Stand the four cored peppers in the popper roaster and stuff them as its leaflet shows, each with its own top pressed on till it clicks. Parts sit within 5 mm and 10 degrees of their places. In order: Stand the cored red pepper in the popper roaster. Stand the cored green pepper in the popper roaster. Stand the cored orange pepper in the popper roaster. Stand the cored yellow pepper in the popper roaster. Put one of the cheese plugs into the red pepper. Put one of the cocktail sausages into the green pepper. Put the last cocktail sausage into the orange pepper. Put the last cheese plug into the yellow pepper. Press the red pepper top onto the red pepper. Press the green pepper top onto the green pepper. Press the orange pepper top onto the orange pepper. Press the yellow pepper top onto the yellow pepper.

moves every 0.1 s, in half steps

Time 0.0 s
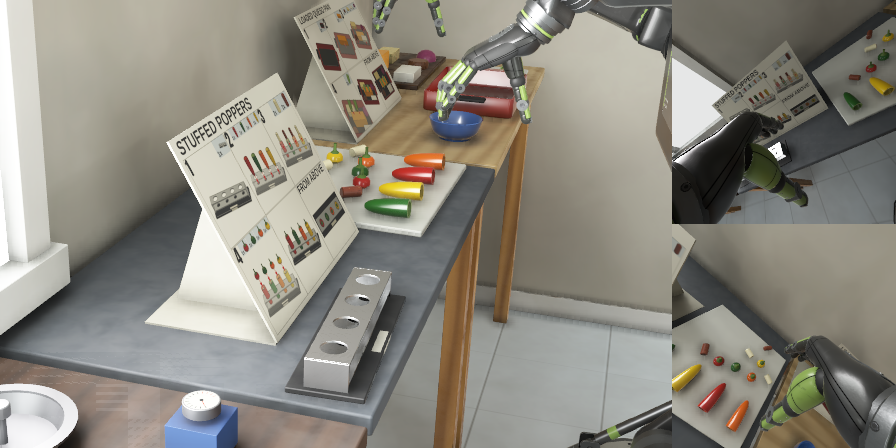C521 R542590724499600500402499520096t515488623i521606624m504606625r487607622l472604602e621571767 L561597609500600500598500479096t515512623i521394624m504394625r487393622l472396602e631539542

R503498501 L503498501
Rm500498500
Ri498500500m500481499r500489501l500498501
Ri496500500m500456485r500458494l502476507
Ri495500500m502445462r502437467l506446496
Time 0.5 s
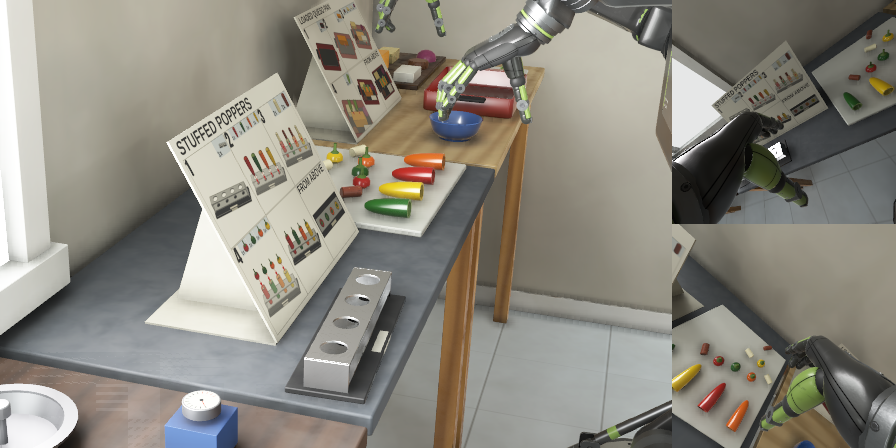C521 R542590725499600500402499520085t515488623i518605624m504571617r487576620l473588608e621571767 L561597609500600500598500479096t515512623i521394624m504394625r487393622l472396602e631539542

Rm502460457r503450448l507440468
Ri498500500m502483470l505462455
Rl501489465
Rm500499494l500500486
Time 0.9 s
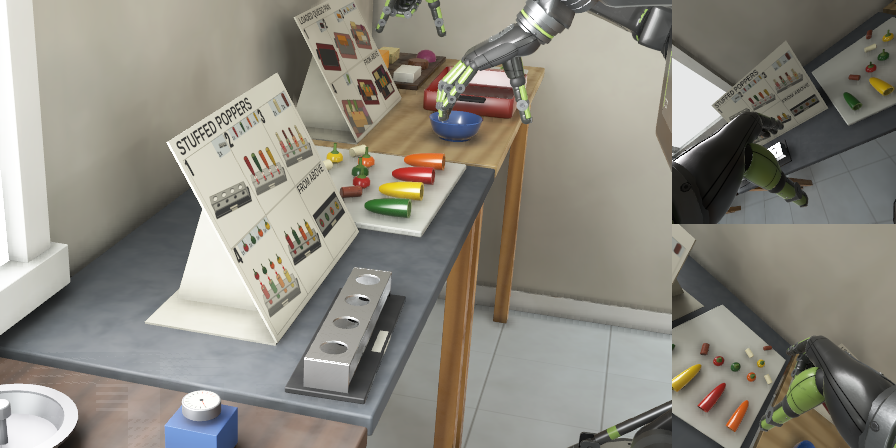C521 R542590725499600500402499520071t515488623i516605624m506544579r490539571l479538566e621571767 L561597609500600500598500479096t515512623i521394624m504394625r487393622l472396602e631539542

Rt500501500i500499500m500500495r500501495l500501494
R509502491t500512501i500489501
R517510476t500514501i500487501
R523514466t500515501i500485501
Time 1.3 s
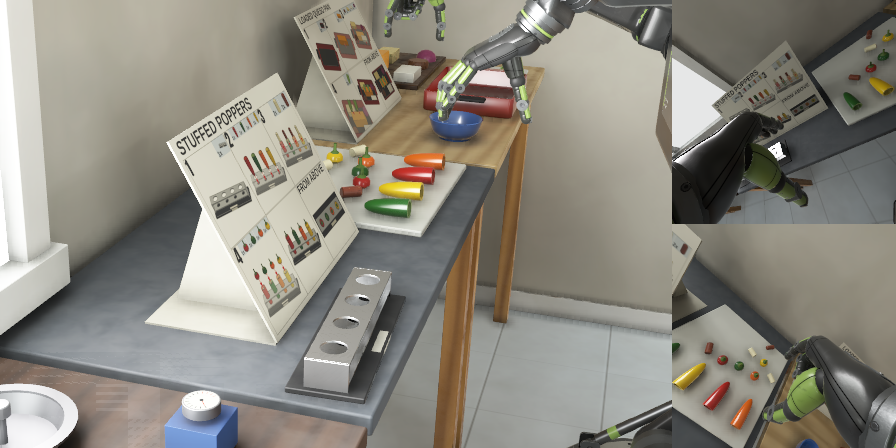C521 R544591722499600500402499520056t515498624i515595625m506544574r490540566l478539560e621571767 L561597609500600500598500479096t515512623i521394624m504394625r487393622l472396602e631539542

R524514463t500513500i500486500
R524516463t500513500i500487500
R524516463t500506500i500495500
R524516463t501518498i501484498m500500497r500500497l501501498
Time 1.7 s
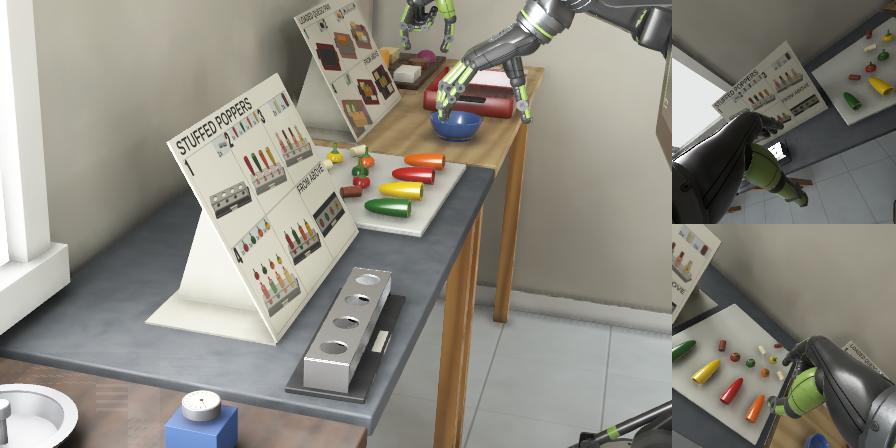C521 R550595713499600500402499520034t515513624i516580625m506544574r490540566l479539560e620572766 L561597609500600500598500479096t515512623i521394624m504394625r487393622l472396602e631539542

R524514463t500503500i500498500m501500500r500500499l500501500
R522512471t500503500i500496500m500500501
R514506482t499495501i499506501r500500501l500500501
R507502492r500500501
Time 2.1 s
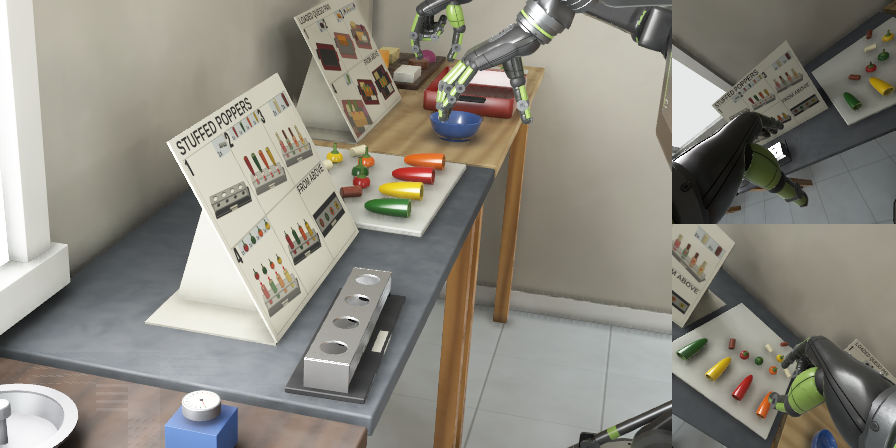C521 R553598707499600500402499520026t515518624i516575625m506543574r490540565l478540560e619572765 L561597609500600500598500479096t515512623i521394624m504394625r487393622l472396602e631539542

hold
hold
R503498501
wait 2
R505496502
hold
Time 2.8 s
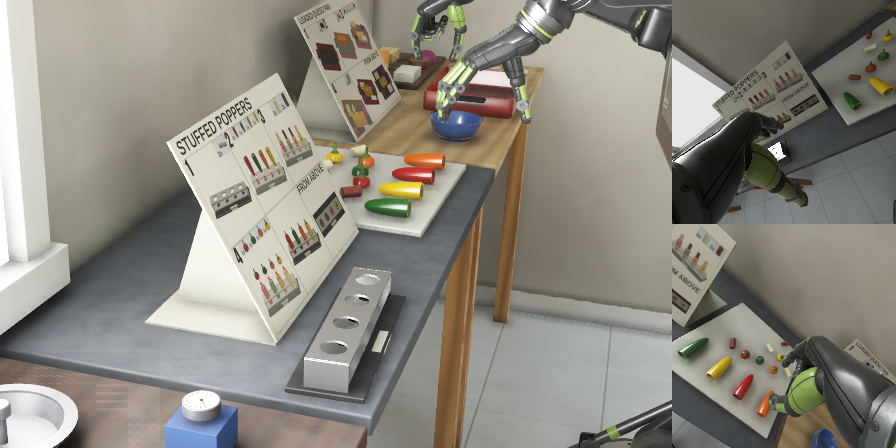C521 R553598707499600500402499520029t515516625i515578625m506544574r490540566l479539560e619572765 L561597609500600500598500479096t515512623i521394624m504394625r487393622l472396602e631539542

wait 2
R502498499
R502502495497498499500
R503510487492496497500
R505516478486496494500e501504502
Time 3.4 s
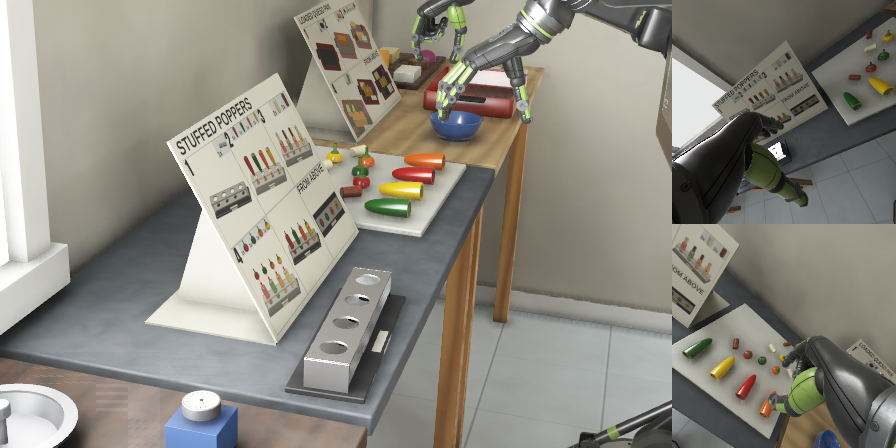C521 R554599705500600497402501518029t515516625i515578625m506544574r490540566l479539560e618573765 L561597609500600500598500479096t515512623i521394624m504394625r487393622l472396602e631539542

R506520468480494492500e501502502
R509524460473492491500e502508504
R513528449467492487500e499514503
R517528440461494484500e499516503
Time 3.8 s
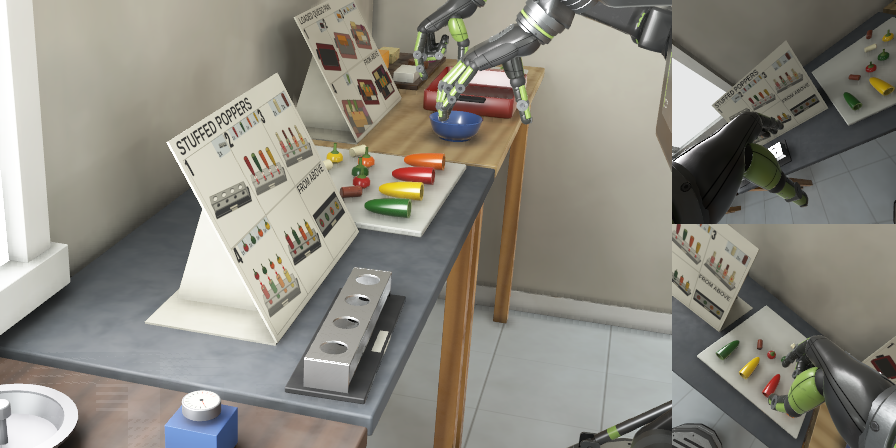C521 R555605696509597478401512512029t515516625i515578625m506544574r490540566l479539560e618575765 L561597609500600500598500479096t515512623i521394624m504394625r487393622l472396602e631539542

R521524434453496481500e499518503
R523516429446498476500e504518507
R525504425438502473500e504520507
R527490424430510467500e507518510
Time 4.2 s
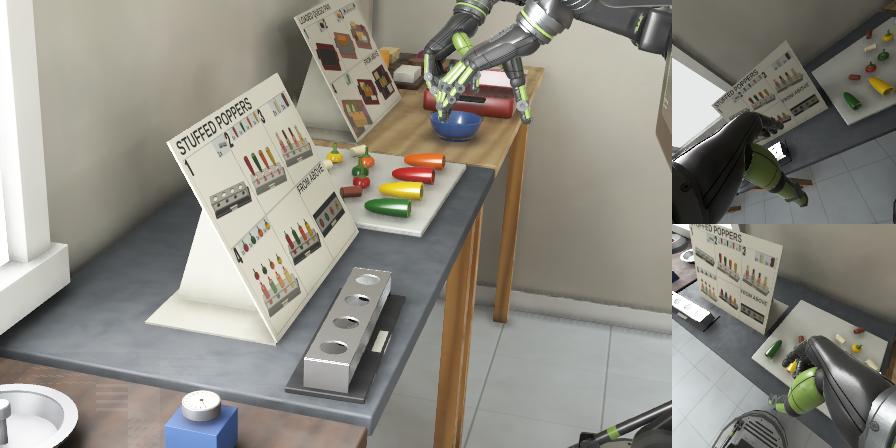C521 R561608678526578443405532502029t515516625i515578625m506544574r490540566l479539560e619578766 L561597609500600500598500479096t515512623i521394624m504394625r487393622l472396602e631539542

R525474429427518460500e506518508
R521460438426524454500e506520508
R514446451425528448500e510518511
R503436465424532441500e513514513
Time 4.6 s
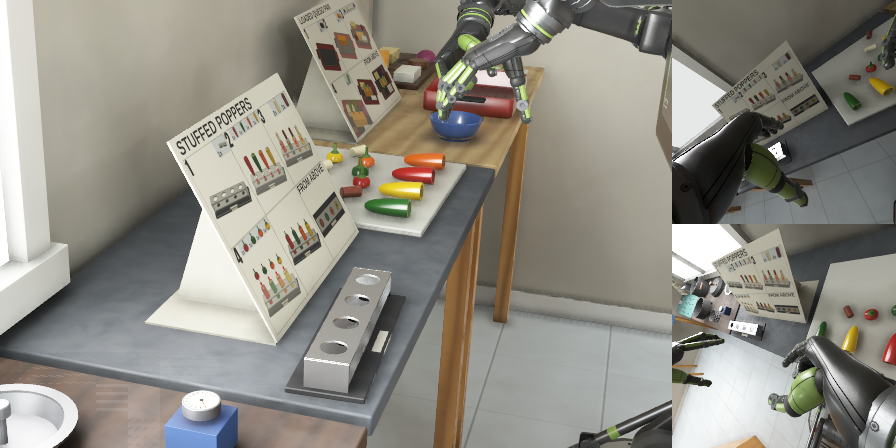C521 R565598663531525408421561491029t515516625i515578625m506544574r490540566l479539560e620582768 L561597609500600500598500479096t515512623i521394624m504394625r487393622l472396602e631539542

R491432482425536434500e512514512
R479432497426538427500e512518512
R467440514426540423500e516518514
R457454530429540419500e516512514 Le499498503
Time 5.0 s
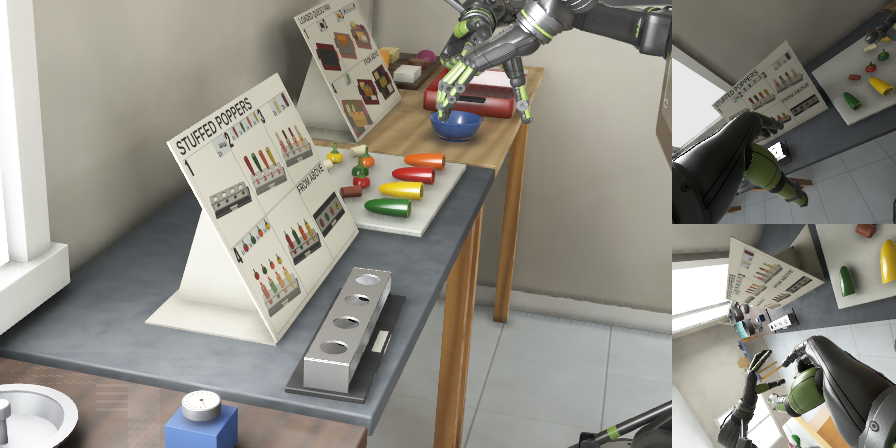C521 R559582662498462407456584467029t515516625i515578625m506544574r490540566l479539560e623585771 L561597609500600500598500479096t515512623i521394624m504394625r487393622l472396602e631539542

R450470543432540416500e518508514
R445490552432540413500e514514511
R446510558434540412500e516514510
R450530565438540415500
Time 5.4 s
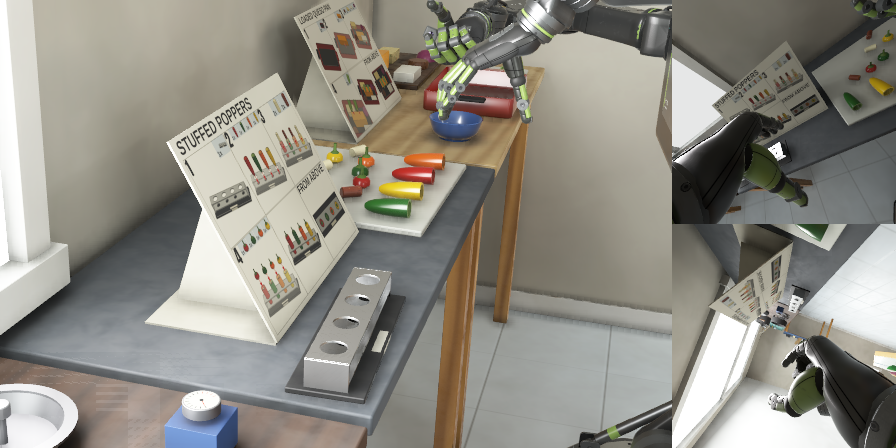C521 R544578674439444444495574432029t515516625i515578625m506544574r490540566l479539560e626587773 L561597609500600500598501479096t515512623i521394624m504394625r487393622l472396602e631539543

R457554566442540415500
R469568564445540416500
R482580563449540418500e514506511
R494588556455538422500e514508511
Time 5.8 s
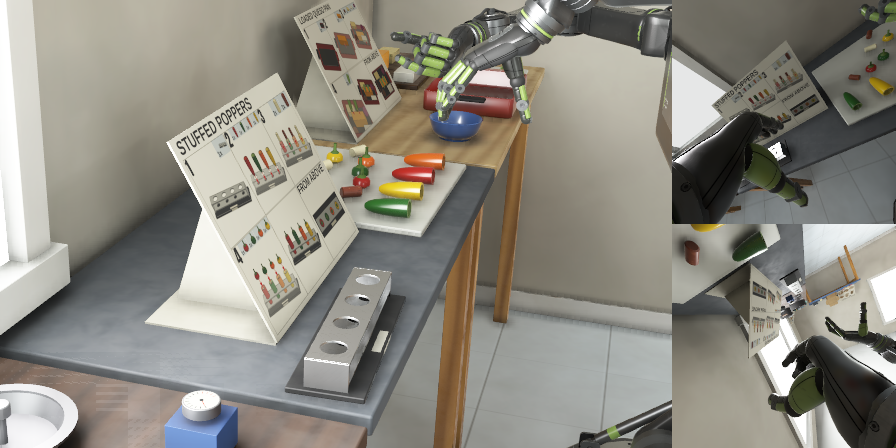C521 R535595690402482486506537407029t515516625i515578625m506544574r490540566l479539560e630588776 L561597609500600500598500479096t515512623i521394624m504394625r487393622l472396602e631539543

R509590549458536425500e513508509
R521590543463536429500
R529584537468534435500
R537578529471532441500
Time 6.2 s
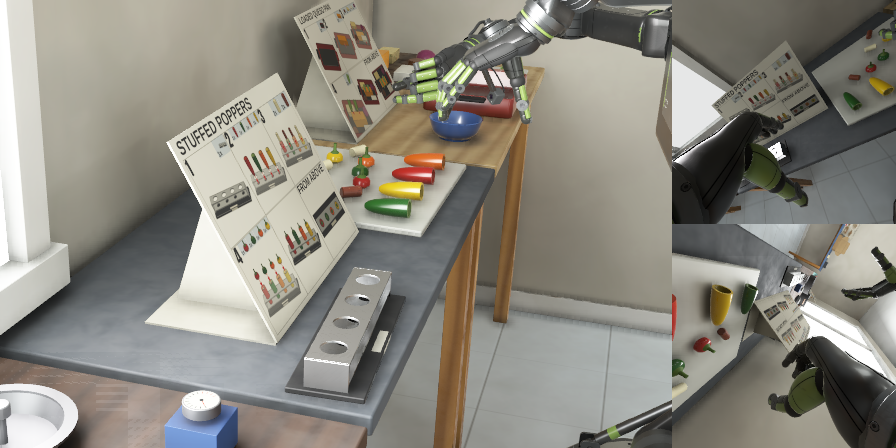C521 R539617701407535511492509401029t515516625i515578625m506544574r490540566l479539560e633590778 L561597609500600500598500479096t515512623i521394624m504394625r487393622l472396602e631539543

R540570523476528447500
R542560517481524453500
R540548514484522459500
R535538512488518466500
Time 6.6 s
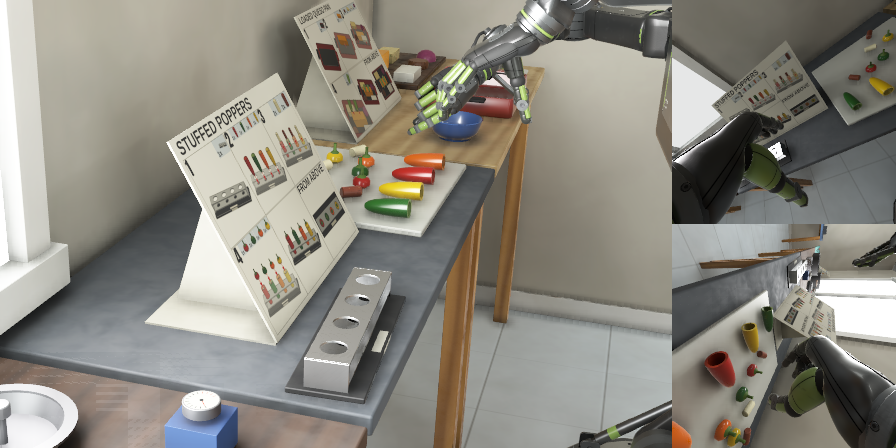C521 R548633705430568519474500404029t515516625i515578625m506544574r490540566l479539560e634591779 L561597609500600500598500479096t515512623i521394624m504394625r487393622l472396602e631539543

R529528508492514475500
R522518505494510483500
R514508502497504490500
R507502501498502496500
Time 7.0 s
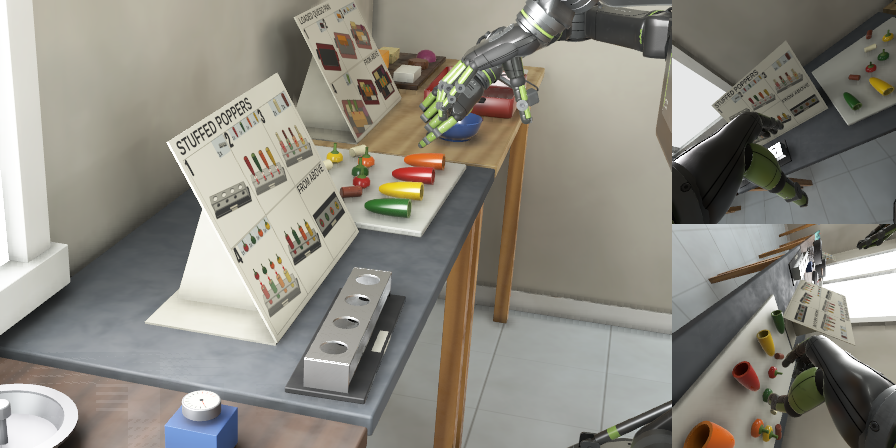C521 R553638707442579521466500406029t515516625i515578625m506544574r490540566l479539560e635591779 L561597609500600500598500479096t515512623i521394624m504394625r487393622l472396602e631539543

hold
R502498499500500500500
hold
hold
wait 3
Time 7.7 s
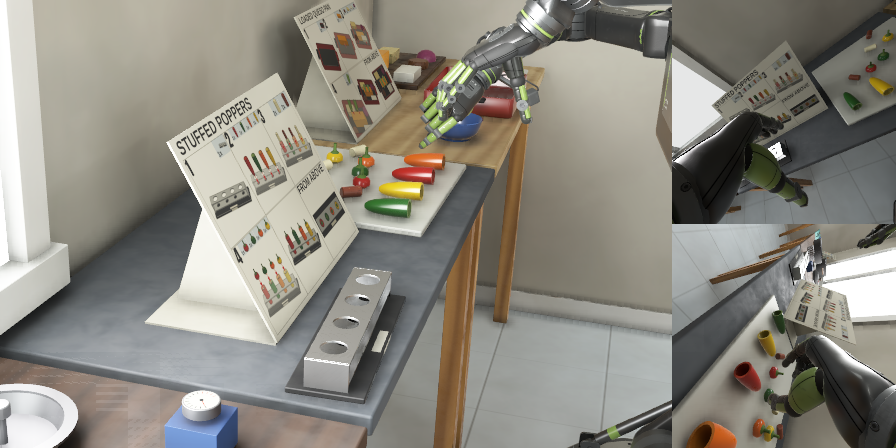C521 R554638707442579521466500406029t515516625i515578625m506544574r490540566l479539560e635591779 L561597609500600500598500479096t515512623i521394624m504394625r487393622l472396602e631539543

R503510501
R503524501
R502532499
R502536499502498499500
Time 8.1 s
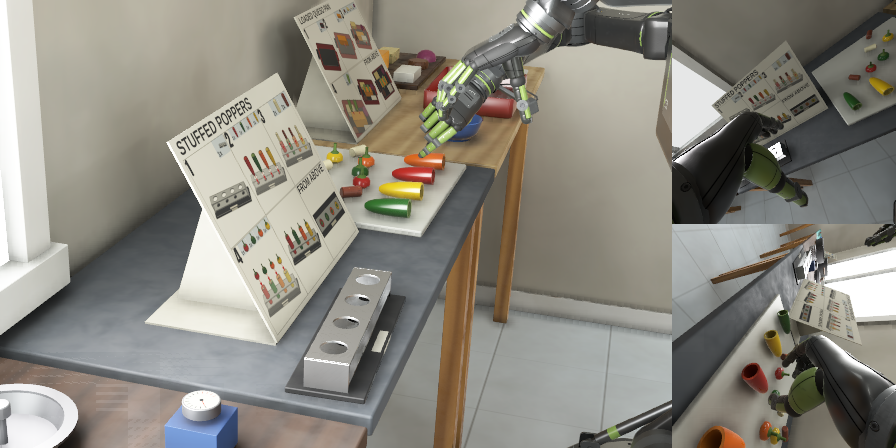C521 R554644707442579521466500406029t515516625i515578625m506544574r490540566l479539560e635594779 L561597609500600500598500479096t515512623i521394624m504394625r487393622l472396602e631539543

R504538500
R503538501
R503536501
R503530501
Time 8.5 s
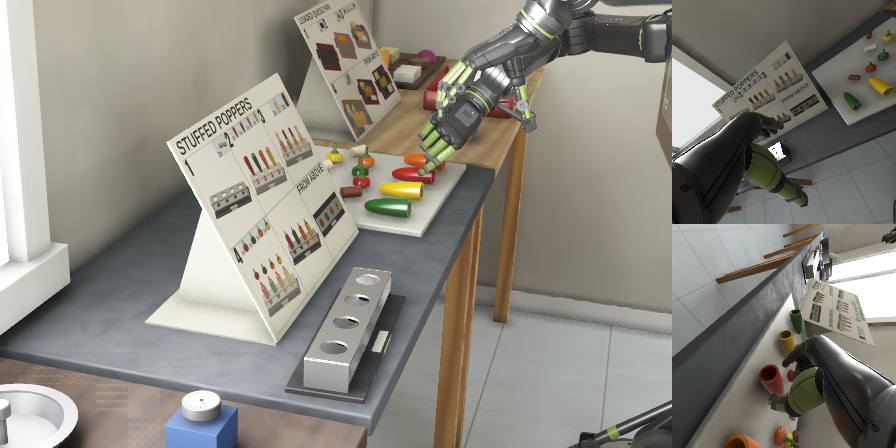C521 R554652707442579521467501406029t515516625i515578625m506544574r490540566l479539560e635598778 L561597609500600500598500479096t515512623i521394624m504394625r487393622l472396602e631539543

R502522499
R502514499
R501506502
hold
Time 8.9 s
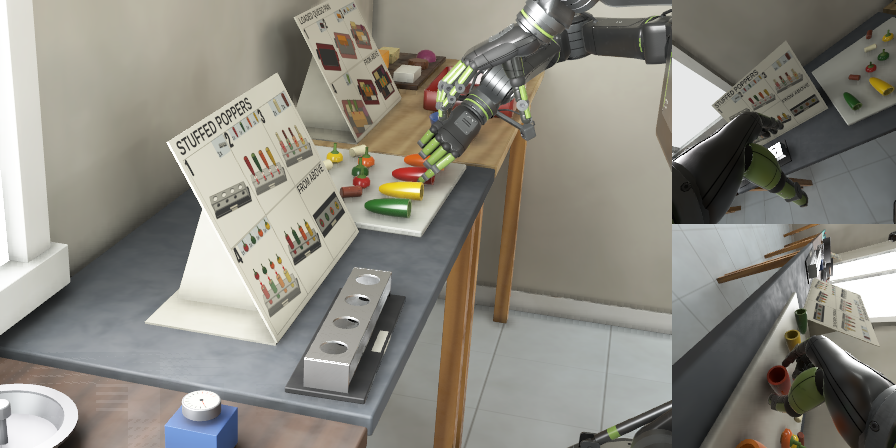C521 R554655707442579521467501406029t515516625i515578625m506544574r490540566l479539560e635600778 L561597609500600500598500479096t515512623i521394624m504394625r487393622l472396602e631539543

hold
R502498499
Rt500506500i500495500
hold
Rt500506500i500495500
Rt500505500i500495500
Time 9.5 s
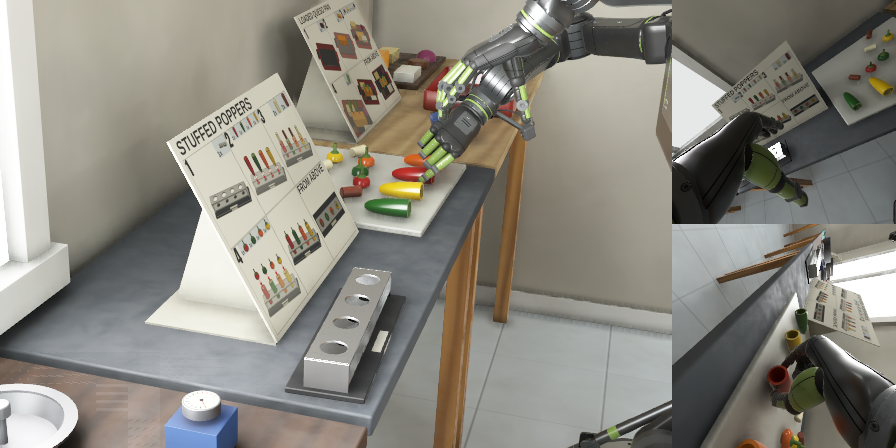C521 R554655707442579521467501406022t515522625i515573626m506544574r490540566l479539560e635600778 L561597609500600500598500479096t515512623i521394624m504394625r487393622l472396602e631539543

Rt500505500i500495500
Rt500505500i500495500
Rt500503499i500497499
Rt501509498i501491498m500500498r500500498l500500498
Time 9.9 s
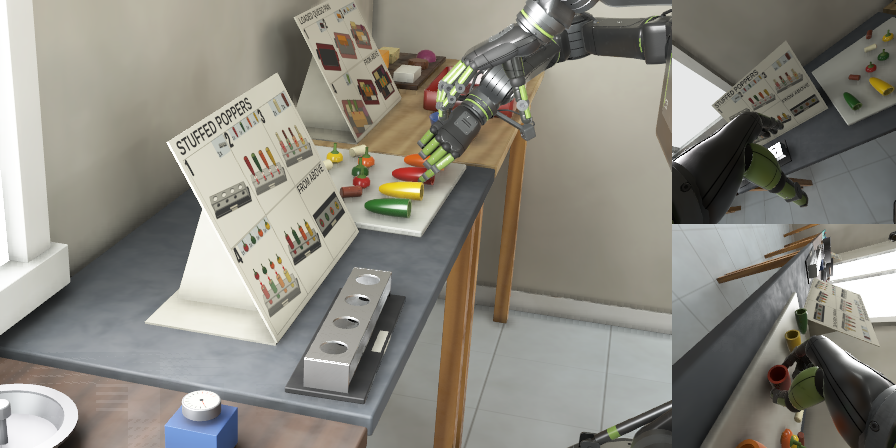C521 R554655707442579521467501406017t515525625i515571626m506544574r490540566l479539560e635600778 L561597609500600500598500479096t515512623i521394624m504394625r487393622l472396602e631539543

Rt501515496i502485496m500500497r500500497
Rt501517495i502483495m500500497r500500497l501500497
Rt501518495i502483495m500500497r500500497
Rm500500497r500500497l501501498
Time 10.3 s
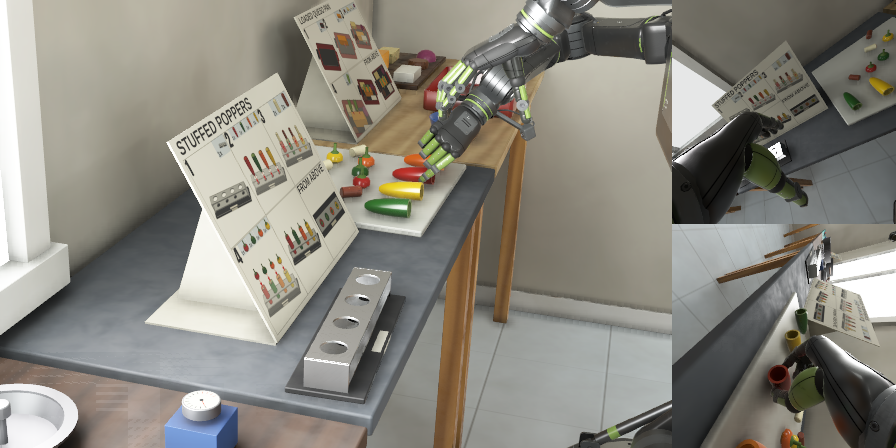C521 R554655707442579521467501406014t515526624i515568625m506544571r490540562l479539557e635600778 L561597609500600500598500479096t515512623i521394624m504394625r487393622l472396602e631539543

Ri502484496m500500497r500500497l500500498
Rm500500497r500500497l500500498
hold
R503494501m500500497r500501497l500501498
R502478499
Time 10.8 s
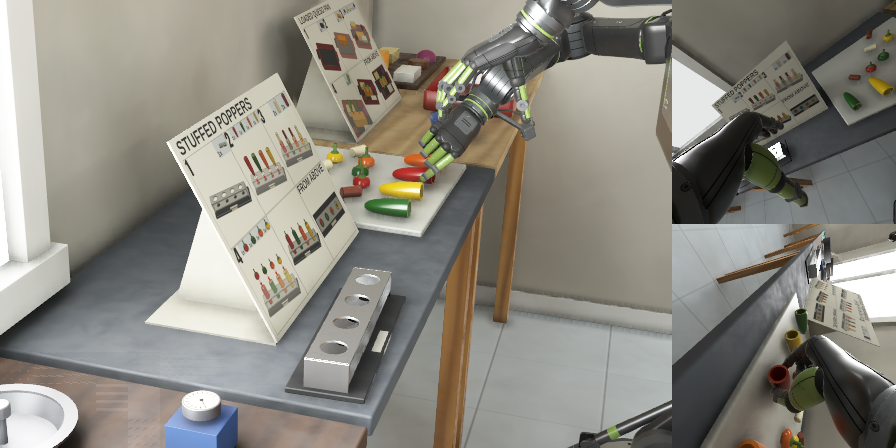C521 R554655707442579521467501406014t515527624i515568625m506544566r491540559l479540554e635600778 L561597609500600500598500479096t515512623i521394624m504394625r487393622l472396602e631539543

R502460499496504497500m500500497l500501498
R499448498488510495500
R497444495481516494500m500501498r499501499l500501498
R493444490473522491500e495480498
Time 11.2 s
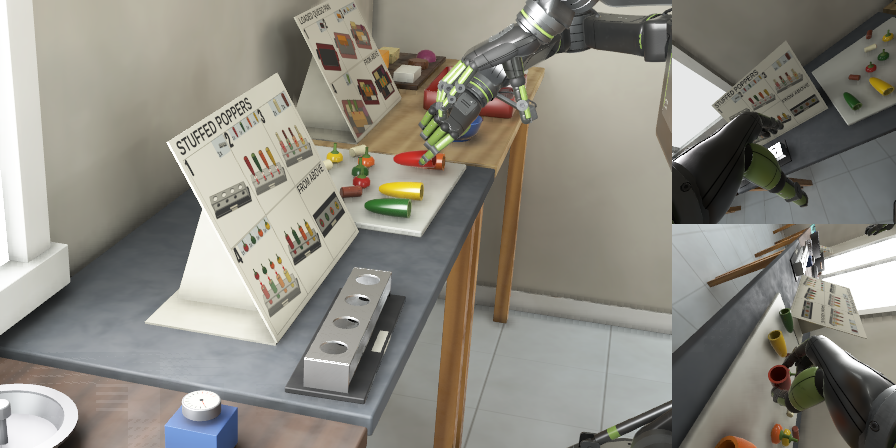C521 R553645706446582519460495408014t515527624i515568625m506544563r490541557l478541552e635596778 L561597609500600500598500479096t515512623i521394624m504394625r487393622l472396602e631539543

R488446486467528487500e492486497
R484448481464530486500r500502499
R485454478463530485500
R480458474463532485500
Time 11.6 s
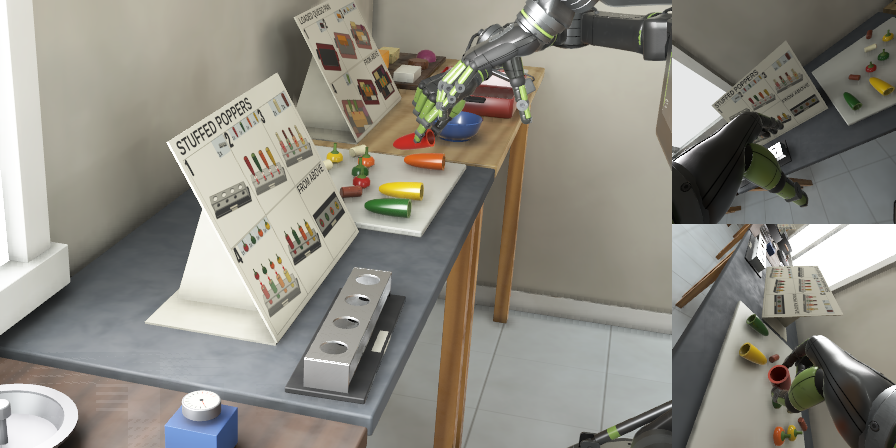C521 R550635702459591506440478424015t515527624i515568625m506545563r490543556l478542551e632595777 L561597609500600500598500479096t515512623i521394624m504394625r487393622l472396602e631539543

R479460470464532486500
R477466467464532486500
R475470468463532487500
R476474465462532485500
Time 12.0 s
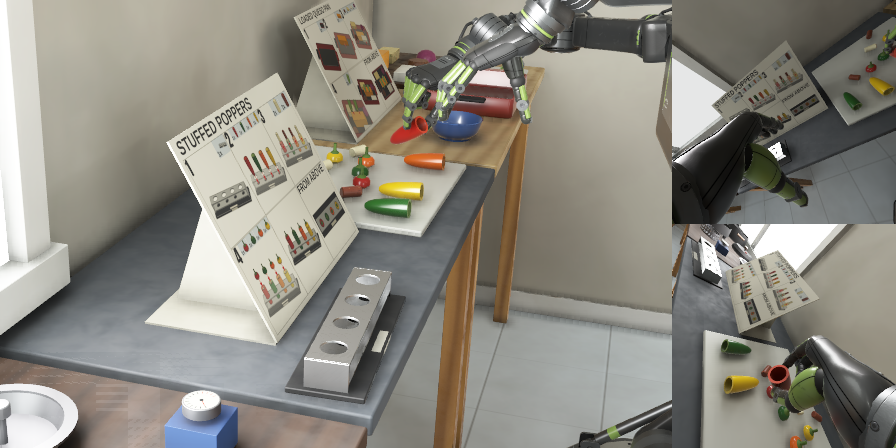C521 R545628694468594489420467449015t515527624i515568625m506545563r490543556l478542551e626597773 L561597609500600500598500479096t515512623i521394624m504394625r487393622l472396602e631539543

R475478463463532485500
R474482461464532486500
R472484462463532487500
R473486460463532487500
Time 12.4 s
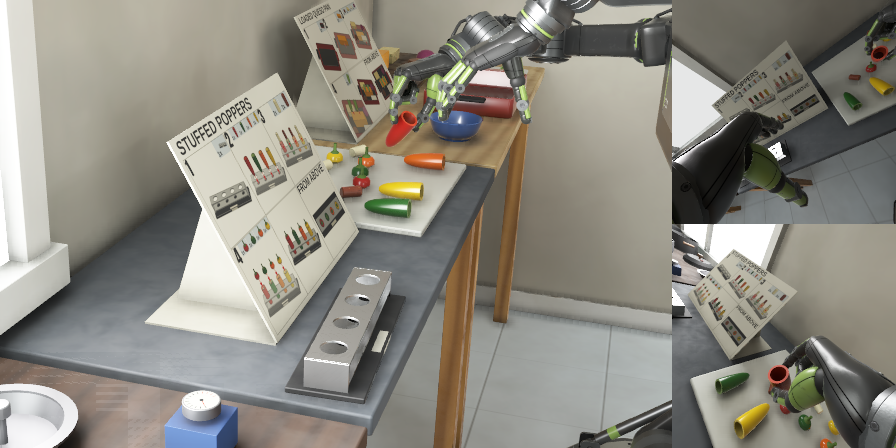C521 R539624684474592470408467480015t515527624i515568625m506545563r490543556l478542551e619602766 L561597609500600500598500479096t515512623i521394624m504394625r487393622l472396602e631539543

R473490460463532485500e468520462
R474492461463532485500e470520461
R474490461463532487500e470522457
R475490459463532487500
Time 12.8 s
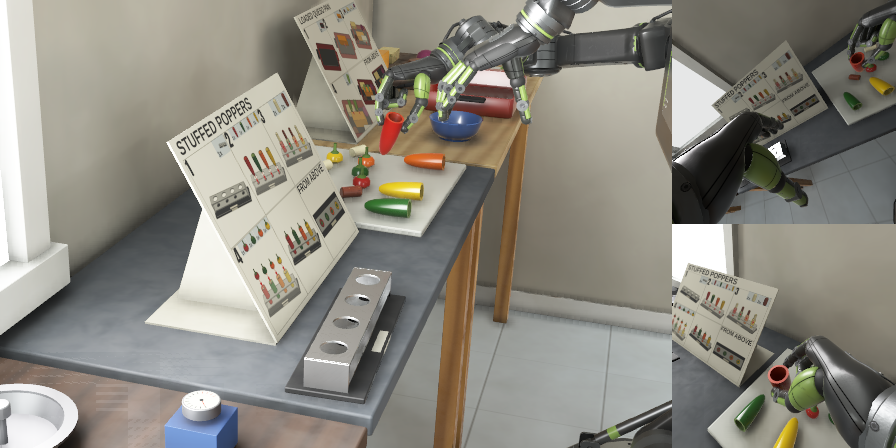C521 R533622675474583451403477512015t515527624i515568625m506545563r490543556l478542551e612607757 L561597609500600500598500479096t515512623i521394624m504394625r487393622l472396602e631539543

R475490459464532486500
R475492459466530486500
R473494460470528488500
R473494460476522492500
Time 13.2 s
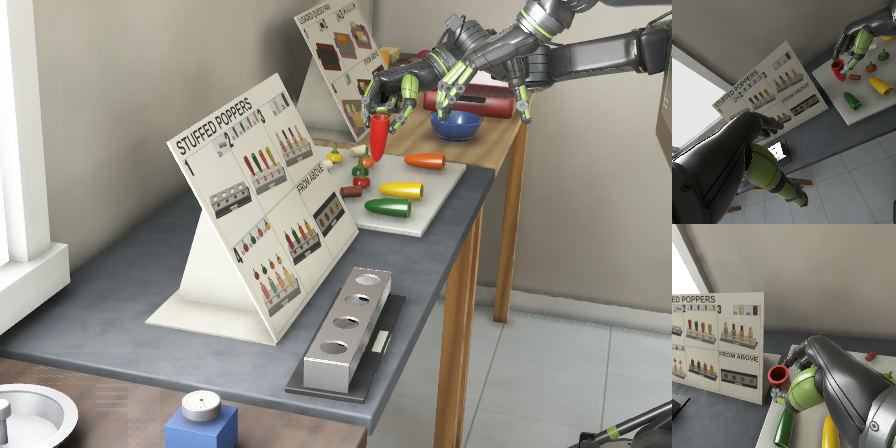C521 R526620665469572438408493538015t515527624i515568625m506545563r490543556l478542551e606612746 L561597609500600500598500479096t515512623i521394624m504394625r487393622l472396602e631539543

R476496461483514493500
R484498472489508496500
R494500487496506500500
R499500498
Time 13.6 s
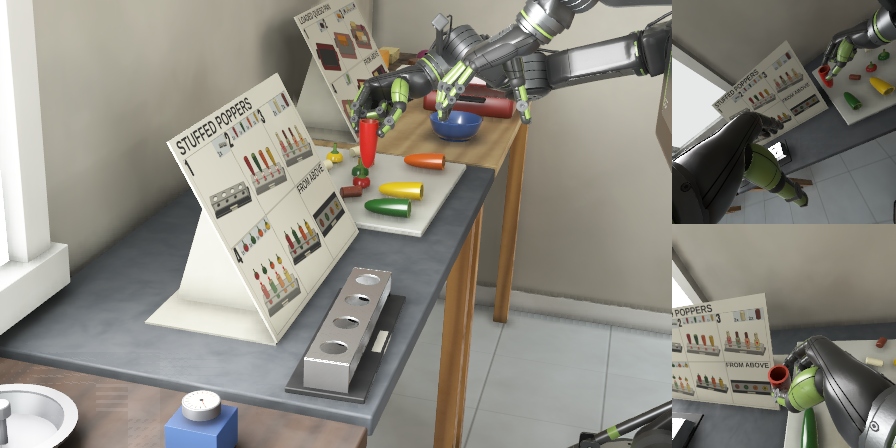C521 R522620658466567434411500545015t515527624i515568625m506545563r490543556l478542551e603614738 L560597609500600500598500479096t515512623i521394624m504394625r487393622l472396602e631539543

hold
R503498501
hold
hold
B502505504
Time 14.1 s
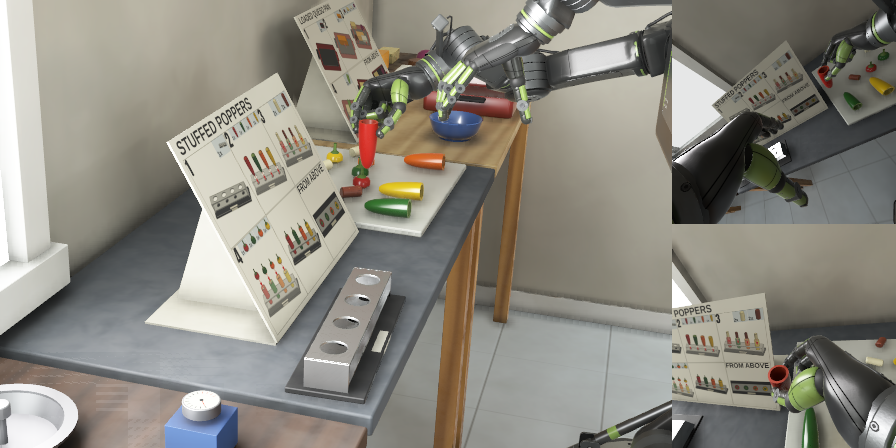C521 R522620658466567434411499546015t515527624i515568625m506545563r490543556l478542551e603614738 L561597609500600500598500479096t515512623i521394624m504394625r487393622l472396602e631539543

B505514510
B508524517
B510533524
B513541531
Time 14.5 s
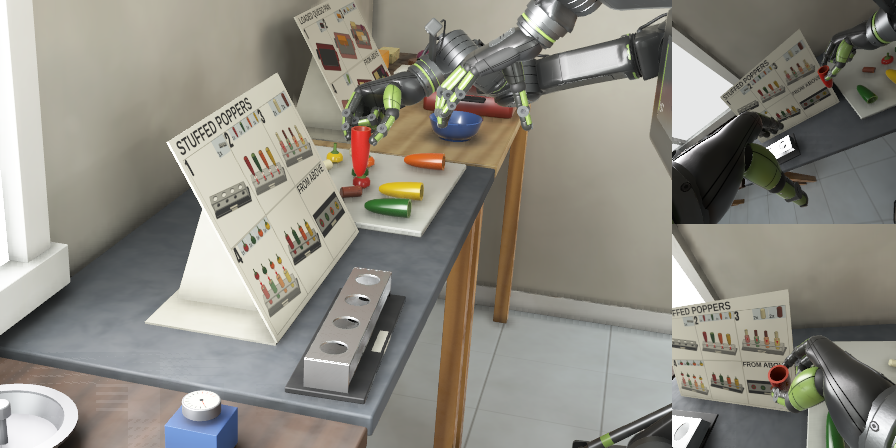C521 R517620643469567432409500541015t515527624i515568625m506545563r490543556l478542551e594614726 L558597595500600500599500484096t515512623i521394624m504394625r487393622l472396602e632539532

B515548536
R502498499500500500500 B517553539
B517556541
B518559543
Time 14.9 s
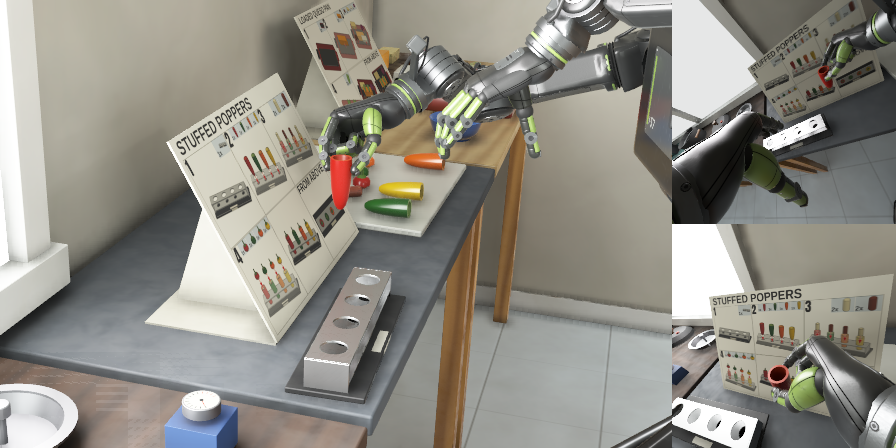C521 R508620603478567429405500530015t515527624i515568625m506545563r490543556l478542551e575614695 L554597561500600500600500496096t515512623i521394624m504394625r487393622l472396602e635539507

R504496500 B518559544
B517558543
B516554540
B515549537
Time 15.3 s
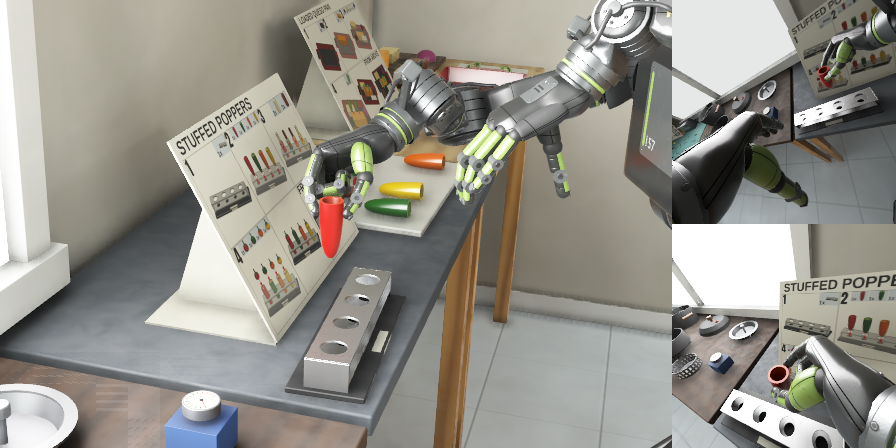C521 R505620562486567427402500519015t515527624i515568625m506545563r490543556l478542551e559614658 L555597526500600500600500507096t515512623i521394624m504394625r487393622l472396602e643539480

B514543532
B512536527
B509527520
B506518513
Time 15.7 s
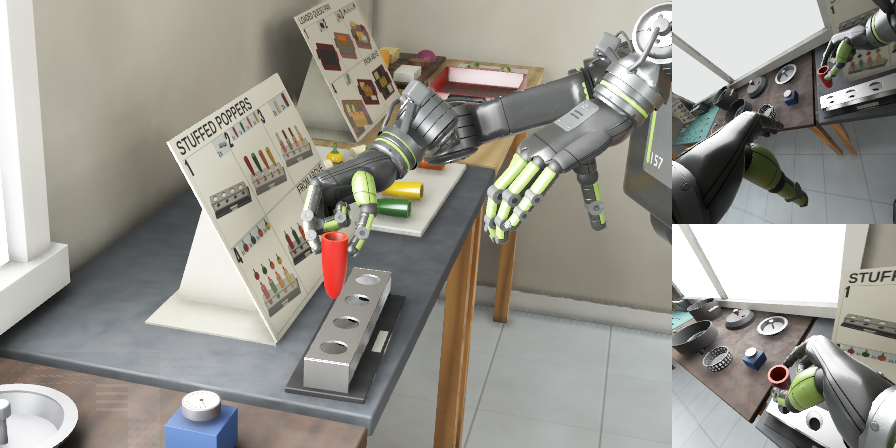C521 R505620529493567426400500509015t515527624i515568625m506545563r490543556l478542551e551614634 L559597497500600500598500517096t515512623i521394624m504394625r487393622l472396602e649538463

B503508506
hold
hold
hold
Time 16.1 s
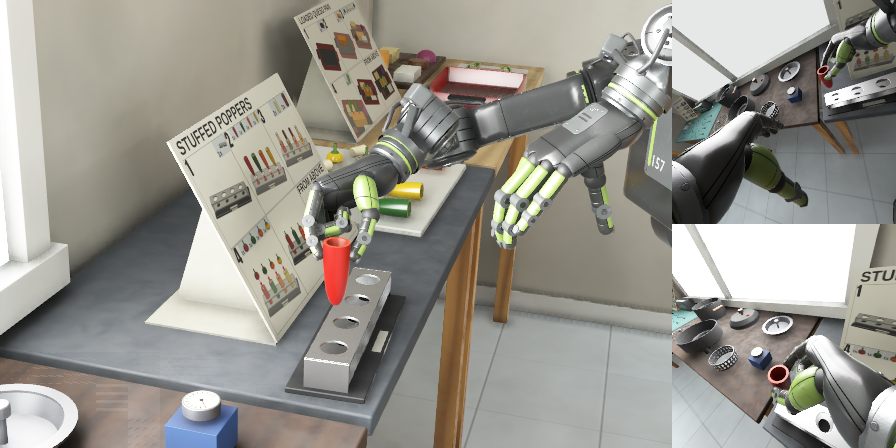C521 R505620526494567426400500508015t515527624i515568625m506545563r490543556l478542551e550614631 L560597496500600500598500518096t515512623i521394624m504394625r487393622l472396602e650538461

Rt503517496
hold
hold
hold
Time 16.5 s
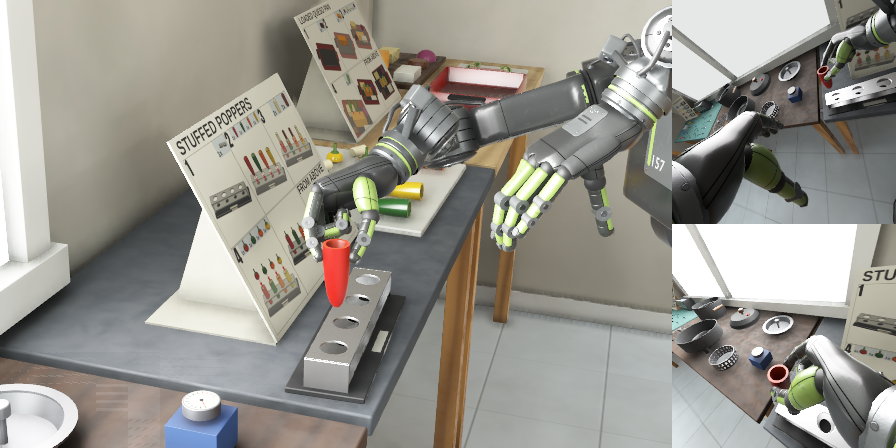C521 R505620525494567426400500508015t517527625i515568625m506545563r490543556l478542551e550614631 L560597495500600500598500518096t515512623i521394624m504394625r487393622l472396602e650539461

Rt500517495
hold
hold
R503508505
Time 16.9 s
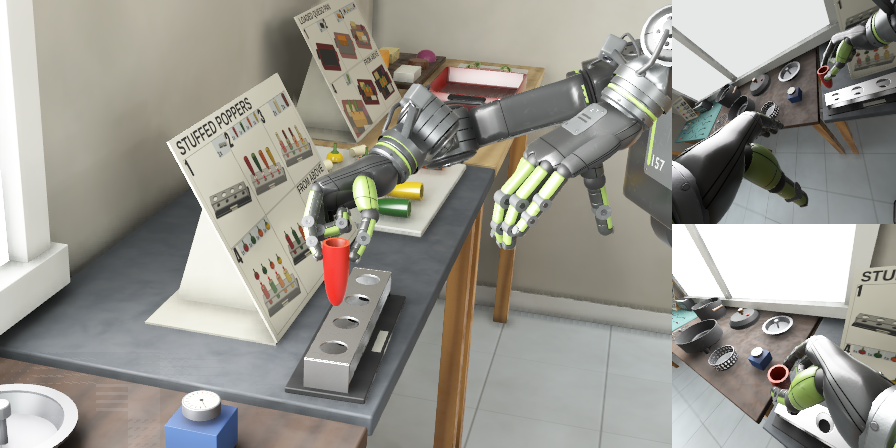C521 R505620526494567426400500508015t516527624i515568625m506545563r490543556l478542551e550614631 L560597495500600500598500518096t515512623i521394624m504394625r487393622l472396602e650539461

R503520510501500502500
R503530510
R503534505501500502500
R502536504
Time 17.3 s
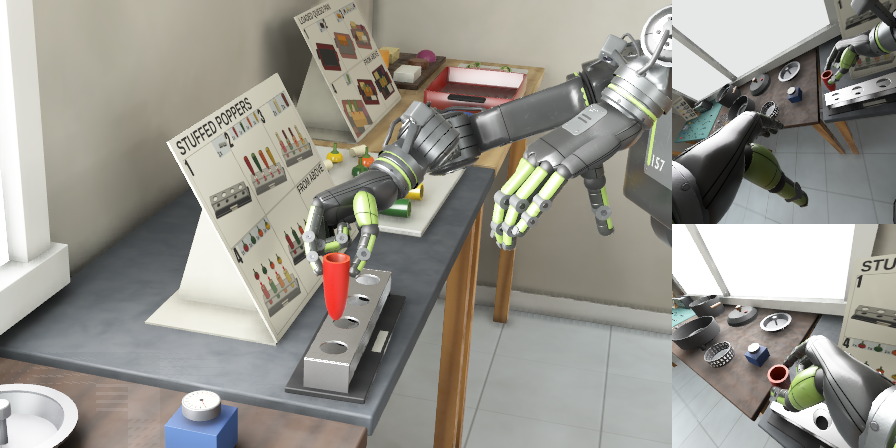C521 R506626527493568427400498508015t516527624i515568625m506545563r490543556l478542551e551618632 L560597495500600500598500518096t515512623i521394624m504394625r487393622l472396602e650539461

R502538504501500502500
R502536504
R501536502501500502500e506514504
R501536502e506514504
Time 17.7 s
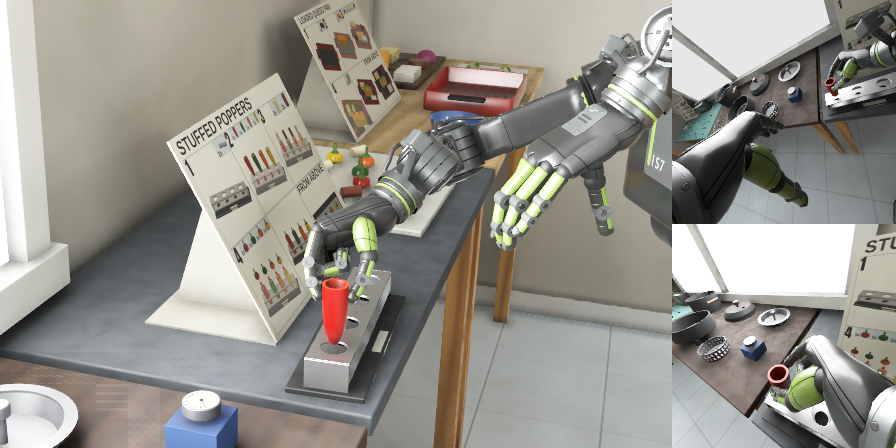C521 R506635527493568427400497508015t516527624i515568625m506545563r490543556l478542551e553622633 L560597495500600500598500518096t515512623i521394624m504394625r487393622l472396602e650539461

R502538504501500502500e508518503
R502534504502500504500e509516500
R501528502
R503520501
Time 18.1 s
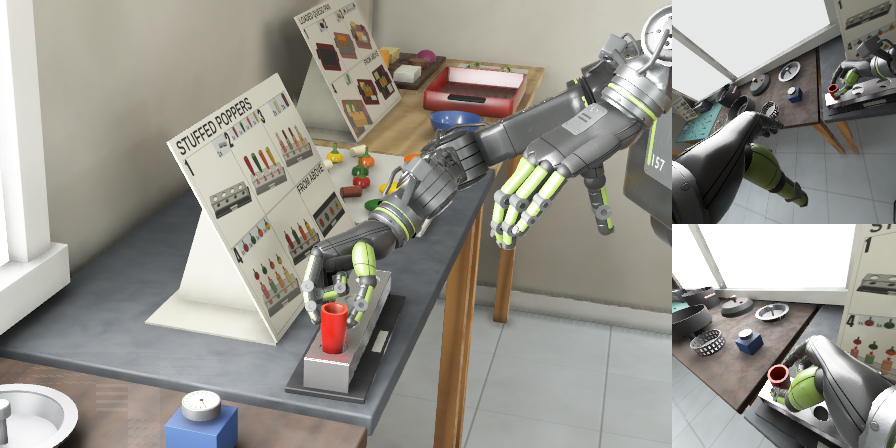C521 R505643527492569428400496507015t516527624i515568625m506545563r490543556l478542551e555625634 L560597495499600500598500518096t515512623i521394624m504394625r487393622l472396602e650538461

R503516501
hold
R502500504
hold
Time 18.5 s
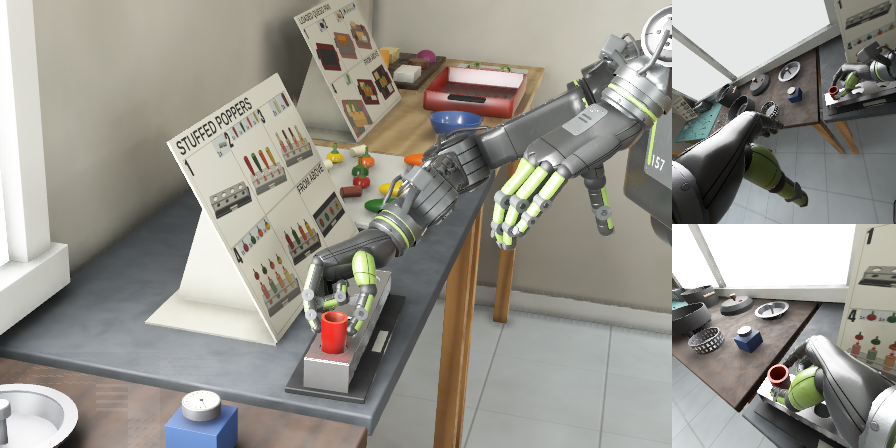C521 R506645527491568428400495508015t516527624i515568625m506545563r490543556l478542551e555627634 L560597495500600500598500518096t515512623i521394624m504394625r487393622l472396602e650539461

R501500502
Rt499514496i502486496
Rt500506499i501494499
R501502502t500499500i500501500
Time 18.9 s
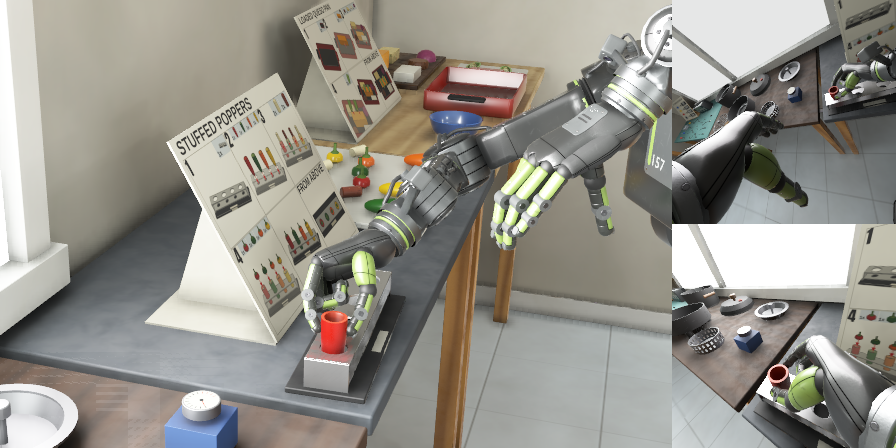C521 R506645527491568428400495508015t516526625i516569625m506545563r490543556l478542551e555627634 L560597495500600500598500518096t515512623i521394624m504394625r487393622l472396602e650539461

Rt500497500i500503500
Rt500496500i500504500
Rt499489500i500509500m500499504r500498504l500499503
Rt499491500i500507500m500498507
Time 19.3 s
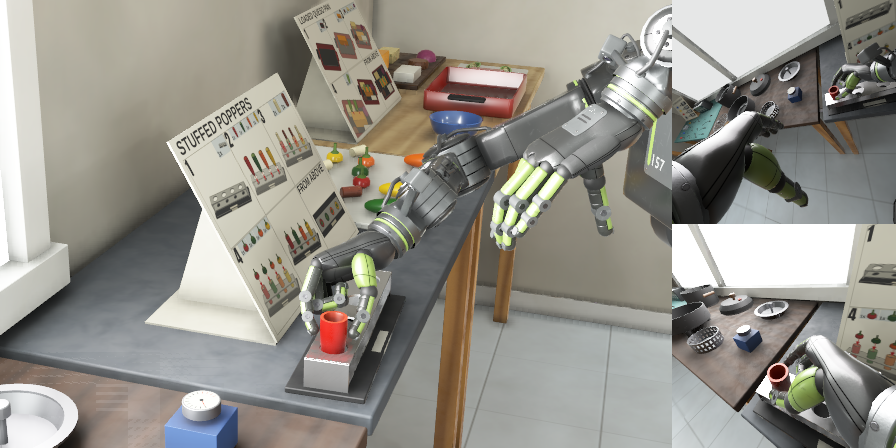C521 R505646527492569428400496508023t516521625i516574625m506544564r490543556l478541551e555627634 L560597495500600500598500518096t515512623i521394624m504394625r487393622l472396602e650539461

Rt499495500i499503500m500498507r500498507l501498506
Rm500500506r500500504l500499503
R501496502m500501504r500500504
R499496503m500501503l500500502
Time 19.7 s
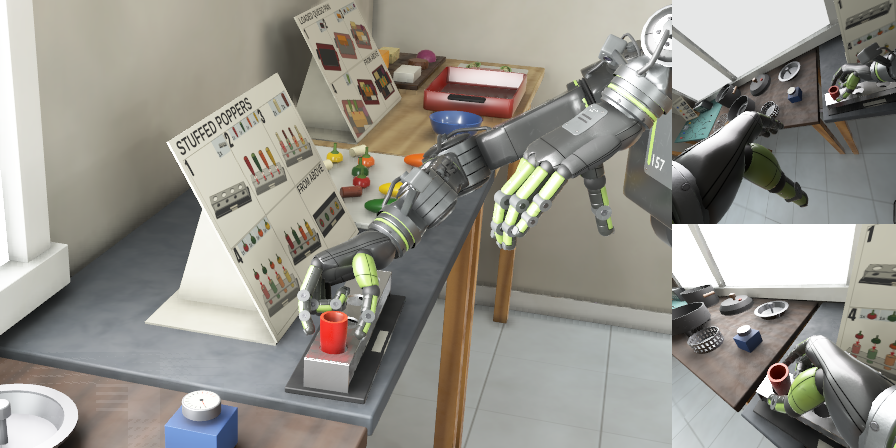C521 R505645527492569428400496508029t515516625i515577625m506543572r490541563l478540556e555627634 L560597495500600500598500518096t515512623i521394624m504394625r487393622l472396602e650538461

Rr500500502
Rm500500501r500500502
Rl501500502
Rr500499501
R504490503501500502500
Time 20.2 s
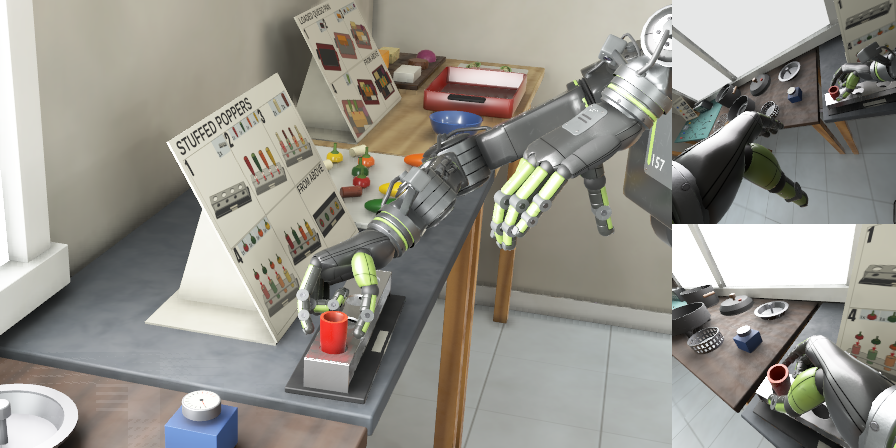C521 R505645527491569428400496507030t515516625i515577625m506543574r490541566l479540559e555627634 L560597495500600500598500518096t515512623i521394624m504394625r487393622l472396602e650539461

R504472504
R506460517506496504500
R512466547513490509500e487468546
R520478577520484513500
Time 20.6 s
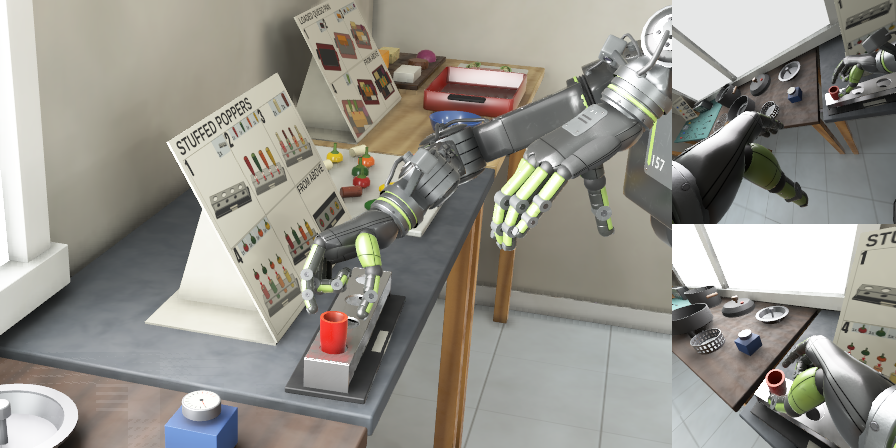C521 R507639531491572431400491504029t515516625i515577625m506543574r490540566l479540559e554622638 L560597495500600500598500518096t515512623i521394624m504394625r487393622l472396602e650539461

R524488598526480516500
R527492605529476519500
R529498608531476518500e518458600
R531500607531476518500e526456599
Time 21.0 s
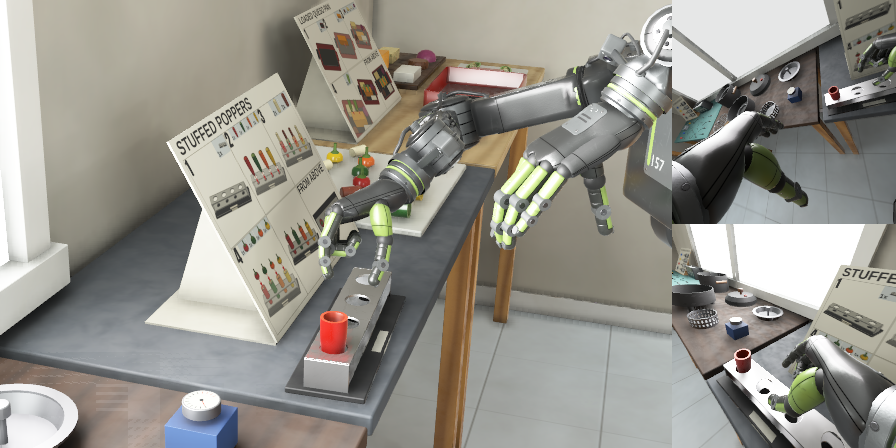C521 R512638554491584446403480485029t515516625i515577625m506543574r490540566l479540559e556615659 L560597495500600500598500518096t515512623i521394624m504394625r487393622l472396602e650539461

R530500606531476518500e533456595
R528500607531476518500e542456591
R529502608531476518500e552458588
R531502607531476518500e559456584
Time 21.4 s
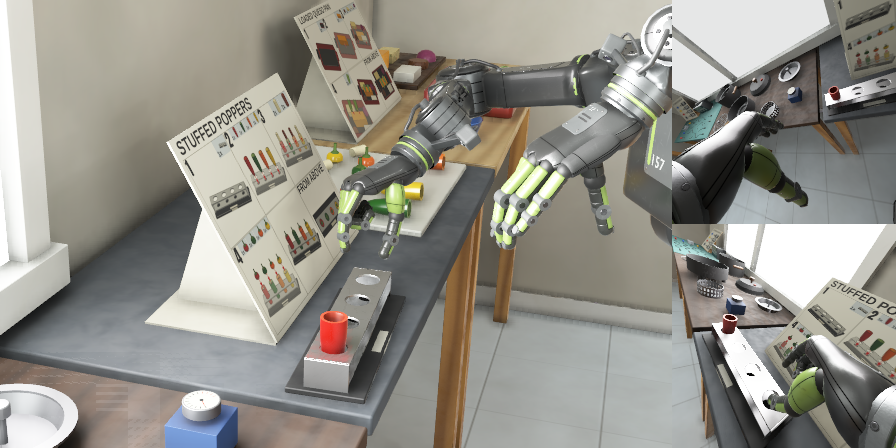C521 R517639579486593465411472463029t515516625i515577625m506543574r490540566l479540559e565606680 L560597495500600500598500518096t515512623i521394624m504394625r487393622l472396602e650538461

R530504606531476518500
R529500604531476518500
R530502606531476518500
R530502606531476518500
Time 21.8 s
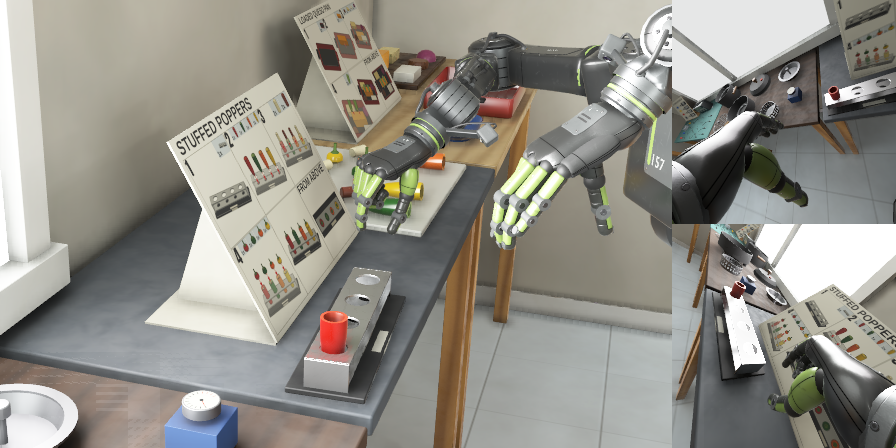C521 R523640600478596482422472444029t515516625i515577625m506543574r490540566l479540559e582597697 L560597495500600500598500518096t515512623i521394624m504394625r487393622l472396602e650539461

R530504606531478518500
R530504606531478518500
R530504606531476518500
R529504604532476520500
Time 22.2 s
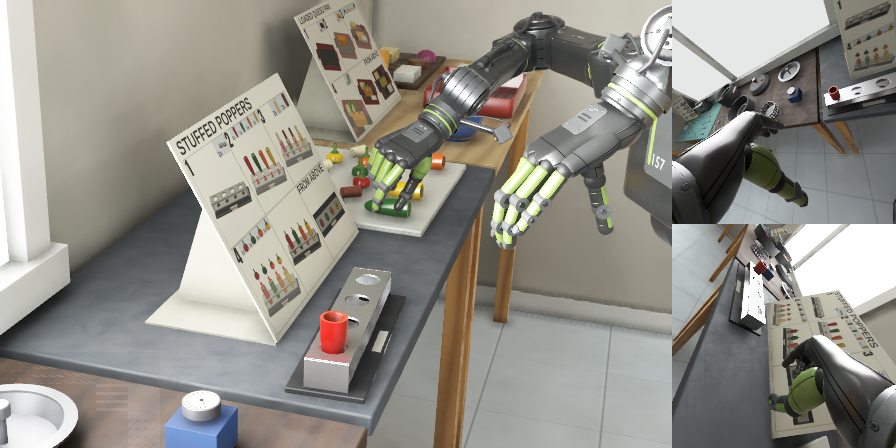C521 R529641627465594502440479423029t515516625i515577625m506543574r490540566l479540559e604589707 L560597495500600500598500518096t515512623i521394624m504394625r487393622l472396602e650539461

R527504605532478520500
R527506605531478518500e596468509
R525508601531478518500e588466501
R522508590530478516500e572464498
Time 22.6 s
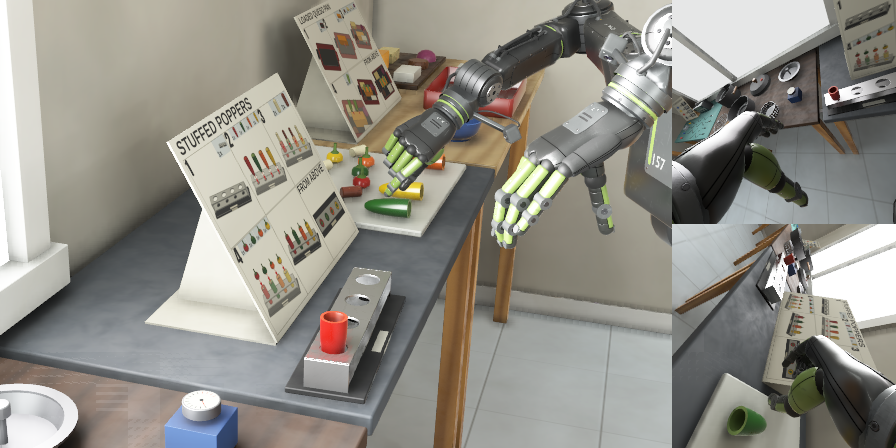C521 R534642648452587513454488412029t515516625i515577625m506543574r490540566l479540559e625582710 L560597495499600500598500518096t515512623i521394624m504394625r487393622l472396602e650539461

R518510569524482513500
R510508548518488509500
R505506529512494505500
R502504513
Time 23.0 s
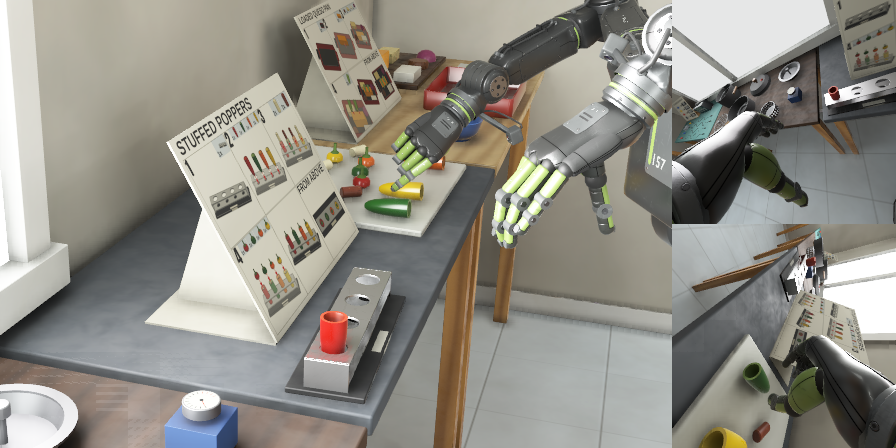C521 R538644662442579521466500406029t515516625i515577625m506543574r490540566l479540559e633576709 L560597495499600500598501518096t515512623i521394624m504394625r487393622l472396602e650539461

hold
R500500500
hold
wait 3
R498500496
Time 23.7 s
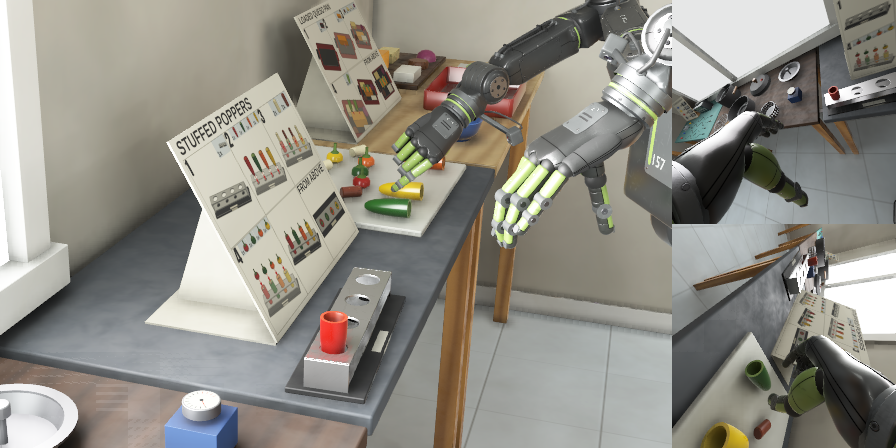C521 R538645663442579521466500406029t515516625i515577625m506543574r490540566l479540559e633576709 L560597495499600500598501518096t515512623i521394624m504394625r487393622l472396602e650539461

R497502495
hold
hold
hold
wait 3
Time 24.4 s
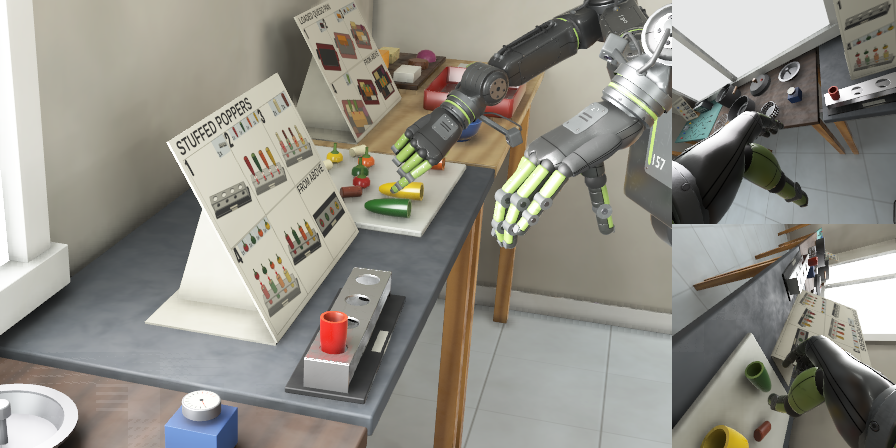C521 R538645662442579521466500406029t515516625i515577625m506543574r490540566l479540559e633576709 L560597495499600500598501518096t515512623i521394624m504394625r487393622l472396602e650539461

R503510496
R504522494500498500500
R502526495
R502526495
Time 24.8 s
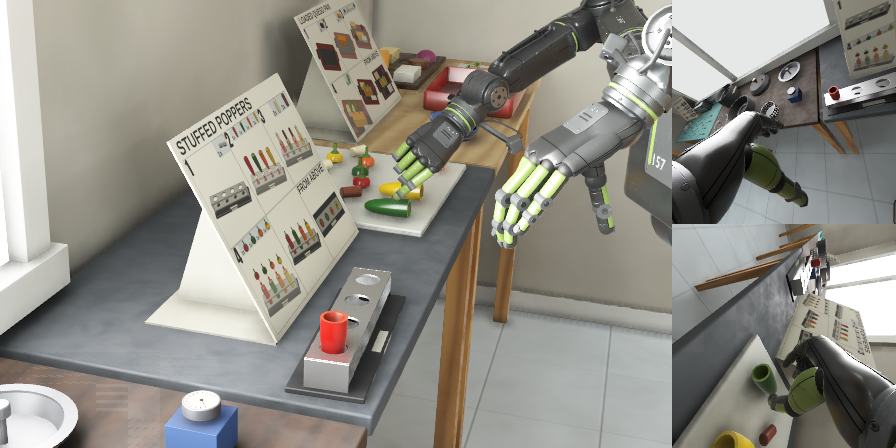C521 R538649662442579520467500406029t515516625i515577625m506543574r490540566l479540559e631577709 L560597495499600500598501518096t515512623i521394624m504394625r487393622l472396602e650539461

R502526495
R501524497499498498500
R500520500
R500516500
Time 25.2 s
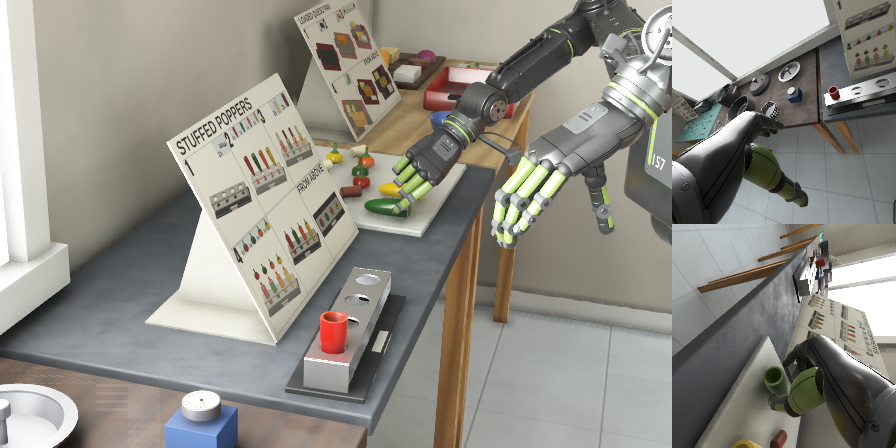C521 R539655661443580519468500405029t515516625i515577625m506543574r490540566l479540559e629578709 L560597495499600500598501518096t515512623i521394624m504394625r487393622l472396602e650539461

hold
R499500498
hold
hold
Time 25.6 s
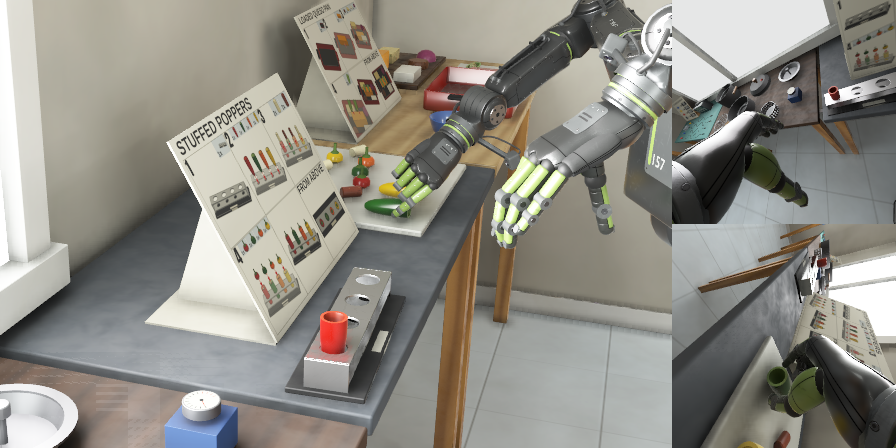C521 R538656661443580520467500405029t515516625i515577625m506543574r490540566l479540559e628579709 L560597495499600500598501518096t515512623i521394624m504394625r487393622l472396602e650539461

Rt500506500i501495500
hold
Rt500506500i500495500
Rt500505500i500496500
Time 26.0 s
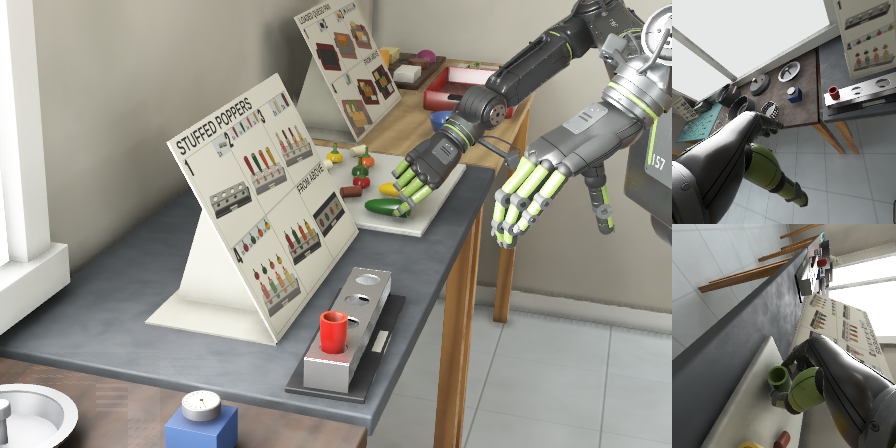C521 R538656661443580520467500405021t515522625i515572625m506543574r490540566l479540559e628579709 L560597495499600500598501518096t515512623i521394624m504394625r487393622l472396602e650539461

Rt500505500i500496500
Rt500505500i500496500
Rt500502499i500499500
Rt500507498i500493499m500500499r500500499l500500499
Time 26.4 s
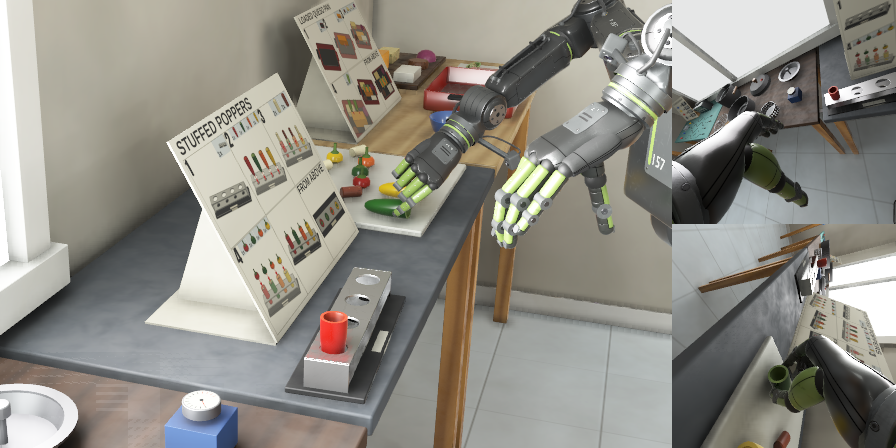C521 R538656661443580520467500405018t515525625i515571626m506543574r490540566l479540559e628579709 L560597495499600500598501518096t515512623i521394624m504394625r487393622l472396602e650539461

Rt501514496i502486496m500500497r500500497l500500497
Rt501517495i502483495
Rt501516496m500500497r500500497l501500497
Rt501514497i501487497m500500497r500500497l501501498
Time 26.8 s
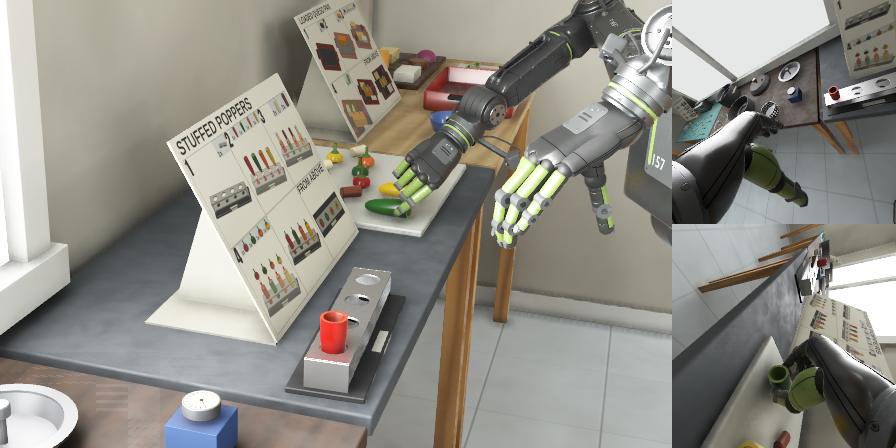C521 R538656661443580520467500405015t515526624i515569625m506543570r490540562l479540556e628579709 L560597495499600500598501518096t515512623i521394624m504394625r487393622l472396602e650539461

Rt501508498i501492498m500500497l501501498
Rt501507499i501494499m500500497r500500497l500500498
Rm500500497l500500498
R500496500m500500497r500501497l500500498
R499480498499502498500l500501498
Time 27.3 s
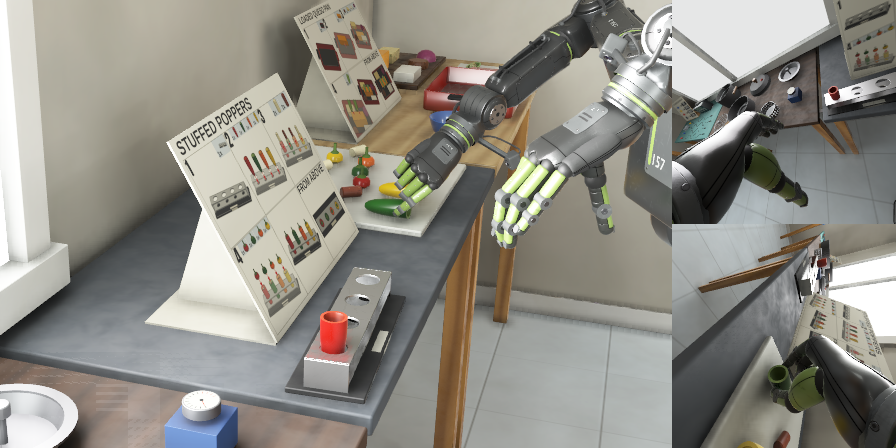C521 R538656661443580520467500405016t515526624i515569625m506544566r490540559l479540553e628579709 L560597495499600500598501518096t515512623i521394624m504394625r487393622l472396602e650539461

R499460494496504497500m500501498
R495440480490508494500r499501499
R490430462481514489500
R483434435474520484500e478526504
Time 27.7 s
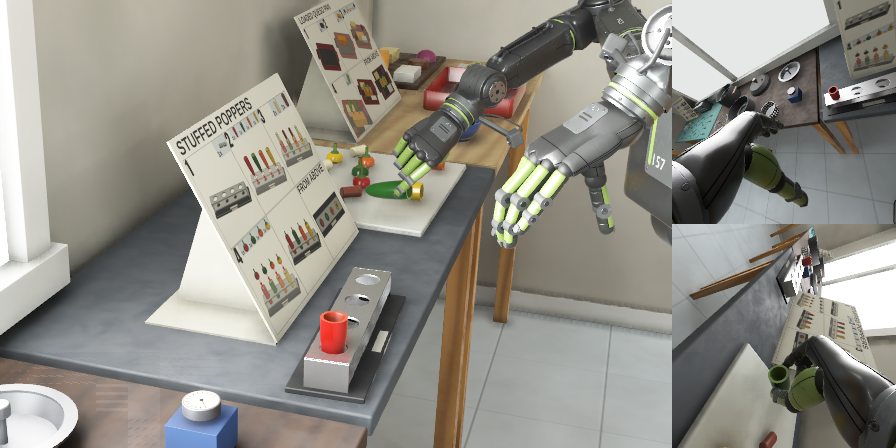C521 R538644657448584517461494408016t515526624i515570625m506544564r490541557l479541552e630577709 L560597495499600500598501518096t515512623i521394624m504394625r487393622l472396602e650538461

R476444411469524482500
R470458399465526479500
R470470394463528478500i501492498r500501499
R469478393463530478500t501510498i501490498
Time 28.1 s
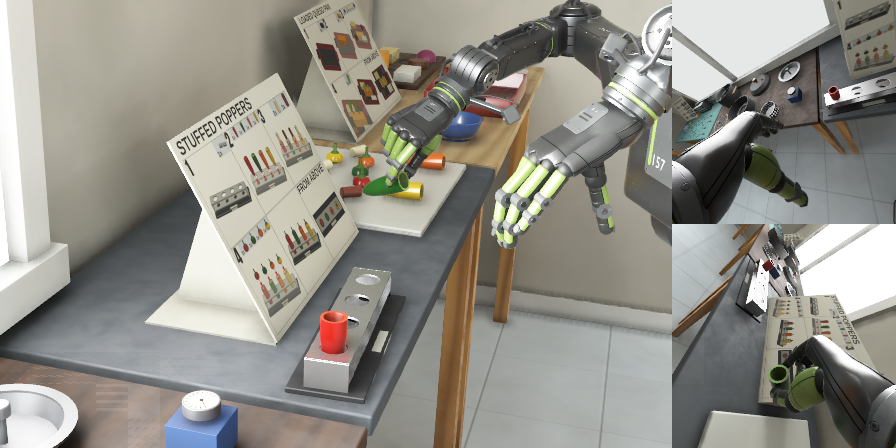C521 R532635636464593503442480421016t515526625i515569625m506544564r490542557l478541552e614586709 L560597495499600500598501518096t515512623i521394624m504394625r487393622l472396602e650539461

R471484392463530478500t501512497i501488497m500501499r500501499
R471488392463528478500t501514496i502487497
R471488392463528478500t501515496i502486497l500501499
R472488393464530477500t501516496i502484496
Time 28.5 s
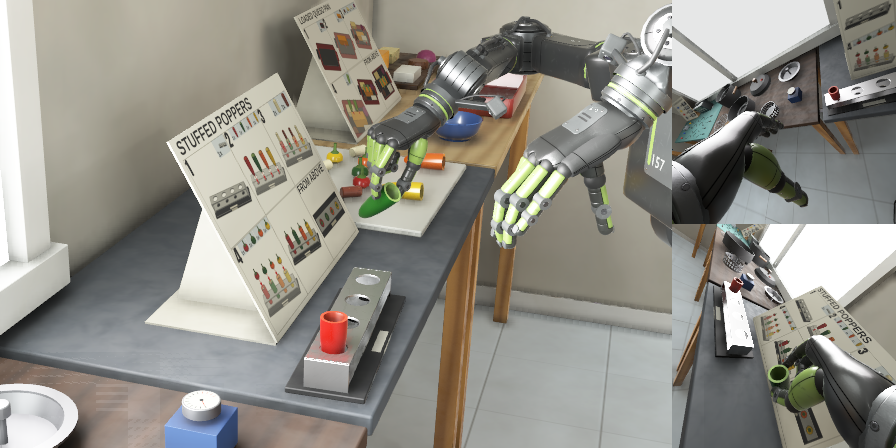C521 R526632611478596484423473443016t515527624i516569625m506545563r490542556l478542551e590593702 L560597495500600500598501518096t515512623i521394624m504394625r487393622l472396602e650539461

R472490393464530477500e404528440
R472490393463530478500e412528434
R472488393463530478500e419538426
R475490394463528478500e428544417
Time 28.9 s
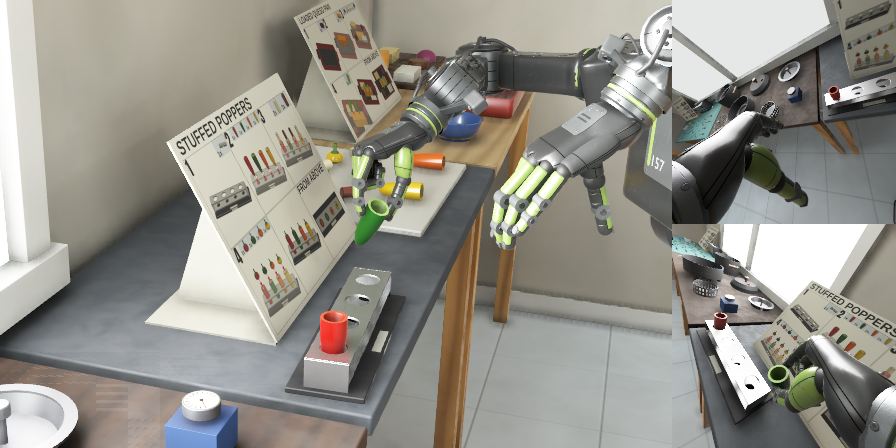C521 R520630586488592461408475470015t515527624i515569625m506545563r490543556l478542551e570601687 L560597495500600500598500518096t515512623i521394624m504394625r487393622l472396602e650539461

R475490394463528480500e436540416
R475492394465530479500
R476494396464530477500
R477498400466528481500
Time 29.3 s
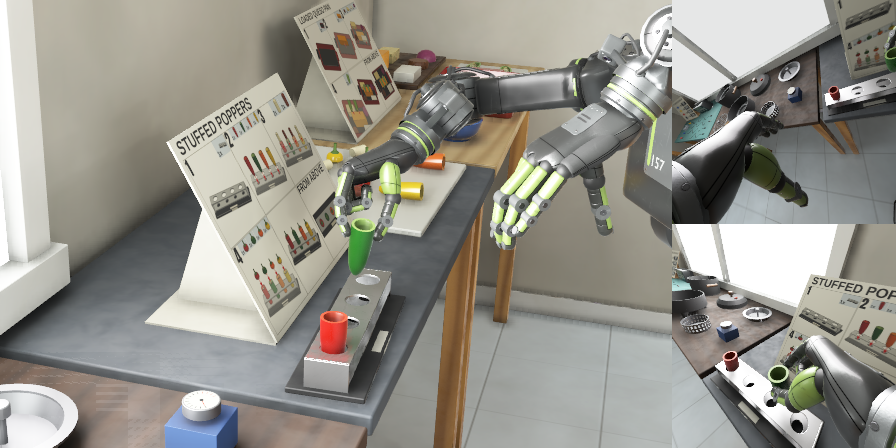C521 R514628562492580440401487496015t515527624i515569625m506545563r490543556l478542551e557610666 L560597495500600500598500518096t515512623i521394624m504394625r487393622l472396602e650539461

R480504410470524484500
R485510429476518487500
R490516452484514490500
R494516474490510494500t501513497i502486497e497514472
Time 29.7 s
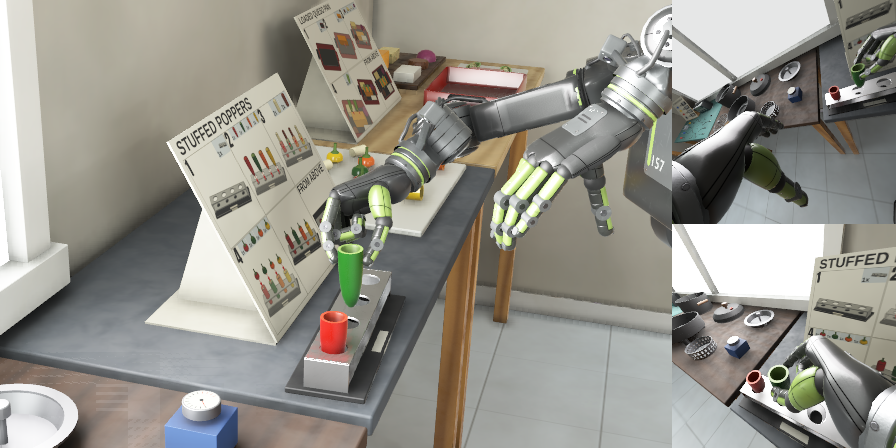C521 R510630545490569428401498512015t515527624i515569625m506545563r490543556l478542551e554618650 L560597495500600500598500518096t515512623i521394624m504394625r487393622l472396602e650539461

R500510491495504498500t500508498i501492498
Rt500506499i501493499
R503500501498500501500
R501498502l500499501
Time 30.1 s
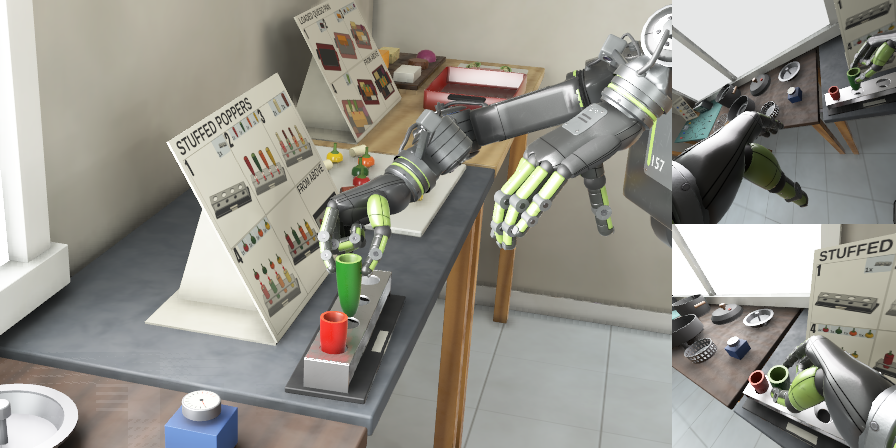C521 R510632543489567427401500514017t515525625i515569625m506545563r490543556l478542551e554619649 L560597495500600500598500518096t515512623i521394624m504394625r487393622l472396602e650539461

Rt501508498i501493498m500499501
hold
hold
R503498505
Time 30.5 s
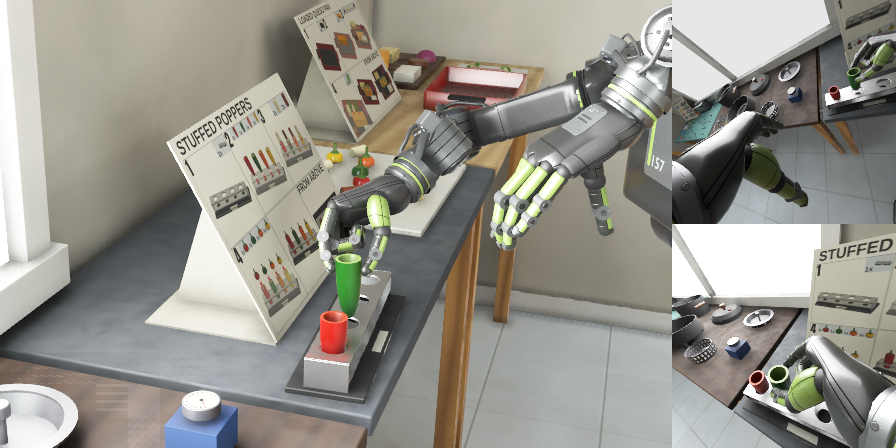C521 R510632543489567426401500514016t515526624i515569625m506544564r490543556l478541552e554619649 L560597495500600500598500518096t515512623i521394624m504394625r487393622l472396602e650539461

R504496507
hold
hold
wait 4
R501512502501500502500
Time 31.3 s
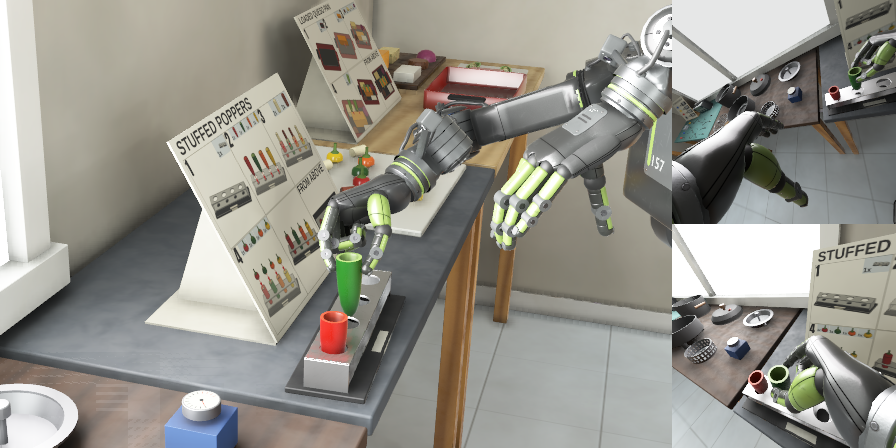C521 R510632544489567426401500514016t515526624i515569625m506544564r490543556l478541552e554619650 L560597495500600500598500518096t515512623i521394624m504394625r487393622l472396602e650539461

R498526501502500504500
R500534500502500504500
R501536502502500504500
R504536503502500504500
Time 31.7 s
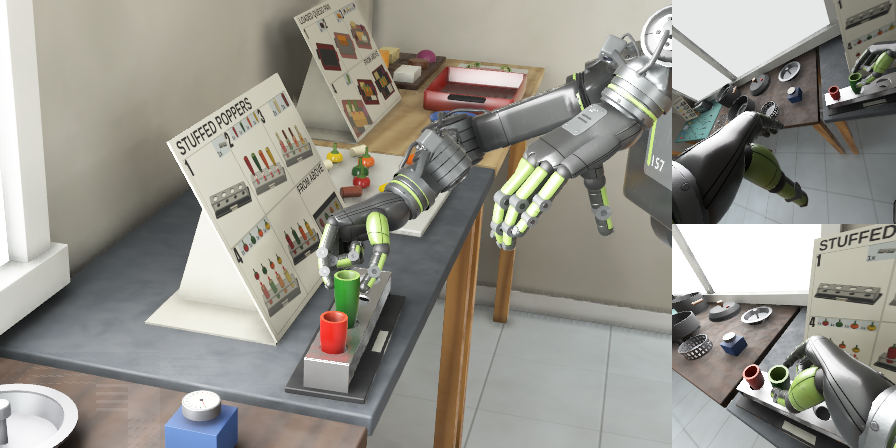C521 R510639544488568428401497514016t515526624i515569625m506544564r490543556l478541552e556623649 L560597495500600500598500518096t515512623i521394624m504394625r487393622l472396602e650539461

R504528503503500505500
R501520502
R501512502
R501506502
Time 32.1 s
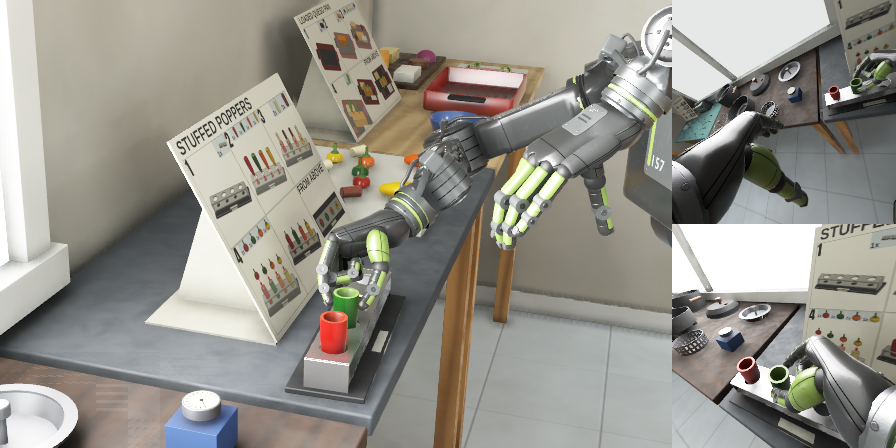C521 R510644544486568428401494514016t515526624i515569625m506544564r490543556l478541552e557626649 L560597495500600500598500518096t515512623i521394624m504394625r487393622l472396602e650539461

hold
hold
hold
R501500502t500504499i500496499
R501502502t499500500i500500501
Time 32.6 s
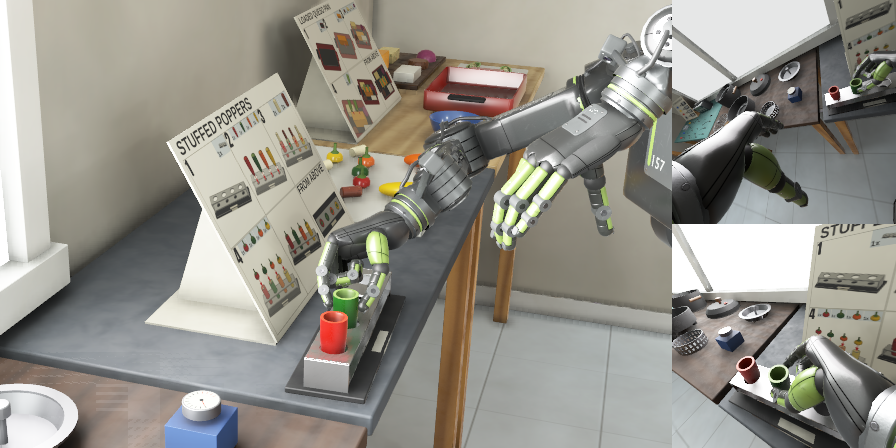C521 R510644544486568428401494514017t515525624i515570625m506544564r490543556l478541552e558626649 L560597495500600500598500518096t515512623i521394624m504394625r487393622l472396602e650539461

Rt500498500i500502500
Rt500496500i500504500
Rt500490500i500508500m500499503r500499502l500500502
Rt500492500i500506500m500499506r500497503l501499504
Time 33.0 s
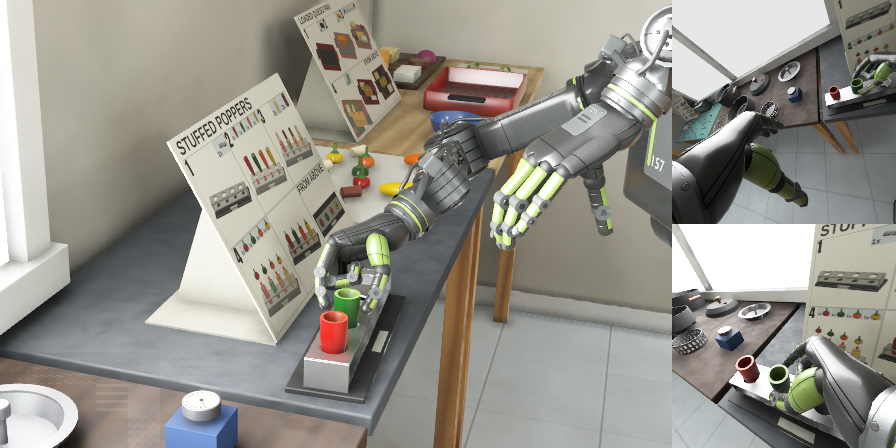C521 R510645544486568428401494514026t515519624i515576625m506544566r490542557l478541553e558626649 L560597495500600500598500518096t515512623i521394624m504394625r487393622l472396602e650539461

Rm500499507r500498506l501499503
R502496504m500500506r500499504l501498504
R502482504m500500504e493486504
R503464505501498502500r500500502l501499503e489476505
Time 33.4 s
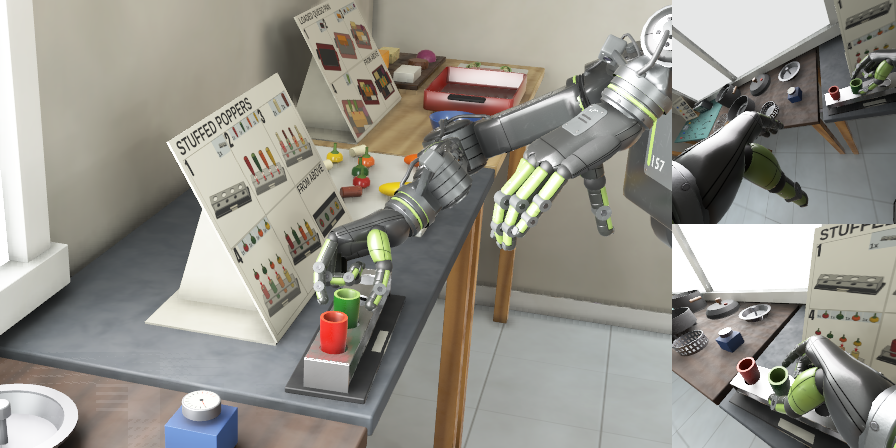C521 R510643544486568428401494514030t515516624i515577625m506543573r490540562l478539557e557625650 L560597495500600500598500518096t515512623i521394624m504394625r487393622l472396602e650539461

R511462528510492506500m500500502r500500502e494470528
R518472560516488510500r500500502l500500502e504466558
R526484590521484512500r500500502e517462590
R532490611522482514500r500500502e533460604
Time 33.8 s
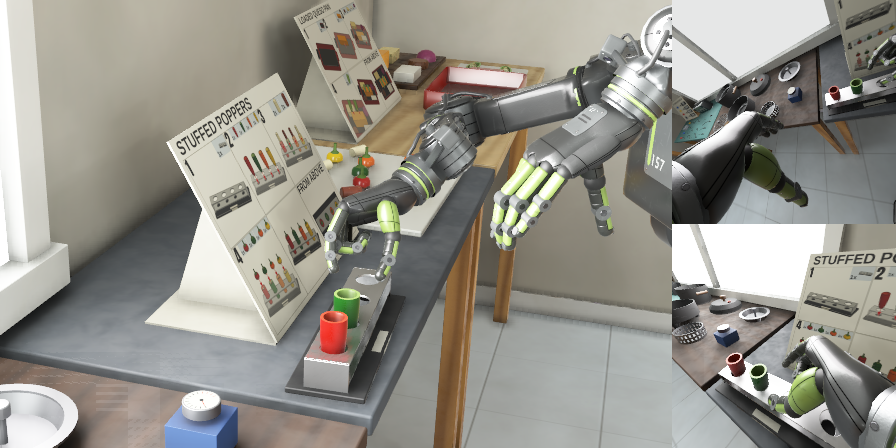C521 R514638559487576437401485503030t515516624i515578625m506543574r490540565l478539559e558618661 L560597495500600500598500518096t515512623i521394624m504394625r487393622l472396602e650539461

R536494618524480513500e547454613
R536496618524480513500e558450609
R536500618525480514500e571448603
R536502618525480514500
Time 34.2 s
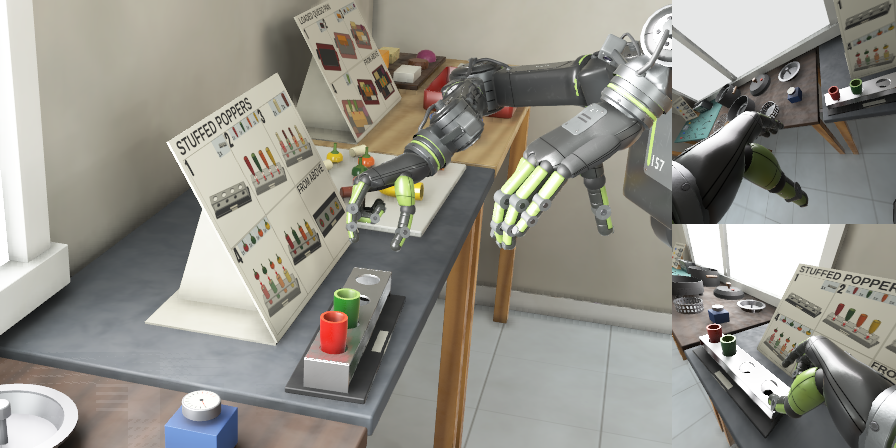C521 R521638585486585450404476485030t515516624i515578625m506543574r490540566l478539559e571608685 L560597495500600500598500518096t515512623i521394624m504394625r487393622l472396602e650539461

R536500618524482513500
R538500617524482513500
R537500616525480514500
R535500616525480514500
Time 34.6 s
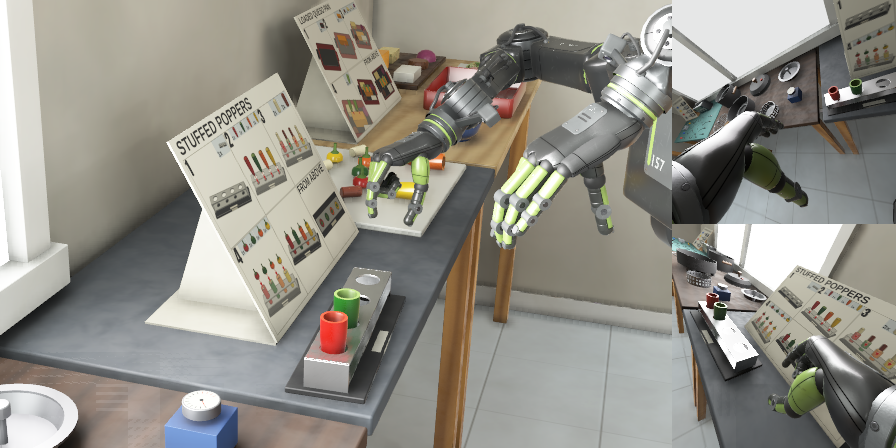C521 R529639612483592464410471467030t515516624i515578625m506543574r490540566l478539559e593595703 L560597495500600500598500518096t515512623i521394624m504394625r487393622l472396602e650539461

R535502616524482513500
R535502616524482513500
R533502607524482513500
R527500596521484512500e584444503
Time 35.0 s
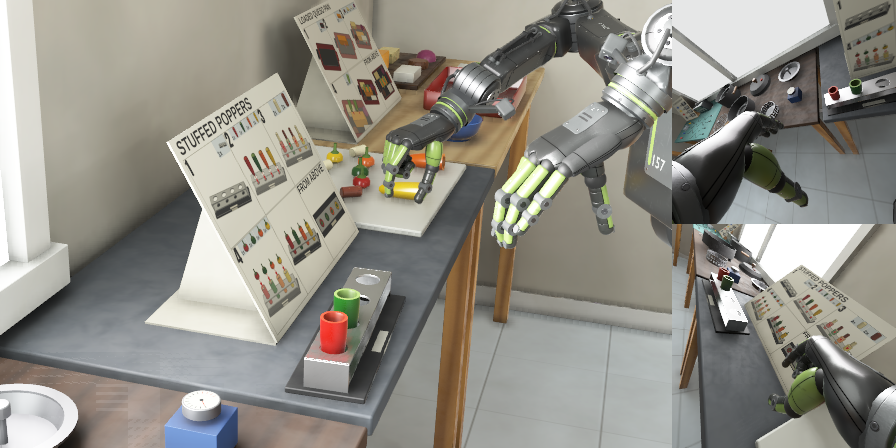C521 R537640637478595478419470450030t515516624i515578625m506543574r490540566l478539559e618582709 L560597496499600500598501518096t515512623i521394624m504394625r487393622l472396602e650539461

R524502589521486510500
R521502579518488509500
R519502571517490507500e553480494
R518500567515490508500e556514497
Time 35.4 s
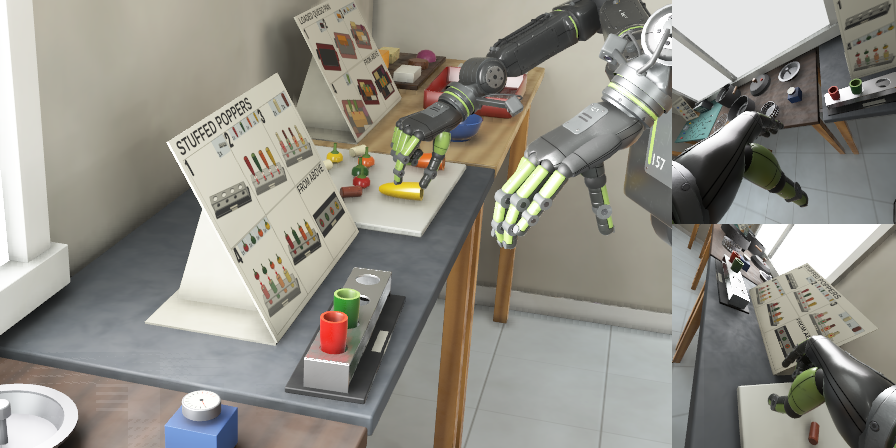C521 R541641655474596488425472440030t515516624i515578625m506543574r490540566l478539559e632573708 L560597495500600500598500518096t515512623i521394624m504394625r487393622l472396602e650538461

R523502578518488509500e567532496
R531504599523484511500e581544491
R537504611524482513500
R537504616524480513500
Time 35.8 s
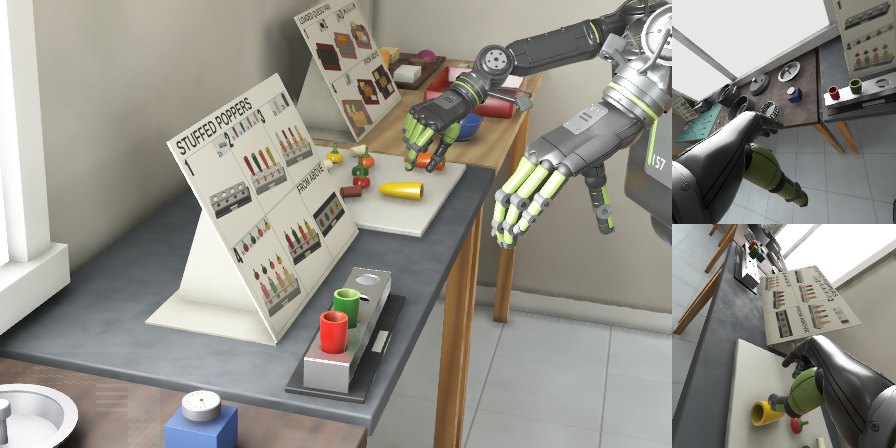C521 R548641677465594499436475427030t515516624i515578625m506543574r490540566l478539559e648582706 L560597496499600500598501518096t515512623i521394624m504394625r487393622l472396602e650539461

R537504616526480512500
R535504616526480512500
R535504616527482514500
R535506616527482514500
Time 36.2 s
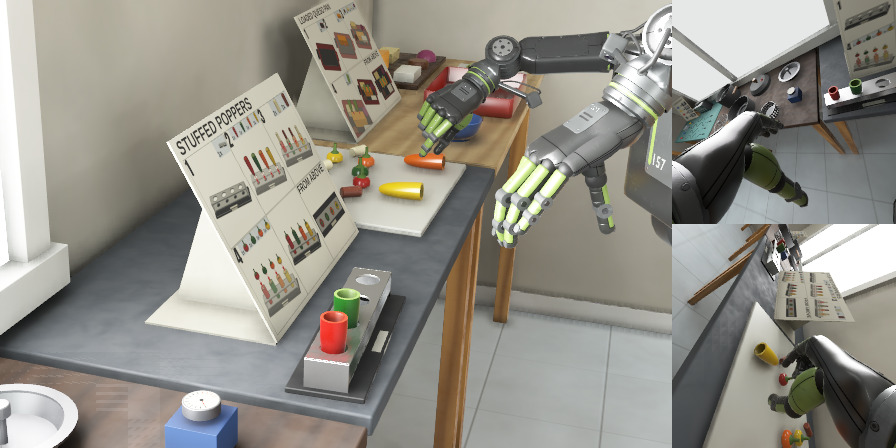C521 R554642700456589508448483416030t515516624i515578625m506543574r490540566l478539559e658592703 L560597496499600500598501518096t515512623i521394624m504394625r487393622l472396602e650539461

R532506611528482511500
R530508601528482511500
R524508584525484510500
R518508564521486510500
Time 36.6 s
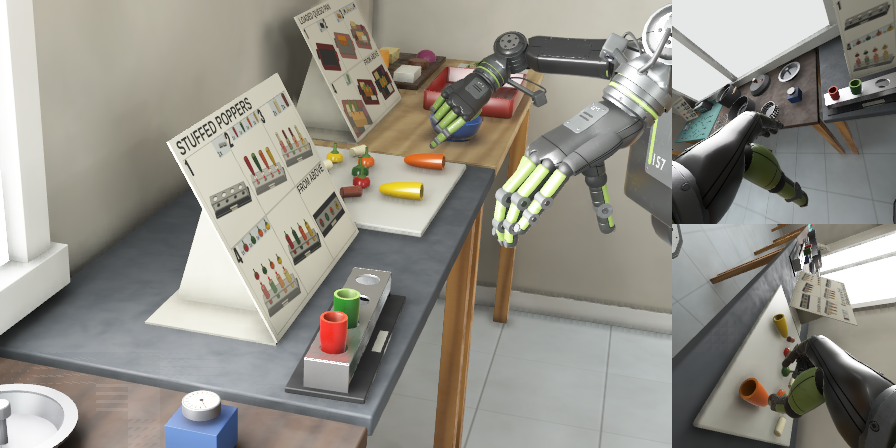C521 R561644725445581518463496407030t515516624i515578625m506543574r490540566l478539559e658598702 L560597496499600500598501518096t515512623i521394624m504394625r487393622l472396602e650539461

R512506543514490506500
R506506521508494503500
R502504508504498500500
R498500501
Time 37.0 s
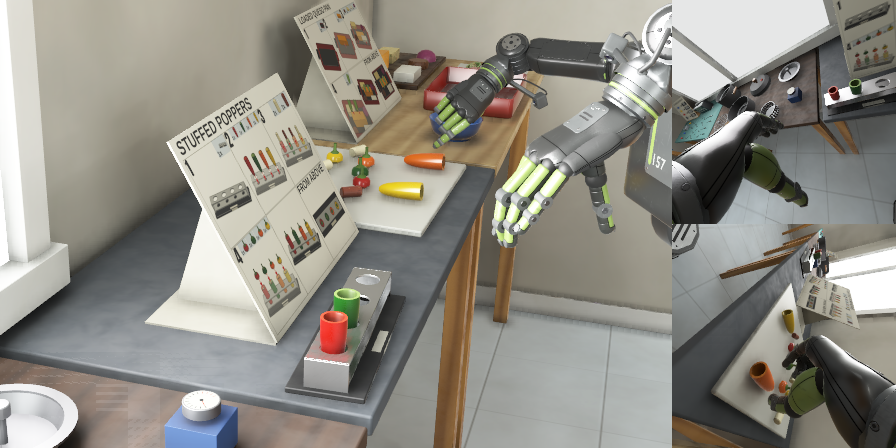C521 R563645730442579520466499406030t515516624i515578625m506543574r490540566l478539559e657600702 L560597496499600500598501518096t515512623i521394624m504394625r487393622l472396602e650539461

hold
hold
hold
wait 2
R496498496
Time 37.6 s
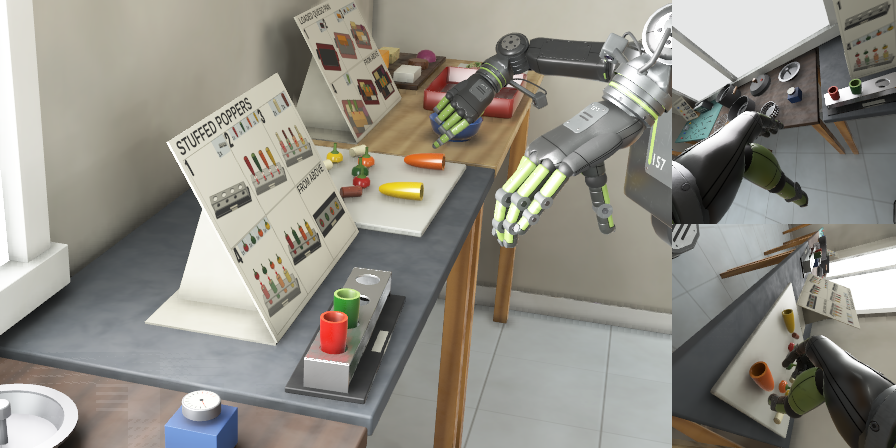C521 R563645730442579520466500406030t515516624i515578625m506543574r490540566l478539559e657600702 L560597496499600500598501518096t515512623i521394624m504394625r487393622l472396602e650539461

R495498494
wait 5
R499498498
hold
hold
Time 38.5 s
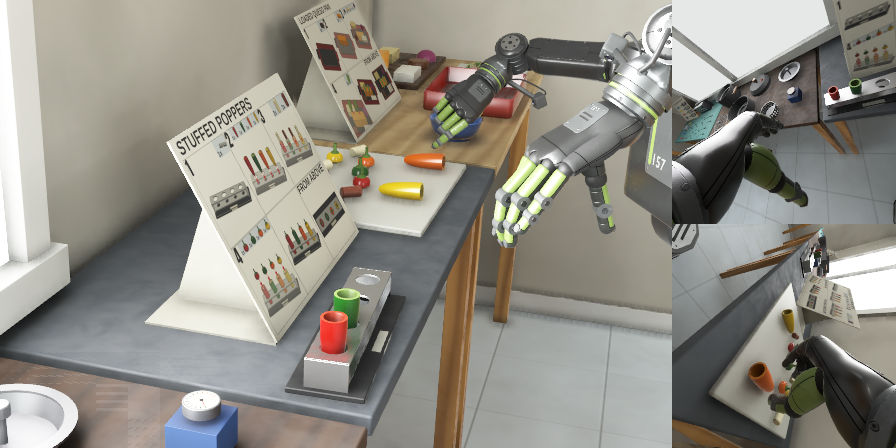C521 R562645729442579520466500406030t515516624i515578625m506543574r490540566l478539559e657600702 L560597496499600500598501518096t515512623i521394624m504394625r487393622l472396602e650539461

R496508496
R495520494500498500500
R495524494
R496524496502498499500
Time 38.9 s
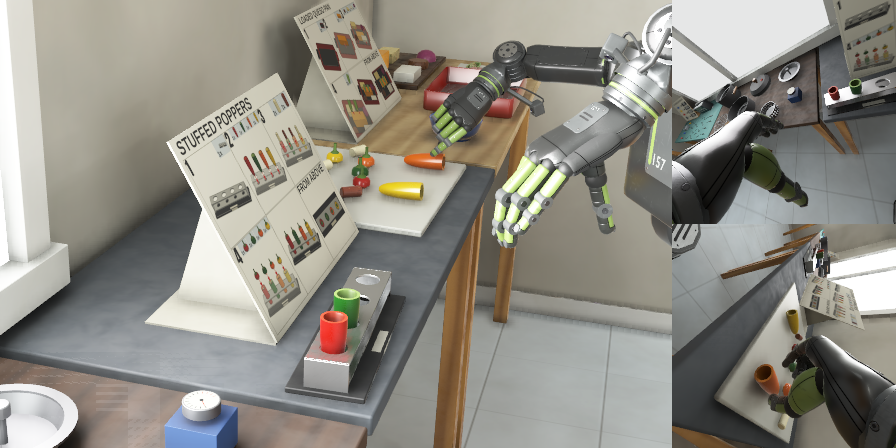C521 R562650729442579520467500405030t515516624i515578625m506543574r490540566l478539559e656601702 L560597496499600500598501518096t515512623i521394624m504394625r487393622l472396602e650539461

R496524497501498497500
R496522497
R498520496
R499516498
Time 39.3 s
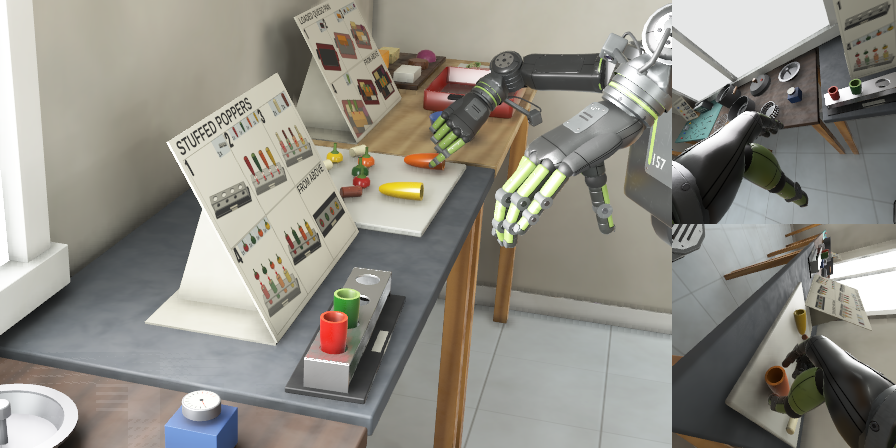C521 R561655728443580519468500405030t515516624i515578625m506543574r490540566l478539559e655603703 L560597496499600500598501518096t515512623i521394624m504394625r487393622l472396602e650539461

R499506498500498500500
R499500498
hold
hold
Rt500505500i500495500
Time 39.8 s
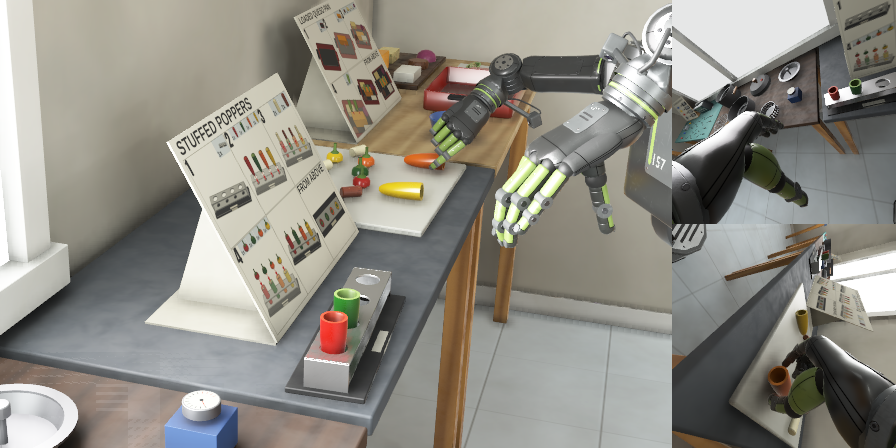C521 R561656729442580519469500405029t515516624i515577625m506543574r490540566l478539559e654603703 L560597496499600500598501518096t515512623i521394624m504394625r487393622l472396602e650539461

hold
Rt500505500i500495500
Rt500504500i500495500
Rt500504500
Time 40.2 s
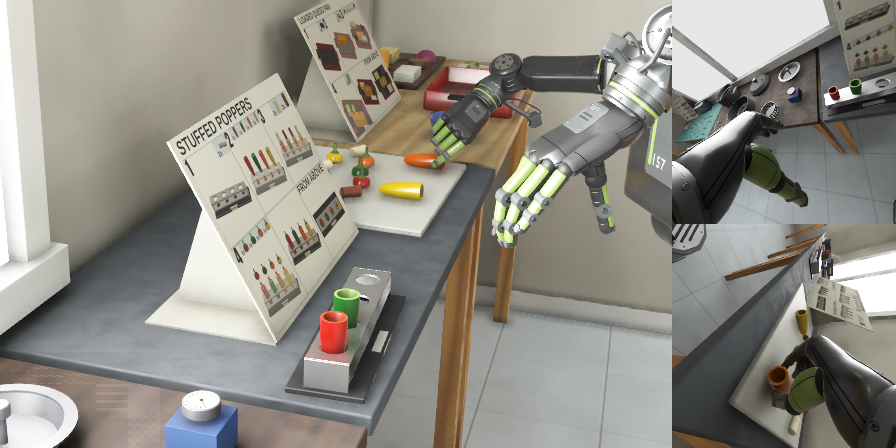C521 R561656729442580519469500405020t515522624i515571625m506543574r490540566l478539559e654603703 L560597496499600500598501518096t515512623i521394624m504394625r487393622l472396602e650539461

Rt500504500i500495500
Rt500504500i500495500
Rt500503499i500497499
Rt500509498i501491498m500500498r500501498l501500498
Rt501515496i502485496m500500497r500500497
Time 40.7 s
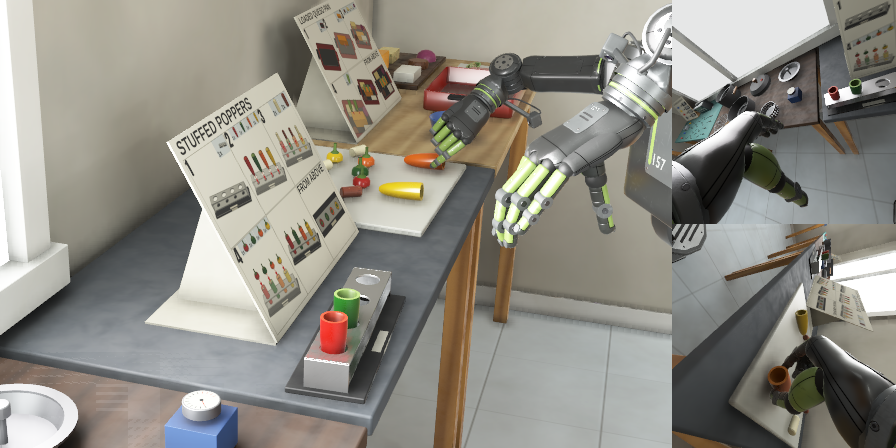C521 R561656729442580519469500405017t515524624i515569625m506543574r490540565l479539559e654603703 L560597496499600500598501518096t515512623i521394624m504394625r487393622l472396602e650539461

Rt501516496i502484496m500500497r500500497l501501497
Rt501517496i502484496m500500497r500500497
Rt501517496m500500497r500500497l501500498
Rm500500497r500500497l500500498
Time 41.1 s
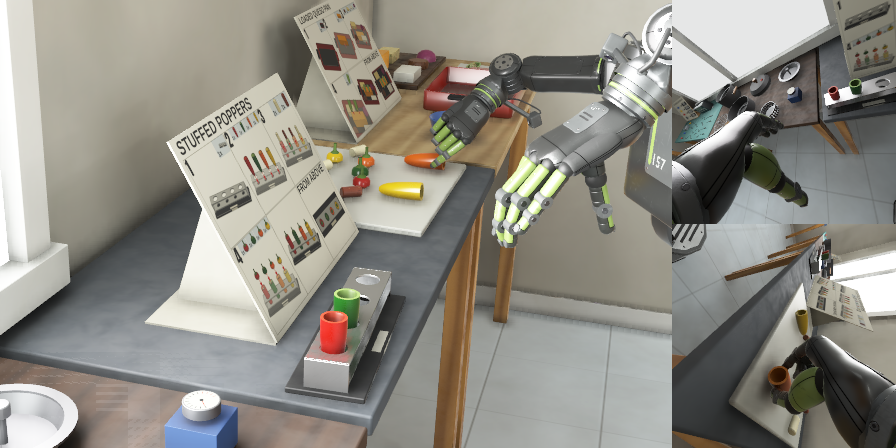C521 R561656729442580519469500405015t515525624i515567625m507543570r490540562l479540556e654603703 L560597496499600500598501518096t515512623i521394624m504394625r487393622l472396602e650539461

Rm500500497r500500497l500500498
R498494496
R498478496499502498500m500500497r500501497l500501498
R497458495496504497500
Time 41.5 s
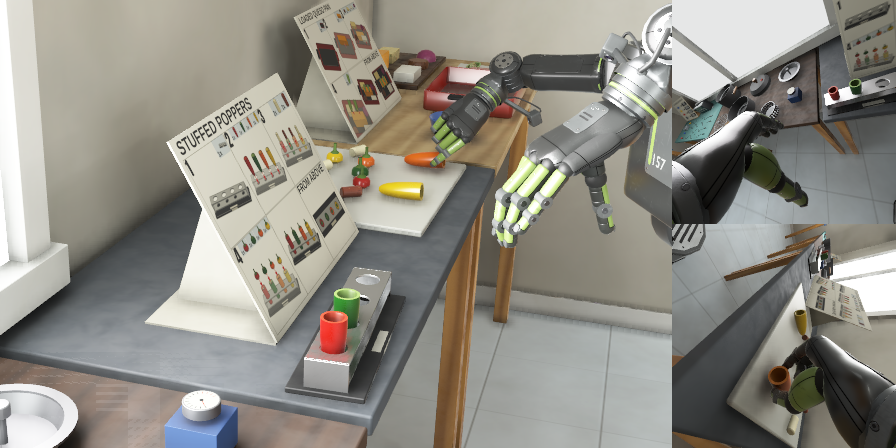C521 R561654728443580519468500405015t515525624i515567625m507543567r490540559l479540553e655602703 L560597496499600500598501518096t515512623i521394624m504394625r487393622l472396602e650539461

R492440479490508494500i503484495m500500497l500501498
R487430460482514491500
R477434431479518488500m500501498r500501499l500501499
R470446408475520486500
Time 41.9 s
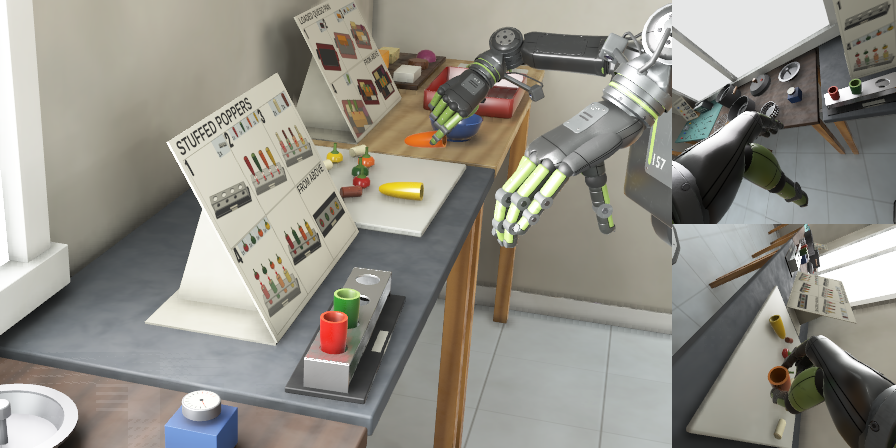C521 R559641720450585515459492409015t515525624i516567625m507544563r490541557l478541552e656596703 L560597496499600500598501518096t515512623i521394624m504394625r487393622l472396602e650539461

R466462394473520486500
R464474391473520486500m500501500r499502499e496464504
R463482389475520486500
R465488388476520487500
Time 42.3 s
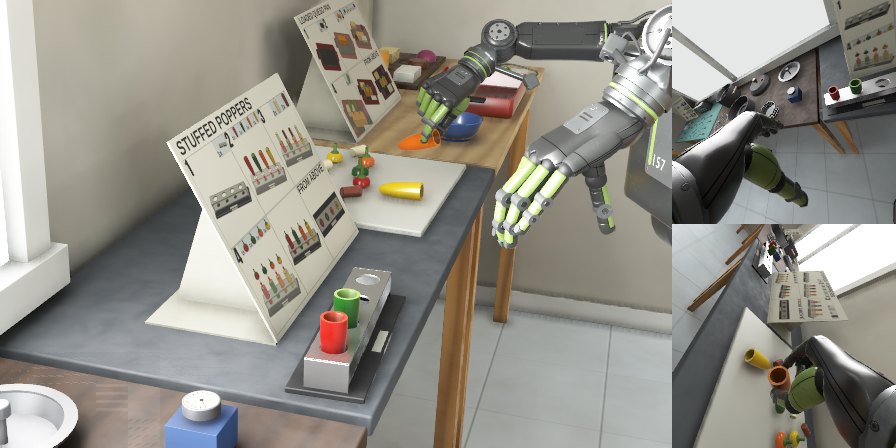C521 R552635696462593505443481420016t515525624i516567625m507545563r490543556l478542551e655588704 L560597496499600500598501518096t515512623i521394624m504394625r487393622l472396602e650539461

R465490388474520488500
R466490390473520486500
R464490391473520486500
R466490390474520488500
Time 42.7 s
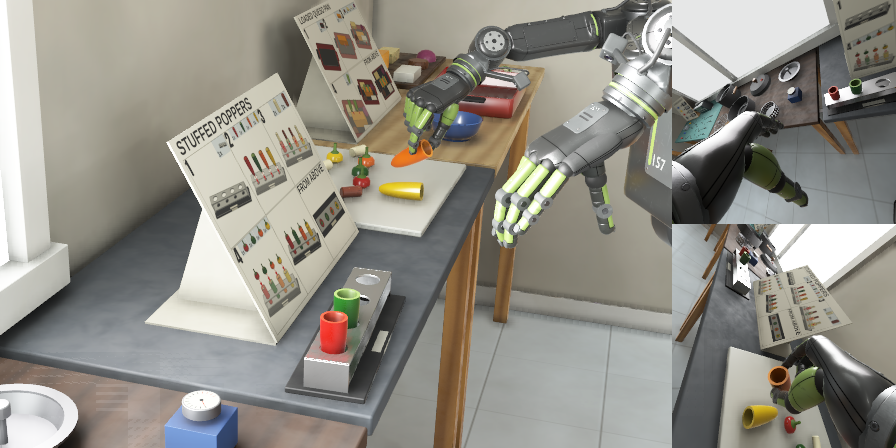C521 R545633671472596492430474434016t515525624i516567625m507545563r490543556l478542551e646580706 L560597496499600500598501518096t515512623i521394624m504394625r487393622l472396602e650539461

R467490392476518487500
R468492395476518487500
R470492403476518487500e428486507
R474492410479516488500e432510507
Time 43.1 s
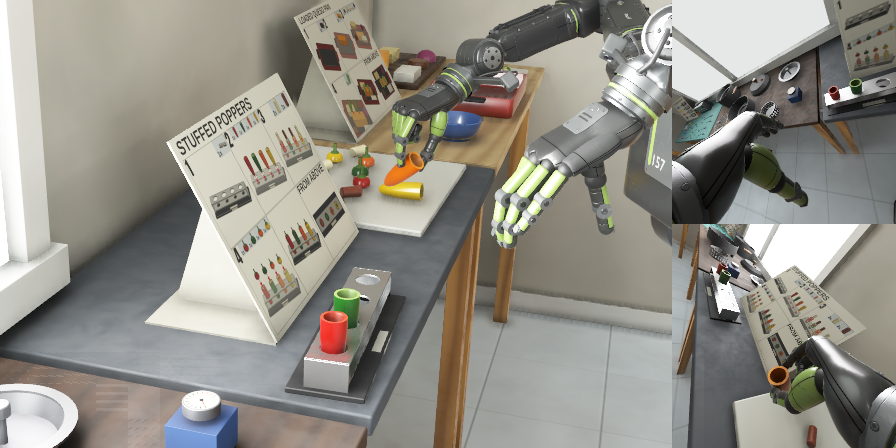C521 R539632648480596479419472449016t515525624i516567625m507545563r490543556l478542551e631573708 L560597495499600500598501518096t515512623i521394624m504394625r487393622l472396602e650539461

R475494412479516488500e427532505
R472494402476518487500e418554505
R468492395475522486500
R467492392475522486500t502517496i501485496
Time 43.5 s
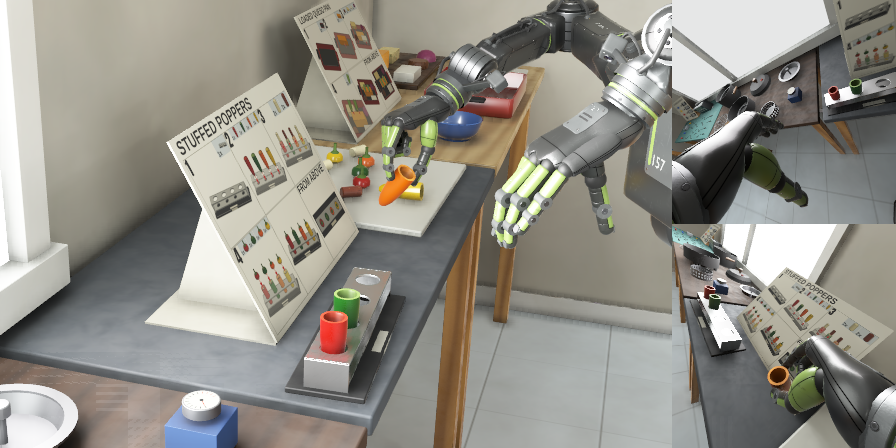C521 R533631627485593466410473466016t515525624i516567625m507545563r490543556l478542551e612584709 L560597496499600500598501518096t515512623i521394624m504394625r487393622l472396602e650539461

R467490392475522486500
R468492391475522486500
R468492391475522486500
R468494391475522486500e392558431
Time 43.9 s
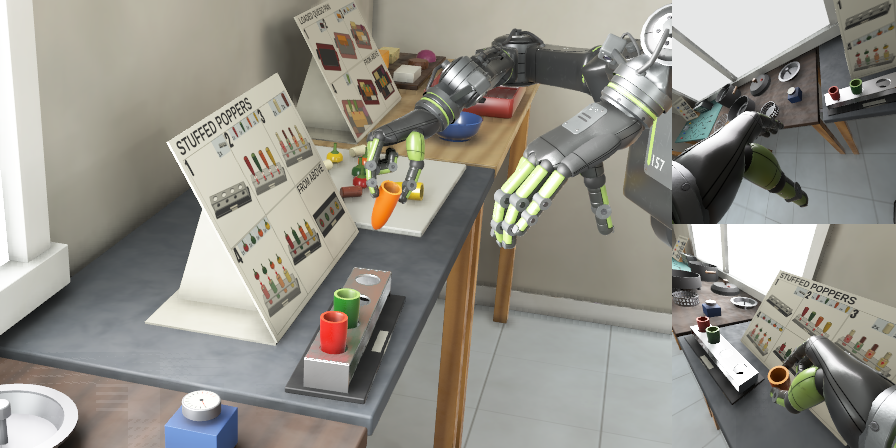C521 R526629605488587453404478483016t516525624i515567625m507545563r490543556l478542551e587600699 L560597495500600500598500518096t515512623i521394624m504394625r487393622l472396602e650539461

R469494393476520487500e402554419
R471494392476520487500e411554410
R472498393475522486500
R473502400475522486500
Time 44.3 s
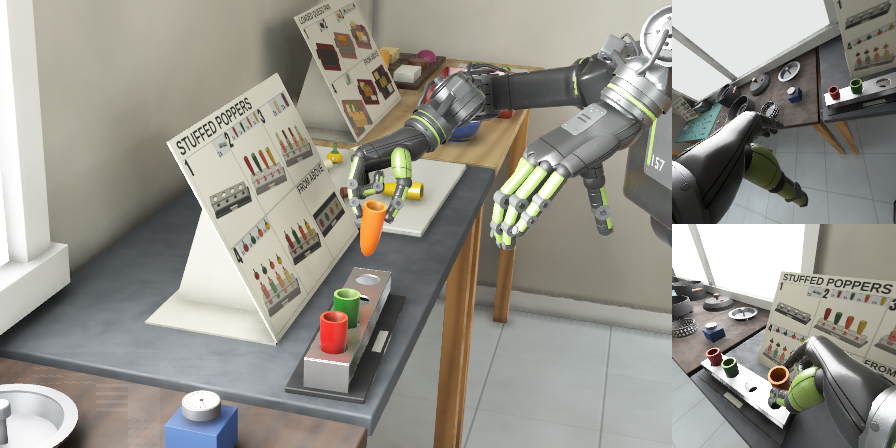C521 R518628577488577438401489504016t516525624i515567625m507545563r490543556l478542551e567611680 L560597495500600500598500518096t515512623i521394624m504394625r487393622l472396602e650539461

R476508411476520487500
R482514433479516490500
R490516456485512492500
R496514478491508495500
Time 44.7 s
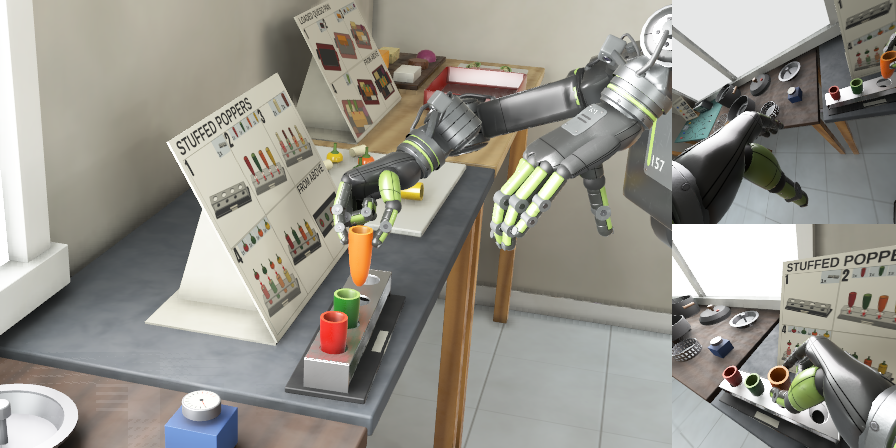C521 R514630561486568428402499518016t516525624i515567625m507545563r490543556l478542551e560620664 L560597495500600500598500518096t515512623i521394624m504394625r487393622l472396602e650539461

R501510493
Rt500516495
R501500502498500501500
R501498502
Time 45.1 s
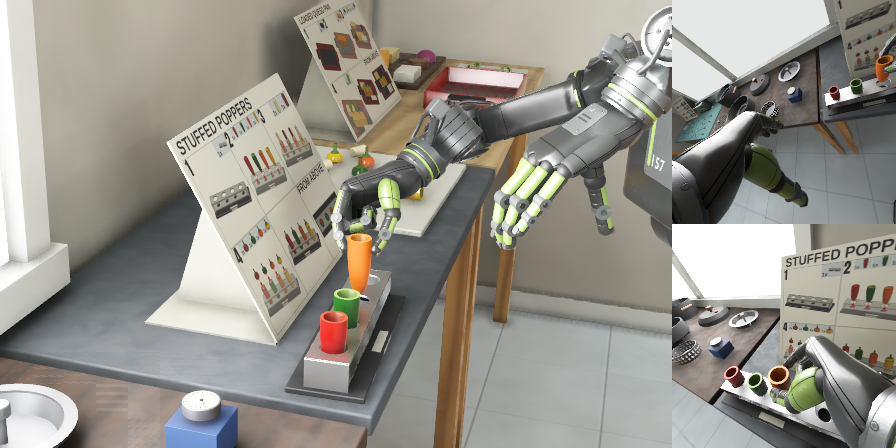C521 R514632560485567427402500519016t516525624i515567625m507545563r490543556l478542551e561622663 L560597495500600500598500518096t515512623i521394624m504394625r487393622l472396602e650539461

hold
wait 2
R504498504
R505498506
hold
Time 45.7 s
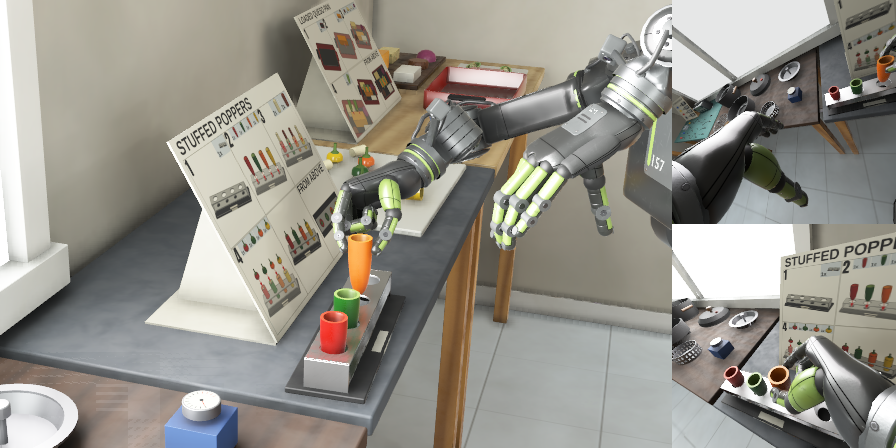C521 R514632560485567427402500519016t516525624i515567625m507545563r490543556l478542551e561622663 L560597495500600500598500518096t515512623i521394624m504394625r487393622l472396602e650539461

hold
Rt499516496i503484495
hold
hold
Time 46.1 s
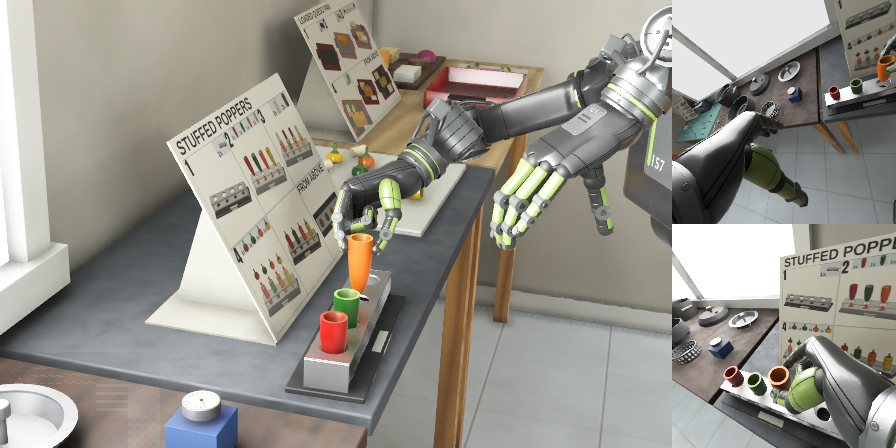C521 R514632561485567427402500519016t515525624i515567625m507545563r490543556l478542551e561622664 L560597495500600500598500518096t515512623i521394624m504394625r487393622l472396602e650539461

R500510500503500501500
R500524500e503504501
R501534502503500501500
R501536502504500503500
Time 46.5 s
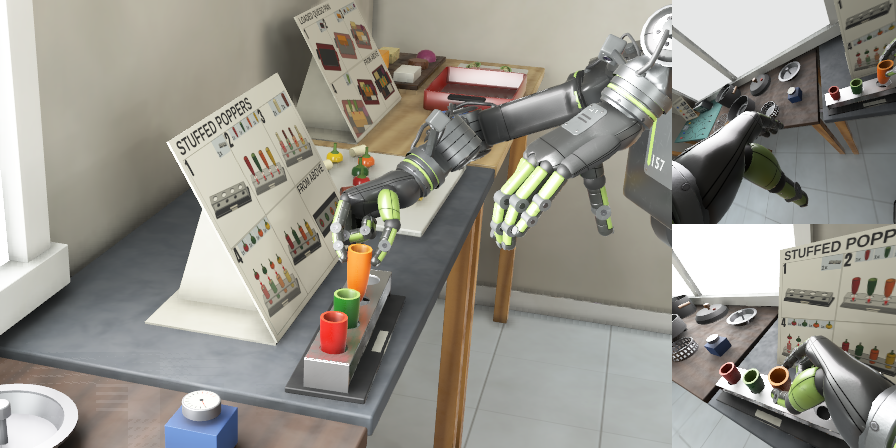C521 R514637560485568428402499519016t514525624i516567625m507545563r490543556l478542551e562623664 L560597495500600500598500518096t515512623i521394624m504394625r487393622l472396602e650539461

R503534501
R503526501501500502500
R501520502501500502500t502517496i502485496
R501514502
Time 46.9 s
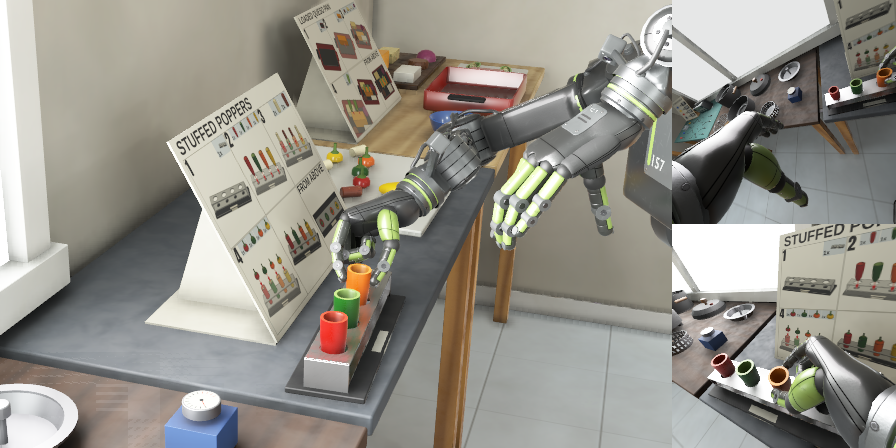C521 R514643560484569429402497519016t514525624i516567625m507545563r490543556l478542551e564627664 L560597495500600500598500518096t515512623i521394624m504394625r487393622l472396602e650539461

hold
hold
hold
R503500501t500508498i501492498
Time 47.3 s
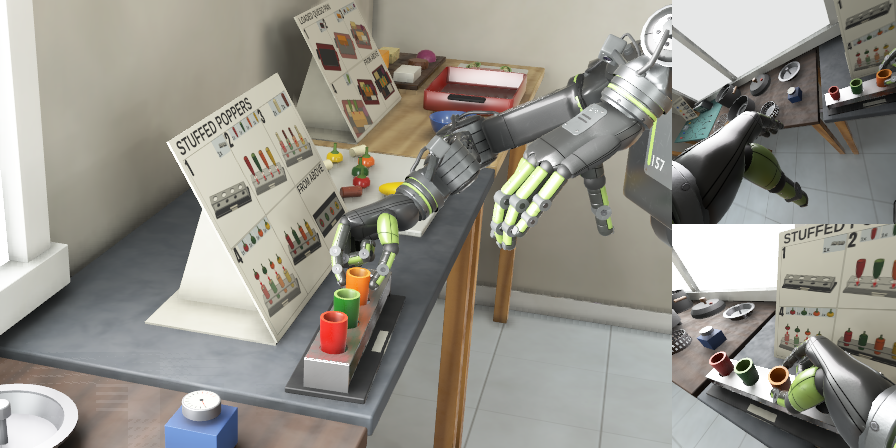C521 R514644560484569429402497519016t515525624i515567625m507545563r490543556l478542551e564627664 L560597495500600500598500518096t515512623i521394624m504394625r487393622l472396602e650539461

Rt500499500i500499500
Rt500498500i500502500
Rt500496500i500504500
R501500502t500492500i500509500m500499503r500499502l500499501
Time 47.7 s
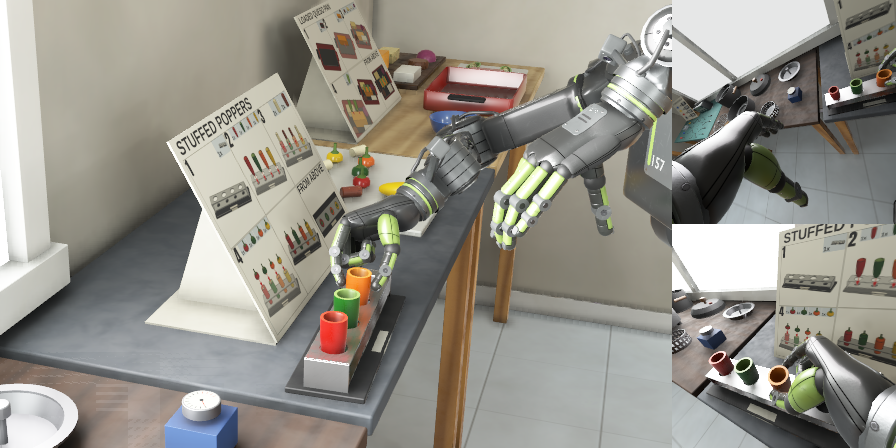C521 R514645560484569429402497519021t515521624i515570625m507545563r490543556l478542551e564627664 L560597495500600500598500518096t515512623i521394624m504394625r487393622l472396602e650539461

Ri500509500m500499507r501496503l500500503
Rt500496500i500506500m500498507r500499505l500499504
Rm500500506r500499503
R504484503503500501500m500500504r500501505l501498504
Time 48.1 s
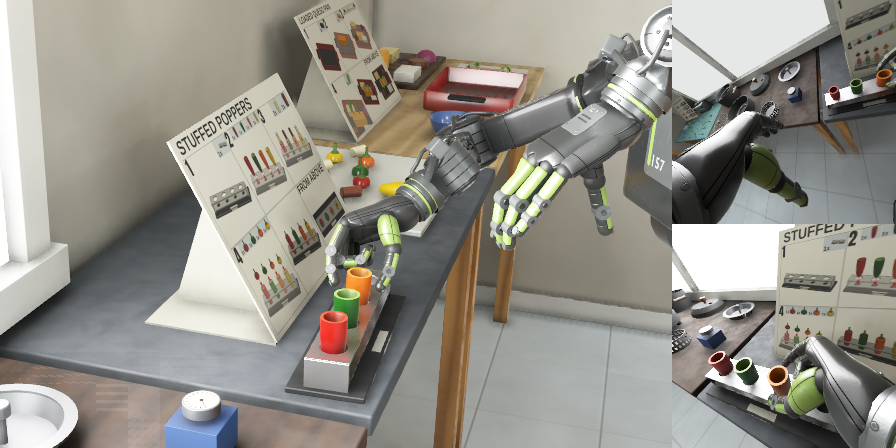C521 R514645560484569430402497519030t515516624i515578625m507544571r490541561l478541555e564627664 L560597495500600500598500518096t515512623i521394624m504394625r487393622l472396602e650539461

R503464505504498503500m500500503
R507462528509494505500r500501503l501499503e495466527
R516472559515488508500r500500502e511456559
R525484586522480514500l500500502e531450585
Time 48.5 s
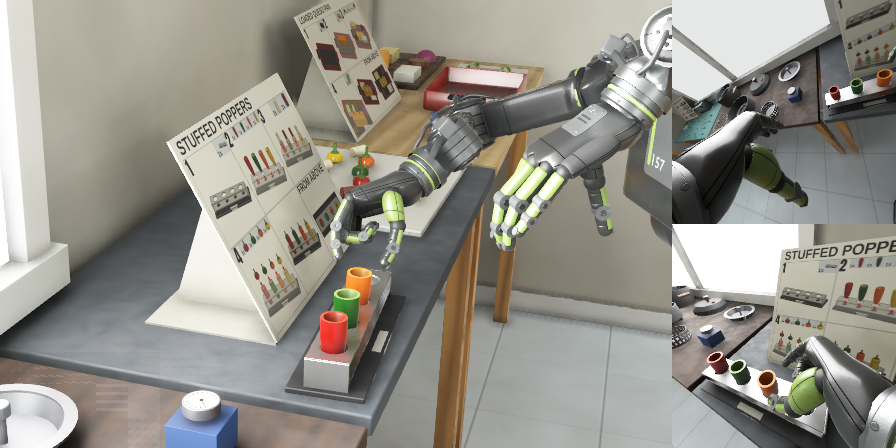C521 R515639567485573434401492514030t515516624i515578625m507543574r490541564l479539559e564621670 L560597495500600500598500518096t515512623i521394624m504394625r487393622l472396602e650538461

R530490601530474516500m500500501
R531494607534472519500r500499501
R530498606535470521500
R530502606537470520500
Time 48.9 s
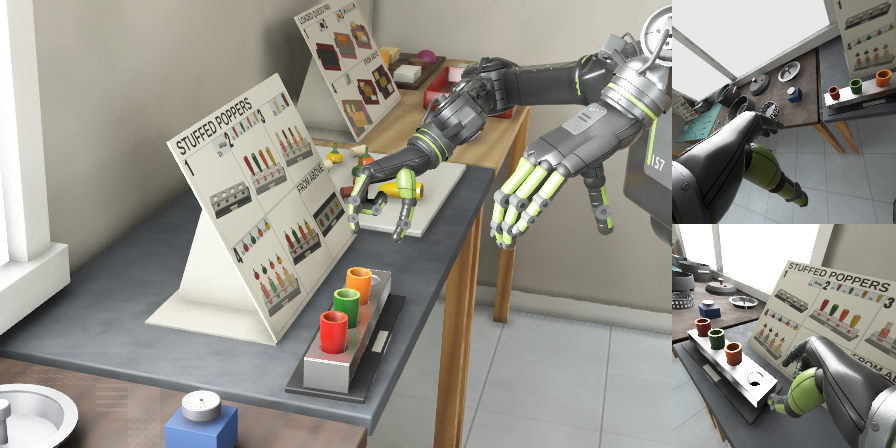C521 R522639593485587453404476486030t515516624i515578625m507543574r490540566l478539560e577608690 L560597495500600500598500518096t515512623i521394624m504394625r487393622l472396602e650539461

R530500606537470520500
R530500606537470520500
R531502603537472520500
R531502603537472520500
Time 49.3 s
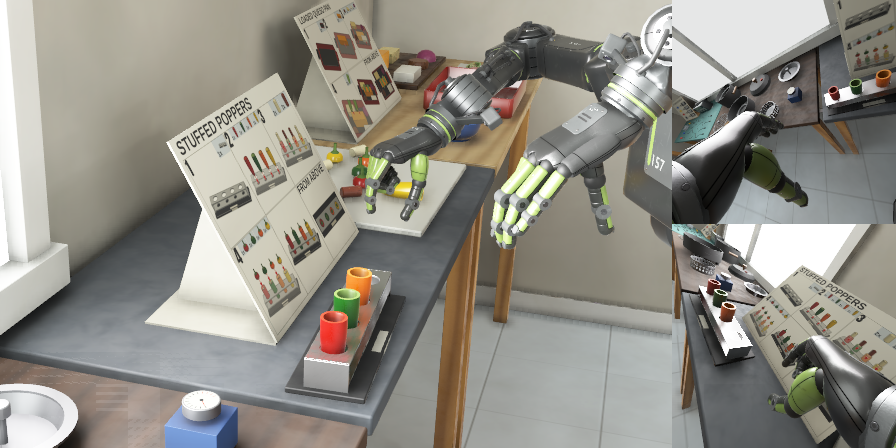C521 R529640617479594475414470458030t515516624i515578625m507543574r490540566l478539560e597594704 L560597495500600500598500518096t515512623i521394624m504394625r487393622l472396602e650539461

R530504606538470519500
R530504606538470519500
R529504604537470520500
R527504596534474519500e581442502
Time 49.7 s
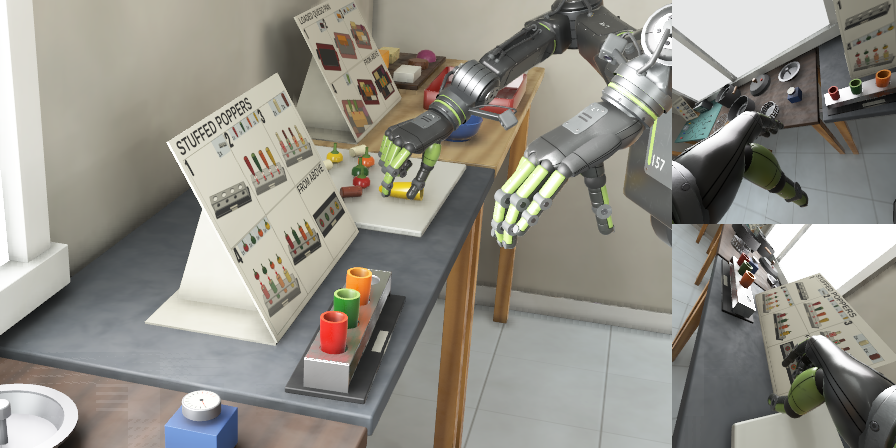C521 R535641642468595495431473433030t515516624i515578625m507543574r490540566l478539560e618580709 L560597495500600500598500518096t515512623i521394624m504394625r487393622l472396602e650539461

R524504584530476516500e562446494
R521504574528478515500e542436486
R518504567527482514500e536448487
R515502562523484511500e542490495
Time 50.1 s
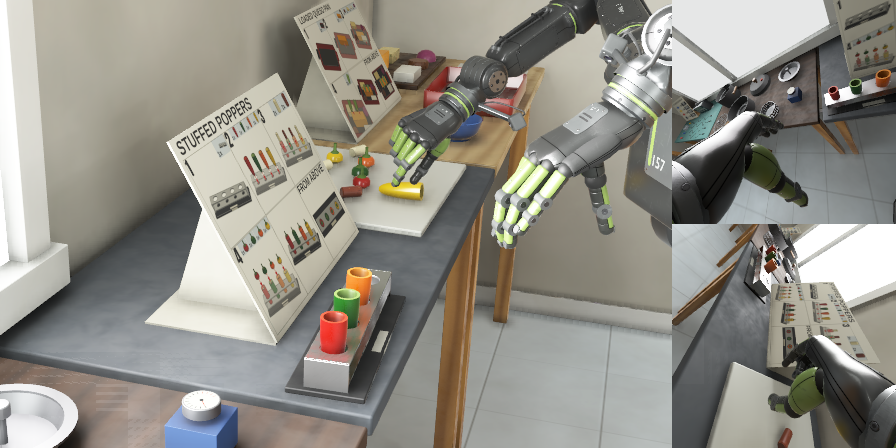C521 R539642658458590508444481419030t515516624i515578625m507543574r490540566l478539560e629568707 L560597495500600500598500518096t515512623i521394624m504394625r487393622l472396602e650539461

R516502559521484510500e554524500
R518504563523482511500e558536500
R522508576527480514500e565542497
R525510583527478514500e564544493
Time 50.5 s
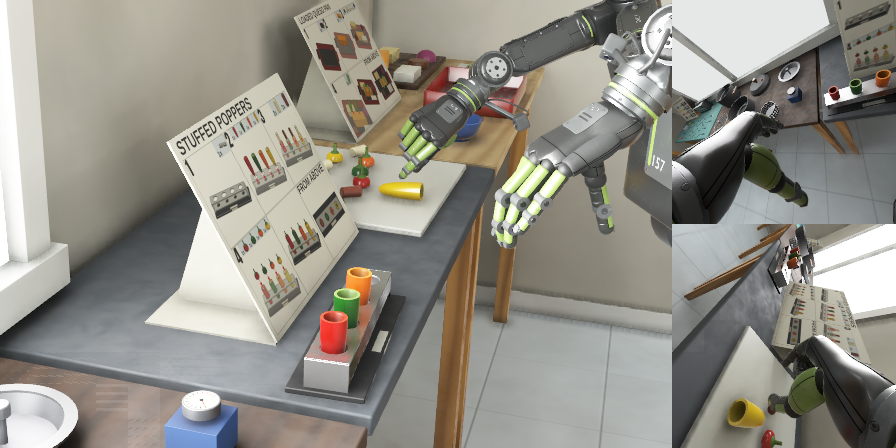C521 R543643674448584516458491410030t515516624i515578625m507543574r490540566l478539560e642575707 L560597496499600500598501518096t515512623i521394624m504394625r487393622l472396602e650539461

R521510570523482511500e547538492
R513508549517486507500
R508508530511492504500
R503506514
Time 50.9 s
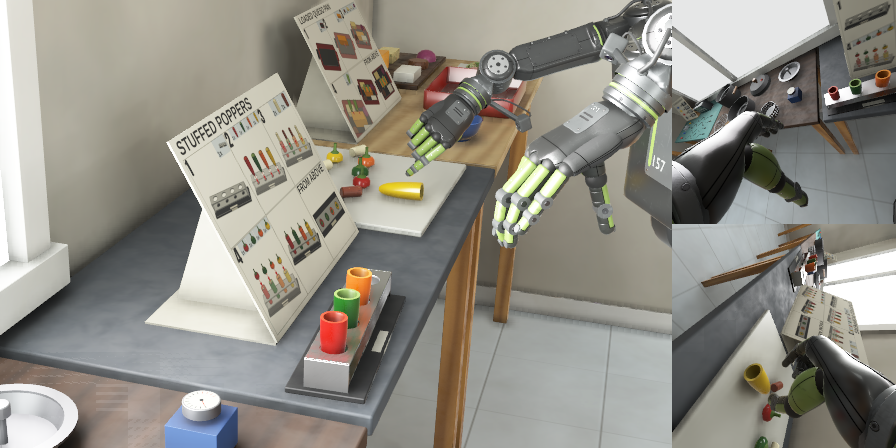C521 R546645684442579520467499406030t515516624i515578625m507543574r490540566l478539560e650582706 L560597496499600500598501518096t515512623i521394624m504394625r487393622l472396602e650539461

R499502503503500501500
R499500498
hold
hold
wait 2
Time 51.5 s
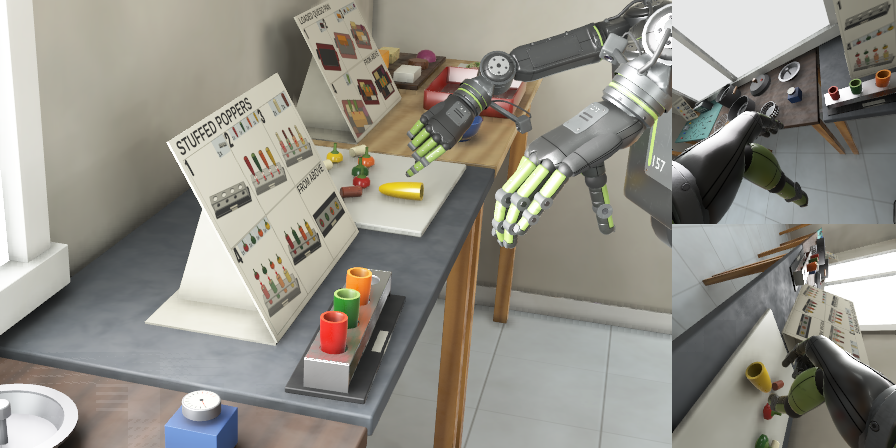C521 R546645684442579520466499406030t515516624i515578625m507543574r490540566l478539560e650582705 L560597496499600500598501518096t515512623i521394624m504394625r487393622l472396602e650539461

R496498497
R496500496
hold
hold
R499498498
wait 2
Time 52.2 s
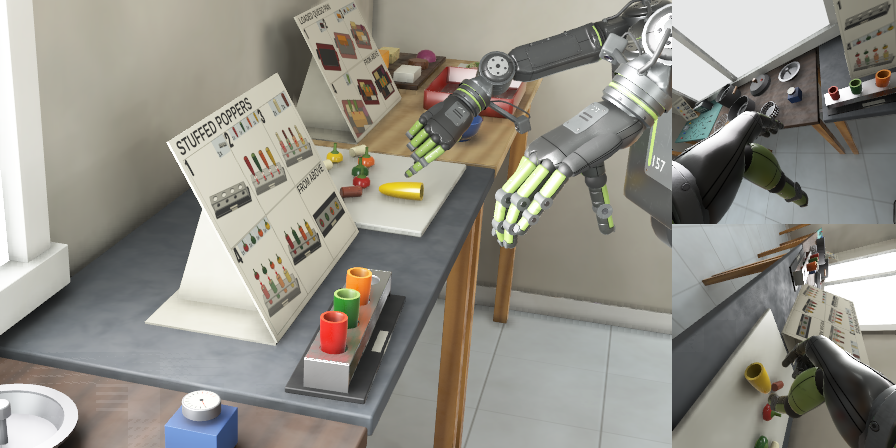C521 R545645684442579520466499406030t515516624i515578625m507543574r490540566l478539560e650582706 L560597496499600500598501518096t515512623i521394624m504394625r487393622l472396602e650539461

hold
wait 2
R501510497
R501522497
R501526497501498497500
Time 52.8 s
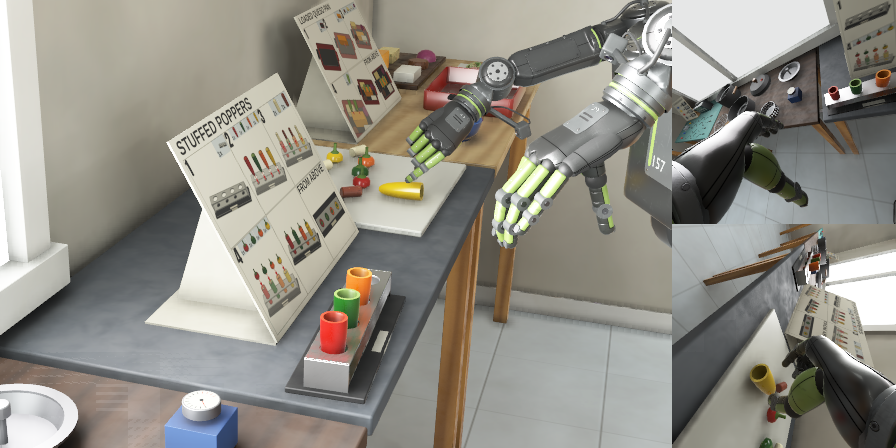C521 R546648684442579520467500406030t515516624i515578625m507543574r490540566l478539560e649583706 L560597496499600500598501518096t515512623i521394624m504394625r487393622l472396602e650539461

R501526497
R499526498
R497526499
R499522498
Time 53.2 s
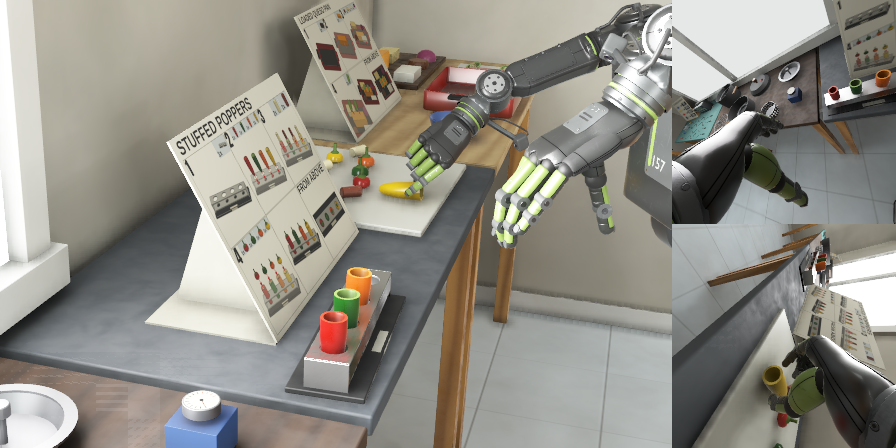C521 R546654683442579520467500405030t515516624i515578625m507543574r490540566l478539560e647585707 L560597496499600500598501518096t515512623i521394624m504394625r487393622l472396602e650539461

R499516498
hold
R499500498
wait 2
Rt500505500i500495500
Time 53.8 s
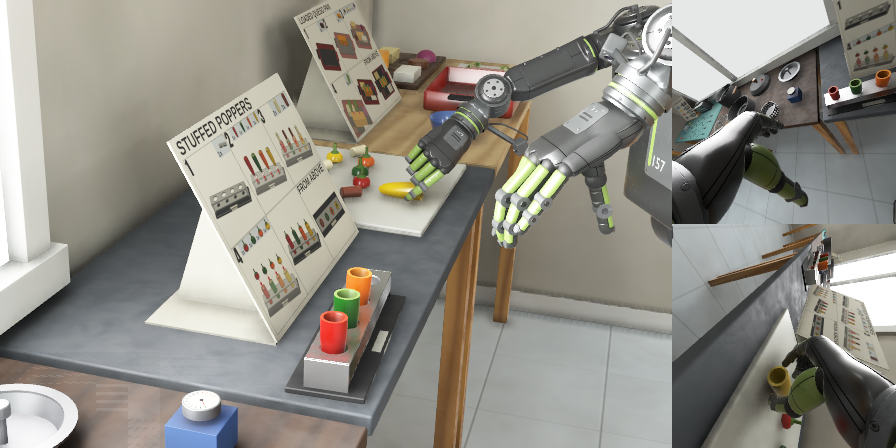C521 R546656683442579520467500405030t515516624i515578625m507543574r490540566l478539560e647585707 L560597496499600500598501518096t515512623i521394624m504394625r487393622l472396602e650539461

hold
Ri500495500
Rt500504500i500495500
Rt500504500
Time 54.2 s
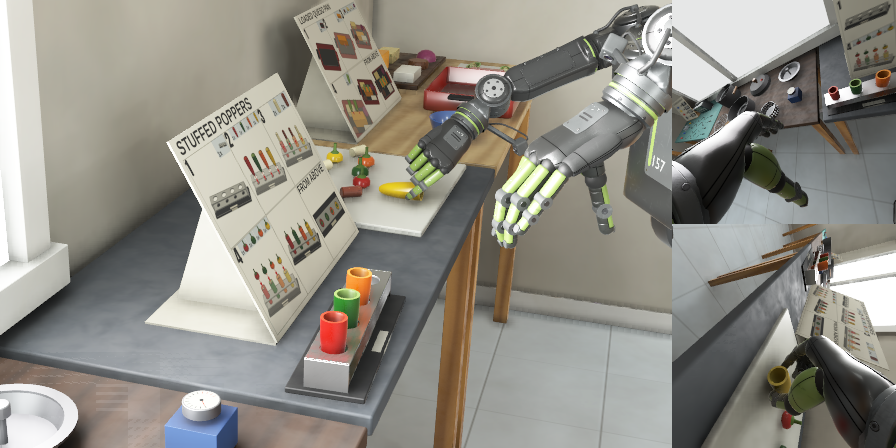C521 R546656683442579520467500405021t516522624i515571625m507543574r490540566l478539560e647585707 L560597496499600500598501518096t515512623i521394624m504394625r487393622l472396602e650539461

Ri500495500
Rt500504500i500495500
Rt500502500i500498500
Rt500509498i501492498m500500498r500500498l501500498
Rt501515496i502486496m500500497r500500497l501500497
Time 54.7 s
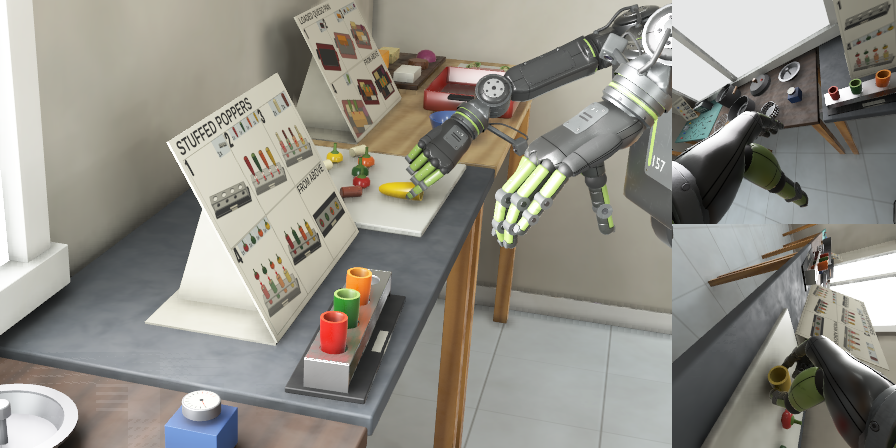C521 R546656683442579520467500405017t515524624i515568625m507543573r490540565l479539559e647585707 L560597496499600500598501518096t515512623i521394624m504394625r487393622l472396602e650539461

Rt501517495i502484495m500500497r500500497
Rt501518495i502483495m500500497r500500497l501500497
Rt501517496m500500497r500500497
Rm500500497r500500497l500500498
Rm500500497r500500497l500500498
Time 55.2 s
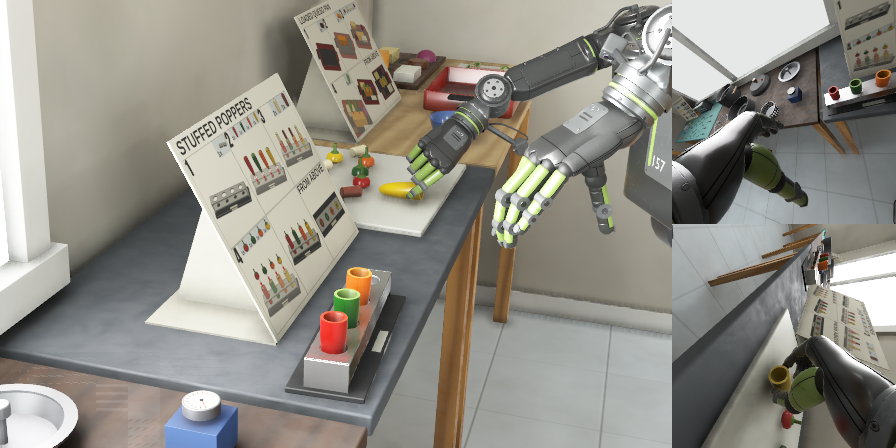C521 R546656683442579520467500405015t516525624i515567625m507543569r490540561l479539555e647585707 L560597496499600500598501518096t515512623i521394624m504394625r487393622l472396602e650539461

R499488498497500499500
R498470496m500500497r500501497l500501498
R497452484494506496500
R490442462485512492500m500500497l500501498
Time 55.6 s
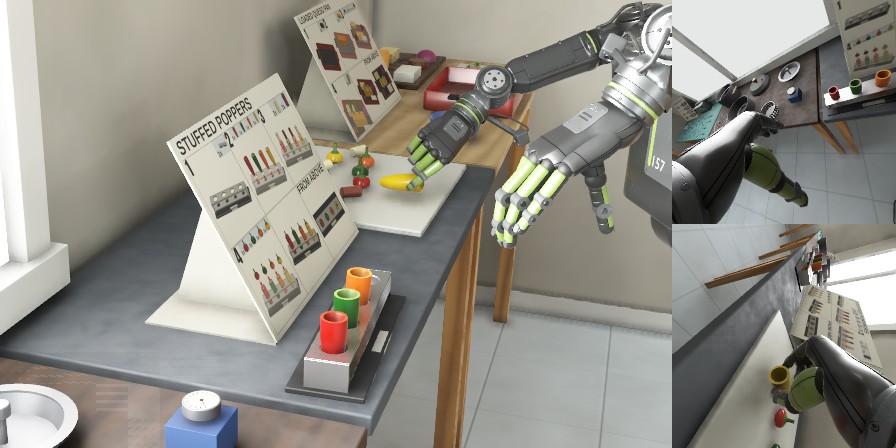C521 R546650682444581519466498406015t516525624i515567625m507544565r490541557l479540553e648583706 L560597496499600500598501518096t515512623i521394624m504394625r487393622l472396602e650539461

R482442442478518486500
R474452424472524485500m500501498r499501499l500501499
R472466416467526483500
R475476417465526484500
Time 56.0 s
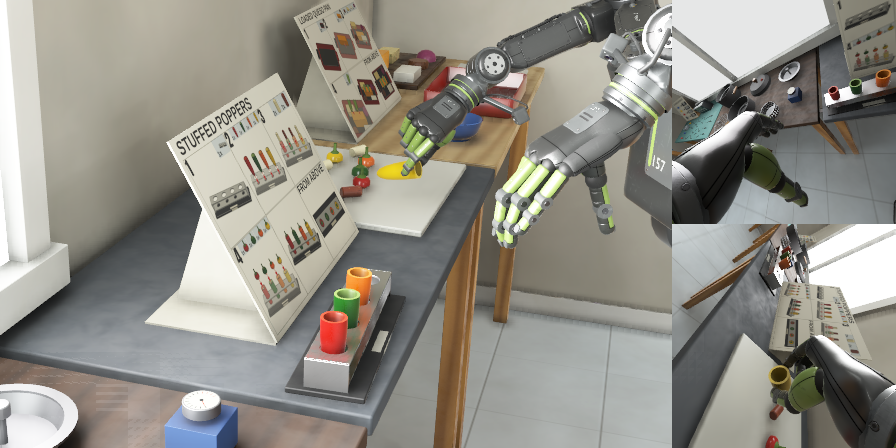C521 R542640667456589510449485415015t516525624i515567625m507544563r490542556l478541551e639573707 L560597495499600500598501518096t515512623i521394624m504394625r487393622l472396602e650539461

R476480420468526485500m500501500r500502499
R480486427471522486500
R484492436473520486500e451486500
R486492440473520486500
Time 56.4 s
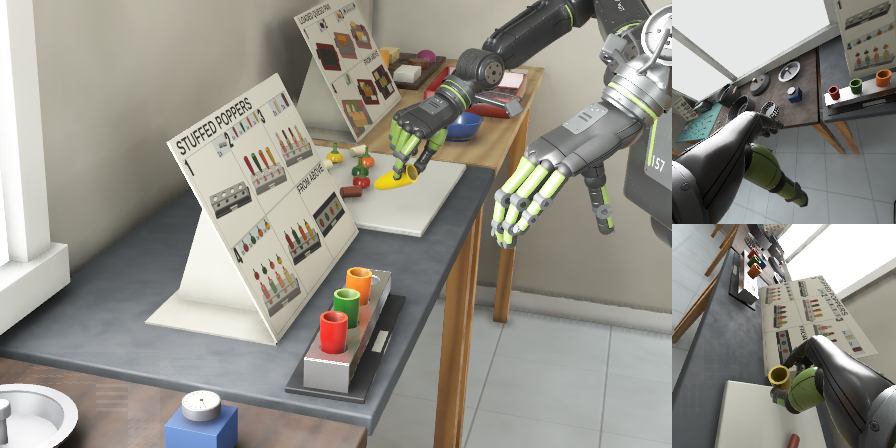C521 R538638651468595497433475430016t516525624i515567625m507545563r490543556l478541551e626566707 L560597495499600500598501518096t515512623i521394624m504394625r487393622l472396602e650539461

R482490431470524484500
R477490422464528482500
R474490415462530481500
R474490410461532479500
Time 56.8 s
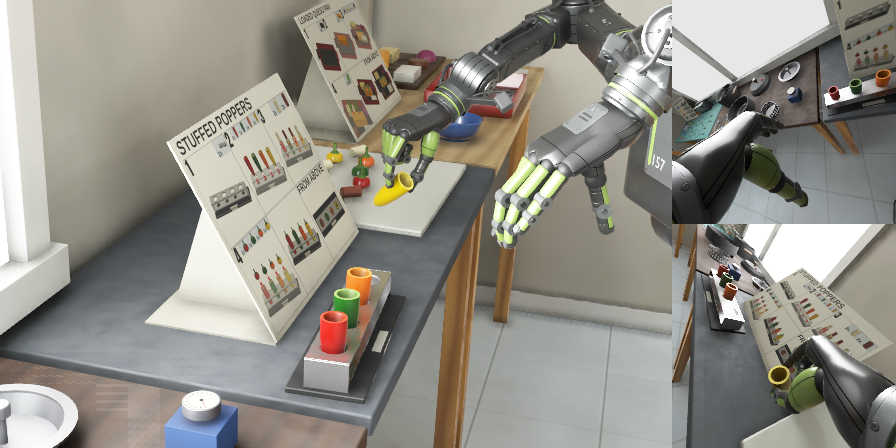C521 R533636634478595479418470452016t516525624i515567625m507545563r490543556l478541551e616580709 L560597496499600500598501518096t515512623i521394624m504394625r487393622l472396602e650539461

R474490410463532478500
R474490410463532478500
R475490410461532479500
R475490410461532479500
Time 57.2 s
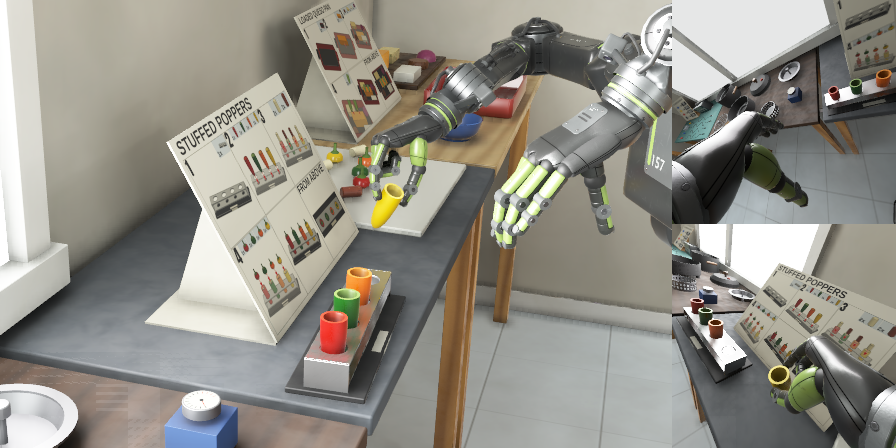C521 R528634613485589457405475482016t516525624i515567625m507545563r490543556l478541551e597595705 L560597495500600500598500518096t515512623i521394624m504394625r487393622l472396602e650539461

R475492410461532479500
R478494410463532478500
R478494410466530481500
R478496410470528484500
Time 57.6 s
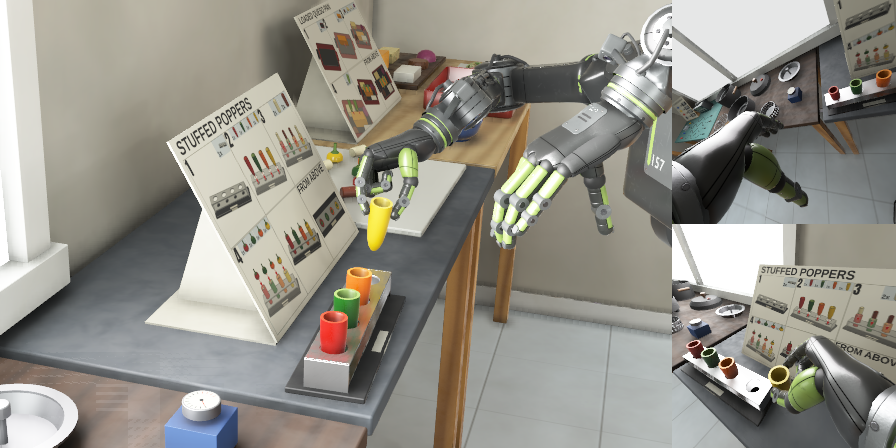C521 R522632592485576437401489510016t516525624i515567625m507545563r490543556l478541551e580610692 L560597495500600500598500518096t515512623i521394624m504394625r487393622l472396602e650539461

R482498422475522486500e441552426
R488500439481516489500e458534443
R492502461488510495500
R497504481495504498500
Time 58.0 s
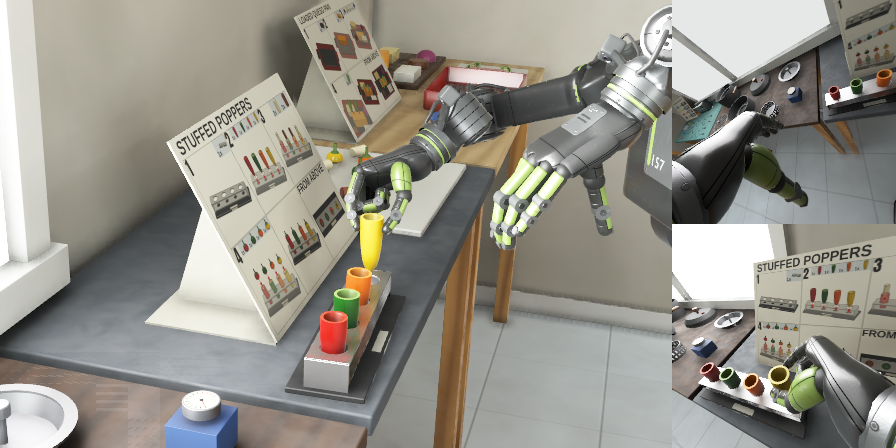C521 R519632578482568428403500524016t516525624i515567625m507545563r490543556l478541551e570619679 L560597495500600500598500518096t515512623i521394624m504394625r487393622l472396602e650538461

hold
hold
R501498502
hold
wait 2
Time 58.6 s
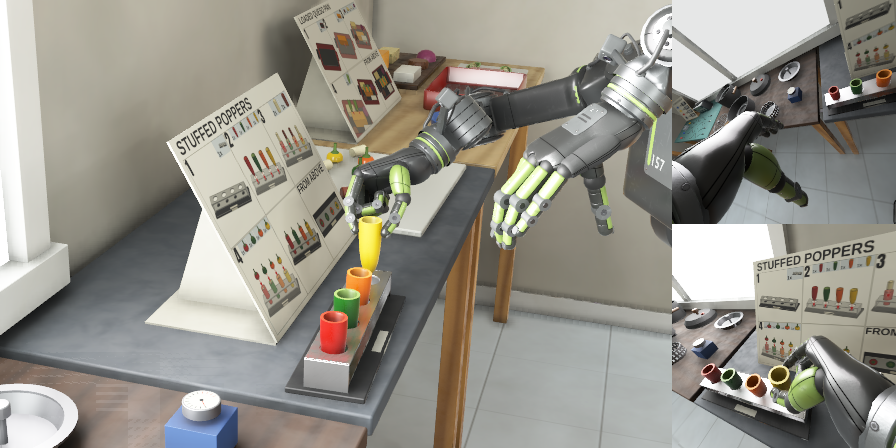C521 R518632577482567428403500524016t516525624i515567625m507545563r490543556l478541551e570620678 L560597495500600500598500518096t515512623i521394624m504394625r487393622l472396602e650539461

R503498501
R504496503
hold
R504498503
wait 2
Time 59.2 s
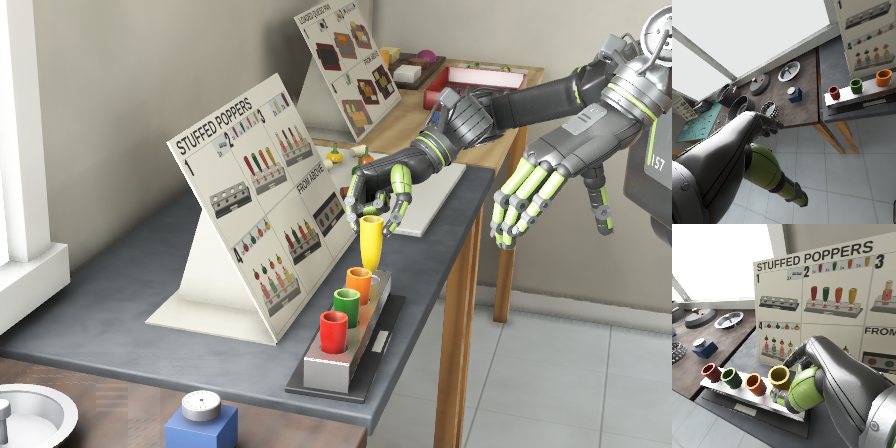C521 R519632577482567428403500524016t516525624i515567625m507545563r490543556l478541551e570620679 L560597495500600500598500518096t515512623i521394624m504394625r487393622l472396602e650539461

hold
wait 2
R500510500
R497524499503500501500
R499534498
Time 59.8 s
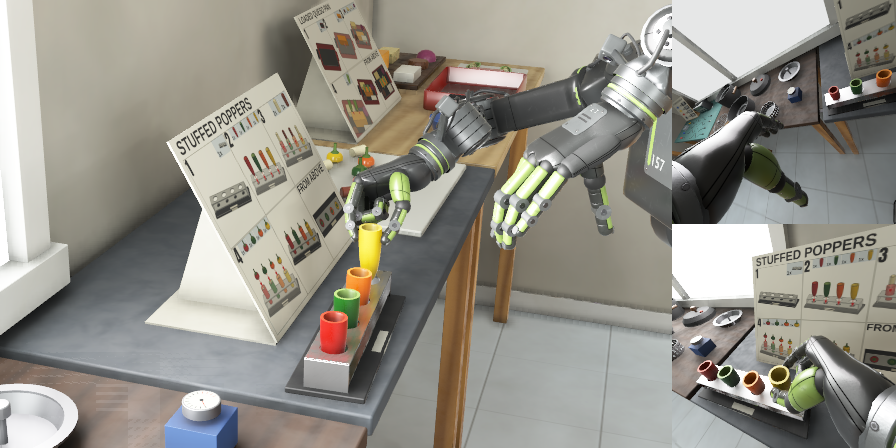C521 R518636577482568429403500524016t516525624i515567625m507545563r490543556l478541551e570621678 L560597495500600500598500518096t515512623i521394624m504394625r487393622l472396602e650539461

R500536500503500501500
R501534502503500501500
R503528501
R503520501501500502500
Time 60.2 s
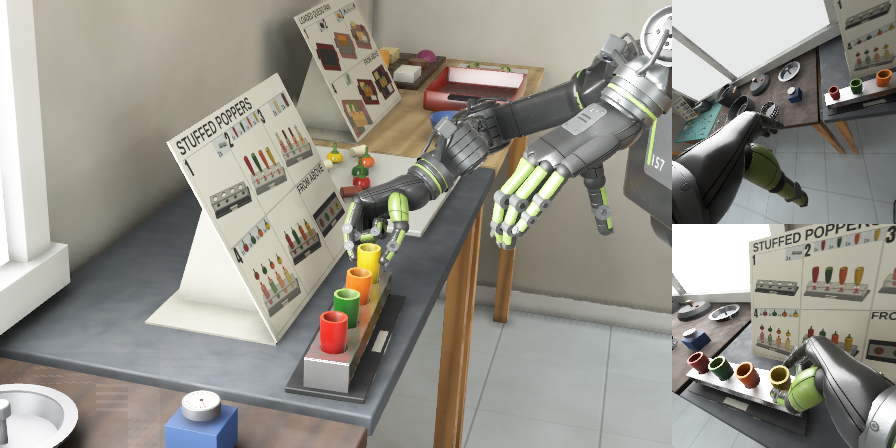C521 R518643577482569430403499524016t516525624i515567625m507545563r490543556l478541551e572624678 L560597495500600500598500518096t515512623i521394624m504394625r487393622l472396602e650539461

R502512499
R500506500
hold
R501498502
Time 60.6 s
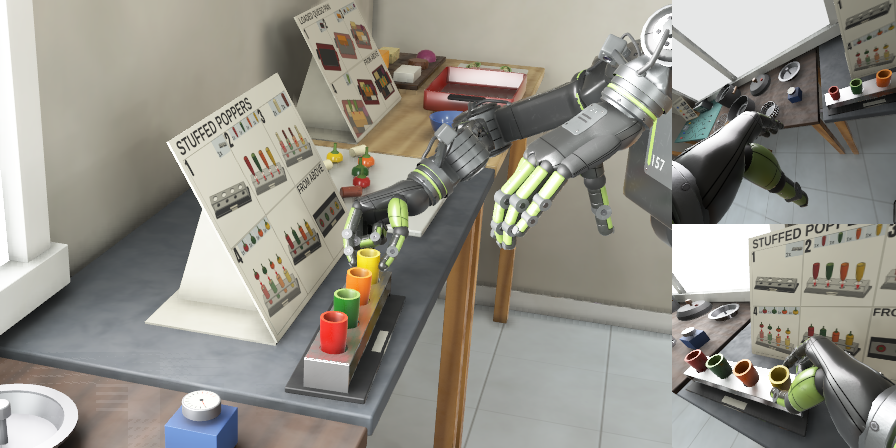C521 R518645577482569430403498524016t516525624i515567625m507545563r490543556l478541551e573625678 L560597495500600500598500518096t515512623i521394624m504394625r487393622l472396602e650539461

hold
Rt500513497i502488497
Rt500504499i501496499
R503500501t500499500i500501500
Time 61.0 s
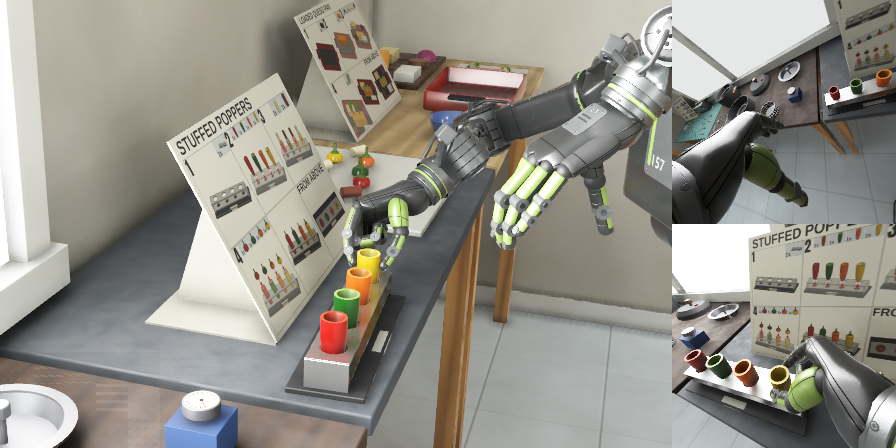C521 R518645577481569430403498524017t516525624i516568625m507545563r490543556l478541551e573625678 L560597495500600500598500518096t515512623i521394624m504394625r487393622l472396602e650539461

Rt500497500i500503500
Rt500495500i500504500
Rt500491500i500509500m500499505r500498504l500499502
Rt499493500i499507500m500499506l501498505
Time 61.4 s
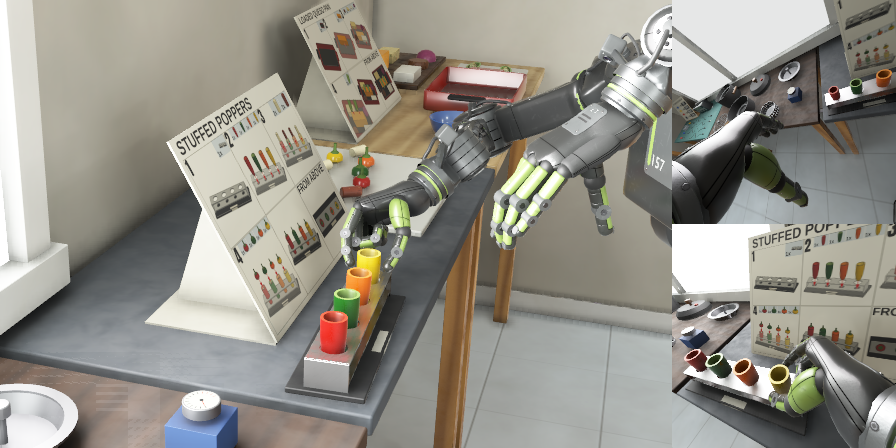C521 R519645577481569430403498524027t516518624i515575625m507544566r490542558l478541552e573625678 L560597495500600500598500518096t515512623i521394624m504394625r487393622l472396602e650539461

Rm500500506r500498507l500499504
R500498504t500506500i500496500m499499507r500499508l501499506
R503494519t500507500r500499506
R506488539i500495500e517474534
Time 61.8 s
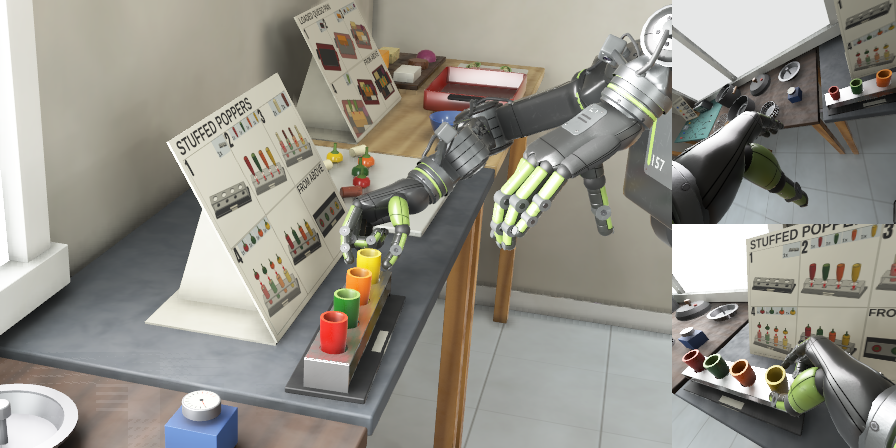C521 R519644580481569430403498524022t515521624i515574625m506543574r490540566l479539559e574625679 L560597495500600500598500518096t515512623i521394624m504394625r487393622l472396602e650539461

R509484563i500498500e531458554
R509480578500500500500t500507499i500492499m500500499r500500498l500500499e544448567
R510478589t500502500i500498500m500501500r500500499l500500501e558440572
R511478595t501508499i501492499m500501499r500500498l500500499e565426568
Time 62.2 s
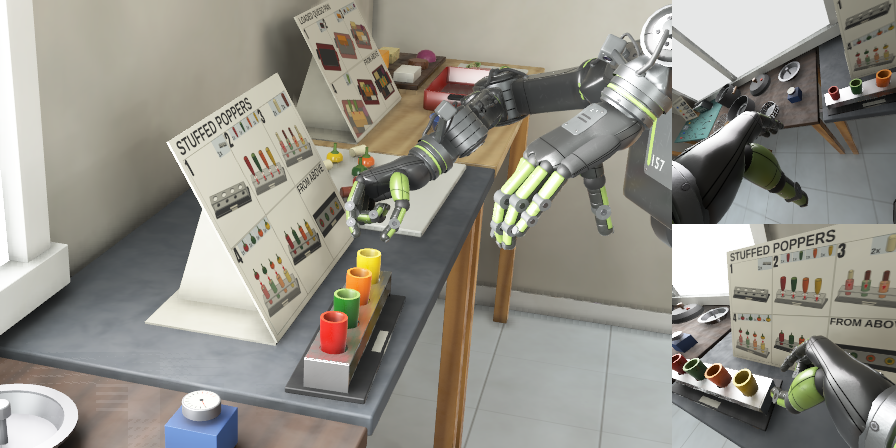C521 R520641597481569430403498524016t515526624i515569625m506543573r490540565l479539559e583614693 L560597495500600500598500518096t515512623i521394624m504394625r487393622l472396602e650539461

R510476598t500497501i500502501m500500501r500500501l500500501
R509474596
R511476595
R509476596
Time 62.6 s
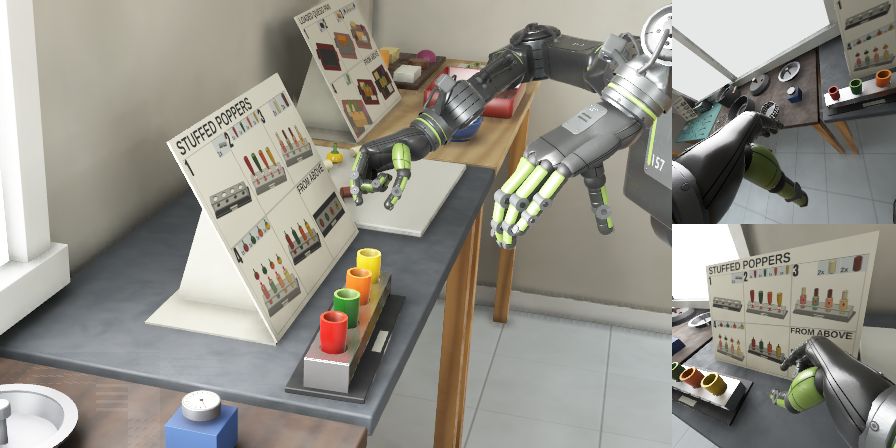C521 R522636619481569430403499524018t515523625i515570626m506543574r490540566l479539560e600595706 L560597495500600500598500518096t515512623i521394624m504394625r487393622l472396602e650539461

R509476596t500499500
R509478596
R509478596
R508478589501500502500
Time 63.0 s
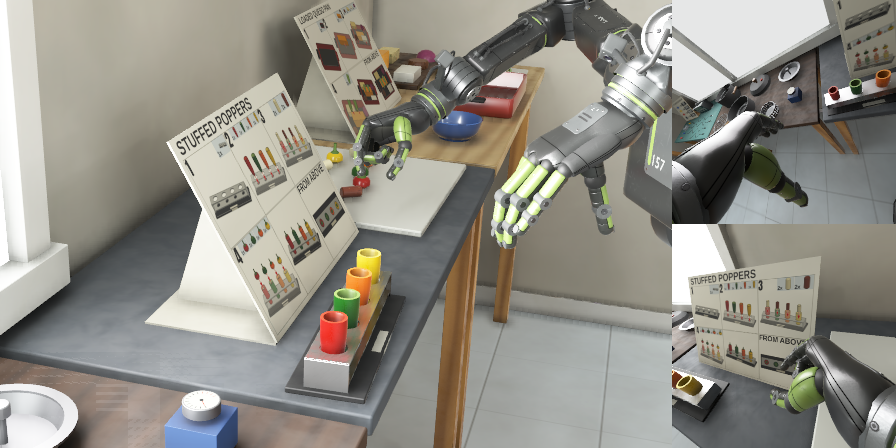C521 R524631640482569430403499524019t515523625i515571626m506543574r490540566l479539560e615576708 L560597496500600500598500518096t515512623i521394624m504394625r487393622l472396602e650539461

R505480569e519408480
R498484550501502502500e496408469
R499490534501500502500e481412465
R504492527e478428464
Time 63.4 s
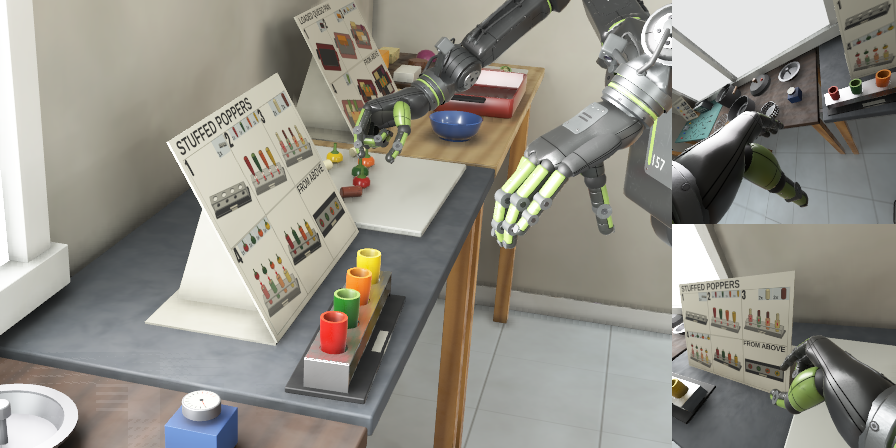C521 R525629651480569430403497525019t515523625i515571626m506543574r490540566l479539560e616556703 L560597495500600500598500518096t515512623i521394624m504394625r487393622l472396602e650539461

R506492530499498498500e485444470
R506486553e485444465
R507482577e482442460
R508480579e485456465
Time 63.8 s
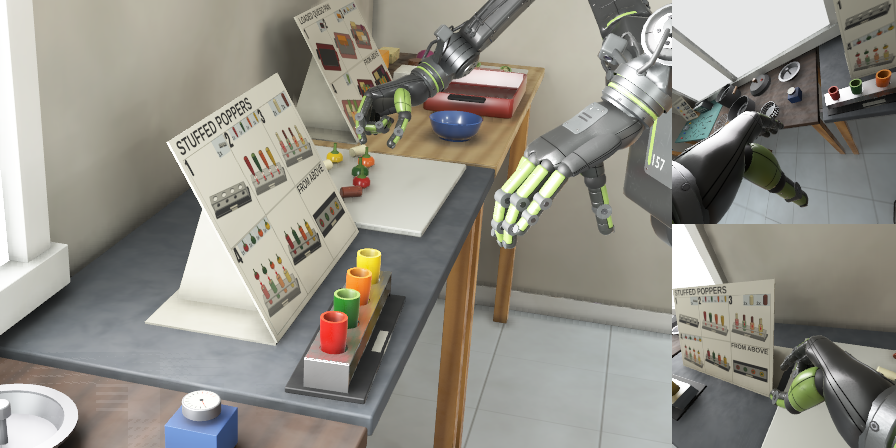C521 R526626665481569430403498525019t515523625i515571626m506543574r490540566l479539560e613543695 L560597495500600500598501518096t515512623i521394624m504394625r487393622l472396602e650538461

R507484564e489474478
R504490540e493488490
R502494521e496496496
R501496511e499500498
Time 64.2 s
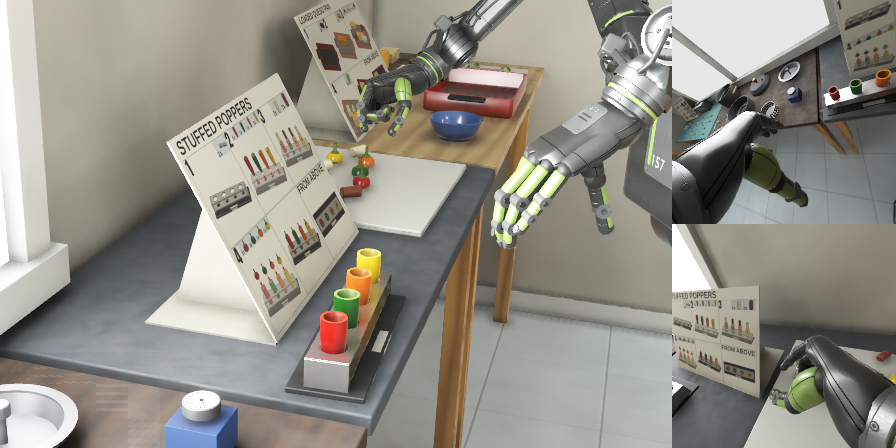C521 R527624673481569430403498525019t515523625i515571626m506543574r490540566l479539560e611539691 L560597496500600500598500518096t515512623i521394624m504394625r487393622l472396602e650539461

hold
hold
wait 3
R498500496
hold
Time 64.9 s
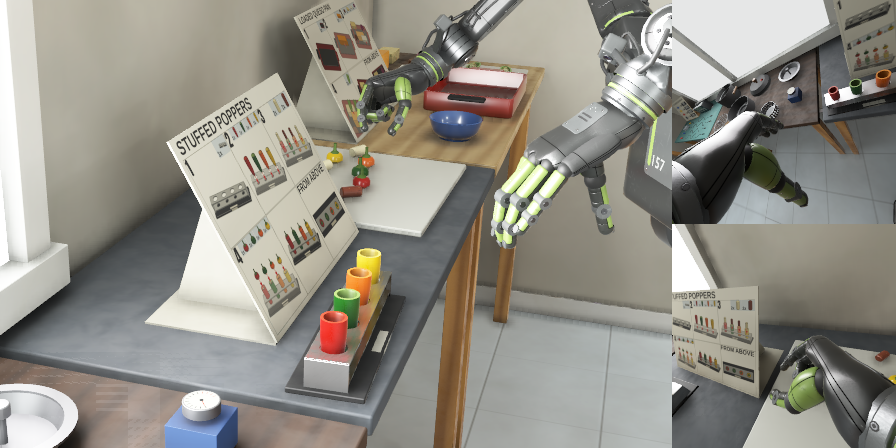C521 R527624673481569430403498525019t515523625i515571626m506543574r490540566l479539560e611539691 L560597496499600500598501518096t515512623i521394624m504394625r487393622l472396602e650539461

hold
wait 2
R499500503503500501500
R497502513505502502500
R495504527510506502500e512510512
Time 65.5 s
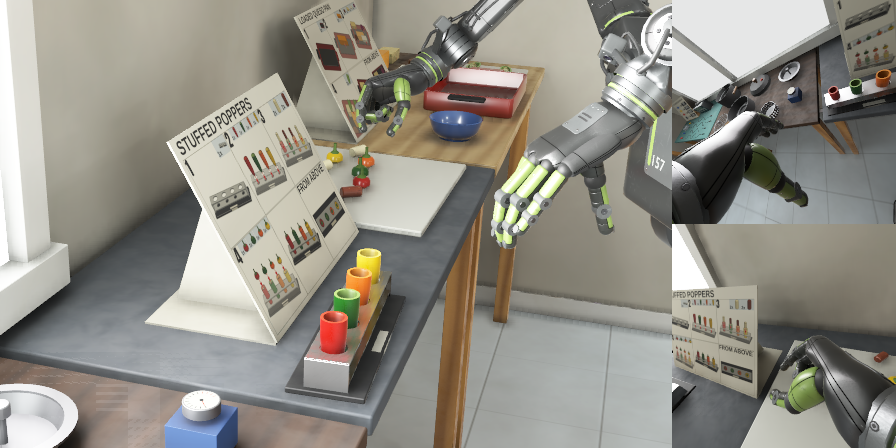C521 R526624675480570432403497525019t515523625i515571626m506543574r490540566l479539560e611540692 L560597495500600500598500518096t515512623i521394624m504394625r487393622l472396602e650539461

R491508540513510505500e520518519
R490512552517512507500e522524522
R489518563522516505500e525530523
R489522572526518503500e527536527
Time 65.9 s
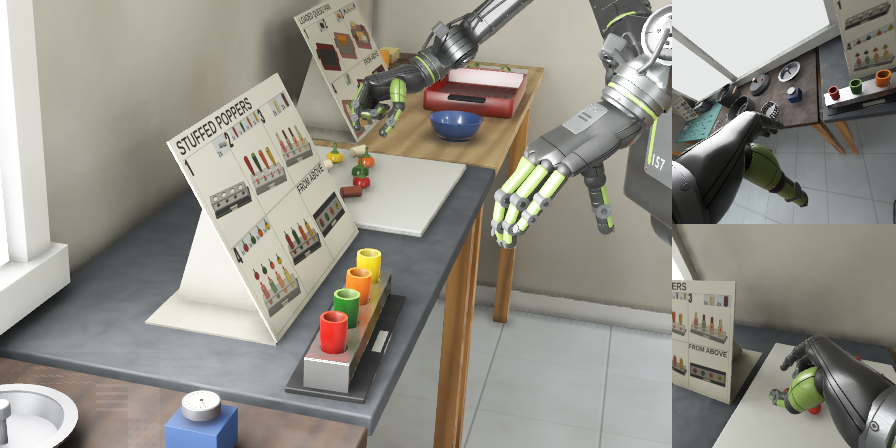C521 R524628687472578444406490533019t515523625i515571626m506543574r490540566l479539560e616545696 L560597496500600500598500518096t515512623i521394624m504394625r487393622l472396602e650539461

R490526579529520504500
R489532586530522503500
R490538588532522497500
R490542588533522495500
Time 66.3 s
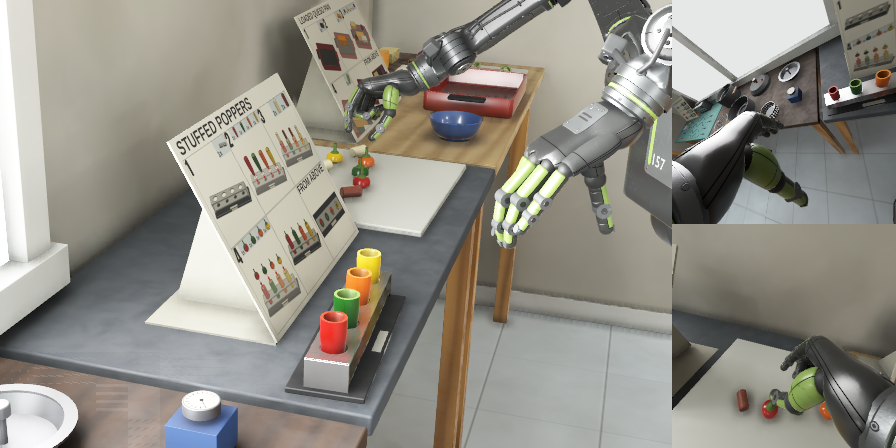C521 R521636706464587467412481543019t515523625i515571626m506543574r490540566l479539560e621555703 L560597496499600500598501518096t515512623i521394624m504394625r487393622l472396602e650538461

R491544585534524492500
R492546578534524488500
R490544570534522483500e491570518
R487542560534522479500e485572514
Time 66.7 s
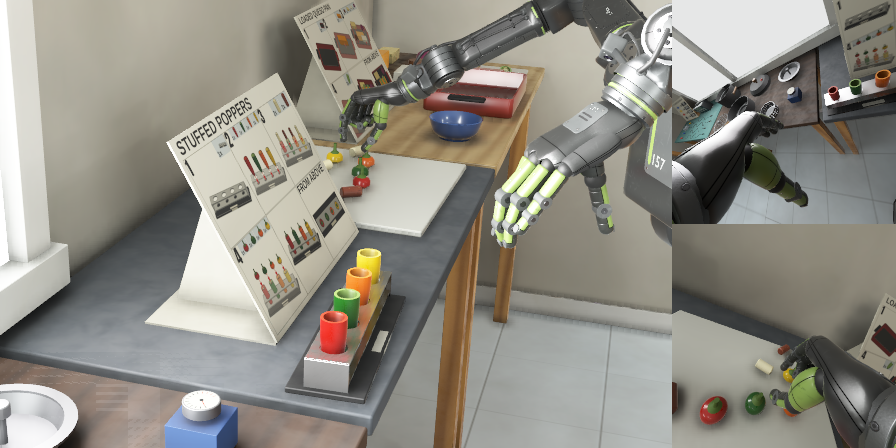C521 R519647725470595496418476552019t515523625i515571626m506543574r490540566l479539560e621571708 L560597496499600500598501518096t515512623i521394624m504394625r487393622l472396602e650539461

R486536549533520477500e471568510
R485528538534518474500e464558504
R483518529532516471500e452556502
R479510517530514470500e444548494
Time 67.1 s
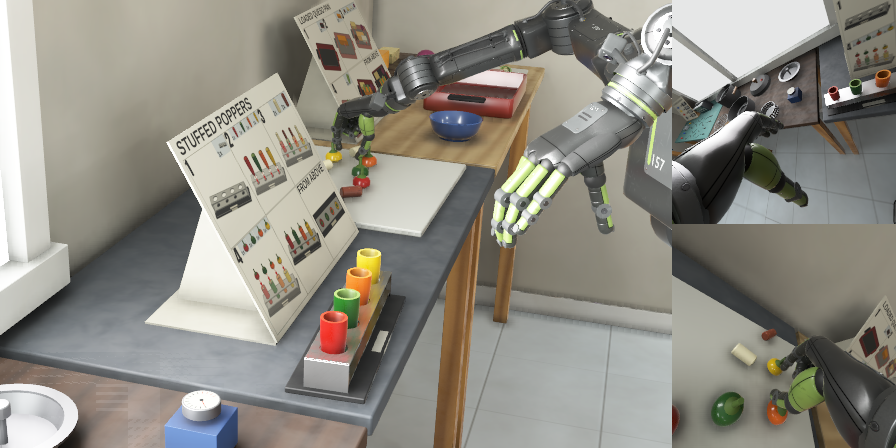C521 R517653735490597522421479557019t515523625i515571626m506543574r490540566l479539560e614584709 L560597496499600500598501518096t515512623i521394624m504394625r487393622l472396602e650539461

R476504505528512466500
R471502492526512463500i500501500
R466500477525510461500e413532474
R464496464522506463500e411512468
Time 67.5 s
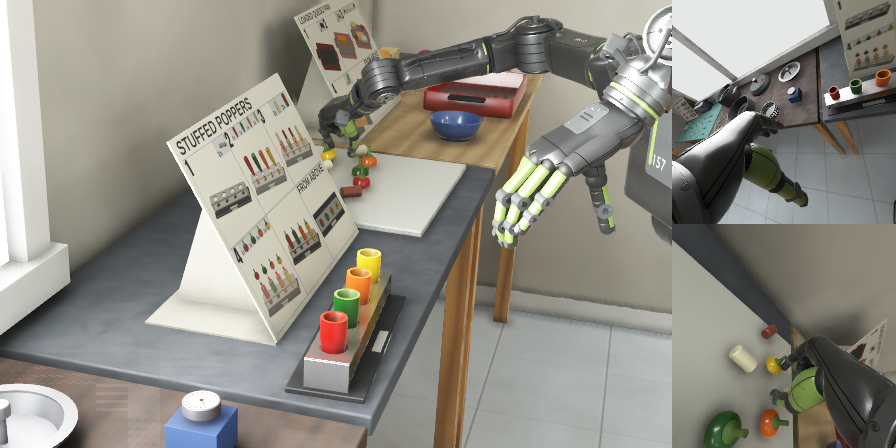C521 R513653736514591540422486560020t515523625i514572626m506543574r490540566l479539560e598592705 L560597495499600500598501518096t515512623i521394624m504394625r487393622l472396602e650538461

R464490458519502466500e420504464
R468482458518502469500e425502461
R474476461516502474500e432498462
R478472464514502480500e445494465
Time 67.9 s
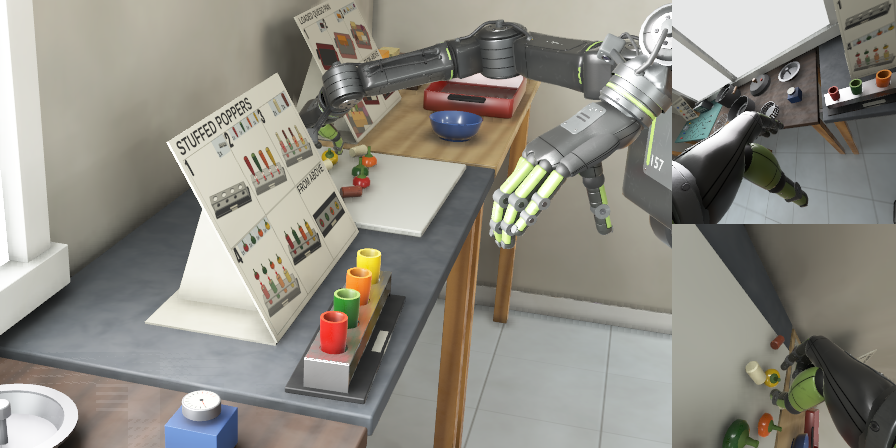C521 R505648727538576553421497561020t515523625i515572626m506543574r490540566l479539560e581593697 L559597496500600500598500518096t515512623i521394624m504394625r487393622l472396602e650539461

R484474468512502483500e458494469
R489478474510500488500e469494477
R491482482507500492500
R495486489504502496500
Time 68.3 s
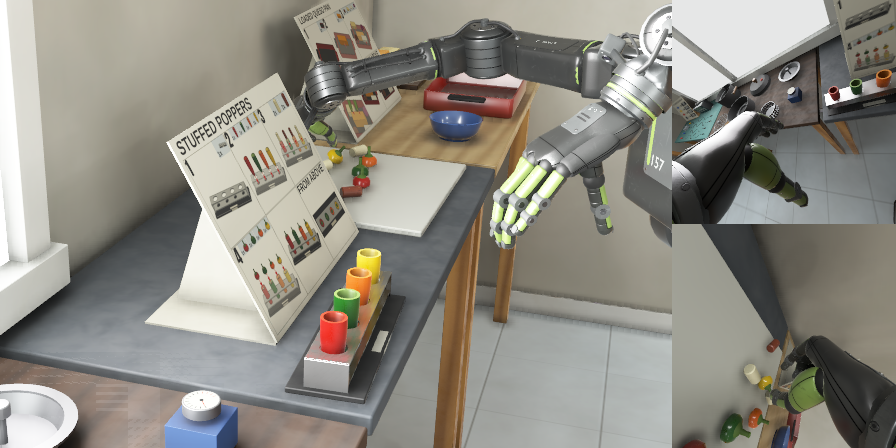C521 R502643722545568558421500562020t515523625i515572626m506543574r490540566l479539560e574591691 L560597495500600500598500518096t515512623i521394624m504394625r487393622l472396602e650538461

R499492494
hold
hold
hold
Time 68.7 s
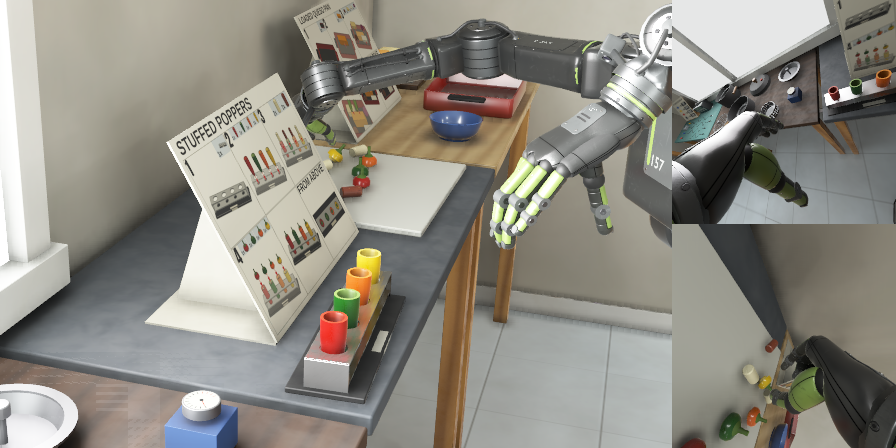C521 R502642721546567558422500562020t515523625i515572626m506543574r490540566l479539560e573591691 L560597495500600500598500518096t515512623i521394624m504394625r487393622l472396602e650539461

hold
R504496500
hold
hold
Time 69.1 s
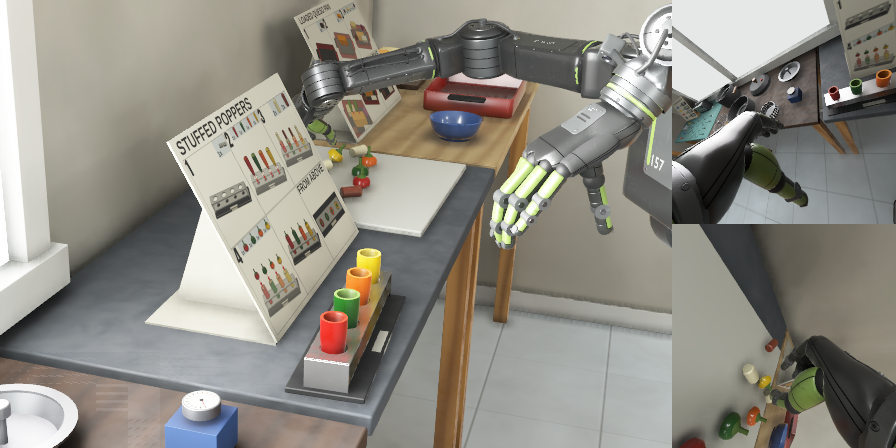C521 R502642721546567558422500562020t515523625i515572626m506543574r490540566l479539560e573591691 L560597495500600500598500518096t515512623i521394624m504394625r487393622l472396602e650539461

hold
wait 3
R500508496
R499520494502498499500
R499524494
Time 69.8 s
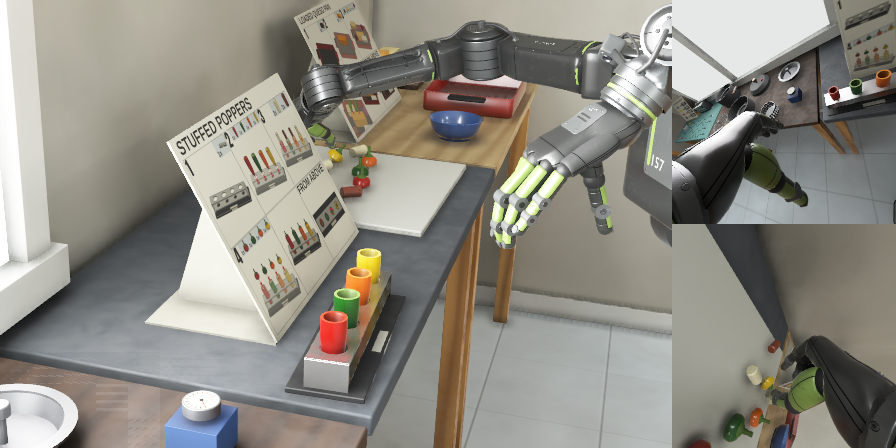C521 R502644720546567558421500562020t515523625i515572626m506543574r490540566l479539560e573592690 L560597495500600500598500518096t515512623i521394624m504394625r487393622l472396602e650539461

R500524496
R500524496
R501524497
R501524497502498499500
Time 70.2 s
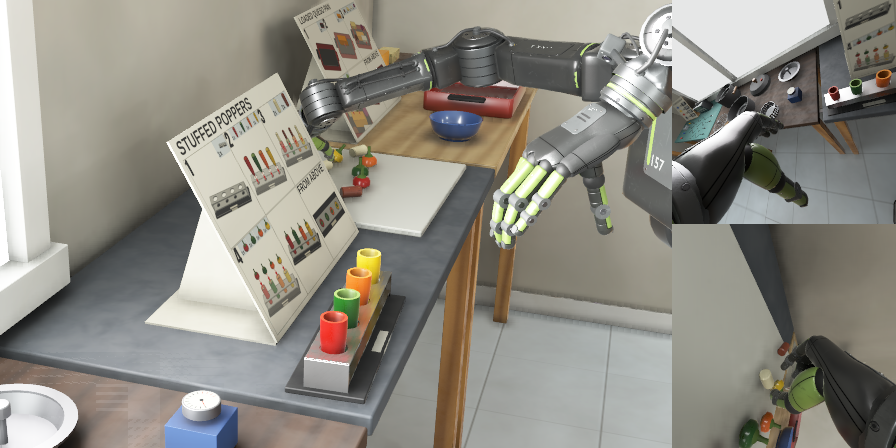C521 R502651720546566559421500561020t515523625i515572626m506543574r490540566l479539560e571595689 L560597495500600500598500518096t515512623i521394624m504394625r487393622l472396602e650539461

R504524498
R502518499
R502514499
hold
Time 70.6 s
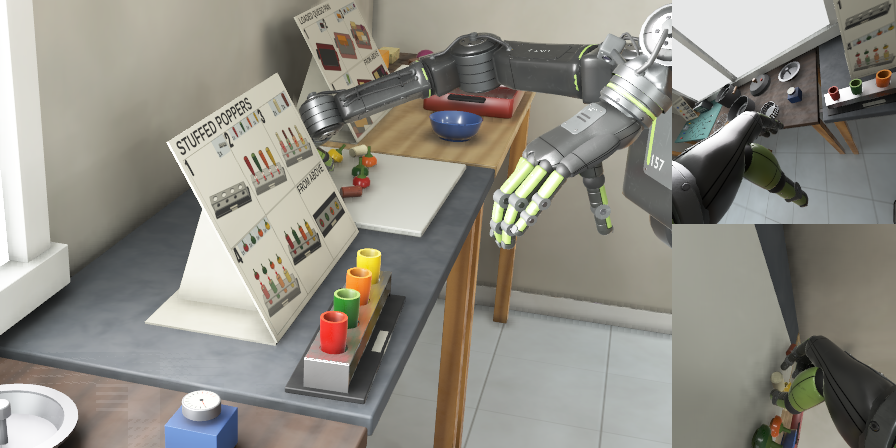C521 R502656720546566560421500561020t515523625i515572626m506543574r490540566l479539560e571597688 L560597495500600500598500518096t515512623i521394624m504394625r487393622l472396602e650539461

hold
hold
hold
Rt500506500i500494500
hold
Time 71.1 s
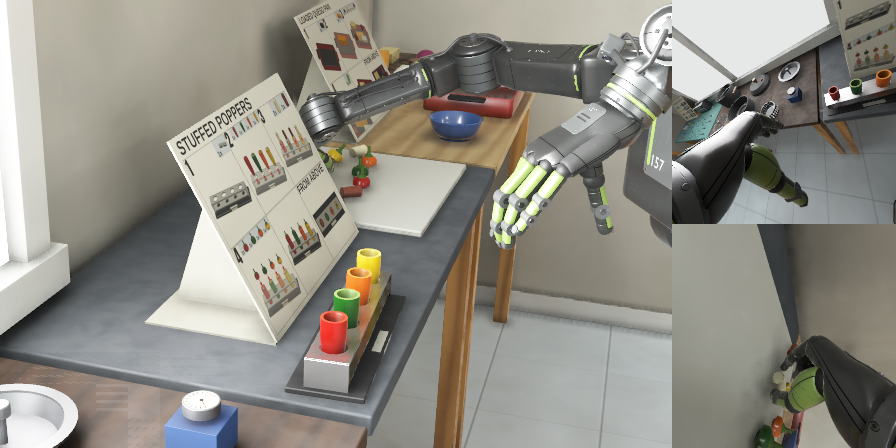C521 R502656720546566560421500561015t515525625i515569626m506543574r490540566l479539560e571597688 L560597495500600500598500518096t515512623i521394624m504394625r487393622l472396602e650539461

Rt500506500i500494500
Rt500505500i500493500
Rt500505500i500494500
Rt499505500i500493500
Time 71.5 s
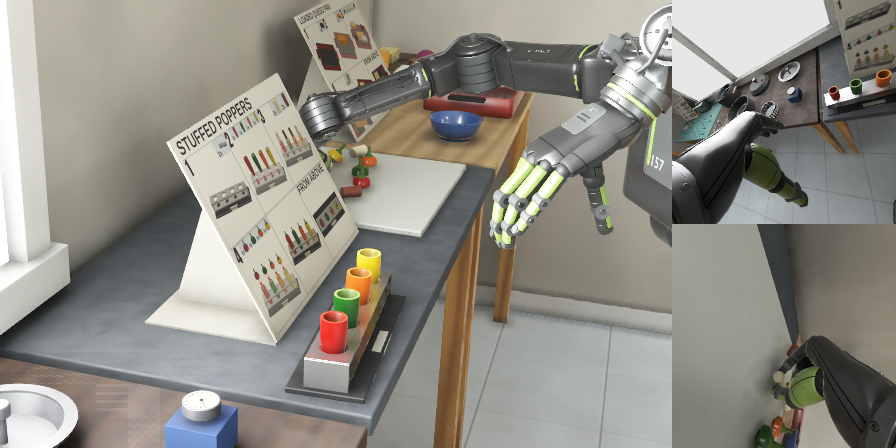C521 R502656720546566560421500561008t515530625i515563626m506543574r490540566l479539560e571597688 L560597495500600500598500518096t515512623i521394624m504394625r487393622l472396602e650539461

Rt500504498i501495498
Rt501509497i502490496m500500498r500501498l500500498
Rt502515495i502485494m500500497r500500497l501500497
Rt502516495m500500497r500500497
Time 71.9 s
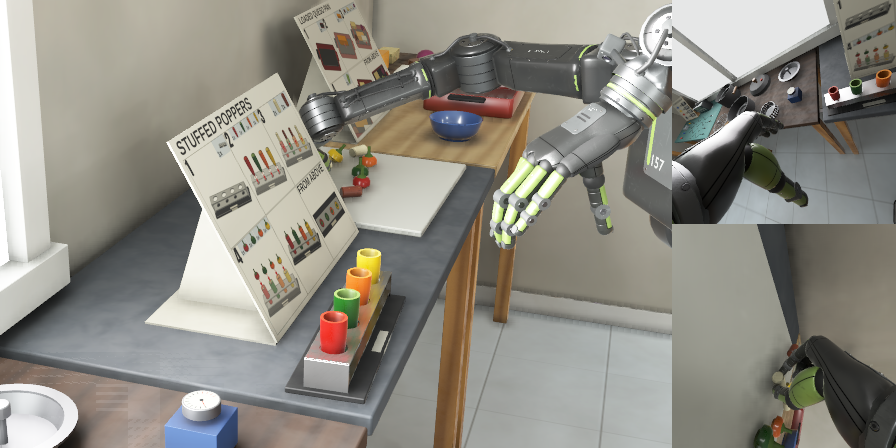C521 R502656720546566560421500561006t515531624i515561625m506543572r490540564l479539558e571597688 L560597495500600500598500518096t515512623i521394624m504394625r487393622l472396602e650539461

Rm500500497r500500497l501501497
Rm500500497r500500497
Rm500500497r500500497l500500498
Rm500500497r500500497l500500498
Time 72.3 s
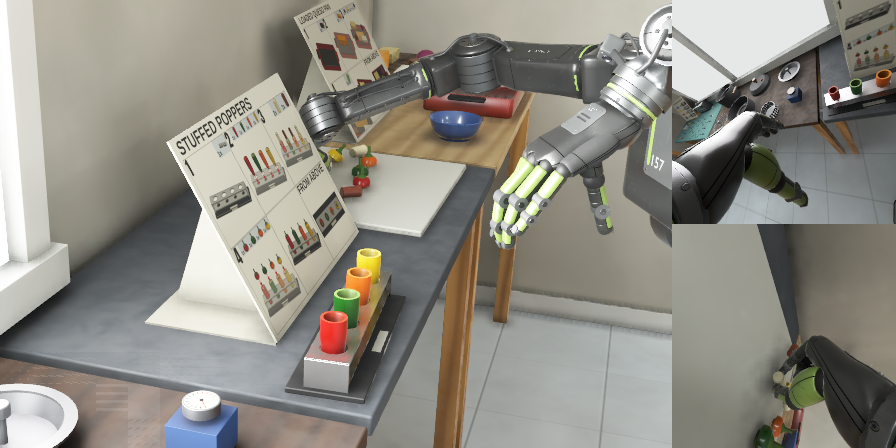C521 R502656720546566560421500561006t515532624i515561625m506544568r490540560l479540555e571597688 L560597495500600500598500518096t515512623i521394624m504394625r487393622l472396602e650539461

hold
R502494499m500500497r500501497l500501498
R502478499498500501500
R504456498495498503500m500500497l500501498
R510432493489496505500m500501498r499501499
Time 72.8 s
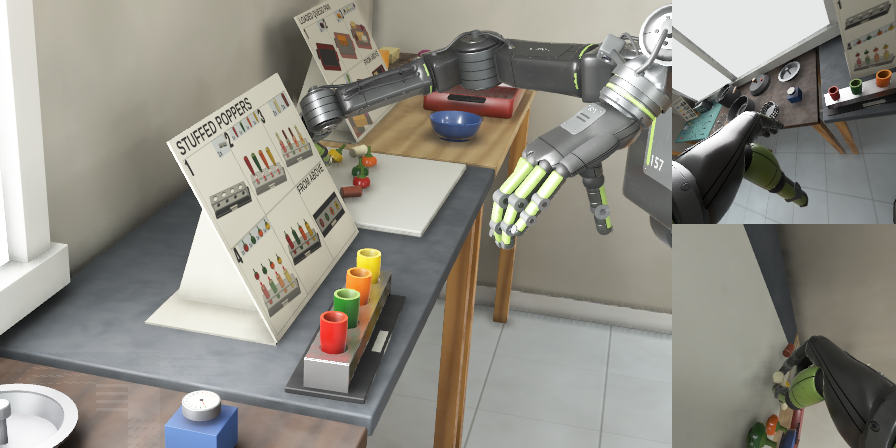C521 R502653720545567559420500561006t515532624i515561625m506544565r490541557l479541552e572595690 L559597495500600500598500518096t515512623i521394624m504394625r487393622l472396602e650539461

R519418488482494509500
R536410469478494509500e555462544
R557414448478494509500m500501499r500501499l500501499
R574438428478494509500
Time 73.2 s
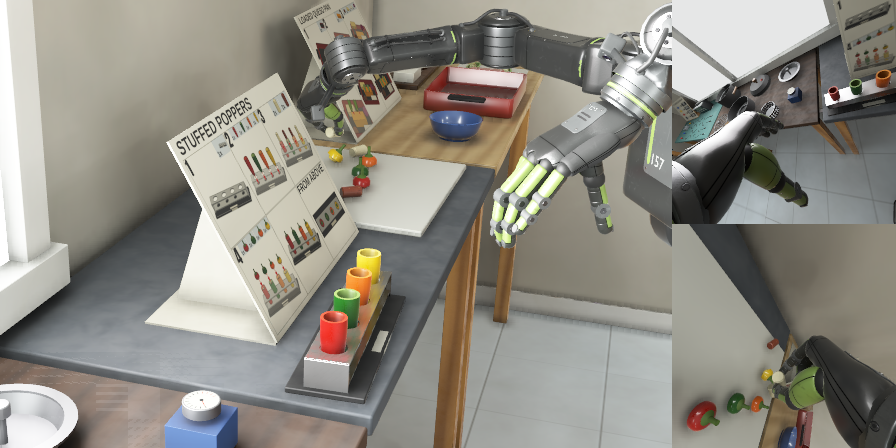C521 R509634713537578550417504556006t515532624i515561625m506545563r490542556l478541551e584588699 L560597496500600500598500518096t515512623i521394624m504394625r487393622l472396602e650538461

R583466415477494507500
R575482403477494507500
R561488392477494507500
R541490384476494505500
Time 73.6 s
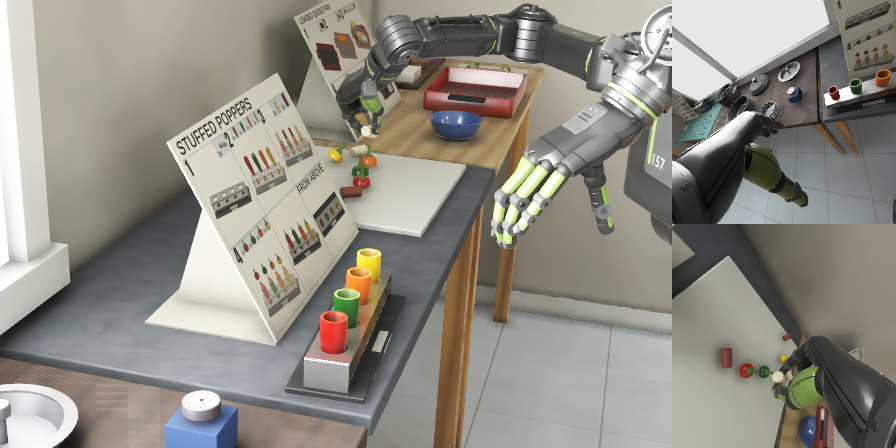C521 R524629692529588538414507550006t515532624i515561625m506545563r490542556l478542551e596587704 L560597496500600500598500518096t515512623i521394624m504394625r487393622l472396602e650538461

R522490378476494505500
R505492375477494507500
R496492375475494508500e452490475
R490492376474494506500e445486469
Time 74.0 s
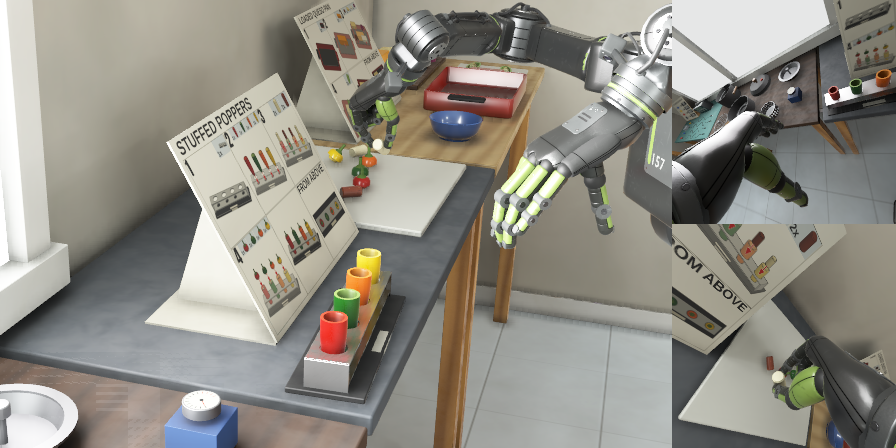C521 R526628665521595523411509544006t515532624i515561625m506545563r490542556l478542551e589586701 L560597495500600500598500518096t515512623i521394624m504394625r487393622l472396602e650538461

R485490378477494507500e440488465
R483492379477494507500e441490462
R481490380475494508500e440494456
R482490382476494510500e444496454
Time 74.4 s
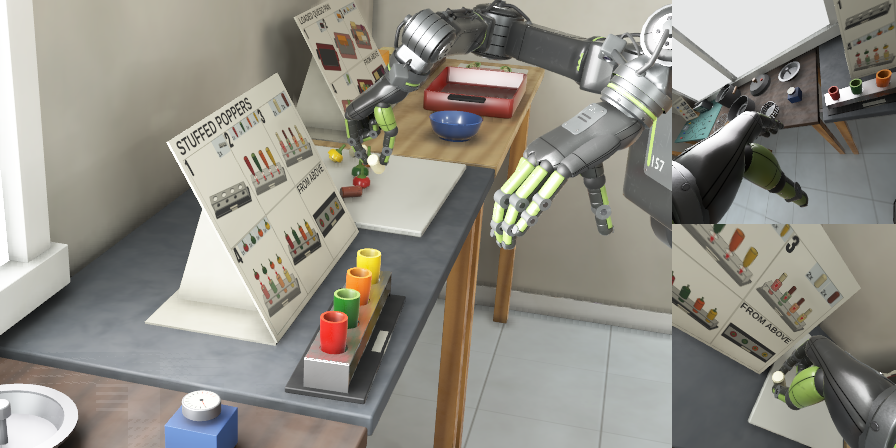C521 R522626638515599507408511538006t515532624i515561625m506545563r490542556l478542551e575584692 L560597495500600500598500518096t515512623i521394624m504394625r487393622l472396602e650539461

R484492381478492509500
R484490381478492509500
R482490382476494510500
R482492382475494508500
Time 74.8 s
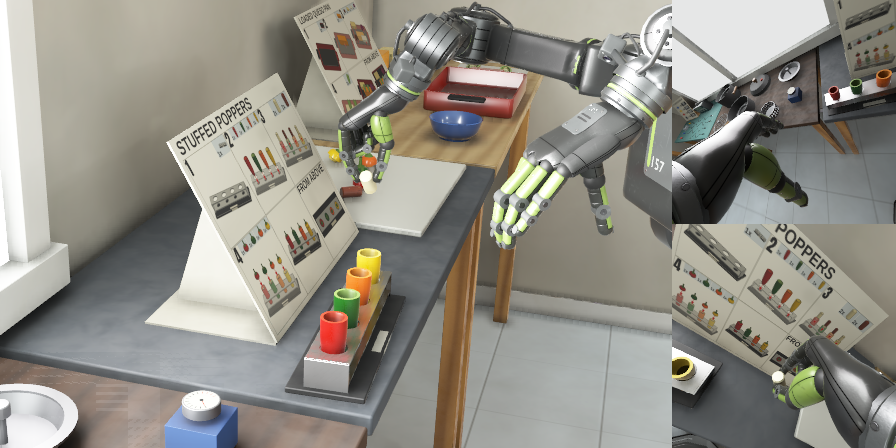C521 R518625614509599493406511532006t515532624i515561625m506545563r490542556l478542551e563584680 L560597495500600500598500518096t515512623i521394624m504394625r487393622l472396602e650539461

R482492382475494508500
R483492384476494510500e458504434
R483490384477494512500e462506432
R483490384477492512500e466508432
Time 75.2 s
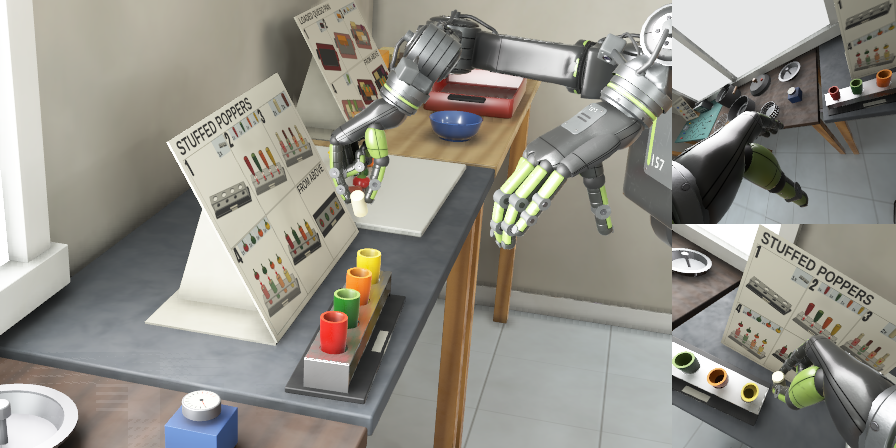C521 R513623583503596473404510525006t515532624i515561625m506545563r490542556l478542551e554585665 L560597495500600500598500518096t515512623i521394624m504394625r487393622l472396602e650538461

R483494384476492510500e470514430
R481492385478494509500e474514428
R481492385476494510500e476514425
R481498385476494510500
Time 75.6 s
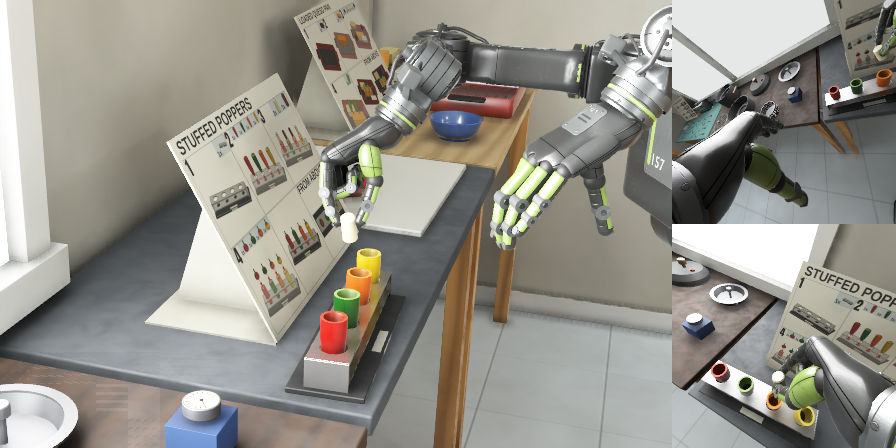C521 R509622556499590457402507518006t515532624i515561625m506545563r490542556l478542551e548588649 L560597495500600500598500518096t515512623i521394624m504394625r487393622l472396602e650538461

R482504386476494510500
R483512397477494512500
R484522414477494512500e498534445
R489532441478494509500
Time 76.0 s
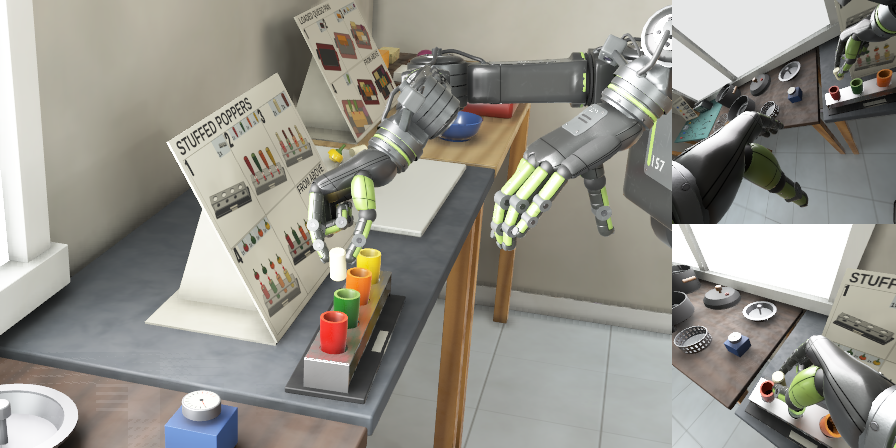C521 R505625532496581442401503512006t515532624i515561625m506545563r490542556l478542551e546595633 L560597495500600500598500518096t515512623i521394624m504394625r487393622l472396602e650539461

R492536466480496510500
R497530486487498506500
R502518499493498504500
hold
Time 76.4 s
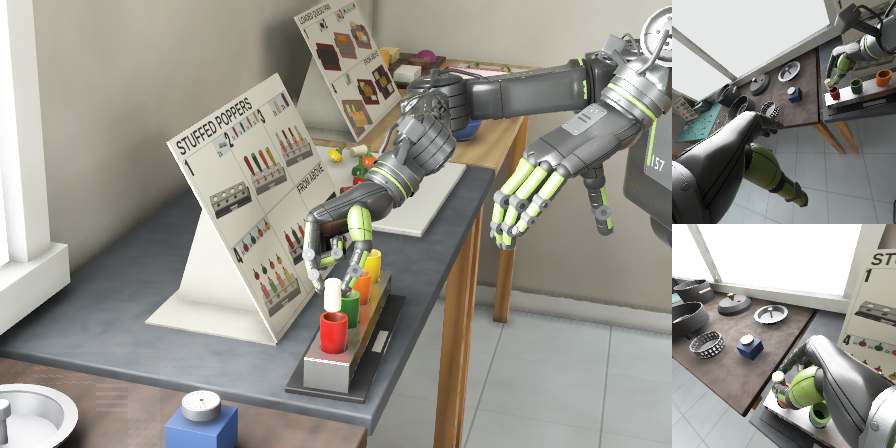C521 R504631526494575434400500508006t515532624i515561625m506545563r490542556l478542551e547602632 L560597495500600500598500518096t515512623i521394624m504394625r487393622l472396602e650538461

hold
R501498502
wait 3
R500498504
hold
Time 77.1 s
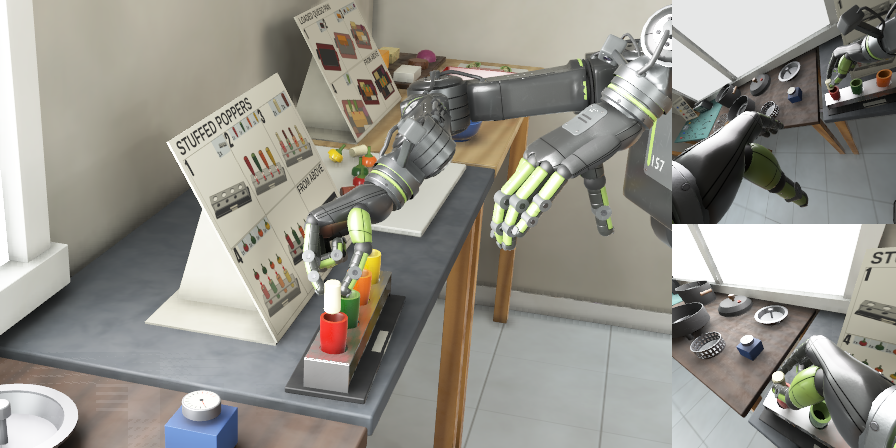C521 R504631527494575434400500508006t515532624i515561625m506545563r490542556l478542551e547602633 L560597495500600500598500518096t515512623i521394624m504394625r487393622l472396602e650539461

R500498504
hold
R502496504
hold
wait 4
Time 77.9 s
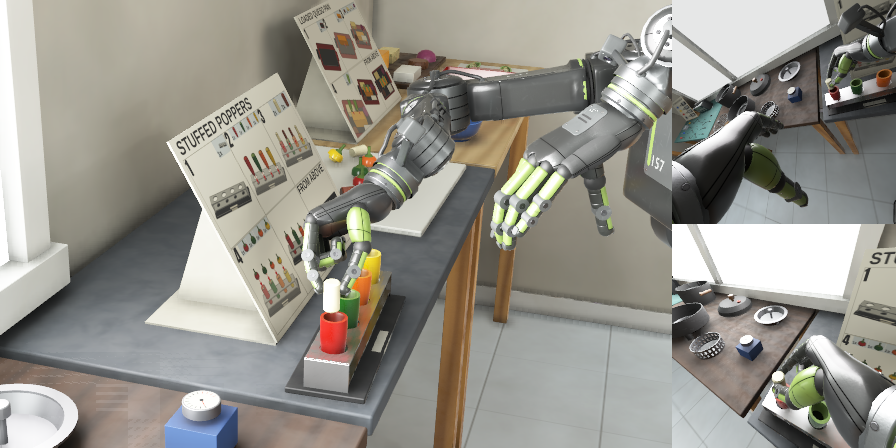C521 R504631527494575434400500508006t515532624i515561625m506545563r490542556l478542551e547602633 L560597495500600500598500518096t515512623i521394624m504394625r487393622l472396602e650539461

R504504504
R507510505
R504514504t503515495i502487496r500501500
R502514504
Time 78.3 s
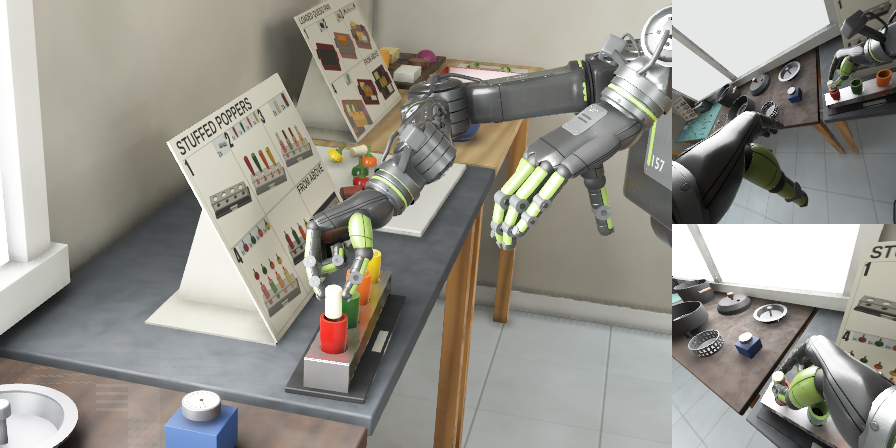C521 R505634527494575434400500508006t516532624i515561625m506545563r490543556l478542551e547604633 L560597495500600500598500518096t515512623i521394624m504394625r487393622l472396602e650539461

R502516504
R501516502501500502500
R501514502
R503512501e500498500
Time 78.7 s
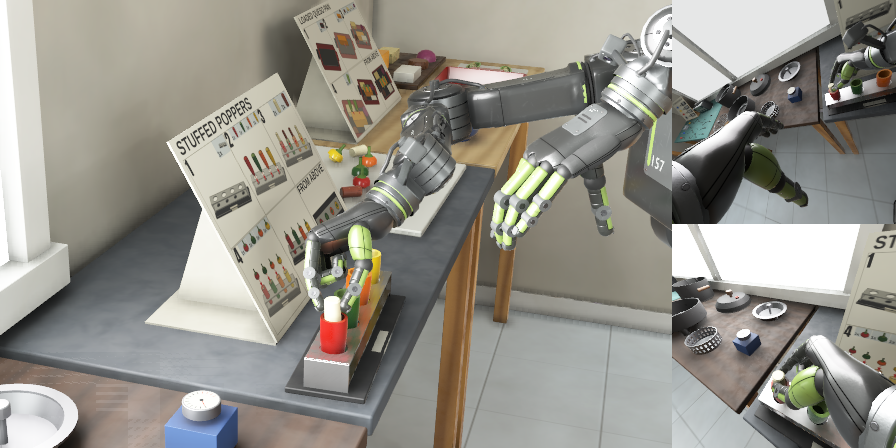C521 R505638527494575434400499508006t517532624i515562626m506545563r490543556l478542551e547606633 L560597495500600500598500518096t515512623i521394624m504394625r487393622l472396602e650539461

R502506504t501513496e499496498
R502500504500500500500
hold
R501496502
Rt501510497i502489497
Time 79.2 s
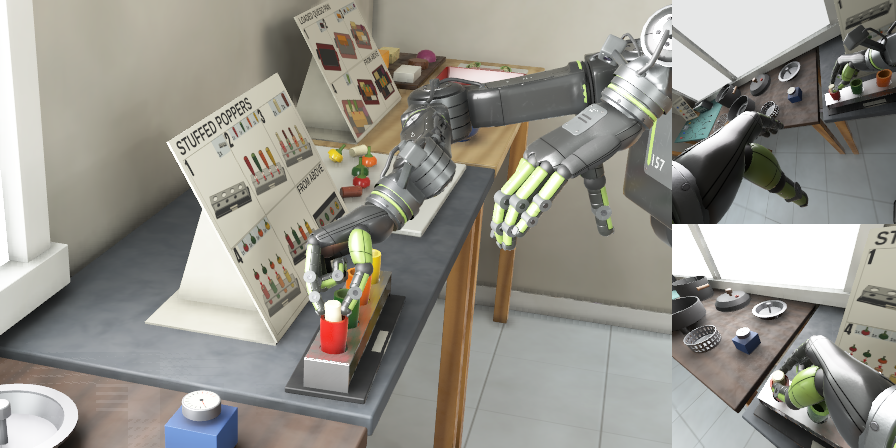C521 R505638528494575434400499508006t516532624i515562626m506545563r490543556l478542551e547605634 L560597495500600500598500518096t515512623i521394624m504394625r487393622l472396602e650538461

R501498502t500503499i500496499
R501500502t500499500i500501500
Rt500497500i500503500
Rt500495500i500505500
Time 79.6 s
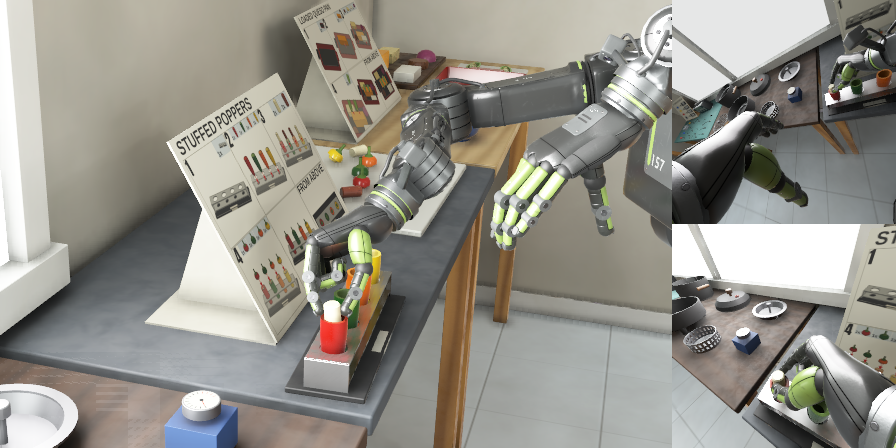C521 R504638527494575434400499508009t517530624i515564626m506545563r490543556l478542551e547605633 L560597495500600500598500518096t515512623i521394624m504394625r487393622l472396602e650538461

Rt499490500i500509499m500498504r500498504l500498503
Ri500507499m500499504r500499503
Rt499496500i500504500m500499508r500498507l501498506
Rm500499507r500500504l501500504
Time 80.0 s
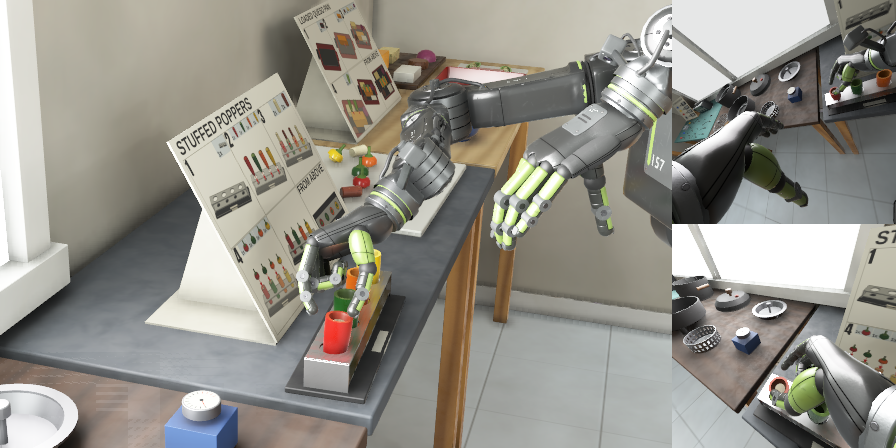C521 R504639527494575434400499508021t516521624i515572625m506544568r490541560l478540554e547606633 L560597495500600500598500518096t515512623i521394624m504394625r487393622l472396602e650538461

R502482504500502500500i500499500m500500506r500500504l501500502
R503462505500504500500i500499500m500500502r500500502l500500502
R508454525500510500500m500500502r500500502
R516460555500518500500l500500502
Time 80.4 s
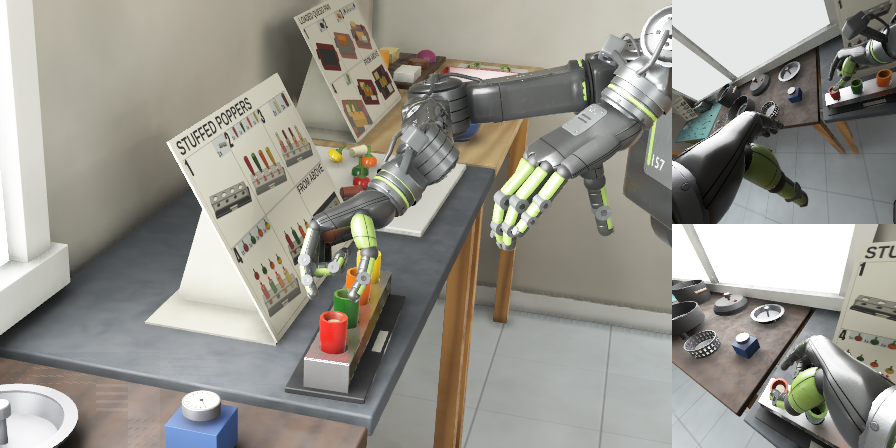C521 R505633530491575434401499512020t515522624i515572625m506543573r490541564l478540558e547603635 L560597495500600500598500518096t515512623i521394624m504394625r487393622l472396602e650538461

R520470586500522500500r500499501e504488563
R525484610502524499500r500499501e510492580
R530496624502524499500r500499501l501499501e519498593
R531504625500522500500e528504593
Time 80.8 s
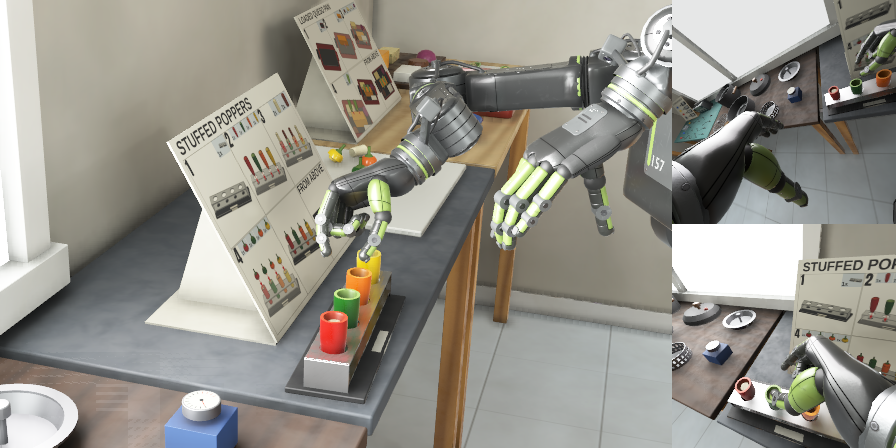C521 R509629552480575437405499530020t515522624i515572625m506543574r490540566l479539559e549602651 L560597495500600500598500518096t515512623i521394624m504394625r487393622l472396602e650539461

R528508624500524500500e534502592
R528508624501524497500e541500591
R528510624501522497500e550498591
R528508624502524499500e556496591
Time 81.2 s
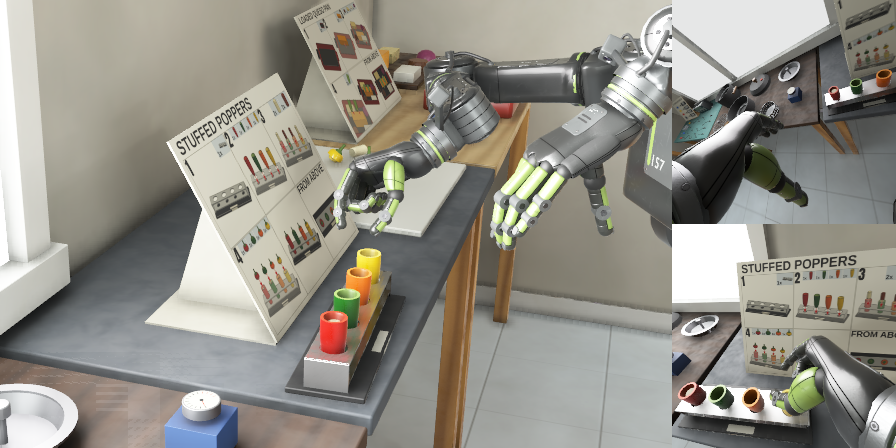C521 R515630579469575441411500546020t515522624i515572625m506543574r490540566l479539560e558602672 L560597495500600500598500518096t515512623i521394624m504394625r487393622l472396602e650539461

R523508624502524499500e563492587
R521508624500524500500e573488589
R519508624500524500500e581484583
R515508626502524499500e589480577
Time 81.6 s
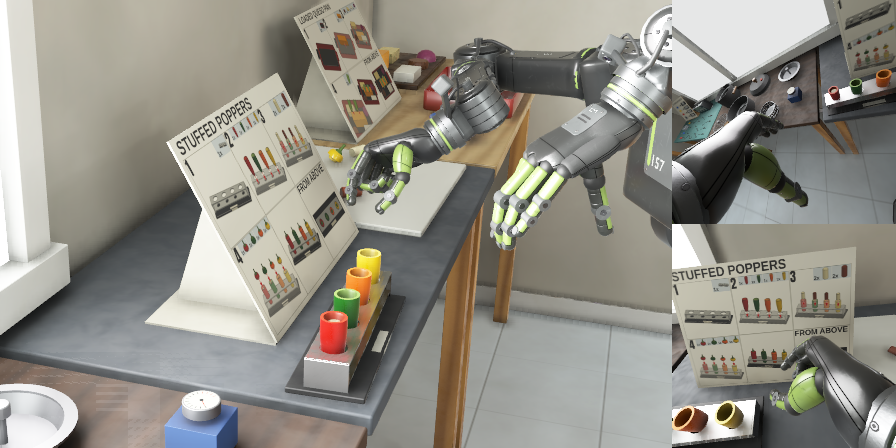C521 R519632606459575448421500562020t515522624i515572625m506543574r490540566l479539560e574599691 L560597495500600500598500518096t515512623i521394624m504394625r487393622l472396602e650539461

R510506624502524499500e593472570
R509508623502522499500
R507508622500522500500
R503506623500524500500
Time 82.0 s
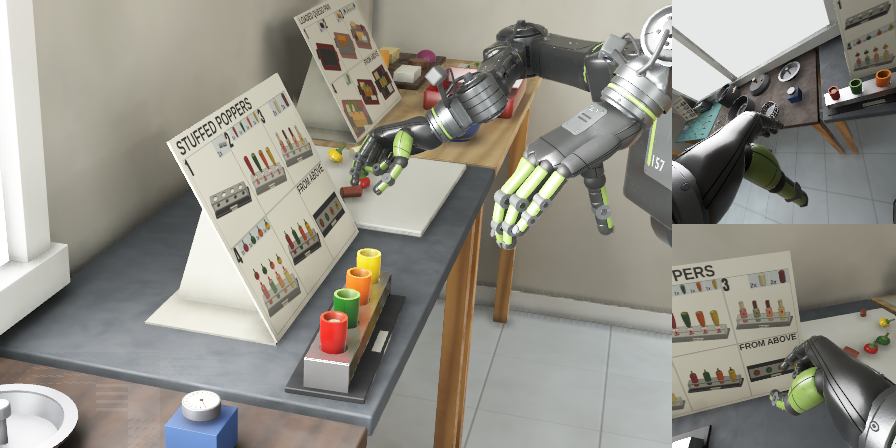C521 R520634634451575456433500574020t515522624i515572625m506543574r490540566l479539560e595593704 L560597495500600500598500518096t515512623i521394624m504394625r487393622l472396602e650539461

R500506623500524500500
R500506623500524500500
R500508623502524499500
R499512621502524499500
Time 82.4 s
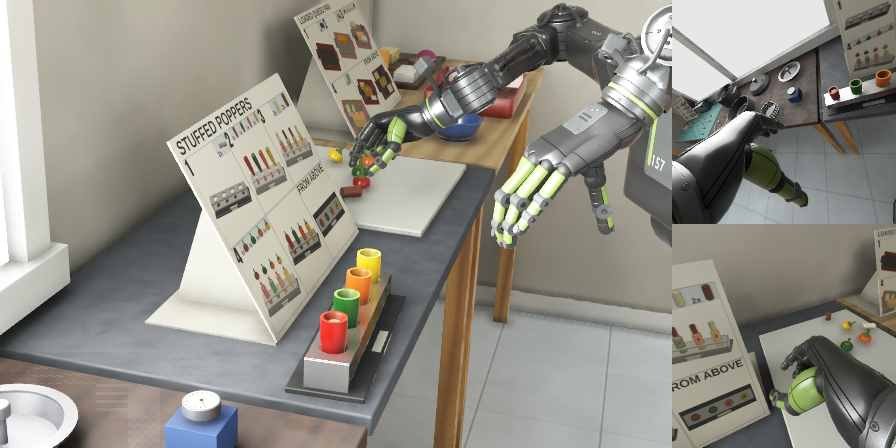C521 R520636662444575466448500585020t515522624i515572625m506543574r490540566l479539560e614586709 L560597495499600500598501518096t515512623i521394624m504394625r487393622l472396602e650539461

R499520612500524500500
R499526598500524500500
R501532573500524500500
R499534547500522500500
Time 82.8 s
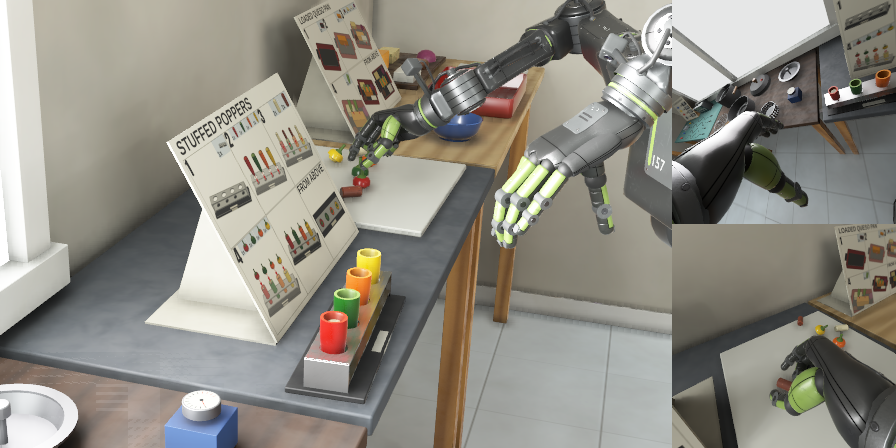C521 R520642684439575476464500593020t515522624i515572625m506543574r490540566l479539560e620583710 L560597496499600500598501518096t515512623i521394624m504394625r487393622l472396602e650539461

R498530523502516499500
R499520507502510499500
hold
R502500499
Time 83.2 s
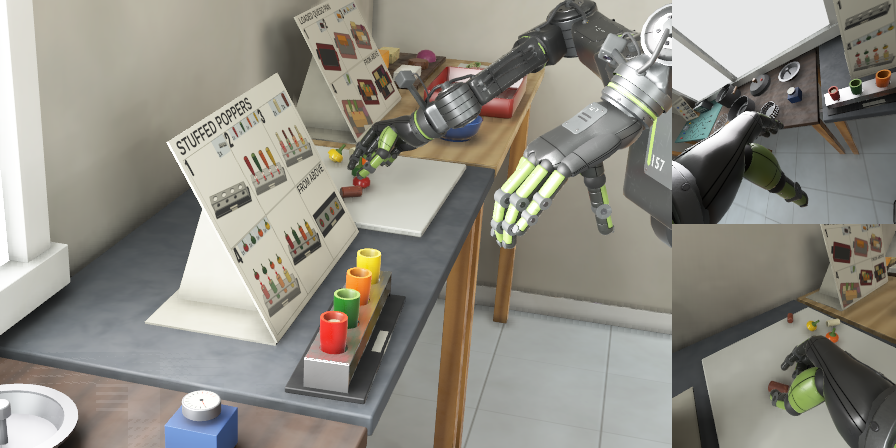C521 R519647687437576481471500596020t515522624i515572625m506543574r490540566l479539560e617584709 L560597496500600500598500518096t515512623i521394624m504394625r487393622l472396602e650539461

R500498500
hold
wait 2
R500498496
R499498494
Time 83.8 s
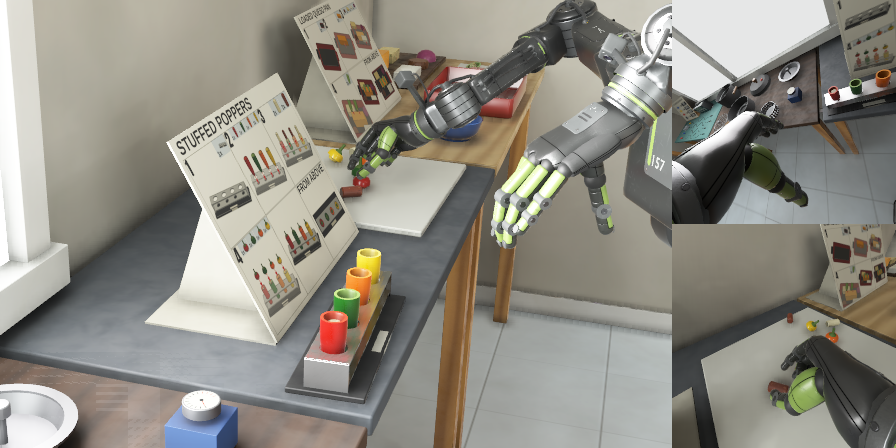C521 R519647687437576481471500596020t515522624i515572625m506543574r490540566l479539560e617584709 L560597496500600500598500518096t515512623i521394624m504394625r487393622l472396602e650539461

hold
hold
hold
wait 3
R502510499t500502500i500497500
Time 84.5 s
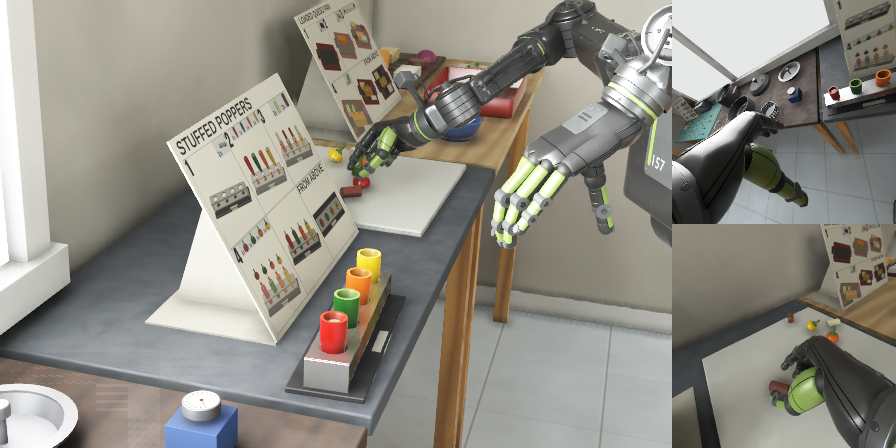C521 R519647687437576481471500596020t515522624i515571625m506543574r490540566l479539560e617584709 L560597496500600500598500518096t515512623i521394624m504394625r487393622l472396602e650539461

R504520498500502500500t500507499i501493499m500500499r500500499l500501499
R502524499t500502500i500498500m500501500r499500500l500501500
R502524499t500507499i500494499m500500499r500500499l500500499
R502524499500502500500t499498501i499503501m500500501r500500501l500500501
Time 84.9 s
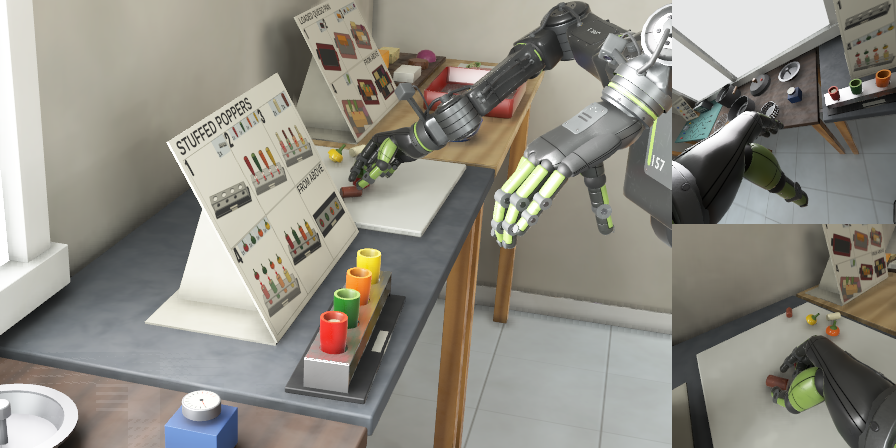C521 R520653687437576482472500596012t516528624i516566625m506543573r490540565l479539559e615585709 L560597496500600500598500518096t515512623i521394624m504394625r487393622l472396602e650539461

R502522499
R502520499
R499516498t500498500i500501500
hold
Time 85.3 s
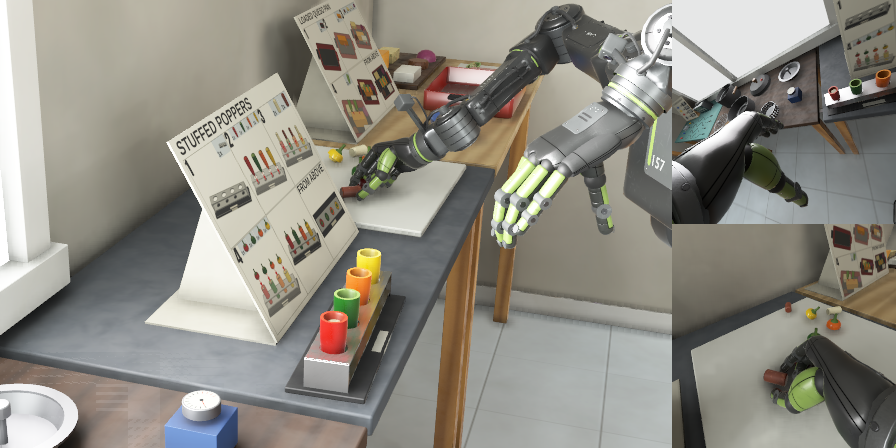C521 R519657687437575482473500596017t515524624i515570626m506543574r490540566l479539560e612587709 L560597496500600500598501518096t515512623i521394624m504394625r487393622l472396602e650539461

R500500500
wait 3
Rt500505500i500494500
hold
Rt500505500i500493500
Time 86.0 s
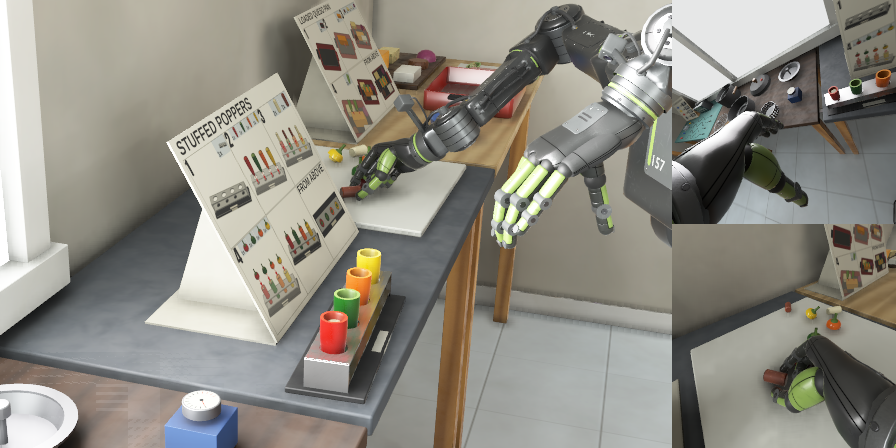C521 R520657687437576482473500596012t515527624i515565626m506543574r490540566l479539560e612587709 L560597496500600500598500518096t515512623i521394624m504394625r487393622l472396602e650539461

Rt500504500i501493500
Rt500504500i501493500
Rt500502499i501496498
Rt500508498i501492497m500500498r500500498l500500498
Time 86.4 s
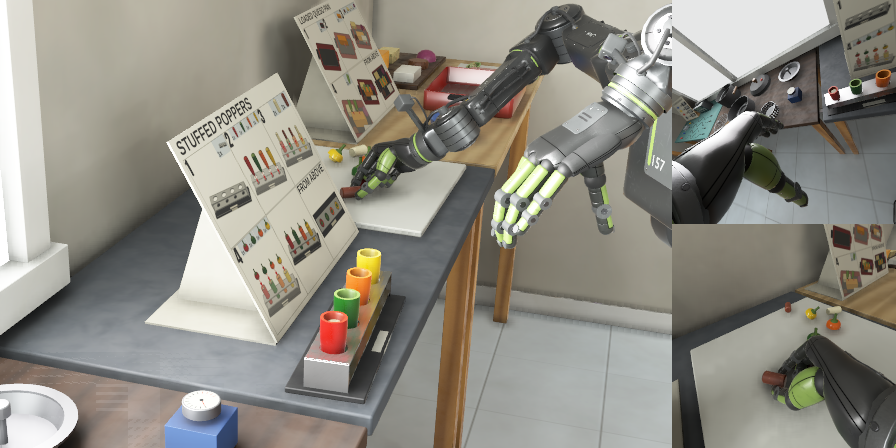C521 R520657687437576482473500596009t515528625i516561626m506543574r490540566l479539560e612587709 L560597496500600500598500518096t515512623i521394624m504394625r487393622l472396602e650539461

Rt501514496i502487495m500500497r500500497
Rt502515496i502487496m500500497r500500497l501500497
Rt502515496i502487496m500500497r500500497
Rm500500497r500500497l501501497
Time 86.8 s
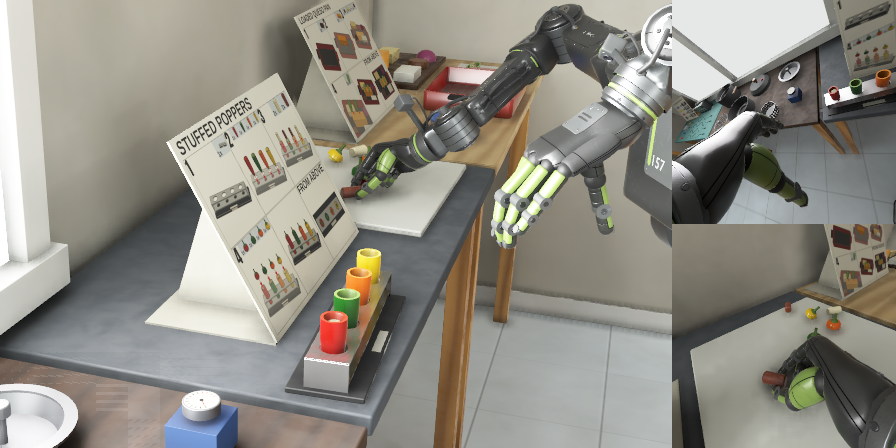C521 R520657687437576482473500596007t515530624i516560625m507543570r490540563l479540557e612587709 L560597496500600500598500518096t515512623i521394624m504394625r487393622l472396602e650539461

Rm500500497r500500497
Rm500500497r500500497l500500498
R501494497m500500497r500500497l500500498
R501478497502500499500
R501458497504496498500m500500497r500501498l500501498
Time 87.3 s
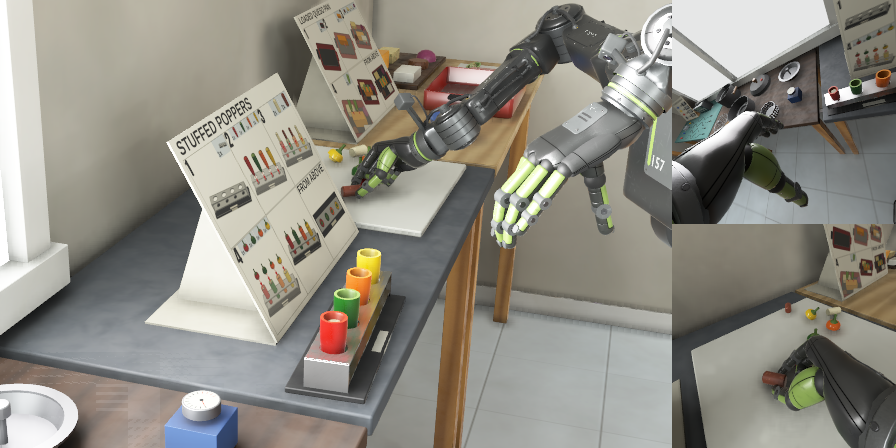C521 R520655687437576483473500596007t515530624i516560625m507544566r490540559l479540553e613586709 L560597496500600500598500518096t515512623i521394624m504394625r487393622l472396602e650539461

R499438489511488499500
R498424474518482500500
R498420454527476500500m500501498r500501499l500501499
R495428436531470500500
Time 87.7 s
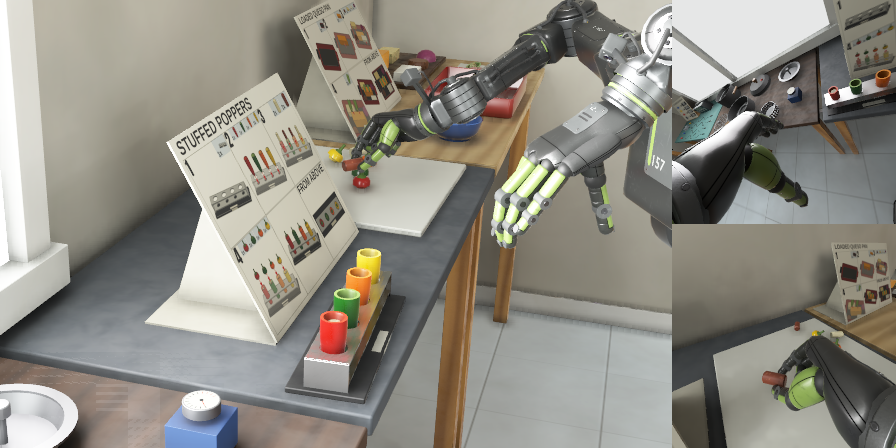C521 R520640682440578485461487591007t515530624i516560626m507544564r490541557l478541552e617584709 L560597496499600500598501518096t515512623i521394624m504394625r487393622l472396602e650539461

R493442419535466498500
R492456408538464499500t503515495r499501499l500500499
R491470404538464499500
R492480402536464500500
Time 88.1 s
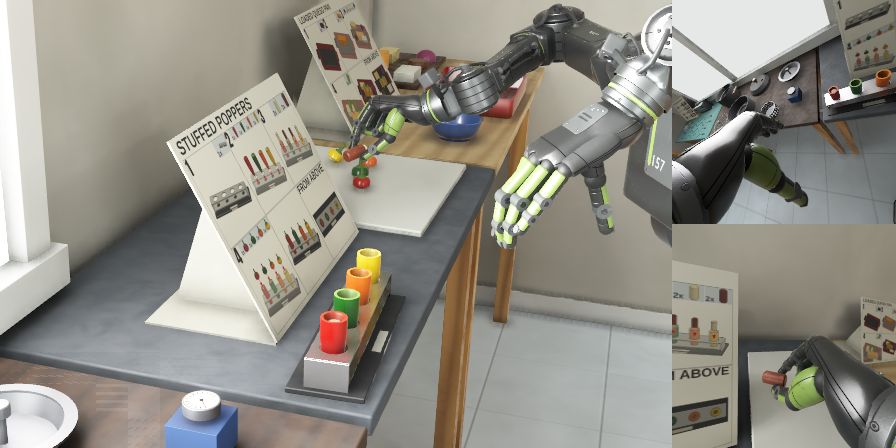C521 R518630663444582492439465571007t516530624i516560626m507545563r490542556l478542551e608588708 L560597495500600500598500518096t515512623i521394624m504394625r487393622l472396602e650539461

R492488399536464500500
R492490399538464499500e422530474
R492492397538464499500e419526466
R492490397536464500500e420526459
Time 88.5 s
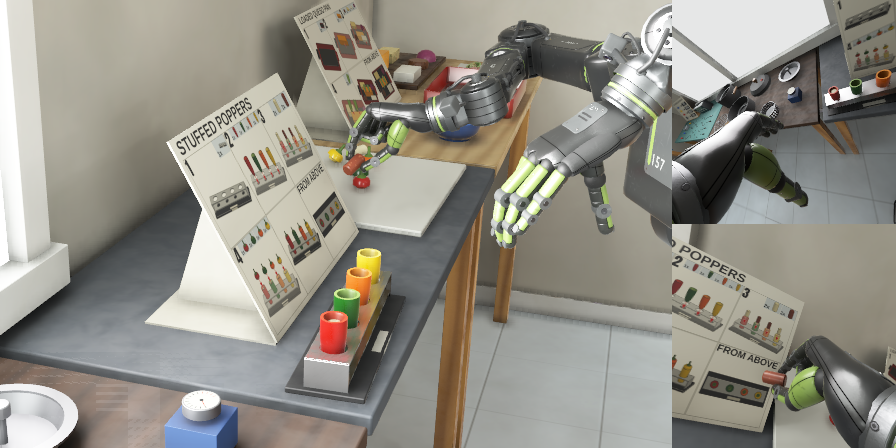C521 R516628641445584500423449539007t516530624i516560626m507545563r490542556l478542551e591595702 L560597495499600500598501518096t515512623i521394624m504394625r487393622l472396602e650538461

R494494398535464498500e422522454
R495492400535464498500
R495490400536464500500
R495492400538464499500
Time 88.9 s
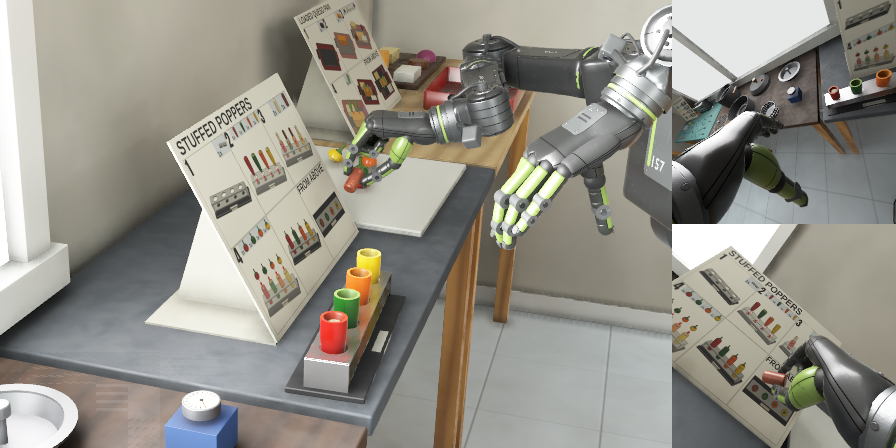C521 R515627619445583508417444502007t516530624i516560626m507545563r490542556l478542551e574599691 L560597495500600500598500518096t515512623i521394624m504394625r487393622l472396602e650539461

R494492398538464499500
R493490401536464500500e438490433
R495492400535464498500
R495492400535464498500
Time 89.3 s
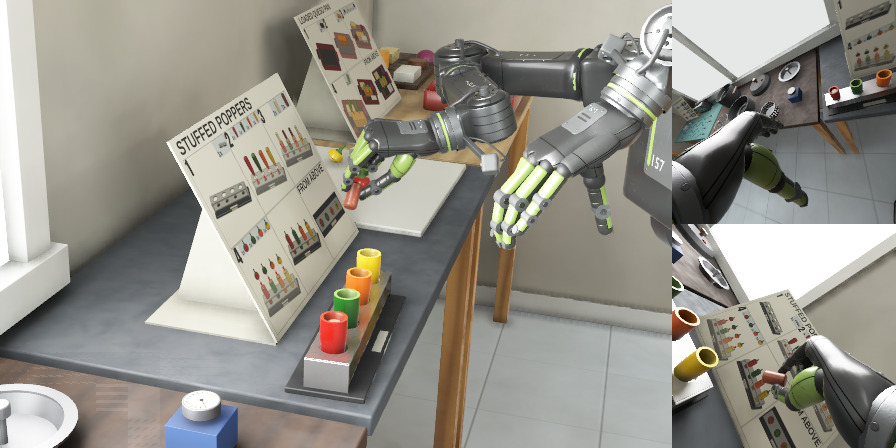C521 R513625596442580516421450465007t516530624i516560626m507545563r490542556l478542551e560598675 L560597495500600500598500518096t515512623i521394624m504394625r487393622l472396602e650538461

R498492401535462498500
R496490402536462500500e459470426
R496490402536464500500e463466420
R498492401535464498500e468466418
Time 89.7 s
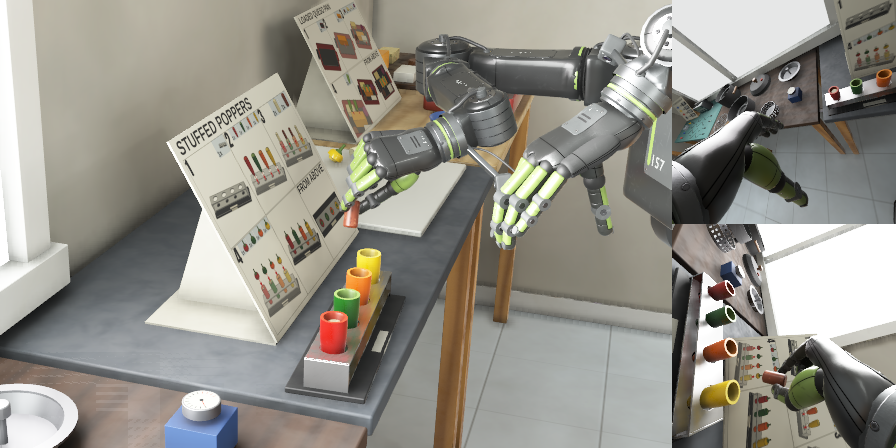C521 R512623574437575522435465432007t516530624i516560626m507545563r490542556l478542551e550592658 L560597495500600500598500518096t515512623i521394624m504394625r487393622l472396602e650538461

R498496401535464498500
R497500403533464499500
R497508403531466500500
R496518411529470499500e491484419
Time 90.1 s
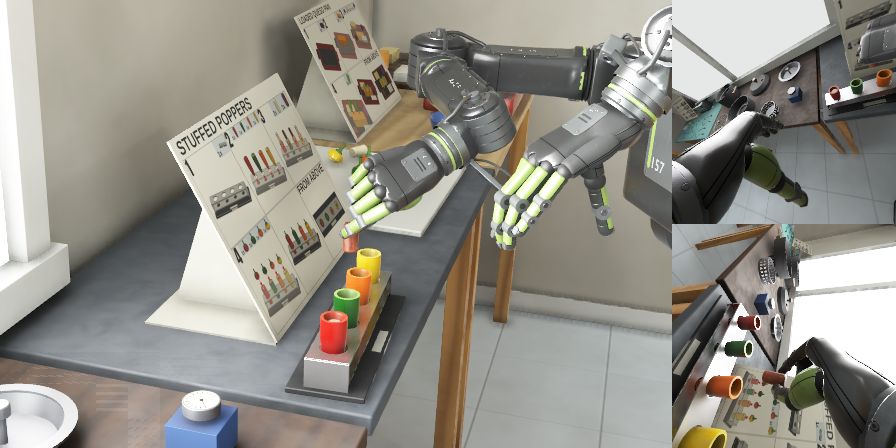C521 R511624552432569524456488411007t516530624i516560626m507545563r490542556l478542551e546587639 L560597495500600500598500518096t515512623i521394624m504394625r487393622l472396602e650539461

R499528434521476498500e497490439
R500534460513482500500
R501528484507490501500
R502516499503494501500
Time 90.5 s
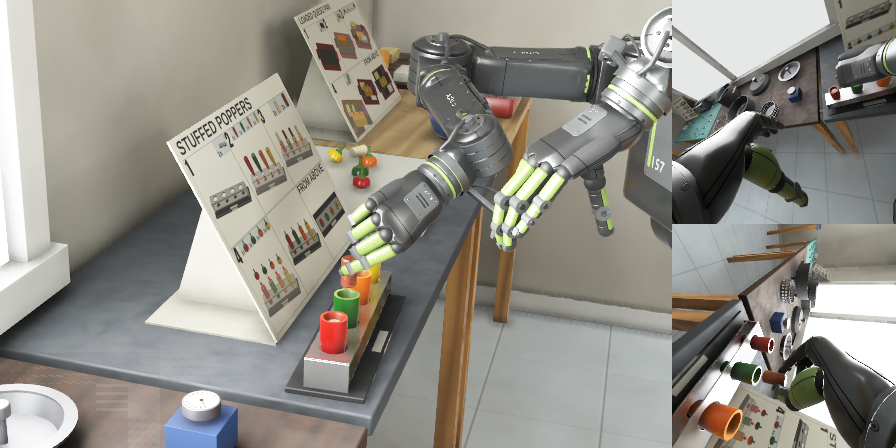C521 R510631541429566524468500405007t516530624i516560626m507545563r490542556l478542551e545587629 L560597495500600500598500518096t515512623i521394624m504394625r487393622l472396602e650539461

R502508504
R502502504499500498500
R501498502
R501496502500500500500
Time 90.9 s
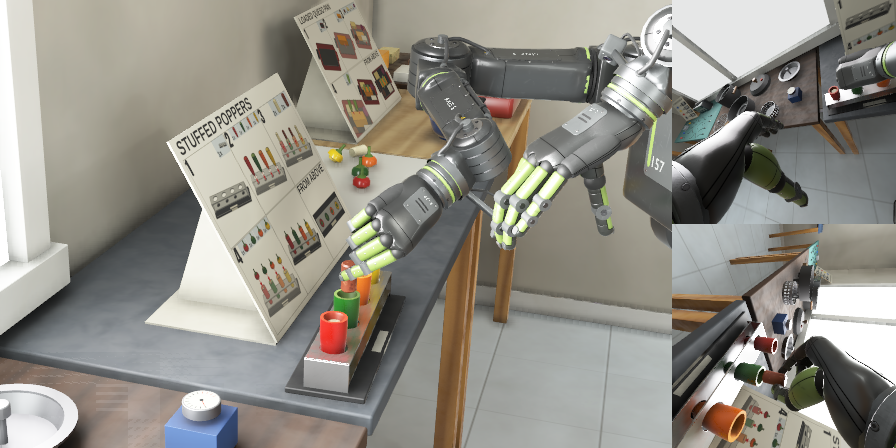C521 R510632542429566523469501405007t516530624i516560626m507545563r490542556l478542551e545587629 L560597495500600500598500518096t515512623i521394624m504394625r487393622l472396602e650539461

hold
hold
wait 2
Rt503514496r500501500
hold
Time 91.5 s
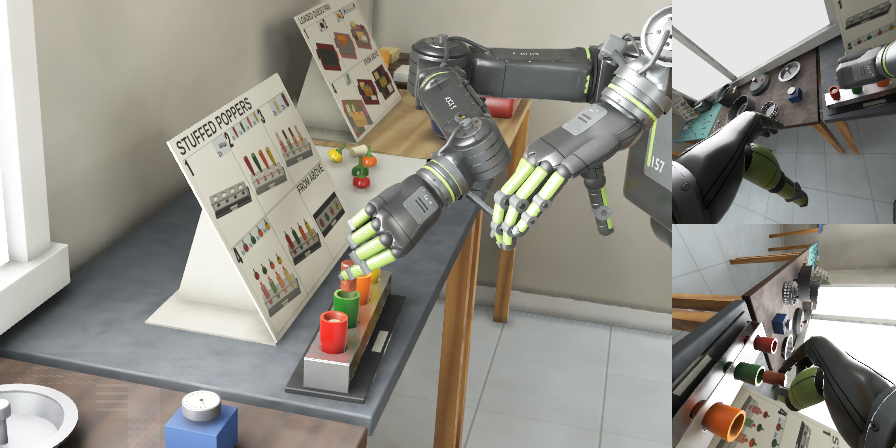C521 R510632542429566523469501405007t516530624i516560626m507545563r490542556l478542551e545587630 L560597495500600500598500518096t515512623i521394624m504394625r487393622l472396602e650539461

R504498504
hold
hold
hold
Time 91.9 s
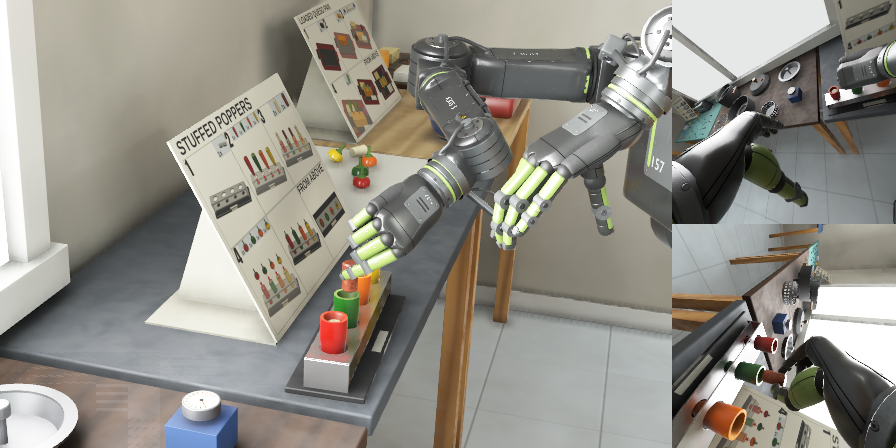C521 R511632542429566523469501405007t517530624i516560626m507545563r490543556l478542551e545587630 L560597495500600500598500518096t515512623i521394624m504394625r487393622l472396602e650539461

R497504504
R494510505502500499500
R496512504
R499512503
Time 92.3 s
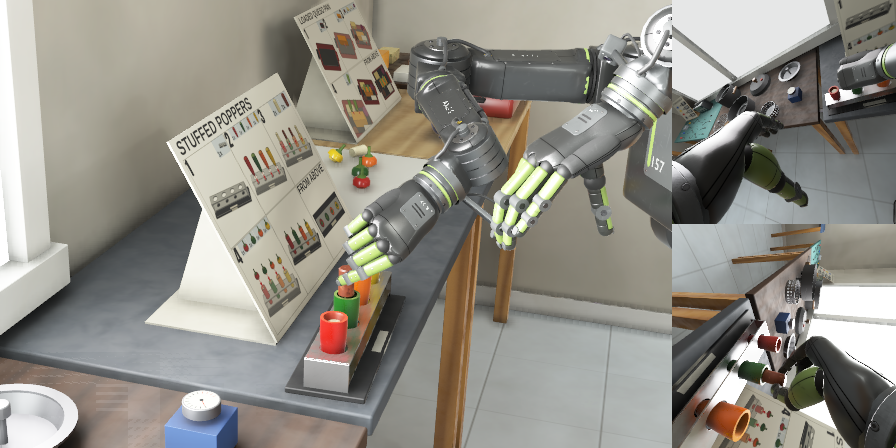C521 R509634542429566524469502405007t517530624i516560626m507545563r490543556l478542551e545588630 L560597495500600500598500518096t515512623i521394624m504394625r487393622l472396602e650539461

R501514502
R502512504
R504506503
hold
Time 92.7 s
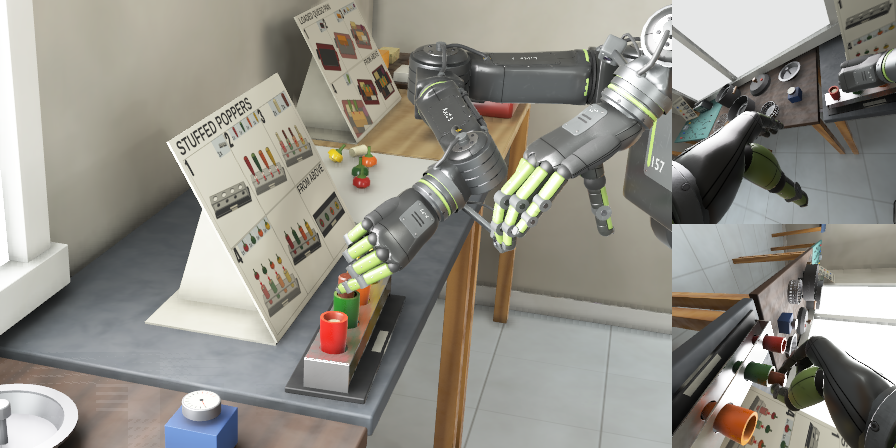C521 R510637542429566524469502405007t517530624i516560626m507545563r490543556l478542551e545590630 L560597495500600500598500518096t515512623i521394624m504394625r487393622l472396602e650539461

R501498502
hold
Rt501511497i501490497
Rt500504499i500496499
R502500504t500499500i500501500
Rt500497500i500503500
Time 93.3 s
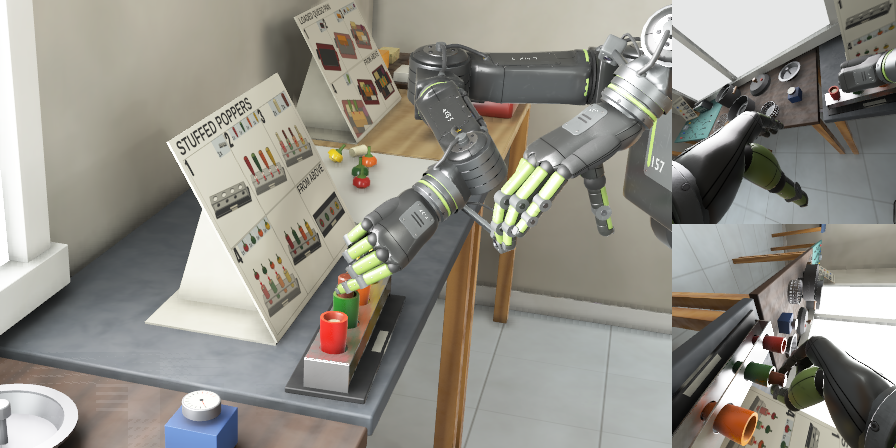C521 R509637542429566524469502405009t517529624i516561626m507545563r490543556l478542551e545590630 L560597495500600500598500518096t515512623i521394624m504394625r487393622l472396602e650539461

R501498502t500495500i500505500
Rt499491500i499511499m500499505r500498503l501498504
Rt499495500i499508500m500499504r500497504l500499503
Rt499498500m500500506r500498506l501498506
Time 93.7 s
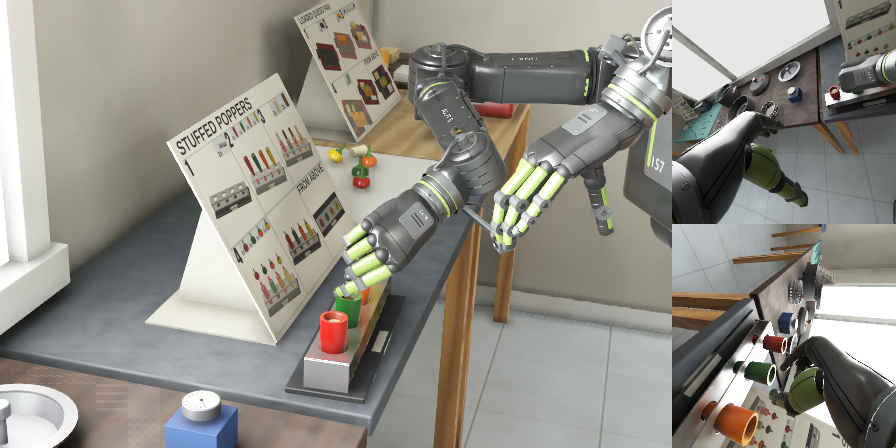C521 R509637542429566524469502405021t516522624i515571625m507544566r490541559l478540553e545590630 L560597495500600500598500518096t515512623i521394624m504394625r487393622l472396602e650539461

Rm500500506l500499503
R502484504499502498500t499501500m500500506l500500503
R503464505499504498500m500500502r500500502l500500502
R506462530499506498500m499500502r500500502
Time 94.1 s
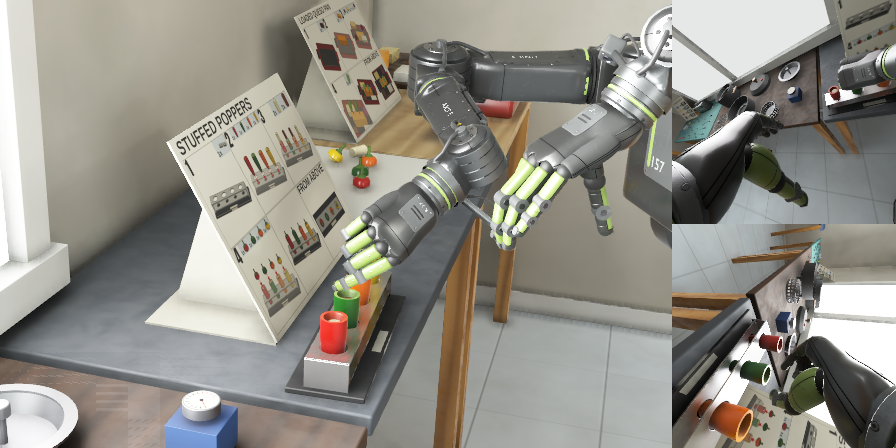C521 R509633543430567525468502405020t515522624i515572626m507544573r490540563l478540557e545588630 L560597495500600500598500518096t515512623i521394624m504394625r487393622l472396602e650539461

R509476564499508498500r500500502e502480550
R511488595497510499500m500500502r500500502l501500501
R512496615500512500500l501500501
R514500623499512498500
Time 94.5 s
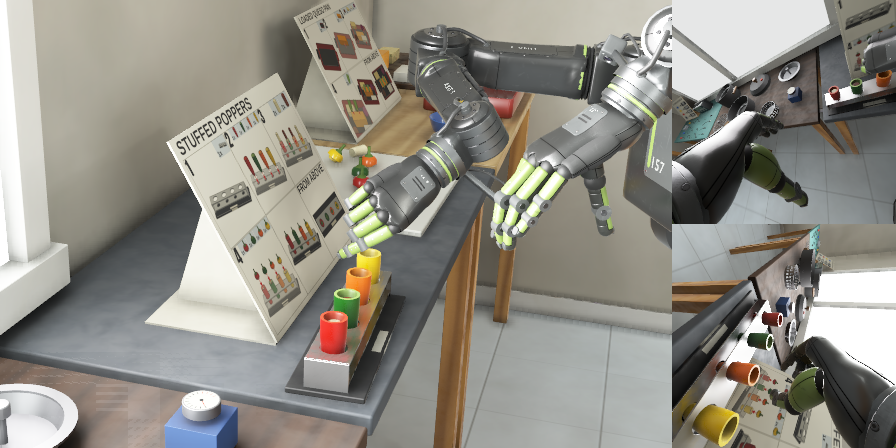C521 R512630561432567529461501408020t515522624i515572626m506543574r490540566l479539559e547586646 L560597495500600500598500518096t515512623i521394624m504394625r487393622l472396602e650539461

R515504624499512498500e532498609
R515506624499512498500e541498607
R515506624499512498500e552502606
R515506624499512498500e563504605
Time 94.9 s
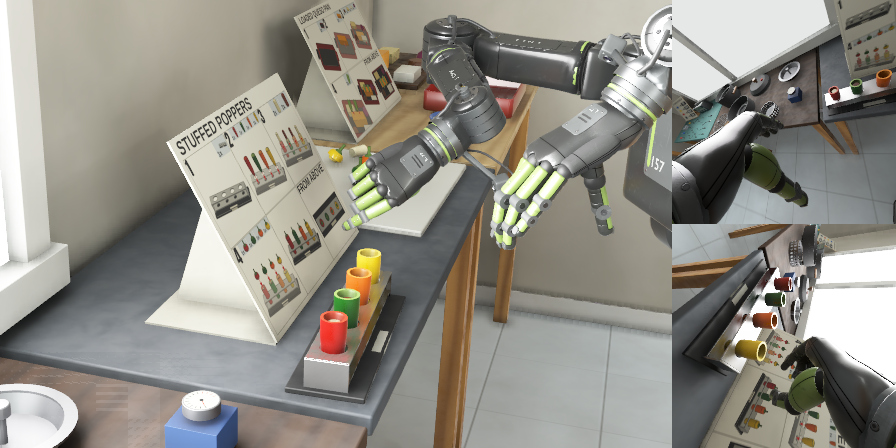C521 R515632589436569534454500411020t515522624i515572626m507543574r490540566l479539559e556587670 L560597495500600500598500518096t515512623i521394624m504394625r487393622l472396602e650539461

R515504624499510498500e576506605
R515506624499510498500e590504601
R516506624500512500500e596506591
R515506622499512498500e605506582
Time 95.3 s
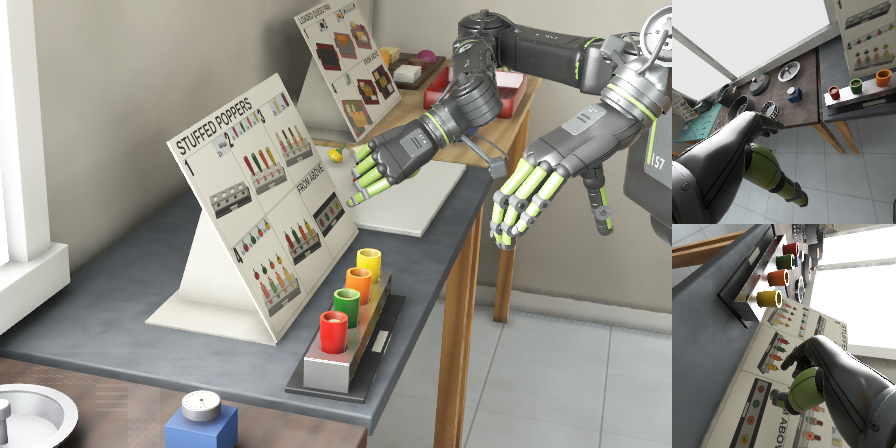C521 R518633616439570538447500415020t515522624i515572626m507543574r490540566l479539559e576588693 L560597495500600500598500518096t515512623i521394624m504394625r487393622l472396602e650538461

R515504622499512498500
R514504623499512498500
R514504623499510498500
R511504622500510500500
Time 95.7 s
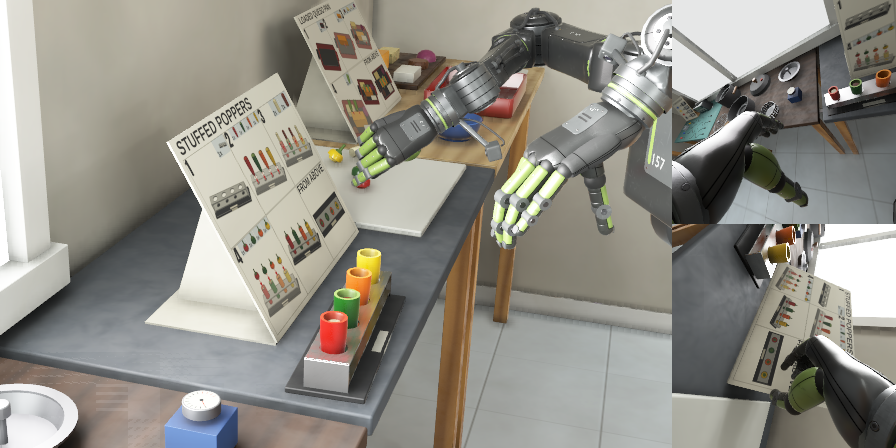C521 R521635643444571542440500420020t515522624i515572626m507543574r490540566l479539559e602589707 L560597495500600500598500518096t515512623i521394624m504394625r487393622l472396602e650538461

R509506623500512500500e613506520
R503506623499512498500e595508511
R495504621499510498500e577504507
R484504622499510498500e552500501
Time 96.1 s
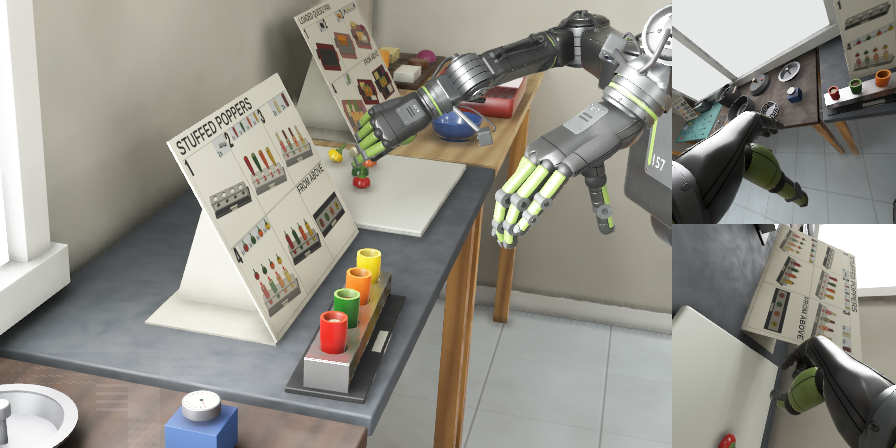C521 R522637671448572546434500425020t515522624i515572626m507543574r490540566l479539559e623590710 L560597496499600500598501518096t515512623i521394624m504394625r487393622l472396602e650538461

R475506622499512498500
R466504617499512498500
R458504614500512500500
R449504610500512500500
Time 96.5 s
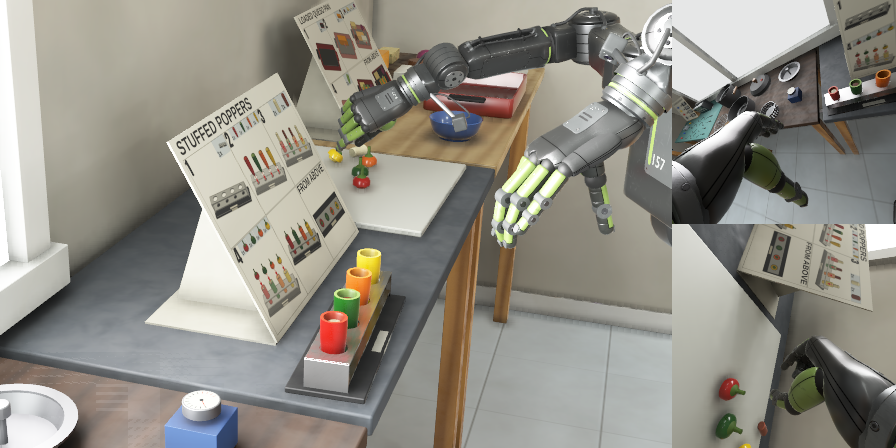C521 R515638697453573549427500431020t515522624i515572626m507543574r490540566l479539559e626588710 L560597496499600500598501518096t515512623i521394624m504394625r487393622l472396602e650538461

R442504609499512498500
R439506606499510498500
R435508603500510500500
R440514596500512500500
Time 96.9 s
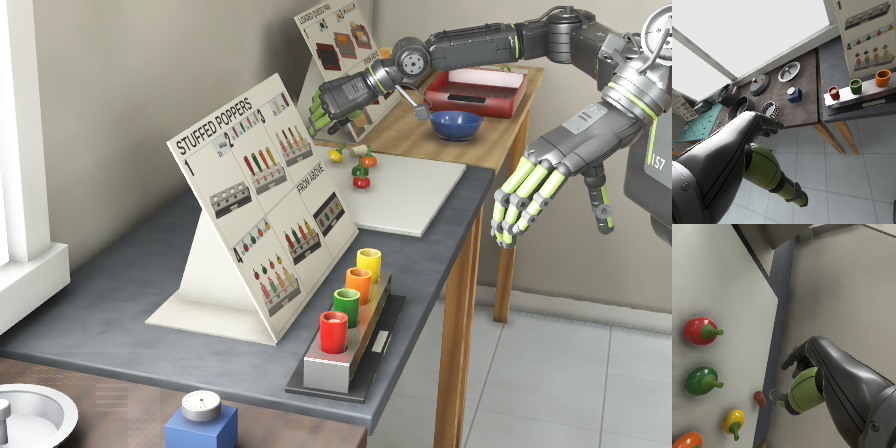C521 R501641721458575552422500437020t515522624i515572626m507543574r490540566l479539559e613588709 L560597496499600500598501518096t515512623i521394624m504394625r487393622l472396602e650538461

R446518585500512500500
R457524566500510500500
R471528545502510499500
R483524524501510497500
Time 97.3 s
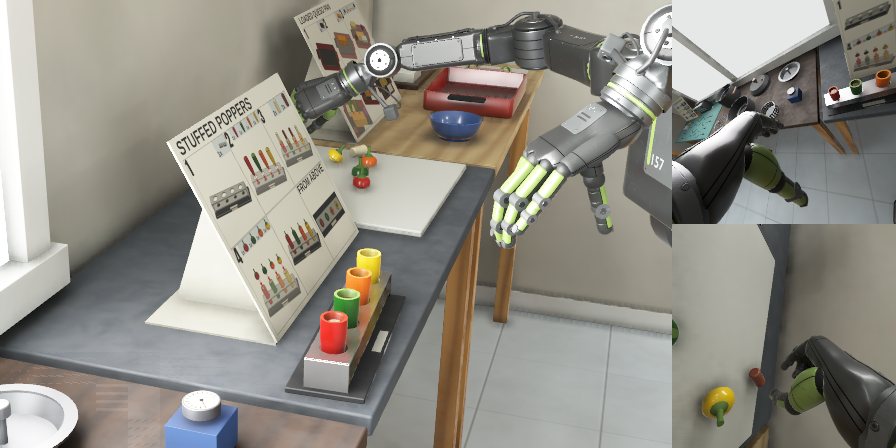C521 R492646737463575554417500444020t515522624i515572626m507543574r490540566l479539559e599590706 L560597496500600500598500518096t515512623i521394624m504394625r487393622l472396602e650538461

R493516508
R500506500500502500500
R502500499
R501498497
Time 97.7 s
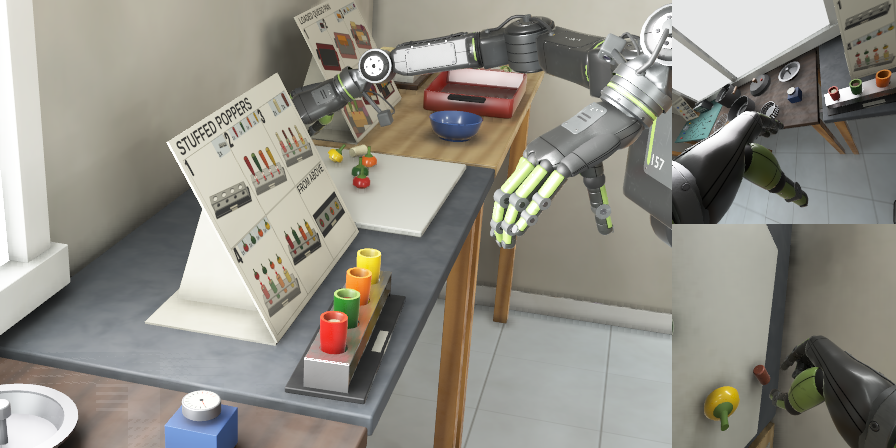C521 R491648738465576555416500446020t515522624i515572626m507543574r490540566l479539559e597591705 L560597496500600500598500518096t515512623i521394624m504394625r487393622l472396602e650538461

hold
hold
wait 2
R501496493
hold
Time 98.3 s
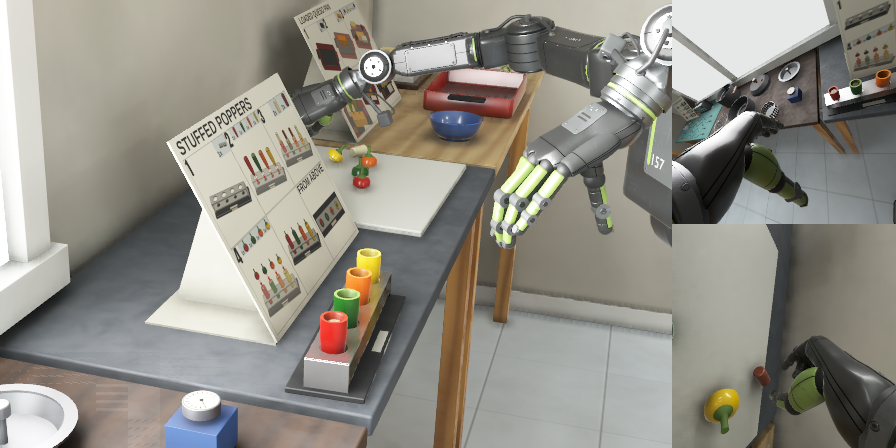C521 R491649737465576555416500446020t515522624i515572626m507543574r490540566l479539559e597591705 L560597496500600500598500518096t515512623i521394624m504394625r487393622l472396602e650538461

hold
R502496499
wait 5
R500506496
R498514492
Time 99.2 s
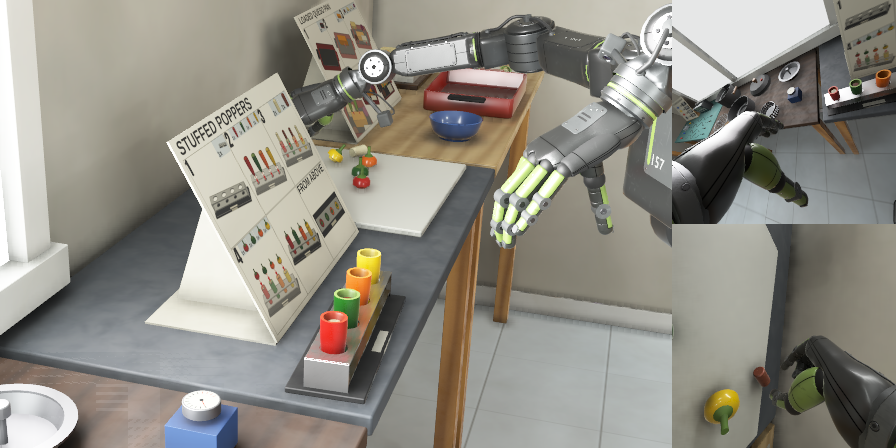C521 R491649737465576555416500446020t515522624i515572626m507543574r490540566l479539559e597591705 L560597496500600500598500518096t515512623i521394624m504394625r487393622l472396602e650538461

R497516490499500498500
R498516492
R500518496501498497500
R501518497501498497500
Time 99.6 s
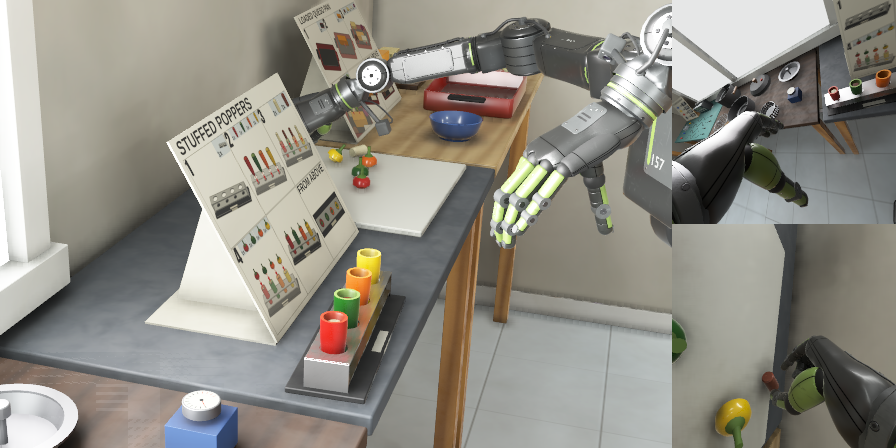C521 R490654736466576555416502446020t515522624i515572626m507543574r490540566l479539559e595592704 L560597496500600500598500518096t515512623i521394624m504394625r487393622l472396602e650538461

R501516497
R502512499
R501506497
R501500497
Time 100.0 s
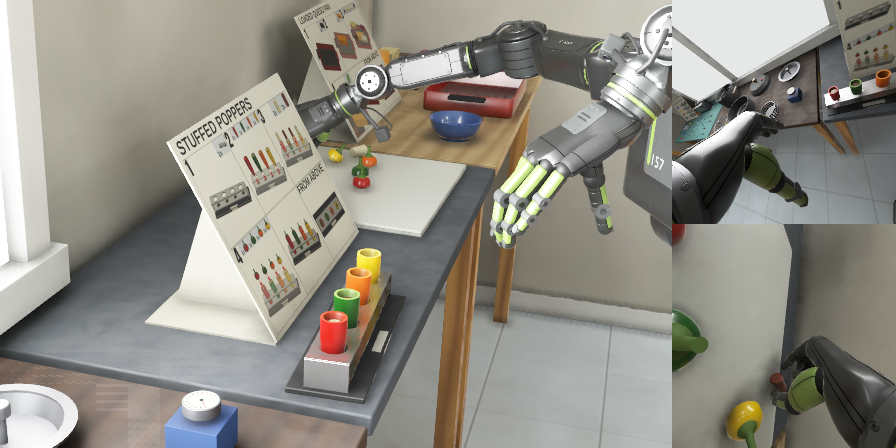C521 R490657736466576555416502446020t515522624i515572626m507543574r490540566l479539559e594593703 L560597496500600500598500518096t515512623i521394624m504394625r487393622l472396602e650538461

hold
hold
Rt500505500i500493499
hold
Ri500494500
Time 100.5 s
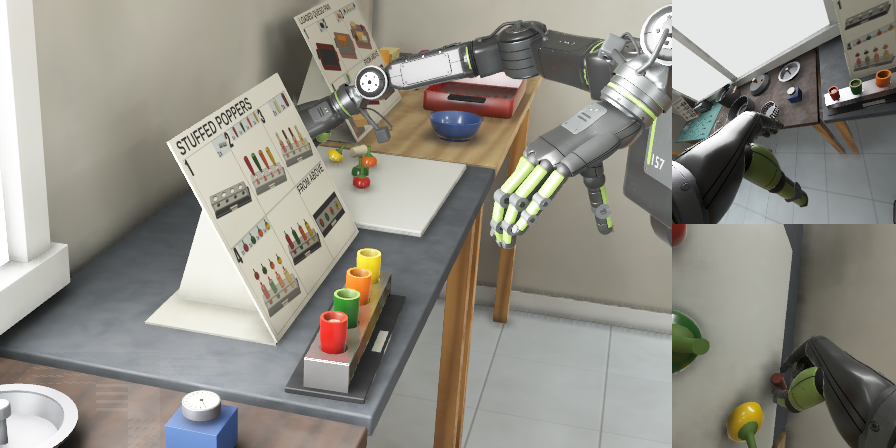C521 R490657736466577555416502445013t515527624i515566625m507543574r490540566l479539559e594593703 L560597496500600500598500518096t515512623i521394624m504394625r487393622l472396602e650538461

Rt500504500i500496500
Rt500504500i500496500
Rt500504500i501495500
Rt500504500i501495500
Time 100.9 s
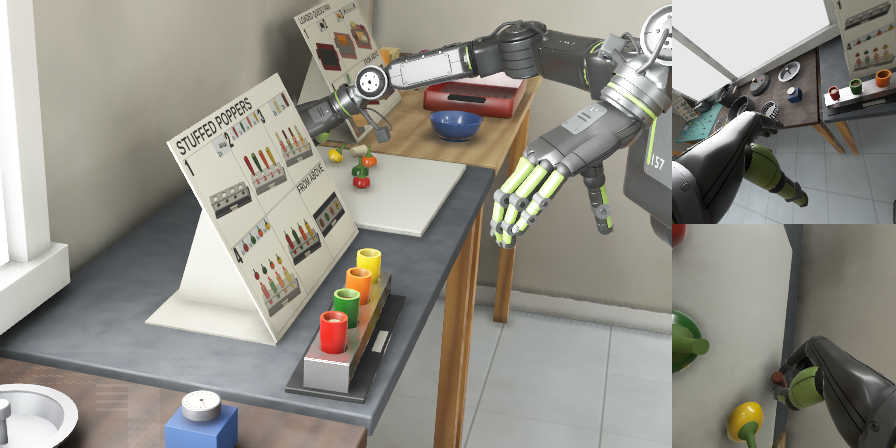C521 R490657736466577555416502446008t515530625i516562626m507544574r490540566l479539559e594593703 L560597496500600500598500518096t515512623i521394624m504394625r487393622l472396602e650538461

Rt500502499i500498499
Rt500506498i500494498m500500498r500500498l500500499
Rt501510497i501491497m500500497r500500497l500500497
Rm500500497
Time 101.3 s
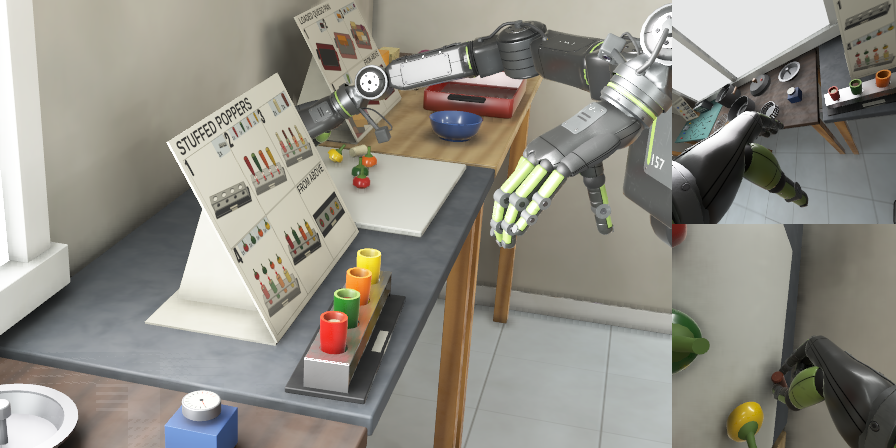C521 R490657736466577555416502446007t515531624i515561625m507544573r490540564l479539558e594593703 L560597496500600500598500518096t515512623i521394624m504394625r487393622l472396602e650538461

Rt501511497i502490497m500500497r500500497l501501497
Rm500500497r500500497
Rm500500497l501501498
Rt501511497i501489496m500500497r500500497l500500498
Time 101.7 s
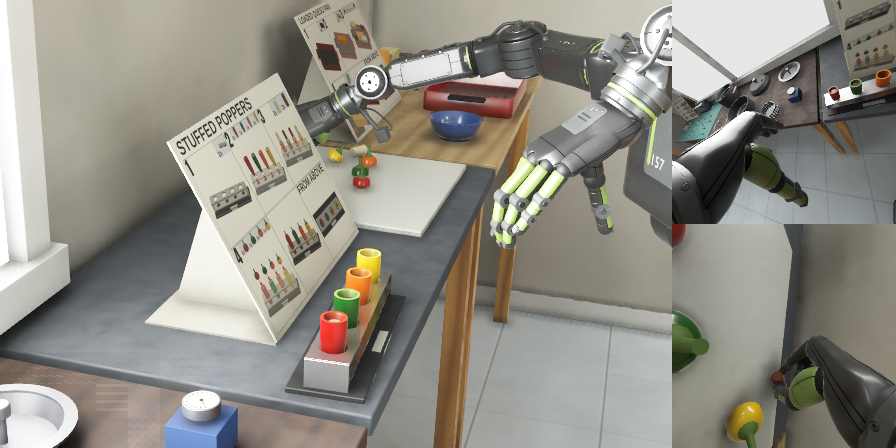C521 R490657736466577555416502446006t515531624i516561625m507544569r490540561l479540554e594593703 L560597496500600500598500518096t515512623i521394624m504394625r487393622l472396602e650538461

R501486497499500498500m500500497l500500498
R503468496496500497500t501512497m500500497r500501497l500500498
R504446489491502495500m500500497l500501498
R508430476481504494500m500500497r500501498
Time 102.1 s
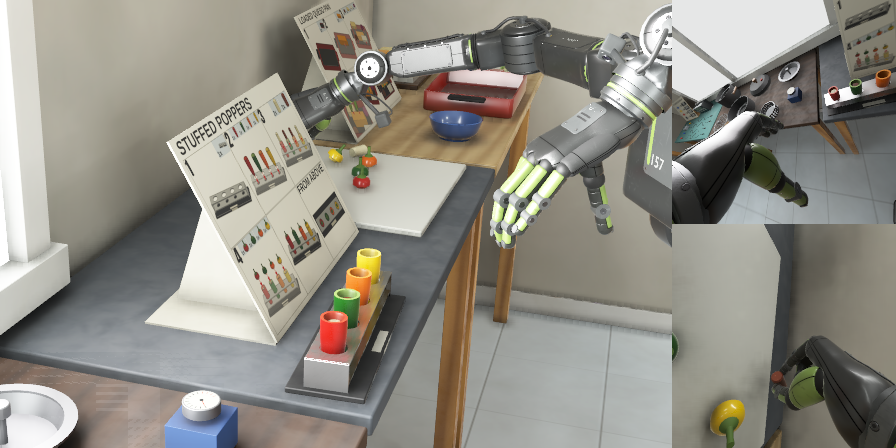C521 R491649734469580551416501446006t515531624i516560625m507544565r490541557l478541552e595592704 L560597496500600500598500518096t515512623i521394624m504394625r487393622l472396602e650538461

R516426452476504492500t502513496i502488496m500501498r500501499l500501499
R526432422475504490500m500501498
R533446404475504490500t502514496i502487496r500501499
R536462393475504490500r499501499
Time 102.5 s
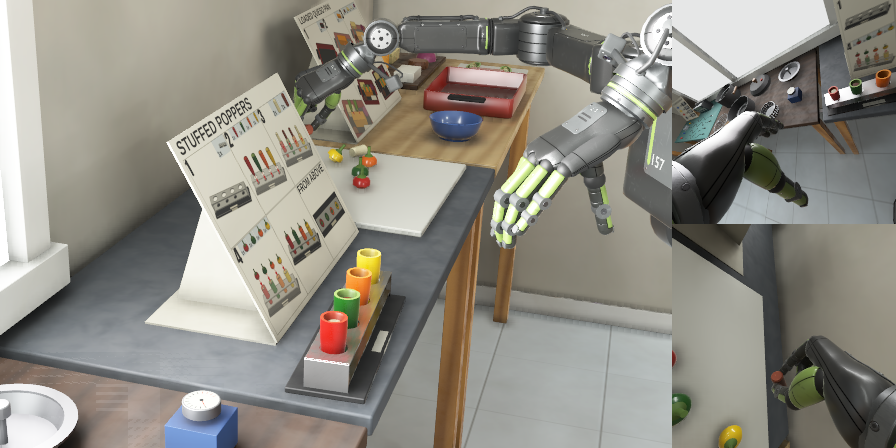C521 R497636717476590536414498450006t516532624i516561625m507545563r490542556l478542551e602589707 L560597496500600500598500518096t515512623i521394624m504394625r487393622l472396602e650538461

R536474388474506488500t501513496r499501499
R537484386472506489500
R536490384472504489500
R537490386474504488500
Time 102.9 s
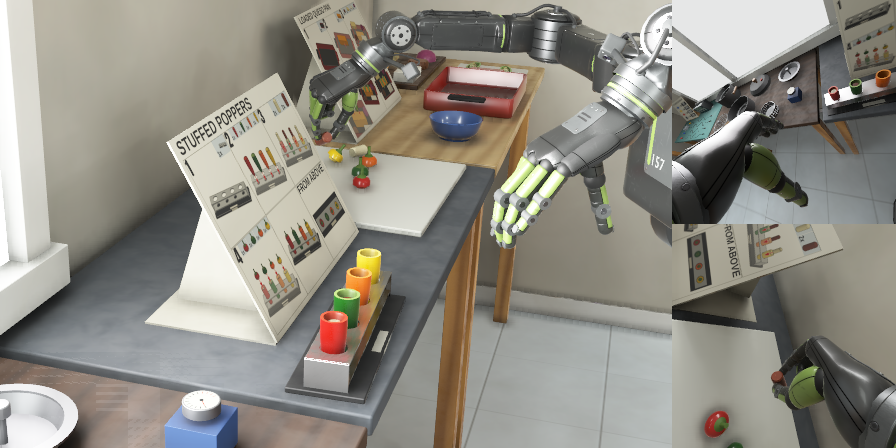C521 R505633692485597519411495454006t515532624i516561625m507545562r490542556l478542551e607588708 L560597496500600500598500518096t515512623i521394624m504394625r487393622l472396602e650538461

R536490384474504488500
R535490385472504489500
R532490384472504489500
R527490384474504488500
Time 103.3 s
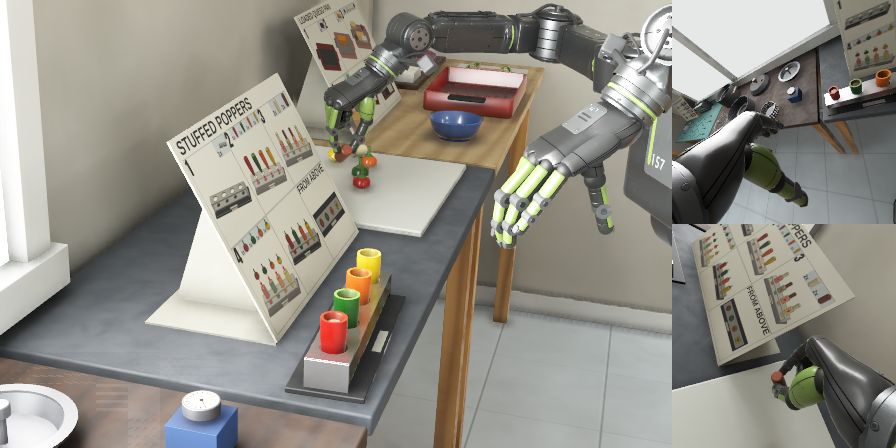C521 R513632666493600500409494459006t515532624i516561625m507545562r490542556l478542551e607588708 L560597496500600500598500518096t515512623i521394624m504394625r487393622l472396602e650538461

R523492384474504488500
R518492382472504489500
R513490382473506491500e458496487 Le500502500
R509490382475506490500e452490484
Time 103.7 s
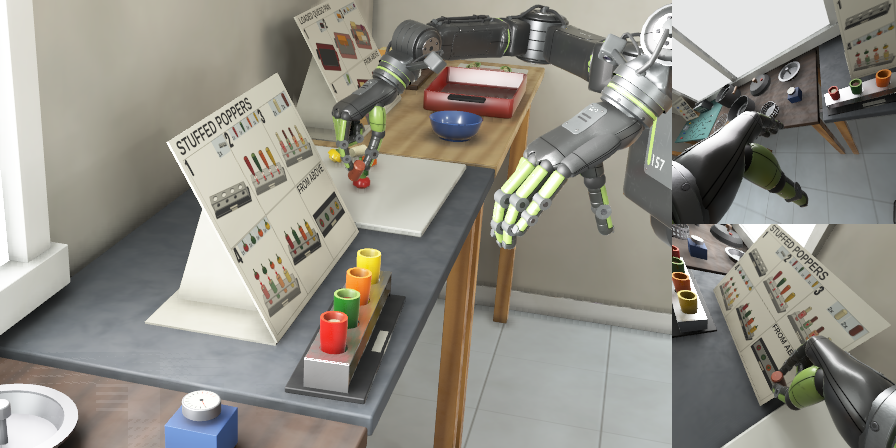C521 R517630641500598482407494464006t515532624i516561625m507545562r490542556l478542551e601588706 L560597495500600500598500518096t515512623i521394624m504394625r487393622l472396602e650538461

R503488376472506489500
R501492379474504488500
R496492384475504490500
R492492384473506491500
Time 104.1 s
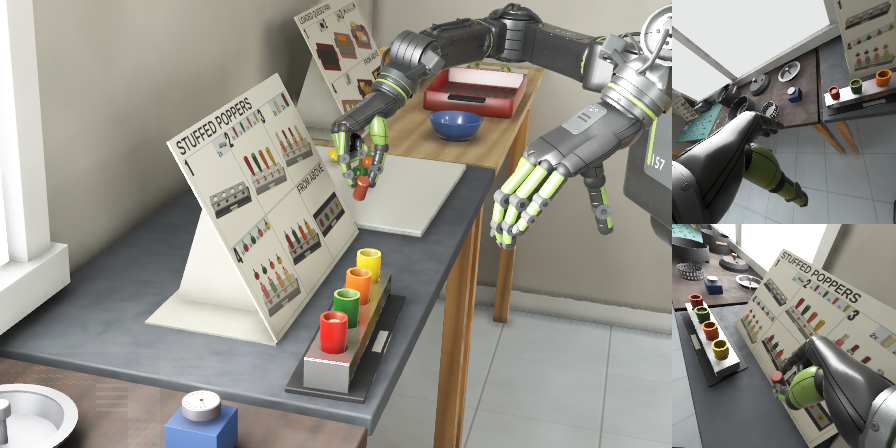C521 R517628613507593463405495469006t515532624i516561625m507545562r490542556l478542551e586586700 L560597495500600500598500518096t515512623i521394624m504394625r487393622l472396602e650538461

R492492384472506489500
R492490384475506490500e431498450
R493492383475506490500e433498446
R493494383473504491500e434508439
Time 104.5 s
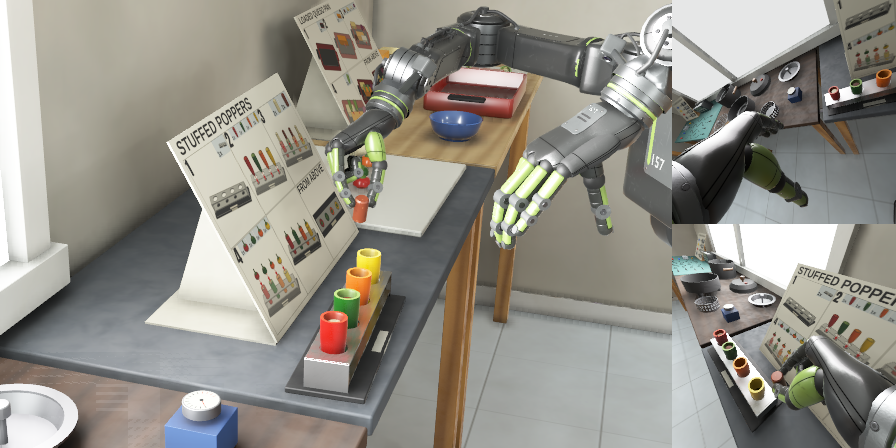C521 R515627586512583446404497473006t515532624i515561625m507545562r490542556l478542551e571586689 L560597495500600500598500518096t515512623i521394624m504394625r487393622l472396602e650538461

R493500390473504491500e441516440
R494502398475506490500
R497508417476506492500
R497514439479506493500
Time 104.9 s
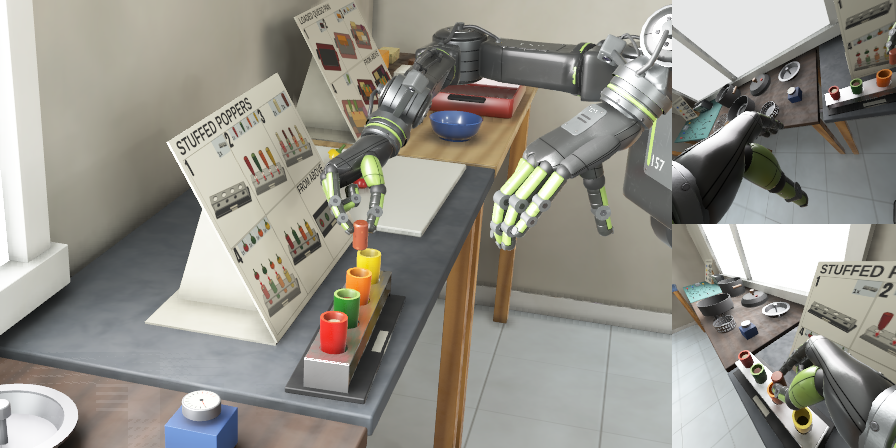C521 R514628564516571431403499477006t515532624i515561625m507545562r490542556l478542551e560591676 L560597495500600500598500518096t515512623i521394624m504394625r487393622l472396602e650538461

R498518463483504493500
R499514485489502496500
R501508497496502500500
hold
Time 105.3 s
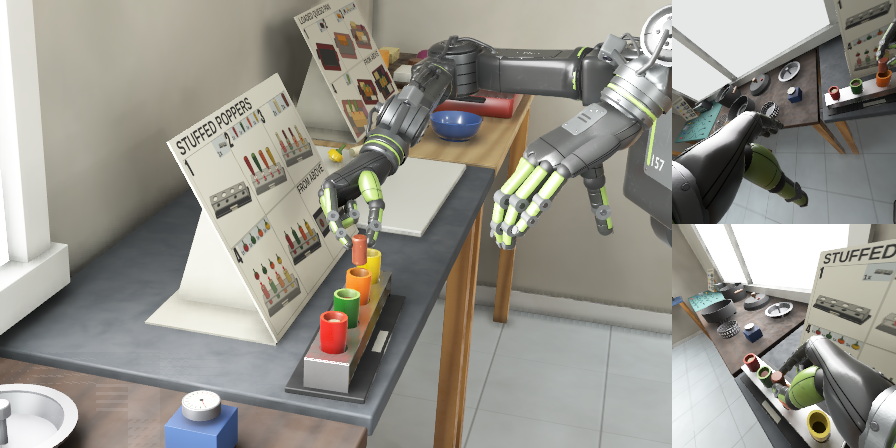C521 R513631561516566426402500479006t515532624i515561625m507545562r490542556l478542551e558596673 L560597495500600500598500518096t515512623i521394624m504394625r487393622l472396602e650539461

hold
hold
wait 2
R503500505
hold
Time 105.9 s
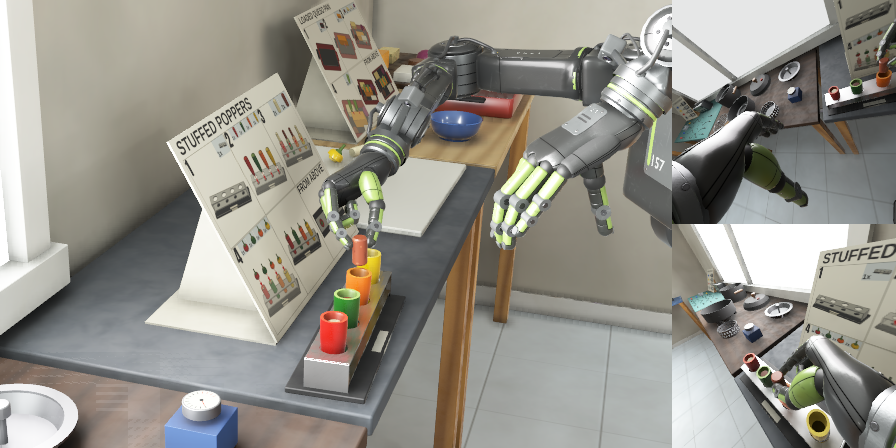C521 R513631561516566426402500479006t515532624i515561625m507545562r490542556l478542551e558596673 L560597495500600500598500518096t515512623i521394624m504394625r487393622l472396602e650539461

hold
R501498502
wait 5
R503504501
R504512503501500502500
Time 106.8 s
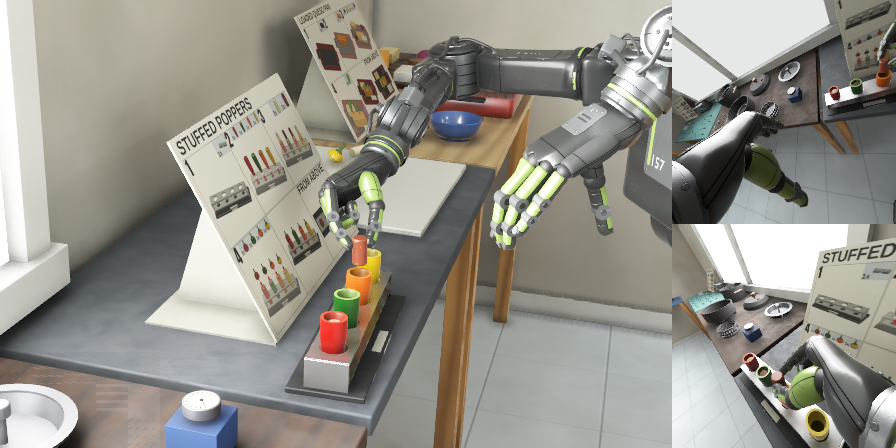C521 R513631561516566426402500479006t515532624i515561625m507545562r490542556l478542551e559596673 L560597495500600500598500518096t515512623i521394624m504394625r487393622l472396602e650539461

R504516503500500504500
R503516501500500504500
R503516501
R501516502501500502500
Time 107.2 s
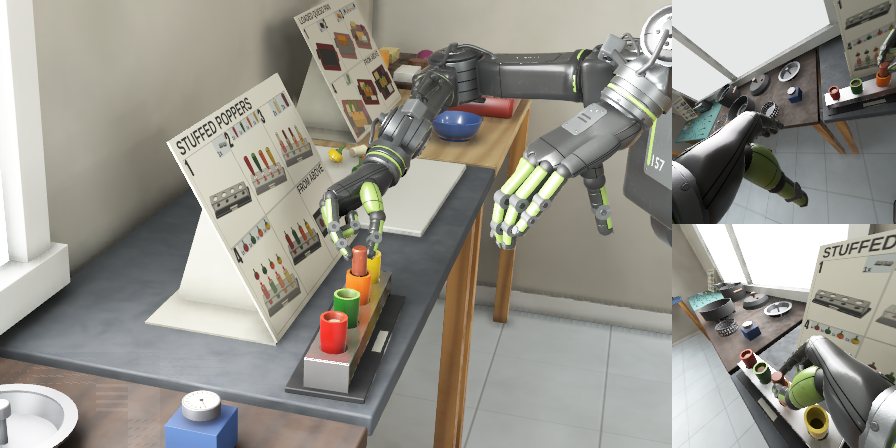C521 R514635561514566426402498479006t515532624i515561625m507545562r490542556l478542551e559599674 L560597495500600500598500518096t515512623i521394624m504394625r487393622l472396602e650539461

R501516502
R503514501501500502500
R503508501
hold
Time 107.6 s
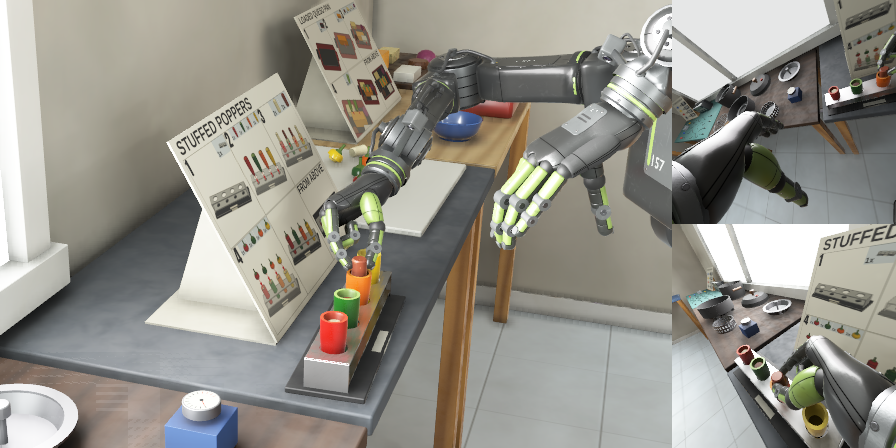C521 R513639561514567427402497479006t515532624i515561625m507545562r490542556l478542551e559601673 L560597495500600500598500518096t515512623i521394624m504394625r487393622l472396602e650539461

hold
R502500499t501506498i501493498
Rt500499500i500499500
R501500502t500498500i500502500
Rt500497500i500504500
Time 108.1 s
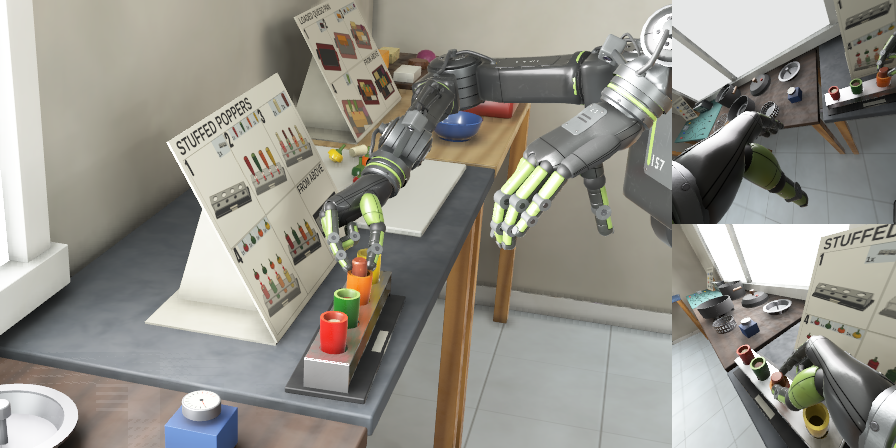C521 R513639561514567427402497479009t515530624i515562625m507545562r490542556l478542551e559602673 L560597495500600500598500518096t515512623i521394624m504394625r487393622l472396602e650539461

Rt500492500i500510500m500500502r500499502l500499501
Rt499491500m500497504r501497503l500500503
Rt500494500m500498508r500499506l500499503
Rt500499500m500499507r500499504l501497504
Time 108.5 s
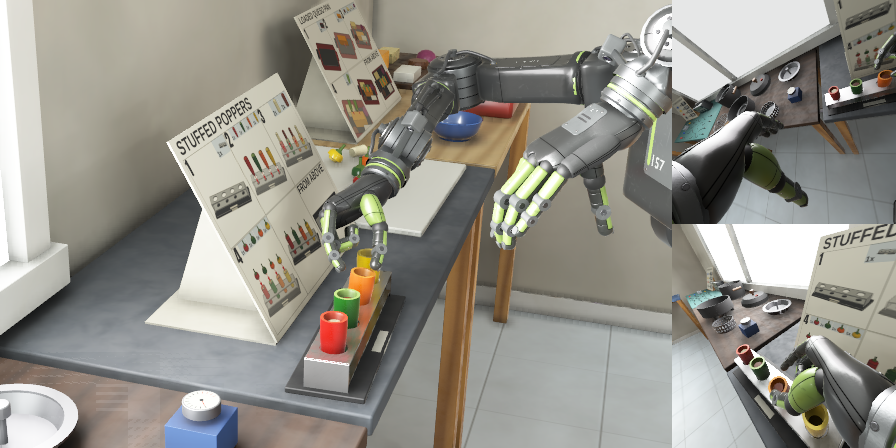C521 R513639561514567427402497479020t515521624i515571625m507543567r490540559l478541554e559602673 L560597495500600500598500518096t515512623i521394624m504394625r487393622l472396602e650539461

R503484501m499501506r500500503l501498505e497486499
R504466503502502499500m499501504r500500502e496472502
R506462526510504497500r500500502
R510472557520508495500r500500502l500500502
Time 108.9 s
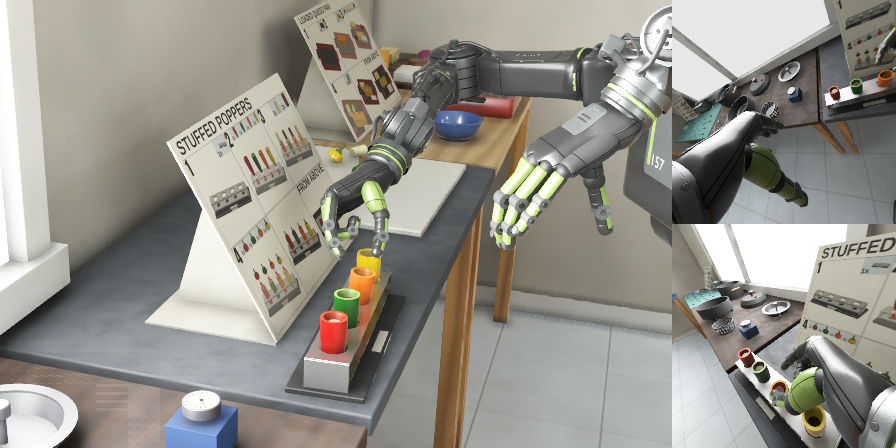C521 R514634563513569429402499480021t515522624i515572626m506543573r490540563l479539558e559597675 L560597495500600500598500518096t515512623i521394624m504394625r487393622l472396602e650538461

R514484587525512492500m500500501r500500502
R516492606527512491500r500500502
R517498616529512490500
R518502618530512489500
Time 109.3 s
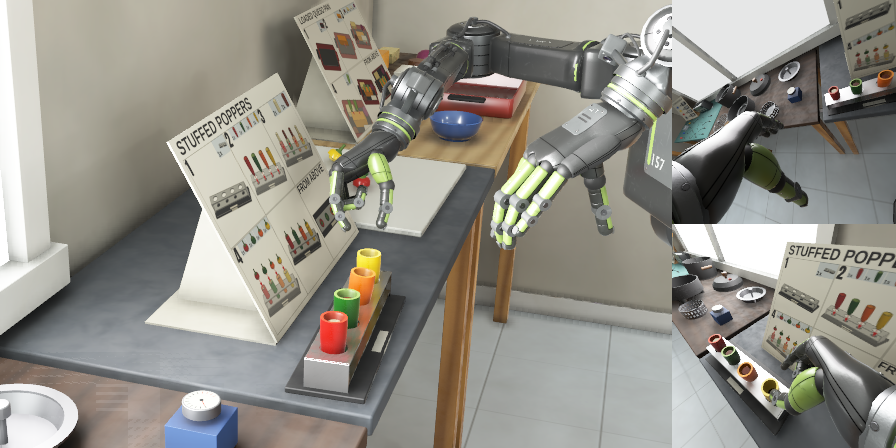C521 R517633586512581443401508491020t515522624i515572626m506543574r490540566l478539560e568589686 L560597495500600500598500518096t515512623i521394624m504394625r487393622l472396602e650538461

R517504616530512489500e553476548 Le500502500
R517504616530514489500e552480541
R517504616531514491500e553488539
R517504616531512491500
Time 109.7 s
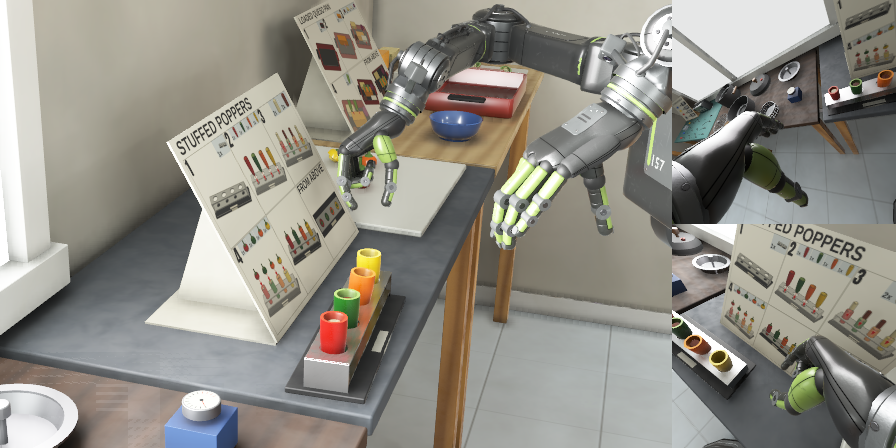C521 R520634612512591461401515504020t515522624i515572626m506543574r490540566l478539560e580586696 L560597495500600500598500518096t515512623i521394624m504394625r487393622l472396602e650539461

R515506617530512489500
R514506618530514489500
R512506619530514489500
R507506619530514489500
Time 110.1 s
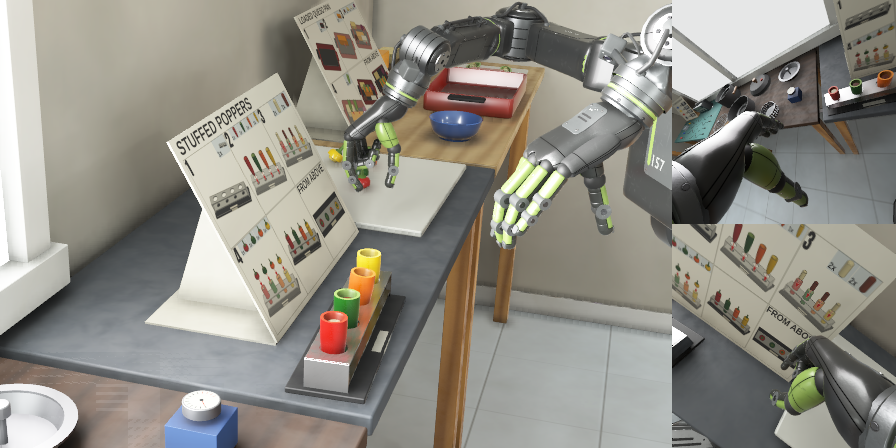C521 R523636639517597480404520518020t515522624i515572626m506543574r490540566l478539560e591586702 L560597495500600500598500518096t515512623i521394624m504394625r487393622l472396602e650539461

R505506618531514491500
R505506618531512491500
R502508617530512489500
R498508617530514489500
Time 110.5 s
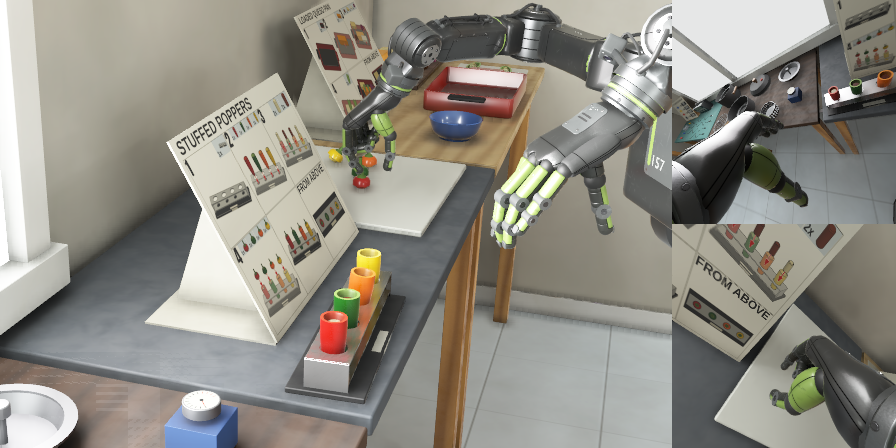C521 R524637666523597500408522532020t515522624i515572626m506543574r490540566l478539560e597587705 L560597495500600500598500518096t515512623i521394624m504394625r487393622l472396602e650539461

R496508618531514491500
R493506617531514491500
R493506617531514491500
R492508615531514491500
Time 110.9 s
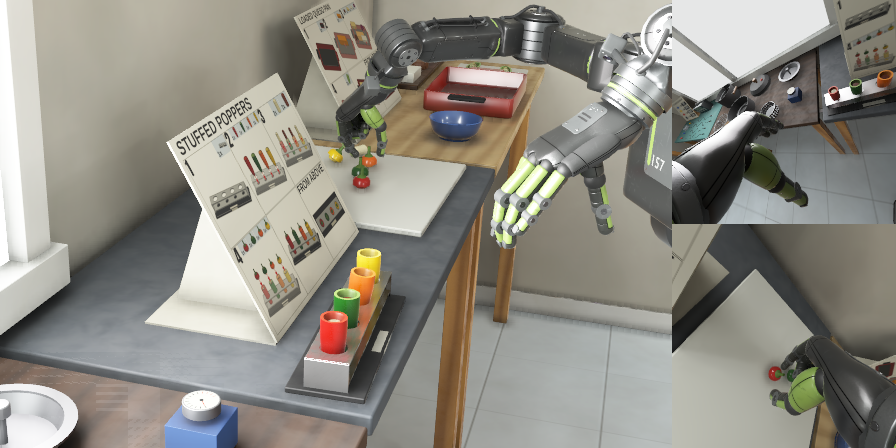C521 R523639692531593519414519546020t515522624i515572626m506543574r490540566l478539560e599588706 L560597496500600500598500518096t515512623i521394624m504394625r487393622l472396602e650539461

R493508617531514491500
R491508618531512491500e487496495
R490510616531512491500e480494492 Le498492501
R490512616531514491500 Le500504500
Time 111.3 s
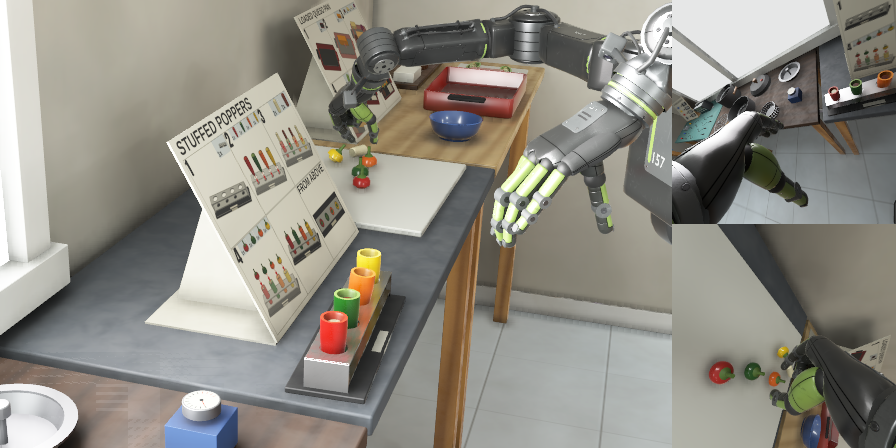C521 R522641719541584535420514559020t515522624i515572626m506543574r490540566l478539560e597587705 L560597496499600500598501518096t515512623i521394624m504394625r487393622l472396602e650538461

R490514610531514491500
R491518600531512491500e461504484
R493520581530510492500e458502483
R493522559524508495500e462506481
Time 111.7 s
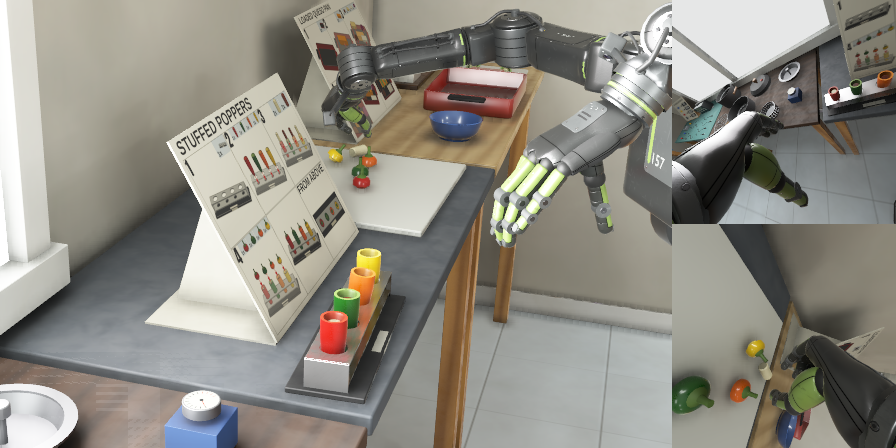C521 R520645742551572548428506569020t515522624i515572626m506543574r490540566l478539560e588589701 L560597496499600500598501518096t515512623i521394624m504394625r487393622l472396602e650538461

R495520536517506498500
R498514514511502499500
R499508503504500500500
hold
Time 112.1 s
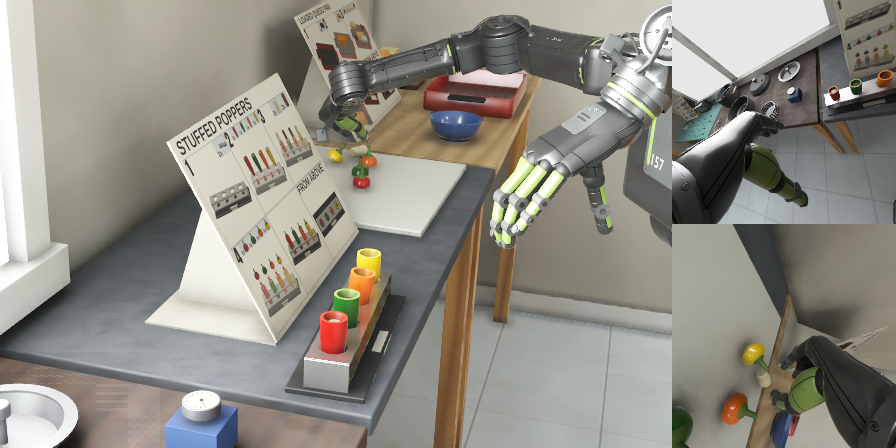C521 R520648747553567552430501571020t515522624i515572626m506543574r490540566l478539560e584590699 L560597496500600500598500518096t515512623i521394624m504394625r487393622l472396602e650539461

hold
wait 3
R503496496
R502496495
hold
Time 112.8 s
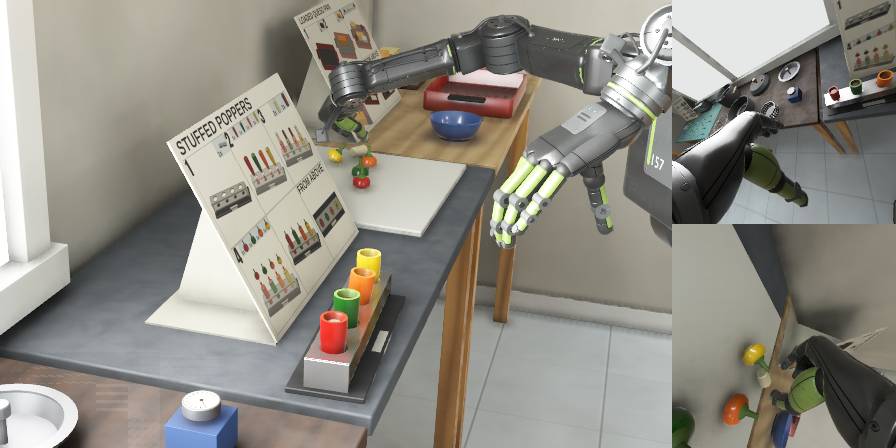C521 R520648747553567552430501571020t515522624i515572626m506543574r490540566l478539560e584590699 L560597496500600500598500518096t515512623i521394624m504394625r487393622l472396602e650539461

hold
hold
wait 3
R501508502t500503500i500497500
R500520504502500499500t500507499i500492499m500500498r500500498l501500498
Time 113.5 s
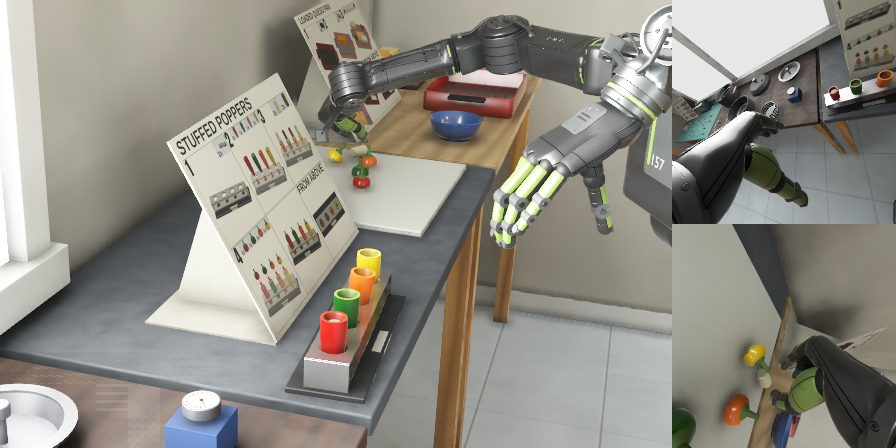C521 R519649747553567552430501571020t515523624i516572626m506543574r490540566l478539560e584591699 L560597496500600500598500518096t515512623i521394624m504394625r487393622l472396602e650539461

R502524504t500503500i500497500m500501500r500500501l501500500
R503524501503498501500t500499500i500501500m500500501r500500501
R502520499l500500501
R501514497
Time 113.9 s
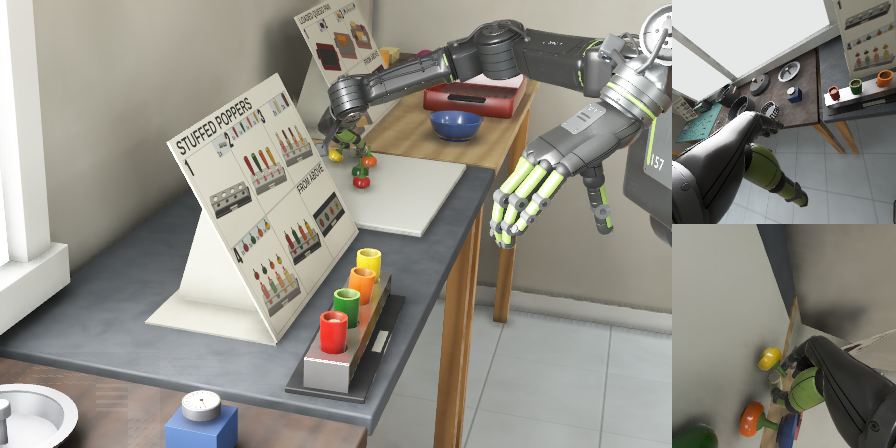C521 R519655748553566554429500570017t515525624i516569625m506543574r490540566l479539560e582593698 L560597496500600500598500518096t515512623i521394624m504394625r487393622l472396602e650539461

R502506499
Ri499500500
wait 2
Rt500504500i500495500
hold
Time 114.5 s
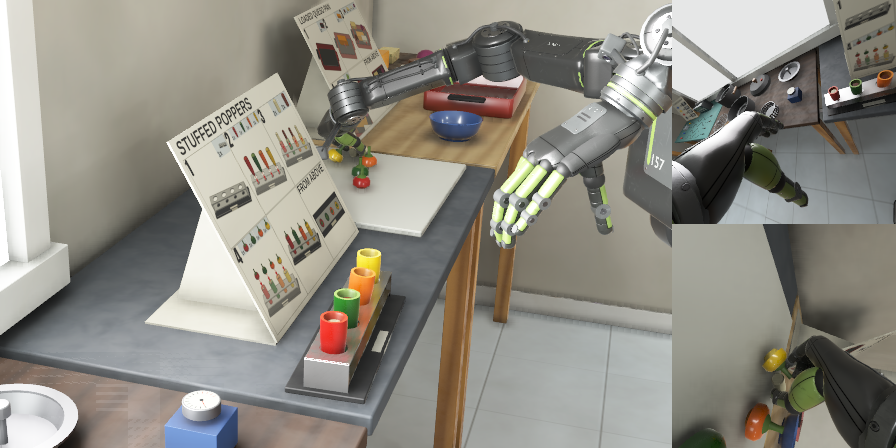C521 R519656748553566554429500570016t515525624i515569626m506543575r490540566l479539560e582593697 L560597496500600500598500518096t515512623i521394624m504394625r487393622l472396602e650539461

Ri500495500
Rt499503500i500494500
Rt499503500
Rt500503500i501494500
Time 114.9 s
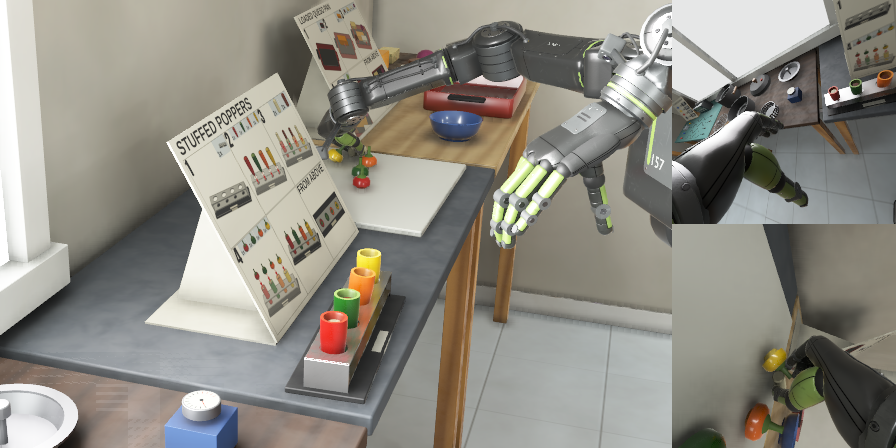C521 R519656748553566554429500570009t515529624i515563626m506543574r490540566l479539560e582593697 L560597496500600500598500518096t515512623i521394624m504394625r487393622l472396602e650539461

Rt501501500i501497499
Rt501506499i501493498m500500498r500500498l500500499
Rt501511497i501489496m500500497r500500497l501500497
Rt501513496i501488496m500500497r500500497
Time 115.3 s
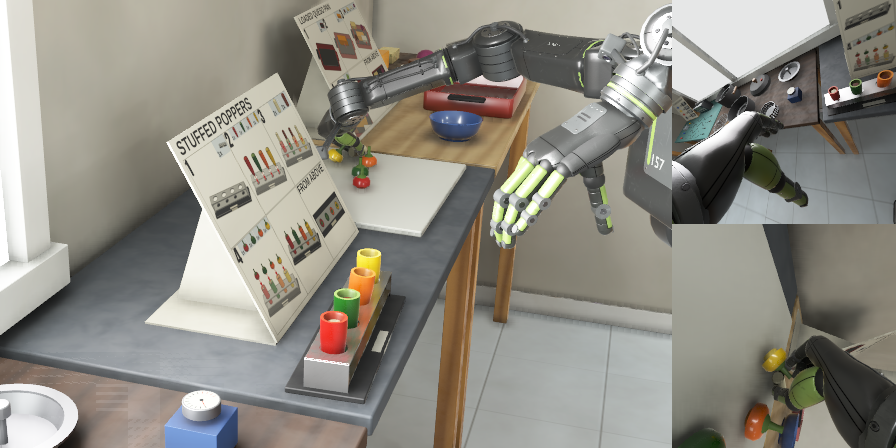C521 R519656748553566554429500570007t515529624i516560625m506544573r490540565l479539559e582593697 L560597496500600500598500518096t515512623i521394624m504394625r487393622l472396602e650539461

Rt501514496i502487496m500500497r500500497l501501497
Rm500500497r500500497l501500497
Rm500500497r500500497
Rt502514496i502487495m500500497r500500497l500500498
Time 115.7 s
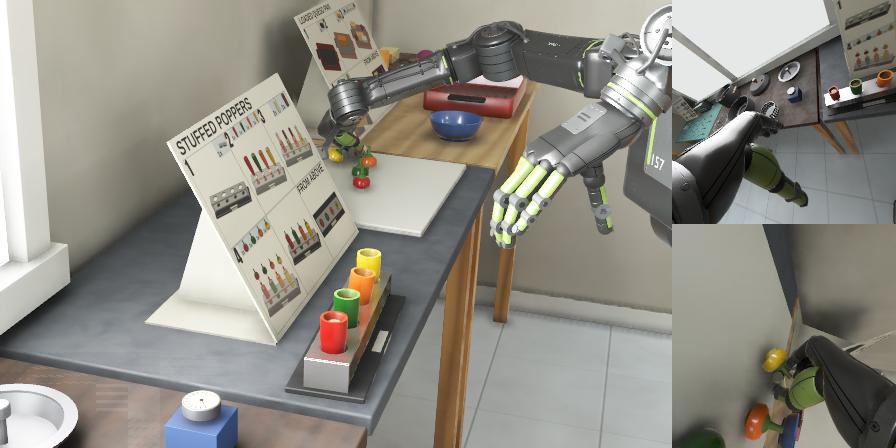C521 R519656748553566554429500570007t515530624i516560625m506544569r490540561l480539555e582593697 L560597496500600500598500518096t515512623i521394624m504394625r487393622l472396602e650539461

Rm500500497r500501497l500500498
R501486497498500501500m500500497l500500498
R503468496496498502500m500500497r500501498l500501498
R504450485492496506500
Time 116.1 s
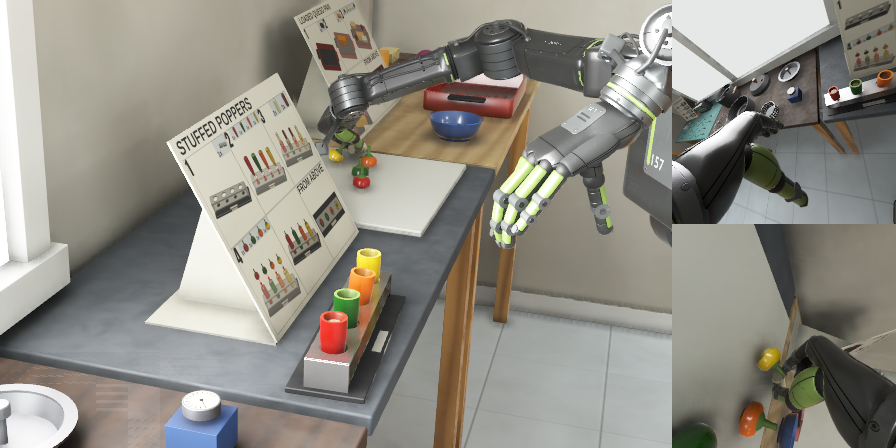C521 R519653747552567553429500570007t515530624i516559625m506544566r490541558l479539552e584592698 L560597496500600500598500518096t515512623i521394624m504394625r487393622l472396602e650539461

R503436465485496510500t502515496i502487496m500500497r499501499
R502436437477494512500
R503446407473492513500m500501498r500501499l500501499
R503460389474492515500
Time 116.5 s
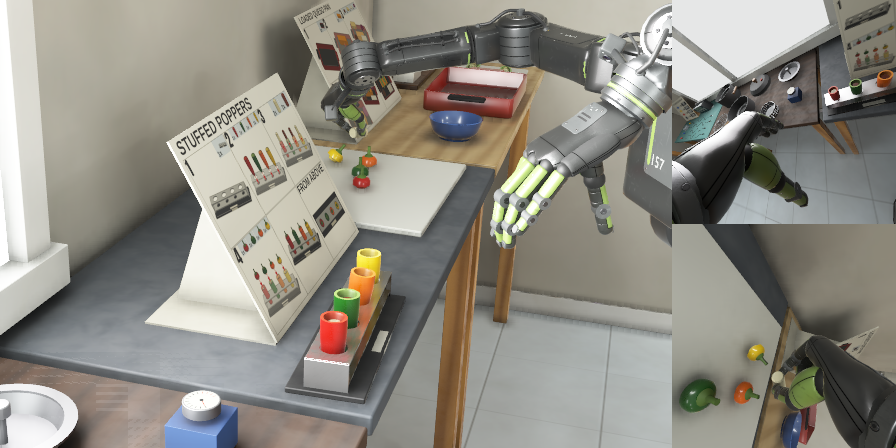C521 R519643737545577545426504567006t515531624i516560626m506544563r490541557l479540552e593588703 L560597496500600500598500518096t515512623i521394624m504394625r487393622l472396602e650539461

R502472383474494515500
R502480381473494513500t501513496r499501499l500501500
R501486379473492513500
R501488379473492513500
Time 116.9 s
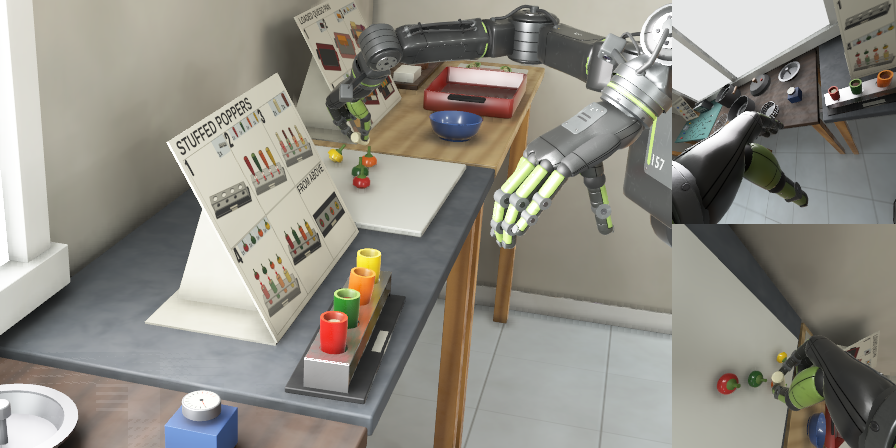C521 R519637708531590530420507560007t515531624i516560626m506545562r490543556l478542551e597588705 L560597496500600500598500518096t515512623i521394624m504394625r487393622l472396602e650539461

R502490378472492511500
R502490377470492512500
R501490379471494514500e488490495 Le502500499
R501492379473494513500
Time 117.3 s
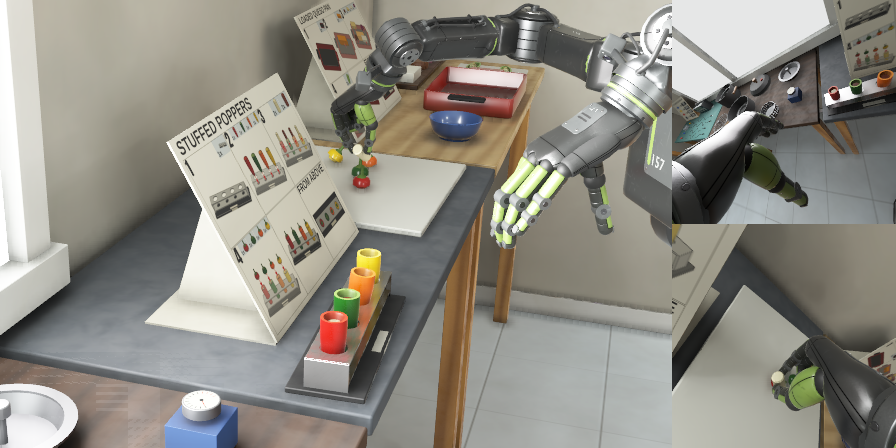C521 R519636681520597512416510553007t515531624i516560626m506545562r489543556l478542551e596587704 L560597495500600500598500518096t515512623i521394624m504394625r487393622l472396602e650539461

R501490379473492513500
R502492381473492513500
R502490381471492514500
R502490381471492514500
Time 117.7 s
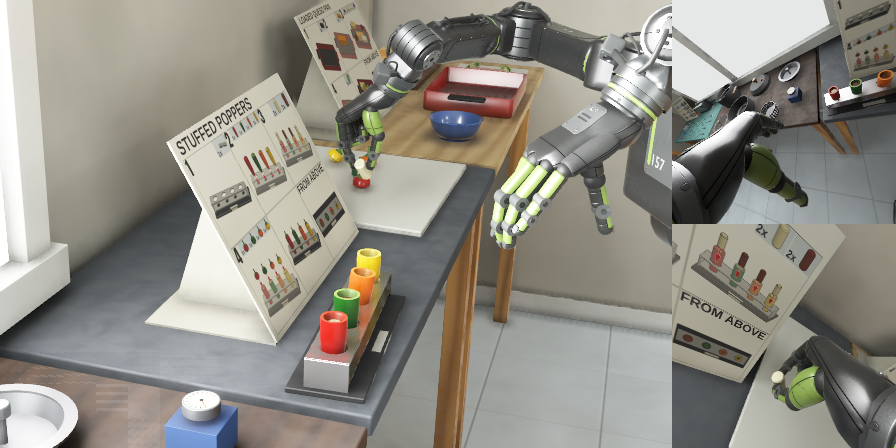C521 R519634658510599496412511547007t515531624i516560626m506545562r489543556l478542551e591586702 L560597495500600500598500518096t515512623i521394624m504394625r487393622l472396602e650539461

R502492383473492513500
R502490383474492515500e462492477
R502490381474492515500e460490477
R502490383473492513500
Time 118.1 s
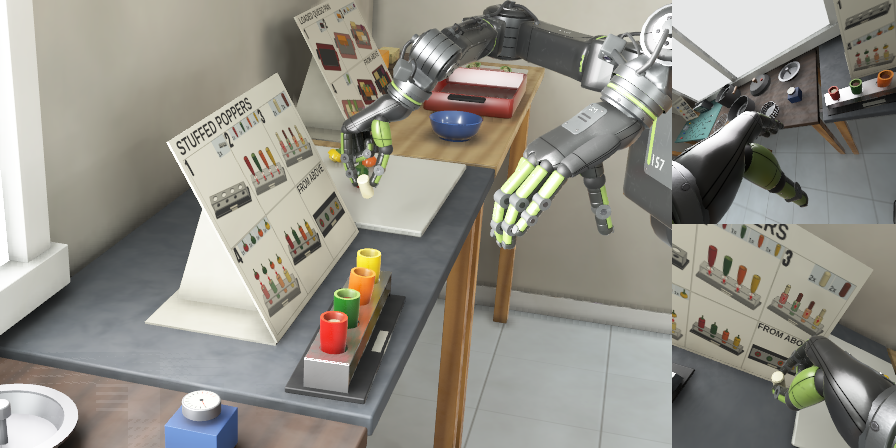C521 R519632631500597476409509539007t515531624i516560626m506545562r489543556l478542551e582585697 L560597495500600500598500518096t515512623i521394624m504394625r487393622l472396602e650539461

R501492384473492513500
R501494384472492516500
R501494384472492516500
R501494390473492513500e450510453
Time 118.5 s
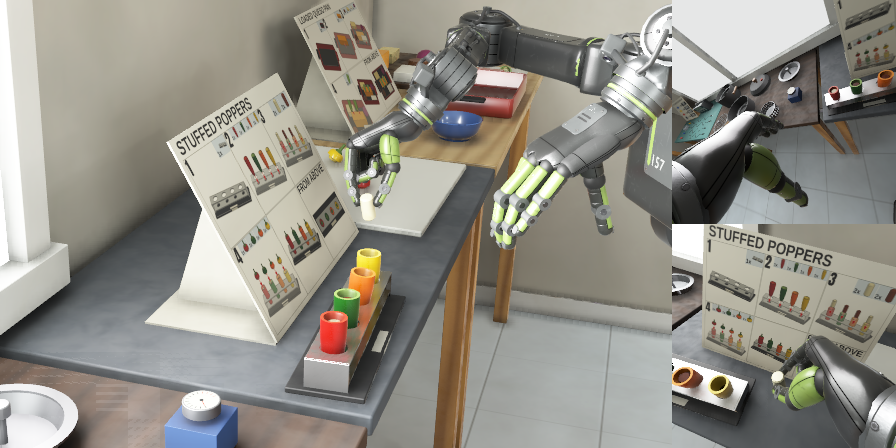C521 R518631601491589455405506531007t515531624i516560626m506545562r489543556l478542551e571587689 L560597495500600500598500518096t515512623i521394624m504394625r487393622l472396602e650539461

R501496399473492513500e456512455
R502500414476494514500
R503502434479494512500
R503502456485496510500
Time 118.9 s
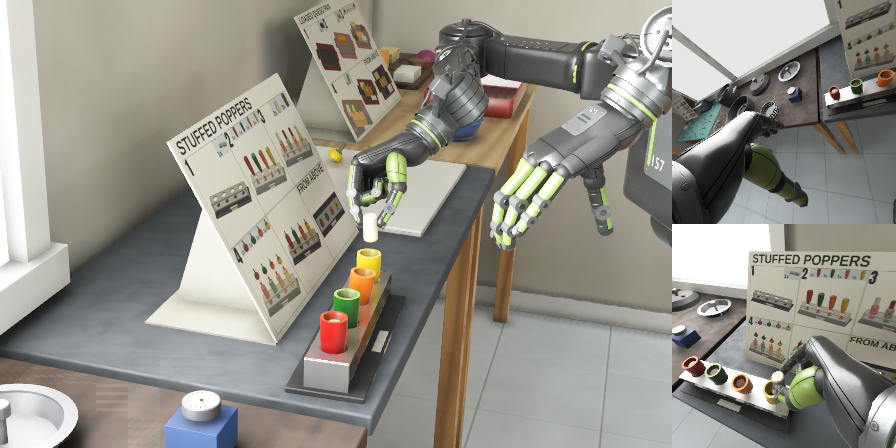C521 R518631581486578439403502525007t515531624i516560626m506545562r489543556l478542551e563591680 L560597495500600500598500518096t515512623i521394624m504394625r487393622l472396602e650539461

R502504477489498505500
hold
R502500499
hold
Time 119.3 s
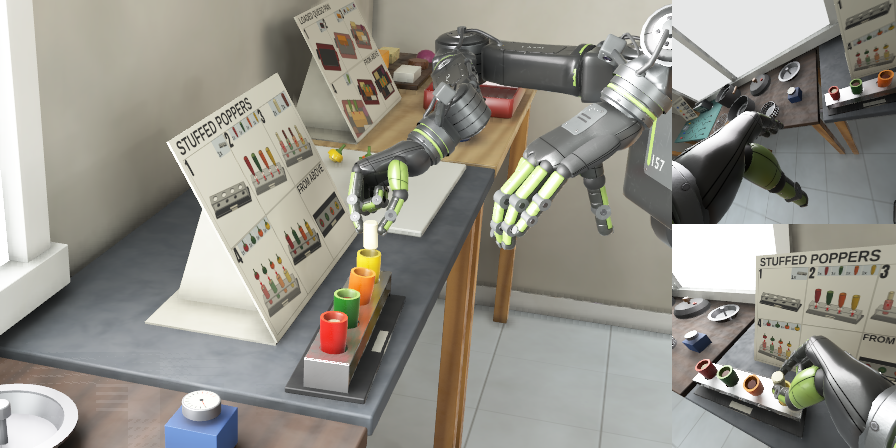C521 R518631577484575435403501524007t515531624i516560626m506545562r489543556l478542551e562593678 L560597495500600500598500518096t515512623i521394624m504394625r487393622l472396602e650539461

hold
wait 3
R502498504
R503498505
hold
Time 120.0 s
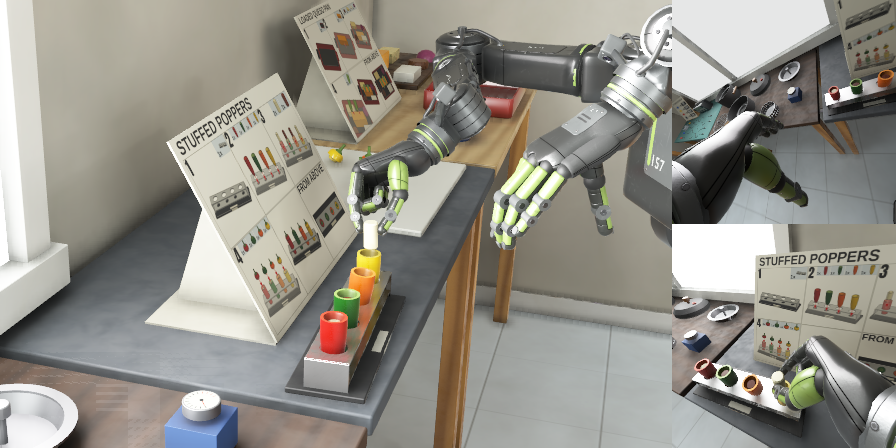C521 R518631578484575435403501524007t515531624i516560626m506545562r489543556l478542551e562593679 L560597495500600500598500518096t515512623i521394624m504394625r487393622l472396602e650539461

hold
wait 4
R501506502501500502500
R499514503502500504500
R501520502503500505500
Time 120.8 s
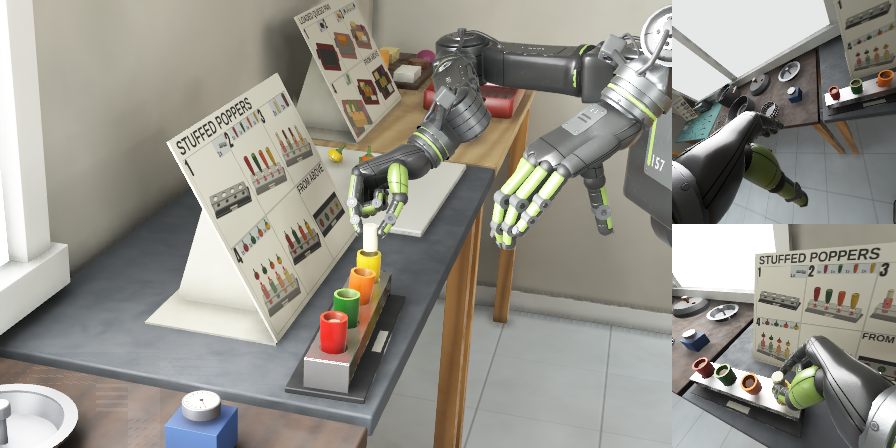C521 R518633578484575436403500524007t515531624i516560626m506545562r489543556l478542551e562594679 L560597495500600500598500518096t515512623i521394624m504394625r487393622l472396602e650539461

R503520501
R503520501501500502500
R501518502501500502500
hold
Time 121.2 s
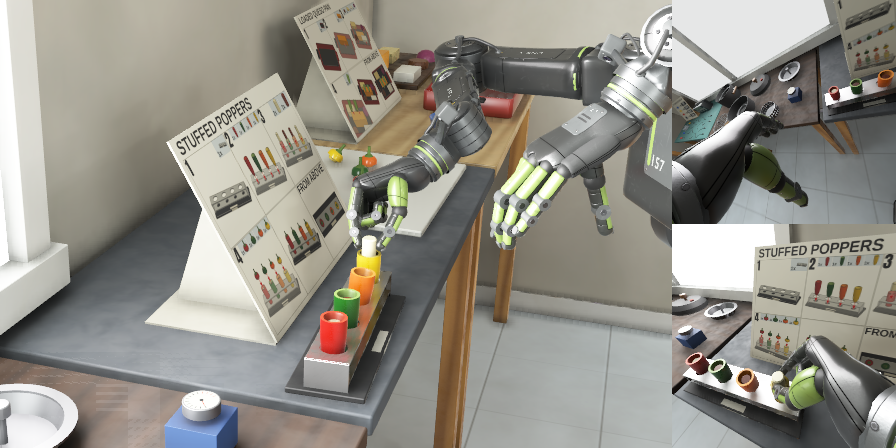C521 R518638578482575437403497524007t515531624i516560626m506545562r489543556l478542551e562597678 L560597495500600500598500518096t515512623i521394624m504394625r487393622l472396602e650539461

R503502501
hold
hold
Rt501510497i502489497
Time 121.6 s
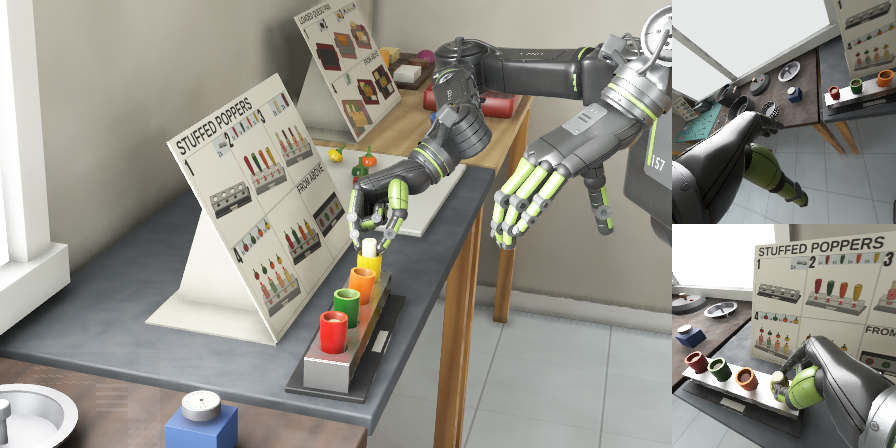C521 R518638578482575437403497524007t516531624i516560626m506545562r489543556l478542551e562597678 L560597495500600500598500518096t515512623i521394624m504394625r487393622l472396602e650539461

Rt500504499i500496499
R503500501t500499500i500501500
Rt500497500i500503500
Rt500495500i500505500
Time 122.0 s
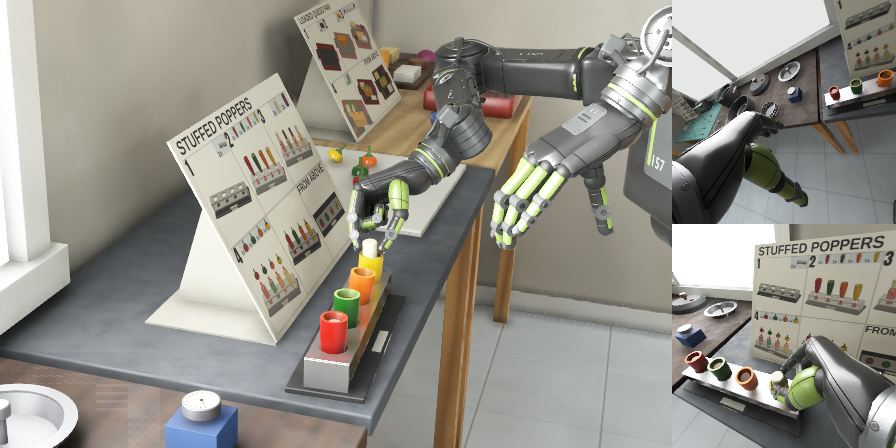C521 R518639578482575437403497524010t516529624i515562626m506545562r489543556l478542551e562597678 L560597495500600500598500518096t515512623i521394624m504394625r487393622l472396602e650539461

Rt499490500i500511499m500499505r500500503l501498503
Rt499490500i500508499m500499504r500499504l500499503
R500496500t499497500i499503500m500499508r501498507l500499504
R501482502502500499500t500494500i500508500m500499507r500500504e497484499
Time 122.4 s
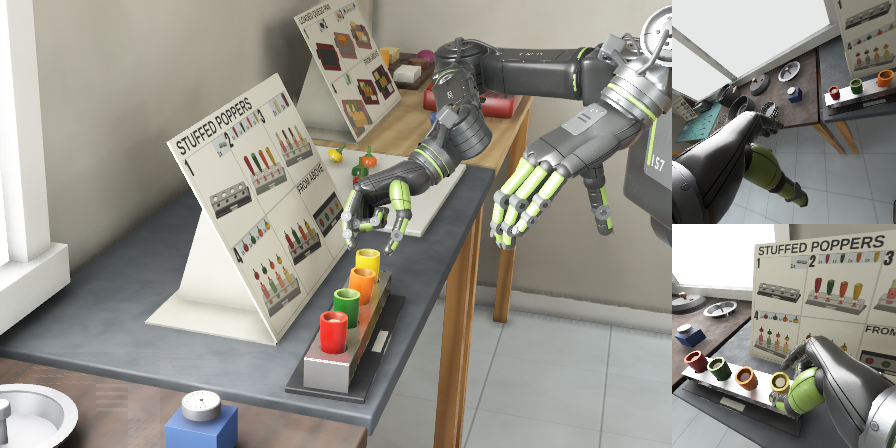C521 R518639578482575437403497524023t515520624i515571625m506544568r490541560l478541554e562597678 L560597495500600500598500518096t515512623i521394624m504394625r487393622l472396602e650539461

R501462506504500500500i500507500m500500506r500501504e498468505
R507464532508498498500t500496500m500500502r500500502l501498503
R512478565512498496500m500500502r500500502l501498503
R517488594514498497500m500500501r500499501l501499503
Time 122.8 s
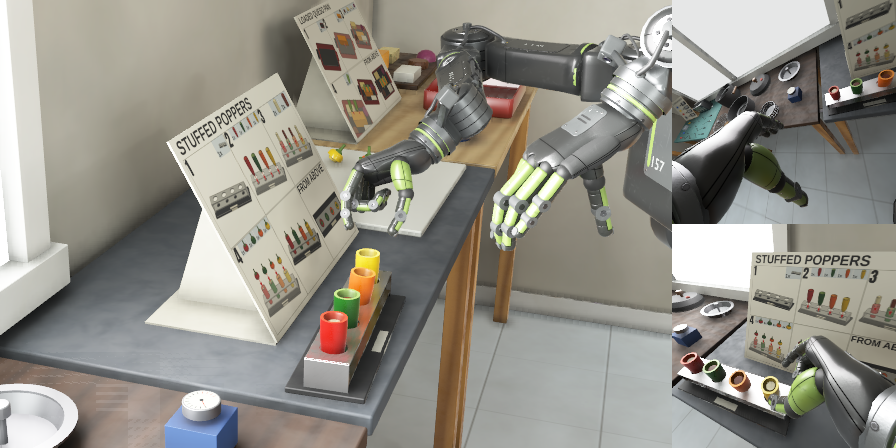C521 R519633585484579441403497523030t515515624i515578625m506543573r490541564l479539558e566591684 L560597495500600500598500518096t515512623i521394624m504394625r487393622l472396602e650539461

R520498613514496497500r500499501
R522502621514496497500r500499501
R523506623513498496500
R519508620513498496500
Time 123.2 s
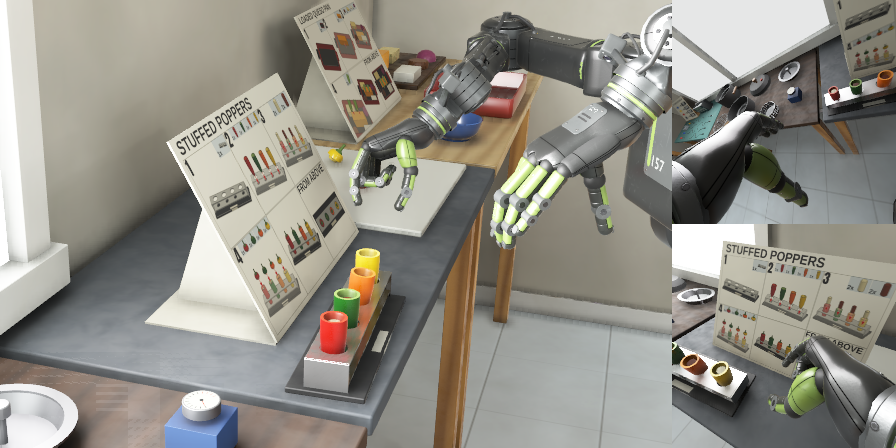C521 R524634611487586450402497521030t515515624i515578625m506543574r490540566l479539559e587590700 L560597495500600500598500518096t515512623i521394624m504394625r487393622l472396602e650539461

R515508620514498497500
R511508622514498497500
R507508623514498497500
R502508622516498497500
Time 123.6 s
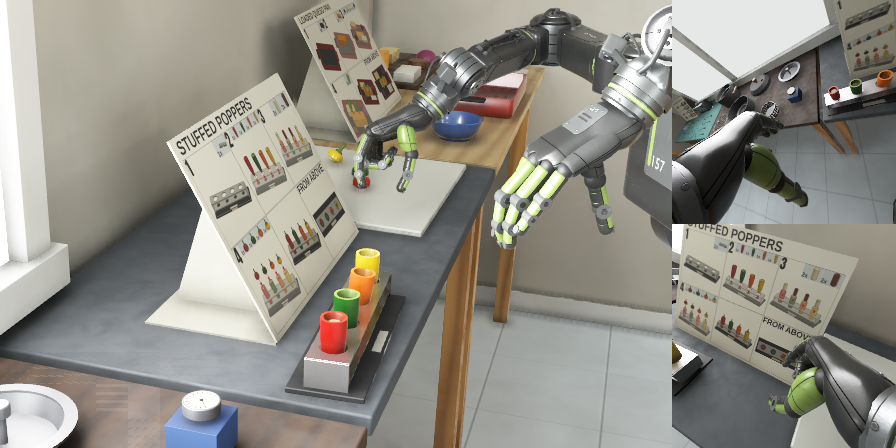C521 R526636639490591459402498519030t515515624i515578625m506543574r490540566l479539559e610589709 L560597495500600500598500518096t515512623i521394624m504394625r487393622l472396602e650539461

R499508621516498497500e567502509 Le499500498
R495508621516498497500e554504505
R491508622514496497500e541502502
R489508622516496497500e525502501
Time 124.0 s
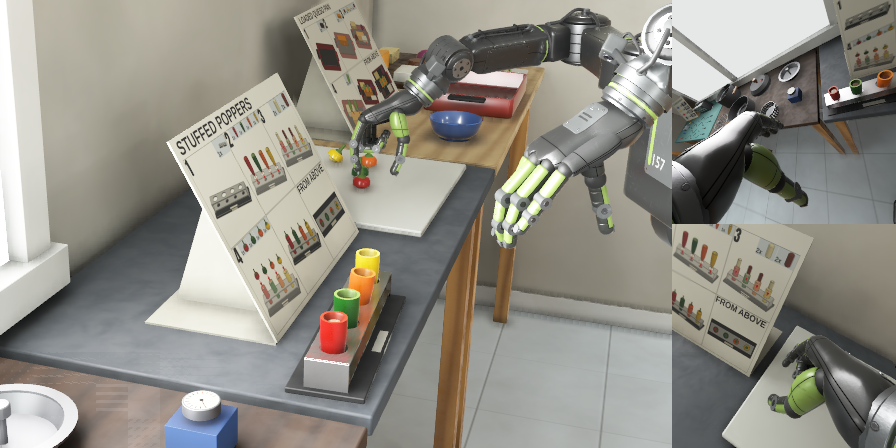C521 R525638666493595469401499517030t515515624i515578625m506543574r490540566l479539559e623589710 L560597495499600500598501518096t515512623i521394624m504394625r487393622l472396602e650539461

R486510621516498497500
R486510612516498497500
R489510599516498497500
R490510579516498497500
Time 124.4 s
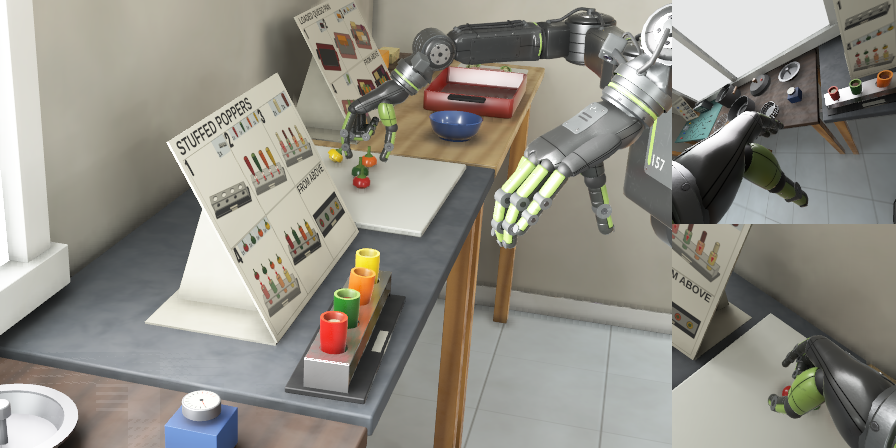C521 R523641691497598479401500515030t515515624i515578625m506543574r490540566l479539559e624589710 L560597496499600500598501518096t515512623i521394624m504394625r487393622l472396602e650539461

R493510559514498497500
R495508536513498498500
R497506517
hold
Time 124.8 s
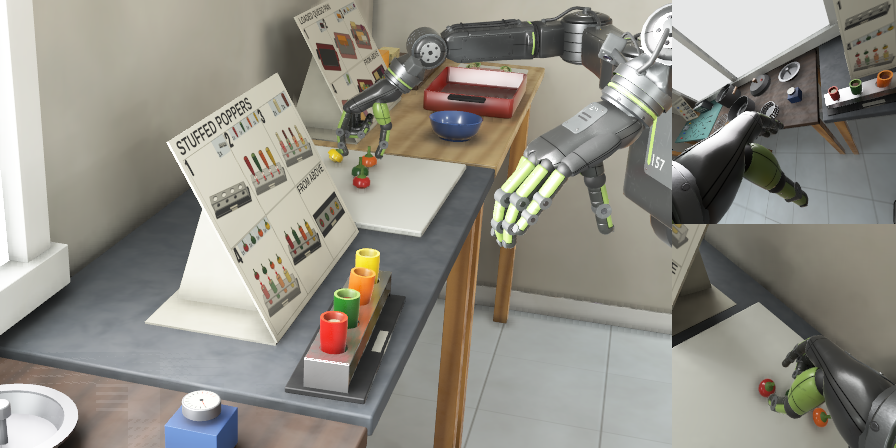C521 R522643701499599487401500513030t515515624i515578625m506543574r490540566l479539559e622588710 L560597496499600500598501518096t515512623i521394624m504394625r487393622l472396602e650539461

R500500500502500499500
hold
R501498497
hold
hold
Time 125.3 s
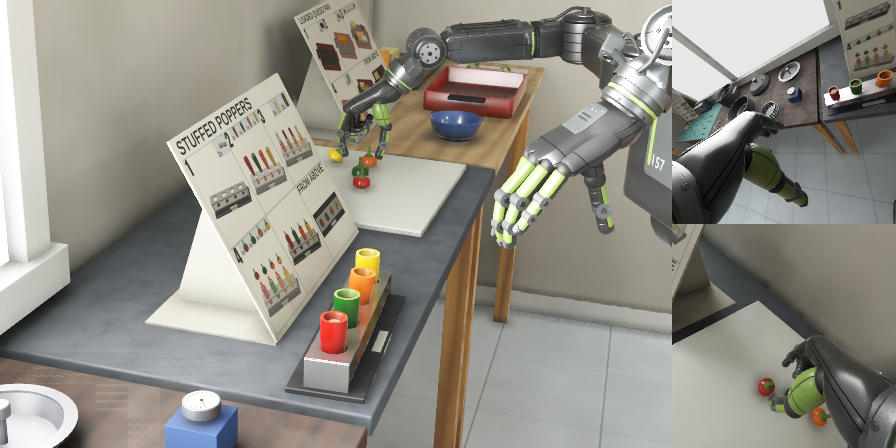C521 R522644701499599488401501513030t515515624i515578625m506543574r490540566l479539559e622588710 L560597496500600500598500518096t515512623i521394624m504394625r487393622l472396602e650539461

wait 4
R498498496
R497496495
hold
hold
R501498497
hold
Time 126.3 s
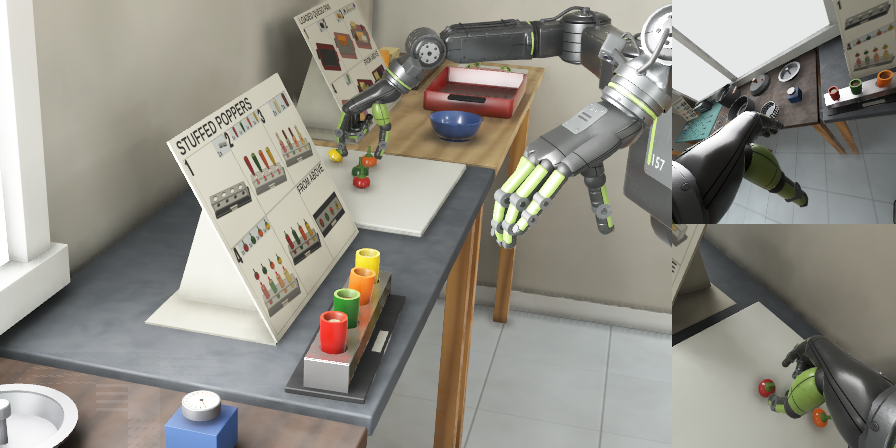C521 R521644701499599488401501513030t515515624i515578625m506543574r490540566l479539559e622588710 L560597496500600500598500518096t515512623i521394624m504394625r487393622l472396602e650539461

R501508497
R501518497
R501522497
R502522499
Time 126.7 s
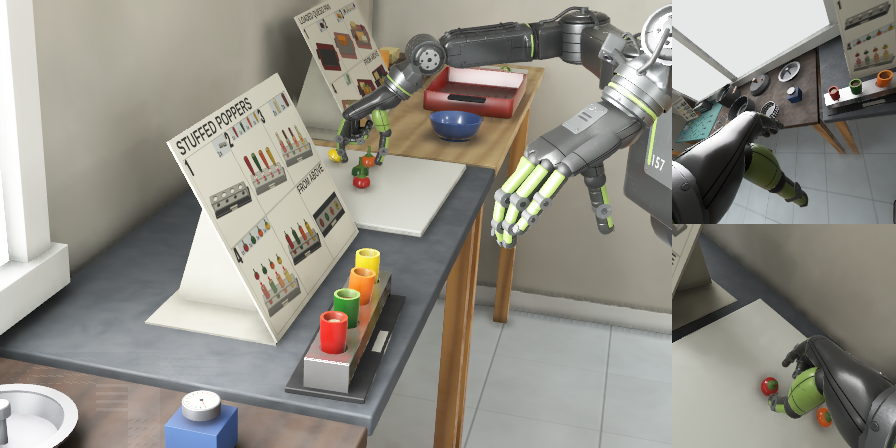C521 R522646700499599488401501513030t515515624i515578625m506543574r490540566l479539559e622588710 L560597496500600500598501518096t515512623i521394624m504394625r487393622l472396602e650539461

R502524499502500499500
R501524497
R501524497
R499522498
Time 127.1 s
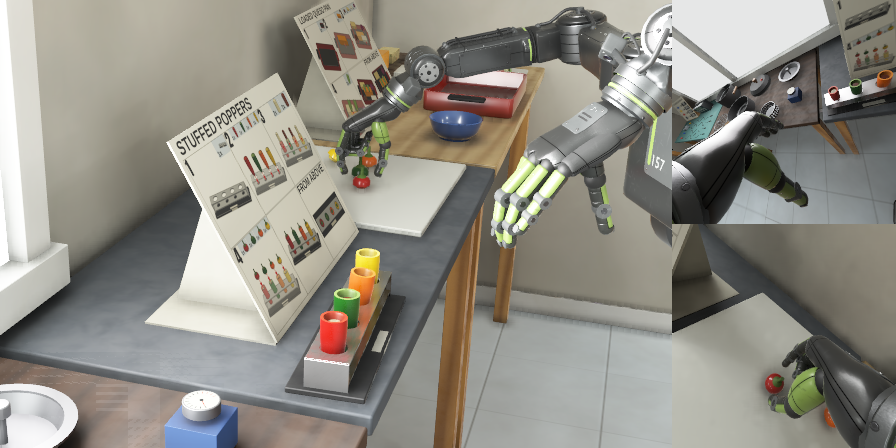C521 R522653700500599488401501513030t515515624i515578625m506543574r490540566l479539559e620588710 L560597496500600500598501518096t515512623i521394624m504394625r487393622l472396602e650539461

R499520498
R500516500
R502508499
R501500497
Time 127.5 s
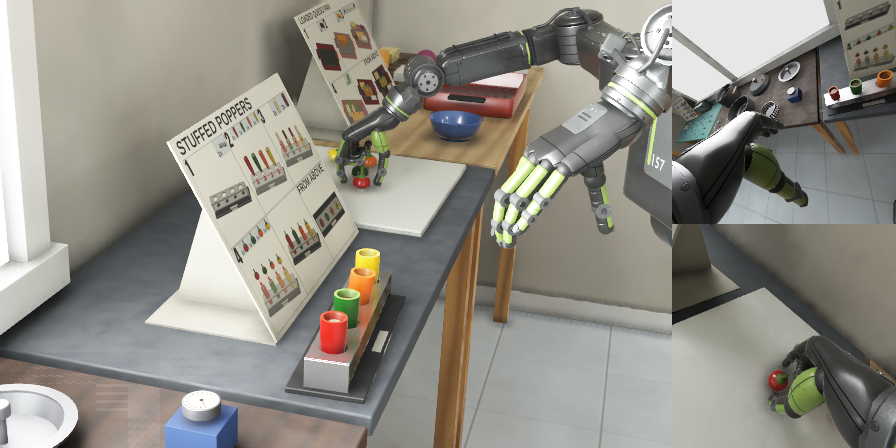C521 R522657701499599488401501513030t515515624i515578625m506543574r490540566l479539559e620588710 L560597496500600500598500518096t515512623i521394624m504394625r487393622l472396602e650539461

hold
hold
Rt500505500i500495500
hold
Rt500505500
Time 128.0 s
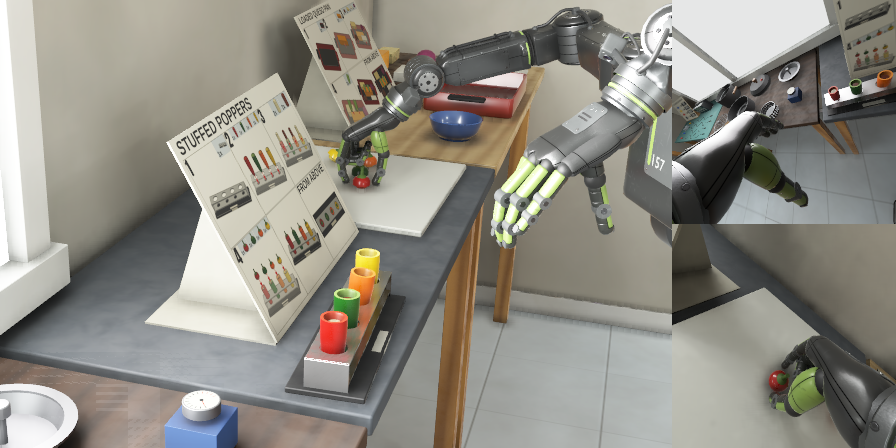C521 R522657700499599488401501513024t515519624i515574625m506543574r490540566l479539559e620588710 L560597496500600500598500518096t515512623i521394624m504394625r487393622l472396602e650539461

Rt500504500i500496500
Rt500504500i500496500
Rt500504500i500496500
Rt500504500i500496500
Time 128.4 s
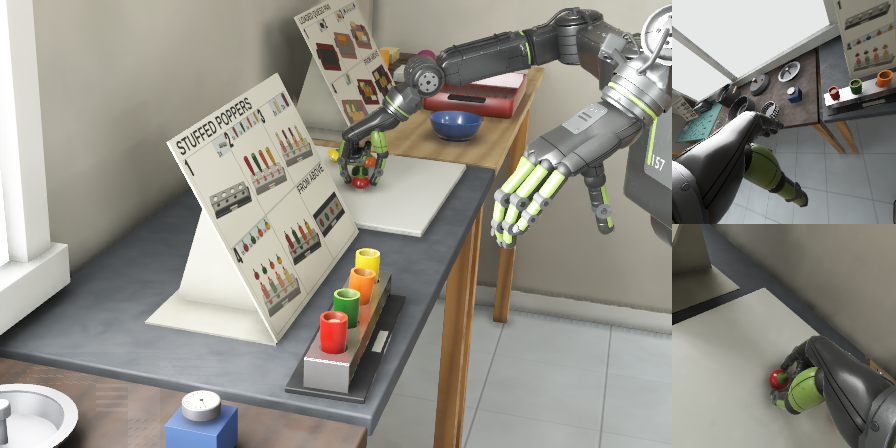C521 R522657700499599488401501513018t515524624i515570625m506543574r490540566l479539559e619588710 L560597496500600500598500518096t515512623i521394624m504394625r487393622l472396602e650539461

Rt500504500i500496500
Rt500502499i500498499
Rt500509498i501491498m500500498r500500498l500500499
Rt501516496i502485496m500500497r500500497l500500497
Rt501518495i502483495m500500497l501500497
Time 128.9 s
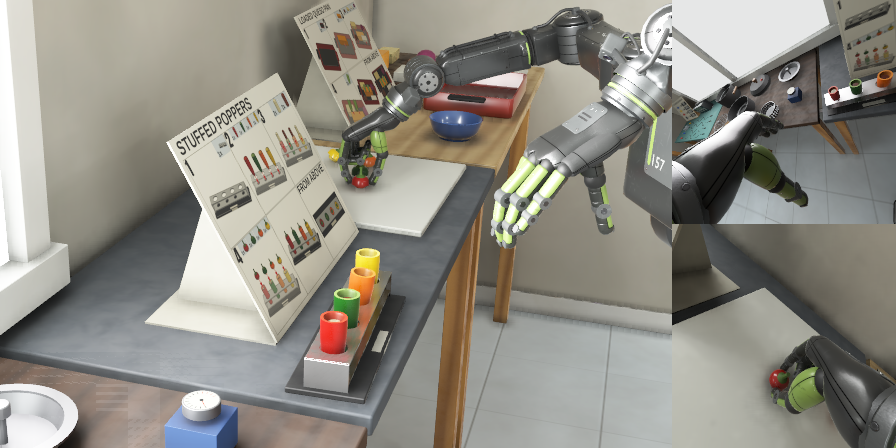C521 R522657700499599488401501513015t515526624i516568625m506543572r490540563l479539557e620588710 L560597496500600500598500518096t515512623i521394624m504394625r487393622l472396602e650539461

Rt502518495i502483495m500500497r500500497
Rm500500497r500500497l501501498
Rm500500497l501501498
Rm500500497r500500497l500500498
Rm500500497l500500498
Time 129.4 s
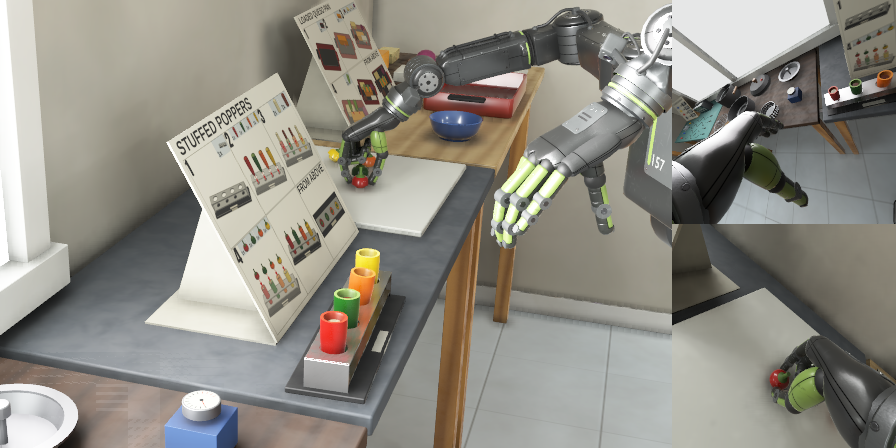C521 R522657700499599488401501513014t515526624i515568625m507543567r490540560l479540554e620588710 L560597496500600500598500518096t515512623i521394624m504394625r487393622l472396602e650539461

R501490497
R500474496500498500500m500500497r500501498l500501498
R502458486
R505450460500496500500e510504502
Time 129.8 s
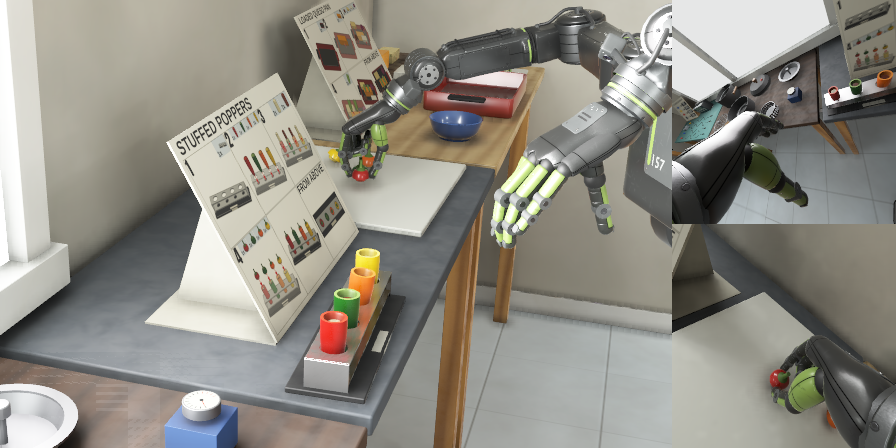C521 R522652699499599488401501512014t515526624i515568625m507544564r490541558l479540552e621588710 L560597496500600500598500518096t515512623i521394624m504394625r487393622l472396602e650539461

R510450430m500501499r500501499l500501499e505504502
R513460404499496498500e500502500
R514470388499496498500e488500499
R515480381499496498500r499501499e477500498
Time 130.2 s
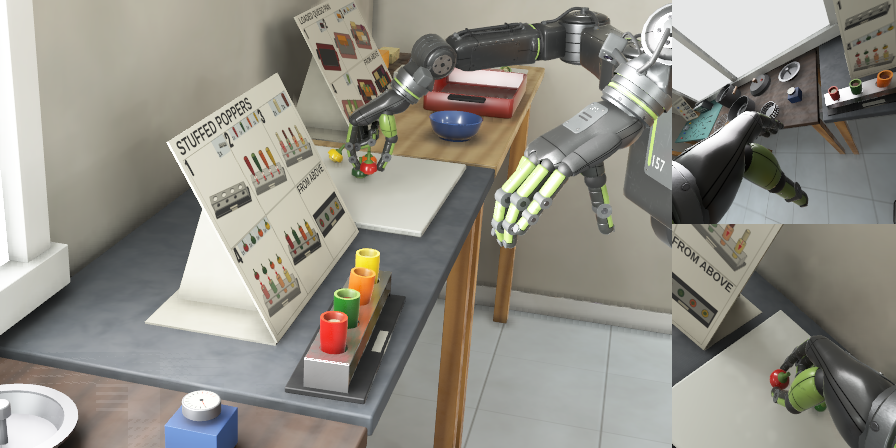C521 R524643680500599488400501510014t515526624i515568625m507544563r490542557l478541551e621589710 L560597496499600500598501518096t515512623i521394624m504394625r487393622l472396602e650539461

R514486379500496500500e465500497
R514492379500496500500
R515494381499496498500
R515492381
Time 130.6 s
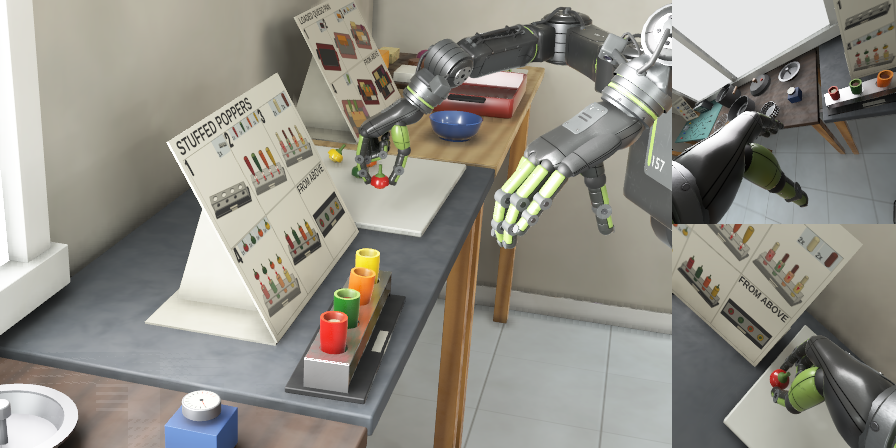C521 R528641654500599488400501507014t515526624i515568625m507544563r490542556l478541551e611589709 L560597495500600500598500518096t515512623i521394624m504394625r487393622l472396602e650539461

R517492380499496498500
R516492378e405498471
R515492381499496498500e397492459 Le500494500
R515492381e394492448
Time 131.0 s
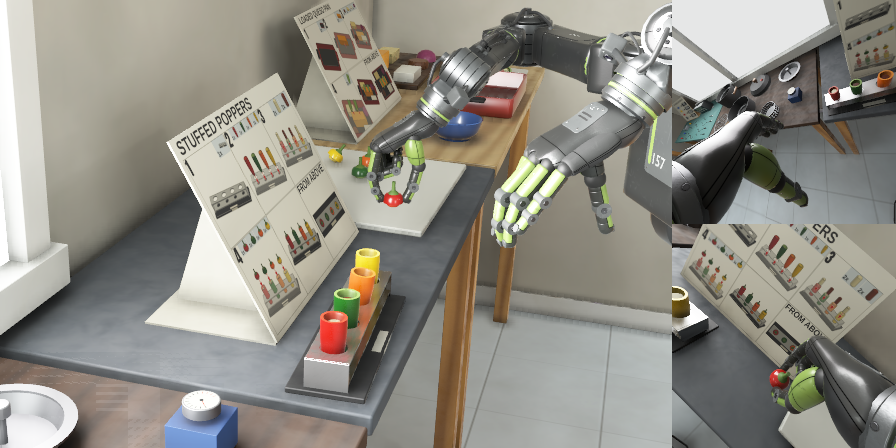C521 R531639628501599488400501505014t515526624i515568625m507544563r490542556l478541551e590588702 L560597495499600500598501518096t515512623i521394624m504394625r487393622l472396602e650538461

R515492381500496500500e389498434
R515492381e391496420
R513492382499496498500e397492404
R507490383
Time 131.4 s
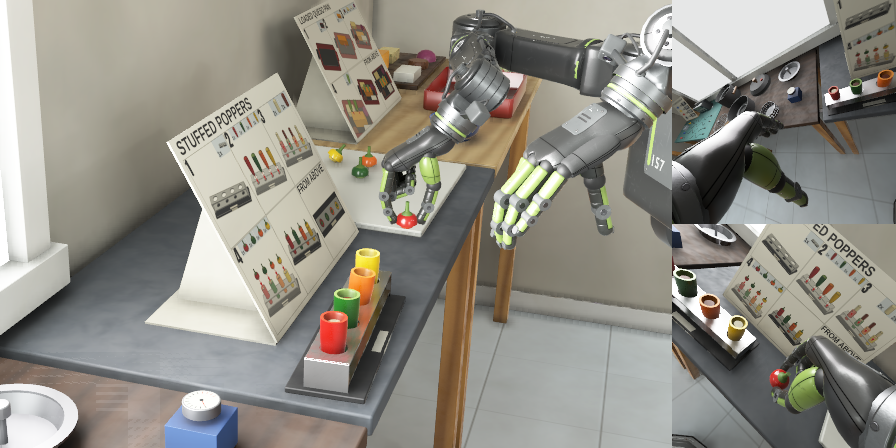C521 R534638602501599488400501502014t515526624i515568625m507544563r490542556l478541551e567587684 L560597495500600500598500518096t515512623i521394624m504394625r487393622l472396602e650539461

R500490382498496501500
R491492382498496501500
R483492384500496500500
R473490386500496500500e457494385
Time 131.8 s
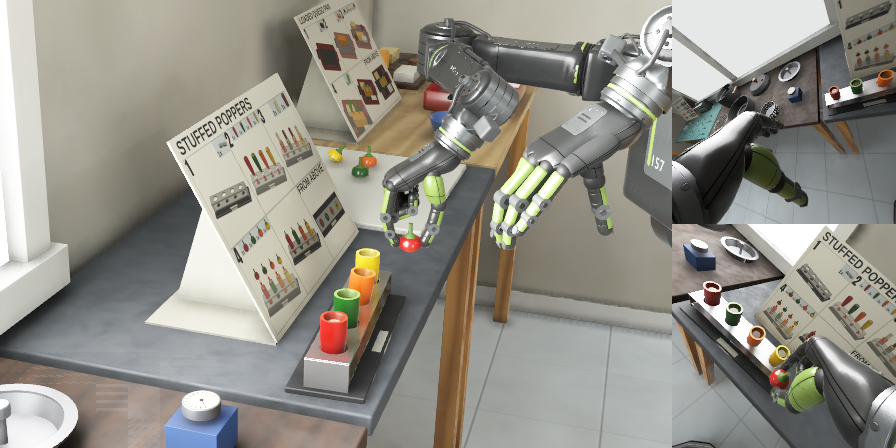C521 R532636579501599488400501500014t515526624i515568625m507544563r490542556l478541551e551587659 L560597495500600500598500518096t515512623i521394624m504394625r487393622l472396602e650539461

R464490391498496501500e469492393
R453490396e479494399
R444492400498496501500e487496402
R437492404
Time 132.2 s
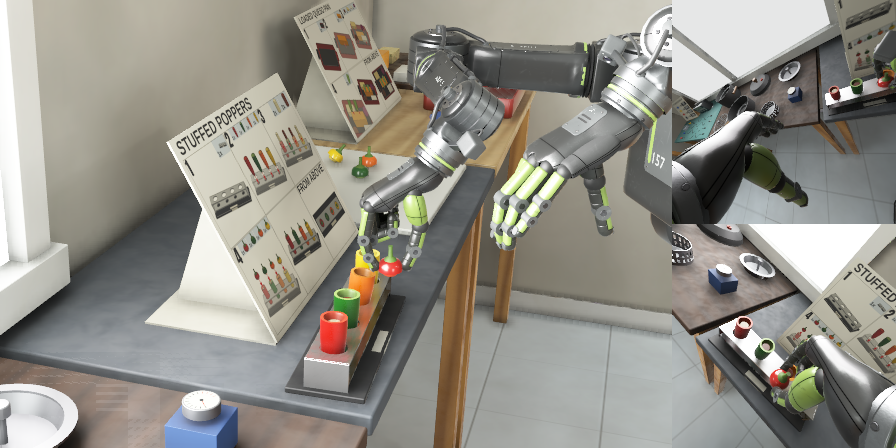C521 R522635552502599488400502497014t515526624i515568625m507544563r490542556l478541551e546585636 L560597495500600500598500518096t515512623i521394624m504394625r487393622l472396602e650538461

R434492408497496504500
R438494415497496504500
R446498426
R457498445498496501500
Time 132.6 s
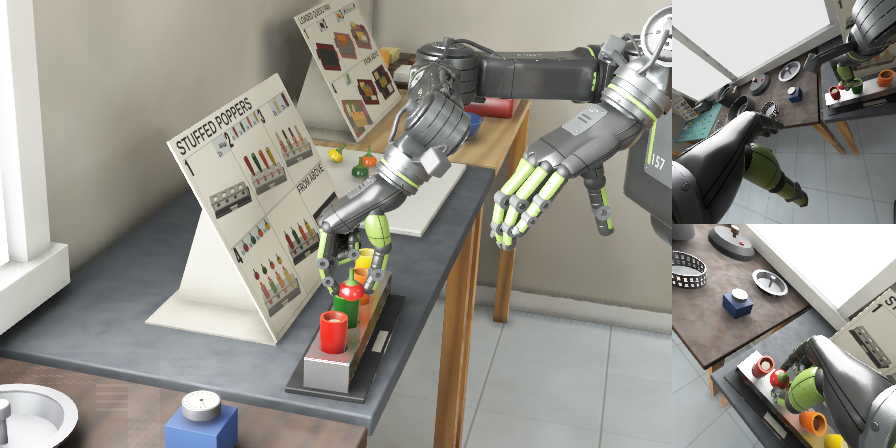C521 R510634534502599488400501495014t515526624i515568625m507544563r490542556l478541551e547586616 L560597495500600500598500518096t515512623i521394624m504394625r487393622l472396602e650538461

R470500461
R481502480497496504500
R490502494
hold
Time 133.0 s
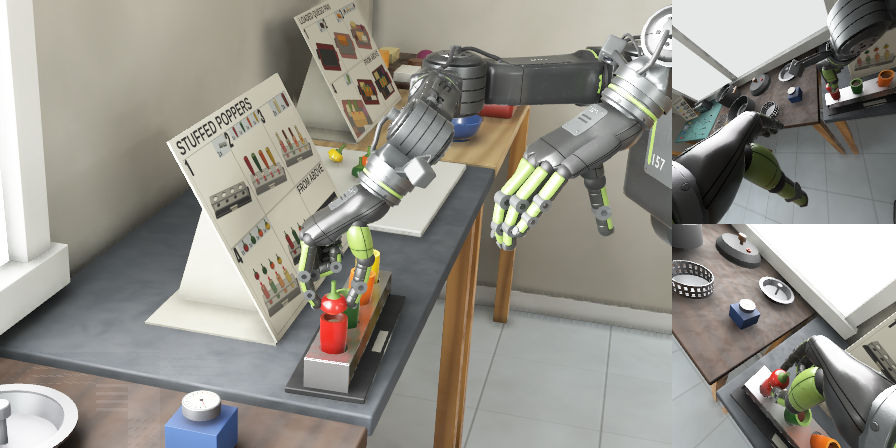C521 R504635526502599488400501492015t515526624i515568625m507544563r490542556l478541551e548588610 L560597495500600500598500518096t515512623i521394624m504394625r487393622l472396602e650538461

hold
hold
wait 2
R503498505
R504498507
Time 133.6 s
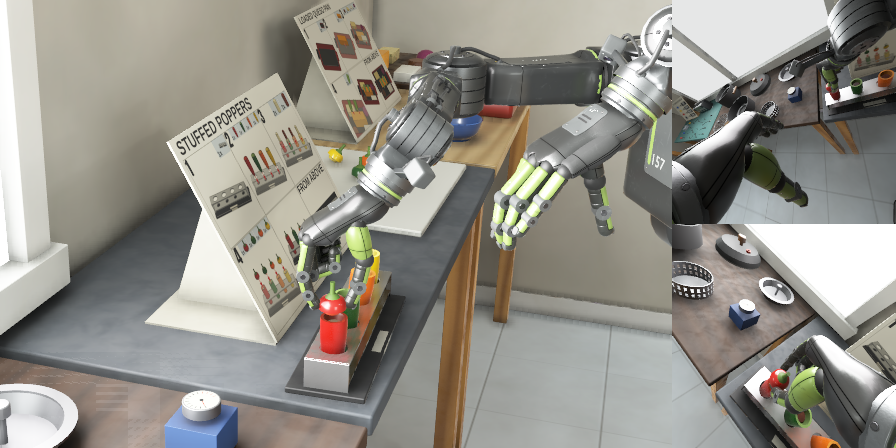C521 R504635526501599487400500492015t515526624i515568625m507544563r490542556l478541551e548588610 L560597495500600500598500518096t515512623i521394624m504394625r487393622l472396602e650538461

hold
hold
R501498502
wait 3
R504504503
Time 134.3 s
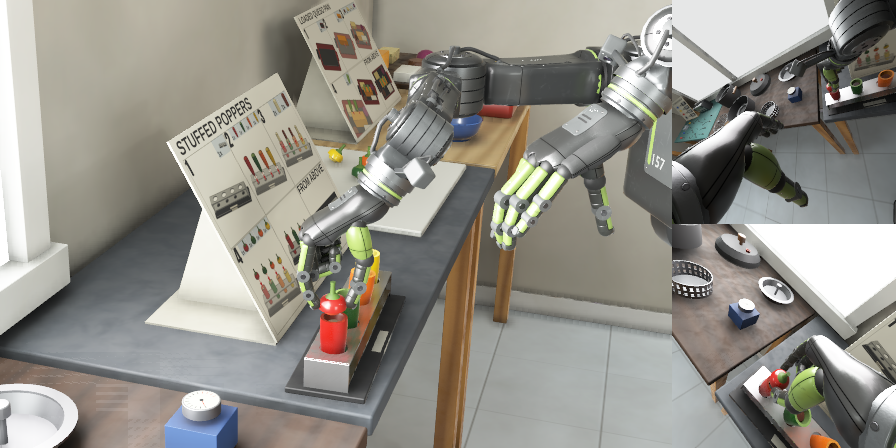C521 R504635526501599487400500492015t515526624i515568625m507544563r490542556l478541551e548588610 L560597495500600500598500518096t515512623i521394624m504394625r487393622l472396602e650538461

R504512503503500501500
R502514504
R502510504
R502504504e499496498
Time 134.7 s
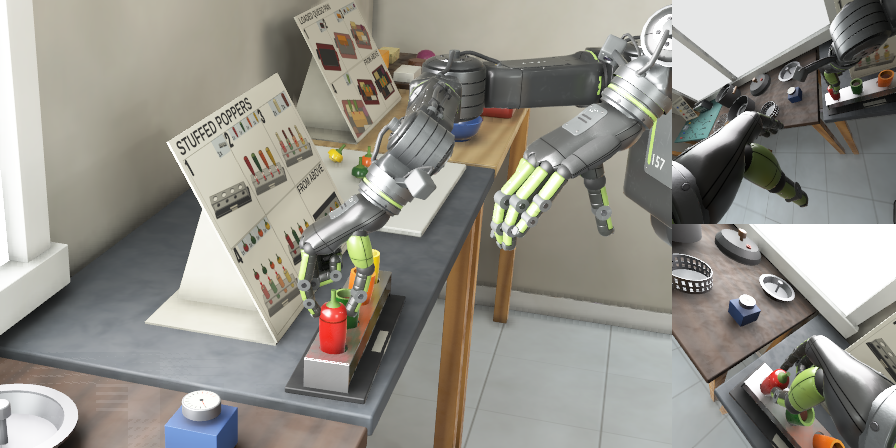C521 R504638526501599489400500492015t515526624i515568625m507544563r490542556l478541551e548589610 L560597495500600500598500518096t515512623i521394624m504394625r487393622l472396602e650538461

hold
hold
hold
hold
hold
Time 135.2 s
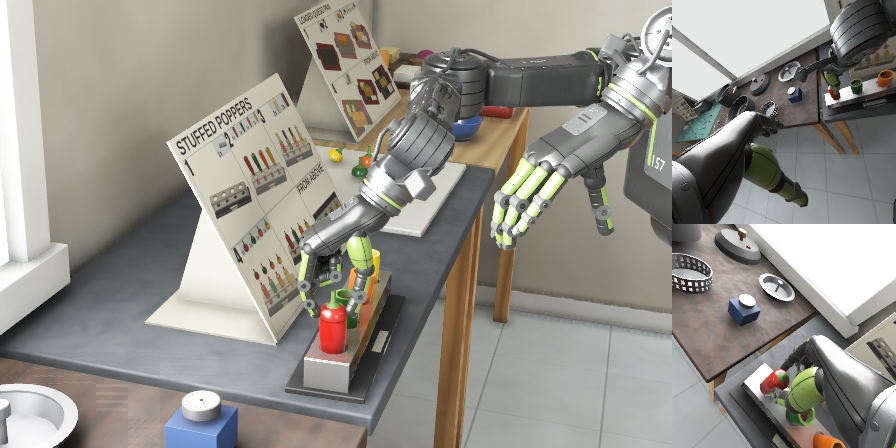C521 R504638526501599489400500492015t515526624i515568625m507544563r490542556l478541551e548588610 L560597495500600500598500518096t515512623i521394624m504394625r487393622l472396602e650538461

R503504501t502526492i504474491
R501510502t503530489i505470488
R502516504t503531489
R502522504i505470488m500501500
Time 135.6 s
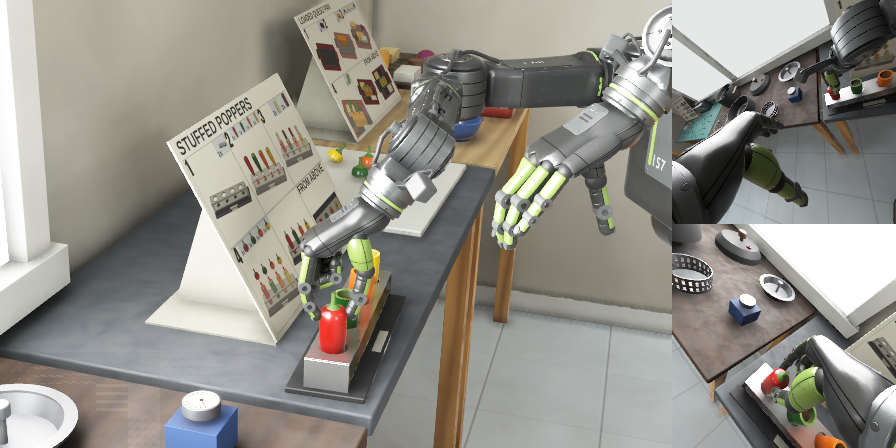C521 R504639526500599488400499492015t515526624i517568625m507544563r490542556l478541551e548589610 L560597495499600500598500518096t515512623i521394624m504394625r487393622l472396602e650538461

Ri503469488
hold
hold
hold
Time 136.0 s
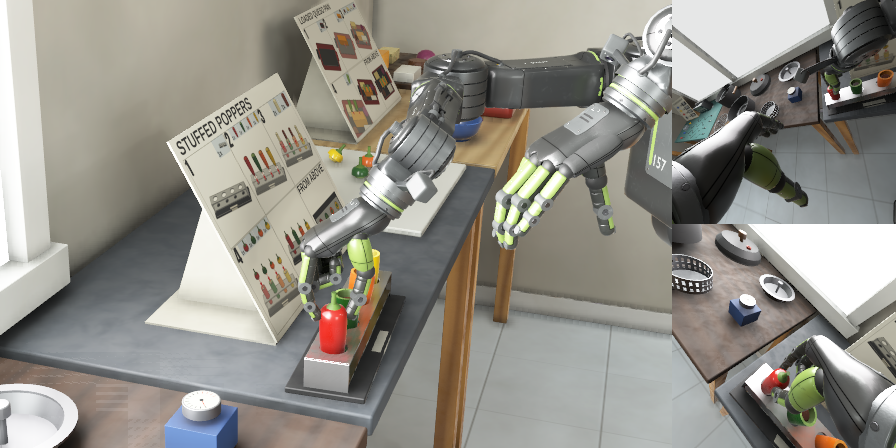C521 R504639526500599488400499492015t515526624i517568625m507545563r490542556l478541551e548589610 L560597495499600500598501518096t515512623i521394624m504394625r487393622l472396602e650538461

R502508504
R502498504
R501488502
R501480502
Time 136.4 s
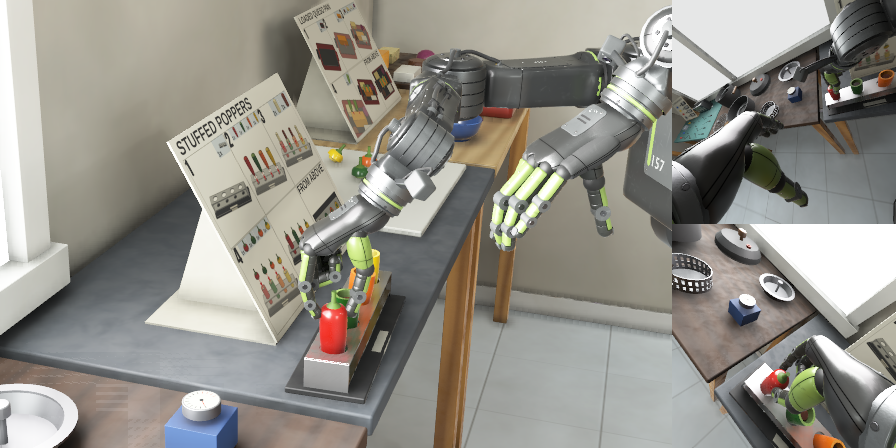C521 R504638526501599489400500492015t514526624i517567625m507545563r490542556l478541551e548589610 L559597495500600500598500518096t515512623i521394624m504394625r487393622l472396602e650539461

R502480504
R503488505
R502494504
hold
Rt505532488
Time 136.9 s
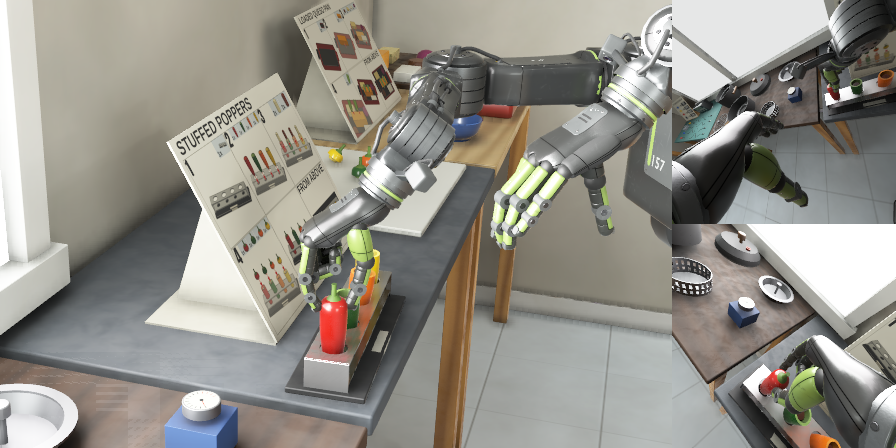C521 R504636526501599489400500492015t514526624i517567625m507545563r490542556l478541551e548588610 L560597495500600500598500518096t515512623i521394624m504394625r487393622l472396602e650538461

hold
Rt505528490i503473490l500501500
R504500503t504522493i502479493r500501499
R505504502499500503500t503517495i500484495
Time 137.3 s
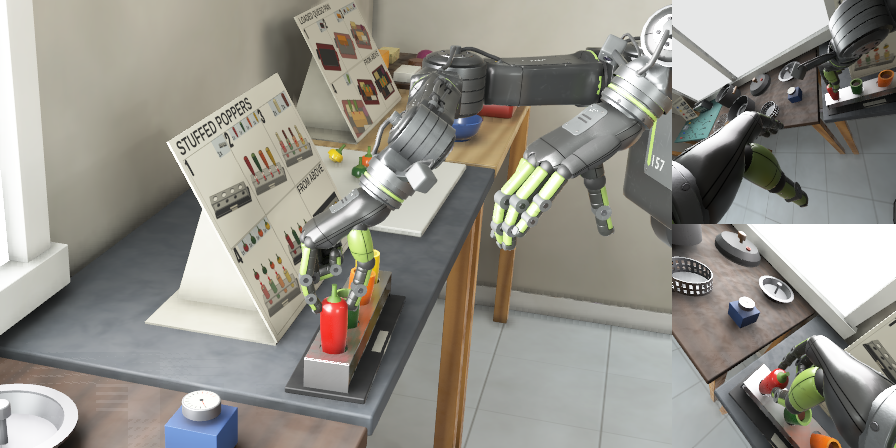C521 R505636526501599489400500492015t514526624i518568625m507545563r490543556l478542551e548588610 L560597495500600500598500518096t515512623i521394624m504394625r487393622l472396602e650538461

R504508500t503514497i498487496
R503508501499500503500t503512497i499489497
R503508501t502510498i500491498
R502508504501500502500t501509498i501492498
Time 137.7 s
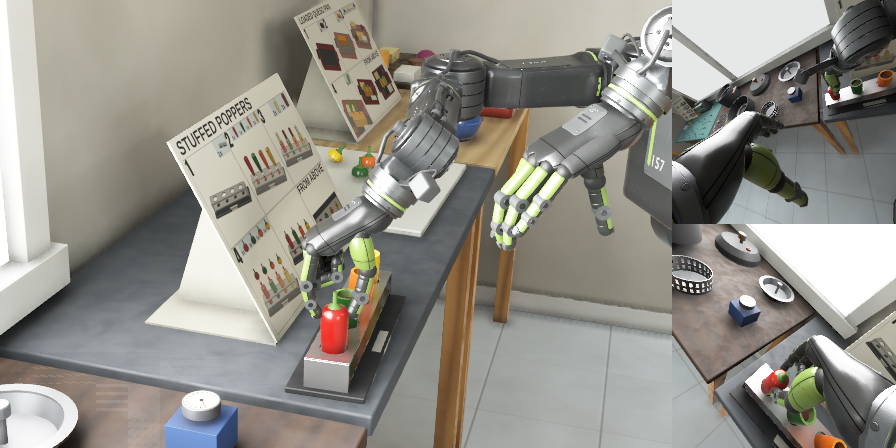C521 R505639526499599488400498492017t516525624i515568625m507545563r490543556l478542551e548589610 L560597495500600500598500518096t515512623i521394624m504394625r487393622l472396602e650539461

Rt500508498i501493498
Rt500507499i501493499r500500501l501499500
Rl501499501
Rt499506499i501493499m500499501
Rt499505499i500495499
Rt500502500i500498500m500500501
R501500502t500499500i500501500m500501499l500500499
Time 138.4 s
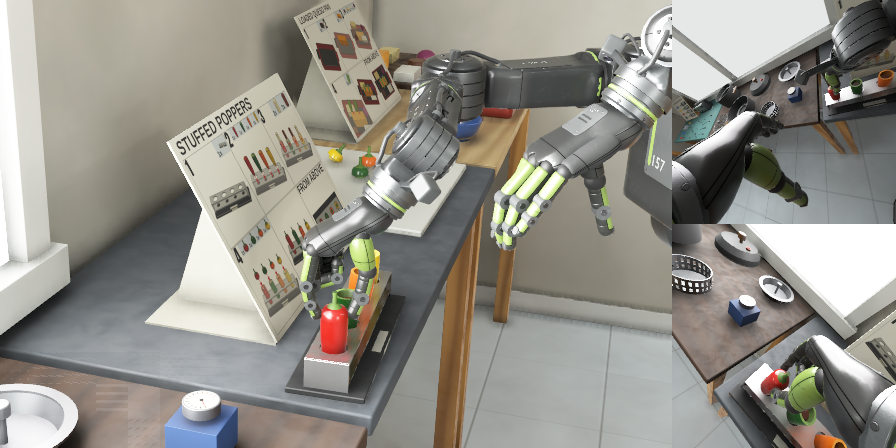C521 R505639526499599489400498492017t515524624i515569625m507545564r490543557l478541552e548589610 L560597495500600500598500518096t515512623i521394624m504394625r487393622l472396602e650538461

Rt500497500i500503500
Rt500495500i500505500
Rt500491500i500509500m500499505r500499502l500499503
R504496503t500494500i500507500m500498507r500497504
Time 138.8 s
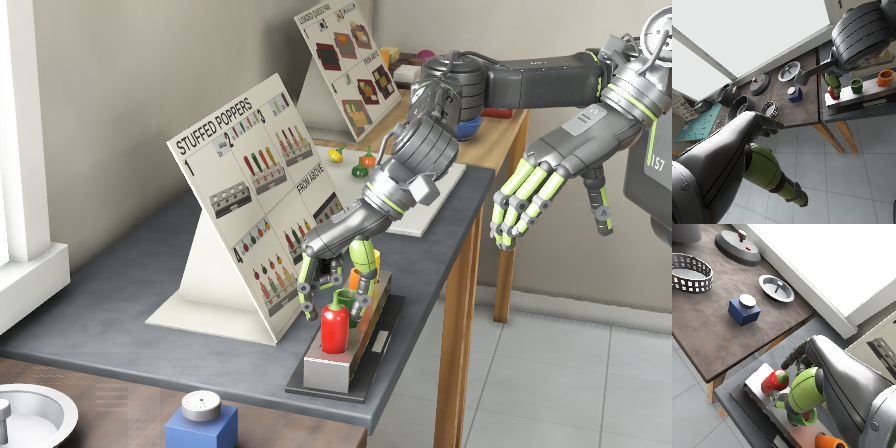C521 R505639526499599489400498492026t515519624i515575626m507545564r490543557l478541551e548589610 L560597495500600500598500518096t515512623i521394624m504394625r487393622l472396602e650538461

Rm500498507r500499503l501499506
Rm500500506r500497504l501499505
R501494502r500498504l500500503
R502480504m500500503l500500502
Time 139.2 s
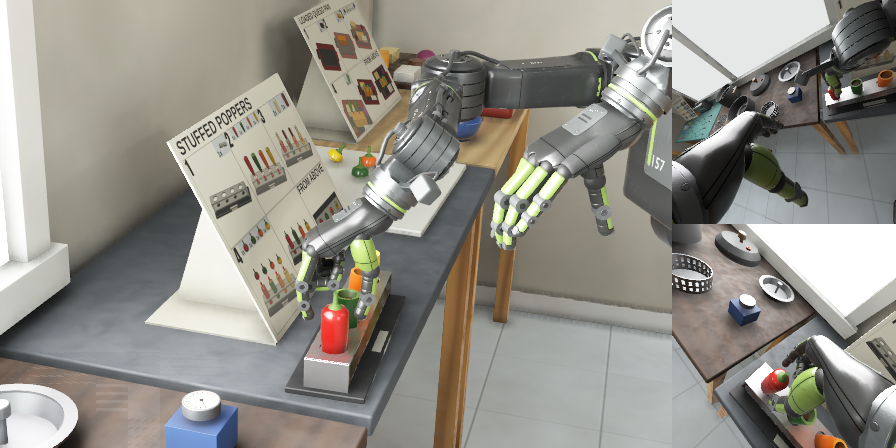C521 R505639526499599489400498492031t515516624i515579626m507544573r490539563l478540558e548589610 L560597495500600500598500518096t515512623i521394624m504394625r487393622l472396602e650538461

R504466512500502500500r500500502
R511468541500504500500e492480538
R518480573499504498500r500501501l501500501e487480573
R522490603499504498500r500501501
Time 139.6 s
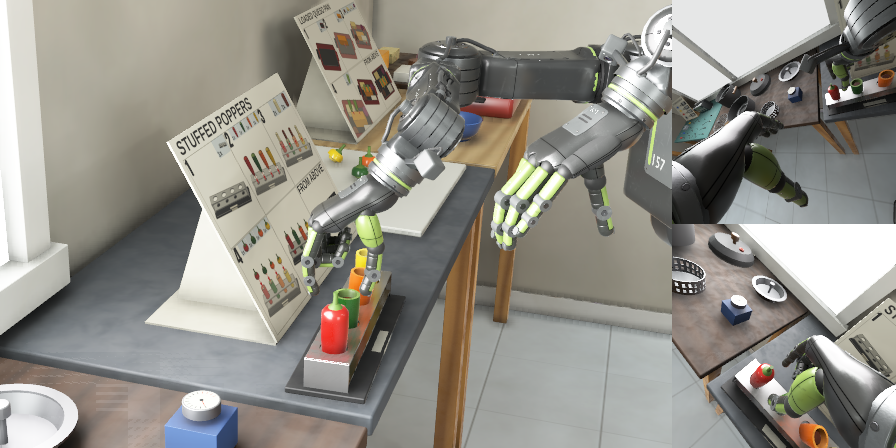C521 R507633534499599488400498494030t515516624i515579626m507543574r490539565l478540559e546585619 L560597495500600500598500518096t515512623i521394624m504394625r487393622l472396602e650538461

R527498618500504500500r500501501
R530500624l500499500
R530504624499502498500r500500501e513500616
R530506624501504497500e523502618
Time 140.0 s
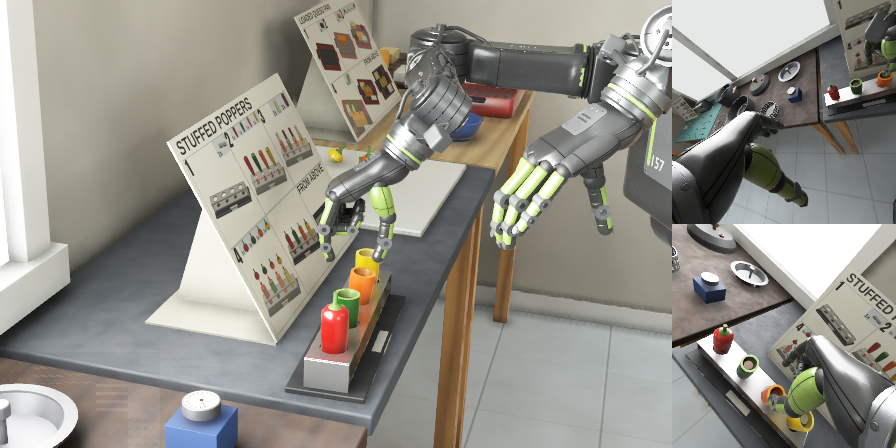C521 R512633560498599488400498497030t515516624i515579626m507543574r490540566l479539559e547585645 L560597495500600500598500518096t515512623i521394624m504394625r487393622l472396602e650539461

R529508626e533504617
R529508626502504499500e544502617
R531508625e555502611
R530506624499504498500e567508614
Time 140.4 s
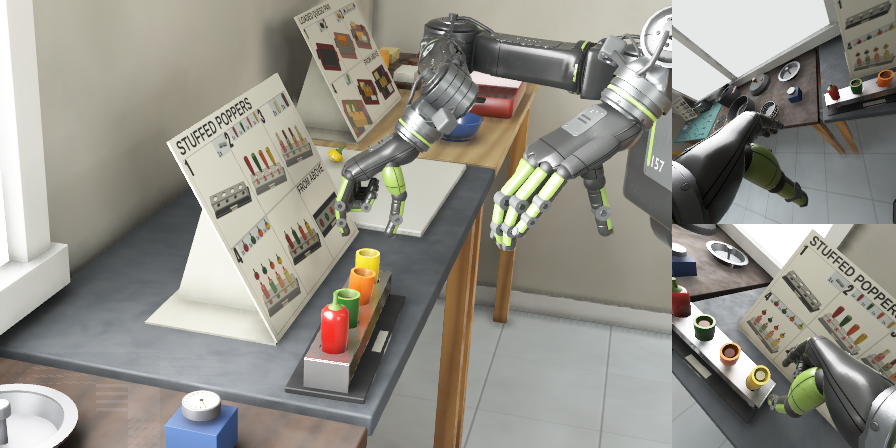C521 R518635587498599488400498499030t515516624i515579626m507543574r490540566l479539559e556586670 L560597495500600500598500518096t515512623i521394624m504394625r487393622l472396602e650539461

R530504624e580506608
R527506623502502499500e590504601
R529508622502504499500e600508594
R529506622e615506584
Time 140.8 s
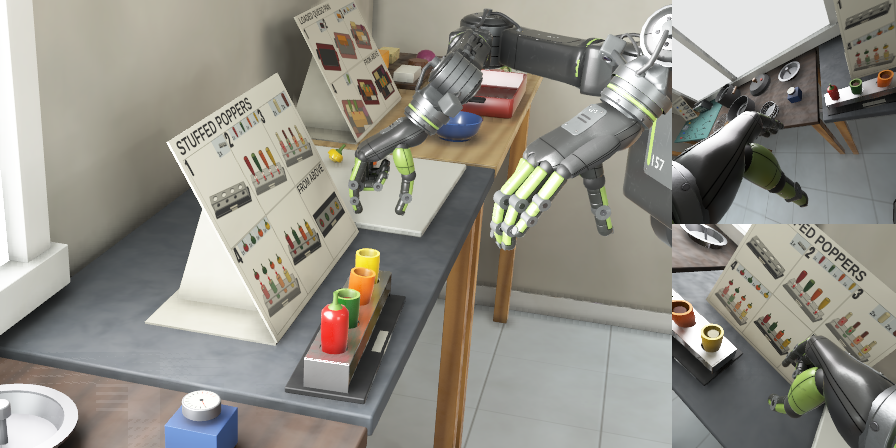C521 R523637611498599488400499501030t515516624i515579626m507543574r490540566l479539559e576588693 L560597495500600500598500518096t515512623i521394624m504394625r487393622l472396602e650539461

R529504622500504500500
R525504624
R521504624502504499500
R514506623
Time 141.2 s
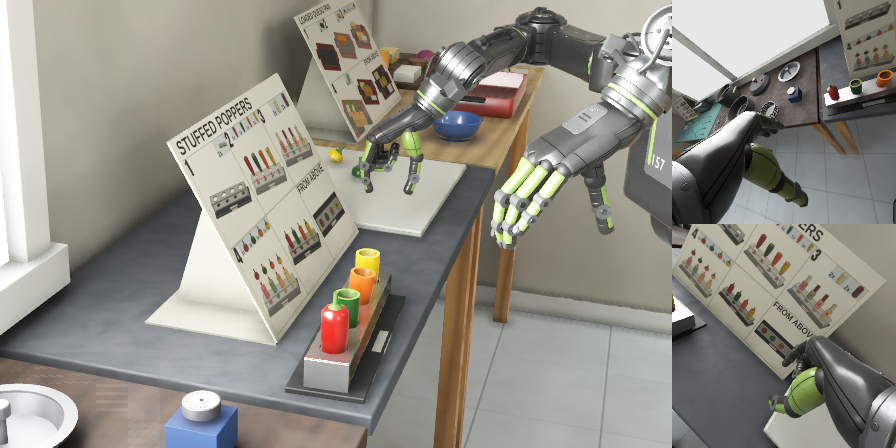C521 R530638642499599488400499504030t515516624i515579626m507543574r490540566l479539559e604588707 L560597495500600500598500518096t515512623i521394624m504394625r487393622l472396602e650539461

R507506623500504500500
R501504624500504500500e588502512
R497504624500504500500e567504505
R489506623e549502500
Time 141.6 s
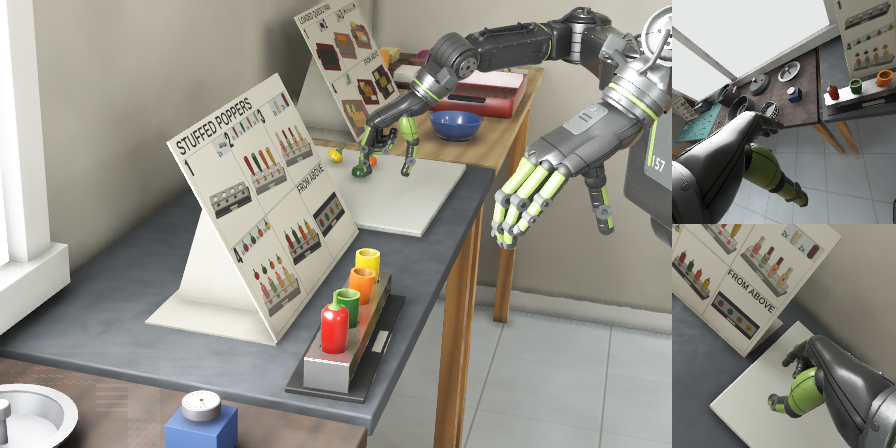C521 R530640669499599487400500507030t515516624i515579626m507543574r490540566l479539559e623589710 L560597495500600500598500518096t515512623i521394624m504394625r487393622l472396602e650539461

R485506623503504501500e530500501
R480506622503504501500e511500499
R476506619500504500500e497504499
R476506610
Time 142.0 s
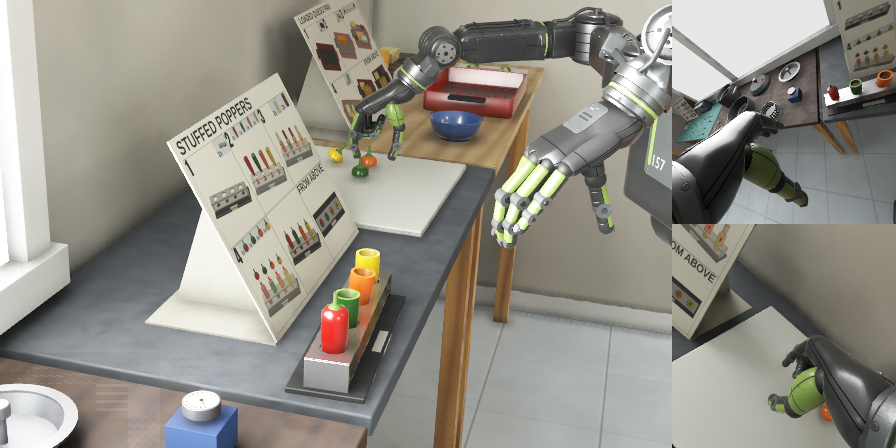C521 R526642696499599487400500510030t515516624i515579626m507543574r490540566l479539559e627589710 L560597496499600500598501518096t515512623i521394624m504394625r487393622l472396602e650539461

R479508597503504501500
R484508577503504501500
R489506555502504499500
R494506532
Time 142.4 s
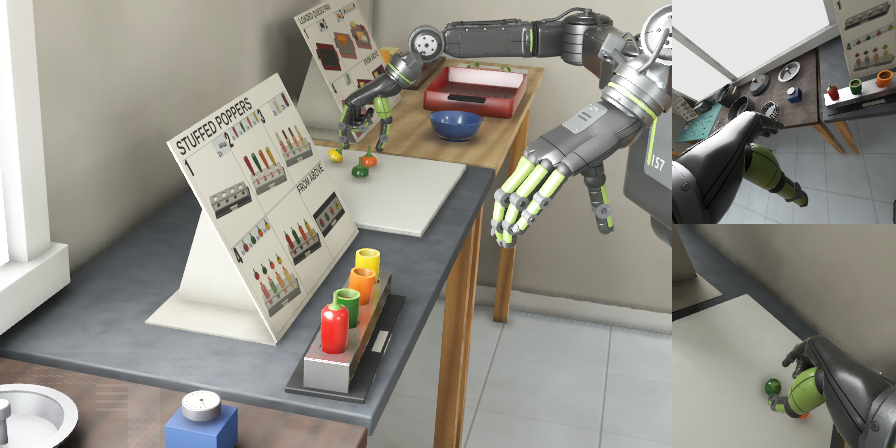C521 R522644714499599487401501512030t515516624i515579626m507543574r490540566l479539559e622589710 L560597496499600500598501518096t515512623i521394624m504394625r487393622l472396602e650539461

R496506515502504499500
R498502505
hold
hold
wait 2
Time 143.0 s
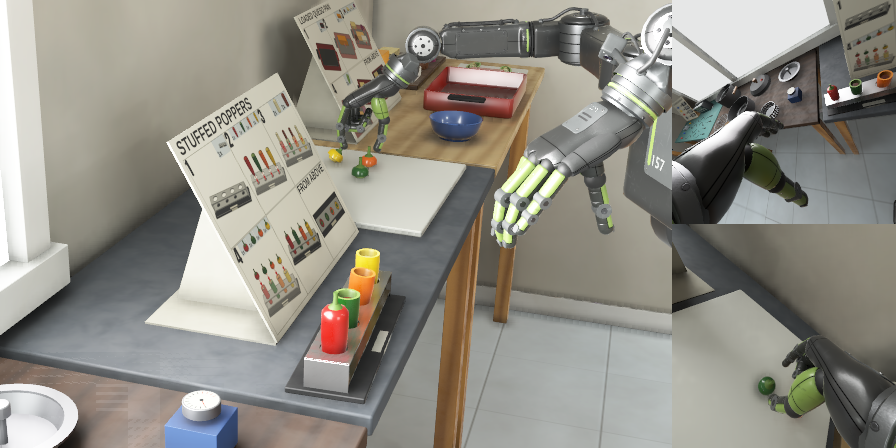C521 R522645716499599488401501514030t515516624i515579626m507543574r490540566l479539559e621589710 L560597496499600500598501518096t515512623i521394624m504394625r487393622l472396602e650539461

hold
R499496494
R498496492
hold
R501498497
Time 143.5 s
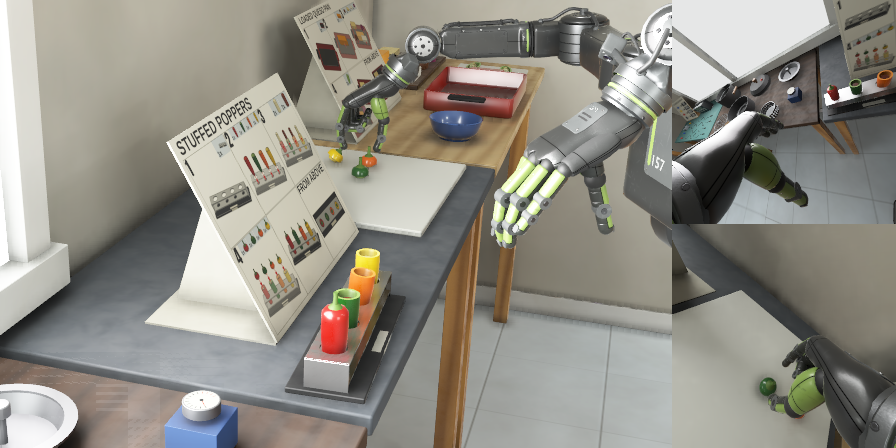C521 R522645715499599488401501514030t515516624i515579626m507543574r490540566l479539559e621589710 L560597496500600500598500518096t515512623i521394624m504394625r487393622l472396602e650539461

hold
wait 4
R499510498
R499522498
R501530497
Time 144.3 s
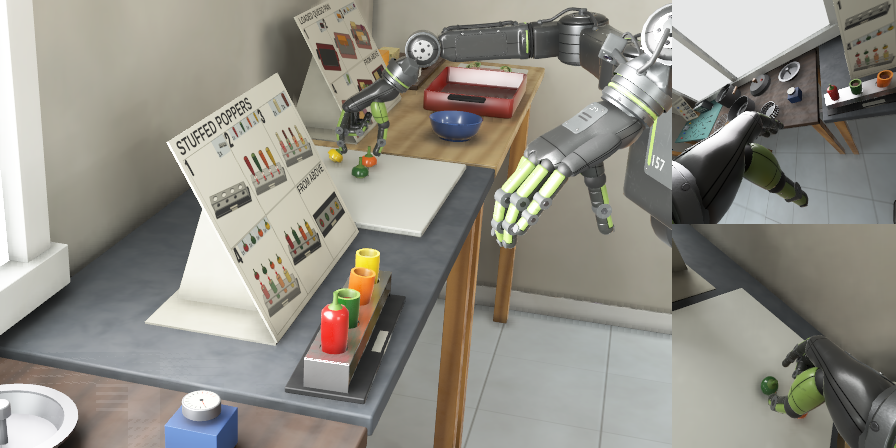C521 R522648715499599488401501514030t515516624i515579626m507543574r490540566l479539559e621589710 L560597496500600500598501518096t515512623i521394624m504394625r487393622l472396602e650539461

R501530497
R501530497
R499528498
R499524498502498499500
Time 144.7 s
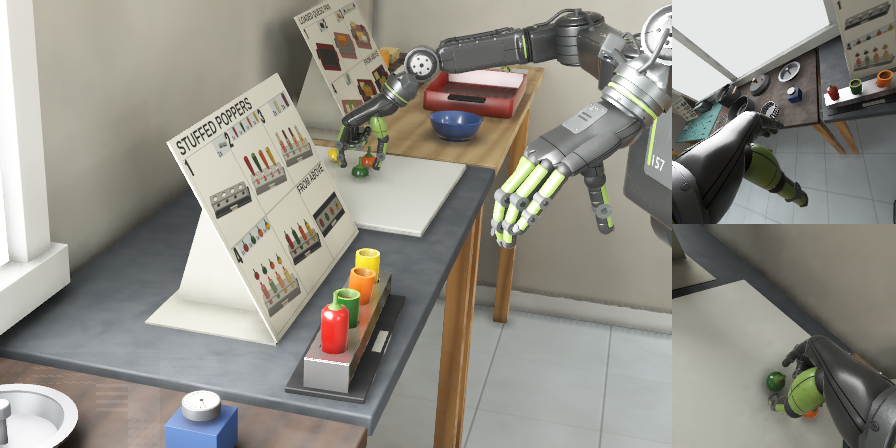C521 R522655715499599488401501514030t515516624i515579626m507543574r490540566l479539559e620589710 L560597496500600500598501518096t515512623i521394624m504394625r487393622l472396602e650539461

R499516498
hold
hold
hold
hold
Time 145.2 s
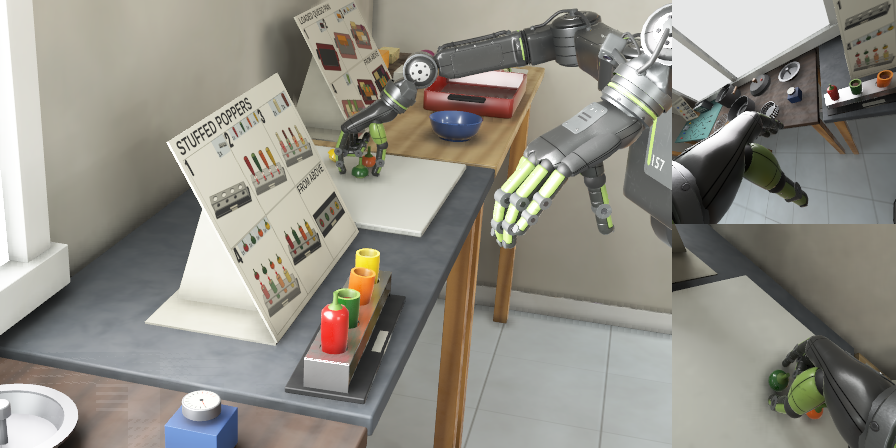C521 R522657715500599489401501513030t515516624i515579626m507543574r490540566l479539559e619589710 L560597496500600500598500518096t515512623i521394624m504394625r487393622l472396602e650539461

Rt500505500i500495500
hold
Rt500505500i500494500
Rt500504500i500494500
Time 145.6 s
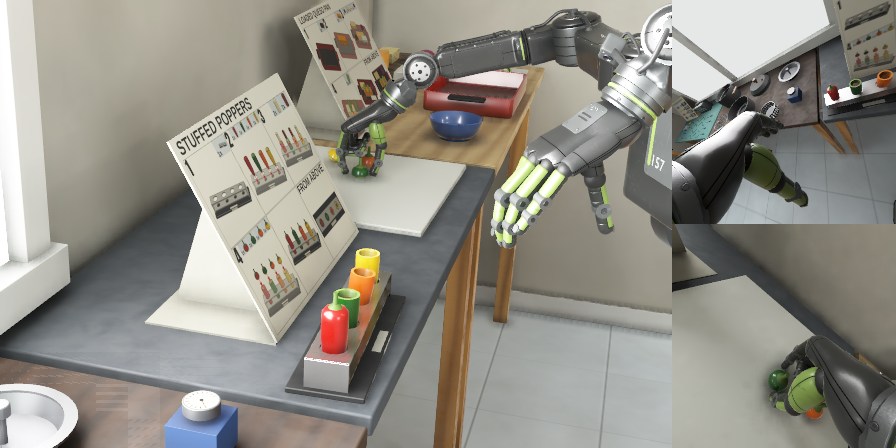C521 R522657715500599488401501513023t515521624i515573626m507543574r490540566l479539559e619589710 L560597496500600500598501518096t515512623i521394624m504394625r487393622l472396602e650539461

Rt500504500i500494500
Rt500504500i500494500
Rt500504500i500494500
Rt500503499i501496499
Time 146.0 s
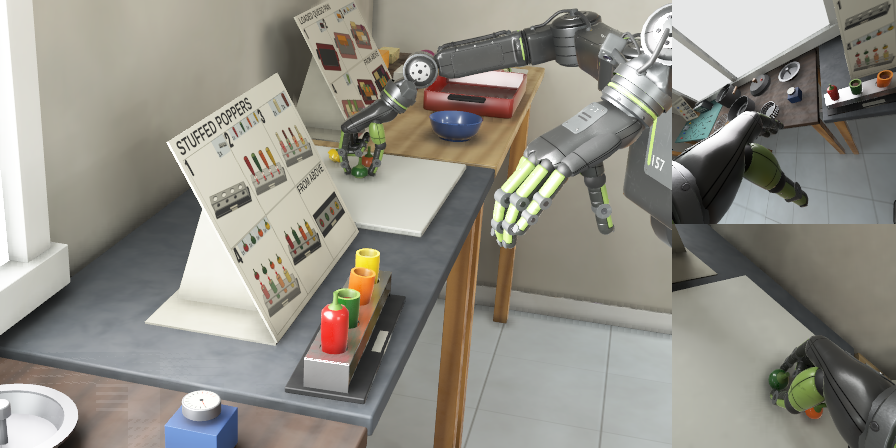C521 R522657715500599488401501513018t515523625i515568626m507543574r490540566l479539559e619589710 L560597496500600500598500518096t515512623i521394624m504394625r487393622l472396602e650539461

Rt500510498i501489497m500500498r500501498l500501499
Rt501517496i502483495m500500497r500500497l501500497
Rt501519495i502482494m500500497r500500497l501501497
Rt502520495i503482495m500500497r500500497
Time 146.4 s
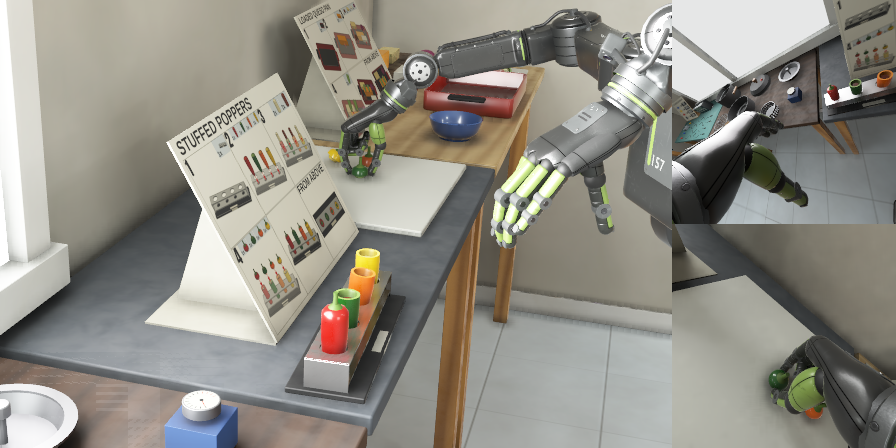C521 R522657715500599488401501513015t515525624i515566625m507543571r490540563l479540556e619589710 L560597496500600500598500518096t515512623i521394624m504394625r487393622l472396602e650539461

Rm500500497r500500497l501500498
Rm500500497r500500497l500500498
Ri503482494m500500497r500500497l500500498
R501494497
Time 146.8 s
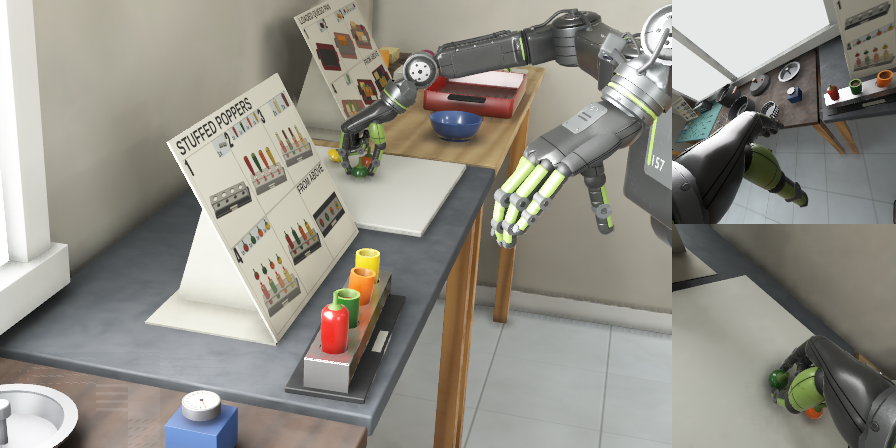C521 R522657715500599488401501513015t515525624i515566625m507544568r490540560l479540554e619589710 L560597496500600500598500518096t515512623i521394624m504394625r487393622l472396602e650539461

R501478497m500500497r500501497l500501498
R501460493500498500500
R501444475m500500497l500501498
R501436453500496500500
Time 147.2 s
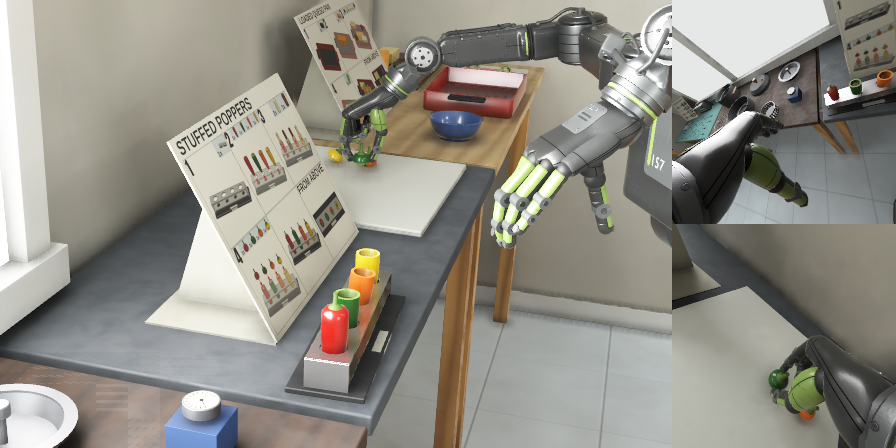C521 R522648712500599488401501512015t515525624i515566625m507544564r490541557l478541552e621588710 L560597496500600500598500518096t515512623i521394624m504394625r487393622l472396602e650539461

R503440420m500501498r499501499l500501499e514502502
R502452392499498498500e504504500
R502466377499496498500e494500501
R502478374r500502499e482498500
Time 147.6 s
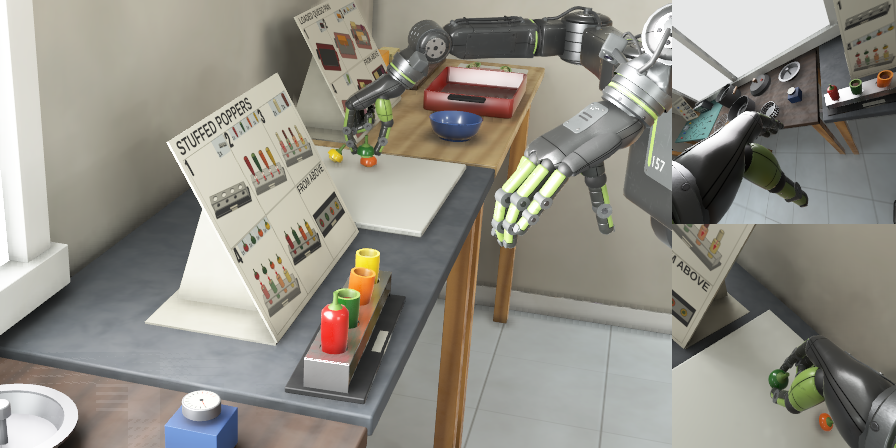C521 R523639689500599489400501510015t515525624i515566625m507545563r490542556l478542551e622589710 L560597496499600500598501518096t515512623i521394624m504394625r487393622l472396602e650539461

R502488374e470498499
R502490372497496499500e461498497
R502490372e448498494
R502492372500496500500
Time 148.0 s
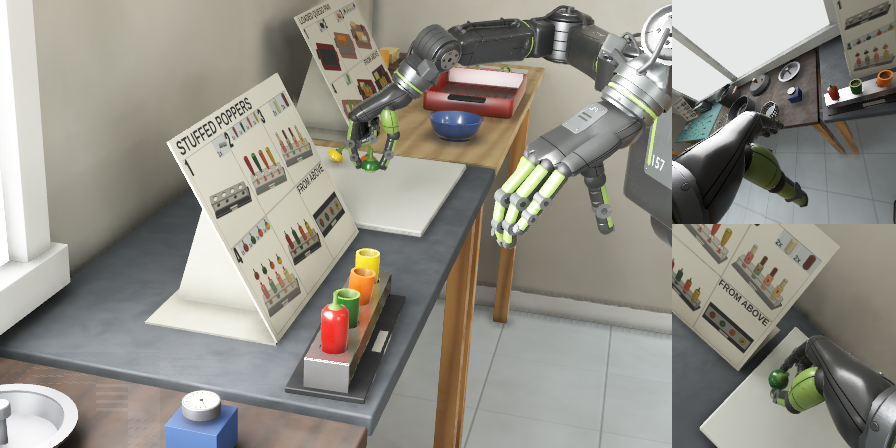C521 R523637661500599488400501508015t515525624i515566625m507545563r490543556l478542551e613588709 L560597496500600500598500518096t515512623i521394624m504394625r487393622l472396602e650539461

R502492372
R500490373497498499500
R496490375497496499500e401494466 Le498500501
R494492374499496498500
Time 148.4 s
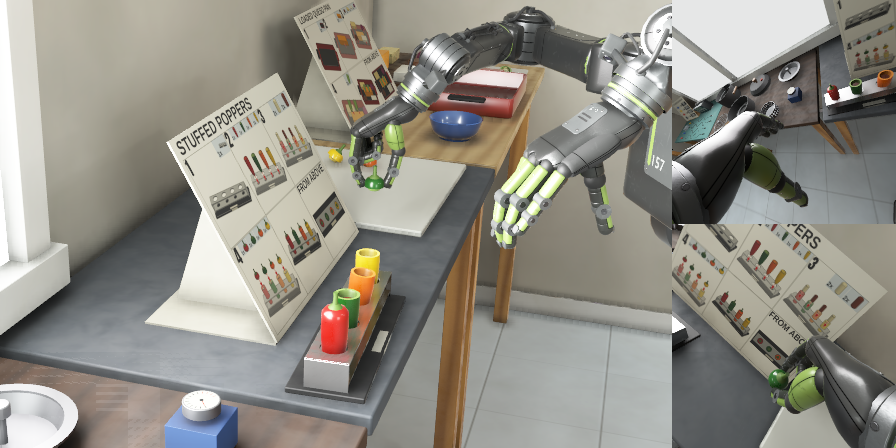C521 R523635634500599488400501505015t515525624i515566625m507545563r490543556l478542551e594588704 L560597495500600500598500518096t515512623i521394624m504394625r487393622l472396602e650539461

R492490375
R490492376500498500500
R485490376500496500500
R484490376e404486405
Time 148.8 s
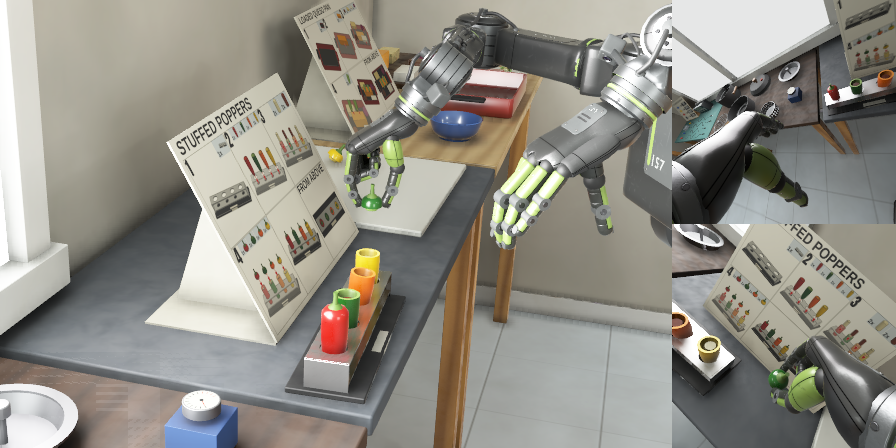C521 R520633606501599488400501503015t515525624i515566625m507545563r490543556l478542551e570587688 L560597495500600500598500518096t515512623i521394624m504394625r487393622l472396602e650539461

R482490377498498501500
R482488377498496501500
R482490377
R480492378500498500500
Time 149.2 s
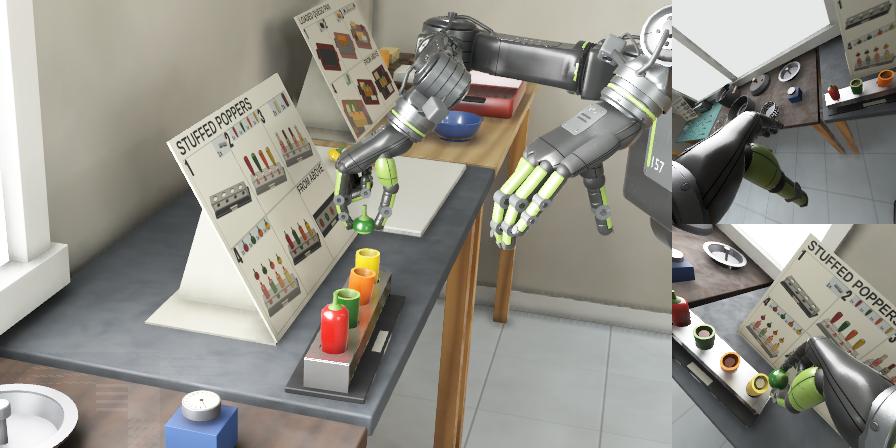C521 R515631579501599488400501501015t515525624i515566625m507545563r490543556l478542551e553585664 L560597495500600500598500518096t515512623i521394624m504394625r487393622l472396602e650539461

R480492378498498501500e459488384
R481492380498496501500
R482496391
R484504405498498501500
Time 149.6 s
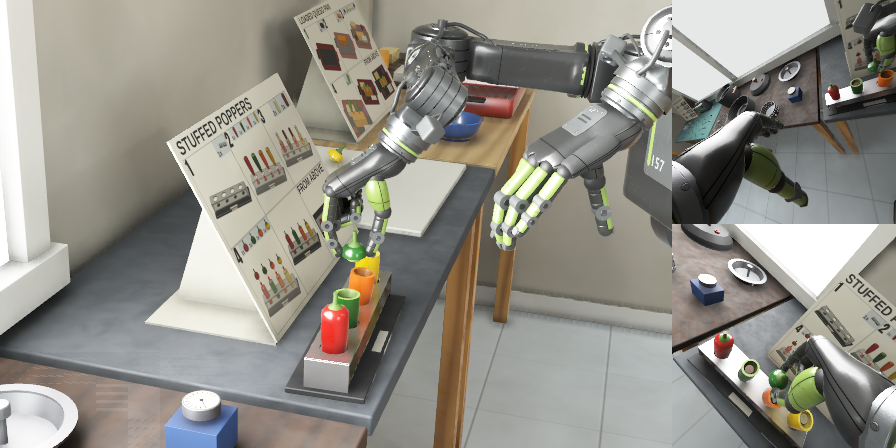C521 R511631553501599488400501500015t515525624i515566625m507545563r490543556l478542551e546584639 L560597495500600500598500518096t515512623i521394624m504394625r487393622l472396602e650539461

R487510428
R491514451499496503500
R494514474
R498510492498498501500
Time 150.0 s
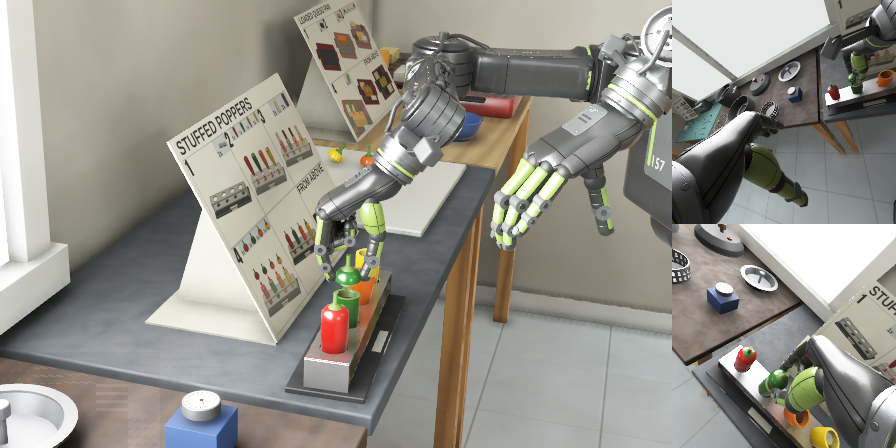C521 R509634543501599488400501497015t515525624i515566625m507545563r490543556l478542551e546586627 L560597495500600500598500518096t515512623i521394624m504394625r487393622l472396602e650539461

R500504500498498501500
hold
R502498504
hold
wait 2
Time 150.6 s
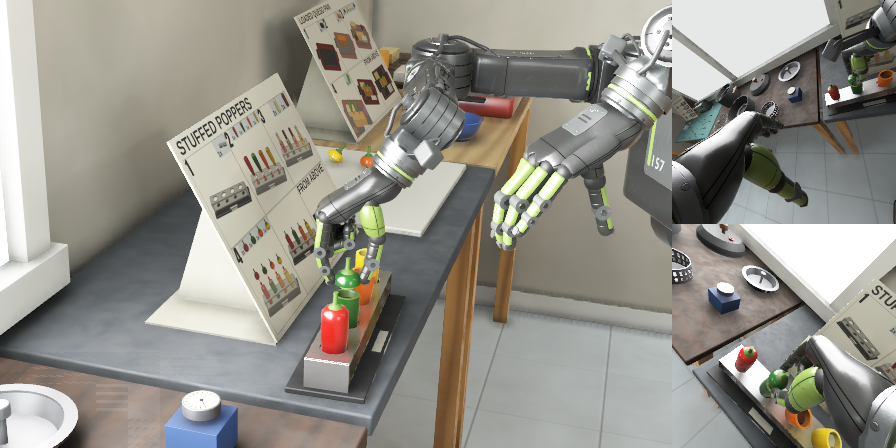C521 R509635543501599487400500497016t515525624i515567625m507545563r490543556l478542551e545587627 L560597495500600500598500518096t515512623i521394624m504394625r487393622l472396602e650539461

Rt503519495
hold
hold
hold
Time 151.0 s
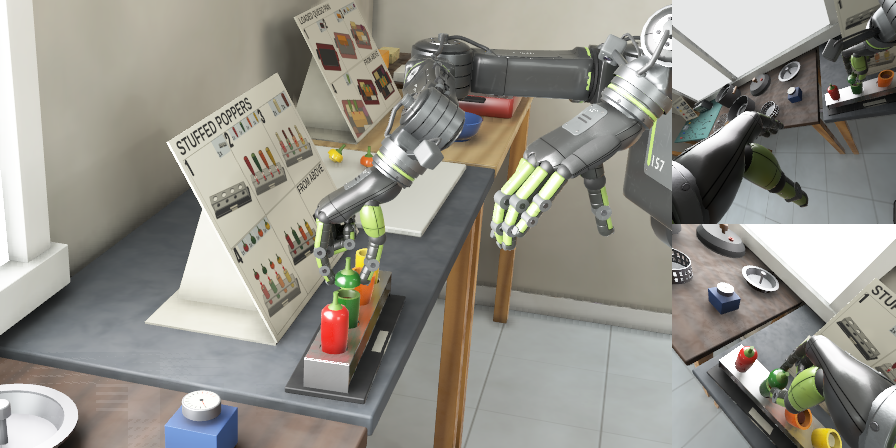C521 R509635543501599487400500497016t516525624i515567625m507545563r490543556l478542551e545587627 L560597495500600500598500518096t515512623i521394624m504394625r487393622l472396602e650539461

hold
R503498505
hold
hold
hold
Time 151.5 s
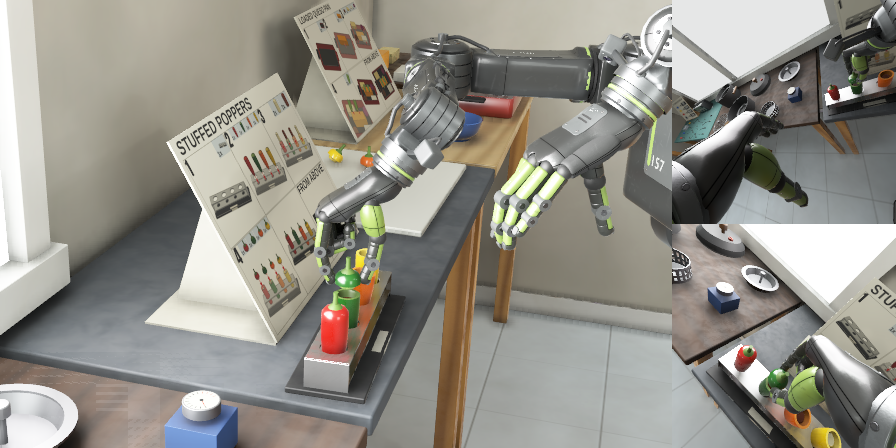C521 R509635543501599487400500497016t516525624i515567625m507545563r490543556l478542551e545587628 L560597495500600500598500518096t515512623i521394624m504394625r487393622l472396602e650539461

R503502505502500499500
R503508505
R502510504504500500500
R500510504
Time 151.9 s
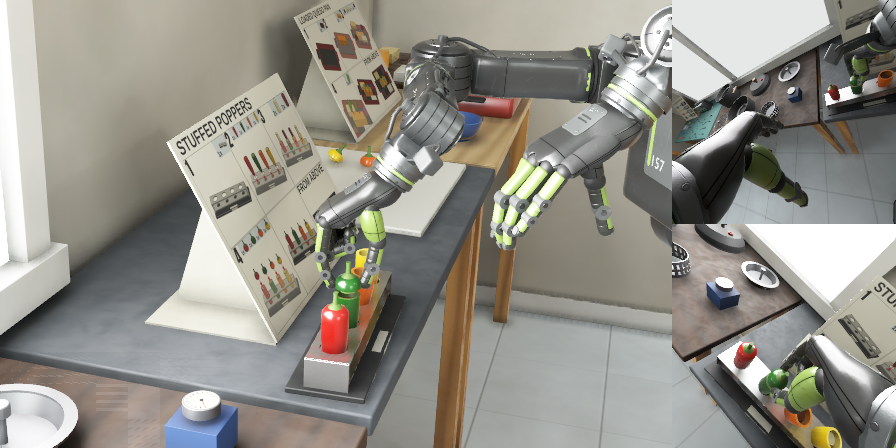C521 R509637544501599490400501497016t516525624i515567625m507545563r490543556l478542551e545587627 L560597495500600500598500518096t515512623i521394624m504394625r487393622l472396602e650539461

R502510504
R502510504502500499500e500500496
R501506502e501496497
hold
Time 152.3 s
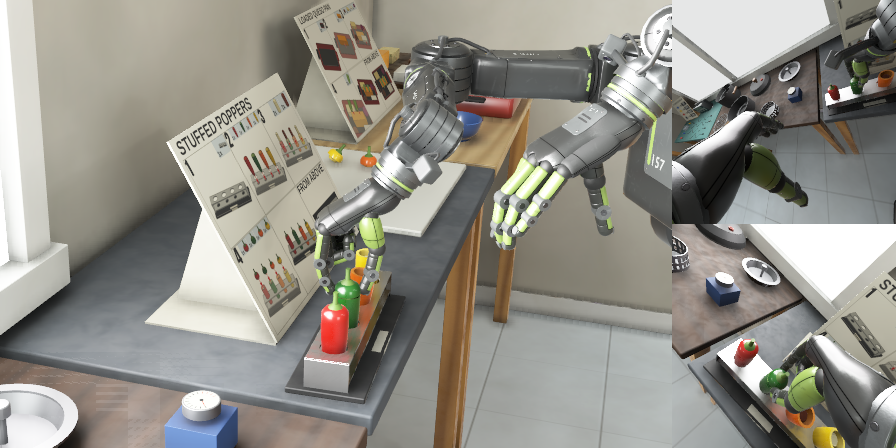C521 R509639544501600491400501497016t517525624i515567625m507545563r490543556l478542551e545587626 L560597495500600500598500518096t515512623i521394624m504394625r487393622l472396602e650538461

hold
hold
R502504504t501523493i503478493
R502510504t502531488i505470488
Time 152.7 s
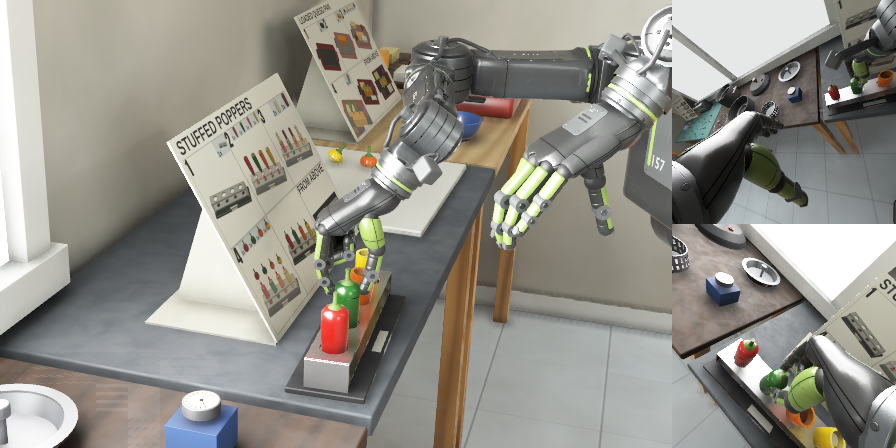C521 R509639544501600491400501497016t516525624i515566625m507545563r490543556l478542551e545587627 L560597495500600500598500518096t515512623i521394624m504394625r487393622l472396602e650539461

R502516504t502533487i505469487
R502520504i506468487
R502520504t502532488
hold
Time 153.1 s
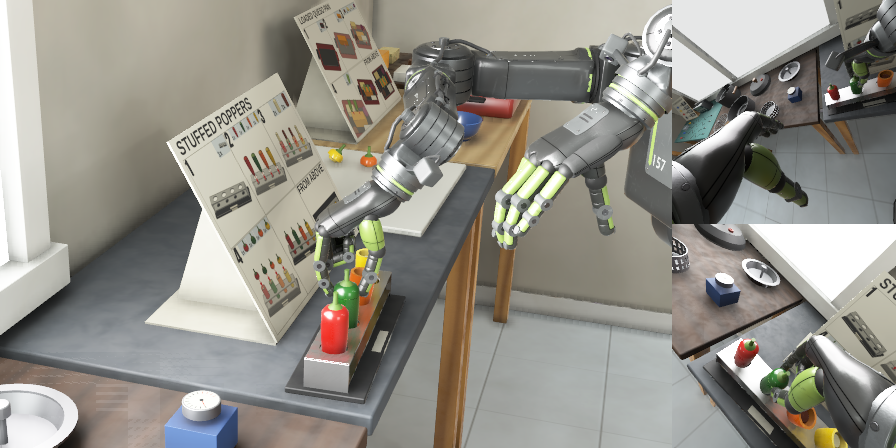C521 R509639544500599490400500497015t515526624i515567625m507545563r490543556l478542551e545588627 L560597495499600500598501518096t515512623i521394624m504394625r487393622l472396602e650539461

hold
R504508503
R504496503
R502486504
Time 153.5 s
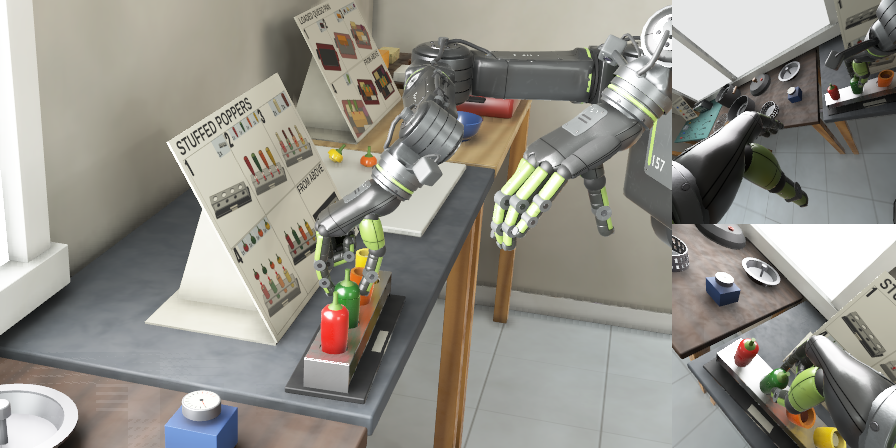C521 R509639544501600491400501497015t515526624i515567625m507545563r490543556l478542551e545588626 L560597495500600500598500518096t515512623i521394624m504394625r487393622l472396602e650539461

R502478504
R504480503
R503488501
hold
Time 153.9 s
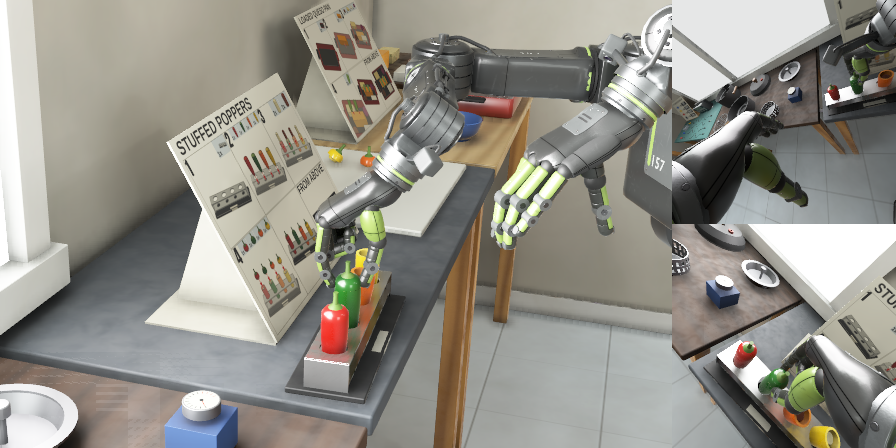C521 R509636544501600491400501497015t515526624i515567625m507545563r490543556l478542551e546587627 L560597495499600500598500518096t515512623i521394624m504394625r487393622l472396602e650539461

R501496502
hold
hold
R504502503499500503500t503529490i506471489
R505506502t502523493i504477492m500501500
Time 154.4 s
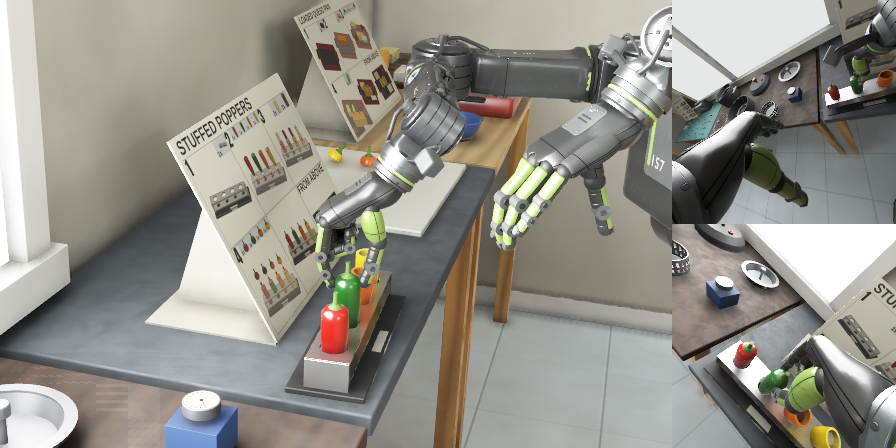C521 R509637544500600491400500497015t515525624i515567625m507545562r490543556l478542551e546587627 L560597495500600500598500518096t515512623i521394624m504394625r487393622l472396602e650539461

R505508502499500503500t501518495i503481494
R503506501498500505500t501515496i503484496
R501508502t501513497i502487497
R501508502t501511498i502488498
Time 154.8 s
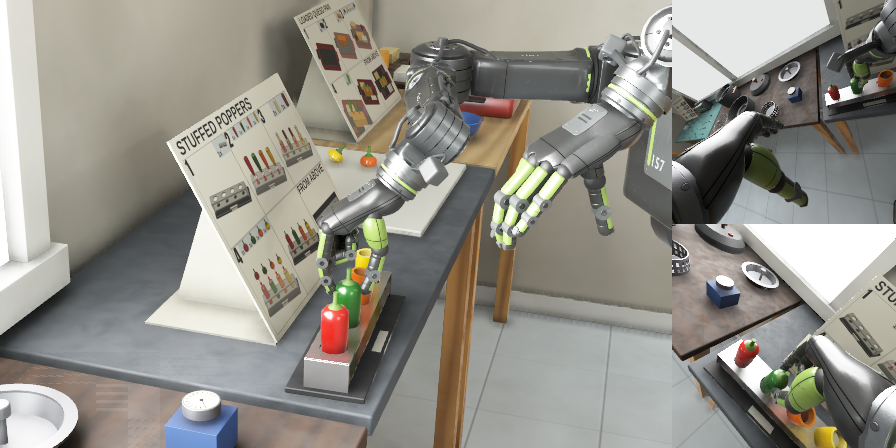C521 R509639544498599490400498497017t515525624i515567626m507545562r490543556l478542551e545588627 L560597495500600500598500518096t515512623i521394624m504394625r487393622l472396602e650539461

Rt500510498i501489497
Rt500509498i501490497
Ri501491498
Rt501508498m500499501r500500501
Rt501506499i501494499
R504498503t500502500i500498500m500500501r500499500
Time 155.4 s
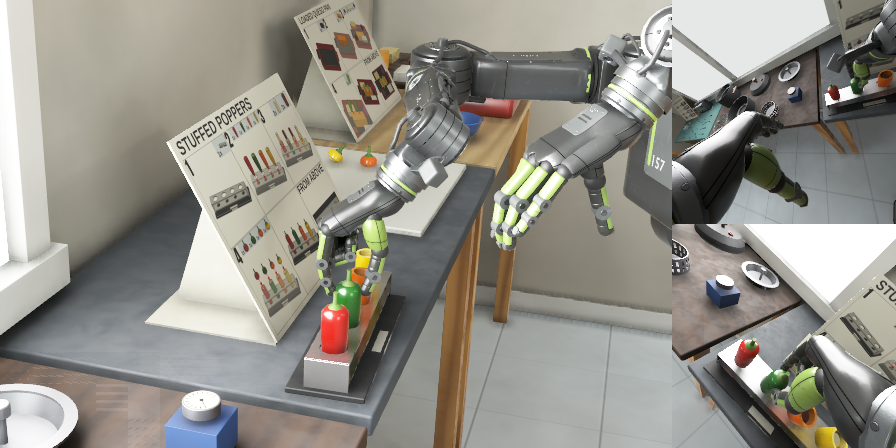C521 R509639543498599490400498497017t515524624i515567626m507545563r490543556l478542551e545588627 L560597495500600500598500518096t515512623i521394624m504394625r487393622l472396602e650539461

Rt500499500i500501500m500501499r500500499
Rt500497500i500503500m500501499
Rt500495500i500505500
Rt500490500i500511499m500499505r500499504l501498502
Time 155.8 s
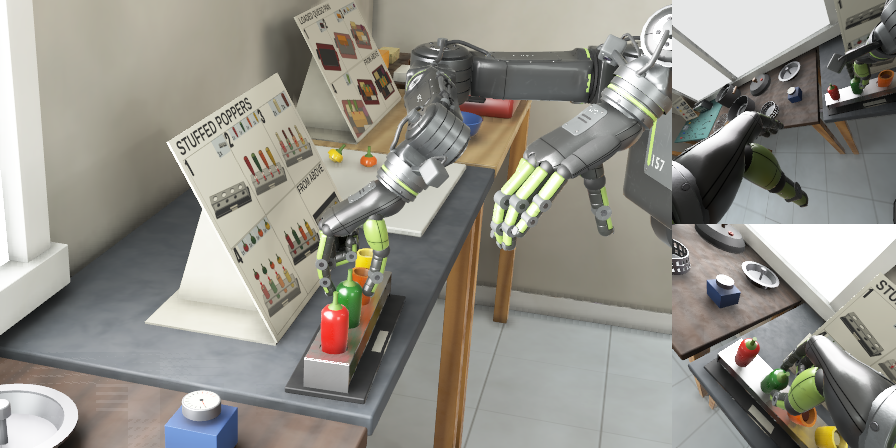C521 R510639544498599490400498497022t515521624i515571626m507546562r490543556l478542551e545588627 L560597495500600500598500518096t515512623i521394624m504394625r487393622l472396602e650539461

Rt500494500i500508499l501497503
Rt500497500m499500506r500498507l500498505
Rm499500506r500500504l500499504
R502494504m500500505r500500503
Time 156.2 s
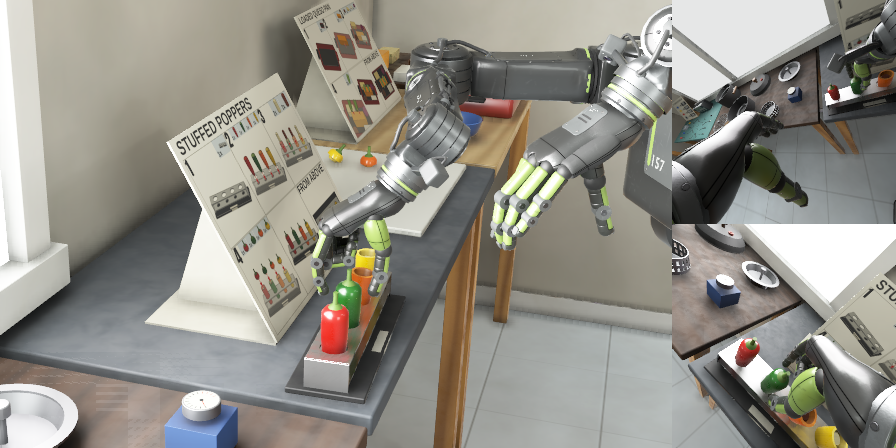C521 R510639544498599490400498497032t515515624i514579625m506545570r490541562l478539556e545588627 L560597495500600500598500518096t515512623i521394624m504394625r487393622l472396602e650539461

R502480504m500499504r500500502l501500502
R502466513500502500500r500500502e500478504
R507468541r500500502l500500502e500478536
R516478573500502500500m500500501r500499501e502484568
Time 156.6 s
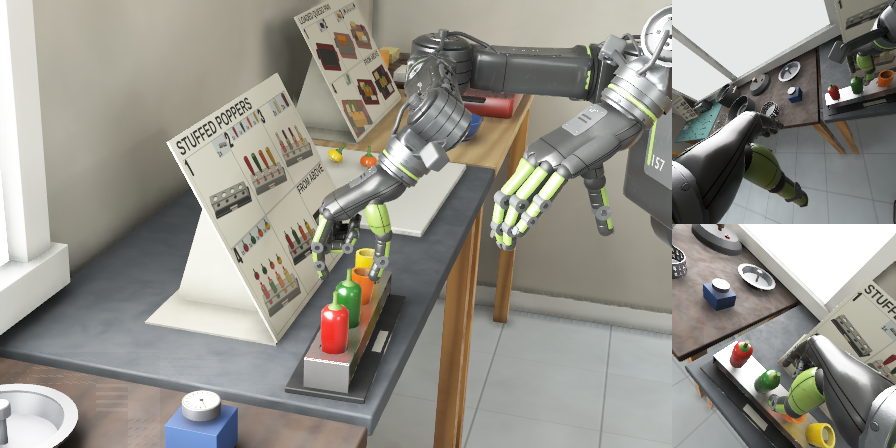C521 R510634547498599490400498498031t515515624i514579625m506544574r490541565l479539558e545585631 L560597495500600500598500518096t515512623i521394624m504394625r487393622l472396602e650538461

R521490601r500499501
R523498618500504500500
R523500623
R524504622499502498500e538502617
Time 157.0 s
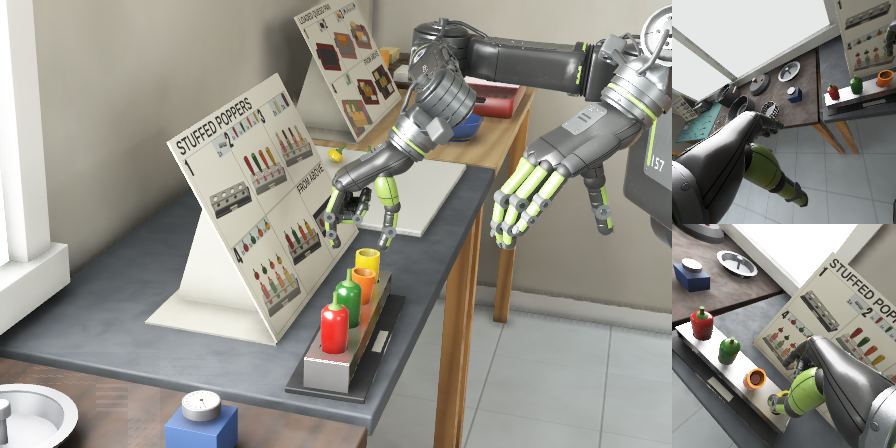C521 R514633568497599490400497500031t515515624i514579625m506544574r490540566l478539559e549585654 L560597495500600500598500518096t515512623i521394624m504394625r487393622l472396602e650539461

R524504622499502498500e549500612
R524504622e560502613
R525506624502502499500e570504606
R523506623500504500500
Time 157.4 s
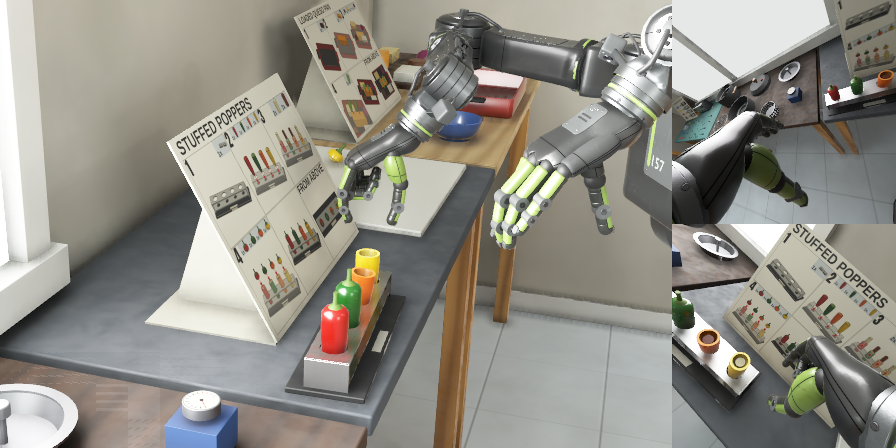C521 R519635598498599489400498502031t515515624i514579625m506544574r490540566l478539559e562585679 L560597495499600500598501518096t515512623i521394624m504394625r487393622l472396602e650539461

R523508623
R522504621500502500500
R520504622502504499500
R516504624
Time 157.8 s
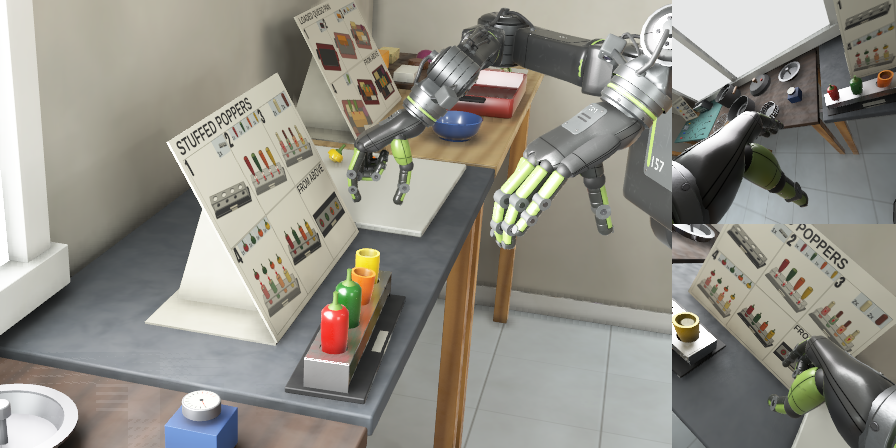C521 R524636625498599489400498504031t515515624i514579625m506544574r490540566l478539559e585588699 L560597495500600500598500518096t515512623i521394624m504394625r487393622l472396602e650539461

R515506622500502500500
R511504622
R509504623500504500500
R507506623
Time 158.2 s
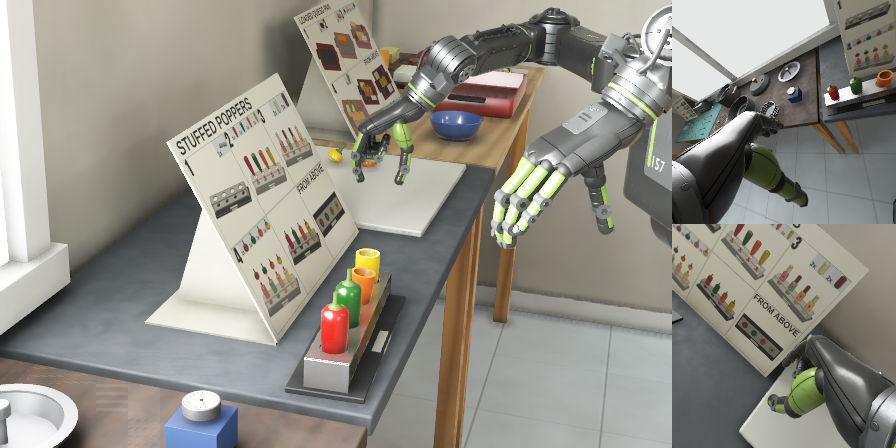C521 R527638652498599489400499506031t515515624i514579625m506544574r490540566l478539559e609589708 L560597495500600500598500518096t515512623i521394624m504394625r487393622l472396602e650539461

R503506623500502500500
R500504623500504500500
R500504623e550506502 Le499500498
R500504623e540508500
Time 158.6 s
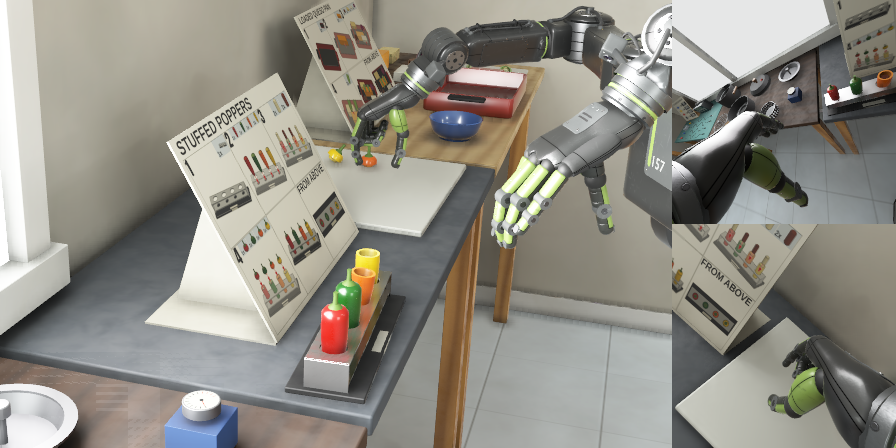C521 R527640680499599488400500508031t515515624i514579625m506544574r490540566l478539559e624589710 L560597496499600500598501518096t515512623i521394624m504394625r487393622l472396602e650539461

R500504623500502500500e527504500
R503506623502504499500e515502499
R502508622502504499500e504504500
R501506620e496502500
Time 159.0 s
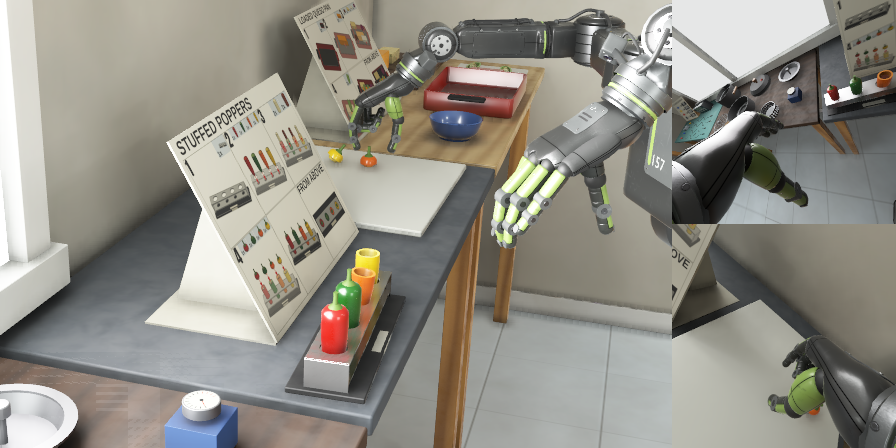C521 R527641707499599488400500510031t515515624i514579625m506544574r490540566l478539559e628590710 L560597496499600500598501518096t515512623i521394624m504394625r487393622l472396602e650539461

R499506612503502501500e482504500
R499508598503504501500
R500508578
R501508557502504499500
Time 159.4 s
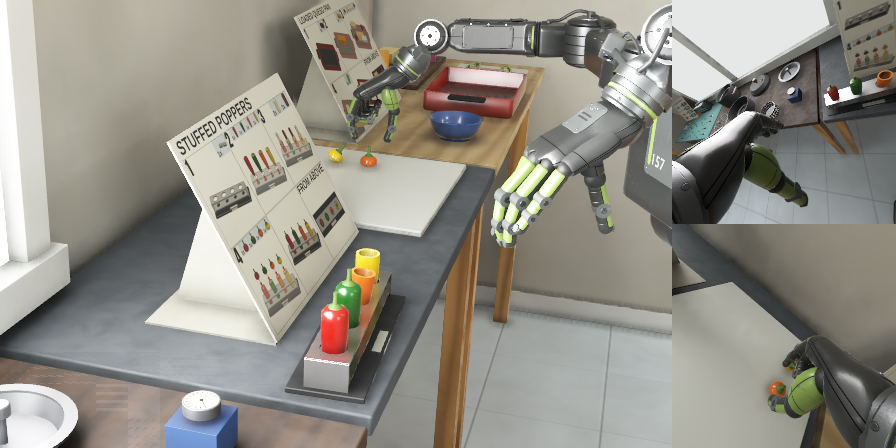C521 R527644729499599488401500512031t515515624i514579625m506544574r490540566l478539559e624590710 L560597496499600500598501518096t515512623i521394624m504394625r487393622l472396602e650539461

R501506533
R501504515500502500500
R500502504500502500500
hold
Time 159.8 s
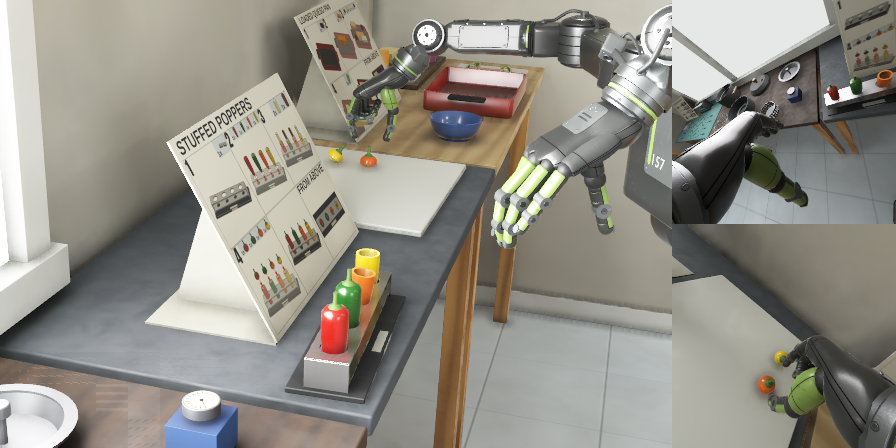C521 R527645734499599487401500513031t515515624i514579625m506544574r490540566l478539559e622590710 L560597496499600500598501518096t515512623i521394624m504394625r487393622l472396602e650539461

hold
hold
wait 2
R499496494
hold
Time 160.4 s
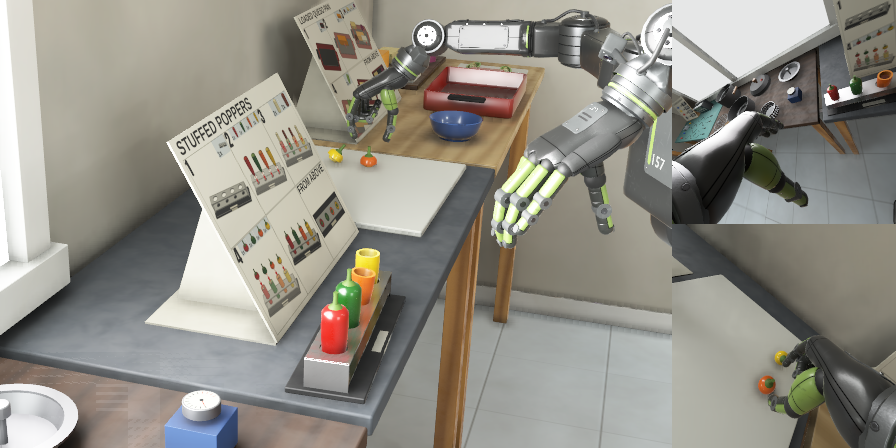C521 R527645734499599488401500514031t515515624i514579625m506544574r490540566l478539559e622590710 L560597496499600500598501518096t515512623i521394624m504394625r487393622l472396602e650539461

R498498496
hold
hold
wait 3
R501510497
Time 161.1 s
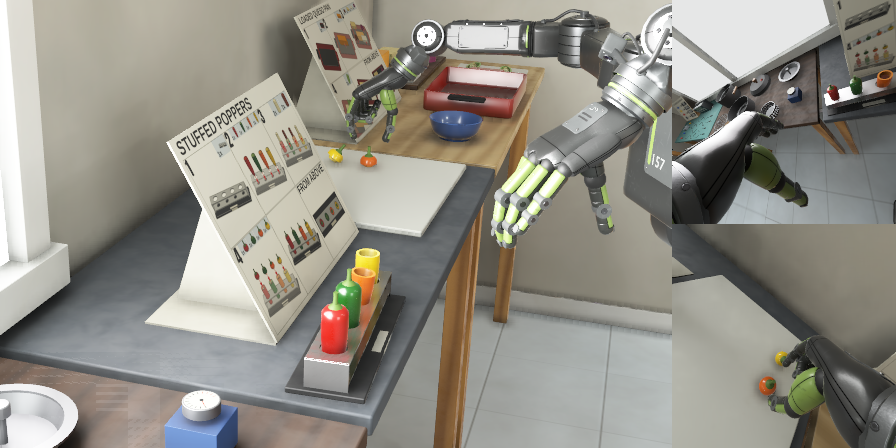C521 R527645733499599488401500514031t515515624i514579625m506544574r490540566l478539559e622590710 L560597496500600500598501518096t515512623i521394624m504394625r487393622l472396602e650539461

R498522496
R498528496
R499530498502500499500
R499530498
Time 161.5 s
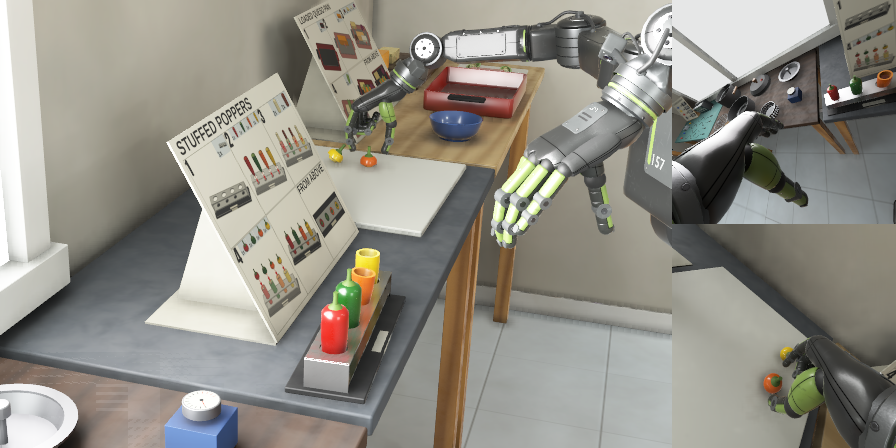C521 R527651733499599488401501514031t515515624i514579625m506544574r490540566l478539559e620590710 L560597496499600500598501518096t515512623i521394624m504394625r487393622l472396602e650539461

R499528498
R501522497499498498500
R501514497
R499506498502500499500
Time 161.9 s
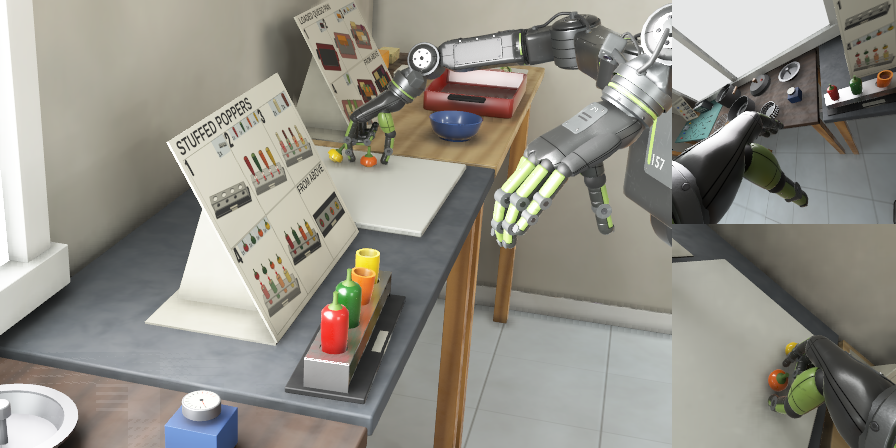C521 R527657733500599488401502513031t515515624i514579625m506544574r490540566l478539559e619590710 L560597496500600500598501518096t515512623i521394624m504394625r487393622l472396602e650539461

hold
hold
hold
Rt500505500i500495500
hold
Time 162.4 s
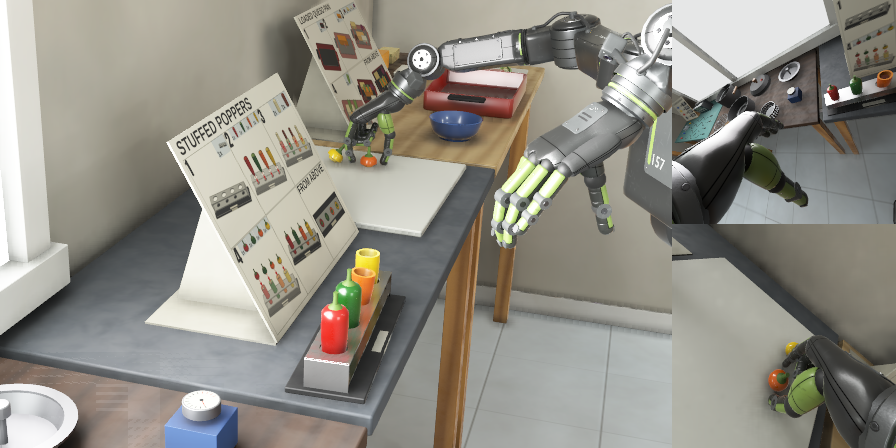C521 R527657733500599488401502513028t515517624i515576625m506544574r490540566l478539559e619590710 L560597496499600500598501518096t515512623i521394624m504394625r487393622l472396602e650539461

Rt500505500
Rt500504500i500496500
Rt500504500i500496500
Rt500504500i500496500
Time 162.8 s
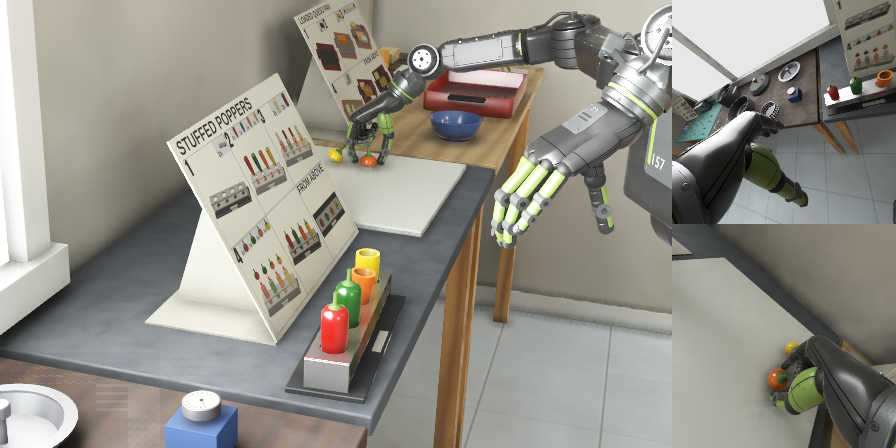C521 R527657733500599488401502513020t515522625i515572625m506544574r490540566l478539559e619590710 L560597496500600500598501518096t515512623i521394624m504394625r487393622l472396602e650539461

Rt500504500i500496500
Rt500504500i500496500
Rt500505500i500496500
Rt500504499i501496499
Rt501511497i502490498m500500497r500500498l501501498
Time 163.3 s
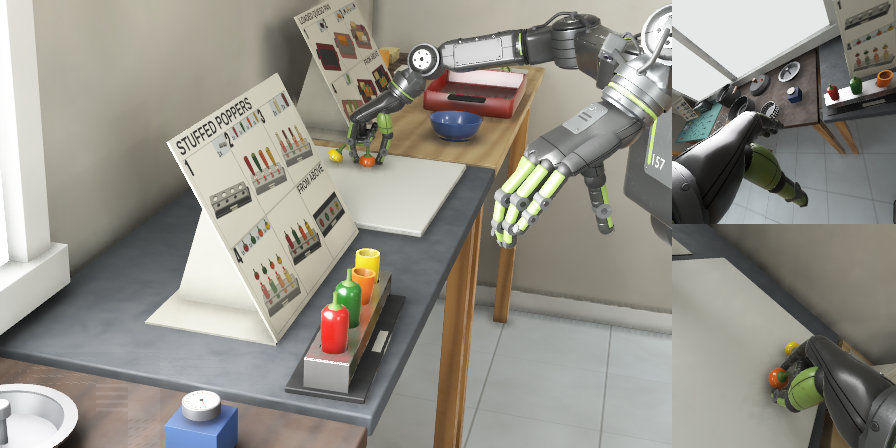C521 R527657733500599488401502513016t515525625i515569625m506544574r490540566l478539559e619590710 L560597496499600500598501518096t515512623i521394624m504394625r487393622l472396602e650539461

Rt501517495i502483495r500500497
Rt501518495i502483495m500500497l501501497
Ri502482495m500500497r500500497
Rm500500497r500500497l500500498
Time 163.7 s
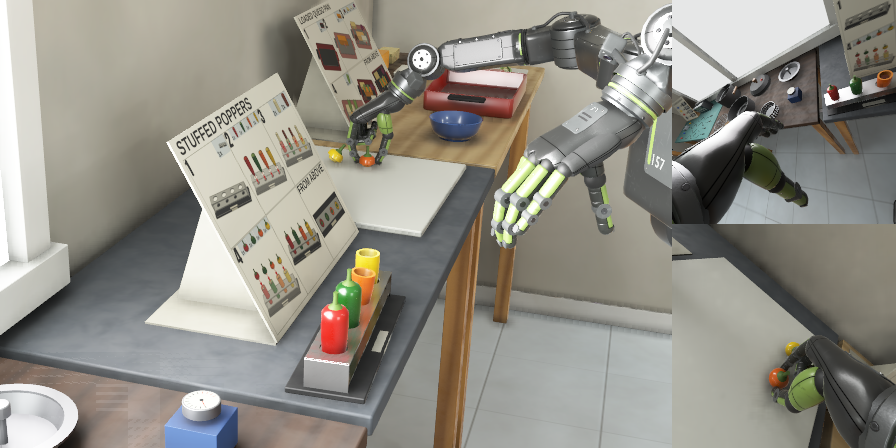C521 R527657733500599488401502513014t515527624i515568625m506544570r490540562l479540556e619590710 L560597496500600500598501518096t515512623i521394624m504394625r487393622l472396602e650539461

Rm500500497r500500497l500500498
Rt502518495m500500497r500500497l500500498
R501488497
R502470495m500500497r500501497l500501498
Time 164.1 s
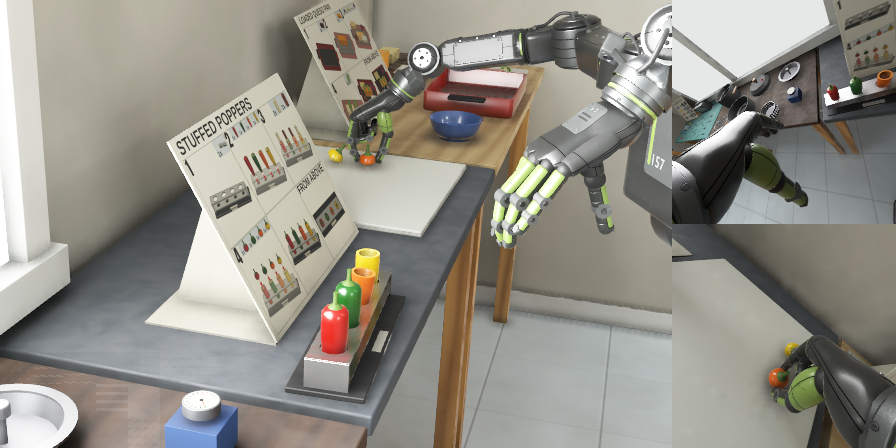C521 R527655733500599488401502513014t515527624i515568625m506544566r490540559l479540553e619590710 L560597496500600500598500518096t515512623i521394624m504394625r487393622l472396602e650539461

R503454479500498500500
R504446454m500500497l500501498
R506450426500498500500m500501498r499501499
R508460398e533502499
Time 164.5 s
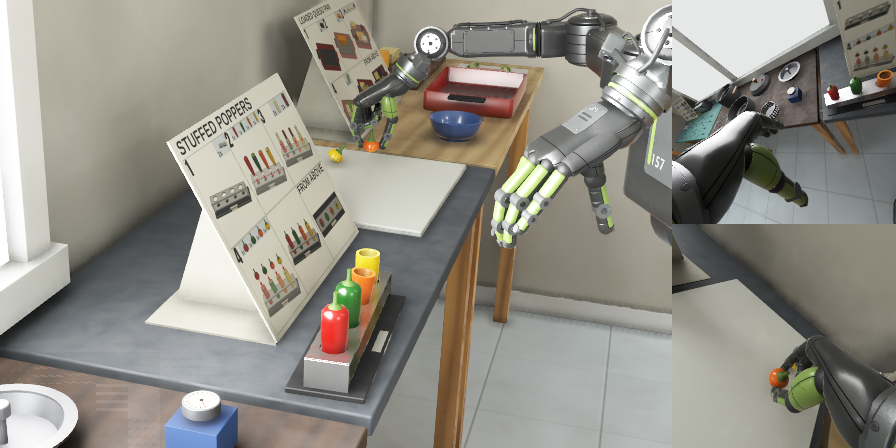C521 R528645721500599489401501512014t515527624i515568625m506544563r490542557l478541551e625589710 L560597496500600500598500518096t515512623i521394624m504394625r487393622l472396602e650539461

R508470380498498501500e529504499
R508478376498496501500r500502499l500501500e518498500
R510486375e506496499
R509492373499498498500e496498500
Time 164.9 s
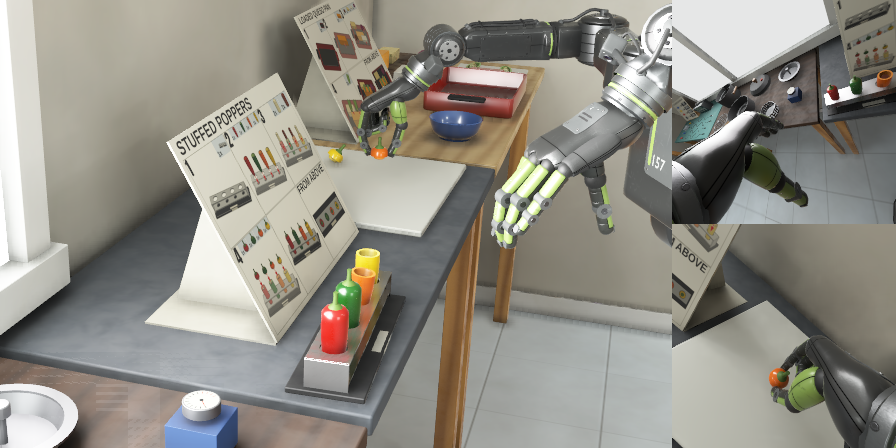C521 R530641694500599489401501510014t515527624i515568625m506545563r490543556l478542551e630589710 L560597496500600500598500518096t515512623i521394624m504394625r487393622l472396602e650539461

R509492373497498499500e484498499
R509490373497498499500e473498500
R509490373499498498500e460498500
R509492373499498498500e446500500
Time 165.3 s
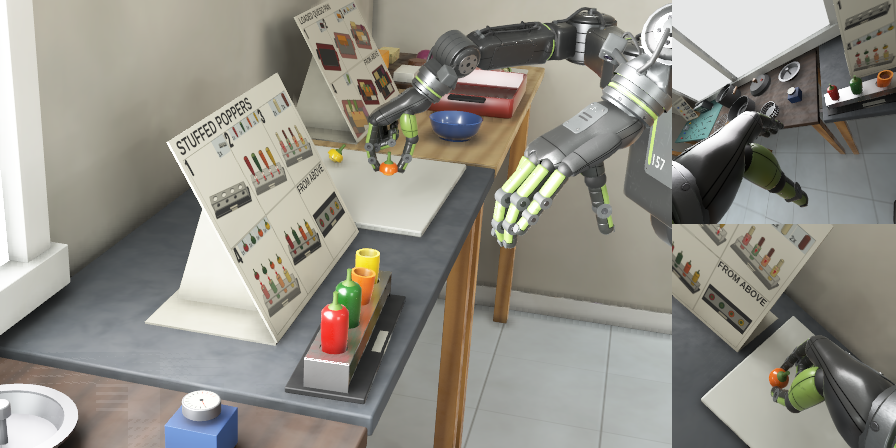C521 R532640670500599489400501509014t515527624i515568625m506545563r490543556l478542551e624589710 L560597496499600500598501518096t515512623i521394624m504394625r487393622l472396602e650539461

R510492375497498499500
R510490375497498499500
R508492376499498498500
R505492375499498498500
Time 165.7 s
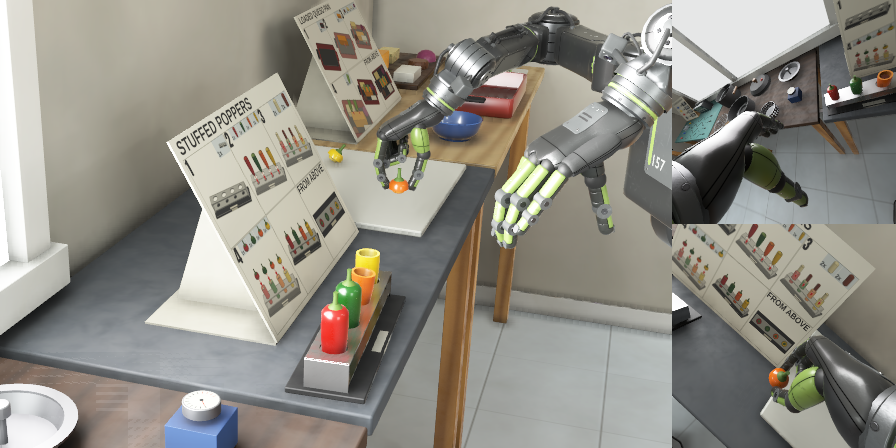C521 R534638639500599488400501508014t515527624i515568625m506545563r490543556l478542551e606588708 L560597495499600500598501518096t515512623i521394624m504394625r487393622l472396602e650539461

R502492374499498498500
R499492376499498498500e370492439 Le498500501
R491490377500498500500e371490423
R485490378500498500500e378492411
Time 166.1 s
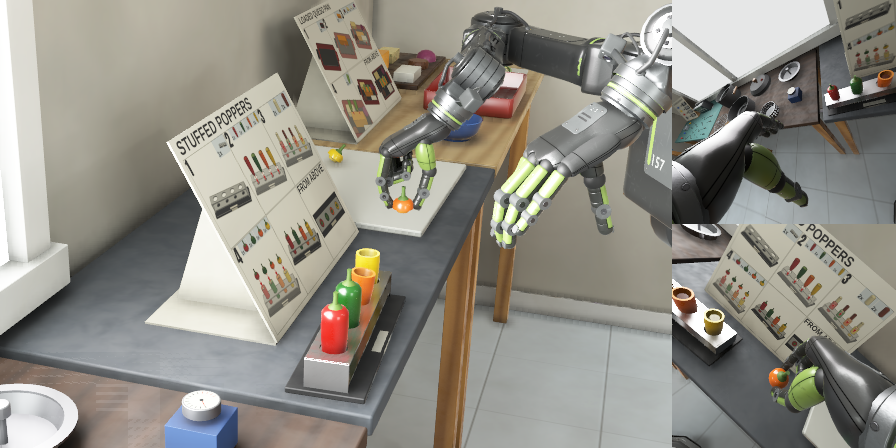C521 R533636612500599488400501506014t515527624i515568625m506545563r490543556l478542551e578587695 L560597495500600500598501518096t515512623i521394624m504394625r487393622l472396602e650539461

R479492376e388494395
R471490378500498500500e403488389
R467490383500496500500
R461490385
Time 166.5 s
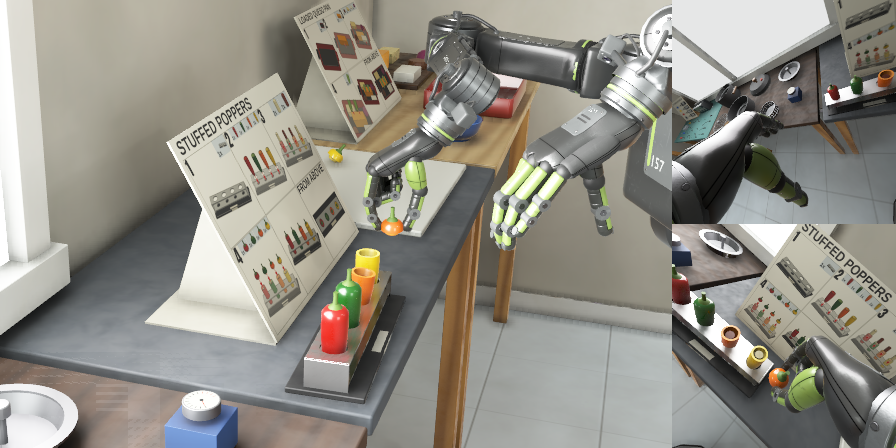C521 R526634586501599489400501505014t515527624i515568625m506545563r490543556l478542551e556585671 L560597495500600500598500518096t515512623i521394624m504394625r487393622l472396602e650539461

R458492392498498501500
R460494401
R468496418498498501500e475494418
R476500438
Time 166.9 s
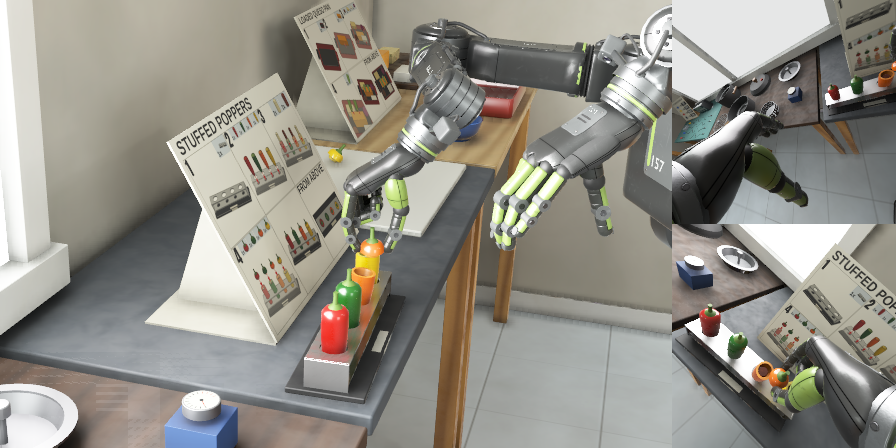C521 R518634565501599488400502503014t515527624i515568625m506545563r490543556l478542551e548585649 L560597495500600500598500518096t515512623i521394624m504394625r487393622l472396602e650539461

R483500461499498503500
R490502480
R496502493498498501500t500517495
hold
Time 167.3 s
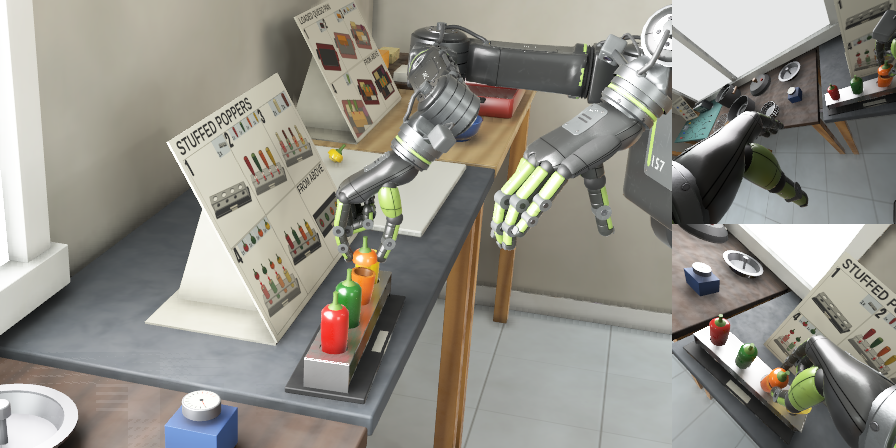C521 R516634560501599488400501502015t515527624i515568625m506545563r490543556l478542551e546585643 L560597495500600500598500518096t515512623i521394624m504394625r487393622l472396602e650539461

hold
hold
hold
R503500505
R504500507
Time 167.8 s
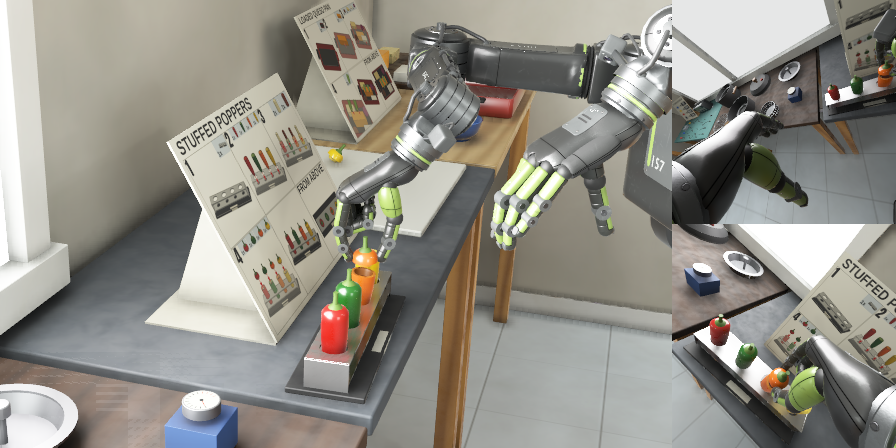C521 R516635560501599488400501502015t515526624i515568625m506545563r490543556l478542551e547586644 L560597495500600500598500518096t515512623i521394624m504394625r487393622l472396602e650539461

hold
hold
hold
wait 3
R501502502500500504500
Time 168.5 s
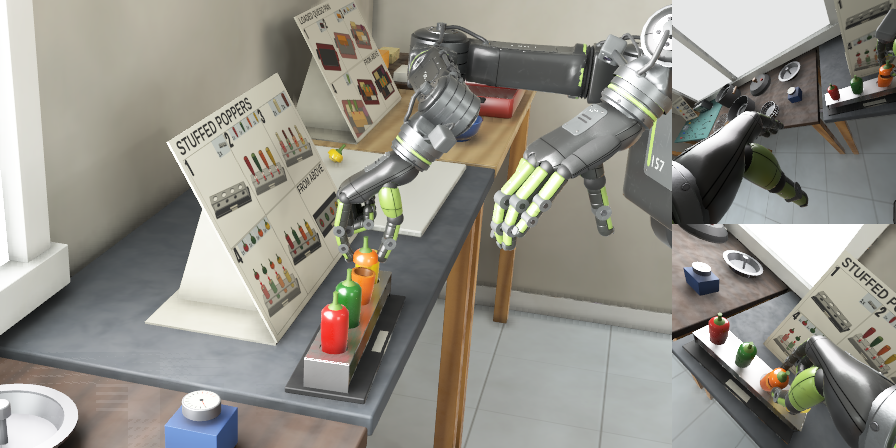C521 R516635561500599488400500502015t515526624i515568625m506545563r490543556l478542551e547586644 L560597495500600500598500518096t515512623i521394624m504394625r487393622l472396602e650539461

R501508502500500509500
R503512501
R503512501500500504500t502518495
R503510501500500504500
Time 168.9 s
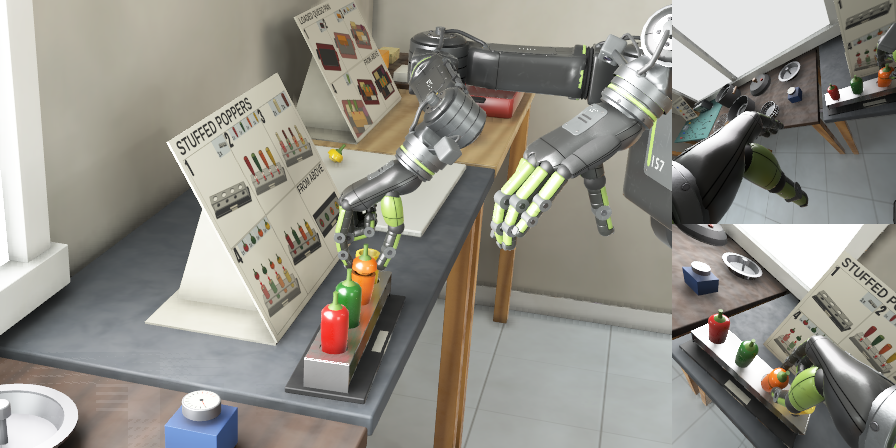C521 R516638560496599488400496502015t515526624i515568625m506545563r490543556l478542551e547587644 L560597495500600500598500518096t515512623i521394624m504394625r487393622l472396602e650539461

R502508504
R502506504
hold
hold
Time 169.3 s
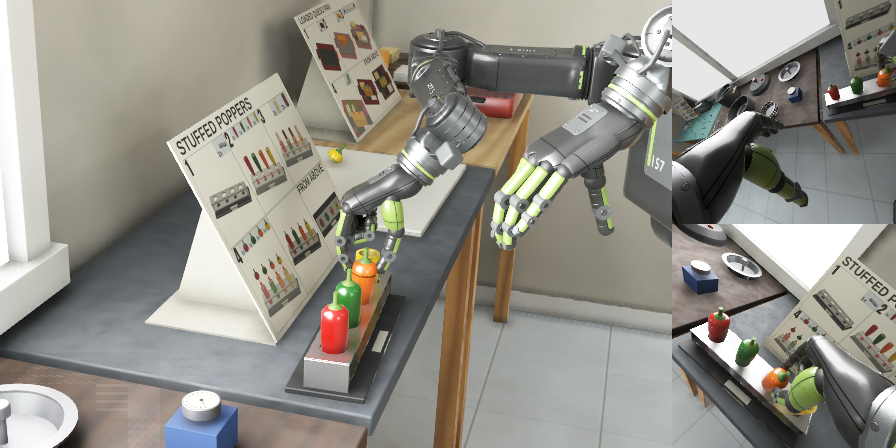C521 R516639561495599488400495502015t515526624i515568625m506545563r490543556l478542551e547588644 L560597495500600500598500518096t515512623i521394624m504394625r487393622l472396602e650539461

R501506502t502522493i503479493
R501512502t503530489i505471489
R501516502t503531488i505470488
R502520504
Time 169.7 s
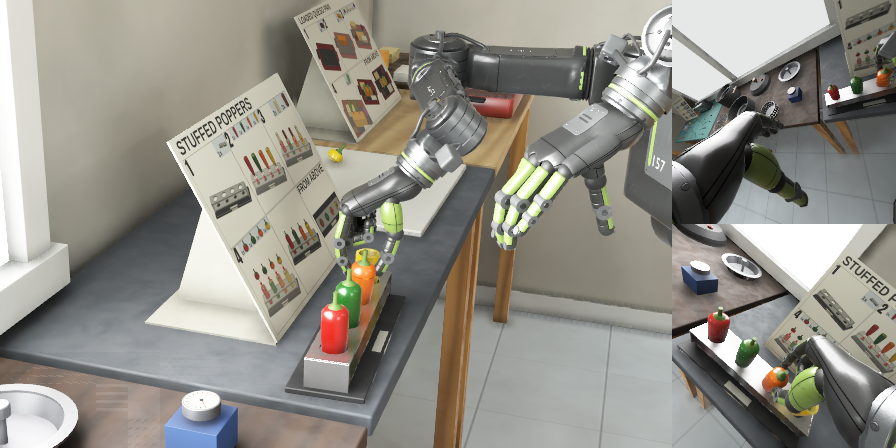C521 R515639560494599488400494502013t513528624i525567625m506545563r490543556l478542551e546589644 L560597495500600500598500518096t515512623i521394624m504394625r487393622l472396602e650539461

R504520503
Rt509529489i492470487
Rt514526490i488470486
Rt518526490i492469486
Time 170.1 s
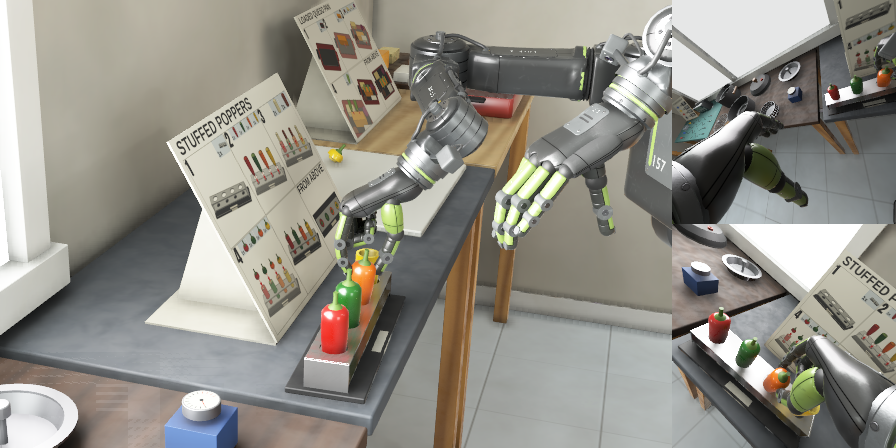C521 R515639560493599487400494502014t511527623i519567625m506545563r490543556l478542551e547589644 L560597495499600500598501518096t515512623i521394624m504394625r487393622l472396602e650539461

R503516505t517530489i500470488
R503506505
R504496504
R505486502i494469486
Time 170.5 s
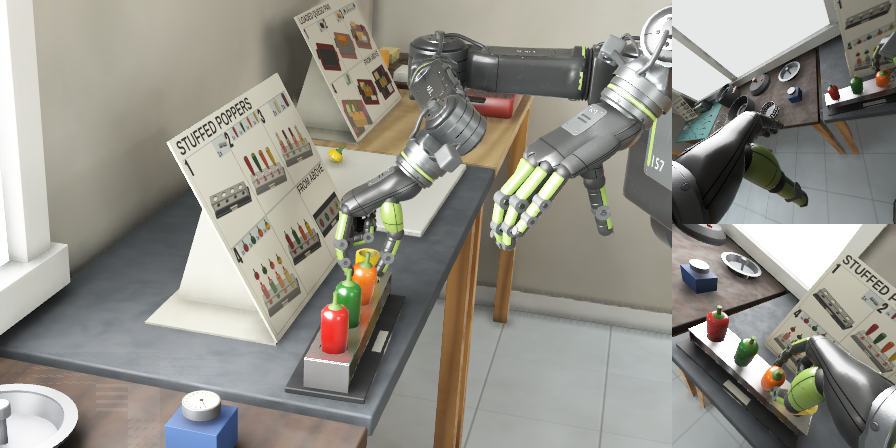C521 R515639561495599488400495502014t517527624i528567625m506545563r490543556l478542551e547589644 L559597495500600500598500518096t515512623i521394624m504394625r487393622l472396602e650539461

R504478500i493468485
R504480500
R503488501i504472489
R503494501
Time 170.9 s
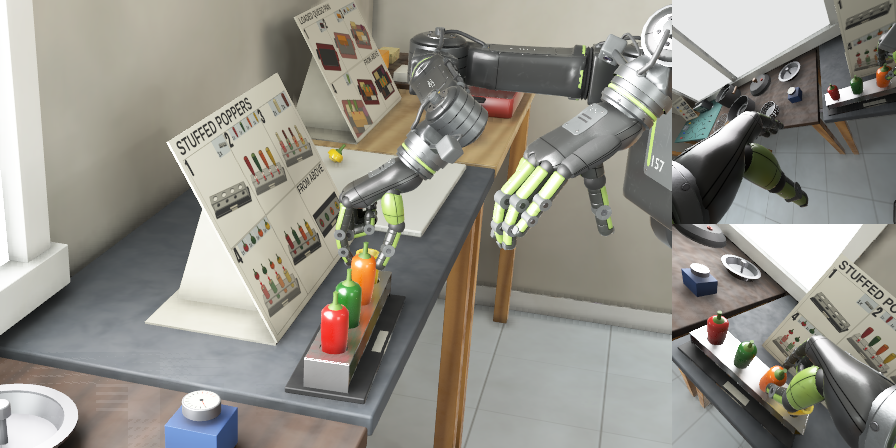C521 R516636561494599488400495502014t525527624i515567624m506545563r490543556l478542551e547587644 L560597495500600500598500518096t515512623i521394624m504394625r487393622l472396602e650539461

Rt498530488
hold
hold
R498500505498500496500t496527490i504475491e501492502
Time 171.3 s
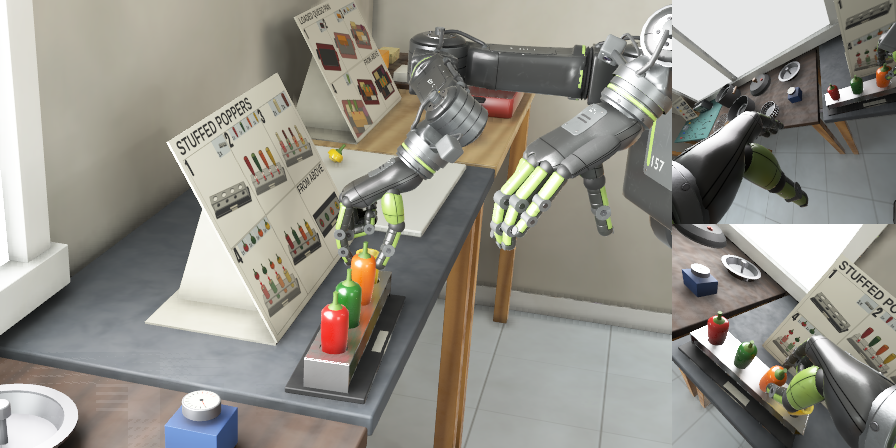C521 R516636561495599488400495502013t524527624i515567625m506545563r490543556l478542551e547587644 L560597495500600500598500518096t515512623i521394624m504394625r487393622l472396602e650539461

R493504508499500494500t495520494i503481494e501498506
R493508508499500494500t494516496i502485496e501506506
R495512507497500495500t495512497i502487497
R498512505t496511498i501490498
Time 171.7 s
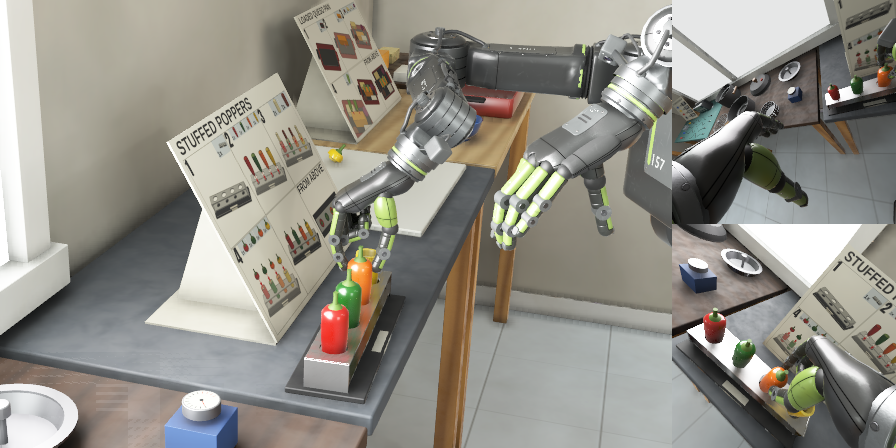C521 R514639562499599487400500502015t519526624i515568625m506545563r490543556l478542551e547588645 L560597495500600500598500518096t515512623i521394624m504394625r487393622l472396602e650539461

R501510502t498509498i501491498
Rt499508498i501492498
Ri501493498
Rt499507499i501493499
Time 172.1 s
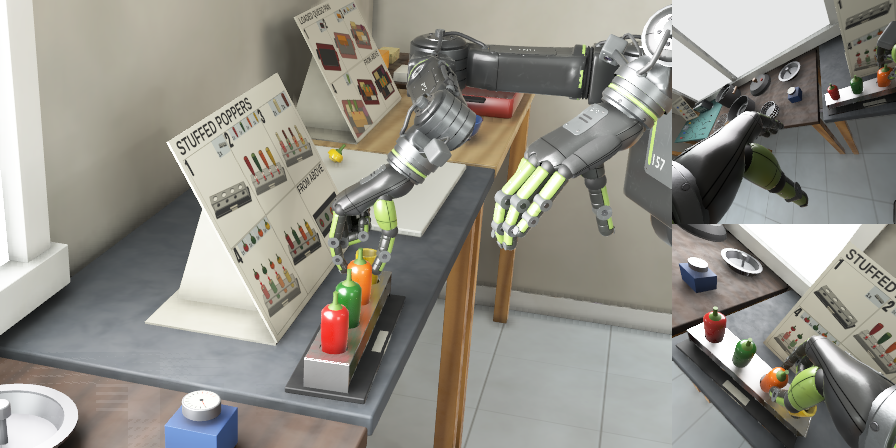C521 R514639561499599487400499502016t518526624i515569625m506545563r490543556l478542551e547588645 L560597495500600500598500518096t515512623i521394624m504394625r487393622l472396602e650539461

Rt499506499i501494499m500500501r500499501l501499500
R502502504t499505499i501495499
R502502504t500502500i500498500m500500501r500501500l500500501
R500500504t500499500i500501500m500500499r500501499l500501500
Rt500497500i500503500m500500499
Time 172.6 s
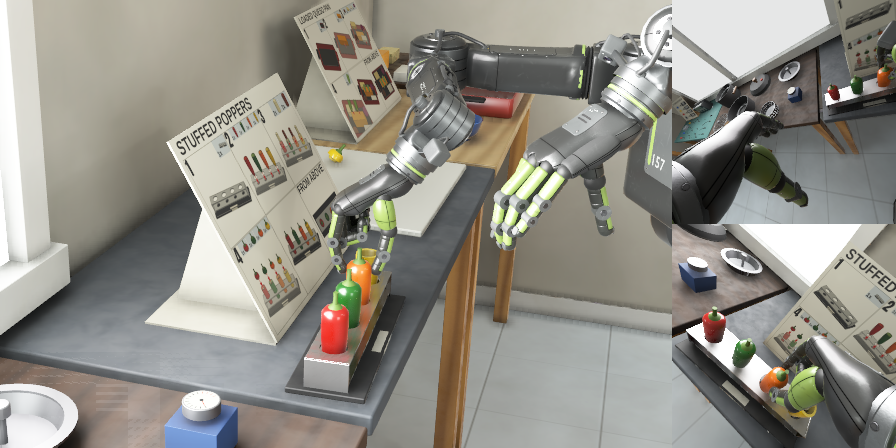C521 R514639562499599487400499502017t518525625i514570625m506545564r490543556l478542552e547588645 L560597495500600500598500518096t515512623i521394624m504394625r487393622l472396602e650539461

R501500502t500495500i500505500
Rt499490500i500509500m500499505r500498504l501498502
Rt498492500i500506500m500498507r500499504l500499503
Rm500498507r500498507l501498505
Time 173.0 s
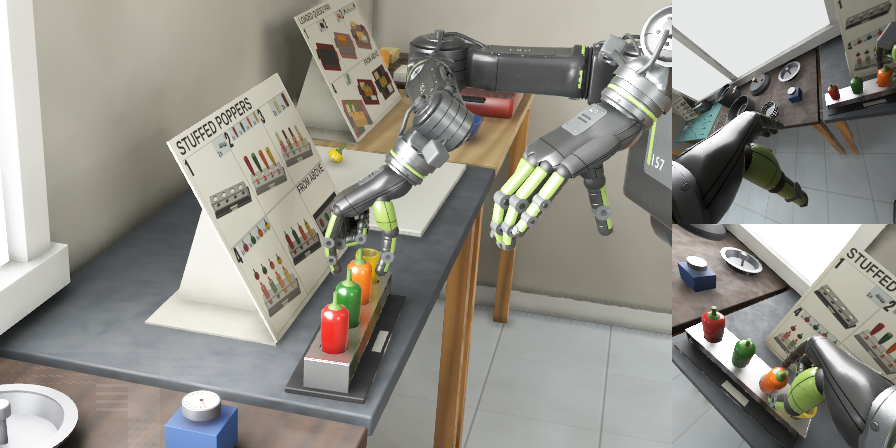C521 R514640562499599487400500502029t517516625i514578625m506543567r490542559l478541553e547589645 L560597495500600500598500518096t515512623i521394624m504394625r487393622l472396602e650539461

Rt499499499m500500506r500500504l500499503
R502494504r500500503
R503480505500502500500t499500500m500501503r500500502l500500502
R504466512498506501500
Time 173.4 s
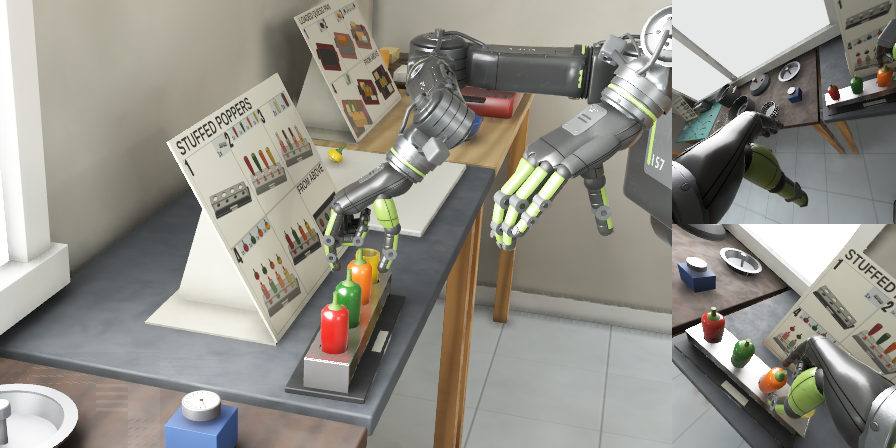C521 R514638562499599487400500503031t516515624i514578625m506543573r490541564l478540556e547588645 L560597495500600500598500518096t515512623i521394624m504394625r487393622l472396602e650539461

R507470541496514504500r500500502
R510480575493522508500r500499501l500500501e516496564
R513492603491524509500r500499501l500500501e527500587
R513498621491526509500r500499501e539506601
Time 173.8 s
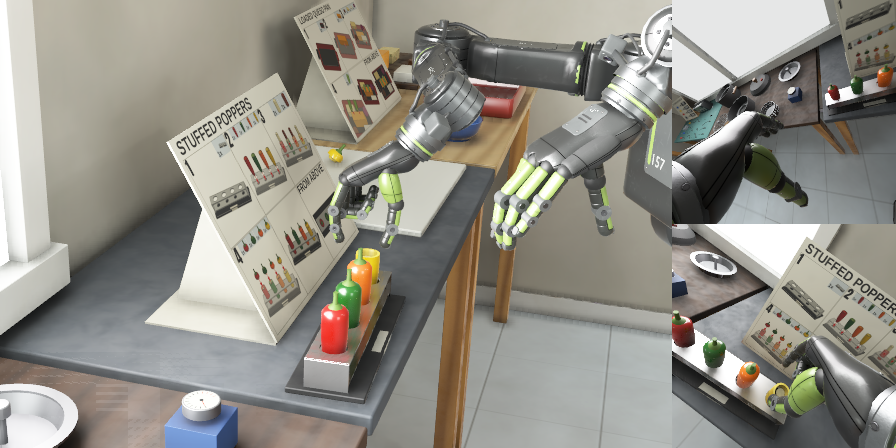C521 R515634573493598483401496515031t515515625i514578625m506544574r490541565l478540558e550587658 L560597495500600500598500518096t515512623i521394624m504394625r487393622l472396602e650539461

R513502625490526507500e550510607
R515504624490526507500l501499501e560508604
R515508624491526509500e573512598
R514506623491524509500e582510593
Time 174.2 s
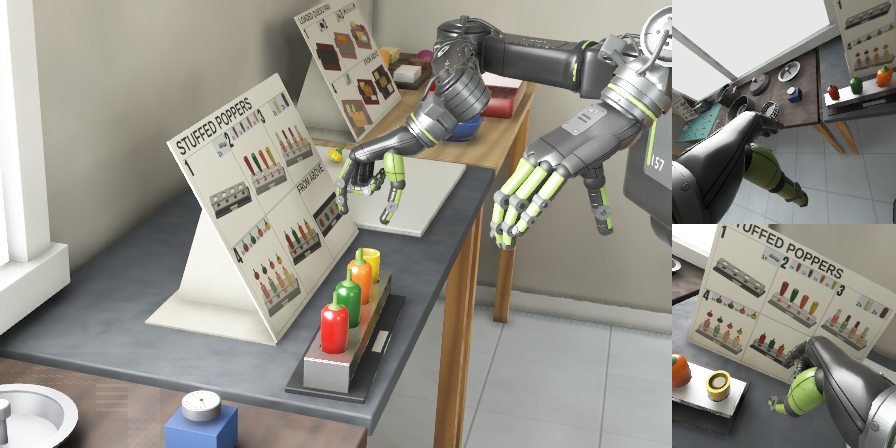C521 R518635603481596477407491537031t515515625i514578625m506544574r490540566l479539559e564589681 L560597495500600500598500518096t515512623i521394624m504394625r487393622l472396602e650539461

R514506623492524506500e590506587
R514506623493526508500e598506581
R511508622491526509500e604504571
R509506623491526509500e608498561
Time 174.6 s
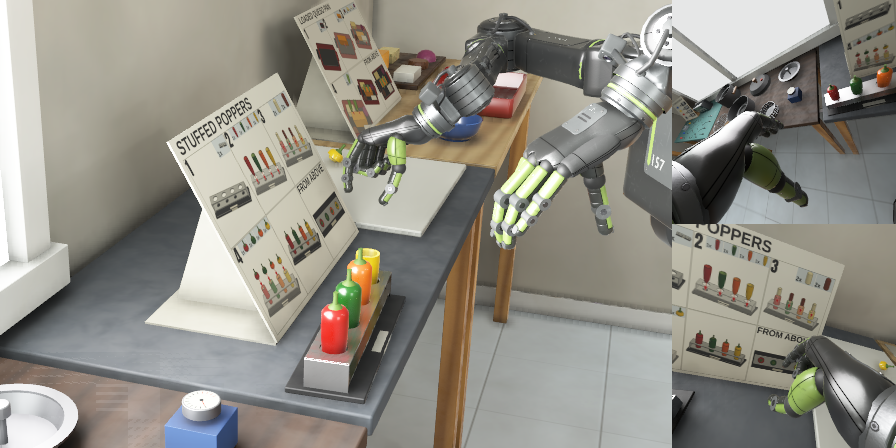C521 R519636630471592475417489554031t515515625i514578625m506544574r490540566l479539560e585590699 L560597495500600500598500518096t515512623i521394624m504394625r487393622l472396602e650539461

R507506622491526509500
R504504621491526509500
R502506622491526509500
R498506622491526509500
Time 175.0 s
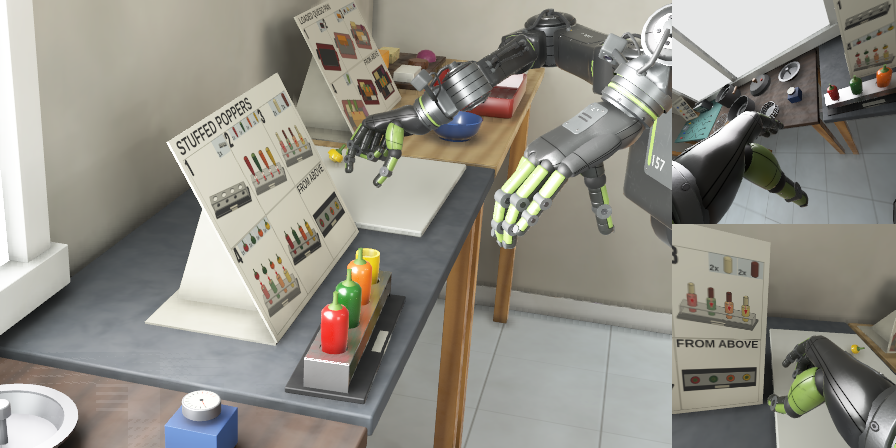C521 R520638657460588475430488570031t515515625i514578625m506544574r490540566l479539560e608589708 L560597495500600500598500518096t515512623i521394624m504394625r487393622l472396602e650539461

R495506621491526509500
R493506622493526508500
R492506620491526509500
R490506619491526509500e538500504
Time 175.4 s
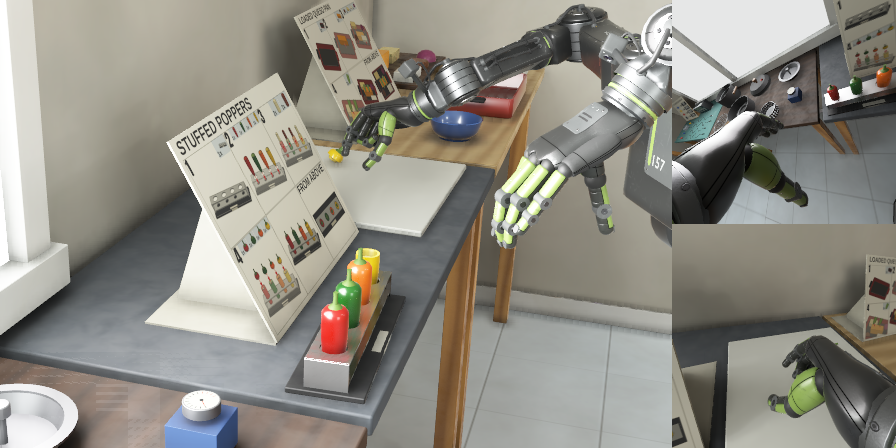C521 R518640684450584478446490583031t515515625i514578625m506544574r490540566l479539560e622587710 L560597495499600500598501518096t515512623i521394624m504394625r487393622l472396602e650539461

R488504620491526509500e525506501
R488504620491526509500
R490508619491526509500
R489508617491526509500
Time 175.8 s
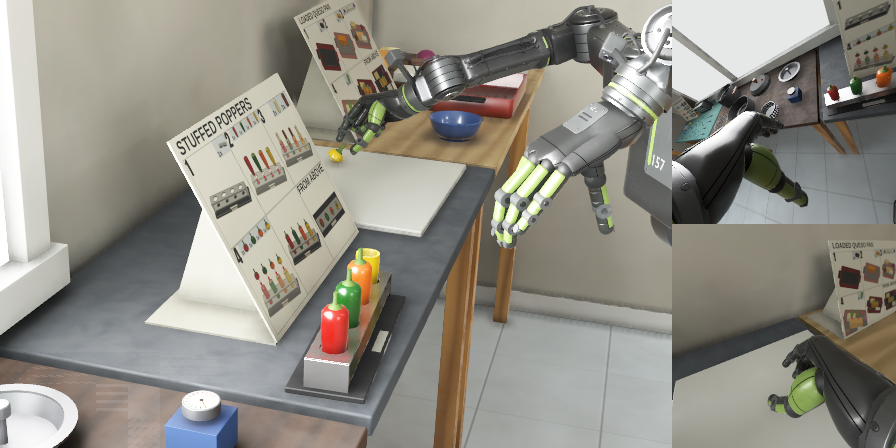C521 R515641711441579482463493593031t515515625i514578625m506544574r490540566l479539560e626587710 L560597496499600500598501518096t515512623i521394624m504394625r487393622l472396602e650539461

R490506607491526509500
R491506596491526509500
R492508575492524506500
R493508555494520505500
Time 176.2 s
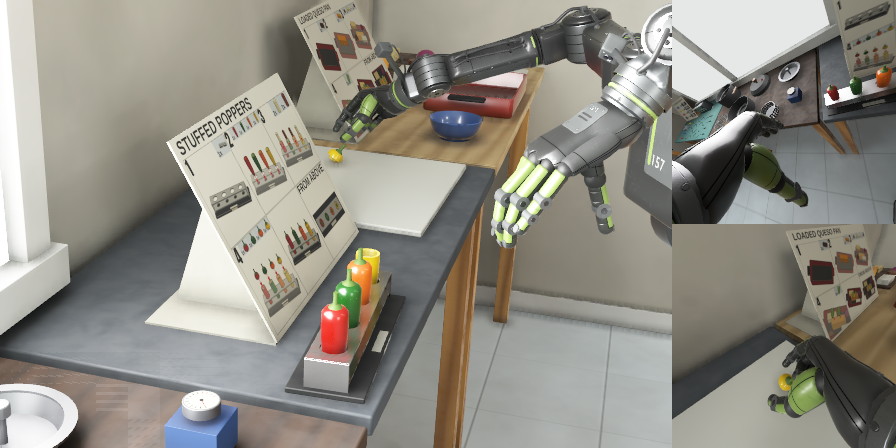C521 R513643732434574488480498598031t515515625i514578625m506544574r490540566l479539560e623588710 L560597496499600500598501518096t515512623i521394624m504394625r487393622l472396602e650539461

R498506532497512504500
R498504514499506503500
hold
hold
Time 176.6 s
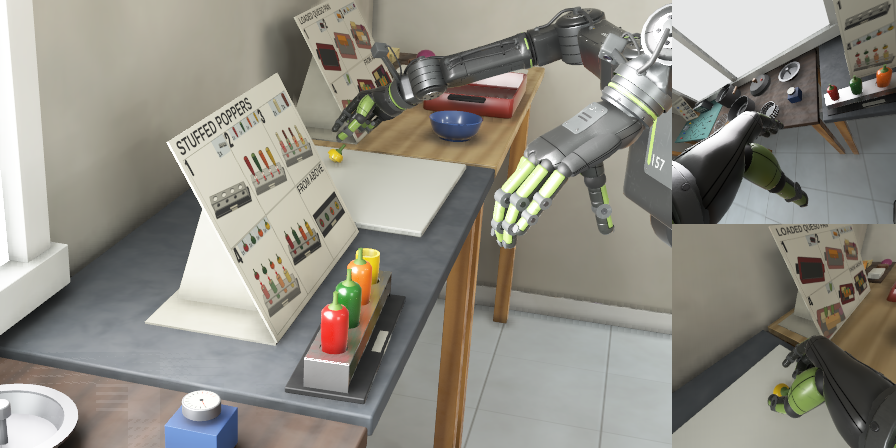C521 R512645738431572491488500599031t515515625i514578625m506544574r490540566l479539560e621588710 L560597496500600500598501518096t515512623i521394624m504394625r487393622l472396602e650539461

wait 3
R500498496
R499498494
hold
R499496498
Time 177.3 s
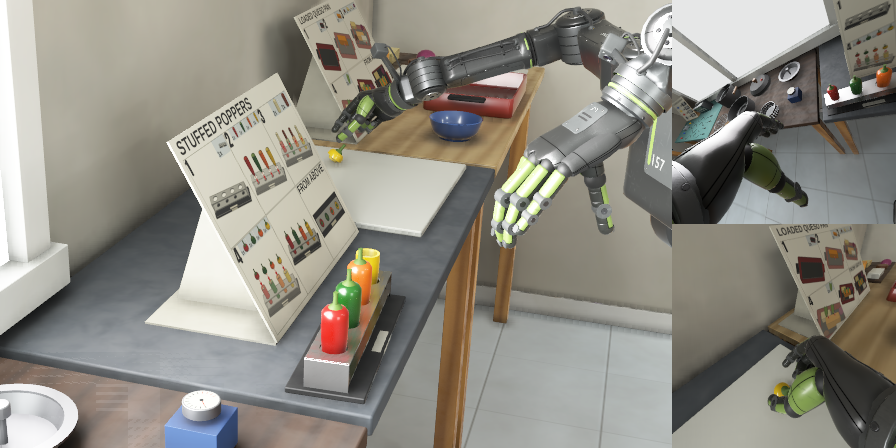C521 R512645738431572491488500599031t515515625i514578625m506544574r490540566l479539560e621588710 L560597496500600500598500518096t515512623i521394624m504394625r487393622l472396602e650539461

hold
hold
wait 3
R501510497500496500500
R501522497500494500500
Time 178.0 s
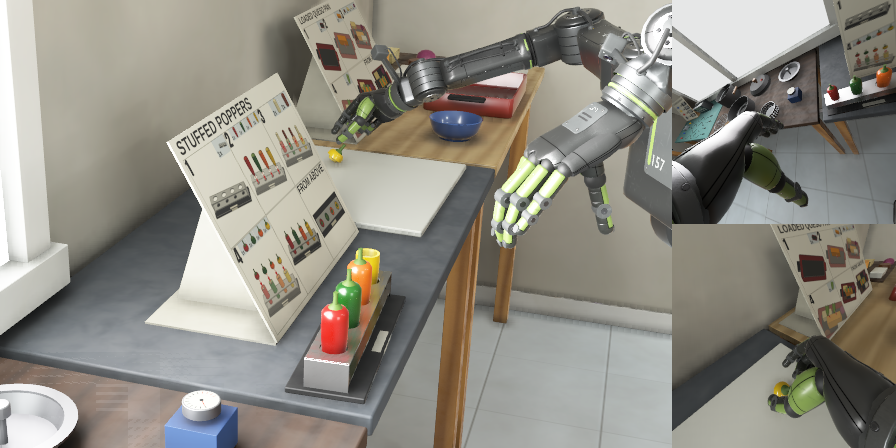C521 R512647738432572490486500599031t515515625i514578625m506544574r490540566l479539560e621588710 L560597496500600500598501518096t515512623i521394624m504394625r487393622l472396602e650539461

R501528497500492500500
R501530497500492500500
R502528499500494500500
R501528497
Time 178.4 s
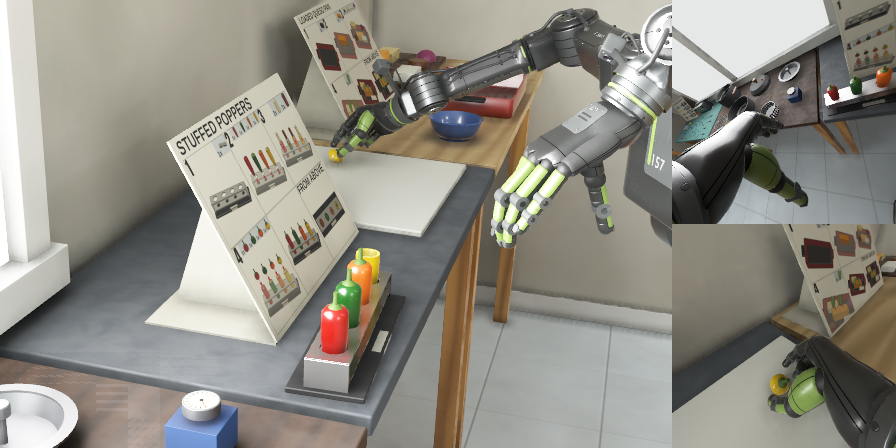C521 R512654738432572486481501598031t515515625i514578625m506544574r490540566l479539560e619588710 L560597496500600500598501518096t515512623i521394624m504394625r487393622l472396602e650539461

R501522497502498499500
R501514497
R502506499
R499500498
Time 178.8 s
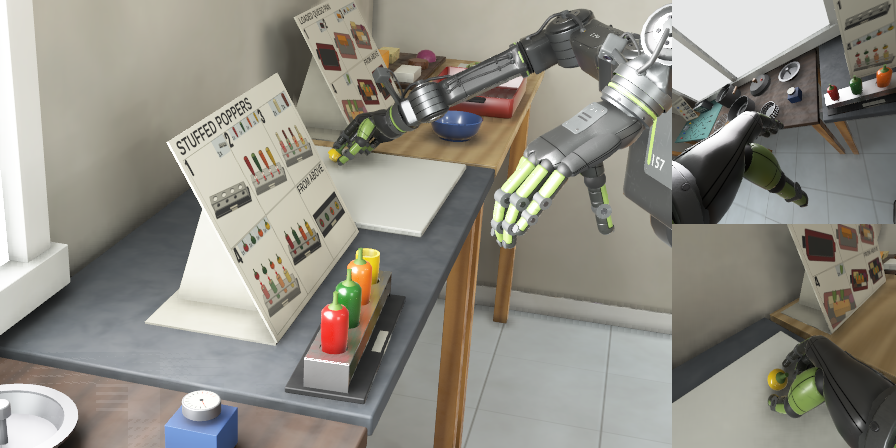C521 R512657738432572486480500598031t515515625i514578625m506544574r490540566l479539560e617589710 L560597496500600500598500518096t515512623i521394624m504394625r487393622l472396602e650539461

hold
hold
Rt500505500i501495500
hold
Rt500505500i500495500
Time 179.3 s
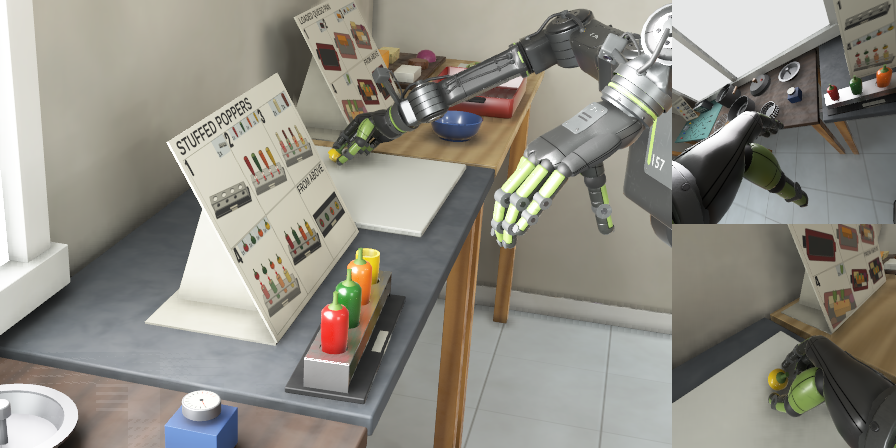C521 R512657737432572486480500598026t515518625i515575625m506544574r490540566l479539560e617589710 L560597496499600500598501518096t515512623i521394624m504394625r487393622l472396602e650539461

Rt500505500i500496500
Rt500504500i500496500
Rt500504500i500496500
Rt500505500i500496500
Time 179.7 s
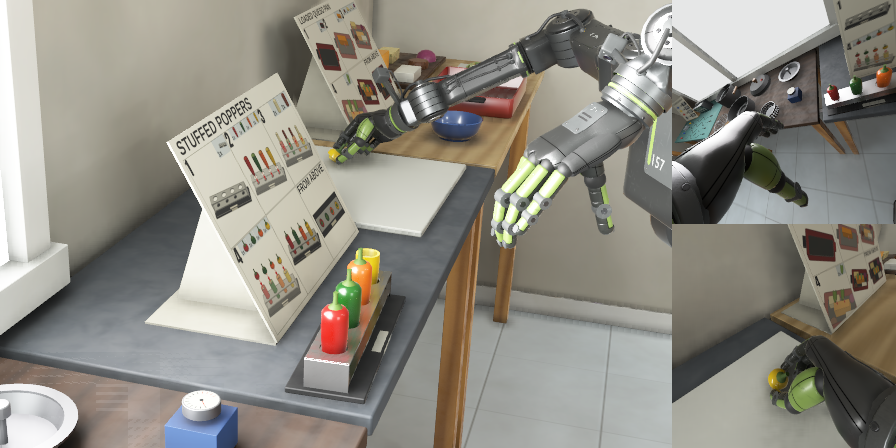C521 R512657737432572486480500598019t515523625i515570625m507544574r490540566l479539560e617589710 L560597496500600500598501518096t515512623i521394624m504394625r487393622l472396602e650539461

Rt500505500i500496500
Rt500504499
Rt500510497i501490497m500500498r500500498l500500498
Rt501516495i502483495m500500497r500500497
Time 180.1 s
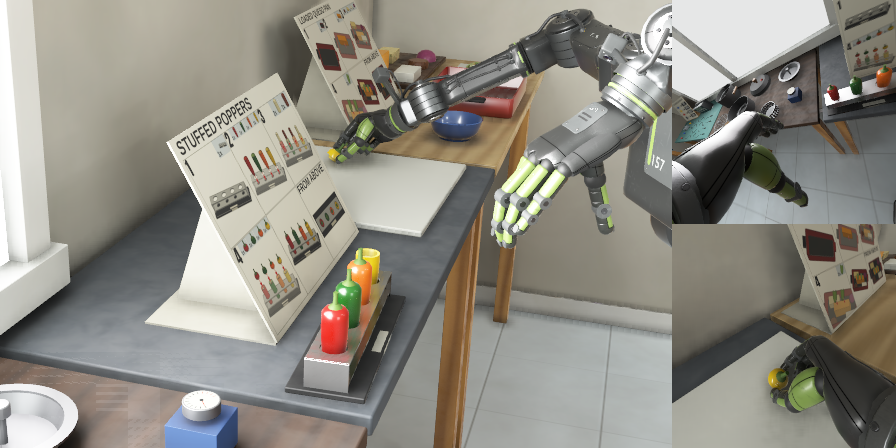C521 R512657738432572486480500598016t515525624i515569625m507544574r490540566l479539559e617589710 L560597496500600500598501518096t515512623i521394624m504394625r487393622l472396602e650539461

Rt501518495i502482495m500500497l501500497
Rm500500497r500500497
Rt501518495i503483495m500500497r500500497l501501497
Rm500500497r500500497
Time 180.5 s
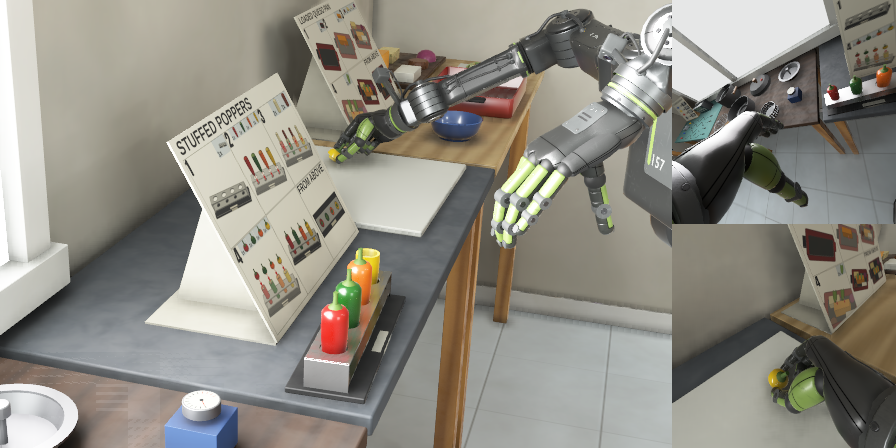C521 R512657737432572486480500598014t515526624i515567625m507544569r490540562l479539556e617589710 L560597496500600500598500518096t515512623i521394624m504394625r487393622l472396602e650539461

Rm500500497r500500497l500500498
Rm500500497r500500497l500500498
R501494497
R501478497500498500500m500500497r499501498l500501498
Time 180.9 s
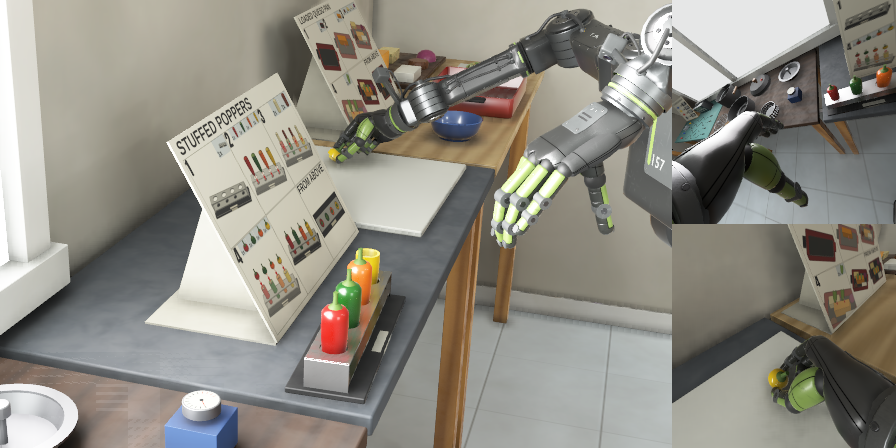C521 R512656737432572486480500598014t515526624i515567625m507544566r491540559l479540553e617589710 L560597496500600500598500518096t515512623i521394624m504394625r487393622l472396602e650539461

R502460490502494499500
R505450469506486495500
R507448443510480493500m500501499r500501499l500501499e535496503
R510456412512476492500e536498500
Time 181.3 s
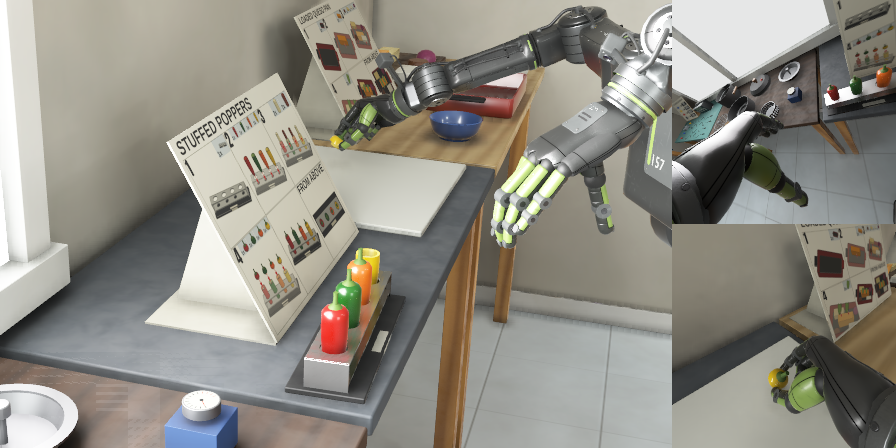C521 R513647731436575483471497596014t515526624i515567625m507544564r490541557l479541552e623587710 L560597496500600500598500518096t515512623i521394624m504394625r487393622l472396602e650539461

R512466389511474490500
R514476379511474490500r500501499
R516484378511474490500
R513488378511472490500
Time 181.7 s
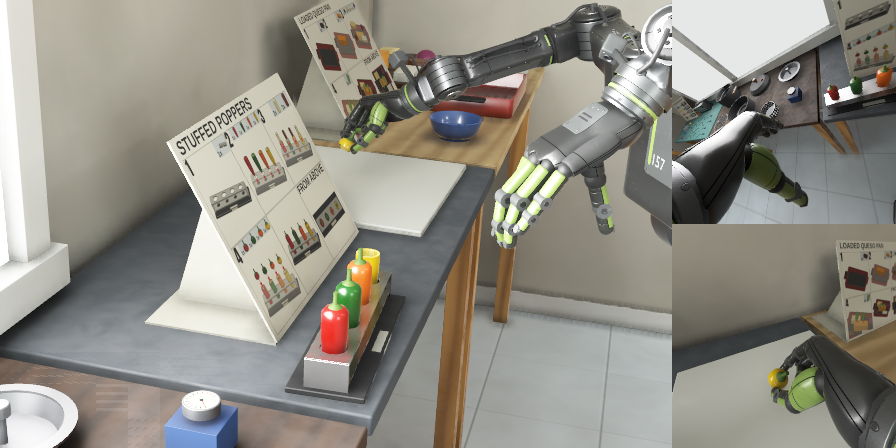C521 R516642709444580479455492589014t515526624i515567625m507545563r490542556l478542551e628586710 L560597496500600500598500518096t515512623i521394624m504394625r487393622l472396602e650539461

R513490378511472490500
R513490378511474490500
R512490376511474490500
R511490377510474488500
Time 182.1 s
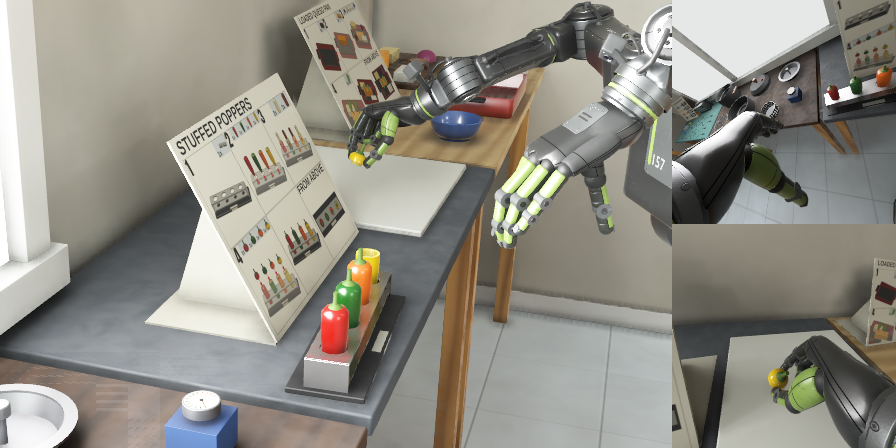C521 R520640679456587476436489576014t515526624i515567625m507545563r490542556l478542551e622586710 L560597496500600500598500518096t515512623i521394624m504394625r487393622l472396602e650539461

R506490377510474488500
R503490376511474490500
R502490377511474490500
R497490377511474490500
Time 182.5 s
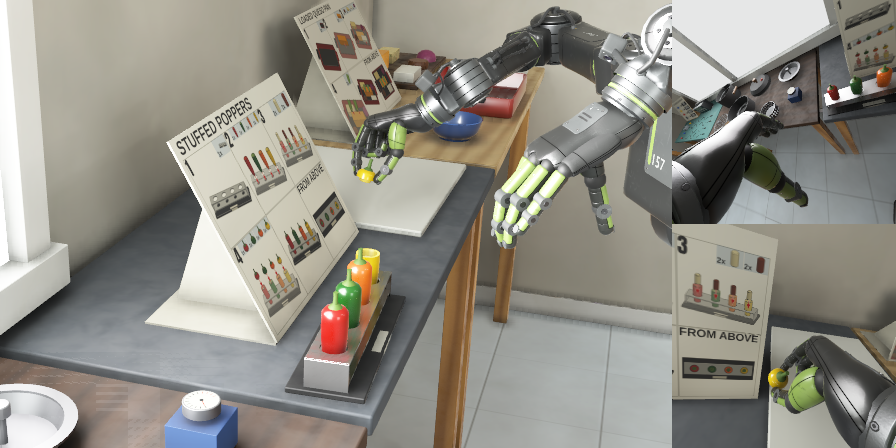C521 R522638652468592476421488561014t515526624i515567625m507545563r490542556l478542551e606589708 L560597495500600500598501518096t515512623i521394624m504394625r487393622l472396602e650539461

R494490376511474490500e388512464
R494488376511474490500e384502450
R493488377509474491500e388502435
R490490376508474489500e391504424
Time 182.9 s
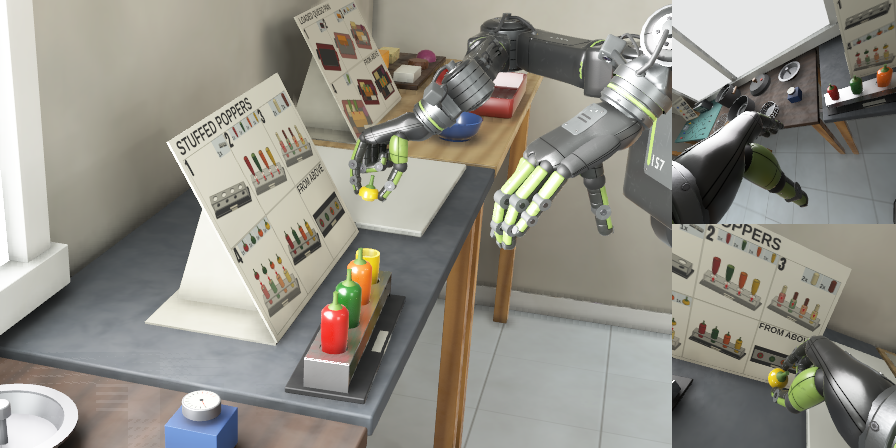C521 R521636625479595479410490543014t515526624i515567625m507545563r490542556l478542551e581590697 L560597495500600500598500518096t515512623i521394624m504394625r487393622l472396602e650539461

R488490377510474488500e396494415
R488490377511474490500
R492488379512474492500
R493490387509474491500
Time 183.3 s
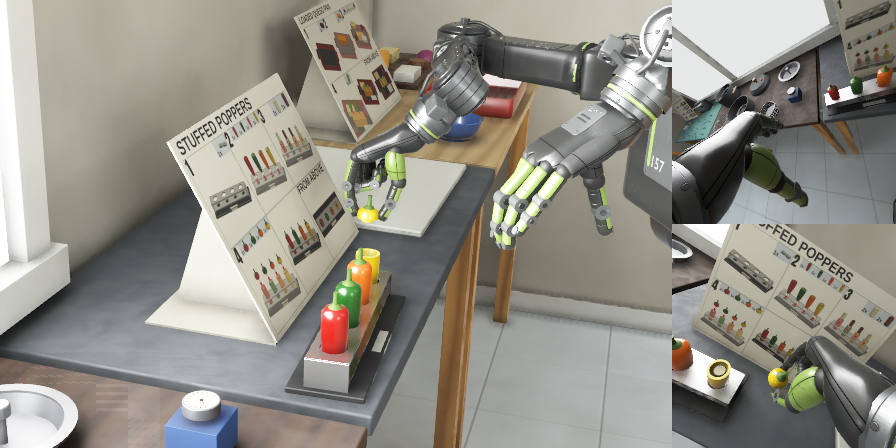C521 R519634601489598483404494526014t515526624i515567625m507545563r490542556l478542551e560589676 L560597495500600500598500518096t515512623i521394624m504394625r487393622l472396602e650539461

R492494399509476491500e446490413
R494496420508478494500e465486428
R498498441506480495500
R499502467504488496500
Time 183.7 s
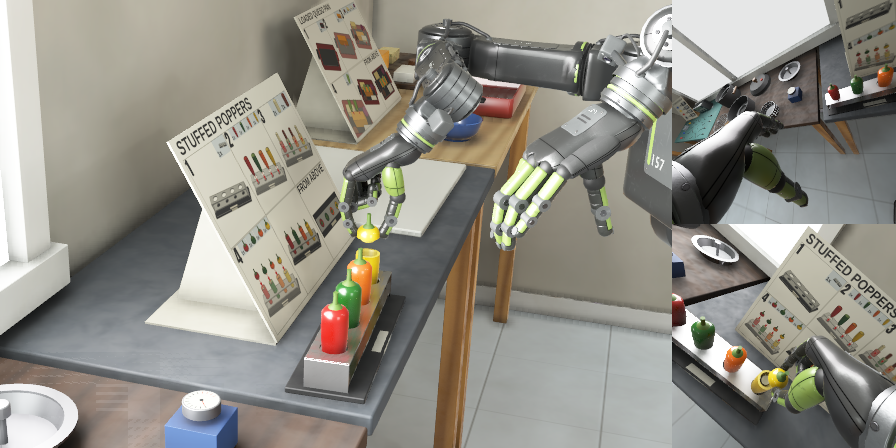C521 R518634579499600490400500507015t515526624i515567625m507545563r490542556l478542551e551587660 L560597495500600500598500518096t515512623i521394624m504394625r487393622l472396602e650539461

R499502485502494499500
hold
hold
Rt502518495r500501500
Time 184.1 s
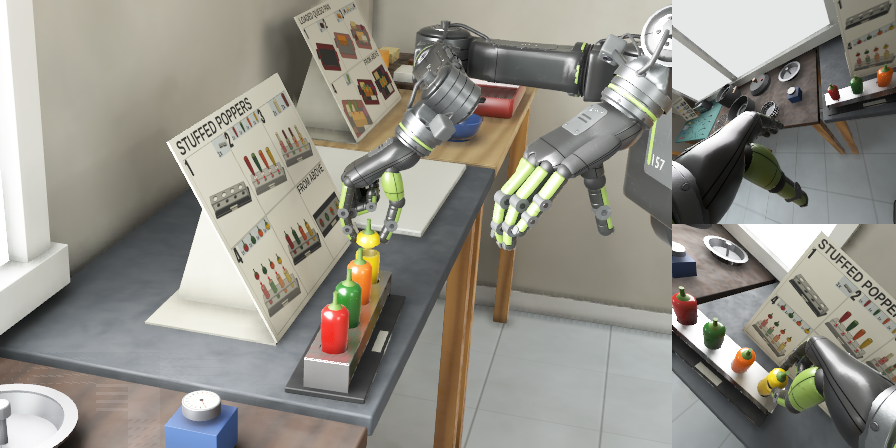C521 R517634577500600491400500504015t515526624i515568625m507545563r490542556l478542551e550587658 L560597495500600500598500518096t515512623i521394624m504394625r487393622l472396602e650539461

hold
hold
hold
R502498504
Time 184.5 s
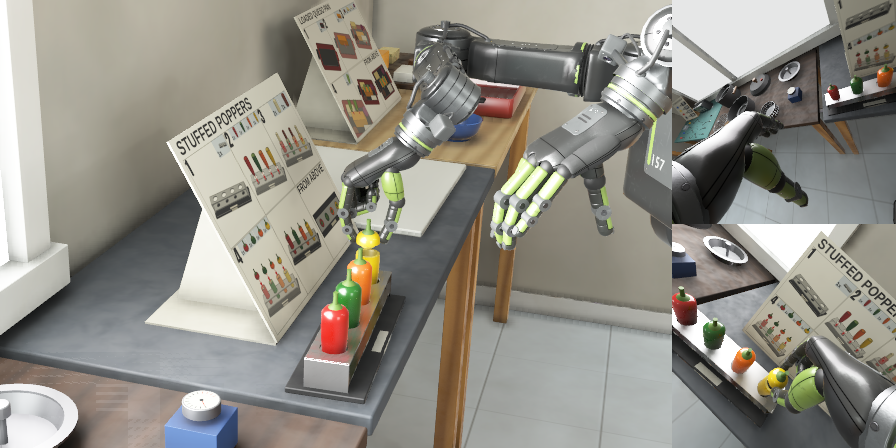C521 R517634577500600491400500504015t515526624i515568625m507545563r490543556l478542551e550587658 L560597495500600500598500518096t515512623i521394624m504394625r487393622l472396602e650539461

R503500505
hold
R504498503
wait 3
R501498502
hold
hold
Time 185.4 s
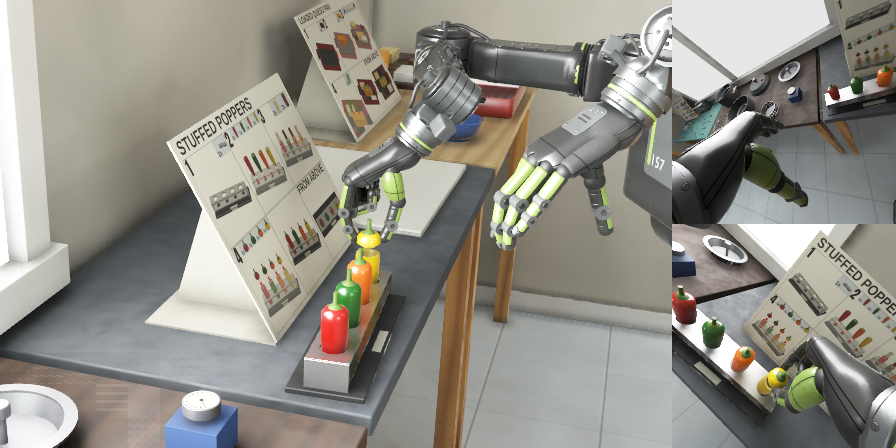C521 R518635577500600491400500504015t515526624i515568625m507545563r490543556l478542551e550587658 L560597495500600500598500518096t515512623i521394624m504394625r487393622l472396602e650539461

R501504502497500499500
R502508504
R502510504497500499500
R502510504496500500500
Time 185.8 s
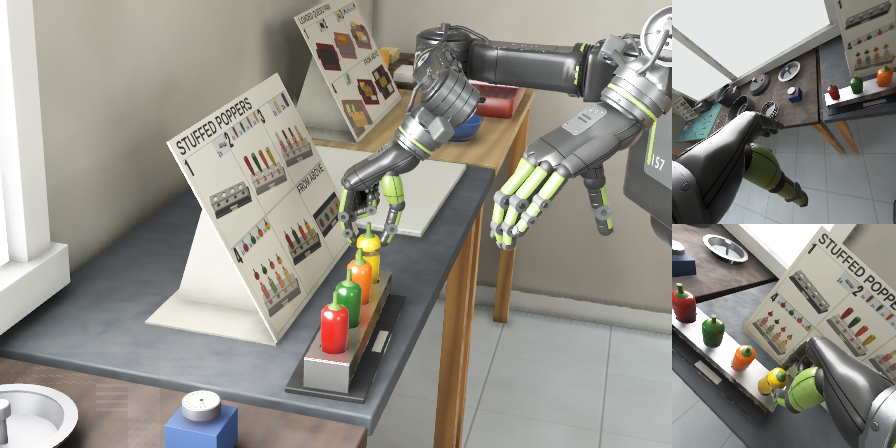C521 R518636578500599490400501504015t515526624i515568625m507545563r490543556l478542551e551589659 L560597495500600500598500518096t515512623i521394624m504394625r487393622l472396602e650539461

R501510502
R503508501
R503506501
hold
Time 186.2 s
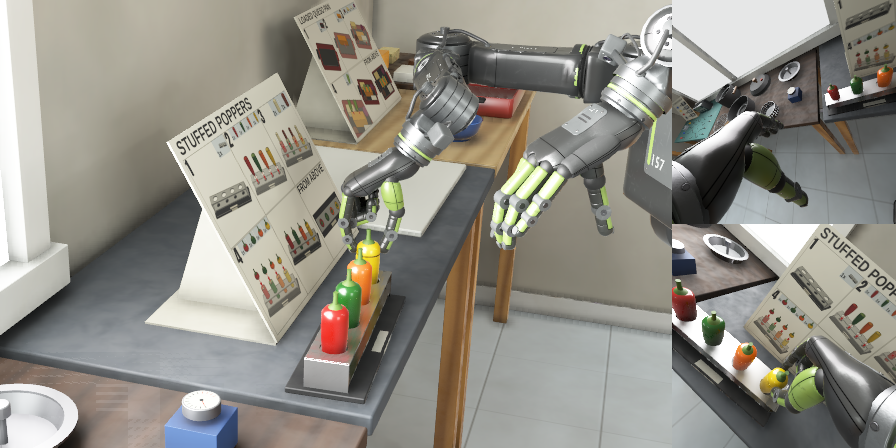C521 R518638578500599488400501504015t515526624i515568625m507545563r490543556l478542551e551590660 L560597495500600500598500518096t515512623i521394624m504394625r487393622l472396602e650539461

hold
R501504502t502521494i503479493
R501510502t503530490i505471489
R503516501t503531489i505470488
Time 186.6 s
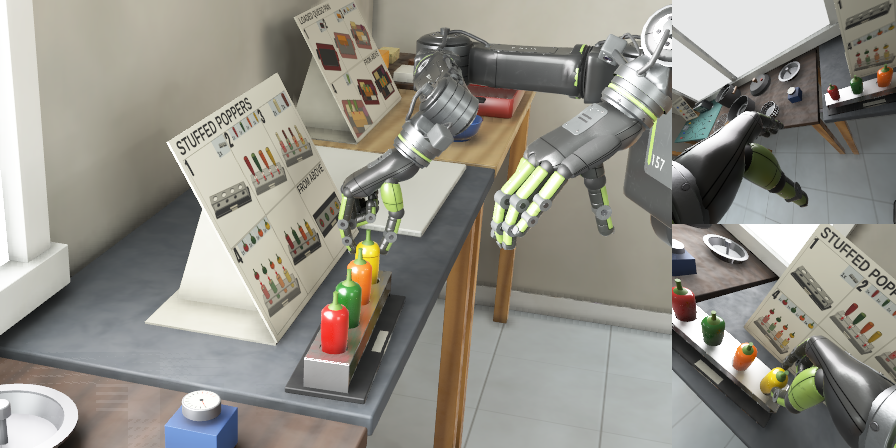C521 R518639577500599488400500504015t516526624i521567625m507545563r490543556l478542551e551591660 L560597495500600500598500518096t515512623i521394624m504394625r487393622l472396602e650539461

R504520503i499469487
Rt508530488i494469486
R502518504501500497500t512531489i501469487
hold
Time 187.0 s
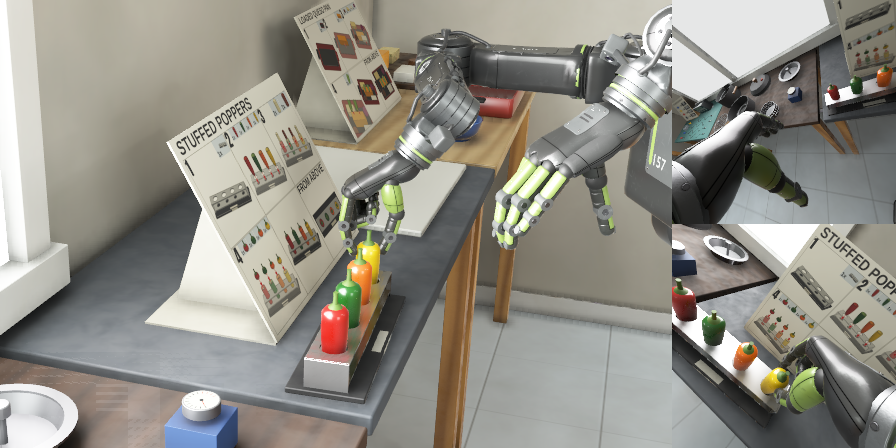C521 R518639577499599487400500504014t511527624i519567625m507545563r490543556l478542551e551591660 L560597495499600500598501518096t515512623i521394624m504394625r487393622l472396602e650539461

Rt512531488
R504516503
R504506503t505532488i504471488
R501496502
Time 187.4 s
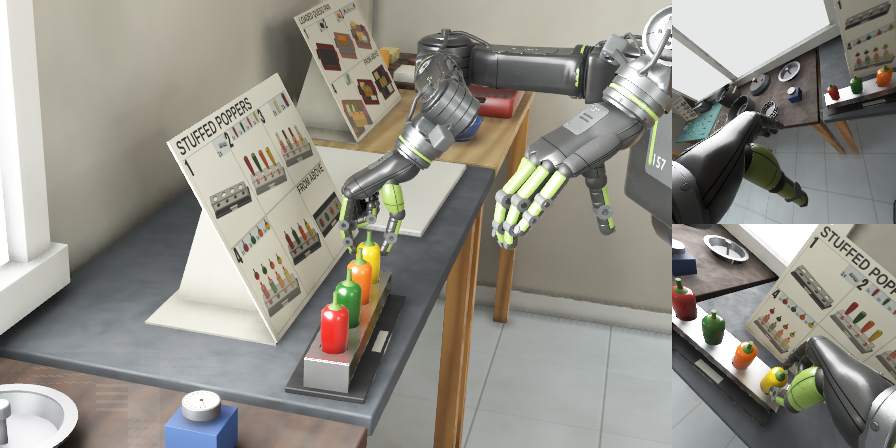C521 R518639578500599487400500504014t520526624i516567625m507545563r490543556l478542551e551591660 L560597495499600500598501518096t515512623i521394624m504394625r487393622l472396602e650539461

R500486500
R502478499
R503480501t500531488
R504488503
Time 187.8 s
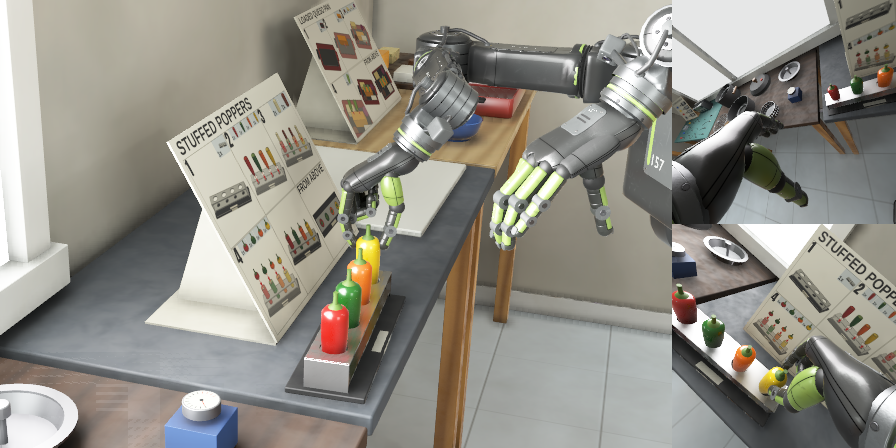C521 R518636577501599488400501504014t520526624i515567625m507545563r490543556l478542551e551590660 L560597495500600500598500518096t515512623i521394624m504394625r487393622l472396602e650539461

hold
hold
Rt499531488i505470488
hold
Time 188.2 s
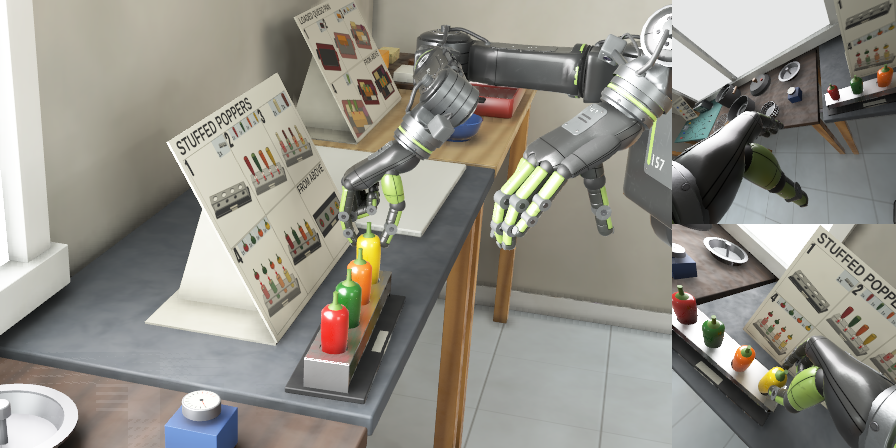C521 R518636578500599488400501504014t520526624i516567625m507545563r490543556l478542551e551589660 L560597495500600500598500518096t515512623i521394624m504394625r487393622l472396602e650539461

Rt498528490i504473490m500500499
R504502503t499521494i502479493
R504508504501500502500t499516496i501483495
R504510504t500513497i502486496e500496500
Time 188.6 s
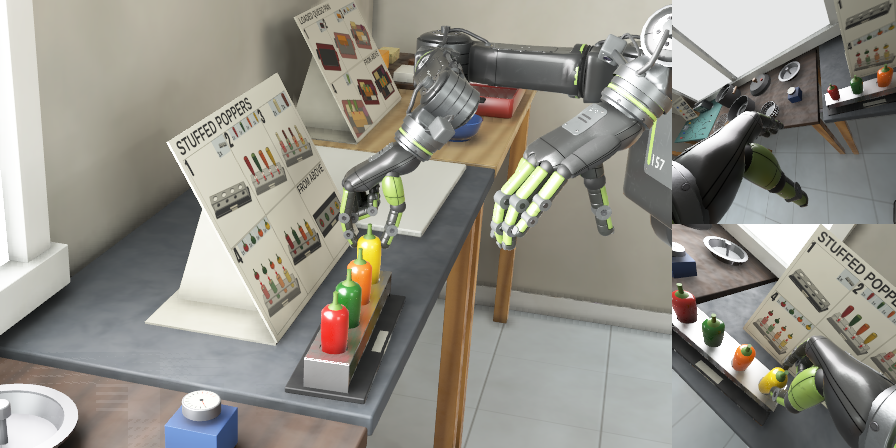C521 R518637578500599488400500504015t517526624i515567625m507545562r490543556l478542551e551590660 L560597495500600500598500518096t515512623i521394624m504394625r487393622l472396602e650539461

R502510504501500502500t499512497i501489497e500496500
R501508502499500503500t499510498i501491498e501506502
R503508501t499509498i501492498
Rt500508498
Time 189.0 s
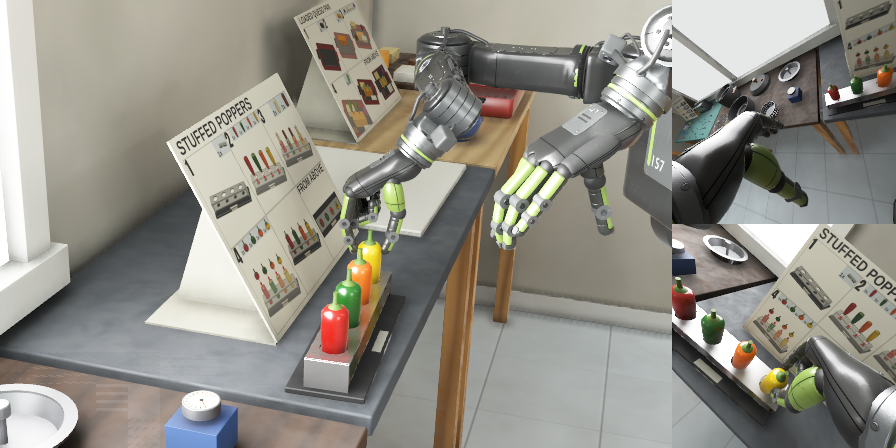C521 R518639578498599488400499504016t516525624i515568625m507545562r490543556l478542551e551590660 L560597495500600500598500518096t515512623i521394624m504394625r487393622l472396602e650539461

R502504504i501493499m500500501
Rt500507499
Ri501494499m500500502r500500501l500500501
Rt500505499i501495499m500500501
R501502502t500502500i500498500m500500499r499500500
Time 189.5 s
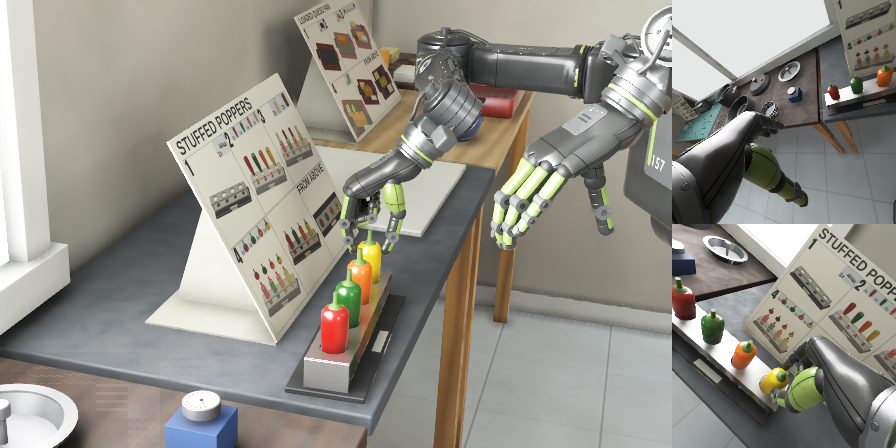C521 R518639578498599488400499504017t516525624i515568625m507545564r490543557l478542552e551590661 L560597495500600500598500518096t515512623i521394624m504394625r487393622l472396602e650539461

Rt500499500i500501500m500500499r500500499l500500499
Rt500497500i500503500
Rt500495500i500505500
Rt500491500i500509500m500499505r500498503l501498502
Rt499493500i500507500m500498507r500498506l501498505
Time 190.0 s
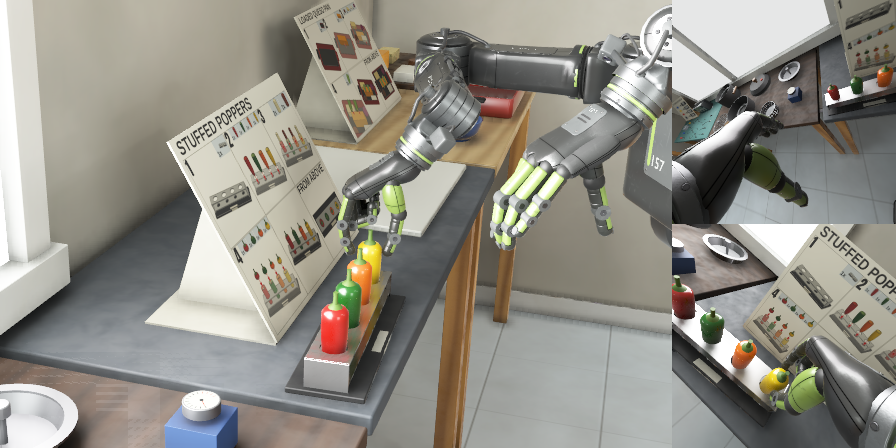C521 R518640578499599488400499504025t515519625i515574625m507544564r490542557l478541551e551591660 L560597495500600500598500518096t515512623i521394624m504394625r487393622l472396602e650539461

Rt500496500m500498507r500500505
Rt500499500m499500506r500500503
R501494502r500500502l500500502
R503478501m500501503
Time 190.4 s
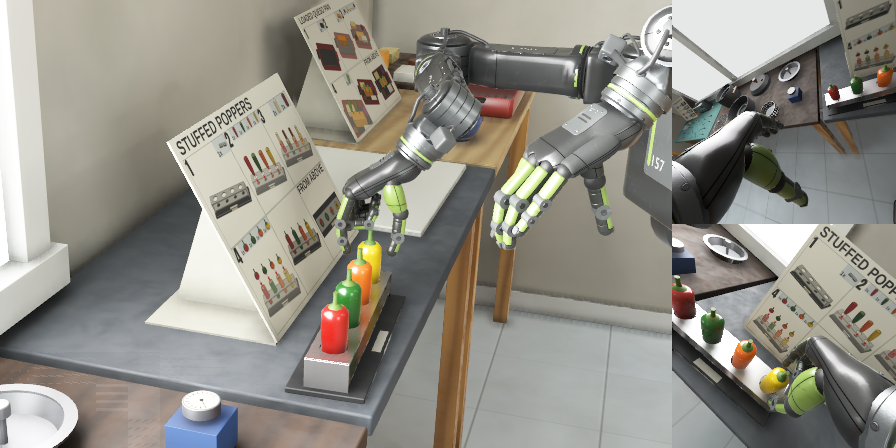C521 R518639578499599488400499504031t515515625i515578625m506543573r490541562l479539556e551590660 L560597495500600500598500518096t515512623i521394624m504394625r487393622l472396602e650539461

R505460502r500500502l500500502
R514440502r500500502l500500502
R527426505
R548428507r500500502l500500501e504456504
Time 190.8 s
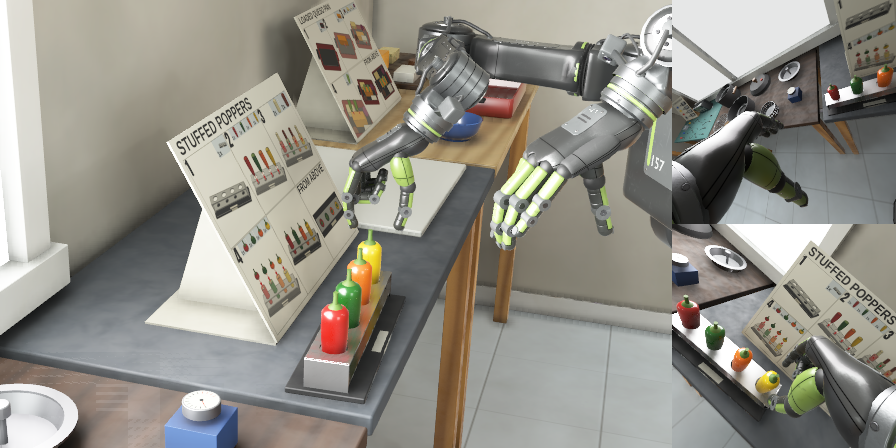C521 R521628578498599488400499504031t515515625i515578625m506543574r490541565l478539558e551585661 L560597495500600500598500518096t515512623i521394624m504394625r487393622l472396602e650539461

R566438512l501500501
R578448513
R582458513
R572470511
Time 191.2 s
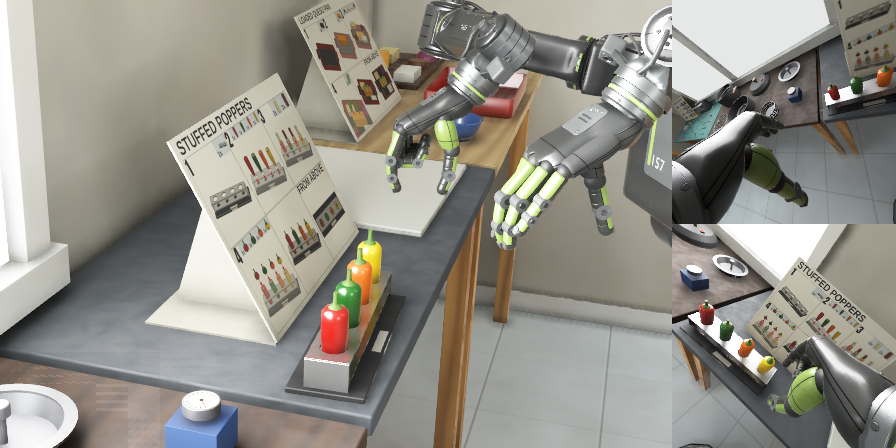C521 R534617581498599488400498505031t515515625i515578625m506544574r491541566l479539559e553578662 L560597495500600500598500518096t515512623i521394624m504394625r487393622l472396602e650539461

R556478510
R537486506e503480496
R521492503e504478498
Re503486501
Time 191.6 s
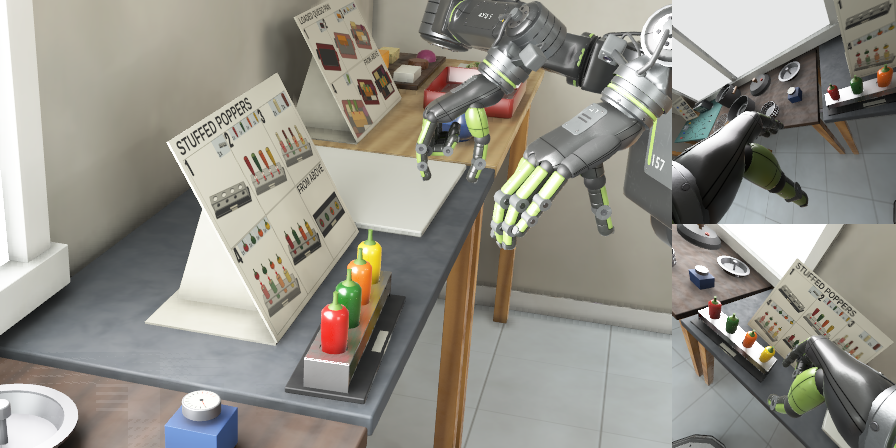C521 R545613582498599488400499505031t515515625i515578625m507544574r491541566l479539559e553573662 L560597495500600500598500518096t515512623i521394624m504394625r487393622l472396602e650539461

hold
hold
hold
hold
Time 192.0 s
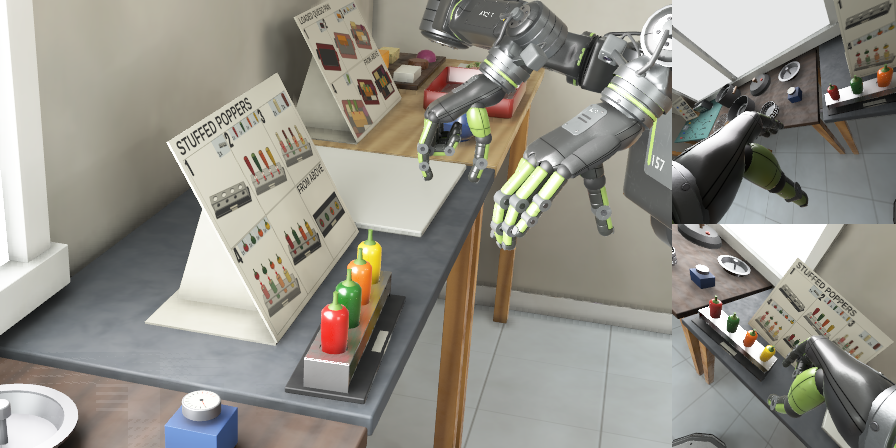C521 R545613582498599488400499505031t515515625i515578625m507544574r491541566l479539559e553573662 L560597495500600500598500518096t515512623i521394624m504394625r487393622l472396602e650539461

hold
hold
hold
hold
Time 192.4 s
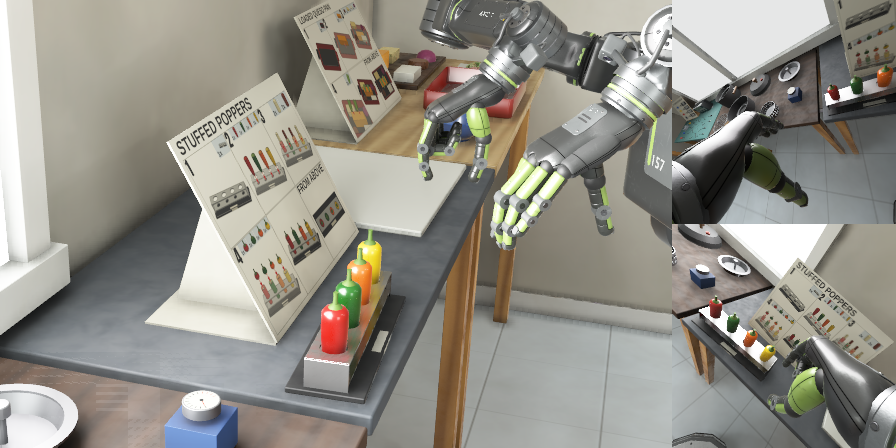C521 R545613582498599488400499505031t515515625i515578625m507544574r491541566l479539559e553573662 L560597495500600500598500518096t515512623i521394624m504394625r487393622l472396602e650539461

hold
hold
R503498501
done
